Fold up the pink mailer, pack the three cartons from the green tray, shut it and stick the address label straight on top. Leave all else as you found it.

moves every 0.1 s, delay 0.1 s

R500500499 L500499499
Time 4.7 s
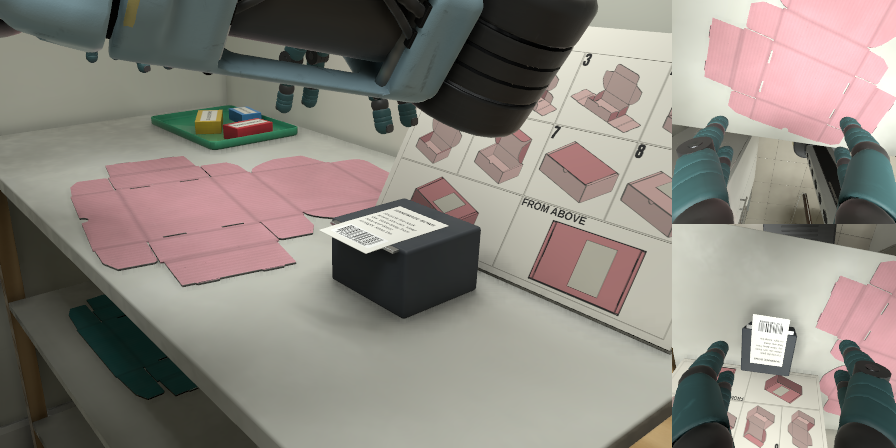C521 R502535416500600500427500568112t519434631i519566631m481566631r481434631e521510349 L430532487500600500573500432112t519566631i519434631m481434631r481566631e363508467

B499504498
B496516494
R498499499 L498500499 B493530488
B491542484
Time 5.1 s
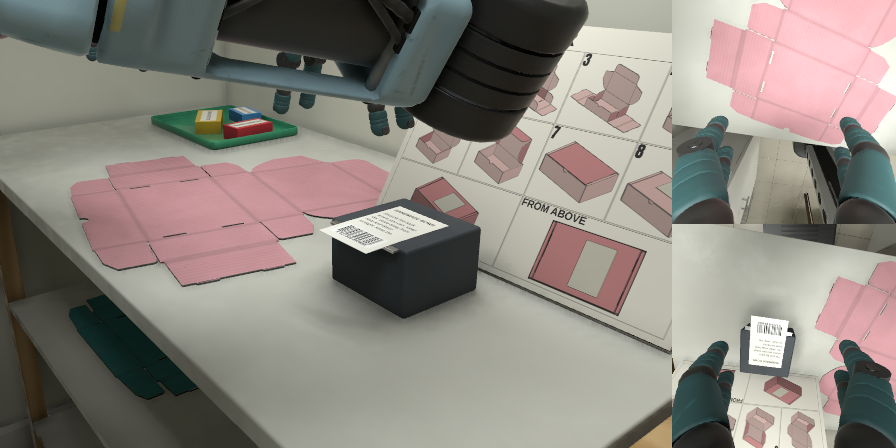C521 R501535417499600500428499569112t519434631i519566631m481566631r481434631e519510349 L429532488499600500572501431112t519566631i519434631m481434631r481566631e361508469

L494501502 B489550481
B488552480
B489548481
B491539485
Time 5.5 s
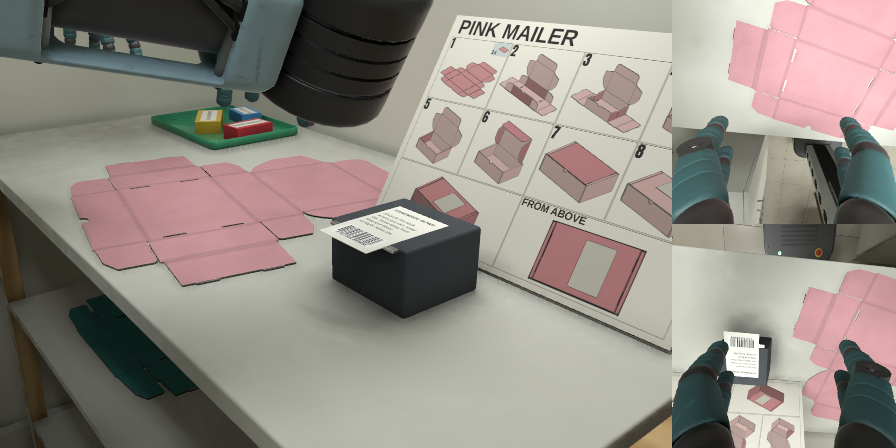C521 R483535423500600500432500573112t519434631i519566631m481566631r481434631e501510354 L416533499500600500568500427112t519566631i519434631m481434631r481566631e350508482

B494526490
B498512495
B503509497
B508519494
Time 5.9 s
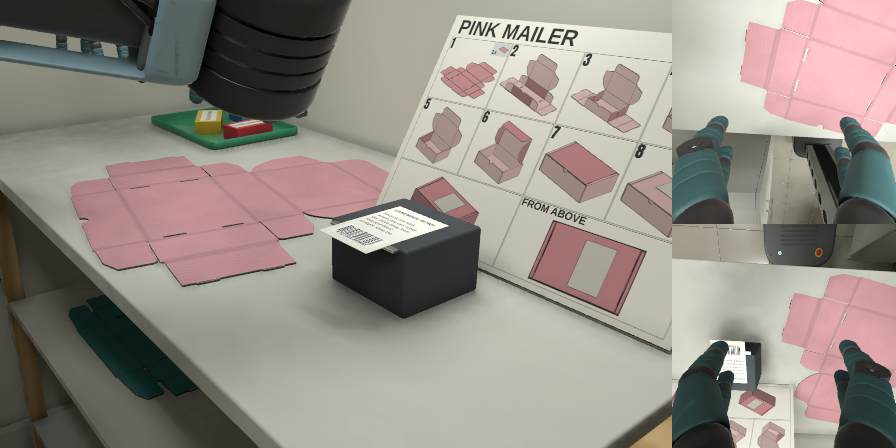C521 R477535426500600500434500575112t519434631i519566631m481566631r481434631e490511357 L412532504500600500566500425112t519566631i519434631m481434631r481566631e344508491

B514534490
B518544487
B519548486
B518545486
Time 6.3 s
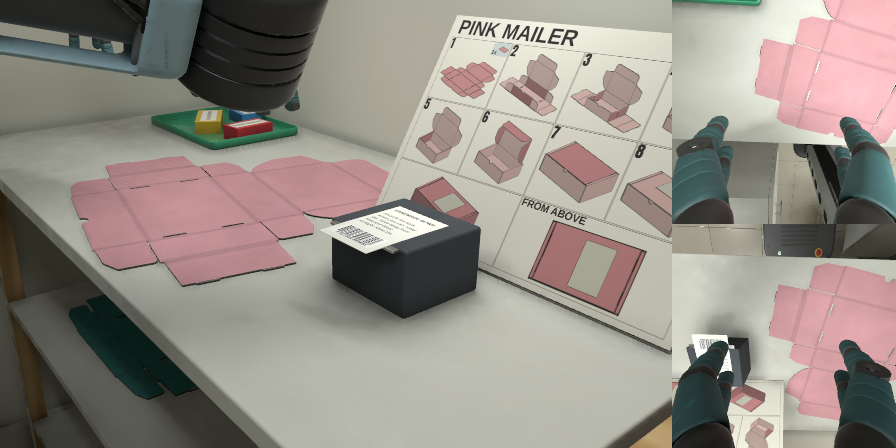C521 R474535439500600500436500577112t519434631i519566631m481566631r481434631e485510368 L411533519500600500564500423112t519566631i519434631m481434631r481566631e343508505

B515536488
B510524492
hold
hold
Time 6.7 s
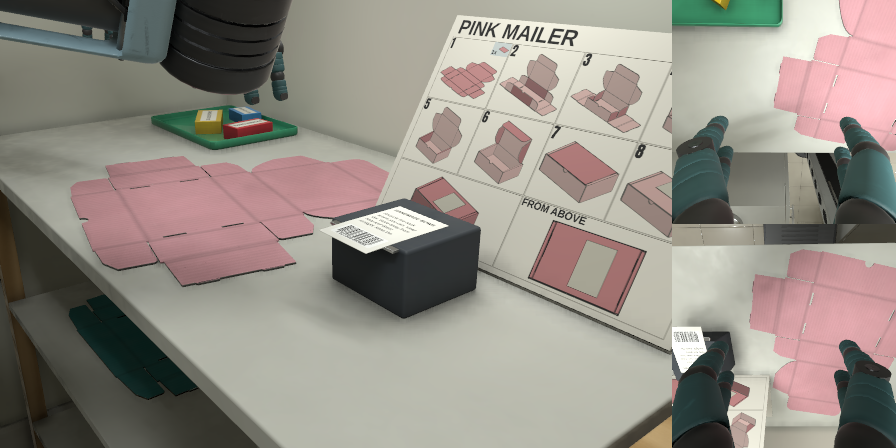C521 R471535451500600499439500579112t519434631i519566631m481566631r481434631e479511379 L411533532500600499561500421112t519566631i519434631m481434631r481566631e342508522

B500500500
R499497499 L499497499
R499491503e499491502 L499493503e501492500
R499482502e500482501 L499483502e502482500
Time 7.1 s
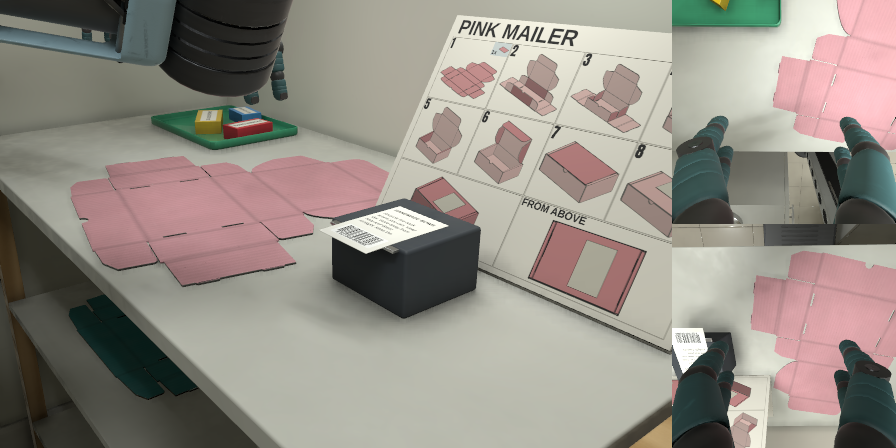C521 R471535450500600500439500579112t519434631i519566631m481566631r481434631e479510380 L411532531500600500561500421112t519566631i519434631m481434631r481566631e342508523

R500472498e500474501 L500472498e502475500
R500467496e500470501 L500466497e503471500
R500466497e500469501 L500465497e503470500
R500467499e500469502 L499467499e503470500
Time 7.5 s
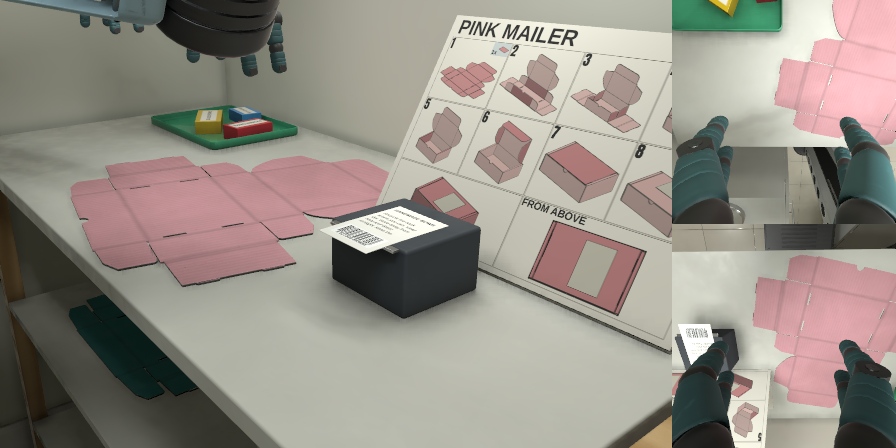C521 R471526450500600500439500579112t519434631i519566631m481566631r481434631e479504381 L411523532500600500561500421112t519566631i519434631m481434631r481566631e342501523

R500471500e500471501 L499470499e502471500
R500472499e500472501 L499472499e501472500
R499476498e500474499 L500476499e500474500
R499484498e500480499 L500483498e500480500
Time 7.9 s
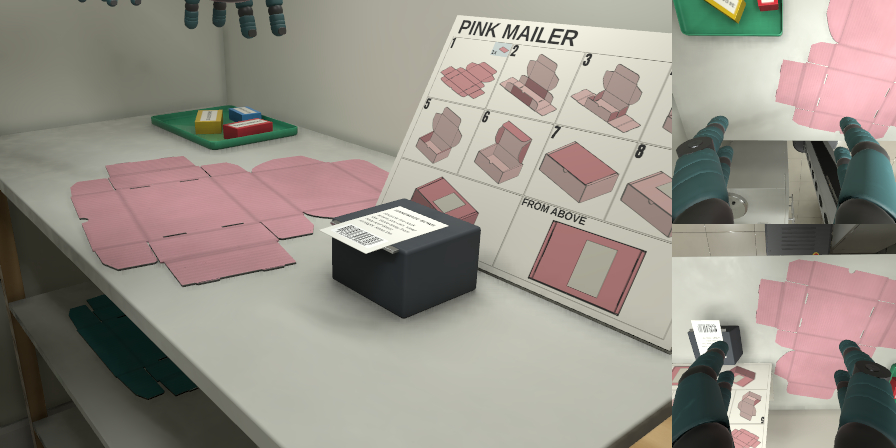C521 R471516450500600500439500579112t519434631i519566631m481566631r481434631e479494381 L411514532500600500561500421112t519566631i519434631m481434631r481566631e342492523

hold
R500497499
hold
hold
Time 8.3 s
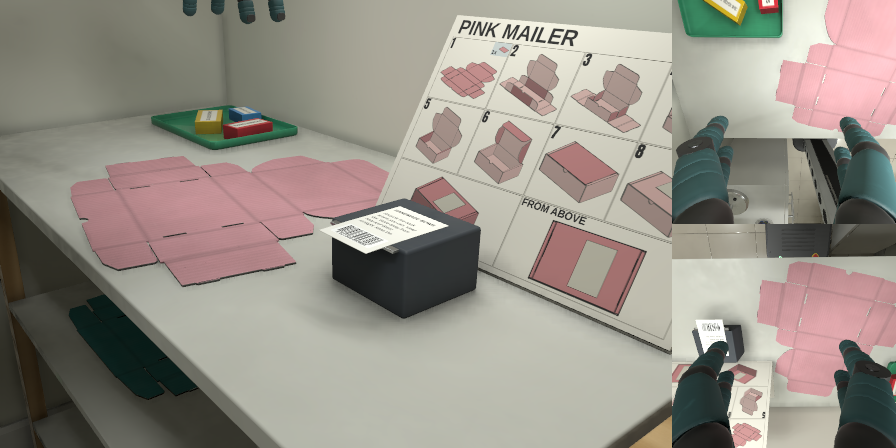C521 R471514450500600500439500579112t519434631i519566631m481566631r481434631e479489380 L411511532500600500561500421112t519566631i519434631m481434631r481566631e342487523

hold
L499499499
hold
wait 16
R489517494502502501500t500502500i500498500m500498500r500502500e503501488 L500499498500521500500t500498500i500502500m500502500r500498500e496487501
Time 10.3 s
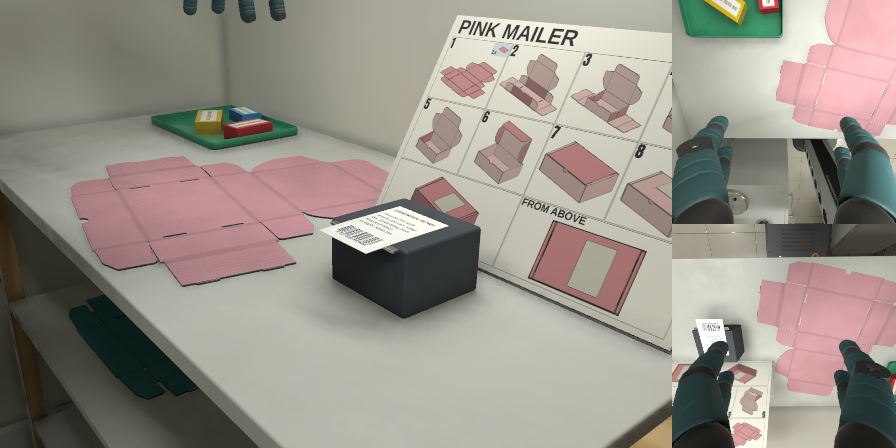C521 R471514450500600500439500579112t519434631i519566631m481566631r481434631e479489380 L411511532500600500561500421112t519566631i519434631m481434631r481566631e342487523

R479535489504504502500t500512500i500488500m500488500r500512500e505501475 L500499498500542500500t500488500i500512500m500512500r500488500e492475504
R471549484505505502500e506502467 L499498498500558500500t500488500i500512500m500512500r500488500e490471504
R468555481505506503500t500511500i500489500m500489500r500511500e504509466 L499499498500564500500t500489500i500511500m500511500r500489500
R466556480505506504500t500511499i500490499m500490499r500510499e500517470 L499499499500566499500t500489500i500511500m500511500r500489500
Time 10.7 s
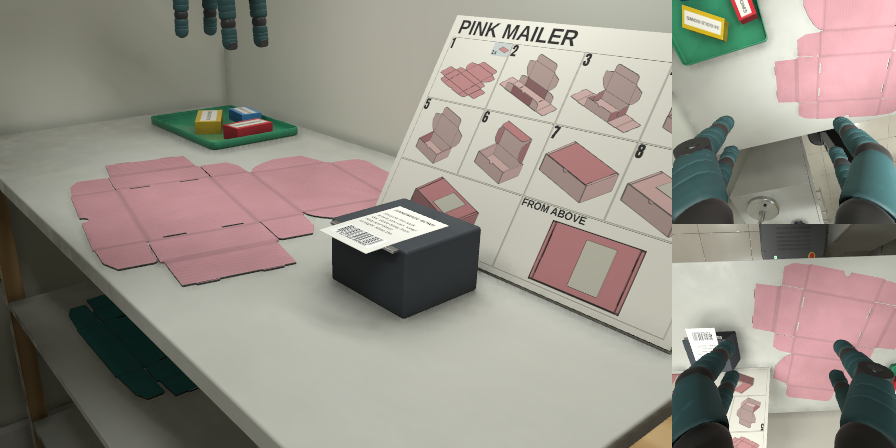C521 R466522448500600503441497581098t519444632i519557632m481557632r481443632e480489374 L411511532500600500530500405098t519557631i519442632m481442632r481558632e340481524

R466557481506506505500t500511497i500489499m500489499r500511499 L499499500500567500500t500489497i500511499m500511499r500489499
R466557482506506505500t500511492i500489495m500489495r500511495 L499499500500568500500t500489493i500511495m500511495r500489495
R466557482506506504500t500516484i500488488m500488488r500512488e489532475 L499499499500568500500t500486485i500511488m500511488r500489488
R466556482505506504500t500514486i500484485m500484485r500516485 L500499498500568500500t500486484i500516482m500516482r500484482
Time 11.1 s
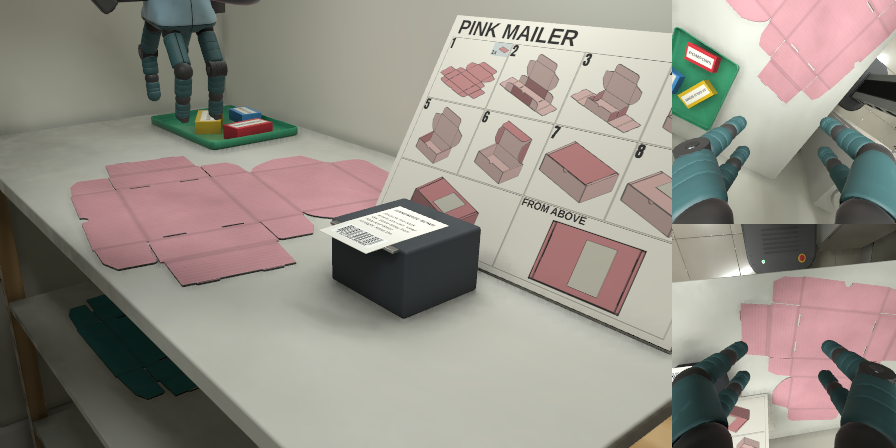C521 R456541443496600509447490584072t519457628i519545630m481545630r481455630e480496365 L411511532500600500457500410072t519543629i519455630m481455630r481545630e339479524

R465556482505506504500t500506500i500487498m500487498r500513498 L500499498500567500500t500493499i500512498m500512498r500488498e500498500
R466556482505506504500t500500499i500497495m500497495r500503495 L500500499500567500500t500500499i500503495m500503495r500497495
R467554483506505504500t500502496i500497494m500497494r500503494 L499500499500568500500t500498498i500502499m500502499r500498499
R476539486504504503500t500502494i500501494m500501494r500499494 L499500499500568500500t500488491i500515492m500515492r500485492
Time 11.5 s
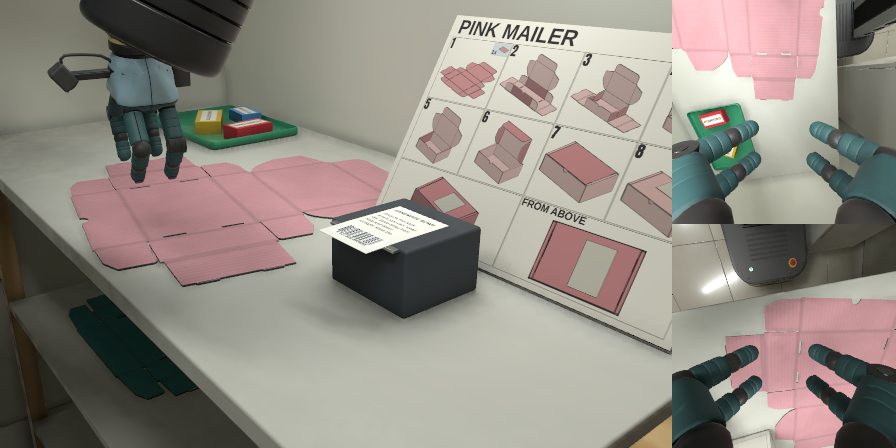C521 R445559438493599515454484587047t519468620i519531622m481531622r481469622e475505358 L411511532500600500407500463048t519532620i519468621m481468621r481532621e338478524

Rt500503496i500497494m500497494r500503494 L499502497500565500500t500497495i500503494m500503494r500497494
R494508496t500507497i500490496m500490496r500510496 L497518491499553499500t500496498i500508496m500508496r500492496
Rt500500499i500500499m500500499r500500499 L495536484497539498500t500504500i500494499m500494499r500506499
Rt500499500i500500499m500500499r500500499 L493550479496529497500i500496499m500496499r500504499
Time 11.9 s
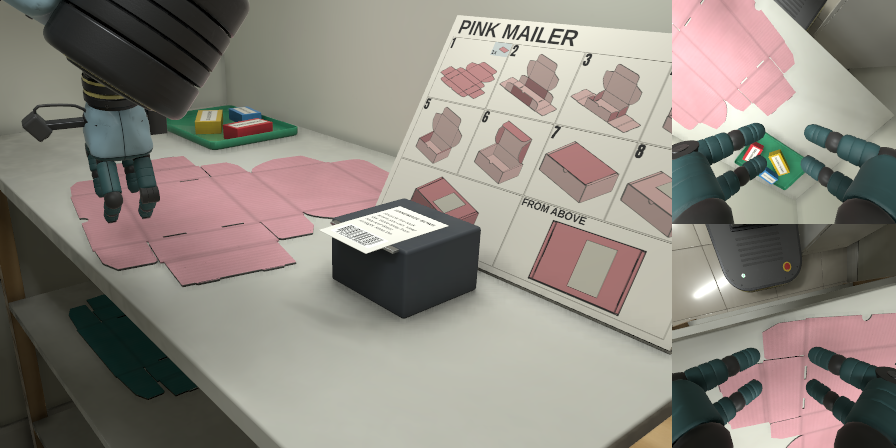C521 R439569435491598519457479588040t519472613i519528614m481528614r481472614e473509354 L411513531500600500406501533035t519526613i519475614m481475614r481525614e338479524

Rt500497500 L491556476495523496500i500496499m500496499r500504499e480510496
L491558475495521496500e480513495
L491555476495520496500
L493540482496514497500
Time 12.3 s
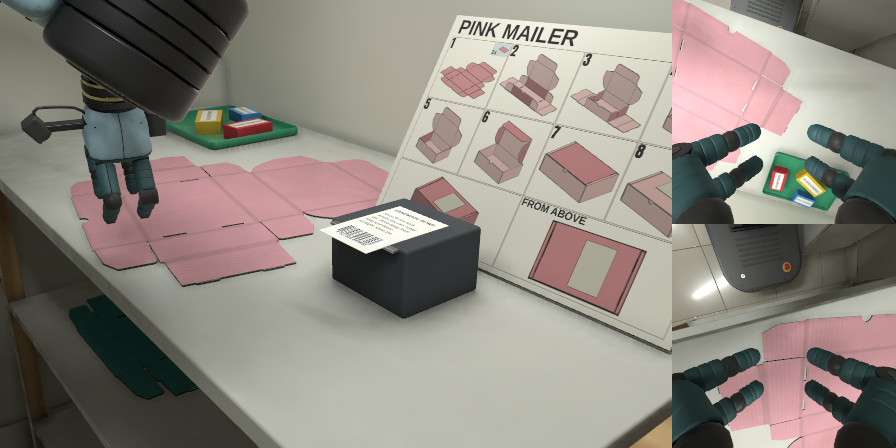C521 R439569435491598519457479588041t519471613i519528613m481528613r481472613e473510354 L409530524503600495420506559041t519528613i519471613m481471613r481529613e331483523

L496522489498508498500
hold
hold
hold
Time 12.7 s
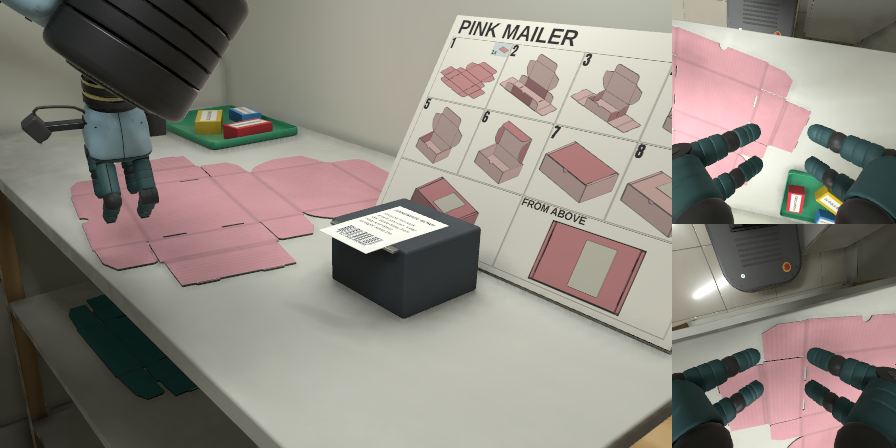C521 R439569435491598519457479588041t519472613i519528613m481528613r481472613e473510354 L407540520504599491428510569041t519528613i519471613m481471613r481529613e328485522

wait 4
R499499498
L500498498
hold
hold
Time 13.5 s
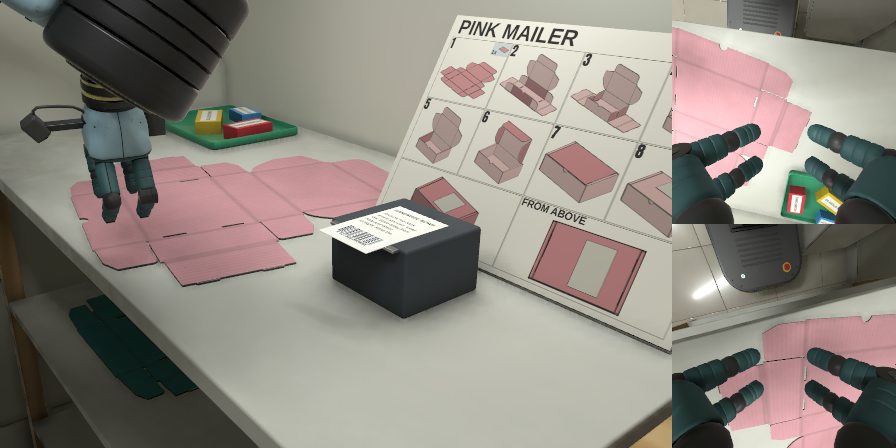C521 R439569435491598519457479588041t519472613i519528613m481528613r481472613e473510354 L407540520505599491428510569041t519528613i519471613m481471613r481529613e328485522

L499499499
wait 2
L497518491499506498500
L495537484497513497500
L492552478496518496500
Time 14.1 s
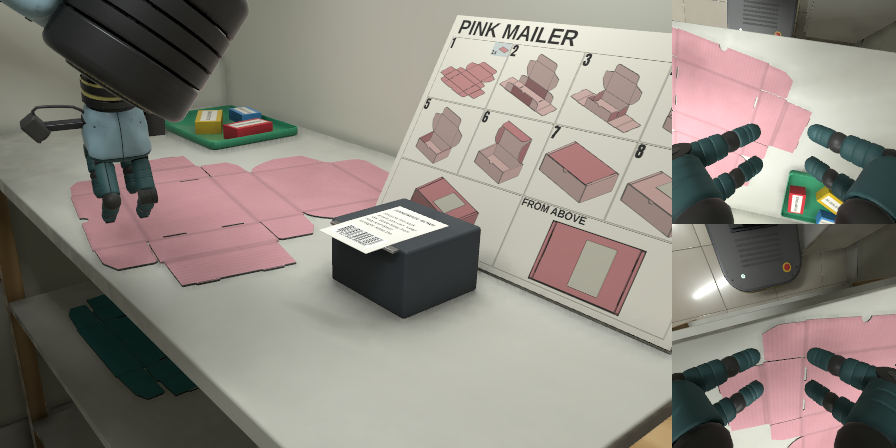C521 R439569435491598519457479588041t519472613i519528613m481528613r481472613e473510354 L407541519505599490429510570041t519528613i519471613m481471613r481529613e328486522

L491557476496520495500
L491559475496520494500
L491556476497519493500
L493540482498514495500
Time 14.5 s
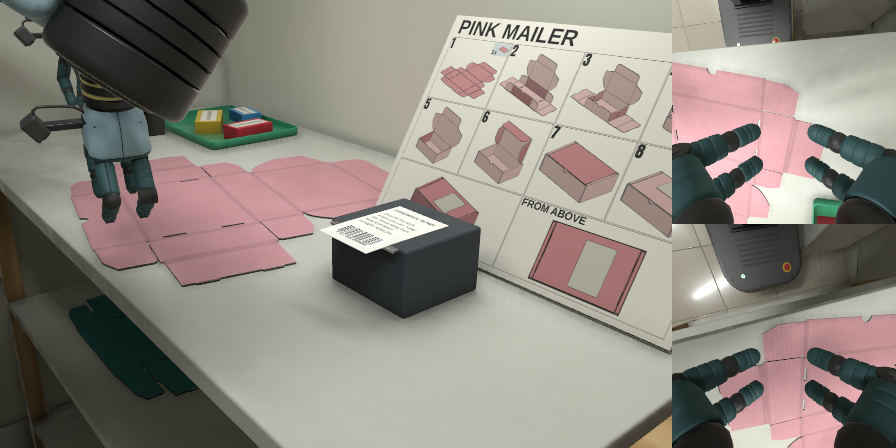C521 R439569435491598519457479588041t519472613i519528613m481528613r481472613e473510354 L405559512507599485446517582041t519528613i519471613m481471613r481529613e326490520

L496522489
hold
hold
hold
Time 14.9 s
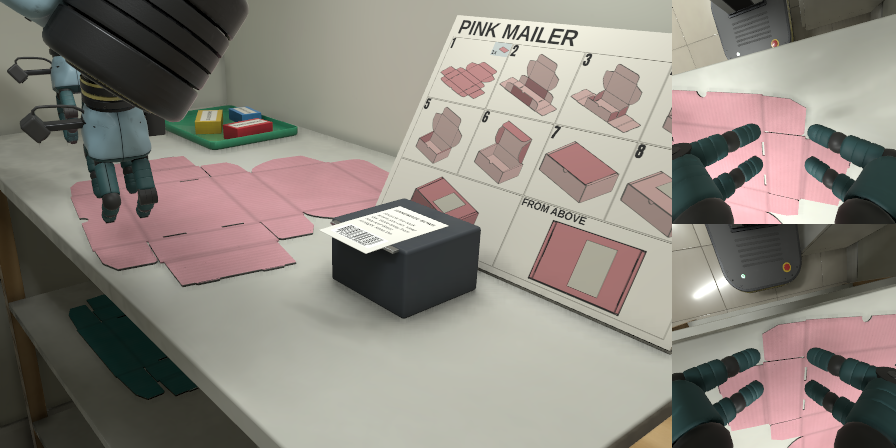C521 R439569435491598519457479588041t519472613i519528613m481528613r481472613e473510354 L403569508509598482457520588041t519528613i519471613m481471613r481529613e325493519

hold
R500516498498500499500 L499516499502500501500
R499532498496500498500 L497531499505500502500
R499538498495500497500 L497538499506500503500
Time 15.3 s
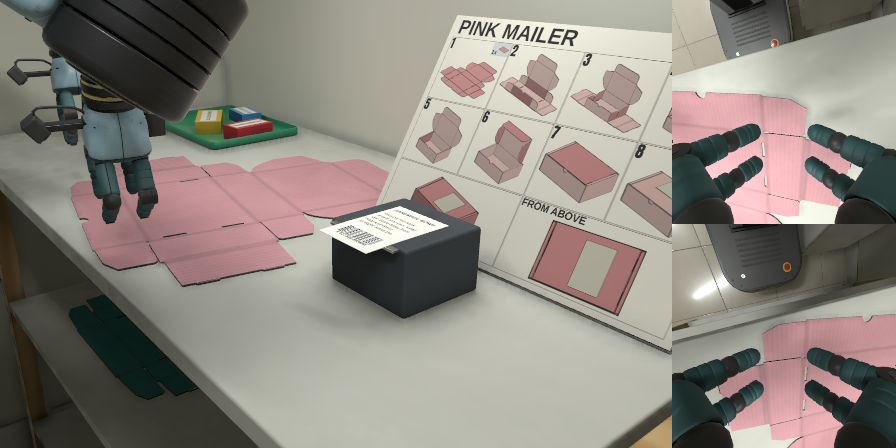C521 R439570435491598518457480588041t519472613i519528613m481528613r481472613e472510354 L403570508509598482457520588041t519528613i519471613m481471613r481529613e325493519

R499534498495499497500 L498534499506500502500
R499526499496499498500 L499526499
R499520498497500498500 L499520498503500501500
R500516499 L499515499
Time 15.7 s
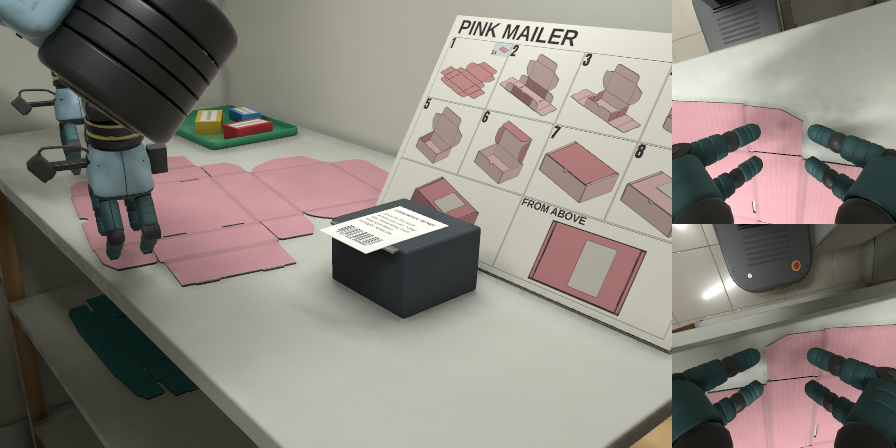C521 R439581434494599512456486589041t519472613i519528613m481528613r481472613e470514357 L403581508506599487457514589041t519528613i519471613m481471613r481529613e328498518

R500512499 L499512499
R500508499
L500504499
Rr500499500 L500502499
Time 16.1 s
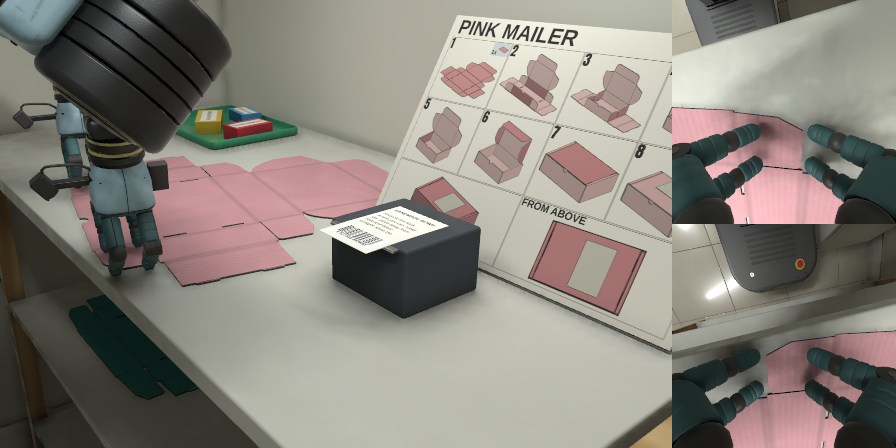C521 R439586434495599511456488589041t519472613i519528613m481528613r481472613e469516358 L402586508505599489456512589041t519528613i519471613m481471613r481528613e329500518

hold
Rt500499501 Lt500501501
Rr500498501 Lr500501501
R499502500 L500501498500500500500
R497502503499500500500 L502501495501500501500
R495501507498500499500t500498502 L504501491503500501500r500502501
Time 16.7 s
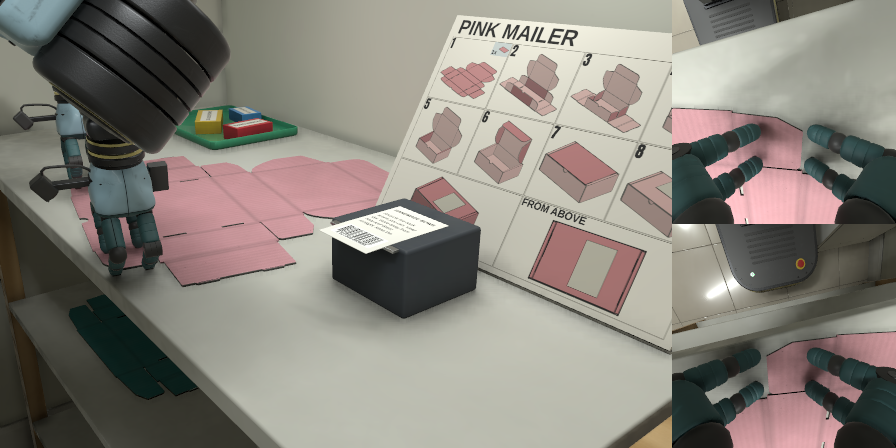C521 R439586434495599511456488589040t519472612i519528613m481528613r481472612e469516359 L402586508505599490456511589040t519528612i519471613m481471613r481528612e330500518

R494501509498500499500 L505501489t500501501
R495501509 L504501490
hold
R498501504500500499500 L502501495500500500500
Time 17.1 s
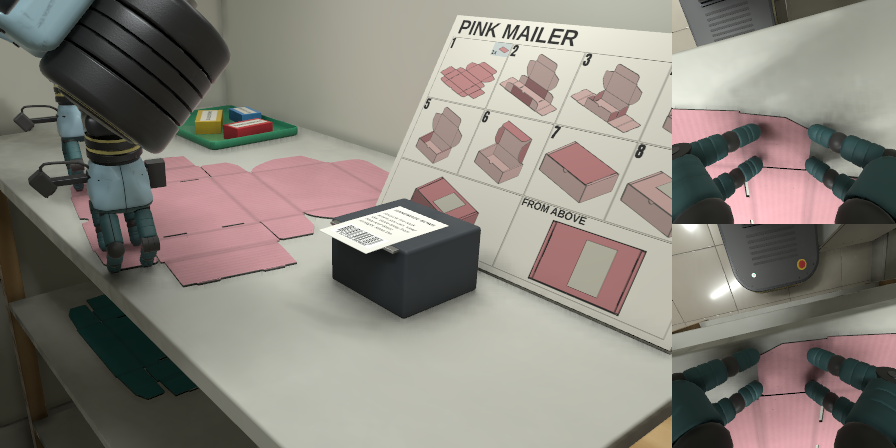C521 R438586436496600508456491589041t519471613i519528613m481528613r481471613e468517363 L404586506504600493456508589041t519529613i519471613m481471613r481529613e331501517

R498500502496500498500 L501499496504500502500
R499498501492500496500 L501497497507500504500e510501501
R499495501491500496500t500501499 L501495497509500505500
R499493501492499496500 L500493497509500505500t500499499r500499499
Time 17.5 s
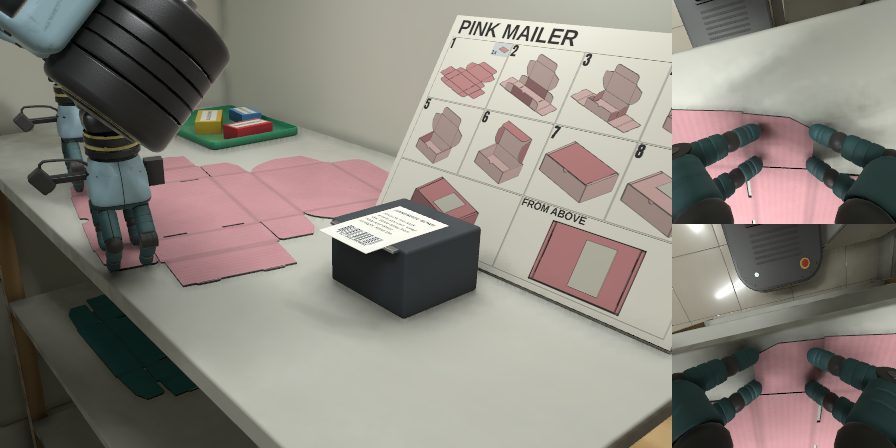C521 R437586437498600504456496590042t519470614i519528613m481528613r481470614e468517366 L404586505502600497456504590042t519530614i519471613m481471613r481530614e332502517

R499492499496498498500r500501499 L497492494505499503500
R501492498500496499500t500501499 L495492490500497500500
R505494497501493500500t500501499r500502498 L492494485498493499500t500499499r500499499
R508496496501490501500 L488496481498490499500r500498499
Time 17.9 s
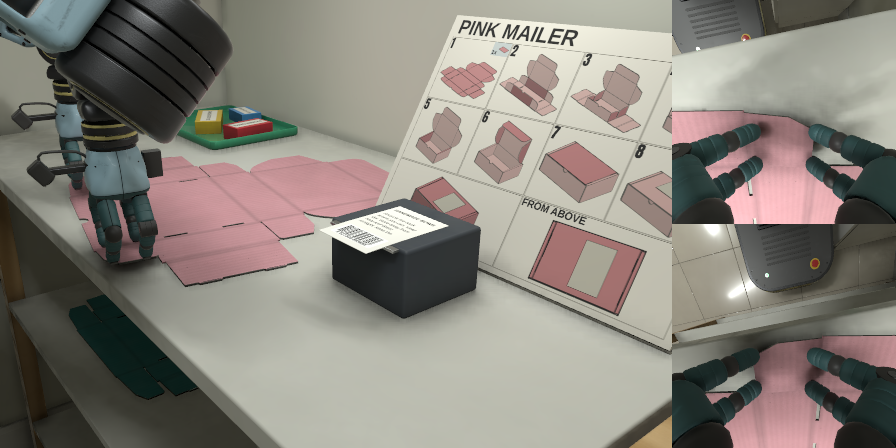C521 R438584437501600498455503589041t519471613i519528613m481528613r481470614e468517369 L403584504499600503455497589042t519529614i519471613m481471613r481530614e334502518

R510498496501489501500 L486498478499489500500
R510499496501488500500r500503497 L485499477500488500500t500498499r500498499
R508499497500490500500 L488499479500490500500r500498498
R507499497500492500500r500501499 L490499484500492500500t500499500r500500499
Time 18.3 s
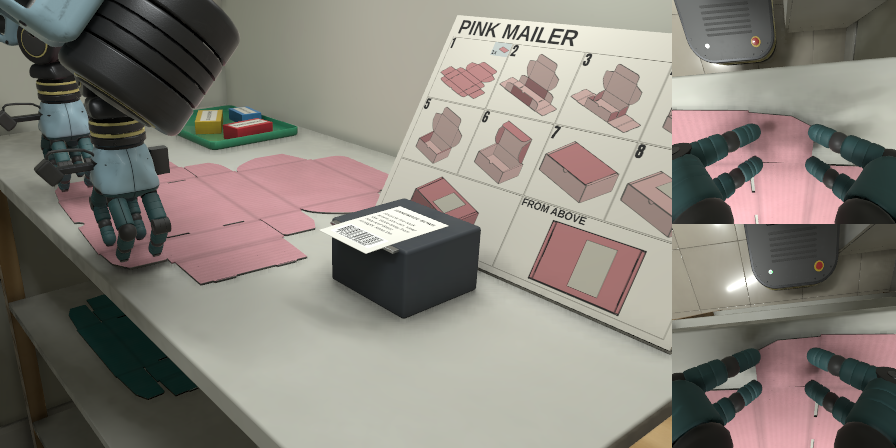C521 R440583436501600499445501584040t519472612i519528613m481528613r481471613e469515367 L399583499499600502445498583041t519529613i519471613m481471613r481529613e331501517

R504496498501495501500r500499501 L495496489499495500500t500501500
R501491500502497502500 L499491493498498499500r500501501
R497484503506499504500 L502484493494499495500
R494478506510500507500 L505478492490500492500
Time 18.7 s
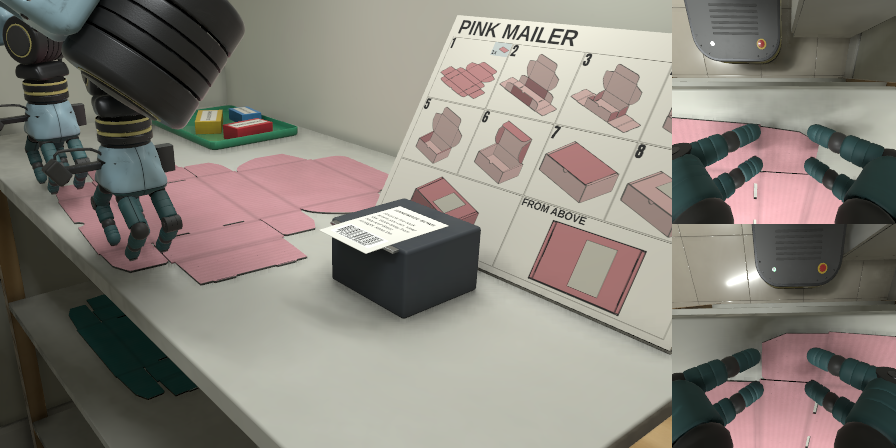C521 R442582435500600500439500579040t519472612i519528613m481528613r481472613e470513366 L397582494499600501439499579041t519529613i519471613m481471613r481528612e329501517

R492475509513500510500 L507475489487500490500
R489475512514500511500 L510474486486500489500
R486477516513500511500 L513476482486500489500
R484479519512500510500 L516479479488500490500
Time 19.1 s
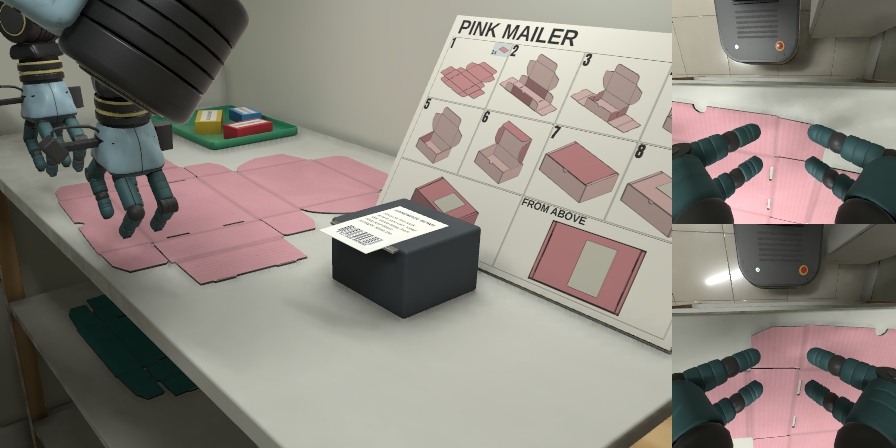C521 R440575439491599512440485578040t519472612i519528613m481528613r481471613e472512361 L399575491509599489440514578041t519529613i519471613m481471613r481529613e324497518

R481483523511500509500 L519484475489500491500
R479489526511500508500 L521489473489500492500
R480499525512500509500e495507506 L520499474489500491500
R482509522513500510500 L518509476488500490500
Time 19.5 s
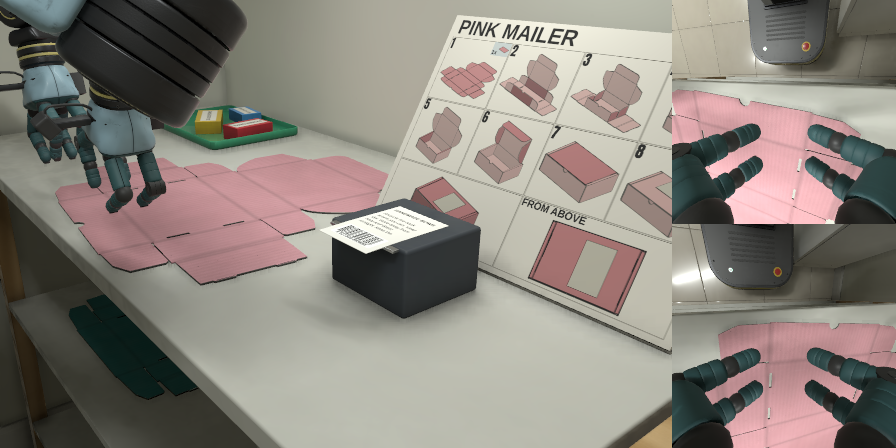C521 R434569446481595524442469576040t519472612i519528613m481528613r481471613e471513361 L405569484519595476442530575041t519529613i519471613m481471613r481529613e324496518

R484517518514500511500 L515517479487500489500
R487521515514500511500 L512520483486500489500
R491522510513500509500 L508522488488500490500
R494521505511500508500 L504521493490500491500
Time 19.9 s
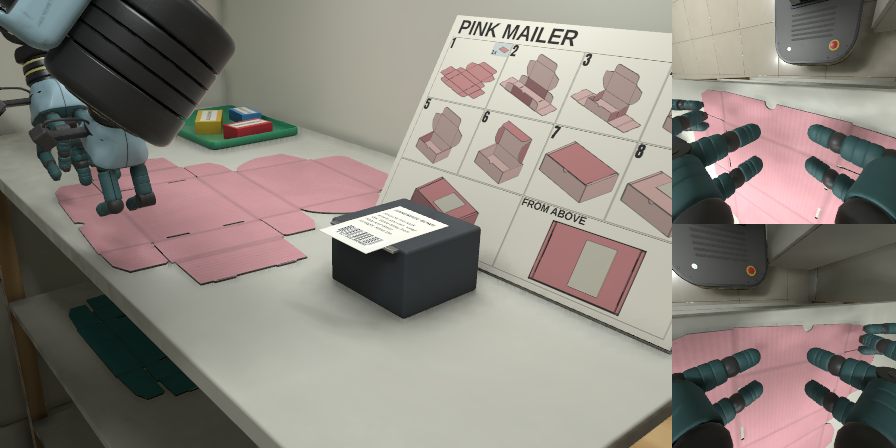C521 R428573454471588537446453570040t519472612i519528613m481528613r481471613e469516361 L411573476528588463446547570041t519529613i519471613m481471613r481529613e325500516

R497519502 L502519497
R499516500 L500515499
L500510499
R501503497 L498503500
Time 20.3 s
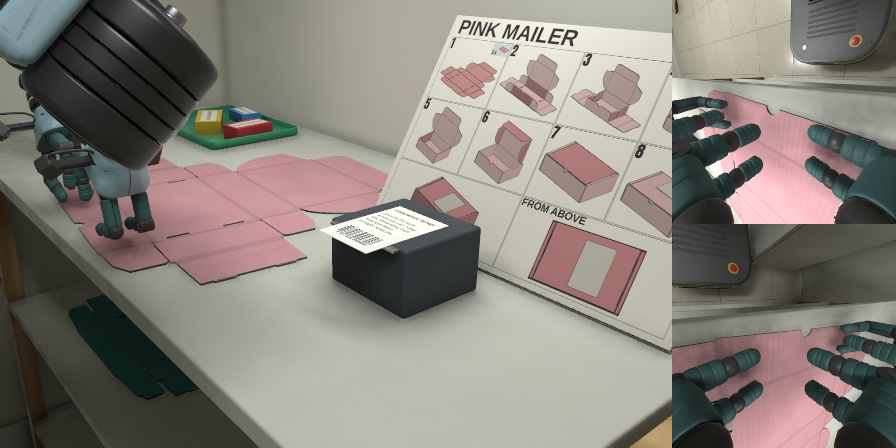C521 R427579455465582545450443565040t519472612i519528613m481528613r481471613e466519358 L412579475535582455450557565041t519529613i519471613m481471613r481529613e325503515

R506489490497500497500 L493489507503500502500
R513476482493500494500 L486476515507500505500
R518466476489500491500 L482465522511500509500
R522463474486500489500 L480463527514500511500
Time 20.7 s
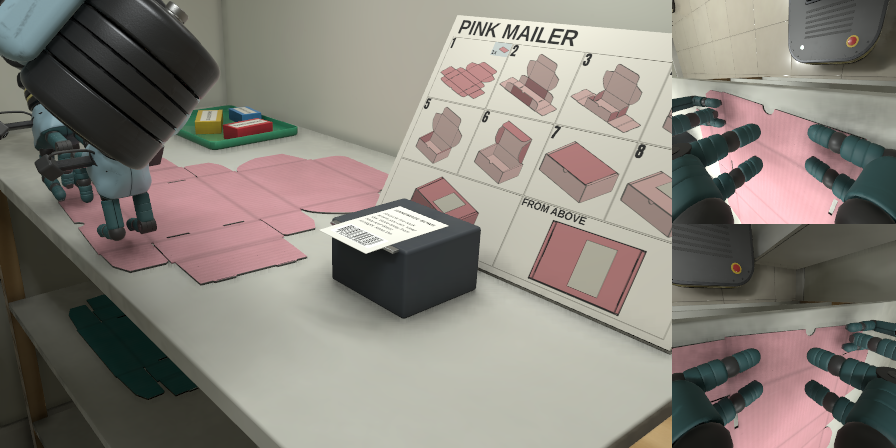C521 R429577453467584543449446566040t519472612i519528613m481528613r481471613e467517357 L410577477533584457449554567041t519529613i519471613m481471613r481529613e323501516

R535473475487500490500 L485472539513500511500
R549485478489500492500 L490485552511500509500
R560495480491500493500 L495495562509500507500e503488505
R566499481492500494500 L497499566508500507500
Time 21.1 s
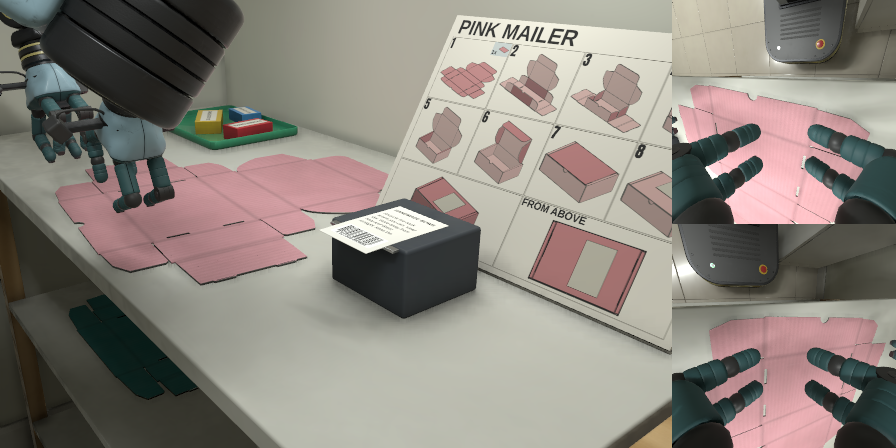C521 R438568445476592531444461573040t519472612i519528613m481528613r481471613e472510354 L405568489524592470444539573041t519529613i519471613m481471613r481529613e320494517

R566501481492500494500 L498500568507500506500
R566501482492500494500 L498501568507500506500
R566501482493500494500 L497501568508500506500
R563501483493500494500 L498501564508500505500
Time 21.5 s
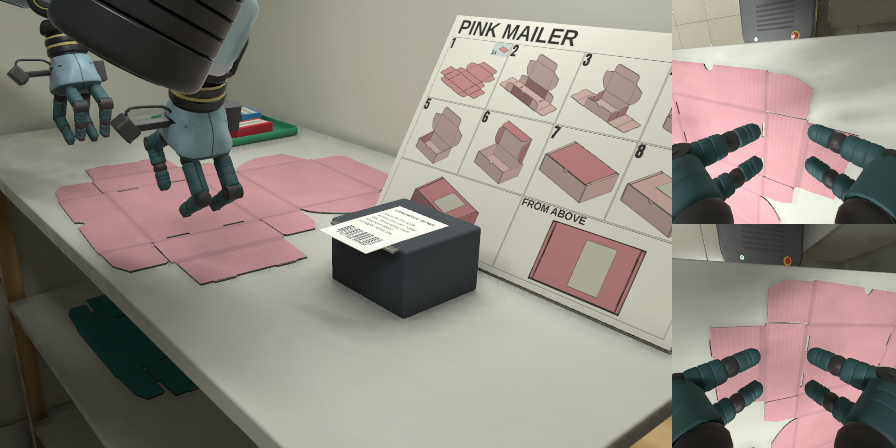C521 R460568439482596523442471576040t519472612i519528613m481528613r481471613e475505351 L405568511518596477442529576041t519529613i519471613m481471613r481529613e322492519

R545501487 L498500546506500504500
R525500492 L499500526
hold
hold
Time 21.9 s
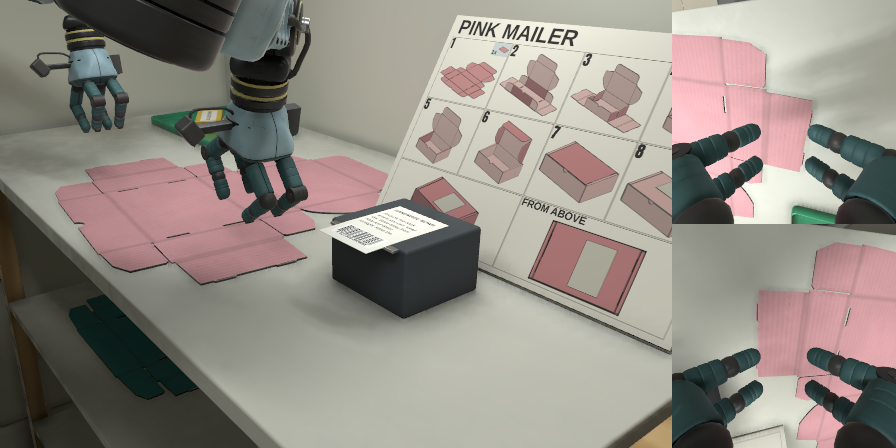C521 R476569434486598517440478577040t519472612i519528613m481528613r481471613e476502349 L405569527513598483441522578041t519529613i519471613m481471613r481529613e326492520

L499499500
hold
R496501499499501500500 L499501496
R479506499498502499500 L496506482502501501500
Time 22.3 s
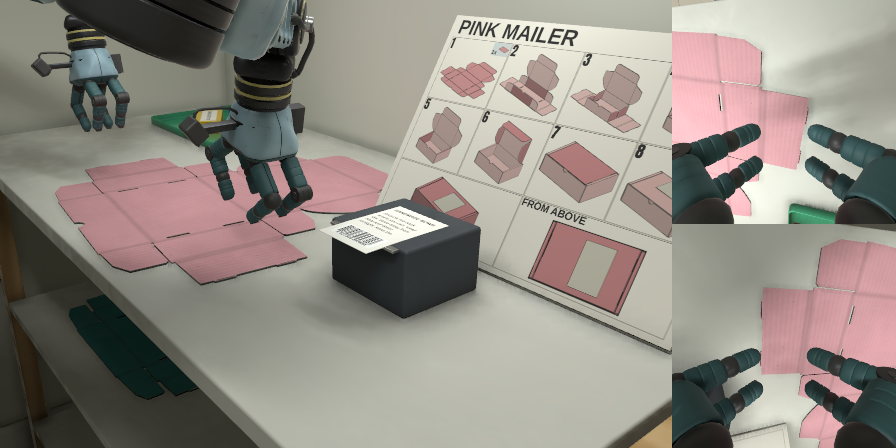C521 R477569434487598517440479577040t519472612i519528613m481528613r481471613e476502349 L404569528513598484441521578041t519529613i519471613m481471613r481529613e326492520

R458511498496503497500e498507507 L492513465504503503500
R442515498495504496500 L490517451505505504500
R435517498495505496500 L489519446506505504500
R436518498495505497500 L490520450505505503500
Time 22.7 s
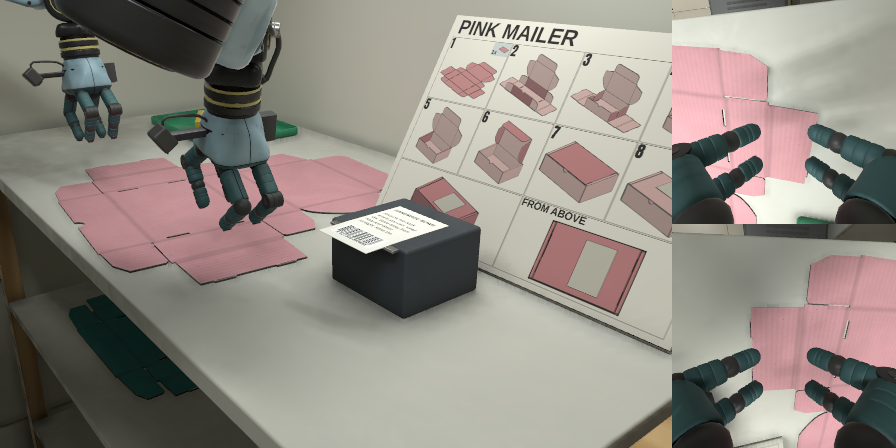C521 R467572434490599514442483580040t519472612i519528613m481528613r481471613e476504351 L403572520510599487442516580041t519529613i519471613m481471613r481529613e325493519

R440518498496505497500 L491520456504505503500
R451519498496504497500 L493520467503504503500
R463519499 L495519477
R477519499 L497517487
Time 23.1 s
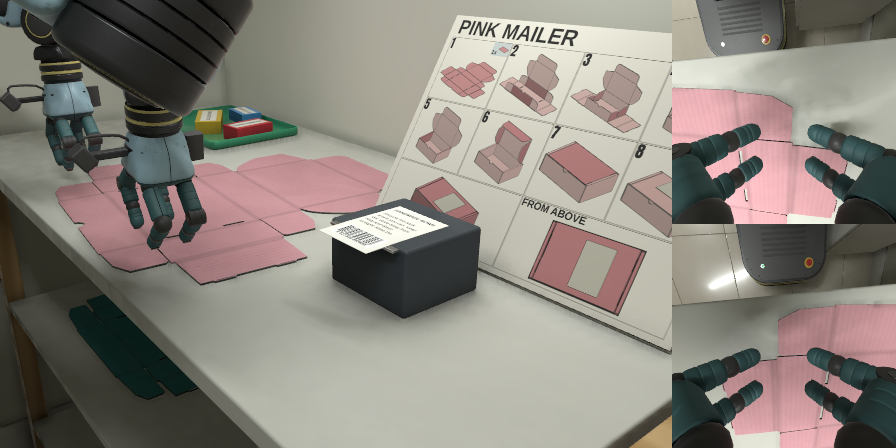C521 R448578434494599509446490584040t519472612i519528613m481528613r481471613e473510357 L399579506506600492446510584041t519529613i519471613m481471613r481529613e325496518

R488518499 L499515494
R495516498 L500513497
R498513499 L500511498
R497508502 L501507496
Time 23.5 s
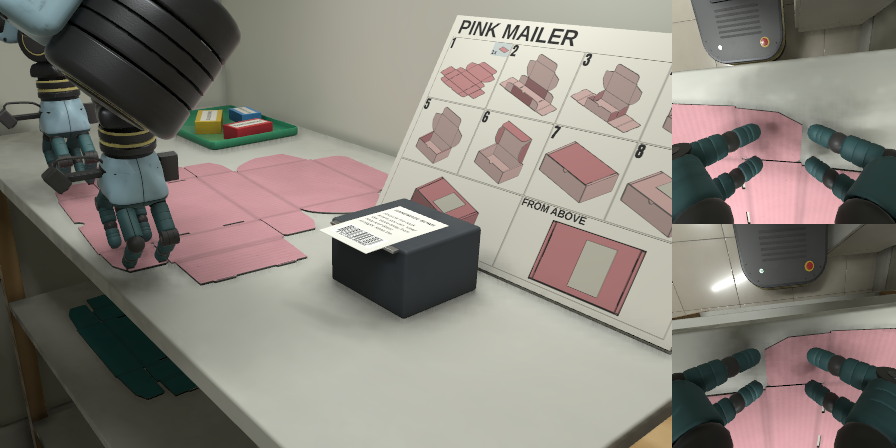C521 R442584434495600507447491584040t519472612i519528613m481528613r481471613e470514359 L399584503505600492447509584041t519529613i519471613m481471613r481529613e327499517

R495504505 L503503493
R494501507 L504501491
R495501507 L505501491
hold
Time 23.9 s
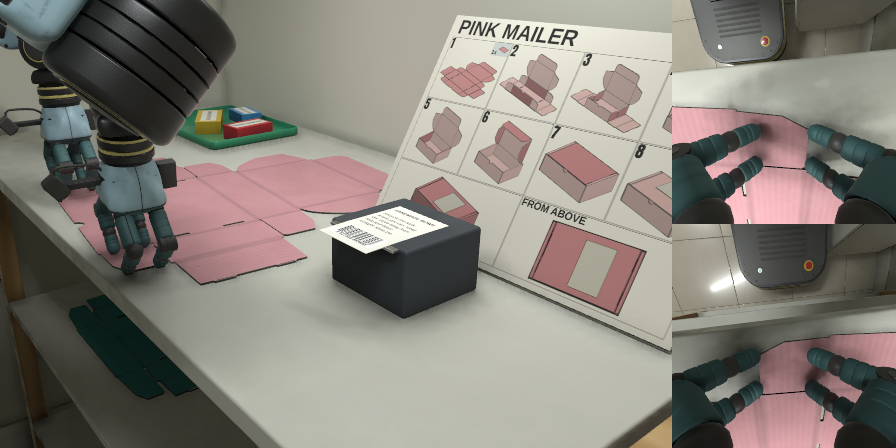C521 R441586435495600508447491584040t519472612i519528613m481528613r481471613e469515361 L399586501505600493447509584041t519529613i519471613m481471613r481529613e328500517

R497501503500500500500 L503501495501501500500
R498499502496500498500 L502500497504501502500
R498497502493500496500 L502497497507500504500
R498495502491500494500 L501495497508500506500
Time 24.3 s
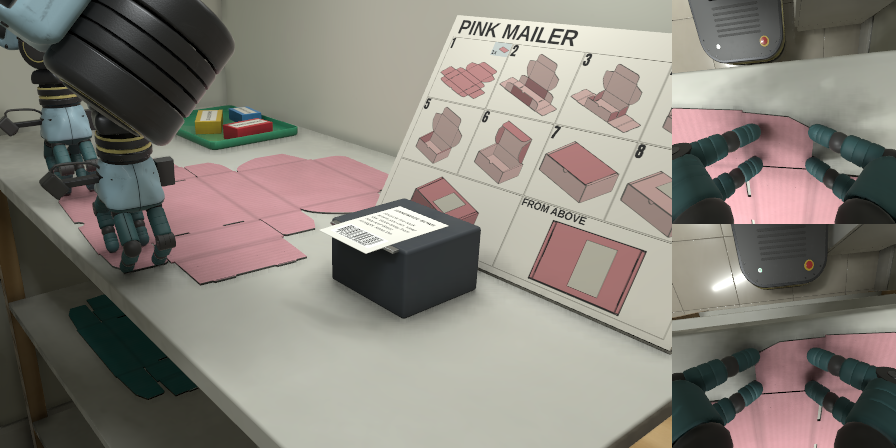C521 R441586436497600506447493585041t519471613i519528613m481528613r481471613e469515363 L400586501504600495447506584042t519529613i519471613m481471613r481529613e329501517

R498492502492500495500 L501492497508500505500t500499499r500499499
R498488502497500498500r500501499 L501488496504500502500
R497484503502500501500 L503484494498500499500r500498499
R495479505508500505500 L505479492492500495500t500498499
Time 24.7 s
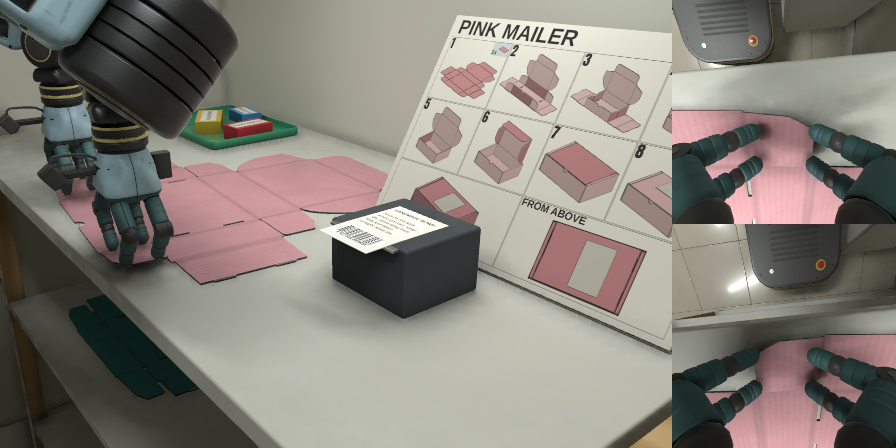C521 R441584436501600497447503585042t519470614i519528613m481528613r481470614e469516368 L400584501498600503447497585042t519530614i519471613m481471613r481530614e331502517

R494477508511500507500r500502499 L506476490489500493500r500498499
R495481507510500506500 L505481491491500493500t500498498r500497498
Rt500502498r500502498 L504489493t500497498
Rt500503498 Lt500497498
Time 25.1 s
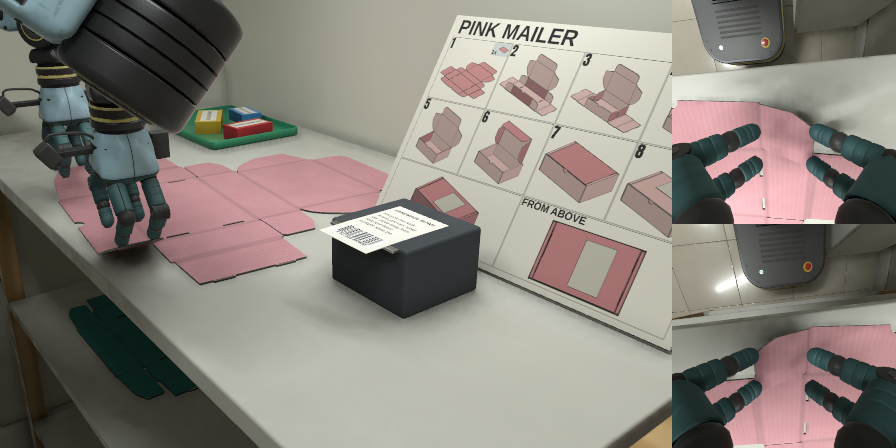C521 R439577438496600506447493585042t519470614i519528613m481528613r481470614e470514364 L401577499504600494447507584042t519530614i519471613m481471613r481530614e328499518

Rr500502498 L502500496498500499500t500497498r500497498
Rr500502498 Lr500497498
hold
hold
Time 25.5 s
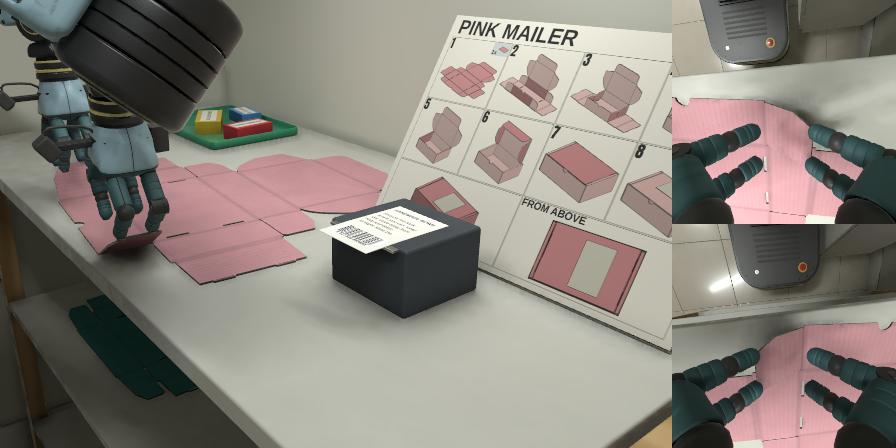C521 R439576438495600508447490584041t519471613i519528613m481528613r481471613e471514363 L401576498505600492447509584041t519529613i519471613m481471613r481529613e327498518

R495493507506500504500 L505493491494500496500
R491485512511500507500 L509485485489500493500
R487481519514500509500e502496494 L513481479487501491500e496492502
R484482524513500508500r500501499 L516483474487501492500
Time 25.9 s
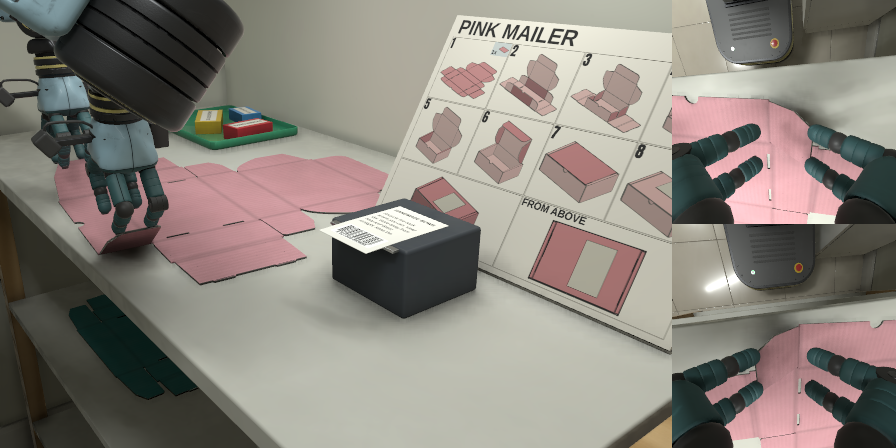C521 R438574439492599512448486584041t519472613i519528613m481528613r481472613e471513362 L402574497508599488447514583041t519528612i519471613m481471613r481528612e326497518

R481487528512500508500 L518488470488500492500r500499500
R480493531512500508500r500499501 L519494469487500492500t500501501r500501501
R481503529513500509500t500498502r500498502 L518504471486500491500t500502502r500502502
R483514526515500509500t500497503r500497503 L516514474485500491500t500504503r500503503
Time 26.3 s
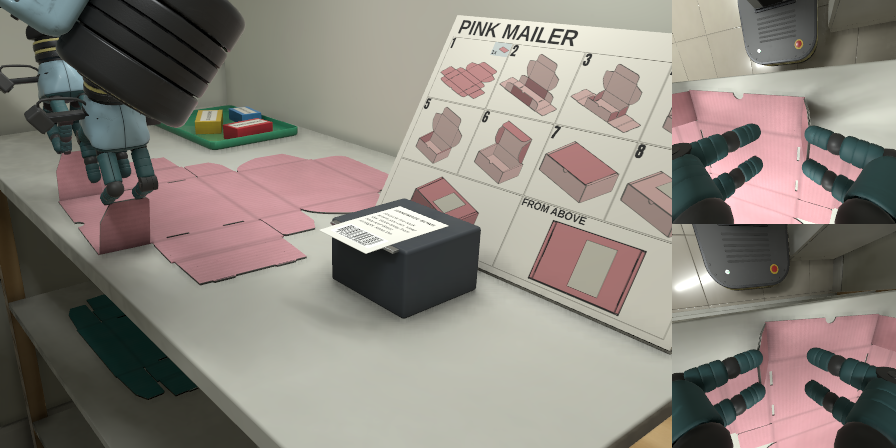C521 R433568448484596525449471581038t519475610i519528613m481528613r481475610e471513364 L408568489516596476449529581037t519525610i519471613m481471613r481525610e327496518

R486522521516500510500t500495504r500495504 L514521478485500490500t500505504r500505504
R489527517516500510500t500492505r500492505 L511526482484500490500t500508506r500508506
R493530510514500509500t500489507r500489507 L507529489486500491500t500512507r500512507
R495522507513500508500t500496502r500494503 L505522493488499492500t500503501
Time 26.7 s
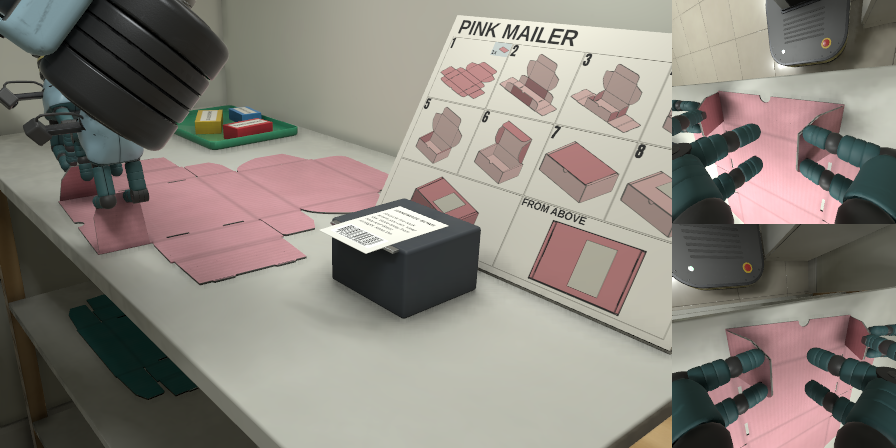C521 R428573456475589539453454575039t519473613i519528613m481528613r481474612e468517363 L413573480524589461453546575039t519527612i519471613m481471613r481526612e328501517

R497518502t500499500r500499500 L501518495493499494500r500504501
R498515499r500501499 L499515497r500501500
R500510499t500501499r500502498 Lt500499499r500500499
R501504498 L499503500r500500499
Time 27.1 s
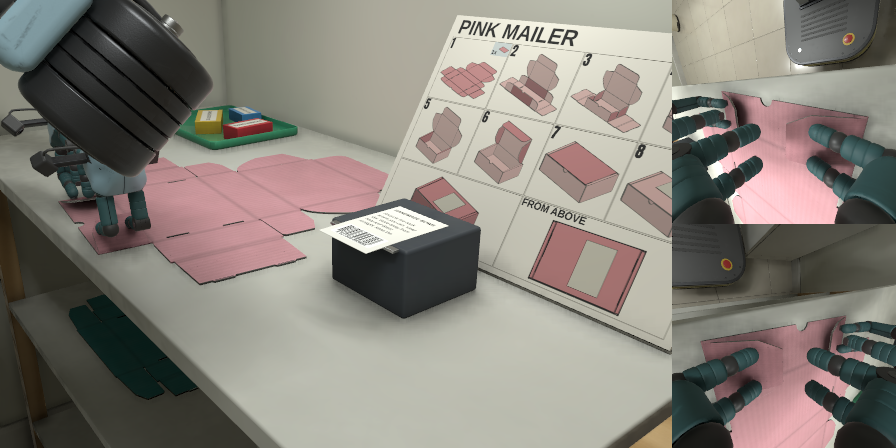C521 R427579458470582548456443570042t519470614i519528613m481528613r481470614e465520360 L414579479530583452456556570042t519530614i519471613m481471613r481530614e328504515

R506489491497500498500t500500499 L494489508503500502500r500500499
R511475482493500495500 L488476517508500505500
R516465474488500492500 L484465523512500508500
R520463471486500490500 L483463529515500510500
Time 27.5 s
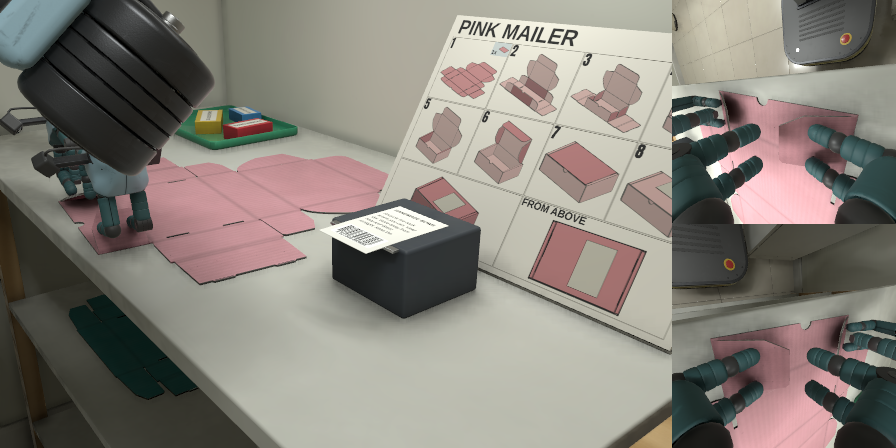C521 R428577456471584546455446571041t519471613i519528613m481528613r481472613e466519358 L412577481529584454455554571041t519529613i519471613m481471613r481529613e326502516

R533473472486500491500 L488473540514500509500r500500499
R547486473488500492500t500499500 L495485553511500508500r500500499
R557495475490500494500t500499500 L501495562509500507500r500499500
R563500475491500495500t500500501 L504499566508500506500r500501500
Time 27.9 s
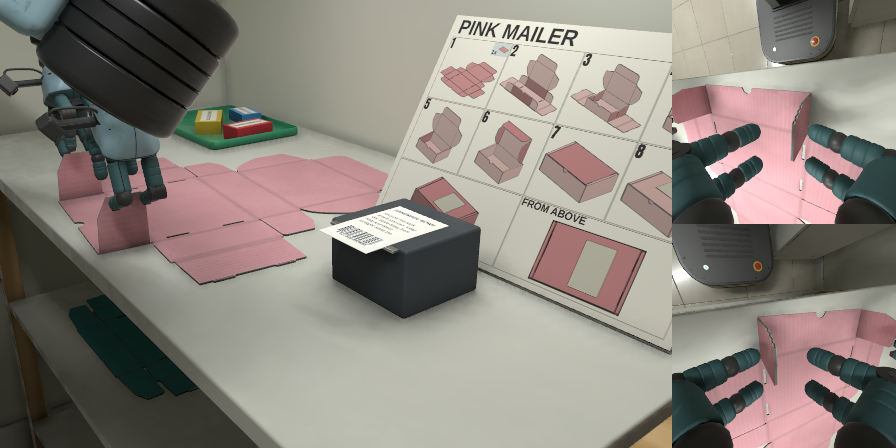C521 R438568447480592534451461578041t519471613i519528613m481528613r481472612e471512355 L408568493521592468451539578041t519529613i519471613m481471613r481528613e324495518

R565501476492500495500t500500501 L505501567508500505500
R564501475492500495500t500500501 L505501568508500505500
R564501475492500495500t500500499 L504501568508500505500e522500505
R561501477492500495500 L504501564508500505500
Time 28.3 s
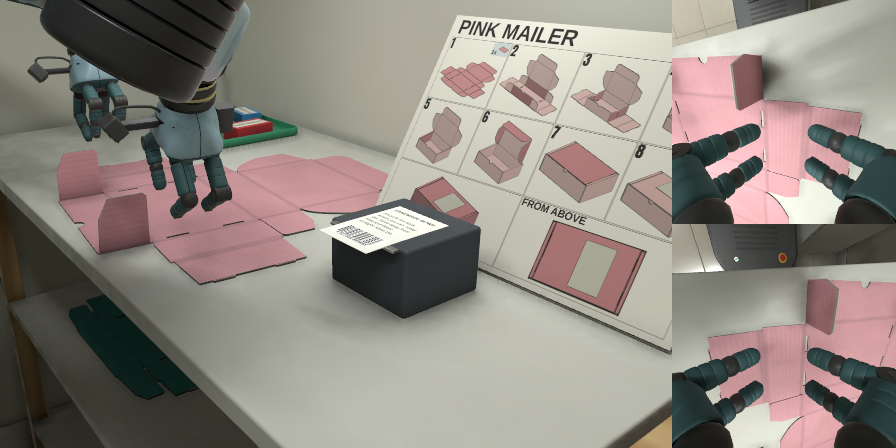C521 R458568439484596525449471581041t519471614i519528613m481528613r481472612e474505349 L410568515515596475449529581041t519529613i519471613m481471613r481528613e328495519

R544501483 L502500547
R524500490 L501500526
L500500510503500501500
hold
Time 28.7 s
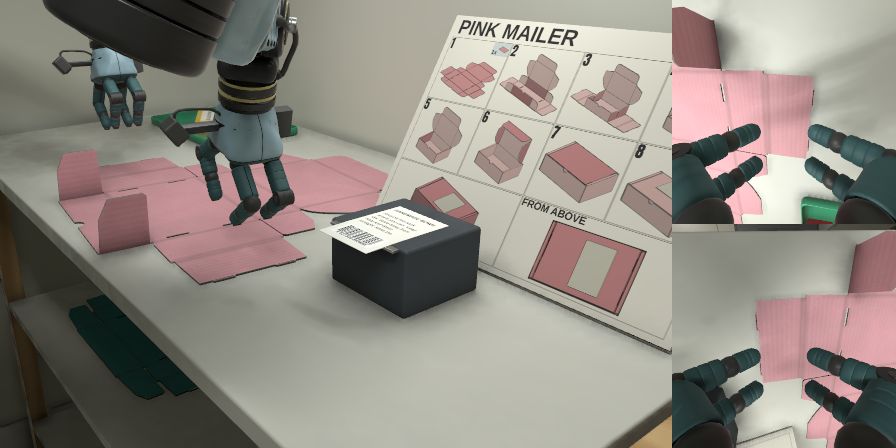C521 R474569433488598518448478582040t519472612i519528613m481528613r481472612e475502347 L411569532511597481448522582041t519529613i519471613m481471613r481528613e334495520

hold
hold
hold
hold
R499516500497500497500 L499515499503500502500
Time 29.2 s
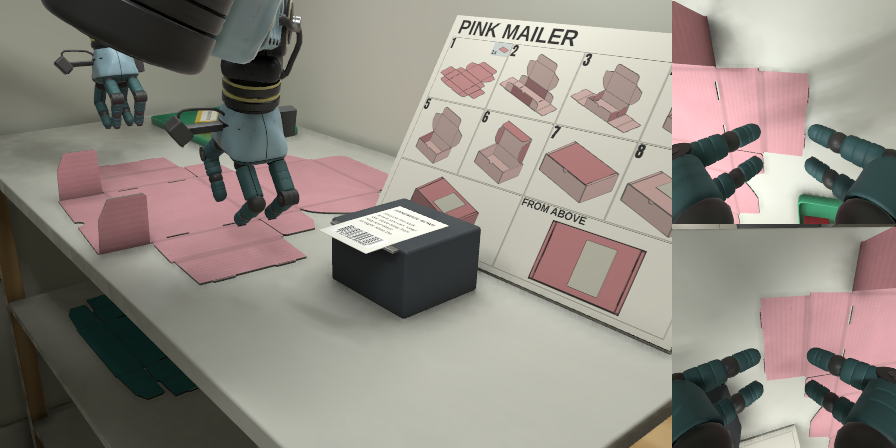C521 R475569432488598518448479583040t519472612i519528613m481528613r481472612e475502347 L411569533511598483448521583041t519529613i519471613m481471613r481528613e334495520

R499531500494500495500e499509518 L498531499506500504500
R499538500492500495500 L498538499508500505500
R499534500493500495500 L498534499508500504500
R499526500495500496500 L498526499506500503500
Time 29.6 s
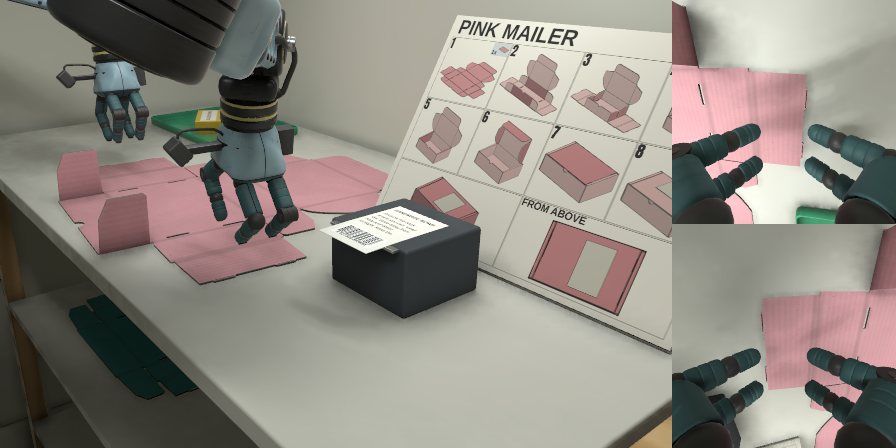C521 R475576432492599513447485584040t519472612i519528613m481528613r481472612e475504351 L411576533508599487447515584041t519529613i519471613m481471613r481528613e337498520

R498520499497500497500 L499519499
R499516498 L499515499502500501500
R499513499499500499500 L500512498
R498508502 L502508496
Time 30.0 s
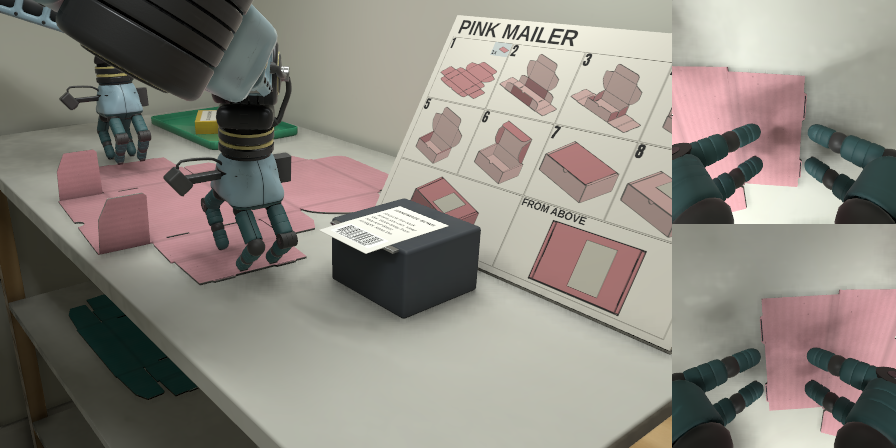C521 R474584432495600508447491584040t519472612i519528613m481528613r481472612e474507354 L411584533505600492447510584041t519529613i519471613m481471613r481528613e339501519

R495504506 L504504493501500500500
R494501508 L505501491
R494500507t500499501r500499501 L504500491
R496500505 L503500494
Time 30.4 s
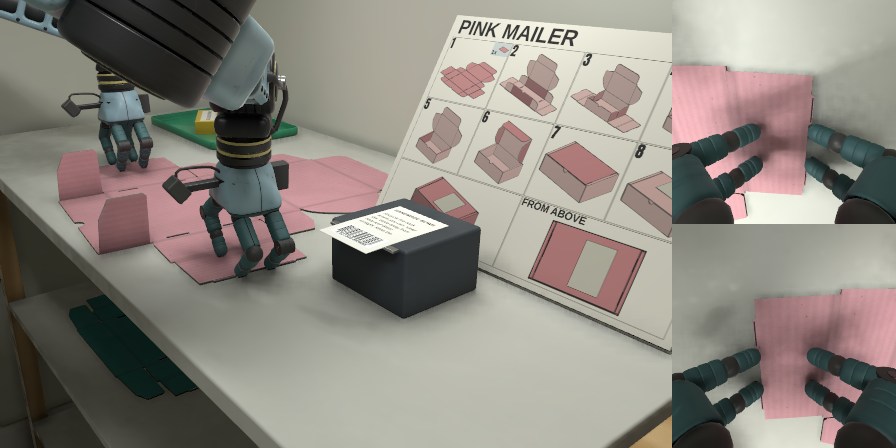C521 R473586434495600507447491584040t519472612i519528613m481528613r481472612e474508356 L412586532505600493447509584041t519529613i519471613m481471613r481528613e340502518

R497500503500500500500
R498499502497500498500 L501499497504500502500
R499498501493500495500 L501497497507499505500t500499499
R499496501491500494500 L501494497509499506500
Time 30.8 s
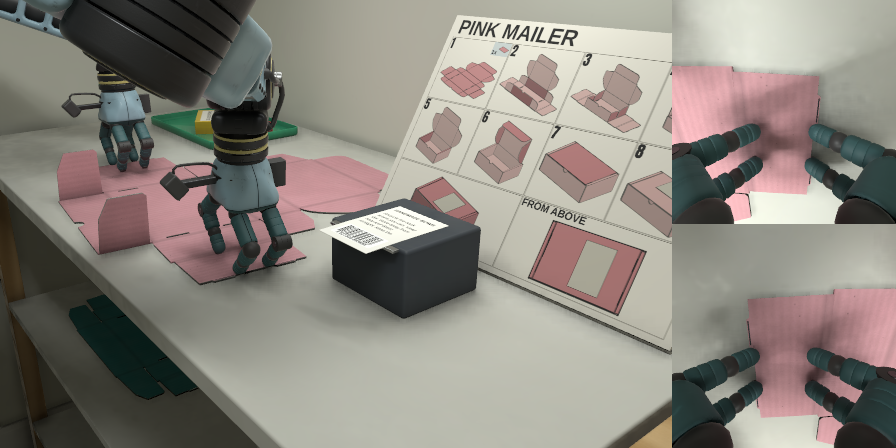C521 R473586435496600506447493584042t519471613i519528613m481528613r481471613e474508358 L412586531504600494447507585042t519530614i519471613m481471613r481529613e341502518

R498493501492500495500 L501492498508500505500t500499499
R497488501497500498500t500501499r500501499 L501488497504500502500
R497483502502500501500 L502484495498500499500
R495479505508500505500t500502499 L504479493493500495500
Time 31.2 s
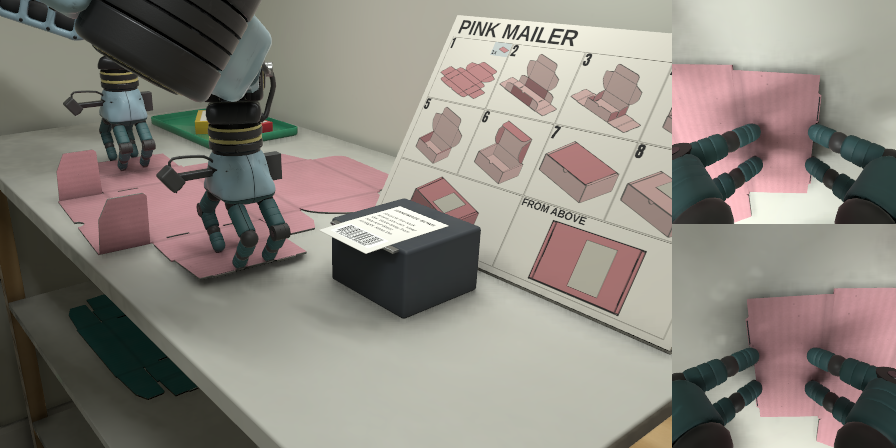C521 R473584435501600498447503585042t519470614i519528613m481528613r481470614e474508362 L412584531498600503447497584041t519529613i519471613m481471613r481529613e342501518

R494476508512500507500r500502499 L506475490488500492500
R491474512515500509500t500502498r500502498 L508474486486500490500r500499500
R489474515515500510500 L510474483485500490500r500499499
R488476517512500508500r500500499 L511476482488500492500
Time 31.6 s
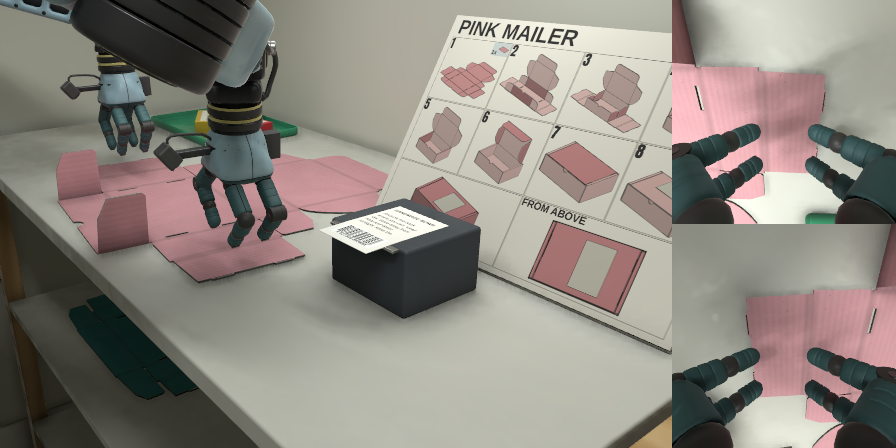C521 R471577437495600508447491584041t519472613i519528613m481528613r481471613e475506358 L414577528505600492447509584041t519528613i519471613m481471613r481529613e339499519

R486480520508500506500t500499501r500499501 L513480478492500495500
R483485525505500504500t500499501r500499501 L516485474495500497500
R481491528504500502500 L518491471496500498500
R481501527504500502500 L518501472496500497500e513505499
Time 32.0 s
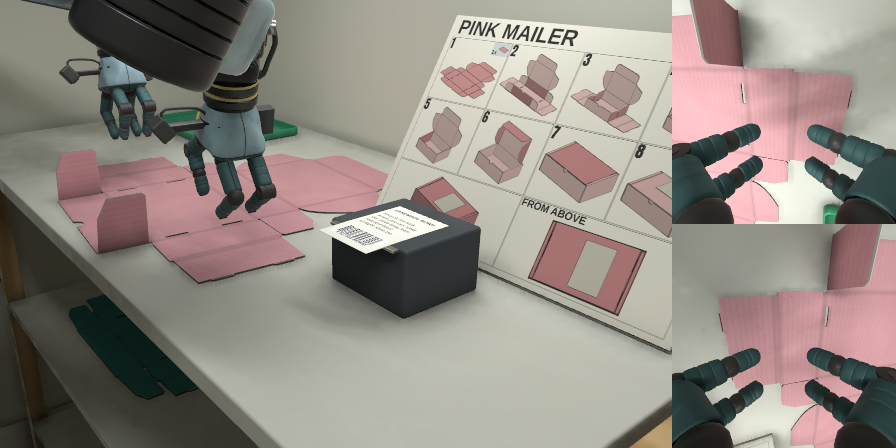C521 R467570444488597519448478582041t519471613i519528613m481528613r481471613e475506358 L418570521512598482448521582041t519528612i519471613m481471613r481529613e338498519

R483512524504500502500 L516511474496500497500
R485520520504500502500 L514519478496500497500
R488523517504500502500 L511523481496500497500
R491523512504500502500 L508524486
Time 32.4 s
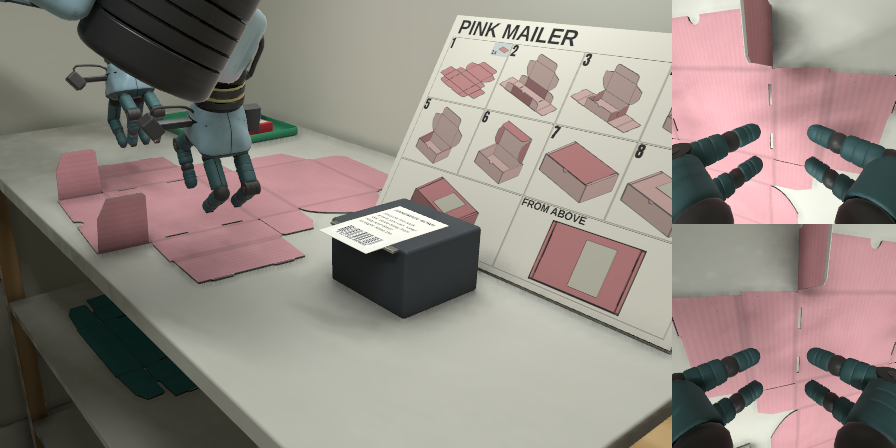C521 R462573453486596523449473582041t519471613i519528613m481528613r481471613e473509364 L424572513514596478448526581041t519528612i519471613m481471613r481528613e342501519

R494522507503500502500 L505523490497500498500
R496519503 L502519494
R498516500 L501515497
R499510500501500500500 L499510498
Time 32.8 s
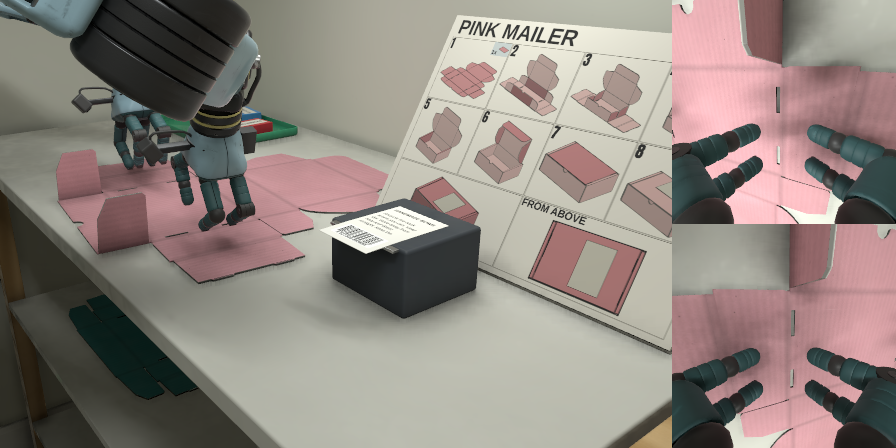C521 R459580456484595525449470581041t519471613i519528613m481528613r481471613e471513367 L426580509516595474449530580041t519528612i519471613m481471613r481528613e344504517

R501503498 L498503501
R506488490500500499500 L494488508501500500500
R512476480498500498500e511485484 L487476518503500501500
R519480468495500496500e512482479 L479479530506500504500
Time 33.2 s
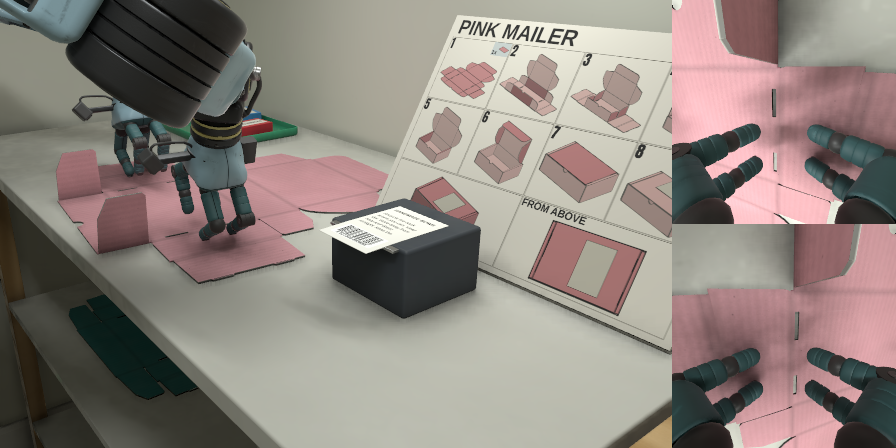C521 R460582456484595526449469580041t519471613i519528613m481528613r481471613e471513366 L425582510516595474449531580041t519528612i519471613m481471613r481528613e344505517

R524493461491500494500t500503497i500497497m500497497r500503497 L475493536509500506500t500497497i500503497m500503497r500497497
R520514467486500492500t500501500i500499500m500499500r500501500 L479514531514500509500t500499500i500501500m500501500r500499500
R514528479483500490500t500506498i500492497m500492497r500509497 L486528521516500511500t500495498i500508497m500509497r500491497
R507527489486500492500t500503498i500498498m500498498r500503498 L494526510513500509500t500497498i500502498m500502498r500497498
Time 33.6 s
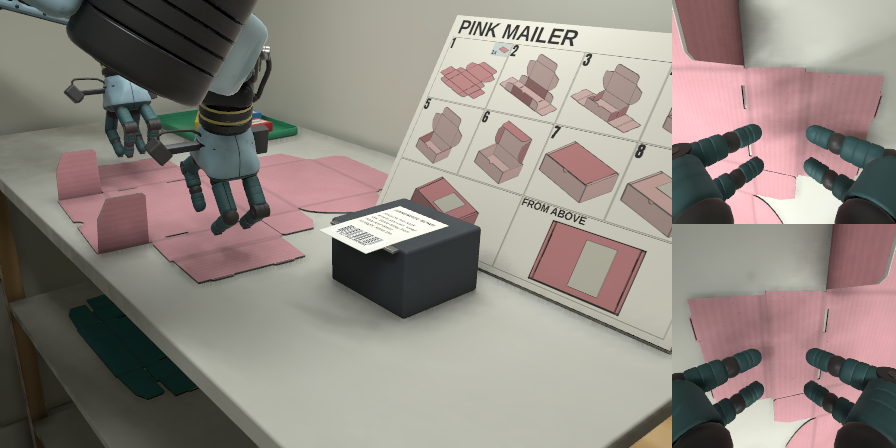C521 R466578445489598518448479582038t519473611i519527612m481527612r481473612e474509360 L419578520511598483447521583037t519526611i519473612m481473612r481527611e340501518

Rt500506497i500494497m500494497r500506497 Lt500498498i500506497m500506497
Rt500506495i500492494m500492494r500508494 Lt500497499i500500498m500502498r500497499
R499501498499500498500t500505499i500494499m500494499r500506499 Lt500497499i500505498m500505498r500495498
Rt500505500i500495500m500495500r500505500 Lt500492495i500511493m500511493r500487493
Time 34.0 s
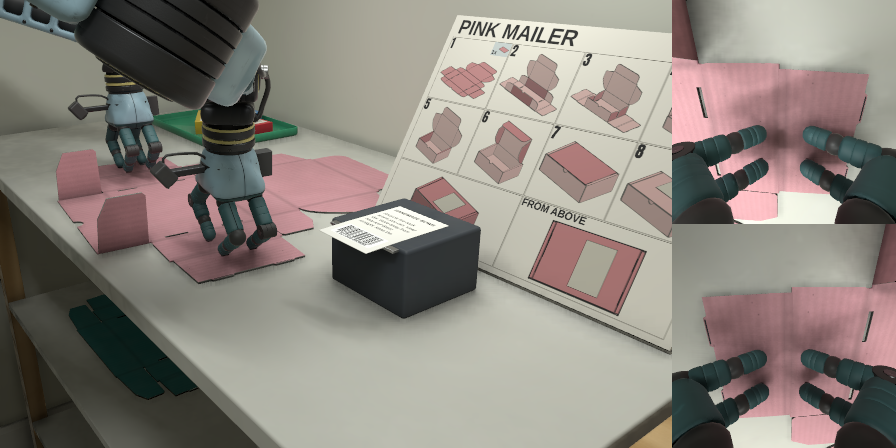C521 R468585443495600506447492584026t519479609i519521609m481521609r481479609e473510365 L417585523504600493446508584030t519523609i519478609m481478609r481523610e344503517

Ri500497502m500497502r500503502 Lt500495500i500505500m500505500r500495500
Rt500504501i500496501m500496501r500504501 Lt500496501i500504501m500504501r500496501
Rt500504500i500495500m500495500r500505500 Lt500497502i500502503m500502503r500498503
Rt500505500i500495500m500495500r500505500 Lt500496501i500503502m500503502r500496502
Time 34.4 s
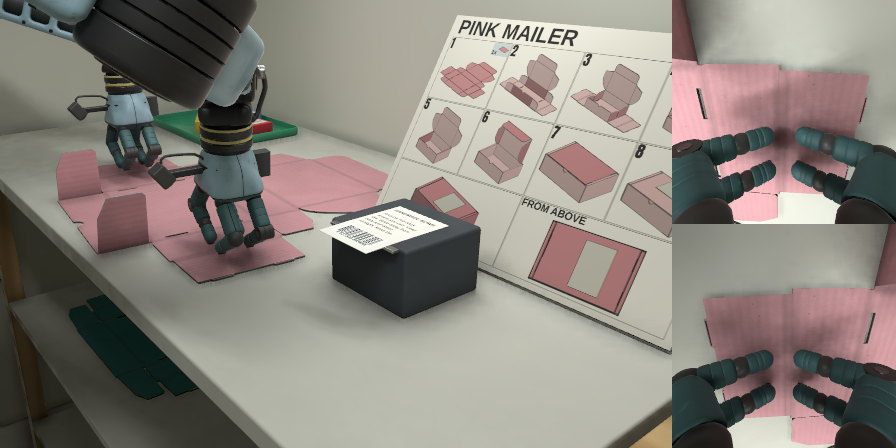C521 R468585442497600506447493584015t519484609i519515609m481515609r481484609e473510365 L417585523504600494446507584017t519517608i519484607m481485607r481515608e344503517

Rt500505500i500495500m500495500r500505500 Lt500495501i500504501m500504501r500496501
Rt500505500i500495500m500495500r500505500 Lt500495500i500505500m500505500r500495500
Rt500505500i500495500m500495500r500505500 Lt500495500i500505500m500505500r500495500
Rt500505500i500495500m500495500r500505500 Lt500495500i500505500m500505500r500495500
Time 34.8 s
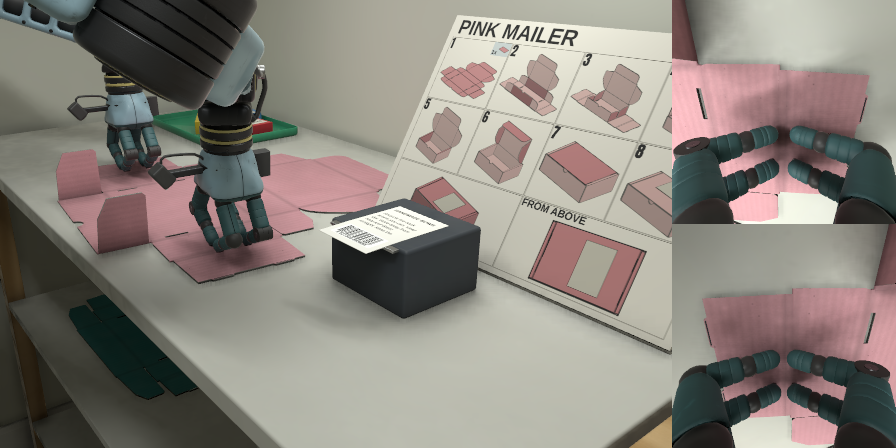C521 R468585442497600506447493584004t519490609i519510609m481510609r481490609e473510365 L417585523504600494446507584008t519512609i519488609m481489609r481511609e344503517

Rt500505500i500496500m500496500r500504500 Lt500495500i500505500m500505500r500495500
Rt500504497i500493495m500493495r500507495 Lt500495500i500505500m500504500
R499499499499500500500t500509492i500485487m500485487r500515487 L499498498501500500500t500495496i500508494m500508494r500492494
R498494501496500498500t500514486i500479478m500479478r500521478 L501494497505500503500t500490490i500516486m500516485r500484485
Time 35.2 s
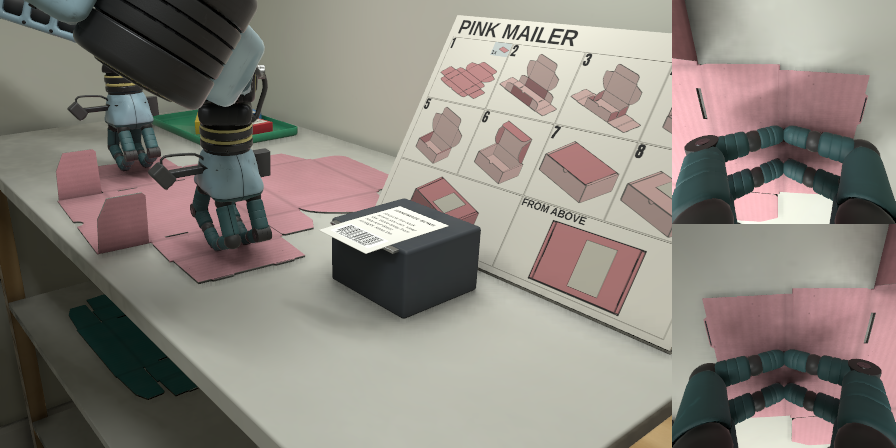C521 R468585442497600506447493584000t519494609i519506610m481506609r481494609e473510365 L417585523504600494446507584000t519506610i519493610m481493610r481506610e344503517

R497489504492500495500 L502488494509500506500t500486485i500521477m500521477r500478477
R495483506487500491500t500513489i500481480m500481480r500519480 L504483492513500509500t500487488i500520480m500520479r500480479
R494479508483500489500m500481480r500519480 L505479490517500511500m500520480
R492476510480500487500 L507477488519500513500i500519481
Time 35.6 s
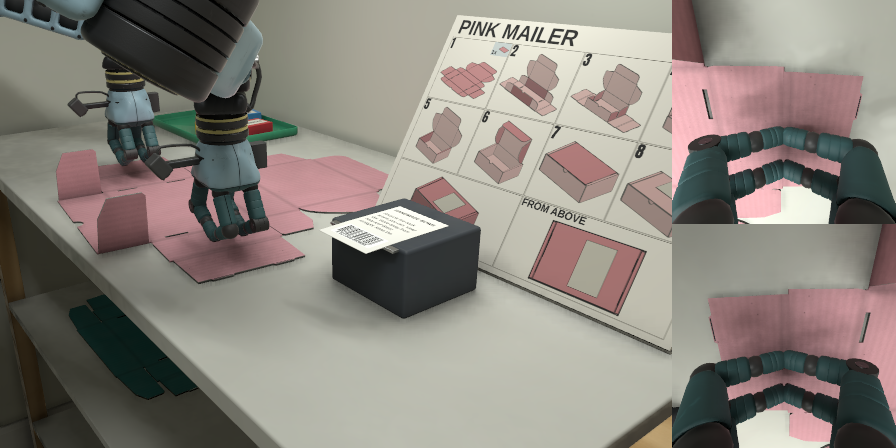C521 R467583443501600499447501585000t519495607i519505608m481505608r481495608e473510370 L418582522499600502446498584000t519504607i519495608m481495608r481504608e346503518

R492477511481500487500 L507478488519500512500
R496487504489500492500 L503487495511500507500
R502499496500500499500 L498499503501500500500
R505510490508500505500 L494510508492500495500
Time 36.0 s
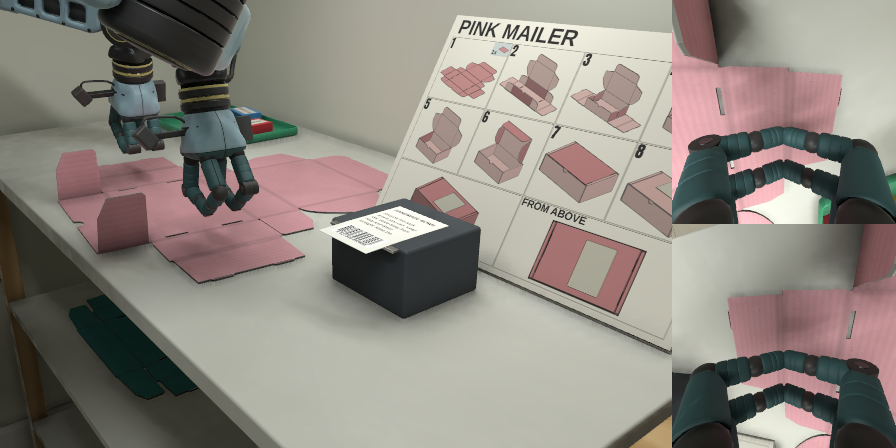C521 R466576446513597480448524582000t519495607i519505608m481505608r481495608e471507383 L419576519487597520448476582000t519504607i519495608m481495608r481504608e353502517

R506515489512500508500t500512489 L493515508488500492500i500518481m500519480r500481480
R504512491510500507500t500505494i500488488m500488488r500512488 L495511506t500494494i500511488m500512487r500488487
Rt500492499i500504497m500504497r500496497 L497506503495500496500t500508500i500496498m500496497r500504497
Rt500483502i500517501m500517501r500483501 Lt500517502i500483501m500483501r500517501
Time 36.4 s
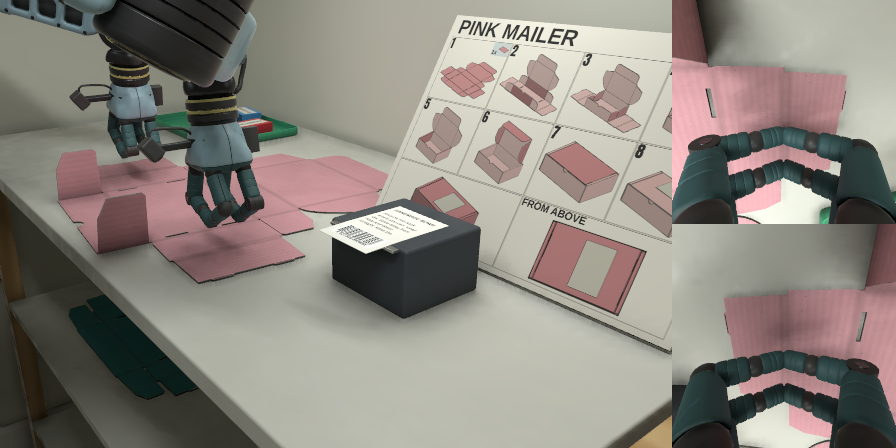C521 R467580443507599489447513584000t519495607i519505608m481505608r481495608e472509375 L418580522493599511447487584000t519504607i519495608m481495608r481504608e348502518

Ri500519502m500518501r500482501 L499500500499500499500i500482502m500483501r500518501
R500500499t500488502 Lt500512502m500486502r500515502
Rt500495501m500507501r500493501 Lm500493501
Ri500503500
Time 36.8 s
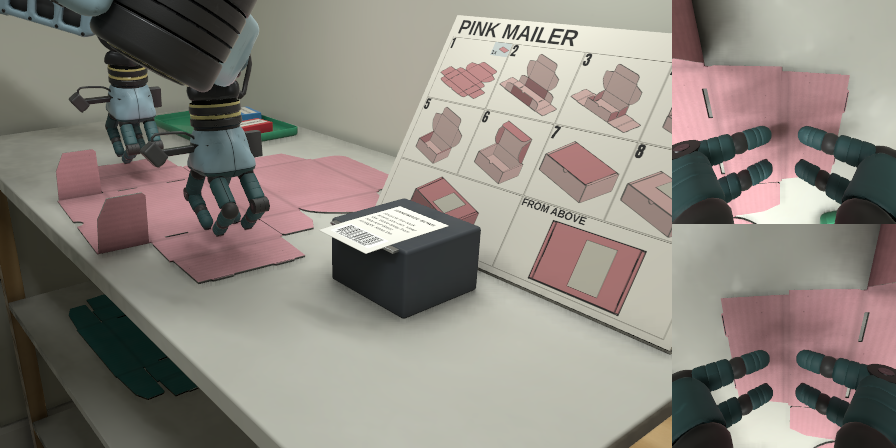C521 R467580443505599491447510584025t519479609i519520609m481520609r481480609e472509373 L418580522494599509447489584025t519521609i519480609m481480608r481520609e347502518

R500496499 L500496499
R500480499 L500480499
R502464501501500500500t500496502i500504502m500504502r500496502 L502464501499500499500t500504502i500496502m500496502r500504502e498485507
R515464509505500503500t500494504i500506504m500506504r500494504 L515463509495500497500t500506504i500494504m500494504r500506504
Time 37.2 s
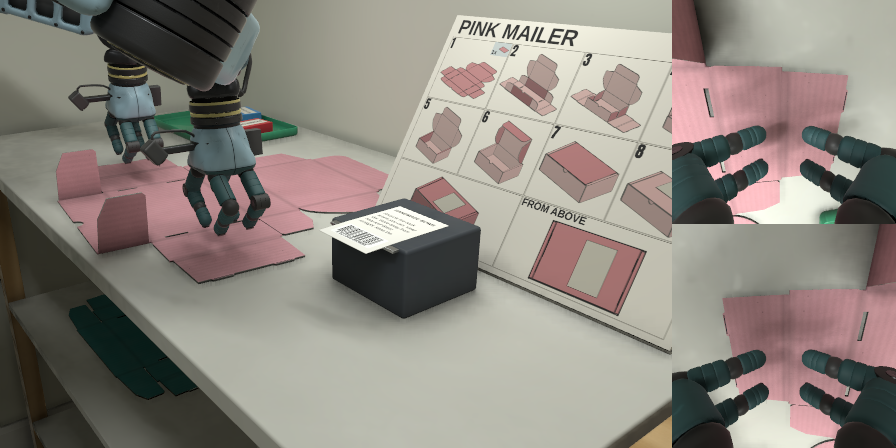C521 R468579443505599491447510584030t519477609i519523609m481523609r481477609e473508373 L418579522494599509447489584030t519523609i519477609m481477609r481523609e347502518

R530473518509500506500t500495503 L529473519490500494500r500505504
R542484527513500509500e506489502 L542484526487500492500
R545490532515500510500i500501501 L549490527485500490500
R540495539516500510500 L552495520485500489500
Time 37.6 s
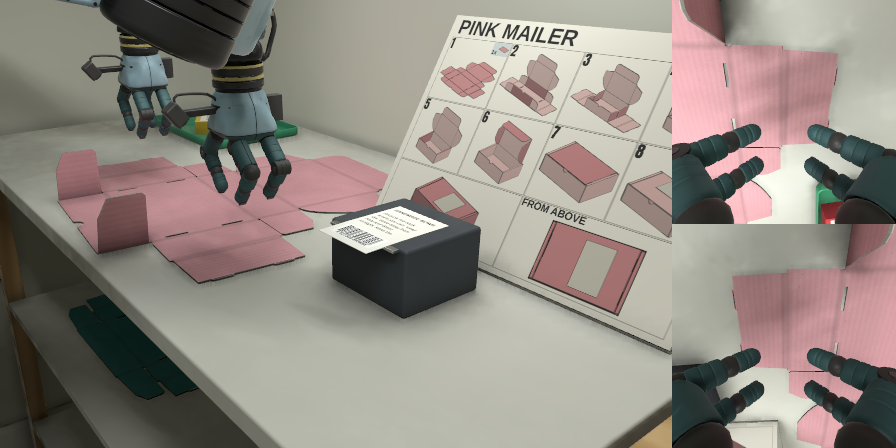C521 R475569448500600499446501584041t519472613i519528613m481528613r481472613e475505372 L425569527499600500446499584041t519529613i519472613m481472613r481528613e351499519

R531499542516500509500 L551499510486500489500
R519501532512500506500 L537501503490500492500
L521501499
hold
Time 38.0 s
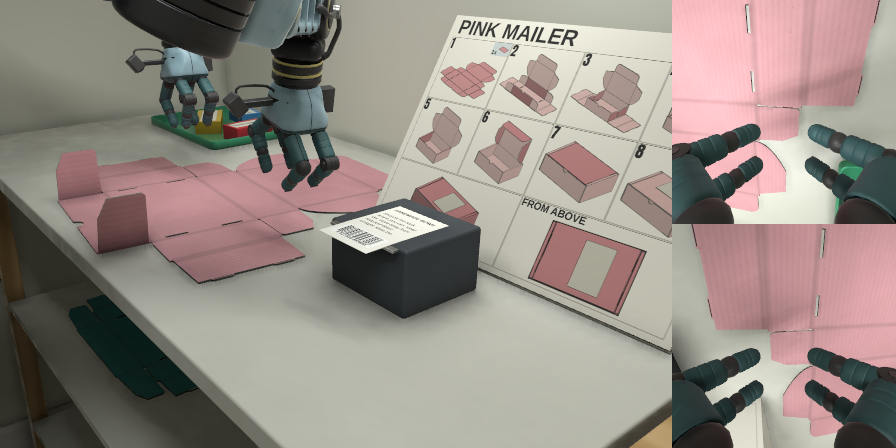C521 R486569461489598515447482583041t519472613i519529613m481528613r481472613e474504378 L441568532509598484447518583041t519529613i519471613m481472613r481529613e365500515

hold
hold
hold
R500517501497501498500 L500517501504500502500
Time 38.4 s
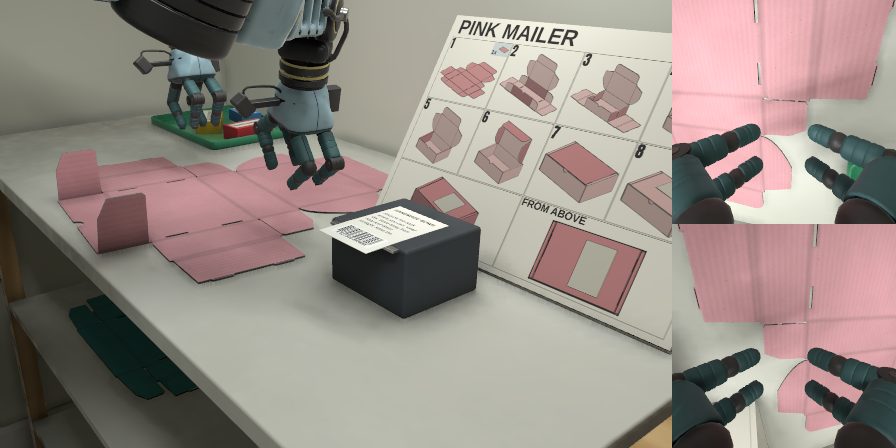C521 R487569463489598518447479582041t519472613i519529613m481528613r481472613e474504379 L443569531511598482448521583041t519529613i519471613m481472613r481529613e367500514

R500533502494501496500 L501532502507500503500
R499539502493501495500 L501539502508501504500
R499535501493501495500 L500535502507501504500
R499527500495500496500 L500527501506500503500
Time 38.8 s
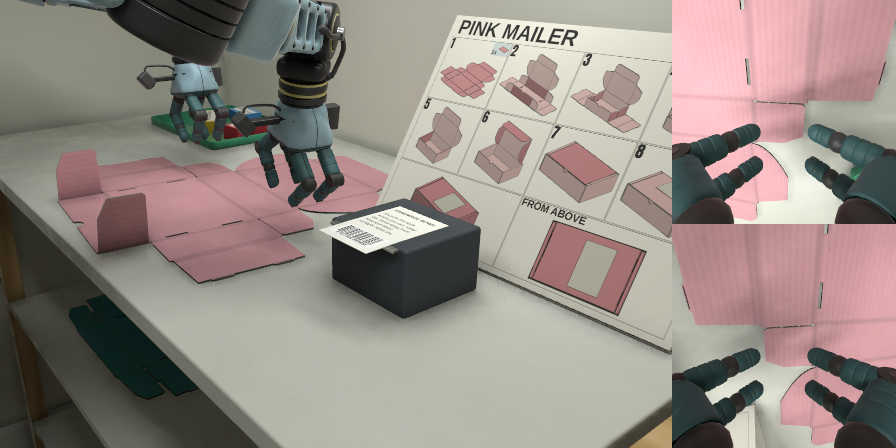C521 R487577463491599513448485584041t519472613i519529613m481528613r481472613e471506384 L444576532508599487447515584041t519529613i519471613m481472613r481529613e370502512

R499520499497500497500 L499520499505500502500
R499515499498500498500 L499515498
R499512499 L500512498
R497508502 L502508496
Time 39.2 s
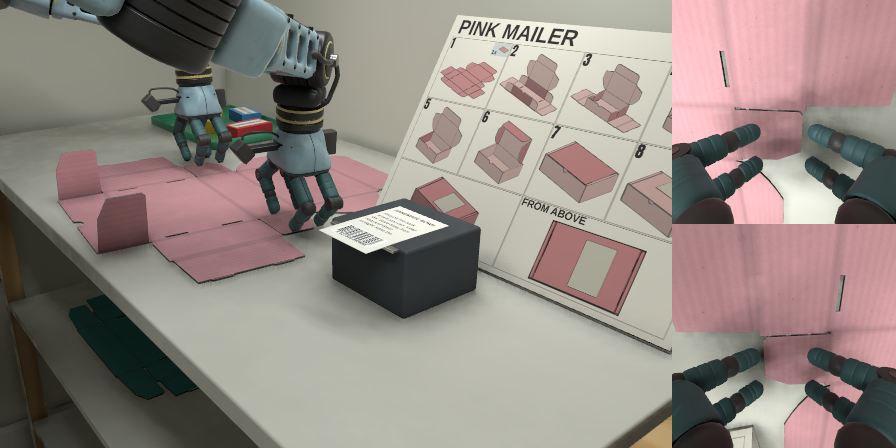C521 R487584463495600508447490585041t519472613i519529613m481528613r481472613e468508388 L444584532505600492447509584041t519529613i519471613m481472613r481529613e374505508

R495504505 L503504493
R494502507 L504502491
R494502508 L505502490
hold
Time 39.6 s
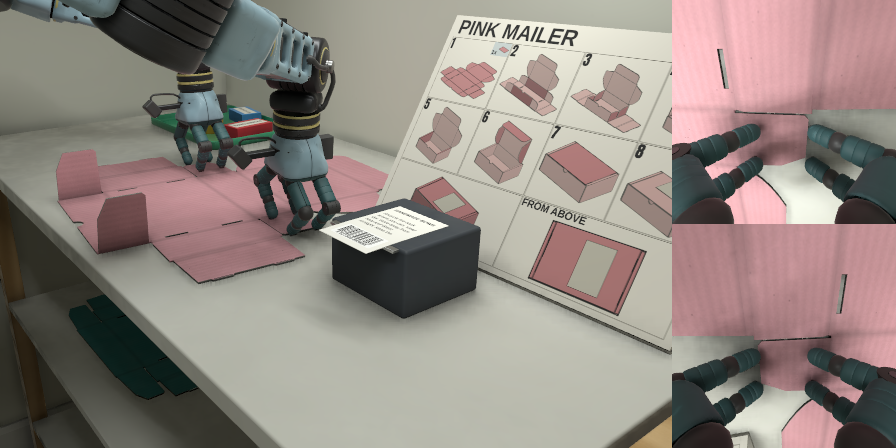C521 R486586464496600507447491585041t519472612i519529613m481528613r481472613e467508391 L445586531505600493447508585041t519528613i519471613m481472613r481529613e375505507

R497502504500500500500 L503502495500500500500
R497500503497500498500 L502500496503500502500
R497498502494500495500 L501498497507500504500
R498496502492500494500 L501496497509499505500
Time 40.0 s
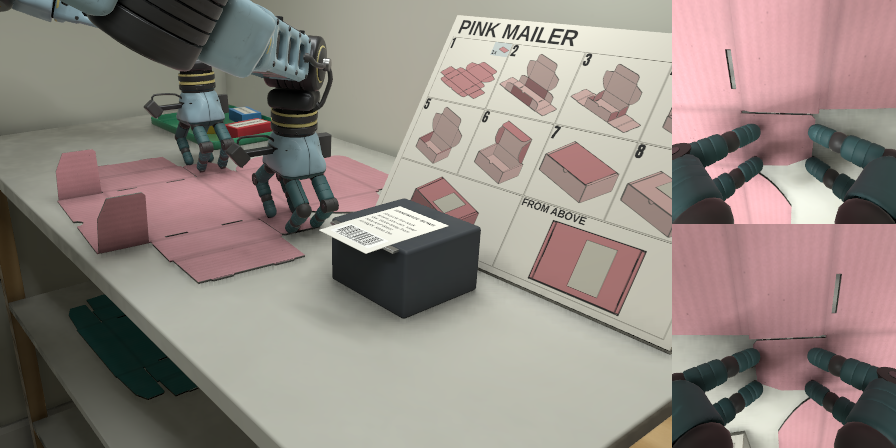C521 R486586465496600505447493585041t519471613i519529613m481528613r481471613e466508393 L445586530504600495447506585042t519529613i519471613m481472613r481529613e376505506

R497493502492500494500 L501493497508499505500r500499499
R497488502497500498500 L501487495503500502500t500499499e502492503
R496483503502500501500 L502483493498500499500r500498498
R494478505508500505500r500501499 L503478491492500495500
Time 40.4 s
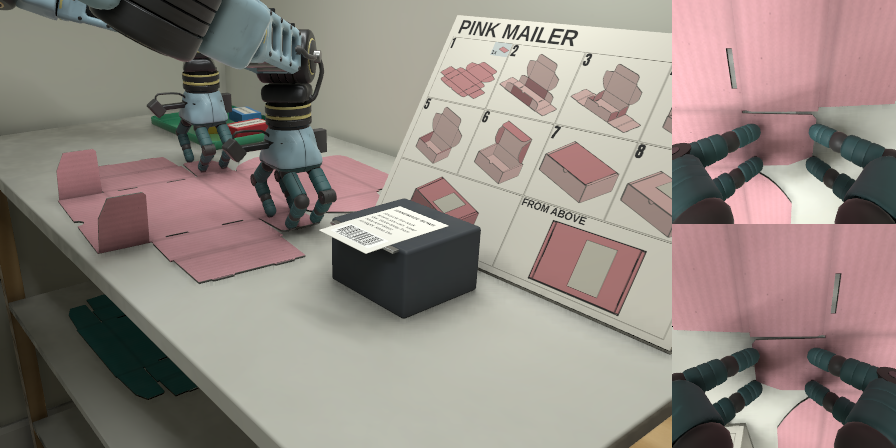C521 R486585466502600497447503585042t519470614i519529613m481528613r481470614e464507396 L445584530499600503447497585042t519530614i519471613m481472613r481530614e377504507

R492475508512500508500 L505475488488500492500t500498499
R490473512515500510500t500502498e513495481 L508474485485500490500t500498498
R488473516517500511500t500503498r500502498e510497484 L511474481484500489500r500497498
R485475521516500510500r500503498 L514477477485500490500t500497498r500497497
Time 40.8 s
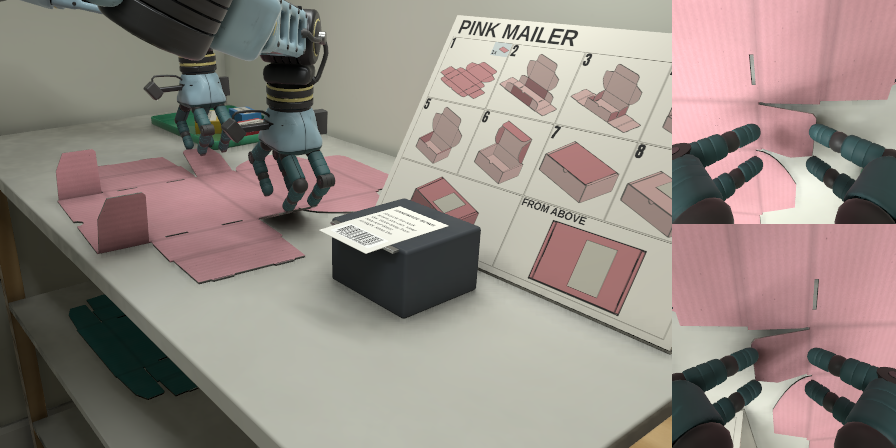C521 R485577467496600507447491584043t519469614i519529613m481528613r481470614e468506391 L446577528505600493447509584042t519530614i519471613m481472613r481530614e373502510

R482480525514500509500r500503498 L516481473486501491500
R479487530512500508500t500503498r500502498 L519488469487500492500
R478494532512501508500 L520495468487500492500
R479505530513501508500t500499501r500499501 L518505470486500491500t500502502r500501501
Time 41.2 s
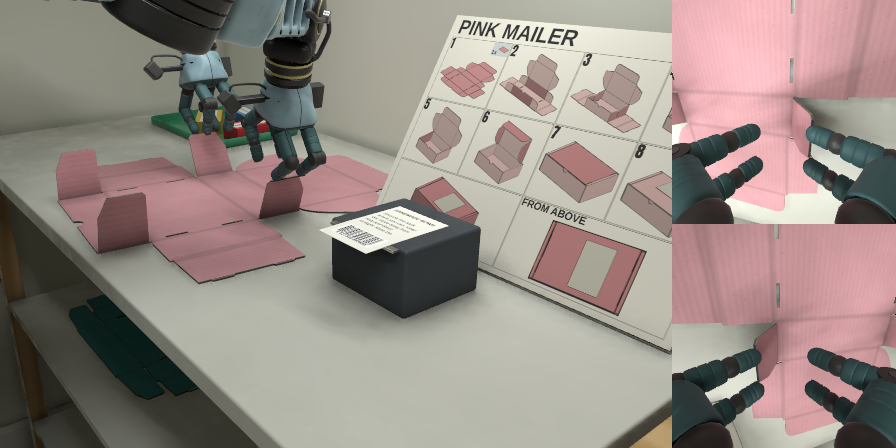C521 R480569474486597522448474582039t519473611i519529613m481528613r481473611e470505389 L451568521514597479449526582038t519526610i519471613m481472613r481526610e372501511

R482515526515501509500 L516515473485500491500t500503503r500502502
R485523521516501510500t500495504r500495504 L513523477485500490500t500505504r500505504
R489528517516501510500t500493505r500492505 L510528482485499490500t500508505r500507505
R493531511514501509500t500489507r500489507 L506530489486499491500t500512507r500510506
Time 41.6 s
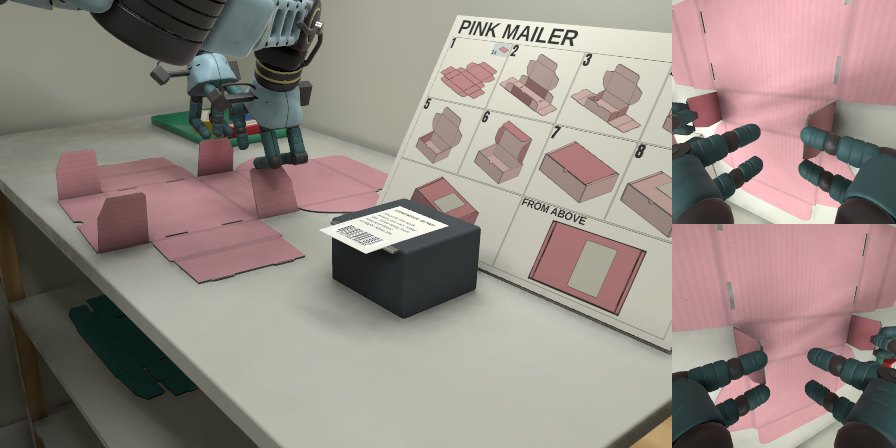C521 R474569484478591536452458577033t519479608i519529613m481528613r481480608e466508392 L457569511522591465453542577033t519520608i519471613m481472613r481521608e374504508

R495522508513500507500r500495503 L505523492488500491500t500505502r500507503
R496517502509500505500r500499500 L500517494492500494500t500501500r500503501
R497513499r500501499 L498513495r500500499
R498509499t500499500 L498509497r500499499
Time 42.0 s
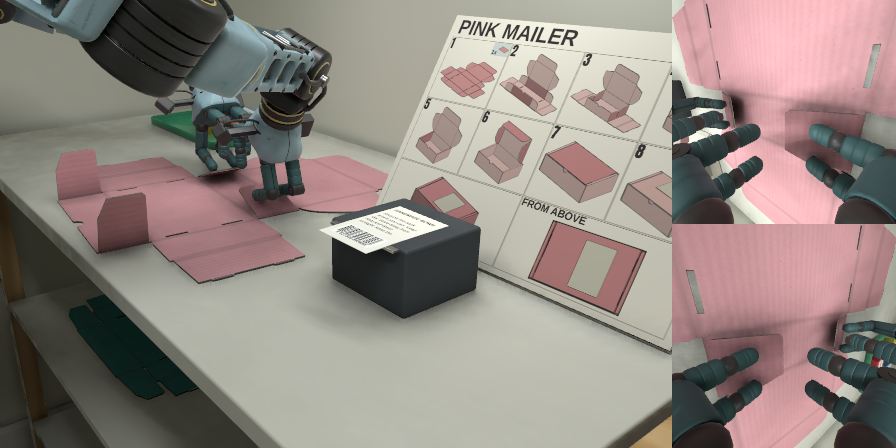C521 R472578488471583547456444570043t519470614i519529613m481528613r481470614e462513391 L459578509530583453456556570042t519530614i519471613m481472613r481530614e376509504

R500503498500500500500t500500499 L499503500501500500500t500500499
R505491490496500497500 L494490509504500502500
R510477481492500495500 L488476517508500505500
R515465474488500492500t500499500 L483465524512499508500
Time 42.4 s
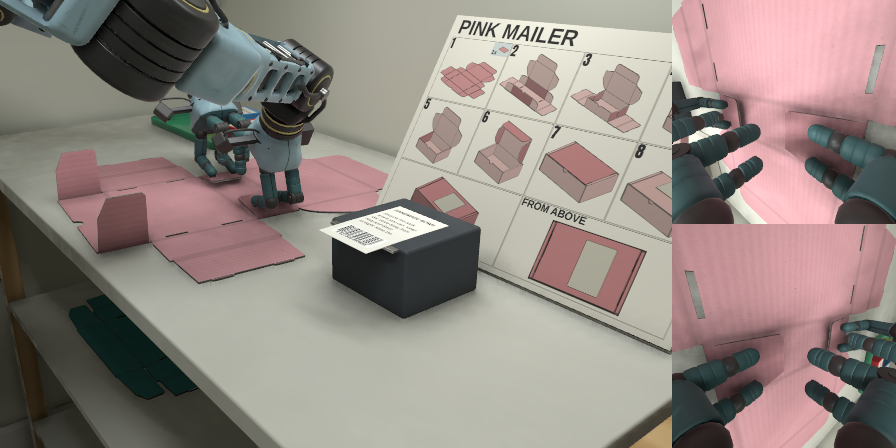C521 R472580487470583548456444570042t519471613i519529613m481528613r481471613e462514392 L459580509530583452457556570041t519528613i519471613m481472613r481529613e377509503

R516462468486500490500 L478462526515500510500
R510472457487500491500t500500499e524484472 L466472525514500509500e470482525
R504485445488500493500 L452485524511500507500
R498495436490500495500 L441495523509500506500
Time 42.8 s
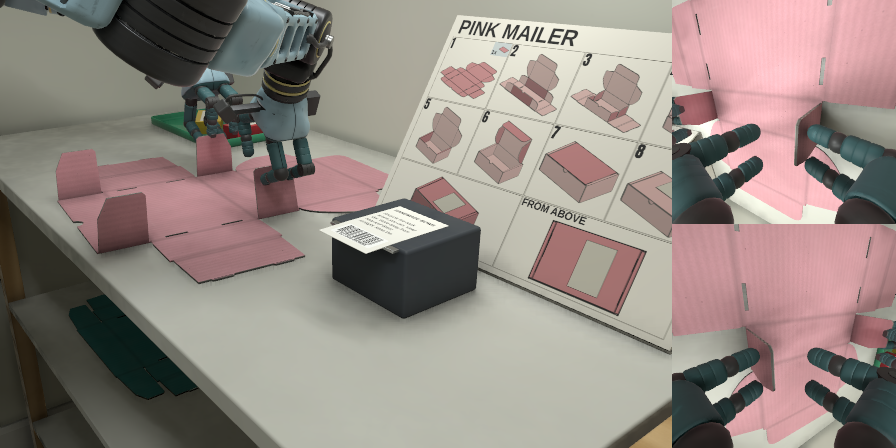C521 R477569477478591536452458577042t519471613i519529613m481528613r481471613e469509384 L452569517523591465452541577041t519528613i519471613m481472613r481529613e368504511

R495500431491500495500 L435500522507500506500
R494501430492500496500 L434501522507500506500
R494502429491500496500 L434502522507500505500
R494502430491500496500 L434502522507500505500
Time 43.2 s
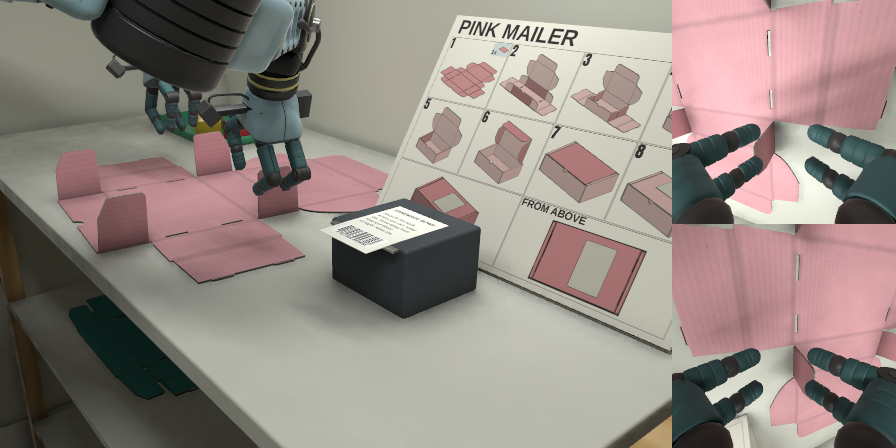C521 R476569457485595528450468581041t519472612i519529613m481528613r481471613e474508366 L433568526517595475449531581041t519528613i519471613m481472613r481529613e351502518

R494503433492500496500 L437502521506500505500
R495502451494499497500 L454502515504501504500
hold
hold
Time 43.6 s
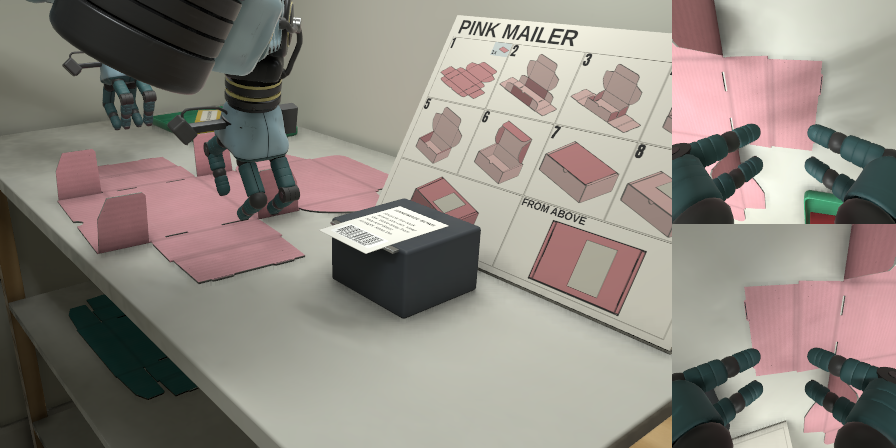C521 R474569436489597520449477583041t519472612i519529613m481528613r481471613e475505349 L414569533513598482448522583041t519528613i519471613m481472613r481529613e336498520

L497500501500500501500
R500500498
hold
hold
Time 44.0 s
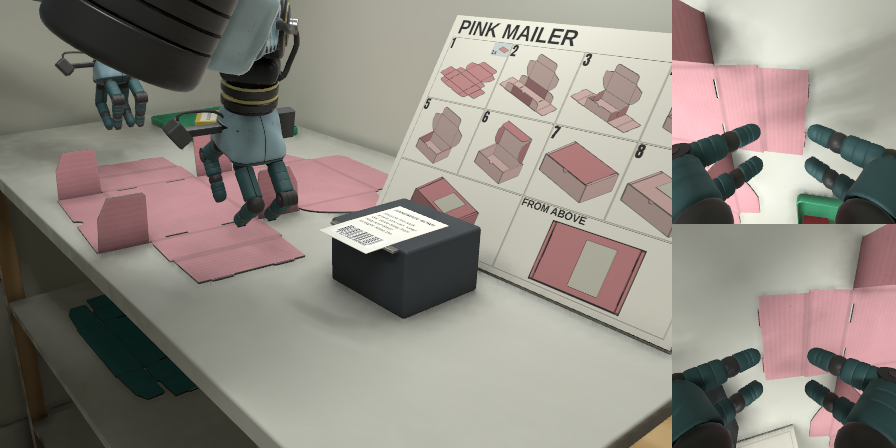C521 R474570434489598518448479583041t519472612i519529613m481528613r481471613e475504348 L411570534512598482448521583041t519528613i519471613m481472613r481529613e334497520

hold
R499516500497500498500 L498516499504500502500
R499531501494500496500 L496531499507499504500
R499538501492500495500 L496538499508499505500
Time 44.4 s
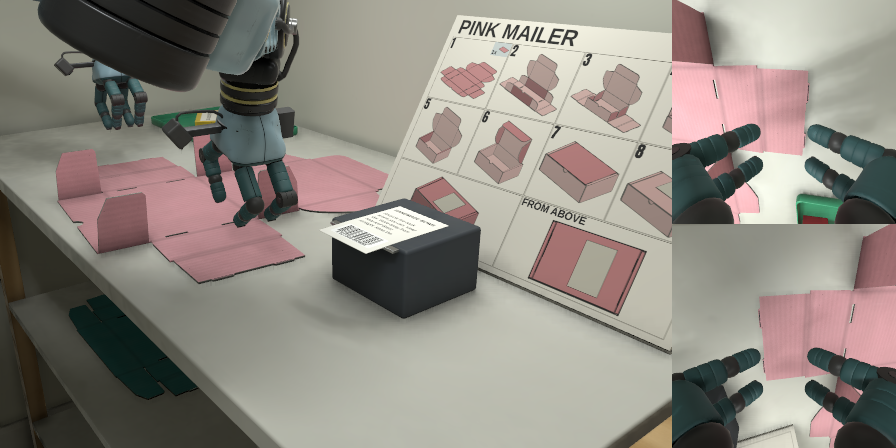C521 R474570433490598517448480583041t519472612i519529613m481528613r481471613e474505348 L411570534511598483448520583041t519528613i519471613m481472613r481529613e334497520

R499534501493499495500 L496534499507499505500e511509497
R499526500495499496500 L498526499506499503500
R499520499497500497500 L498520499504500502500
R499515499498500498500 L499515498
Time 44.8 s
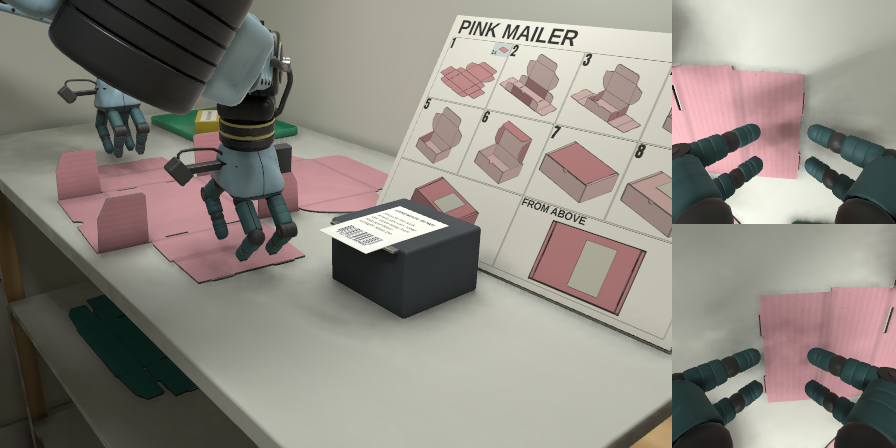C521 R474582434494599509447489584041t519472612i519529613m481528613r481471613e473509354 L410582534506599491446511584041t519528613i519471613m481472613r481529613e337501518

R499512499 L500512498
R497508502 L502508496
R495504505 L504504493
R494503507t500499501 L505502491t500501501
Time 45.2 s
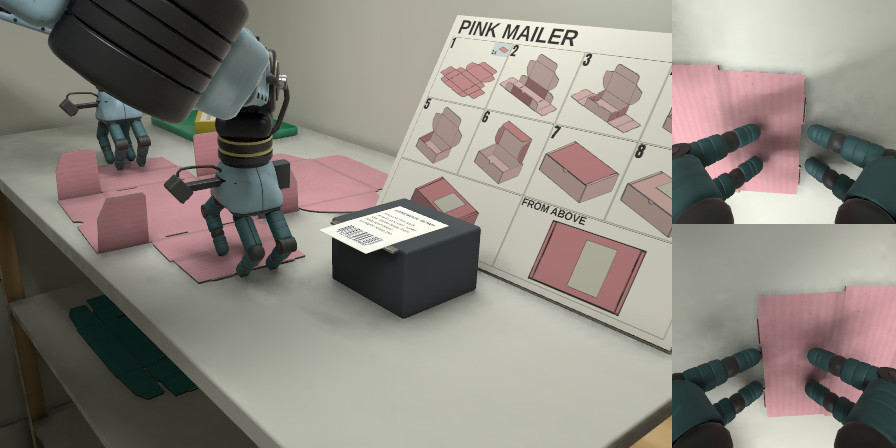C521 R474586434496600507447491584041t519472612i519529613m481528613r481472613e472510356 L410586534505600493447509584041t519528612i519471613m481472613r481528613e339502518

R495502508 L505502491500500500500
R496502506
hold
L502503496
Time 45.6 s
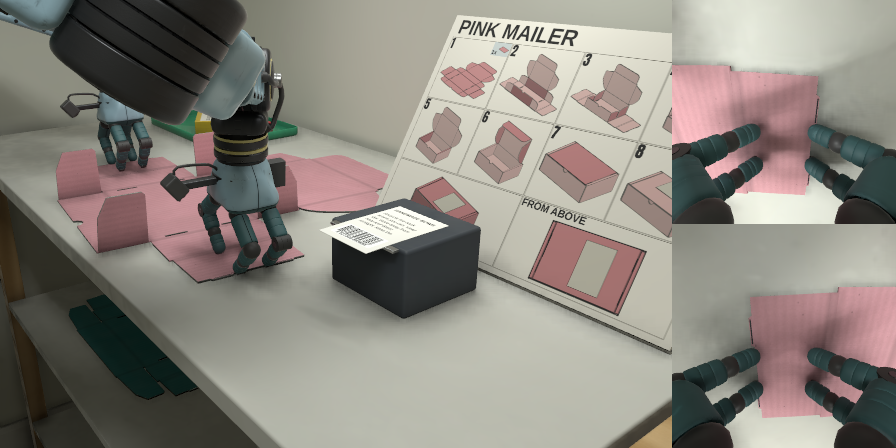C521 R473586435496600507447492584041t519471613i519529613m481528613r481471613e472511358 L411586532505600494446508584041t519529613i519471613m481472613r481529613e340503518

hold
Lr500501501
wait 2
R498502503499500499500 L502501496501500501500
R497500503497500498500 L502499496504500503500t500499499
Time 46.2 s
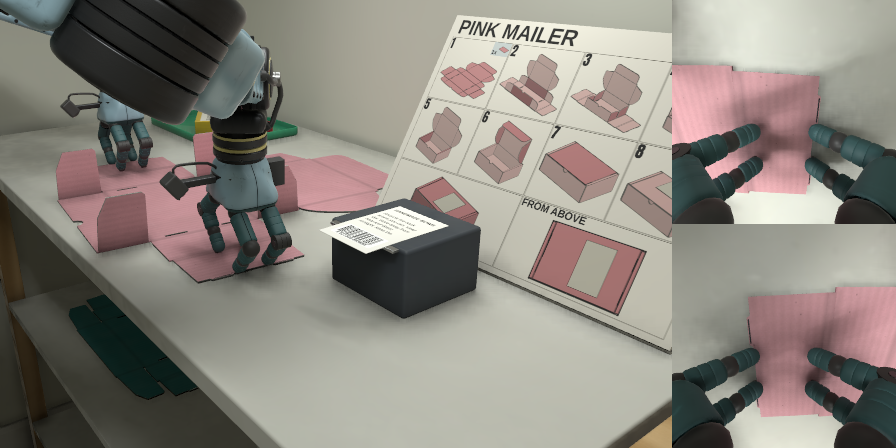C521 R473586436496600506446493584042t519471613i519529613m481528613r481471613e472511359 L411586532505600494446508584042t519530614i519471613m481472613r481529613e340503518

R497497504495500497500 L502497495506500504500
R497493504494500496500 L502493495506499504500
R496488504498500498500t500501499e503495508 L503488494502500501500
R495482504503500501500t500502498e505492499 L503483493498500498500t500498498r500499499
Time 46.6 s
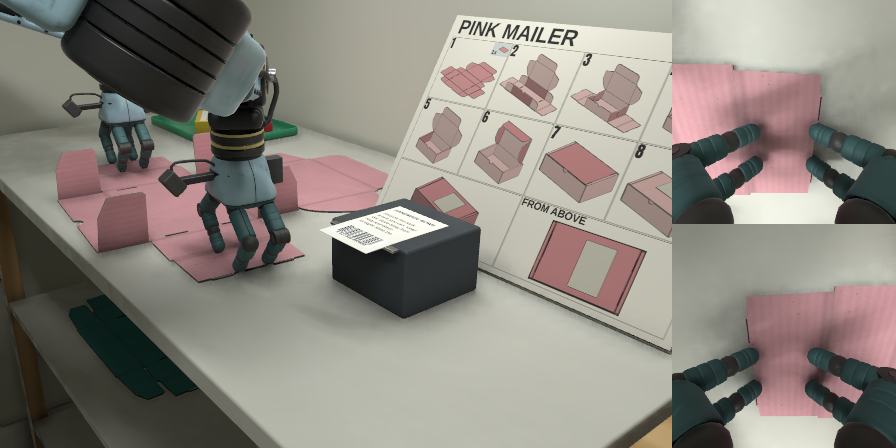C521 R473585436499600501447499585043t519470614i519529613m481528613r481470614e472511361 L412585532501600499446501584042t519530614i519471613m481472613r481530614e341503518

R494478506508500505500t500503498 L504479490493500495500t500497498
R493477508510500507500t500503497r500503498 L505477489490500493500t500496497r500497498
R494482508509500506500t500504497r500503497 L506482490491500494500
Rr500504497 Lt500495496r500497497
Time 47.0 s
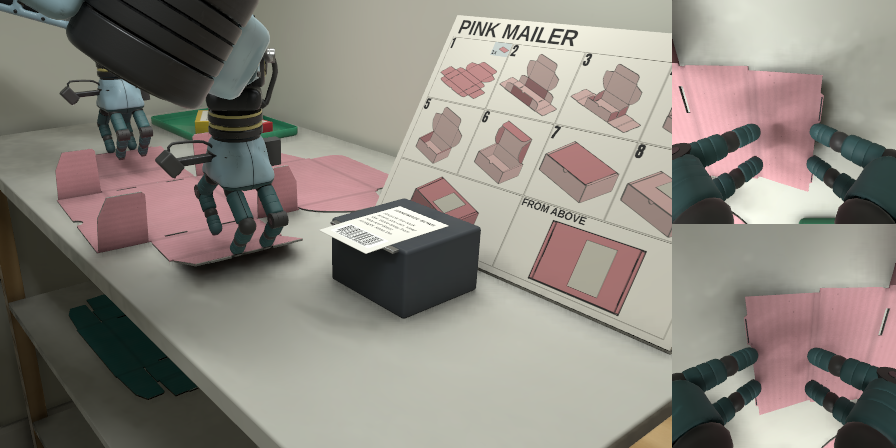C521 R472579437497600506447494584043t519469615i519529613m481528613r481469615e474509359 L412579530504600495446506584043t519531615i519471613m481472613r481531615e338500519

Rt500504497r500504497 Lr500497497
Rt500504497 Lr500497497
Rt500504497r500503497
R496501504
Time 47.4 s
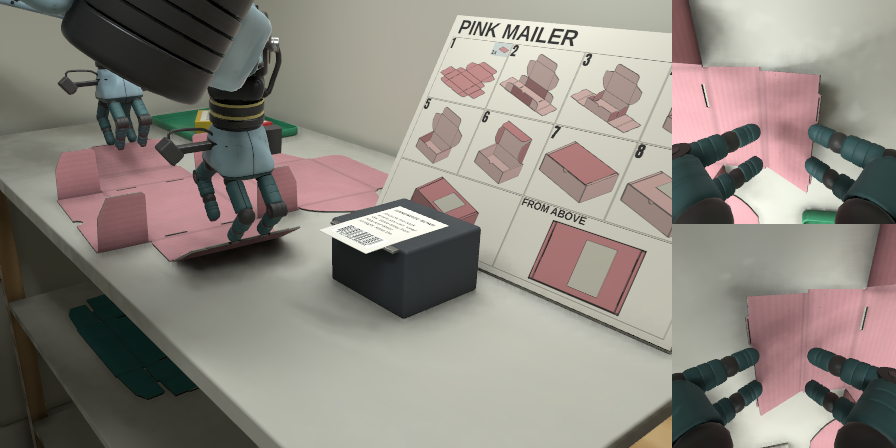C521 R471577438494599510447489584042t519471613i519529613m481528613r481471613e474508358 L413576530506599491447511584041t519529613i519471613m481472613r481529613e338500519

hold
hold
R493494509505500503500 L506495490495500497500r500499499
R489487514509500506500 L509488484491500494500
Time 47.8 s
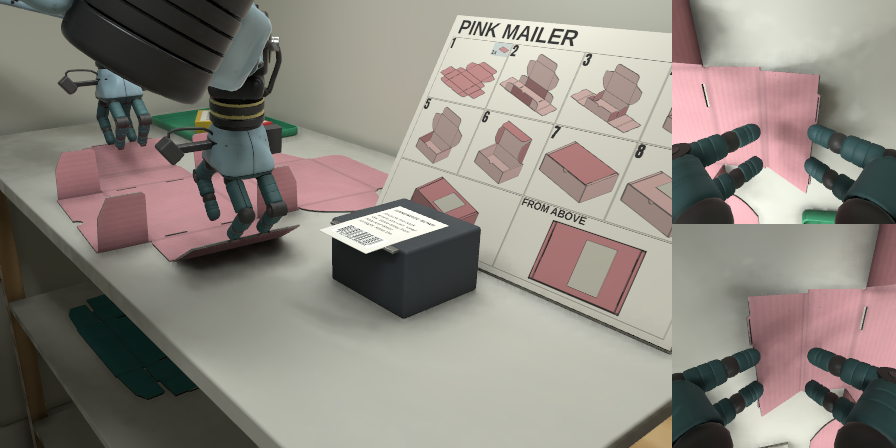C521 R471576438494599510447489584041t519472612i519529613m481528613r481472612e474508358 L413576530506599491447511584041t519528612i519471613m481472613r481528612e338500519

R485483520510500506500r500502499 L513484478491500494500
R483485524508500505500 L516486474493500495500
R480490528506500504500 L519491471494500496500t500499500r500500501
R478496531505500503500t500500501r500499501 L520496469495500497500r500502502
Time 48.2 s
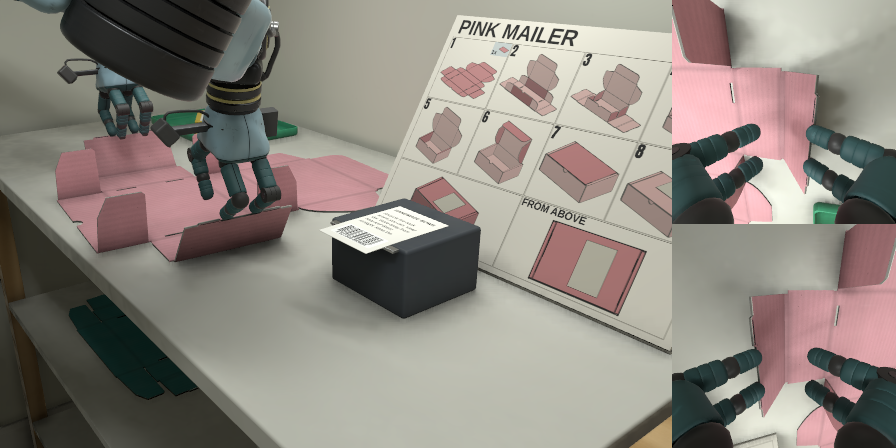C521 R469571442490598517447480583039t519474610i519529613m481528613r481474611e474507358 L416571525511598484447519583039t519526610i519471613m481472613r481526611e337499519

R479506530504500503500t500499502r500498502 L519506470495500497500t500501502
R481516527504500503500t500497503r500497503 L518517472495500497500t500502503r500504503
R485524522505500503500t500496504r500495504 L515525477495500497500t500504503r500505504
R488530517505500503500t500493505r500493505 L512530481495500497500t500506505r500508505
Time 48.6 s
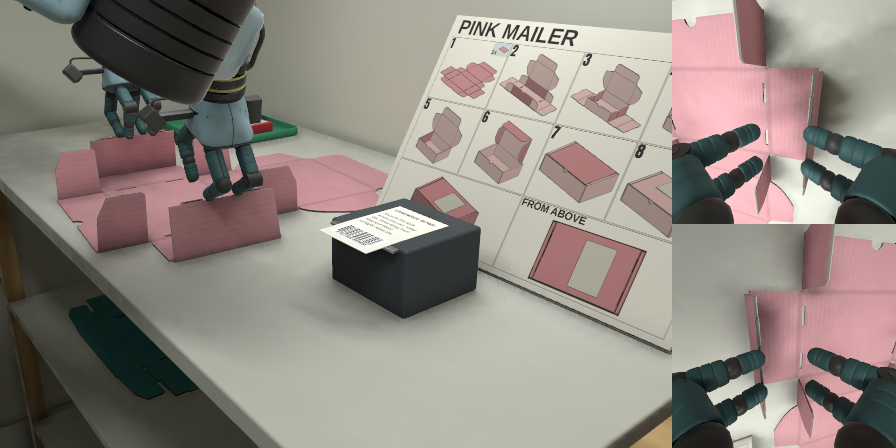C521 R462570452487597521448475582036t519477609i519529613m481528613r481477609e473510365 L422570515514597480448524582036t519523609i519471613m481472613r481523609e340501519

R492532511504501503500t500491506r500490506 L508532488495500497500t500509506r500511506
R495532506503501503500t500487507r500486507 L503532495t500513507r500514507
R496521504t500497501r500493503 L502521495r500504502
R497515500t500501499 L499514496499500498500r500499499
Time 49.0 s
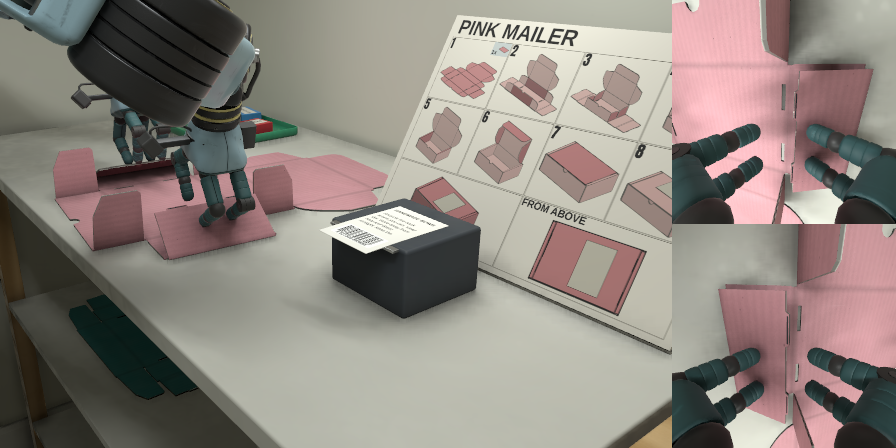C521 R460579457484596524449471581042t519470614i519529613m481528613r481471613e470514368 L425579511515596475449529581041t519529614i519471613m481472613r481530614e343506516

R498510498t500502498 L498509497t500503500
R500505497501500500500 L498504500t500502500
R505491490500500500500t500501499 L494491508501500500500r500499499e495491504
R511480480498500499500 L487479518502499501500t500502500
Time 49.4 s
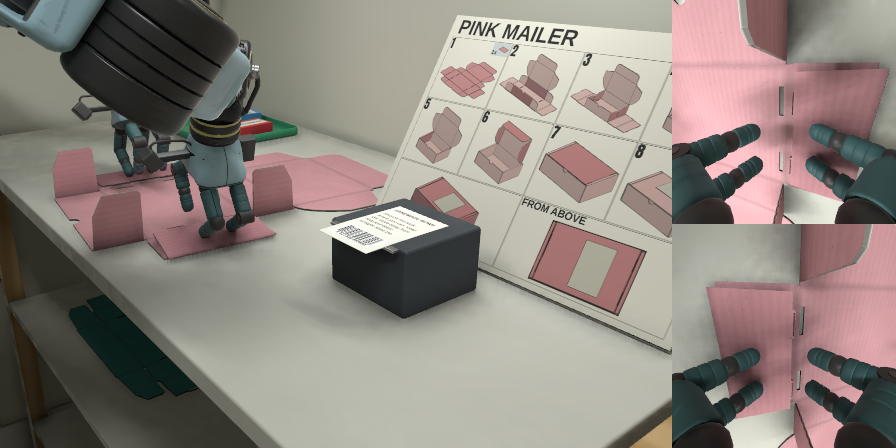C521 R459582458484595526449469580041t519472613i519529613m481528613r481472613e469515368 L425582510517595474449531580042t519530614i519471613m481472613r481529613e344507516

R520481468495500497500 L479481530506500503500
R524493462491500494500t500503497i500497497m500497497r500502497 L474493536509500506500t500497497i500503497m500503497r500497497
R521513468486500491500t500501500i500499500m500499500r500501500 L478513530513500509500t500491495i500509496m500508496r500491496
R514528479484500489500t500508497i500488495m500488495r500514494 L486527520516500511500t500496498i500506498m500506498r500494498
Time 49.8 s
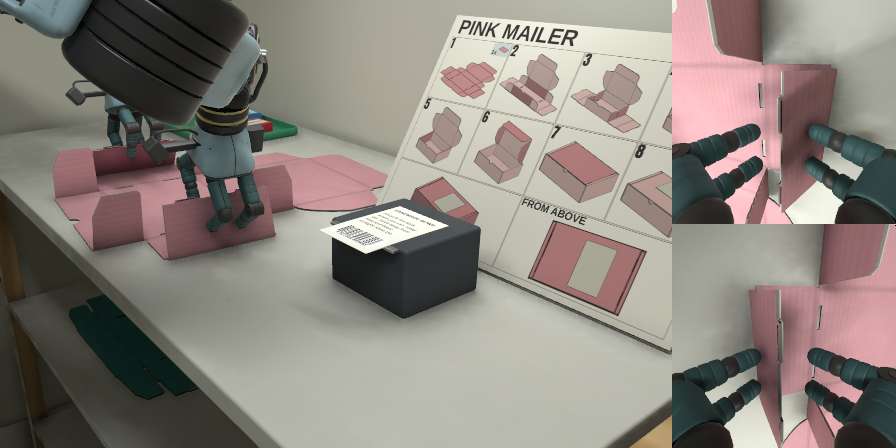C521 R464578449487597522448475582040t519473612i519528613m481528613r481470614e472512362 L420578518514597479448525582041t519529613i519472612m481472612r481528612e340502518

R507526489487500491500t500503499i500498498m500498498r500503498 L494526510513500509500t500496498i500506497m500506497r500494497
R503515495492500495500t500502498i500499498m500497498r500507496 Lt500499499i500503499m500503499r500497499
Rt500502499i500498499m500498499r500502498
Rt500505497i500492496m500492496r500509495 Lt500494499i500505500m500505500r500495500
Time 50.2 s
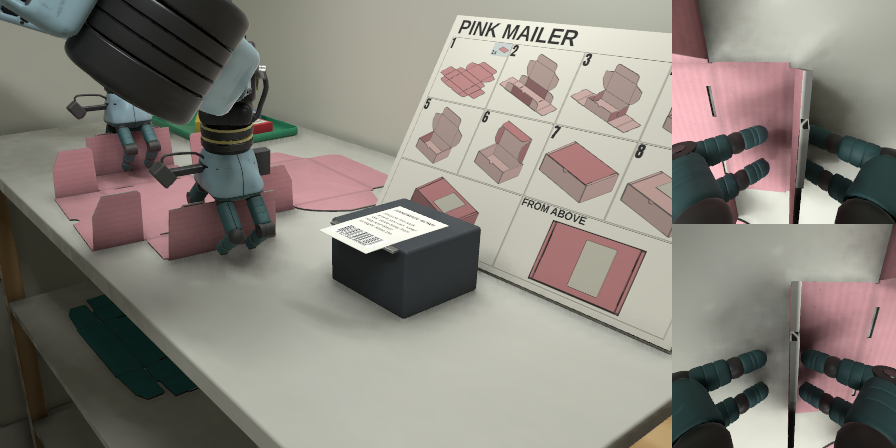C521 R468585444496600508446491584030t519477610i519523610m481523610r481477611e471513365 L417585524505600493446509584028t519523610i519479609m481479609r481521609e343504517

Rt500510494i500484490m500484490r500515490 Li500505500m500505500r500495500
Rt500505500i500495500m500495500r500505500 Lt500495500i500505500m500505500r500495500
Ri500498503m500497503r500503503 Lt500495500i500505500m500505500r500495500
Rt500503503i500500505m500499505r500501505 Lt500495500i500505500m500505500r500495500
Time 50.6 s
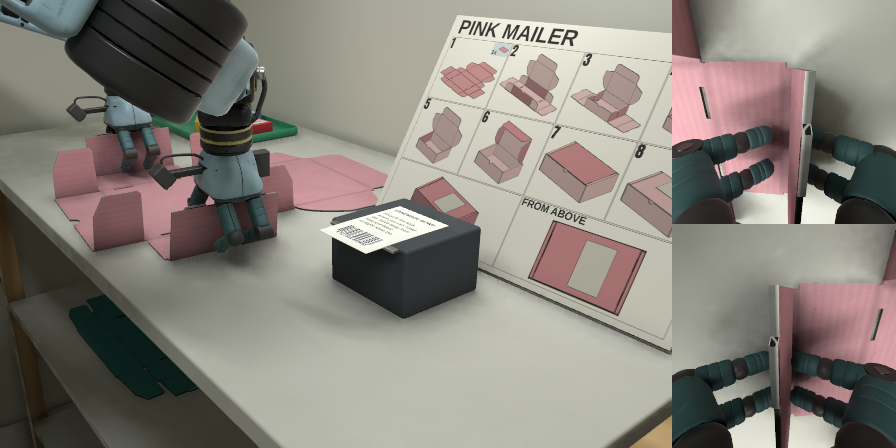C521 R468586444496600506446493584012t519484607i519512604m481512604r481488604e471513366 L416586524504600494446507584018t519518609i519484609m481484609r481516609e343504517

Rt500504501i500497502m500497502r500503502 Lt500495500i500505500m500505500r500495500
Rt500504501i500496501m500496501r500504501 Lt500495500i500505500m500505500r500495500
Rt500505500i500495500m500495500r500505500 Lt500495500i500505500m500505500r500495500
Rt500505500i500495500m500495500r500505500 Lt500495500i500505500m500505500r500495500
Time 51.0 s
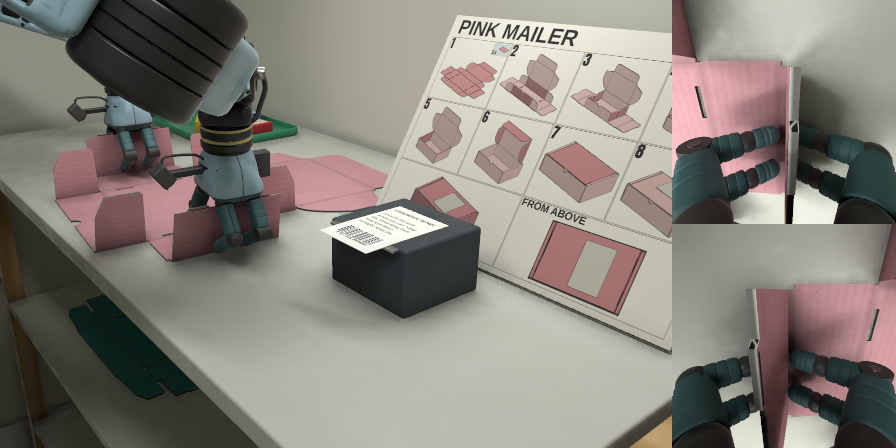C521 R468586444496600506446493584008t519488609i519512609m481511609r481489609e471513366 L417586524504600494446507584007t519512609i519489609m481489609r481511609e343504517

Rt500505500i500495500m500495500r500501500 Lt500495500i500505500m500505500r500500499
R499499500499500499500t500501500i500495500m500500499r500499500 L500498498501500500500t500497498i500504497m500504497r500495496
R498495502496500497500t500505495i500493494m500492493r500509493 L501494496505500502500t500492492i500512489m500512489r500487488
R496489504492500494500t500510490i500486486m500484485r500517485 L502489494509500505500t500488487i500518481m500518481r500480481
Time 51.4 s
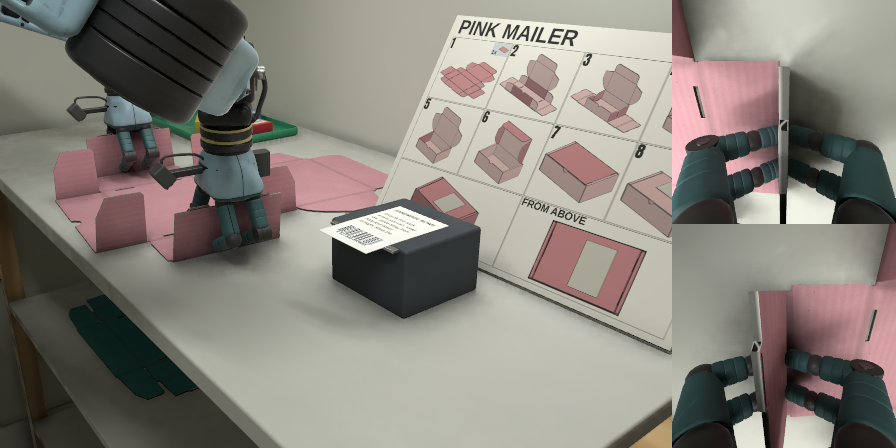C521 R468586444496600506446493584000t519492610i519507610m481508610r481491610e471513366 L416586524504600494446507584000t519508610i519493610m481493609r481509609e343504517

R495483506487500491500t500514486i500482479m500480479r500522478 L504483492514500509500t500488488i500518481m500518481r500481481
R493479508483500489500t500513488i500483481m500481481r500520480 L505479490517500512500
R491476511480500487500t500512490i500483483r500519481 L508476487519500513500t500489491i500517483r500482483
R490477513481500488500r500519482 L509477486519500512500
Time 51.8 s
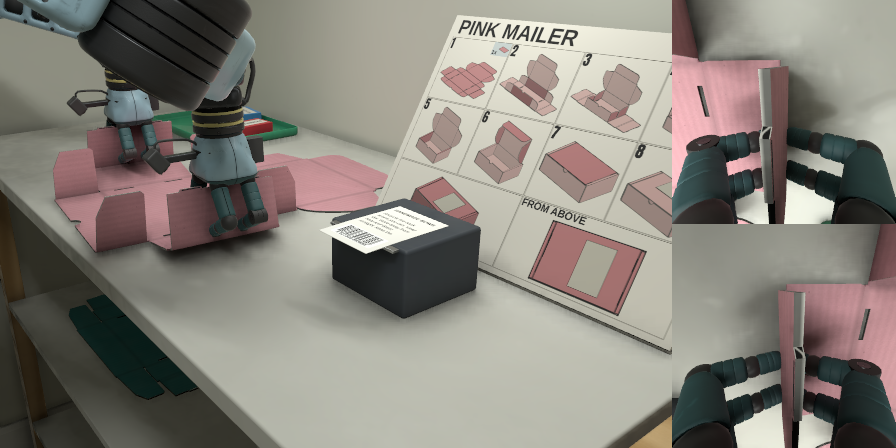C521 R467582445504600494447508584000t519493607i519505607m481506608r481493607e471512373 L417581523496600507446492584000t519507607i519495607m481495607r481507607e346503517

R494487507490500493500 L505488492511500507500
R500500499500500500500e502497502 L500501500500500500500
R504511493508500506500 L496512505492500495500
R505516491512500508500t500509493i500486487m500485486r500515487 L495516507488500493500t500491493i500514487m500514487r500486488
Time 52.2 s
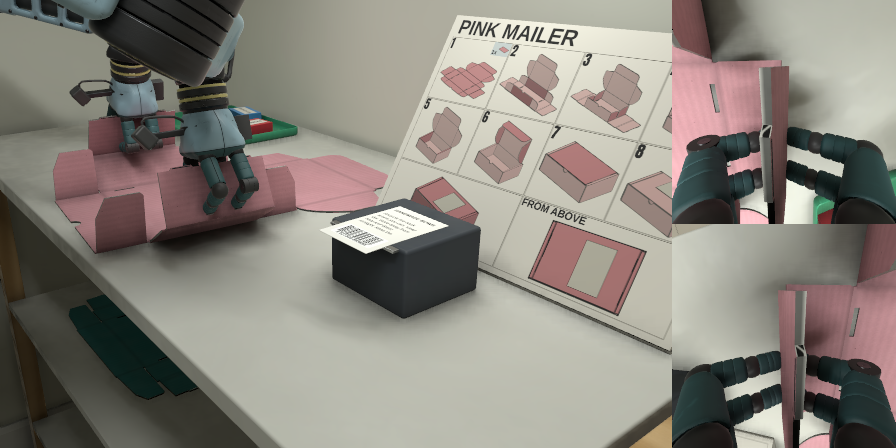C521 R466577446513597481448524582000t519493607i519505607m481505608r481493607e469510382 L418576521488597521448476582000t519507607i519495607m481495607r481507607e351503517

R503512493510500507500t500503498i500495496m500494496r500506496 L496512505490500494500t500497498i500505496m500505496r500495497
Rt500499500i500501500m500501500r500499500 Lt500501500i500499500m500499500r500501500
Rt500497500i500503500m500503500r500497500 Lt500503500i500497500m500497500r500503500
Rt500495499i500505499m500505499r500495499 Lt500505500i500495500m500495500r500505500
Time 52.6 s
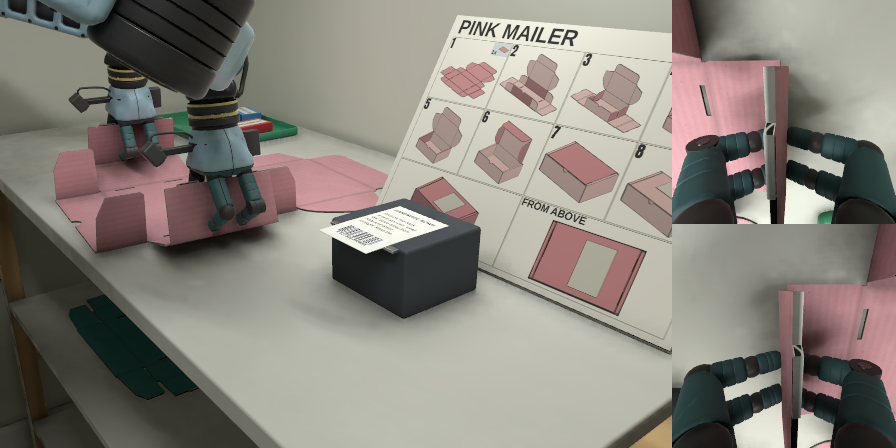C521 R467581445506599491447511584000t519492607i519507608m481507609r481492608e471511375 L417581523494599510446489584000t519508607i519493608m481493608r481508608e347504517

Rt500485501i500517500m500517500r500485500 Lt500515500i500484500m500483500r500515500
Rt500485501m500517500r500484500 L499500499t500515501i500484500m500483500r500515501
Rt500491502i500511501m500512501r500489501 Lt500509501i500489501m500489501r500510501
Rm500504500r500496501
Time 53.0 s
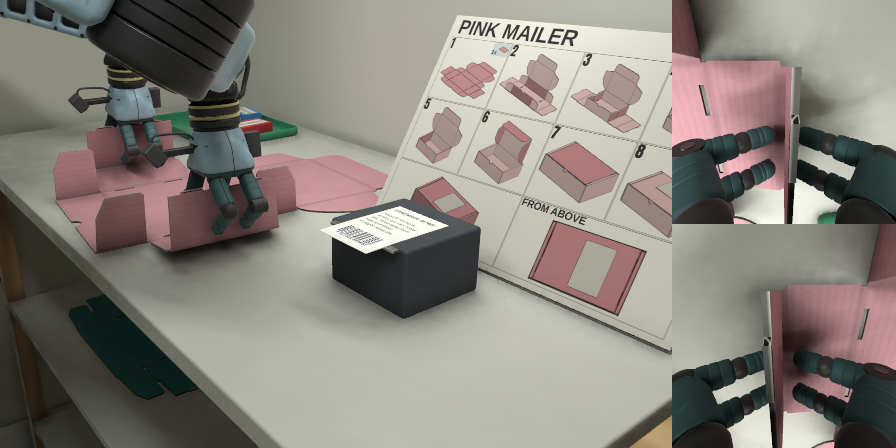C521 R467581445506599492447510584023t519479608i519519608m481519609r481481608e471511374 L417581523495599509446490584023t519521608i519482608m481481609r481519608e347504517

hold
R500497499 L499496499
R500481499 L499480499
R500462499 L500461499
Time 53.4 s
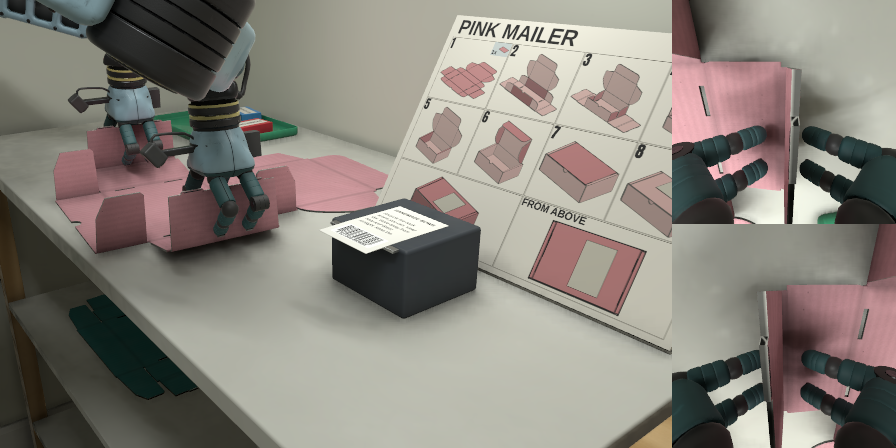C521 R467580445506599492447510584030t519477609i519523609m481523609r481477609e471511374 L417580523495599509446489584029t519523609i519477609m481477609r481523609e346504517

R500448502502500500500 L501448497499500498500e492480509
R502445507503500500500 L503445493499500497500e493479509
R507454521504500500500 L510455480498500496500
R513467536505500500500 L517467467498500496500
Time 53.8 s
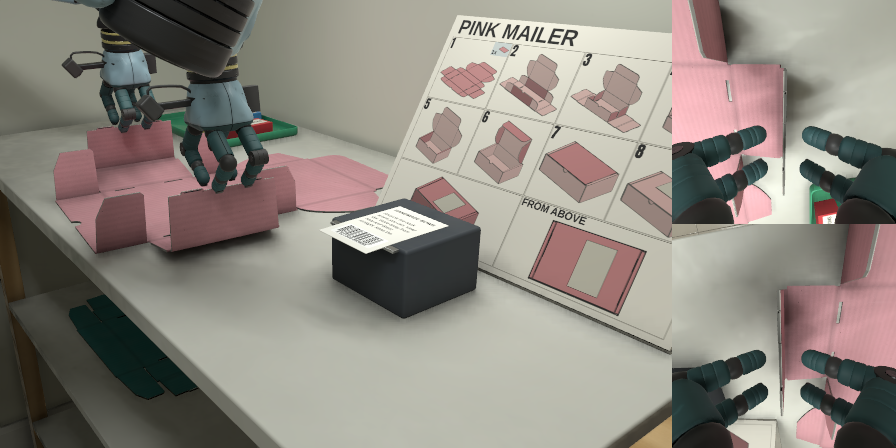C521 R468565446506600494447508584030t519477609i519523609m481523609r481477609e474506373 L418565522497600509446491584029t519523609i519477609m481477609r481523609e344498520

R517480548505500500500 L524480457497500495500
R520488553506500500500 L527488452497500495500
R520492556506500500500 L528492450497501495500
R519493553506500500500 L527494451498501495500
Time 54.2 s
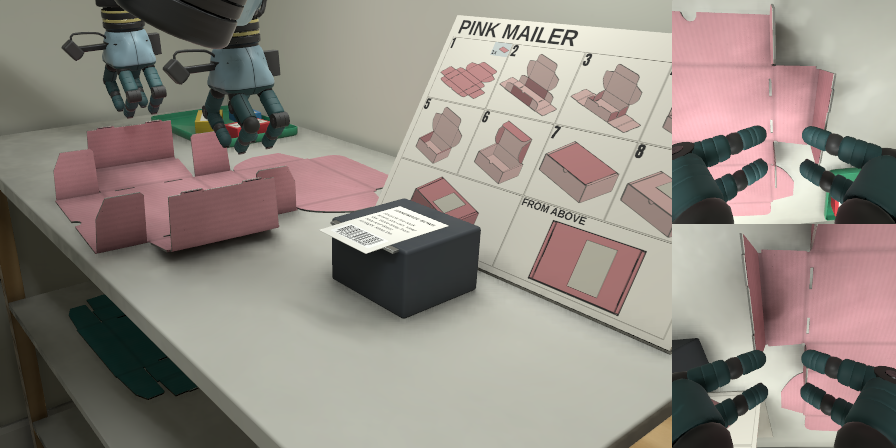C521 R474559461506600499447504585030t519477609i519523609m481523609r481477609e473503383 L425559509502600506446496584029t519523609i519477609m481477609r481523609e348498520

R513495538 L519496463
R507497521 L511498478499500498500
hold
L501499496
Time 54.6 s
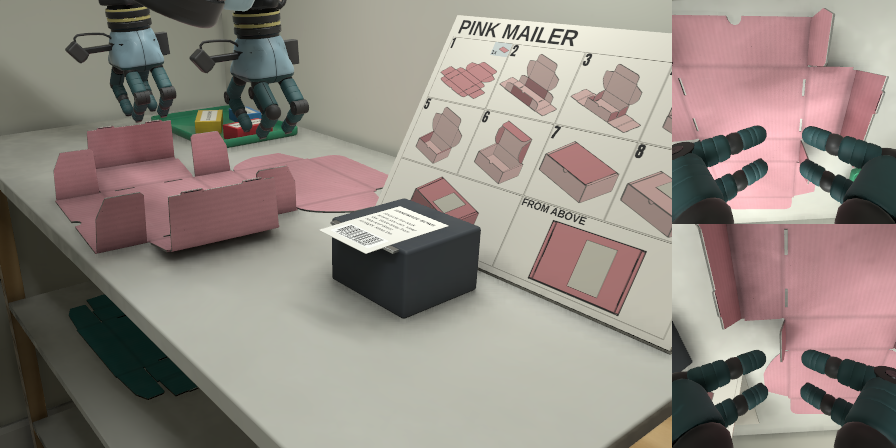C521 R478557473505600503447500585030t519477609i519523609m481523609r481477609e469500395 L431558498506600505446499584029t519523609i519477609m481477609r481523609e354501518

R500499500501500499500
hold
R502502500i500499500m500499500r500501500 L501501497t500504503i500496502m500496502r500504503
R513513505501500499500t500502499i500497499m500496499r500504499 L508508483500500501500t500516514i500482516m500483516r500517516
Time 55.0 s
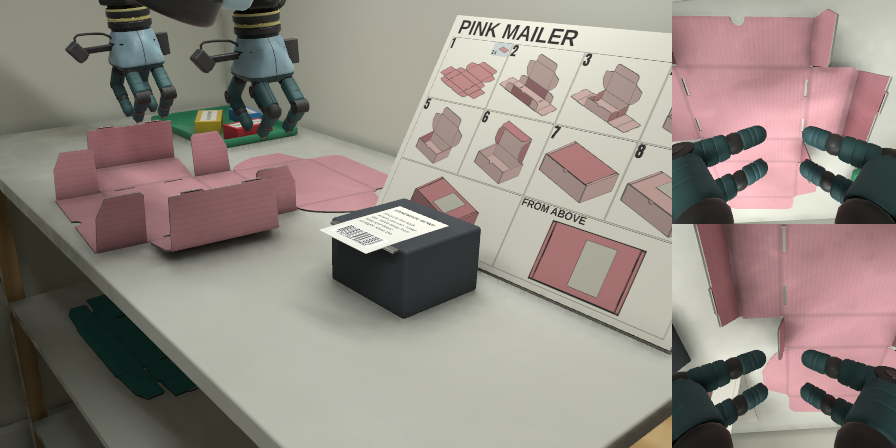C521 R478557474506600504447500585030t519477609i519523609m481523609r481477609e469500395 L431557498506600504446500584030t519523609i519477609m481477609r481523609e355501517

R524527510502500498500t500501500i500499500m500499500r500501500 L515518469499500503500t500525521i500475521m500475521r500525521
R528538512502499497500 L517532466499500504500t500537518i500462518m500462518r500538518
R526543511502499497500 L514544472499500504500t500527509m500471509
R517541507 L508546482499500504500
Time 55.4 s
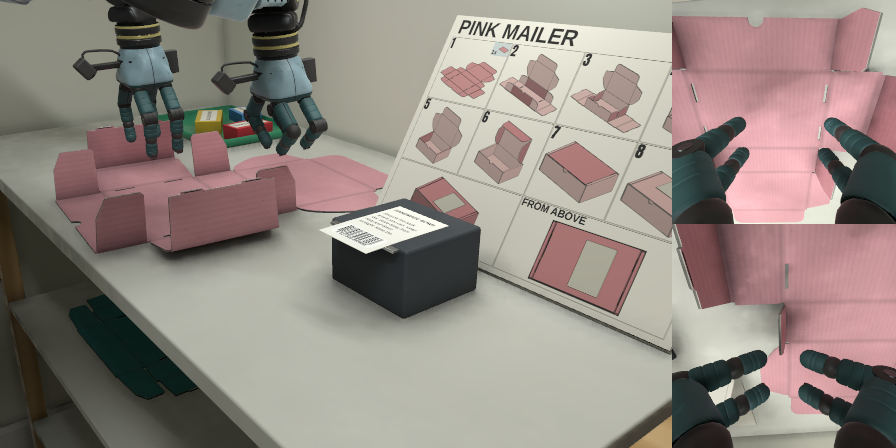C521 R485566477507600505446500584027t519478609i519521609m481522609r481478609e466501399 L435564489503600503446499584092t519556631i519447630m481447631r481553630e361504514

R510535504502500498500 L503543490499500503500t500505500
R504523501 L500534496
L499527498
L499521499500500500500
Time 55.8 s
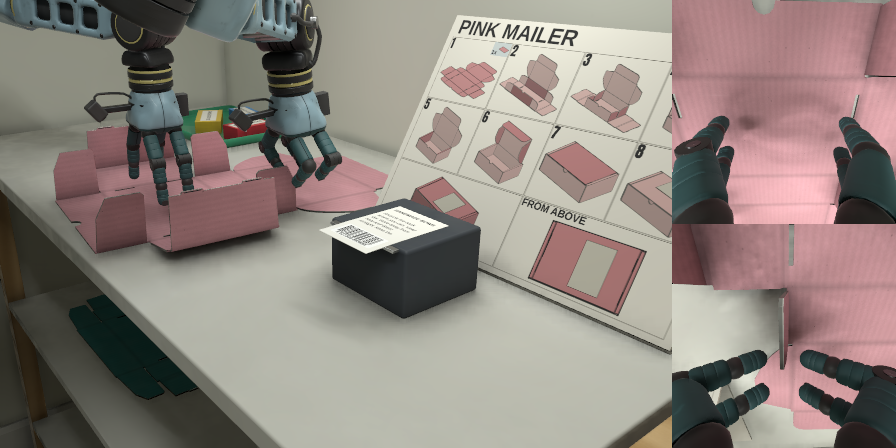C521 R489576479509599506446500584027t519478609i519521609m481522609r481478609e460503405 L437578486499600502446498584112t519565631i519435631m481435631r481565631e366510509

L499518499
R499500499 L499512499
hold
Rt500505500i500495500m500495500r500505500
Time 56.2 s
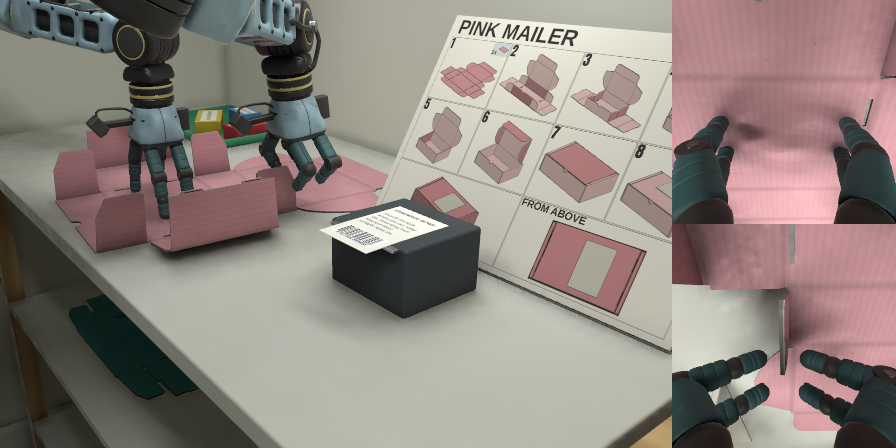C521 R489577479509599506446499584027t519478609i519521609m481522609r481478609e460503405 L437582486500600501446499584112t518565631i519434631m481435631r481565631e366512508

hold
Rt500505500r500505500 Lt500499500
Rt500505500i500495500m500495500r500505500
Rt500505500i500495500m500495500r500505500 Li500501501m500501501
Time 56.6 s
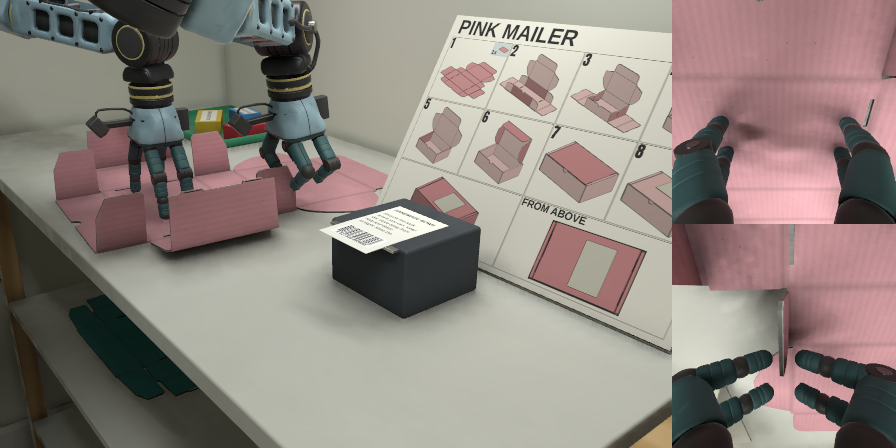C521 R489577479509599507446499584018t519483609i519517609m481517609r481483609e459503405 L437582486500600501446499584112t518566631i519434631m481435631r481566631e365512508

Rt500505500m500495500r500505500 Lr500499500
Rt500505500i500495500m500495500r500505500
Rt500505500i500495500m500495500r500505500
Rt500505500m500495500r500505500
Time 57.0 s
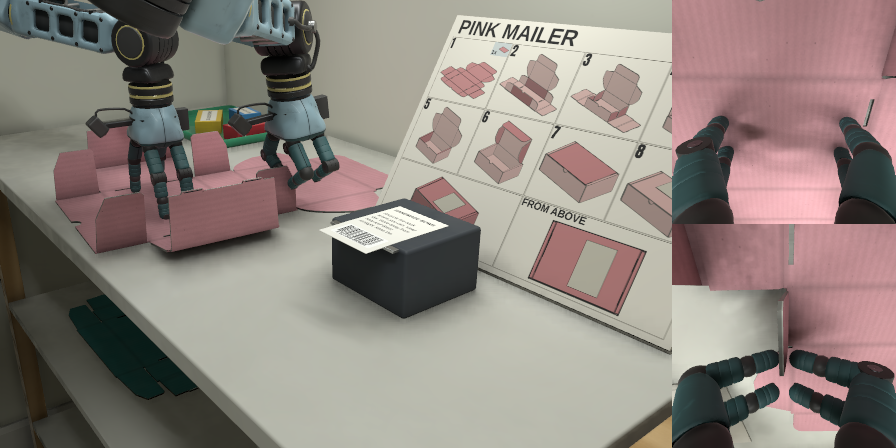C521 R489577479509599506446499584006t519489609i519512609m481512609r481488609e459503405 L437582486500600501446500584112t519566631i519434631m481434631r481565631e365512508

Rt500505500i500495500m500495500r500505500 Lr500499501
Rt500501500i500495500m500495500r500505500
Rt500502498i500496498m500497498r500503498 Li500502501
Rt500508493i500489490m500490491r500510491 Lt500498501
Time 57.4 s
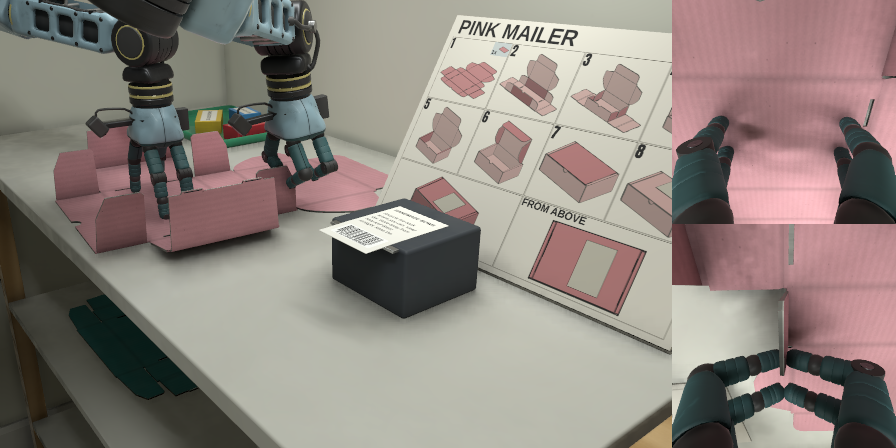C521 R489577479509599506446499584000t519492610i519508610m481507609r481493609e459503405 L437582486500600501446500584112t518566631i519434631m481435631r481566631e365512508

Rt500513487i500483482m500483482r500517482
R500498499501500497500t500514487i500481480m500482481r500518481 Li500502500
R498495498504500494500
R496491496507500489500t500513489m500483484r500517483e520504472 Lm500502500r500498500
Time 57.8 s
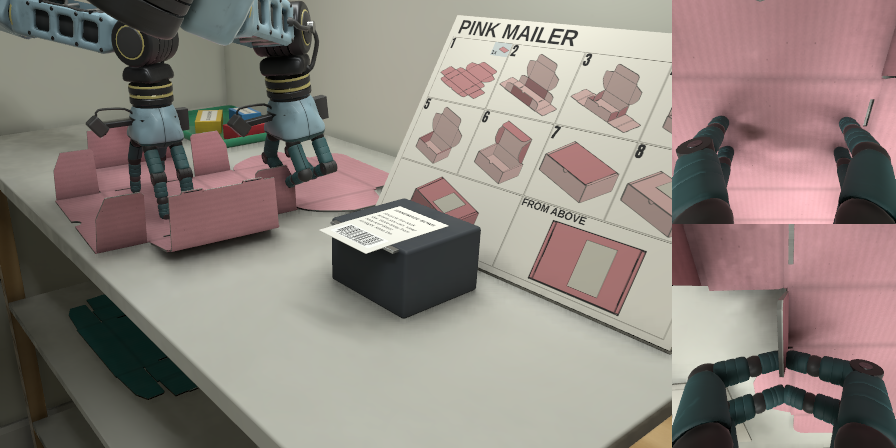C521 R488577479511599507446500584000t519494608i519507607m481505606r481495607e460503405 L437582486500600501446499584112t519565631i519435631m481435631r481566631e365512508

R493487494510500485500
R490486492512500482500 Li500502501
R486485490513500481500 Lr500498501
R483485489514500481500 Lm500502501
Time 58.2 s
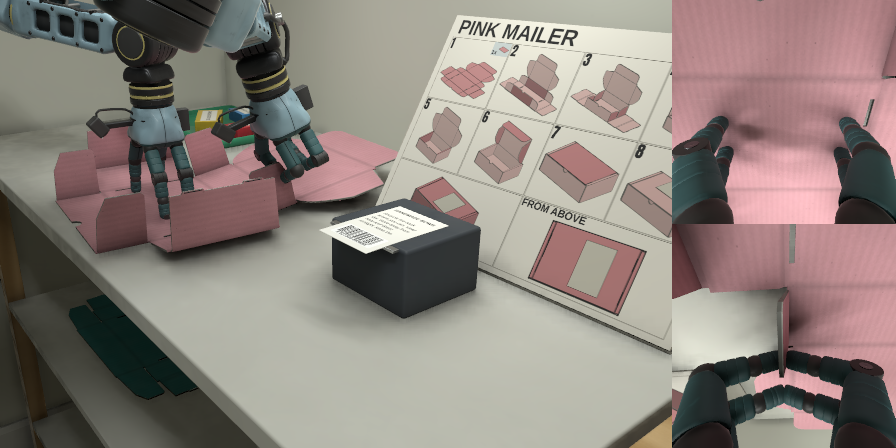C521 R487574478528594517446501584000t519494608i519507608m481505606r481495607e466505395 L437582486500600501446499584112t519565631i519434630m481434630r481565631e365512508

R481487488513499482500
R479489488512499483500 Li500503502
R477493487510500486500 Lm500503502
R476497487507500490500
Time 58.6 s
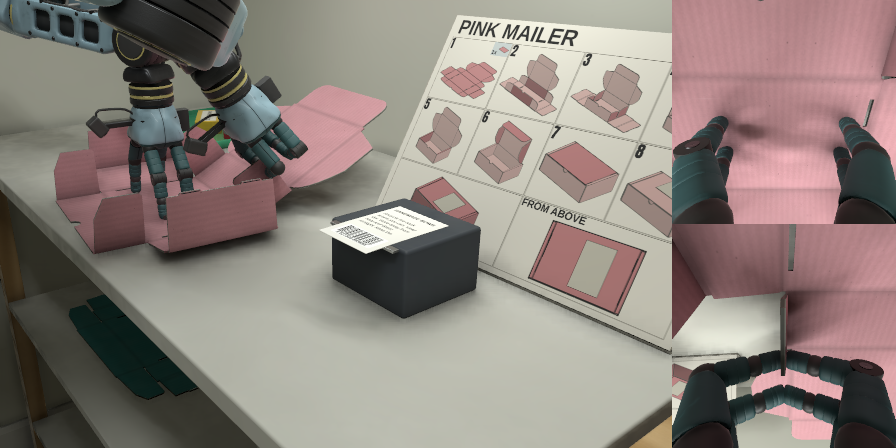C521 R482569475547583530446500584000t519495608i519507608m481505606r481495607e470507385 L437582486500600501447499585112t518565631i519434631m481434630r481565631e365512508

R476502486
R477507486501500499500
R477511486498500503500
R478516486495500506500 Lt501498500i500504501
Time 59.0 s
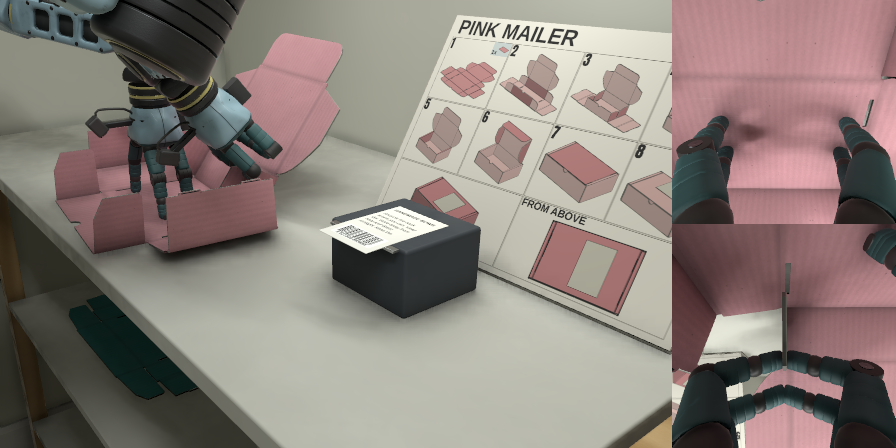C521 R475569471552578534446499584000t519495607i519507607m481505606r481495607e470509381 L437582486500600501447499585112t518565631i519434631m481434631r481565631e365512508

R479521486493500509500 Lm500504501
R487516491
R501502500498500502500
R513492508501500498500
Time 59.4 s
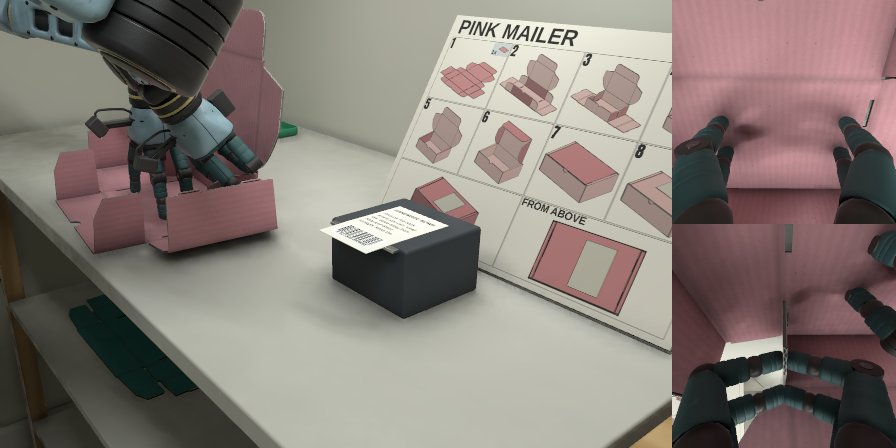C521 R469572467546584530446499584000t519495607i519507607m481505606r481495607e469511380 L437582486500600501447499585112t519565631i519434631m481434631r481565631e366512508

R521488513502500497500e504490506
R524490515502500497500 Lt500498501i500504502
R525493515 Lm500504502
R521496512t500506495i500489492m500491492r500510492 Lt499499501
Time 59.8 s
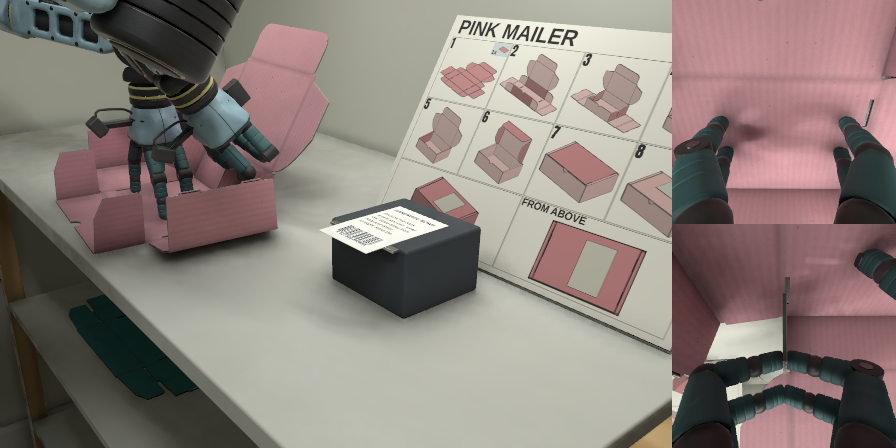C521 R475569471548582531446500584000t519495607i519507607m481505606r481495607e470509382 L437582486500600501447499585112t519565631i519434631m481434631r481565631e366512508

R514498508t500500499i500500499m500501500r500501500
Rt500498500i500502500m500502500r500498500
Rt500496500i500504500m500504500r500496500 Li500505502
Rt500490500i500510499m500509500r500489500 Lm500505502
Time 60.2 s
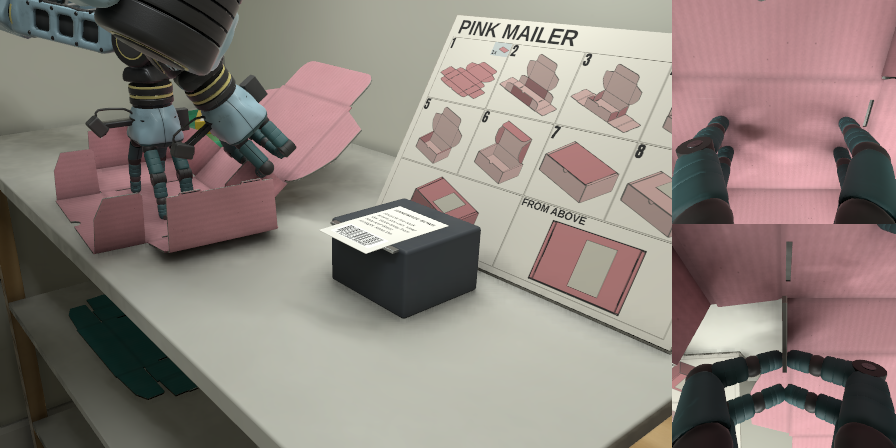C521 R480569473549581532446500584001t519492608i519509608m481507607r481494608e470508383 L437582486500600501447499585112t518565631i519435631m481434631r481565631e365511508

Rt500484500i500517500m500514501r500485501
Rt500487501i500512501m500513502
Rt500493501r500491501
hold
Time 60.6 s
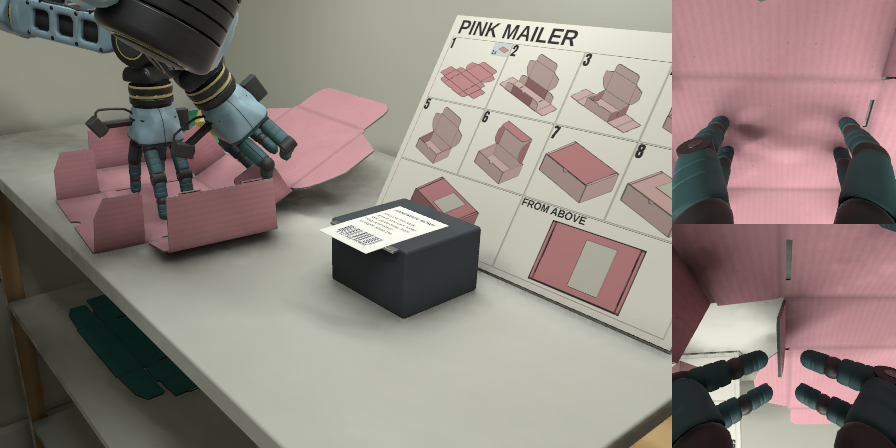C521 R480568474549581532446500584029t519478608i519523609m481520608r481480609e470508383 L437582486500600501447499585112t518565631i519435631m481435631r481565631e365511508

Rm500502500 Lm500505501
hold
Rm500501500 Li500505501
hold
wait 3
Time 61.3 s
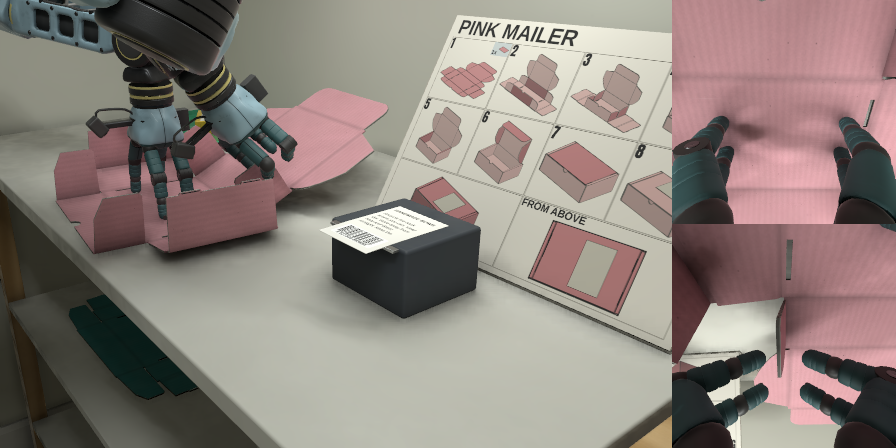C521 R480568473549581532446500584030t519477609i519523609m481523609r481477609e470508383 L437582486500600501447499585112t518565631i519435631m481435631r481565631e366512508

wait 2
R486484496495500506500 L499486501502500500500t500498500i500505502m500504502
R472469492491500513500t500496502i500504502m500504502r500496502 L498466501504500497500t500493500i500510501m500509501r500493500
R455463492488501517500t500484513i500517515m500517515r500483515 L497448500506500492500t500488500i500513500m500513500r500488500e489481517
R444468496486501519500t500475521i500525522m500525522r500475522 L492440500508500488500t500489499i500510499
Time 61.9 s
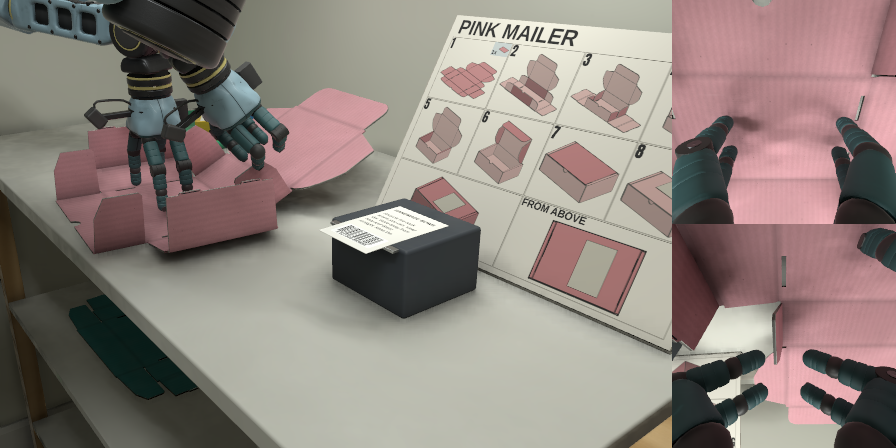C521 R475563472542586527447500584034t519475610i519525610m481524610r481476610e471507384 L437577486502600503447498584103t518560631i519441632m481440632r481561632e365511509

R440484508485500520500t500466518i500530519m500531519r500469519 L478447503510500485500t500489499i500510499m500509499r500490499
R443503520485500521500 L463457507510500483500t500489497i500511496m500510497r500489499
R453525525485500521500i500516503m500517503r500483503 L450470511510501483500t500487489i500512491m500511492r500489495
R464542524486501520500i500509500 L443480514510501483500t500483484i500515485m500513487r500488489
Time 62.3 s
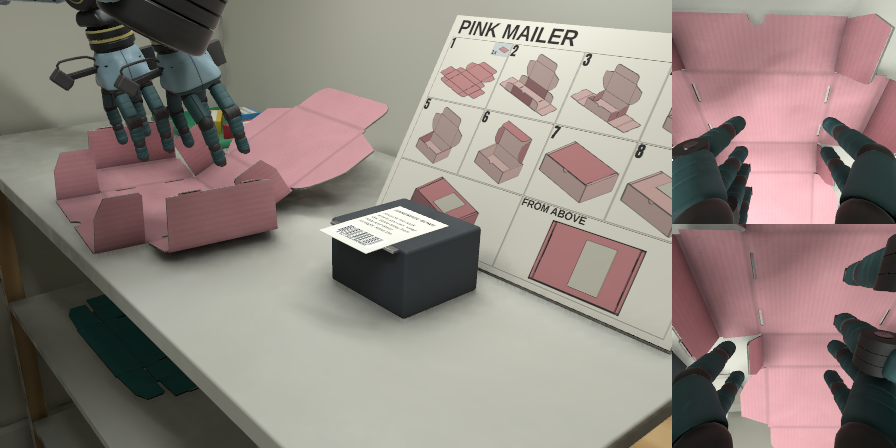C521 R457560475522597513447501585099t519440631i519555631m481556631r481444631e467505393 L430560488519597513446499584075t518545629i519454630m481453630r481548631e355504516

R478549517488501517500 L443494515511501483500t500485484i500516483m500517483r500482482
R488548508491500513500 L448507516511500483500t501488489i500513487m500514486
R495540502495500508500 L464523515510500483500t500491493i500509491m500511490r500489488
R499532499 L481535514509501485500t500497497i500507495m500509494r500491492
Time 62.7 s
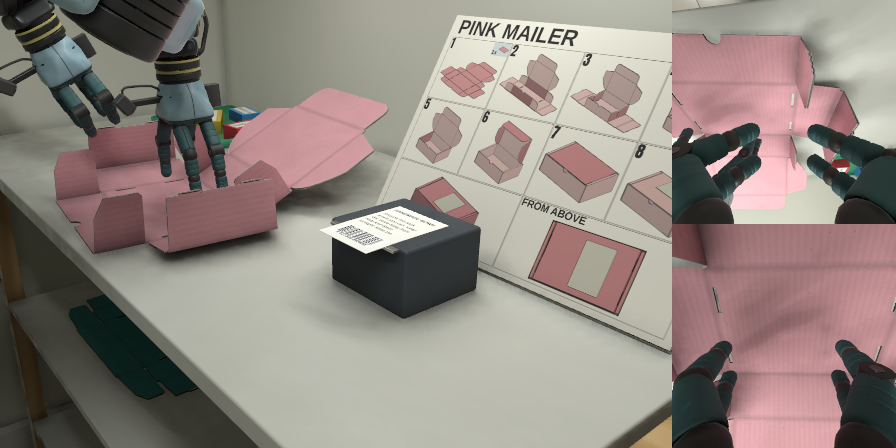C521 R450575481504600499447503585107t519438631i519562631m481562631r481438631e456508405 L413559495537590524447500585039t519527612i519472613m481471614r481530615e331497519

R501526499 L496537512507501489500t500498498i500502497m500502497
R501521499 L504532510505501493500t500498499i500503498m500502498r500498498
R501514499 L506521505i500502499m500502499r500498499
Lt500494496i500510495m500509495r500491495
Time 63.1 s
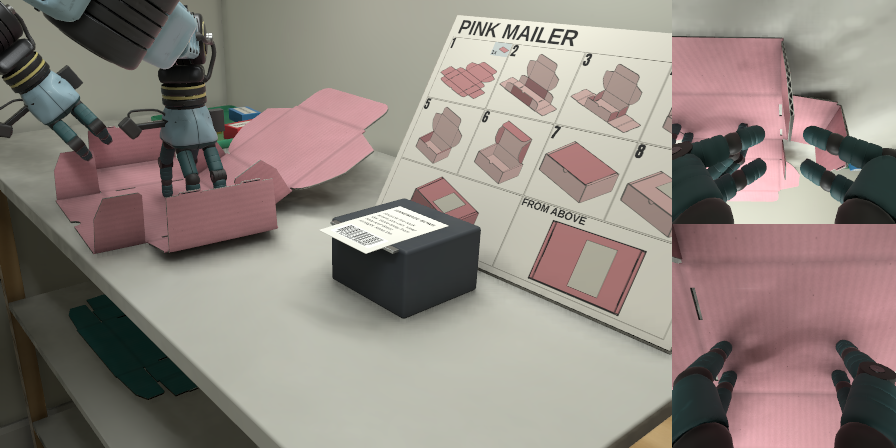C521 R450582481501600499447502585108t519438631i519562631m481563631r481438631e451510407 L412570499548583530447500585031t519523609i519476609m481476610r481524609e322498516

Rm500499500 Lt500499500i500501500m500502500r500498500
Lt500496498i500505497m500506497r500494497
Rr500501500 L501501501t500497502i500503502m500503502r500497502
Rm500499500 Lt500496501m500504501
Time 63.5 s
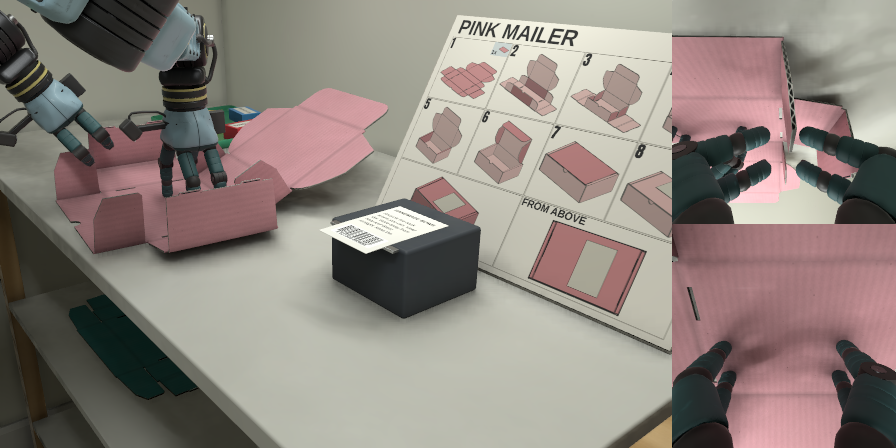C521 R450582481501600500447500585109t519438631i519562631m481563631r481437631e451510407 L413572499549582530447500585022t519520608i519481607m481481608r481519607e323500516

Ri500500501 Lt500497502i500503502m500503502r500497502
Rr500502500 Lt500496501i500504501m500504501r500496501
Rm500498501 Lt500495500i500505500m500505500r500495500
Rt500501501i500499501 Lt500495500i500505500m500505500r500495500
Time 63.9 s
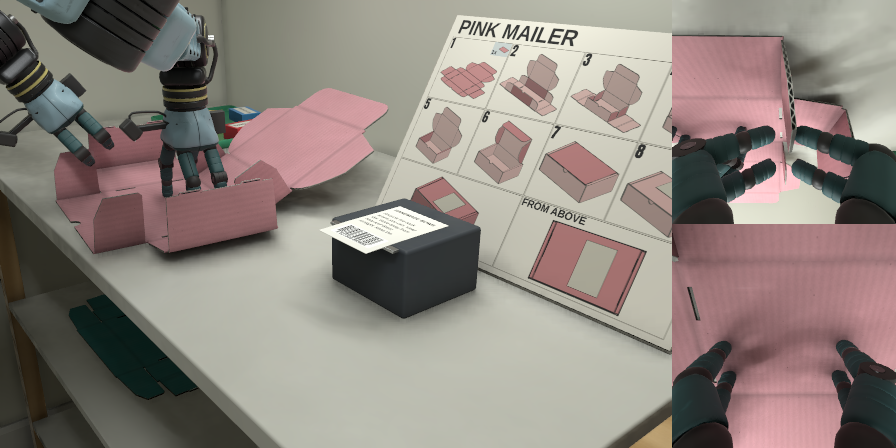C521 R450582481500600500447500585109t519438631i519562631m481562631r481437631e451511407 L413572499549582530447500585013t519515609i519485609m481485609r481514609e323500516

Lt500495500i500505500m500505500r500495500
Rr500502501 Lt500495500i500505500m500505500r500495500
Lt500495500i500505500m500505500r500495500
Lt500495500i500505500m500505500r500495500
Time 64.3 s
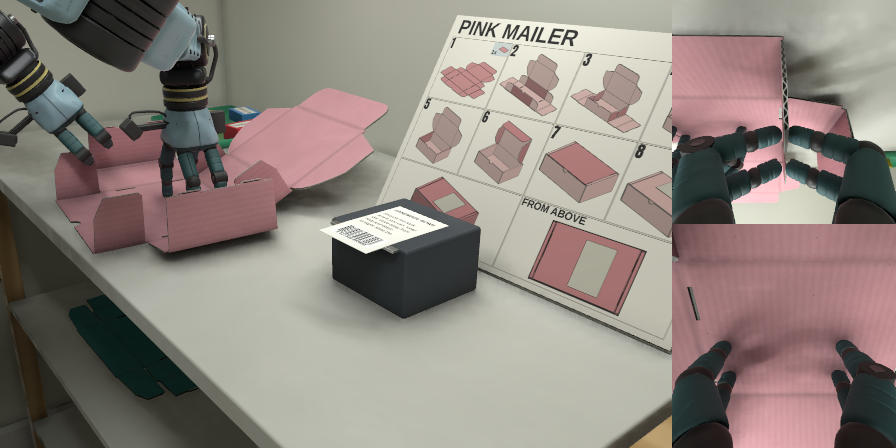C521 R450582481500600500447500585109t519437631i519562631m481562631r481437630e451510407 L413572499549582530447500585002t519509609i519491609m481491609r481509609e323500516

Lt500497497i500504497m500504497r500496497
Rr500503502 Lt500492492i500512489m500511490r500489490
Rr500503501 Lt500488487i500518480m500517481r500483481
Rr500503501 Lt500487487i500519479m500518481r500482481
R500509498 L502499501t500487489i500519481
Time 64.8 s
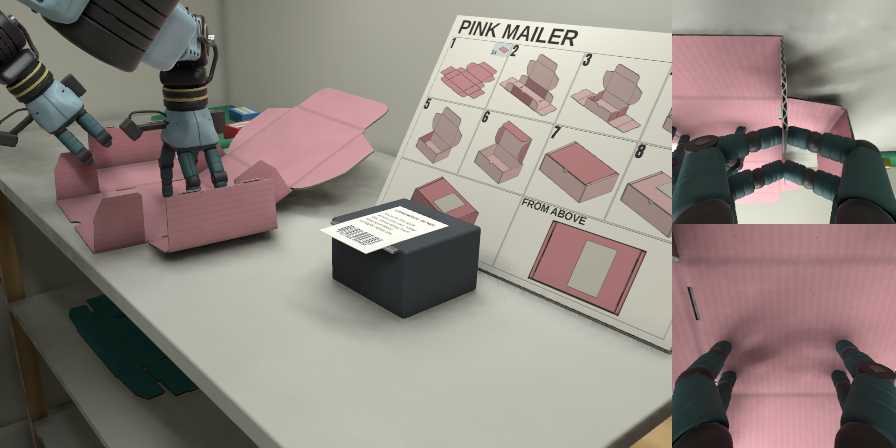C521 R450582481500600500447500585109t519437631i519562631m481562631r481437631e451510407 L413572499549582530447500585000t519506608i519493608m481495607r481505607e323500516

Rt500502500r500503501 L505498503i500519482m500517483r500483484
L510497507
L515498510
Rm500498501 L520500513
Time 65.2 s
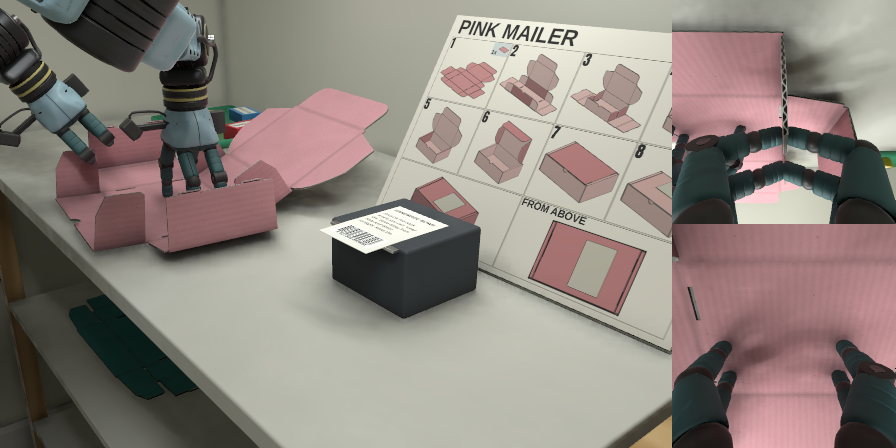C521 R450582481500600500447500585108t519438631i519562631m481562631r481437631e452511407 L414572500549582530447500585000t519506607i519494607m481495606r481504606e324500516

L524503515
Rt499501501r500503501 L525508516
L525513516
Ri500497501m500497501r500504501 L523519514
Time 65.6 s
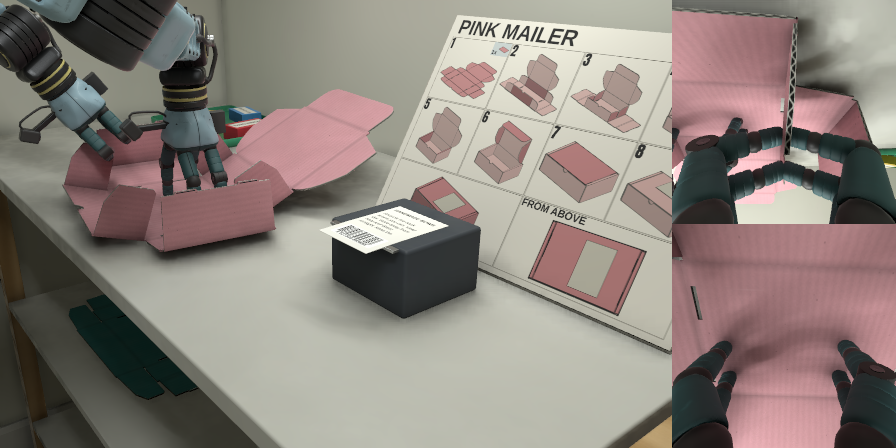C521 R450582481501600500448501585109t519438631i519564631m481563631r481437631e451510407 L420572504549582530447500585000t519506607i519494607m481495606r481504606e328501517

L521524512500500499500e519511498
Rt500501500i500496501 L517527510
Rm500496501 L512528507
Ri500495502 L506524504
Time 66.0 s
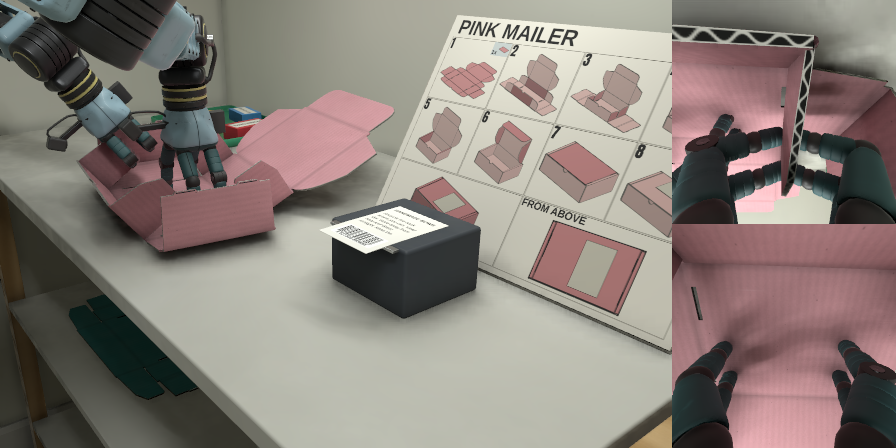C521 R450582481501600500448501585110t518438631i519564630m481563631r481438631e451510407 L427577508549582529448500585000t518506606i519494607m481495606r481504606e334504516

L501518502
Ri500494502
Rm500495502
Ri500493502 L497506499
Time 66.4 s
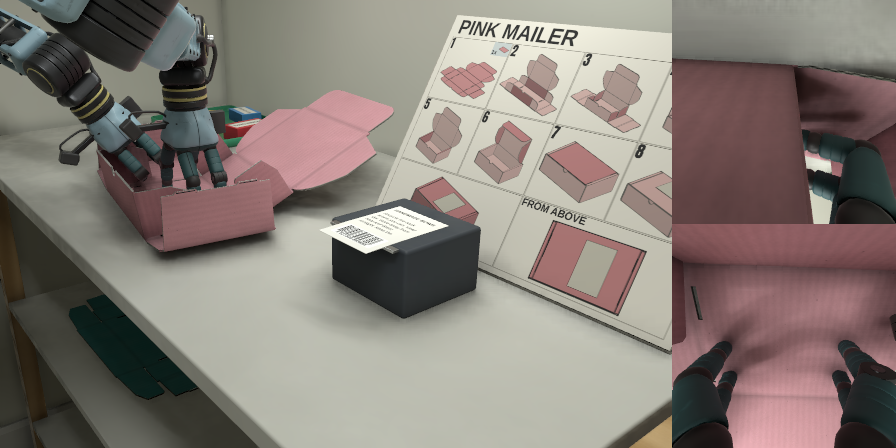C521 R450582481501600500448501585110t518438631i519564630m481563630r481438631e451510407 L430582509549582529448500585000t518506607i519494607m481495606r481504606e337506516

hold
hold
Rt500501501i500493503m500495502 L499505501501501499500
Ri500492503 L501505502501502499500
Rt501501501 L503505504501503499500
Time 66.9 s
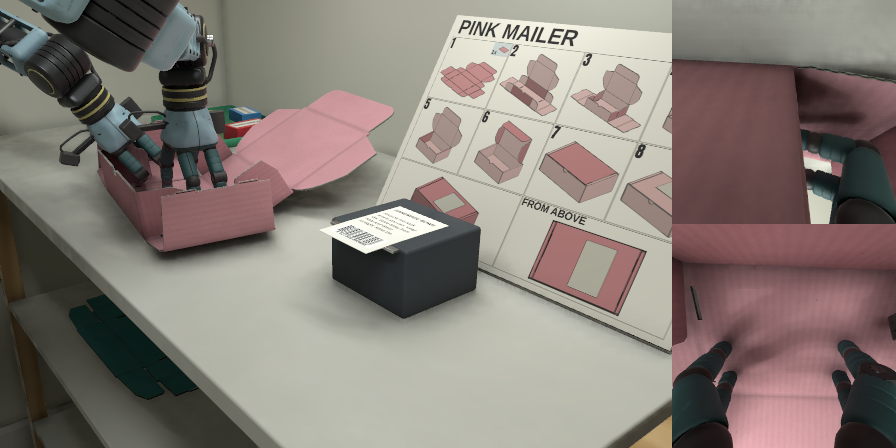C521 R450582481501600500448500585110t518438631i519564630m481563631r481438631e451510407 L430582509549582529448501585000t518506607i519494607m481495606r481504606e337506516

Rm500495502 L504505505501504499500
Ri500491502 L504504505t500488491i500519481
Rm500495502
Ri500491503
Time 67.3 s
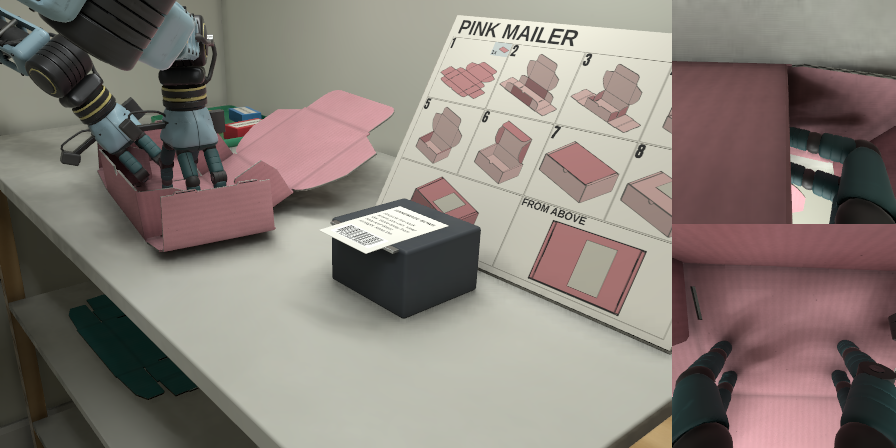C521 R450582482501600500448500585110t519438631i519563631m481562631r481438631e451510407 L430582510549583528451500587000t519506607i519494607m481495606r481504606e337506516

hold
Ri500491503m500495502
hold
R499506497498499499500
R499489497499499498500t500502500r500503502
R500469497500499496500t500506500i500489501m500492500r500508501e516490494
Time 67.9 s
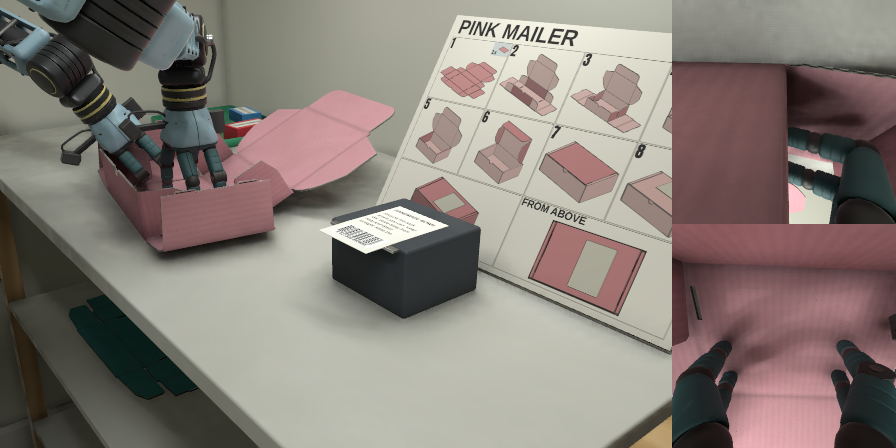C521 R450582482501600500448500585109t519438631i519563631m481562632r481438631e451510407 L430583510549583527451500587000t519506607i519494607m481495606r481504606e337506516

R502450496503500493500t500511500i500488500m500490500r500511500
R505441492505501489500t500511500m500492499r500509499
R514446482507501487500t500510500i500492499m500492499r500508499
R527456474508501486500t500510495i500491494m500491498r500509496
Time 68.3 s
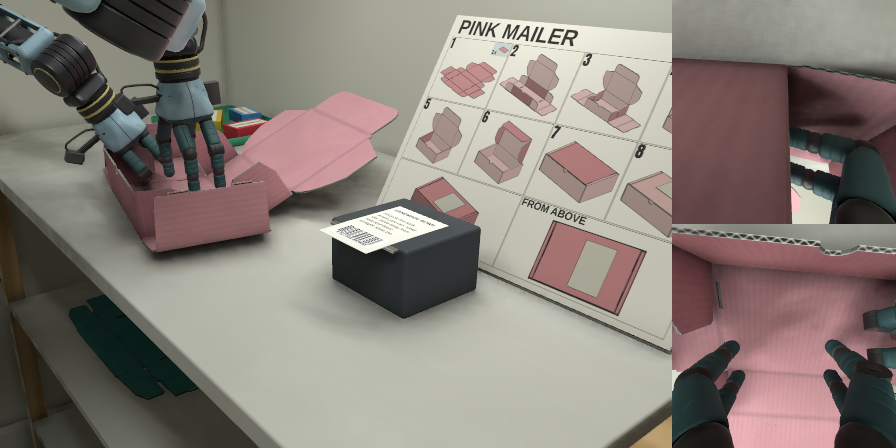C521 R450570481508600503448501586086t519448632i519550632m481552632r481448632e458507404 L431583511549583527452500587000t518506607i519494607m481495606r481504606e337506516

R538468468509502486500t500510490i500491490m500491493r500510491 L500504500
R546479467509502486500t500515484i500486484m500489487r500513486 Lt500491494i500515486m500514488r500487488
R551495478509502486500t500515484i500485484m500484482r500516483 Lt500497498i500506496m500505496r500495496
R553510492509501486500t500512488i500488487m500486485r500513486 Lt500501500i500499500m500499500r500501500
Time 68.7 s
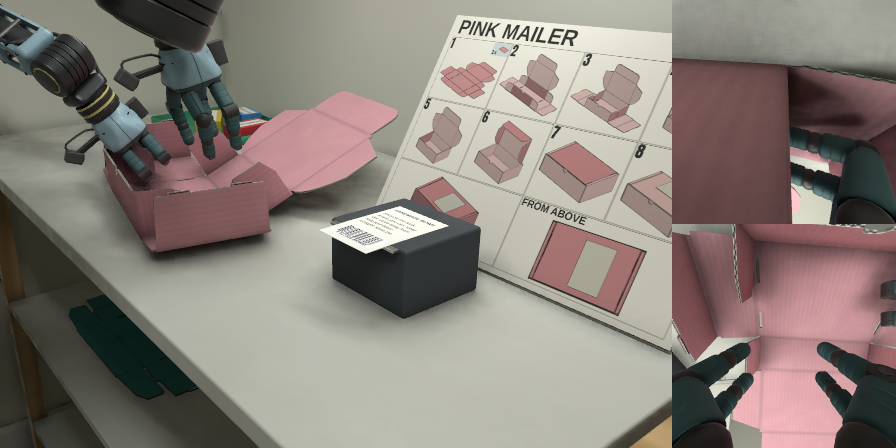C521 R461558472523596513450501586061t519462622i519539624m481541626r481460625e468505392 L431582511549583527452500587000t518506607i519494607m481495607r481505606e337506516

R551522504508501487500t500509492i500491491m500489489r500510490 L500504500t500503500i500497500m500497500r500503500
R545529510508501487500t500504497i500493495m500491493r500508494 Lt500505500i500495500m500495500r500505500
R535530510506501490500t500503498i500498497r500502497 Lt500515501i500485501m500486501r500514501
R524528508505501493500t500503500i500497499m500498498r500503499 Lt500516501i500485501
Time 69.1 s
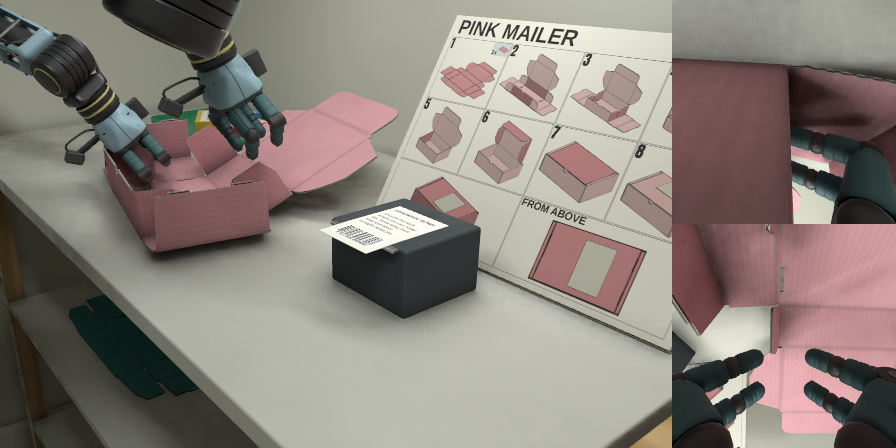C521 R477563472537591521451500587034t519475610i519525610m481526611r481474611e471505386 L431583511549583527452500588002t518509607i519491607m481492607r481508607e337506516

R514520505503500496500t500501499i500499499r500501499 Lt500510501i500490501m500489501r500511501
Rt500506497i500490495m500492496r500510495 Lt500503501r500506501
Rt500501500i500499500m500498500r500502500
Rt500504501i500496501m500495501r500504501 Lt500500501
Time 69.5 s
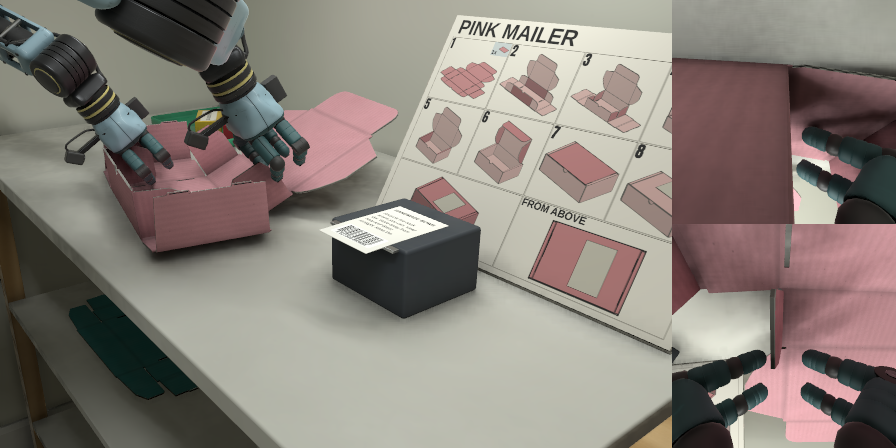C521 R484570474542588524452500588028t519478608i519522608m481523609r481478608e469508386 L431583511550583527452500588028t518523608i519478609m481479609r481521608e337506516

Rt500504501i500497502m500496501r500503502 Lt500500501
Rr500504501
Rt500505500i500495500m500495500r500505500
Rt500505500i500495500m500495500r500505500
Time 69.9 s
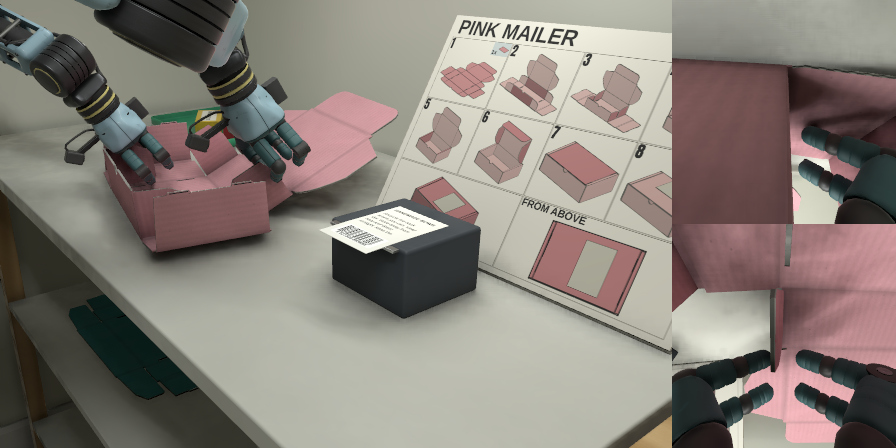C521 R484570474543587524451500587018t519483609i519517609m481517609r481483609e469508386 L431583511549583527452500588028t518522609i519478609m481478609r481522609e337506516

Rt500505500i500495500m500495500r500505500
Rt500505500i500495500m500495500r500505500
Rt500505500i500495500m500495500r500505500
Rt500505500i500495500m500495500r500505500
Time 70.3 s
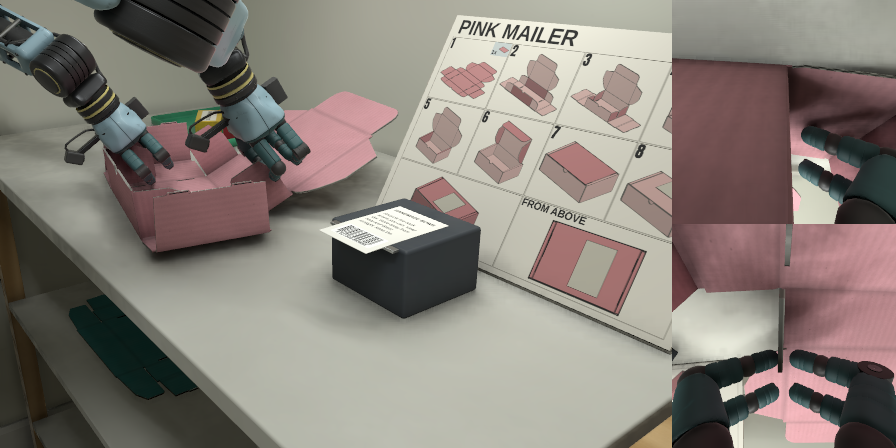C521 R484570474543587524451500587007t519489609i519512609m481512609r481488609e469508386 L431583511549583527452500588028t518522609i519478609m481478609r481522609e337506516

Rt500505500i500495500m500495500r500505500
Rt499500500i500499500m500495500r500505500
R495498497502500496500t500505495i500492493m500493494r500507494e502499498 Lt500499500
R490496495505500491500t500510490i500484485m500486486r500514486e503500494 Lt500499500
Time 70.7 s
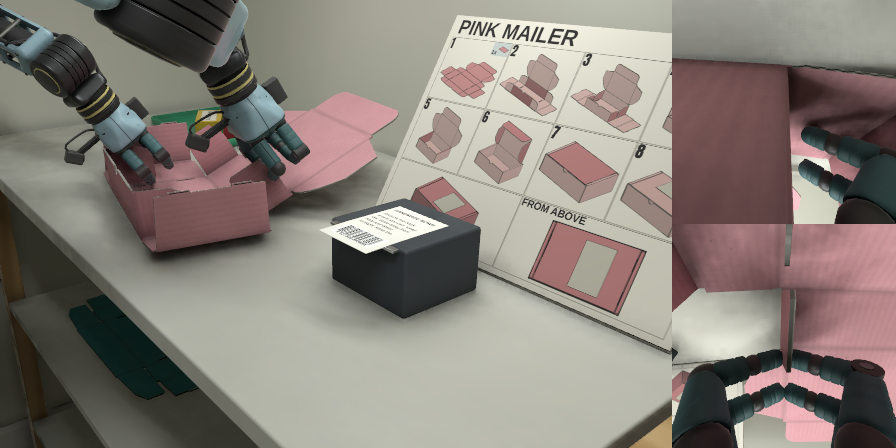C521 R484570474543587524451500587000t519493610i519509610m481507609r481493609e469508386 L431583511549583527452500588028t518522609i519478609m481478609r481522609e337506516

R484496492507500489500t500514486i500480478m500482479r500518478 Lt500499500
R481497490507500489500t500512489i500481481m500483482r500517482 Lt500500501
R479500488t500513490r500517483
R477504488
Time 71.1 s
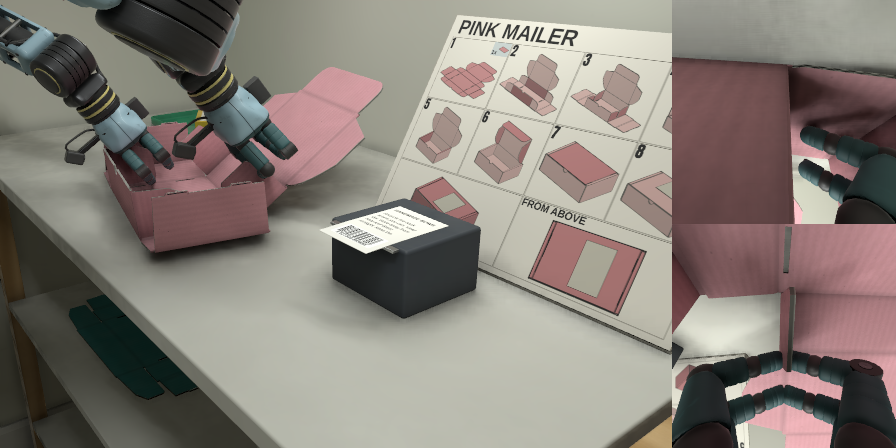C521 R480569472551581529451499587000t519494607i519506607m481505606r481495606e470508384 L431583511549583527452500588027t518521609i519478609m481478609r481522609e337506516

R477509488499500501500
R477514488497500504500
R478519488495500507500
R479523489494500509500 Lt500494499i500505500m500505500r500495500
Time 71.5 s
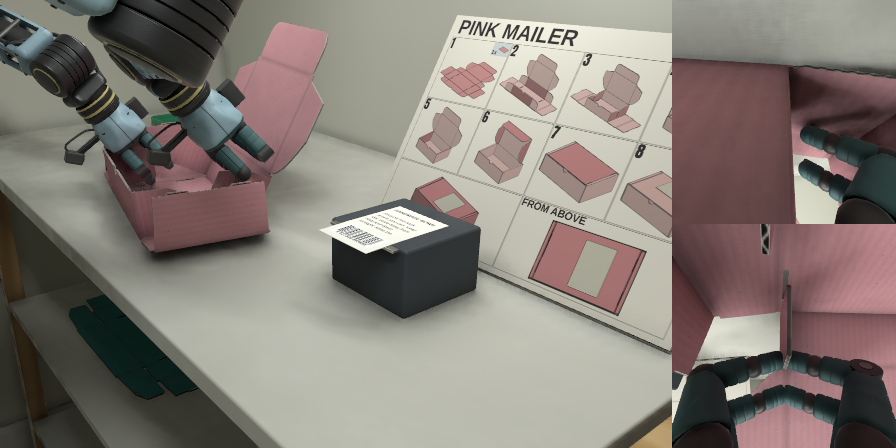C521 R473569469553580530451499587000t519494606i519506607m481505606r481495606e469510382 L431582511550582527452500588027t518521610i519478609m481478609r481522609e337506516

R486520492
R493515496497500505500
Lt500495500i500505500m500505500r500495500
Lt500495500i500505500m500505500r500495500
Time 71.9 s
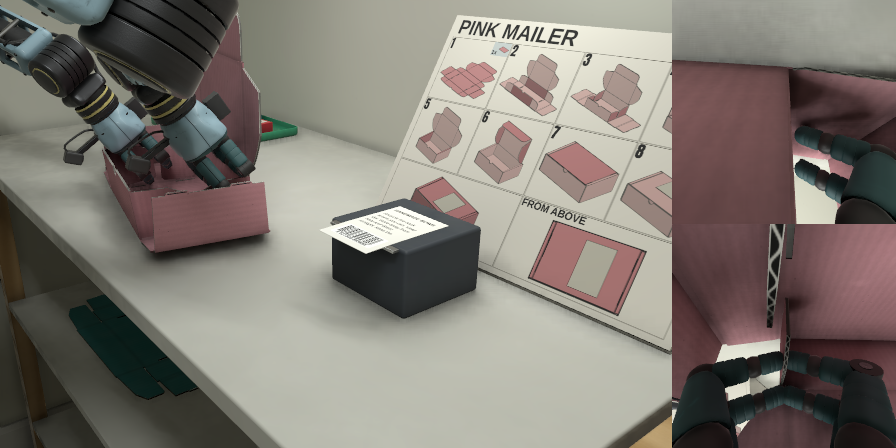C521 R467573466546585526452499587000t519494606i519506607m481505606r481495606e468512381 L431582511550582527452500588018t518516609i519482609m481482609r481518609e337506516

Lt500495500r500495500
Lt500495500i500505500m500504500r500495500
Lt500495500i500505500m500504500r500495500
Lt500495500m500504500r500495500
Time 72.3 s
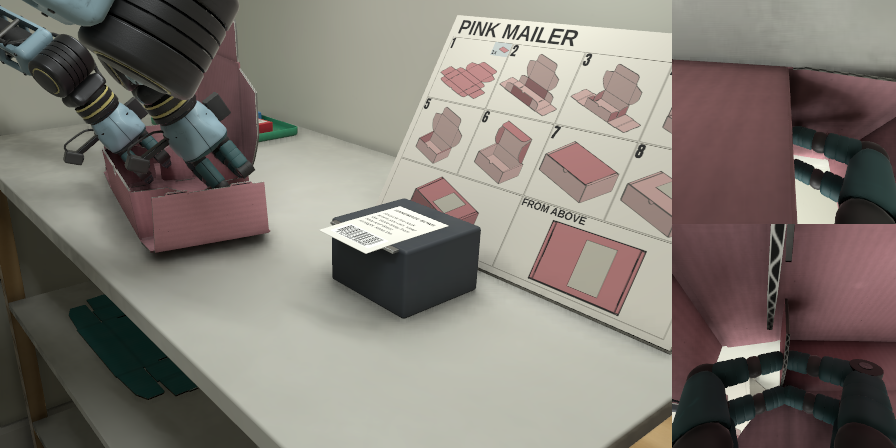C521 R467573466546585526452499588000t519494606i519506607m481505606r481496606e468512381 L431582511550582527452500588007t518510609i519487609m481487609r481512609e337506516

Lt500495500i500505500m500504500r500495500
Lt501500500i500500501m500504500r500495500
L502505498499500501500t500501500i500499500m500505501r500500501
L504506494498500504500t500494495i500508493m500507494r500493494
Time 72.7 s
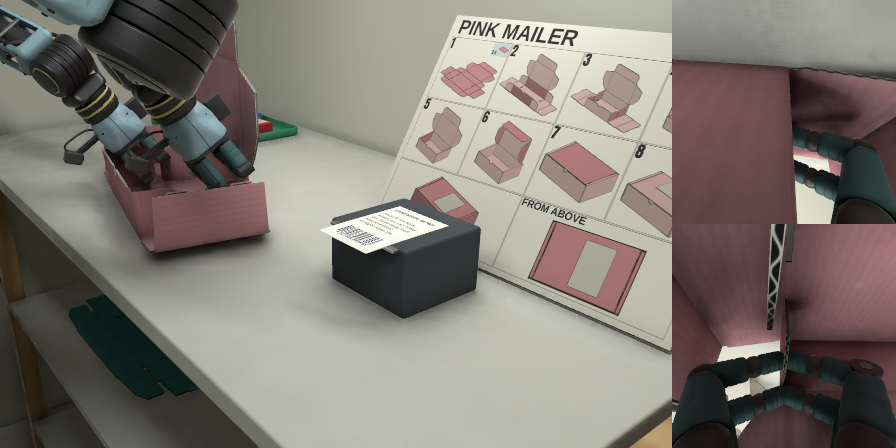C521 R467573466546585526452499587000t519494606i519506607m481505606r481496606e468512381 L431582511550582527452500588000t519506610i519490609m481491609r481507609e337506516

L506507491496500507500t500488491i500516486m500514487r500485486
L507508489496500508500t500485486i500521479m500518480r500480478
L506507490496500507500t500487488i500520481m500517483r500481481
Li500519483m500516485r500482483
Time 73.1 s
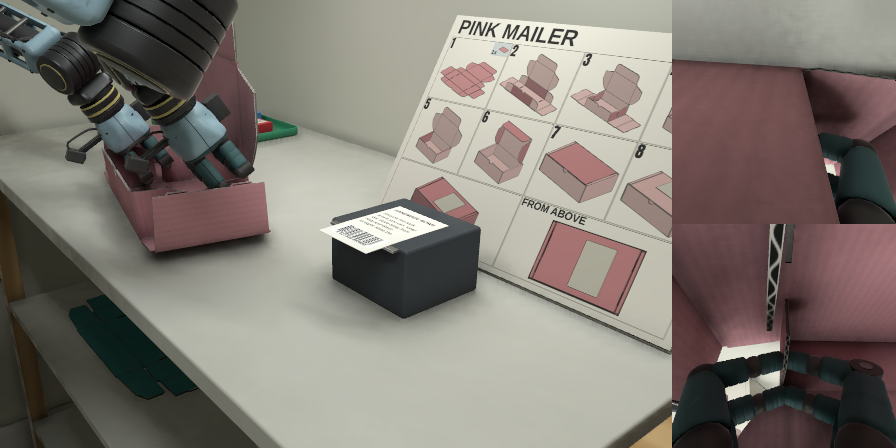C521 R467573466546585526452499587000t519494606i519506607m481505606r481496606e468512381 L432583508545586524452500588000t519505608i519492607m481494606r481506607e340506516

L503505495r500482484
hold
hold
hold
R502507502499497500500 L499505494500497501500
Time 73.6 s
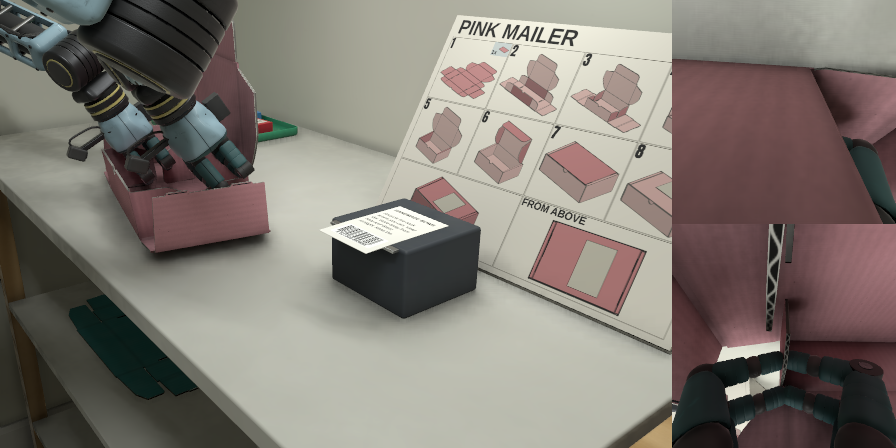C521 R467573466546585526452499587000t519494606i519506607m481505606r481496606e468512381 L432583508542588523452500588000t519505608i519492607m481494606r481506606e342506516

R503506503499494500500 L496504492500494501500
R504506504499491500500 L493504489500491501500
R505507505500491501500 L492505488499490501500
R503507505500493501500
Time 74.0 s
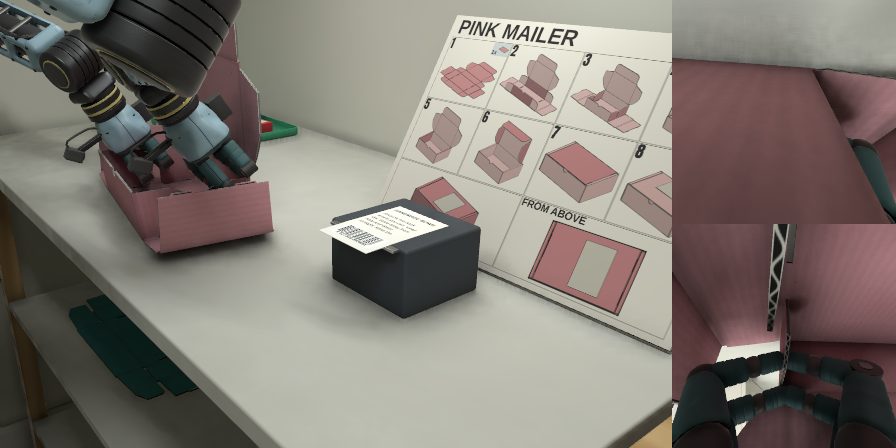C521 R468573466544585528446500584000t519494606i519506607m481505606r481496606e469511380 L431583506540588525447500585000t519505608i519492607m481494606r481506607e342507516

L496505493
L498505496500498500500
R501507503
hold
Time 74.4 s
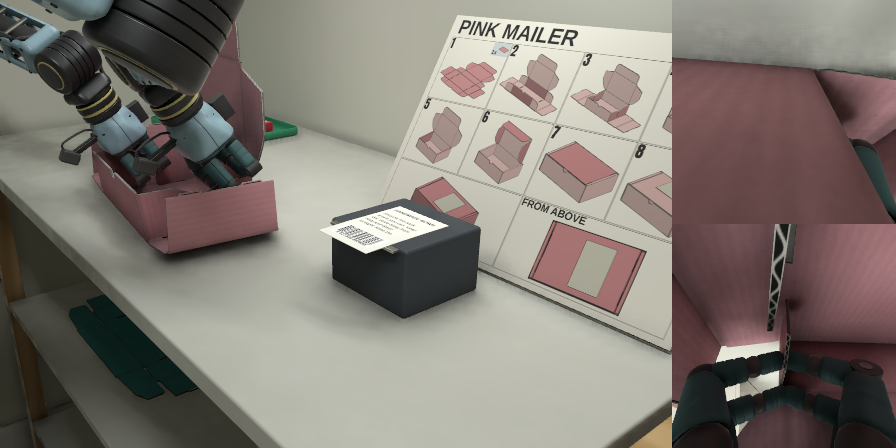C521 R468573467543585531443499582000t519494606i519506607m481505606r481496605e470511380 L430583505539588527443501582000t519505608i519492607m481494606r481506607e341508515

hold
R501505503
R501504503t500510493i500485487m500487488r500513489
Rt500503498i500494496m500495497r500505497
Rt500499500i500501500m500501500r500499500
Rt500497500i500503500m500503500r500497500
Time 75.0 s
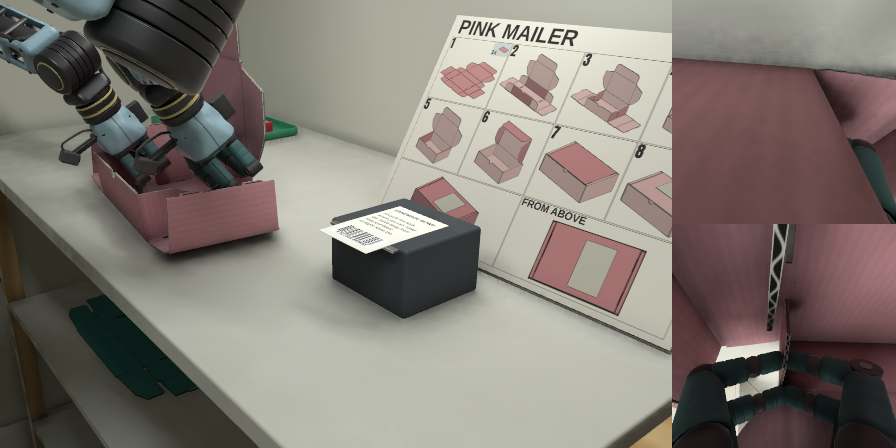C521 R468573467543585531442499582000t519494606i519506607m481505606r481495606e470511380 L430583505539588527443500582000t519505608i519492607m481494606r481506607e341508515

Rt500496500i500506500m500505500r500495500
R501503501t500488501i500513500m500512501r500486502
Rt500486502i500511501m500513503r500483505
Rt500488502m500513503r500482506
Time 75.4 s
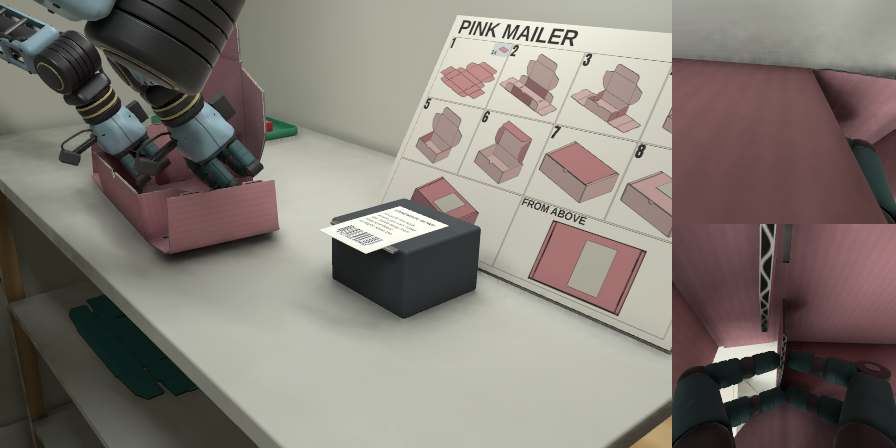C521 R468574467542585531442499581008t519488607i519512608m481510606r481492603e470511380 L430583505540588527443500582000t519505608i519492607m481494606r481506607e341508515

Rt500497501m500511503r500483507
Rt500502501m500508502r500494503
Ri500501501r500502501
Rr500505500
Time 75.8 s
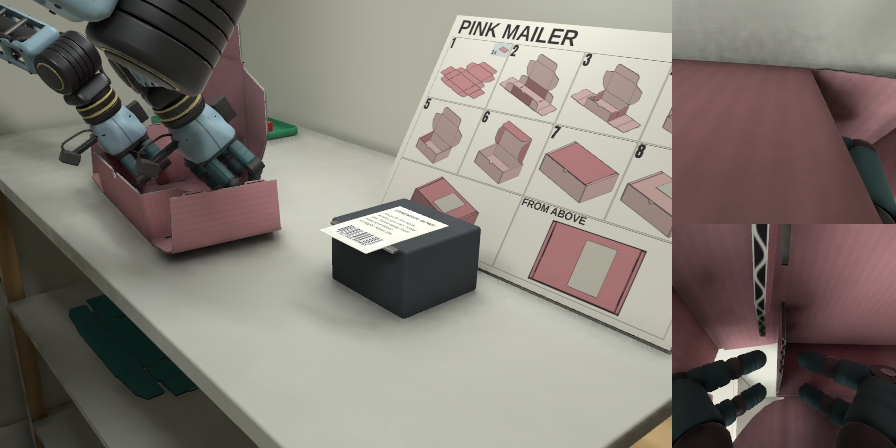C521 R469574467542585530442500582025t519478609i519520608m481523609r481475609e469511380 L430583505540588527443500582000t519505608i519492607m481494606r481506607e341508515

Rm500501501
Rm500499501
R499497499m500498501
R498485497499500504500m500497501
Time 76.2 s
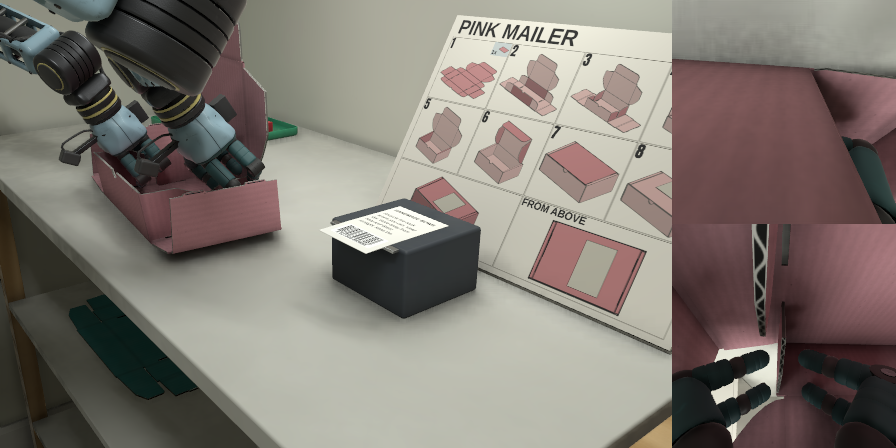C521 R469574467542585530442500582024t519480609i519520609m481524610r481480609e470511380 L430583505540588527443500582000t519505608i519492607m481494606r481506607e341508515

R496471494498501510500m500497500
R492466488497501516500m500497499
R487467483496502520500
R483471479495502522500e511488484
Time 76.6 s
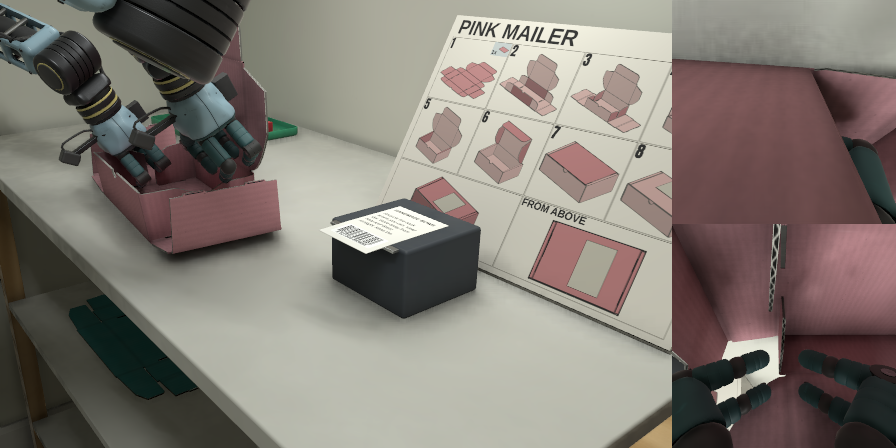C521 R467566465533590529443495582024t519480609i519520609m481521610r481480609e472509378 L430583505540588527443500582000t519505608i519492607m481494606r481506607e341508515

R483473476495502523500t500495500i500505500m500504500r500495500 Lt500487487m500516486r500482485
R489470472499501520500t500483510i500518511m500517511r500482511
R496467470503500517500t500476519i500525521m500524521r500475521
R502466470509499516500t500467520i500533520m500533520r500467520
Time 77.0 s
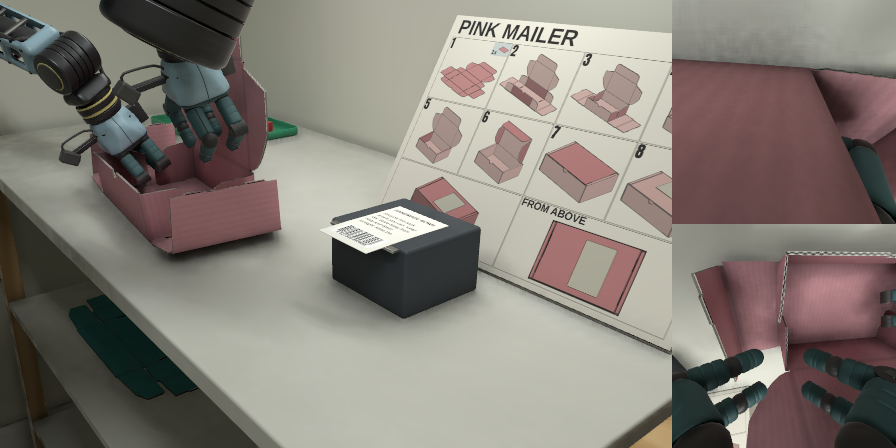C521 R462557458512596526447484583043t519470615i519529615m481529615r481471615e475505371 L430583505540588527443501582000t519505608i519492607m481494606r481506607e341508515

R504471471513497517500m500525512
R506483473515497518500
R506497476517497519500
R505513483517497519500
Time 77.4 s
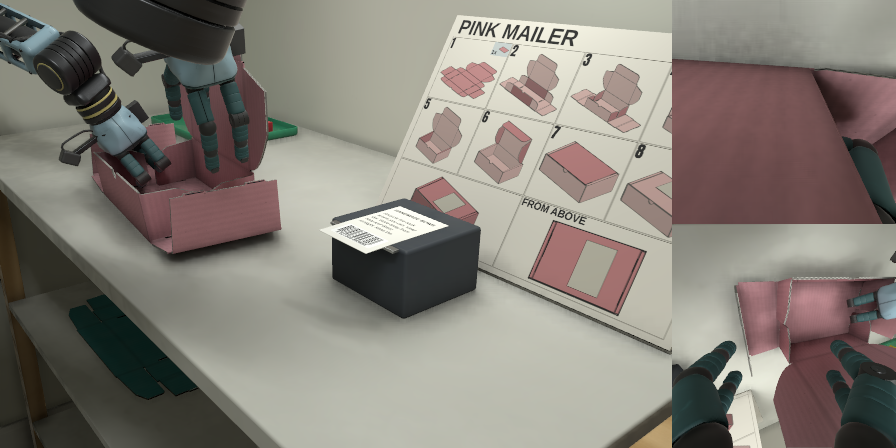C521 R462549449494592539450463578099t519442631i519557631m481557631r481443631e477502354 L430583505540588527443500582000t519505608i519492607m481494606r481506607e341508515

R504526489517497519500
R503538494514498515500
R503548497511499511500
R500553501
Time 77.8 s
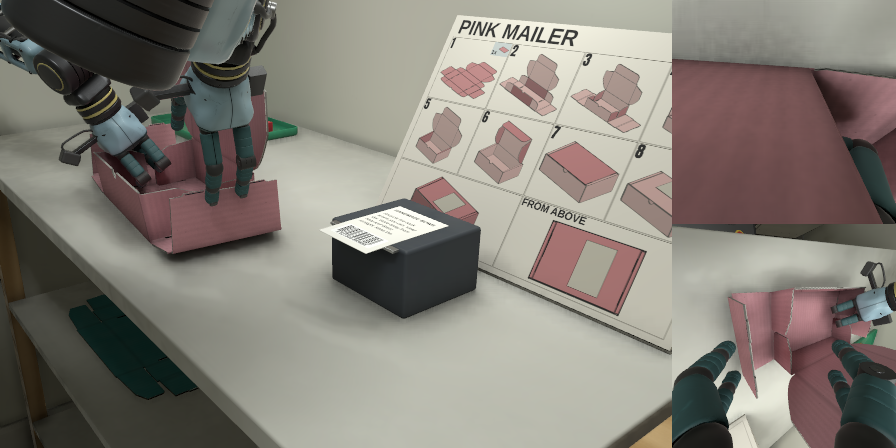C521 R463557446476581554457441568100t519442631i519558631m481558631r481442631e473503341 L430583505540588527443500582000t519505608i519492607m481494606r481506607e341508515

R497553505503500503500
R493539510
R490521513
R491503512500500500500
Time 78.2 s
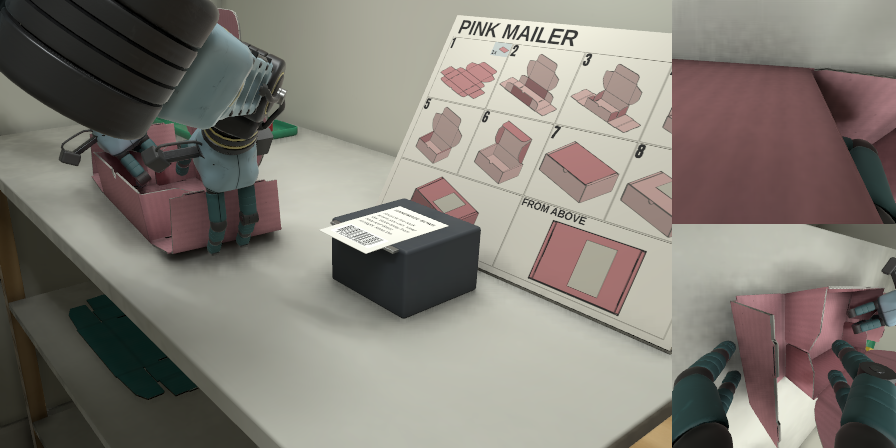C521 R462572448472577557459437566100t519442631i519558631m481558631r481442631e470509343 L430583505540588527443500582000t519505608i519492607m481494606r481506607e341508515

R492490510
R493481510e505495507
R491475513501500500500
R487475517503500502500i500499500m500499500
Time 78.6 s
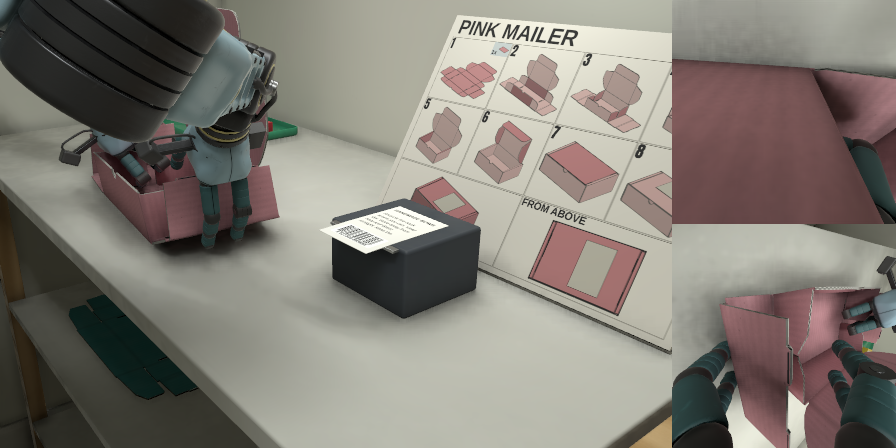C521 R460569451472577557459437566102t519440631i519558631m481558631r481440631e470510345 L430583505540588527443500582000t519505608i519492607m481494606r481506607e341508515

R484477519505499504500t500505501i500493501m500493501r500508502
R483481517509498508500t500509502i500487502m500487502r500514503
R484484512513497511500
R486488507515497513500i500494501m500493501r500509501
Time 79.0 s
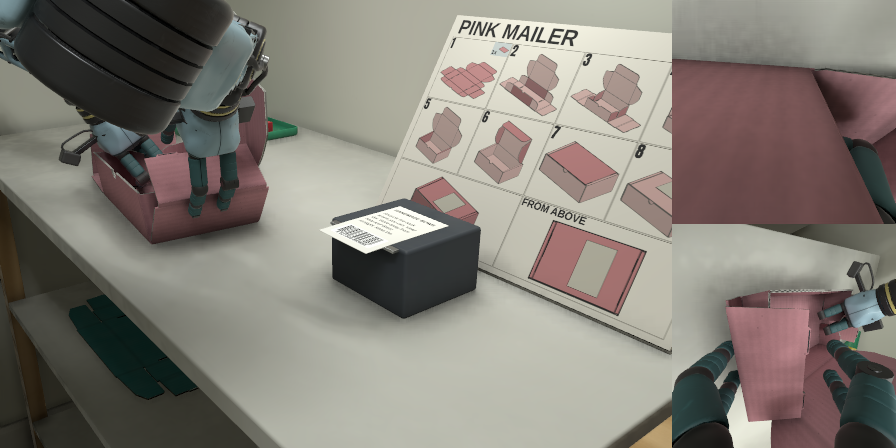C521 R455562457468572561461431561089t519445632i519550633m481551632r481446632e471510348 L430583505540588527443500582000t519505608i519492607m481494606r481506607e341508515

R489491505515497512500t500502500i500499500m500499500r500504500 L499505498
R492494503511498509500t500500499i500503499m500503499r500501499
R496497500t500499499i500504499m500504499r500500499
R504500491504500503500i500504499m500504499r500501500
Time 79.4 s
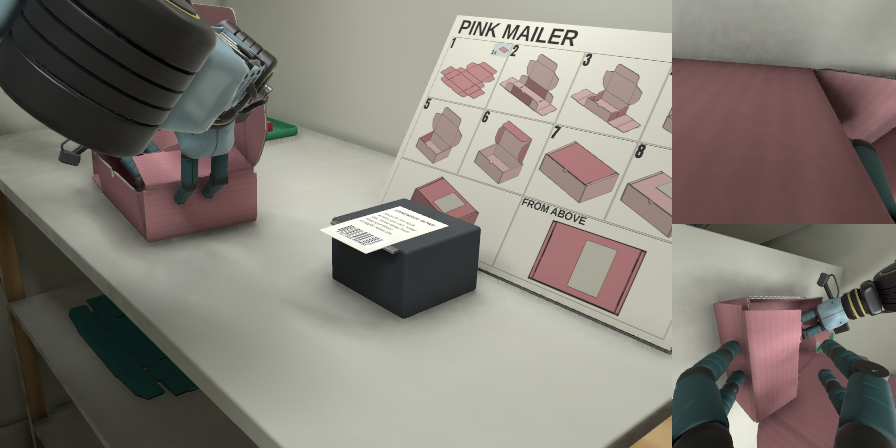C521 R452559458458559569468419550086t518446632i519548633m481548633r481446632e469512346 L430583505540588527443500582000t519505608i519492607m481494606r481506607e341508515

R511504480503500502500t501500500i500504499m500504499r500501500
R519511469t500501500i500502499m500502499r500502500
R523515463t500496499i500507499m500507499r500495499
R522509464r500495500
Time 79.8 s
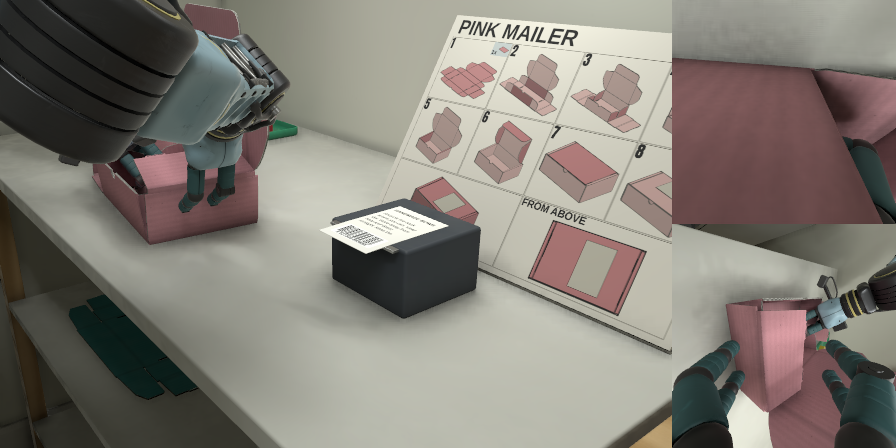C521 R456560452457556571470417547090t519446632i519552632m481552631r481447631e467512341 L430583505540588527443500582000t519505608i519492607m481494606r481506607e341508515

R519499469t500496500
R513495479m500503500r500498500
hold
Ri500501500
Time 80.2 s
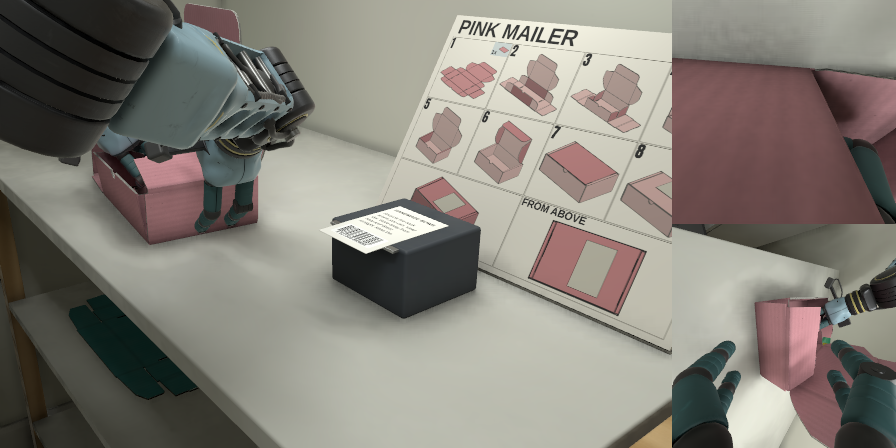C521 R462561443457556571470417547100t519442631i519557631m481558631r481442631e466509333 L430583505540588527443500582000t519505608i519492607m481494606r481506607e341508515

Rt500506500i500494500m500494500r500506500
Rt500511500i500488500m500488500r500512500
Rt500511500i500488500m500488500r500512500
Rt500511496i500488495m500488496r500511496
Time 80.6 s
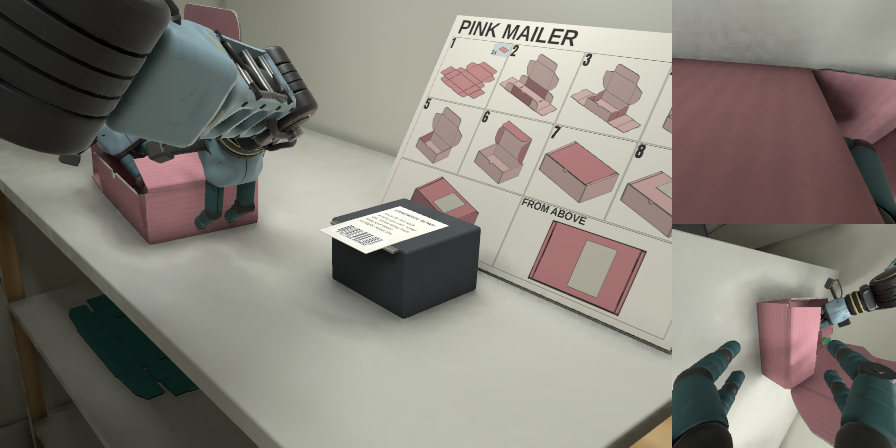C521 R462561442457556571470417547085t519449631i519551631m481551631r481449631e466508333 L430583505540588527443500582000t519505608i519492607m481494606r481506607e341508515

Rt500511489i500488488m500488489r500512489
Rt500515484i500483482m500484484r500516484
Rt500515484i500486484m500485484r500515484
Rt500512488i500489488m500489487r500511487
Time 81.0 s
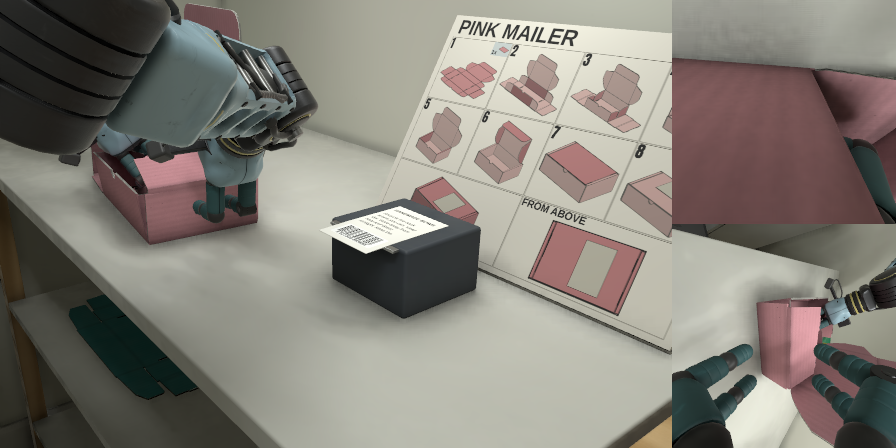C521 R462561442457556571470417547052t519465619i519534619m481535620r481465620e466508333 L430583505540588527443500582000t519505608i519492607m481494606r481506607e341508515

Rt500509492i500492492m500492491r500508491
Rt500508496i500492496m500492495r500508495 Lt500487486i500518484r500483486
Rt500502499i500497499m500497499r500503499
Rt500507496i500489494m500489494r500511494
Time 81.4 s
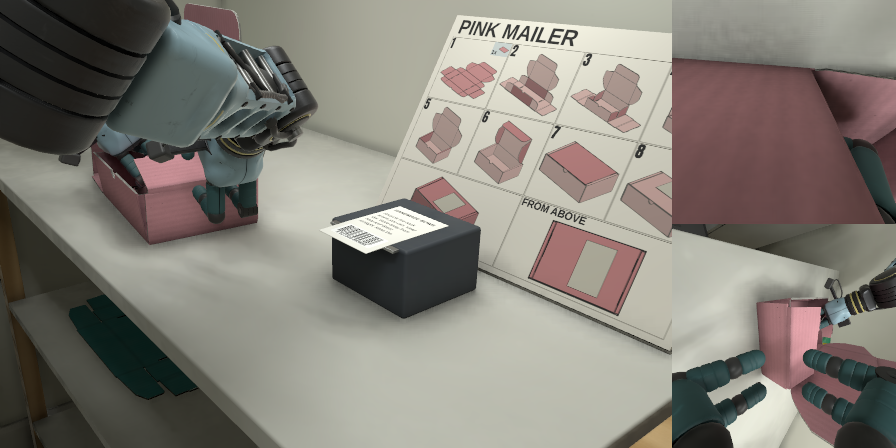C521 R462561442457556571470417547029t519478609i519523609m481524610r481476610e466508333 L430583505540588527443500582000t519505607i519492607m481494606r481506607e341508515

Rt500502499i500497498m500497498r500503498
Rt500507496i500490494m500490494r500510494
Rt500499502i500502502m500502502r500498502
hold
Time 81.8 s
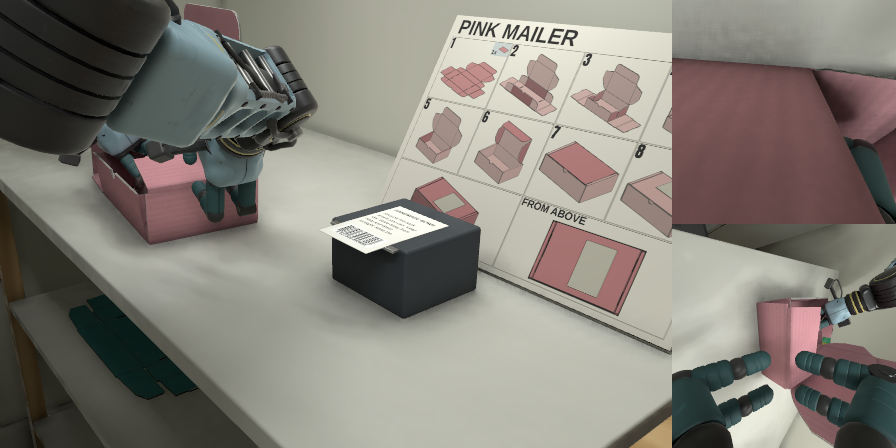C521 R462561442457556571470417547018t519482607i519516606m481516606r481484606e466508333 L430583505540588527443500582000t519505607i519492607m481494606r481506607e341508515

hold
hold
hold
R496518504e499508507
R491534510e496516515
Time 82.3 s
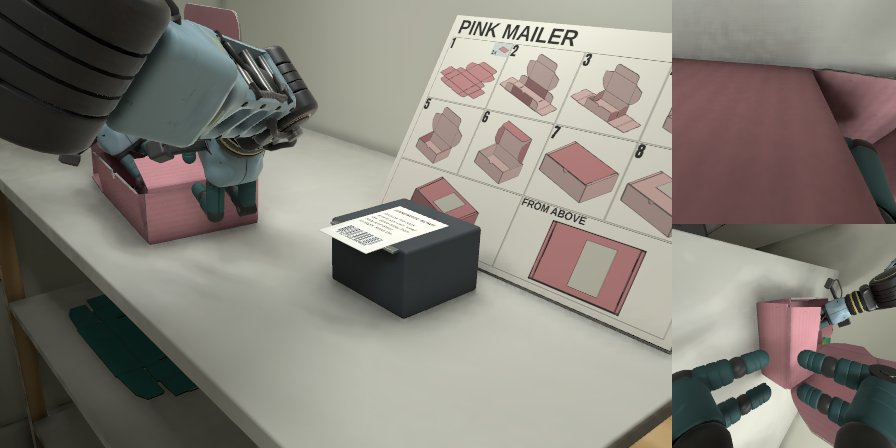C521 R462561442457556571470417547023t519480609i519519609m481520609r481480609e466508333 L430583505540588527443500582000t519505607i519492607m481494606r481506607e341508515

R485531520499501500500
R481516527498501499500
R480503530497501498500
R480498528496500497500
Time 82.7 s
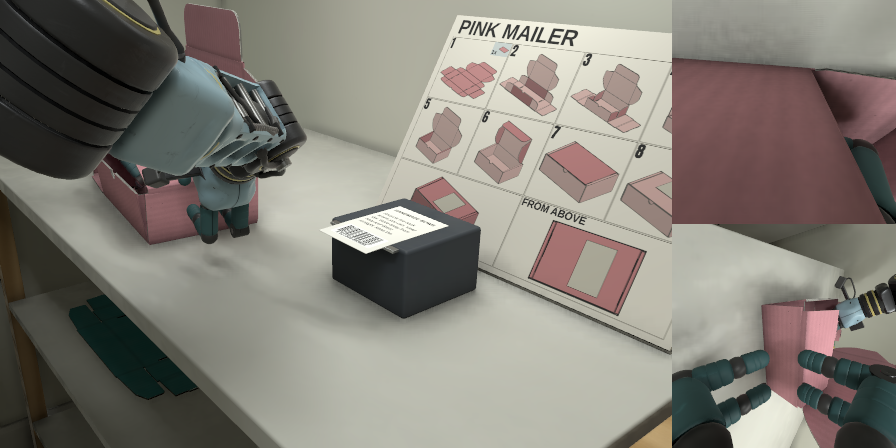C521 R458569448457556571470417548023t519480609i519520609m481520609r481480609e465513338 L430583505540588527443500582000t519505607i519492607m481494606r481506607e341508515

R484497524496500497500
R488498519496500497500
R491500514492500495500
R492501511489500493500
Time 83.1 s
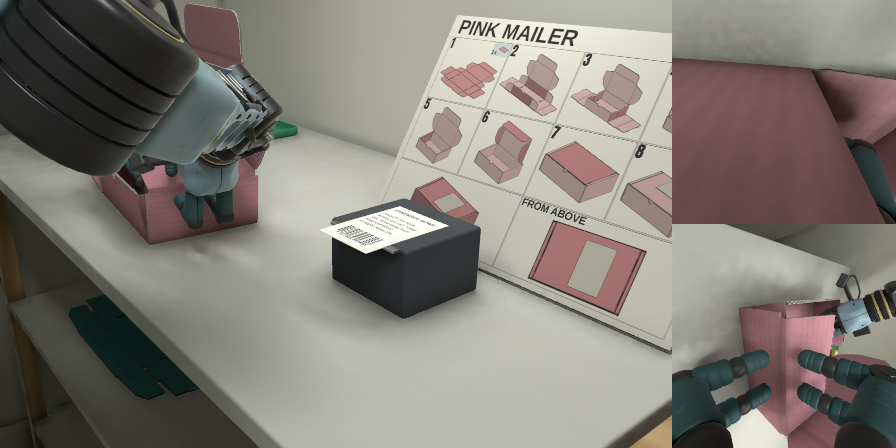C521 R453569456459560568468420551023t519480609i519520609m481520609r481480609e467515345 L430583505540588527443500582000t519505607i519492607m481494606r481506607e341508515

R496502508487501490500
R498503507487503489500
R500504507488504488500r500501500
R502504506488504487500i500501501
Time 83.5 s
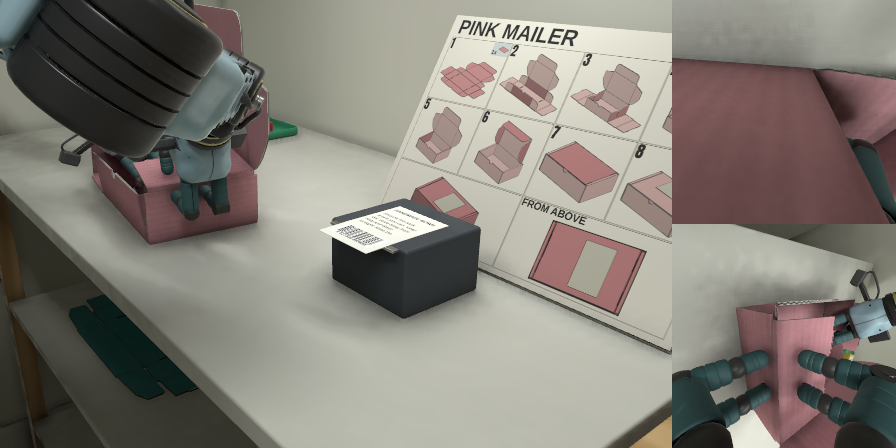C521 R452570458465572560462430561024t519480609i519520608m481520609r481479609e469513351 L430583505540588527443500582000t519505607i519492607m481494606r481506607e341508515

R502504506489504487500
R503505506488504487500
R502506506488504485500t500502500i500501502
R502507505488504482500i500500502
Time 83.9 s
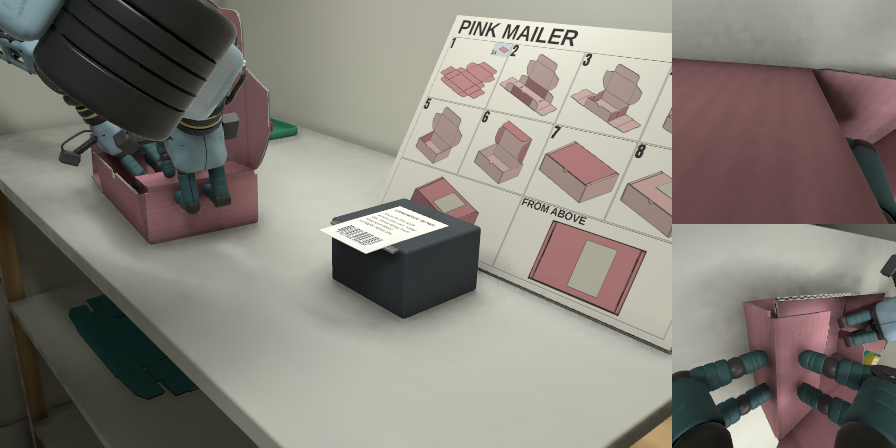C521 R453571459478583551456445571025t519479609i519520608m481520609r481480609e471513356 L430583505540588527443500582000t519505607i519492607m481494606r481506607e341508515

R502508504487505480500
R502508504488505479500
R502508504490505480500r500501501e497502528
R502508504493504480500t500501501e496502525
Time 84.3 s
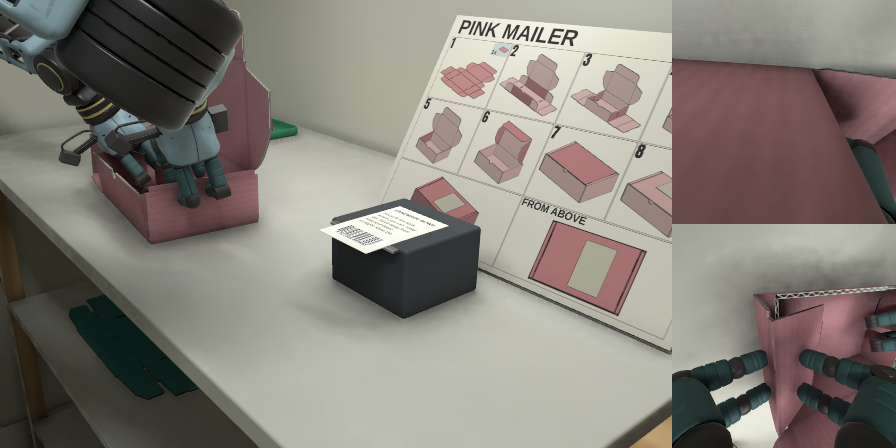C521 R454573460497592539451465579025t519480609i519521610m481520609r481480609e471513364 L430583505540588527443500582000t519505607i519492607m481494606r481506607e341508515

R502508503495504481500i500499500
R502509503496504481500r500499500
R502510503498504480500
R503512502501503479500t500502500
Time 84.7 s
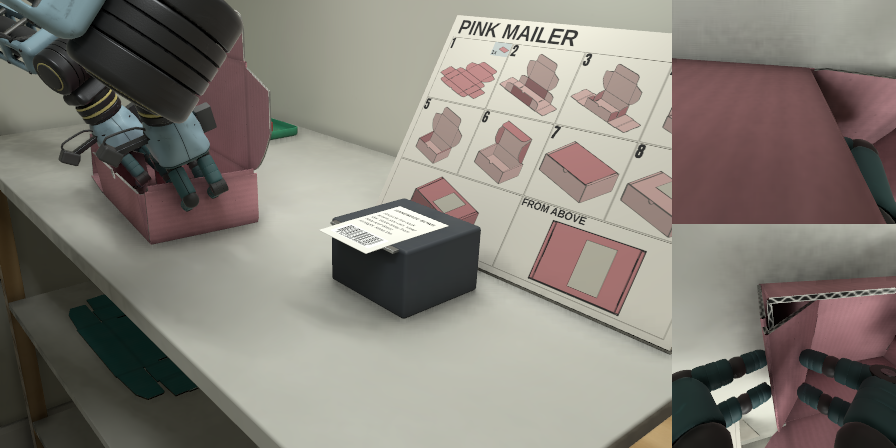C521 R456575460518593532449481584025t519479610i519521610m481520609r481480610e469514371 L430583505540588527443500582000t519505607i519492607m481494606r481506607e341508515

R503514501502502479500i500499500
R503515499503502481500m500495500r500505499
R503514497502501487500t500501499
R503511495i500499499m500495500r500500499
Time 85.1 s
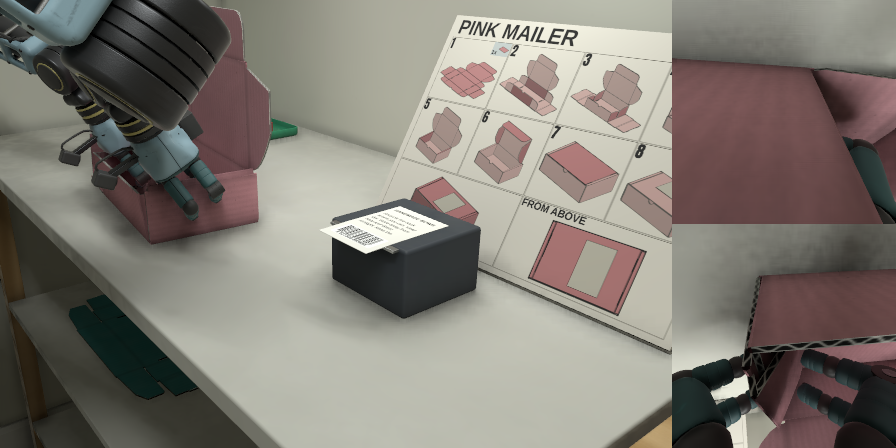C521 R457578461539586532448492585026t519479610i519522610m481520609r481480609e467516375 L430583505540588527443500582000t519505607i519492607m481494606r481506607e341508515

R503508494i500499500m500495500r500499500
Ri500499500m500495500
R503505495t500506497i500490496m500492495r500510495
Rt500512492i500482488m500484487r500518487
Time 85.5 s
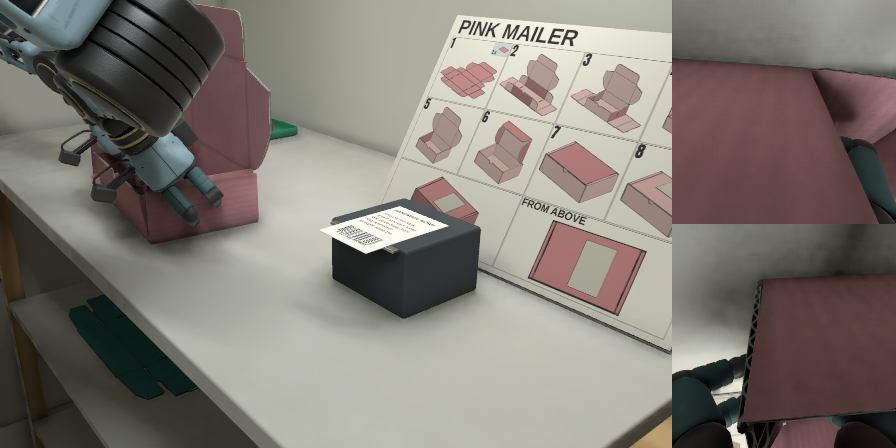C521 R457580461544583533448493585027t519480609i519523609m481515609r481480609e466517375 L430583505540588527443501582000t519505607i519492607m481494606r481506607e341508515

Rt500516488i500476482m500479480r500523481
Rt500513490r500519484
R501503497t500510492i500482485r500517487
R500505497i500484486r500515488
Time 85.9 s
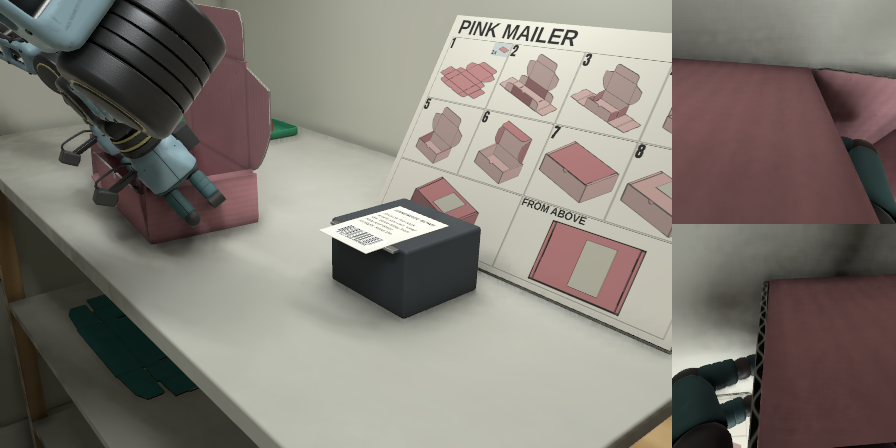C521 R458581460544584533448494585014t519486606i519516607m481512607r481487606e466518375 L430583505540588527443500582000t519505607i519492607m481494606r481506606e341508515

R500506497500500499500
R500508497499500499500
hold
hold
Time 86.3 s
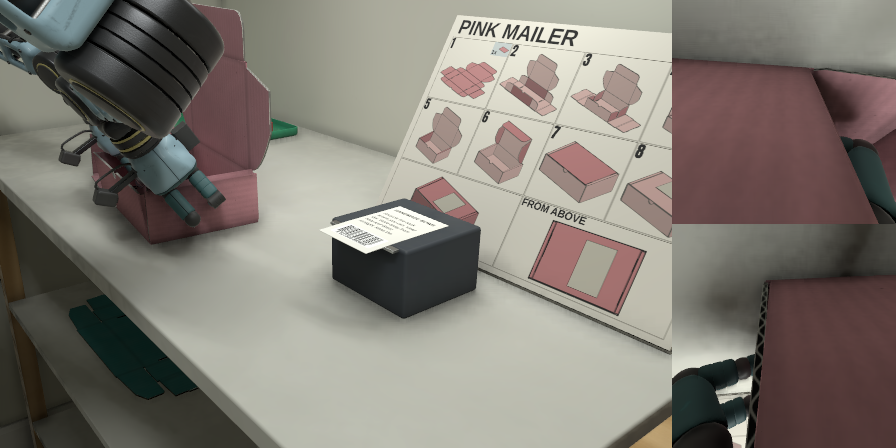C521 R458581460545584531448496586013t519486606i519515606m481511607r481488605e465518376 L430583505540587527443501582000t519505607i519492607m481494606r481506606e341508515

hold
Rt500509492m500483484r500516487
hold
hold
R500508498500499498500
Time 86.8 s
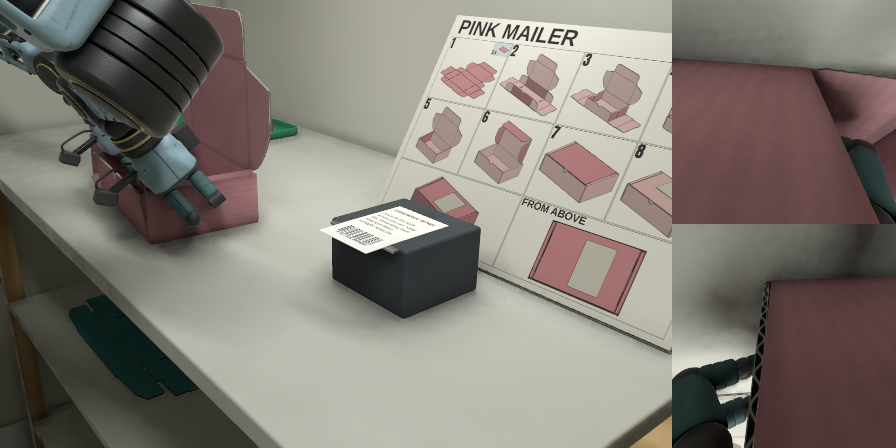C521 R458581460545584530448497586012t519486606i519514606m481511607r481488605e465518376 L430583505540588527443501582000t519505607i519492607m481494606r481506606e341508515

R500509498498499497500
R500510498497500496500
R500511498496500496500
hold
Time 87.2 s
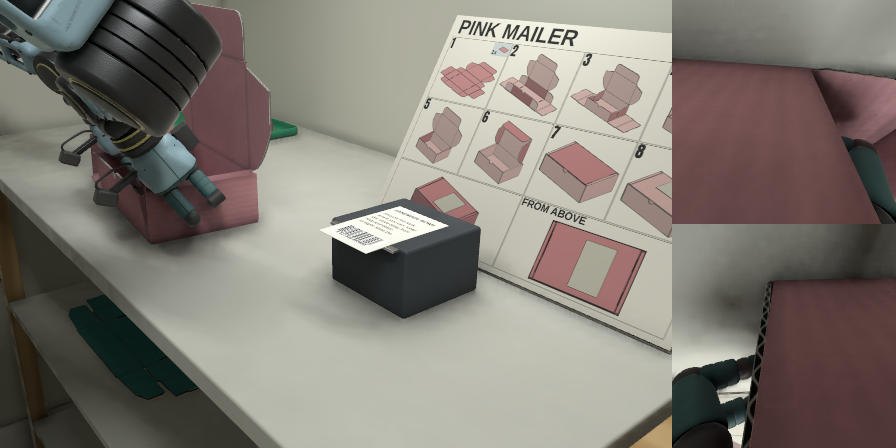C521 R458581460546584528449500586010t519487606i519513606m481510607r481488605e465518377 L430583505540587527443500582000t519505607i519492607m481494606r481506606e341508515

hold
hold
hold
hold
R499505498505499500500
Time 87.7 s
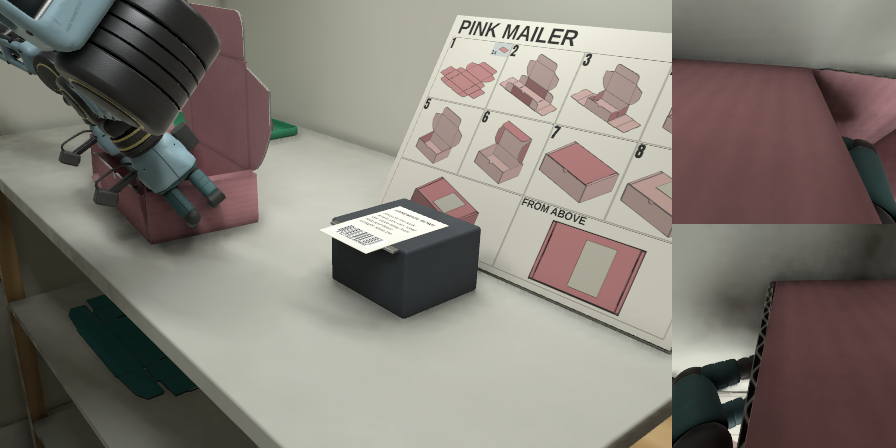C521 R459581460547584526449503586009t518488606i519512606m481510606r481488604e464518378 L430583505540587527443500582000t519505607i519492607m481494606r481506606e341508515

R499501499508499502500
R499500499508499502500
hold
R499501498504500500500i500488489r500514489
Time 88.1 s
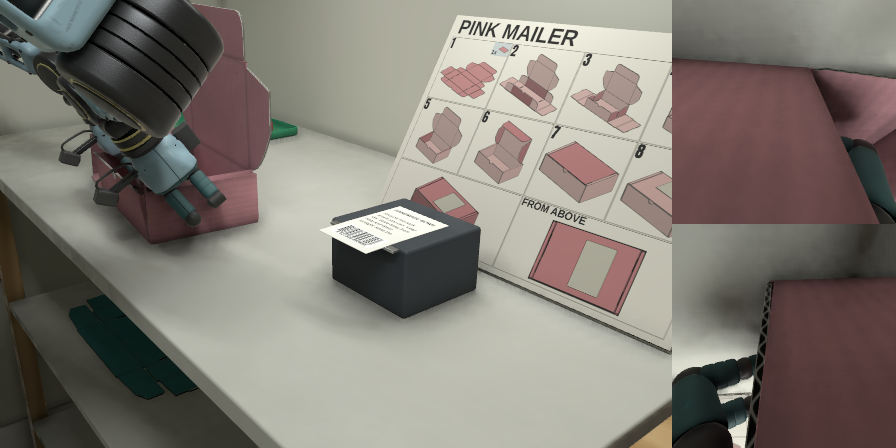C521 R458581460545584530448497586008t519487606i519512606m481510607r481489604e465518376 L430583505540588527443501582000t519505607i519492607m481494606r481506606e341508515

hold
R499504499501500499500
R499506499500499498500
R499508498499499497500
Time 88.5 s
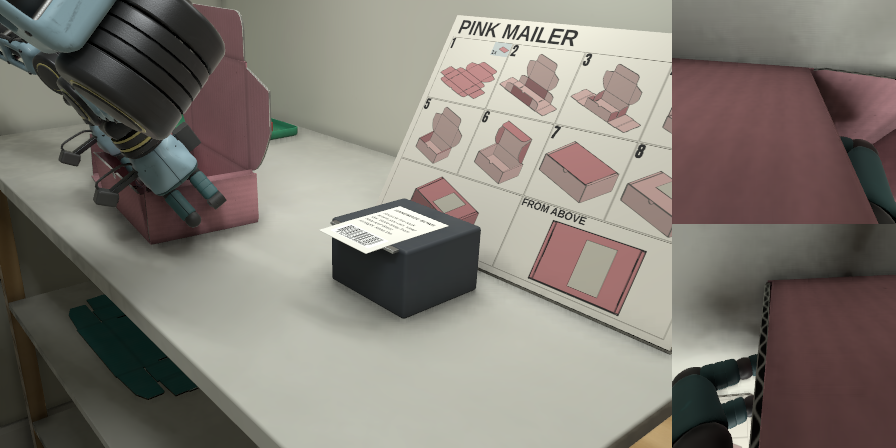C521 R458581460545584531449496586008t519487606i519511605m481510607r481489605e465518375 L430583505540588527443501582000t519505607i519492607m481494606r481506606e341508515

R499509498498499497500
R499510498497500496500
R499510498497500496500
R499510499498500496500
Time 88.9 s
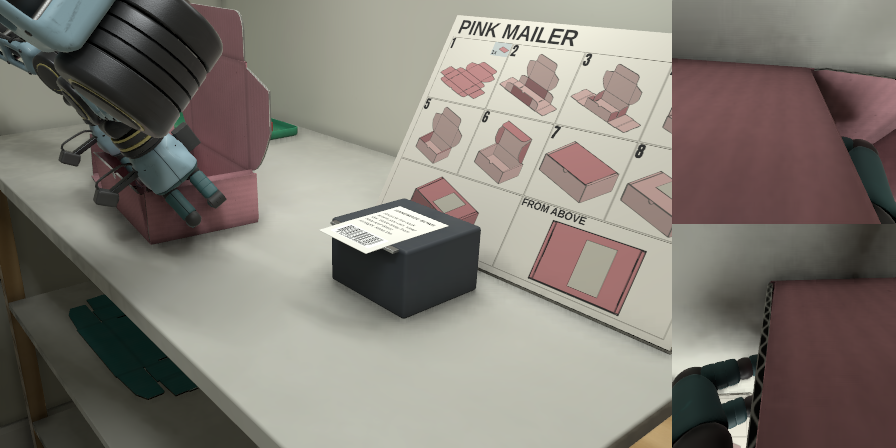C521 R458581460546584528448500586007t519488606i519511605m481509607r481489604e465518377 L430583505540588527443500582000t519505607i519492607m481494606r481506606e341508515

Rt500507493m500486485
Rm500486486
hold
R499509499501499497500
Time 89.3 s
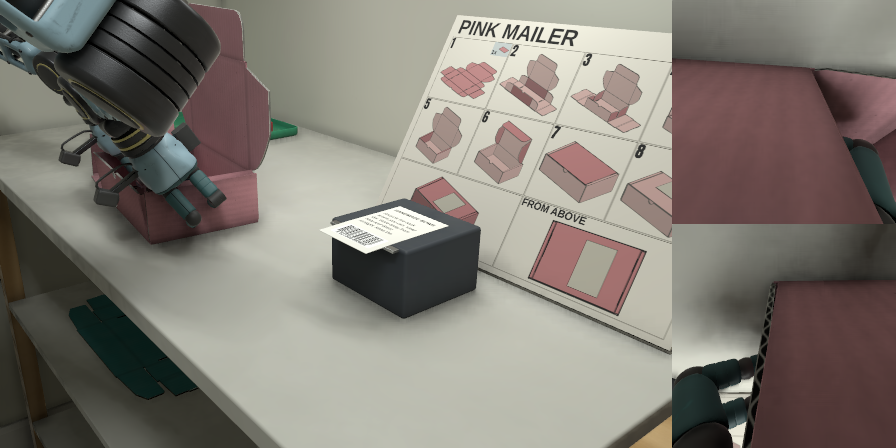C521 R459582459547585526448502586004t518489605i519509604m481508606r481489604e464518378 L430583505540588527443500582000t519505607i519492607m481494606r481506606e341508515

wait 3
Rt500504496i500495494m500490490r500511493
R500509498501500497500t500501498i500499497m500493494r500507497
R500510498499500496500t500500499i500501498m500496495r500505498
R500511498497500495500t500499499i500502499m500497496r500503499
R500512498497499495500t500498500i500502500m500498497r500502500 Lt500487485i500518485r500483487
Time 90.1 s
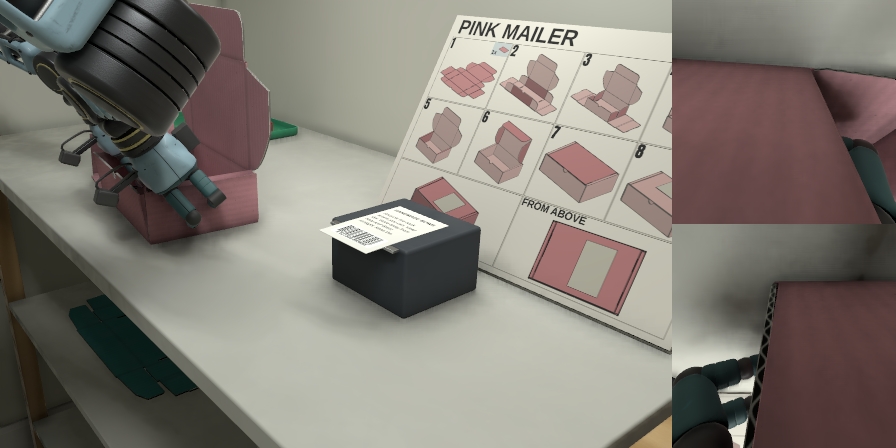C521 R459582459547585525448503586007t518488606i519511605m481509607r481489604e464518378 L430583505540588527443500582000t519505607i519492607m481494606r481506606e341508515

R500511498498499495500i500503501m500498498r500502500
R500511498t500499500m500499499r500501500
Rt500499500i500503501m500500499r500502500
Ri500502501r500502500
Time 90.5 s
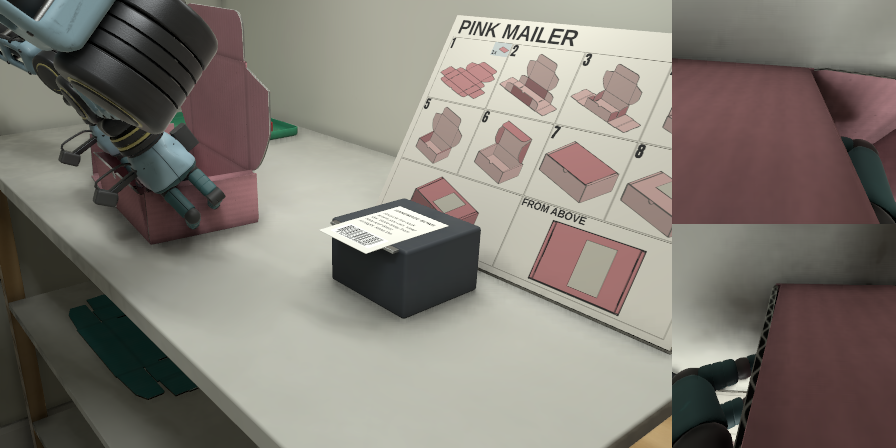C521 R458582459548585522448507585012t518486606i519513605m481509606r481487605e464518380 L430583505540587527443500582000t519505607i519492607m481494606r481506607e341508515

Rt500499500i500502501r500502500
Rm500500501
hold
R501508497502499498500i500501501m500501501r500502500
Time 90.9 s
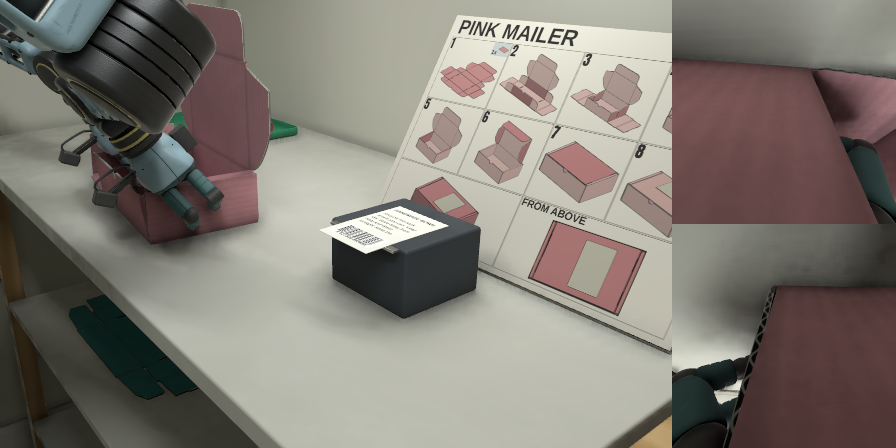C521 R458582459549585521449508585015t518484607i519516606m481510605r481485606e463518381 L430583505540587527443501582000t519505607i519492607m481494606r481506607e341508515

R501503497506499500500t500499501i500502501m500502501r500501500
R502497498509499502500r500501501e508497486
R502496498509499501500t500498501i500502501m500502501
R502497497507499500500i500502501r500500501
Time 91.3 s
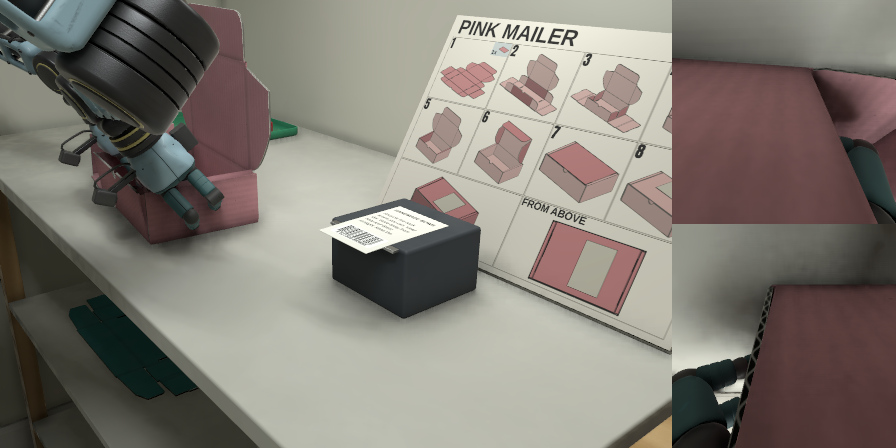C521 R458582460547585525449503586017t518484607i519517607m481512607r481485607e464518379 L430583505540588527443501582000t519505607i519492607m481494606r481506607e341508515

R501499497t500501501i500500501m500498501r500502500
Rm500498500
Rt500501500
hold
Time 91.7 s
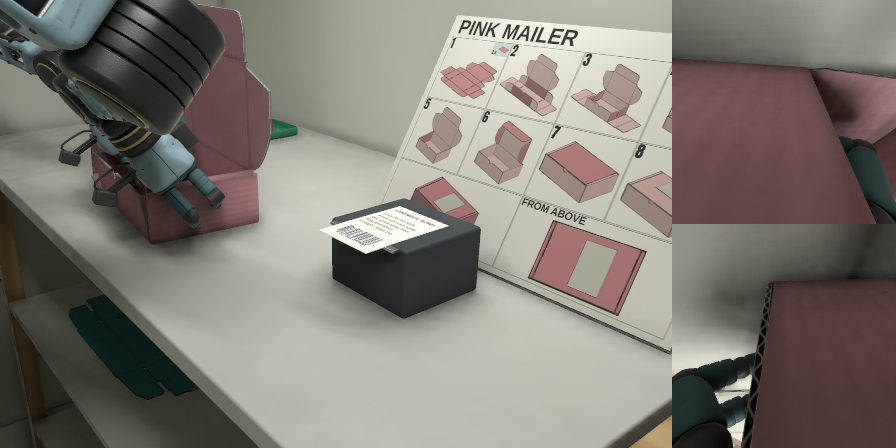C521 R458581460547583529448500586018t518484608i519518608m481513609r481485608e465517377 L430583505540588527443501582000t519505607i519492607m481494606r481506607e341508515

hold
R501502497502500502500t500504498i500494497m500493495r500507496
R501503498504500503500t500509494i500487491m500485489r500514490
R501503498504500503500t500513489i500481483m500480481r500519482
R500502498t500511491i500485487
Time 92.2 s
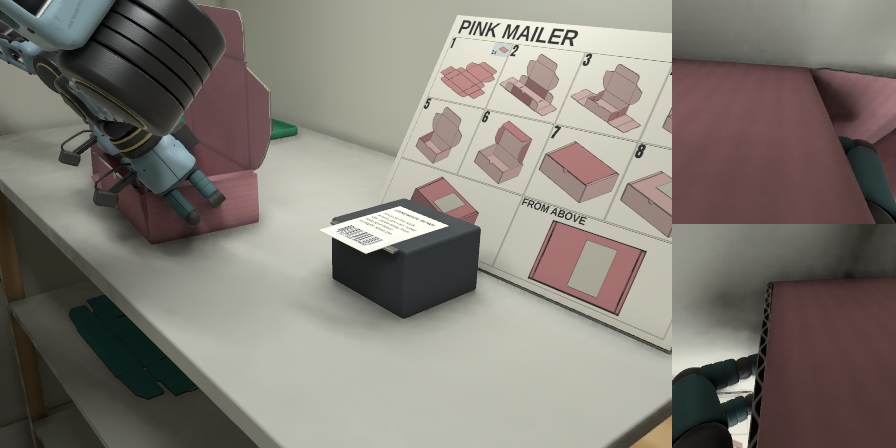C521 R459581460546584530449497586008t518487606i519511604m481510607r481489607e466517376 L430583505540588527443501582000t519505607i519492607m481494606r481506607e341508515

Rt500509493i500491494m500483483r500515486
Ri500493496
R499503499501499499500r500514488
R499505499500500498500i500492495
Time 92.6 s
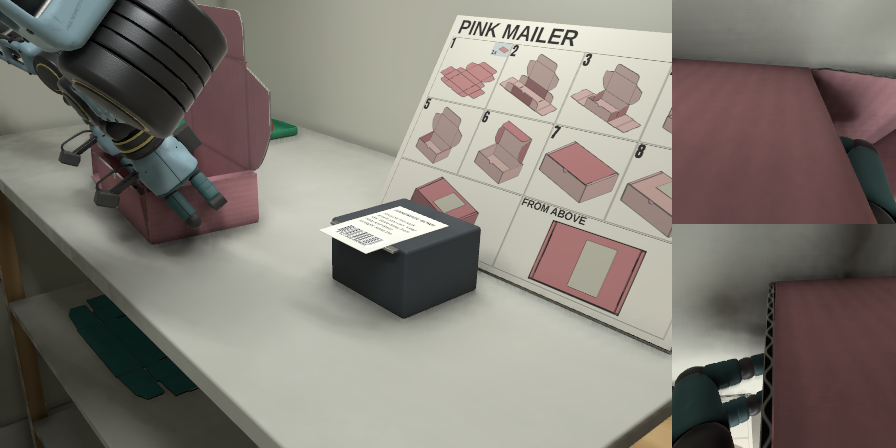C521 R459581459544584531448495586004t518489606i519509603m481509607r481490605e466517375 L430583505540587527443501582000t519505607i519492607m481494606r481506607e341508515

R499507499499500497500
R499508499497500496500
R499509499496500496500
R499510499496500496500i500490491m500484484r500515487
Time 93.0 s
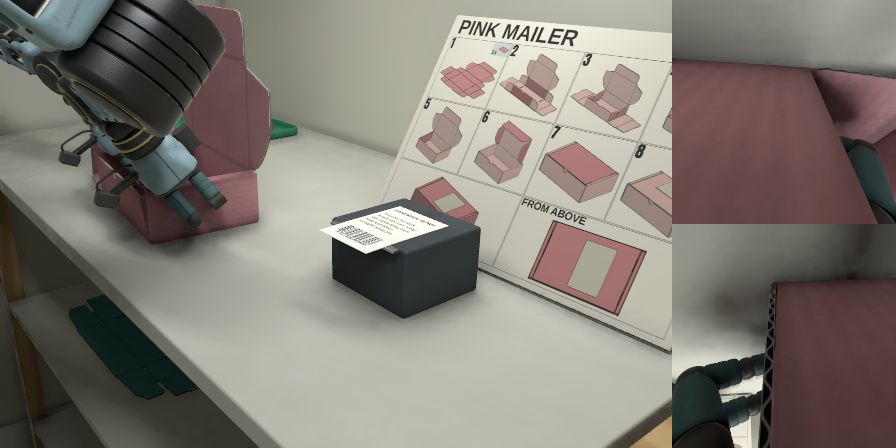C521 R459581459545584529448498585003t518489605i519509604m481509607r481490605e466517376 L430583505540587527443500582000t519505607i519492607m481494606r481506607e341508515

R500510499497500496500
hold
hold
hold
hold
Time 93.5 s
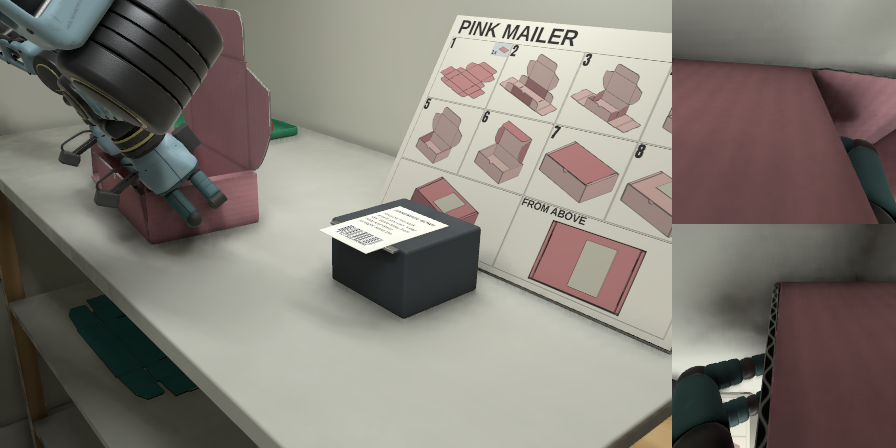C521 R459582459546585527447501585003t518490605i519509603m481508606r481490605e465517377 L430583505540587527443500582000t519505607i519492607m481494606r481506607e341508515

Rt500505496i500493495m500487489r500512491
R500510498499501496500t500502498i500497498m500491493r500508494
R500511498497501495500t500500499i500499500m500493495r500506496
R500512498495501494500i500501500m500495496r500504497
Rt500499500i500502501m500496497r500503498
R500512498497501495500i500502502m500497498r500503499
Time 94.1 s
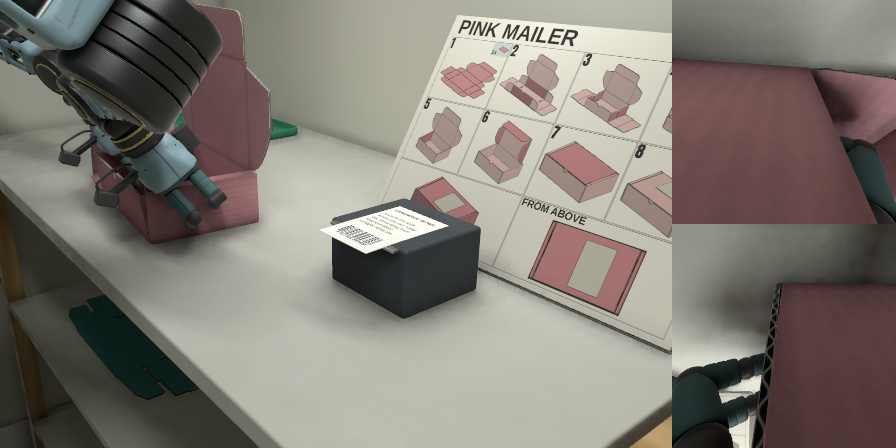C521 R459582459547585525447504585006t518489606i519511604m481509606r481489605e465517378 L430583505540587528443500582000t519505607i519492607m481494606r481506607e341508515

R500512499t500499501i500502502r500502500
Rt500499501m500498499
Rr500502500
Rt500499500
Rt500499500i500501500m500498499r500501499
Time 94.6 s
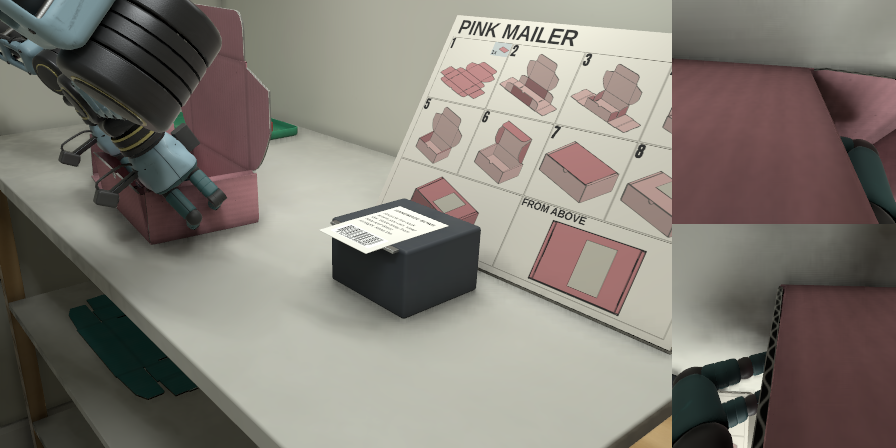C521 R459582459547585523447506584009t518487607i519513605m481510606r481489606e465517379 L430583505540587528443500582000t519505607i519492607m481494606r481506607e341508515

hold
Ri500501501r500501500
hold
hold
hold
Rm500499500
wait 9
R501504499505502497500t500499501i500501500
R501499499508502499500i500502500m500499500r500501500
R501498499508502499500t500498501i500502501m500500501r500500501
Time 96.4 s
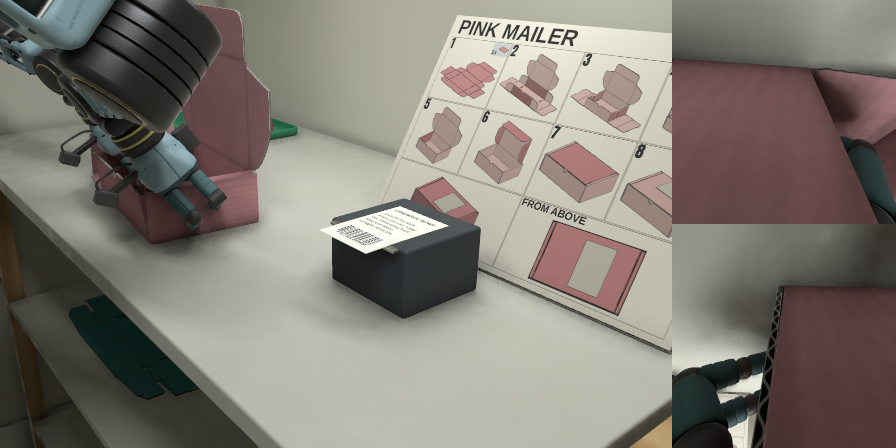C521 R458582459546585524447505584012t518486607i519514606m481510607r481488607e465517379 L430583505540587527443500582000t519505607i519492607m481494606r481506607e341508515

R500498499i500502501
R501499499503501498500r500499500
Rm500500499
hold
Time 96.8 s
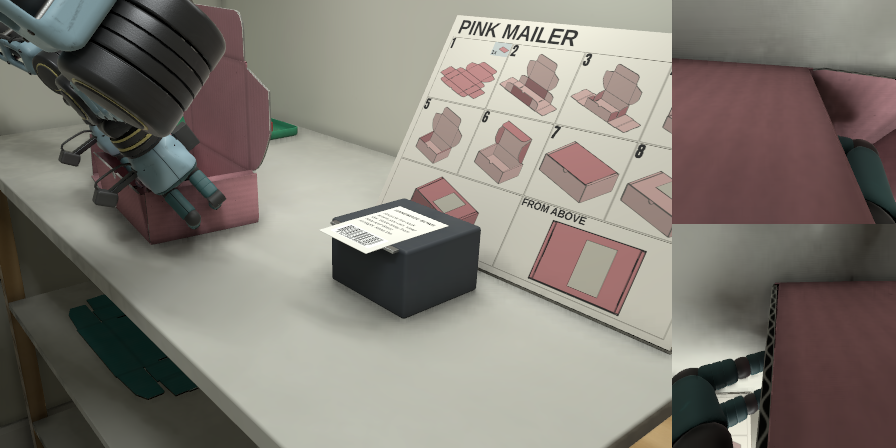C521 R458581459546584528448500585015t518485608i519516607m481512609r481487608e465518376 L430583505540587527443501582000t519505607i519492607m481494606r481506607e341508515

Rt500501500i500499500m500498499r500501500
hold
R500501499
hold
Ri500500501
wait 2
Lt500487486i501518484r501483488
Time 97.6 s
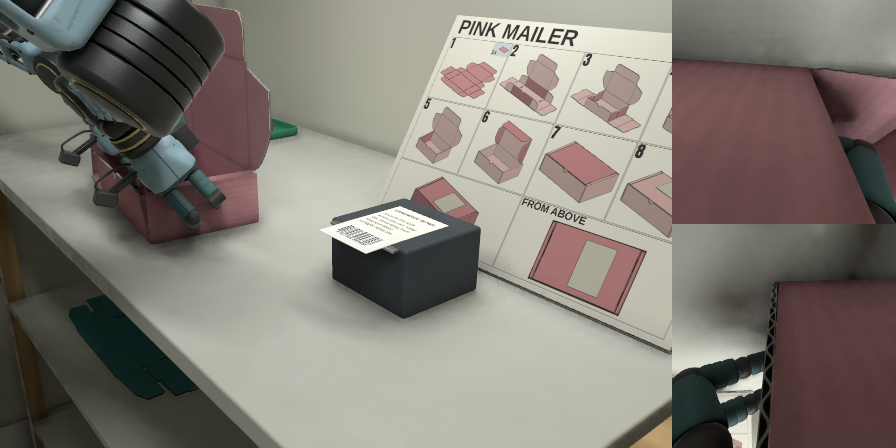C521 R459581459547584529448500585014t518485608i519516608m481512609r481488608e465518376 L430583505540587527443501582000t519505607i519492607m481494606r481506607e341508515

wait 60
Li501518483m501516487r501483487
hold
hold
hold
hold
hold
hold
hold
hold
hold
hold
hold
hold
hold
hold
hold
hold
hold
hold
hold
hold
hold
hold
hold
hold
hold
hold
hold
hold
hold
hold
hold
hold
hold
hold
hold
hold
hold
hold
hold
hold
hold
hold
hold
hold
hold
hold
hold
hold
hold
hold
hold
R500500499i500501500m500498499
R500498499t500497501i500502500m500502500r500497501
Rt500495501i500504500m500507500r500493501
Rt500494501i500505501m500509500r500492501
Rm500508500
Rm500504500
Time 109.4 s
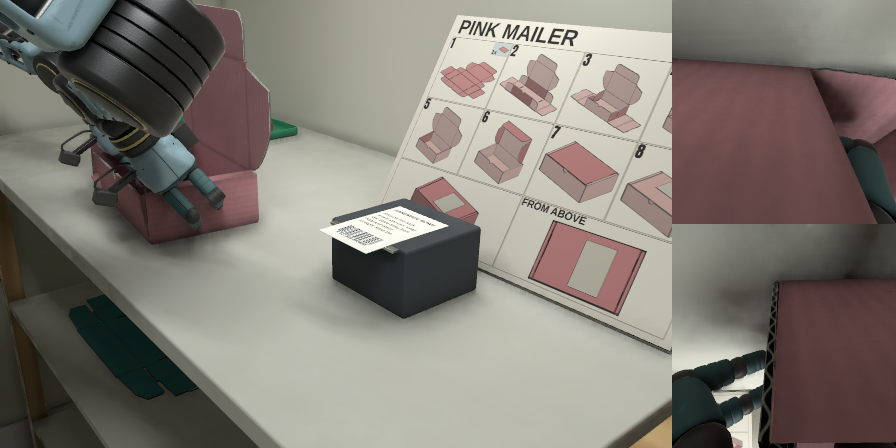C521 R459580459547584529448500585023t518480609i519520609m481519609r481481609e465518376 L430583505540587527443501582000t519505607i519492607m481494606r481506607e341508515

hold
hold
R500502499503500502500t500505500i500495500m500495500r500505500
R500503499505500503500
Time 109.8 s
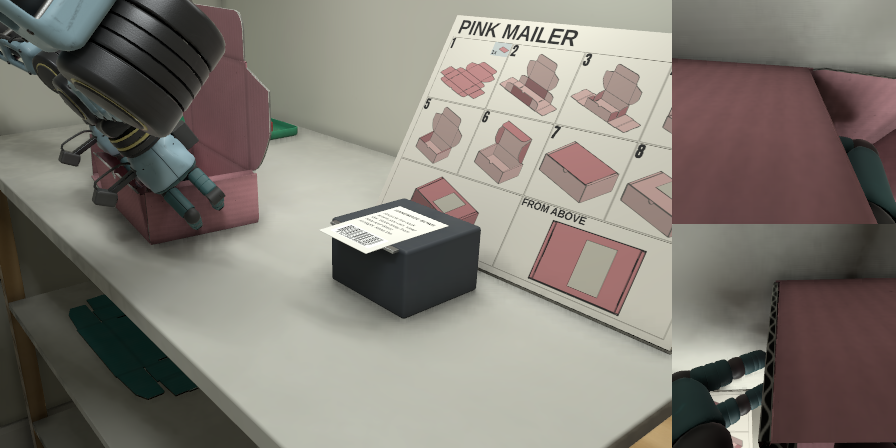C521 R459580459547583529448500585026t518479609i519521609m481521609r481479609e465518376 L430583505540588527443501582000t519505607i519492607m481494606r481506607e341508515

Ri500500501m500495500
Rt500505500i500502500m500495500r500505500
Rt500505500m500495500r500505500
Rt500505500m500501500r500505500
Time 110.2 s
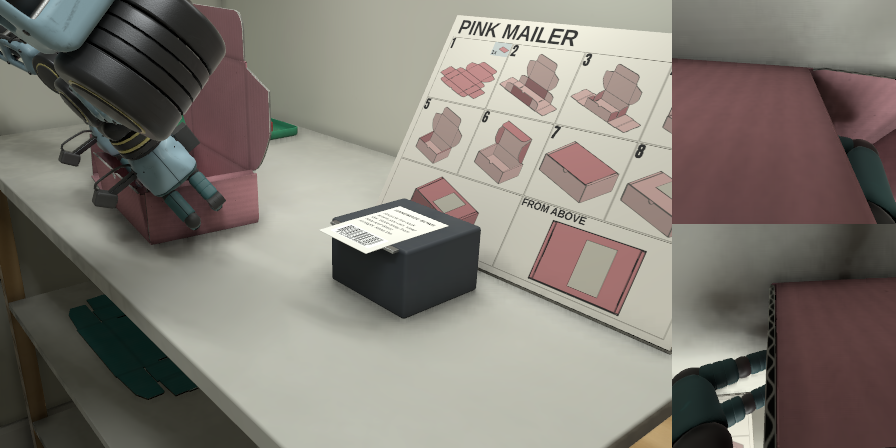C521 R458581459545584532448495585018t519486609i519520610m481516609r481485609e466518374 L430583505540588527443501582000t519505607i519492607m481494606r481506607e341508515

R501501499t500501500m500501499r500505500
Rt500499500r500505501
R501504500500500499500t500501500m500499500r500501500
R501506500499500499500t500506496i500490494m500490494r500508494
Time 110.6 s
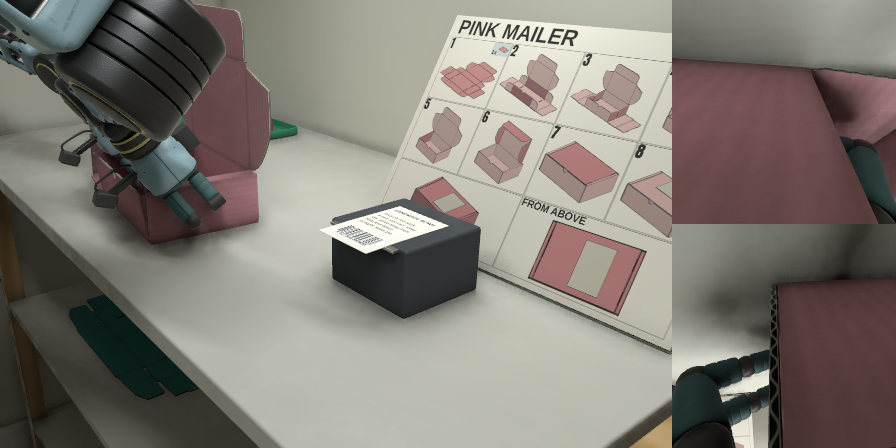C521 R458581459545584532448495585017t519487609i519521609m481517609r481490610e466518374 L430583505540588527443500582000t519505607i519492607m481494606r481506607e341508515

R500508500497500498500t500512491i500482487m500482487r500515486
R500509500496500497500t500514487i500478481m500478480r500519480
R499508500496500496500t500511490i500485488m500482483r500517483
R499508500496500495500t500510492i500488491m500483485r500516485
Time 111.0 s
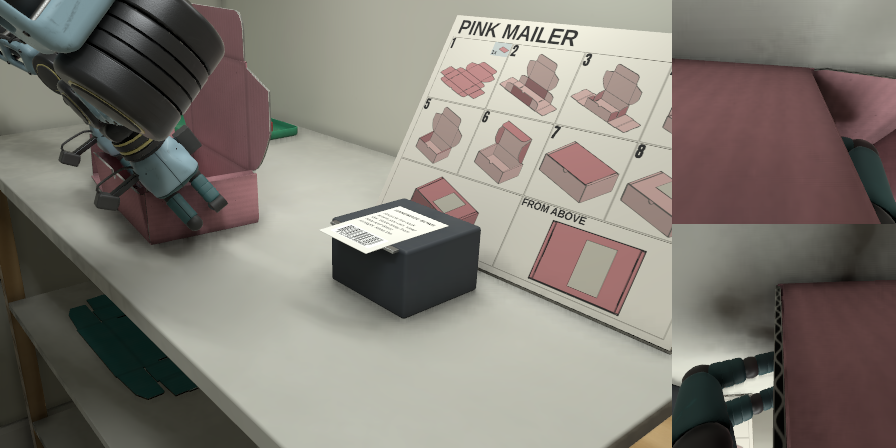C521 R459582459545584530448498585003t519492606i519511604m481512606r481493606e465518375 L430583504540587528443500582000t519505607i519492607m481494606r481506607e341508515

Rt500510492i500487490m500483485
R499508501497501496500
hold
hold
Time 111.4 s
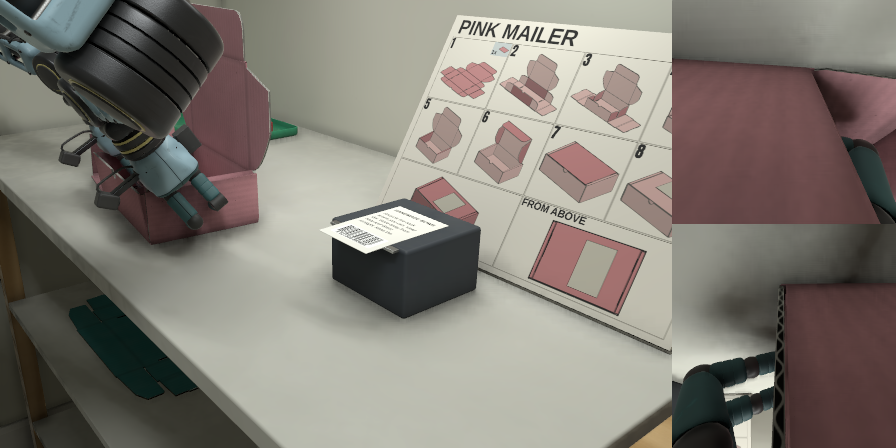C521 R459582458545585528447501585003t519493606i519511604m481511606r481493606e465518376 L430583504540587528443500582000t519505607i519492607m481494606r481506607e341508515

hold
R499510501497501495500t500508493i500488491m500484487r500515486
R499510501495501493500t500507494i500491493m500487489r500513489
R499511501t500506495i500492495m500488491r500511491
R499511501496502494500t500505496i500493496m500490492r500510492
R499511501497502495500t500504497i500494497m500491494r500509493
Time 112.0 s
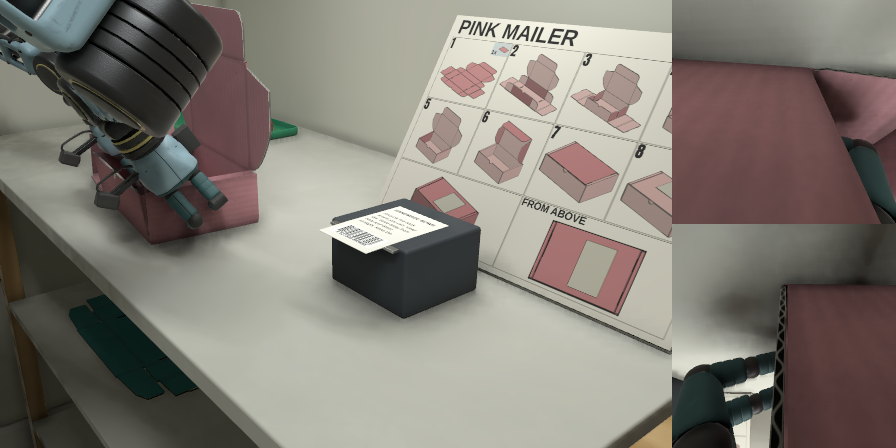C521 R459582458547585526447504584003t519493606i519512604m481511606r481492606e465518377 L430583504540587528443500582000t519505607i519492607m481494606r481506607e341508515

Ri500495497
Rt500503497m500492494r500508494
Ri500495498m500492495
Rt500503498m500493495
Ri500496498r500508495
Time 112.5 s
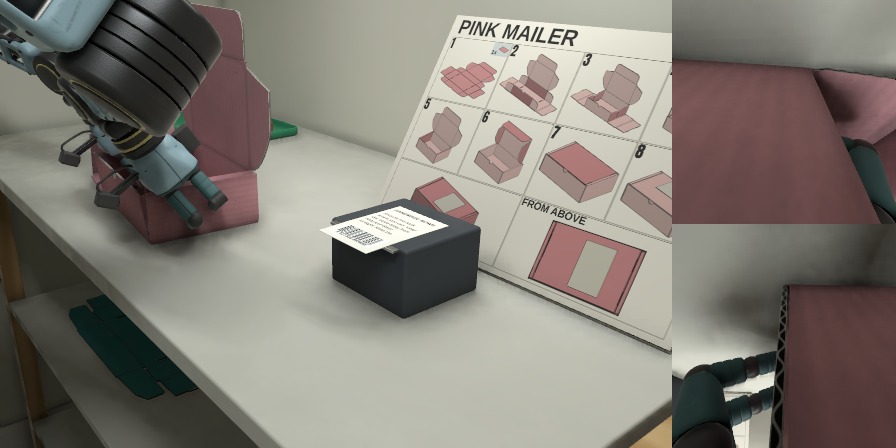C521 R459582458547585525446505584004t519493606i519513605m481511606r481492606e465518378 L430583504540587528443500582000t519505607i519492607m481494606r481506607e341508515

hold
hold
Rt500502498i500497499m500494496r500507496
Rr500506496
Rm500495497
Rt500501499i500498500
Rr500505497
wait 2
Ri500498500m500496498
Ri500499500
Rt500501499m500497498r500504498
hold
Ri500499500
hold
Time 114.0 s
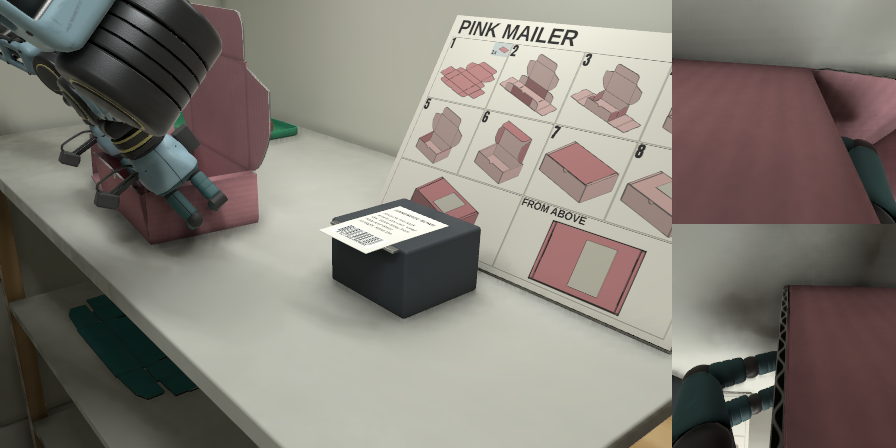C521 R459582458547585525446505584006t519492606i519514605m481512607r481492607e465518378 L430583504540587528443500582000t519505607i519492607m481494606r481506607e341508515

Rm500497499
Rr500503498
hold
Ri500499500
Rt501500500r500503499
Rt500499500i500500501
Rm500498499
hold
Rr500502499
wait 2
Rt500500501i500501501m500499500r500502500
R500511502r500501500
Rt500499501i500502501
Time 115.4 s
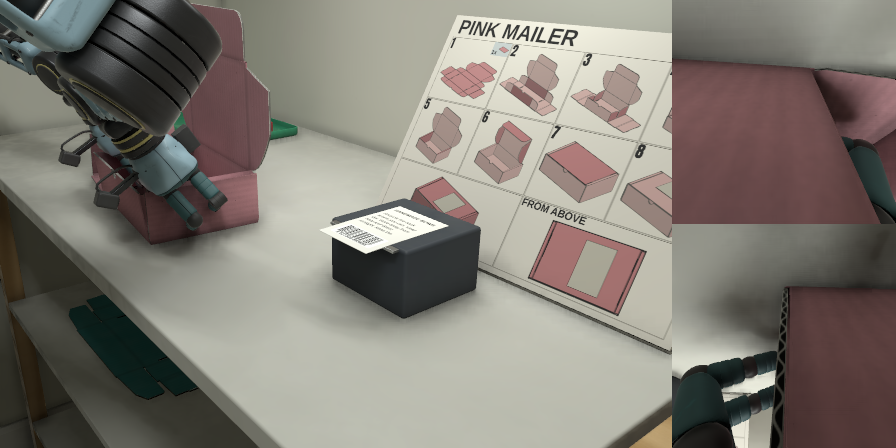C521 R459582458546585525446505584008t519491607i519515607m481513607r481491607e465518378 L430583504540587528443500582000t519505607i519492607m481494606r481506607e341508515

Rm500500501
hold
Rr500501500
Ri500501500
Rr500500501
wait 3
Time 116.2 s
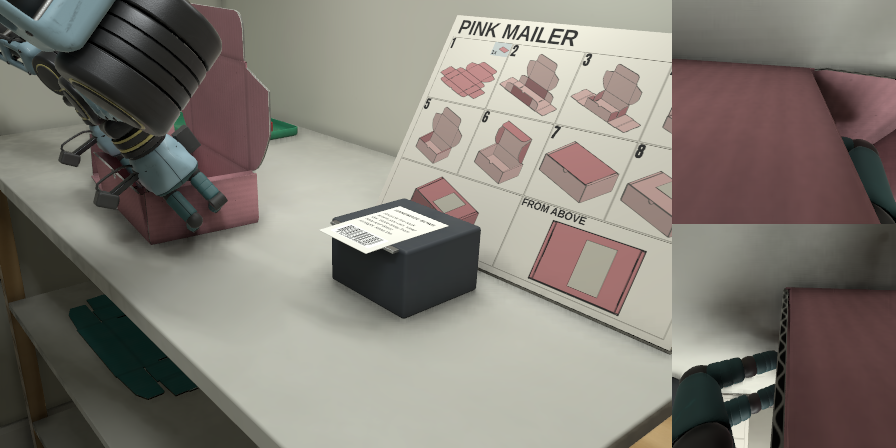C521 R459582458546586524446505584011t519490608i519517607m481513608r481490608e465518378 L430583504540587528443500582000t519505607i519492607m481494606r481506607e341508515

hold
Rr500501499
hold
R500510502
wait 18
R500503502504503496500
R500497502507503498500
R500496502507503498500
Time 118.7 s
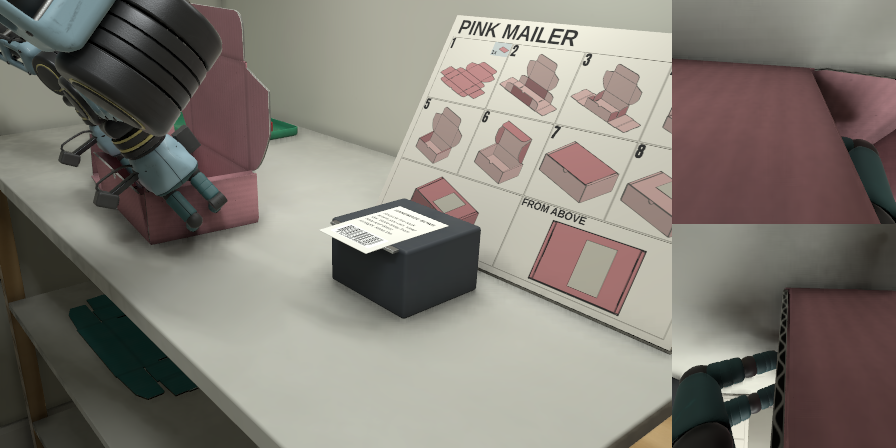C521 R459582458545586525446504584011t519490608i519517607m481513608r481490608e465518377 L430583504540587528443500582000t519505607i519492607m481494606r481506607e341508515

R500497501505502498500m500500499
hold
Rm500499499
hold
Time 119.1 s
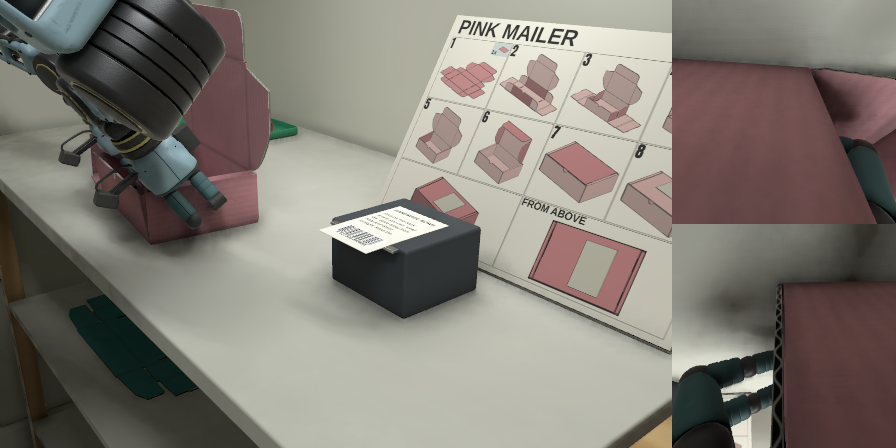C521 R459581459546584529447499585012t519490608i519517607m481515609r481490608e465518375 L430583505540587527443500582000t519505607i519492607m481494606r481506607e341508515

hold
R499499501m500499499r500501500
R499498501m500500499r500500499
Rt500498500i500502500m500502500r500498500
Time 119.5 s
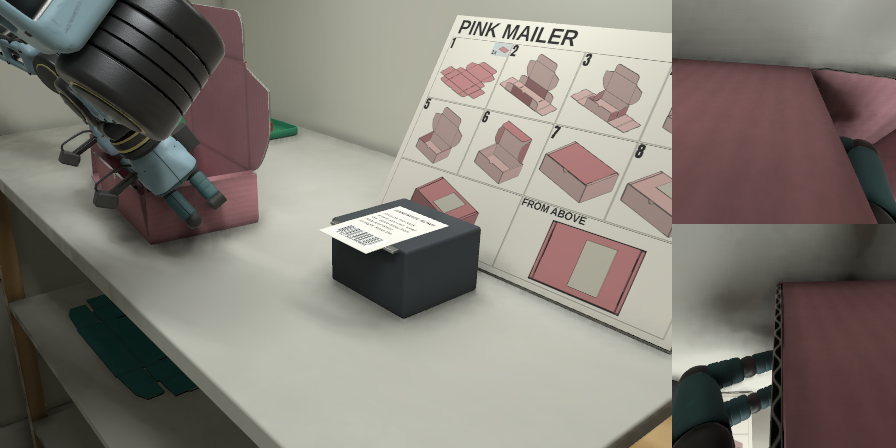C521 R459581459546584529448499585012t519490608i519517607m481515609r481490608e465518375 L430583505540587527443500582000t519505607i519492607m481494606r481506607e341508515

Rt500495500i500505500m500505500r500496500
R500499500t500490500i500507501m500508500r500490500
Ri500506502r500489500 Lt499487487i501518483m501516486r501483487
Ri500506502m500502500r500493500
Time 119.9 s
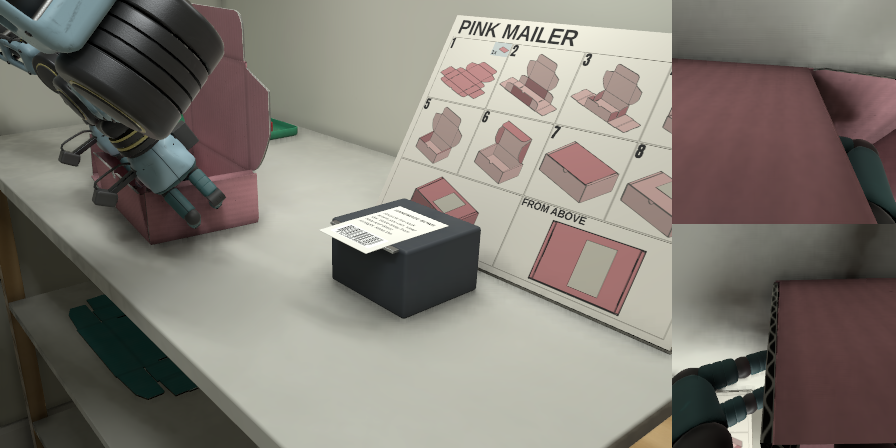C521 R459580459547583529448499585024t519483608i519522608m481520609r481484608e465518376 L430583505540587527443501582000t519505607i519492607m481494606r481506607e341508515

Rt500498501i500504503
Ri500502501r500499501
hold
Ri500500499
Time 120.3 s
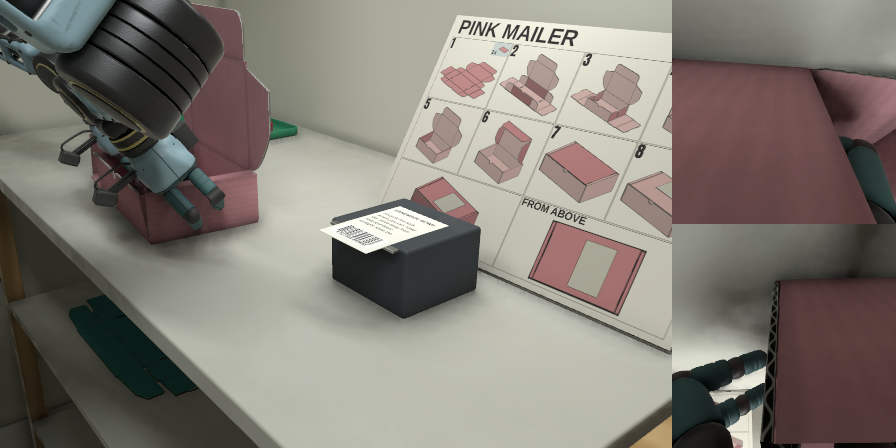C521 R459580459547583529448499585031t519479609i519526610m481521609r481479609e465518376 L430583505540588527443501582000t518505607i519492607m481494606r481506607e341508515

L499504498500499500500
L499503498503500496500
L499502498504500494500
hold
Ri500500501 L499503497502500497500t500487487i501518484m501516485r501483486
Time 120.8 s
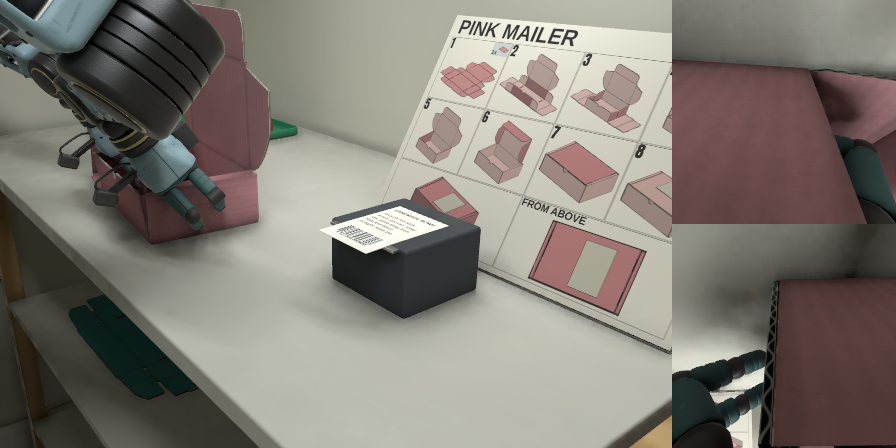C521 R459581459547583529448499585030t519479609i519525610m481521609r481478609e465518376 L430583505543585530443501582000t518505607i519493606m481494607r481506607e340508515

Li501518484m501516484r501483485
hold
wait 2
R500504499e501498503
R500508499 Li501518485m501517484r501482485
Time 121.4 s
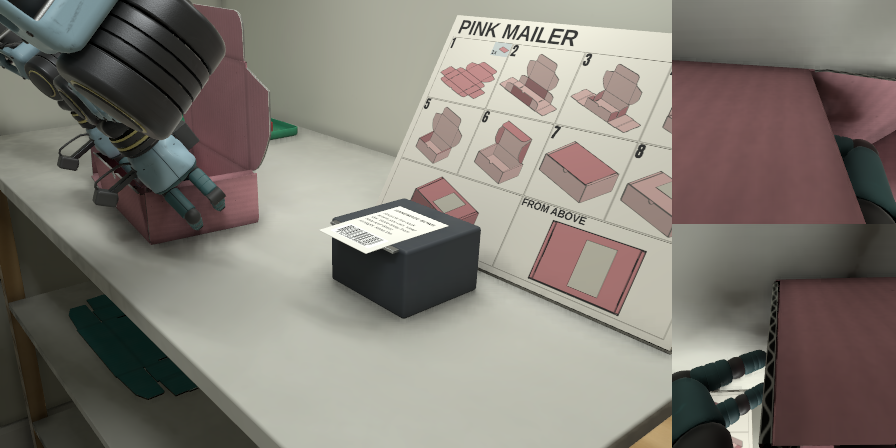C521 R459581459547583529448499585031t519479609i519526611m481521609r481478609e465518376 L430583505544584530443501582000t518505607i519493606m481494607r481506608e340509514

R500509499497500498500i500500499 Li501518485m501517484r501482485
R500510499495500497500 Lt500487488i501518485m501517484r501482484
R500512499494500495500
R501513499495500495500t500505500i500496499m500496501r500505500
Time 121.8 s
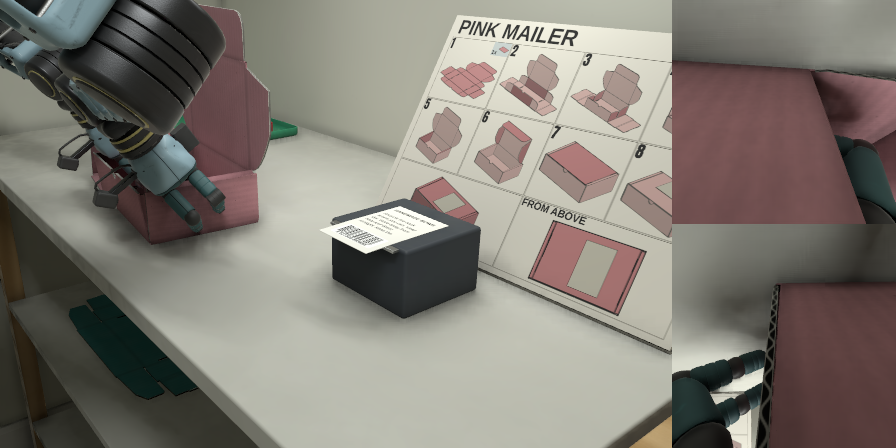C521 R459581459547584527448502585031t519479609i519526610m481521609r481478609e465517377 L430583505544584530443501582000t518505607i519492607m481493608r481506608e340509514

R501512499497501495500i500496499 L499503498i501518485m501517483r501482484
Rt500505500m500495501r500505500
Rt500505500i500500499m500495500r500505500
Rt500505500m500500499r500505500 Li501518484m501517483r501482483
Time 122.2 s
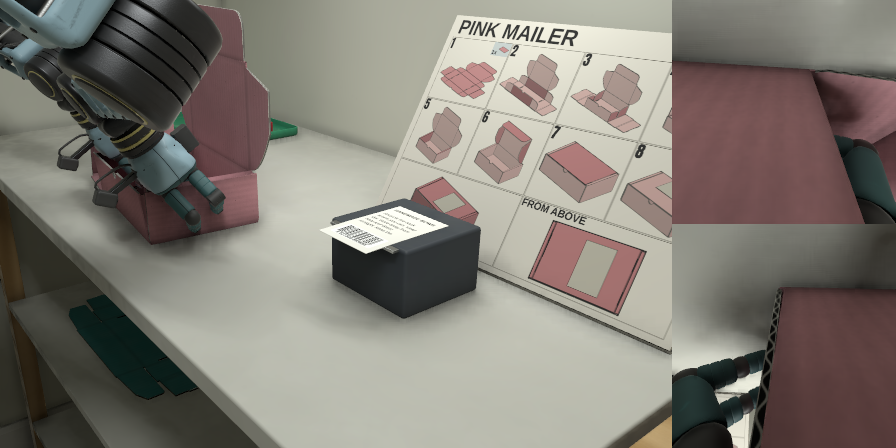C521 R458582459547585523447506585023t519484609i519523609m481518609r481483609e465517379 L430583505544584530443501582000t518505607i519492607m481493607r481506608e340509514

Rt500505500i500501500m500501499r500505500
Rt500505500r500505500
Rt500505500r500505500
Rt500502498i500495498m500495497r500504497
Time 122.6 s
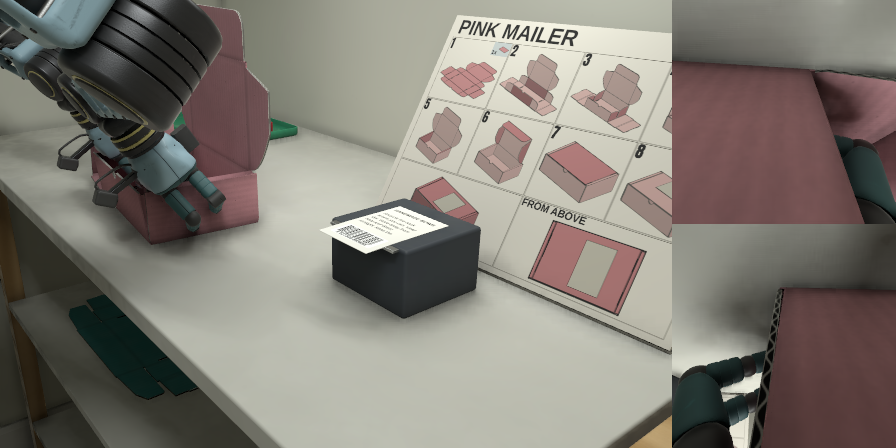C521 R458582458546586523447506585018t519489609i519523609m481518609r481488610e465517379 L430583505544584531443500582000t518505607i519492607m481493607r481506608e340509514

Rt500507493i500485492m500485491r500512490
Rt500512488i500478484m500479483r500518482
Rt500513488i500481485m500480483r500519480
Rt500511489i500489491m500485486r500518481 Li501518485m501517482r501482483
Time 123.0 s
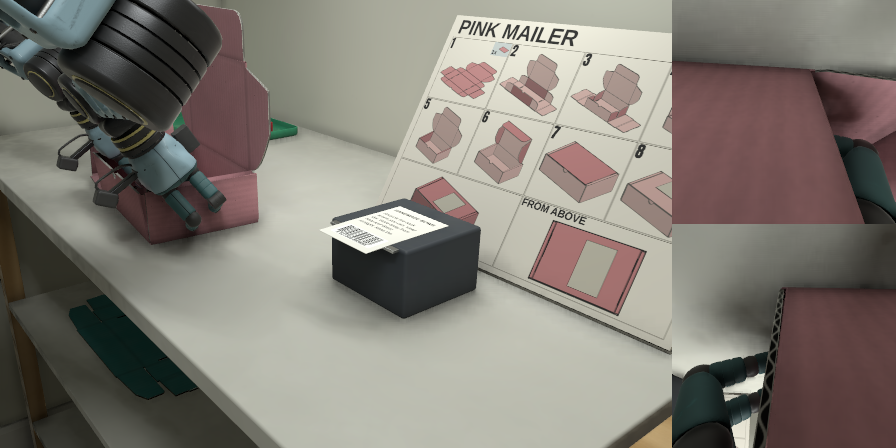C521 R459582458546586522447507585004t519492607i519512603m481511606r481491608e465517379 L430583505544584531443500582000t518505607i519492607m481493607r481506608e340509514

Ri500490493m500486487
Rr500517482
Ri500490492
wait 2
R501510501503500492500 Lt500487489i501518485m501517482r501482482
R501511501504500490500
R501511501504500490500
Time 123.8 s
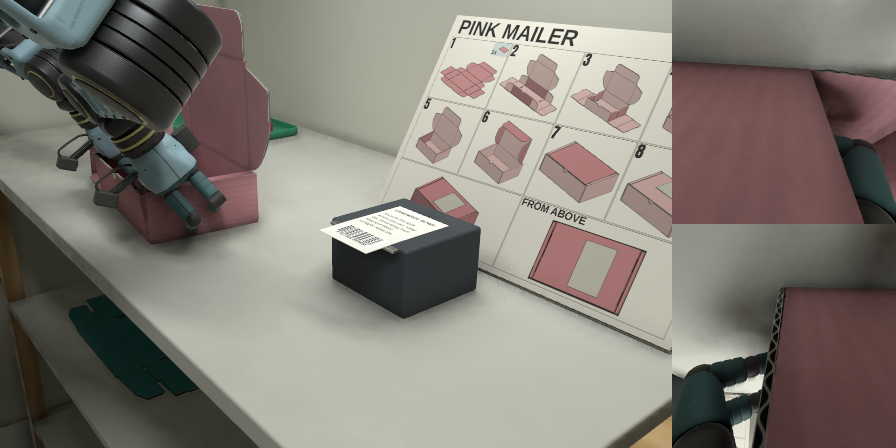C521 R459582458547585522447507585003t519492607i519511603m481510605r481491608e465517379 L430583505544584531443500582000t518505607i519492607m481493607r481506608e340509514

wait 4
R501512501504501491500t500508492i500493495m500489490r500515485
Rt500507494i500496497m500491493r500512488 Li501518486m501517482r501482482
Rt500505495i500498498m500493494r500510490
Rt500505496i500499500m500494496r500509492
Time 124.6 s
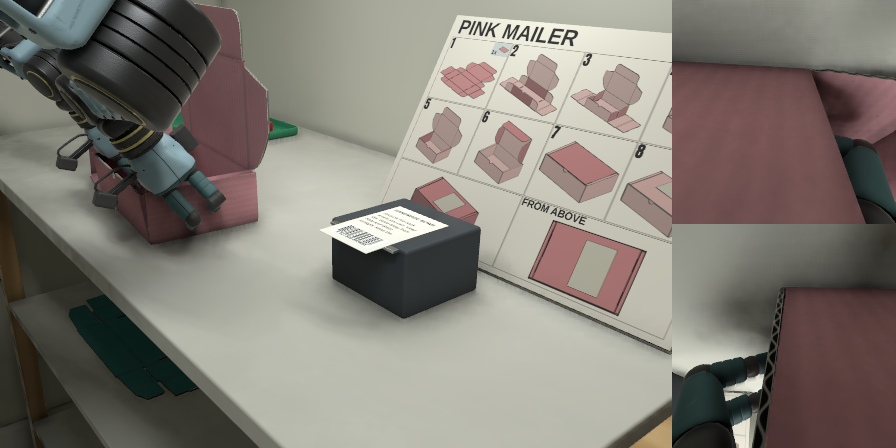C521 R459582458548585523447507585004t519492607i519512604m481511606r481491608e465517379 L430583504545584531443500582000t519505607i519493607m481493607r481506608e339509514

Rt500504496i500499500m500495496r500508492
Ri500500501r500508493
Rt500504497i500501500m500496497r500507493
Rt500504497r500507494 Li501518486m501517481r501482482
Ri500501500m500497497
Rt500503497
R501511500503501492500t500502498m500498498r500505496
R501508500504501495500t500501499m500499499r500502498
R501503500505501499500t500499500i500501500m500501500r500499500
R501499500507501500500t500497500i500503500m500503500r500497500
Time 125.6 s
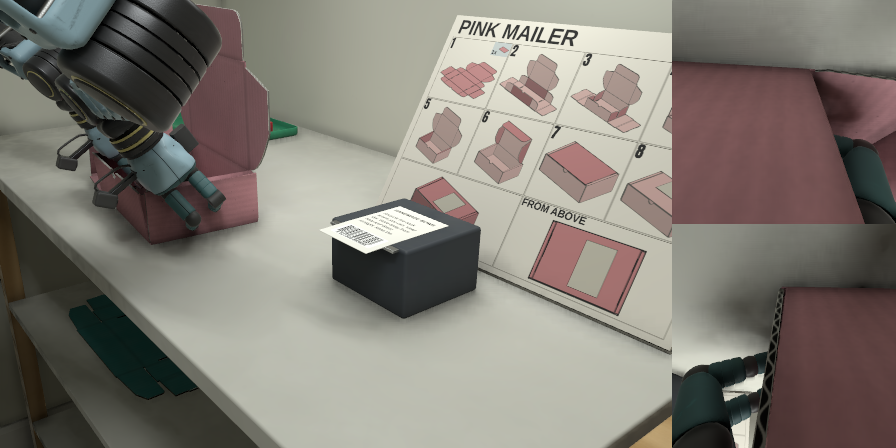C521 R459582458547585523447506585007t519491608i519514604m481512606r481490609e465517379 L430583505544584530443501582000t519505607i519493607m481493607r481506608e339509514

R501495500507501499500t500495499i500505500m500505500r500495499
R501495500t500489500i500508503m500510501r500489499
Rt500489500i500508504m500511502r500491500
R500498499t500493501i500508505m500508502
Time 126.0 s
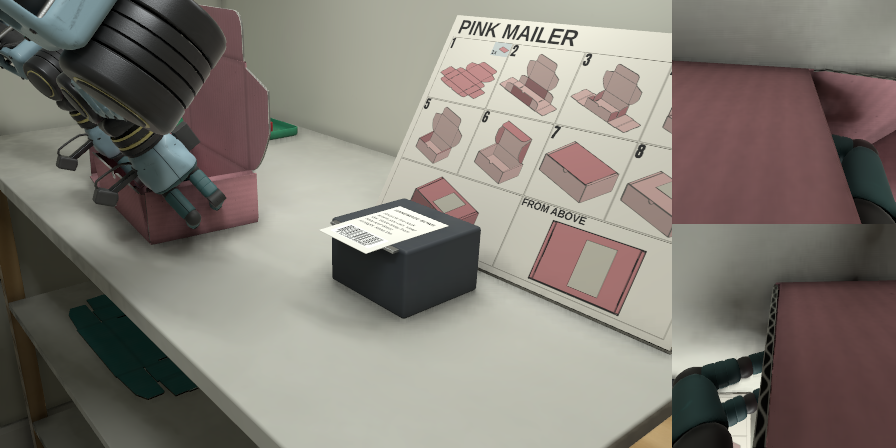C521 R459581459546585527448501585017t519485608i519518605m481517607r481485609e466517377 L429583505544584530443501582000t519505607i519493607m481494607r481506608e339509514

Rt500498501i500507505m500501502 Li501517486m501517481r501482481
R500500499501500500500t500501501i500506504m500498501
hold
hold
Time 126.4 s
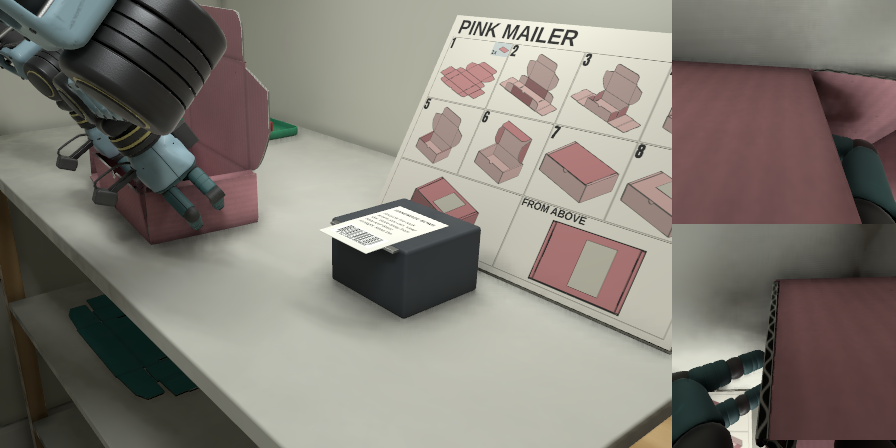C521 R459580459547584528448500585032t519478609i519526611m481523609r481479609e466517376 L430583505544584530443500582000t519505607i519493607m481494607r481506608e339509514

R500500499i500502500
R500501499500500499500i500501499
R502504500497500498500
R504507501493500496500i500500499 Li501517487m501517481r501482481
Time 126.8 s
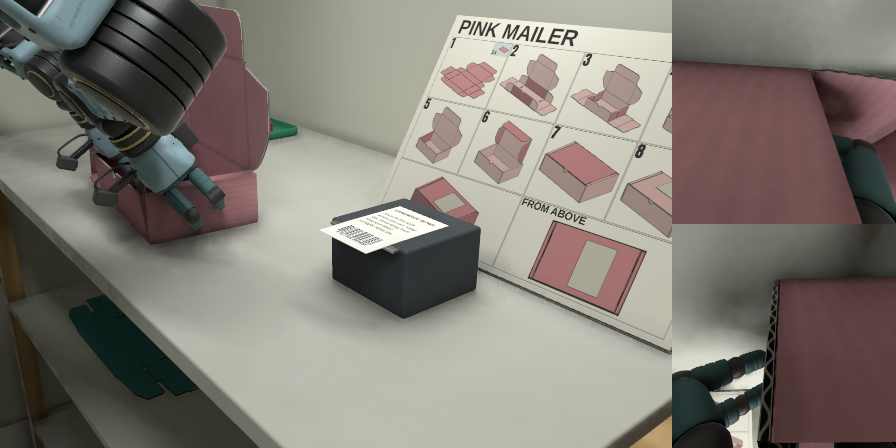C521 R459581459547583529448500585032t519479609i519527611m481521609r481479609e466517376 L430583505544584530443500582000t519505607i519493607m481494607r481506608e339509514

R505509502490500494500i500500499
R505510502488500493500
R505511501489501493500i500500499
R504511501490501493500t500505500i500497499m500495500r500505500
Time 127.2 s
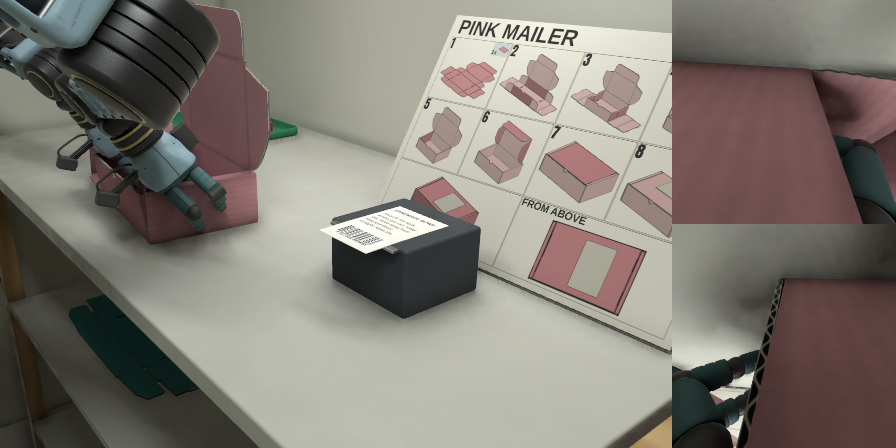C521 R459582459551584520448512585031t519479609i519526610m481521609r481479609e464517381 L430583505544584530443501582000t519505607i519493607m481494607r481506608e340509514

R503509499i500501500
Rt500505500i500502502m500495500
R503506496t500505500m500495500r500499500
Rt500505500m500495500r500499500
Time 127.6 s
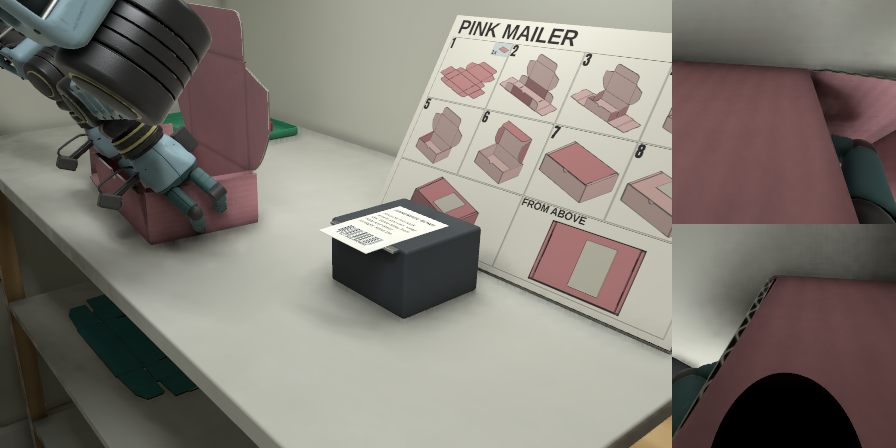C521 R460583460554583514449519584022t519484609i519522606m481517609r481482609e462518385 L430583505544584531443500582000t519505607i519493607m481494607r481506608e340509514

Rt500505500m500495500
Rt500503497i500497501m500496497r500505497 Lt500488489i501517487m501517480r501482481
Rt500508493i500488495m500488490r500514491
Rt500512488i500480488m500482482r500521483
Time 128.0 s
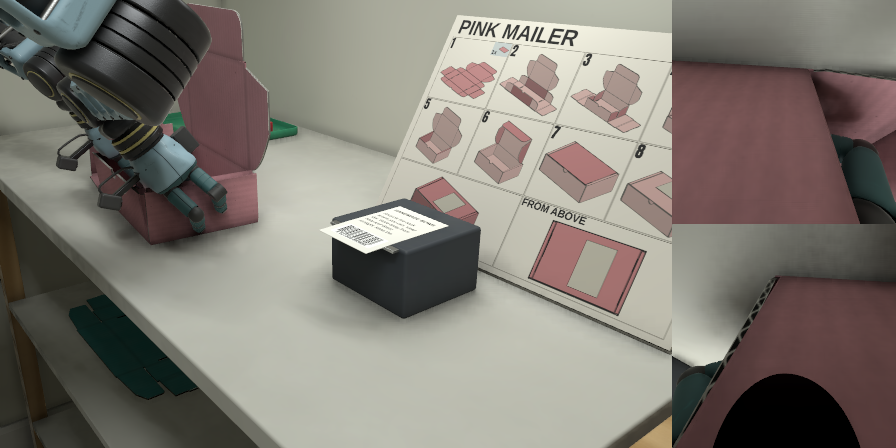C521 R460583460555583514449519584017t519488609i519521605m481513609r481483608e462518385 L430583505544584530443500582000t519505607i519493607m481494607r481506607e340509514

Rt500512489i500482489m500482483r500519484
Rt500513490i500487492m500486490r500519485
Ri500491494m500486491
hold
Ri500490493
hold
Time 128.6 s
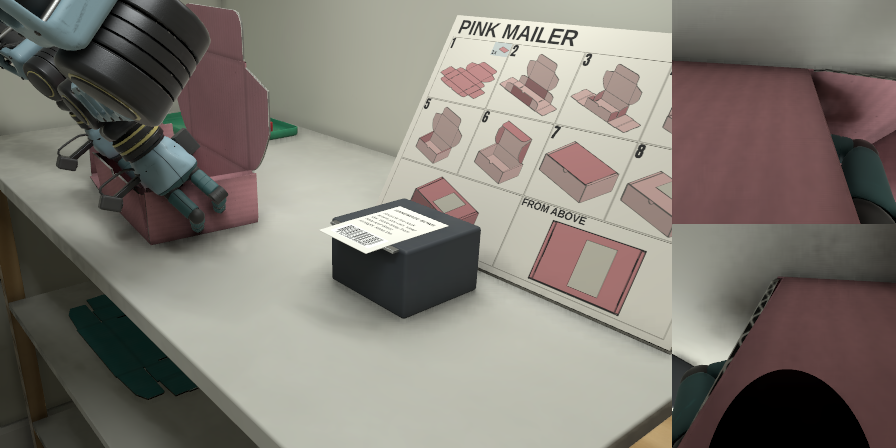C521 R460584459556582512451521584003t519491607i519510602m481507605r481488607e461518386 L430583505544584530443500582000t519505607i519493607m481494607r481506607e340509514

hold
R500504499502498499500t500510493i500493495m500489494r500516487
R500505499503497497500t500508494i500495497m500492497r500513490
Rt500507496i500497498m500494499r500512492
Rt500506496i500498499m500496500r500510493
Ri500499499m500497500
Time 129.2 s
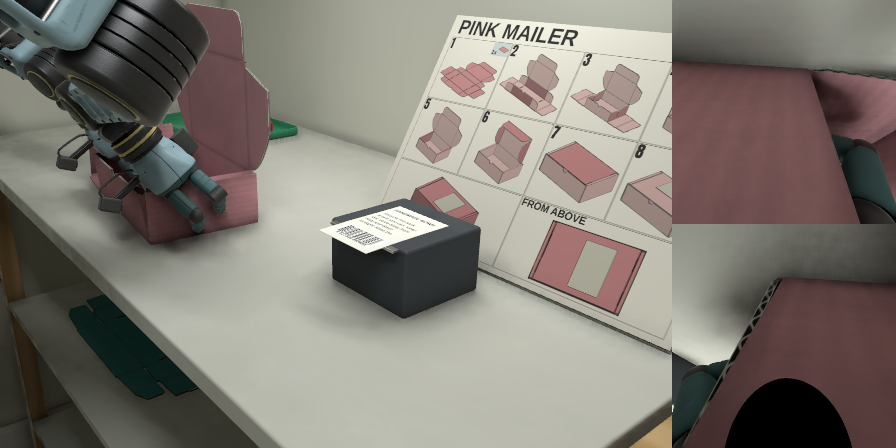C521 R460584459557581512451522584004t519491608i519510602m481507606r481487608e461518386 L430583505544584530443500582000t519505607i519493607m481494607r481506607e340509514

Rt500505497r500509494
Ri500499500m500498501
Rt500504497m500499501r500508494
hold
Ri500499499m500499501 Lt500488490i501517488m501517480r501482480
Rt500504498m500500502
hold
R500504499504498500500r500508495
R500498499508498504500
R500492499512498507500
R500491499511498507500
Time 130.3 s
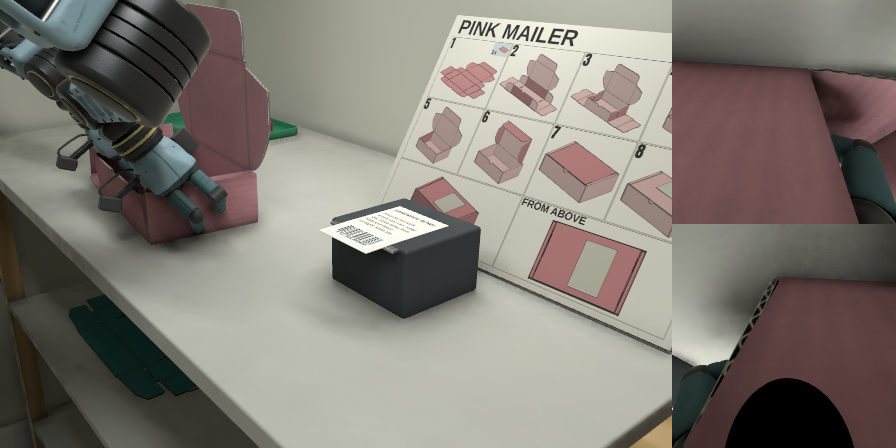C521 R460583459555582514451519585005t519490608i519511602m481508608r481487608e461518386 L429583505544584530443501582000t519505608i519493607m481493607r481506607e339509514

R500492499509497505500
hold
hold
hold
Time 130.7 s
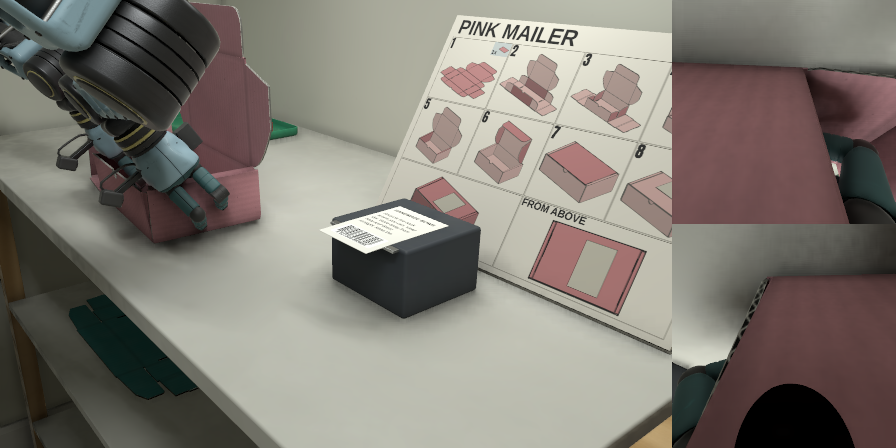C521 R461582459552583519451512586007t519487610i519511602m481509610r481487609e463518382 L430583504544584531442500582000t519505608i519493607m481493607r481505607e339509514

Rt500507494i500501500m500497498r500508493 L499504500500500499500
Rt500506496m500498499r500506495
R498500499505497502500t500502499i500500499m500499500r500502499
R497501498506497503500t500499500i500501500m500501500r500499500
R497501498506497503500t500497500i500503501m500503500r500497500
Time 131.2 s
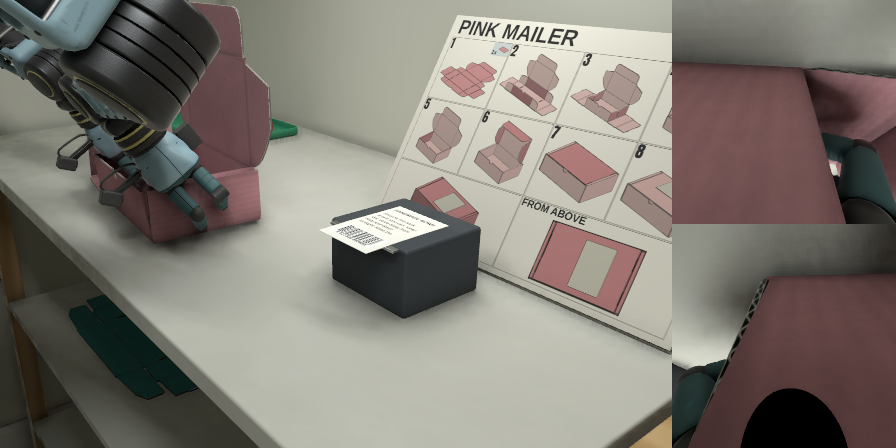C521 R460582459552583520451510586009t519486611i519511602m481510610r481486610e464518381 L430583504544584531442501582000t519505608i519493607m481493606r481505607e339509514

Rt500496499i500505501m500505500r500496499 Li501517487m501517481r501483481
R498498498506498503500t500493498i500511504m500512499r500493498
R496495497507498503500t500493497i500513506r500493498
R497495497506499503500t500496498i500513506m500507499r500497499
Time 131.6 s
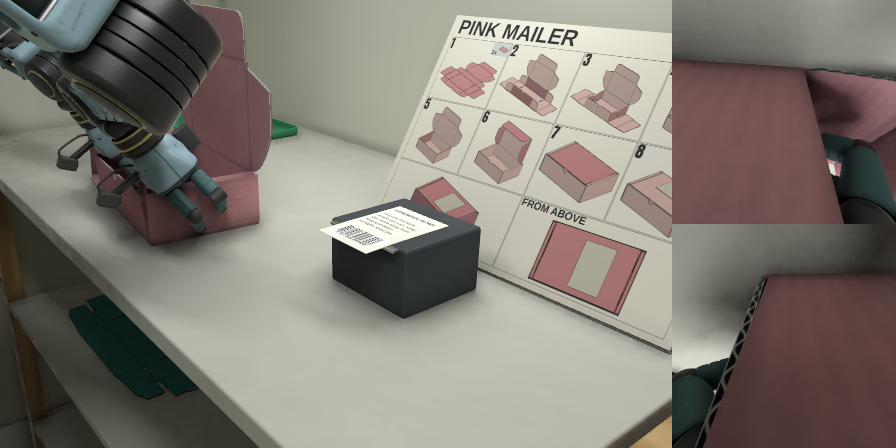C521 R459581459549584525449504586022t519480610i519518605m481517610r481480609e464518379 L430583504544585531442500582000t519505608i519493608m481493606r481505607e340509514

Rt500500499i500511505m500502499
R499499499i500508504r500502500 L499503500
Ri500507503
hold
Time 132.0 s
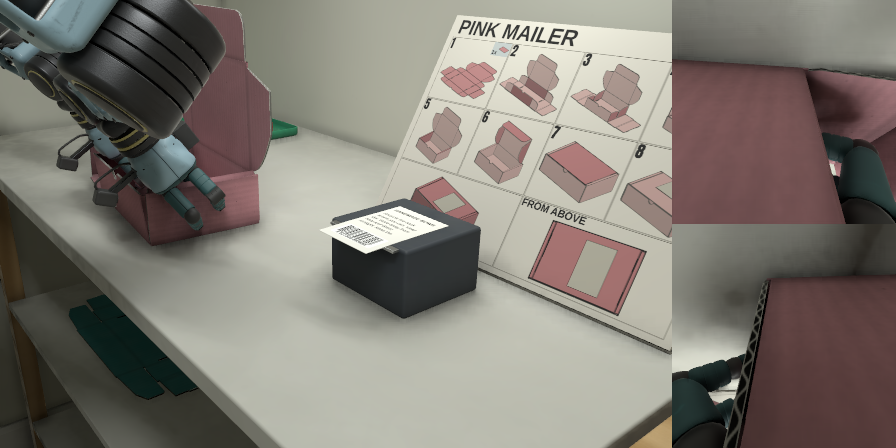C521 R459581459547583529448500586032t519478609i519527611m481522609r481478609e465518376 L430583504544585531442500582000t519505608i519493608m481493606r481505607e340509514

Li501517487m501517482r501483482
Ri500504499
R501501499499500499500i500503499 Li501517487m501517482r501483482
R505504498497500498500i500502498 Lt499487489i501517487m501517482r501482482
R506506498495500497500 Li501517486m501517482r501483482
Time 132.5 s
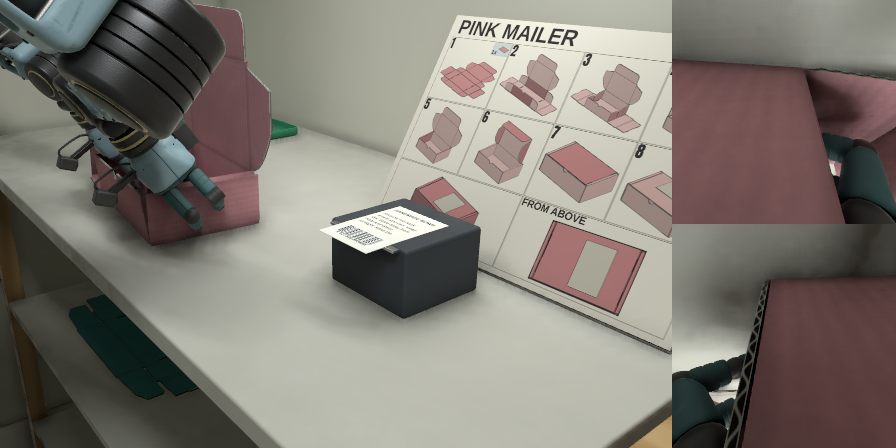C521 R459581459547583529448500586033t519479609i519528612m481521609r481479609e465518376 L430583504544585531442500582000t519505608i519493608m481493606r481505607e340509514

R505507498494500496500i500502498
R504508498495500496500
Rt500504500i500502500m500495500r500504500e499498507
Rt500505500i500501500
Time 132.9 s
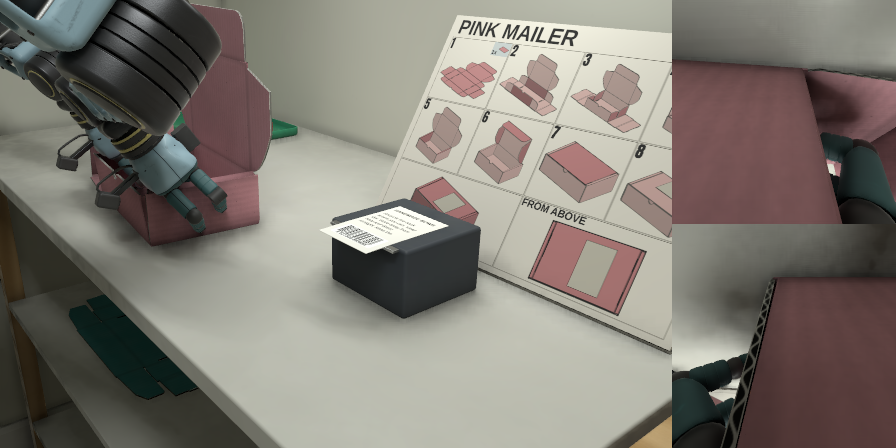C521 R460582458550583523449507586031t519479609i519526610m481521609r481479609e464518378 L430583504544585531442500582000t518505608i519493608m481493606r481505607e340509514

R503505499500499499500m500495500r500505500
R503505499t500505500m500495500r500505500
Rt500505500m500501500r500504500
Ri500501501r500505501
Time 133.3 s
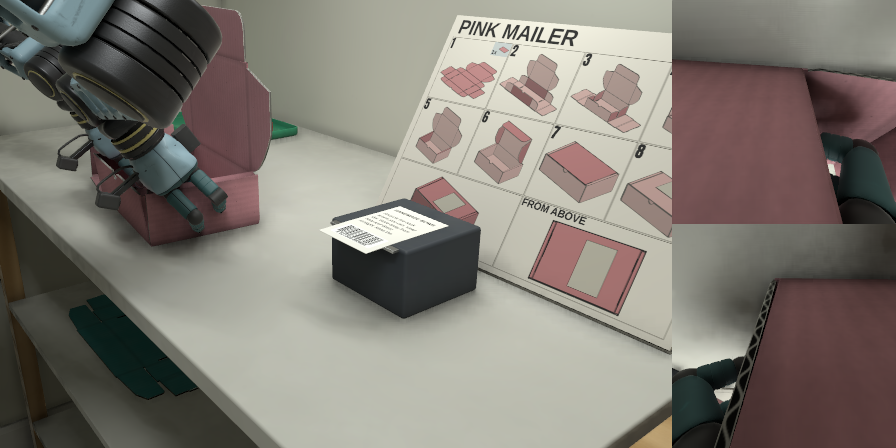C521 R460582458550584522448509585026t519484609i519526610m481517609r481484609e465517380 L430583504544585531442500582000t518505608i519493608m481493606r481505607e340509514

Rt500505501r500499501
Rt500504497i500491496m500490495r500507495
Rt500509492i500481488m500481487r500515487
Rt500513486i500475480m500476479r500521479
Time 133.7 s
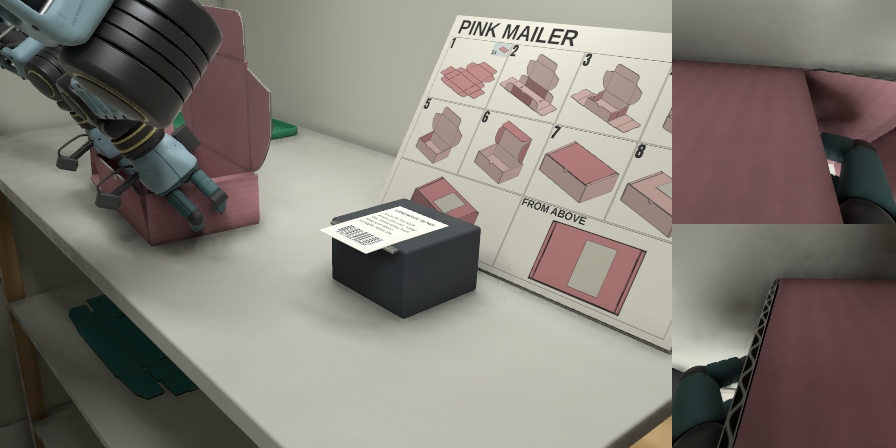C521 R460582458550584521449509585021t519488610i519525610m481518609r481486609e465517380 L430583504544585531442500582000t518505608i519493608m481493606r481505607e340509514

Rt500512488i500482486m500482485r500519482
Rt500514489i500491494m500486491r500520482
Ri500493496m500486492
hold
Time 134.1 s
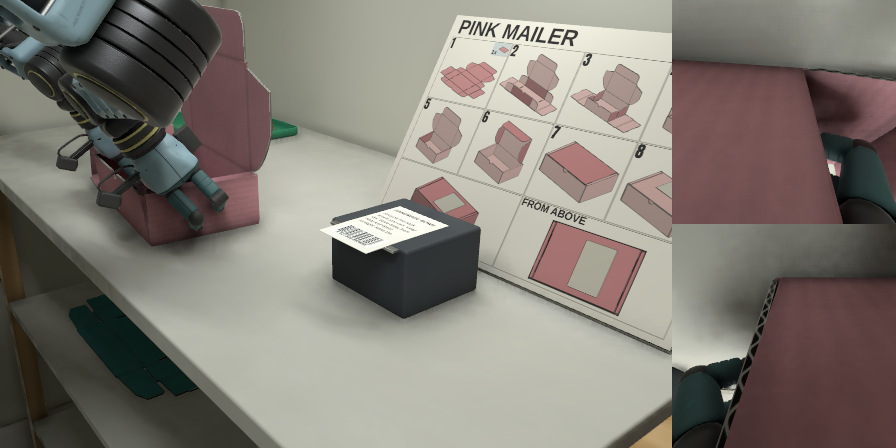C521 R460582458550584519450510586003t519490607i519509602m481508604r481489607e464517380 L430583504544585531442500582000t518505608i519493608m481493606r481505607e340509514

R502505500503498499500i500492495r500520481
R502505500
hold
Rt500513488i500492493r500520480
hold
Rt500512489i500493494m500487493r500519482
R502506500504498499500t500510492i500496497m500491497r500516486
R502508500506498498500t500509493i500498499m500493499r500514488
R502510500506498497500t500508494i500500499m500495500r500512490 Lt500487488i501517485m501517482r501483482
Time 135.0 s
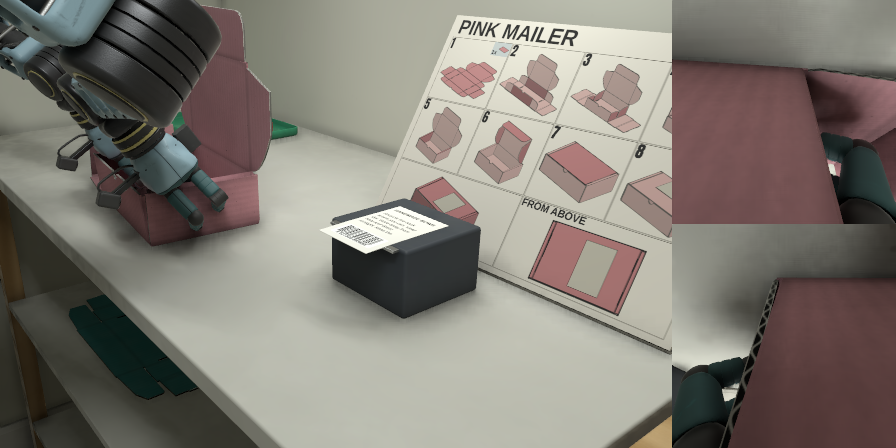C521 R460582458551584520450510586003t519491608i519509602m481508606r481490608e464517380 L430583504544585531442500582000t518505608i519493608m481493606r481505607e340509514

R502511500506497496500t500507495i500501501m500492495r500511492
R502511500506497496500t500506495i500502501m500493495r500510492
Rt500506496i500502502m500494496r500510493
Rr500509493
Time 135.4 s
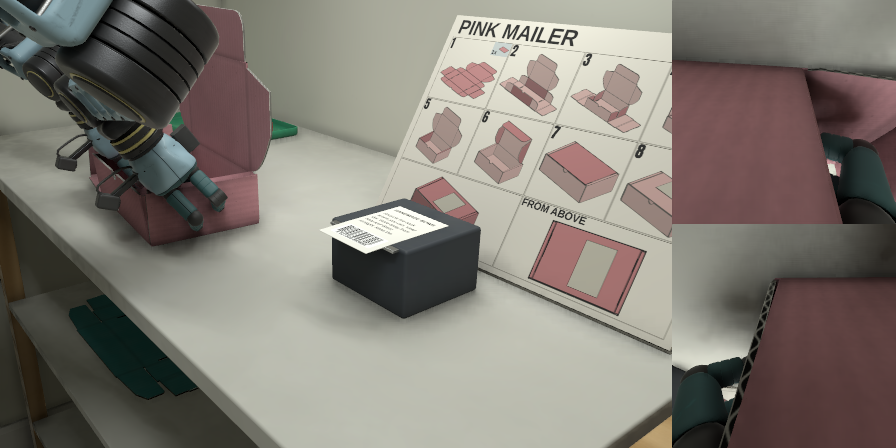C521 R460582458552583521450509586005t519490608i519511603m481509606r481489609e464517380 L429583504544585531442500581000t518505608i519493607m481493606r481505607e340509514

Rm500495497
Rt500506496i500501501
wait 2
R503512499500498500500i500499499m500494496r500510492
R503513499495499503500t500507495i500498499m500493496r500511492
R503513499495499503500m500493496r500511492
hold
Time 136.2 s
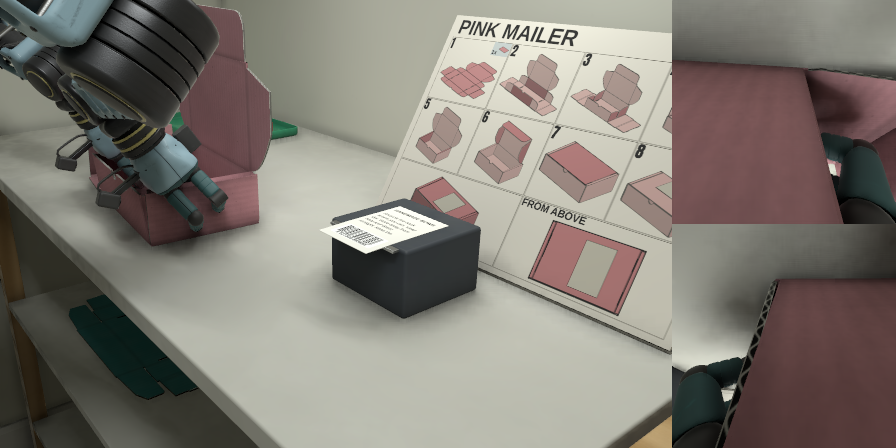C521 R460582458550585518450511586006t519490608i519512604m481508605r481489608e464517381 L429583504544585531442500581000t518505608i519493607m481493607r481505607e340509514

R502511500 Li501518485m501517483r501483483
hold
hold
R502511500501499500500
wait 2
R502510500506499497500t500505497m500495499r500508496
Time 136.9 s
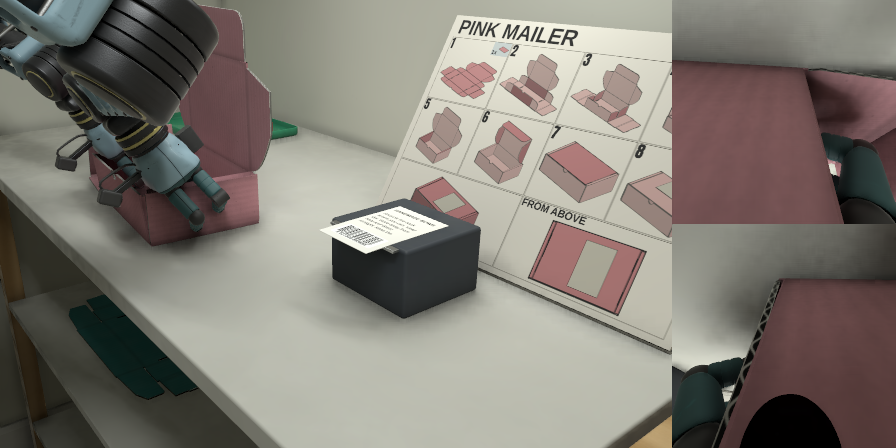C521 R460583458549586517449513585005t519491607i519512604m481509604r481490607e464517382 L429583504544584531442500582000t518505608i519493607m481493607r481505607e340509514

R502509500510498495500t500502499i500499500m500498500r500503499
R502509500510498495500t500499500i500501500m500501500r500499500
Rt500497499i500503500m500503499r500497499
Rt500498499i500504500m500503499
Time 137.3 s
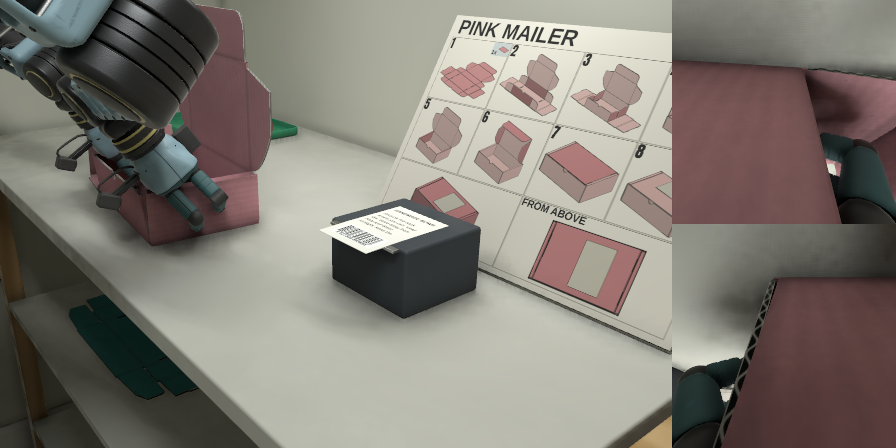C521 R460582458551584521449509586007t519488608i519512604m481509605r481487608e464517380 L429583504544585531442500581000t518505608i519493607m481493607r481505607e340509514

hold
Rm500501500
Rt500501500
hold
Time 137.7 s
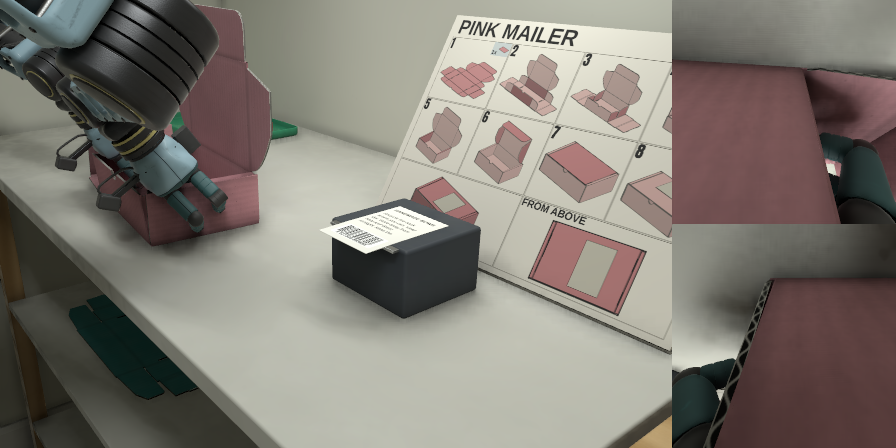C521 R460582459550584522449508586013t519486608i519515604m481512604r481485607e464517380 L429583504544585531442500581000t518505608i519493607m481493607r481505607e340509514

Rt500502500r500502499
Rt500499501i500505505m500500505r500499501
Rr500498502
Rt500500501i500502504m500503504r500500501
Rt500503499i500497500m500500499r500504499
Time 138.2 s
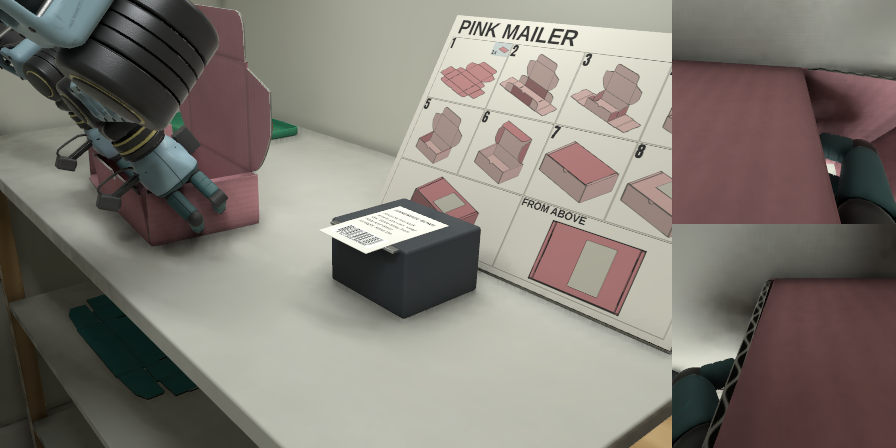C521 R460583459550584522449508586018t519485609i519519608m481512608r481484608e464517380 L429583504544585531442500581000t518505608i519493607m481493607r481505607e340509514

Rt500505497i500493497m500497497r500507496
Ri500494496m500495497r500507496
Rt500505497i500494497m500495498r500507496
hold
hold
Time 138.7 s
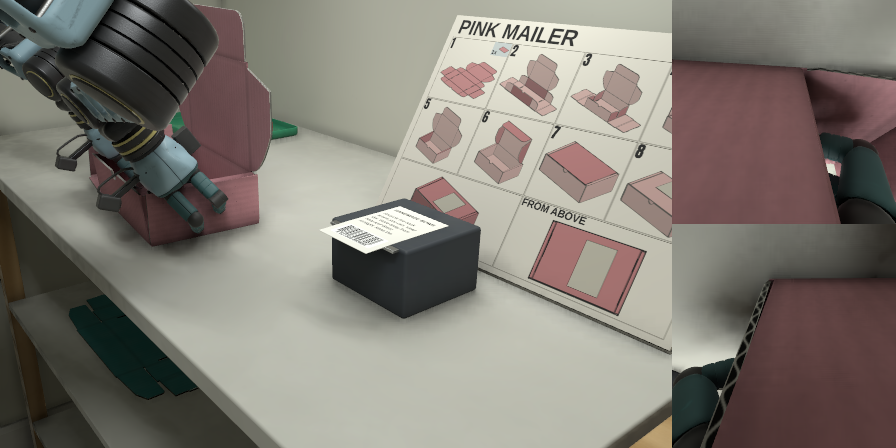C521 R460583459551584522449509586012t519487608i519515607m481512607r481486608e464517380 L429583504544584531442500581000t518505608i519493607m481493607r481505607e340509514

hold
Rt500507496i500493495m500493496r500509494
Rt500507495i500491494m500492495r500511493
hold
Rt500507495
R503510497505498499500
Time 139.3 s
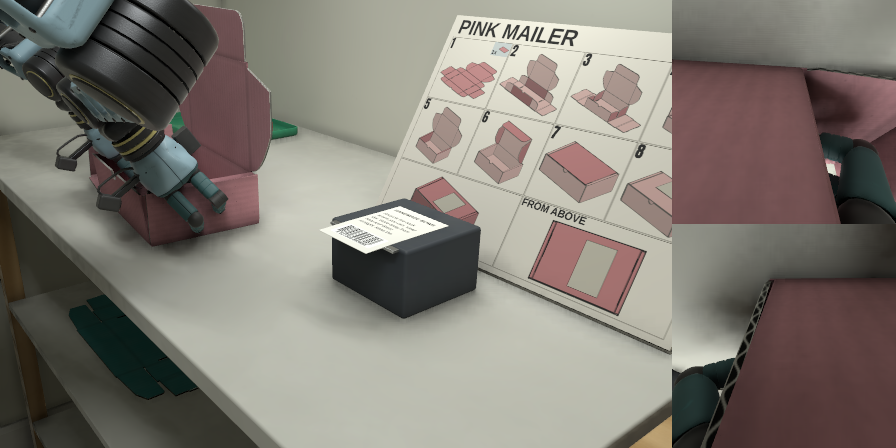C521 R460583459551584521450509586010t519487608i519514607m481511607r481486608e464518380 L429583504544584531442500581000t518505608i519493607m481493607r481505607e340509514

R503511498505498500500
R503511498505498500500 Li501518484m501517483r501483483
hold
hold
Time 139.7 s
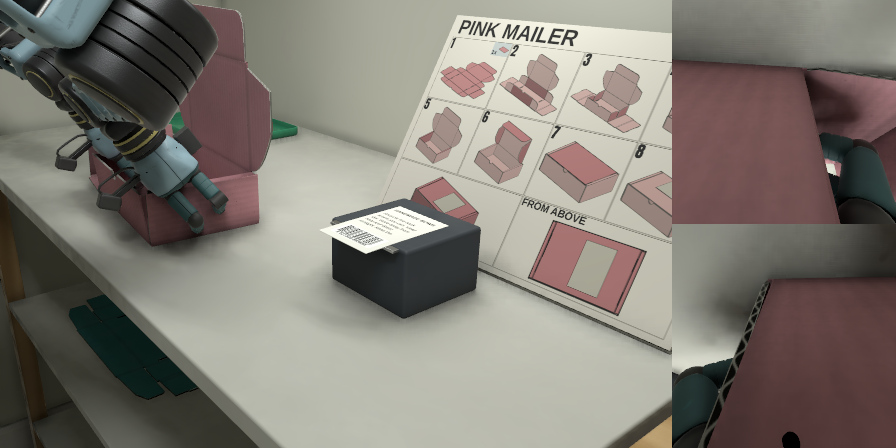C521 R460583459549584521450508586010t519487608i519513607m481510606r481487608e464518380 L429583504544584531442500581000t518505608i519493607m481493607r481505607e340509514

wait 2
Rt500510493i500490492m500490492r500513490
Ri500489491m500489491r500514489
Rt500510492
Rm500490492
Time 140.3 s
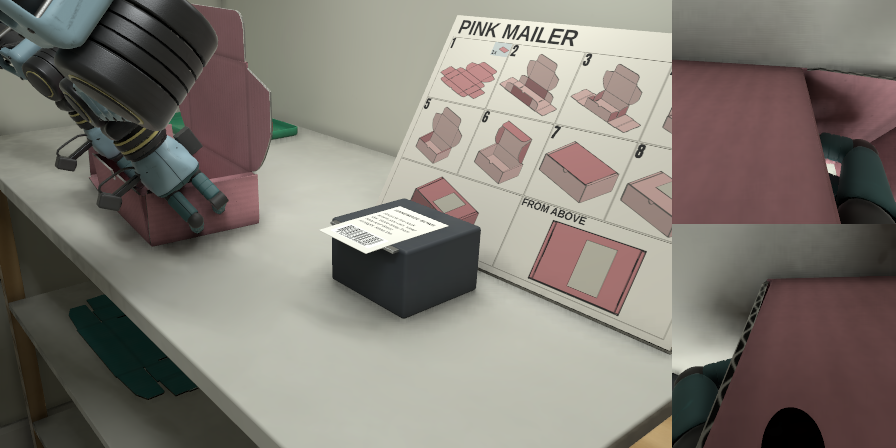C521 R460583459549585521451508587007t519487608i519511606m481509605r481487607e464518380 L429583504544584531442500581000t518505608i519493607m481493607r481505607e340509514

hold
hold
R503509498505496496500t500505497i500496497m500495497r500507496
R503509498506496495500t500500501i500501501m500501500r500499500
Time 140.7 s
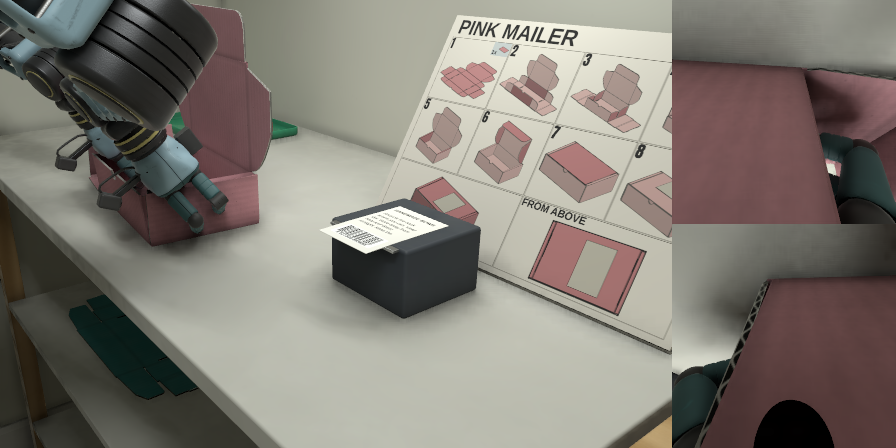C521 R460583459549585520451508587006t519488608i519510605m481508605r481487607e464518380 L429583504544584531442500581000t518505608i519493607m481493607r481505607e340509514

R503509498506496495500t500498500i500503501m500503500r500498500 Li501518484m501517484r501483484
Rt500496500i500505501m500505500r500496500
R503510497505497496500t500496499i500505500
hold
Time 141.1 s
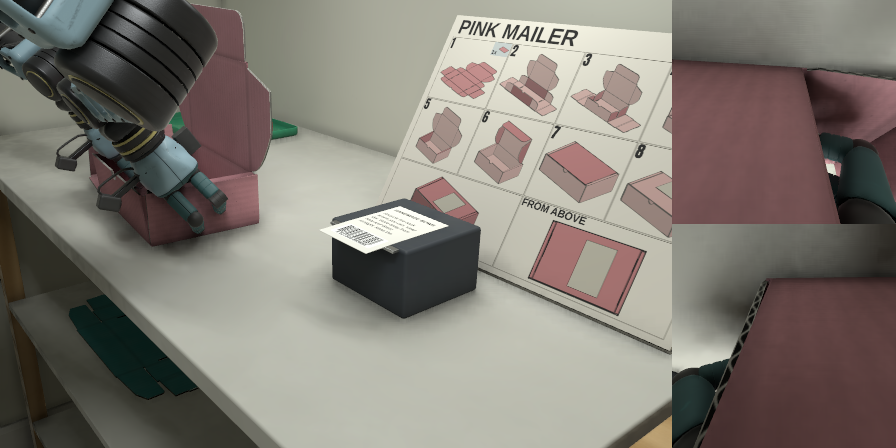C521 R460583459550584522450508586013t519484608i519513607m481512606r481483608e464518380 L429583504544584531442500581000t518505608i519493607m481493607r481505607e340509514

Rr500499499
Rr500499499
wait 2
R502500495506498499500t500499501i500502502m500504502r500498501
R501493495507498502500i500503502m500505502
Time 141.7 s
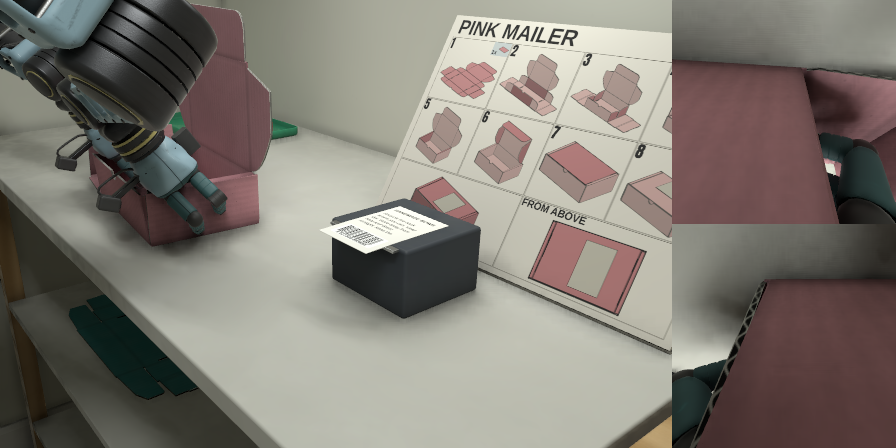C521 R460583459550584522449508586018t519482608i519516606m481514606r481481607e464518380 L429583504544584531442500581000t518505608i519493607m481493607r481505607e340509514

R501491495507498503500t500498501i500503502m500505502
Ri500503502m500504502r500500502
Rr500500501
hold
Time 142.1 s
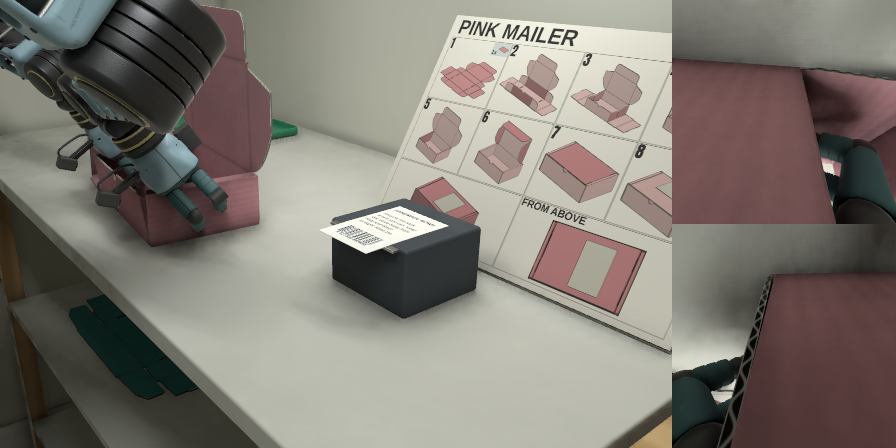C521 R460581458548584526449503586023t519480609i519520609m481519608r481480608e466517377 L430583504544585531442500582000t518505608i519493607m481493607r481505607e340509514

hold
hold
R500499499504500502500t500505500m500495500r500505500
R500498499508499505500
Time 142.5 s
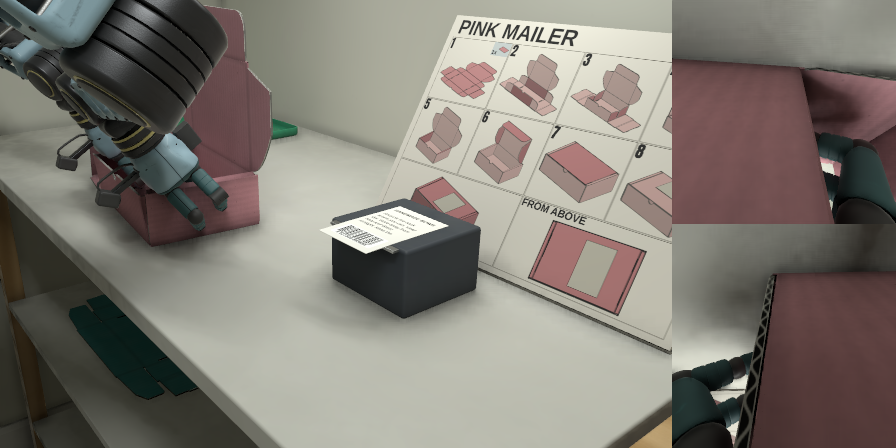C521 R460581458547584528448501585025t519480609i519521610m481520609r481480609e466517376 L430583504544585530442501582000t518505608i519493607m481493607r481505607e340509514

R501497498511498508500m500495500r500505500
R501497498512498508500t500505500m500495500r500505500
R501497498509499506500t500505500m500500499r500505500
Rm500500499r500505500
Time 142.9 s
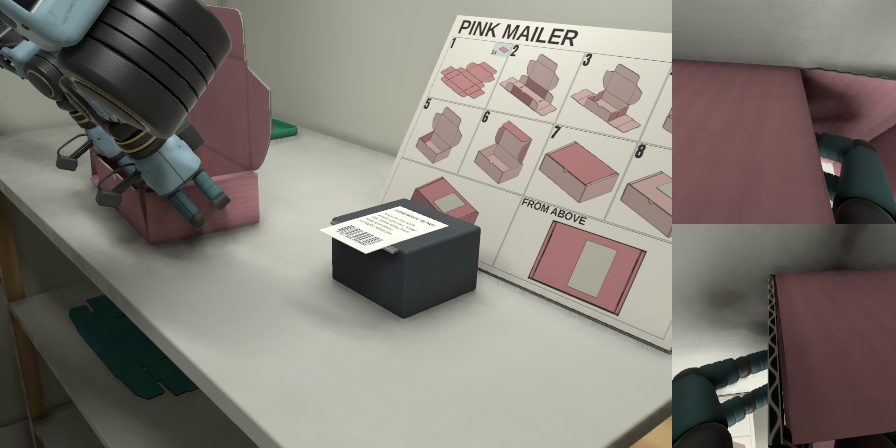C521 R460580458542583536447490584019t519485609i519521610m481516610r481485609e468516370 L430583504544584530442501582000t518505608i519493607m481493607r481505607e340509514

Rt500499500r500505500
Rt500499500r500505500
Rr500505500
Ri500499499r500500499
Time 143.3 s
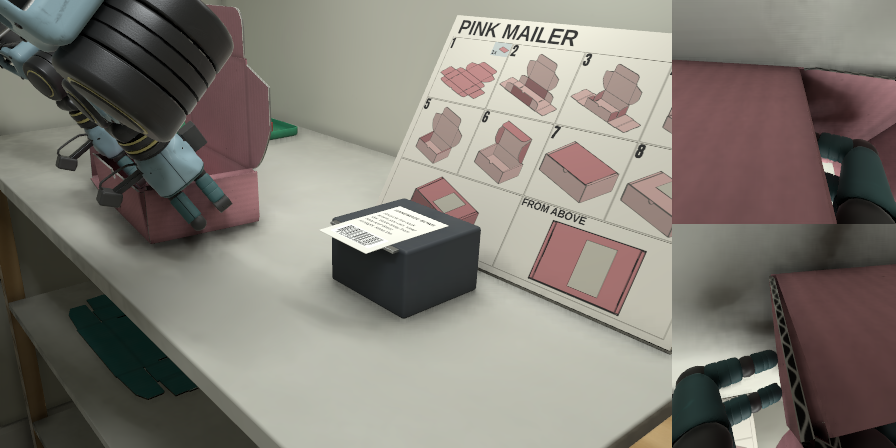C521 R460579458539583540447485583017t519487609i519520610m481518610r481491609e468516368 L430583504544584530442501582000t518505608i519493607m481493607r481505607e339509514

Rt500506496i500490494m500489493r500508494
Rt500511491i500481486m500481485r500515486
Rt500514488i500478481m500477479r500519480
Rt500510491i500485488m500480482r500516484
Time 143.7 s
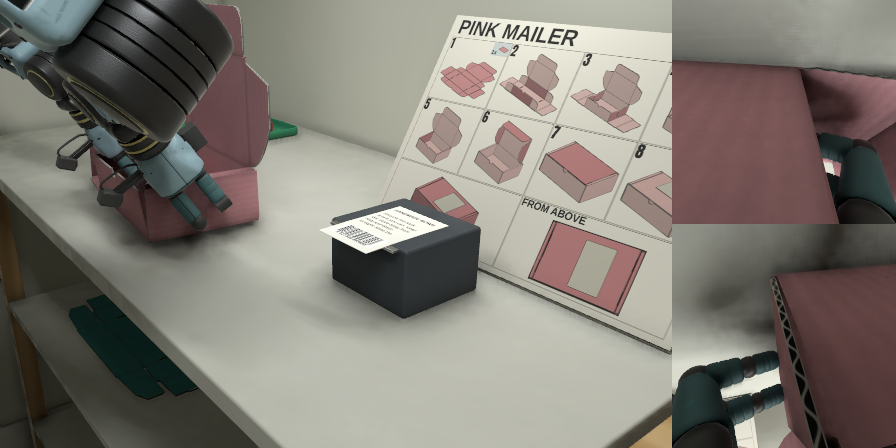C521 R460579458539583540447485583006t519491606i519513605m481515608r481495607e468516368 L430583504544584530442501582000t518505608i519493607m481493607r481505607e339509514

Rt500510493i500487490
Rm500481483
R499500500t500508494i500488491m500482485r500515487
R500503500497500498500t500507496i500491494m500485488r500512490
R500506500494500495500t500505497i500493495m500487490r500511492
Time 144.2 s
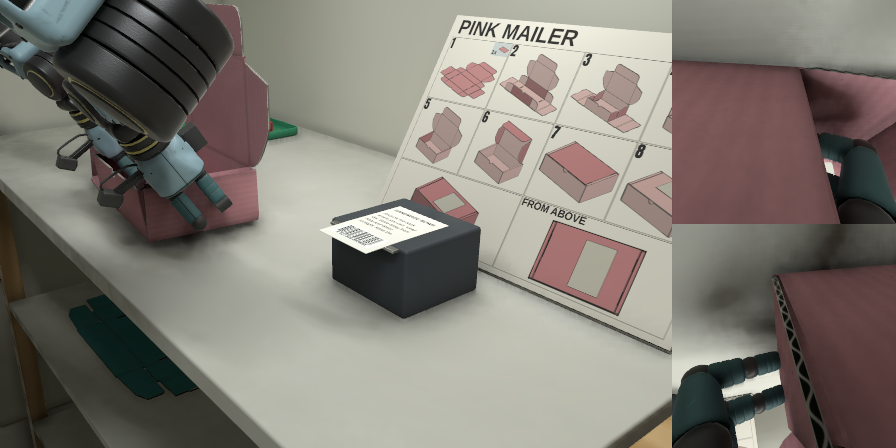C521 R460580458539583540447485584004t519492606i519511605m481514608r481495606e468516368 L430583504544584530443501582000t518505608i519493607m481493607r481505607e339509514

R500509500491500493500i500494496m500488492r500509493
R499511500490500493500t500503497i500495496m500490492
R499512500490500493500t500503498i500496497m500491494r500508493
R499513499491500494500t500502499i500496498m500493495r500508494 Lt500487487i501518483m501517485r501483483
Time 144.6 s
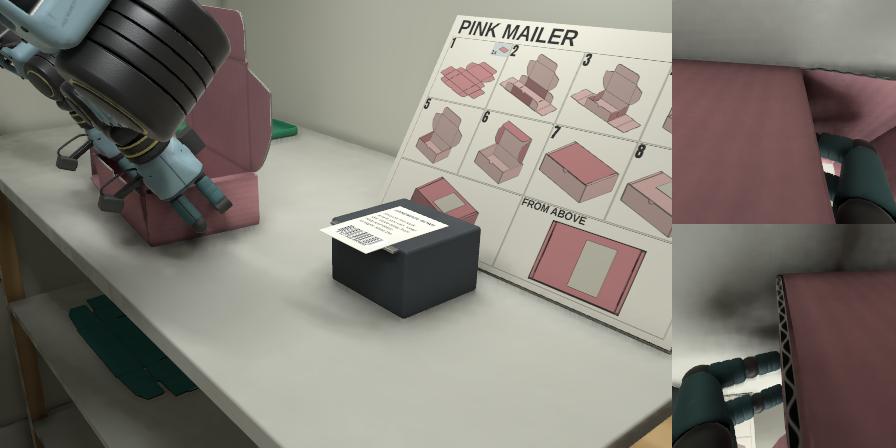C521 R460581457544583533447495584004t519492606i519512605m481513607r481494607e467517372 L430583504544584530442501582000t518505608i519493607m481493607r481505607e340509514

R499513499493500496500t500502498i500496499m500493495
R499512500495500497500i500496499
Rt500502499
Ri500496499m500494496r500508496
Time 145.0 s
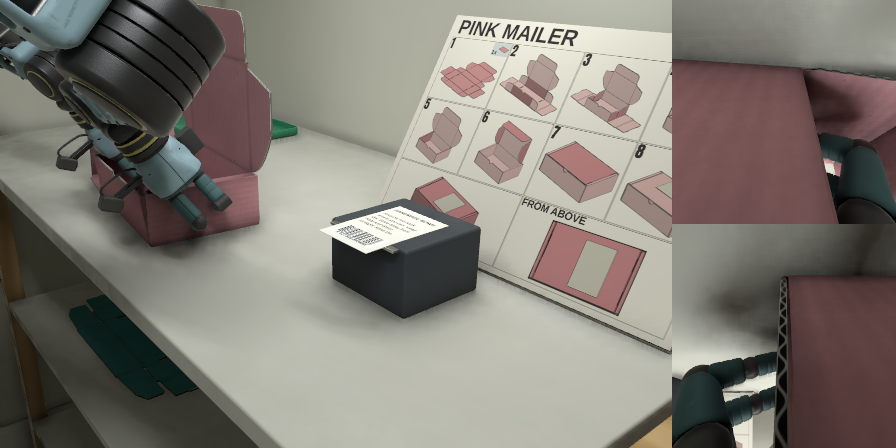C521 R461582457547584528446502584004t519492605i519513604m481512606r481493606e466517375 L430583504544584531442500582000t519505608i519493607m481493607r481505607e340509514

hold
hold
R499514500497501494500
R500516500497500491500m500494497
Rt500501500
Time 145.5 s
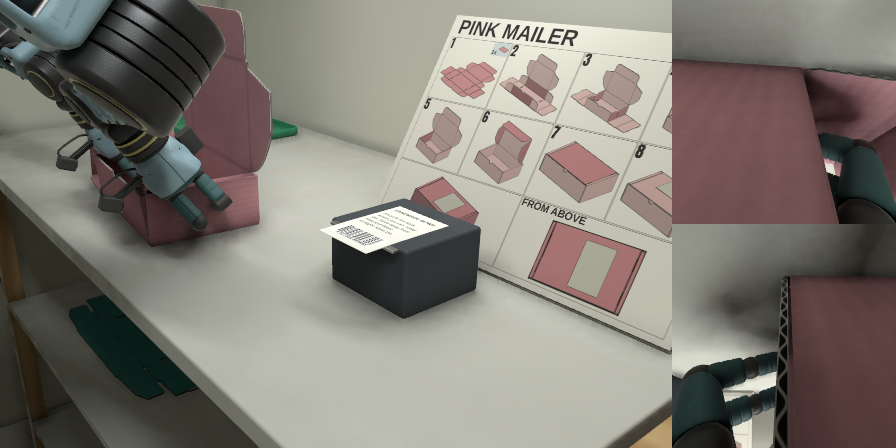C521 R461582457548584527446503584005t519493605i519513604m481512606r481493606e466517375 L430583504544584531442500582000t519505608i519493607m481493607r481505607e340509514

R500501502500500501500i500496499 L500501501500500500500
R500501502501501502500
R500501502
hold
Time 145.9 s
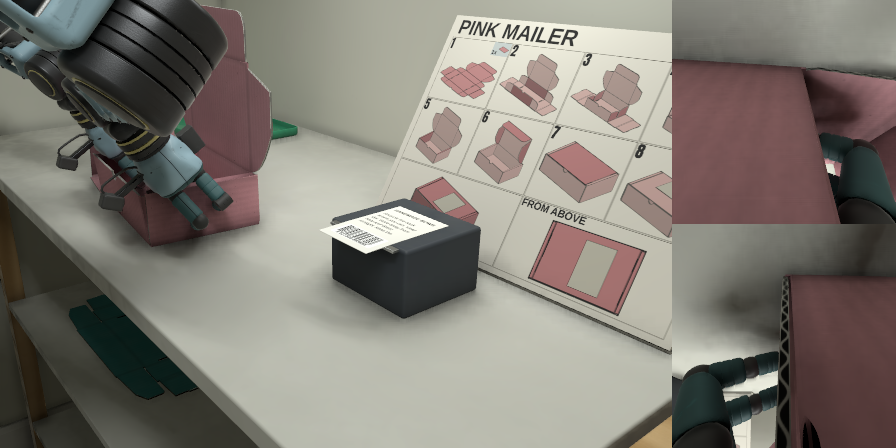C521 R461582458546585528445502584005t519492606i519513605m481512606r481492606e466517375 L430583504543585530442500582000t519505608i519493607m481493607r481505607e340509514

Rt500502499
hold
Rt500501499i500497499m500496497r500506497
Ri500499500m500499499r500502499
Rt500499500i500501500m500501500r500499500
Rt500496500i500503500m500503500r500497500 L500501500
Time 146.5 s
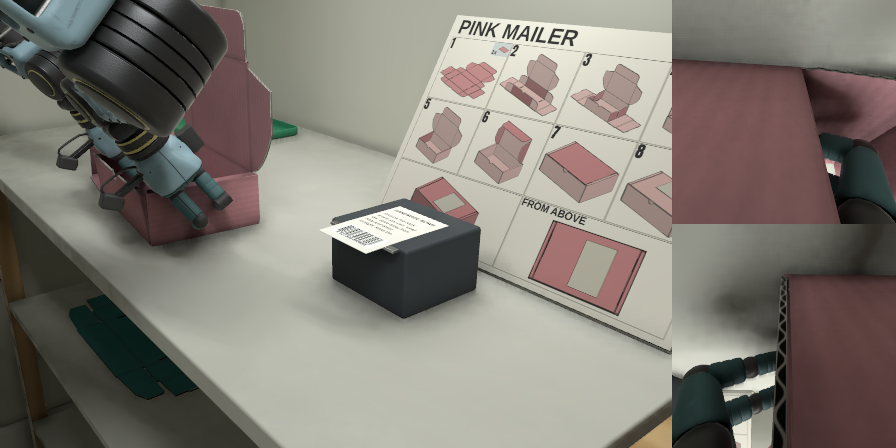C521 R461582458547584528446502584005t519492606i519513605m481513607r481492607e466517375 L430583504544585531442500582000t519505608i519493607m481493607r481505607e340509514

Rt500493500i500506500m500505500r500493500
Rt500488502i500510503m500510501r500488501
Ri500510504m500507502r500488502
Rt500494502i500504503m500503502r500493502
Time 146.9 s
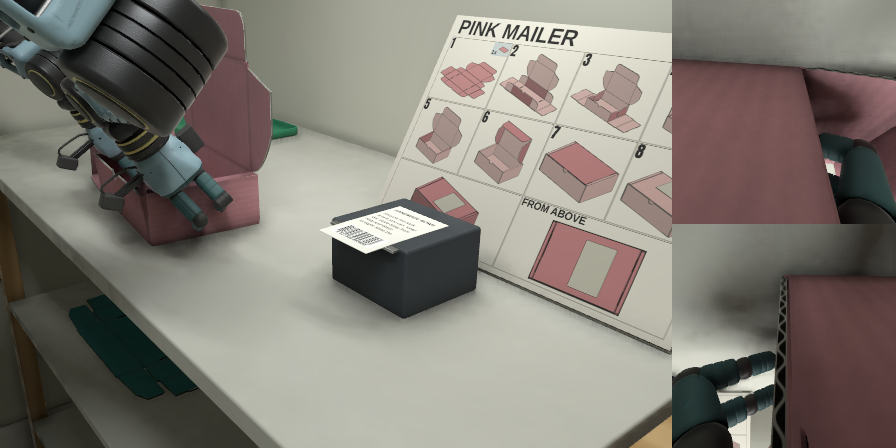C521 R460582458546584528445502584018t519485607i519519606m481518607r481486607e466517375 L430583504544585531442500582000t519505608i519493607m481493607r481505607e340509514

R500501499i500499501
R498498498501501499500i500497501
R496496498502502499500
R496497498
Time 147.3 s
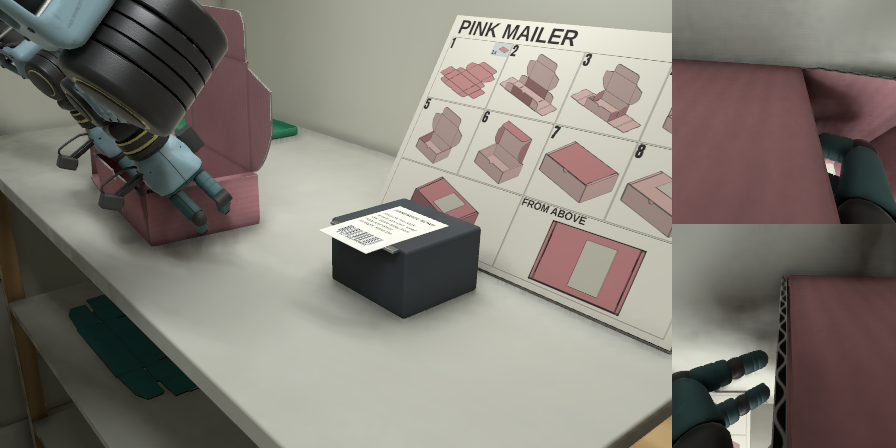C521 R460582458546584528445502584027t519479609i519522609m481521609r481479609e466517375 L430583504544585531442500582000t519505608i519493607m481493607r481505607e340509514

R497498498502501499500
hold
hold
Ri500498499
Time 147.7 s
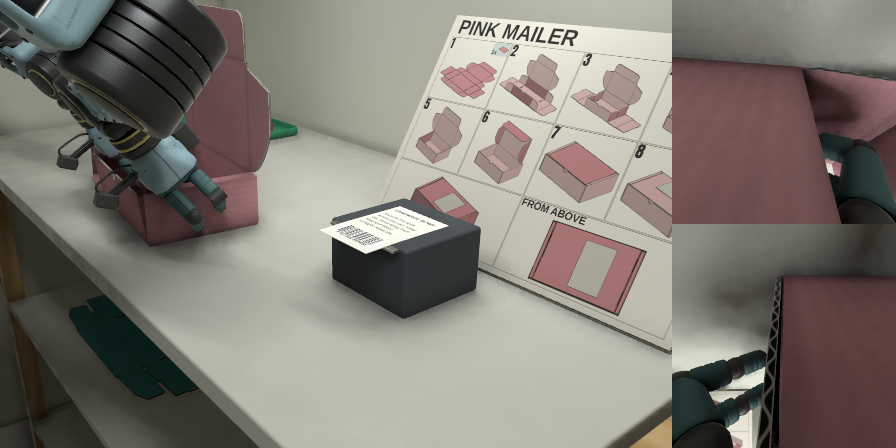C521 R459581458547583529447501585027t519479609i519522610m481521609r481479609e466517375 L430583505544585530443500582000t519505608i519493607m481493607r481505607e340509514

hold
hold
hold
Ri500498498
hold
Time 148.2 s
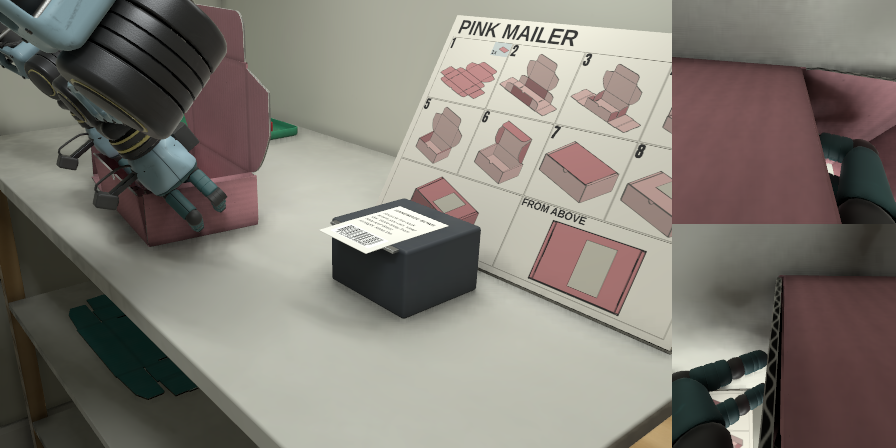C521 R459581458547583529447501585027t519479609i519522610m481521609r481479609e466518374 L430583504544585530443500582000t519505608i519493607m481493607r481505607e340509514

R500500498
Ri500498499
hold
hold
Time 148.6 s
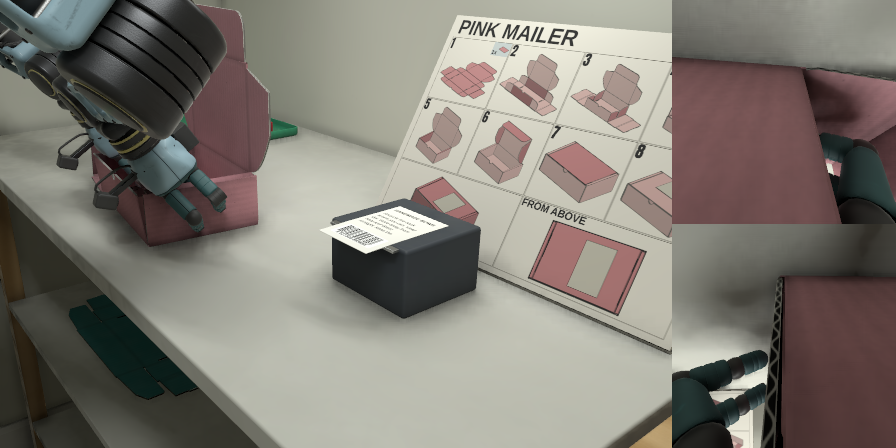C521 R459581457547583529447501585026t519479609i519521609m481521609r481479609e466518374 L430583504544585530443500582000t519505608i519493607m481493607r481505607e340509514

hold
R498498501495500504500t500492504i500507504m500508504r500493504
R497495503491501507500t500491505i500511506m500510505r500491505
R495493505488501510500t500492505i500512507
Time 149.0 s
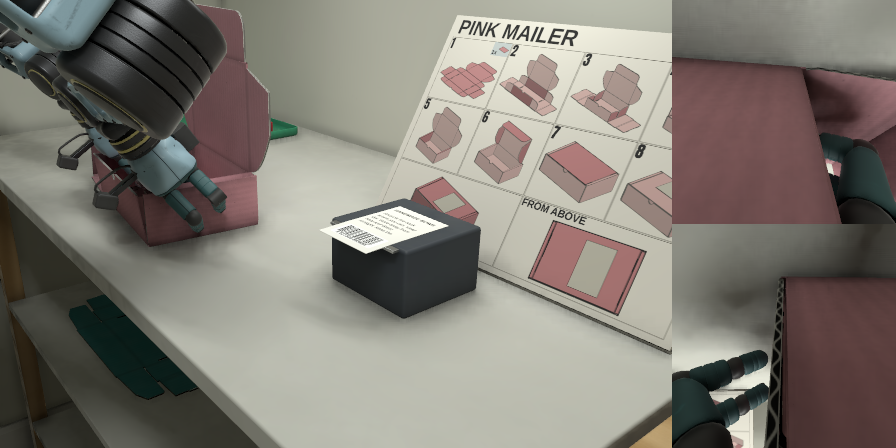C521 R459581457547584528447501585028t519478609i519521609m481522610r481478610e466517375 L430583504544585530443500582000t519505608i519493607m481493607r481505607e340509514

R494492506487501511500i500509504
R495494504490500509500i500506503m500502501r500498501
Ri500504501
Ri500503500
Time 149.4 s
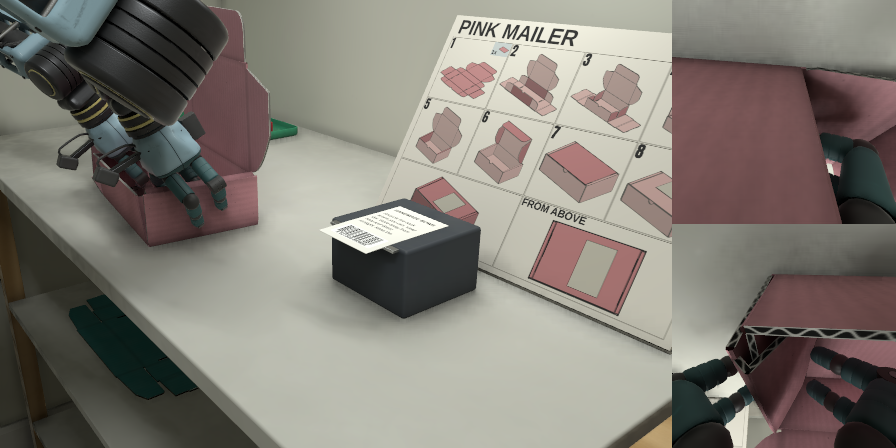C521 R457579459537591516447507585047t519470614i519532616m481530614r481470614e465516380 L430583504544585530443500582000t519505608i519493607m481493607r481505607e340509514

Ri500501499
hold
Ri500500499
Ri500500499
Ri500500499
R500500498501500499500t500504496i500501500m500496496r500504496
R501502496506502497500t500509495i500501500m500491495r500509495
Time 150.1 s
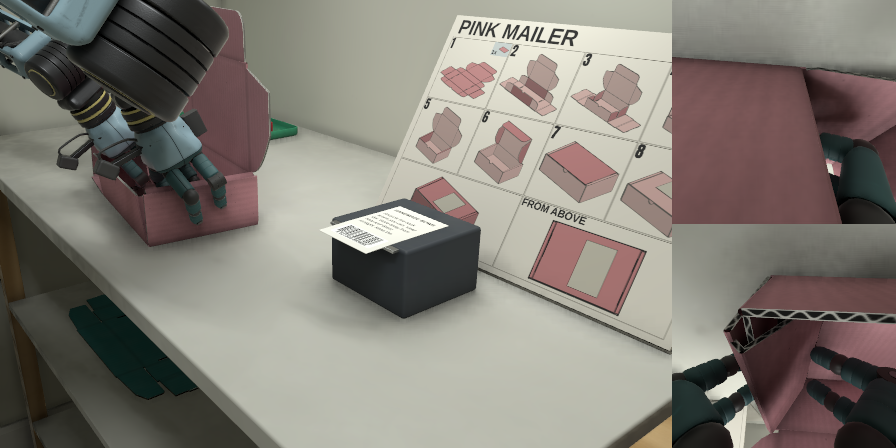C521 R457578459535592515447507584046t519470614i519532615m481530614r481470614e465516381 L430583504544585530443500582000t519505608i519493607m481493607r481505607e340509514

R503505494512503494500t500503497m500497497r500503497
R504506493516502493500t500502498m500498498r500502498
R503507494516501493500t500502499m500498499r500502499
R502505495512500494500
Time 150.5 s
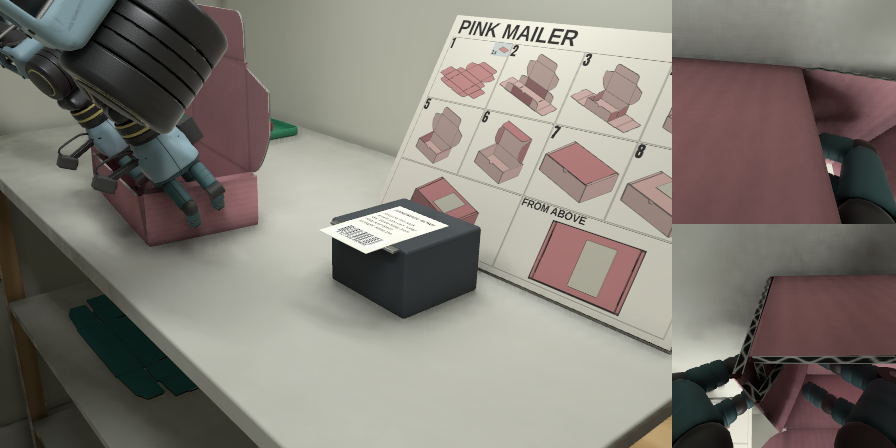C521 R458580458541588524449500586041t519475610i519532615m481525610r481475610e466517376 L430583504544585530443500582000t519505608i519493607m481493607r481505607e340509514

Rt500504499m500497499r500504499
Rt500505499m500494499r500505499
Rt500505500r500505500
Rt500505500m500500499r500505500
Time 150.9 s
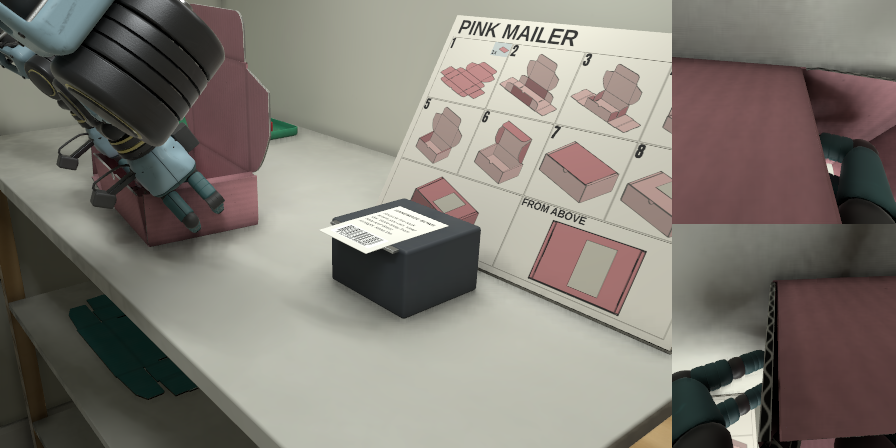C521 R458581457545584531449495586036t519480609i519532615m481522610r481479609e466518372 L430583505544585530443500582000t519505608i519493607m481493607r481505607e340509514

Rt500505500r500505500
Rt500505500r500505500
Rt500505500r500505500
Rt500505500r500505500
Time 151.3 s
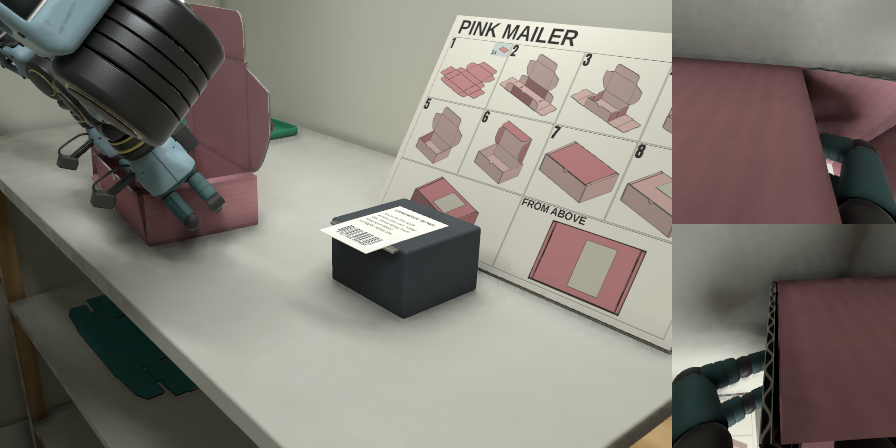C521 R458581457545584531449495586030t519486609i519532616m481523609r481485609e466518372 L430583504544585530443500582000t519505608i519493607m481493607r481505607e340509514

Rt500500501r500505500
Rt500499500r500505500
Rt500501499i500499500r500500499
Rt500507495i500486495m500490495r500508493
Rt500513490i500475487m500481487r500516485
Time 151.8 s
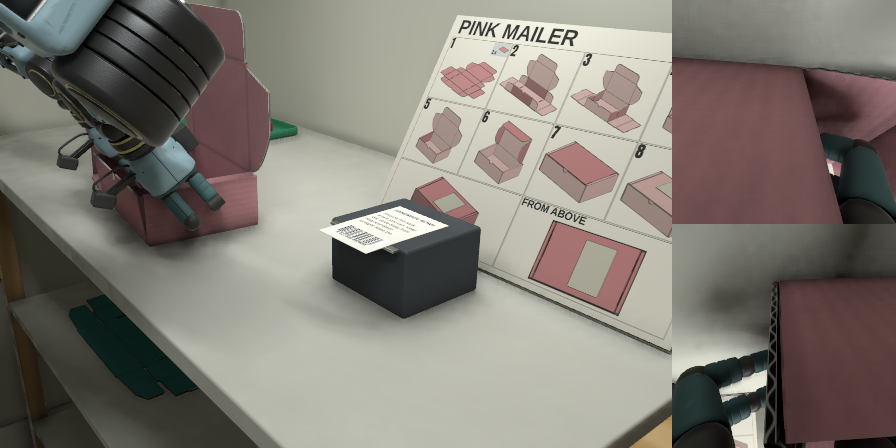C521 R459581457545584531449495586029t519487609i519532616m481523609r481489610e466518372 L430583504544585530443500582000t519505608i519493607m481493607r481505607e340509514

R499499501t500515487i500470481m500477482r500520480
Rt500510492i500480487m500483487r500515487
Rt500511495i500488489m500482488r500516490
hold
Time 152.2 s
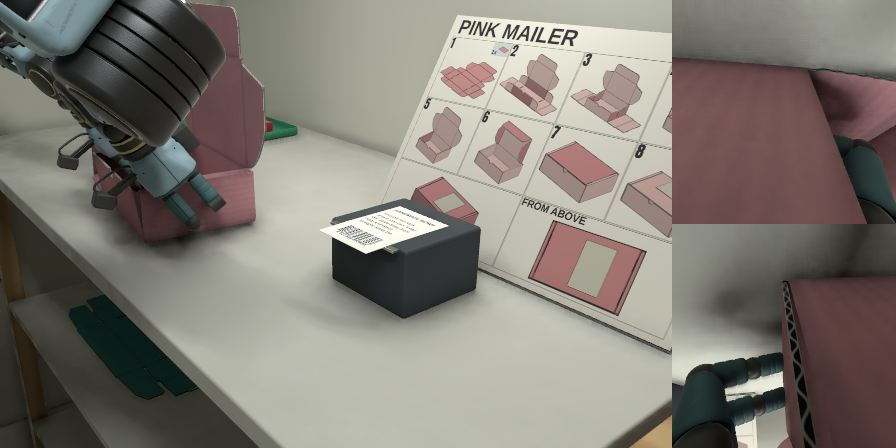C521 R459581457545584531449495586003t519495604i519514608m481515605r481496603e466518372 L430583505544585530443500582000t519505608i519493607m481493607r481506607e340509514

Ri500488488
Ri500486487m500481485r500515488
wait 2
R497500503 L500499498t500493495i501510493m501510493r501490493
R496500505 L500498498499500500500t500501500i500500499m500500501r500500501
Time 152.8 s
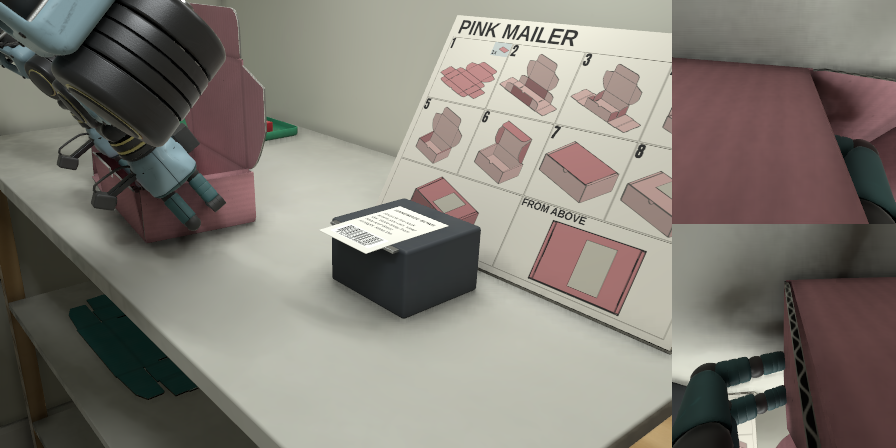C521 R459581457545583532448496585003t519496606i519515609m481516607r481497606e466518372 L430583505544585530443500582000t519505608i519493607m481493607r481506607e339508514

L501497499497502504500t500502500i500498500m500498500r500502500
Ri500485485m500480484 L502498500494504509500t500504499i500496499m500496499r500504499
R498499501 L503498501492505513500t500508499i500492500m500492499r500508499
L503499502491506514500t500509500i500491501m500491500r500509500
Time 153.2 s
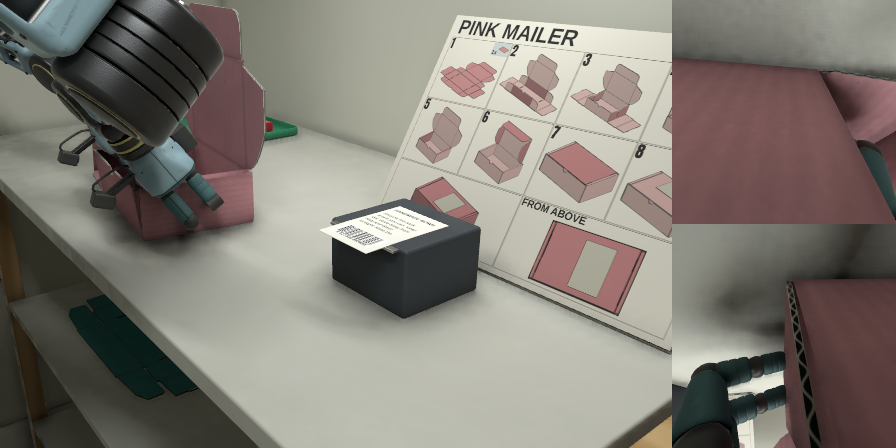C521 R458581458545584532448496586003t519497606i519515609m481515607r481497606e465519373 L430583505541587527444500583002t519508608i519490607m481491608r481508608e340508515

L502498501493505511500i500494502m500495501r500507501
Lt500502501i500498501r500503501
Lm500500501
Lt500498500i500503499m500502499r500497499
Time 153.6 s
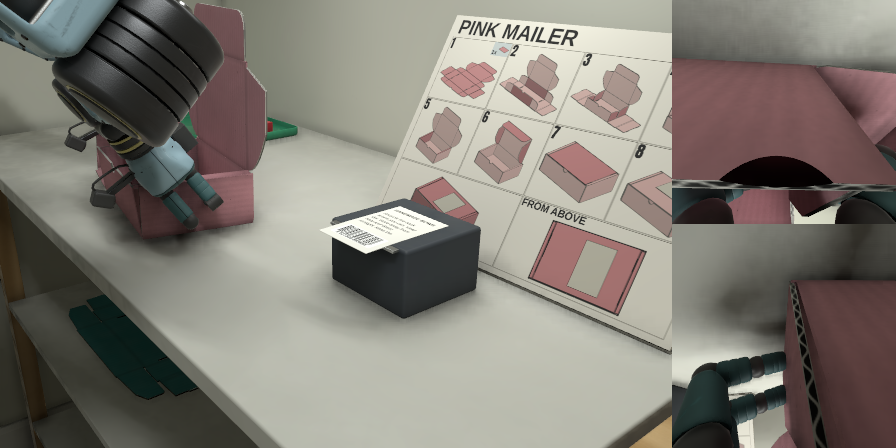C521 R458581459545584531449495586003t519497606i519516609m481515607r481497606e465519374 L431583505531593518449500586018t519517608i519483609m481484608r481516609e344506516

Lt500493495i500511493m500510493r500489493
Lt500488491i500518486m500518486r500481486
Rt500509494i500484483m500480482r500515487 Lt500486489i500520483m500520483r500480482
Lt500489493i500514490m500514490r500485489
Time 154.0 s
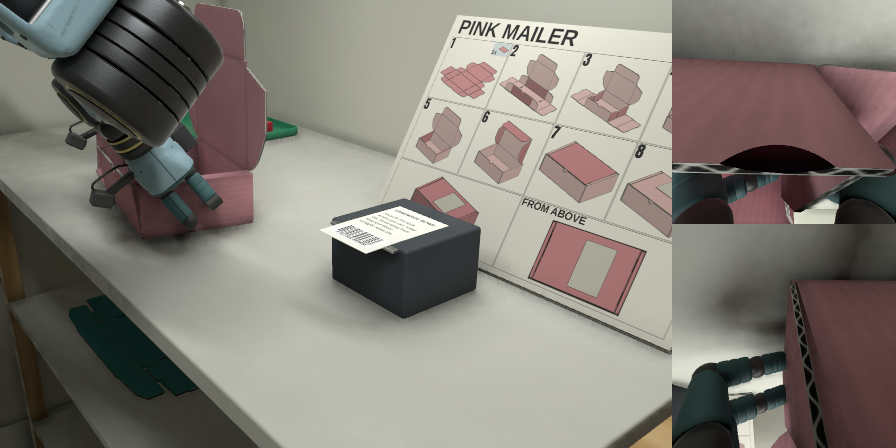C521 R458581459545584531449495586003t519497606i519516609m481515607r481497606e465519374 L431582505530594517449500586002t519511605i519492603m481492603r481508604e345506516

Lt500490493i500511494m500514491r500486490
hold
Li500512492m500514489r500485488
Li500512491m500514488r500485487
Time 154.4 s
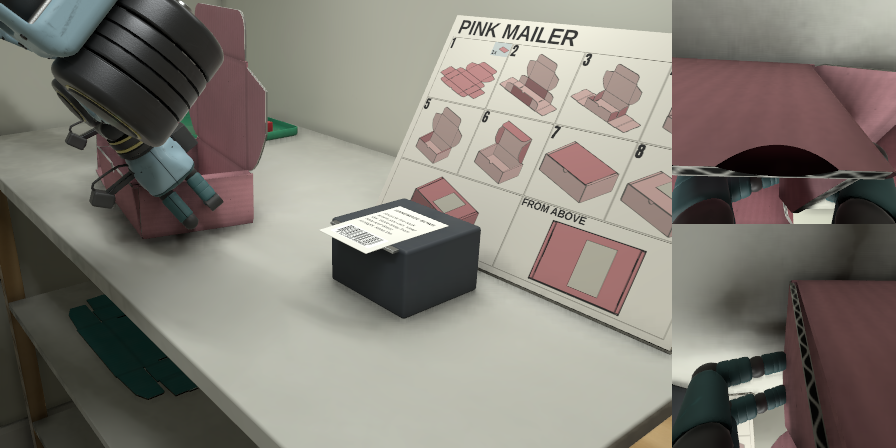C521 R458581458545584531449495586003t519497606i519516608m481515607r481497606e465519374 L431582505530594518449500586000t519509606i519495603m481494604r481507605e345506516

Rt500508495r500515488 Lt500490491
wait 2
Rt500506498i500487487m500483486r500512492
Rt500504500i500491491m500487490r500508496
Rt500502501i500494493m500489492r500506498
Rt500501501i500495494m500490493r500504499
Rt500501501i500496494m500491493r500503499
Rt500500501i500497496m500492494r500503499
Ri500498497r500502500
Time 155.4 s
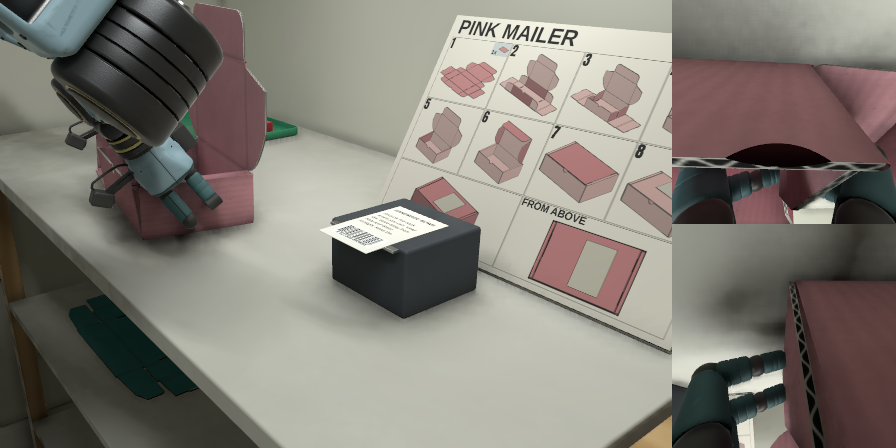C521 R458581458545584531449495586005t519496608i519517607m481516608r481496608e465519374 L431582505530594518449500586000t519509606i519495604m481494604r481507605e345506516

Rm500493495
Ri500499499
L500500499502500497500
Ri500500499 L501500500504500494500
L501500500505500492500
Rm500494495r500502499 L501500500505499492500
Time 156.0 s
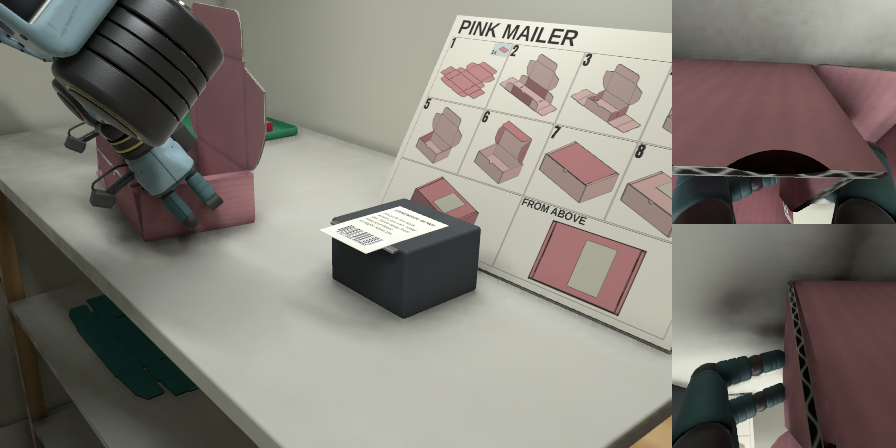C521 R458581458545584531449495586007t519495609i519518607m481516608r481495609e465519374 L431583506534592520449500586000t519509606i519495604m481494605r481507605e344506516

L501500499504500494500
Ri500500501 L500499498503500496500i500511491m500514486r500485485
hold
hold
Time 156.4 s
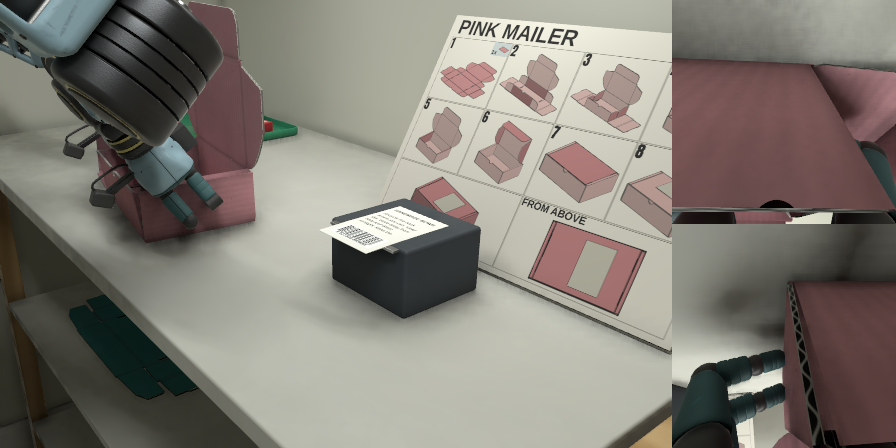C521 R458581458545584531449495586007t519495609i519518607m481516608r481495608e465519374 L431583506539589523449500586000t518509606i519495603m481494605r481507606e342506516

Ri500501501m500493494
Ri500501501 L501500499
Lt500490492i500511493m500514485r500484484
hold
R499500500500501500500t500502498i500499500r500503499
R499501500497503498500t500503497i500497499m500491493r500505498
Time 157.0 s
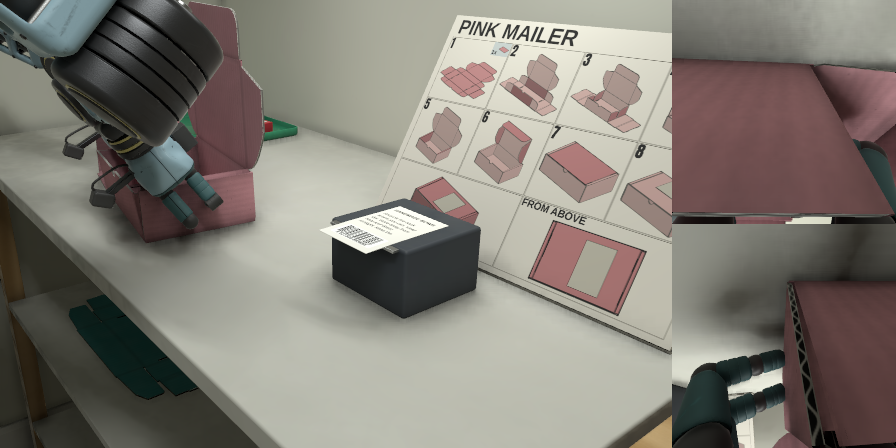C521 R458581458545584531449495586008t519495609i519519608m481516608r481495608e465519374 L431583506540589523449500586000t518509606i519495603m481494605r481507606e341507516

R499502501494504496500
R499503502491504495500
R499504503490502495500
R498503503493501496500
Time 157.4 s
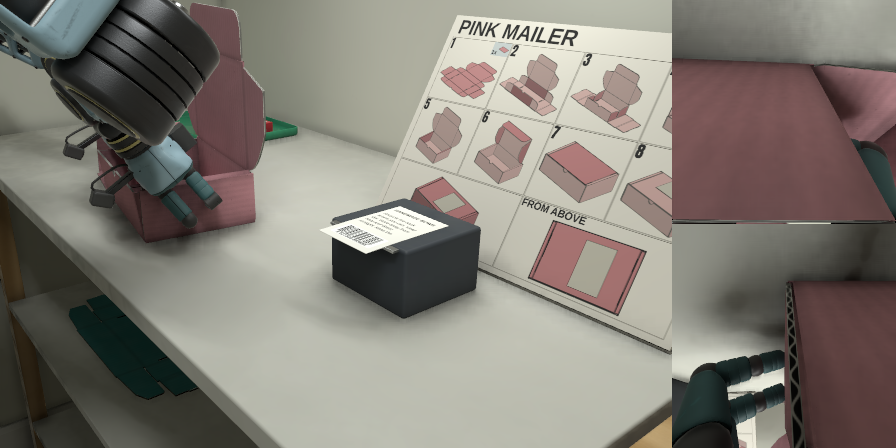C521 R458581458548584525451502587006t519495608i519517607m481515607r481495608e464519377 L431583506539589523449500586000t518509606i519495603m481494605r481507606e342507516

Rr500505497 Lm500515484r500484482
hold
hold
hold
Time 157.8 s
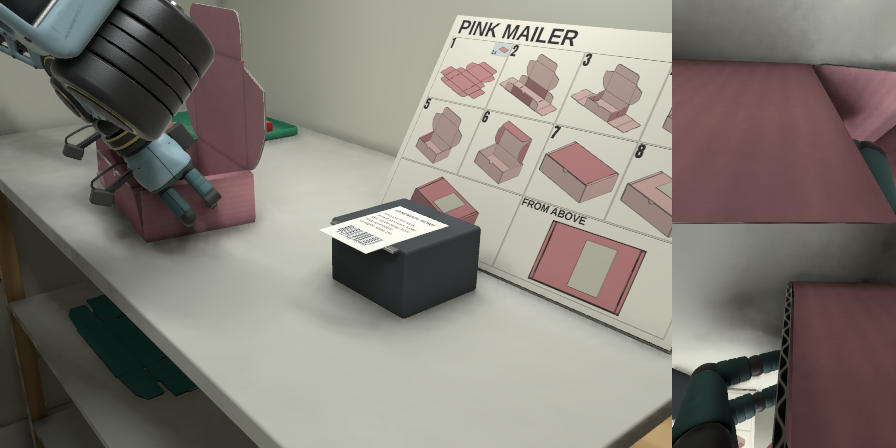C521 R458581459550584521452508587005t519495608i519517607m481514606r481494608e463519380 L431583506539589523449500586000t518509606i519495603m481494605r481507606e342507516

R499506502499501499500i500499499m500494496r500505498
R499508502498501498500 Lt500491493i500510494
R498510502t500504497i500500501m500495498r500507495
R498511502
R498511502
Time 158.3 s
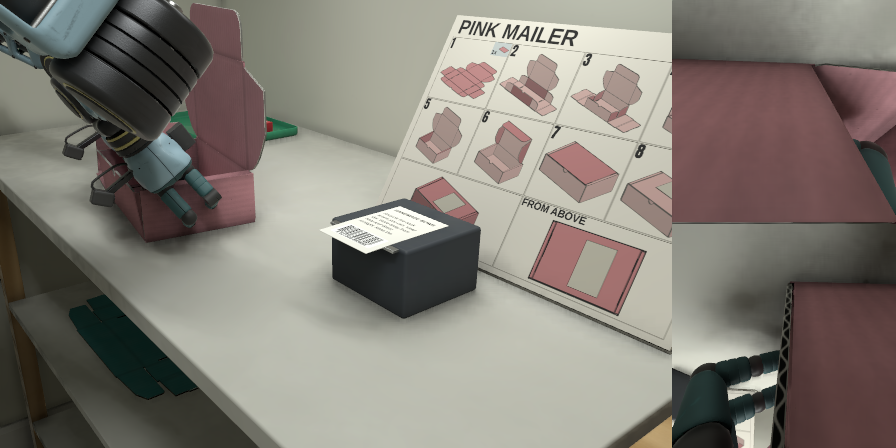C521 R458582459551584520452508587005t519495608i519517607m481514606r481494608e462519380 L431583506539589524449500586000t518509606i519495604m481494605r481507606e342507516

hold
hold
hold
Rt500502499i500501500m500496499r500506498
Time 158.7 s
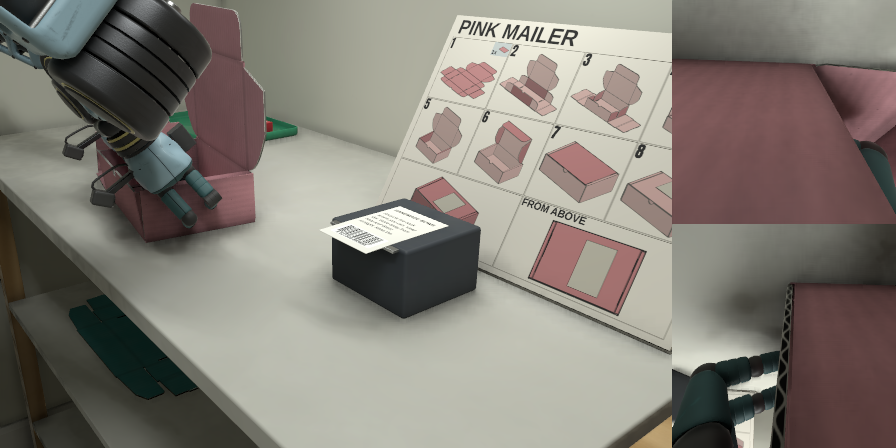C521 R458582459550584520451508587006t519496607i519517608m481514606r481494607e462519381 L431583506539589524449500586000t518509606i519495604m481494605r481507606e342507516

Rm500497499r500505498 Lm500515483r500484481
hold
Ri500501500
Rt500502499r500505498
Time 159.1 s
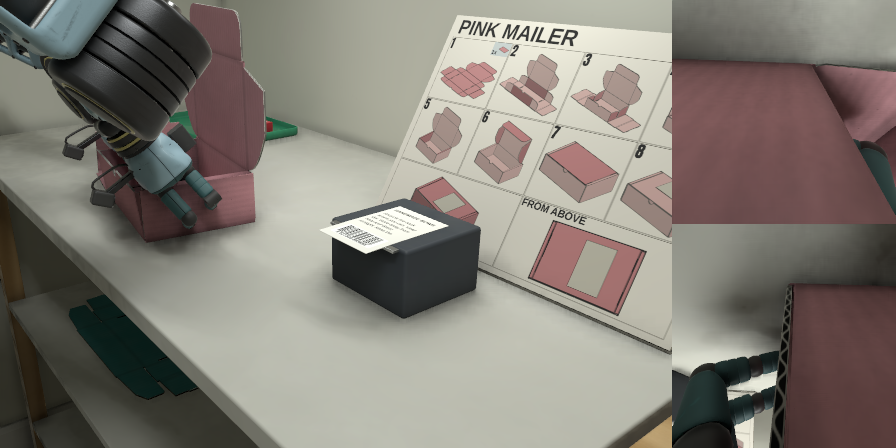C521 R458582459550584520451508587007t519495607i519518608m481514606r481494607e462519381 L431583506539589524449500586000t518509606i519495604m481494605r481507606e342507516

Rm500498499
Ri500501500
hold
Li500510495m500515482r500484480
L501499498501500497500
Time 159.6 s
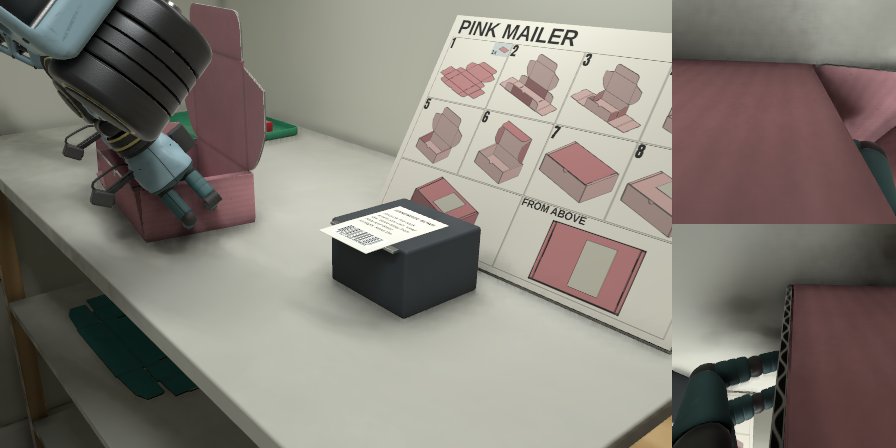C521 R458582459550585520451508587008t519495607i519519608m481515606r481494607e462519381 L431583506539589524449500586000t518509606i519495604m481494605r481507606e342507516

L502499498503500495500
L502500498504500493500
L502500498504500493500
hold
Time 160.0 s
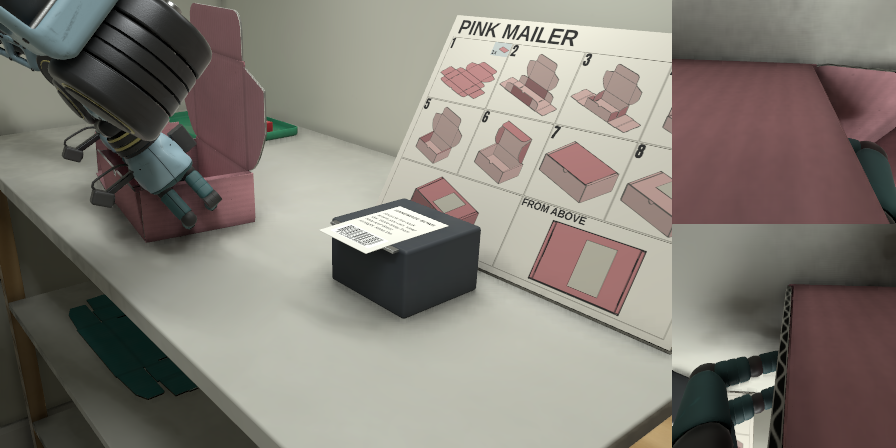C521 R458582459550585519452508587008t519495607i519520608m481515606r481494607e462519381 L431583506542587525449500586000t518509606i519495604m481494605r481507606e341507515

L502499498502500496500
hold
hold
hold
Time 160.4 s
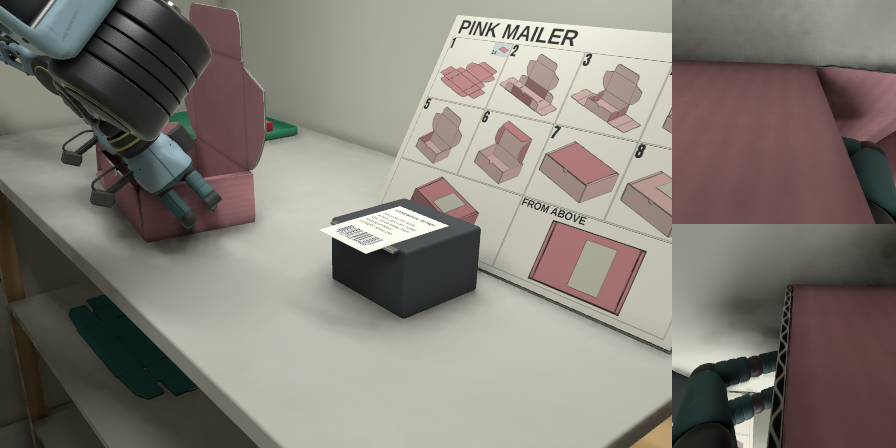C521 R458582459550585519452509587009t519495607i519520608m481515606r481494607e462519381 L431583506545585527449500586000t518509606i519495604m481494605r481507606e340507515

Lt500491495r500484479
R499509502
R499510502
hold
R499511502
hold
R500500500500500500500 L500500500500500500500
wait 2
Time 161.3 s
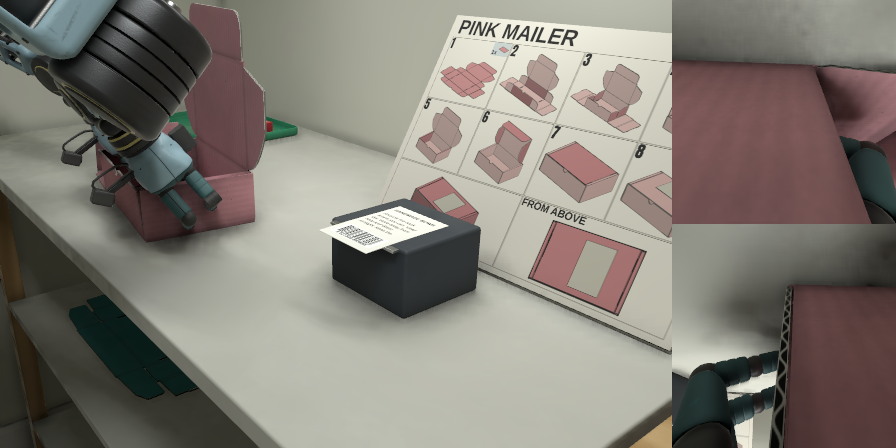C521 R458582459548585519451508587009t519495607i519520608m481515606r481494607e462519380 L431583506545585526449500586000t518508606i519495605m481494605r481507606e340507515

hold
hold
R498498502501501498500t500501499r500503498
R496495503501501499500t500501500m500499500r500501500
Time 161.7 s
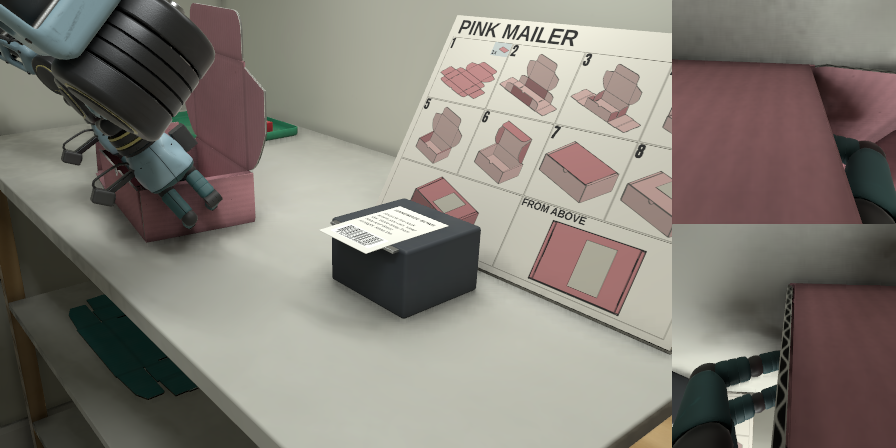C521 R458582459549585519451508587008t519495608i519520608m481515607r481494608e463519380 L431583507545586526449500586000t518508607i519495605m481494605r481507605e339507515

R495493505499502504500t500498500i500502500m500502500r500498500
R493492507496502509500t500496499i500504500m500504499r500496499
R493492509494502511500t500490499i500506502m500508501r500489499 L501501498
R492492509493501511500t500479502i500519516m500520513r500479503
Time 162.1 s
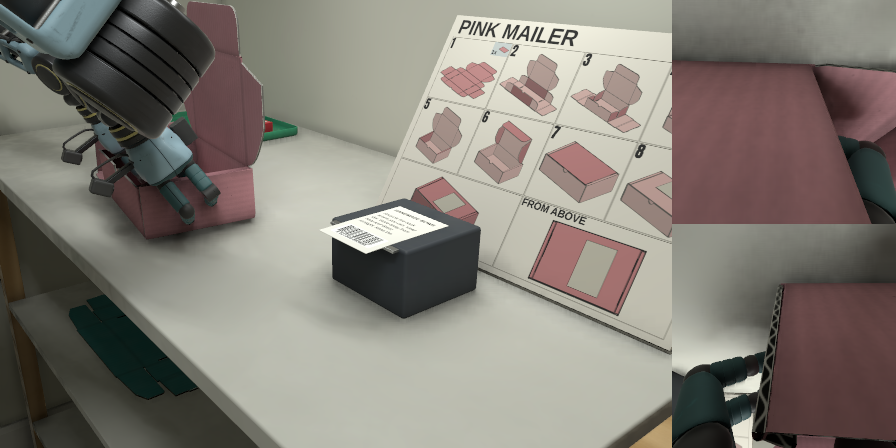C521 R457580460545588517453507588016t519490609i519522608m481518607r481489608e462519381 L431583507545586526449500586000t518508607i519495605m481494605r481507605e339507515

R494494507495501508500t500475504i500517515m500517512r500475505
Rt500478504i500510507m500509506r500477505
R498498501499500502500t500489502i500498495m500500498r500484502 Lt500492494i500511492r500484481
R499499499t500497501i500493492m500497497r500486501
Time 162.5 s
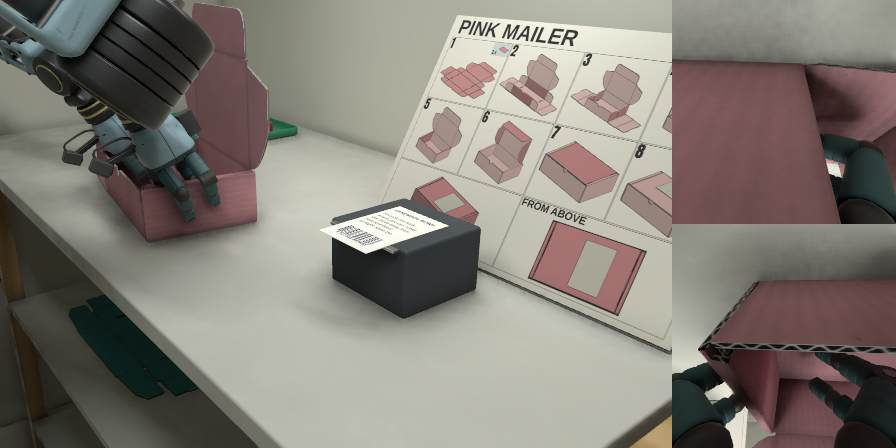C521 R455579462537592512453508588052t519469614i519537621m481533617r481470614e462518384 L431583507545585526449501586000t518508607i519495605m481494604r481506604e339507515

Rt500502499i500499501m500499500r500500499
Rt500505498i500498503m500496500r500507497
Rt500507497i500497503m500494500r500511495
Rt500505497m500495499r500508496
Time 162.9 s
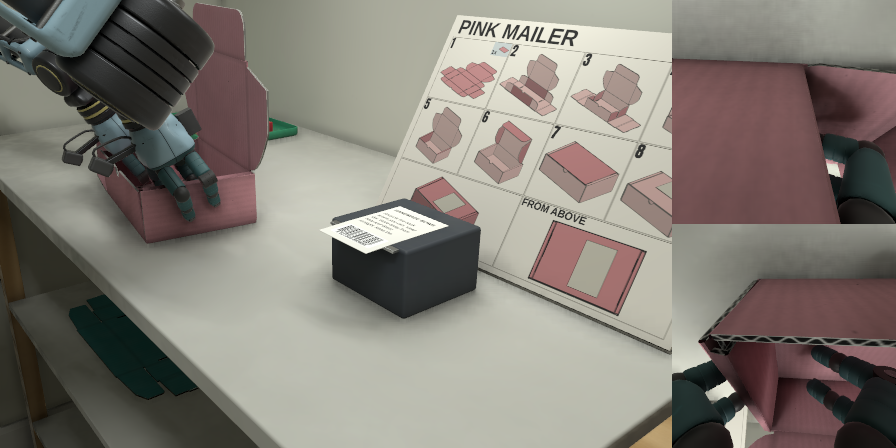C521 R455579462537592512452508588046t519471614i519533619m481530615r481470614e462518384 L431583506545585526449500586000t518508607i519495605m481494604r481506604e340507515

R500496499500500502500t500501500i500499500m500499500r500502500
R500490499500499504500t500497502i500503500m500504501r500496502
R500490500500499505500t500493504i500506503m500508503r500492504 L499499500499501501500
R499497502t500490506i500507507m500510506r500490506 L498497501497502505500
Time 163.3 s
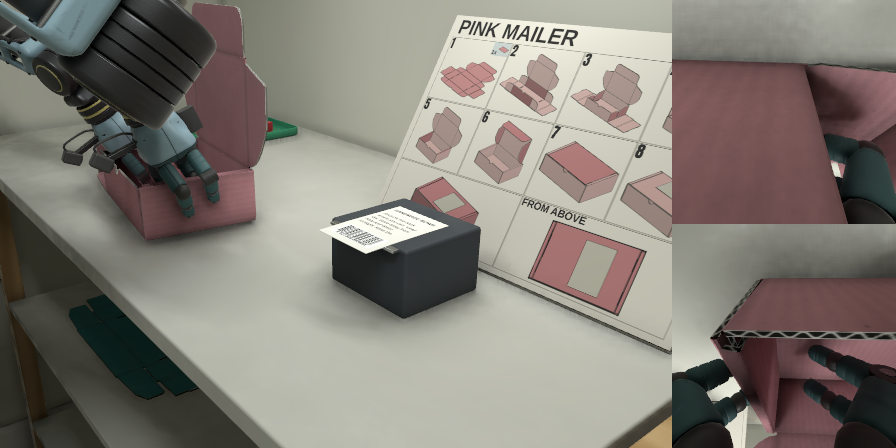C521 R455577462535593512452506587044t519472614i519532619m481528615r481471614e462518384 L431583507545586526449501586000t518508607i519495605m481494604r481506604e339507515

R498504503t500488512i500512512m500513514r500485515 L498495502497502506500i500511490m500514484r500484482
R498508503t500476515i500523510m500521514r500478515 L498493502
R499508501t500474511i500523506m500523510r500478511 L499494501499501502500t500496497i500506496m500508493r500491492
R499508500i500518501m500520504r500482505 Lt500500501i500500501m500501500r500501500
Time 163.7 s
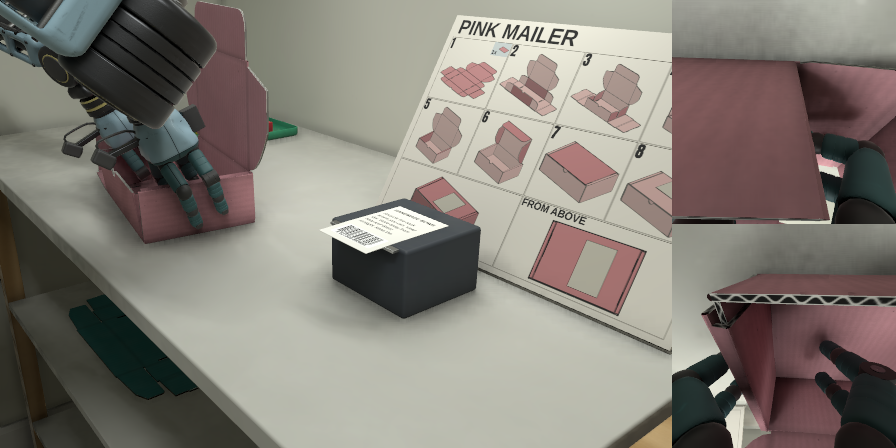C521 R455578463532594512451505587082t519451629i519549631m481546629r481452629e462518384 L430582507540589523451500587000t519508607i519495605m481494604r481506604e340506516

R500506499i500510499m500513501r500488501 L500489499t500502500i500498500m500498500r500502500
Ri500508499r500494500 L500474499499500500500t500504500i500496500m500496500r500504500
Ri500507499 L497461501496500501500t500510500i500489500m500490501r500509501
Ri500505499 L491454502491500503500t500511500i500487501m500487502r500512502
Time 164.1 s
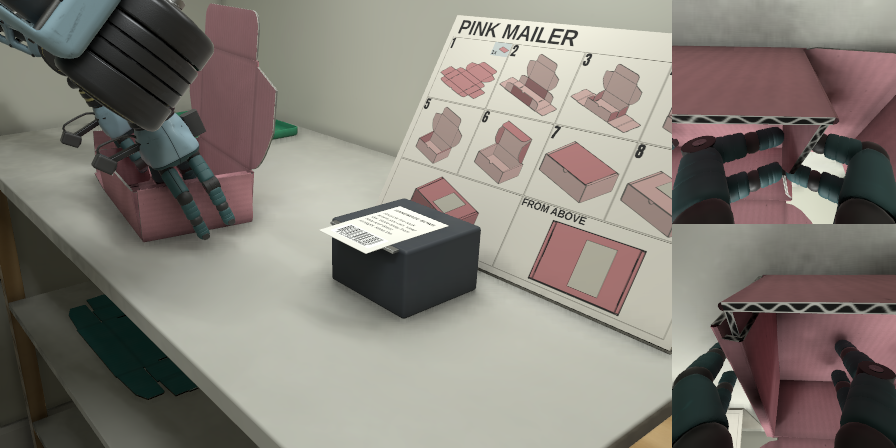C521 R455579463532594513451504587109t519437631i519562631m481563631r481437631e462518384 L431577507540589522451501587003t519511607i519492606m481491605r481510605e340504517

R499503499i500504499 L485453502487501505500t500507501i500490502m500491503r500509503
L481453503485501506500m500495503
L481455506484501505500t500508504i500490504m500491505r500509504
L485457514485502503500t500519515i500478518m500478518r500521518
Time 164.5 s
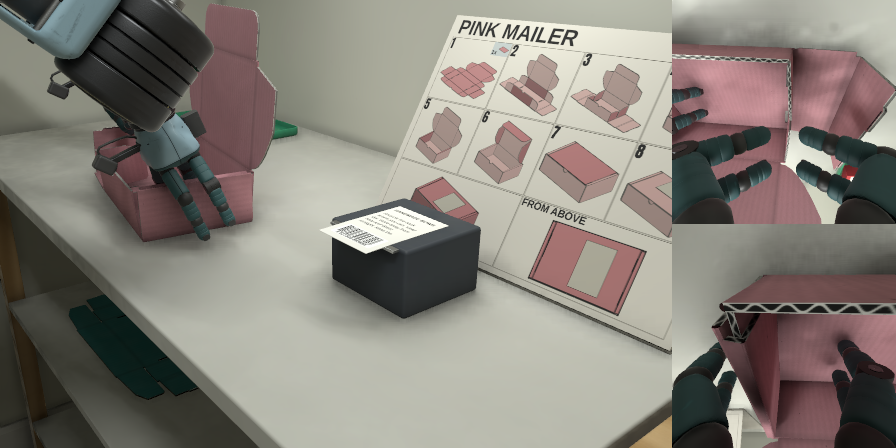C521 R455580463532594513451504587111t519437631i519564631m481563631r481437631e462518384 L426562508536593510451510587023t519520608i519481608m481480608r481520608e334496520

L489462520485502501500t500529521i500469522m500469522r500531522
L492468522483503500500t500530517i500468518m500468518r500532518
L494475522480504499500
Ri500501499 L495479522478504498500t500510502
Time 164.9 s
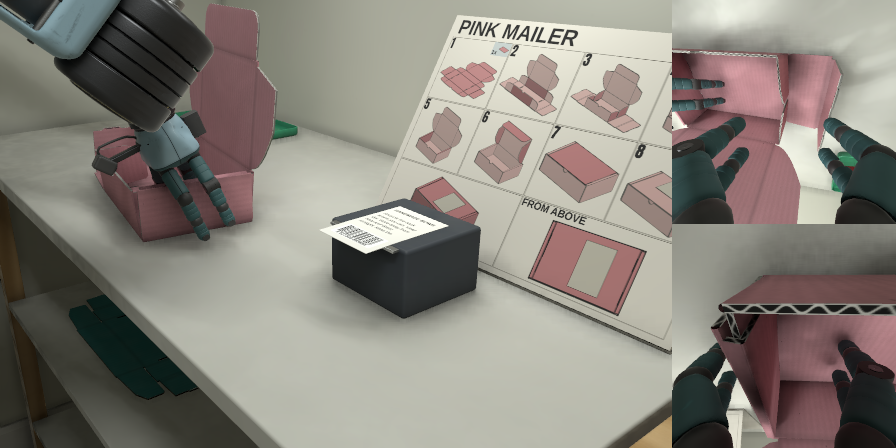C521 R455580463532594513451504587111t519437631i519564631m481563631r481437631e462518384 L422551514534594493453524585087t519552630i519449630m481449630r481551630e328489521

L495489520477504498500t500503501
L496504515477504498500
Ri500501500 L497516510477504498500
L498524505478504498500
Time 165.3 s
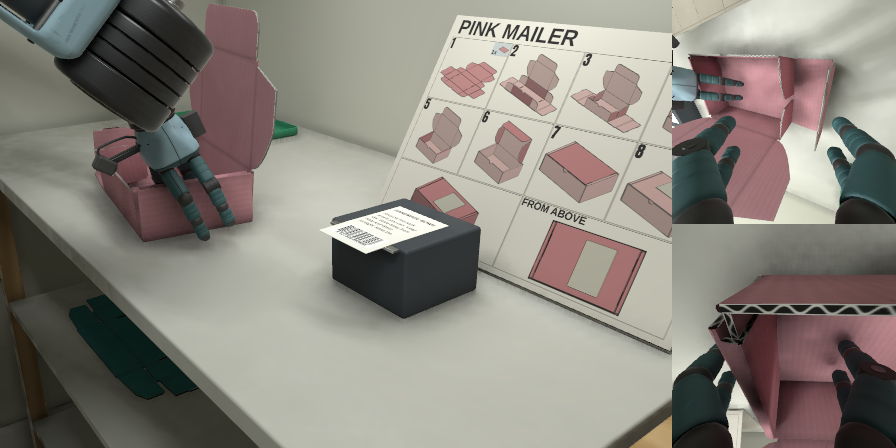C521 R455580463532594513451504587111t519437631i519564630m481563631r481437631e462518384 L421548519534588468457545578100t519558631i519442631m481442631r481558631e327488521

L498532503481503499500
L498540501485502499500e520520497
Ri500500501 L499547498e518520496
L501551494496500500500e518521495
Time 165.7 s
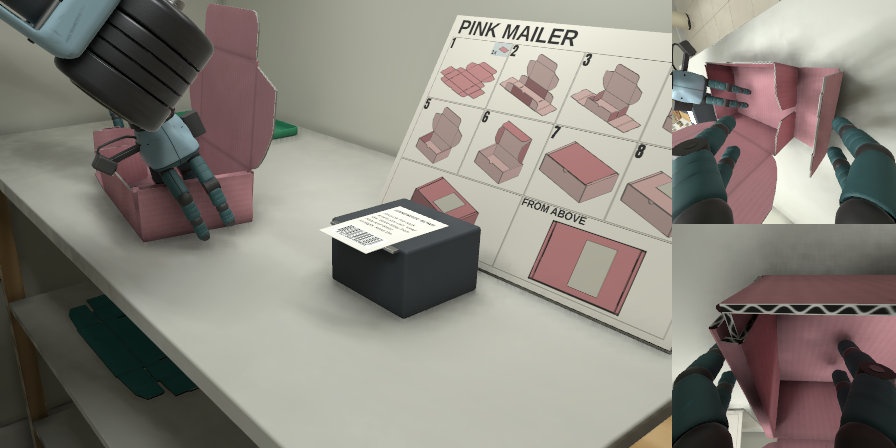C521 R455580463532594513451504587111t519437631i519564631m481563631r481437631e462518384 L420559520534579448460561568100t519558631i519442631m481442631r481558631e333494520

L503544489499500500500
L506528486
L507510485
Ri500500499 L506495487
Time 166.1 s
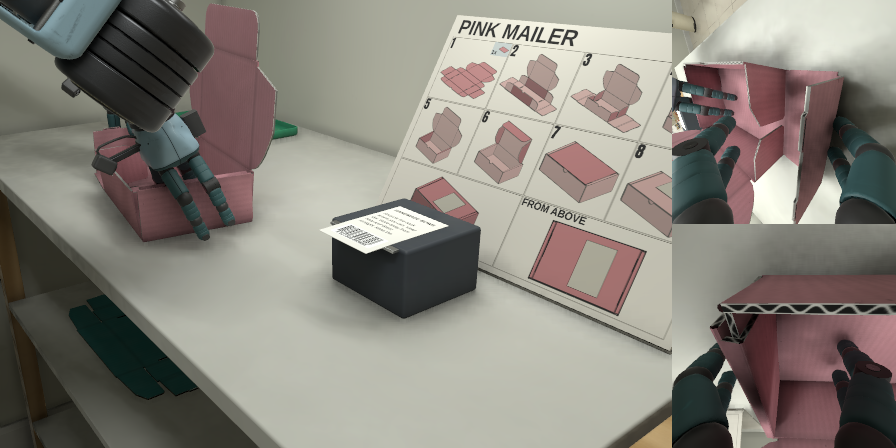C521 R455580463532594514451504587111t519437631i519564632m481563631r481437631e462518384 L421572518534578447461563567102t519560631i519442631m481442631r481559631e337500519

Ri500500499 L507484486
L509477485t500495501
L511474481498500499500r500496502
L512475477495500497500t500493502r500494502
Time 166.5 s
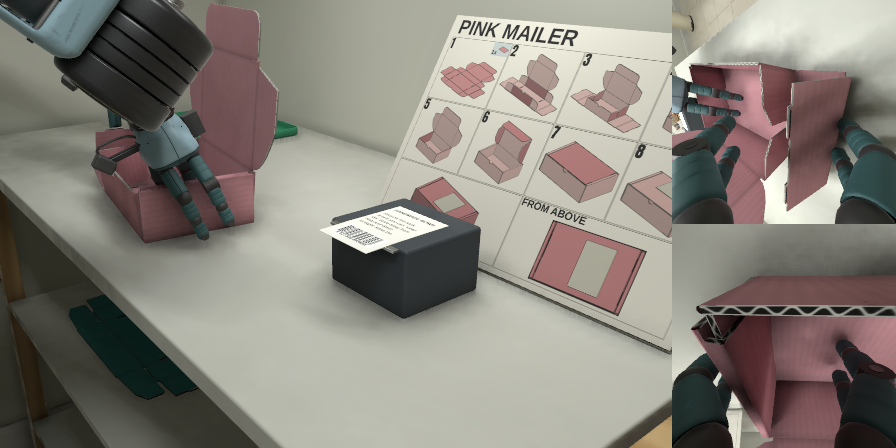C521 R455579463532594514451504587109t519437631i519562631m481563631r481437631e462518384 L423567514533578448460562568105t519563630i519442631m481442631r481562630e337499519

L511478476490501495500t500492502
L508482477485502494500t500491503r500493502
Ri500502500 L505486479481502493500
Ri500503500 L503490481480503492500t500491503r500493502
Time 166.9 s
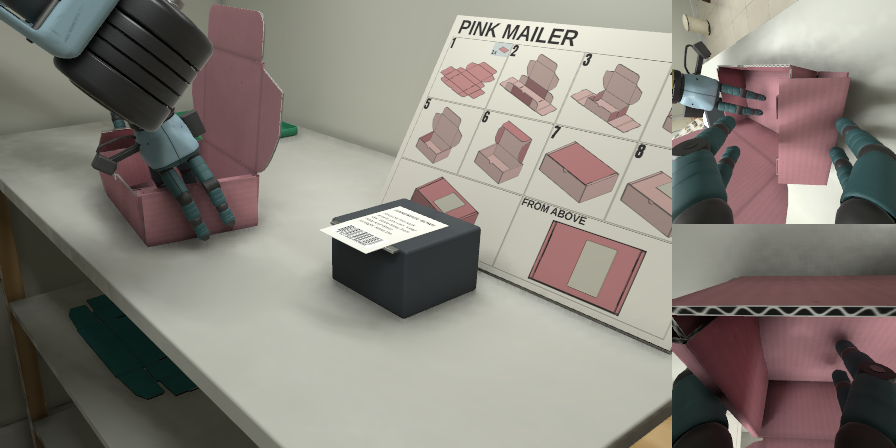C521 R455580463532594513451504587109t519437631i519562631m481563631r481437631e462518384 L426560508536572441463569562103t518561630i519442631m481442631r481560631e336498519

L502495483482502492500
Rt500501501 Lt501494501r500495501
L496499500492500496500r500499500
Rt500502501 L489500514t500499500r500501499e500500500
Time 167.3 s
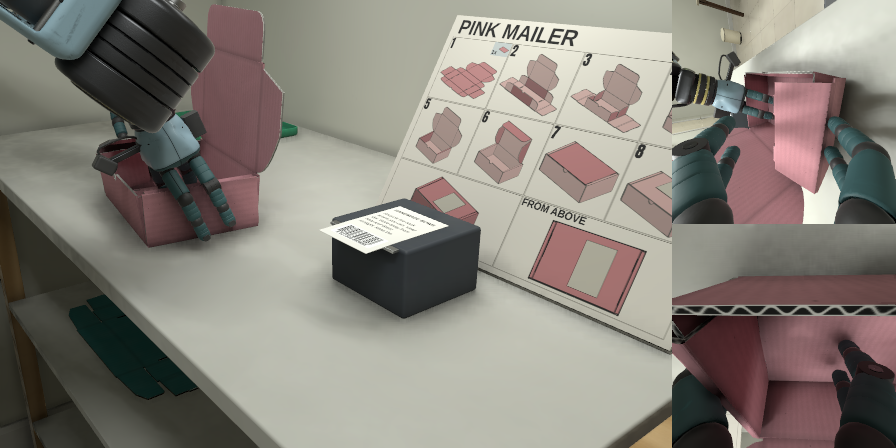C521 R455580463531594513451504587112t519436631i519565631m481563631r481437631e462518384 L427558504539559429470581550095t519553632i519442631m481442631r481554632e337501518

Rt500502501i500499500 L482506526497500499500r500503499e501499500
Ri500498500 L479513534t500501500r500503499e506501500
L478512535t500502500
Ri500497501 L480503533t500503499
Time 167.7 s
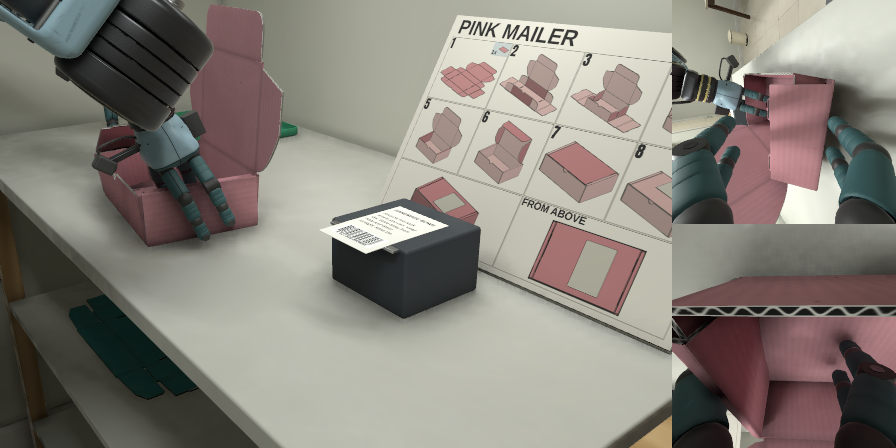C521 R455580463532594513451505587112t519437631i519565630m481563631r481437631e462518384 L421560512539556427471583548096t519554632i519442631m481442631r481557631e337502518

L484495526t500503499r500501500
Ri500496501 L490494516t500503499
hold
Ri500495502
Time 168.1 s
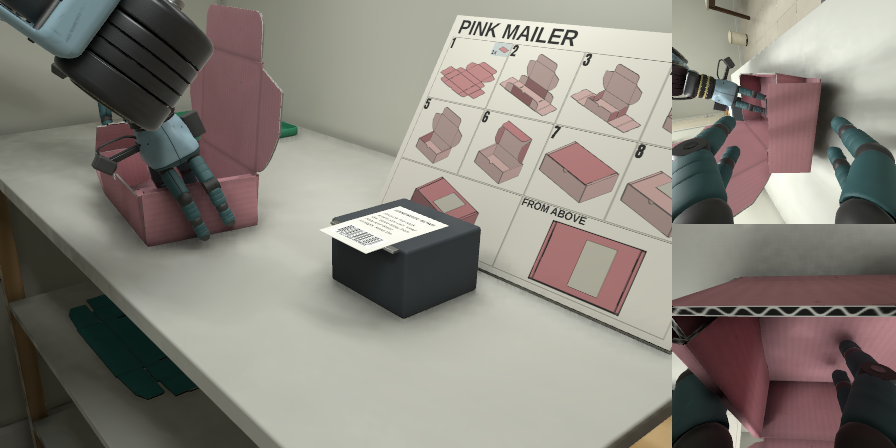C521 R455580463532594513451505587112t519437631i519565630m481563631r481437631e462518384 L417560520539556427471583547099t519557631i519442631m481442631r481558631e338501518

Lt500488500i500512500m500512500r500488500
Lt500488500
Ri500494502 Lt500489500i500511500m500511500r500488500
Lt500490491i500511492m500511492r500489491
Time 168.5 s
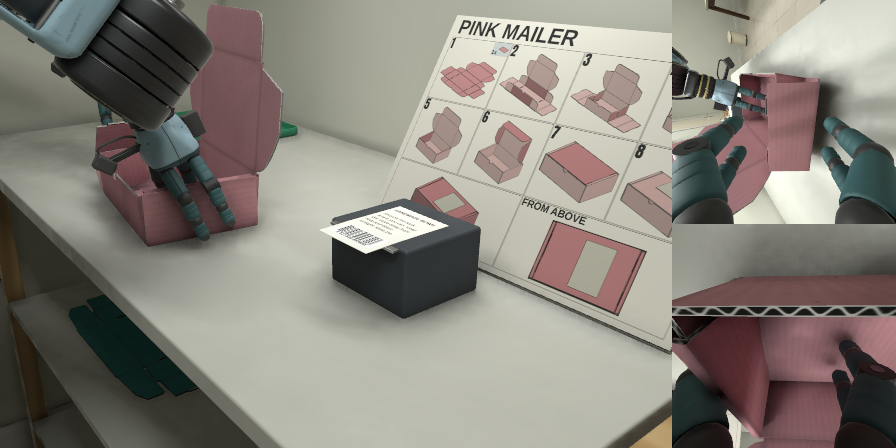C521 R455580463532594513451504587112t519437631i519565630m481563631r481437631e462518384 L417560521539556427471583548081t519548631i519451631m481451631r481549631e338501518

Ri500493502 Lt500487485i500512487m500512487r500487486
Rt500502500 Lt500484482i500517482m500517482r500484482
Lt500488486i500514485m500514485r500487485
Ri500493502 Lt500490491i500511489m500510489r500490490
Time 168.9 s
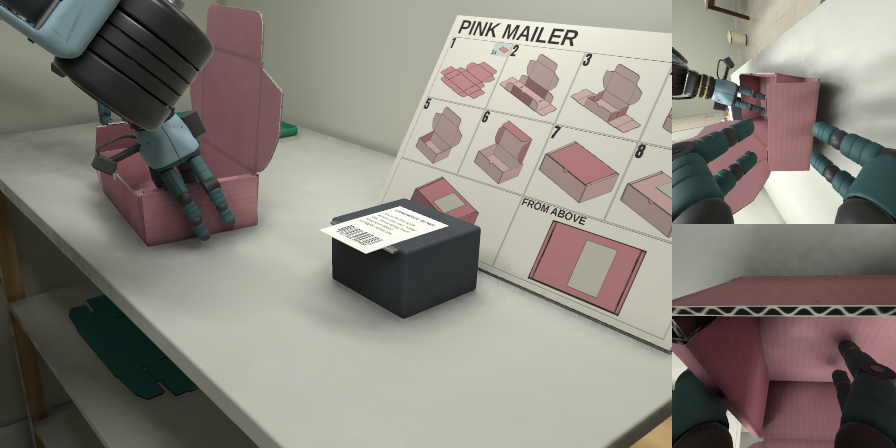C521 R455580463532594513451504587111t519437631i519564631m481563631r481437631e462518384 L417560521539556427471583548048t519531615i519467618m481467618r481533617e338501518

Lt500491496i500509493m500509493r500491494
Lt500497498i500508496m500508496r500492497
Rt500500501i500493503 Lt500496499i500503498m500503498r500497498
Li500503499m500503499r500497499
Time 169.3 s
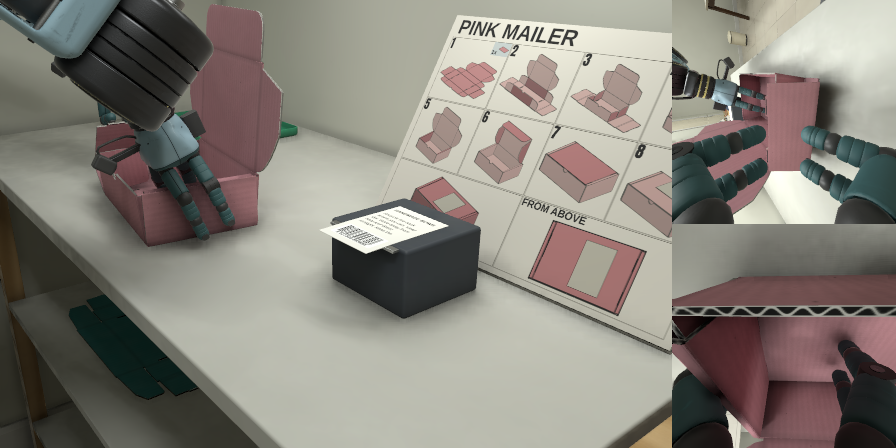C521 R455580463532594513451504587110t519438631i519564631m481563631r481437631e462518384 L417560521539556427471583548029t519522609i519478609m481478609r481522610e338501518

Ri500492503 Lt500497499i500503498m500503498r500497498
Lt500499500i500501500m500501500r500499500
Lt500498499i500504498m500504498r500496498
Ri500491502 Lt500500501i500500501m500500501r500500501
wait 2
L500521493500499498500
L500542486500499496500
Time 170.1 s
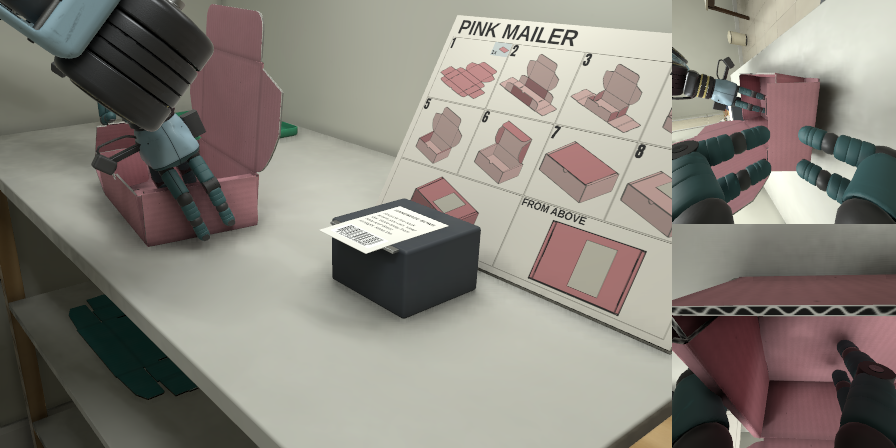C521 R455580463531594513451504587110t519437631i519563631m481563631r481437631e462518384 L417560521539556427471583548024t519520609i519480609m481480609r481520609e338501518

L502550483499499496500
Rt500501500 L504544482498499497500
L507528483
L508512483498499499500
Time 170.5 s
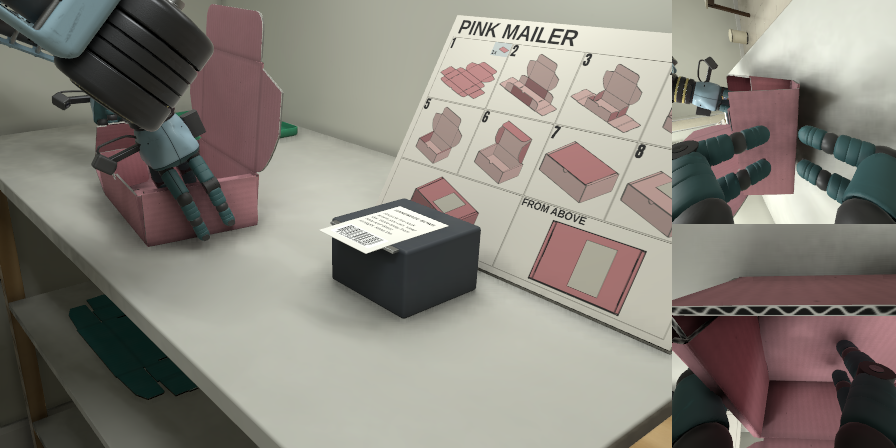C521 R455580463531594513451504587110t519437631i519563631m481563631r481437631e462518384 L417573517542553426474585546024t519520609i519480609m481480609r481520609e341508515

Rt500501500 L509497483500500500500
L509488483e492492504
L509483483502500501500
L509483483503500501500
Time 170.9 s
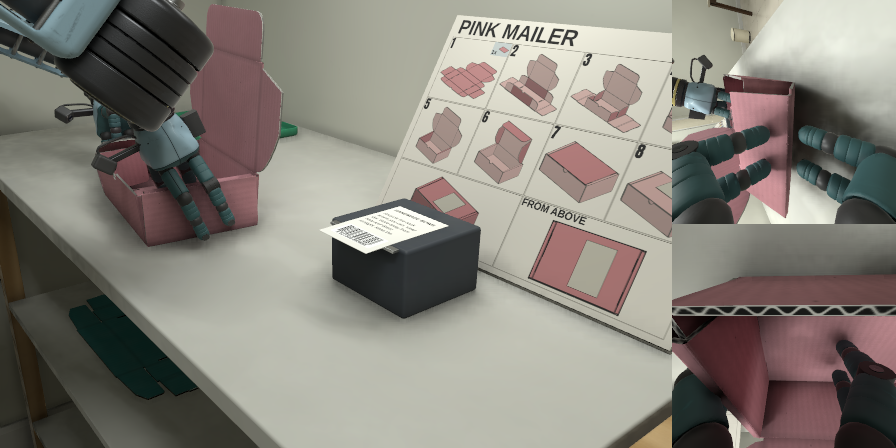C521 R455580463531594514451504587109t519437631i519562631m481563631r481437631e462518384 L420575512543552426474585545024t519520609i519480609m481480609r481520609e341509514

L510484482504500502500
Ri500494502 L511486481504500503500
L512490480505500503500t500500499
L511494480507500504500
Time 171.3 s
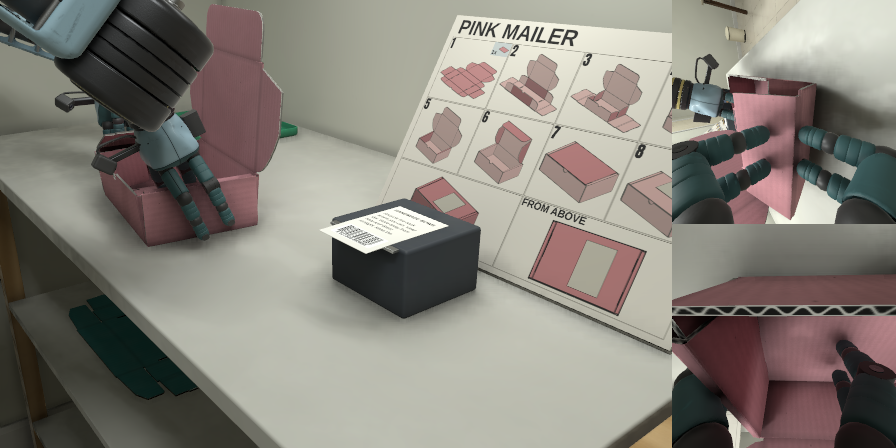C521 R454580463531594514451504587109t519437631i519562631m481563631r481437631e462518384 L423570506542556428472583548024t519520609i519480609m481480609r481520609e338506516

L510497482510500506500
L509499485513500507500
L507501490515499507500
L506502495516498506500
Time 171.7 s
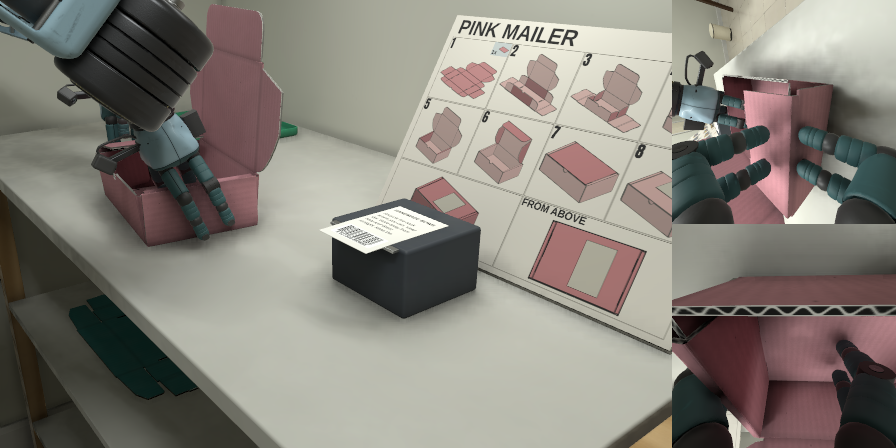C521 R455580463531594514451504587109t519437631i519562631m481563631r481437631e462518384 L426569501538565434467576556024t519520608i519480609m481480609r481520609e337503517

Ri500495503 L505503498516497505500t500500501r500499500
L505503499516497505500
Ri500495502 L505504499516497505500
L505504500517497505500
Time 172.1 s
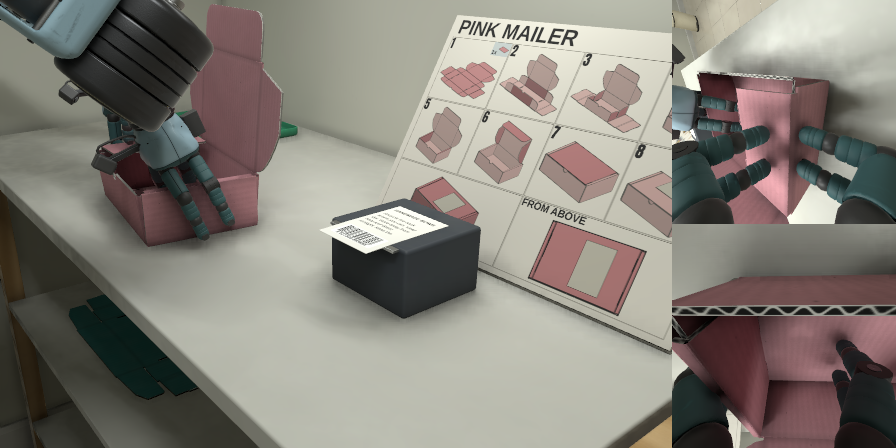C521 R454579463531594514451504587109t519437631i519562632m481563631r481437631e462518384 L428570500535578448461562568024t519520609i519480609m481480609r481520609e337501518

Rt500500501 L504505500519496504500
L504505500521496503500
L503506500523495502500
L503506500524495502500e508496502
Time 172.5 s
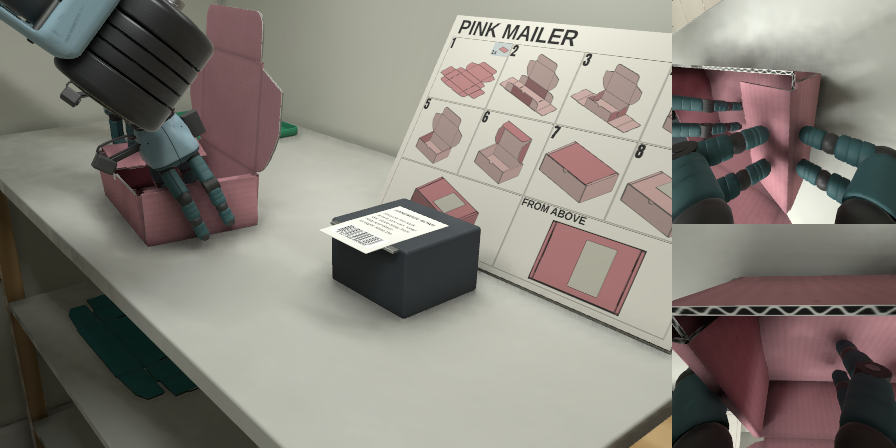C521 R455579463531594514451504587110t519436631i519563632m481563631r481437631e462518384 L429572501532589467456545577024t519520609i519480609m481480609r481520609e338499519

Ri500495501 L503507501522496500500
Rt500502501m500496501r500505501 L504507501520496498500i500501500
Rt500506502i500491503m500491503r500510503 L503507501519497496500
Ri500491503 L503507501518497495500
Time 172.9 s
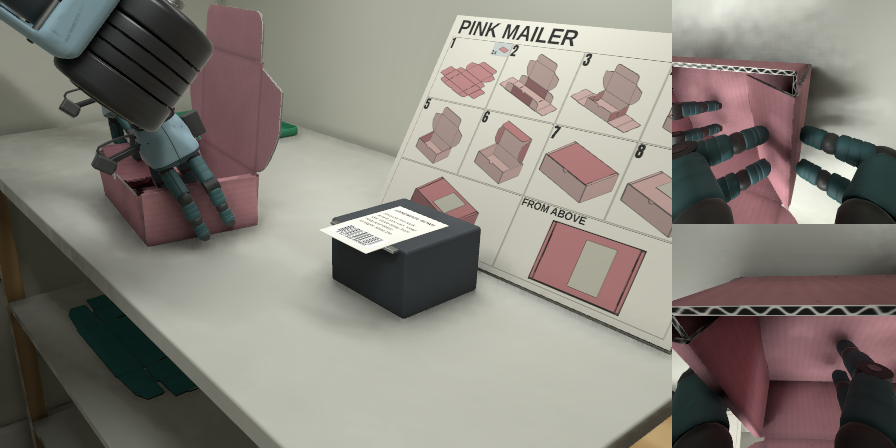C521 R455580463531594513451504587111t519436632i519563631m481563632r481438631e462518384 L430574502533594491452525584025t519520609i519479609m481480609r481520609e340498520

L503509501518497492500
L503511501518497490500t500499499
Rm500498500r500502500 L502513501517498488500
L501514502515498489500m500505500r500495500
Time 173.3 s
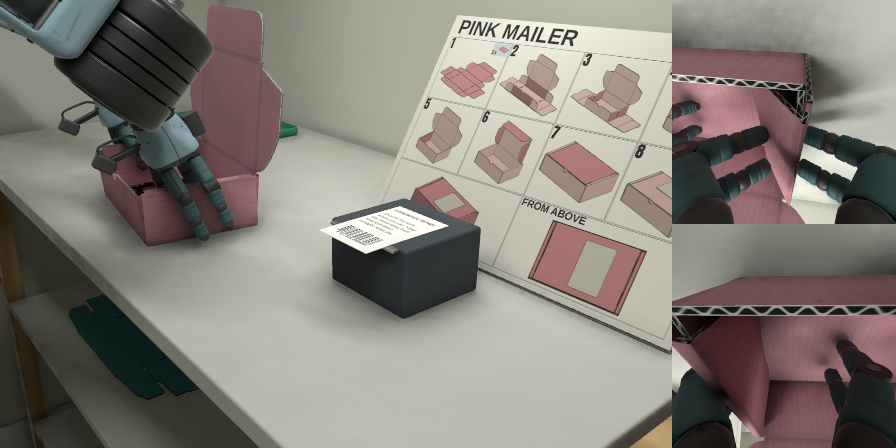C521 R455579463531594514451504587106t519440633i519563632m481555634r481447634e462518384 L431577503540591510450512586024t519520609i519480609m481480609r481520609e340501519

Ri500492502 L499512503511499492500
Rt500501500i500493502m500501500r500499500 L498508504m500505500r500500499
Rt500500499i500494502m500503500r500497500 L497506504t500500501i500500501m500505500r500501500
Rt500499499i500496501m500504499r500496499 Lm500505500
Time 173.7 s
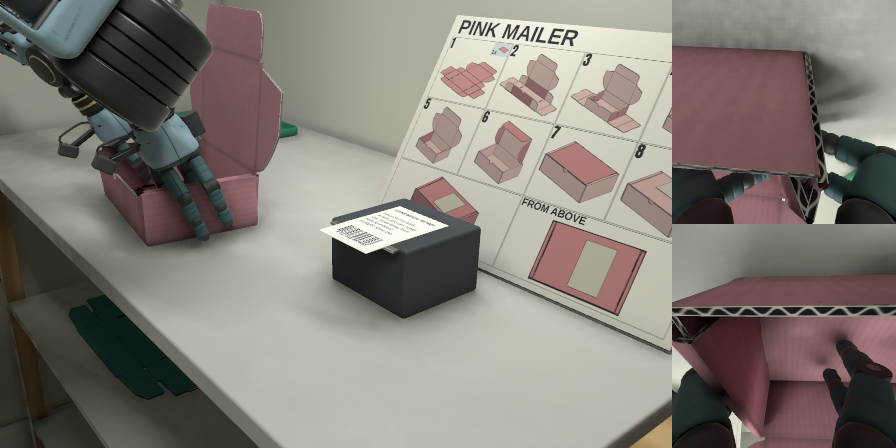C521 R455579463531594514451504587106t519441633i519563632m481554634r481448634e462518384 L432579504549584522450506586024t519520609i519479609m481484609r481517609e339504517

Rt500498500i500497501m500505499r500495499 L497504504m500501500r500499500
Rt500498500i500498501 Lt500494496i500510495m500508494r500490494
Rt500498500m500504499r500496499 Lt500488491i500518487m500516486r500482486
Rt500501500i500495501m500500499r500499499 Lt500485487i500523480m500521480r500478480
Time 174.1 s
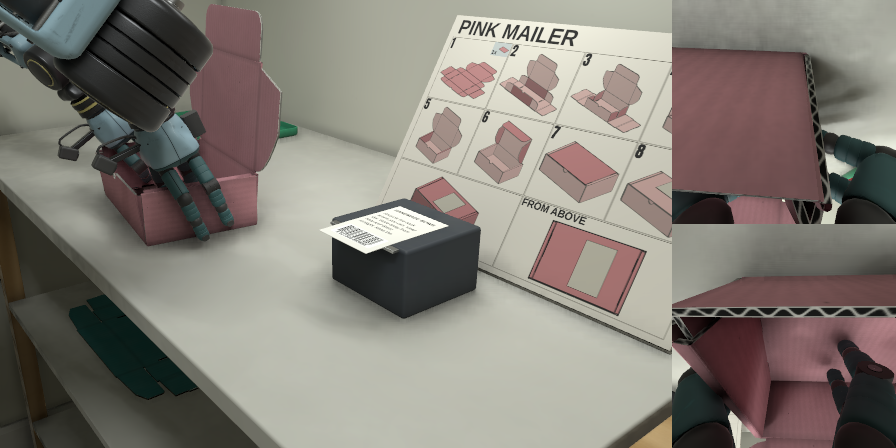C521 R455580463532594513451504587110t519438632i519564631m481558633r481443633e462518384 L431580504549584523450506586024t519519609i519479609m481486609r481517609e338504517

Rt500504501i500490503m500495501r500505501 L498503500t500488490i500520483m500519482r500481483
L499503499t500490492i500516487m500518483r500483486
Rt500504501i500489503m500495501r500506501 L499504498501500500500i500513489m500517484r500484488
Rt500502500i500491502m500498500r500502500 L499506499
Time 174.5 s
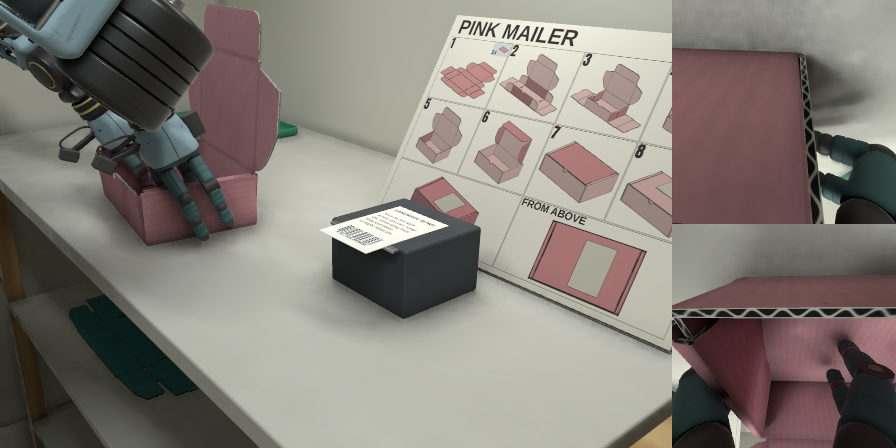C521 R454580463531594513451504587107t519440633i519564631m481556634r481445633e462518384 L431581505549584524450505586010t519514606i519488606m481490607r481513605e338504517

Rt500499500i500493502m500501499r500499499 L499506499501500500500
Rt500498499i500495501m500503499r500496499
Rm500504499
Ri500496501r500497499 L499505498
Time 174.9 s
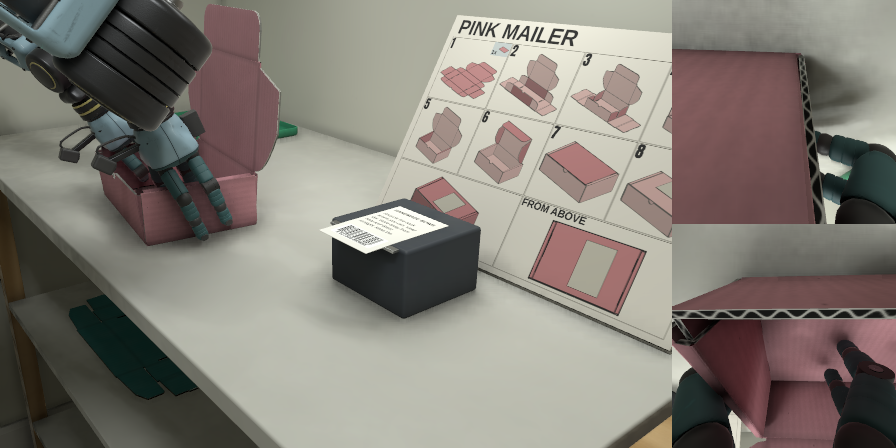C521 R454580463532594514451504587107t519441632i519563631m481555633r481446633e462518384 L431581506548584525449503586009t519514606i519488606m481491607r481512605e339505516

Rt500499500m500503499r500497499
Ri500496501
Rt500499500i500497501m500502499
L498506499502501500500
L498507499503501501500
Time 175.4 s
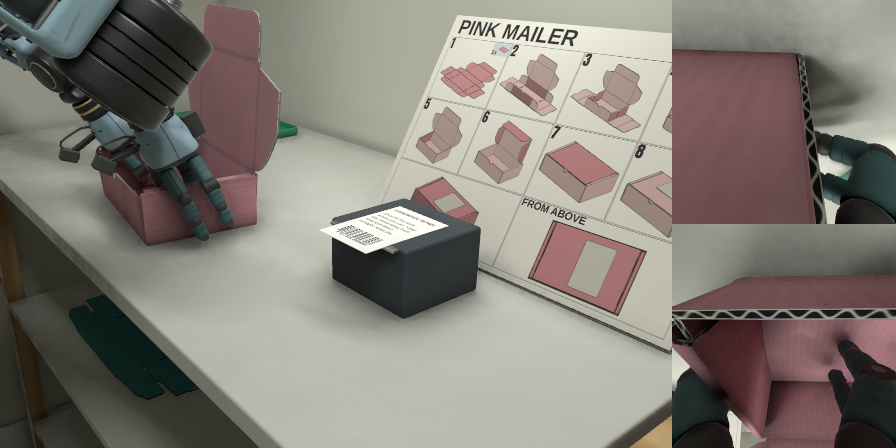C521 R454580463532594513451504587109t519439632i519564630m481559632r481442632e462518384 L431581506547584525449503586009t519514606i519488606m481491607r481512605e339505516

Rm500501500r500499500 L498507500504501501500
L498508500505500501500
Li500512488m500515485r500484487
L499508499502500500500
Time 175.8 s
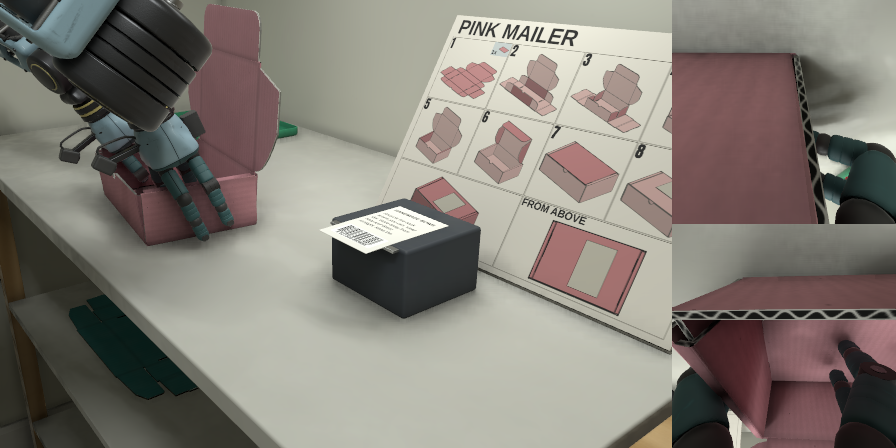C521 R455580463532594513451504587109t519439632i519564630m481560632r481441632e461518384 L431581506545584529450498586007t519512606i519489605m481492606r481512605e340505516

hold
L499507499i500511489m500514486r500485488
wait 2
L499508499t500495495i500508492m500511490r500488492
L499509499t500498497i500504495m500508493r500492495
L498510499t500500498i500501497m500505495r500494497
Lt500501500i500500499m500504497r500495499
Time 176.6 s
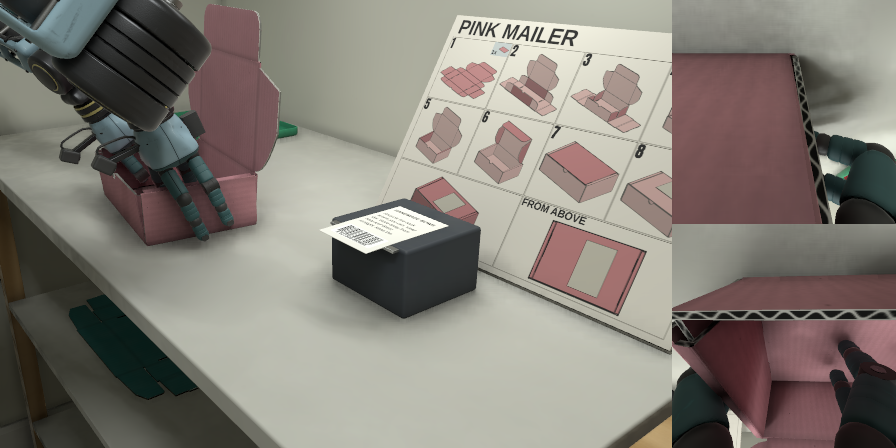C521 R454580463532594513451504587109t519439632i519564630m481560632r481441632e461518384 L431582506544585529449497586007t519513606i519490605m481492606r481512605e341506516

L498511499t500501500i500499500m500503498r500496500
Lt500501500i500499500m500502498r500497500
L499510500i500498501m500501499r500497500
Lt500501500r500498499
Lm500501499
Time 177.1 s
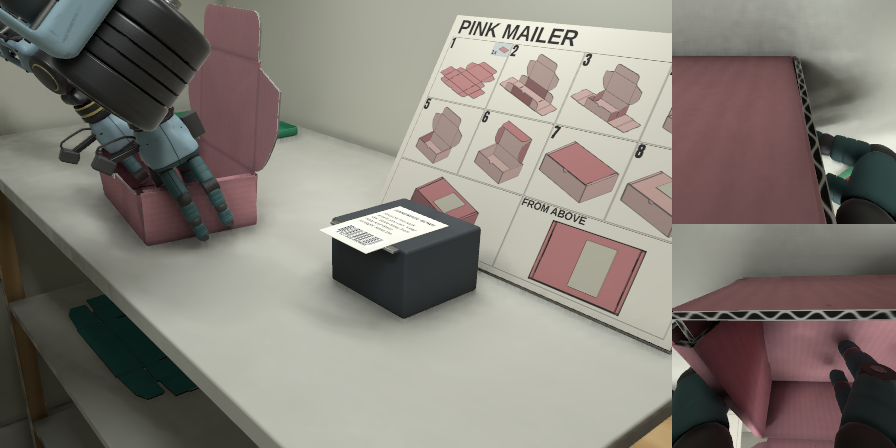C521 R455580463532594513451504587109t519439632i519564630m481560632r481441632e461518384 L431582506544585529449497586011t519515606i519487605m481491606r481514606e341506516

Li500498500r500498499
Lm500501500r500498500
Lm500500501
hold
L499509501
R501501498t500501500i500494502m500498500r500502500 Li500501500m500501499r500496499
R504499493502499497500t500505501i500488503m500491502r500509502 L499506501500500496500t500497498i500505497m500505496r500492496
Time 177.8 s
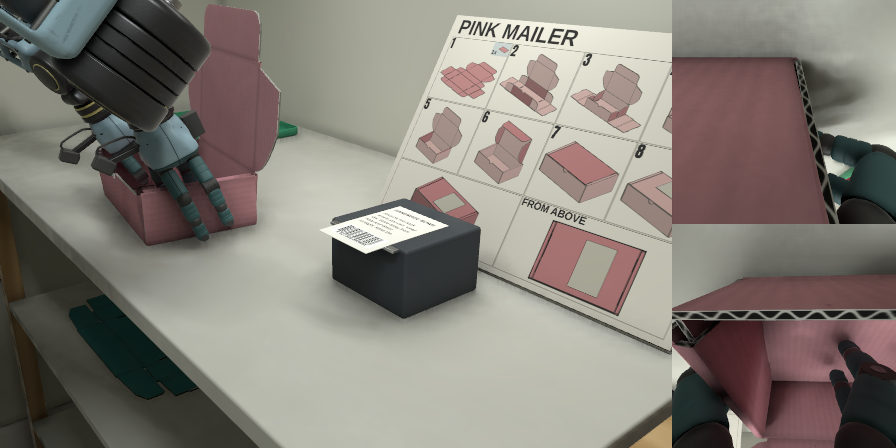C521 R455580463532594513451504587109t519439632i519564630m481560632r481441632e461518384 L431582506543585529450497586014t519516607i519485606m481490606r481515606e341506516

R507497487505499494500 L499503501498500495500t500496497i500506496m500507495r500491495
R509495483508499492500t500505501i500487503m500491501r500508501 L500500500496501494500t500494497i500508496m500509495r500489494
R509495481509499491500t500505501i500489502m500492501r500507501 L500498500496501493500t500494497i500505498
R507498485509499490500t500506500i500490501m500492500r500508500 L500497500497501494500i500503500m500509494r500491495
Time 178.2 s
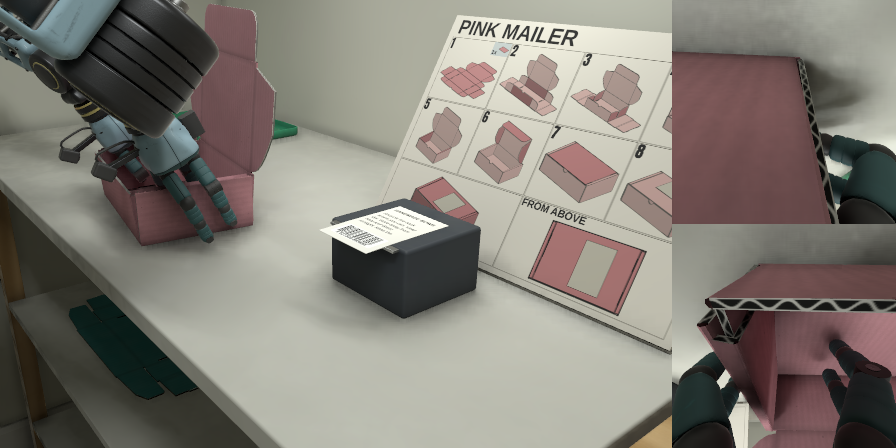C521 R457579460537591519451502587094t519444633i519554633m481551633r481450633e463519380 L431582505545586526449501586006t519513606i519491603m481492606r481512606e340505516

R505504490508499489500t500506500i500490501m500492500r500508500 L500498500498500495500
R503509495505499491500t500506500i500489501m500491500r500509500
R501510497502500494500t500508500i500487500m500490500r500510499 Lm500510492
R501510497t500509500i500485499m500489499r500511499
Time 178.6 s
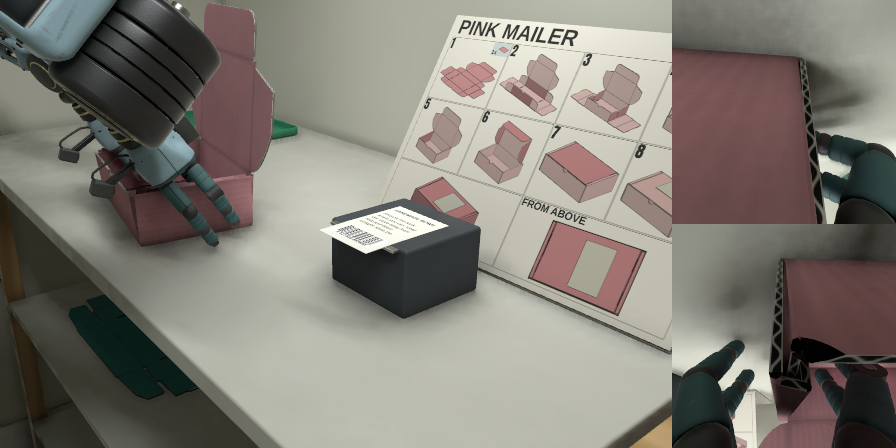C521 R458579457545585527450499586081t519451633i519548633m481542634r481459634e465519374 L431581505548585524449504586005t519513606i519492604m481491608r481511607e339505517

R502509497t500510499i500481498m500489498r500512498 Lr500492494
R502508497497500498500t500511498i500477498m500487497r500513497
Rt500511497i500474497m500487496r500513496
Rt500511497i500471496m500487496r500512494
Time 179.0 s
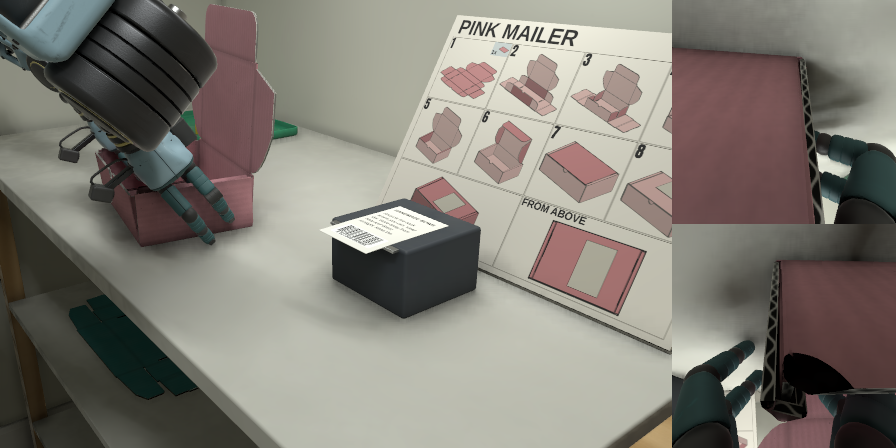C521 R458579458546584529450498586066t519464632i519546631m481529632r481473631e464520373 L431582505547585523449505586005t519513606i519492604m481491608r481511607e339505517

Rt500508498i500471496m500490497r500509494
R503507495t500506499i500472495m500493496r500506493
Rt500504499i500476495m500495496r500504495
Rt500502499i500480495r500501497
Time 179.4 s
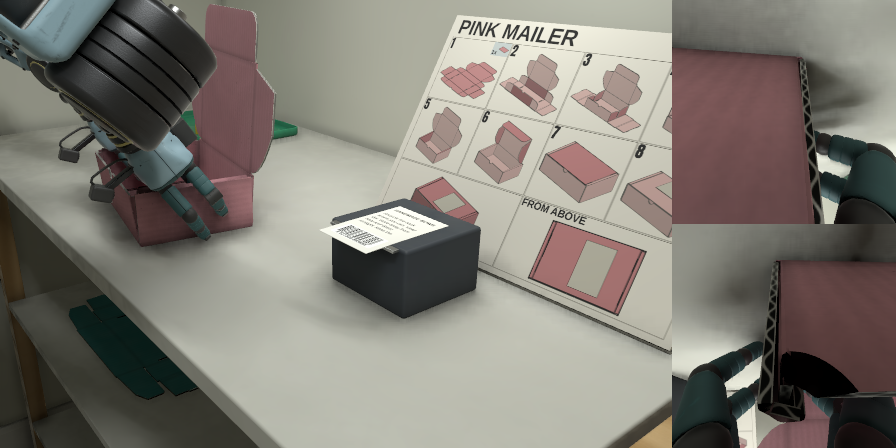C521 R458579458546584528450499586042t519474629i519532629m481517627r481483624e464520374 L431582505547585523449505586005t519513606i519492604m481491608r481511607e339505517

Rt500501498m500499498r500500498 Lt500496498m500511490
Ri500490496m500501498r500499498
Rt500500498
Rt500500498m500501498r500499498
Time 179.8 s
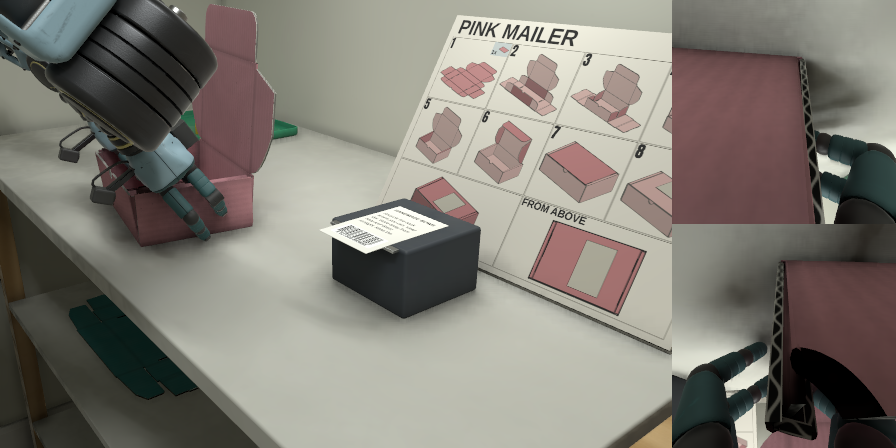C521 R459580457547584527450500587028t519476627i519520625m481516624r481484621e464520374 L431582505547585523449505586005t519513607i519492604m481491608r481511607e339505517

Rt500505485i500493485m500496485r500505486
Rm500496485r500505486
Rt500506485i500493482m500494482r500506483
Rt500512486i500488484m500489485r500511488
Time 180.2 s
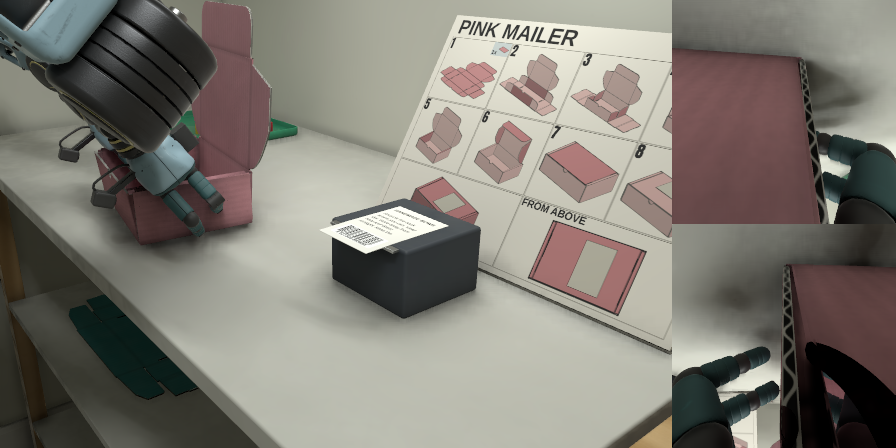C521 R459581457547584526450501586017t519481614i519514613m481513612r481488610e464520374 L431581505548585524450505586005t519513607i519492604m481491607r481511607e338505517

Rt500518489i500483487m500484488r500516491 Lm500511490
Rt500515494i500484491m500485492r500515495
Rt500508498r500514494
R499498499500500500500t500504498i500490493m500490494r500509495
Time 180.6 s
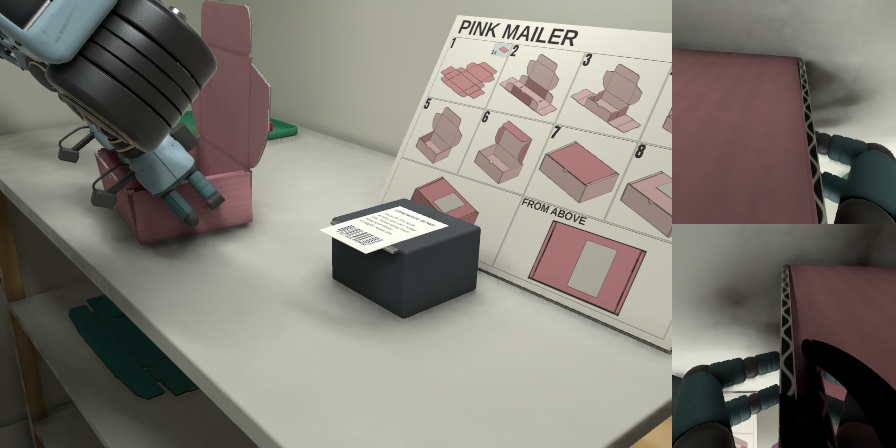C521 R459581457547584526450501587003t519492607i519512610m481511609r481491608e464520374 L431581505548584523450505586005t519513607i519492604m481491607r481511607e338505517

R497491500498500503500t500500498i500497497m500497497r500502497
R496485501496500506500i500499498m500499498r500500498 Lr500492495
R497486500496500507500t500498498i500501498m500501498r500498498
R498490499496500507500t500497499i500503498m500503498r500496499 Lm500511490
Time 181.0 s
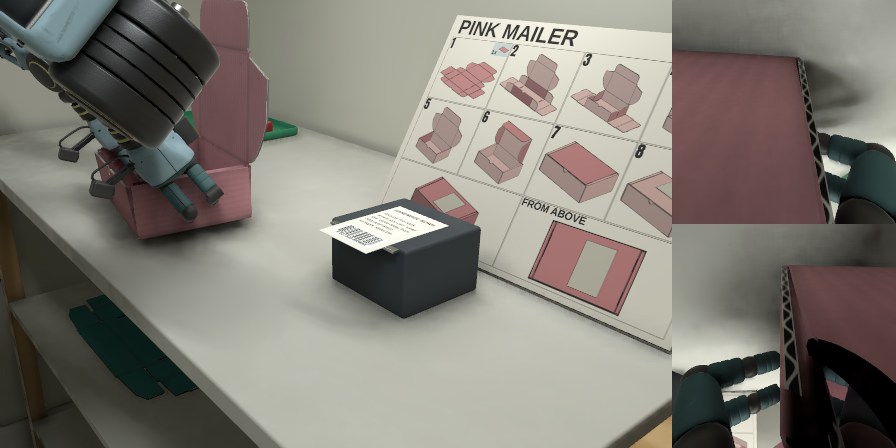C521 R458578457544586524450502587006t519490607i519513610m481512609r481490607e464519375 L431581506548584523450505586005t519513607i519492604m481491607r481511607e338504517

Rt500492500i500508499m500508499r500492500 L500500498
R500497499t500490501i500509499m500509499r500490501 Lr500492494
Rt500492502m500507500r500492502
Rt500496502i500503500m500503501r500496502
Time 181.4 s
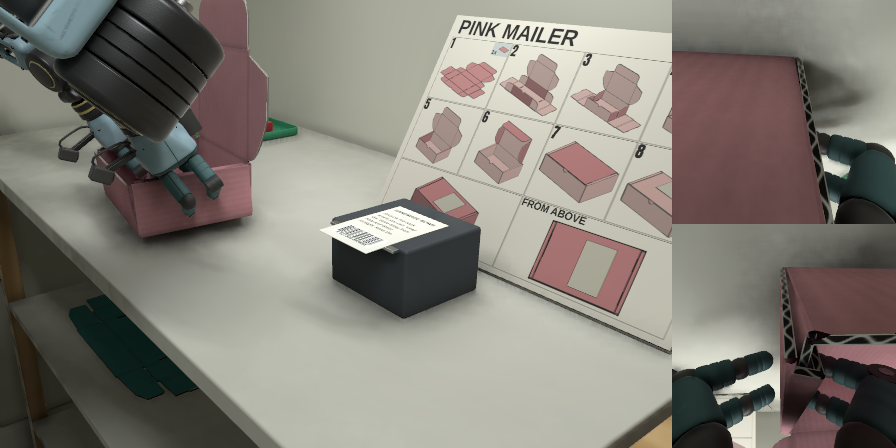C521 R458577457540589521450502587022t519482607i519520609m481519608r481482607e465518375 L431581506548584523450505586005t519513607i519492604m481491607r481511607e338504517

Rm500501501
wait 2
R500504499502500497500 L500501499503500500500m500510491
R500507498504500493500t500502499i500497499m500497499r500503499e499501500 L500501499505500502500t500498499i500501500m500509491r500493495
R500511498504500492500t500504500i500496500m500495500r500505500 L499502499505500502500i500500501m500509492r500494496
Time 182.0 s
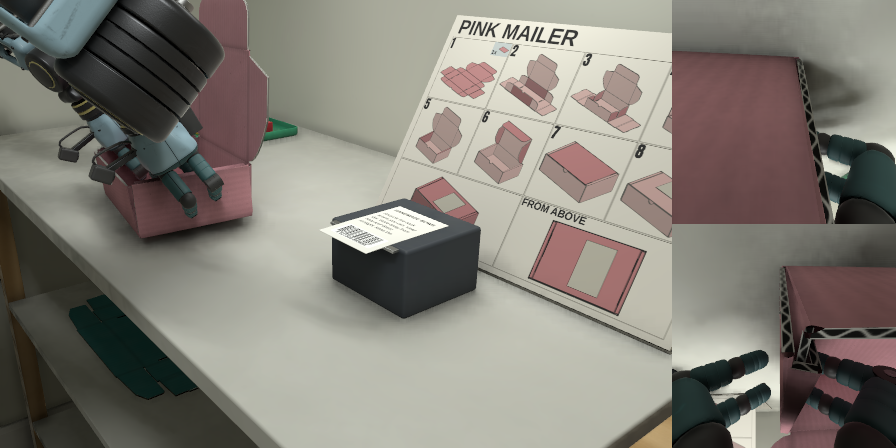C521 R458577457541589522450502587026t519479609i519522609m481521609r481479609e465518375 L431581506548584524450504586005t519513607i519492604m481491607r481511607e338504517

R500511499504500493500t500504500i500496500 L499502500505500501500t500499499m500508492
R500511499t500504501i500496501m500496501r500504501 L499502500r500494496
R500510499t500504501i500496501m500495501r500505501
R500507499t500505500i500495500m500495500r500505500 Li500499500r500495496
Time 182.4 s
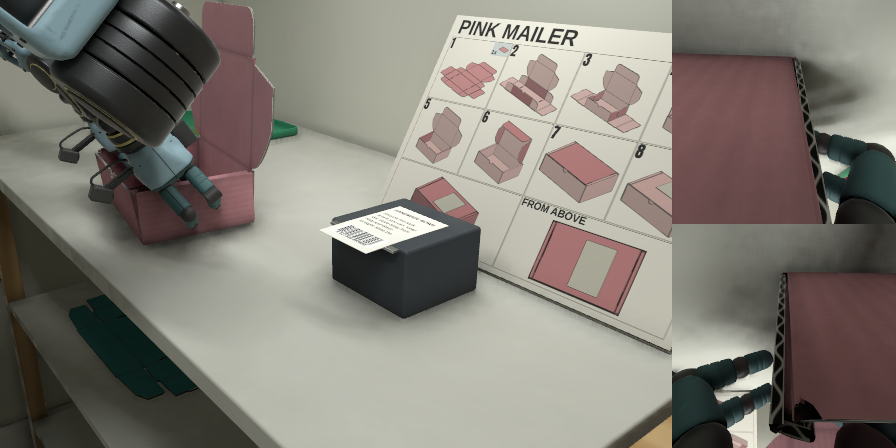C521 R458580457547584525450502587018t519483609i519518609m481517609r481484609e464519375 L431581506546584528449499586006t519513607i519491605m481491607r481511607e340505516

R499504499500500499500t500505500i500495500m500495500r500505500 Lt500499500m500508493
Rt500505500i500495500m500499500r500505500
Rt500505500i500501500r500505500 Lr500495497
Rt500505500r500500499 Li500501500
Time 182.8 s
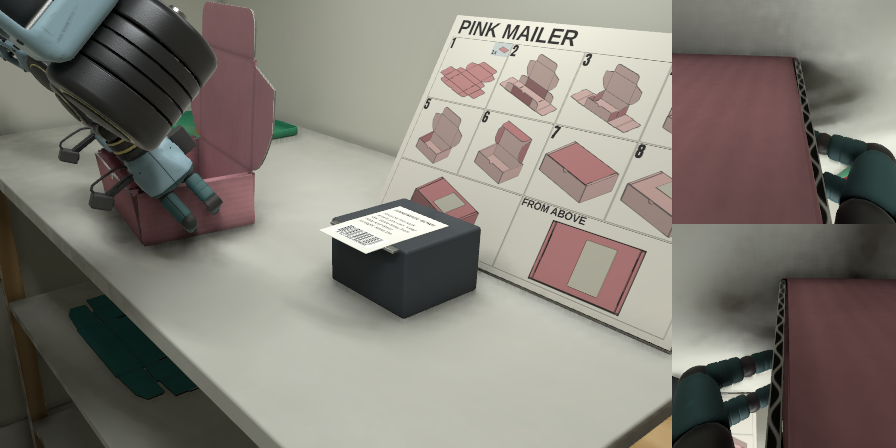C521 R458582457548584526450502587008t519489609i519513609m481512610r481489609e464520375 L431581506545584529449498586007t519513607i519490605m481491607r481512607e340505516

Rt500501499i500497498m500496498r500502498 Lm500507493
Rt500502497i500492495m500492495r500505495
Rt500504496i500488494m500489493r500509494
Rt500504496i500490494
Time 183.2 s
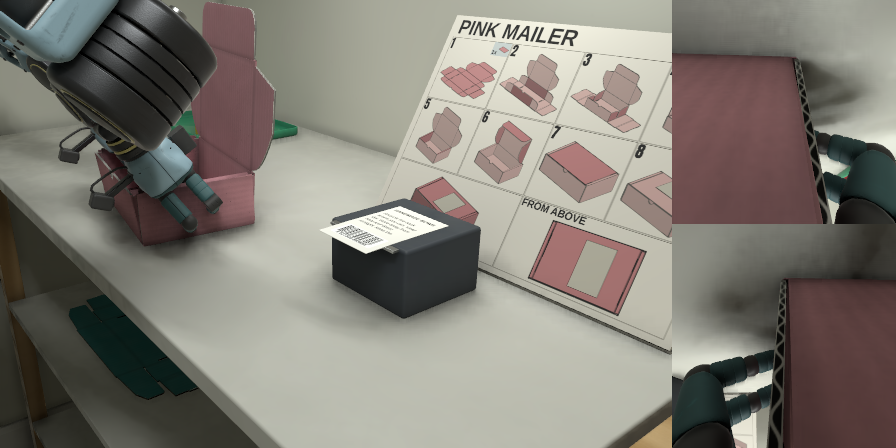C521 R458582457548584525450502587005t519491609i519512609m481511609r481490609e464520375 L431581506545584528449498586006t519513607i519490605m481491607r481512607e340505516

R500503499499500498500m500492495 L499503500
R500505499497500497500i500492495 L499504500m500507494
R500507499r500508495 L499506500
R500507499 L499507500
R500507499 L499509500
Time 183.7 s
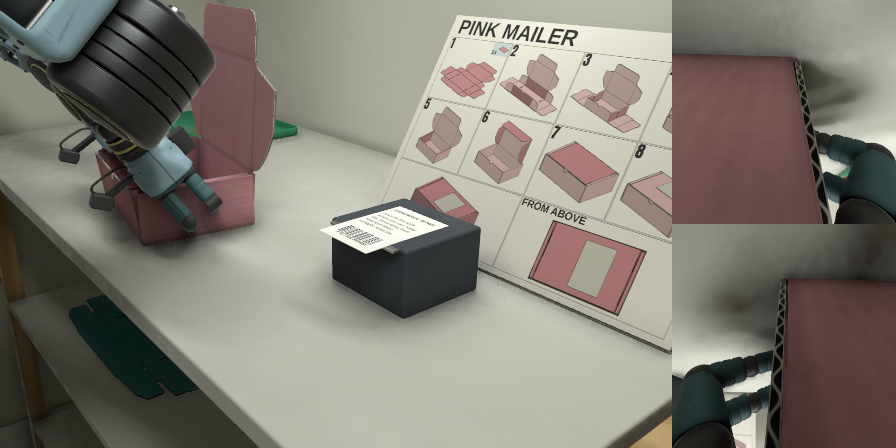C521 R458582457548585524450504586004t519491608i519512609m481511609r481490609e463520376 L431582506545585528449498586006t519513607i519490605m481491607r481512607e340505516

L498509500501501499500
L498509500t500499498i500499500m500505497
hold
Lt500499499
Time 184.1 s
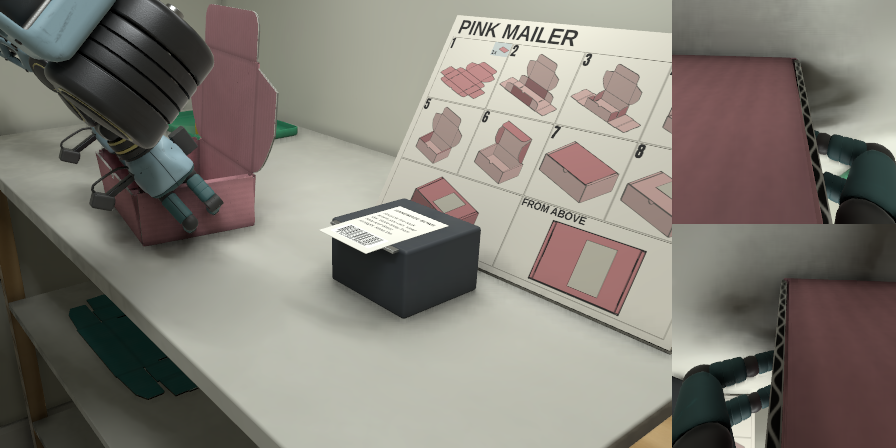C521 R458582457547585523450504586004t519491608i519512609m481511609r481490609e463520376 L431582506544585528450498586006t519513607i519490605m481491606r481512607e341505516

hold
hold
R500507499i500493495m500493495r500507495 Lm500504498r500496498
R500508499499500496500 L498509500501500496500
Rt500503498i500493496m500494496 Li500499501
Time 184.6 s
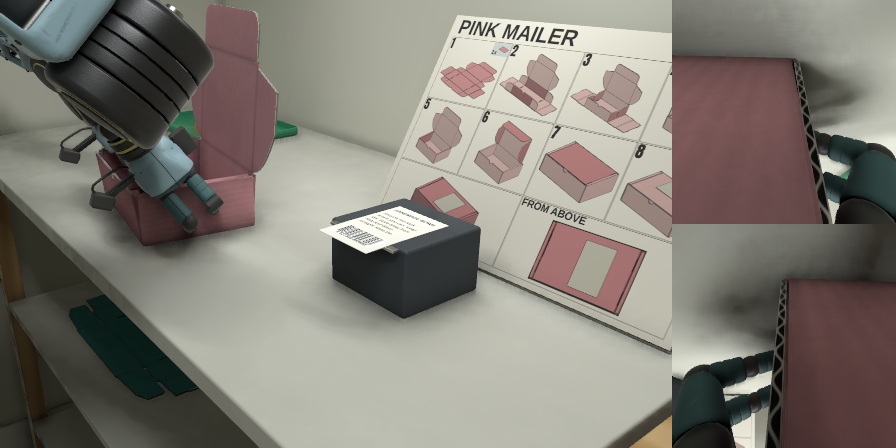C521 R458582457547585523450504586004t519491608i519512609m481511609r481490609e463520376 L431582506544585528450497587007t519513606i519490605m481491607r481512607e341506516

hold
Ri500493496r500507496 Lm500503498r500496498
hold
hold
Rt500501499i500497498m500497498r500503498 Lt500499500r500497498
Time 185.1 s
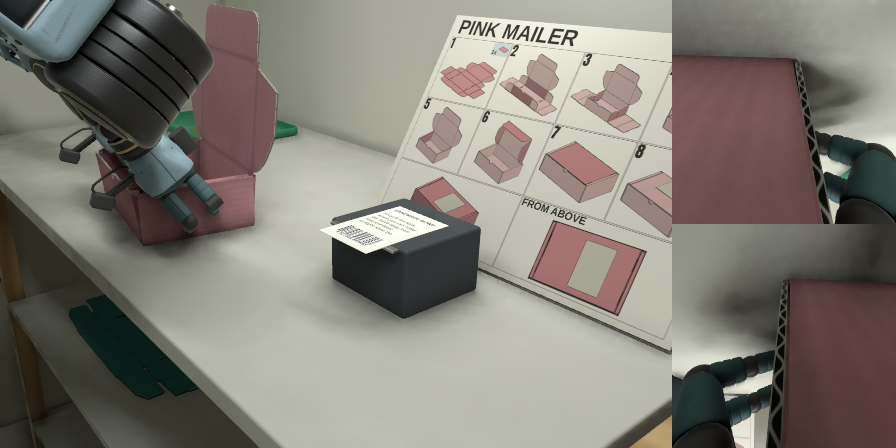C521 R458582457547585523449505586005t519491608i519512609m481511609r481490609e463520377 L431582506544585528450498586008t519513607i519489606m481491607r481512607e341506516

Rt500500499i500500501m500501500r500500499 L498509501t500500501
Rt500498500i500502500m500502500r500498500 Li500499501m500503499r500497499
Rt500496500i500504500m500504500r500496500
Rt500495500i500504500m500504500r500496500 Lm500502499r500497499
R500507499500501496500 Lt500500499
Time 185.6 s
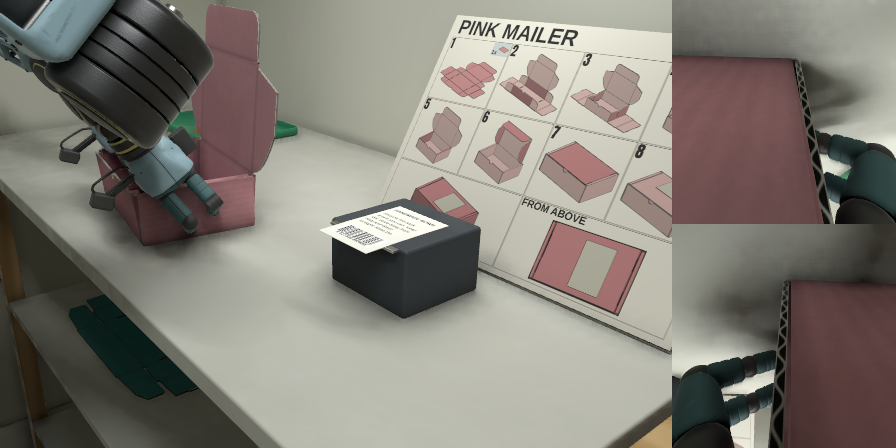C521 R458582457547585523449505586009t519489608i519515609m481513609r481488609e463520377 L431582506544585528450498586009t519514608i519488606m481491607r481512607e341506516

Rt500497500i500501500r500498500
R500507500t500498501i500499500r500498500
hold
hold
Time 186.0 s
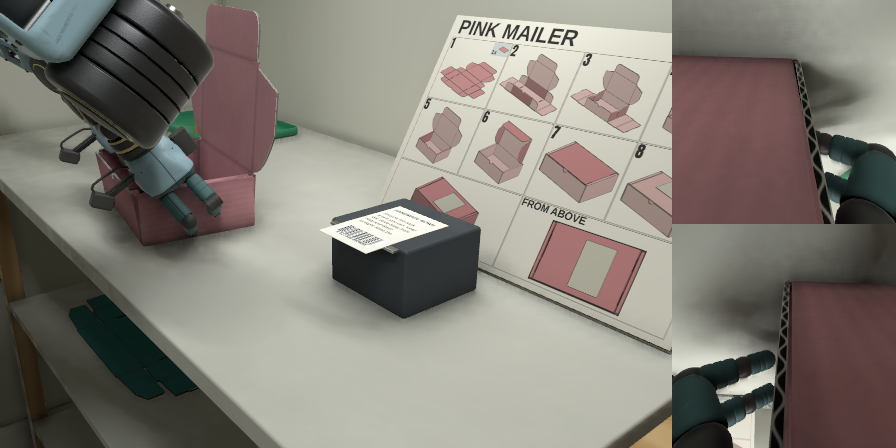C521 R458583456547586522449506586016t519485608i519517609m481516609r481485609e463520377 L431582506544585528450498586010t519514607i519488606m481491607r481512607e341506516

hold
hold
R499502500504502497500t500505500i500495500m500495500r500505500 L499504500501502497500
R498497500506503498500 L499499500501503497500t500498499i500501498m500504497r500495497
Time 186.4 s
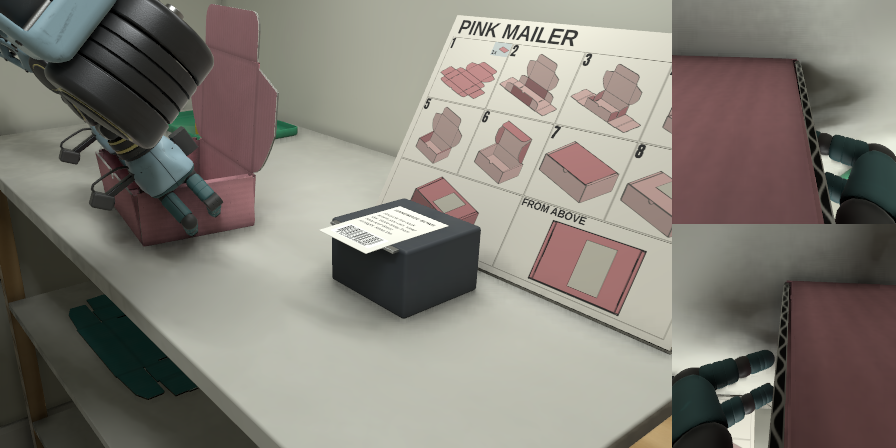C521 R458583457547586522449506586015t519484609i519516609m481516609r481484609e463520377 L431582506544585528450498586010t519514607i519488606m481491607r481512607e341506516

R498497500t500505500i500495500m500495500 L499498500i500502498m500505497
R498497499504502498500t500505500i500501500m500495500r500505500
R500498498502500498500t500501500m500500499r500505500 L498499497501500497500r500495497
R502499497501498498500i500497498m500498498r500501499 L498499494501498498500
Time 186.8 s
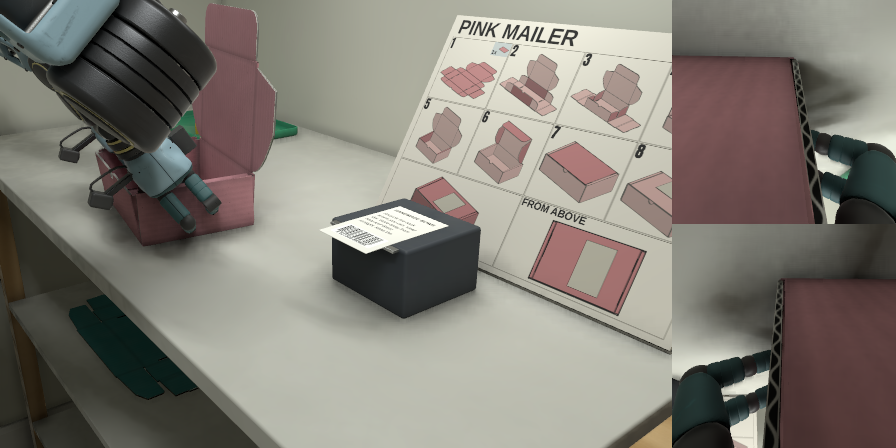C521 R458582457547585525451502587007t519490609i519513610m481512610r481489609e463520375 L430582506545585527451498587008t519513607i519489605m481491607r481512607e340505516

R505500495500496499500t500502498i500493496m500495496r500503497 L496500489501496499500
R507500493500493499500t500504496i500490494m500491494r500505495 L495500485501493499500e504505497
R509500492500492499500t500505496i500490494m500491494r500507495 L495501482501492499500
R509500492500491499500 L494501481500491499500
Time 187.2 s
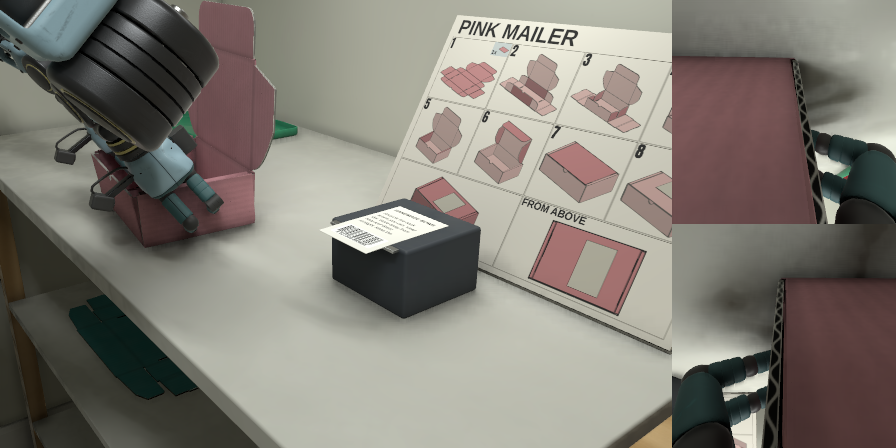C521 R459581456547584527448502585005t519491609i519512609m481511609r481490609e465519373 L429581504545584530448498585007t519513607i519490605m481491607r481512607e340506516

R507500493500492500500i500492495 L494501484500492499500
R505500495500494500500 L495501487500494499500
R503500496
R502500498
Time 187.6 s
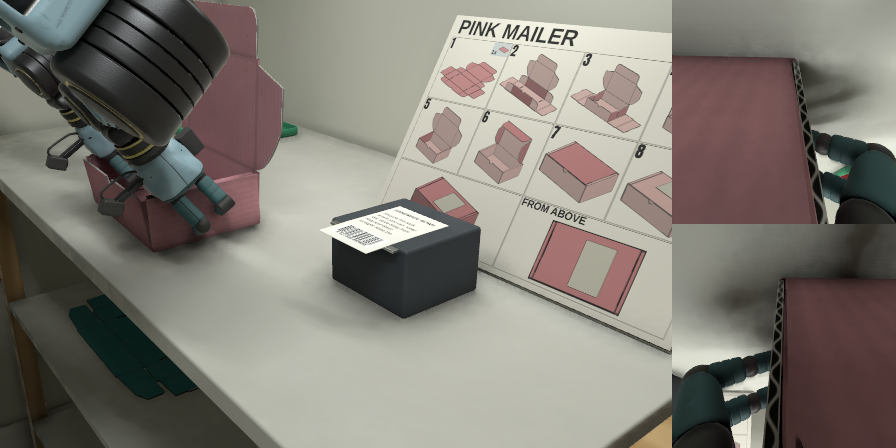C521 R461581454544584531440502580004t519491608i519511609m481511609r481490608e467517369 L428581499543584533440498580007t519513607i519490605m481491607r481512607e341508515

L499501497
hold
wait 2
Lm500505496
hold
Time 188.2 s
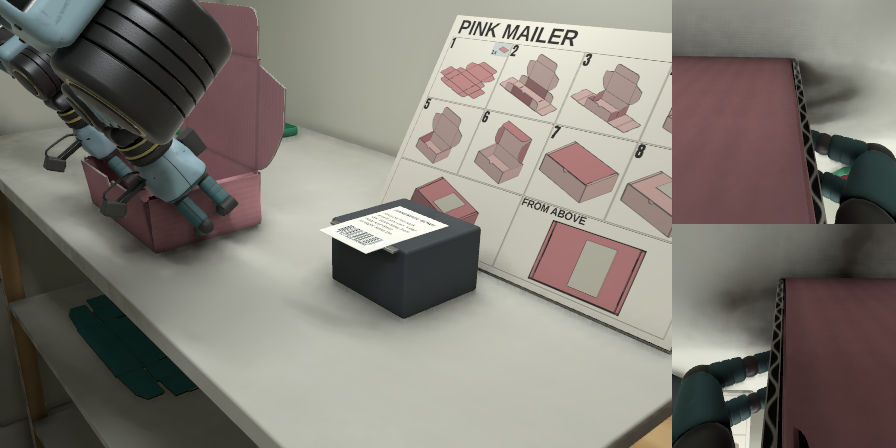C521 R462581454544584532439501579004t519491608i519511609m481511609r481490608e467517368 L428581498542584534439498579007t519513607i519490605m481491607r481512607e342509514

hold
R501500499
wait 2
L499499498500500500500m500502498r500497498
L499497498499500502500t500501500m500501500r500499500
L500493497496500507500t500502500i500498500m500498500r500502500
L501489495493500512500t500505500i500496500m500496500r500504500
R499500499 L502487494490500515500t500510502i500489502m500486500r500511500
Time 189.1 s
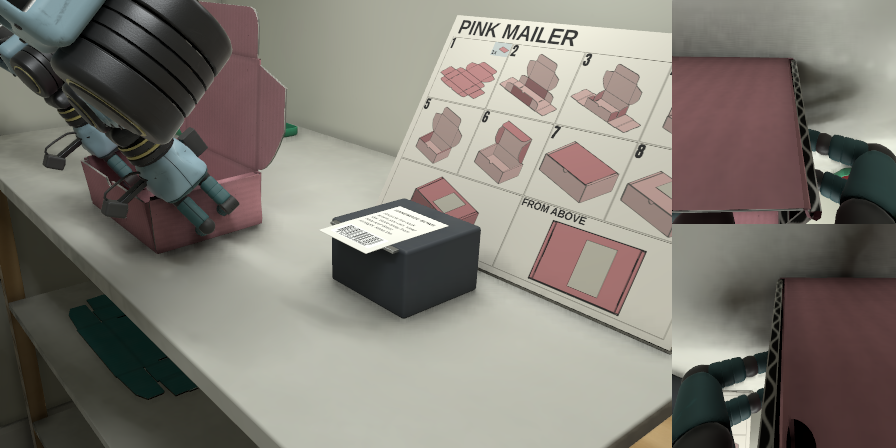C521 R462581453544584532439502579004t519491608i519511609m481511609r481490608e468517368 L427581498540586533439498579008t519514607i519489605m481490608r481513608e342508514

L502487494490500515500t500516509i500480509m500477506r500519506
L501491495492500511500t500512507i500478509m500482506r500520506
R499500499 Li500480508m500490505r500510505
Li500486505r500503502
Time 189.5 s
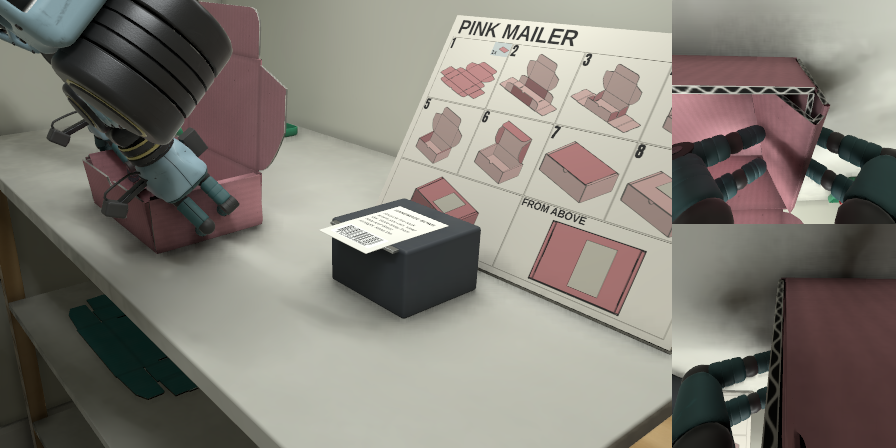C521 R462582453544584532439502579004t519491608i519511609m481511609r481490608e467517368 L428577496526594524439496579039t519528614i519473612m481472612r481528612e347506515

Li500488502r500501500
hold
Li500493499
L499500500501500499500t500496496i500502496m500504496r500496496
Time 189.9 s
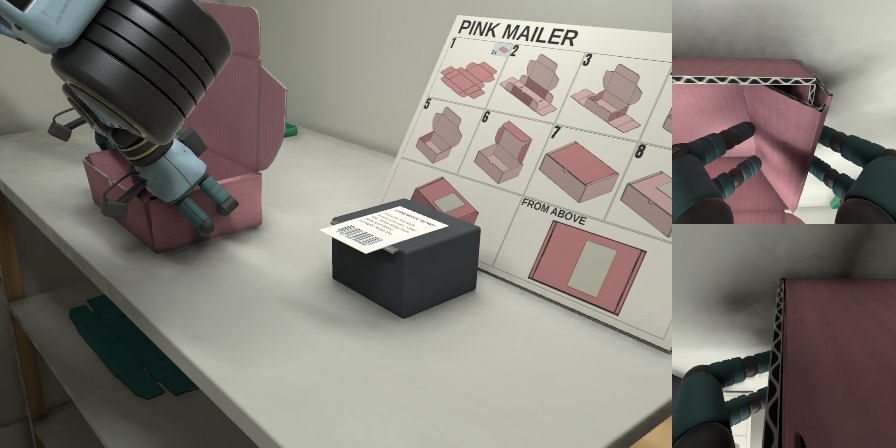C521 R462582453544584532439501579004t519491608i519511609m481510609r481490608e467517368 L428577496524595522439496579048t519530614i519465617m481470614r481530614e348506515

L499503503505501494500t500491495i500510492m500509495r500491495
L499507507509502488500t500497497i500499500m500503497r500497497
L499510507510502483500t500498498i500497502m500502498r500497498
L499510505509501482500t500494499m500502499r500498499
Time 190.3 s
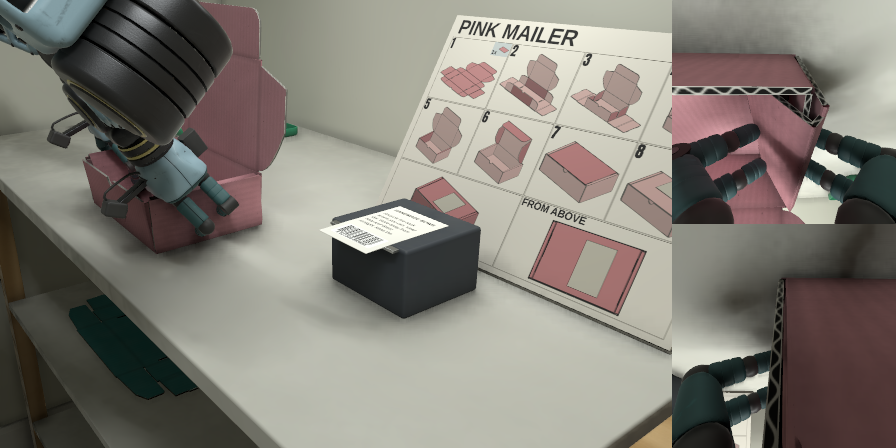C521 R462582453544584532439501579004t519491608i519511609m481510609r481490608e467517368 L428578497531591527440496580038t519524610i519470614m481475610r481525610e346507515

L499507503506501487500t500497499r500497499
L499504500503501492500t500495500m500503499r500495499
L500503500t500495500m500506500r500495500
L500503499m500505500r500495500
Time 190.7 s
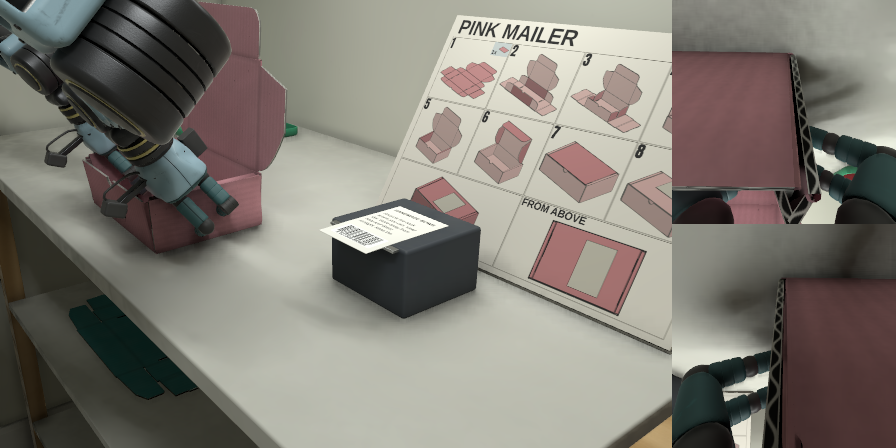C521 R462582453544584532439502579004t519491608i519511609m481510609r481490608e467517368 L428580498543584532441500580037t519520609i519467616m481477609r481521609e341508515

Lt500495500m500500499r500495500
Rt500504498m500493496r500507495 Lt500495500m500498499r500495500
Lt500495500r500495500
Lt500495500m500499500r500495500
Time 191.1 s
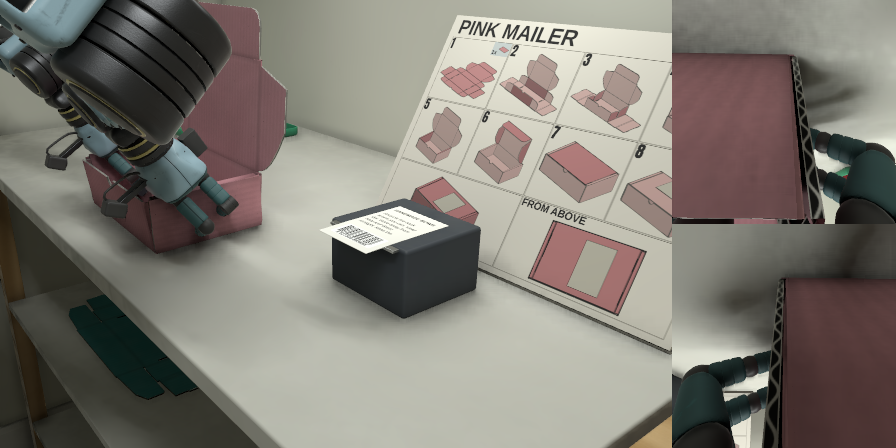C521 R462582453544584532439502579004t519491608i519511609m481511609r481490608e467517368 L428581498544584532441500580031t519513609i519467617m481478609r481516609e341508514

Lt500500499r500495500
Lt500501499r500495500
Lt500494495i500513496m500509495r500492494
Lt500487491i500526488m500518488r500485486
Lt500484487i500533480m500523481r500480479
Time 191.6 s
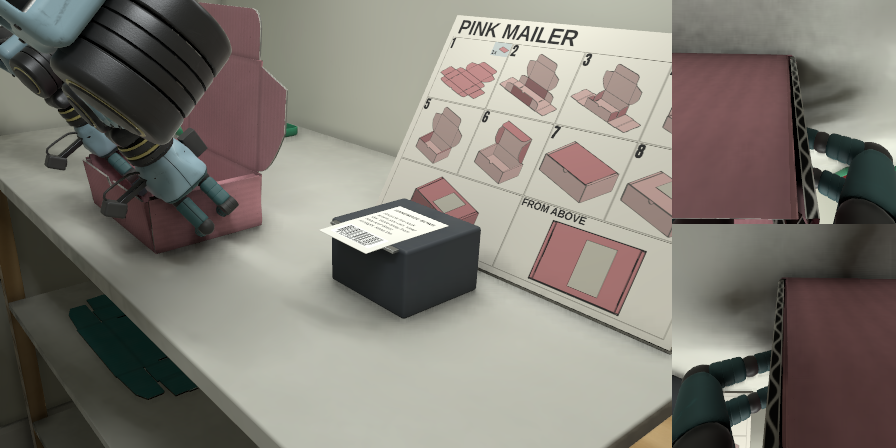C521 R462582453544584532439502579004t519491609i519511609m481510609r481490608e467517368 L428581498544584532440500580028t519512609i519468616m481478609r481511610e341508514

Lt500488490i500523486m500517487r500483483
Lt500487493i500512487m500517489r500483487
R499501500500500499500t500503498i500495497m500496497r500505496 Lt500488494i500512488m500517490r500483488
R499504499499501498500t500501499i500499499m500499499r500501499 Lm500517489
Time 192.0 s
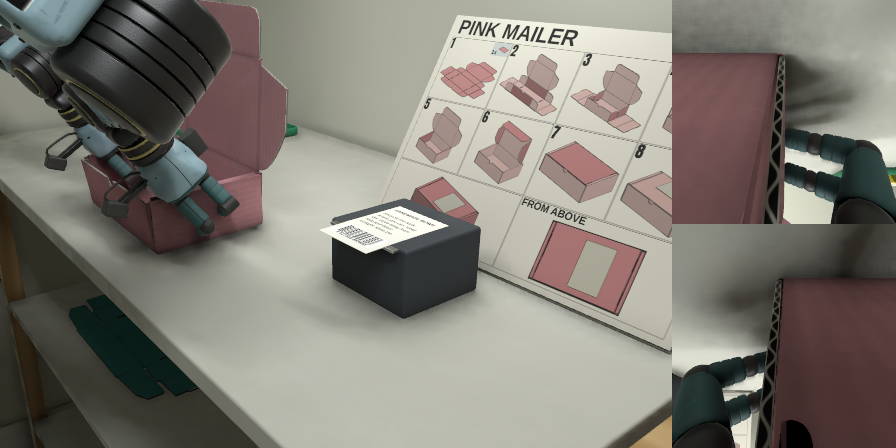C521 R462581453544584532439502579004t519490609i519511609m481510609r481490608e468516367 L428581499543584532441500581003t519505605i519486609m481487604r481505604e340508514

R498506499497502497500t500499500i500502500m500502500r500499500 L501498497499499498500i500513487m500518487
R498508499497502497500t500496500i500504500m500504500r500497500
R498509499497502497500t500495500i500505500m500505500r500495500 Lm500519485r500484485
hold
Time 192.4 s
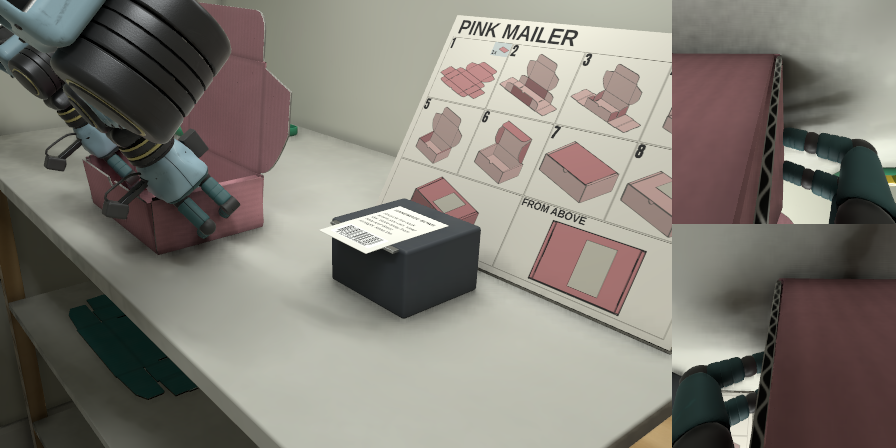C521 R462582453544585529440504580008t519489609i519513609m481512609r481488609e467517368 L428581499544584532441501581003t519504606i519485609m481485607r481504607e340508514

Ri500502500m500502500r500498500
R499507499500501496500t500499500r500499500
Rt500499500
hold
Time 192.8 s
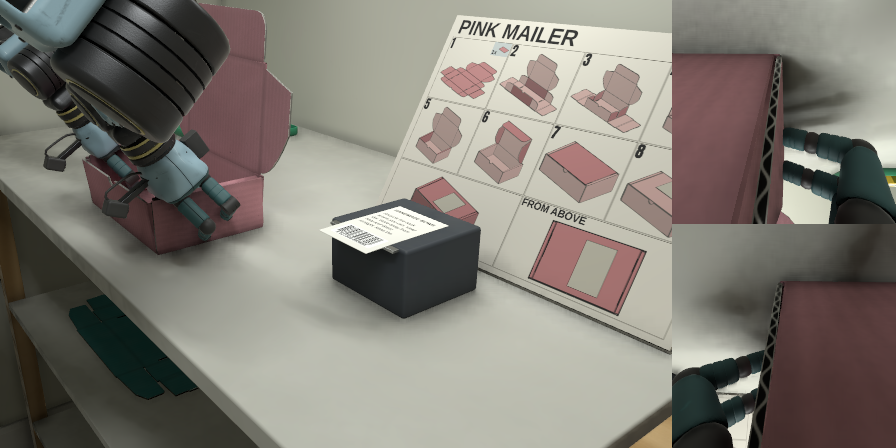C521 R462582453543586528439505579016t519485609i519516609m481516609r481484609e467517369 L428581499545584531441501581003t519504606i519485609m481485607r481504607e340508514

Lt500490493i500514486m500520483r500484484
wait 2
L501499495501499501500t500491495i500513488m500518485r500486486
R500506498 L501501494502498502500t500493497i500509491m500515489r500488489
R500506498501500496500 L501502494503498502500t500495498i500506493m500513491r500490491
L502503494503499502500t500496499i500505495m500512493r500492493
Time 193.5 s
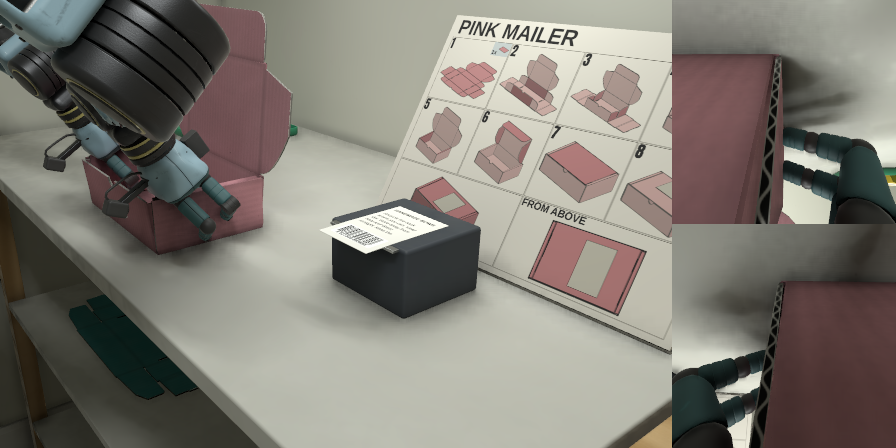C521 R462582453544586527439505579016t519484609i519516609m481516609r481484609e467517369 L427582499543584533440500580003t519504606i519484609m481485607r481504607e340509514

Lt500496499i500504495m500510493r500492493
L502502494t500497500i500503497m500510494r500493494
R500506498502501496500 Li500502497m500509495
Li500502498m500508495r500493495
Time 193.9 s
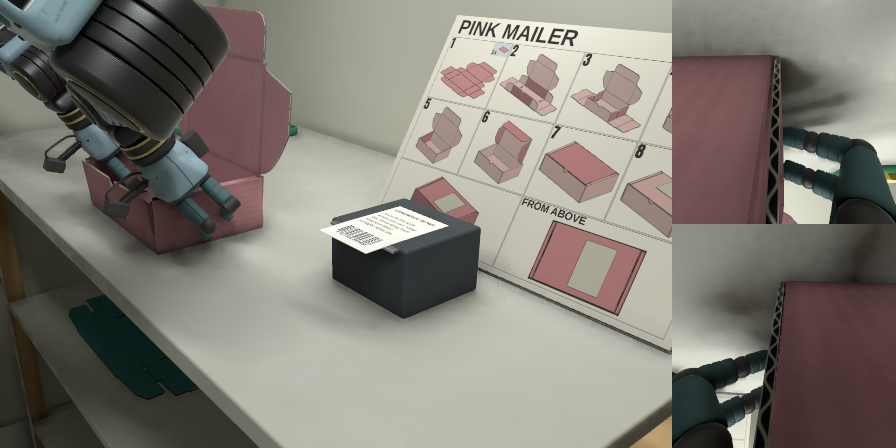C521 R462582453544586528439506579016t519484609i519516609m481516609r481484609e467517369 L427582499542584534440497580005t519504608i519483608m481485607r481505608e341509514

Li500501498
Lt500498500i500501499r500494495
hold
L501501496503499501500m500507496
L500500497505499503500i500500499
L500501497507499505500i500499500
L500502498508499506500
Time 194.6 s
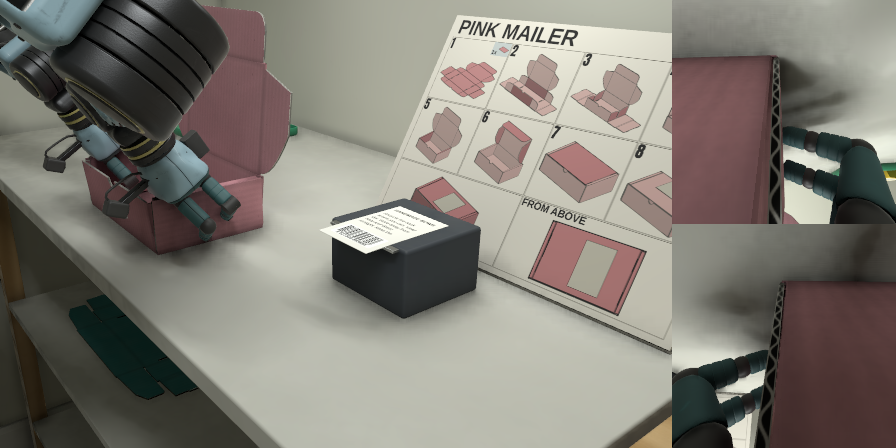C521 R462582453544586527439506579016t519484609i519516609m481516609r481484609e467517369 L427582499540584536441494580006t519504608i519482608m481485607r481505608e342509514

hold
Li500501500
hold
hold
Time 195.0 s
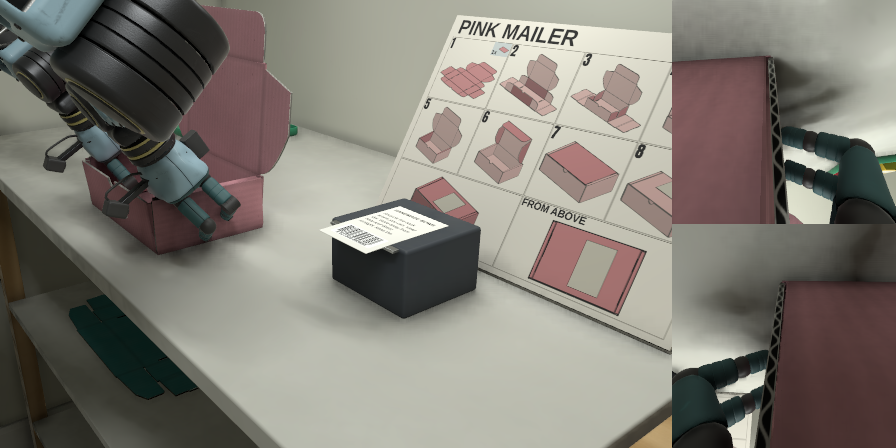C521 R462582452544586527439506579016t519484609i519516609m481516609r481484609e467517369 L427582499537584539441488580006t519503608i519481609m481485607r481505608e344510513

hold
L500504498504498501500t500499500r500494495
L500505498505498503500i500501500
L499506499506498504500m500506496
L499508499506499504500
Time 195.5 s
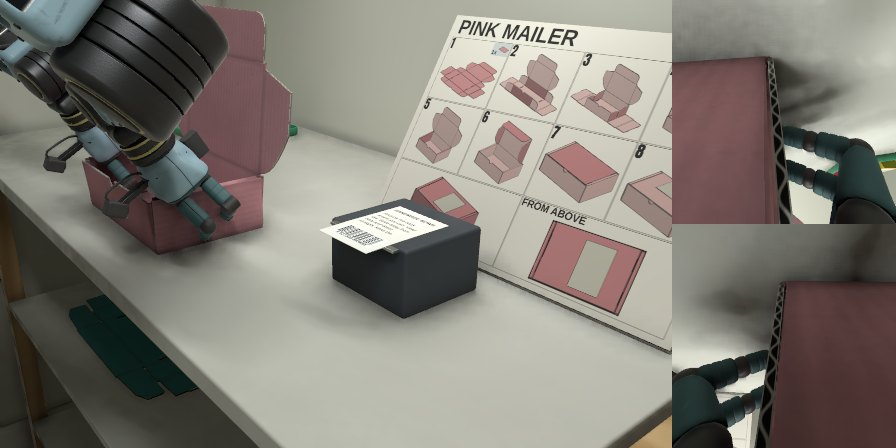C521 R462582452544586527439506579016t519484609i519516609m481516609r481484609e467517369 L427582499535584541441486580006t519503608i519481609m481485607r481505608e345510513

L499509499506499503500i500501500
Lt500498497i500502499m500505498r500495497
hold
Li500502499
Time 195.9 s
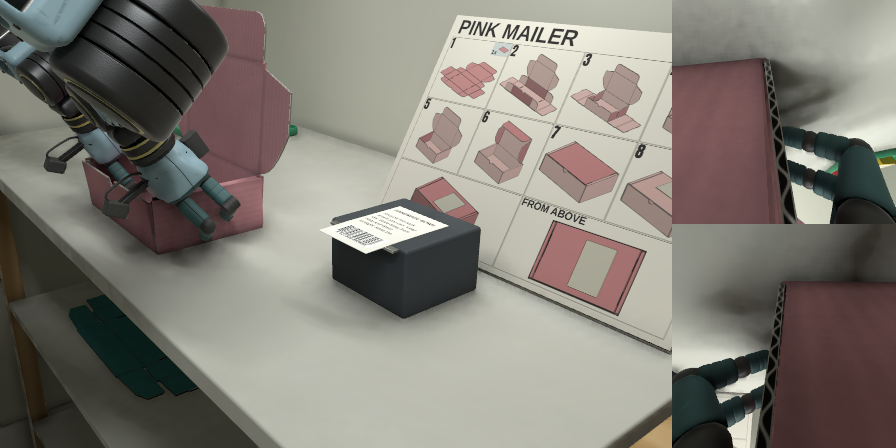C521 R462582452544586527439506579016t519484609i519516609m481516609r481484609e467517369 L426582499533584543442482580006t519502607i519480609m481485607r481505607e346511513

Lt500499499
hold
hold
L500509498504498501500r500496497
Li500501500
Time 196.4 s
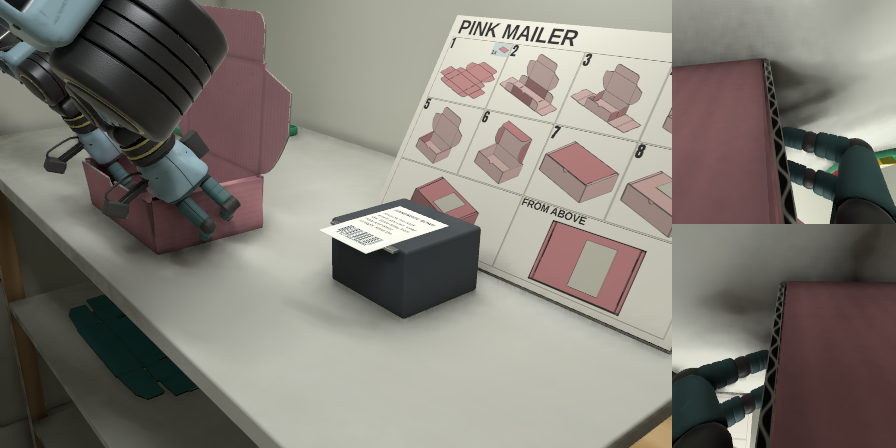C521 R462582452544586527439506579016t519484609i519516609m481516609r481484609e467517369 L426582499533584543442482580006t519502607i519480609m481485607r481506607e346511513

hold
Lt500500499m500504499r500496498
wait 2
Li500500501m500503499r500497498
L500509498t500500501i500499501m500503500r500497499
Lm500502500
Li500499500r500498499
Li500499500
hold
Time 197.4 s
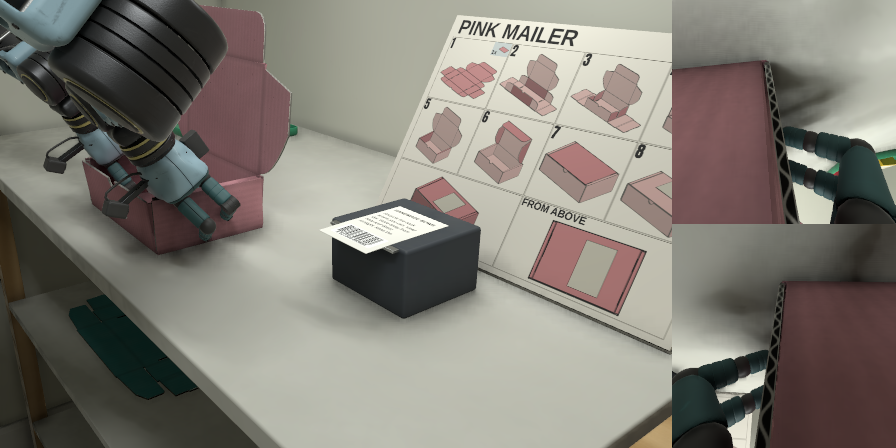C521 R462582452544586527439506579016t519484609i519516609m481516609r481484609e467517369 L426582499532585543443482580009t519503608i519478610m481485607r481506608e347511513

Lr500498499
Lm500502500
hold
Li500499500
hold
L501508498507498499500e509506496
L501508498508498499500
hold
L501509498507498498500
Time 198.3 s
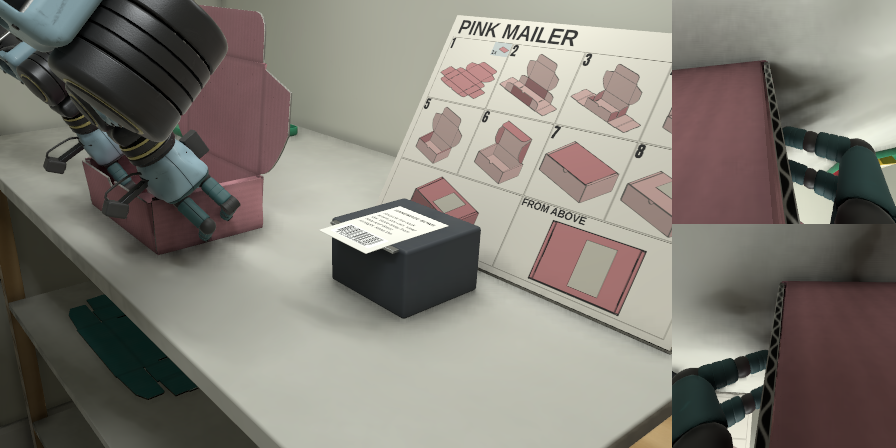C521 R462582452544586527439506579016t519484609i519516609m481516609r481484609e467517369 L426582499532584544443481580010t519503608i519477610m481484608r481507608e348511513

hold
hold
L501509498
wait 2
R500504499 L501504498504497498500t500499499i500503499m500504498r500496497
R500501499503501497500 L501499497501497497500t500499498i500504498m500505497r500495496
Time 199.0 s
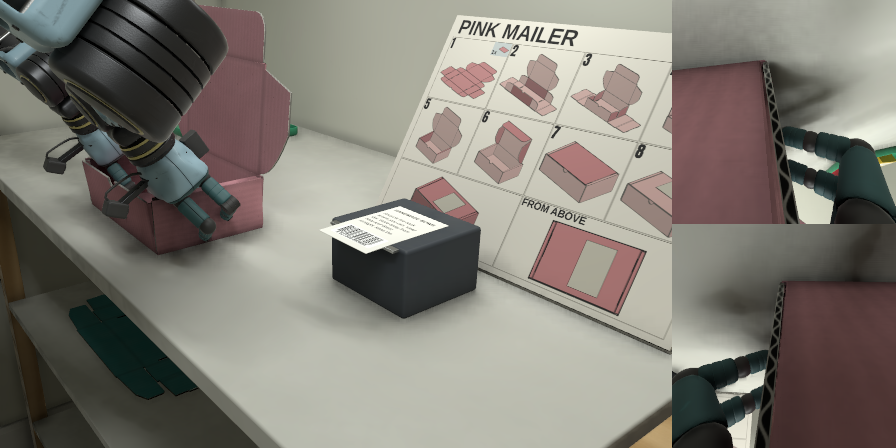C521 R462582452544586528439506579016t519484609i519516609m481516609r481484609e467517369 L426582499532584544443480580010t519503608i519477610m481484608r481507608e348511513

R500499499504501498500 L503495496497497496500t500504500i500503499m500502499r500500499
R499497499 L504491494493497495500t500508501i500505500m500501500r500504500
R499497498503500498500 L504487493488497499500t500517503i500495502m500490503r500519503
L503485493485498503500t500519503i500493502m500488503r500520502
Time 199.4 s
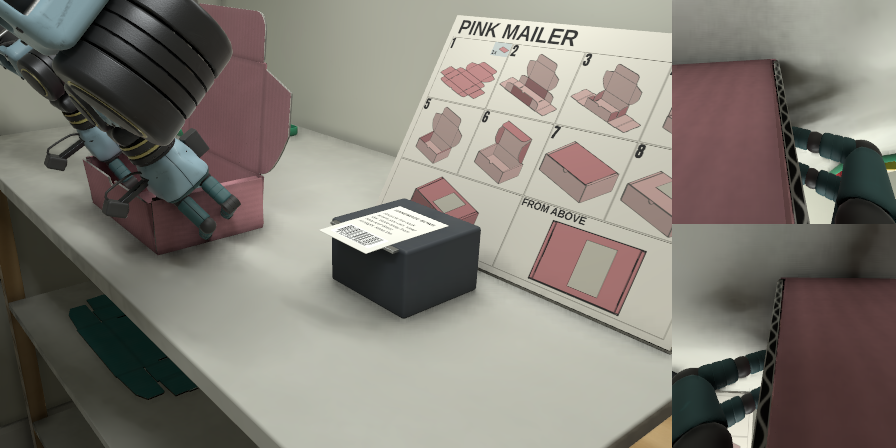C521 R463582453544585529440504580016t519484609i519516609m481516609r481484609e468517368 L427581498534586539441487580011t519509608i519481609m481485608r481510609e346510514

L502488495488499504500t500515502r500518501
L501493497493499503500m500495501r500508500
Lr500502500
hold
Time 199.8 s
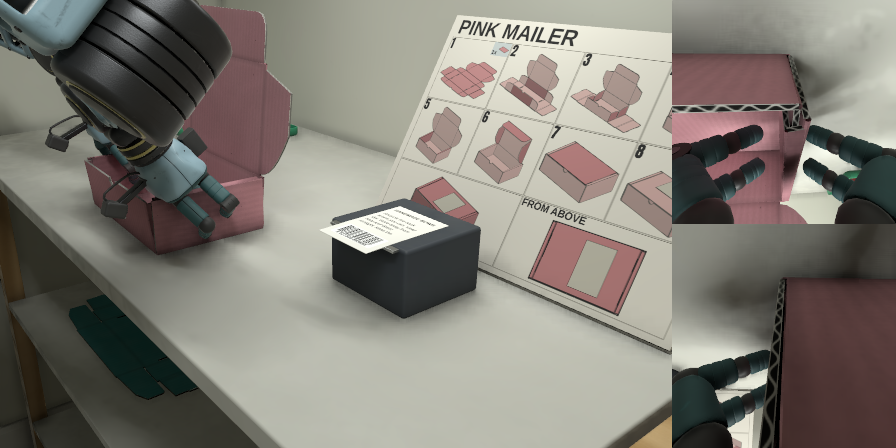C521 R462581452545584530440504580016t519484609i519516609m481516609r481484609e468517368 L428578497530591528440495580035t519526611i519474611m481474611r481526611e346508515

hold
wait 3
R499501500
hold
hold
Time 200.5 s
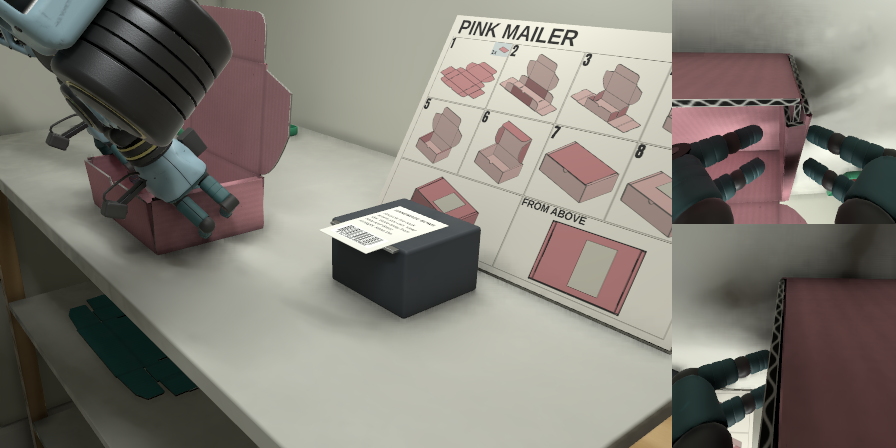C521 R462581452545584530440504580016t519484609i519516609m481516609r481484609e467517368 L428577497529591528440495580036t519526611i519474611m481474611r481526611e346507515

hold
R499498500501500501500t500494500i500506500m500506500r500494500 L499481500498500501500
R499492500502500502500t500491500i500508500m500509500r500491500 L497461501495500502500
R499477500501500503500 L489449506491500504500
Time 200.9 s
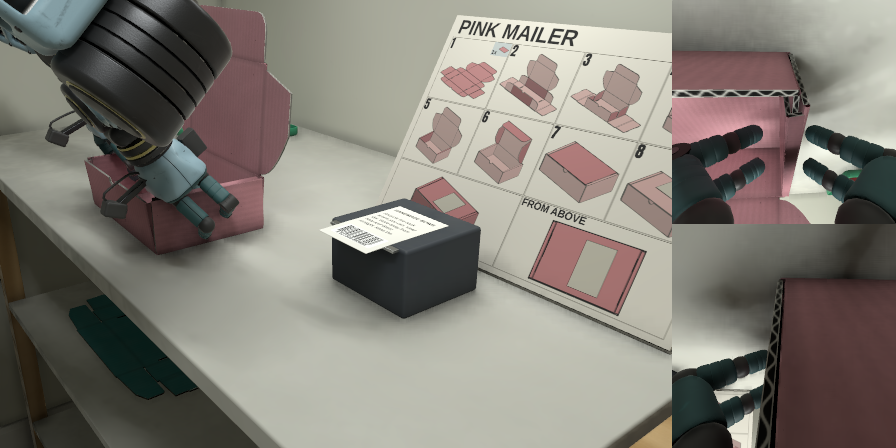C521 R462581453544584531440503580021t519481609i519519609m481518609r481482609e467517368 L428575497529592527440496580036t519526611i519474611m481474611r481526611e346507515

R500460498499500506500e513483498 L478448512488500506500
R502450493496500510500i500502500 L466454518486500507500
R505448484493500513500 L461462520486500507500
R508453473492500515500 L469474516489500505500
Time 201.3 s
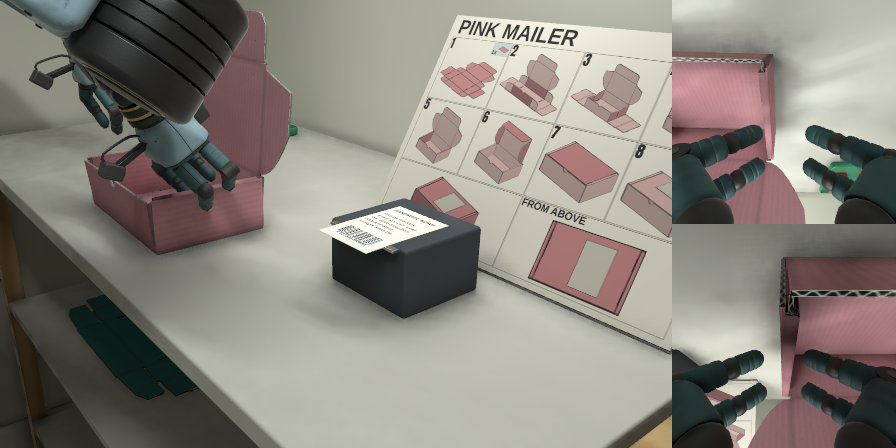C521 R462569452538588530440499580033t519475609i519524609m481524609r481475609e471513366 L421559501523596516440502580036t519526611i519474611m481474611r481526611e339498520

R511460462491500517500
R514466454491499517500 L492494503
R515472452491499517500
R511481464 L499499499500500501500
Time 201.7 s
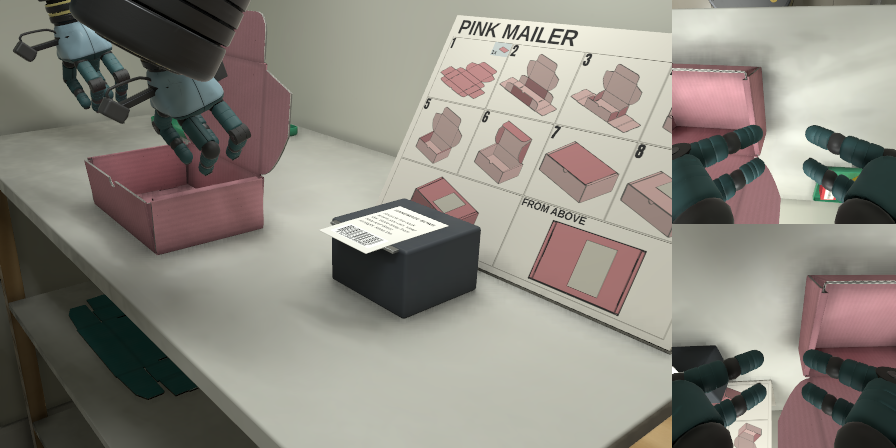C521 R466557440522595521440496580033t519475609i519524609m481525609r481475609e476504356 L415554504520598508440506579036t519526611i519474611m481474611r481526611e331492521

R505489479496500507500
hold
hold
L499500500
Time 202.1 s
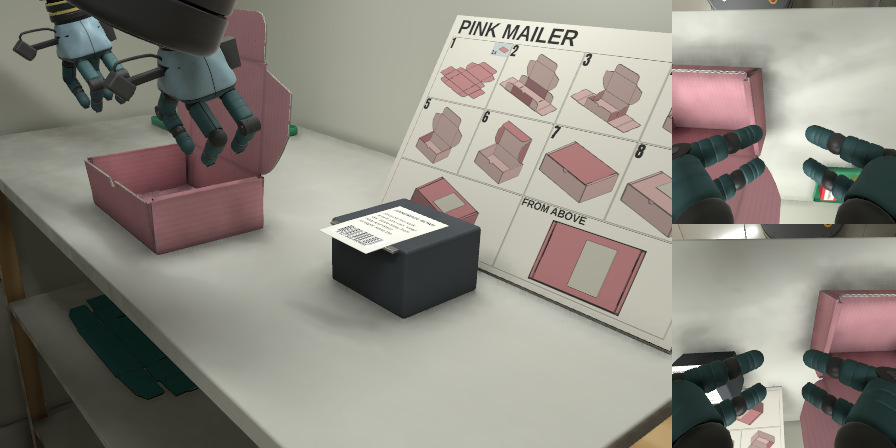C521 R467553433514597518440494579033t519475609i519524609m481525609r481475609e477500348 L414554504520598508440505579036t519526611i519474611m481474611r481526611e331492521

hold
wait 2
Lt500502502i500498502m500498502r500502502
Lt500511512i500490512m500489512r500510512
Lt500524518i500475519m500475519r500525519
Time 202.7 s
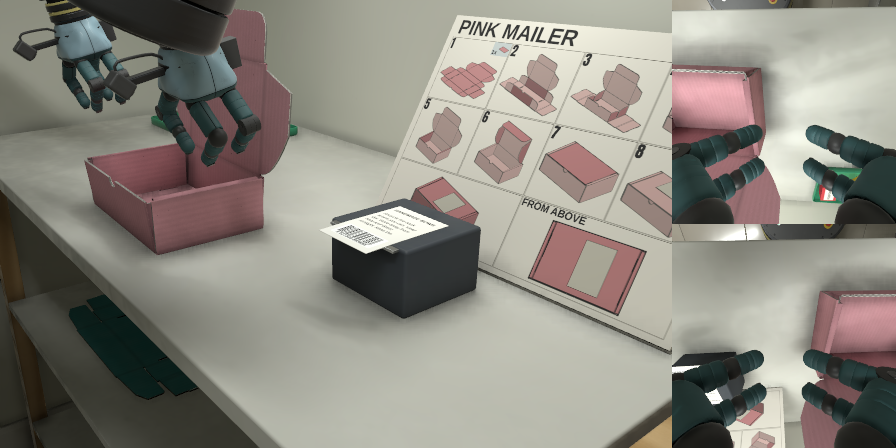C521 R467553433513598517440494580033t519475609i519524609m481525609r481475609e477500348 L414554504520598508440505579038t519527612i519473612m481473612r481527612e331492521

Lt500532517i500466518m500466518r500533518
Lt500526510i500471511m500471511r500529511
Lm500483503r500517503
Lt500508500i500491500m500492500r500509500
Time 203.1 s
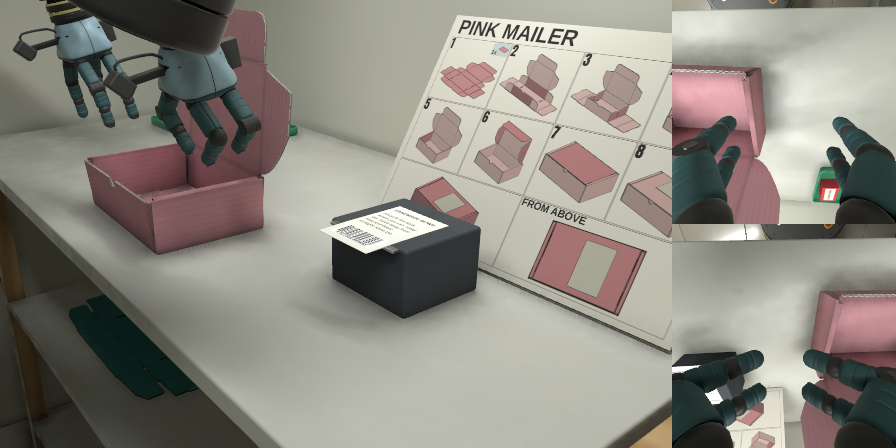C521 R467553433513598517440494580033t519475609i519524609m481525609r481475609e477500348 L414554504520598508440505579105t519561632i519439632m481439632r481560632e331492521

hold
hold
L496503521m500499500
L493506540500498500500
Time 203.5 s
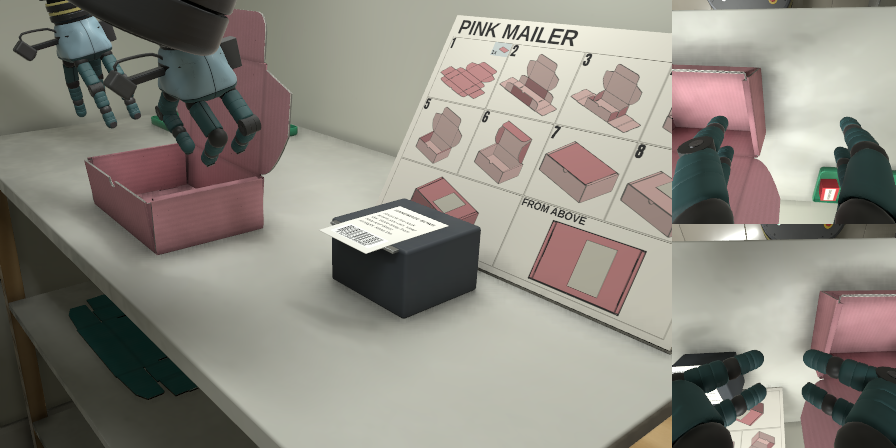C521 R467553433513598517440494580033t519475609i519524609m481525609r481475609e477500348 L414554504520598508440505580112t519566631i519434631m481434631r481566631e331492521

L492507548499492499500
L495506544498484498500t500494500i500506500m500506500r500494500
L500504537498479497500t500488500i500512500m500512500r500488500
R500500499 L504503533497476497500t500489500r500488500
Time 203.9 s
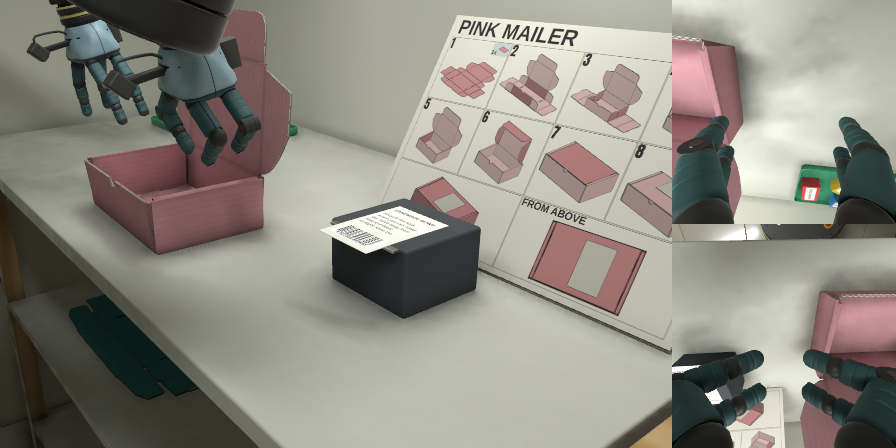C521 R467553433513598517440494580033t519475609i519524609m481525609r481475609e477500348 L413557518520598508432507573111t519563631i519436631m481437632r481563631e327490520

L509502531497475496500t500489500i500511500m500511500r500489500
L512501530497475496500t500489500i500511500m500511500r500489500e512502502
L515501528497475496500t500489500i500511500m500511500r500489500
L517500527497475496500t500489500i500511500m500511500r500489500
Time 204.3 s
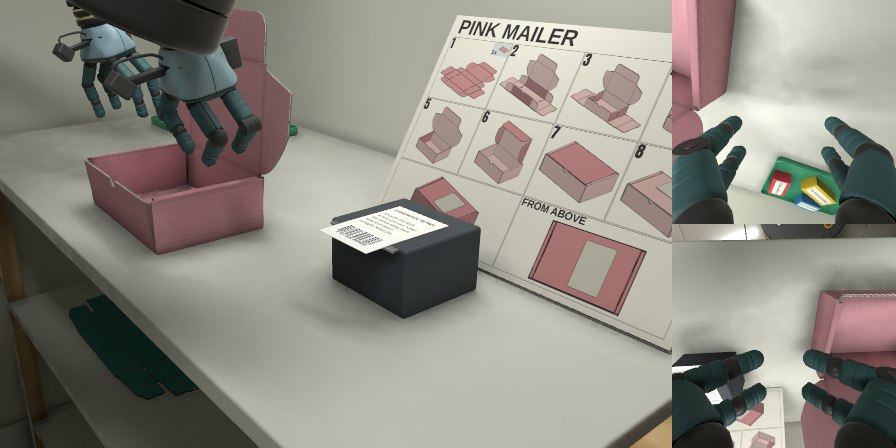C521 R467553433513598517440494580033t519475609i519524609m481525609r481475609e477500348 L416558529521597510415513551082t519548632i519450632m481450632r481549631e329491521

L518500526497474496500t500489500i500511500m500511500r500489500
L519500526497475496500t500489500i500511500m500511500r500489500
L519501526497475495500t500489500i500511500m500511500r500489500
L518501526497475495500t500488500i500512500m500511500r500488500
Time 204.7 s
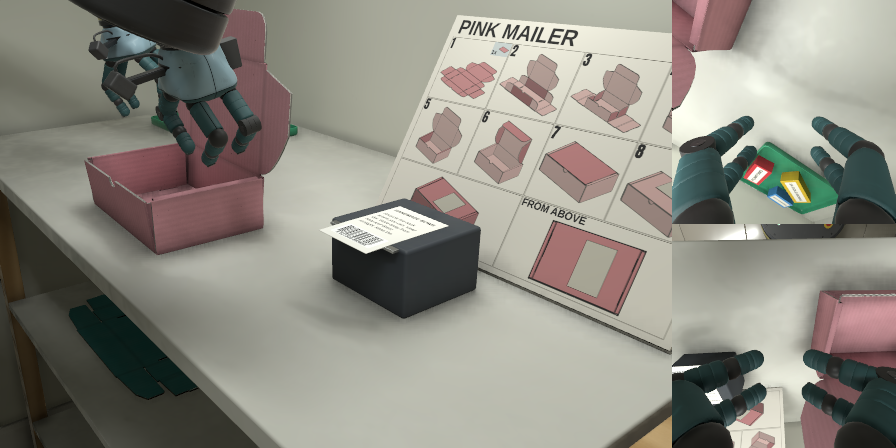C521 R467553433513598517440494580033t519475609i519524609m481525609r481475609e477500348 L422558537521597512405518525056t519535632i519462632m481463632r481537632e334493521

L516502527497475495500t500488500i500512500m500512500r500488500
L515504527497475495500t500487499i500512499m500513499r500487499
L514506528497475495500t500494499i500512499m500512499r500488499
L512507528497475495500t500495500i500506500m500506500r500494500
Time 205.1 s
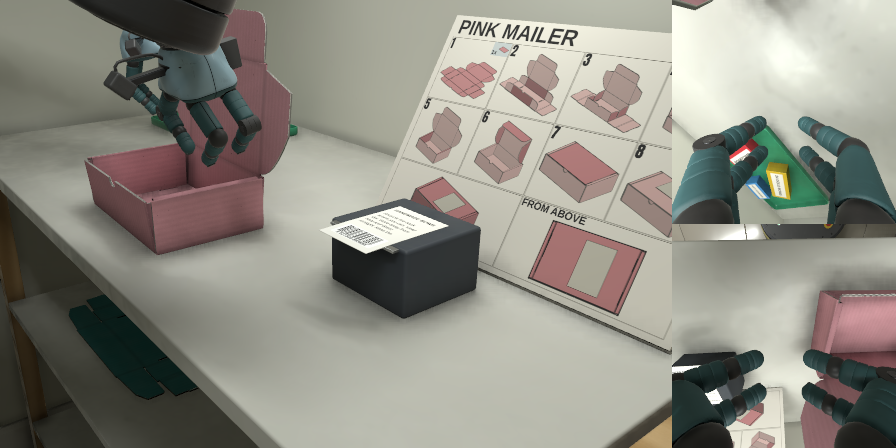C521 R467553433513598517440494580033t519475609i519524609m481525609r481475609e477500348 L428559546522596514403523497028t519520631i519476631m481476631r481523631e341495521

L510508529497475495500i500505500m500505500r500495500
L508509529497475495500t500497499i500504499m500504499r500496499
L507510529497475494500t500491497i500513496m500513496r500487496
L505511529497475494500t500499500i500501500m500501500r500499500
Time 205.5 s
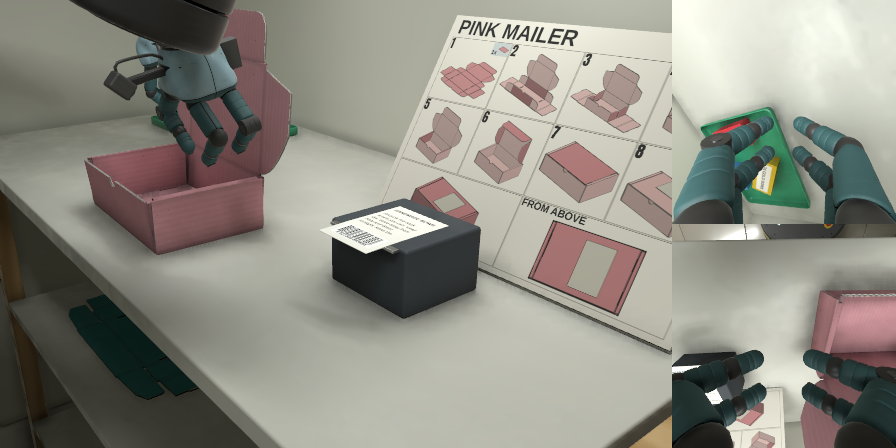C521 R467553433513598517440494580033t519475609i519524609m481525609r481475609e477500348 L432562556523596516409527469018t519517631i519482631m481483631r481517631e347497520

L505513531497477494500t500502501i500499501r500502501
L505513532497479495500
L503509524498486497500
L502505513500492498500
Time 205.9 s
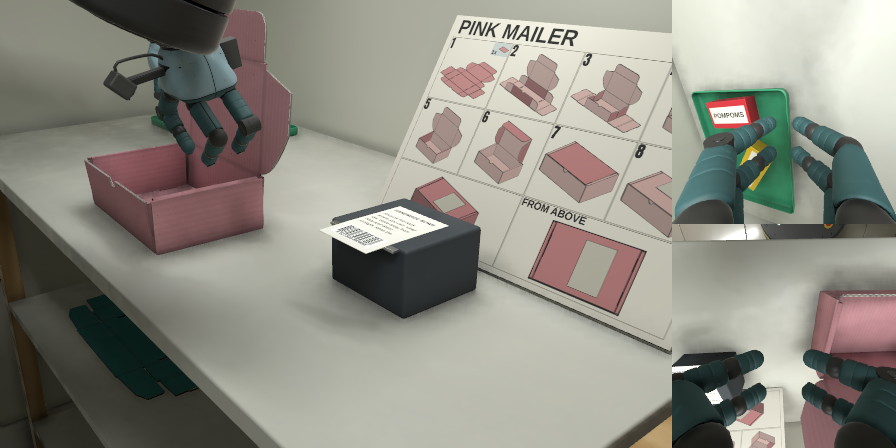C521 R467553433514598517440494580033t519475609i519524609m481525609r481475609e477500348 L434566566524595517421530446016t519517631i519484631m481484631r481516631e354499518

hold
hold
hold
L499499500500500500500
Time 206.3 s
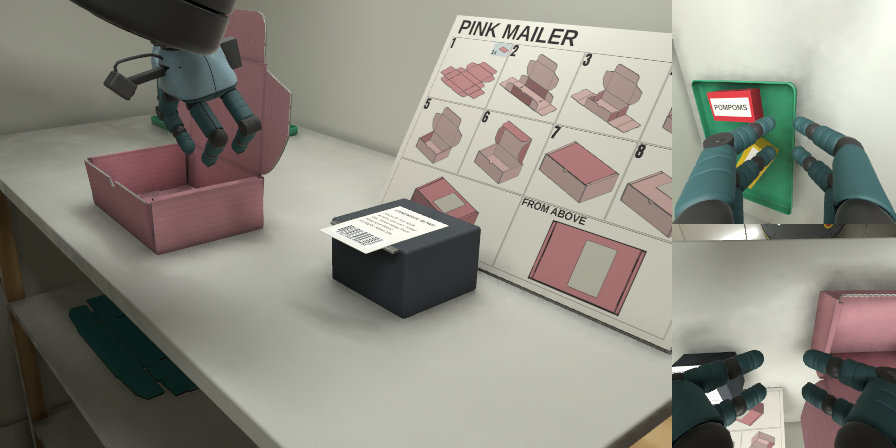C521 R467553433513598517440494580033t519475609i519524609m481525609r481475609e477500348 L434567569525595519424531442017t519517631i519484631m481483631r481517631e357500517

hold
L499499499
hold
hold
L496512503
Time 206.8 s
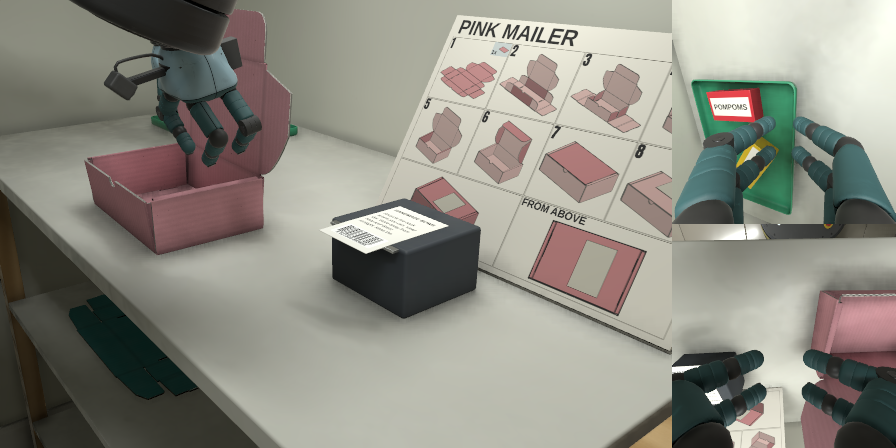C521 R467553433513598517440494580033t519475609i519524609m481525609r481475609e477500348 L434567569525595518424531442017t519517631i519484631m481483631r481517631e357500517

L494524506500499500500
L494531506
L496529504
L498523501
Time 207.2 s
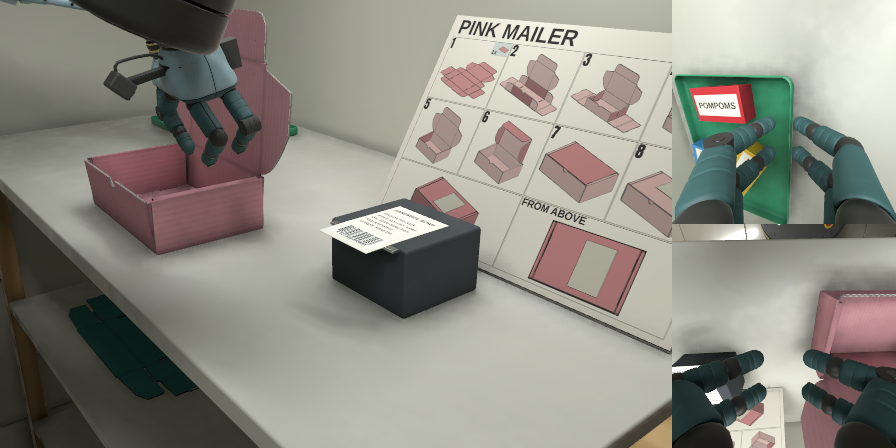C521 R467553433513598517440494580033t519475609i519524609m481525609r481475609e477500348 L433575571524595518425530442017t519517631i519483631m481483631r481517631e360502516

L498518499t500495500i500505500m500505500r500495500
L499513498
L499508499t500495500i500505500m500505500r500495500
L499504499t500495500i500505500m500505500r500495500
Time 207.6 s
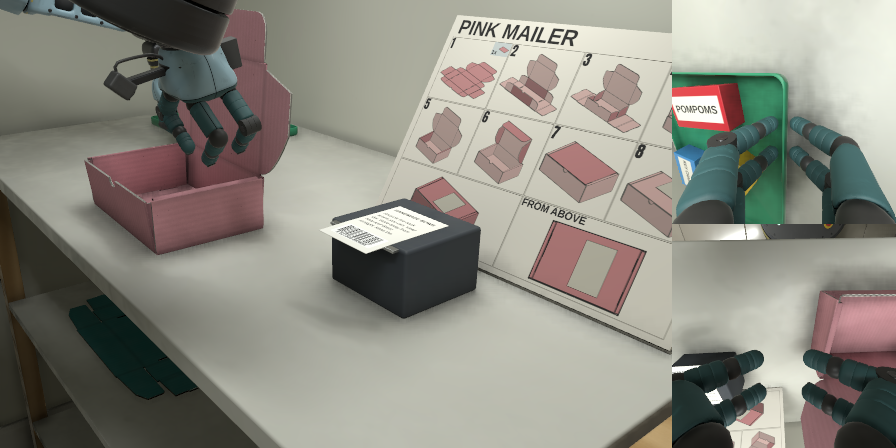C521 R467553433513598517440494580033t519475609i519524609m481525609r481475609e477500348 L433581571524595518425530442010t519513631i519487631m481487631r481513631e363504513

Lt500495500i500505500m500505500r500495500
Lt500495500i500505500m500505500r500495500
Lt500495500i500505500m500505500r500495500
Lt500497499i500505498m500505498r500496498
Lt500490495i500516492m500515492r500485493
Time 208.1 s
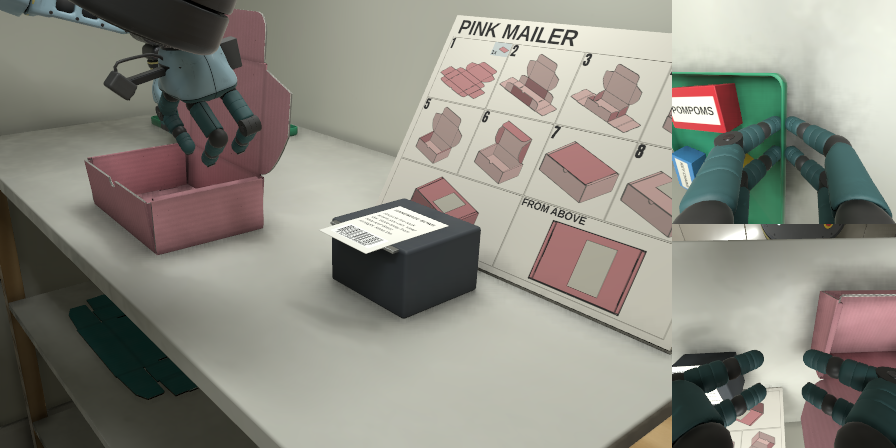C521 R467553433513598517440494580033t519475609i519524609m481525609r481475609e477500348 L432581571524595519425531442000t519508632i519491632m481491632r481508632e364504513

Lt500484490i500525484m500525484r500476485
Lt500482489i500528482m500527482r500474483
Lt500483490m500527483r500475484
hold
L499497498t500484492
hold
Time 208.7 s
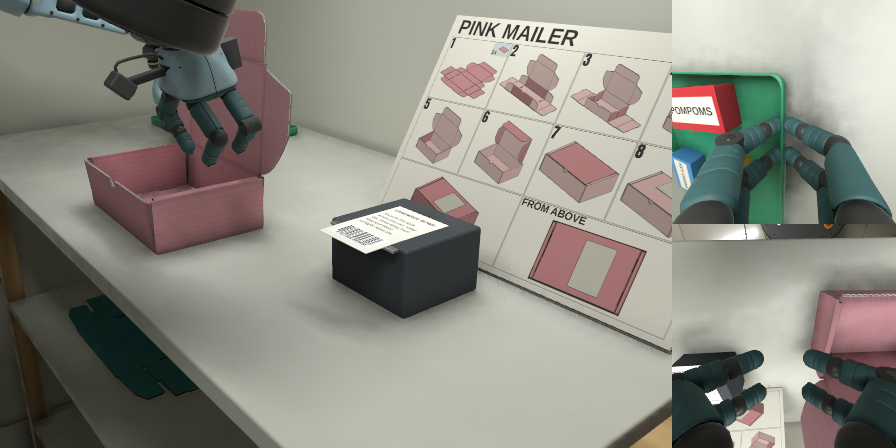C521 R467553433513598517440494580033t519475609i519524609m481525609r481475609e477500348 L432582571524595518425530442000t519506630i519493631m481493631r481506630e364504513

L499497498
hold
hold
hold
L497498497
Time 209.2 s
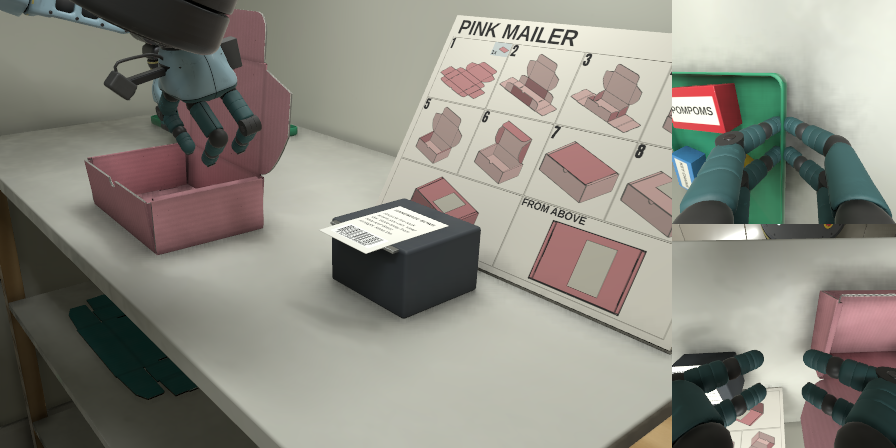C521 R467553433513598517440494580033t519475609i519524609m481525609r481475609e477500348 L432581571524595518425530442000t519506630i519493631m481493631r481506630e364504513

L495498496
L495498495
hold
hold
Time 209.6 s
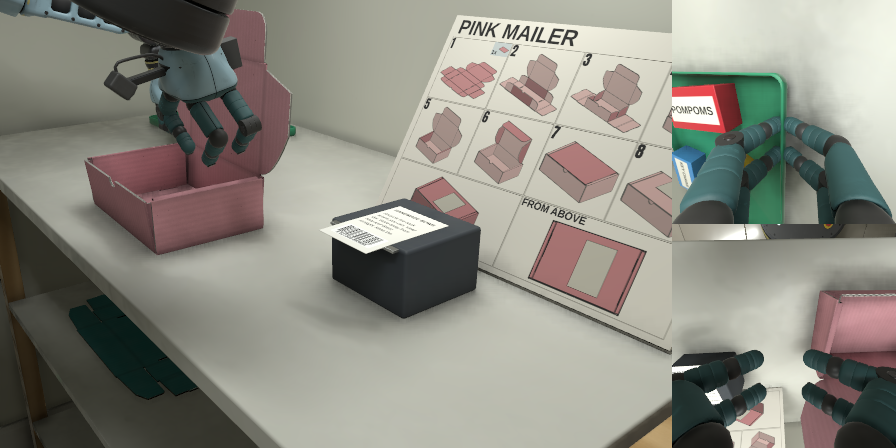C521 R467553433513598517440494580033t519475609i519524609m481525609r481475609e477500348 L432581570524595518425530442000t519506630i519493631m481493631r481506630e362504514

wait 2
L498499497
L495499495e493498503
L491499491
L486498488
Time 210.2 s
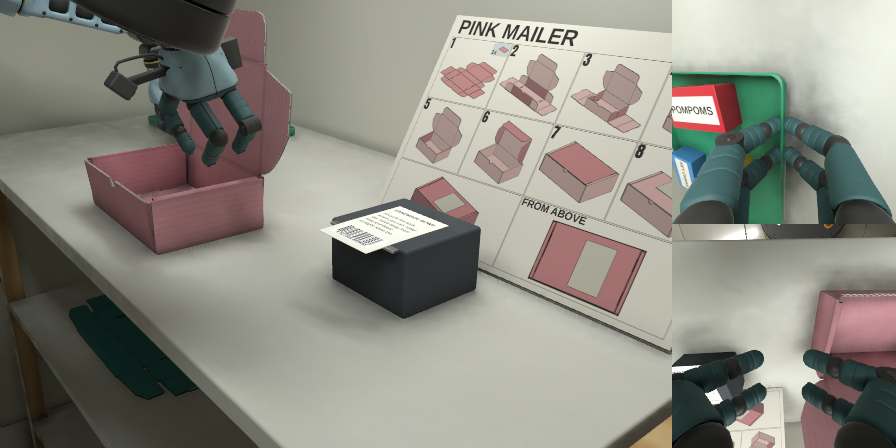C521 R467553433513598517440494580033t519475609i519524609m481525609r481475609e477500348 L431581569524595518425530442000t519506630i519493631m481493631r481506630e360504514

L481498483
L476498479
L472499474
L469499471
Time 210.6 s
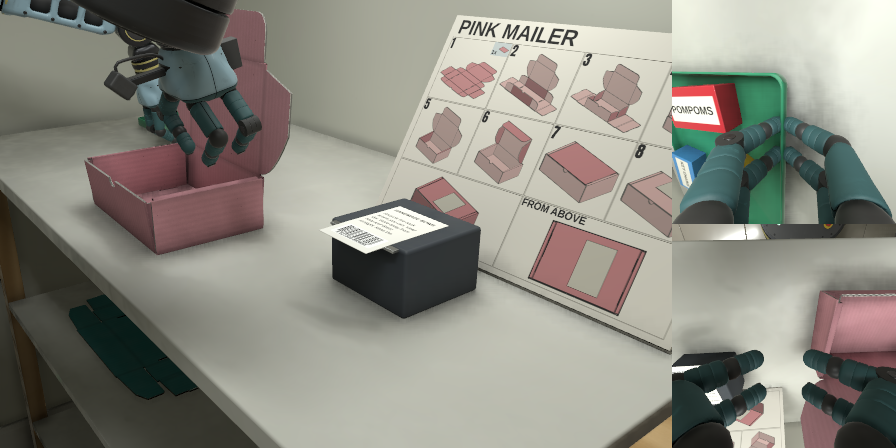C521 R467553433513598517440494580033t519475609i519524609m481525609r481475609e477500348 L426581565524595519425531442000t519506630i519493631m481493631r481506630e350504516

L466499468
L463499466
L461498464
L460498464
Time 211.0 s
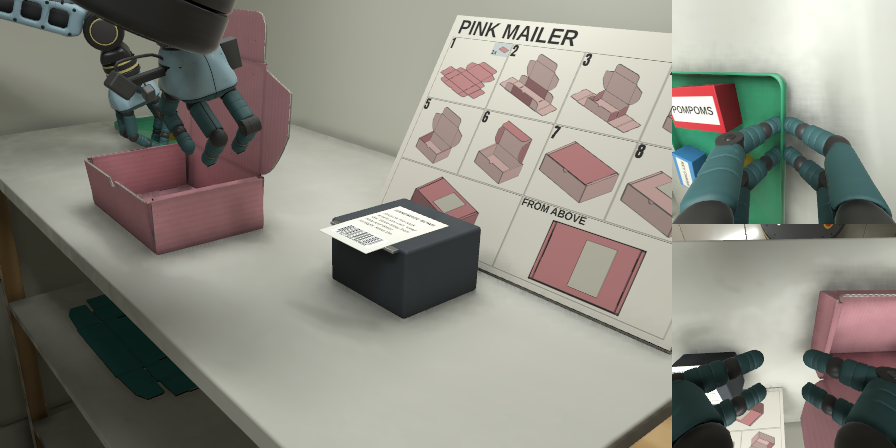C521 R467553433513598517440494580033t519475609i519524609m481525609r481475609e477500348 L415581556524595519425531442000t519506630i519493631m481493631r481506630e335502517

L460499464
L461499464
L462499465
L464499467t500485492r500477486
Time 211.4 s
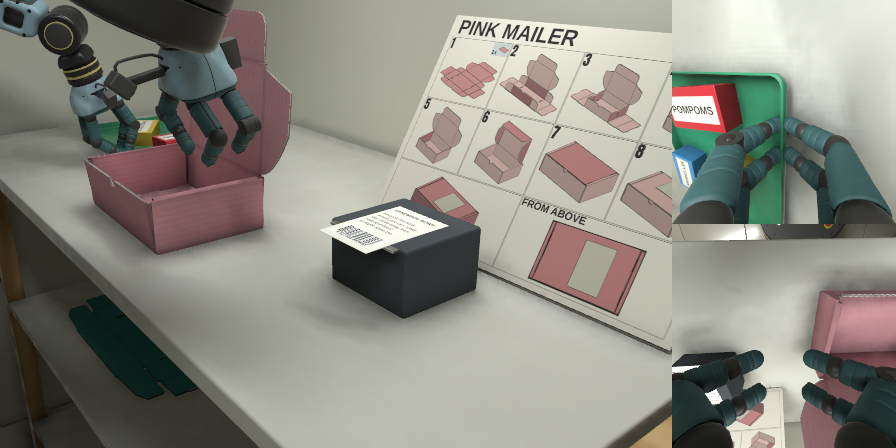C521 R467553433513598517440494580033t519475609i519524609m481525609r481475609e477500348 L402581545524595519425531442000t519506630i519493631m481492631r481506630e322496517

L467499469
L470499472
L475499477
L480499481
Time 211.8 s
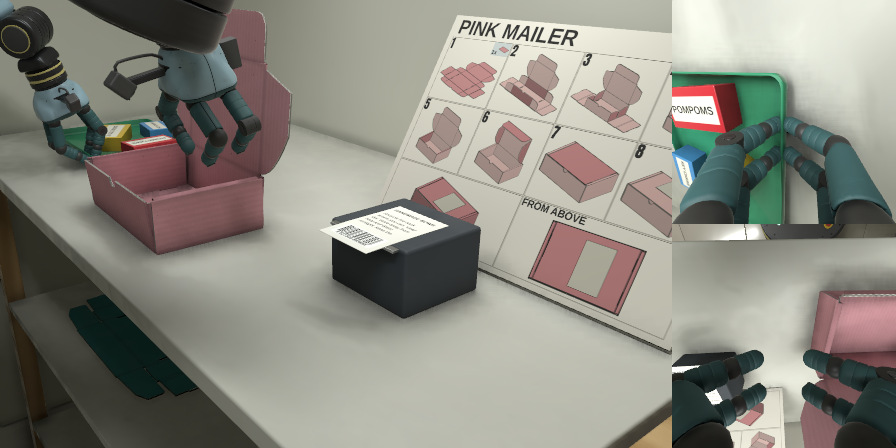C521 R467553433513598517440494580033t519475609i519524609m481525609r481475609e477500348 L391581535524595519425531442000t519506630i519493631m481492631r481506630e313490515

L485499486
L489499490
hold
hold
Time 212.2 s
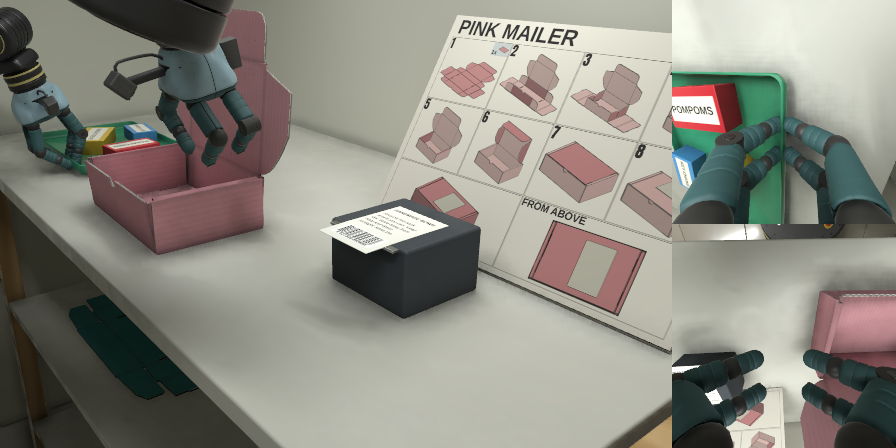C521 R467553433513598517440494580033t519475609i519524609m481525609r481475609e477500348 L386581530524595519425531442000t519506630i519493631m481492631r481506630e309486514

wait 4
L500499499
hold
Li500528481m500528482
L500499499
hold
hold
Lt500492496i500515492m500515492r500488494
Lt500499500i500500501m500499500r500499500
Lt500502500i500498500m500498500r500502500
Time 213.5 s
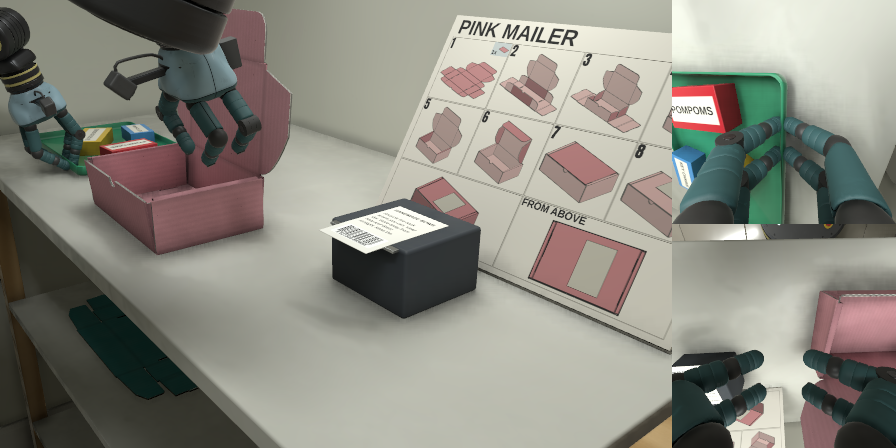C521 R467553433513598517440494580033t519475609i519524609m481525609r481475609e477500348 L385581530524595518425530442000t519506630i519493631m481492631r481506630e309485514

Lt500504500i500496500m500496500r500504500
Lt500509500i500492499m500493500r500509500
Lt500509500i500492499m500493499r500510500
Lt500506501i500495500m500495500r500507501
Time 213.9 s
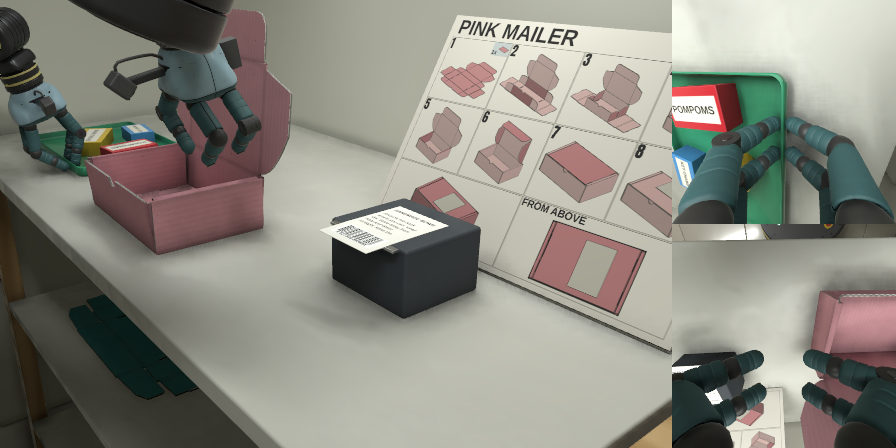C521 R467553433513598517440494580033t519475609i519524609m481525609r481475609e477500348 L385581530524595519425531442006t519511630i519488631m481488631r481510630e309485514

Li500498500
L500497499
L500491499t500501500
L500478500t500513500i500488500m500488500r500513500
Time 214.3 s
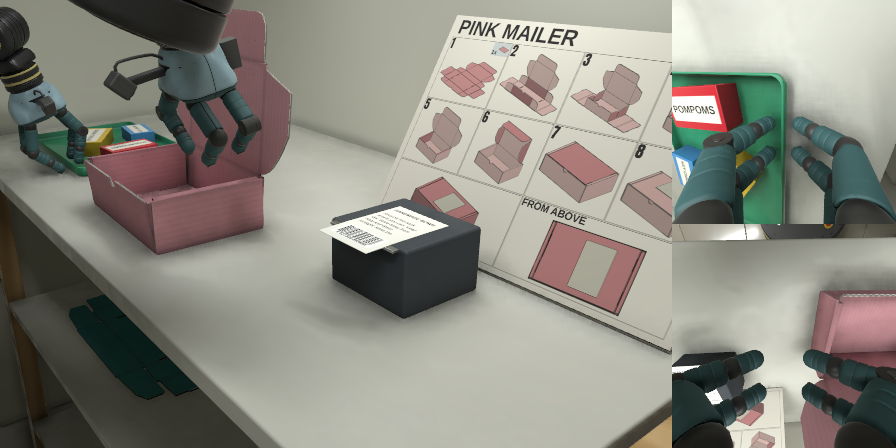C521 R467553433513598517440494580033t519475609i519524609m481525609r481475609e477500348 L385581530524595519425531442017t519516631i519483631m481483631r481516631e309485514

L500460502t500524500i500476500m500476500r500524500
L500454507500503502500
L500460513499509506500
L501472520498514509500
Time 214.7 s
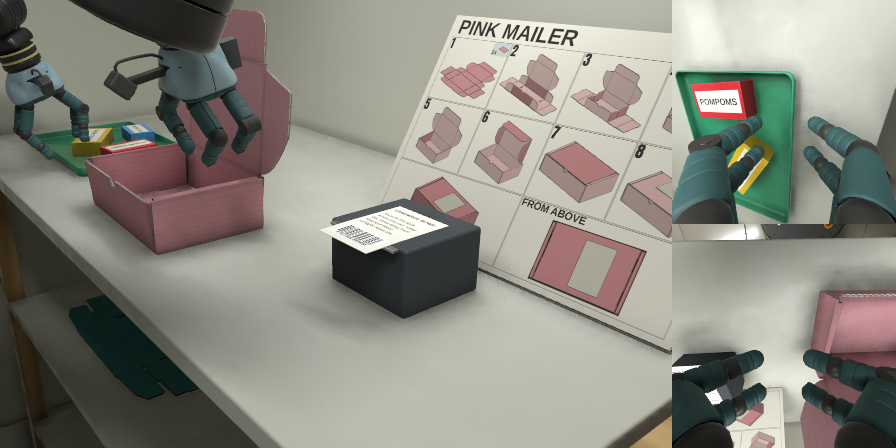C521 R467553433513598517440494580033t519475609i519524609m481525609r481475609e477500349 L385571531524595519424530442054t519536631i519466632m481466632r481534632e307480514

L502482525497518511500
L503489528496520512500
L503494529496520512500
L503497528495521511500
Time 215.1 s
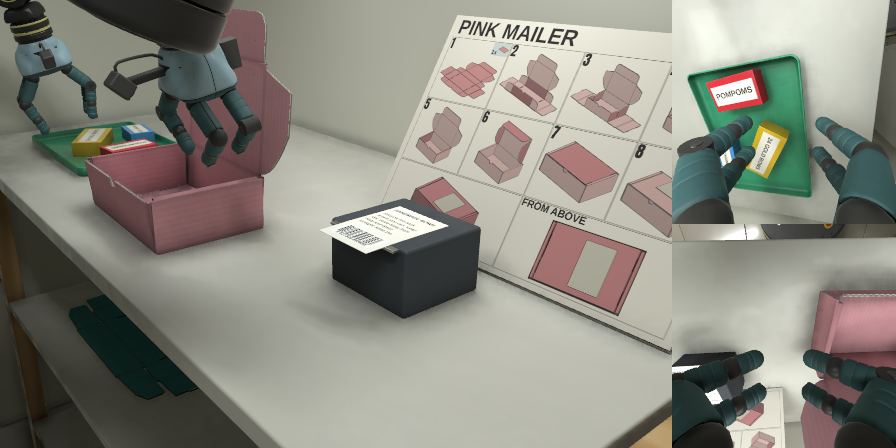C521 R467553433513598517440494580033t519475609i519524609m481525609r481475609e477500349 L386564538516598513413520456065t519540631i519460631m481460631r481540631e308480515

L503498529495521511500e525520509
L503499530494520510500e528519509
L504499533495519509500e531517509
L503499529496515507500
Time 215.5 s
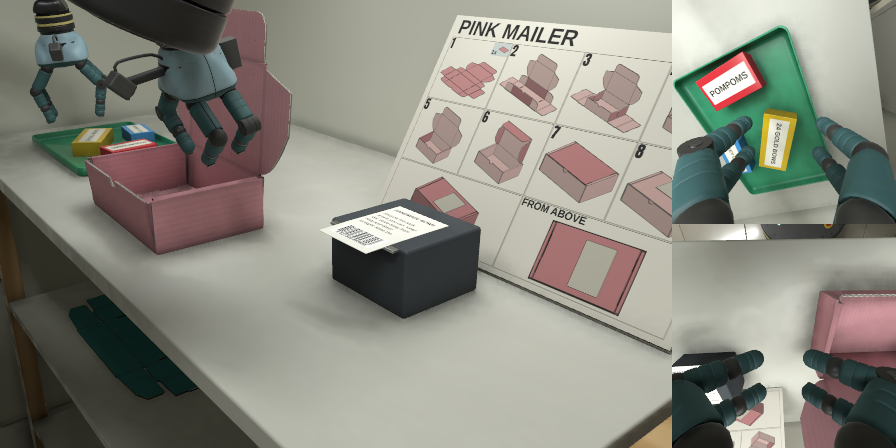C521 R467553433513598517440494580033t519475609i519524609m481525609r481475609e477500348 L387563548506600504403507477065t519540631i519459631m481459631r481540631e316487517

hold
L500499508
hold
L500499500
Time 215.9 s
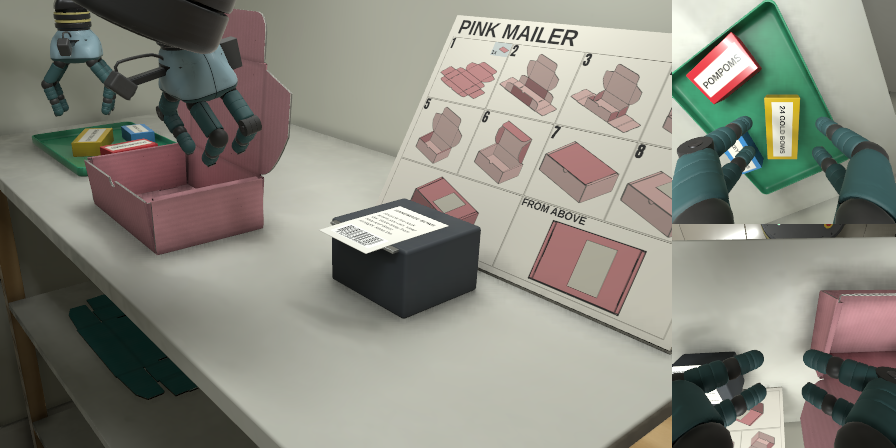C521 R467553433513598517440494580033t519475609i519524609m481525609r481475609e477499348 L388563555500600500401500489065t519540631i519459631m481459631r481540631e322490519

hold
L500500499500500500500
hold
hold
L500513507t500501500i500499500m500499500r500501500
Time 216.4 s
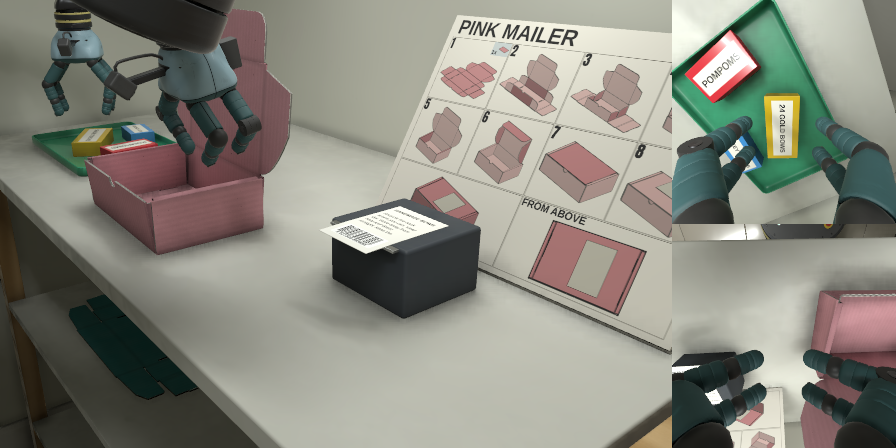C521 R467553433513598517440494580033t519475609i519524609m481525609r481475609e477499348 L388564555500600500401500490065t519540631i519459631m481459631r481540631e323490519

L501526514500499500500
L501533514
L501533509r500501500
L500528504
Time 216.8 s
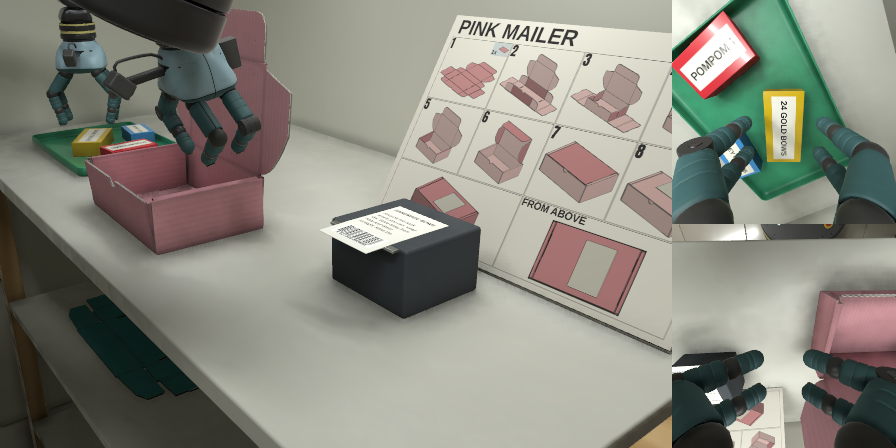C521 R467553433513598517440494580033t519475609i519524609m481525609r481475609e477499348 L388570559500600499401500489066t519541631i519459631m481459631r481541631e326493519

L499522500
L499514499
hold
hold
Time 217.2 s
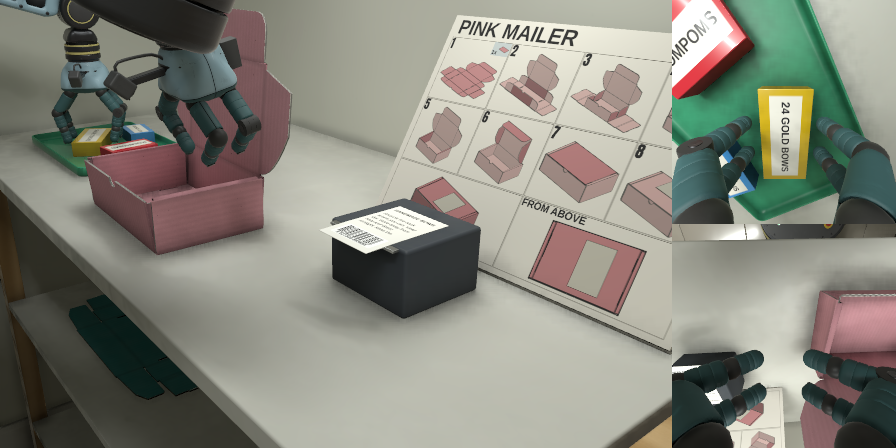C521 R467553433513598517440494580033t519475609i519524609m481525609r481475609e477499348 L388578560500600499401500489066t519541631i519459631m481459631r481541631e329497519

Lt500494500i500506500m500506500r500494500
Lt500488500i500512500m500512500r500488500
Lt500488500i500512500m500512500r500488500
Lt500496500i500503500m500503500r500497500
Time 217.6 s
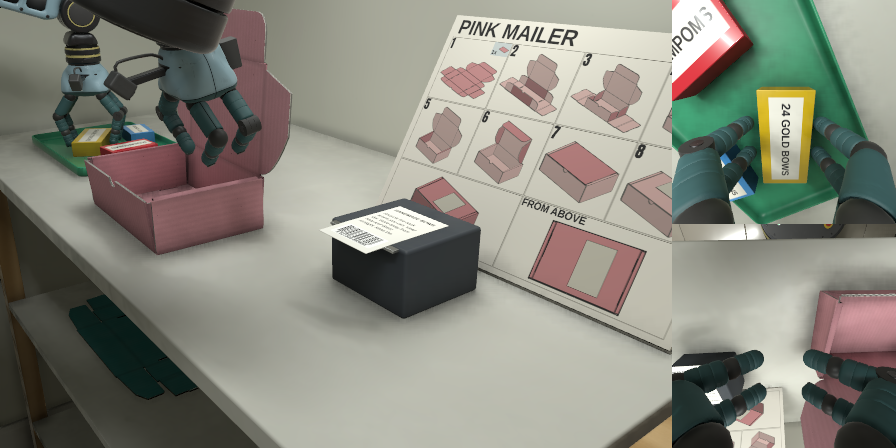C521 R467553433513598517440494580033t519475609i519524609m481525609r481475609e477499348 L388579560500600500401500489057t519536631i519463631m481463631r481537631e329497518

Lt500496499i500507499m500507499r500493499
Lt500490498i500517497m500516497r500484497
Lt500485496i500525493m500524493r500476493
Lm500523494r500478494
hold
Li500522494
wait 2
L500489499
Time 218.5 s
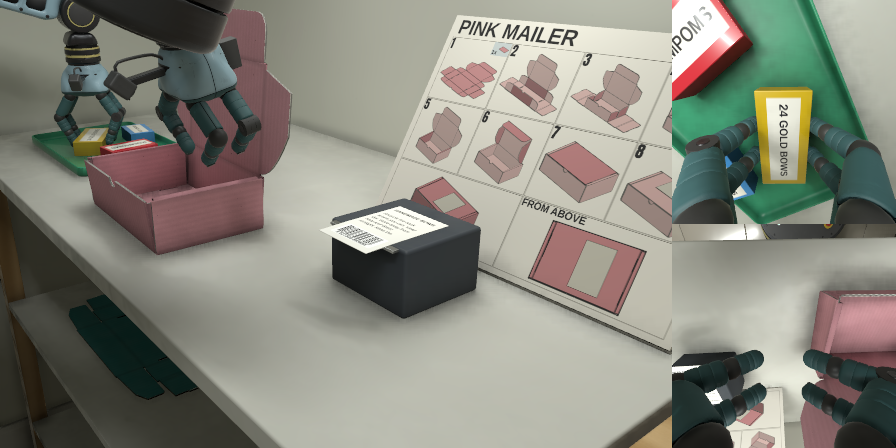C521 R467553433513598517440494580033t519475609i519524609m481525609r481475609e477499348 L388579560500600500401500489045t519530630i519469631m481469631r481531631e329497518

L500478499
L502461496500503500500
L505450490500507500500
L515452476500513500500
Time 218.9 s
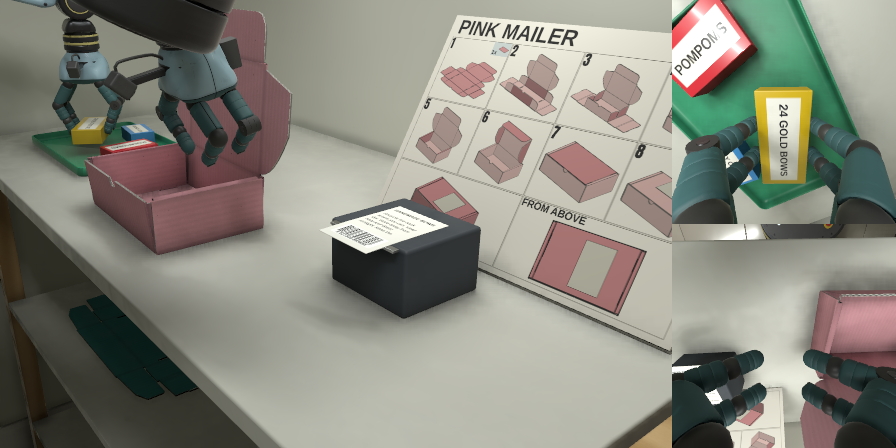C521 R467553433513598517440494580033t519475609i519524609m481525609r481475609e477499348 L388571560500600500400500490045t519530630i519469631m481469631r481531631e327495519

L525463461500518500500
L533477450500522500500
L538487444500523500500
L539493441499524500500e519507503
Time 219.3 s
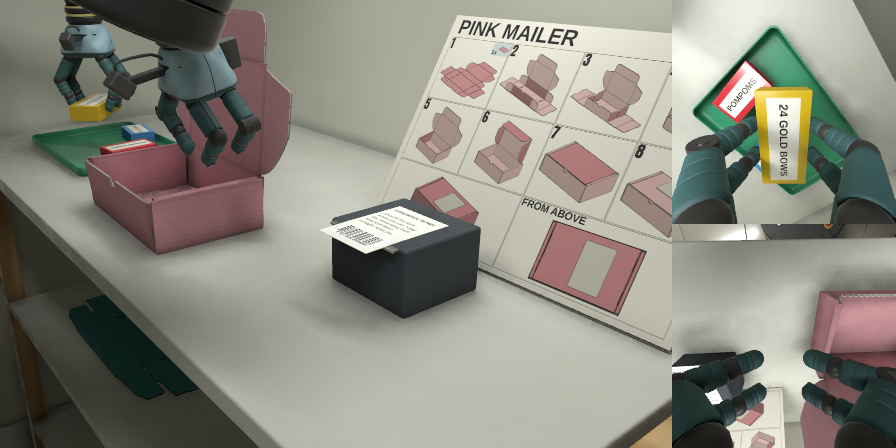C521 R467553433513598517440494580033t519475609i519524609m481525609r481475609e477499348 L396560548500600501400500510045t519530630i519469631m481469631r481531631e326492520

L540495440499524500500
L539496440499524500500
L539497440499524500500
L539497440500524500500
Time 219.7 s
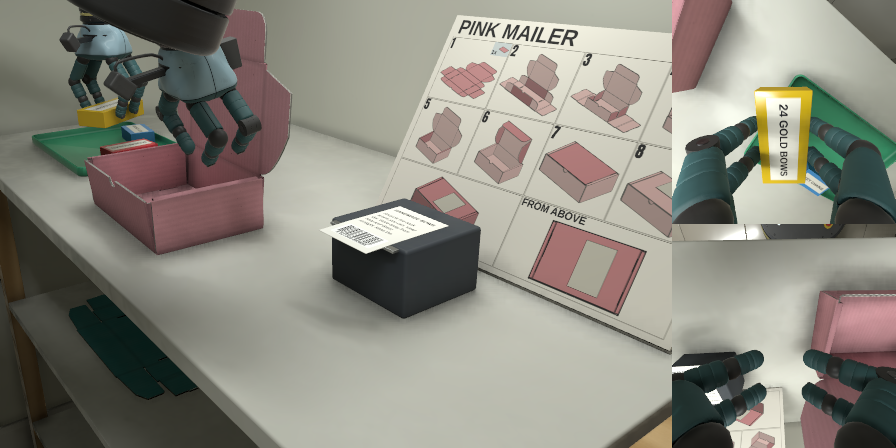C521 R467553433513598517440494580033t519475609i519524609m481525609r481475609e477500349 L409559529500600500407500536045t519530630i519469631m481469631r481531631e332494520

L539497440500524499500
L539497440500524499500
L539497440499523499500
L539496440499523500500
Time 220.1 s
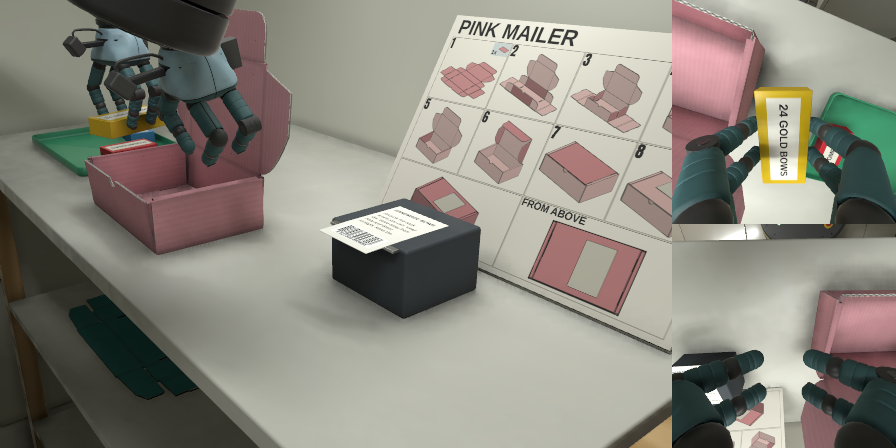C521 R467553433513598517440494580033t519475609i519524609m481525609r481475609e477500349 L421558510500600500419500559045t519530630i519469631m481469631r481531631e344499519

L539496441500523500500
L539497441500520500500
L537497444500515499500
L526498459500509499500e535503486
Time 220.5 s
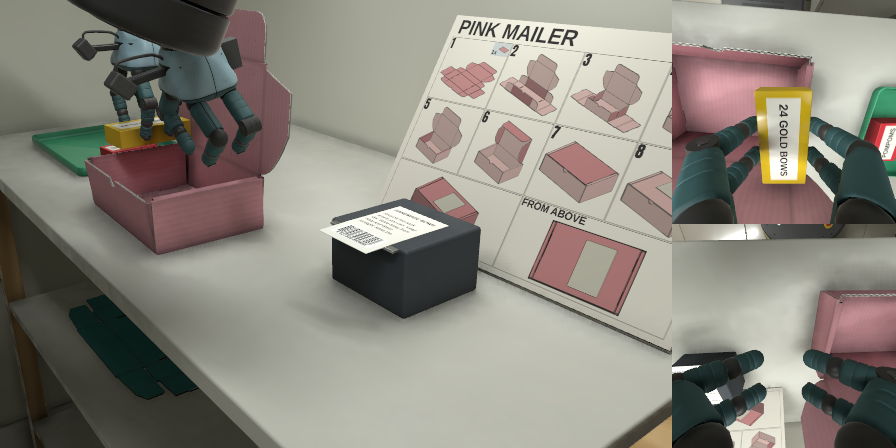C521 R467553433513598517440494580033t519475609i519524609m481525609r481475609e477500349 L434557491499600500436499577045t519530630i519469631m481469631r481531631e359504515

L514498476
hold
L500499497
hold
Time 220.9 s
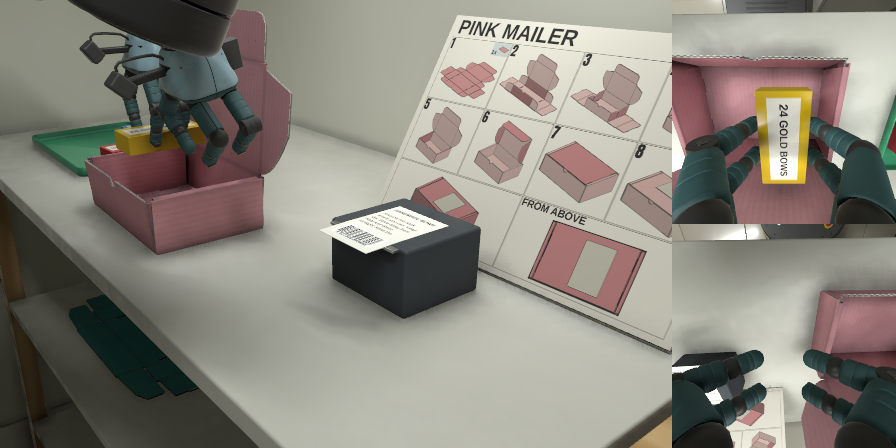C521 R467553432513598517440494580033t519475609i519524609m481525609r481475609e477500348 L439557482500600500440500580045t519530630i519469631m481469631r481531631e368504511

hold
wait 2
L498500500
hold
hold
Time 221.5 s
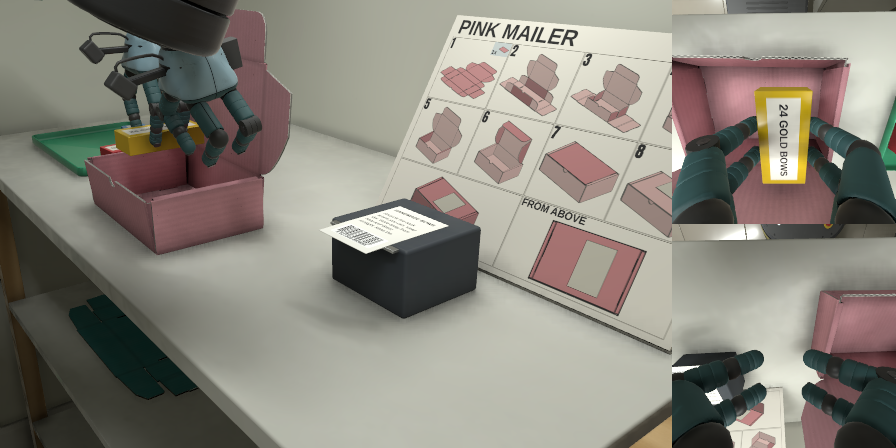C521 R467553432513598517440494580033t519475609i519524609m481525609r481475609e477500348 L439557483500600500440500580045t519530630i519469631m481469631r481531631e368504511

L499500500
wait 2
L499517500
L499533500
L499543500
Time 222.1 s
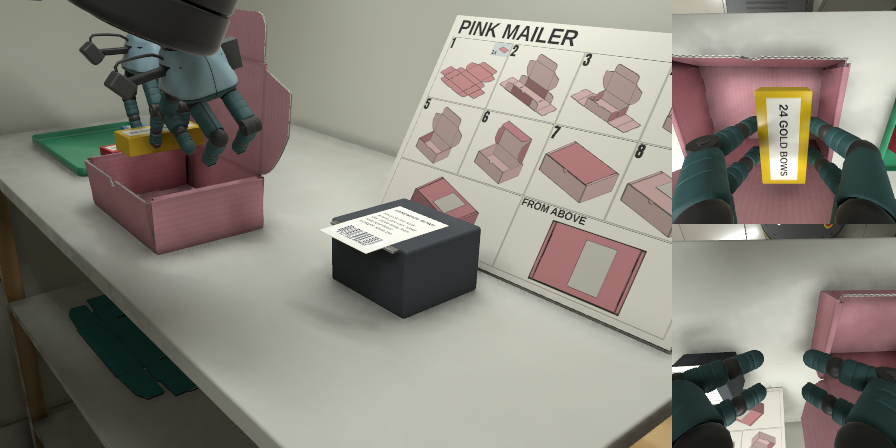C521 R467553432513598517440494580033t519475609i519524609m481525609r481475609e477500348 L439558483500600500440500580045t519530630i519469631m481469631r481531631e368505511

L499543500
L499537500
L499530499
L499524499
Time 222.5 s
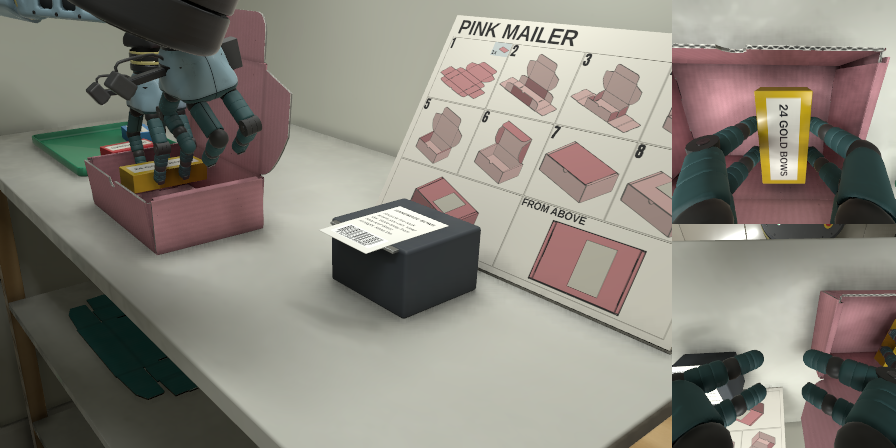C521 R467553433513598517440494580033t519475609i519524609m481525609r481475609e477500348 L439572483500600500440500580045t519530630i519469631m481469631r481531631e367509509

L499518499t500490498i500517496m500517496r500484496
L498512500t500497499i500506499m500506499r500494499
Lt500501500i500499500m500499500r500501500
Lt500503500i500497500m500497500r500503500
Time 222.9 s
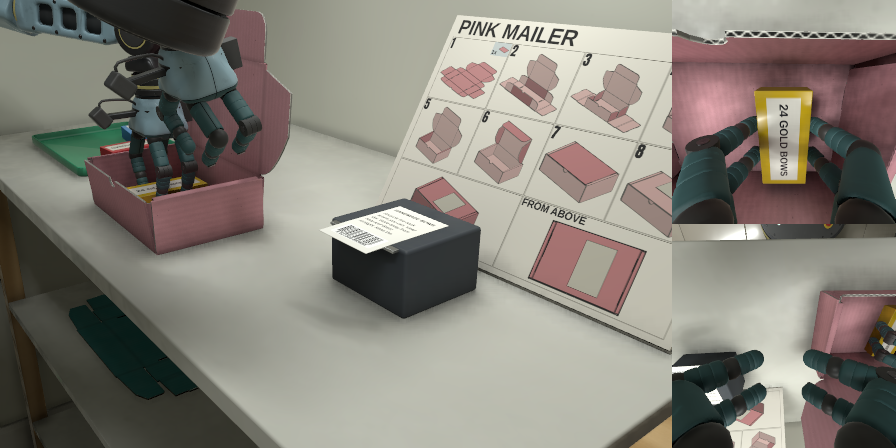C521 R467553432513598517440494580033t519475609i519524609m481525609r481475609e477500348 L439579483500600500440500580046t519531630i519469631m481469631r481531631e367512507

Lt500504500i500495500m500495500r500505500
hold
hold
Lt500502500
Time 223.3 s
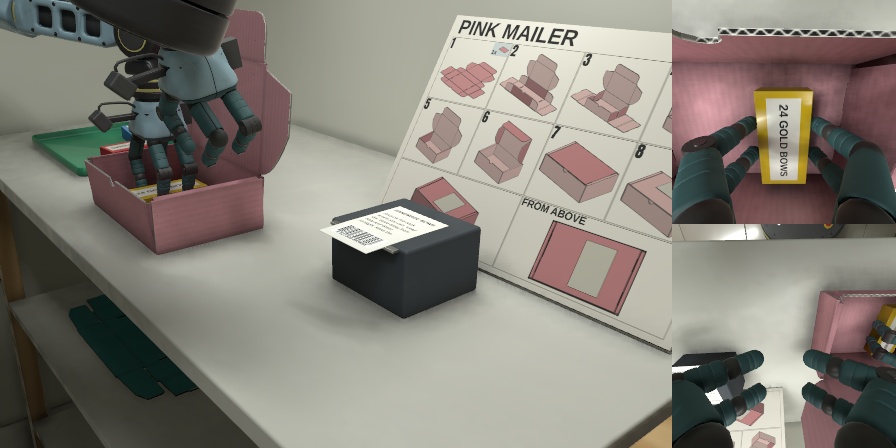C521 R467553432513598517440494580033t519475609i519524609m481525609r481475609e477500348 L439579483500600500440500580054t519535630i519464631m481465631r481535631e367512507

L499496500t500502501
L499482500
L499465500t500502500i500498500m500498500r500502500
L497450502
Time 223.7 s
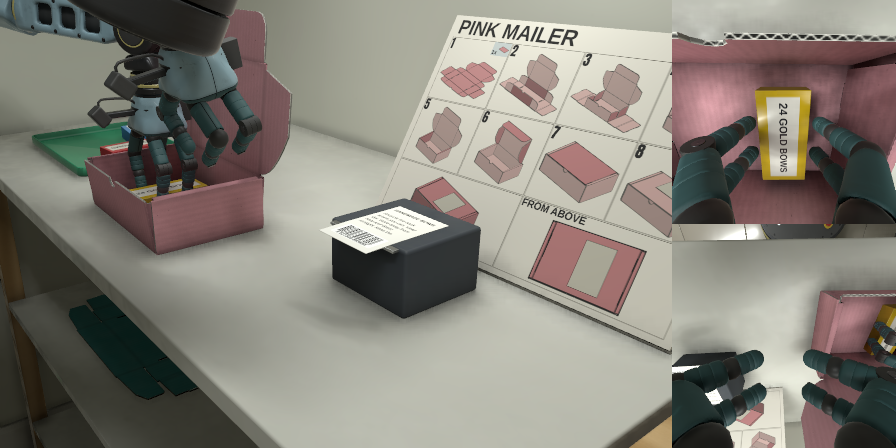C521 R467553432513598517440494580033t519475609i519524609m481525609r481475609e477500348 L439576483500600500440500580058t519537631i519463631m481464631r481537631e367511507

L491443507t500501500
L478452519500499501500
L465467532
L455482542500498501500e452481522
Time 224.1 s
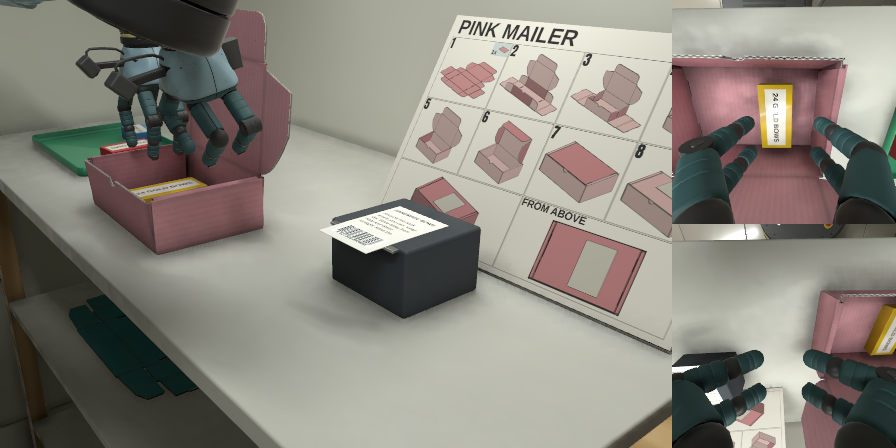C521 R468553432513598517440494580033t519475609i519524609m481525609r481475609e477500348 L435560486501600500440500580061t519538631i519462631m481462631r481538631e364506512

L451492548
L452497552499498500500
L456499556499498500500
L464500560500497501500
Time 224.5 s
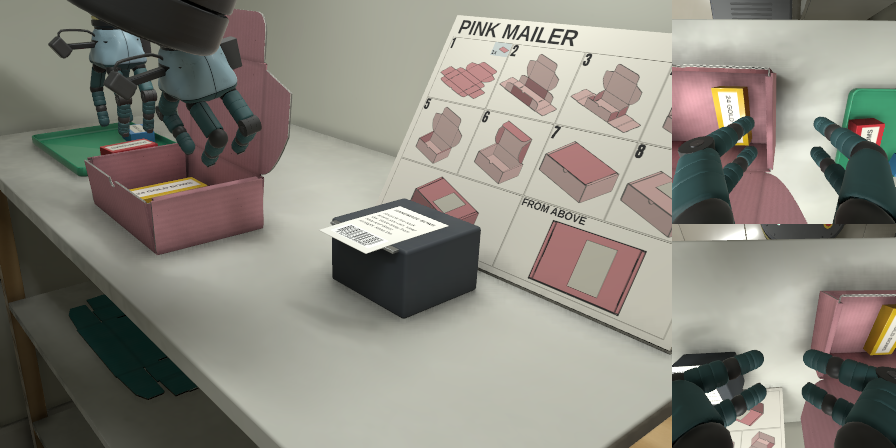C521 R467553433513598517440494580033t519475609i519524609m481525609r481475609e477500348 L421558502501600500438501579061t519538631i519462631m481462631r481538631e348500518

L472501564
L481505566501498501500
L487508568501498500500
L493513568501498500500
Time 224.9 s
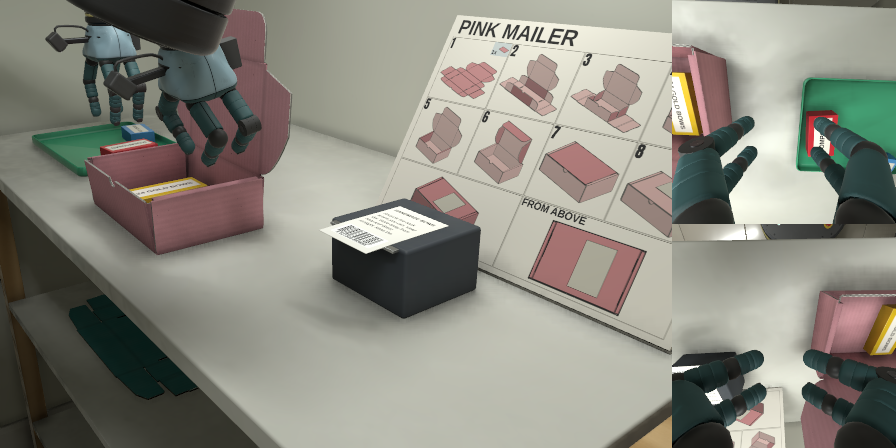C521 R467553433513598517440494580033t519475609i519524609m481525609r481475609e477500348 L413559523500600499437500577061t519538631i519462631m481462631r481538631e337496520

L497515565501498500500
L500512546
L500507525
hold
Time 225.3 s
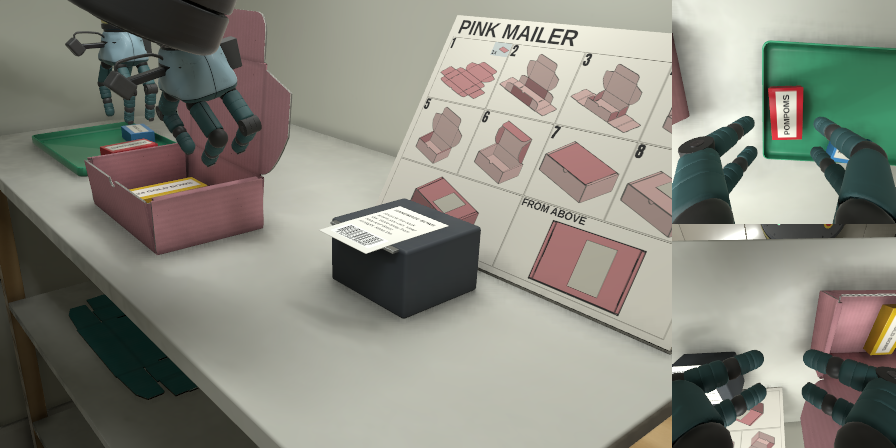C521 R467553433513598517440494580033t519475609i519524609m481525609r481475609e477500348 L412563542500600499435501576061t519538631i519462631m481462631r481538631e339496520

hold
hold
hold
hold
hold
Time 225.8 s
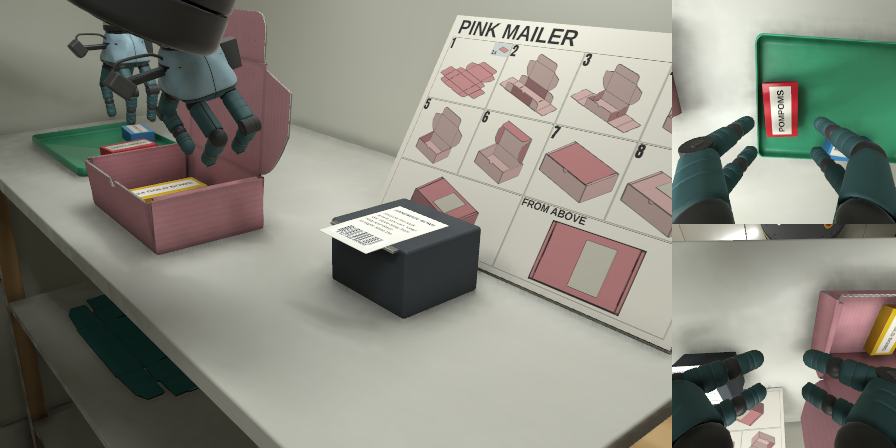C521 R467553433513598517440494580033t519475609i519524609m481525609r481475609e477500348 L412563543500600500435500576061t519538631i519462631m481462631r481538631e340496520

L500499498
L501499498
hold
hold
hold
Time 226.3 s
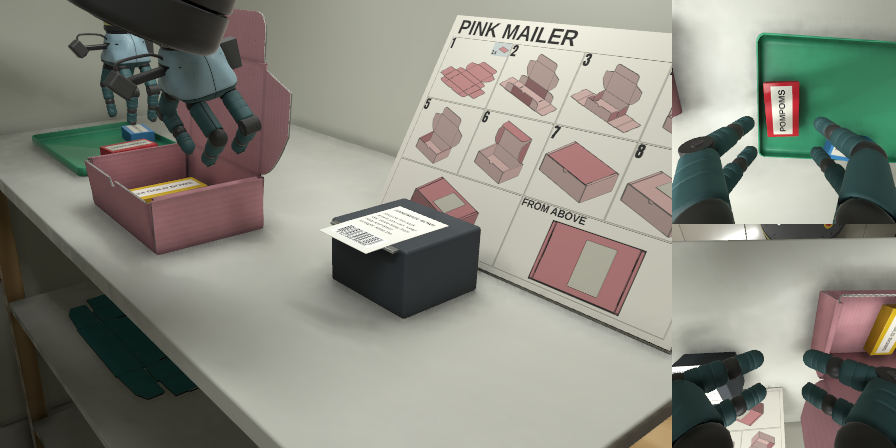C521 R467553433513598517440494580033t519475609i519524609m481525609r481475609e477500348 L412563543500600500435500576061t519538631i519462631m481462631r481538631e340496520

L496512495500498500500t500499500i500502500m500502500r500498500
L493525491500497500500i500501500m500501500r500499500
L492532490500497500500
L495530493
L497526495
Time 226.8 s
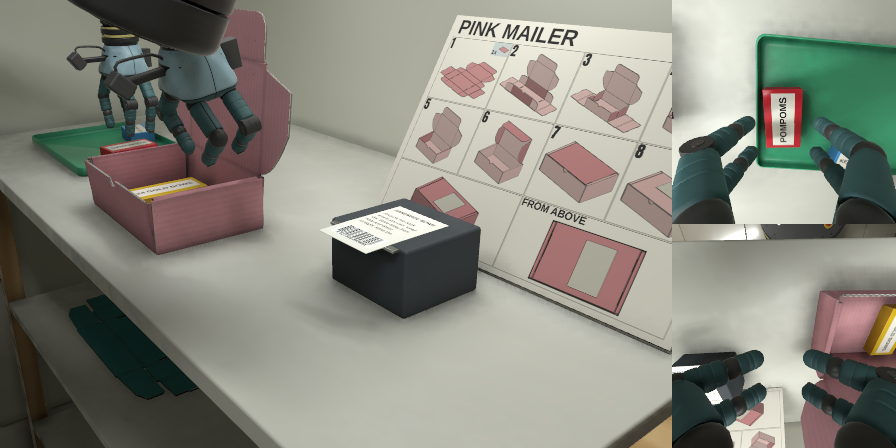C521 R467553433513598517440494580033t519475609i519524609m481525609r481475609e477500348 L411569541500600500433500575059t519538631i519462631m481463631r481538631e339498520

L498521498
L497513501
L495506503
L493502505
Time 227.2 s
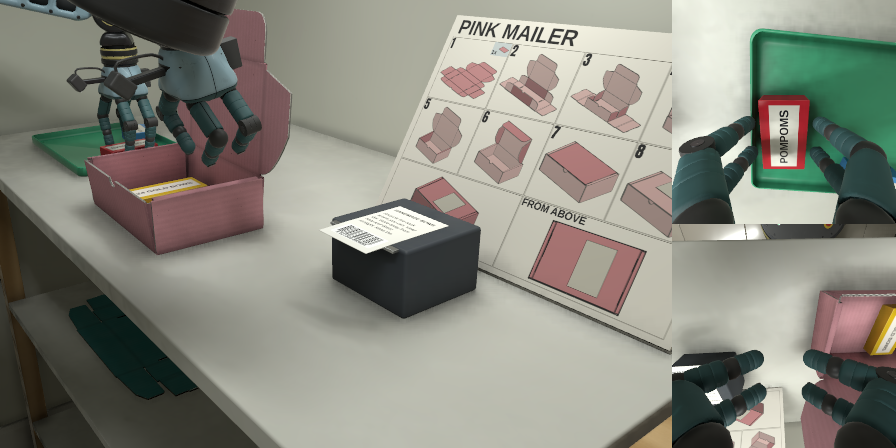C521 R467553433513598517440494580033t519475609i519524609m481525609r481475609e477500348 L410577541500600500433500574059t519538631i519462631m481463631r481538631e340501518

L493500505
L495502504
L497504502
hold
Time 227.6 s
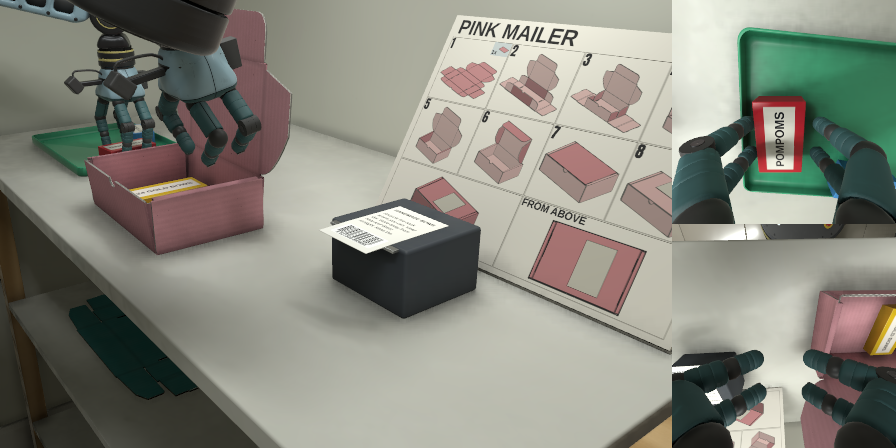C521 R467553433513598517440494580033t519475609i519524609m481525609r481475609e477500348 L408578542500600500433500574059t519538631i519462631m481463631r481538631e339501518

hold
hold
Lt500494500i500506500m500506500r500494500
Lt500498500i500502500m500502500r500498500
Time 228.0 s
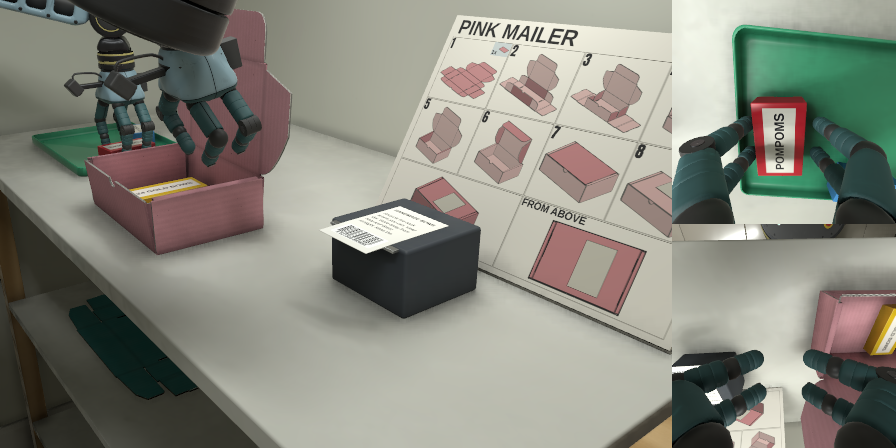C521 R467553433513598517440494580033t519475609i519524609m481525609r481475609e477500348 L408579543500600500433500574059t519538631i519462631m481463631r481537631e339501518

Lt500493499i500510499m500510499r500490499
Lt500495500i500505500m500505500r500495500
Li500505500m500505500r500495500
Lt500498500i500503500
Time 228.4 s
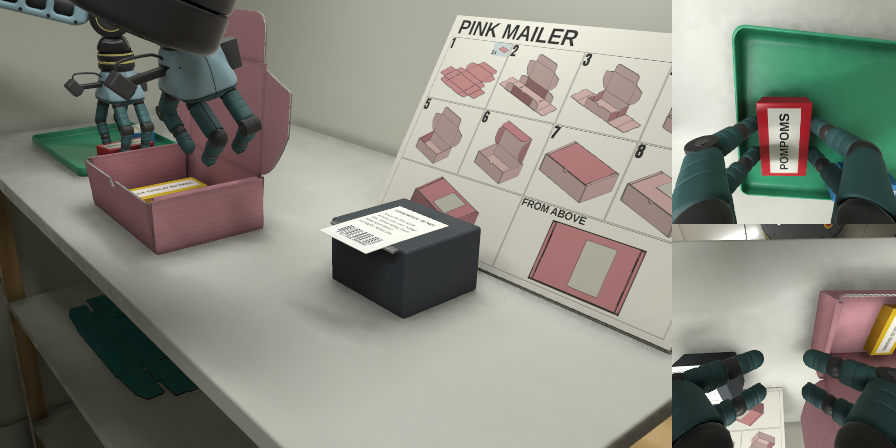C521 R467553433513598517440494580033t519475609i519524609m481525609r481475609e477500348 L408579543500600500433500574047t519531631i519468631m481468631r481532631e339501518

Lt500493499i500513498m500513498r500487498
Lt500487497i500522495m500522495r500479495
Lt500485496i500524493m500525493r500476493
Lm500523493
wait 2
L499490499
L499478499e497489504
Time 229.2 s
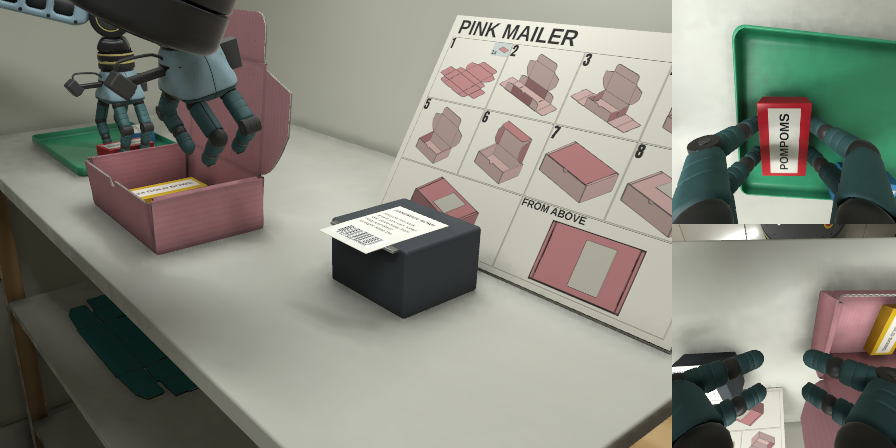C521 R467553433513598517440494580033t519475609i519524609m481525609r481475609e477500348 L408579543500600500433500574043t519530630i519470631m481471631r481530631e339501518

L500461497
L501449492
L504450477500501500500
L507459460500502500500
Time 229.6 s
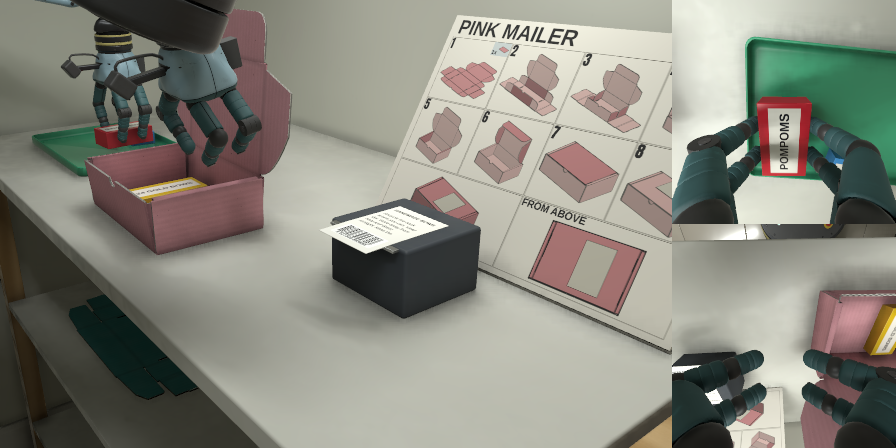C521 R467553433513598517440494580033t519475609i519524609m481525609r481475609e477500348 L408569542500600500433500574043t519530630i519470631m481471631r481530631e337497520

L510473446
L512484437499502500500
L515491434499502500500
L518496433499503500500
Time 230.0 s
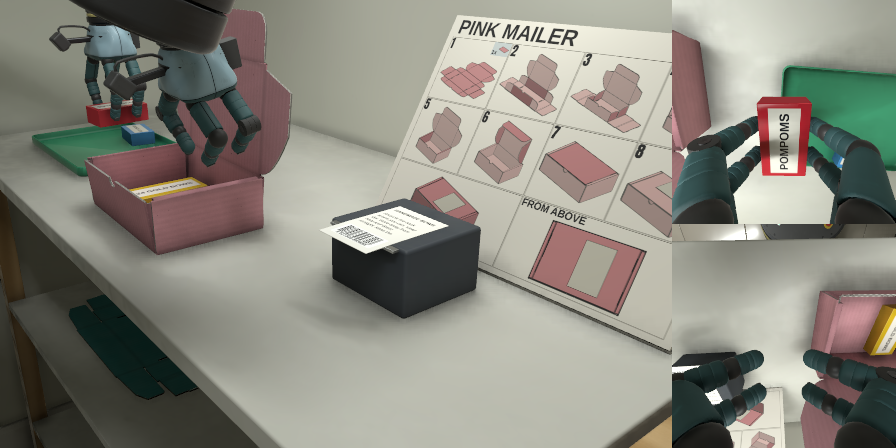C521 R467553433513598517440494580033t519475609i519524609m481525609r481475609e477500348 L411558528500600501434500575043t519530630i519470631m481471631r481530631e335494520

L524498434
L529499437499503500500e537514496
L535499440
L539498443499502500500
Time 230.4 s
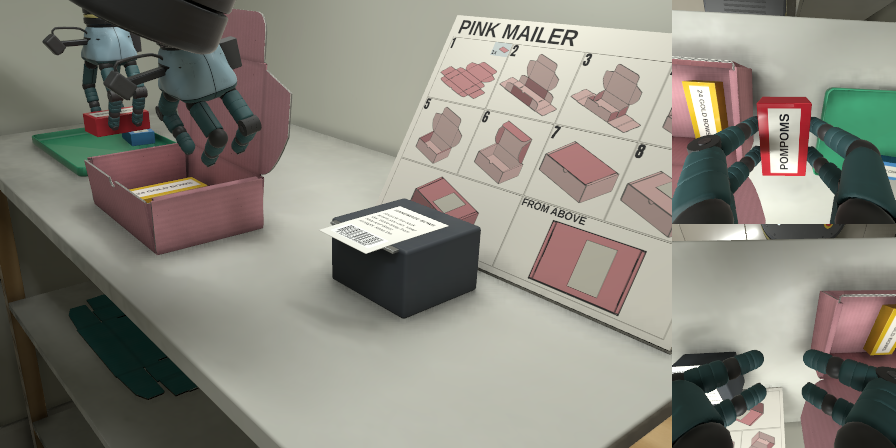C521 R467553433513598517440494580033t519475609i519524609m481525609r481475609e477500348 L418558507500600500436500577043t519530630i519470631m481471631r481530631e342499519

L543498446500502500500
L544498448500503500500
L546498448
L546498449500503499500
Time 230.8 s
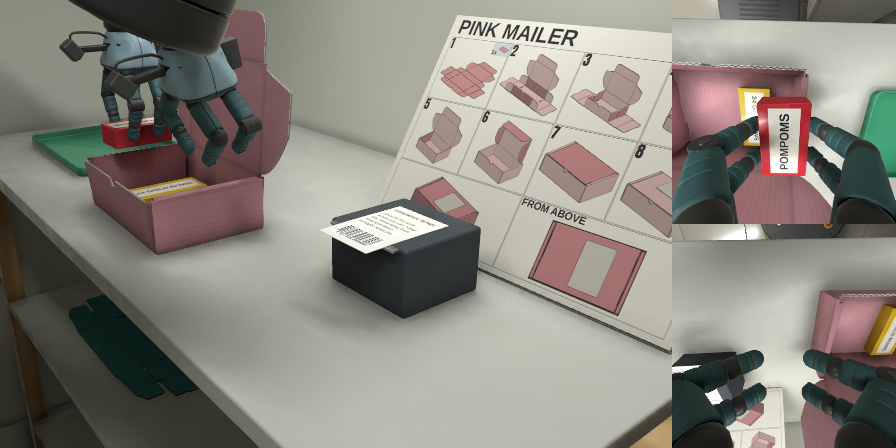C521 R467553433513598517440494580033t519475609i519524609m481525609r481475609e477500349 L431557489499600500438500578043t519530630i519470631m481471631r481530631e359503515

L546498449
L544498452
L531499465
L517499480
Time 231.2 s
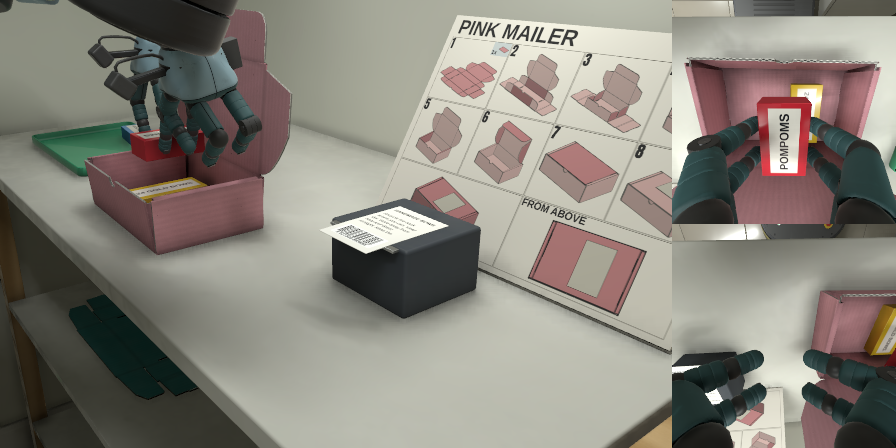C521 R467553432513598517440494580033t519475609i519524609m481525609r481475609e477500348 L446557473499600500440499580043t519530630i519470631m481471631r481530631e377506505

hold
hold
hold
hold
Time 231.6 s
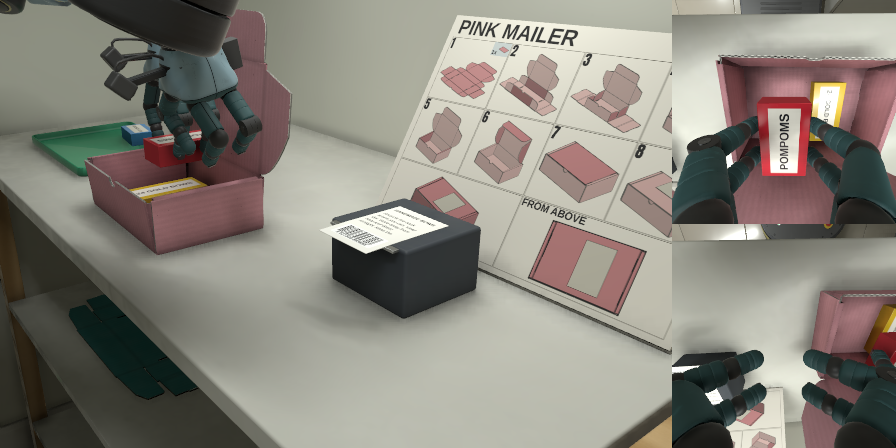C521 R467553432513598517440494580033t519475609i519524609m481525609r481475609e477500348 L450557468500600500440500580043t519530630i519470631m481471631r481530631e382506502

hold
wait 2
L498499501
hold
hold
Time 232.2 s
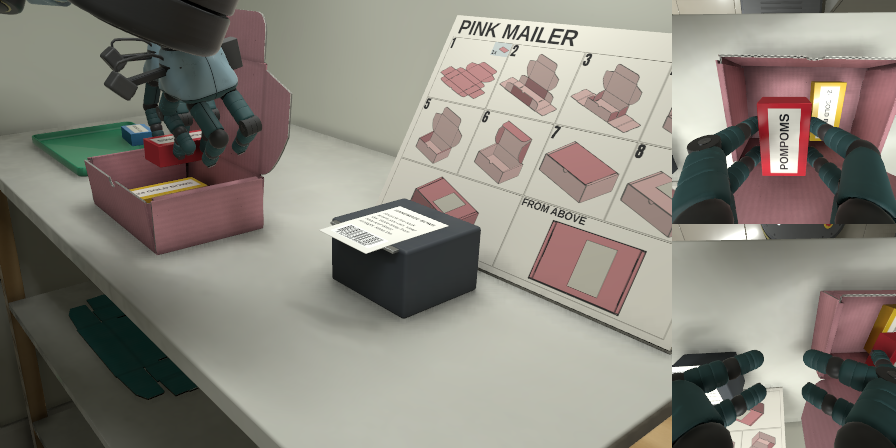C521 R467553432513598517440494580033t519475609i519524609m481525609r481475609e477500348 L450557468500600500440500580043t519530630i519470631m481471631r481530631e382506502

hold
L499517500
L499534500
L499544500
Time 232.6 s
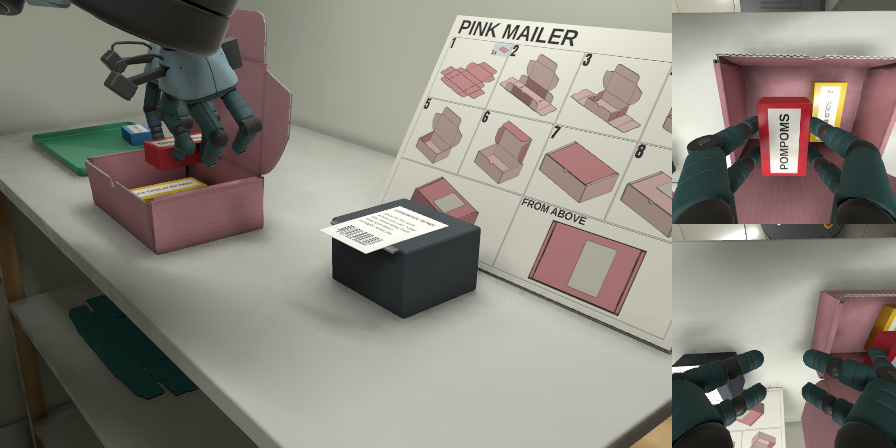C521 R467553432513598517440494580033t519475609i519524609m481525609r481475609e477500348 L450560468500600500440500580043t519530630i519470631m481471631r481530631e381506502

L498543500
L498537500
L498530500
L498523500
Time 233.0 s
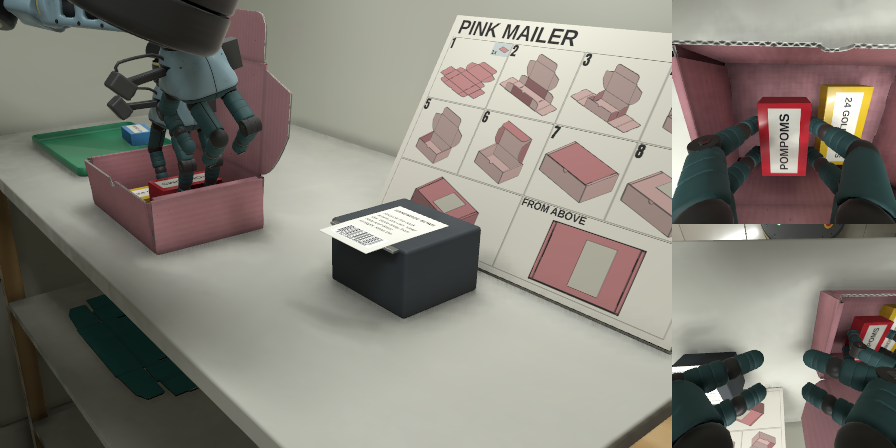C521 R467553432513598517440494580033t519475609i519524609m481525609r481475609e477500348 L450573468500600500440500580043t519530630i519470631m481471631r481530631e380511499

L499518500t500490498i500517495m500517495r500482495
L499511500t500497500i500506499m500506499r500494499
L499506500t500501500i500499500m500499500r500501500
Lt500503500i500497500m500497500r500503500
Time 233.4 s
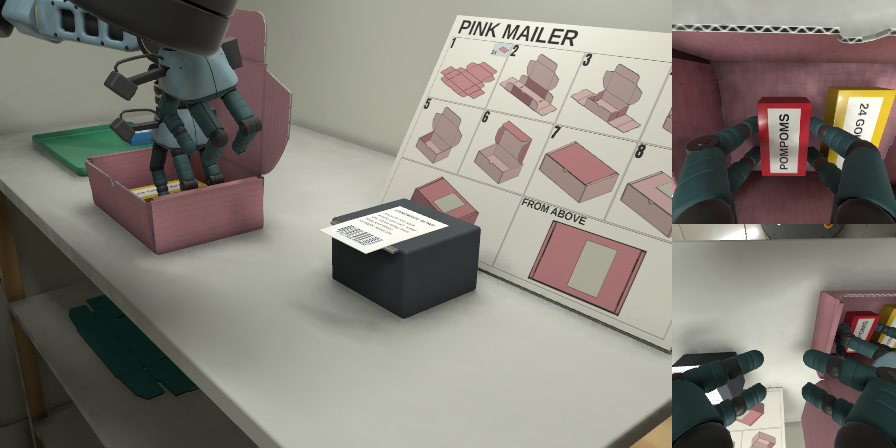C521 R467553432513598517440494580033t519475609i519524609m481525609r481475609e477500348 L450579468500600500440500580045t519530631i519469631m481470631r481531631e380513497

Lt500505500i500495500m500495500r500505500
Lt500505500i500494500m500494500r500505500
Li500496500
Lm500498500r500502500
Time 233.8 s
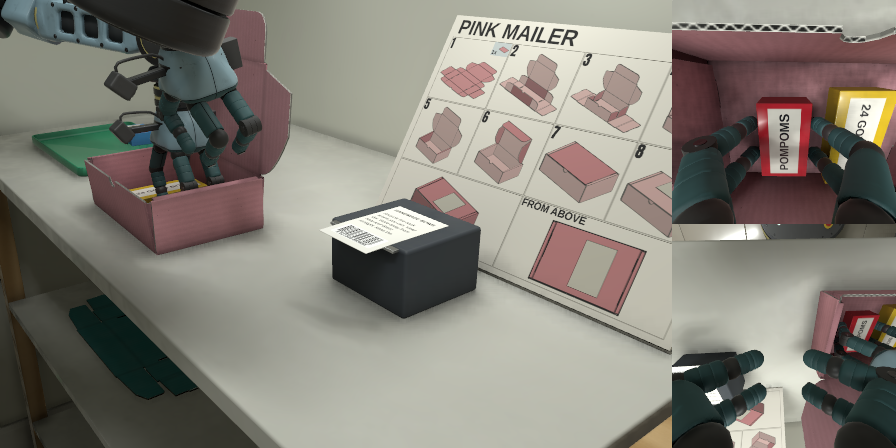C521 R467553432513598517440494580033t519475609i519524609m481525609r481475609e477500348 L450579468500600500440500580055t519536631i519464631m481465631r481535631e380513497

L499496500
L499482500
L499465500t500506500i500494500m500494500r500506500e503487509
L496451502t500517500i500483500m500483500r500517500e501482514
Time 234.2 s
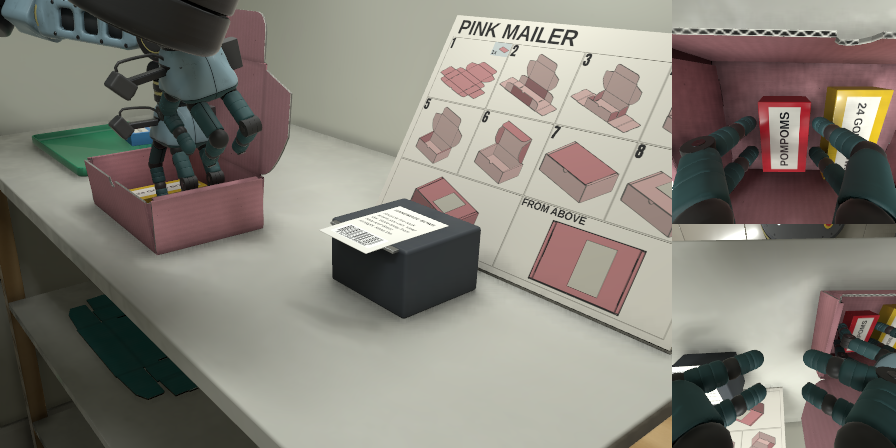C521 R467553432513598517440494580033t519475609i519524609m481525609r481475609e477500348 L450576468500600500440500580057t519537631i519463631m481463631r481537631e380513498

L492445507
L481453519
L468466532500501501500
L459480542500502501500
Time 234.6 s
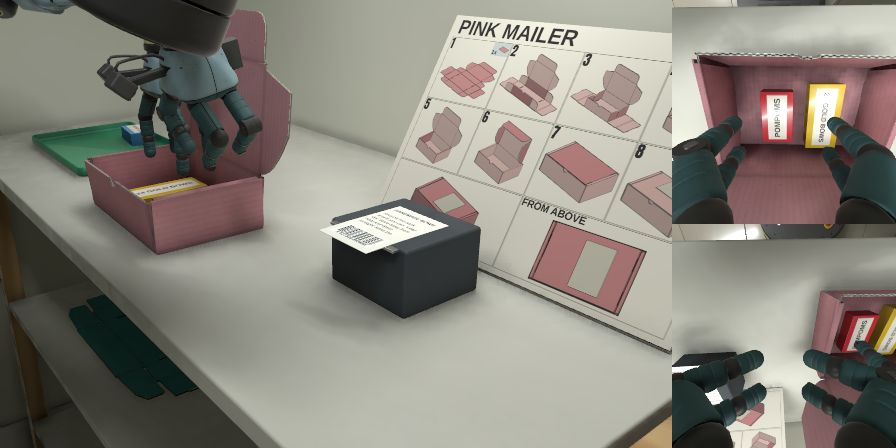C521 R468553432513598517440494580033t519475609i519524609m481525609r481475609e477500348 L447561471501600500440500580089t519553631i519448631m481448631r481552631e378507503

L454490547500503501500
L452496548
L452499549500502501500
L453500550500502501500
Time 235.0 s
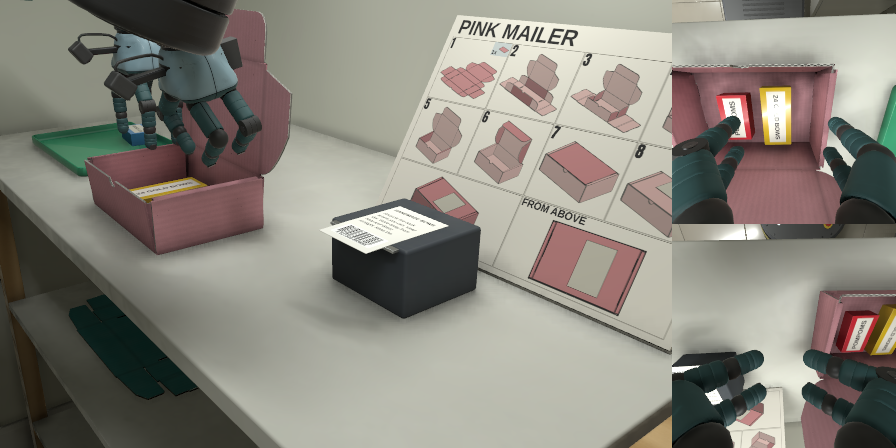C521 R467553433513598517440494580033t519475609i519524609m481525609r481475609e477500348 L433557486501600500442500582090t519554631i519447631m481447631r481553631e364504513

L454501551501503501500
L457500554
L461500556501503500500
L468500559
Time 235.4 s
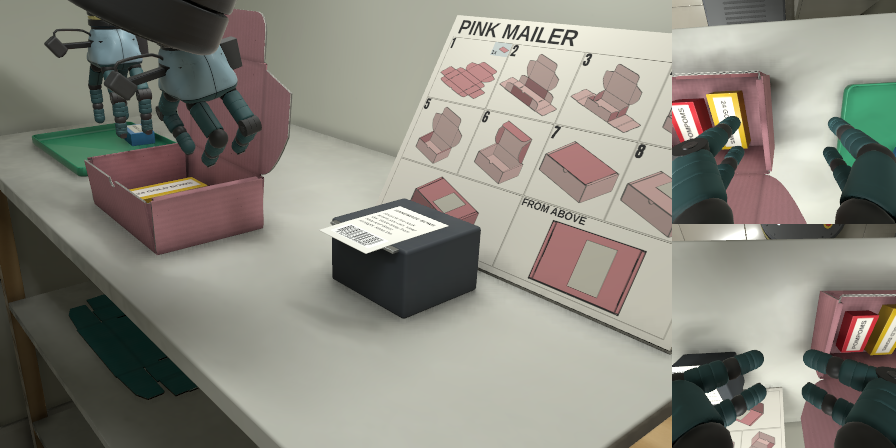C521 R467553433513598517440494580033t519475609i519524609m481525609r481475609e477500348 L419558503501600500444500583090t519554631i519447631m481447631r481553631e346500519

L474501561500502500500
L480502563501502501500
L484503564501502501500e491488503
L486505565501502500500
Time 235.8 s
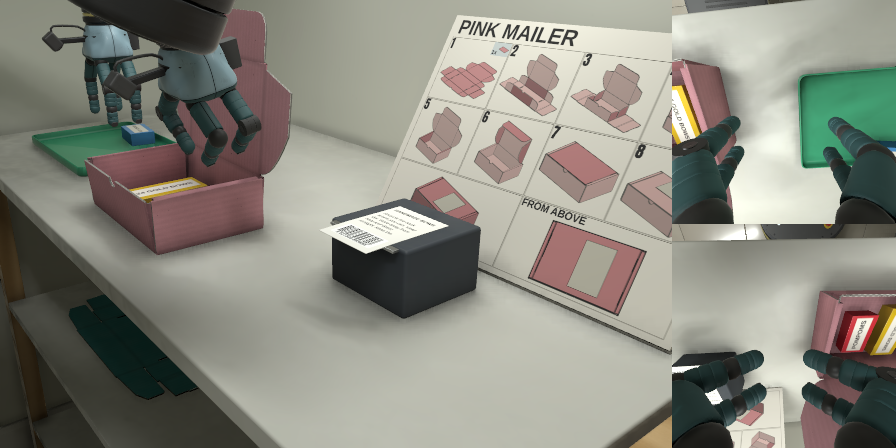C521 R467553433513598517440494580033t519475609i519524609m481525609r481475609e477500348 L412558523501600500447500585091t519554631i519447631m481447631r481553631e336495520

L488506566501502500500
L489507566501502500500
L490507566502503500500
L491508565
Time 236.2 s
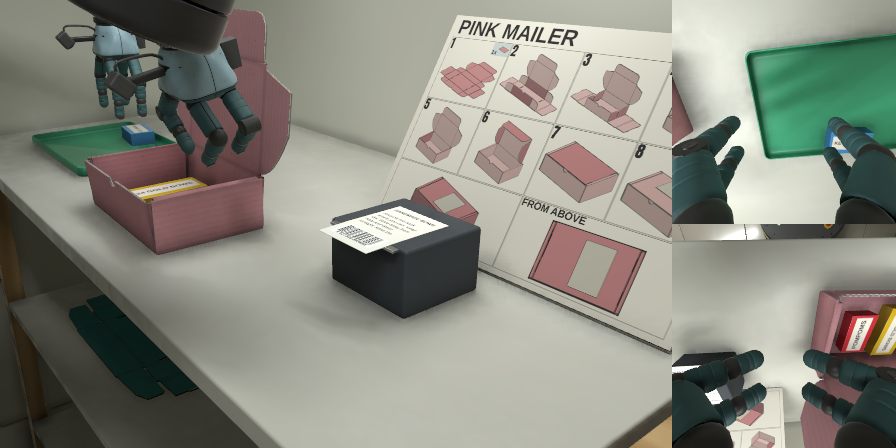C521 R467553433513598517440494580033t519475609i519524609m481525609r481475609e477500348 L408560545500600500449500586091t519554631i519447631m481447631r481553631e336493521

L491508565502503500500
L492508565
L492507561502502499500
L494505543
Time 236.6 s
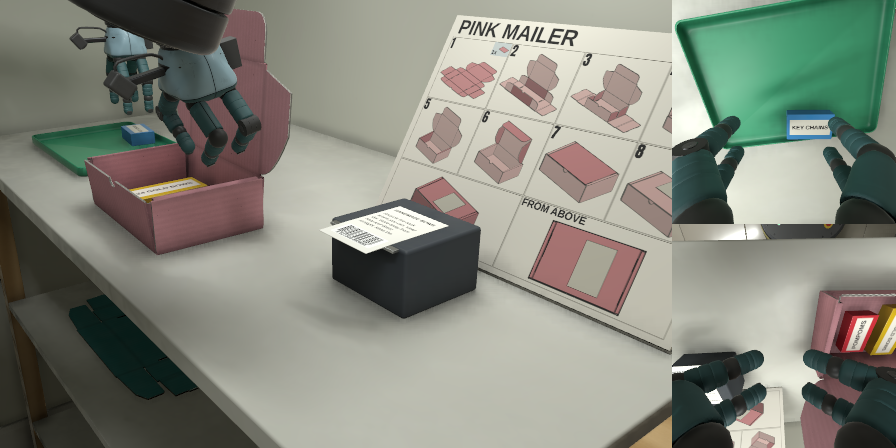C521 R467553433514598517440494580033t519475609i519524609m481525609r481475609e477500348 L406563566500600500451500587091t519554631i519447631m481447631r481553631e344494521

L496502523
hold
hold
hold
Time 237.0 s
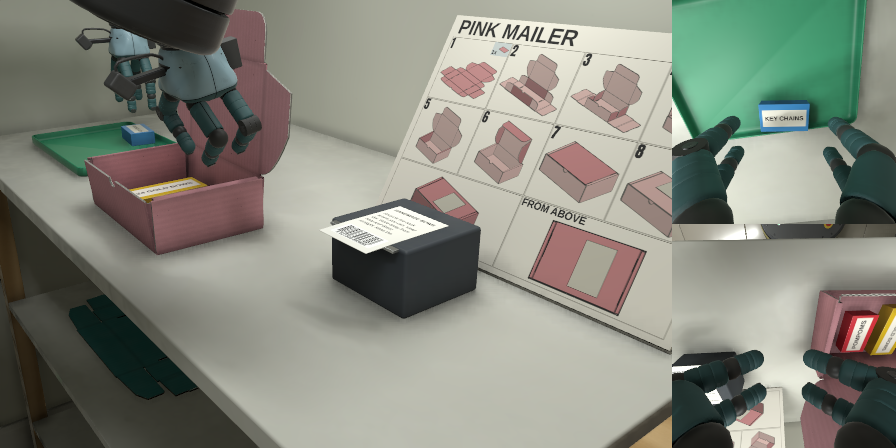C521 R467553433513598517440494580033t519475609i519524609m481525609r481475609e477500348 L405564575501600501452500588091t519554631i519447631m481447631r481553631e351494520

hold
L492514495501499500500t500499500i500501500m500501500r500499500
L485527492503498499500
L483534492
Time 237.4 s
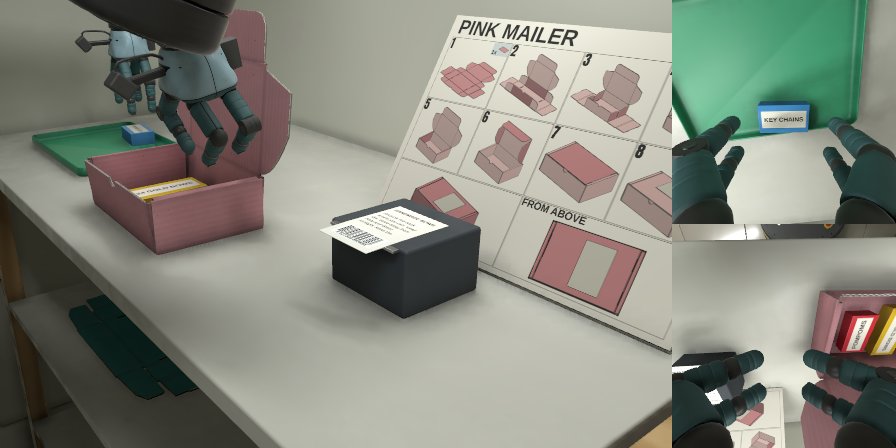C521 R467553433513598517440494580033t519475609i519524609m481525609r481475609e477500348 L404567575501600502452499588090t519553631i519447631m481447631r481553631e351495520

L488533494
L493528497501499499500
L498523498
L499514498
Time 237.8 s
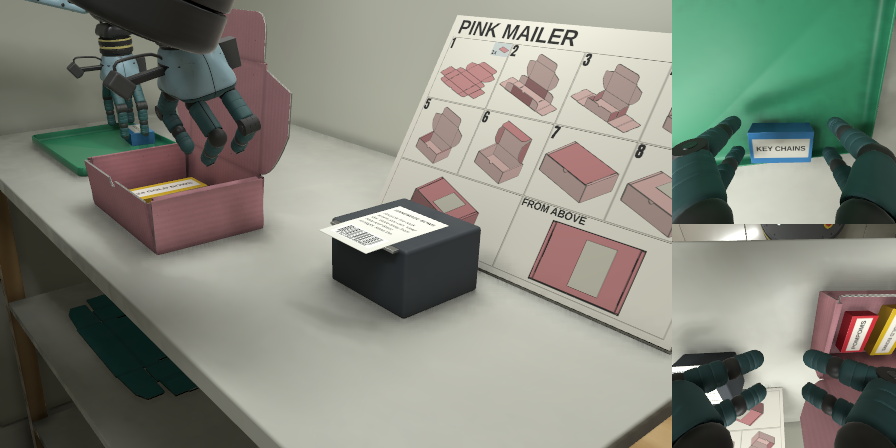C521 R467553433513598517440494580033t519475609i519524609m481525609r481475609e477500348 L400577573502600504450498587089t519553631i519447631m481447631r481552631e347499519

hold
hold
L499500499t500493500i500506500m500506500r500493500
Lt500487500i500512500m500512500r500487500
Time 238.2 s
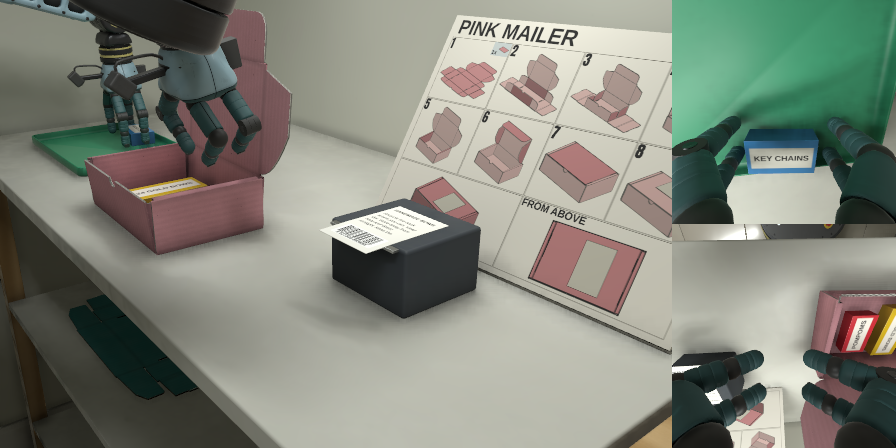C521 R467553433513598517440494580033t519475609i519524609m481525609r481475609e477500348 L400580573502600504450497587089t519553631i519448631m481447631r481552631e348500519

Lt500487500i500512500m500512500
Lt500498500i500503500m500503500r500497500
Lt500494500i500510500m500510500r500490500
Lt500490500i500517499m500519499r500481499
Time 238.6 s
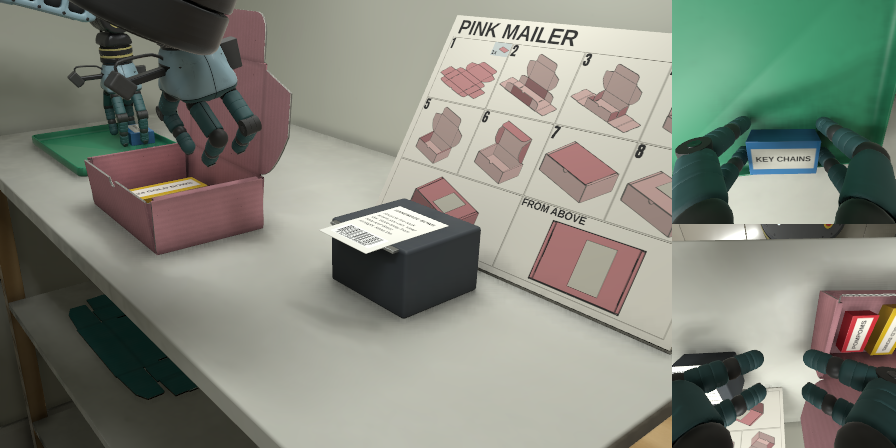C521 R467553433513598517440494580033t519475609i519524609m481525609r481475609e477500348 L400580573502600504450497587068t519542631i519457631m481455631r481544631e348500518

Lt500484498i500524497m500526497r500474497
Lt500489498i500517497m500524497r500476497
Lt500507501i500491501m500506500r500496500
Lm500507500r500495500
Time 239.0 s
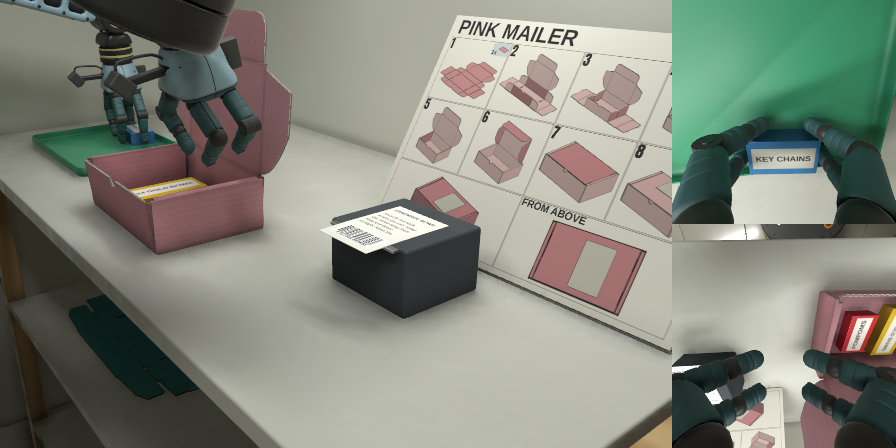C521 R467553433513598517440494580033t519475609i519524609m481525609r481475609e477500348 L400580573502600504450497587033t519527629i519478629m481457631r481542631e348500518

Li500485502r500494500
Lm500509500r500492500
Lm500510500r500491500
Lm500511500r500490500
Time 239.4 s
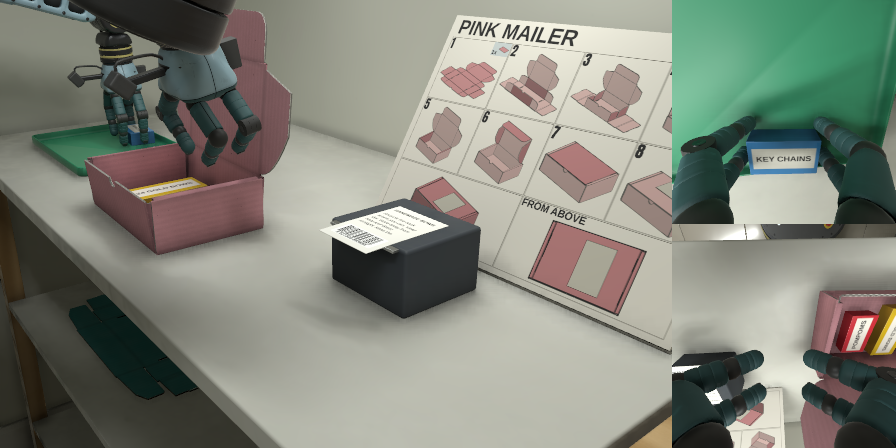C521 R467553433513598517440494580033t519475609i519524609m481525609r481475609e477500348 L400580573502600504450497587060t519539631i519462631m481456631r481543631e348500518

Lm500512500r500489500
Lm500513499r500488499
Lr500487499
Lm500514499r500486499
L500498498m500515499
Lm500516499r500485499
Lm500517499r500484499
Lr500483499
Lm500518498r500482499
Lm500519498r500481499
Lm500520498r500480498
L500494499m500521498
L500484499r500479498
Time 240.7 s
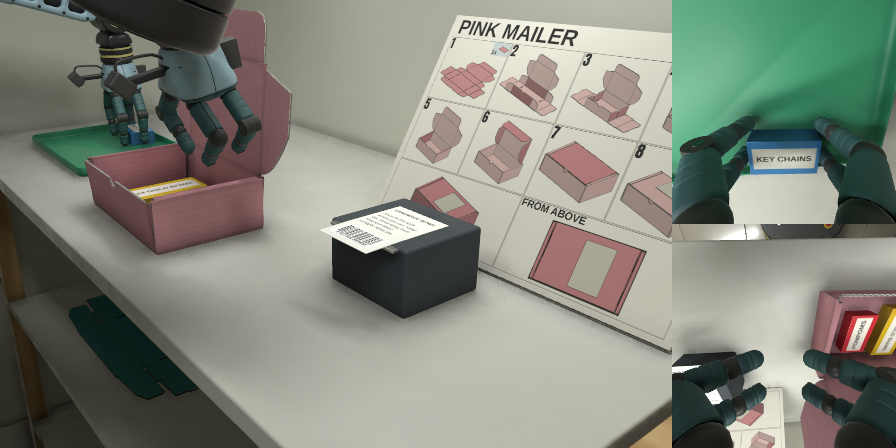C521 R467553433513598517440494580033t519475609i519524609m481525609r481475609e477500348 L400580573502600504450497587060t519539631i519462631m481457631r481543631e348500518

L500470497m500522497r500478498
L501454493m500523497r500477498e482481508
L503450482500499500500r500476497e476479507
L507456465m500524497r500475497
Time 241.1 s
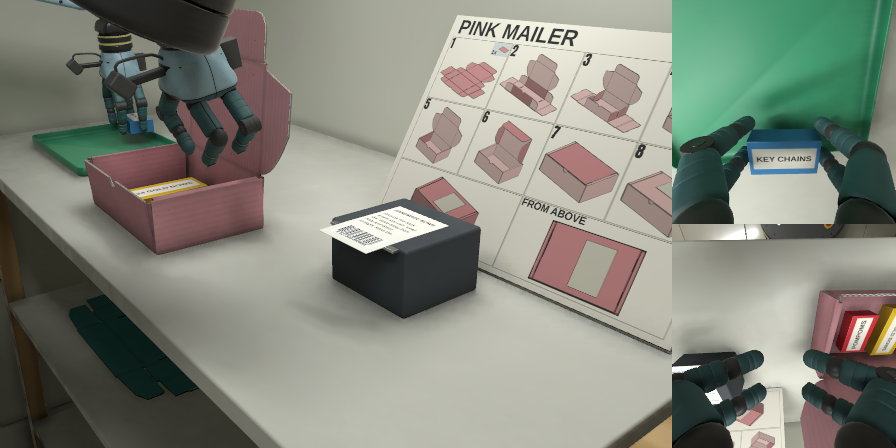C521 R467553433513598517440494580033t519475609i519524609m481525609r481475609e477500348 L401572573502600505450497587060t519539631i519462631m481458631r481543631e344497520

L510469449500498500500m500525497
L513480439499498500500m500525496r500474496
L514487434499498500500m500526496r500473496
L514492432499498500500m500527496r500472496
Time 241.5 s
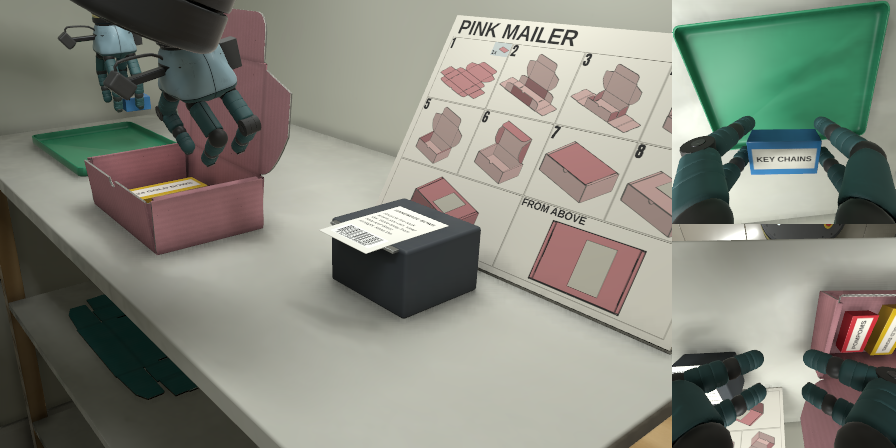C521 R467553433513598517440494580033t519475609i519524609m481525609r481475609e477499348 L404561560503600506448496586060t519539631i519462631m481458631r481543631e335492521

L515493431499498500500r500472496
L515495431m500528496r500471496
L516495431498498500500m500529495r500470495
L516496432498498500500m500530495r500469495e511506500
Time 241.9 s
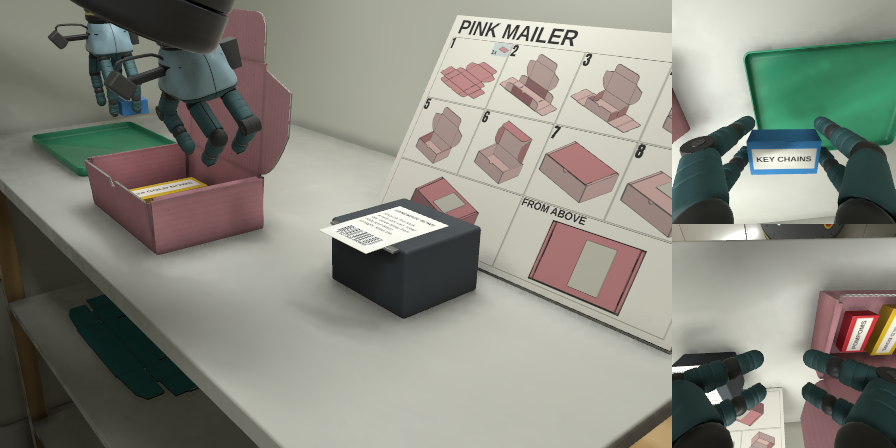C521 R467553433513598517440494580033t519475609i519524609m481525609r481475609e477499348 L408558539502600506447496584060t519539631i519462631m481458631r481543631e332493521

L517497432499498500500
L519497433499498500500m500531494r500468494
L523498434499498500500m500532494r500467494
L527499436499498500500
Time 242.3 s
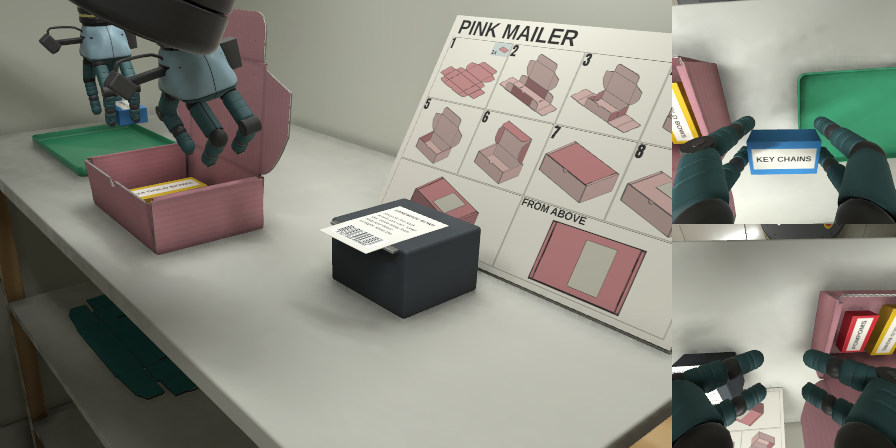C521 R467553433513598517440494580033t519475609i519524609m481525609r481475609e477500348 L413558517502600506445497583060t519539631i519462631m481458631r481543631e336495520

L531500438499498500500m500533494r500466494
L535500441499498500500m500534493r500465493
L538500442500498500500
L540500444500498500500m500535493r500464493
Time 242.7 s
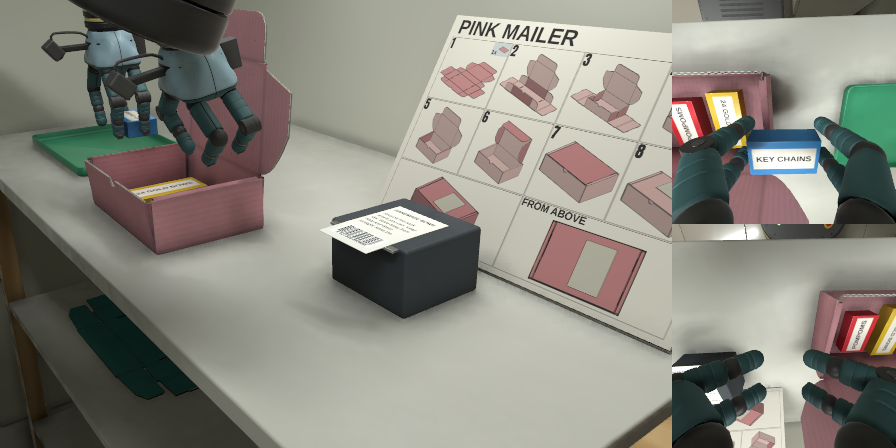C521 R467553433513598517440494580033t519475609i519524609m481525609r481475609e477500348 L423558497501600505443497582060t519539631i519462631m481458631r481542631e349501518

L540500444500498499500r500463492
L541500445m500536492e554509475
L534499454500499499500m500537492r500462492
L521499471r500462491
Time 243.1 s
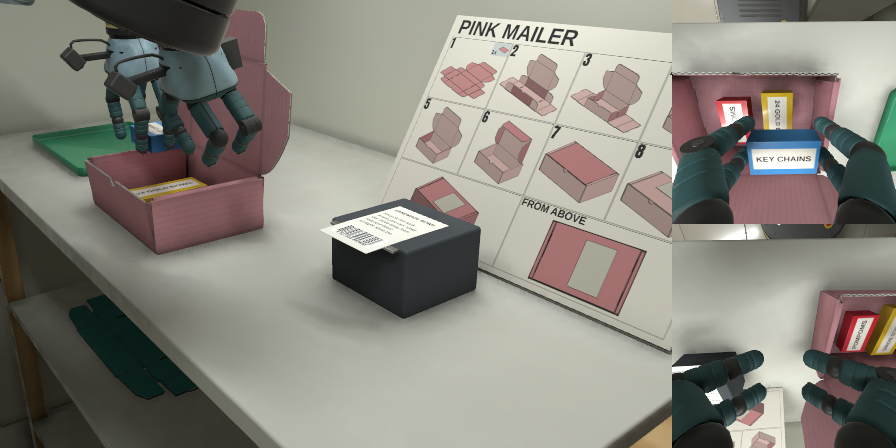C521 R467553433513598517440494580033t519475609i519524609m481525609r481475609e477500348 L436558479501600505441497580060t519539631i519462631m481458631r481542631e367506511

L509499486m500538491r500461491
Lm500539491r500461490
Lr500460490
Lm500540490r500459490
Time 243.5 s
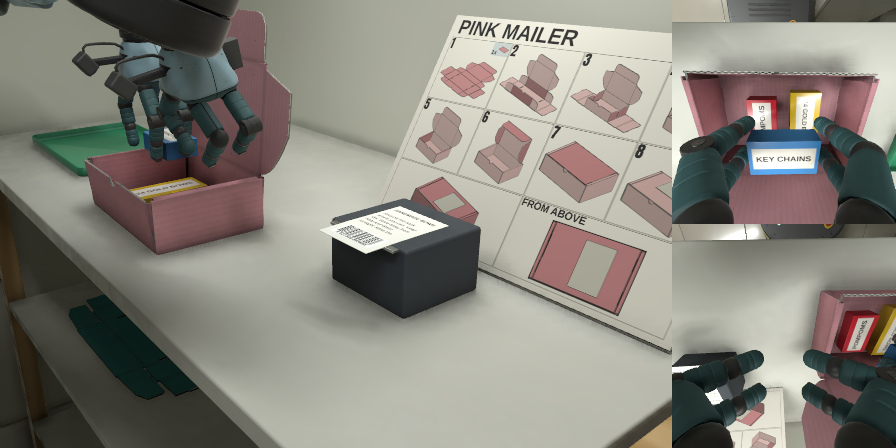C521 R468553432513598517440494580033t519475609i519524609m481525609r481475609e477500348 L441558472501600505440496580060t519539631i519462631m481458631r481542631e374507507

Lm500541490
hold
Lm500542489r500458489
hold
L498500501m500543489
Lr500457489
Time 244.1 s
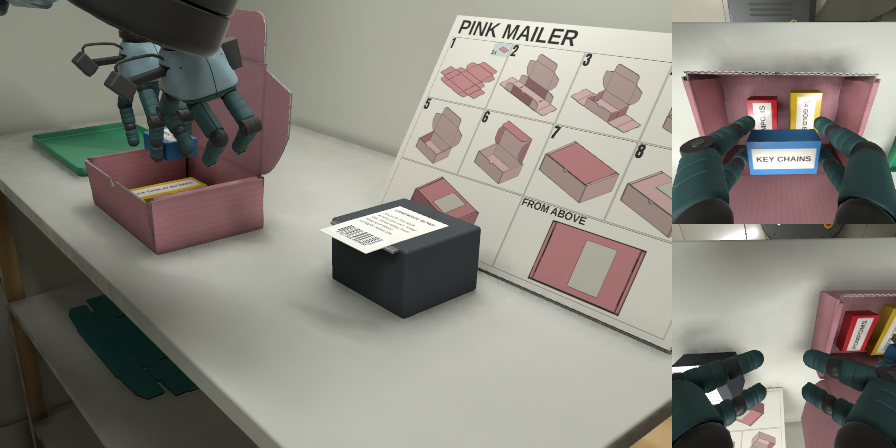C521 R467553432513598517440494580033t519475609i519524609m481525609r481475609e477500348 L441558472502600505440497580060t519539631i519462631m481458631r481542631e374507507

hold
L499499500m500544489
Lr500456489
hold
L499502500
L499515500m500544488r500456488
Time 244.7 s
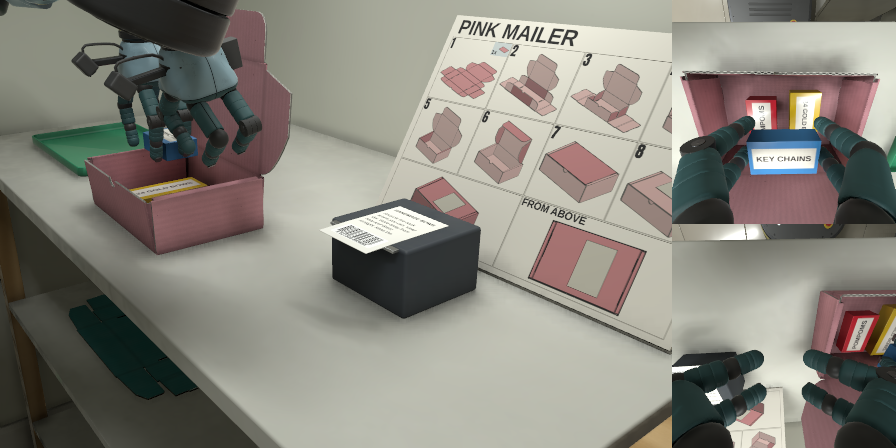C521 R467553432513598517440494580033t519475609i519524609m481525609r481475609e477500348 L441558472502600505440497580060t519539631i519462631m481458631r481542631e373507507

L499528500
L499534499
L499532499
L499526499
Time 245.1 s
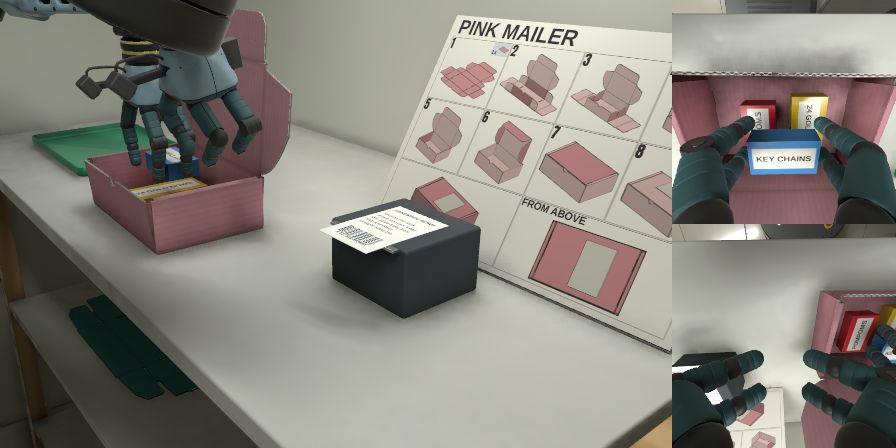C521 R467553432513598517440494580033t519475609i519524609m481525609r481475609e477500348 L441566472501600505440497580060t519539631i519462631m481458631r481542631e373509506

L498520500t500507500i500492500m500538492r500462492
L498512500t500510500i500489500m500534495r500466495
Lm500533495r500467495
Lm500532496r500468496
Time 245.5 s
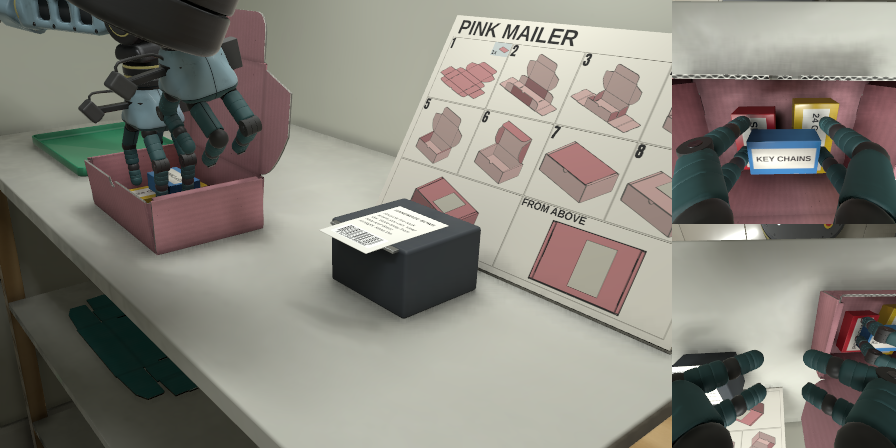C521 R467553432513598517440494580033t519475609i519524609m481525609r481475609e477500348 L441573472501600505440497580075t519546632i519455631m481458632r481542632e372512504

Lm500531496r500469496
Lm500530496r500470496
L499497500m500529496r500471496
L499483500m500528497r500473497
L498467501m500526497r500474497
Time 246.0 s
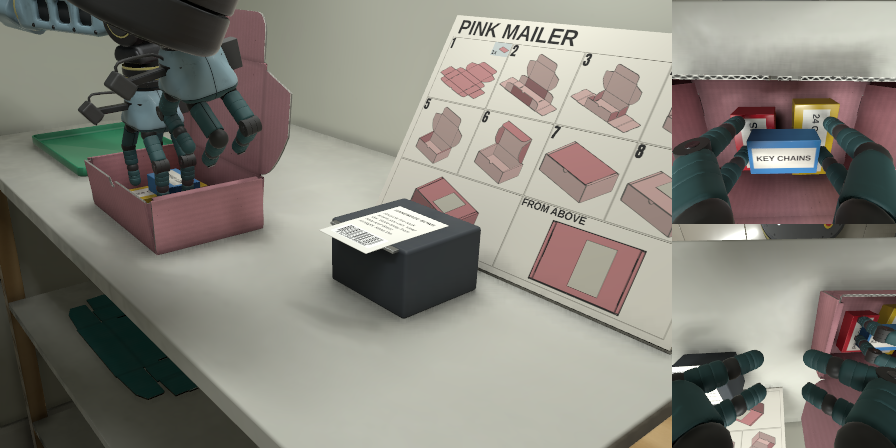C521 R467553432513598517440494580033t519475609i519524609m481525609r481475609e477500348 L441573472502600505440497580081t519549631i519452631m481457632r481542632e372512504

L492457509m500525497r500475497
L485458517500499500500m500524497r500476497
L479469525500493499500m500523498r500477498
L476481529501486497500t500495500i500505500m500513499r500488499
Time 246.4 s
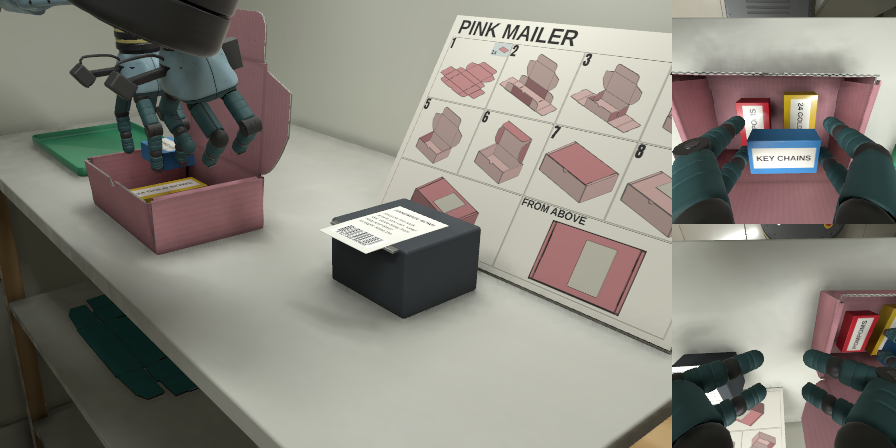C521 R468553432513598517440494580033t519475609i519524609m481525609r481475609e477500348 L438560475502600505440497580081t519549631i519451631m481457632r481543632e370508508

L474491531501480496500t500489499i500511499m500502499r500498499
L474496531501477496500t500489500i500511500m500499499r500501499
L474499530501476496500t500489500i500512500m500498499r500501499
L475500530501476495500t500488500i500512500r500501500
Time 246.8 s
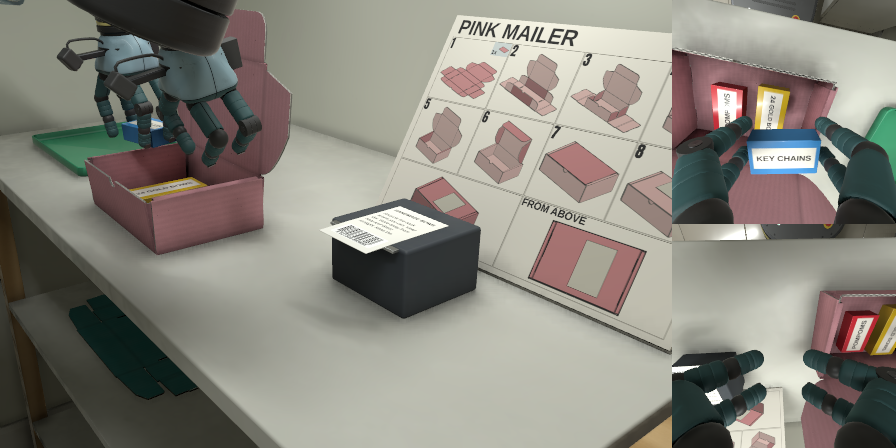C521 R467553433513598517440494580033t519475609i519524609m481525609r481475609e477500348 L431557485505600506424500565062t519538631i519461631m481455631r481545631e360506513

L474501530501477495500t500488500i500512500e463492510
L474501530501477495500t500488500i500512500
L473502529500477495500t500488500i500512500
L473502528500476495500t500499499i500502499m500504500r500497500
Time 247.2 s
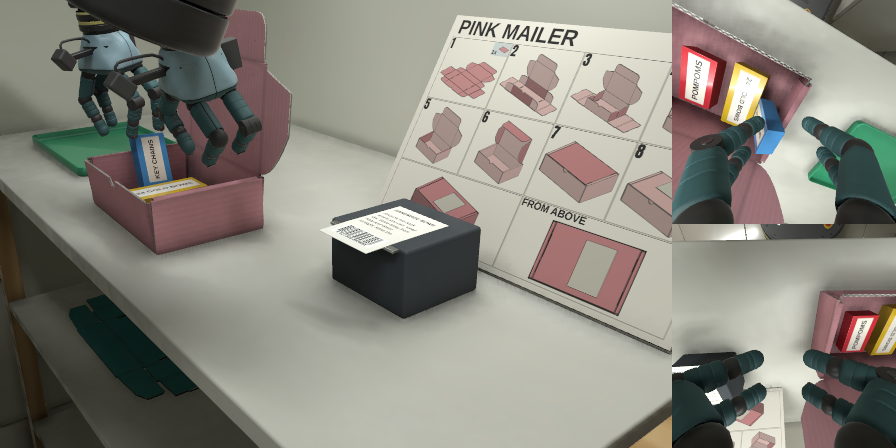C521 R467553433513598517440494580033t519475609i519524609m481525609r481475609e477500348 L423558495509599509410504543034t519524631i519474631m481455631r481545631e348504517

L473503527500476494500t500495498i500509497m500514499r500486499
L472504527500476494500t500497500i500505500m500511500r500490500
L472505527499477494500t500496501i500503501m500512500r500488500
L472505526499477494500t500498501i500502501m500512500r500488500
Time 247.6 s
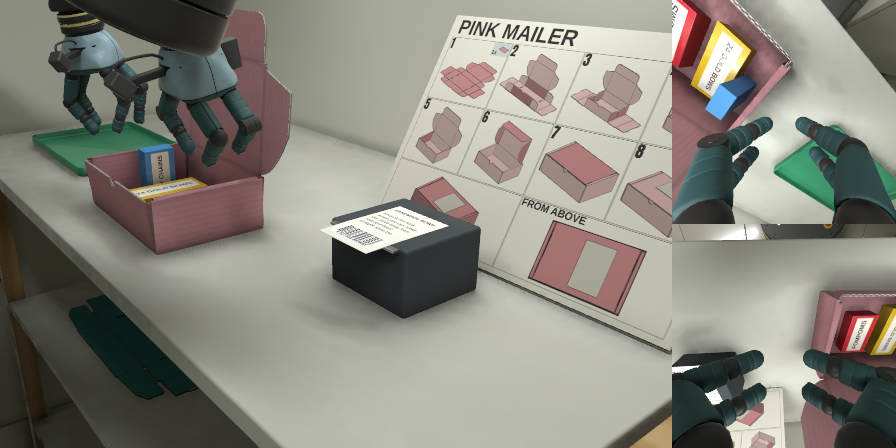C521 R467553433513598517440494580033t519475609i519524609m481525609r481475609e477500348 L415559504513598511402511518021t519519630i519481630m481465631r481536631e335501518

L471506526499477494500m500512500r500488500
L471506525499477493500m500512500r500488500
L470507524498477493500t500498500i500502500m500503500r500496500
L470507523498477493500t500492497i500512496m500508497r500491497
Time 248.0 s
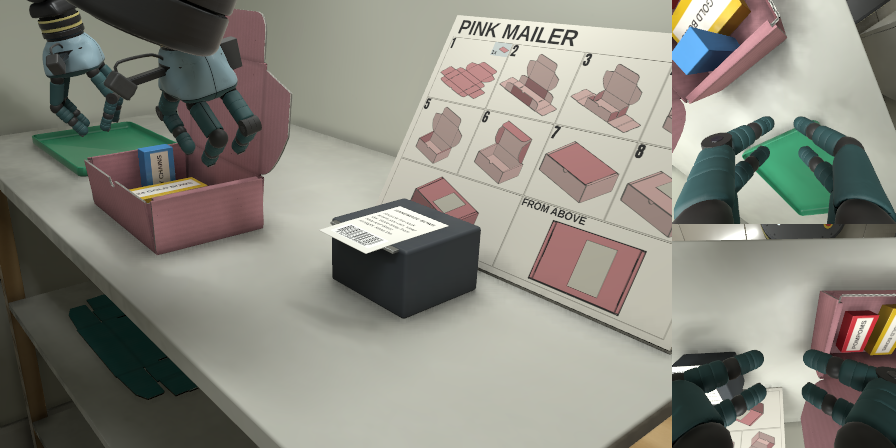C521 R467553433513598517440494580033t519475609i519524609m481525609r481475609e477500348 L406561513517598514402518492019t519517631i519482631m481478631r481523631e323496518

L470508523498477493500t500500499i500501500m500504500r500495500
L470508523498477493500t500502500
L470508523498477493500i500495502
L470508524497477493500t500497500i500504499m500503499r500496499
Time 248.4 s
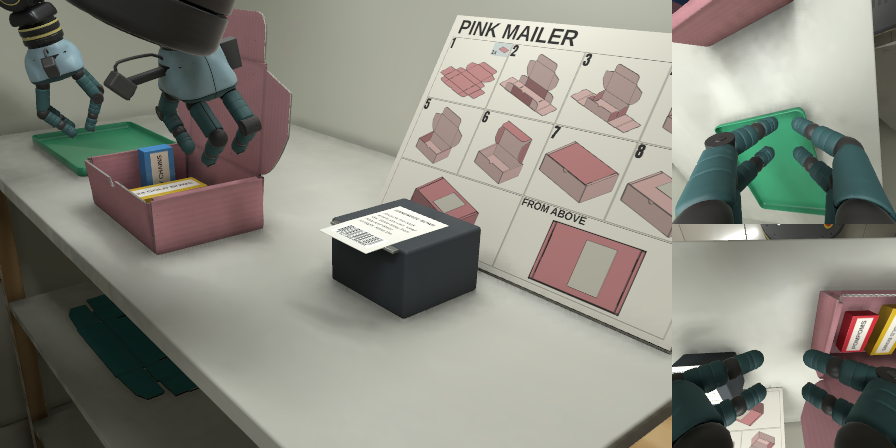C521 R467553433513598517440494580033t519475609i519524609m481525609r481475609e477500348 L397564521521596516409525467014t519516630i519485630m481482630r481518631e313488516

L468508525497479493500t500501500i500499500m500499500r500499500
L468508524497481494500i500498500m500501500
L476506518498487495500t500502501m500500501
hold
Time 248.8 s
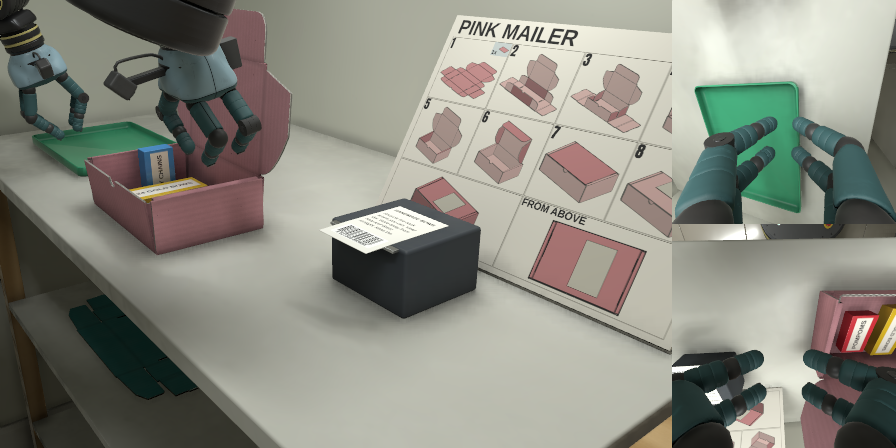C521 R467553433513598517440494580033t519475609i519524609m481525609r481475609e477500348 L387567529524595518421530446016t519517630i519485630m481483630r481516631e307479514

hold
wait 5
L500499498
hold
hold
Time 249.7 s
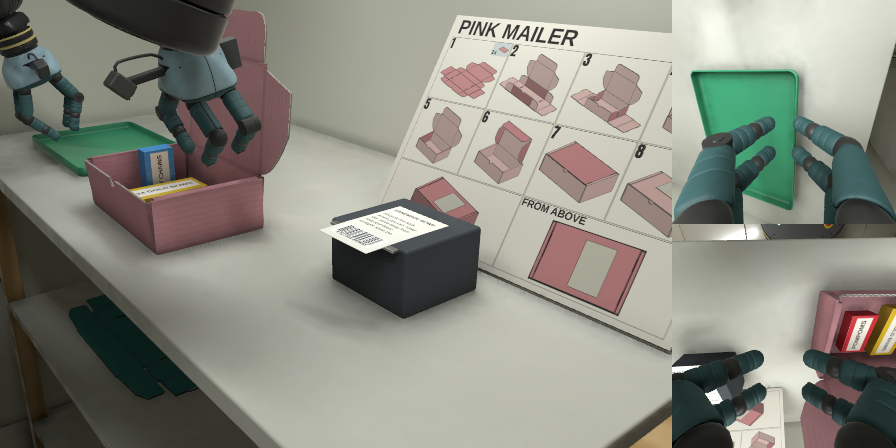C521 R467553433513598517440494580033t519475609i519524609m481525609r481475609e477500349 L385567531525595518424531443017t519517631i519483631m481483631r481517631e305477513

hold
L501512497
L502525495500499500500
L502531495
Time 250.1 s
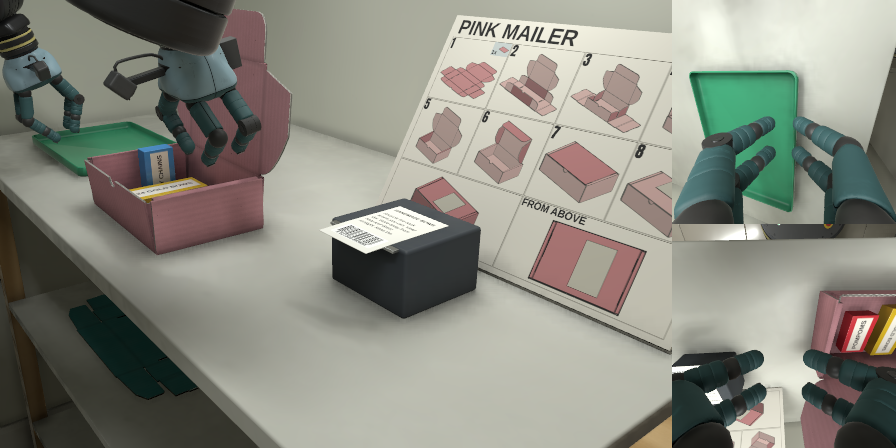C521 R467553433513598517440494580033t519475609i519524609m481525609r481475609e477500349 L385569531525595518424531443017t519517631i519483631m481483631r481517631e305477513

L501529496
L500524497501499500500
L500518498t500495500i500504500m500505500r500495500
L500513498
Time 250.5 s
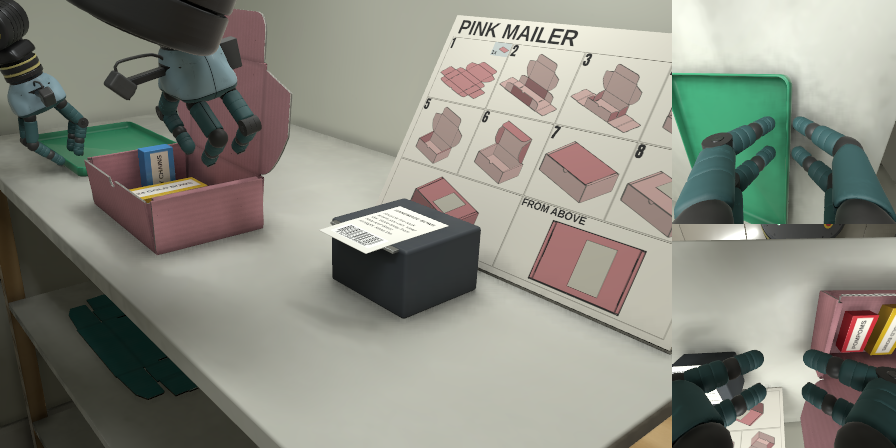C521 R467553433513598517440494580033t519475609i519524609m481525609r481475609e477500349 L386578530525595518425531442017t519517631i519483631m481483631r481517631e308484514

L499508499t500495500m500505500
L500504499t500494500i500504500m500505500r500495500
Lt500495500i500504500m500505500r500495500
L500500499t500494500m500505500r500495500
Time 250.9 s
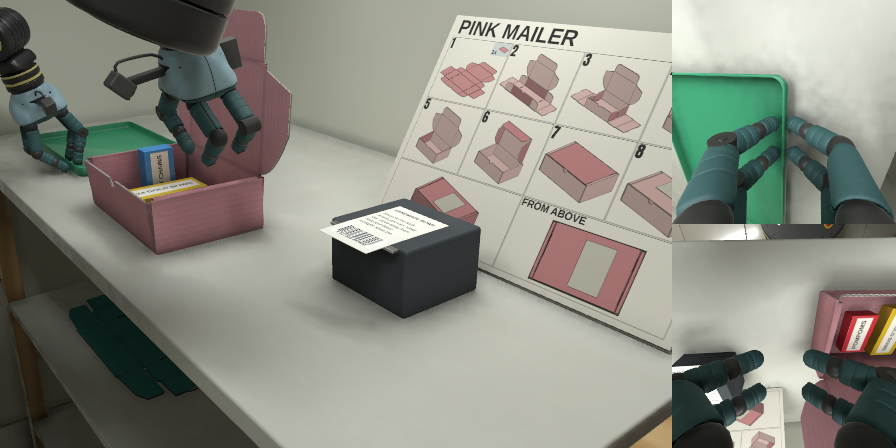C521 R467553433513598517440494580033t519475609i519524609m481525609r481475609e477500348 L386581530525595519425531442006t519510631i519488631m481489631r481511631e309486514

Lt500497500i500504501m500505500r500495500
Lt500500499i500504501m500500499r500495500
Lt500495498i500505498m500507497r500495498
Lt500487494i500515492m500518491r500485492
Lt500481490i500525484m500527484r500476484
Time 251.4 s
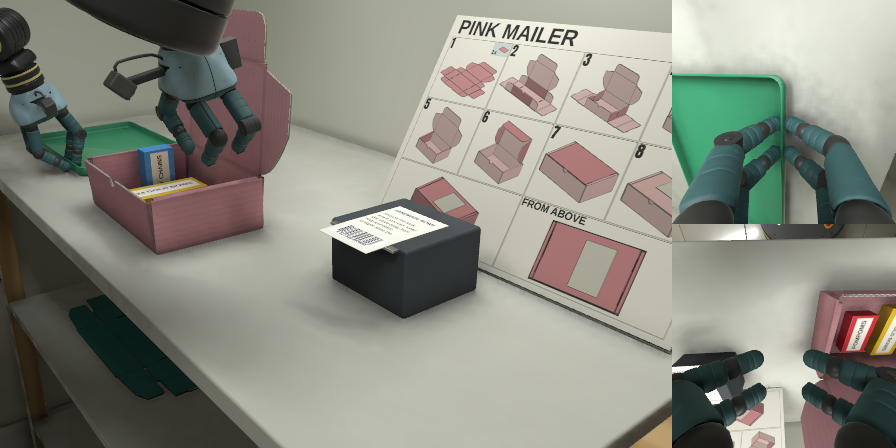C521 R467553433513598517440494580033t519475609i519524609m481525609r481475609e477500349 L386581530525595519425531442001t519508631i519490632m481490631r481507632e309486514

Lt500482489i500526483m500529482r500474483
L501499500500500500500t500483490i500526483r500475484
L504499502t500484491r500476485
L508499507
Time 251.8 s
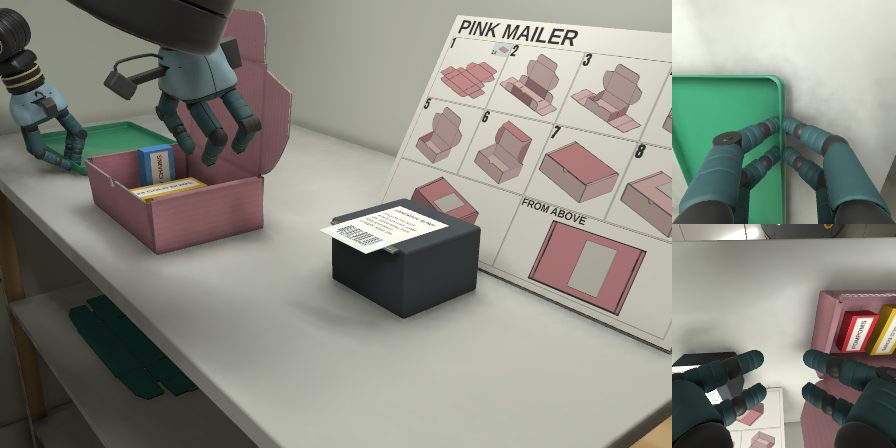C521 R467553433513598517440494580033t519475609i519524609m481525609r481475609e477500349 L386581530524595519425531442000t519504630i519491631m481492631r481505630e309486514

L513499511i500527483
L518499516
L523499520
L527499524
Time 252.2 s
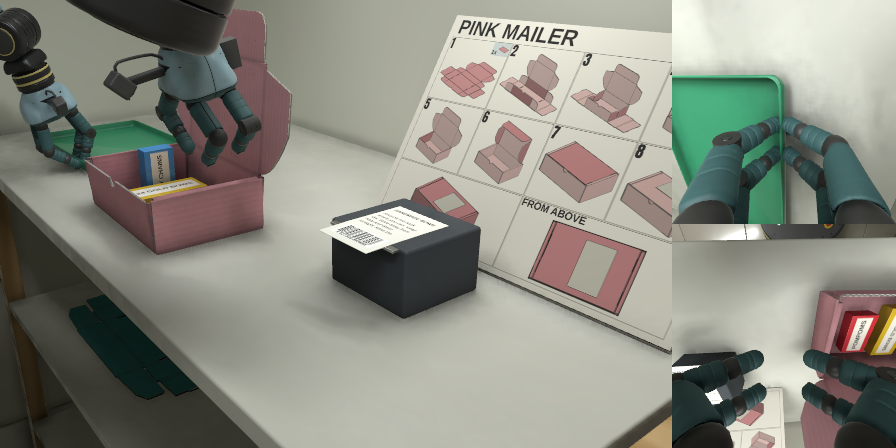C521 R467553433513598517440494580033t519475609i519524609m481525609r481475609e477500349 L390581533524595519425530442000t519504630i519491631m481492631r481505630e311489515

L531499527e525519505
L534499530
L537498532
L538498534
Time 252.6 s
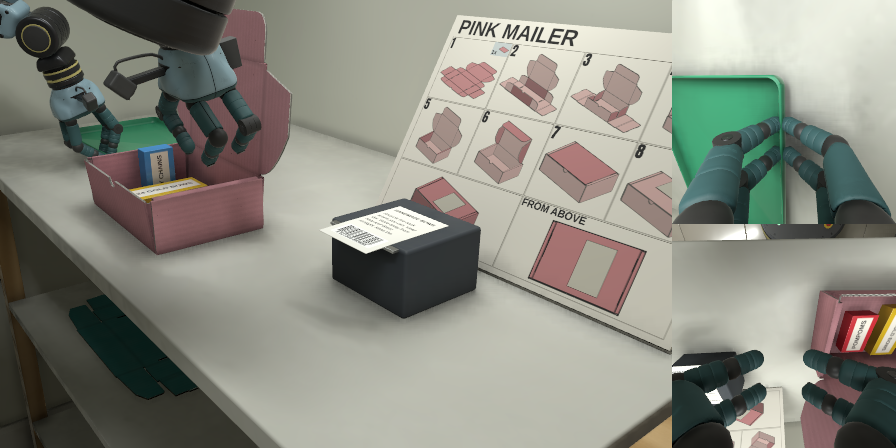C521 R467553433514598517440494580033t519475609i519524609m481525609r481475609e477500349 L399581542524595518425530442000t519504630i519491631m481492631r481505630e319496516

L540498534
L540498534
L539498534
L537498533
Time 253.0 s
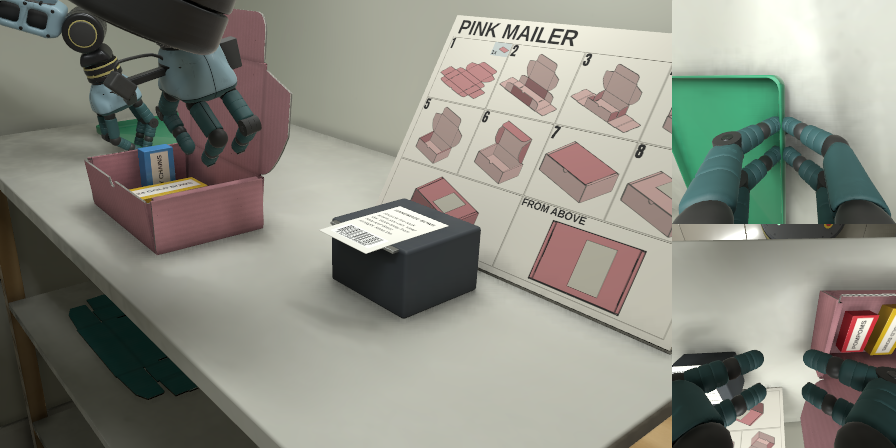C521 R467553433513598517440494580033t519475609i519524609m481525609r481475609e477500348 L412581553524595518425530442000t519504630i519491631m481492631r481505630e332502517

L535499532
L532499529t500485492i500527482
L529498525
L524498521
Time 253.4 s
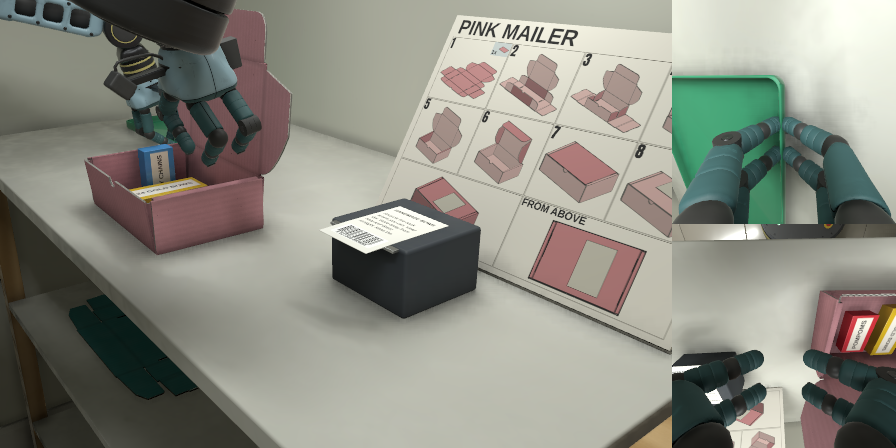C521 R467553433514598517440494580033t519475609i519524609m481525609r481475609e477500348 L424581563524595518425530442000t519504630i519491631m481492631r481505630e348506516

L520498517
L514499513
L510499508
hold
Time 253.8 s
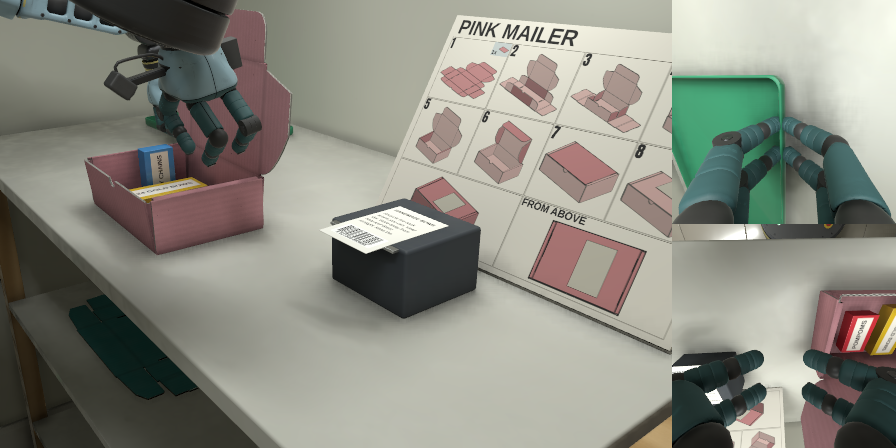C521 R467553433513598517440494580033t519475609i519524609m481525609r481475609e477500348 L431581570524595518425530442000t519504630i519491631m481492631r481505630e361505514

hold
L500498500
hold
hold
hold
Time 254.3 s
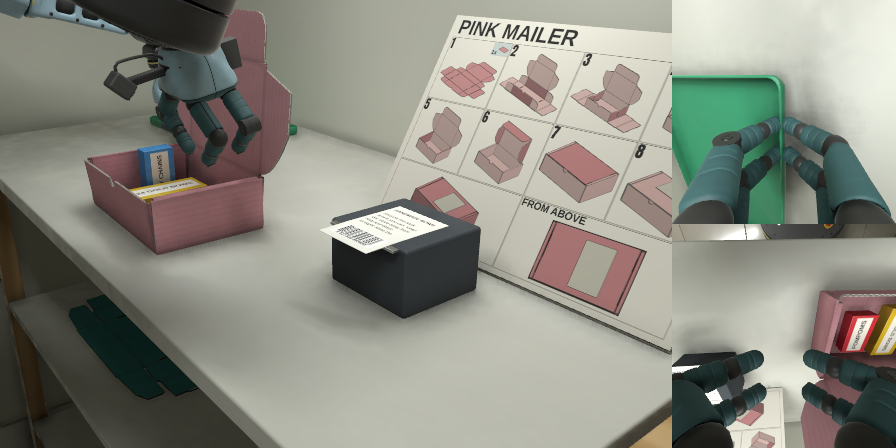C521 R467553433513598517440494580033t519475609i519524609m481525609r481475609e477500348 L433581571524595519425530442000t519504630i519491631m481492631r481505630e364505513

Lt500486493i500528481
hold
hold
L499498499
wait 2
Lt500493497i500515492m500516492r500487493
Lt500501500i500500501m500499500r500499500
Lt500502500i500498500m500498500r500502500
L499499499t500504500i500496500m500496500r500504500
Lt500510500i500492499m500492499r500510500
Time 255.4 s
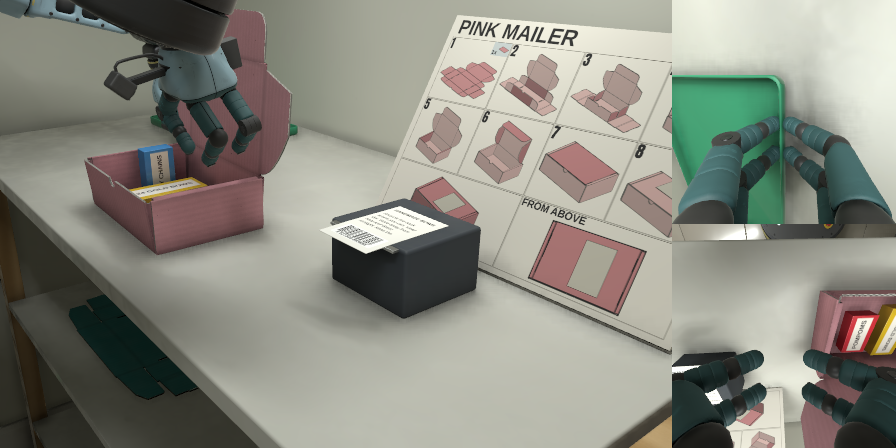C521 R467553433513598517440494580033t519475609i519524609m481525609r481475609e477500348 L433581571524595519425531442002t519507630i519489632m481489632r481507631e364505513

Lt500511500i500491499r500511500
Lt500507501i500496500m500495500r500507501
Lm500499500
L499496499t500502501r500502501
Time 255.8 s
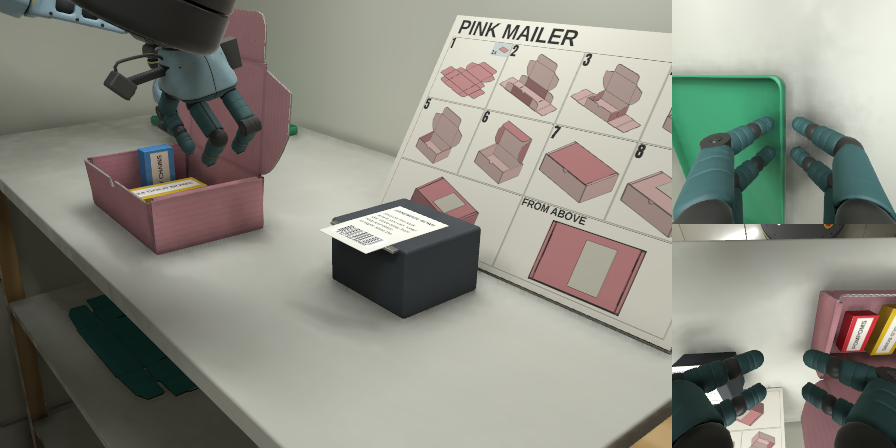C521 R467553433513598517440494580033t519475609i519524609m481525609r481475609e477500348 L433581571525595519425531442018t519516630i519482631m481483631r481515631e364505513

L499491499i500501500r500503500
L499477499r500502500
L499459498
L497447490500500501500e475482516
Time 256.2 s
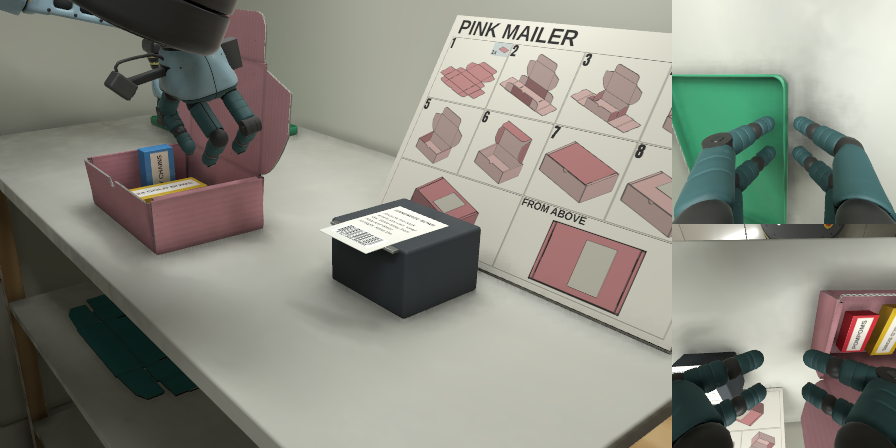C521 R467553433513598517440494580033t519475609i519524609m481525609r481475609e477500348 L433577571524595519425531442019t519517631i519482631m481483631r481518631e362504514

L493446477499500503500r500499500
L489455461498500505500t500499500
L485468448498500507500
L481479440498500507500
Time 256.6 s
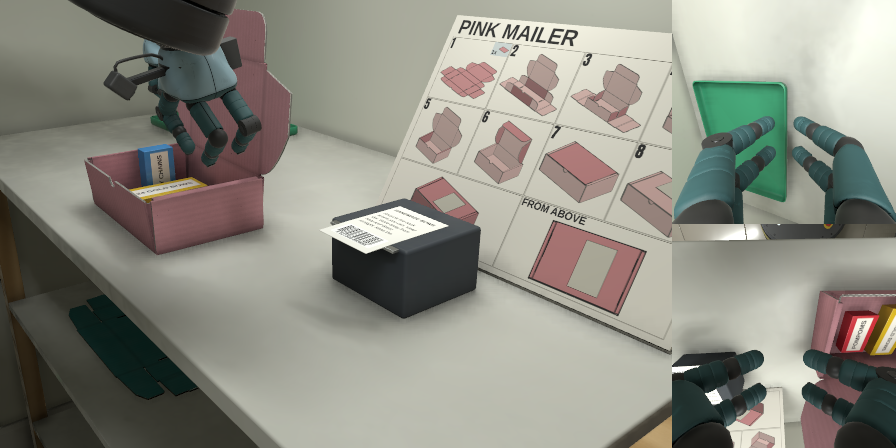C521 R467553433513598517440494580033t519475609i519524609m481525609r481475609e477500348 L431561564522596519424529442018t519517631i519483631m481483631r481517631e352499519

L477488437497500507500
L472493437497500508500
L467495439497500508500
L466497439497500508500t500512500i500489500m500488500r500512500
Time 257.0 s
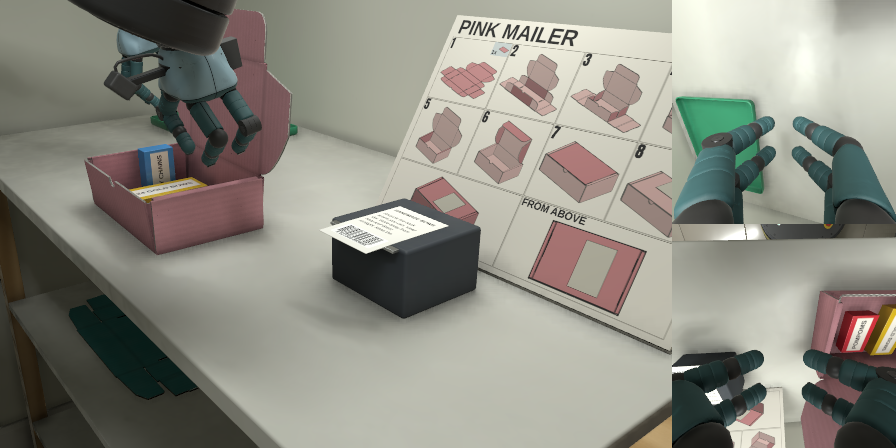C521 R467553433513598517440494580033t519475609i519524609m481525609r481475609e477500348 L423557545514597517422522441018t519517631i519483631m481483631r481517631e341497520

L468499438497500507500t500518500i500482500m500482500r500518500
L478500437497500507500
L492500435497500508500i500490500e509506499
L509500436497500508500
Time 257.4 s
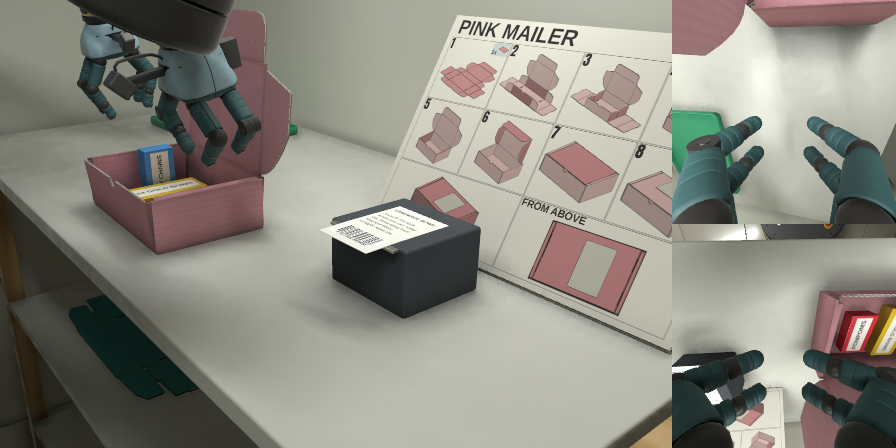C521 R467553433513598517440494580033t519475609i519524609m481525609r481475609e477500348 L414556525507598516421515441049t519533631i519468631m481468631r481532631e333497520

L525500440497500508500r500502500
L536500443498500507500t500501500
L542500446498500507500
L545499447498500506500
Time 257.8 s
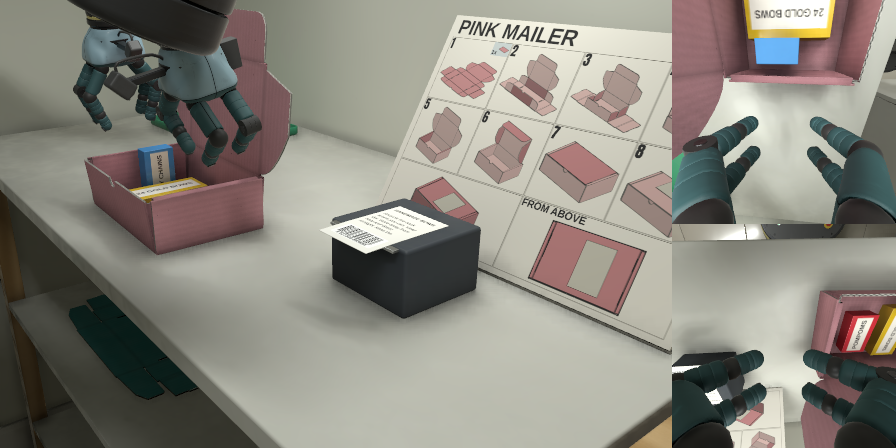C521 R467553433513598517440494580033t519475609i519524609m481525609r481475609e477500349 L421557506499599513420507440053t519535631i519465631m481465631r481535631e345501518

L546499448498500506500
L538499457499500505500
L524499472
hold
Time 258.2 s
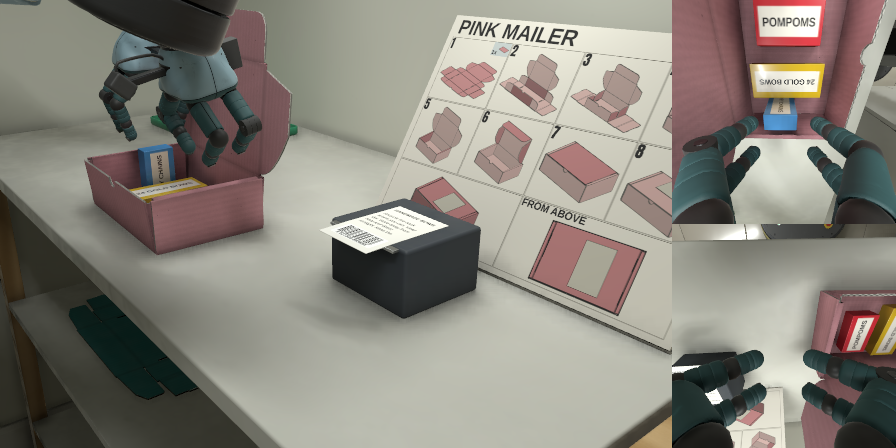C521 R468553432513598517440494580033t519475609i519524609m481525609r481475609e477500349 L435557491492599511420500440053t519535631i519465631m481465631r481535631e365506511

hold
hold
hold
hold
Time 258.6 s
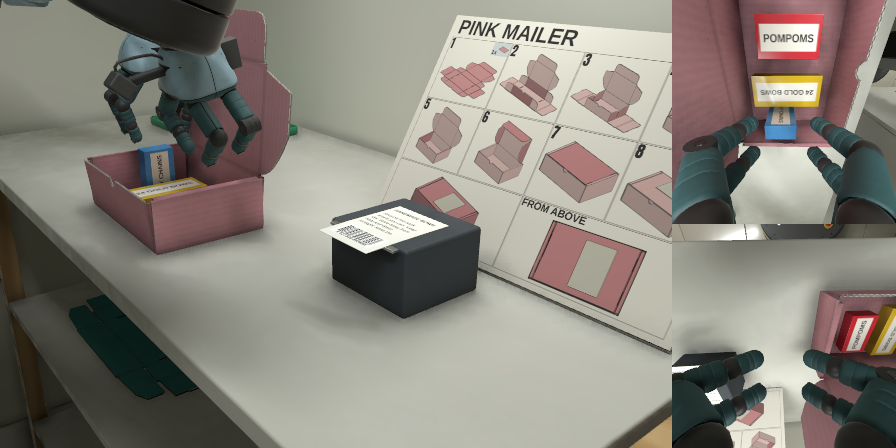C521 R467553433513598517440494580033t519475609i519524609m481525609r481475609e477500348 L436557489491599511420500440053t519535631i519465631m481465631r481535631e369507509

hold
hold
L499500500
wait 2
L501515501i500499500m500499500r500501500
L503529502e501505496
L503534502
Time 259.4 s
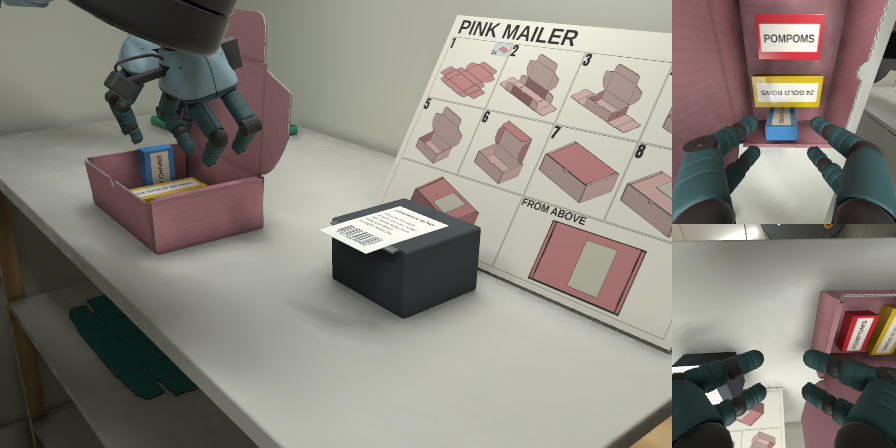C521 R467553432513598517440494580033t519475609i519524609m481525609r481475609e477500348 L436558489491599511420500440053t519535631i519465631m481465631r481535631e369507509

L501530501
L500519500
L499510499
hold
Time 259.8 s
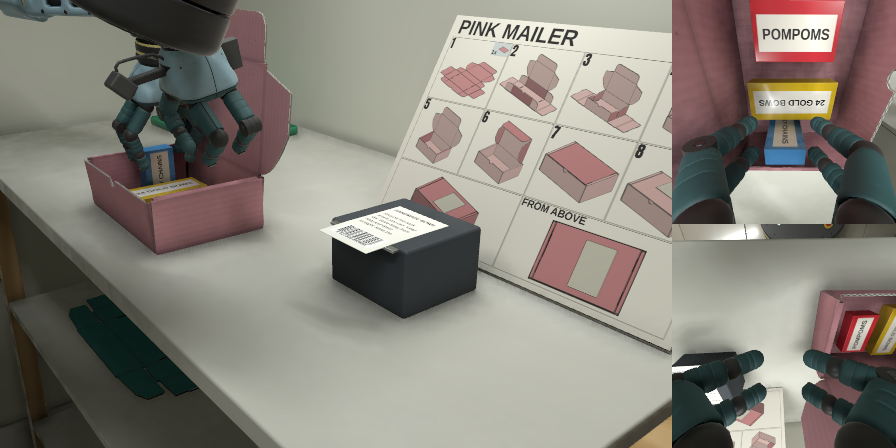C521 R467553433513598517440494580033t519475609i519524609m481525609r481475609e477500348 L437568489491599511420500440054t519535631i519465631m481465631r481535631e370509507

Lt500494500i500506500m500506500r500494500
L499500500t500498500i500502500m500502500r500498500
Lt500493499i500510499m500510499r500490499
Lt500495500i500505500m500505500r500495500
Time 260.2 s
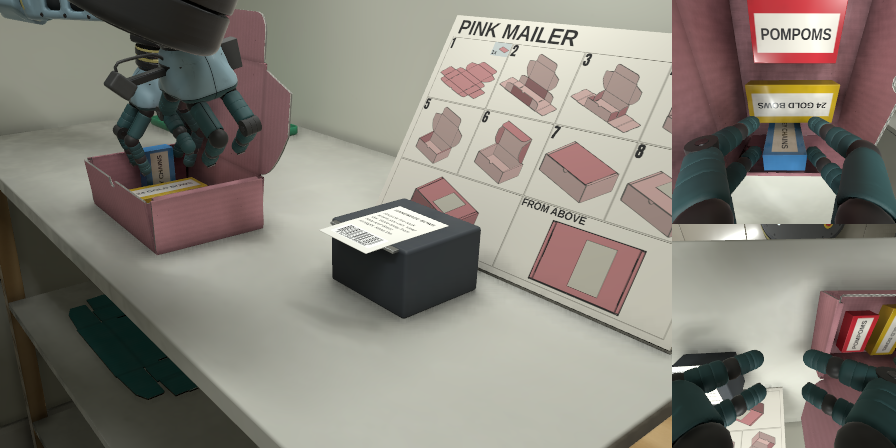C521 R467553432513598517440494580033t519475609i519524609m481525609r481475609e477500348 L437569489491599511420500440048t519532631i519468631m481467631r481533631e370510507

Lt500495500i500505500m500505500r500495500
Lt500496500i500504500m500499500r500501500
Lt500497499i500506499m500507499r500493499
Lt500492497i500514496m500516496r500484496
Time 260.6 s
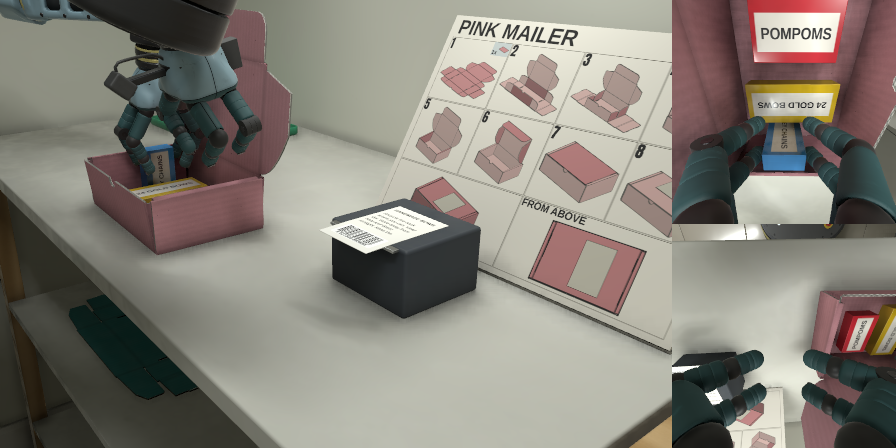C521 R467553432513598517440494580033t519475609i519524609m481525609r481475609e477500348 L437569489491599511420500440037t519526631i519473631m481471631r481530631e369510507

Lt500487496i500521493m500524493r500475493
hold
Lt500494498i500510496m500522493r500477493
Lt500509503i500485505m500504500r500495500
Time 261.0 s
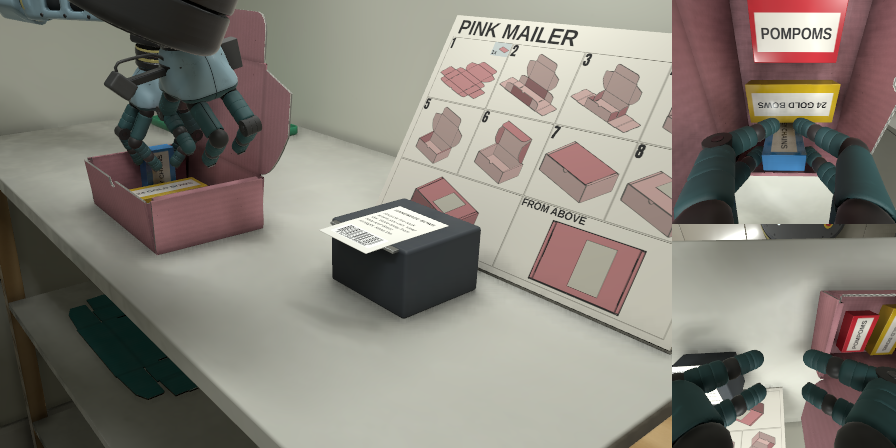C521 R467553432513598517440494580033t519475609i519524609m481525609r481475609e477500348 L437569489491599511420500440008t519515627i519491626m481472631r481528631e369510507

Lt500511504m500505500
Lr500494500
Lm500507500r500492499
Lm500508500r500491499
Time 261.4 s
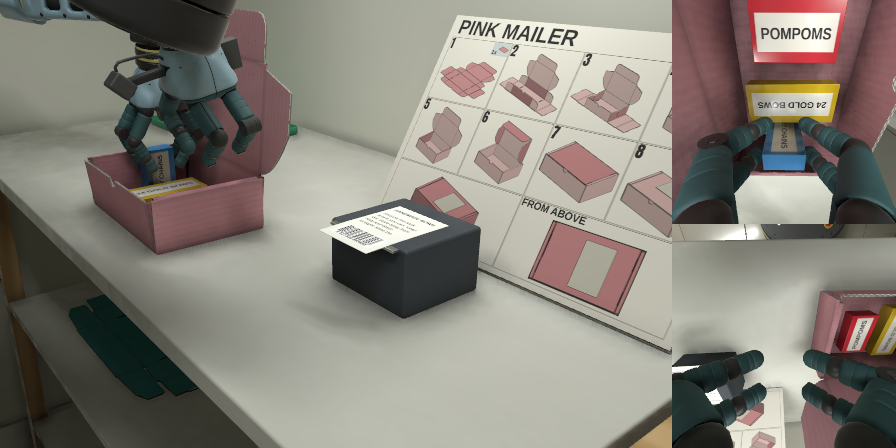C521 R467553432513598517440494580033t519475609i519524609m481525609r481475609e477500348 L437569489491599511420500440028t519523631i519479630m481472631r481529632e369510507

Lm500509499r500490499
L499498500m500510499r500489499
L499490500r500488498
L499480500499500499500m500511498
L499470498495500496500m500512497r500487497
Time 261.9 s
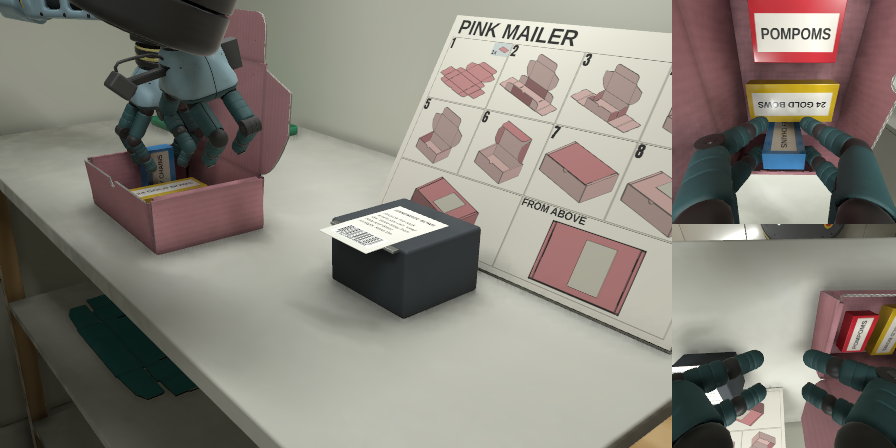C521 R467553432513598517440494580033t519475609i519524609m481525609r481475609e477500348 L437568489491599511420500440032t519524631i519476631m481471632r481528632e369510507

L499465496490500493500m500513497
L499470494486500490500m500514496r500486496
L500478492483500487500m500515496r500485496
L501485491481500486500
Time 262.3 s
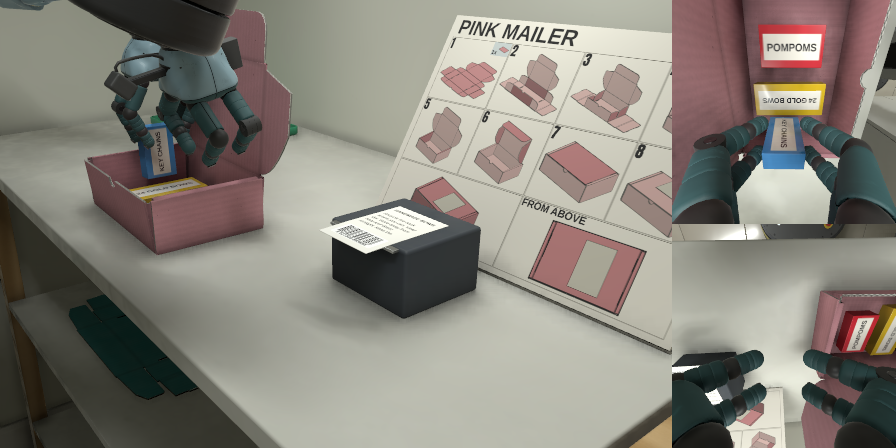C521 R467553432513598517440494580033t519475609i519524609m481525609r481475609e477500348 L438558488498600503420500440032t519524631i519476631m481472632r481528632e366508510

L501489490480500485500m500516495r500484495
L503493490480500485500m500517495r500483495
L504497489480500485500
L505499489480500485500m500518495r500482494
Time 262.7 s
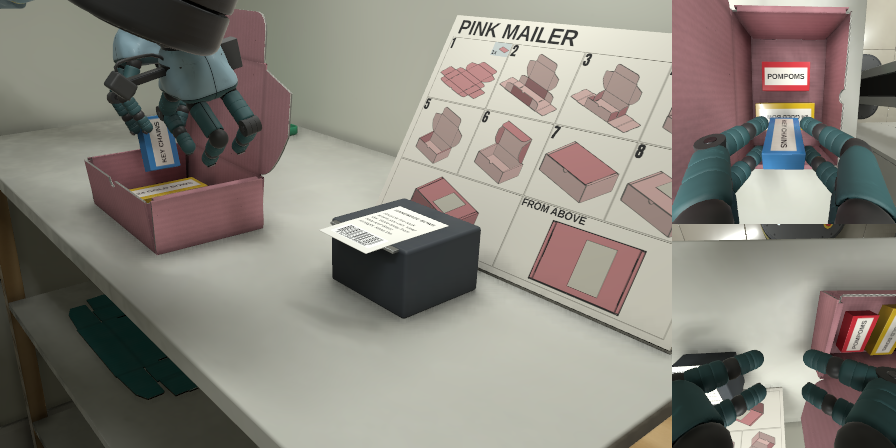C521 R467553433513598517440494580033t519475609i519524609m481525609r481475609e477500348 L439554485513597481420500440032t519524631i519476631m481472632r481528632e357509512

L505501489480500484500m500519495r500481494
L505504490480499484500m500519494
L505507490481499485500m500520494r500480494
L506509490481499485500m500521494
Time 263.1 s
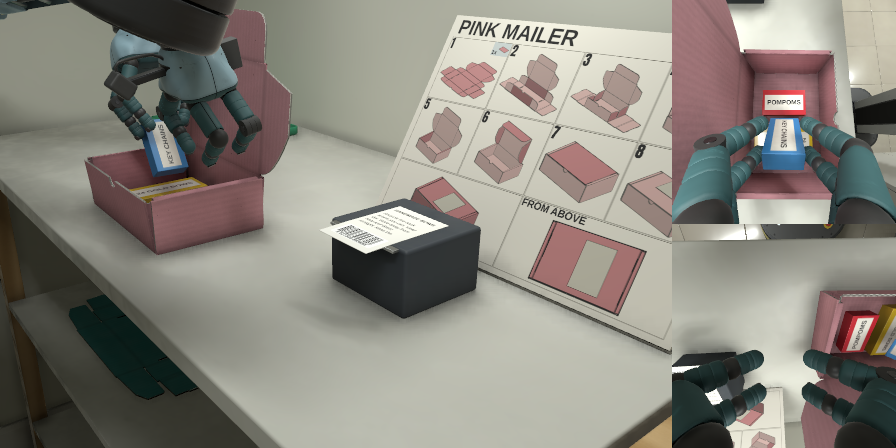C521 R467553433513598517440494580033t519475609i519524609m481525609r481475609e477500348 L441554480529587460420499441032t519524631i519476631m481472632r481528631e349513511

L506509490482500486500r500479493e486512492
L504507493487500490500m500522493r500478493
Lm500523493
Lr500477493
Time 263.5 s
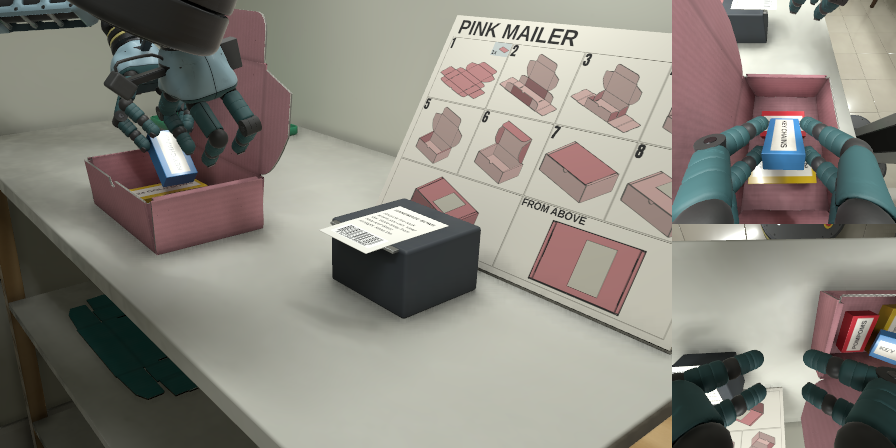C521 R467553433513598517440494580033t519475609i519524609m481525609r481475609e477500348 L443557477540573445420499441032t519524631i519476631m481472632r481527631e344516509

Lm500524492
Lm500525492r500476492
Lr500475492
L500501498m500526491
L503509494r500474491
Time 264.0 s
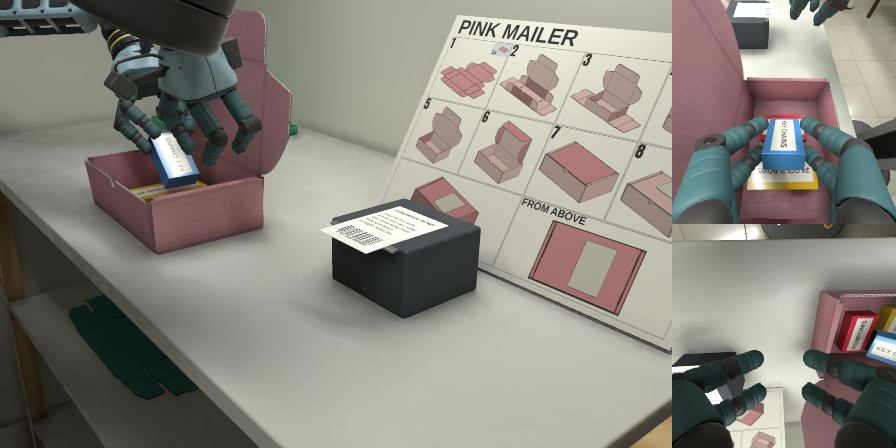C521 R467553433513598517440494580033t519475609i519524609m481525609r481475609e477500348 L443557477542571443420499440032t519524631i519476631m481472632r481527631e344517509

L506517490m500527490
L503520494m500528490r500473491
L499518500r500472491
L495516505m500529489r500472490
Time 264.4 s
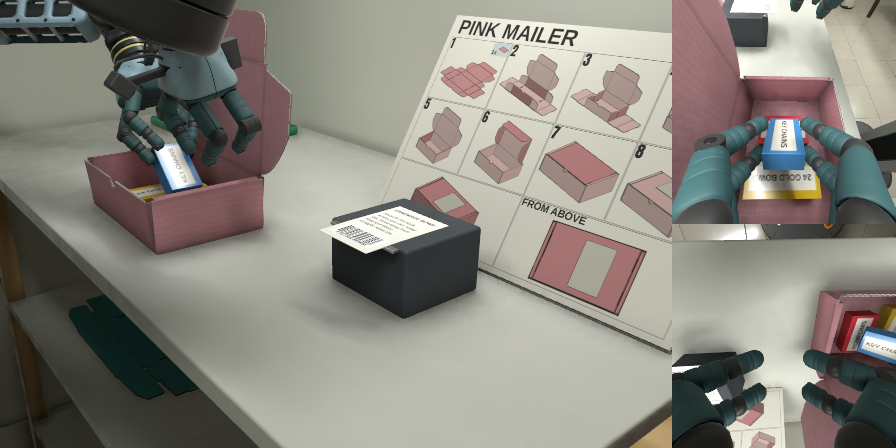C521 R467553433513598517440494580033t519475609i519524609m481525609r481475609e477500348 L445561475542571443420499441032t519524631i519476631m481472632r481527631e345519507

L493515507r500471490
L493516506m500530489
L495515505r500470489
L496513504m500529489r500471489
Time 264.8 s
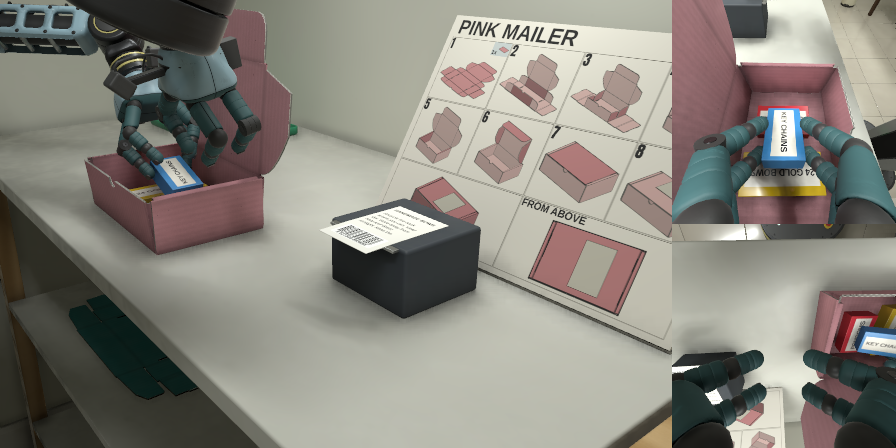C521 R467553433513598517440494580033t519475609i519524609m481525609r481475609e477500348 L443567477542571443420499441032t519524631i519476631m481474631r481526631e344520506

L497510502r500471489
L498507501
hold
Lm500529489r500470488
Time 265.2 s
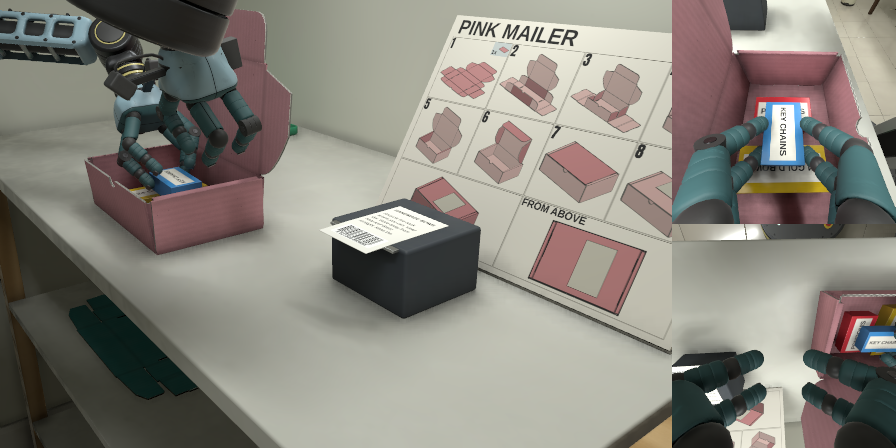C521 R467553433513598517440494580033t519475609i519524609m481525609r481475609e477500348 L442570478542571443420499441032t519524631i519476631m481475631r481526631e344520506

hold
hold
Lt500512500i500487500m500518493r500481492
Lt500513500m500516493r500483493
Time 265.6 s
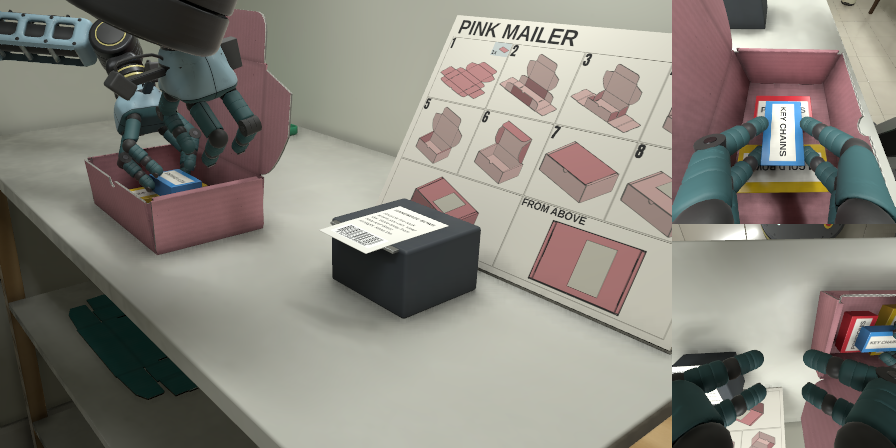C521 R467553433513598517440494580033t519475609i519524609m481525609r481475609e477500348 L442571478542571443420499440032t519524631i519476631m481474631r481526632e344520506

Lm500514494r500485494
Lm500513495r500487495
Lm500511496r500489496
Lm500510497r500490496
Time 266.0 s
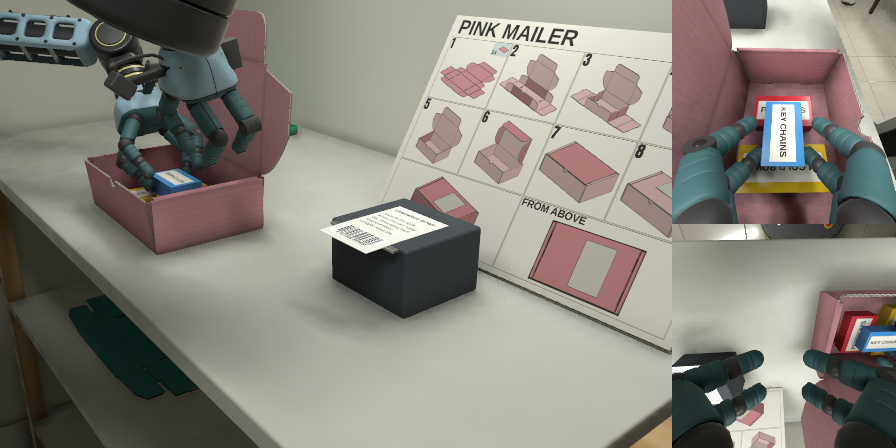C521 R467553433513598517440494580033t519475609i519524609m481525609r481475609e477500348 L442571478542571443420499440057t519537631i519464631m481472630r481527630e344521506

Lm500508498r500492497
Lm500507498r500493498
Lm500506499r500495499
Lm500504499r500496499
Lm500503500r500498500
Lm500501500r500499500
Lm500500501r500501501
Lm500498501r500502501
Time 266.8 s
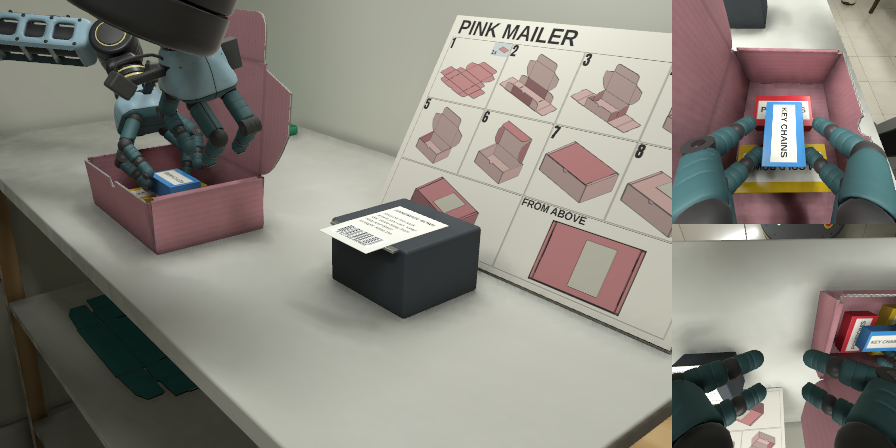C521 R467553433513598517440494580033t519475609i519524609m481525609r481475609e477500348 L442571478542571443420499440057t519537631i519464631m481471630r481529630e344521506

Lm500497501r500503501
Lm500496501r500504501
Lm500494500r500505500
Lm500495500r500505500
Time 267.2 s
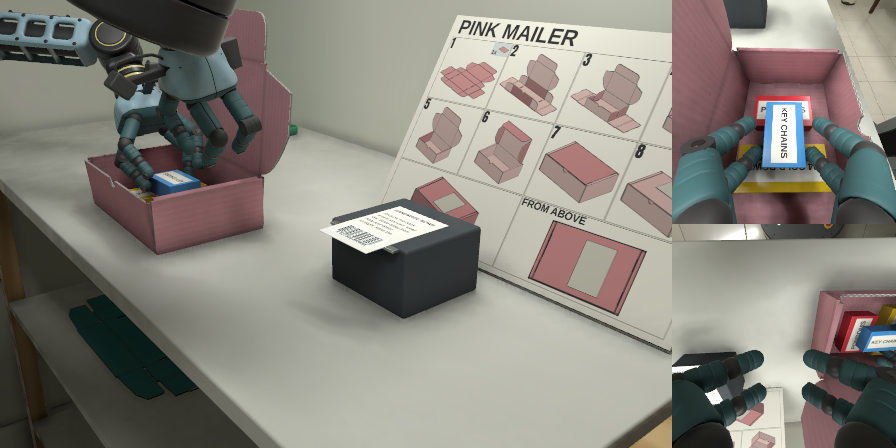C521 R467553433513598517440494580033t519475609i519524609m481525609r481475609e477500348 L442571478542571443420499440057t519537631i519464631m481468631r481533631e344520506

hold
hold
L497492502
L494479506
L488469512502501499500
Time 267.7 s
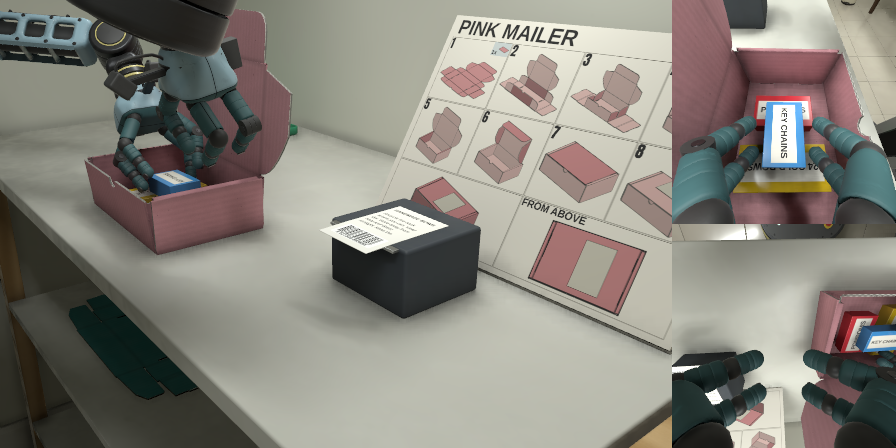C521 R467553433513598517440494580033t519475609i519524609m481525609r481475609e477500348 L442570478542571443420499440057t519537631i519464631m481464631r481536631e343520506

L482466516504503497500
L480472516508507496500
L483480513512510494500
L486487509516514494500
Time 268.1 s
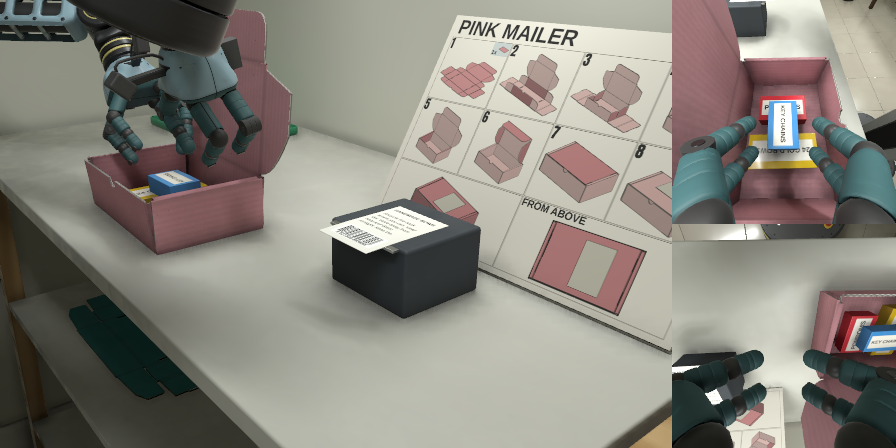C521 R467553433513598517440494580033t519475609i519524609m481525609r481475609e477500348 L438561483542572445418504443057t519537631i519464631m481464631r481537631e338516509

L489491507518516494500
L490492507518516494500
L490493507518517494500
L490494507518517494500
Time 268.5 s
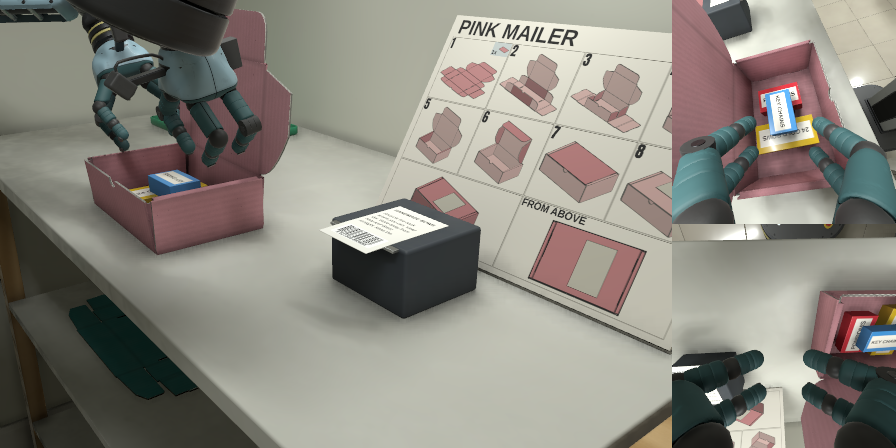C521 R467553433513598517440494580033t519475609i519524609m481525609r481475609e477500348 L434557486539579452411519458057t519537631i519464631m481464631r481537631e336512512

L490494507518518495500
L490494507518518495500
L490495507518518496500
L490496506517519497500
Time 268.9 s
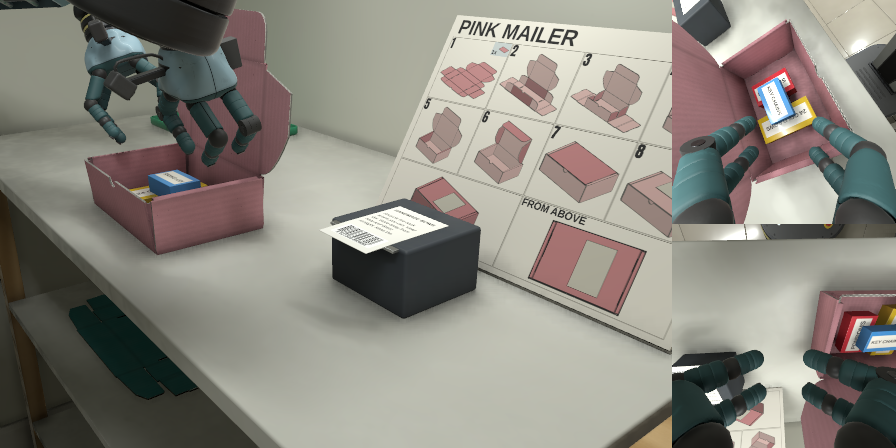C521 R467553433513598517440494580033t519475609i519524609m481525609r481475609e477500348 L431556489536585462407532481057t519537631i519464631m481464631r481537631e334509514

L490496507517519497500
L490496507517519498500
L489496507517519498500
L489496507517519499500
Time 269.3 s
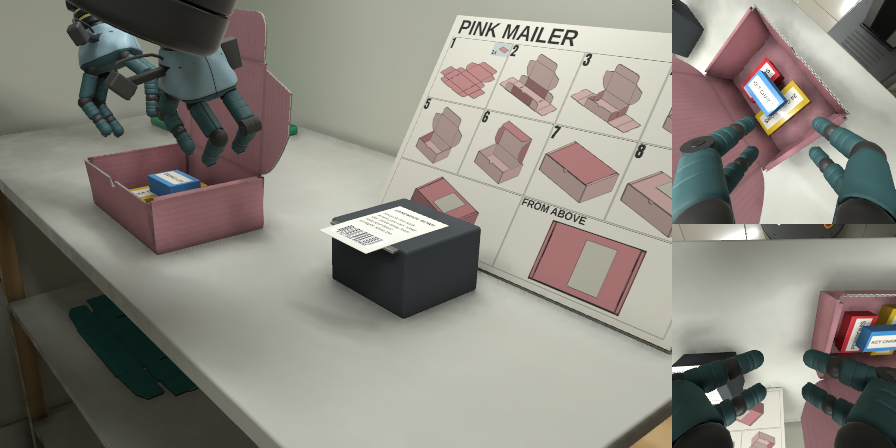C521 R467553433513598517440494580033t519475609i519524609m481525609r481475609e477500348 L428555492533590471407537508057t519537631i519464631m481464631r481537631e333506515

L489496507516520500500
L490497507516520500500
L490497507516520501500
L489497507516521501500
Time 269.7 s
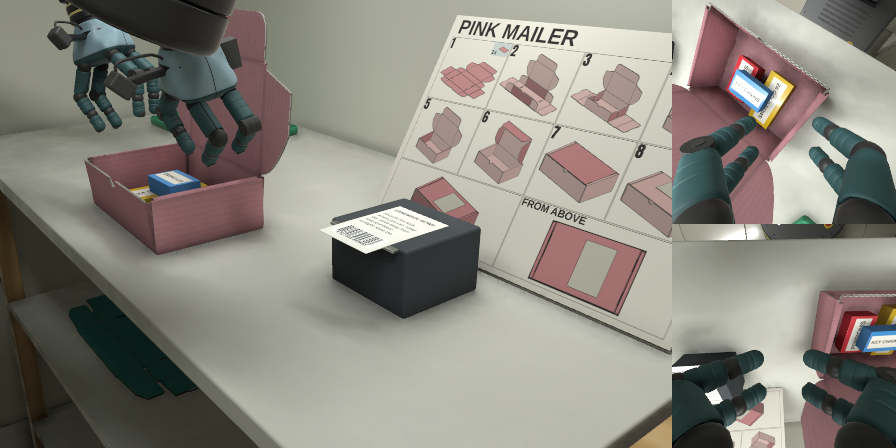C521 R467553433513598517440494580033t519475609i519524609m481525609r481475609e477500348 L424554494529594481412534534057t519537631i519464631m481464631r481537631e333504516

L490496506515521502500
L490497507515521503500
L490497507514521503500
L489496507514520504500
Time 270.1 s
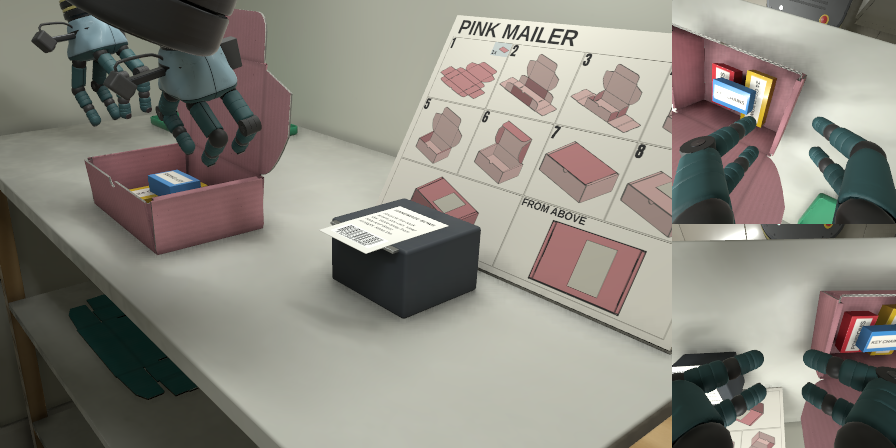C521 R467553433513598517440494580033t519475609i519524609m481525609r481475609e477500348 L421553497524597492423525559057t519537631i519464631m481464631r481537631e333502517

L487496509514520504500
L488497508511516504500
hold
hold
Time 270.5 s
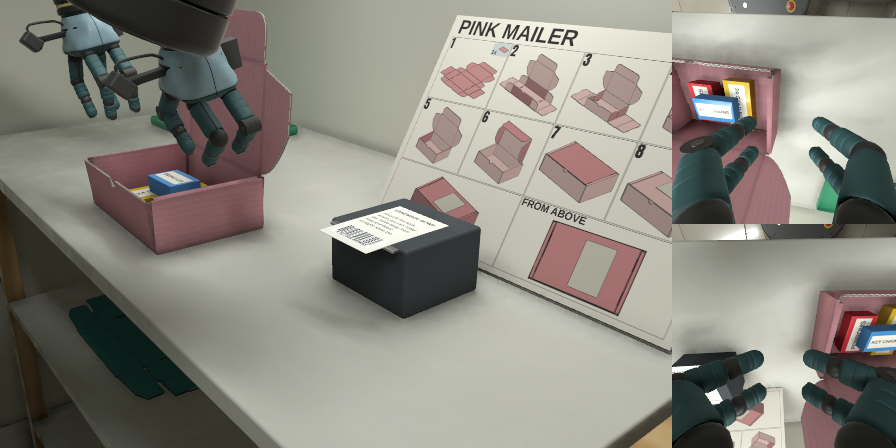C521 R467553433513598517440494580033t519475609i519524609m481525609r481475609e477500348 L418552500520598501437512577057t519537631i519464631m481464631r481537631e332500518

L498499500
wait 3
Rt500500501r500500501
Rt500495507i500505507m500505507r500495507
Rt500483517i500518517m500518517r500482517
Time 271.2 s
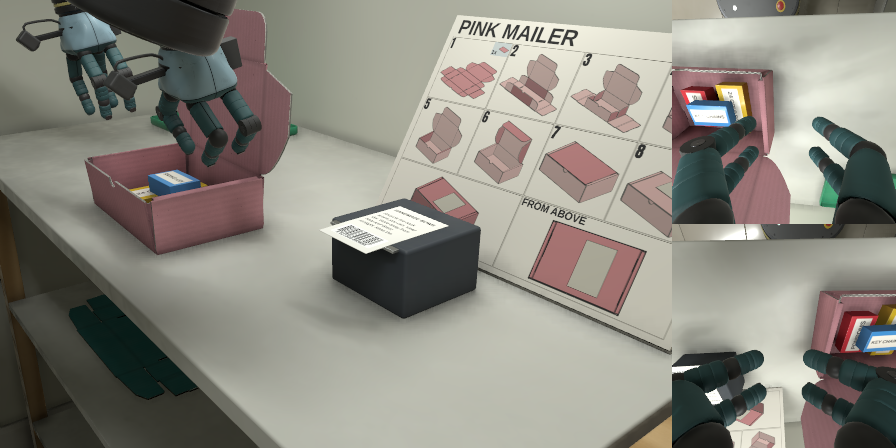C521 R467553433513598517440494580033t519475609i519524609m481525609r481475609e477500348 L417552501519598503440509580057t519537631i519464631m481464631r481537631e332499518

Rt500470520i500533521m500532521r500468521
Rt500466514i500532516m500532516r500468516
Rt500478507i500527507m500526507r500474507
Rt500489501
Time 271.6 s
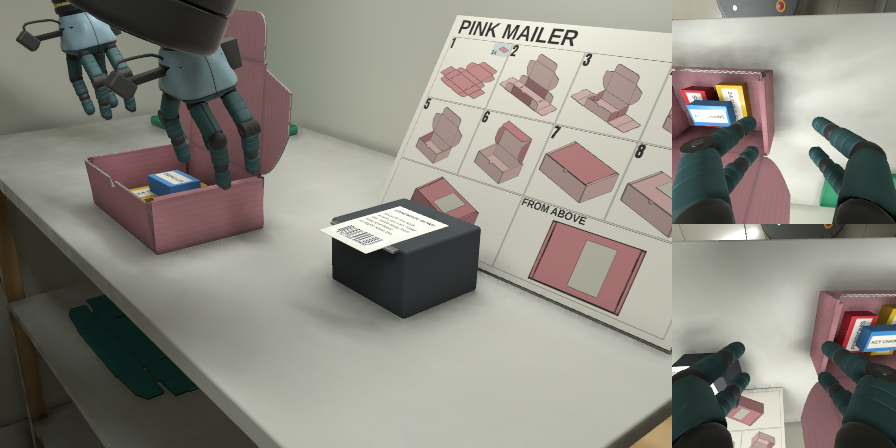C521 R467553433513598517440494580089t519446630i519552630m481551630r481448630e477500348 L417552501519598503440509580057t519537631i519464631m481464631r481537631e332499518

Rt500496500
hold
R499497500500499500500t500504500i500494500m500494500r500506500 L499499500500502500500t500495500i500505500m500505500r500495500
R498486505499495499500t500512500i500488500m500488500r500512500 L499494503500508500500
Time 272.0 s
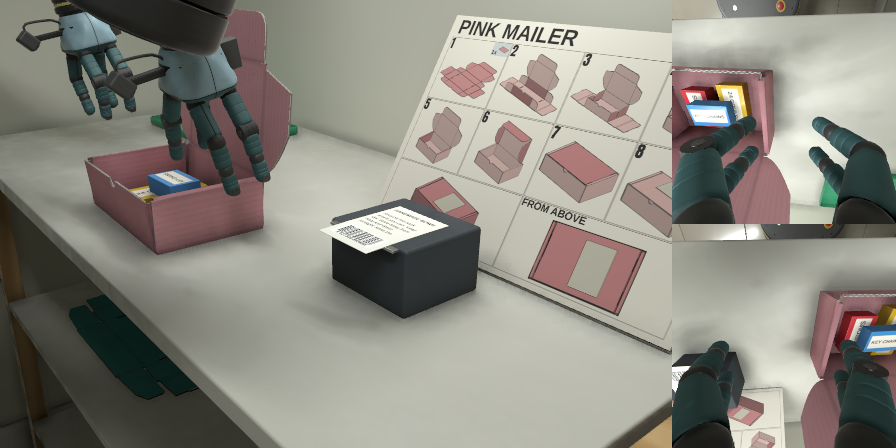C521 R467553433513598517440494580112t519435631i519566631m481565631r481434631e477500348 L417552501519598503440509580057t519537631i519464631m481464631r481537631e332499518

R497473510498490499500 L500489506500515501500t500495500i500505500m500505500r500495500
R497465514497484498500t500510499i500490499m500490499r500511499 L500485509500521501500t500497500i500505500m500505500r500495500
R497464515496480497500t500510499i500490499m500489499r500511499 L500483510500523502500t500490498i500515497m500515497r500485497
R496464515495477497500t500511500i500489500m500489500r500511500 L499483510500524501500t500496499i500506499m500506499r500494499
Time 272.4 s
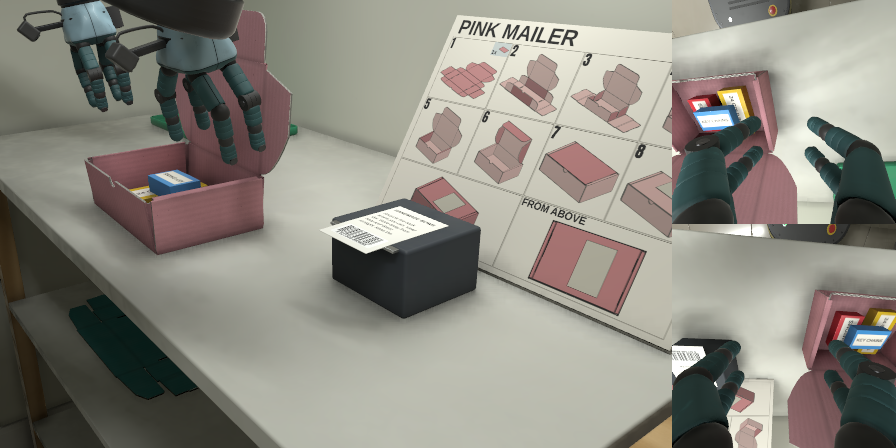C521 R467545436513598516431497572089t519448631i519553631m481552631r481448631e478498352 L417549503518598500454509588045t519531631i519469631m481469631r481531631e332498519

R496465515495477497500t500512500i500489500m500488500r500512500 L499482509500525501500t500501500i500498500m500498500r500502500
R496466515495476497500t500512500i500488500m500488500r500513500 L500482510500525501500
R495467516495476497500t500512500i500489500m500488500r500512500 L501482510500525500500i500494501m500494501r500506501e503489504
R495467518496476497500t500511500i500489500m500488500r500512500 L502483510499524500500e505490504
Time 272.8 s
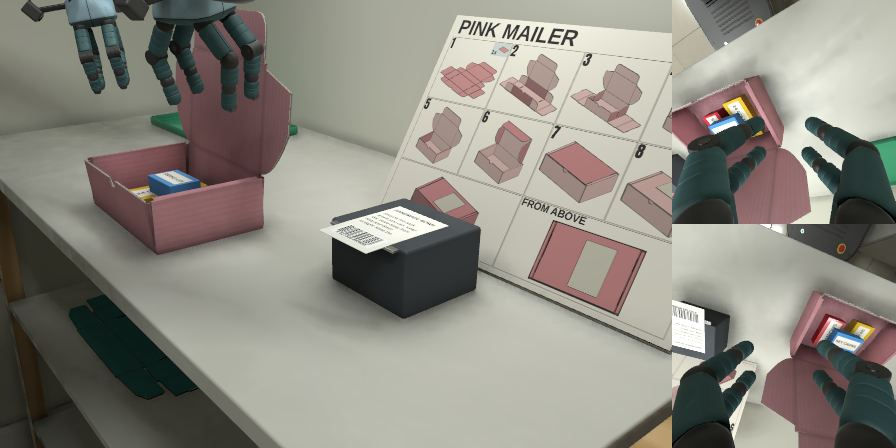C521 R466534441512598514414503552062t519463631i519540631m481539631r481462631e480494360 L417543506516599495480508598042t519530631i519471630m481471630r481529630e332495520

R494468519496476497500t500505500i500489500m500495500r500505500 L503484510499524500500e507493503
R494469520496476498500t500504500i500495500m500495500r500505500 L505484510499524500500
R493470521496476498500t500501500m500499500r500501500 L507485510499525499500
R493471523496476498500t500506499i500494499m500492499r500508499 L510486509499525498500
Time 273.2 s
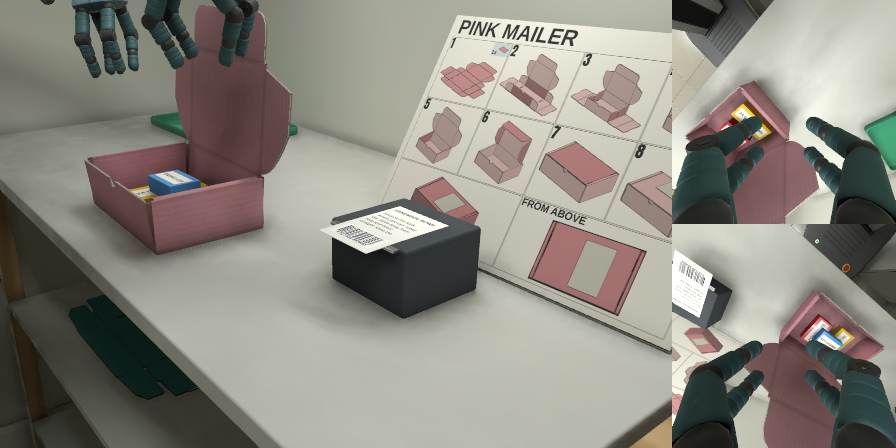C521 R464524447511599512404508527044t519471631i519531631m481531631r481469631e481489369 L418538510514598490507510599044t519530631i519470631m481470631r481530631e334493521

R493472524496476498500t500501500i500498500m500497500r500502500e498476530 L511487509499525498500
R493474525496476498500t500505499i500492498m500492498r500508498e497472529 L513488509499524498500
R493475526496476498500t500498500i500501500m500501500r500499500e495473529 L514490509499524498500
R494477528496476498500i500501500e492475531 L516491507499524497500
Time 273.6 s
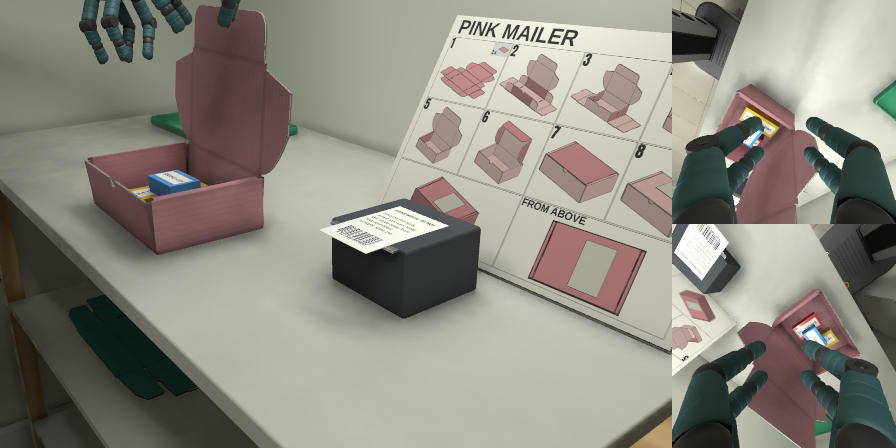C521 R462515456510599510401510499035t519475631i519526631m481525630r481475630e481482379 L422534513512598484534511593045t519530631i519470631m481470631r481531631e339492521

R496479530496475498500e490475531 L516493507499524497500
R499483531497475498500e488475529 L517493507499524497500e515500499
R502487533497476498500e486479530 L517494506499524497500
R505492533497476499500e485485528 L518494505499524496500
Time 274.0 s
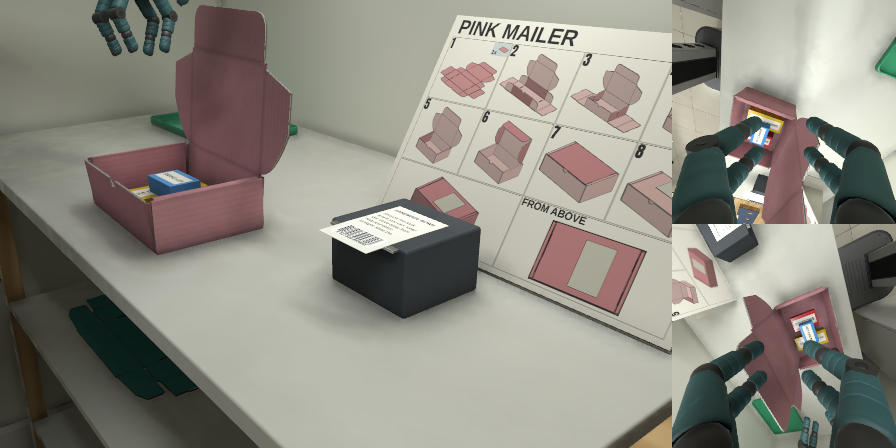C521 R461509466509599508405511472040t519472631i519528631m481528631r481473631e478474389 L427532516510597479558511580045t519530631i519470631m481470631r481531631e345492522

R508497534497476499500 L519495506499524496500
R511500537498478499500 L526493509499520496500
R513502538499482499500 L532492511499515497500
R510503528500488499500 L526493508
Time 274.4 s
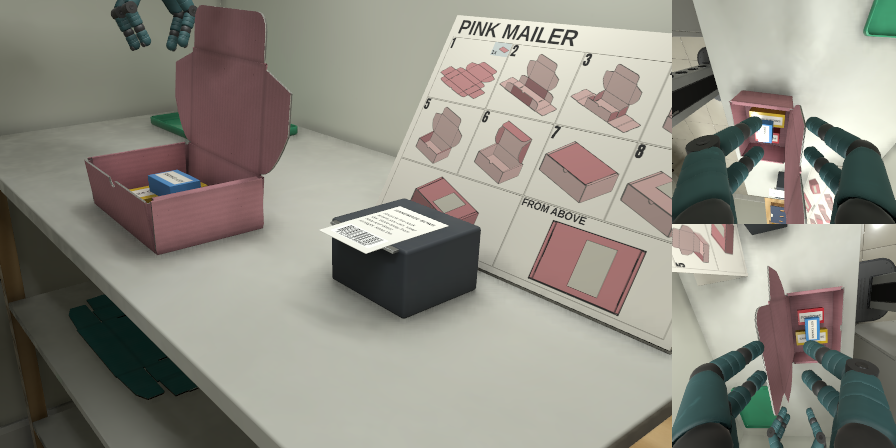C521 R464508478508600506415509448040t519472631i519528631m481528631r481472631e473469399 L434530518508596475577510563045t519530631i519470631m481470631r481531631e354492521

L516495504500504499500
hold
R500499500501499499500 L501498498
hold
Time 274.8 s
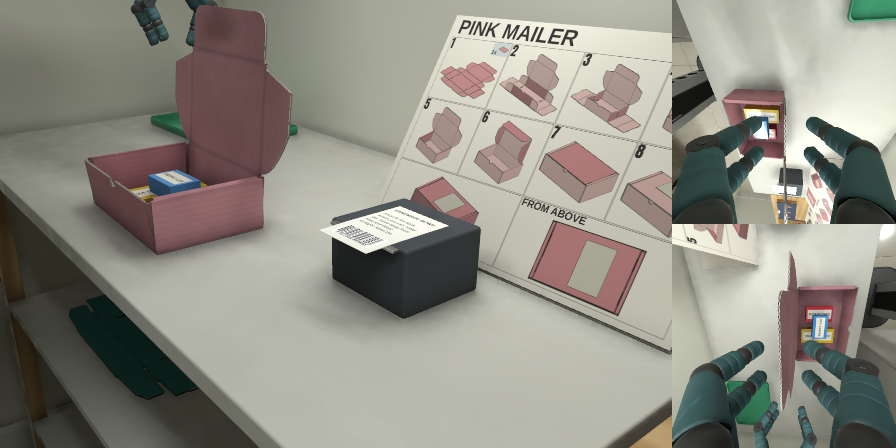C521 R466509483508600506420510441040t519472631i519528631m481528631r481472631e469469405 L440529520507596474580510559045t519530631i519470631m481470631r481531631e362491519

hold
hold
R500500498
hold
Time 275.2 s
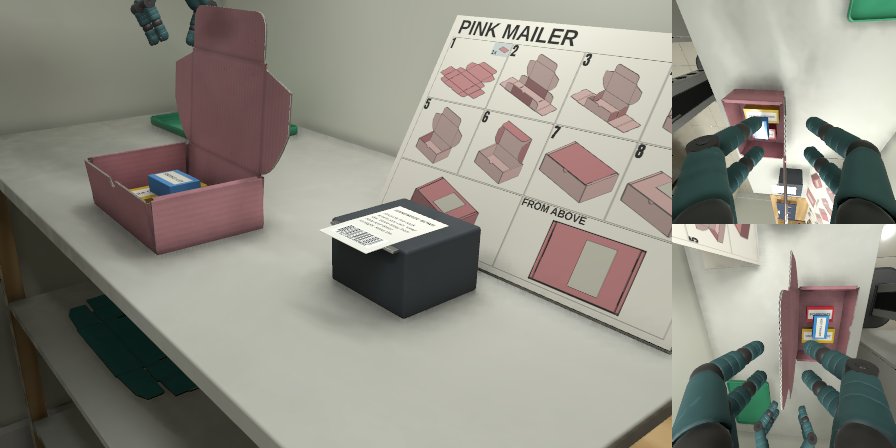C521 R466509484508599506420510441040t519472631i519528631m481528631r481472631e468469405 L440529520508596474580509559045t519530631i519470631m481470631r481531631e362491519

hold
L500499497
hold
hold
hold
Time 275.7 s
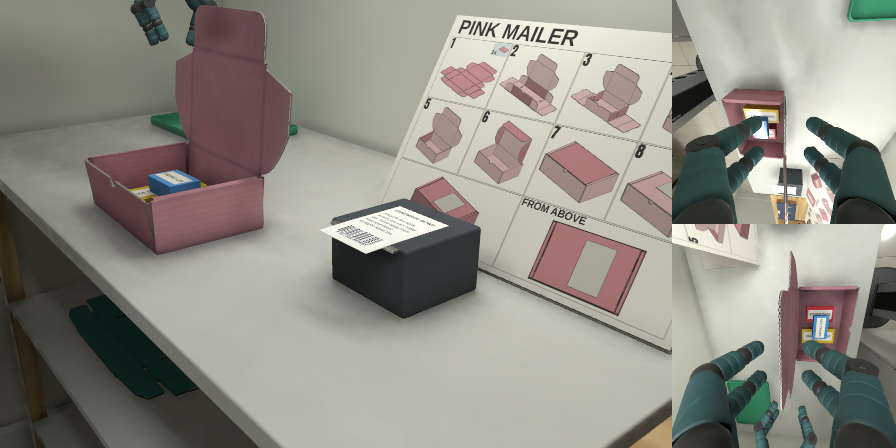C521 R466509483508599506420510441040t519472631i519528631m481528631r481472631e469469405 L440529520508596474580509559045t519530631i519470631m481470631r481531631e362491519

R502511500 L503519493499500501500
R504523501 L505539488
R505530501 L506550485499500502500
R505529501 L505548486
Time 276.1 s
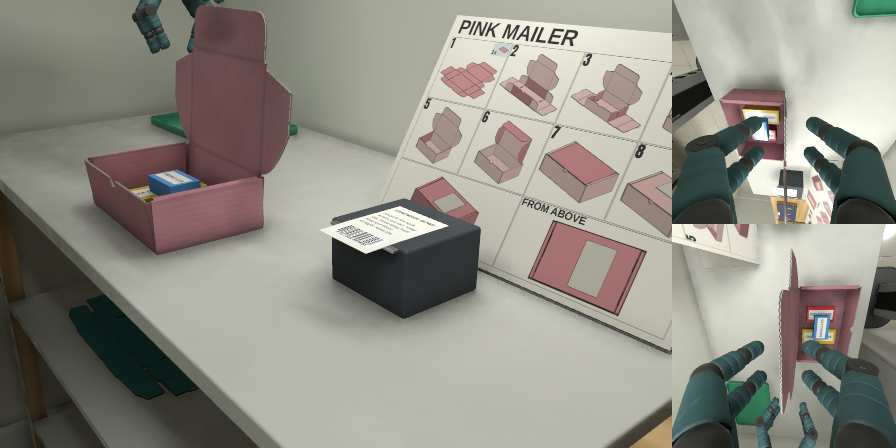C521 R467512484508599506420510441040t519472631i519528631m481528631r481472631e468470405 L441534518507596473580511559045t519530631i519470631m481470631r481531631e362493518

R503519499 L503533489
R501510498 L501518493
hold
Rt500504500i500495500m500496500r500504500 Lt500496500i500505500m500505500r500496500
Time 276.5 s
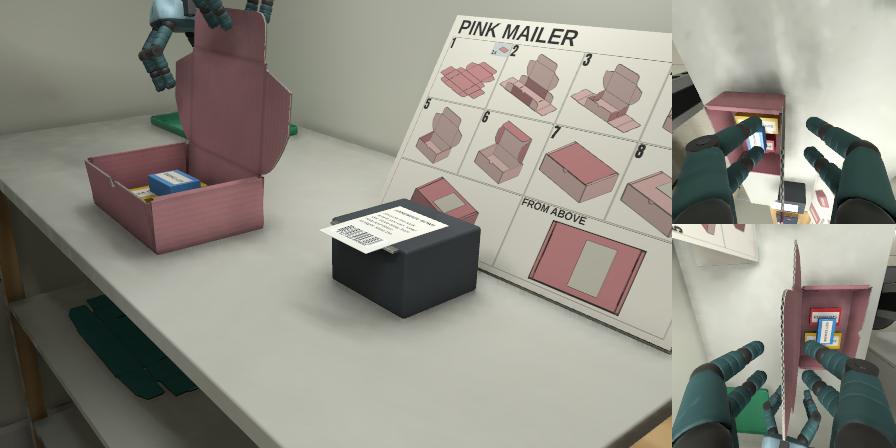C521 R468519484508599506420510441040t519472631i519528631m481528631r481472631e469474405 L442546515505596473580512559045t519530631i519470631m481470631r481531631e363498516

hold
Rt500504500m500496500r500504500 Lt500496500r500496500
Rt500504500i500496500m500496500r500504500 Lt500496500i500505500m500505500r500496500
Rt500504500i500496500m500496500r500504500 Lt500496500i500504500m500505500r500496500
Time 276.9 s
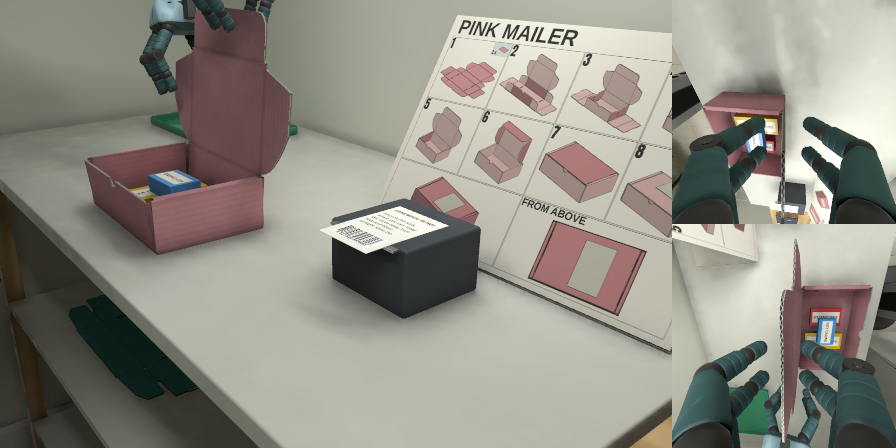C521 R468519484508599506420510441032t519476631i519524631m481524631r481476631e469474405 L442547515506596473580512559037t519527631i519473631m481473631r481527631e363498516

Rt500504500i500496500m500496500r500504500 Lt500496500i500504500r500496500
Rt500504500i500496500m500496500r500504500 Lt500496500i500504500m500504500r500496500
Rt500504500i500496500m500496500r500504500 Lt500496500i500504500m500504500r500496500
Rt500504500i500496500m500496500r500504500 Lt500496500i500504500m500504500r500496500
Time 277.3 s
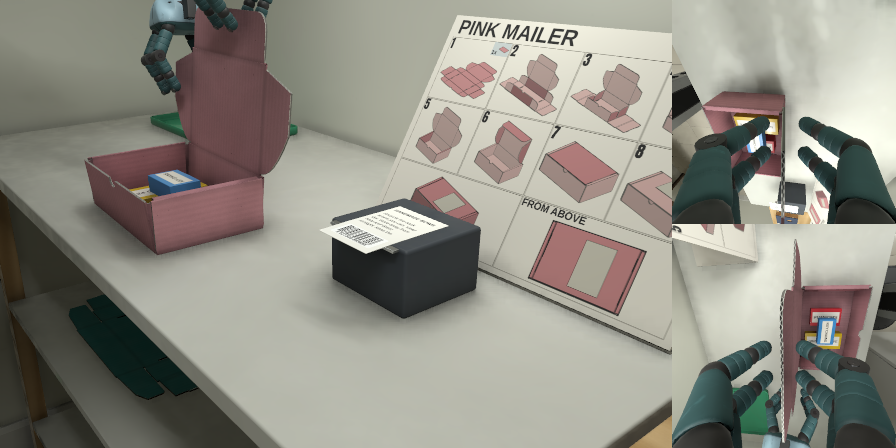C521 R468519484508599506420510441023t519480631i519520631m481520631r481480631e469474405 L442547515506596473580512559028t519522631i519478631m481478631r481523631e363498516

Rt500504500i500496500m500496500r500504500 Lt500496500i500504500m500504500r500496500
Rt500504500i500496500m500496500r500504500 Lt500496500i500504500m500504500r500496500
Rt500504500i500496500m500496500r500504500 Lt500496500i500504500m500504500r500496500
Rt500504500i500496500m500499500r500501500 Lt500496500i500504500m500504500r500501500
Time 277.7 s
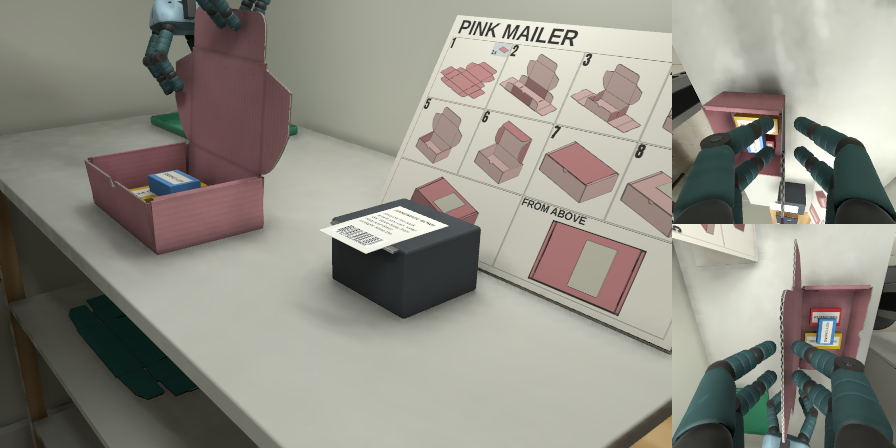C521 R468519484508599506420510441014t519485631i519515631m481516631r481485631e469474405 L442547515506596473580512559019t519517631i519482631m481483631r481519631e363498516

Rt500504500i500502500m500502500r500498500 Lt500496500i500504500m500504500
Rt500504500 Lt500496500i500504500m500504500
Rt500504500 Lt500496500i500499500m500504500
Rt500504500i500501500 Lt500496500m500499500
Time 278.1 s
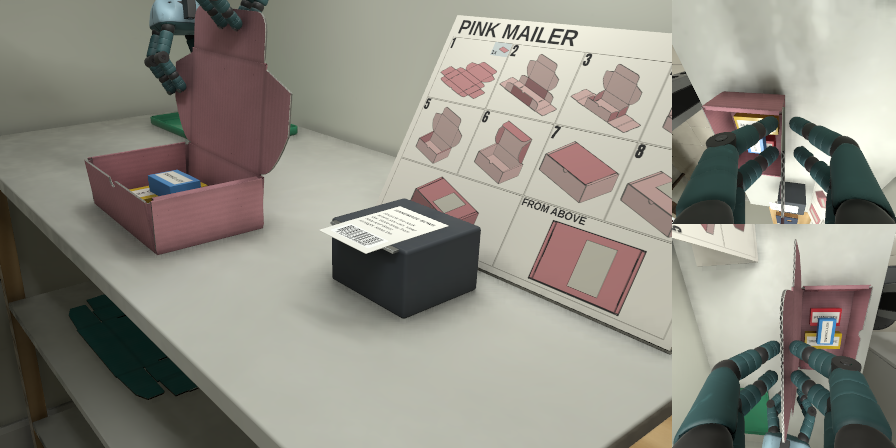C521 R468519484508599506420510441008t519490631i519514631m481516631r481485631e469474405 L442547515506596473580512559009t519512631i519487631m481487631r481519631e363498516

Rt500504500 Lt500496500
Rt500499500i500499500m500499500r500501500 Lt500496500
Rt500507496i500487495m500487495r500513495 Lt500496500
Rt500502500i500496500m500496500r500504500 Lt500501500i500501500m500501500r500499500
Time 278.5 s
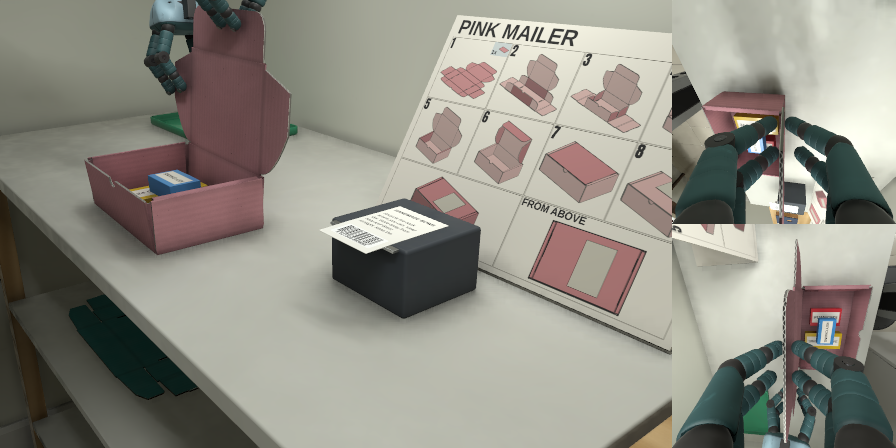C521 R468519484508599506420510441005t519494631i519515631m481516631r481484631e469474405 L442547515506596473580512559006t519508631i519485631m481487631r481520631e363498516

Rt500502501i500497501m500497501r500503501 Lt500494496i500513495m500513495r500487496
Rt500497502i500504502m500505502r500500503 Lt500484490i500528486m500528485r500472487
Rm500504501 Lt500474483i500538473m500538472r500461475
R499500498501501499500t500498500i500503500r500504500 Lt500474482i500536472m500534473r500468477
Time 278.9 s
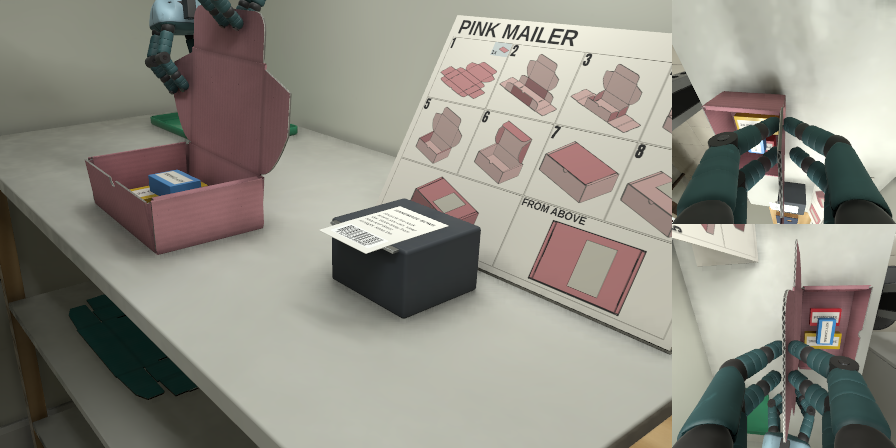C521 R468519484508599506420510441002t519494631i519512631m481512631r481489631e469474405 L442547515506596473580512559000t519505629i519491629m481494628r481509628e363498516

R496499496505501494500r500506500 Lr500470478
R492499493509500488500t500507497i500489496m500490497r500510496
R488500489512500483500t500519490i500472486m500472486r500525485
R486502488514500481500t500527482i500460472m500460472r500536470e513496482 Lr500471479
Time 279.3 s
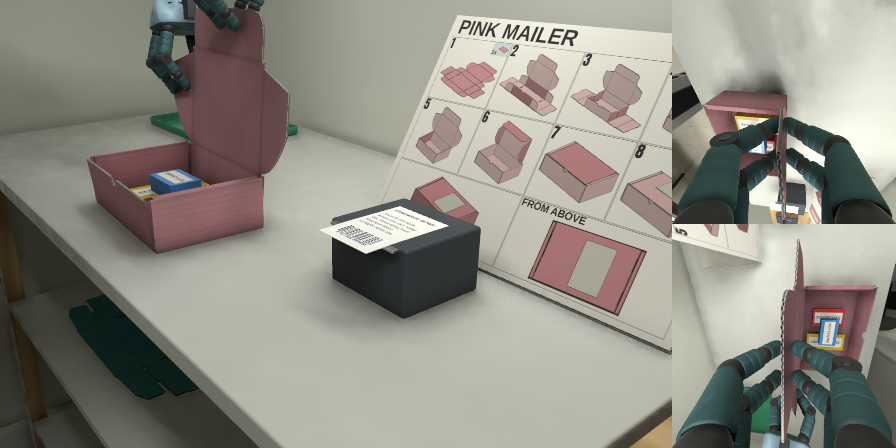C521 R468519484514599510420517442004t519493631i519513631m481514631r481494631e470474402 L442547515506596473580512558000t519504629i519492629m481495628r481507627e363498516

R485504487515500481500t500527480i500460468m500463471r500537466e512497483
R484506487515499481500i500462469m500464472 L499499499500500500500
R485509487515499481500t500526481i500462470m500465473
R486512488515500480500
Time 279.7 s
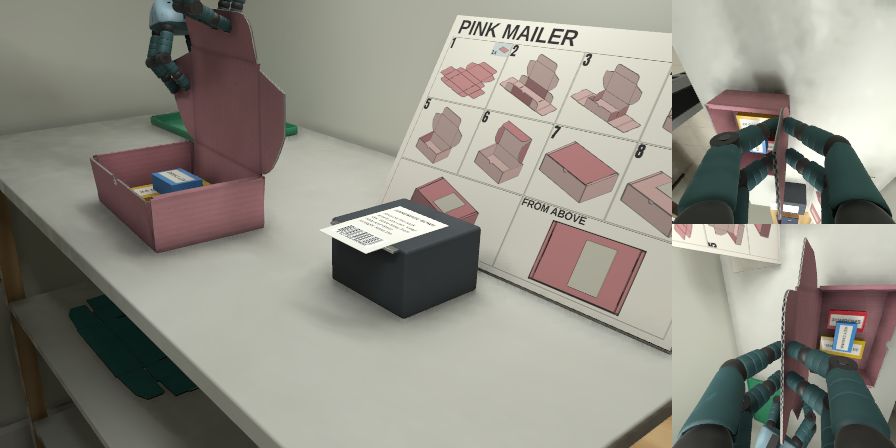C521 R464520481535590525427543447000t519497629i519509629m481508629r481496630e474473396 L442547515506596473580511558000t519504628i519492629m481494628r481507627e363498516

R487515489515500481500m500466474
R488519489514500481500
R490522490514499481500
R492524491514499481500m500465472r500536468
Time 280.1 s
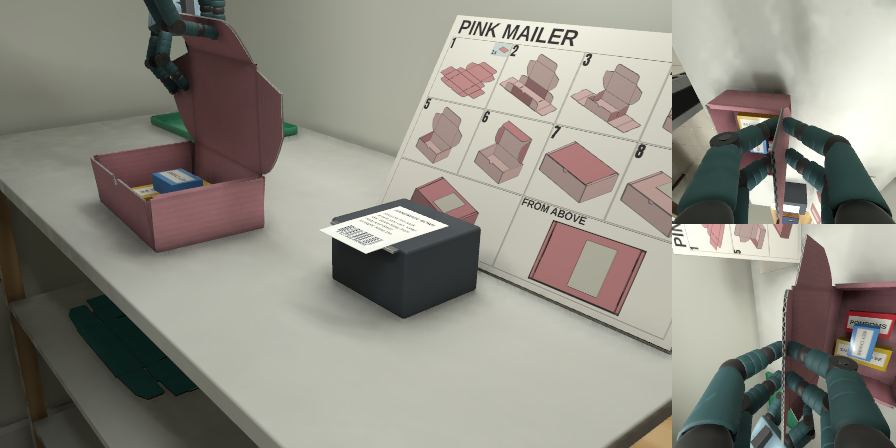C521 R459522478554575539439566456000t519496629i519508629m481508629r481496630e475474395 L442547515506596473581511558000t519504628i519492629m481494628r481507627e363498516

R494524493514500480500
R496524494515500481500i500462469m500463470r500535470
R497524496515500481500
R499524497515500481500t500524483i500461467m500462468r500534471
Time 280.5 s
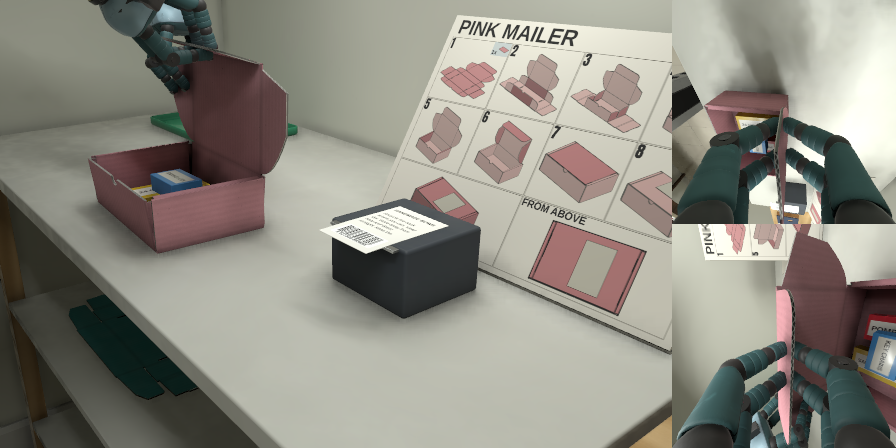C521 R457528476568554550457584468000t519498628i519510630m481509630r481497628e473478398 L442547515506596473580512558000t519504628i519492629m481495628r481507627e363498516

R500523498514500481500
R501520499512500484500t500518489i500467477m500468477r500526481
R501511499505500493500t500507497i500487494m500487494r500510495
R499499497497500503500t500499500i500501500m500501500r500499500
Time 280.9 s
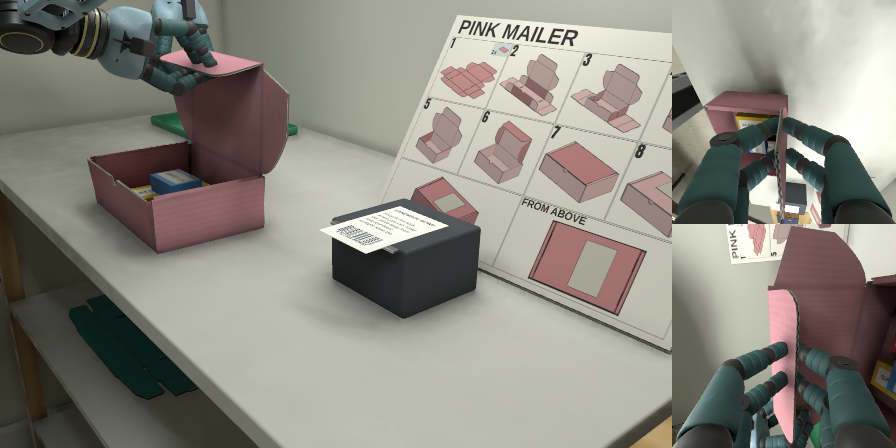C521 R457534476577529557477596483000t519498628i519510630m481510630r481498628e469484403 L442547515506596473580512558000t519504628i519492629m481495628r481507627e363498516

R494487493491500512500t500497500i500503499m500503499r500497500
R489478488487500517500t500499500i500500499m500500499r500499500
R488480480487499520500t500499500i500501499m500501499r500499500
R489486473488498521500t500489501i500509500m500509500r500490501
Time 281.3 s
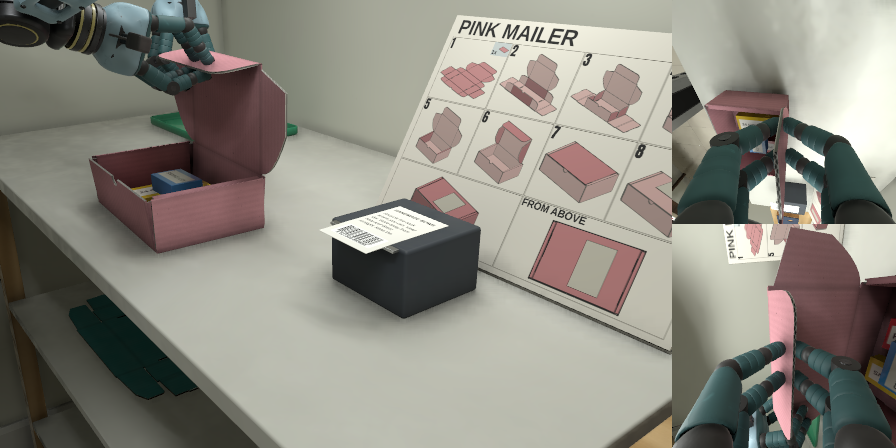C521 R455532475575538555470593478003t519494629i519513630m481513630r481494629e470482402 L442547515506596473581512558000t519504628i519492629m481494628r481507627e363498516

R496492469490497522500t500474502i500519501m500519501r500474502
R505495467490497521500t500471501i500516501m500516501r500470501
R513496468491497522500t500478500r500480500
R518496469491497521500t500491500r500494500
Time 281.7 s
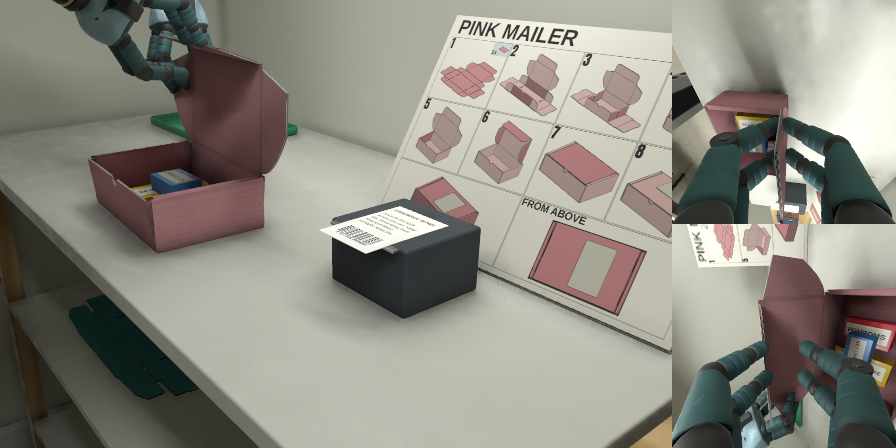C521 R453529466561560551450580466038t519472631i519526631m481526631r481475631e477479391 L442547515506596473580512558000t519504628i519492629m481494628r481507627e363498516

R521496470490497522500t500501500
R523496471490497521500t500506501r500503501e512489442
R524496473490497521500t500508500i500489498m500489498r500511499e508488445
R524496474490497521500t500515497i500476493m500476493r500524494
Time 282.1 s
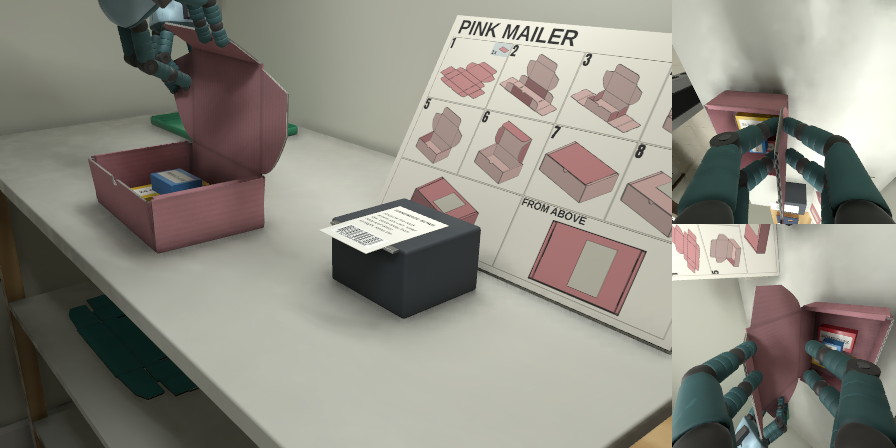C521 R458528456543578545434561456048t519466631i519530631m481530631r481468631e483476372 L442547515506596473580512558000t519504628i519492629m481494628r481507627e363498516

R525496475490498522500t500501500i500502500m500502500r500499500
R527496476490498522500
R529497480490498521500
R531498485490498521500
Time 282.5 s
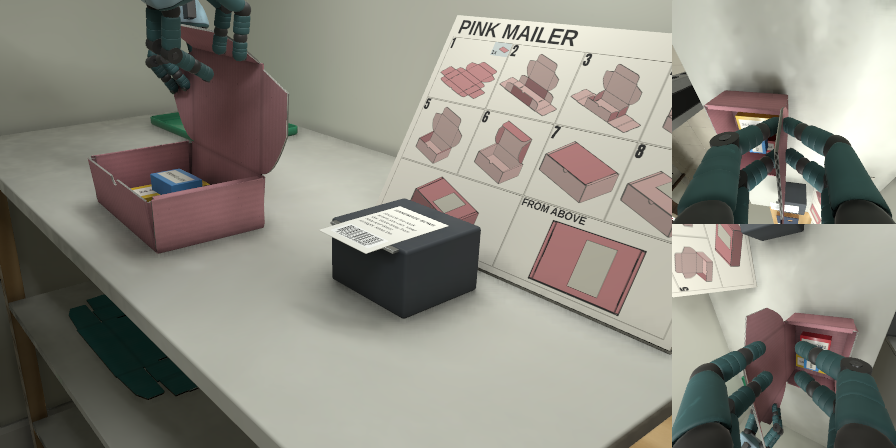C521 R466528448521590537424539449035t519472630i519523630m481523630r481476630e483473357 L442547515506596473580512558000t519504628i519492629m481494628r481507627e363498516

R532499495490498521500
R532500505489498521500r500499500
R529501515489498520500
R526501523490498520500
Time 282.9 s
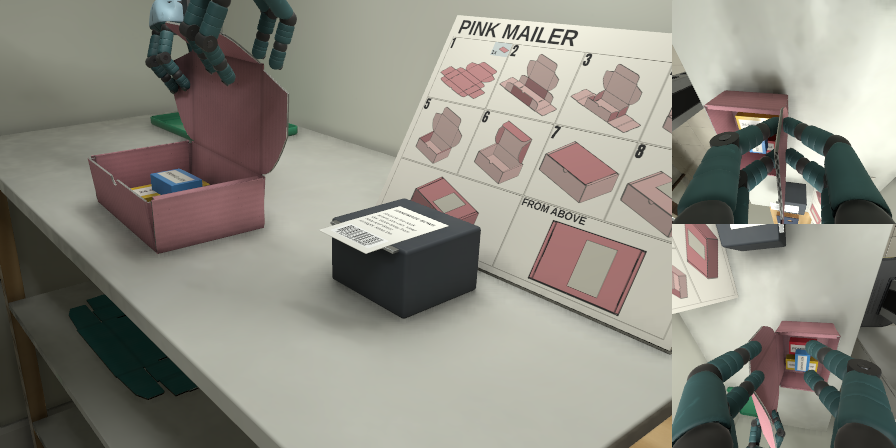C521 R476528444498597526419514444045t519469631i519530631m481530631r481470631e483474354 L442547515506596473580512558000t519504628i519492629m481494628r481507627e363498516

R525502531491498516500
R525503534493498512500
R518503526496499507500
hold
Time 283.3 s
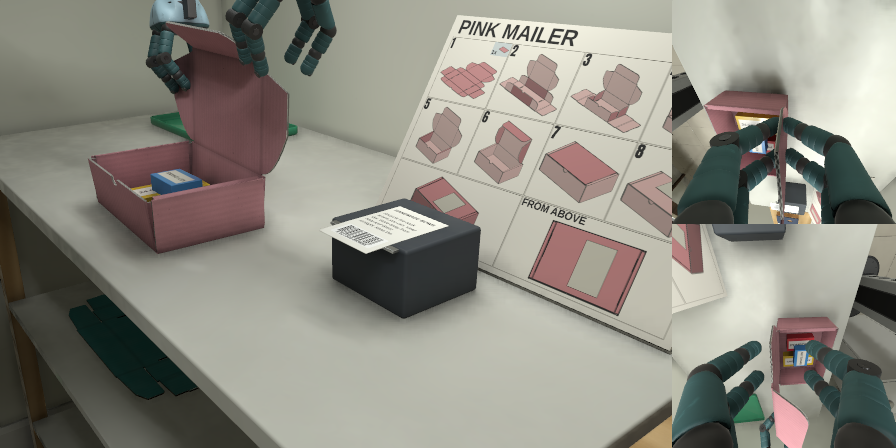C521 R485529453478596515420491441045t519469631i519530631m481530631r481469631e483475369 L442547515506596473580512558000t519504628i519492629m481494628r481507627e363498516

R503500505e498499509
Re499498503
hold
hold
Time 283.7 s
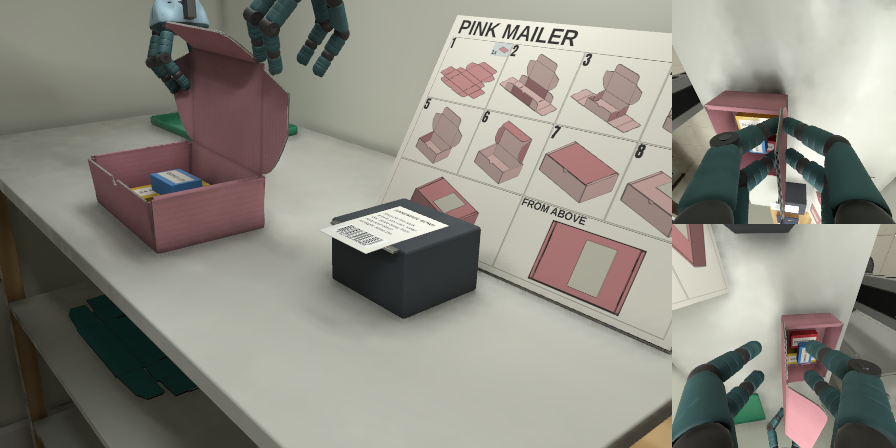C521 R487529457475596514420488441045t519469631i519530631m481530631r481469631e482476374 L442547515506596473580512558000t519504628i519492629m481494628r481507627e363498516

hold
R499500499
R495511500501500499500
R489530502503501497500
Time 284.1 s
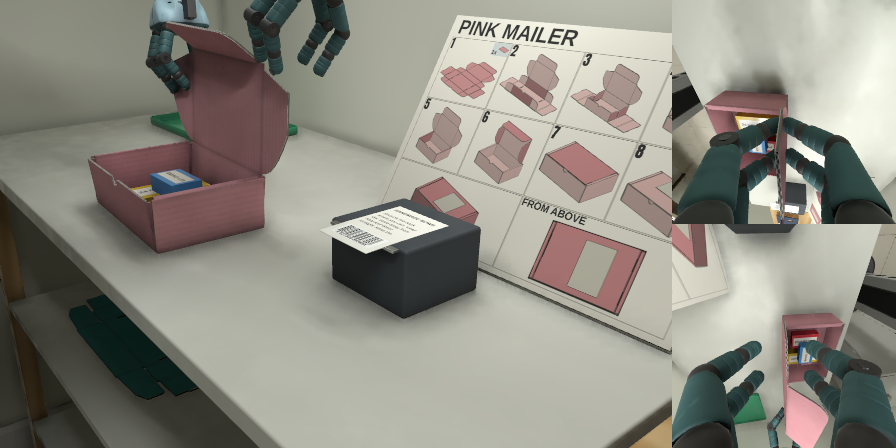C521 R487529457476596514420488441045t519469631i519530631m481530631r481469631e482475374 L442547515506596473580512558000t519504628i519492629m481494628r481507627e363498516

R485545504503501496500 Li500536471m500533474
R485550505e498517504
R488540505502500498500e497515505
R493524503e498509505
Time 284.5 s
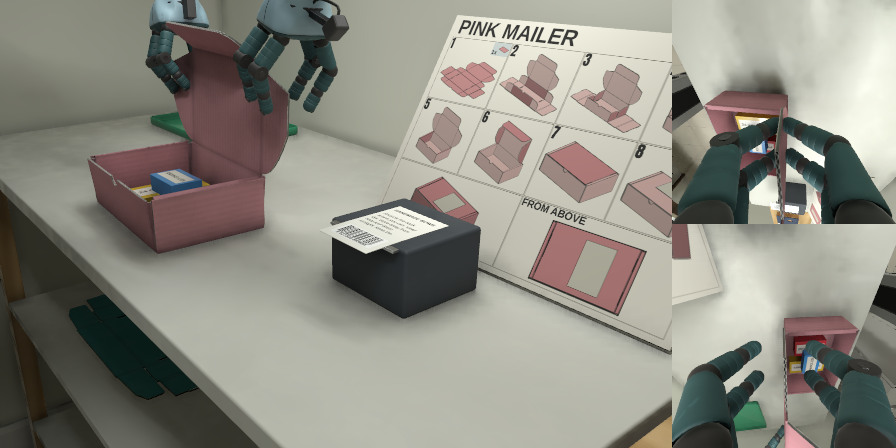C521 R483543459479596516419492442045t519469631i519530631m481530631r481469631e482480374 L442547515506596473580512558000t519504628i519492629m481494628r481507627e363498516

R496511501
L499499499
Rt500505500i500495500m500495500r500505500
hold
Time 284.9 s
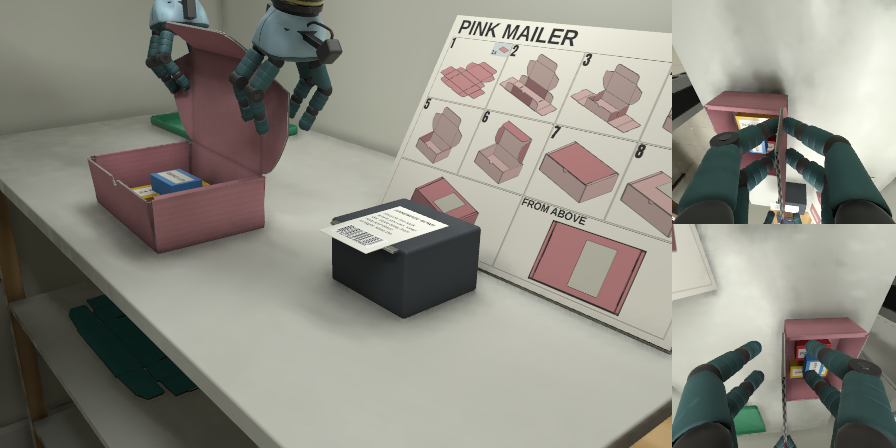C521 R482547460479596517419493441045t519469631i519530631m481530631r481469631e482482375 L442547515506596473580512558000t519504628i519492629m481494628r481507627e363498516

Rr500505500
Rt500505500i500495500m500495500r500505500
Ri500495500m500495500r500505500
Rt500504500i500495500m500495500r500505500
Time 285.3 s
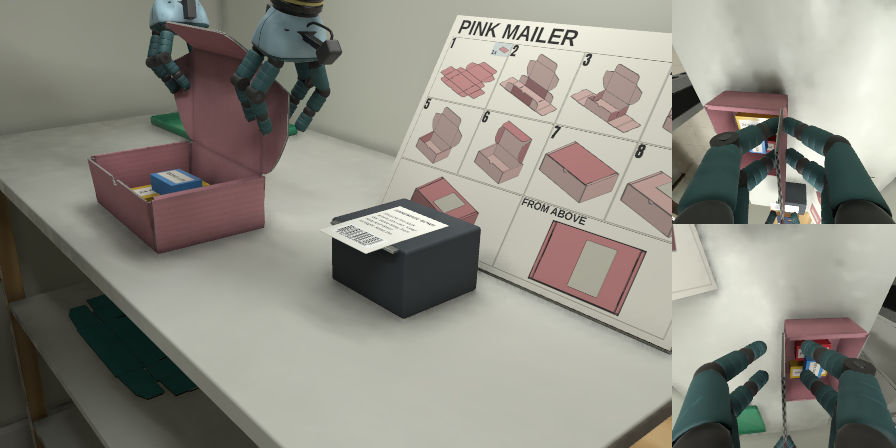C521 R482547460479596517419493441033t519476631i519525631m481525631r481475631e482482375 L442547515506596473580512558000t519504628i519492629m481494628r481507627e363498516

Rt500504500i500495500m500495500r500505500
Rt500504500i500495500m500495500r500505500
Rt500504500i500495500m500495500r500505500
Rt500504500i500495500m500495500r500505500
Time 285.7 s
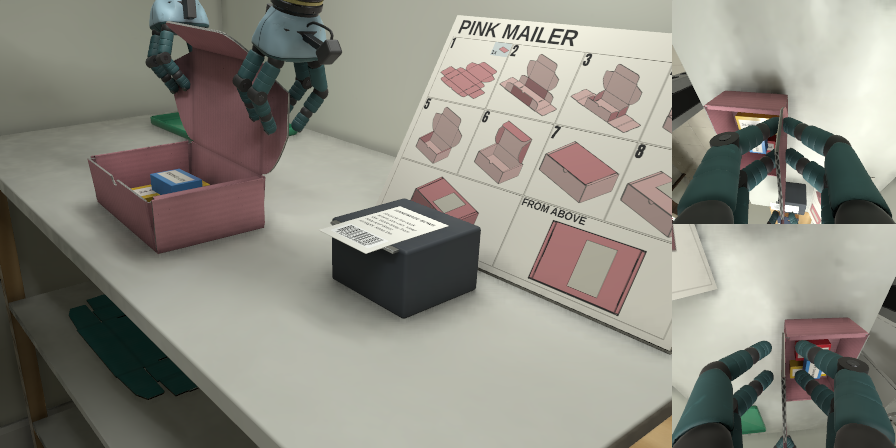C521 R482547460479596517419493441022t519480631i519519631m481519631r481481631e482482375 L442547515506596473580512558000t519504628i519492629m481494628r481507627e363498516

Rt500504500i500495500m500495500r500505500
Rt500504500i500495500m500495500r500505500
Rt500504500i500495500m500495500r500505500
Rt500504500i500495500m500495500r500505500
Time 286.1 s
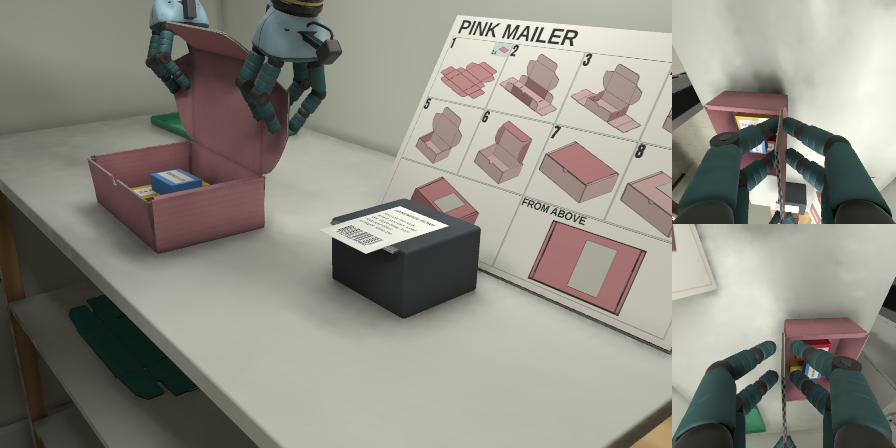C521 R482547460479596517419493441012t519485631i519513631m481513631r481487631e482482375 L442547515506596473580512558000t519504628i519492629m481494628r481507627e363498516

Rt500504500i500495500m500495500r500505500
Rt500504500i500495500m500495500r500505500
Rt500504500i500495500m500495500r500505500
Rt500504500i500495500m500499500r500502500
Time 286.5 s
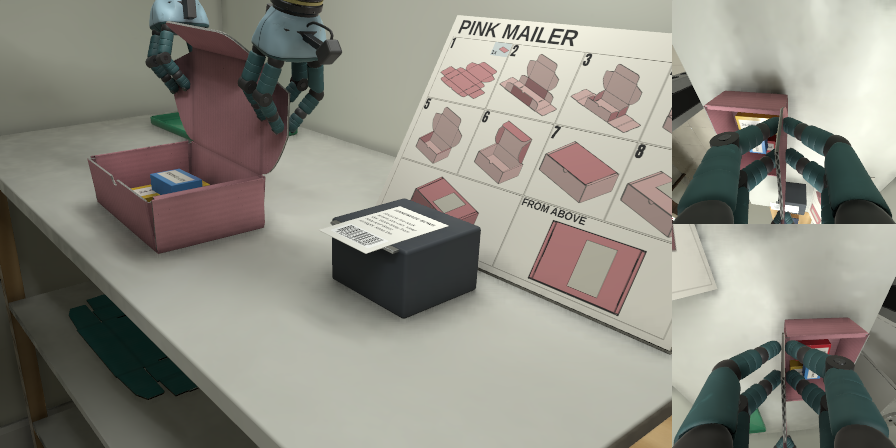C521 R482547460479596517419493441002t519490631i519508631m481509631r481491631e482482375 L442547515506596473580512558000t519504628i519492629m481494628r481507627e363498516

R498500498499504500500t500501500i500499499m500499499 L498499498501496499500
R496500497498511501500t500511494i500482490m500482490r500519490 L496498497502490498500
R494499496498517502500t500521487i500468477m500466477r500534477 L494498496502484498500
R493499495498520502500t500528480i500459465m500458465r500541464 L494498495501480499500
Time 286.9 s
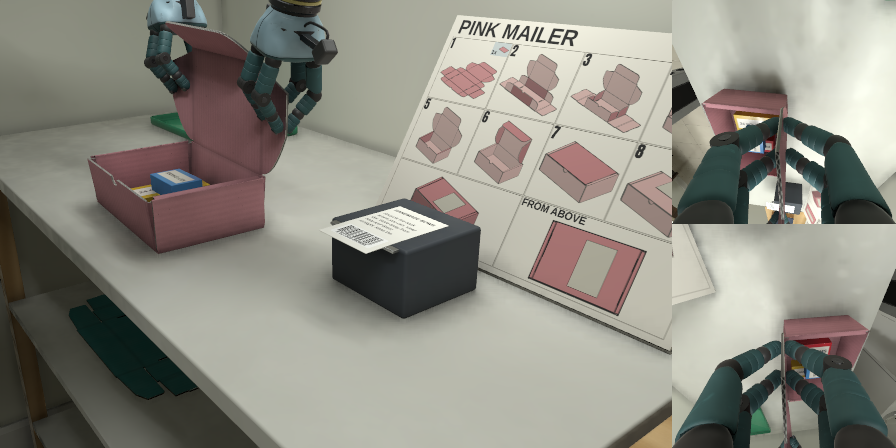C521 R482547459480596517416492447000t519492630i519506631m481507631r481493631e482482375 L441547514508596474577510563000t519504628i519492629m481494628r481507627e362498517

R493499495498522503500m500459465r500540465 L493499494500478501500
R492500495498522503500t500526482i500461466 L494499493498478502500
R492500495498522504500 L494499493497477502500
R492499496499522504500r500539466 L494499493497477502500
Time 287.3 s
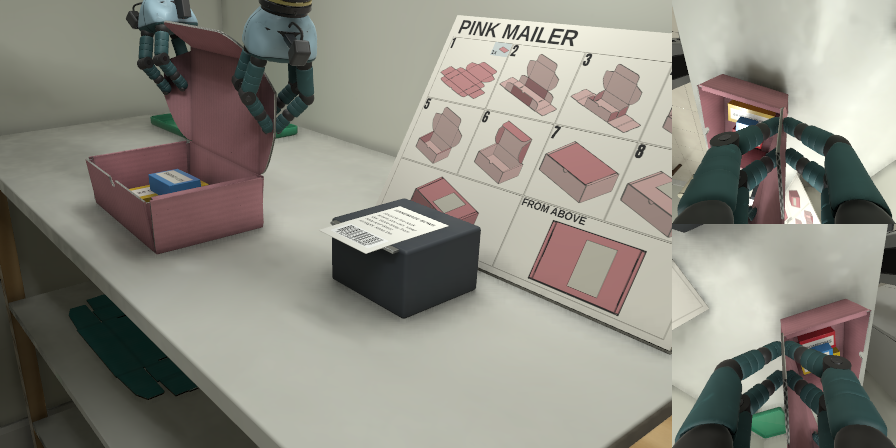C521 R479547458482596520406489468000t518493629i519505630m481507630r481494630e482482372 L440547513513596477560511579000t519504628i519492629m481494629r481507627e357499518

R492499496499523504500e501499493 L494499493496477501500
R491499497500523504500e501498492 L495499493496478501500
R491500497501523504500e501499492 L495500492496478500500
R492500498501523504500e501499492 L496499492496477500500
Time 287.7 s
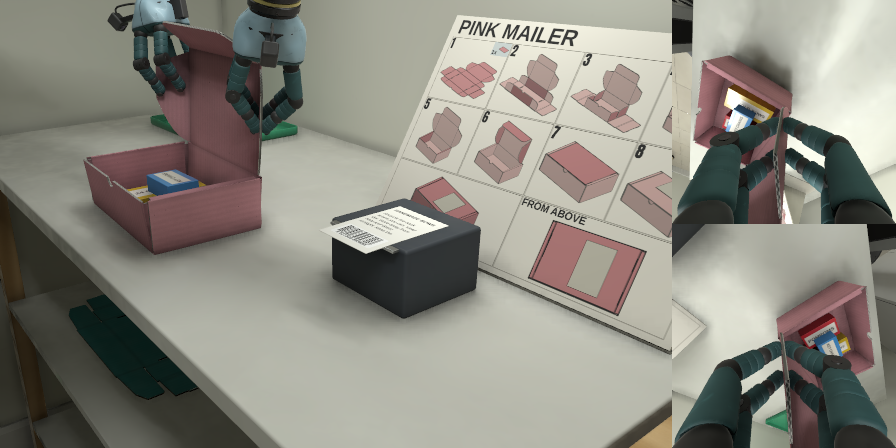C521 R477547457483596523401485493000t518493629i519505630m481507631r481495630e483482369 L438547511517596477538515591000t519504628i519492629m481494629r481507627e353500518

R492500498502523505500 L496499492495477499500e488501502
R492500499502523505500 L497499492495477499500t499476484
R491500499503522504500 L497500492495477498500
R491500500503522504500 L498500492495477498500
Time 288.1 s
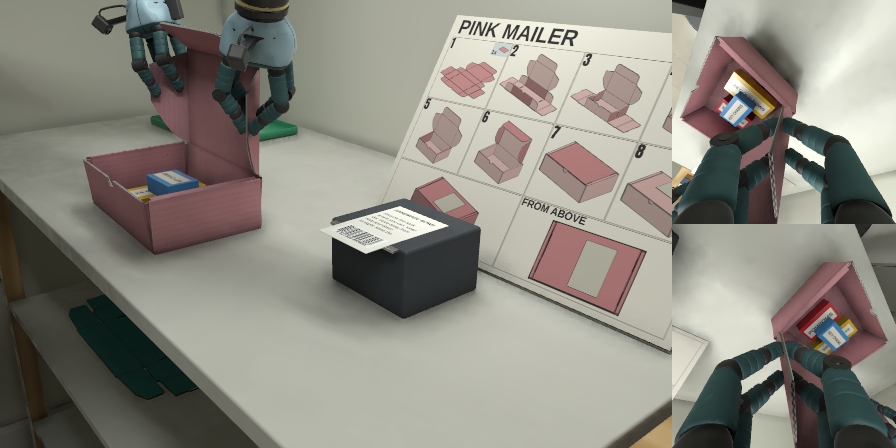C521 R475547457486595529404480518000t518493629i519505630m481507631r481495630e483482366 L437547509523595478514519597000t519504628i519492629m481494629r481506627e349501518

R492500500504523504500 L498500491494478497500
R492500500504523504500t500525484m500458463 L498500491494478497500
R492500501505522504500 L498500491494478497500
R492500501505522504500 L499500491495478496500t500476484i500537470
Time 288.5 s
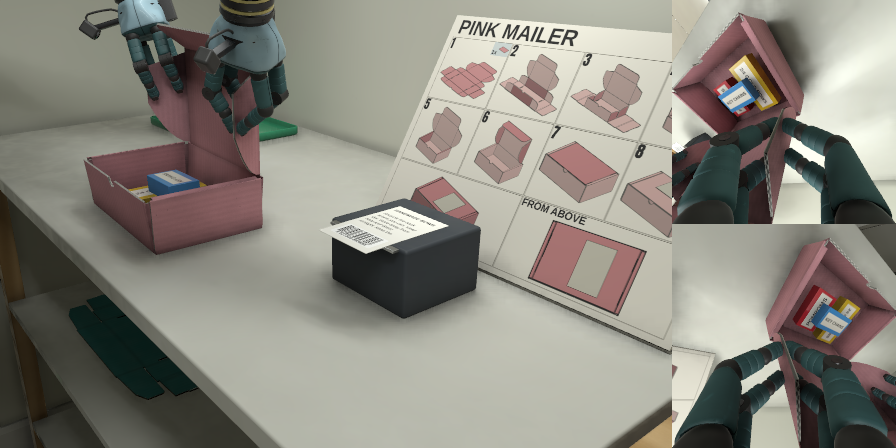C521 R472547458491593535412476540000t518494629i519505630m481507631r481495630e483482363 L437547506530593480490524597000t518504628i519491629m481494629r481506627e344501518

R492500502506522504500 L500500491495478496500
R492500502507523504500e500501493 L500500491495478495500i500537469m500534472r501473480
R492500503507522504500 L501500492495478495500
R492500503507522504500 L501500492495478494500
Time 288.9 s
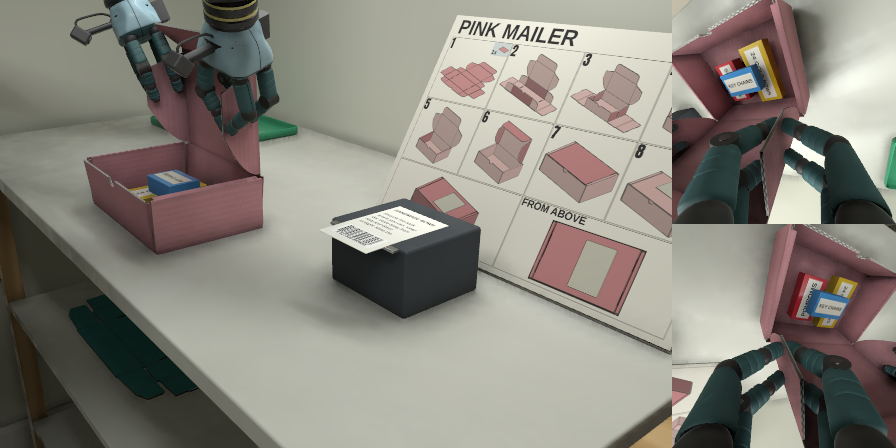C521 R470547459497591541425470559000t518494629i519506630m481507631r481495630e483483361 L437547504539591484468530590000t519503628i519491629m481494629r481506626e340503518

R492503501510519501500 L499502491496481491500
R489506496514513496500t500524485i500460464m500458462r500538467 L494506490499487486500
R486509492517507491500 L490509489503493482500t500477485i500538468r501474482
R485510490517503487500 L486510488508497480500
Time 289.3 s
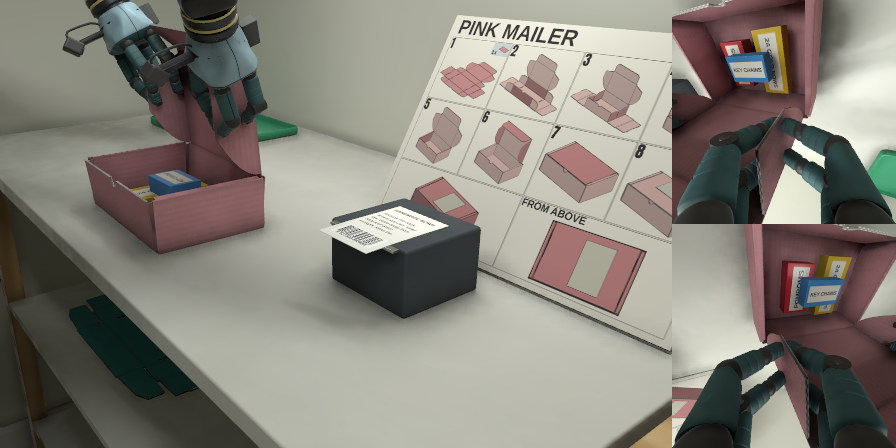C521 R468548459506586551437464569000t518494628i519506631m481508631r481496630e482485359 L437548502551586490455536581000t519503628i519491629m481493629r481505626e334503517

R485511490516501485500t501523486r500537469 L486511488510499481500
R486512490515500484500 L486512489512501482500m500536471
R486513490514499483500 L487513489512501482500
R486514490514499483500 L487514490512501482500i500538467r501476484
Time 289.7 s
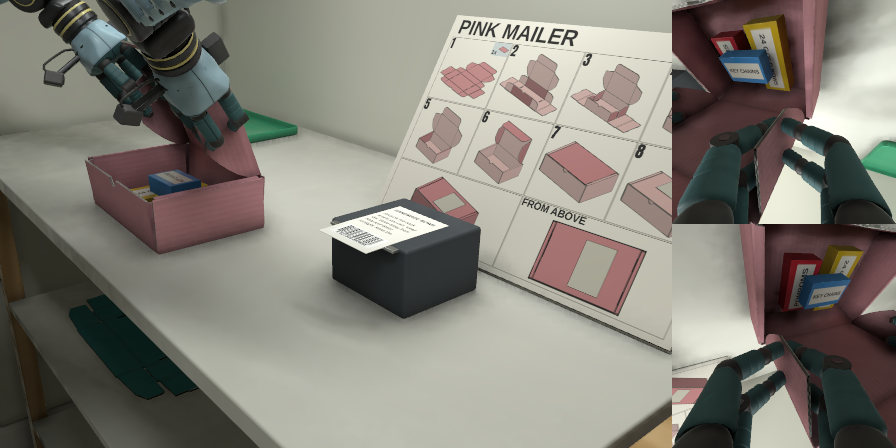C521 R464551456521574564432464564000t519494628i519506631m481508631r481496629e480491353 L433551499568574501461535585000t519503628i519491629m481493629r481505626e323502515

R487514491514499483500 L488515490512501482500
R488515492514500483500 L489515491512501482500
R489516492513500483500 L490516491512501483500
R490516493513500484500 L491516492512501484500
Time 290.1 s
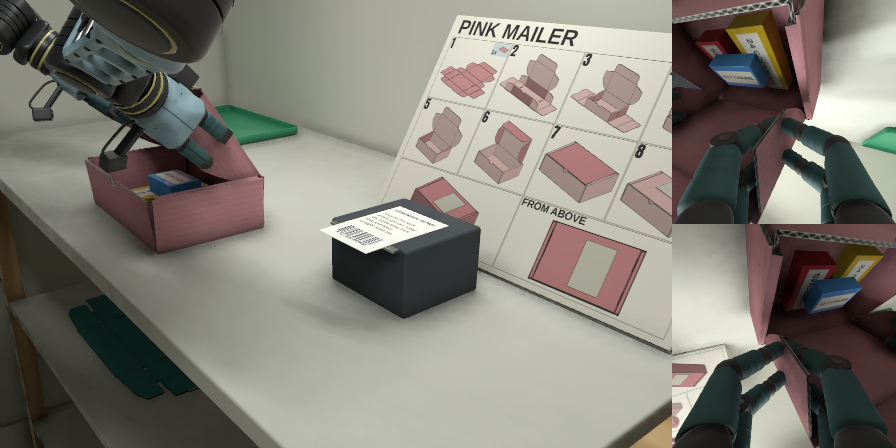C521 R461555454534558574425469559000t519494628i519506631m481508631r481496629e477500349 L430555496581558509468531590000t519503628i519491629m481493629r481505626e314504510

R491513495510499487500 L493514494509501487500
L495509495506501492500
R496504498503499496500t500523487i500459463m500457461 L497505497
hold
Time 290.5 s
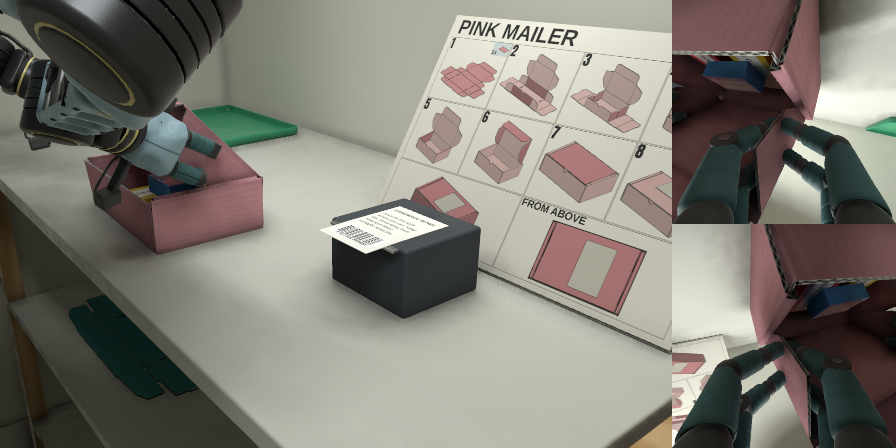C521 R459559453541546579422473556000t519494628i519506631m481508631r481496629e473507347 L428558495588545514472526593000t519503628i519491629m481493629r481505626e308510502

Lt499478486i500539466m500536470
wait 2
Rt500512494i500475484m500474484r500521487 Lt500478486r501476485
Rt500500499i500501500m500499500r500499500
Rt500498500i500502500m500502500r500498500
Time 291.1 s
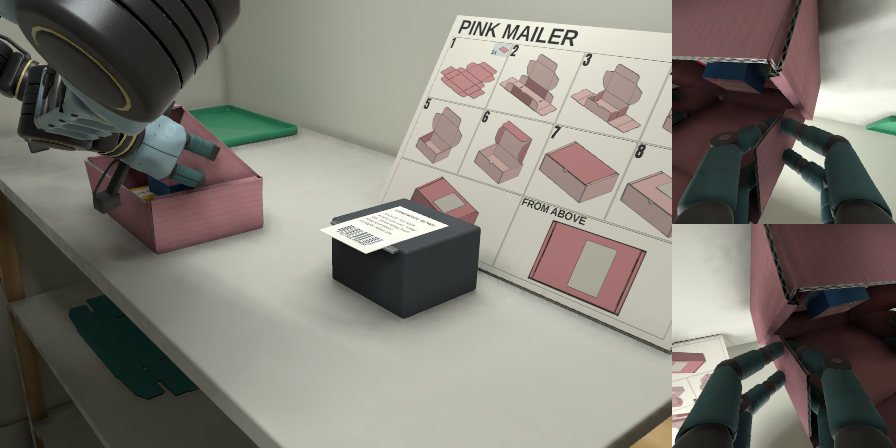C521 R459559452542545579422474556000t518494629i519506631m481508631r481496630e472508347 L428559495588544514472525593000t518503628i519491629m481493629r481505626e308511501

Rt500496500i500504500m500504500r500496500
Rt500489501i500512499m500512499r500488500
Rt500476502i500523499m500521499r500476501
Rt500473501i500518499m500517499r500475500 Li500539465m500537469r501477486
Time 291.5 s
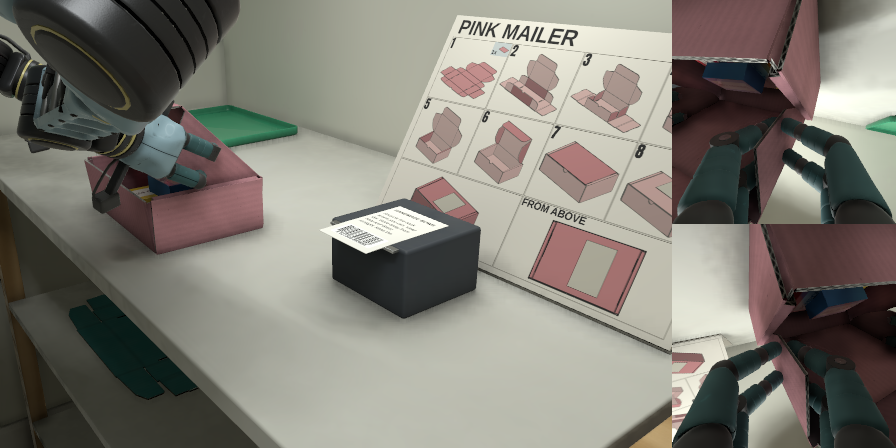C521 R458559453541545579421473556007t518489629i519511631m481513632r481490630e472508347 L428559495588544514472525593000t518503628i519491629m481493629r481505626e308511501

Rt500484501i500511500r500486501
R500500499t500498500r500496500
Rt500505500m500501500
Rt500505500
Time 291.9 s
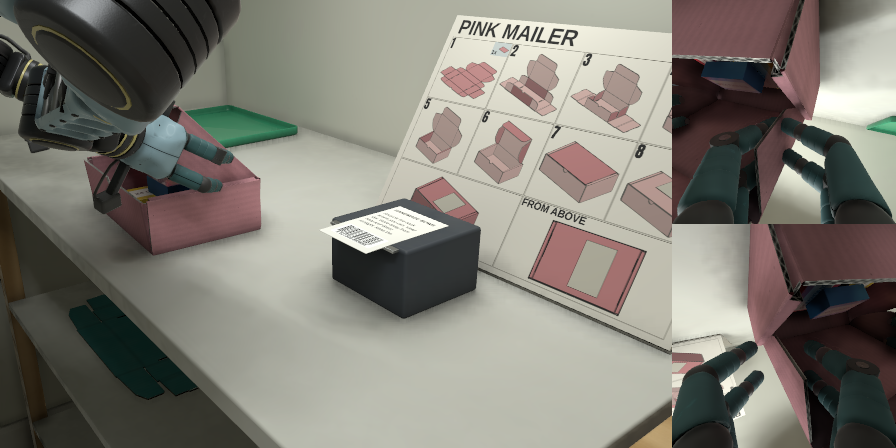C521 R458559453541545579421474556047t518466631i519528631m481529631r481469631e472508347 L428559495588544514473525593000t518503628i519491629m481493629r481505626e308511502

Rr500501500
R499502496
R497506490e499499496
R489507482e497500491
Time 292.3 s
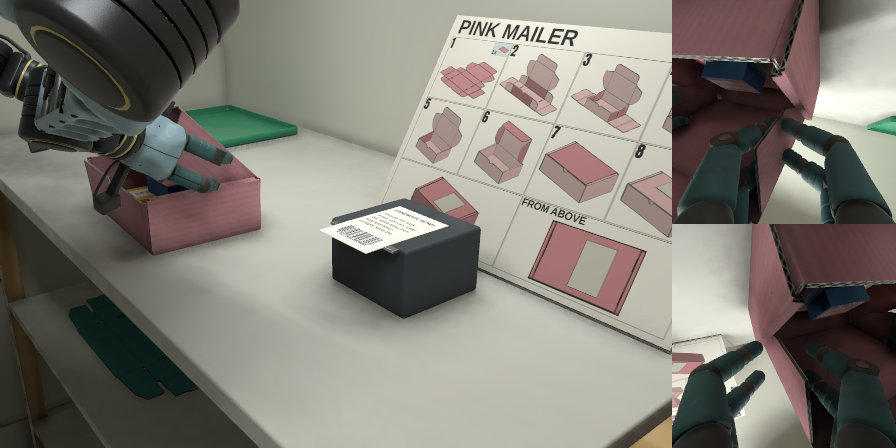C521 R458559452541545579421474556042t518471631i519529631m481529631r481470631e472508347 L428559495588544514473525593000t518503628i519491629m481493629r481505626e308511502

R477504474e495502487 Lt500478487i500539464m500537468r500478487
R472499467e493502482
R474496463e493498477
R490494459
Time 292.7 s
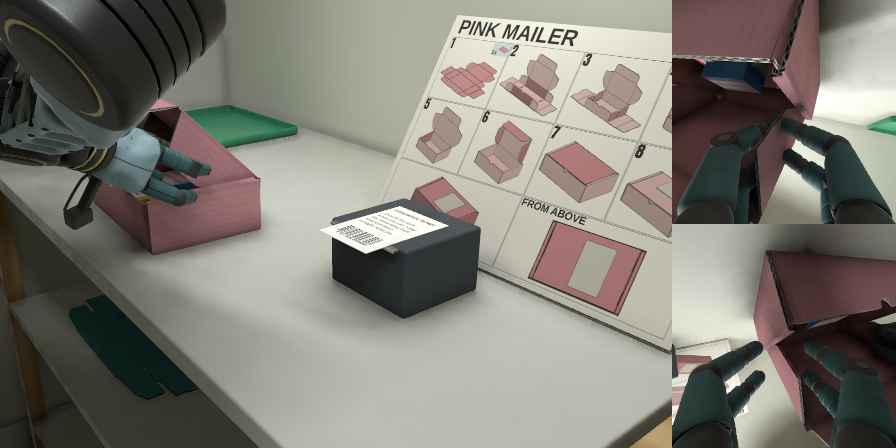C521 R452560444541545579421474556042t518471631i519529631m481529631r481471631e471508343 L428558495588544514473525593000t518503628i519491629m481493629r481505626e308511501

R509493455
R522490461497498499500t500496500i500504500m500504500r500496500
R524487476490495498500
R523485494483492497500
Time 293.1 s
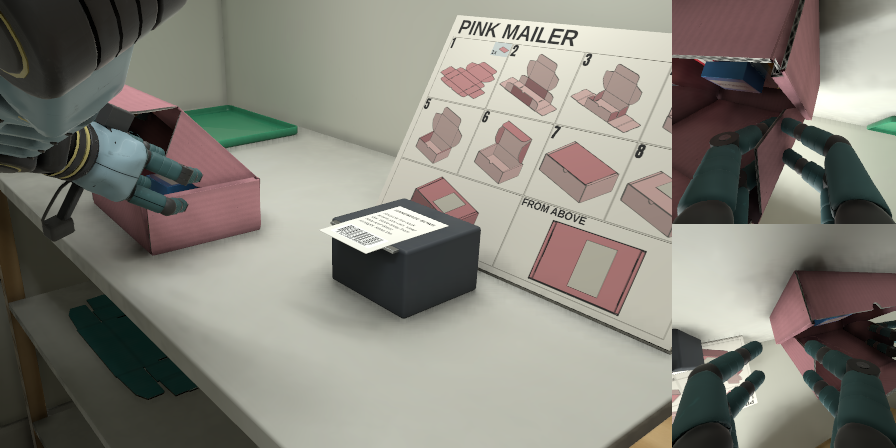C521 R454558431540547579420475555045t518469631i519530631m481531631r481469631e469501331 L428558495588545514473525593000t518503628i519491629m481493629r481505626e308511501

R522484507480489496500
R523482514479488496500
R524476515479487497500 Lt500479487i500539463m500537467r500479488
R522467515479486498500
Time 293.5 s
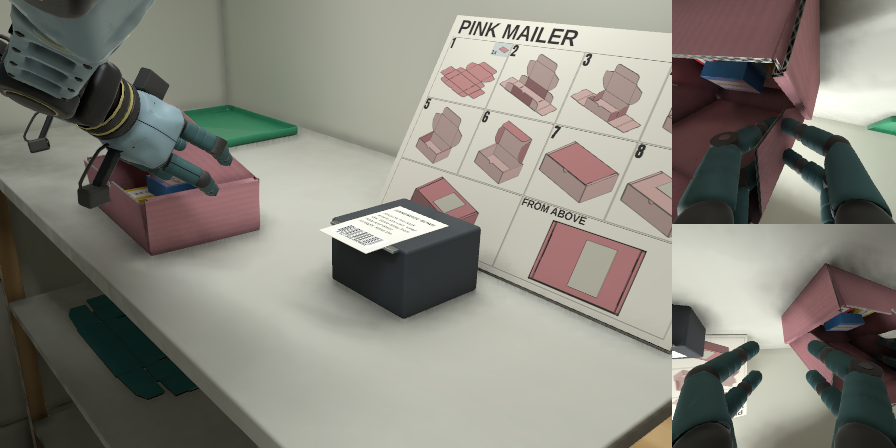C521 R462554432534561571414490550049t518467631i519532631m481533631r481467631e471492328 L428558495588545514473525593000t519503628i519491629m481493629r481505626e308511501

R517459513479485498500
R508454511479485499500e515464517
R498451508479484499500
R487453505480483500500
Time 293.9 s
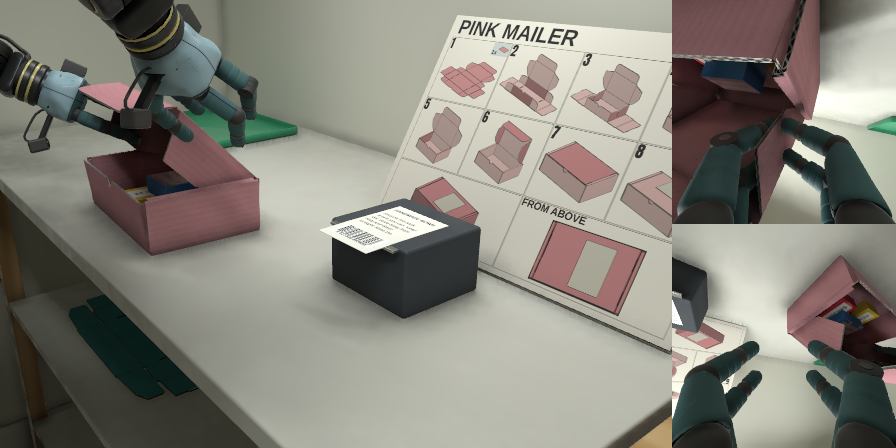C521 R467541436525576560407502536050t518467631i519533631m481533631r481467631e476482332 L428559494588545514473525593000t519503628i519491629m481493629r481505626e308511501

R477458501480482501500
R473466503480482501500
R475475510480482502500
R479482519481481502500
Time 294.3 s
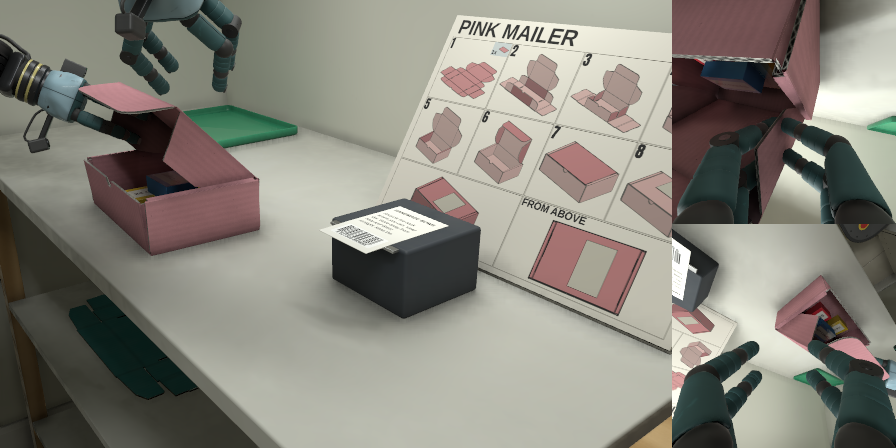C521 R461529437514588546402507517050t518467631i519533631m481533631r481467631e480473339 L428558494588545514473525593000t519503628i519491629m481493629r481505626e308511502

R482486526482481503500
R483489530483481504500
R483492531483481504500 Lt500479488i500540462m500537466r500480489
R482495531484481505500
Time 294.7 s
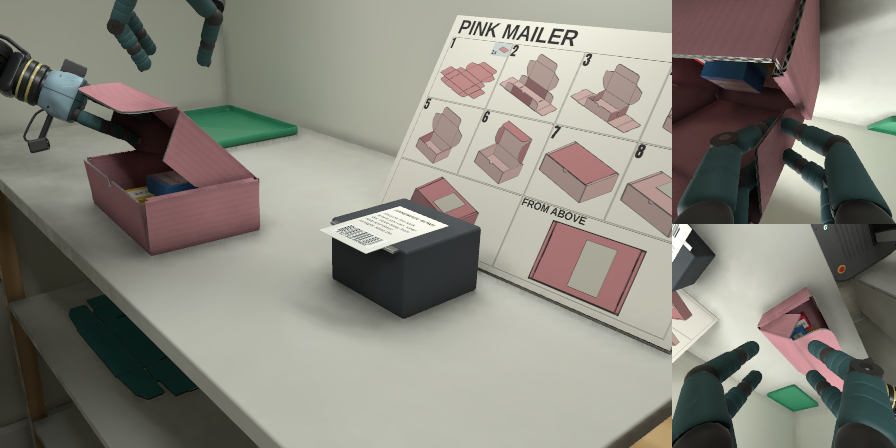C521 R455525445503596529400505494050t518467631i519533631m481533631r481467631e483467356 L428559495588545514473525593000t519503628i519491629m481493629r481505626e308511502

R482498531485480506500
R481501531486480507500
R481503530486480508500
R480506529487480508500
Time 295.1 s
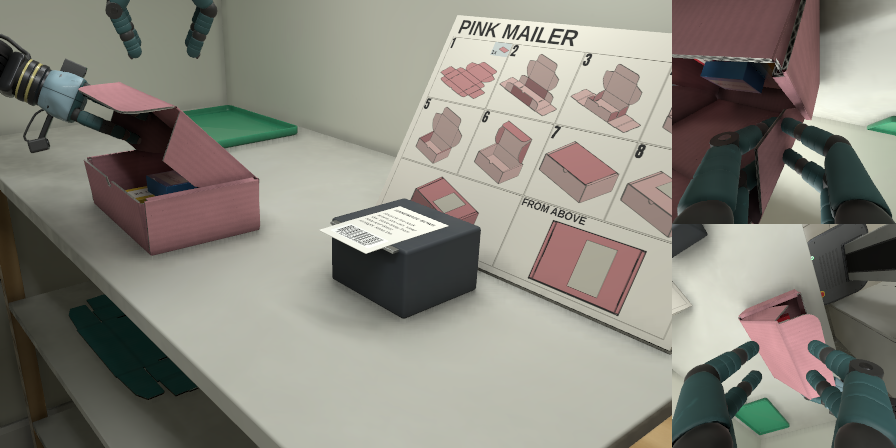C521 R450524455491599511404495473050t518467631i519533631m481533631r481467631e482466375 L428558495588545514473525593000t519503628i519491629m481493629r481505626e308511502

R480508528487481509500e480507552
R480510528488481509500
R480510527488481510500
R477512530490483509500
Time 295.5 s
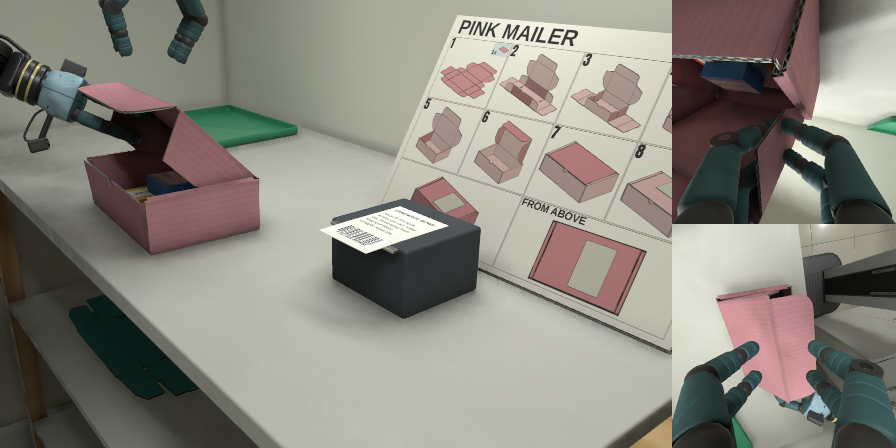C521 R443527464481598493413479454050t518467631i519533631m481533631r481467631e476469393 L428559495588545514473525593000t519503628i519491629m481493629r481505626e308511502

R472514535493487507500
R473513533496492505500
R481509522 Li500540461m500538465r500480490
hold
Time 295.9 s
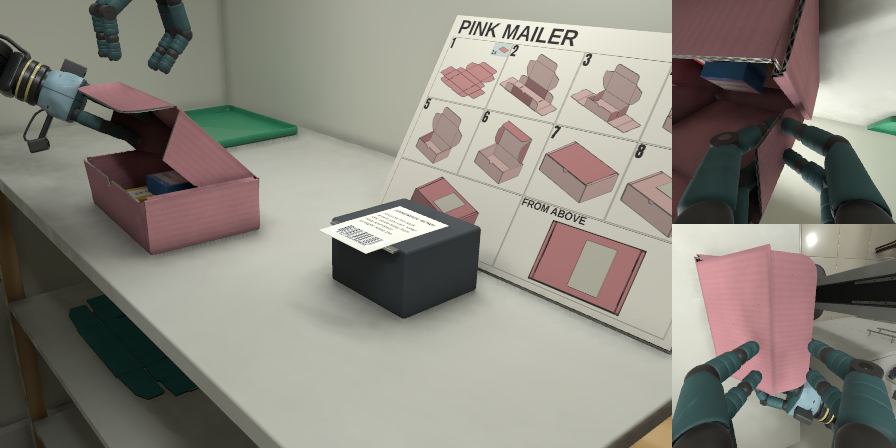C521 R435531475474595481423468445050t518467631i519533631m481533631r481467631e465473409 L428559495588545514473525593000t519503628i519491629m481493629r481505626e308511501

hold
hold
hold
hold
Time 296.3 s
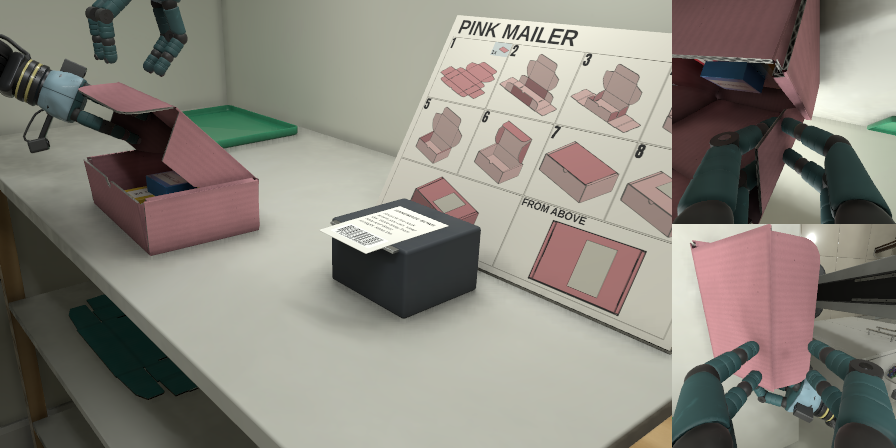C521 R434532477474595481423468444050t518467631i519533631m481533631r481467631e462475412 L428559495589545514473525593000t519504628i519491629m481493629r481505626e308511501

hold
hold
R501499498
hold
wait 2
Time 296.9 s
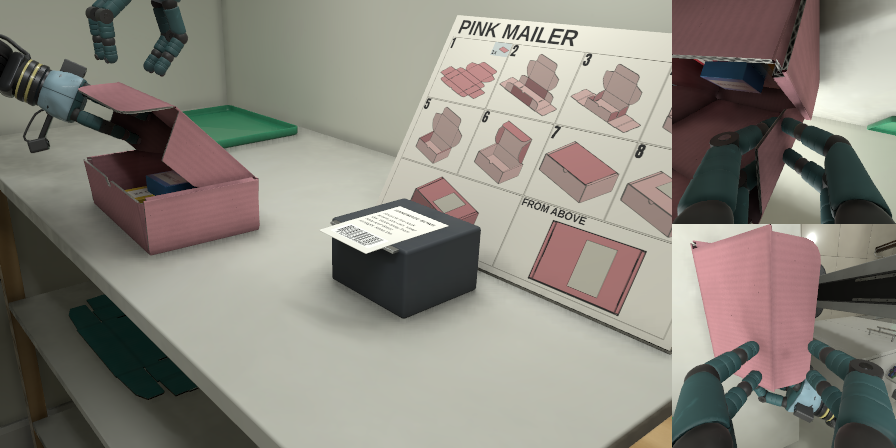C521 R434531477474595481423468445050t518467631i519533631m481533631r481467631e462475412 L428559495589544514473525593000t519504628i519491629m481493629r481505626e308511501

R498511497
R496521496e500507499 Lt500480488i500540460m500538464r500481490
R495526495
R495524496
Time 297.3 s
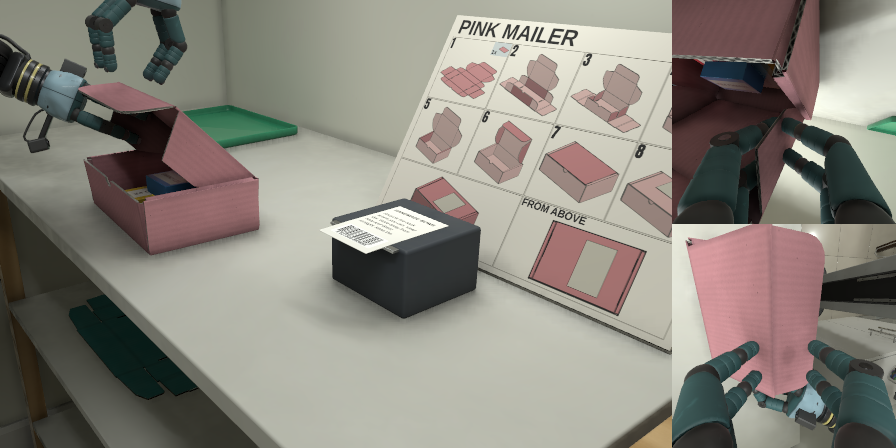C521 R434535476474595481423468445050t518467631i519533631m481533631r481467631e462476412 L428559495589544514473525593000t519504628i519491629m481493629r481505626e308511501

R496516497
Lt500484492i500534472m500532475r500486493
R499503498 Lt500495498i500513493m500512494r500495498
Lt500501500i500499500m500499500r500501500
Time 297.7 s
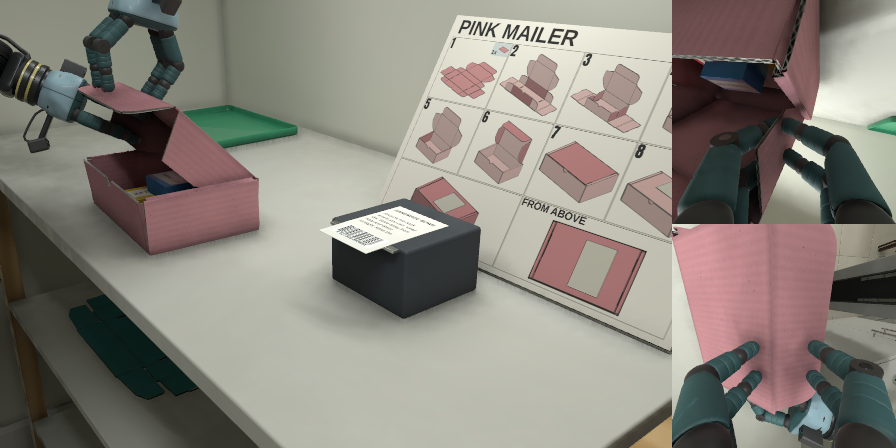C521 R432540476474595481423468445050t518467631i519533631m481533631r481467631e462478412 L428559495589544514473525593000t519504628i519491629m481493629r481505626e308511501

Lt500503500i500497500m500497500r500503500
Lt500505500i500496499m500496499r500505500
Lt500522502i500482500m500482500r500522504
Lt500527502m500478500r500523504
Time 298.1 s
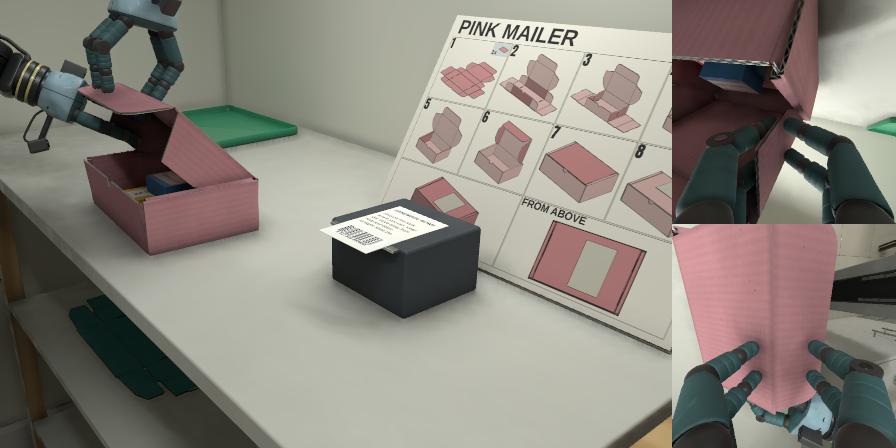C521 R432541476474595481423468445050t518467631i519533631m481533631r481467631e462478411 L428559495588545514473526593005t519508628i519487629m481488630r481509626e308511501

Lt500527501i500487502m500484501r500516504
Lt500510501m500493501r500507502
Lt500499501i500498501r500502501
Lt500494501r500501500
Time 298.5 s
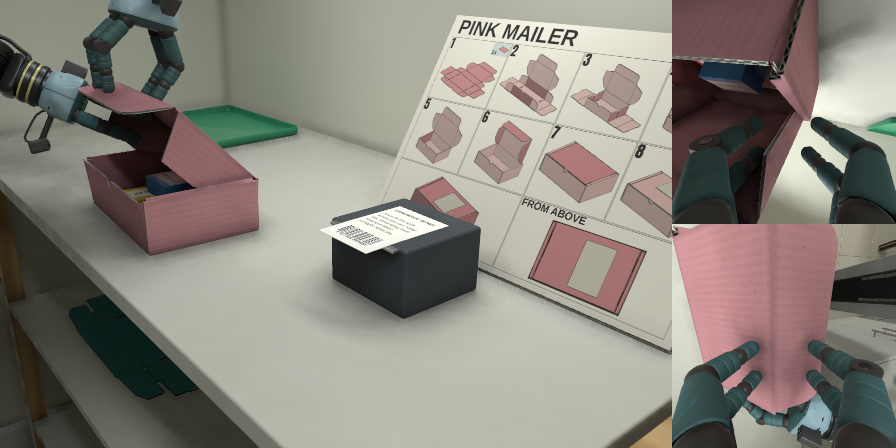C521 R432541476474595481423468445050t518467631i519533631m481533631r481467631e462478411 L428559495588545513473526593047t519535631i519471631m481471631r481528631e308511501

Lr500501500
L499500499
Rr500500501 L493504499
L486507498
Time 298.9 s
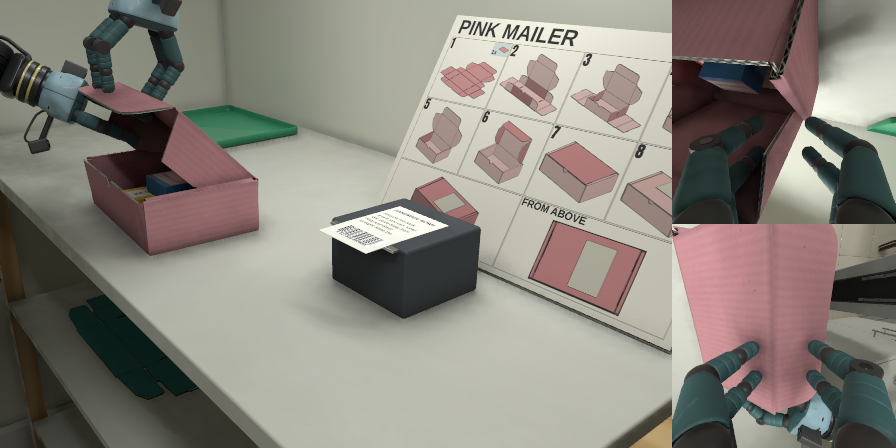C521 R432541476474595481423468445050t518467631i519533631m481533631r481467631e462478411 L428559495588545514473526593042t519529631i519471631m481471631r481528631e308511501

L474506490
L464501483
L459497483e469478488
L458495492e469471490
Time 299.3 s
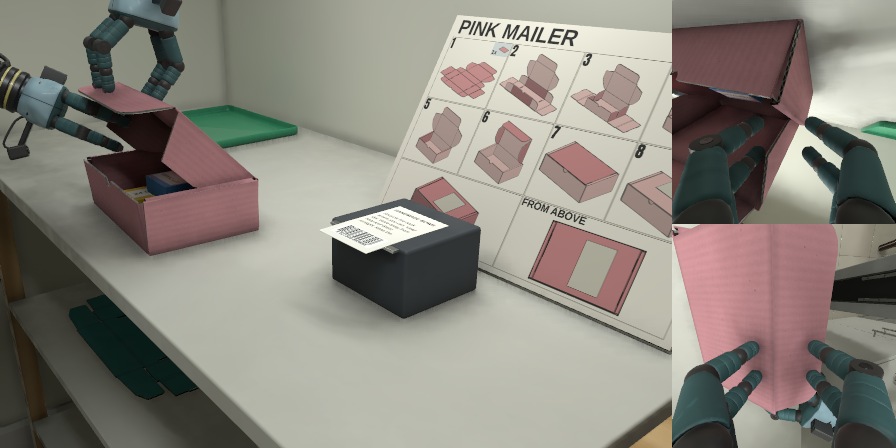C521 R432541476474595481423468445050t518467631i519533631m481533631r481467632e463478411 L419561492588545513473526593042t519529631i519471631m481471631r481529631e302508499

L460493511e471465492
Rr500501499 L465492529500499500500t500495500i500505500m500505500r500495500e477464495
L486495539500495504500e501468519
L510499544500490508500t500495500i500506500m500506500e523484533
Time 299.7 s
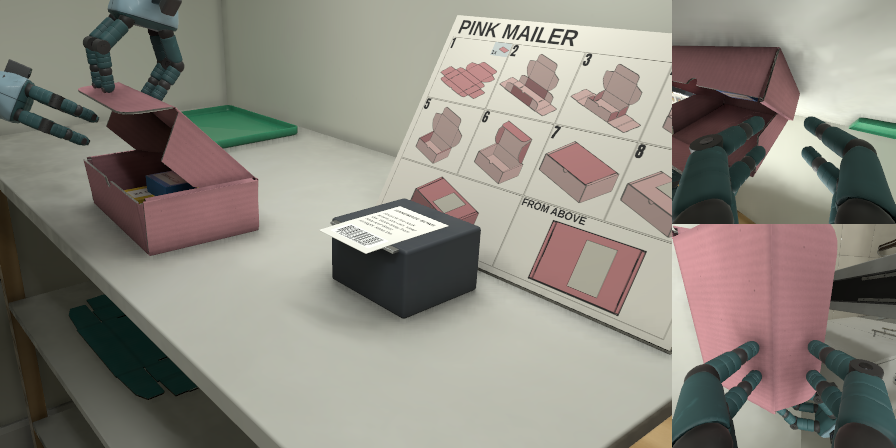C521 R432541476474595481423468445050t518467631i519533631m481533631r481467631e463478411 L407559497588545514472526593038t519527631i519473631m481472631r481527631e293498496

L529501545500486512500t500494500i500506500m500506500r500495500e534506532
L539501543500484514500t500494500i500506500m500506500r500495500e538525522
L543500537499484515500t500494500i500506500m500506500
L547499530498486515500t500494500i500506500m500506500r500495500
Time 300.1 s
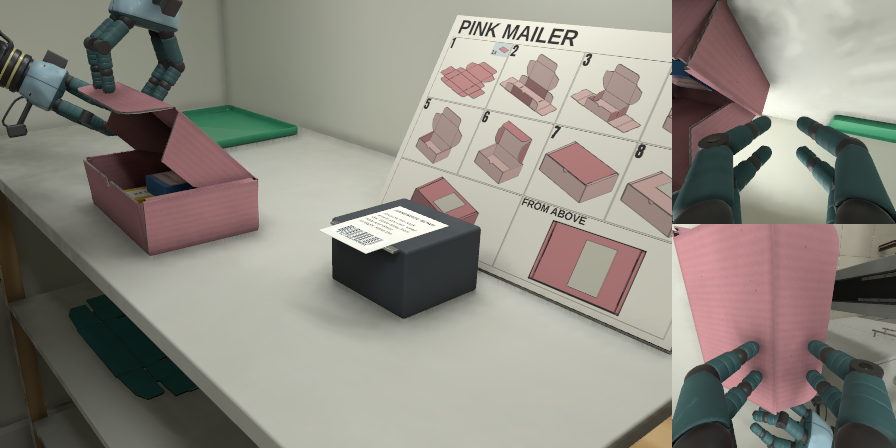C521 R433541476474595481423468445050t518467631i519533631m481533631r481467631e463478411 L416559512579555527456522587024t519520631i519480631m481479631r481521631e301497505

L550499521497492511500t500494500i500506500m500506500r500495500
L552500513494498508500t500494500i500506500m500506500
L547500508489504505500t500494500i500506500m500506500r500495500
Rr500501501 L539499506484508504500t500494500i500506500m500506500r500495500
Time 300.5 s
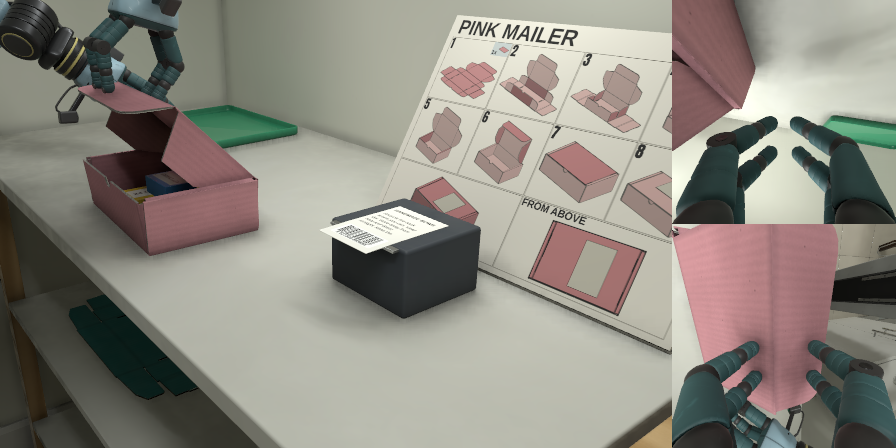C521 R432541476474595481423468445050t518467631i519533631m481533631r481467631e463478411 L432560520569565531445519581010t519513631i519486631m481486631r481516631e316510507

L533498505481510503500t500494500i500506500m500506500
L530498504479510503500t500494500i500506500m500506500r500495500
L529500502478510504500i500505500m500506500r500495500
L529503499478510505500
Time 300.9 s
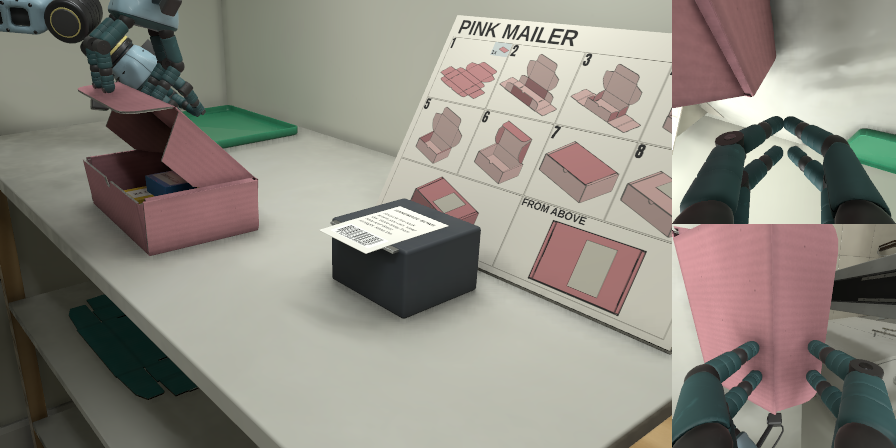C521 R432541476474595481423468445050t518467631i519533631m481533631r481467631e463478411 L442561521568573510452534581000t519506632i519492632m481492631r481511631e328511511

L527506494478510505500r500495500
L524508489478510505500r500495500
L520511484478510506500t500495498i500508497m500506497r500495498
L517512481479510506500t500489495i500516492m500515493r500487494
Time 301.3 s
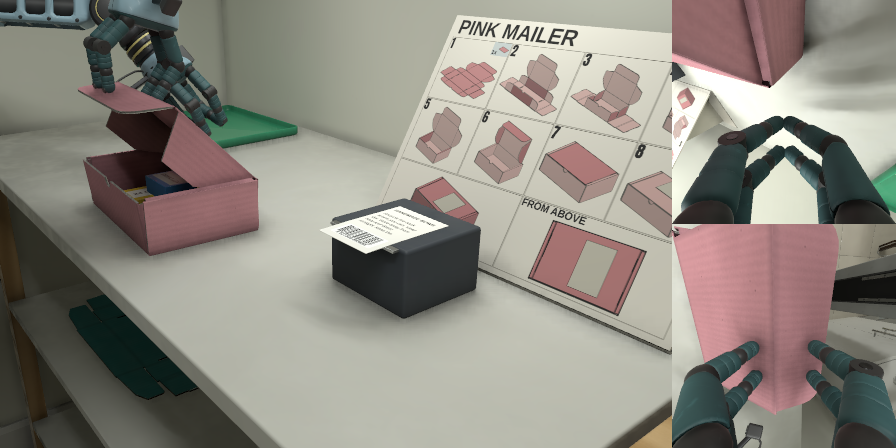C521 R432541476474595481423468445050t518467631i519533631m481533631r481467632e463478411 L451564519563576484458550576000t519506632i519493632m481494632r481508632e340512512

Rr500500499 L514514479479510507500t500485491i500524486m500522487r500480488
L512514479479510507500t500480487i500531479m500529480r500473482
L511515478479510508500t500478485i500534475m500532476r500469478
L510515477480510508500t500471479i500543462m500540463r500461466
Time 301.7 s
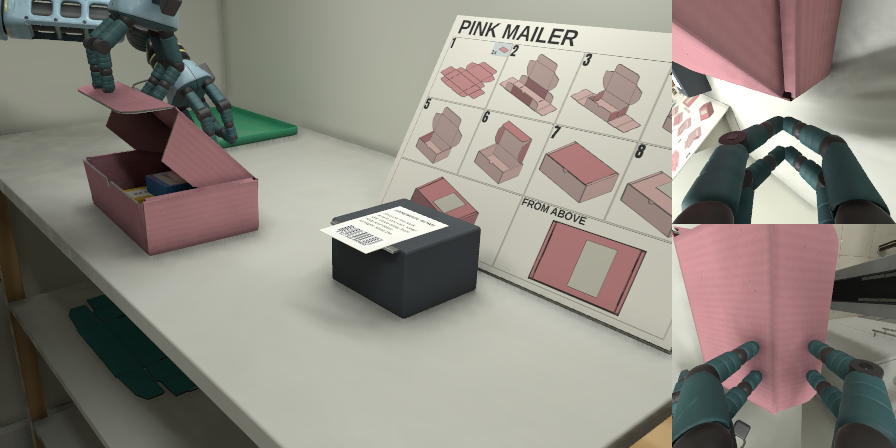C521 R432541476474595481423468445050t518467631i519533631m481533631r481467631e463478411 L455568512553574460462564567000t519504630i519494632m481496631r481506631e353514510

L508514476483509507500m500540463r500461466
L505513476487507506500
L498509479
L493506483
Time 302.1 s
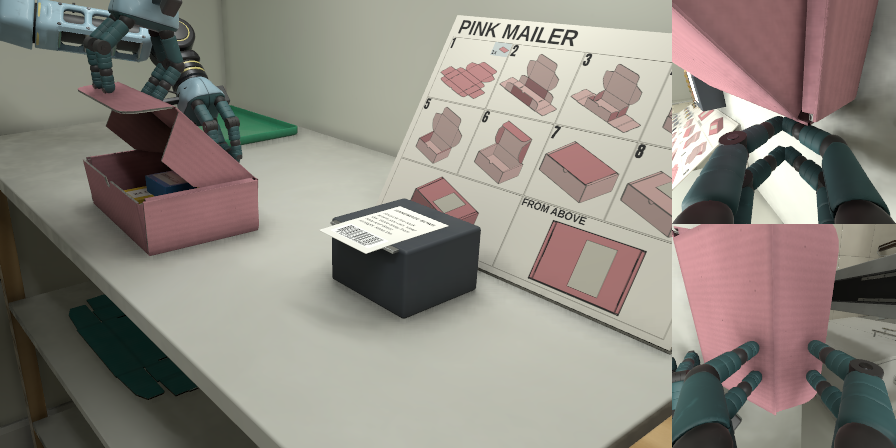C521 R432541476474595481423468445050t518467631i519533631m481533631r481467631e463478411 L458573505543569441462573558000t519503630i519494632m481497631r481506630e366515505

Rr500500501 L492502489
hold
hold
hold
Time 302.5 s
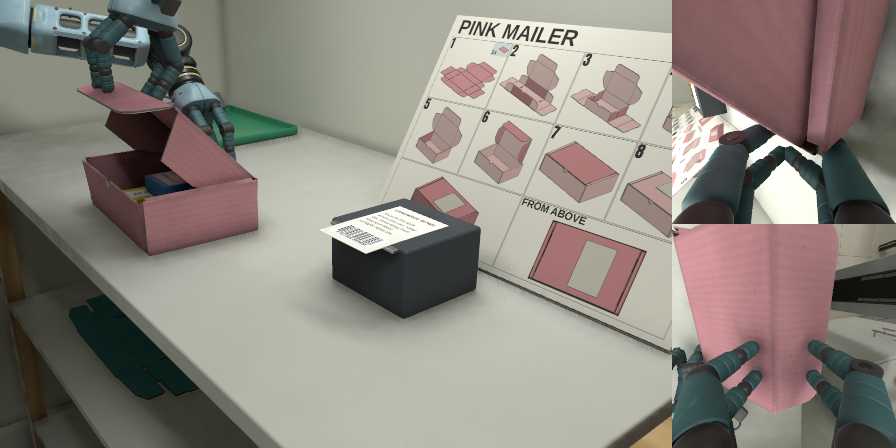C521 R432541476474595481423468445050t518467631i519533631m481533631r481467631e463478411 L456574502542568440462573557000t519503630i519494632m481497631r481506630e365516504

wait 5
R499500498
hold
hold
Rr500500499
hold
hold
R499501497504501495500 L499499498
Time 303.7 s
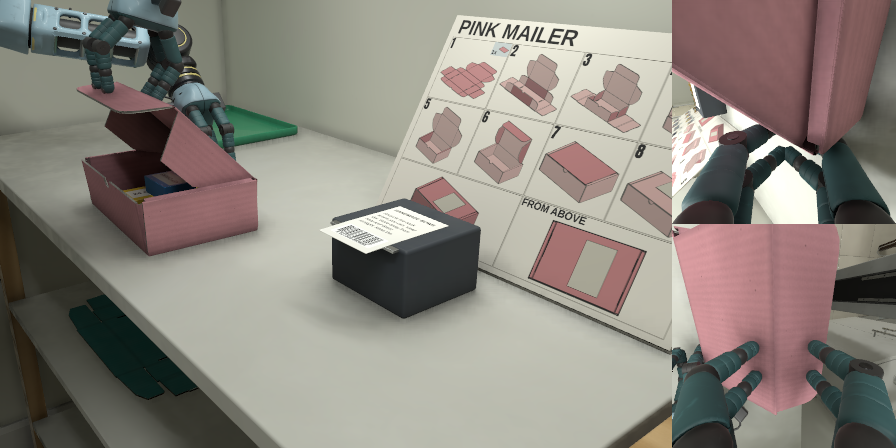C521 R432541475474595481423468445050t518467631i519533631m481533631r481467631e463478411 L456574502542568440462573557000t519503630i519494632m481497631r481506630e365516504

R498502496507501491500 L498499497
R498503496510502487500
R498505496511502485500
R497508496512501484500e505487496
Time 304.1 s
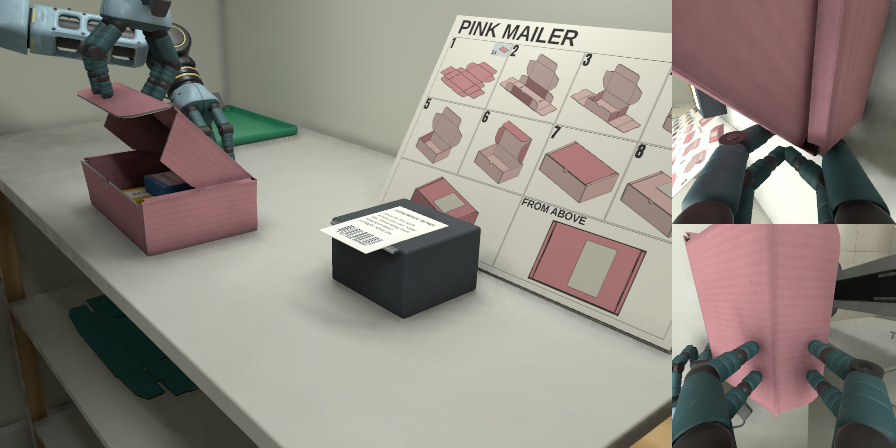C521 R432542475484598489420480444050t518467631i519533631m481533631r481467630e464477409 L455574501542568440462573557000t519503630i519494632m481497631r481506630e364516504

R497511496512501483500
R498513497512500483500
R498514498511500485500
R500515499509500488500
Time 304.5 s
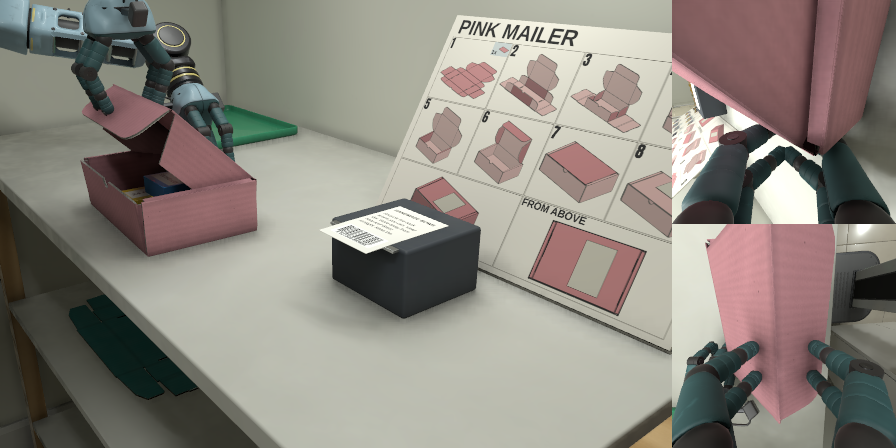C521 R432545475503600501418503444050t518467631i519533631m481533631r481467630e466473408 L455574501542568440462573557000t519503630i519494632m481497631r481506630e364516504

R501516500507500491500
R503516500505500494500
R503516501503500495500m500499500
R502515500503500496500
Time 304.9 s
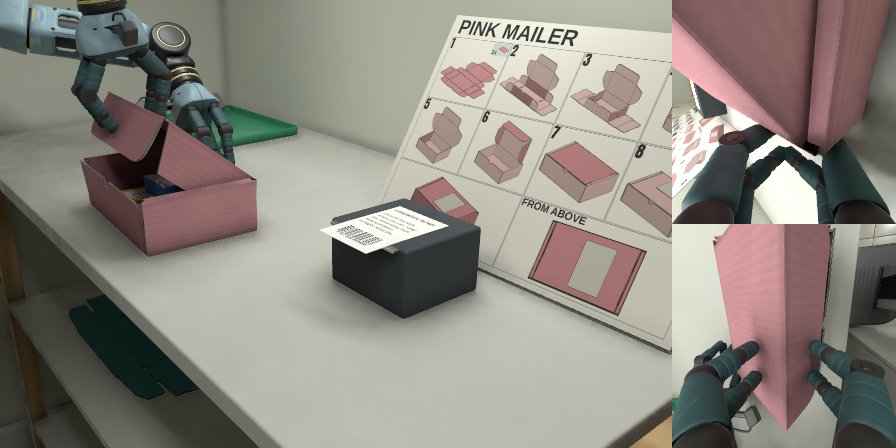C521 R432550475512599509418515444051t518467631i519534631m481534631r481467630e465472409 L455574501542568440462573557000t519503630i519494632m481497631r481506630e364516504

R501514500504500495500m500498500
R501510499m500497501r500500501
R501506499
Ri500498500 Lt500476484i500538470m500535472r500466474
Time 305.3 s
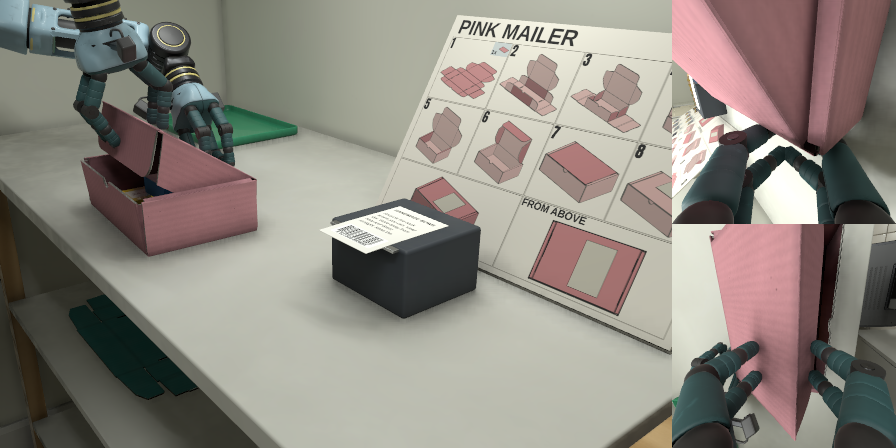C521 R432554475517598512419520445052t518467631i519535631m481535631r481467631e464474410 L455574501542568440462573557000t519503630i519494632m481497631r481506630e364516504

Ri500497500m500496500 Lt500481489i500531479m500528480r500473482
Lt500486493i500524486m500521487r500480489
Rm500495500
R501501499500500499500 Lt500483490i500528482m500526483r500476485
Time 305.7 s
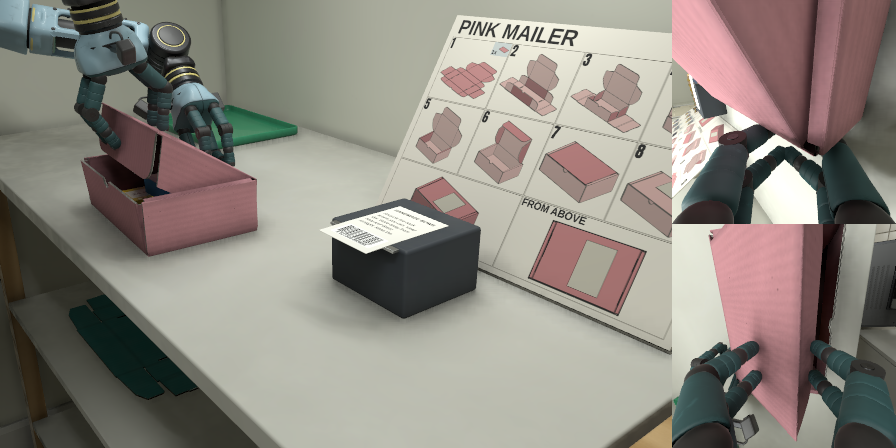C521 R433554475517598512419521445051t518467631i519534631m481535632r481467631e464474410 L455574501542568440462573557000t519504631i519494632m481496631r481506631e364516504

R498506498503500495500i500496500m500495499 Lt500481489i500530480m500528481r500473483
R496511496506500491500 Lt500478487i500534476m500531477r500470479
R494515495508500489500m500495499 Lt500476484i500537471m500535472r500466474
R493515494508500489500 Lt500473481i500540466m500537468r500463470
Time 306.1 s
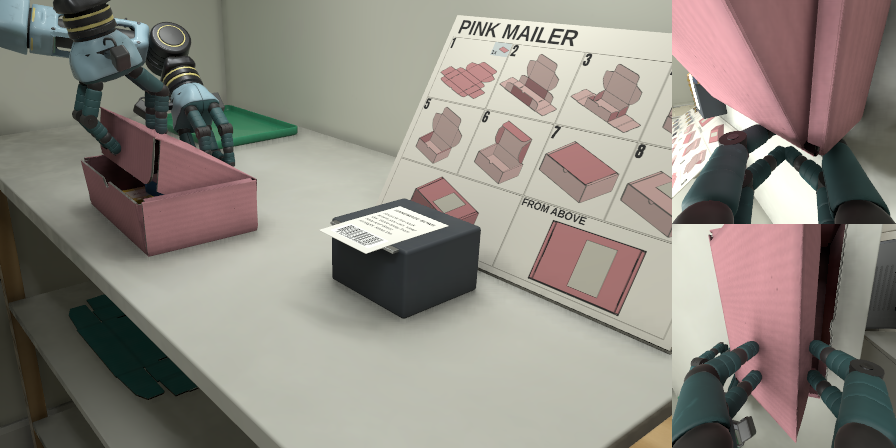C521 R432556475522596515421527445050t518467631i519533631m481533631r481467631e464474411 L455574501542568440462573557000t519504631i519494632m481497631r481506631e364516504

R492512493502500497500t500500501e494501506 Lt500471479i500543462m500540464r500461466
R493506493495500506500r500501499e499503501
R494503494490500514500t500502501
R496502496487500519500t500504499i500495499m500495499r500506499
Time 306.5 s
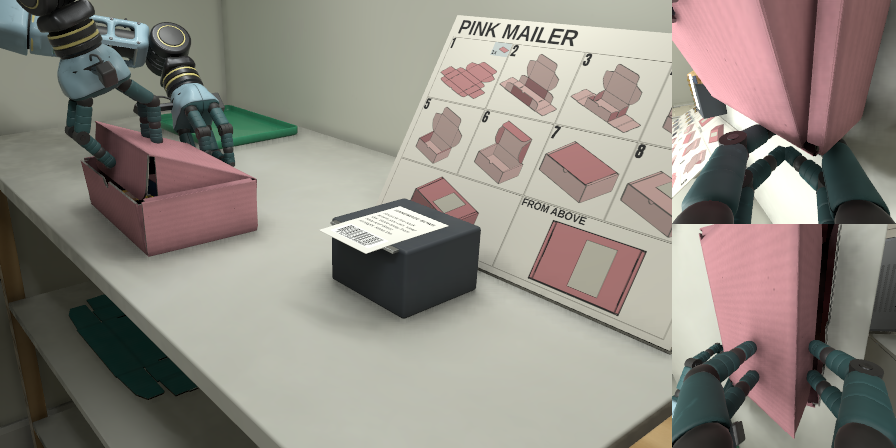C521 R430560473525596516421530446053t518464631i519533631m481533631r481463631e462474412 L455574501542568440462573557000t519503630i519494632m481497631r481506630e364517504

R497503497486500521500t500508499i500491499m500491499r500511499
R498504498486500521500i500491499
R498506498487500519500t500507499i500492499m500492499r500509499
R499507498489500516500t500507499i500492499m500491499r500510499
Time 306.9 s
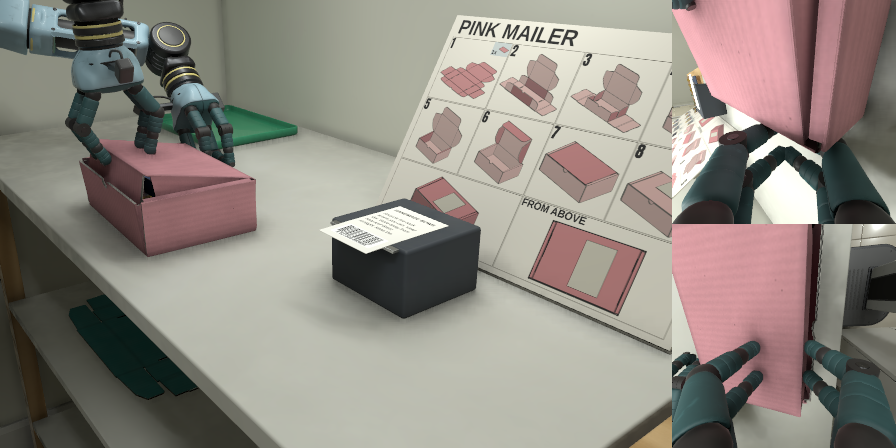C521 R428561473504600502418504443043t518469631i519527631m481528631r481469631e464478410 L455574501542568440462573557000t519503630i519494632m481497631r481506630e364516504

R499508498492500512500t500507499i500491498m500491498r500510498
R499507498495500508500t500502500i500499500m500499500r500505500
R499505498t500498500i500504500m500504500r500500501
Rt500494502i500511502m500511502r500492502
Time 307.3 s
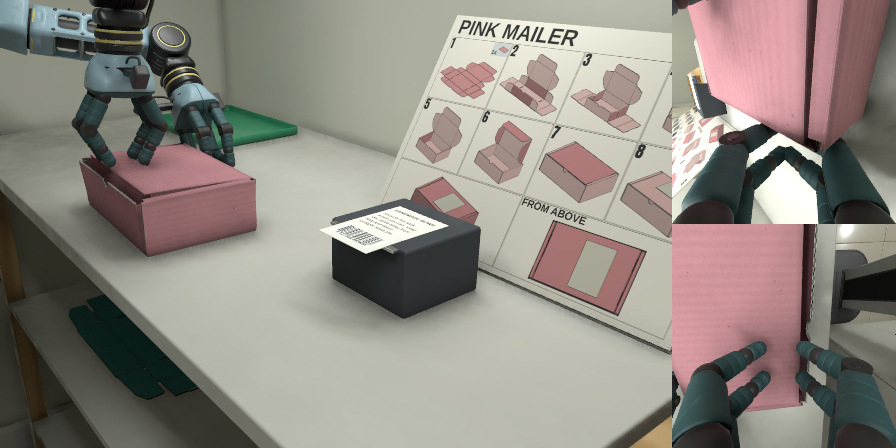C521 R428563472491599493418489444031t518474630i519521630m481521629r481477630e463483410 L455574501542568440462573557000t519503630i519494632m481497631r481506630e364516504

Rt500491501i500511501m500511501r500490501
R500501499t500491501m500508501r500489501
Rt500492500r500491500
Rt500494500r500493500
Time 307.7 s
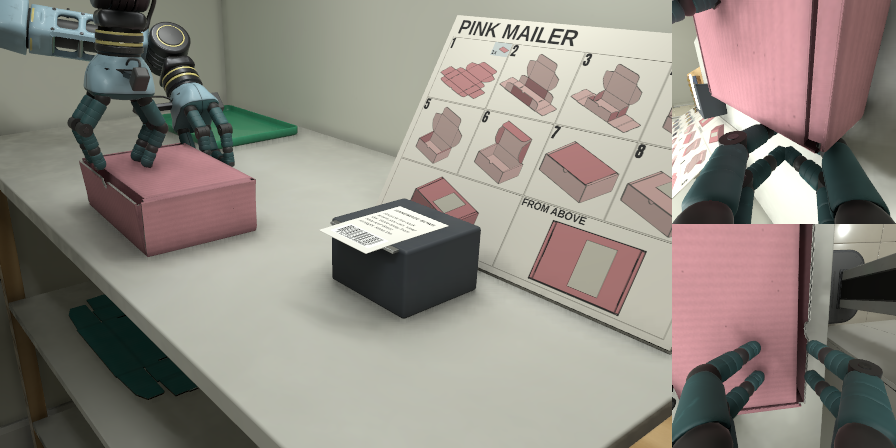C521 R428563472490599493418488444048t518467631i519532631m481532631r481469631e463484410 L455574501542568440462573557000t519503630i519494632m481497631r481506630e364516504

Rt500496500
R500492499t501497501 L500495502501500501500
R500472499 L502485511505499502500
R500459499t500501500r500500501e507478496 L501476519510498503500
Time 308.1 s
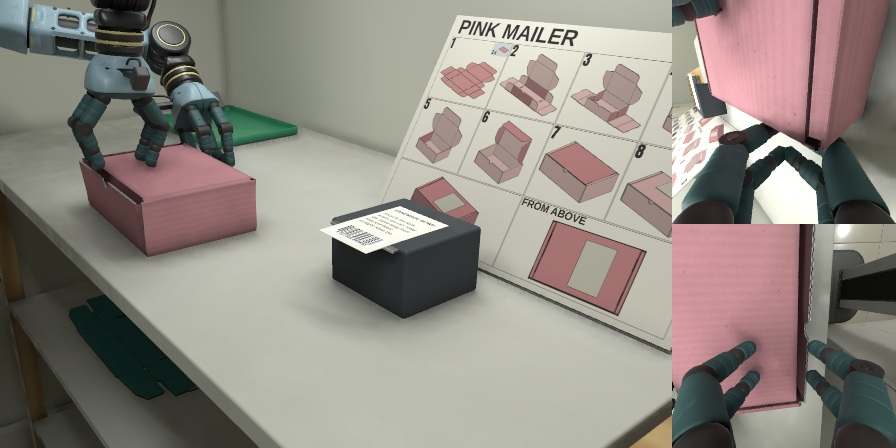C521 R428562472490599493418488444054t519463631i519533631m481532631r481464631e463484410 L455574502541569441461572557000t519503630i519494632m481497631r481506630e364516505

R500466498t500504500r500503500 L494472521516496504500
L487471520520495505500
L482473518523495506500
R500497499 L480474517524495506500
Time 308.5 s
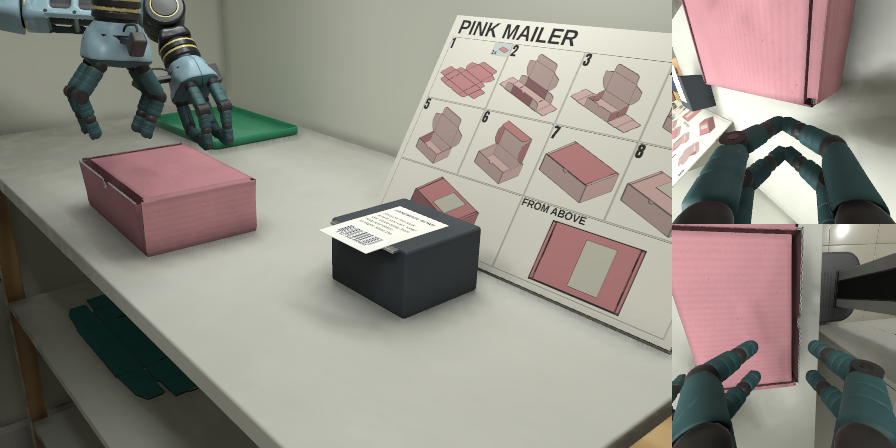C521 R428553472490599493418488444051t519466631i519533631m481532631r481466631e465478409 L453566509540580455456559567000t519503630i519494632m481497631r481506630e360512509

L479475517524495507500
R500499499499508500500t500510500i500495500m500495500r500509500 L481478515521495506500e483481514
R500499499497528498500r500511500 L487485510514496504500
R500499499495548496500t500506499m500495500r500505500
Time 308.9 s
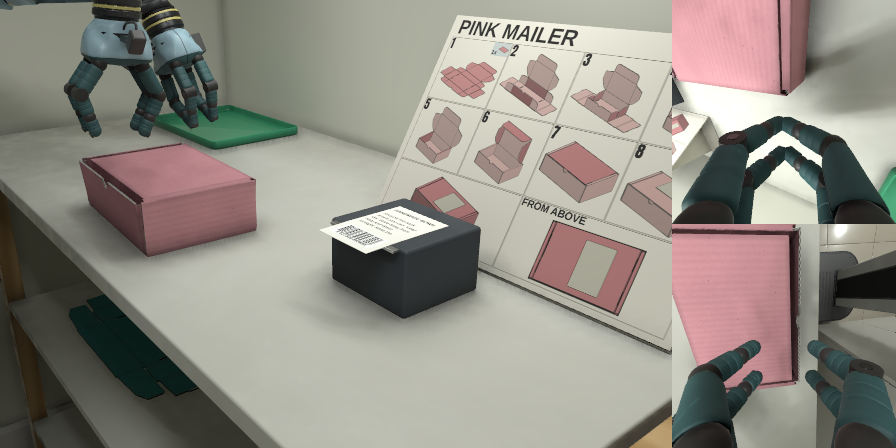C521 R428552472490599493416487448044t519471632i519531631m481531631r481470631e465478409 L447558516536591480448538577000t519503630i519494632m481497631r481506630e352507515

R500500499494561495500t500504499i500495500m500495500r500505500e499497501
R500500498494567495500t500502500i500495500m500495500
R500500498493569495500
R500499498493570495500t500503499i500495499m500495499r500505499e499494501 L500495498501502501500t500473481i500541464m500538466r500463468
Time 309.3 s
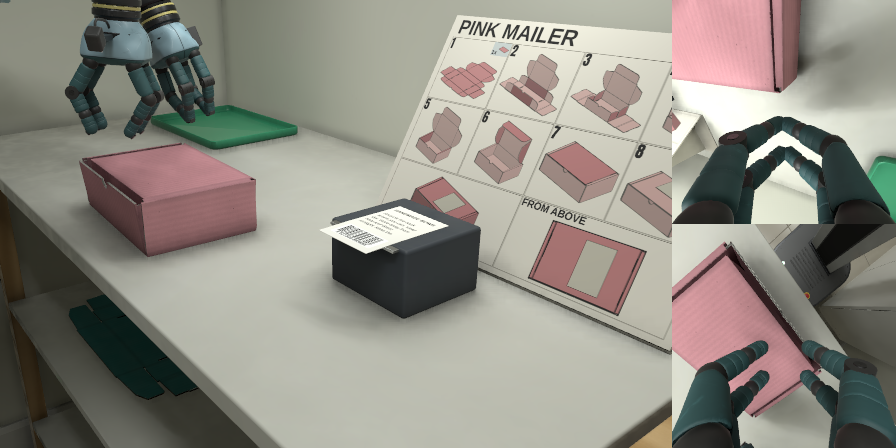C521 R428552472490599493401491511033t519477631i519525631m481525631r481476631e465478409 L446557517536592484447534577000t519503630i519494632m481497631r481506630e350505516

R500499498493570495500t499500500i500498500m500498500r500501500 L500485498503507501500t500483489i500529479m500526481r500473482
R499499499493570495500 L500477497506512501500t500499498i500508495m500505496r500493496
R499500499493569495500t500499501e498495502 L500475495508517501500t500506501i500496499m500494500r500504501
R500500499493569495500 L500479493509520502500t500506501i500496500m500494500
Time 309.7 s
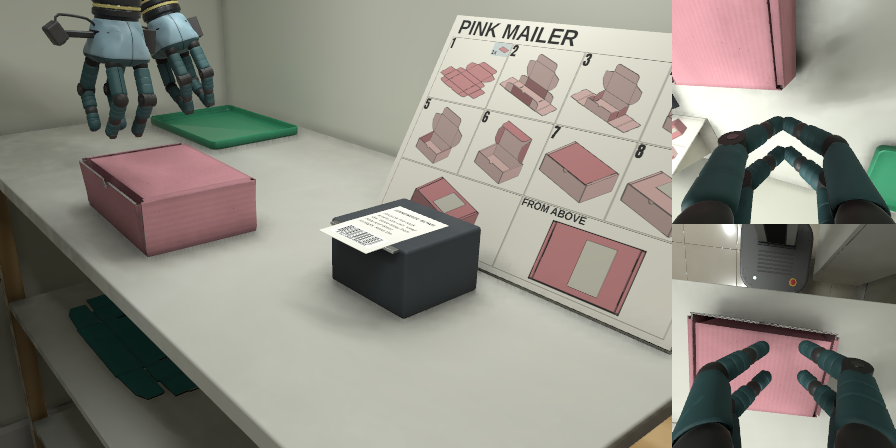C521 R428552472490599493437499578030t518477631i519523631m481523631r481478631e465476409 L446553516534593484453531583000t519505630i519494631m481495631r481506630e351503517

R500499498494570495500 L501483489510522502500
R507499494495562496500 L501487486510523503500
R523498483497542497500e516492484 L501490483510523503500
R539497473500524496500e524488472 L501492482509523503500
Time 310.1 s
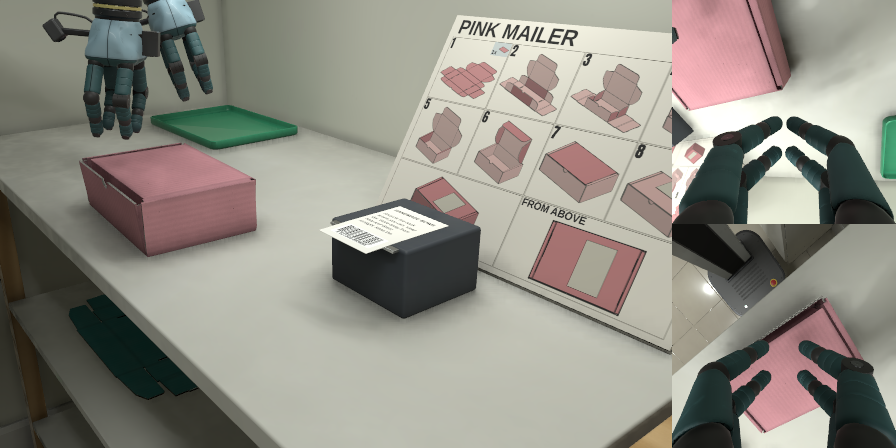C521 R429552472490599493505507600030t519477631i519523631m481523631r481478631e465475409 L446548514528595487474520595003t519510631i519491631m481490631r481509631e354500518

R547497467505515492500e529483462 L501495480509524503500
R549496465509512488500e528478457 L502495480508524503500
R547496465512512485500 L501497480508524503500
R546496466513513484500 L501497481508524503500
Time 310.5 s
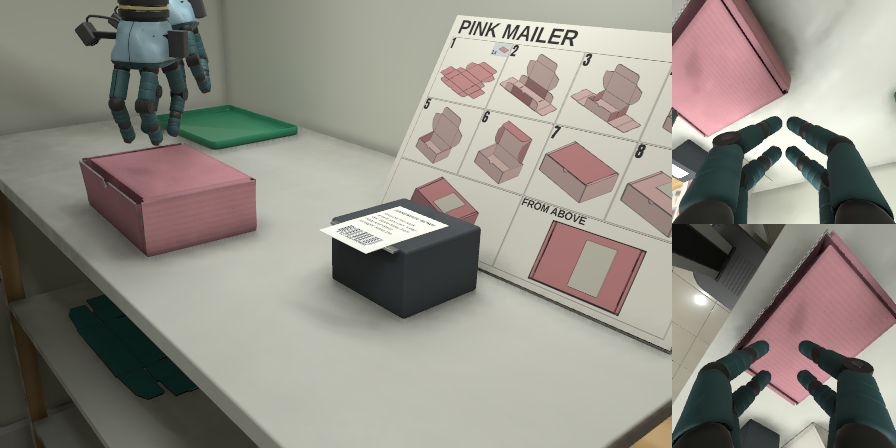C521 R444552462499600501525500597030t519477631i519523631m481523631r481478631e473469398 L447546508522597490500510599004t519510631i519490631m481490631r481510631e357499517

R545496466514513485500 L500498481507524504500
R546497466515513485500 L501498480507524504500
R546497466516513486500 L501498481506524504500
R545497466516512486500e511494451 L501499480506524504500
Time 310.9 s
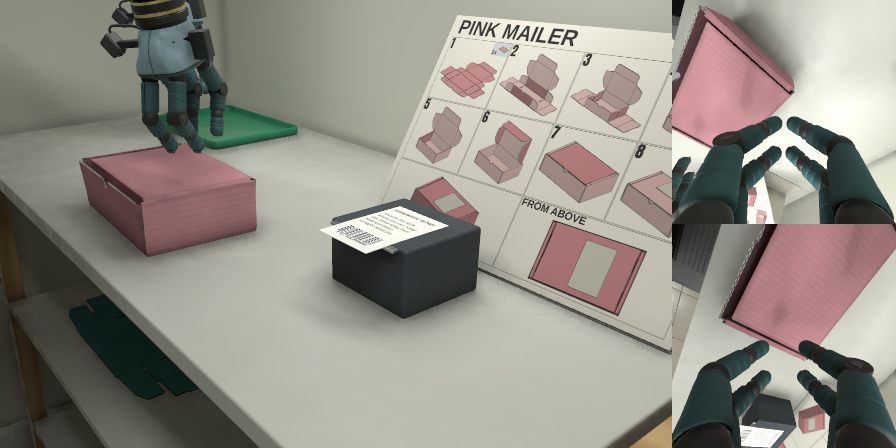C521 R459551451517597515537479591030t519477631i519523631m481523631r481478631e479464383 L447546502516598493526503596004t519510631i519490631m481490631r481510631e362498517

R544498466517512486500e509500448 L501498481506524504500
R543499465517512487500e507513442 L500498481506524504500
R541500462518512487500e504526432 L500498481505524505500
R538502458519512487500e498537425 L501498481505524505500
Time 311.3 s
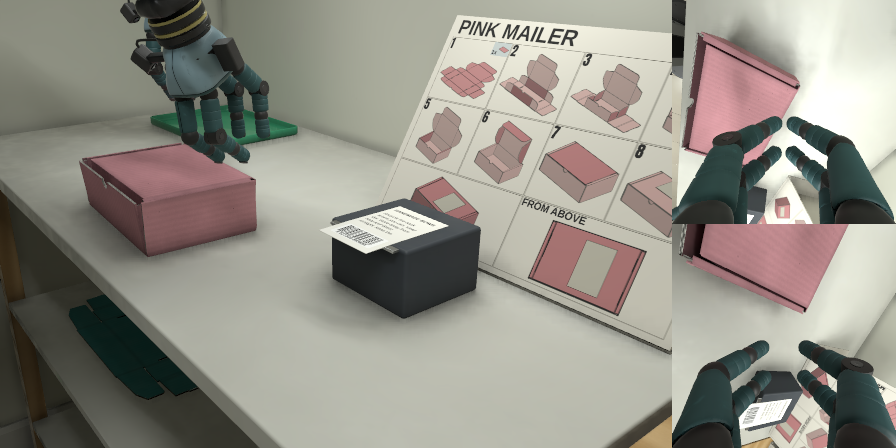C521 R474550441534589529544457579030t519477631i519523631m481523631r481477631e483463365 L447545496510599496551498586004t519510631i519490631m481490631r481510631e366497515

R534505454519511487500e488539421 L501498481504524505500
R528508450520511487500e479537422 L500499481504524505500
R520511447520511488500e471532424 L500499481503524505500
R513511451518509489500 L500498484503522505500
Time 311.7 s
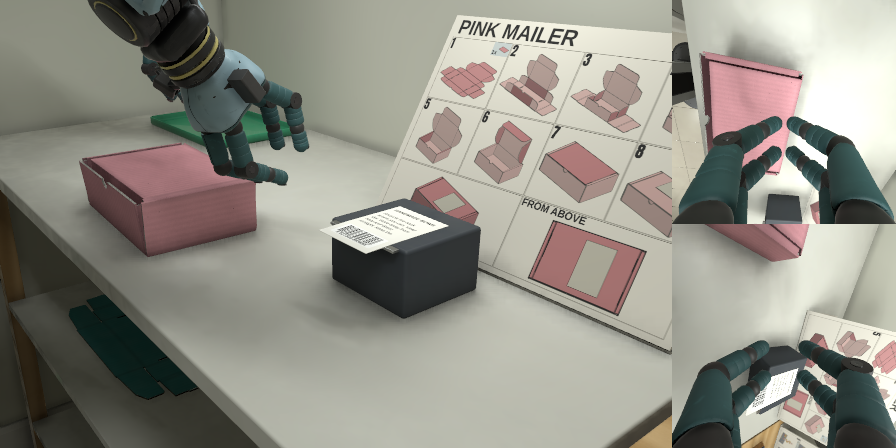C521 R485552426550576542545436562030t519477631i519523631m481523631r481477631e480475341 L447545490504600499572498569004t519510631i519490631m481490631r481510631e371496514

R506508466512506492500 L499499489
R502504482 L499499495501508502500
hold
hold
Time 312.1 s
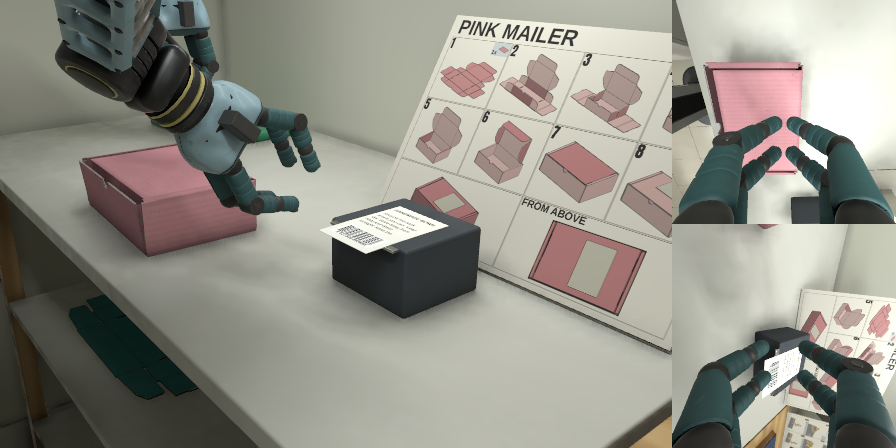C521 R488554416558566548543425550030t519477631i519523631m481523631r481477631e472481325 L447545486500600501582500557004t519510631i519490631m481490631r481510631e375495512

hold
hold
hold
hold
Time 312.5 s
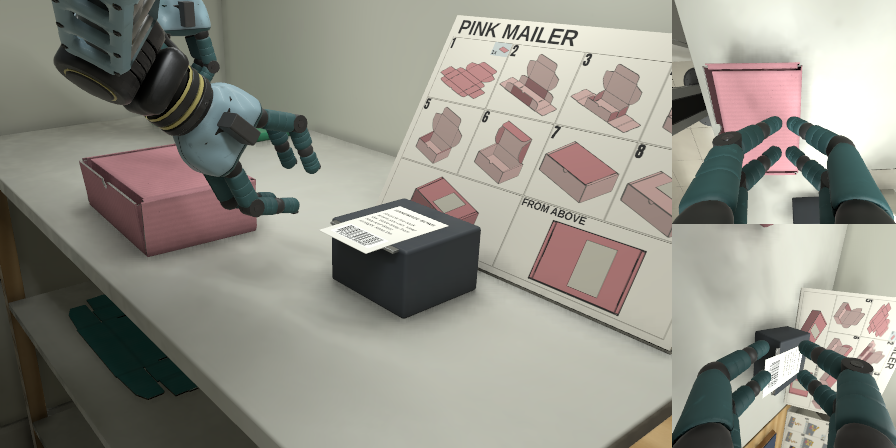C521 R488554416559565548543425550030t519477631i519523631m481523631r481477631e472481325 L447545487500600501583500556004t519510631i519490631m481490631r481510631e375495512

R498499501 L498500501
hold
hold
hold
hold
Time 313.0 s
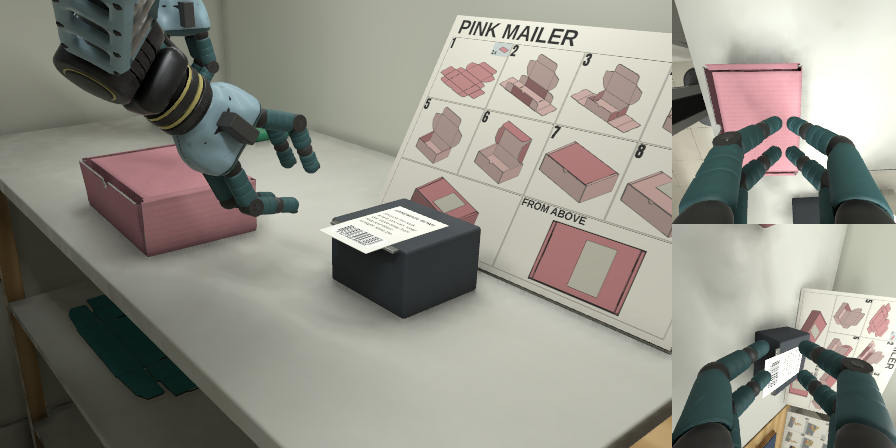C521 R488554416559565548543425550030t519477631i519523631m481523631r481477631e472481325 L447545487500600501583500556004t519510631i519490631m481490631r481510631e375495512

R503506484507502497500
R509514469513505494500
R518523461516505493500
R524528464514504494500 L498499499
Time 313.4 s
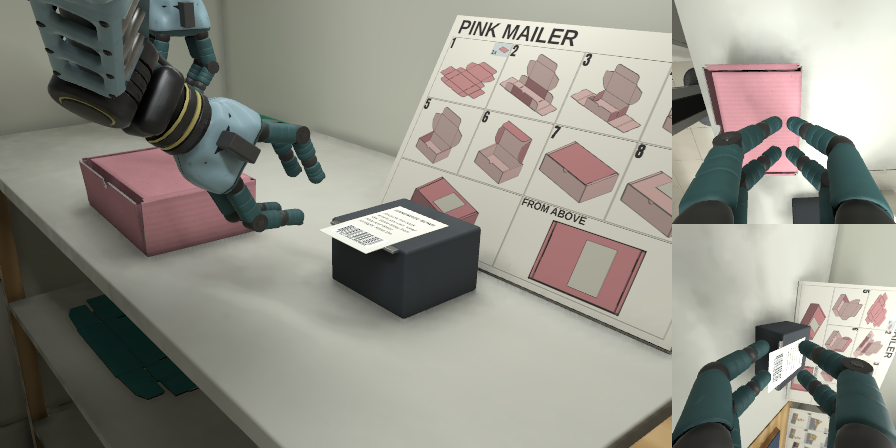C521 R490556411563559551542419542030t519477631i519523631m481523631r481477631e469481321 L447545487500600501583500556004t519510631i519490631m481490631r481510631e375495512

R520523475509502496500
R512514487
R504505495
hold
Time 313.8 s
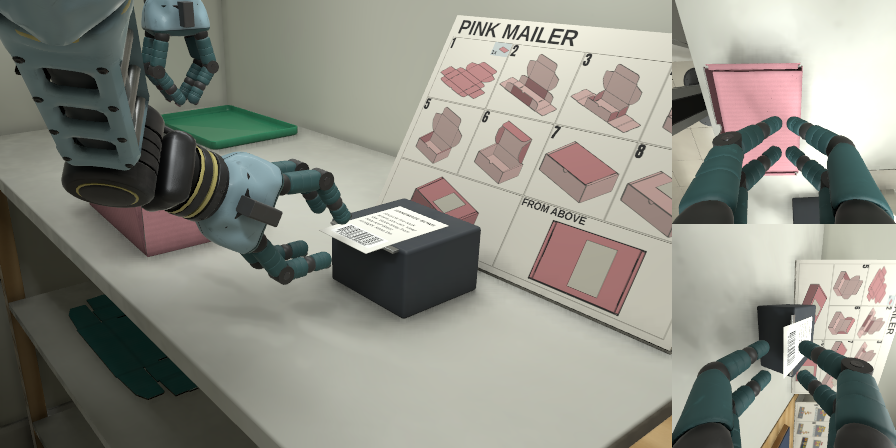C521 R496563403566551555539414532030t519477631i519523631m481523631r481477631e466483318 L447545487500600501583500556004t519510631i519490631m481490631r481510631e375495512

hold
hold
R506502505500501500500
R512505510500502500500e507508511
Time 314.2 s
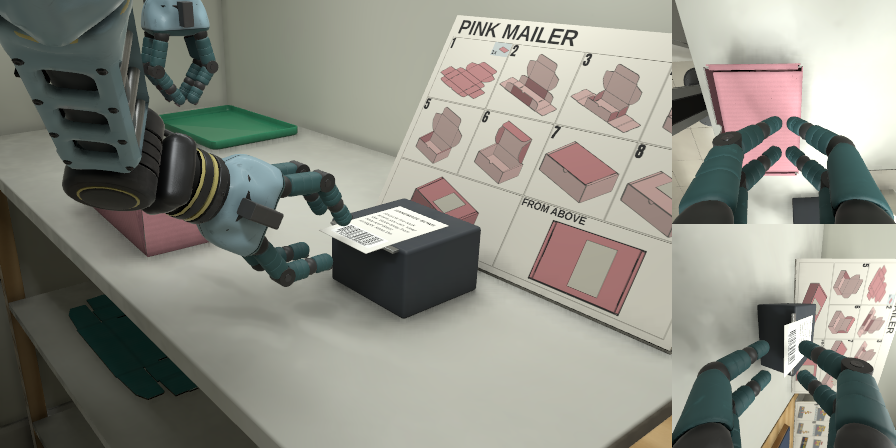C521 R496563403567550555539414532030t519477631i519523631m481523631r481477631e466483317 L447545487500600501583500556004t519510631i519490631m481490631r481510631e375495512

R517507514500503500500
R517507514
R512505510
hold
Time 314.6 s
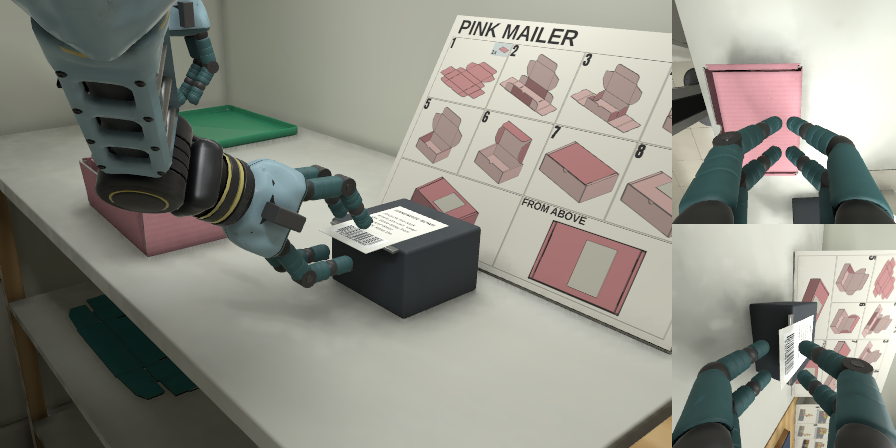C521 R502565407568550553540414531030t519477631i519523631m481523631r481477631e469485321 L447545487500600501583500556004t519510631i519490631m481490631r481510631e375495512

hold
Rt500506499i500496500m500495500r500504500
hold
Rt500506500i500496500r500504500
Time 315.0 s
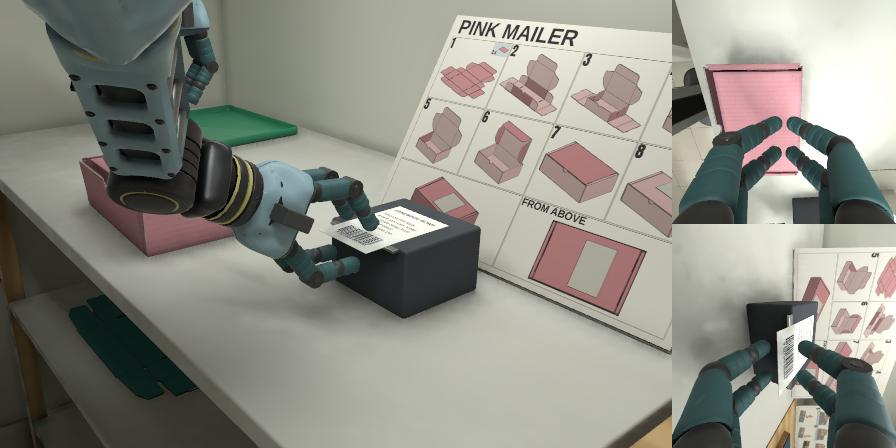C521 R503566407568551553540414531025t519480631i519521631m481521631r481479631e469486323 L447545487500600501583500556004t519510631i519490631m481490631r481510631e375495512

Rt500504500i500496500m500495500r500504500
Rt500504500i500496500m500495500r500504500
Rt500505500i500496500r500504500
Rt500504500i500496500m500495500r500504500
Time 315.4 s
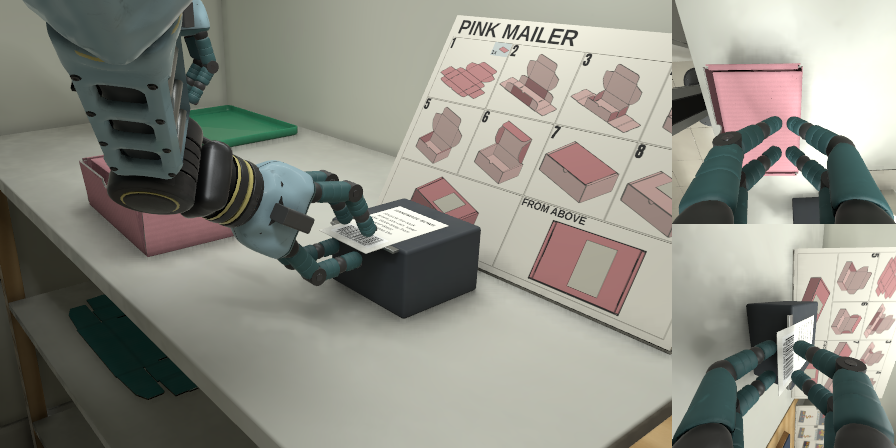C521 R503566407568551553540414531015t519486631i519517631m481515631r481483631e469486323 L447545487500600501583500556004t519510631i519490631m481490631r481510631e375495512

Rt500504500i500496500m500495500r500504500
Rt500505500i500496500r500504500
Ri500496500m500495500r500504500
Rt500505500i500496500m500495500r500504500
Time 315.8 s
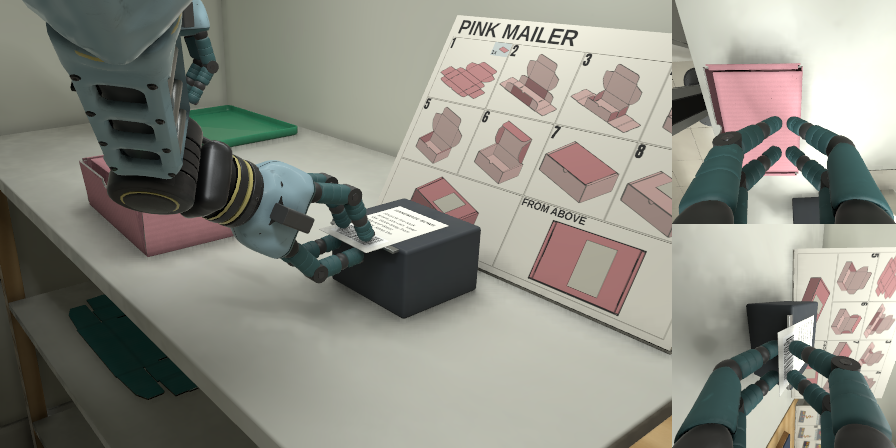C521 R503566407568551553540414531005t519491631i519512631m481510631r481488631e469486323 L447545487500600501583500556004t519510631i519490631m481490631r481510631e375495512

Rt500504500i500496500m500495500r500504500
Rt500501500i500499500m500499500r500501500
Rt500503498i500495498m500495497r500504498
Rt500506497i500491496m500490495r500509496
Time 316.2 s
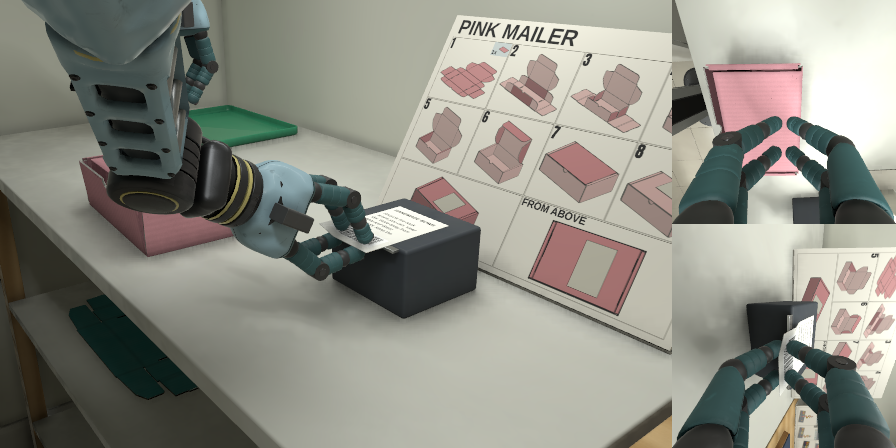C521 R503566407568550553540414531001t519493632i519510631m481508632r481491631e469486323 L447545487500600501583500556004t519510631i519490631m481490631r481510631e375495512

Rt500508495i500488494m500487493r500511494
Rt500507496i500489495r500510495
hold
Rt500506497
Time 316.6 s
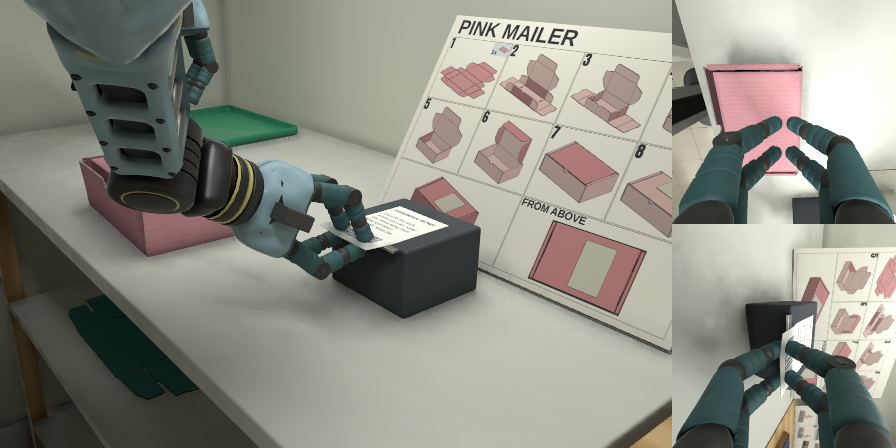C521 R503566408568550553540414531000t519495630i519508630m481507630r481493630e469486323 L447545487500600501583500556004t519510631i519490631m481490631r481510631e375495512

R498498500m500488495
R498489499i500491496r500508497
R496477499
R491462501
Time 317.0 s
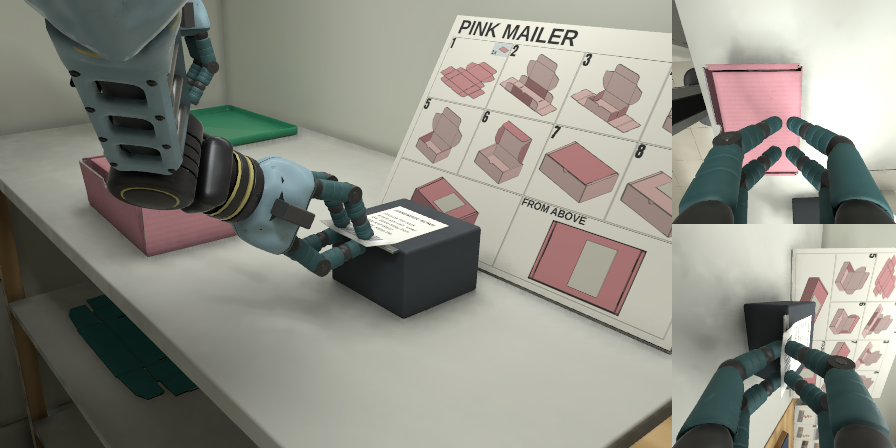C521 R503564408568550553540414531000t519495630i519508630m481506630r481493629e469485322 L447545487500600501583500556004t519510631i519490631m481490631r481510631e375495512

R484451507
R472457520
R461469533500501500500
R453483542e527514542
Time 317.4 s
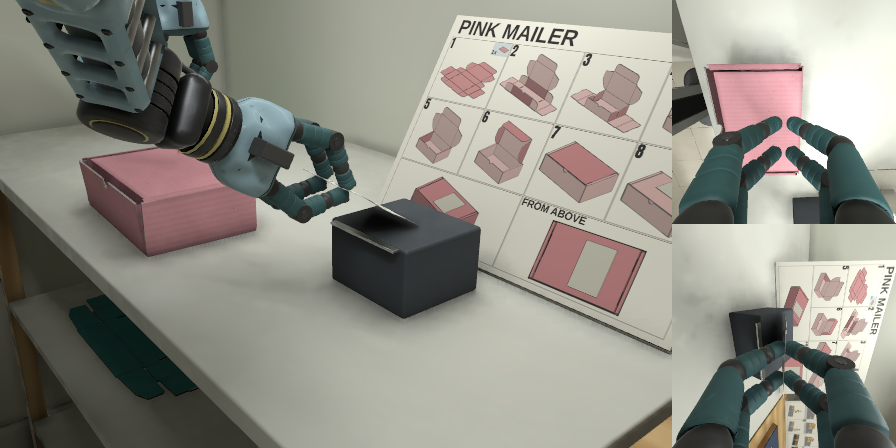C521 R497551411568551553540414531000t519495629i519507630m481505630r481493630e466482317 L447545487500600501583500556004t519510631i519490631m481490631r481510631e375495512

R449492546
R447497547499501500500
R446499547
R445499547e514532578
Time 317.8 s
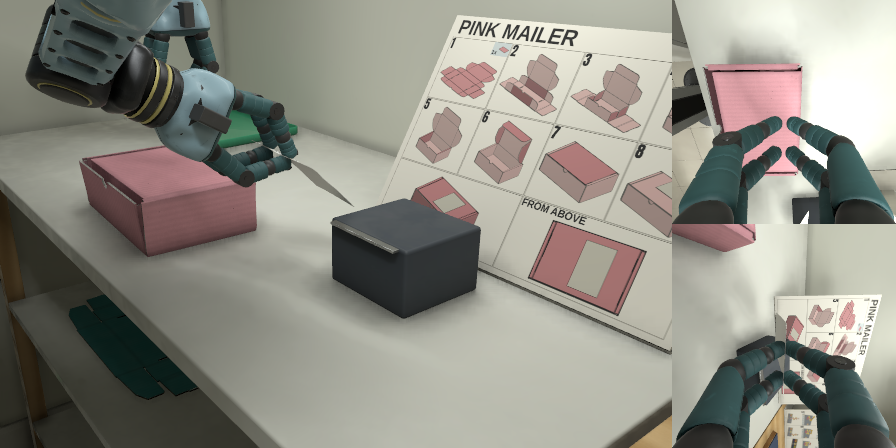C521 R482549426569551552541414531000t519495629i519507630m481505630r481493630e475488333 L447545487500600501583500556004t519510631i519490631m481490631r481510631e375495512

R445499547500501501500e505532580
R445499548500501501500e496532580
R446500547e486532577
R446500548500501501500e479530574
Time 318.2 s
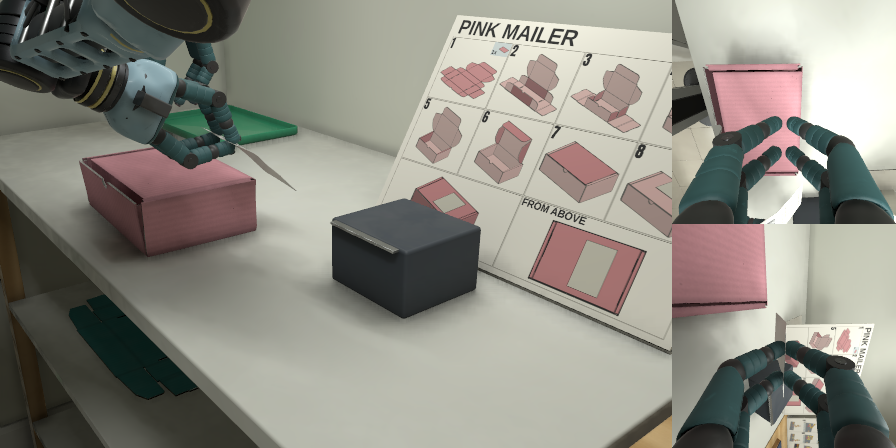C521 R465549441569552551542414531000t519495629i519507630m481505630r481493630e479498358 L447545487500600501583500556004t519510631i519490631m481490631r481510631e375495512

R446500547500501501500e472528570
R445500547e466525566
R446499546499501501500e462521561
R451499542e462515552
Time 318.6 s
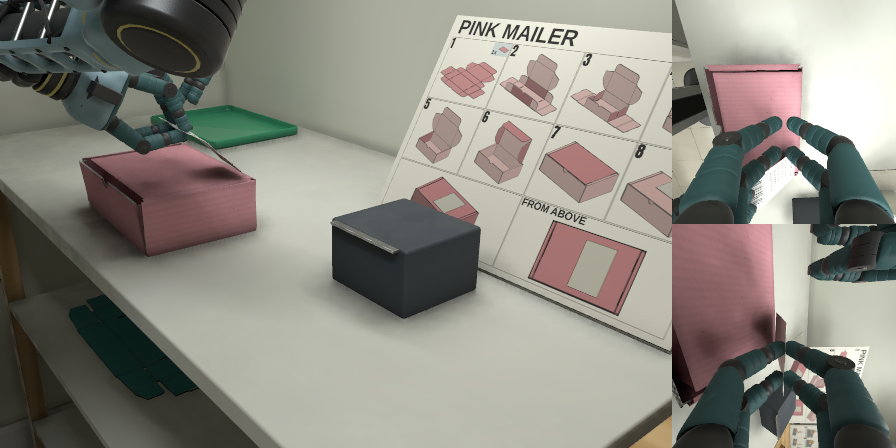C521 R449549457570552549543415530000t519495629i519507630m481505630r481493630e471508381 L447545487500600501583500556004t519510631i519490631m481490631r481510631e375495512

R458499535e465511542
R472499523e477506526
hold
R494499504
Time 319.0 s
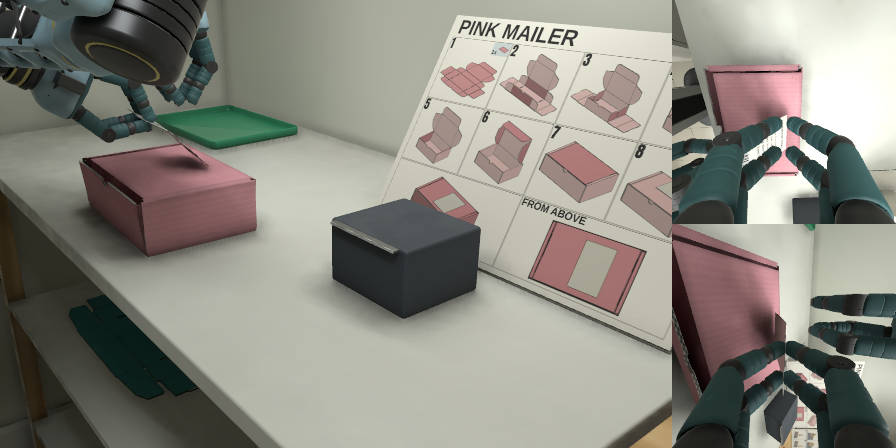C521 R436549468570553548543415531000t519495629i519507630m481505630r481493630e460512396 L447545487500600501583500556004t519510631i519490631m481490631r481510631e375495512

R498499500
hold
hold
hold
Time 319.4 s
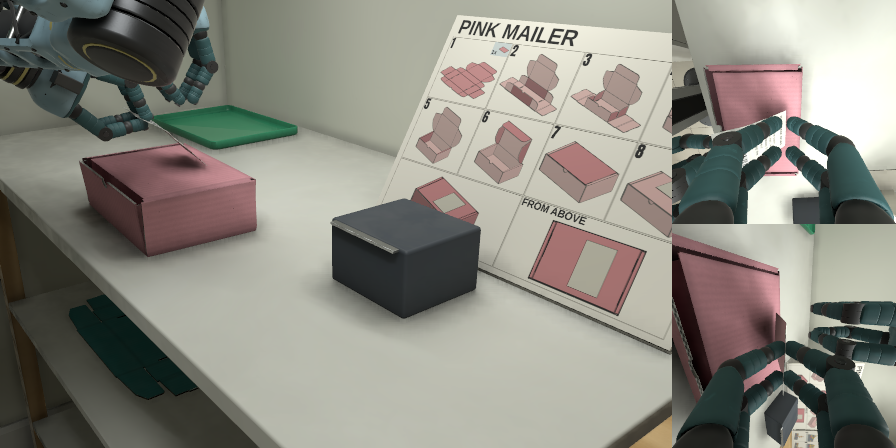C521 R436549469569553548544415531000t519495629i519507630m481505630r481493630e459512398 L447545487500600501583500556004t519510631i519490631m481490631r481510631e375495512

hold
R501500499
hold
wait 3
R499509498499500502500t500512494i500480489m500480487r500519489 L507513484500499500500
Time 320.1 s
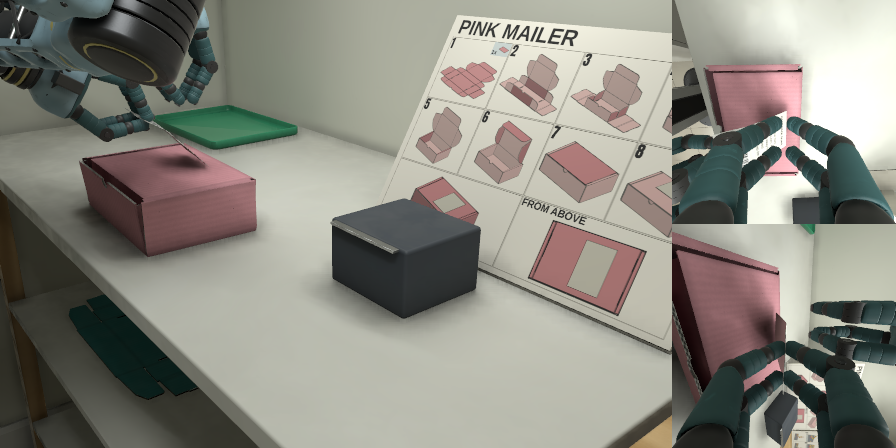C521 R436549469569553548543415531000t519495629i519507630m481505630r481493630e459512397 L447545487500600501583500556004t519510631i519490631m481490631r481510631e375495512

R498518497497500505500t500521487i500468476m500467474r500532477 L513524471
R496526496496500507500t500525483i500463469m500463467r500537470 L513524471
R495527494495500507500 L508517481
R495520495 L502523491
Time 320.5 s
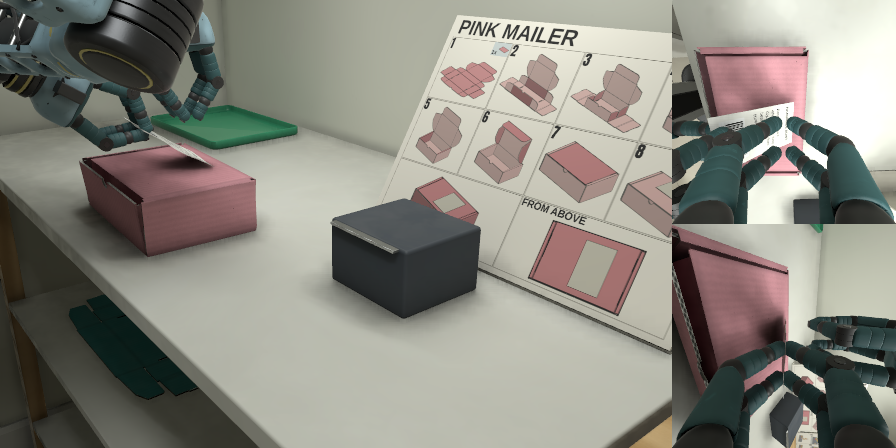C521 R436554468567557547547418533000t519496629i519506629m481504629r481494629e458514396 L450550481499600501582500557004t519510631i519490631m481490631r481510631e379498509

R496511497498500503500 L499534497
L498540499
L499537499
L499525499
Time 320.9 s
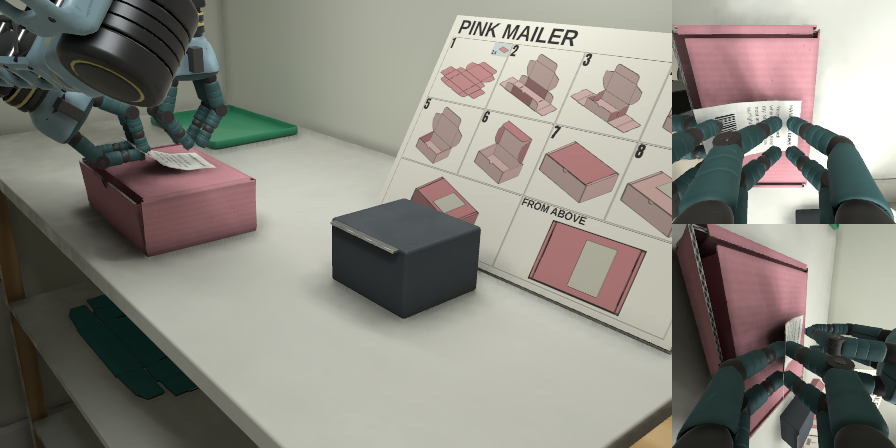C521 R434559467565561545550421535000t519496629i519506629m481504629r481494629e457516395 L450560479499600501582500557004t519510631i519490631m481490631r481510631e379502506

Rt500519488i500471479m500470477r500529479
Rt500507497i500489495m500488494r500511495
Rt500499500i500501500m500501500r500498500
Rt500497500i500504500m500503500r500496500
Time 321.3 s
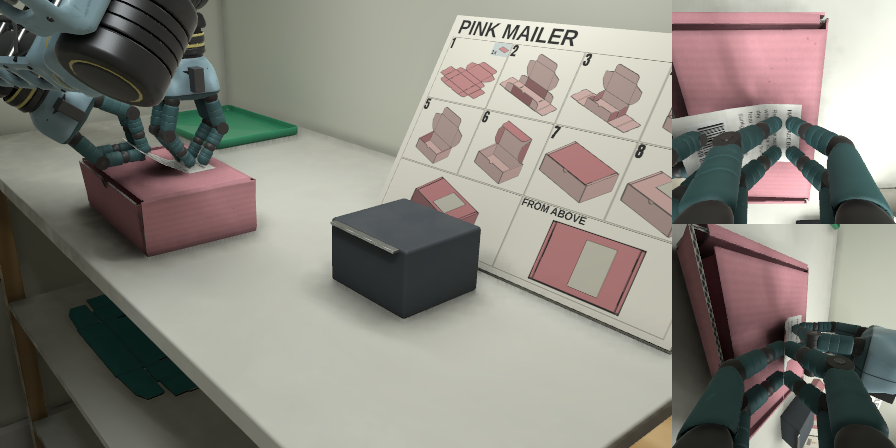C521 R434559468565562545550421535000t519496629i519506629m481505630r481494629e457516395 L450564479500600501582499557003t519509630i519490631m481490631r481510631e379503505

Rt500496500i500505500m500504500r500494500
Rt500490500i500510501m500510500r500490501 Lt500502501r500501501
Rt500489501i500507501m500509501r500488501
Rt499489501i500505501m500507501r500489502
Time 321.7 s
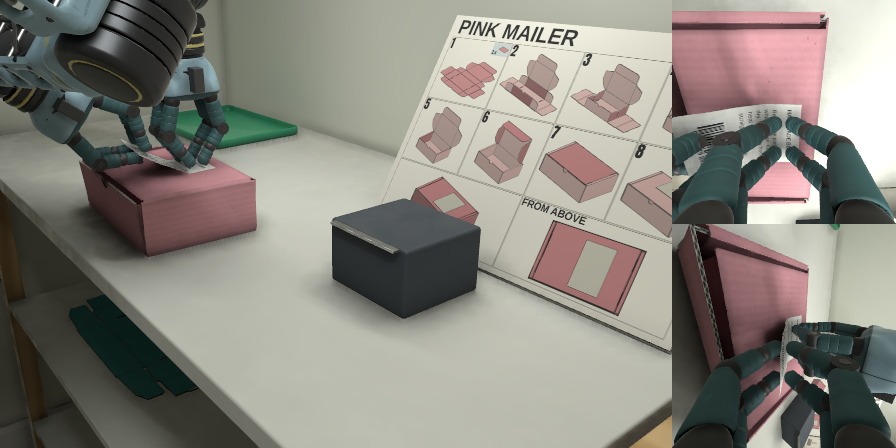C521 R434559468564562545550421535005t519490630i519511630m481509630r481489629e457516395 L450565479501600501582499557003t519509630i519490631m481490631r481510630e379503505

Rt499493501i500502501r500491501 Li500499500
R499499498t499495501m500502501r500494501
R498499497t500503499i500496499m500495499r500504499 Lt500503502m500500501
R497499496t500511497i500487495m500486495r500516495 Lr500502502
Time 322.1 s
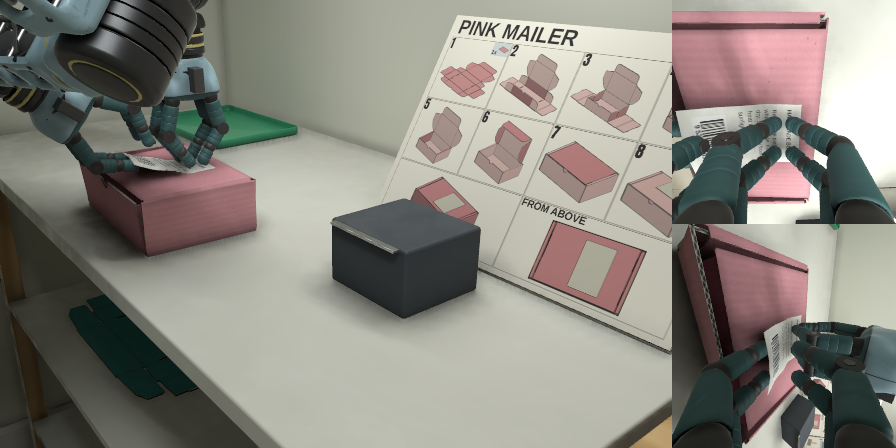C521 R434559468564562545551421535022t518479631i519516631m481516631r481478631e457516395 L450565479501600501582499557003t519509630i519490631m481490631r481509630e379503505

R496499496t500518494i500478490m500478490r500526490
R495499496t500516494i500480490m500480490r500523490e500498502 Lt500504502
R495499496t500508497i500490496m500490496r500512495 Lm500501500
R494498496t500503499i500498500m500496499r500505498 Lt500505502
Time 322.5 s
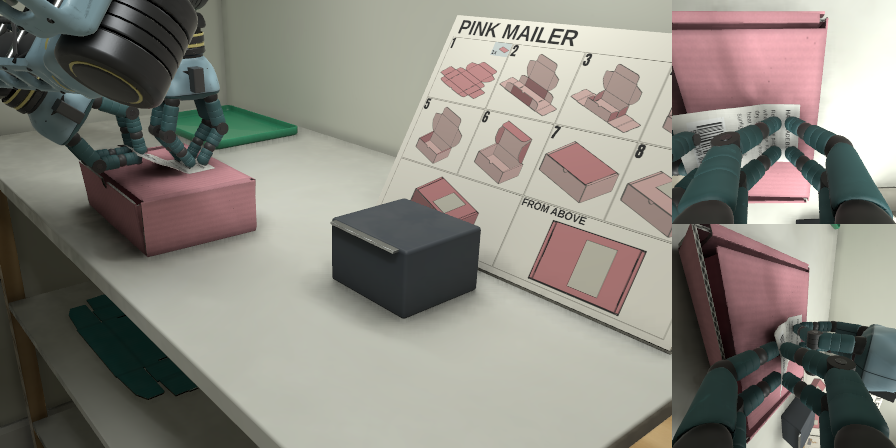C521 R434559467565561545550421535000t518490628i519503626m481504627r481491628e457516395 L450564479500600500582499557002t519508631i519490631m481490631r481509631e379503506

R494498495t500500501i500501502m500499501r500501500 Li500501500r500503502
R493498495t500499501i500503502m500501501r500499501 Lt500506502r500504502
Rt500498501i500504502m500503501r500498501
R494498496t500498501i500505502m500504502
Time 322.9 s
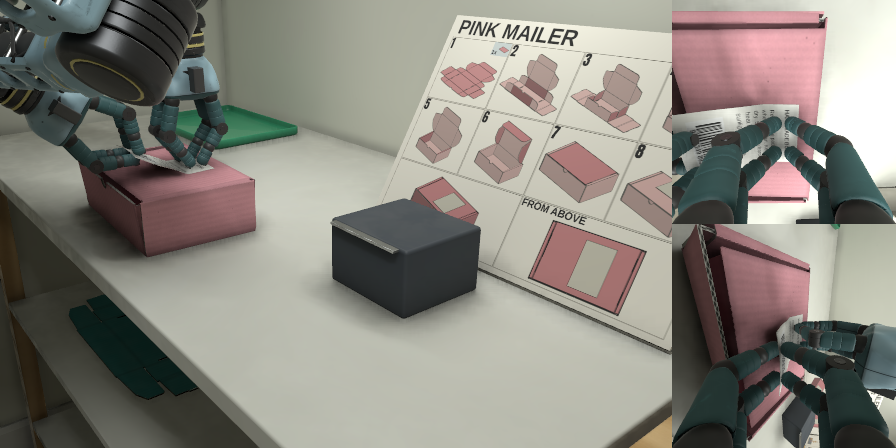C521 R433559466565561545550421535000t518489630i519505628m481504628r481489630e457516395 L450564479501600500582499557002t519508631i519490631m481490631r481508631e379503505

R494498496t500498500i500505502m500505502r499498500 Lt500507502r500505502
R494498496r499498500
R493498496t500499500i500503501m500503501r499498500 Lr500506502
R493498496m500503501r499499500 Lt499507502
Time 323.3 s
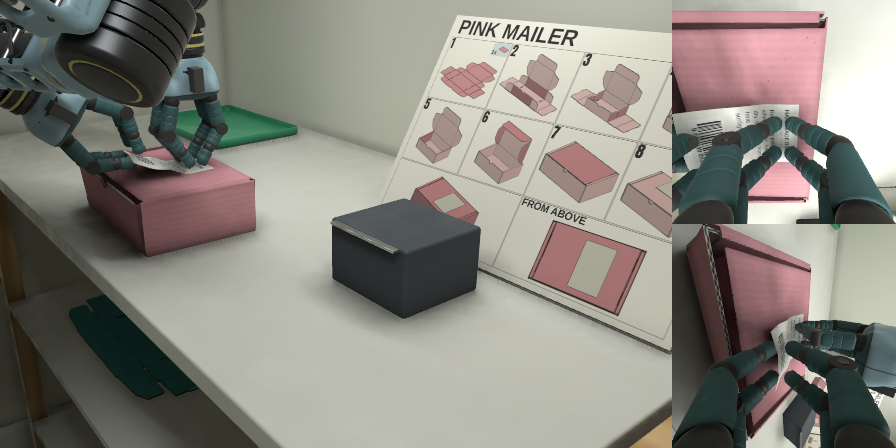C521 R433559466565561545550421535007t518486631i519509630m481508630r481486631e457516395 L450564479500600500582499557002t519509631i519490631m481490631r481508631e379503506

R493498495i500502501r499499500
R492498495r499500499 Lt499507503r500507502
R492498495i500502500r499500499 Lt500507503
R492498495m500501500r499500499 Lr500507503
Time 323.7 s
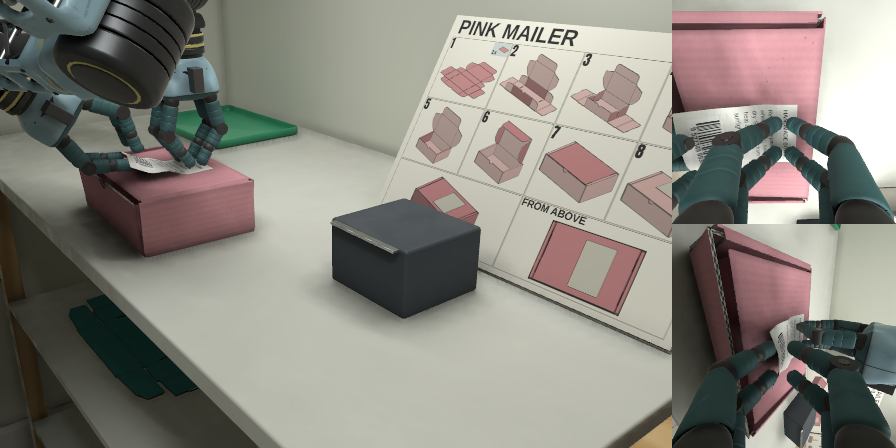C521 R431559465565561545550421535010t518485631i519511631m481511631r481485631e457517395 L450564479500600500582499557003t518510631i519490631m481490631r481509630e379503505

R493499496t501500500i500501500r499500499
R493498496 Lr500507503
hold
Rt500501499i500499500m500499500r499502499
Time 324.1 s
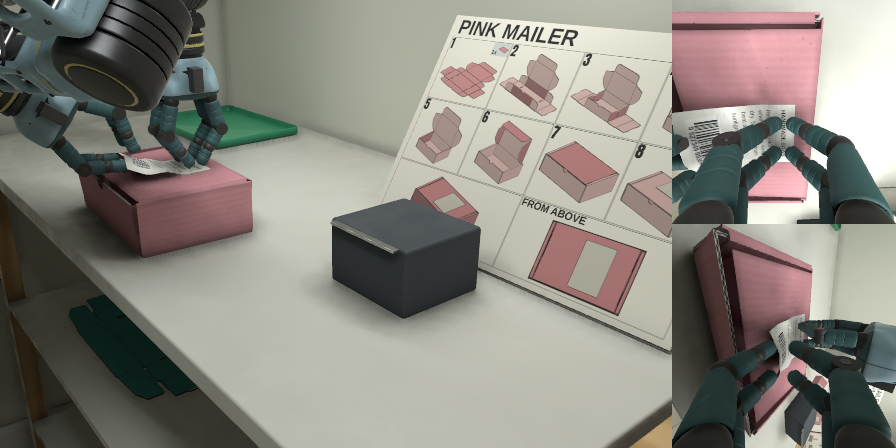C521 R430559464565561545550421535012t519485631i519513631m481512631r481484631e456517395 L450564479500600500582500557003t518510631i519490631m481490631r481509631e379503505

hold
Rt500499499i500503500m500504500r500499500 Lr500508503
Rt500497500i500505500m500506500
Lm500499500
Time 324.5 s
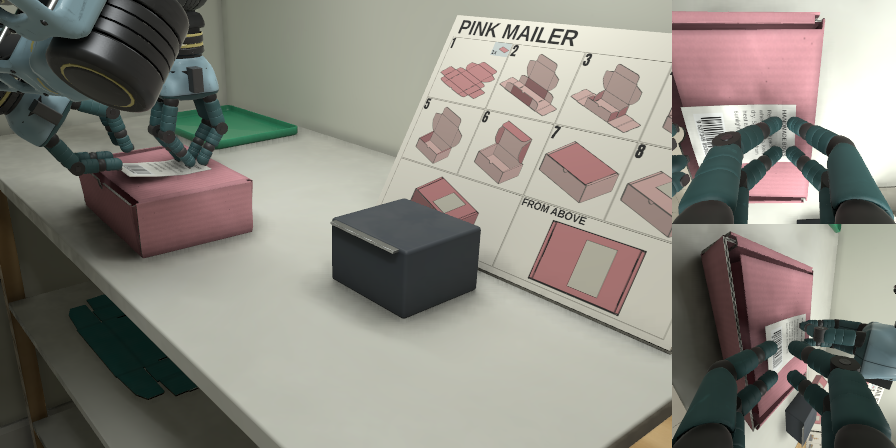C521 R429559463565561545550421535011t519486631i519513631m481511631r481485631e456517395 L450564479501600501582499557004t518511631i519490631m481491631r481510631e379503505

Lt501506502
R501501501r500499500
R501501501 Lt501505502
hold
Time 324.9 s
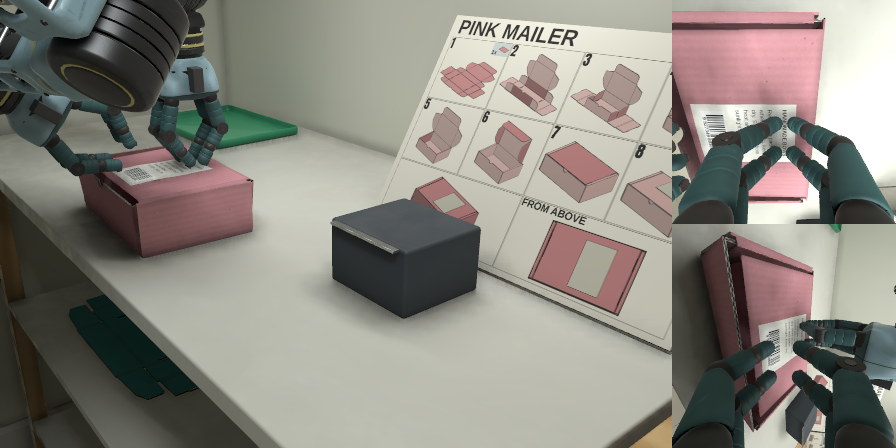C521 R429559464564562545551421535018t519483631i519517631m481517631r481484631e456517395 L450564479501600501582499557004t518511631i519490631m481490631r481510631e379503505

R501500501
hold
Lt501504502
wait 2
R511491485 Lt501504502
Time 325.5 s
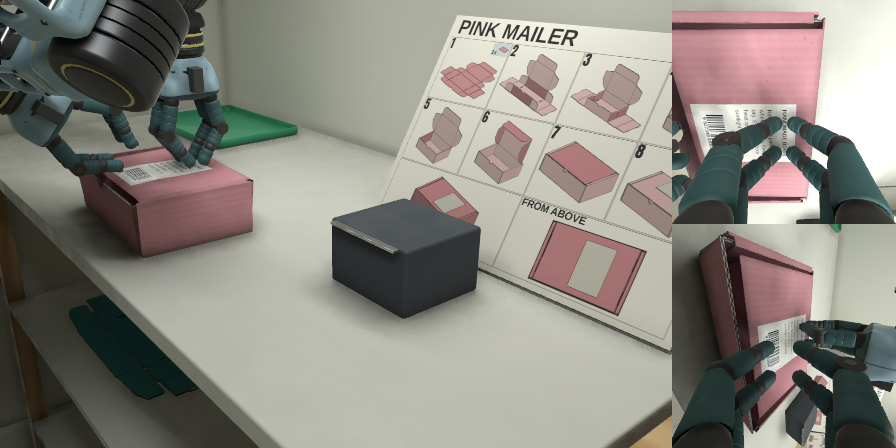C521 R429559464564562545551421535018t519483631i519517631m481517631r481483631e456517395 L450564479501600501582499557004t519511631i519490631m481490631r481510631e379503505

R522482469499500501500e527489476 L498505500t501510502i500493500m500494500r500513502
R534478458497500504500e539483461 L496497498t501511501r500514501
R542481455494500507500e542479450 L493490495t501512501r500514501
R547485456492500510500e541475441 L483488487r500508500
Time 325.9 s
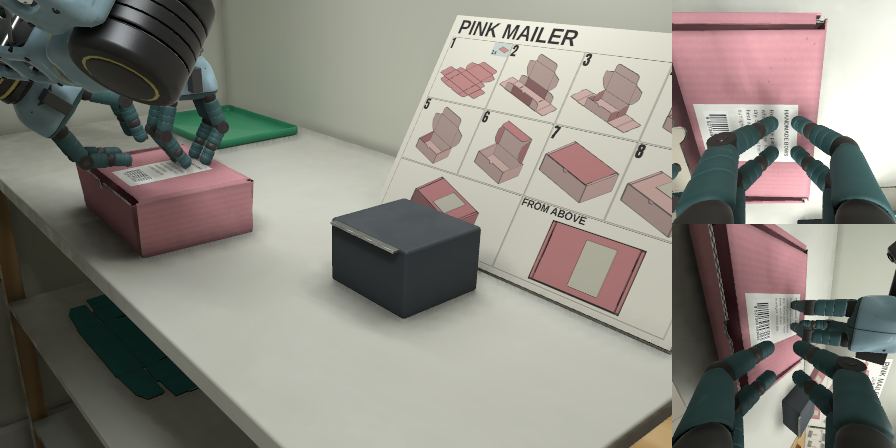C521 R436554455563564545552423537018t519483631i519517631m481517631r481483631e463515389 L450564478500600501582499557016t519518632i519485631m481486631r481518632e379503505

R550488457491501511500e537471434 L472491479t500499499i500499500r500499499
R552491458491501512500e531467430 L473503480t499495499r500494499
R555494461491501512500e523465428 L481513487t499494499r500494499
R557496464491501512500e516463430 L491514494
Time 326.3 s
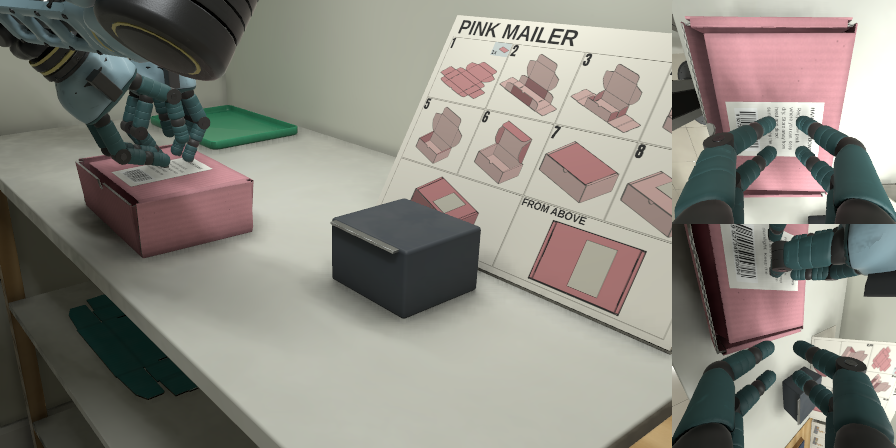C521 R452551441554575538562434544018t519483631i519517631m481517631r481483631e475506369 L443563473500600501582499557019t519519632i519484631m481484631r481520631e375504508

R556498468491501512500e509464436 L496508498
R540498477494500509500 L496496497r500498500
R522498487 L492489495
L484489489
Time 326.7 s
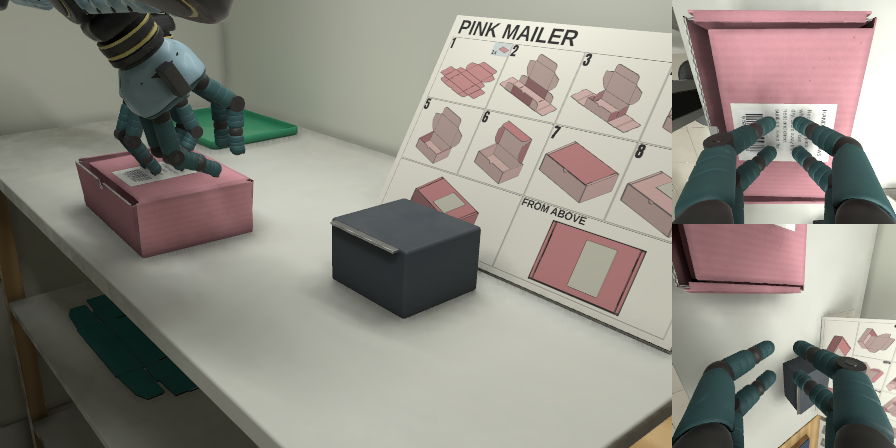C521 R468551431544584531569446548018t519483631i519517631m481517631r481483631e478495348 L441564472500600501582499557016t519516631i519484631m481484631r481517631e374505508

L477493485
L479505486
L486514491
L493514495
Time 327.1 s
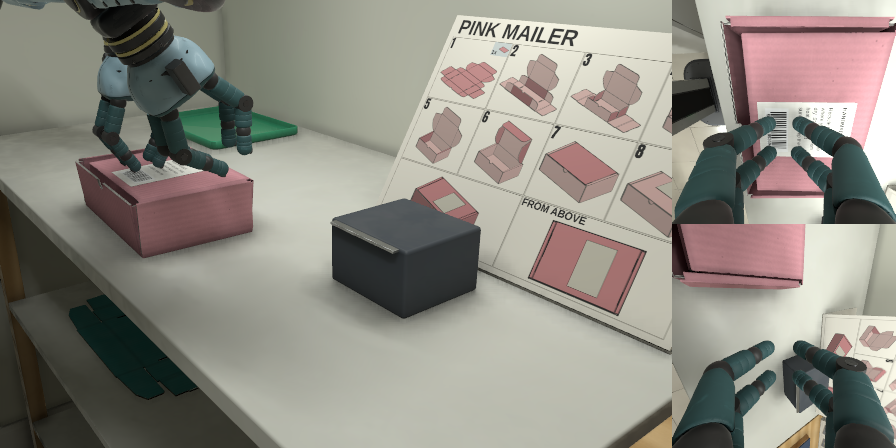C521 R469550431543585531569447549018t519483631i519517631m481517631r481483631e478493345 L435563468500600501582499557016t518516631i519484631m481484631r481516631e371505509

L497506499
L497487501
L495470506t500506500i500494500m500494500r500507500
L491462519t500517500i500483500m500483500r500518500
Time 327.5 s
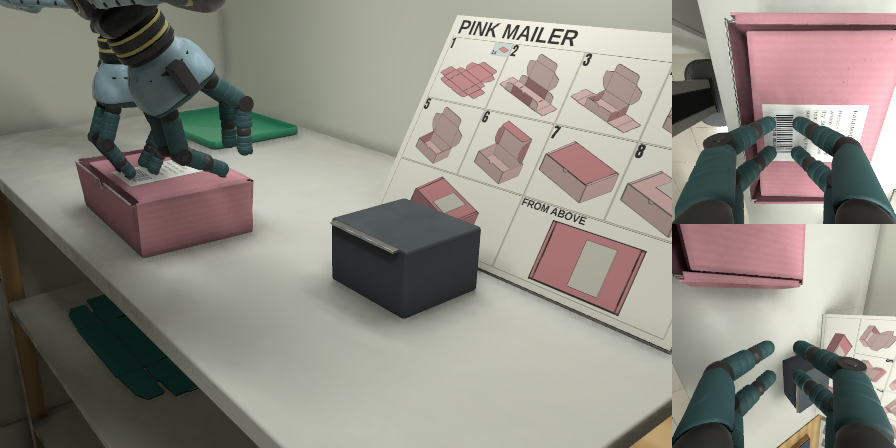C521 R470550431543585531570447549018t519483631i519517631m481517631r481483631e478493346 L434563468500600501582500557016t518516631i519484631m481484631r481516631e370506509

L484466533
L480475544r500512500
L477482550
L476487553
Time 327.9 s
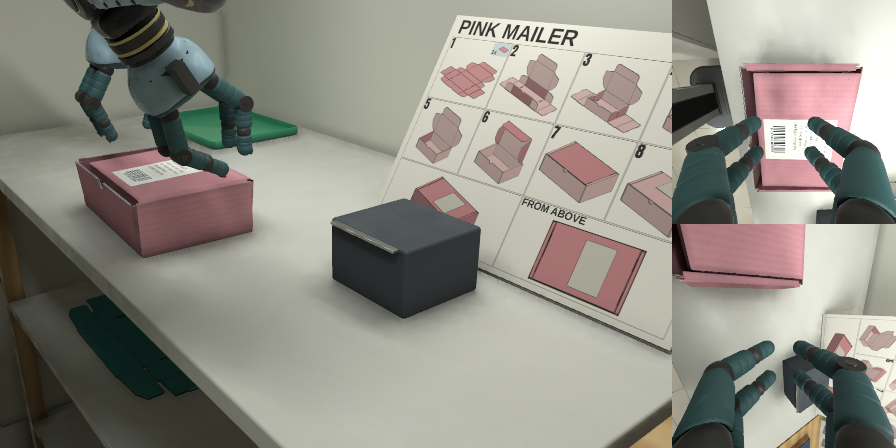C521 R470550431543585531569447549018t519483631i519517631m481517631r481483631e478493345 L430553478500600501582499557048t518533631i519468631m481468631r481532631e365501514

L476488553e461481516
L476489553
L477489550
L482491536
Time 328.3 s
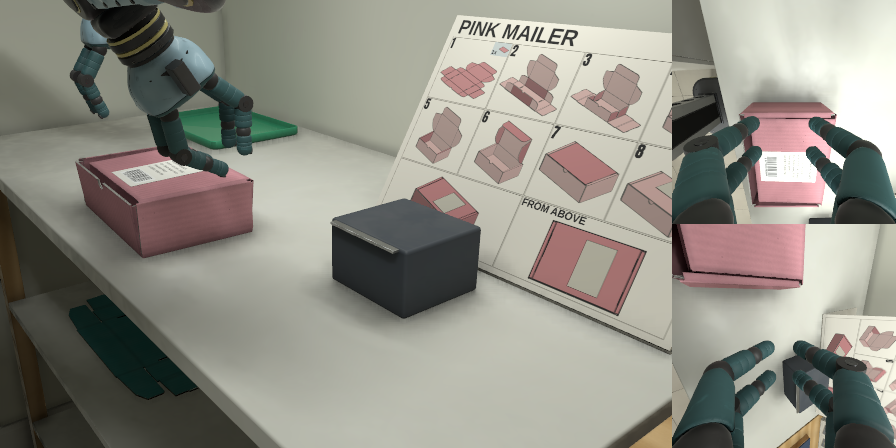C521 R469550431543585531569447549018t519483631i519517631m481517631r481483631e478494345 L423549496500600500582500557050t518533631i519467631m481467631r481533631e352496520

L490495520
hold
hold
hold
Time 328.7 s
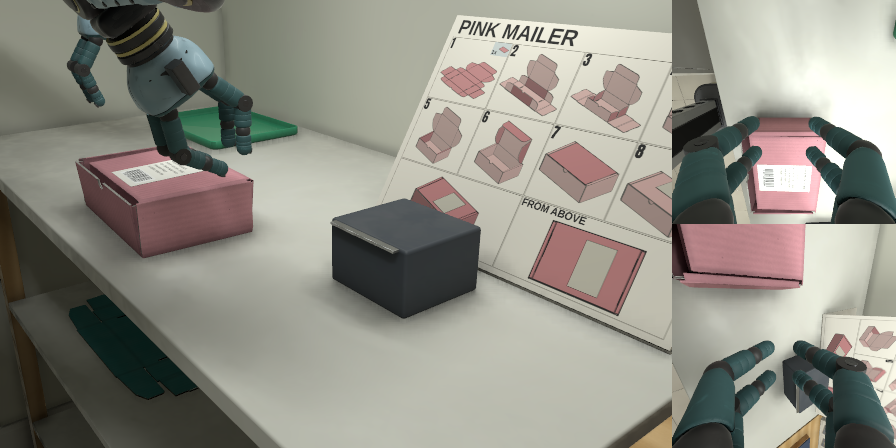C521 R469550431543585531569447549018t519483631i519517631m481517631r481483631e478494345 L420548503500600500582500557050t518533631i519467631m481467631r481533631e346493521

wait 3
R499500499
R498500498
hold
hold
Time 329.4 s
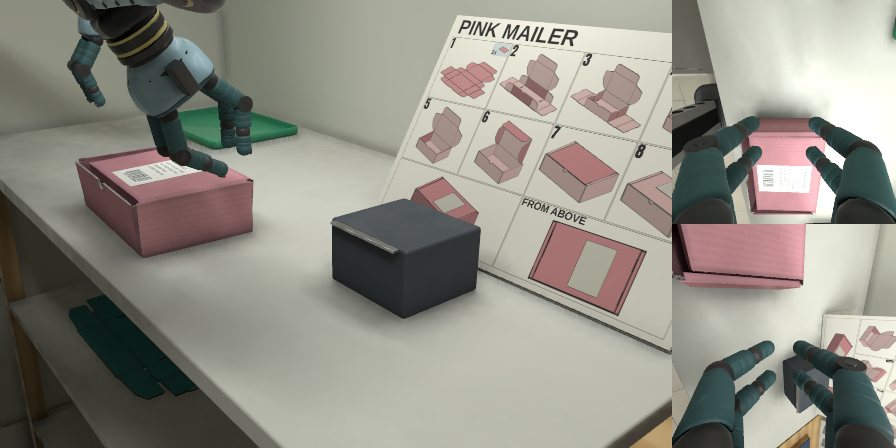C521 R469550431543585531569447549018t519483631i519517631m481517631r481483631e478494345 L420548503500600501582500557050t518533631i519467631m481467631r481533631e346493521

hold
hold
hold
hold
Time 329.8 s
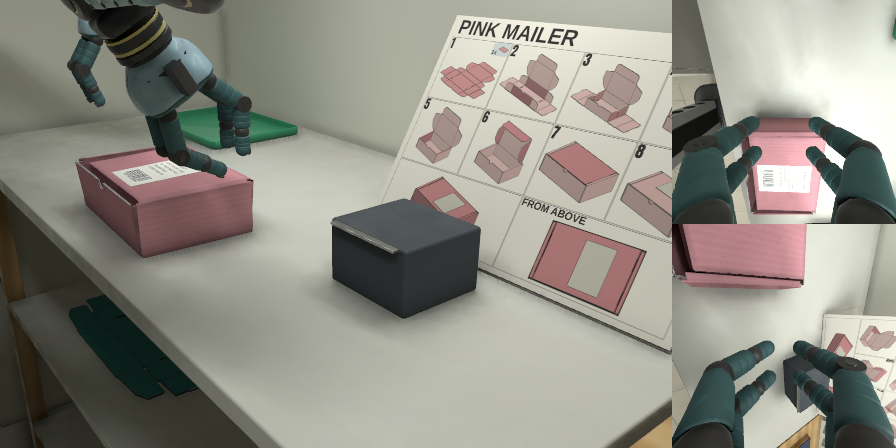C521 R469550430543585531569447549018t519483631i519517631m481517631r481483631e478494345 L420548503500600501582500557050t518533631i519467631m481467631r481533631e346493521

hold
hold
hold
hold
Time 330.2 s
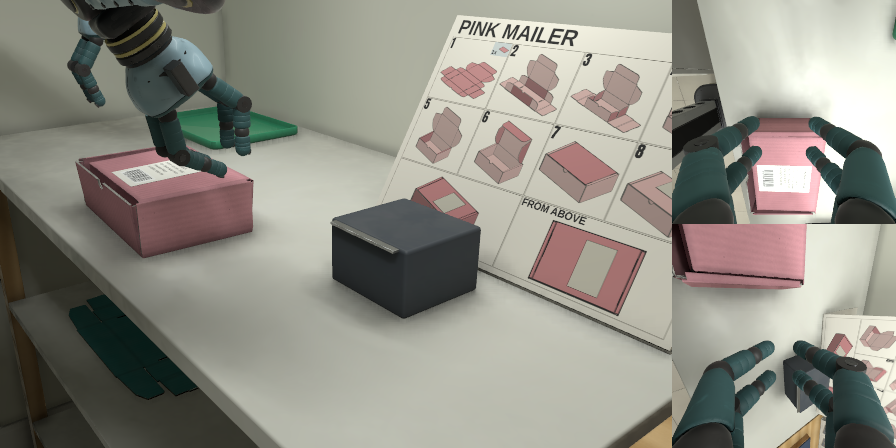C521 R469550430543585531569447549018t519483631i519517631m481517631r481483631e478494345 L420548503500600501582500557050t518533631i519467631m481467631r481533631e346493521

done
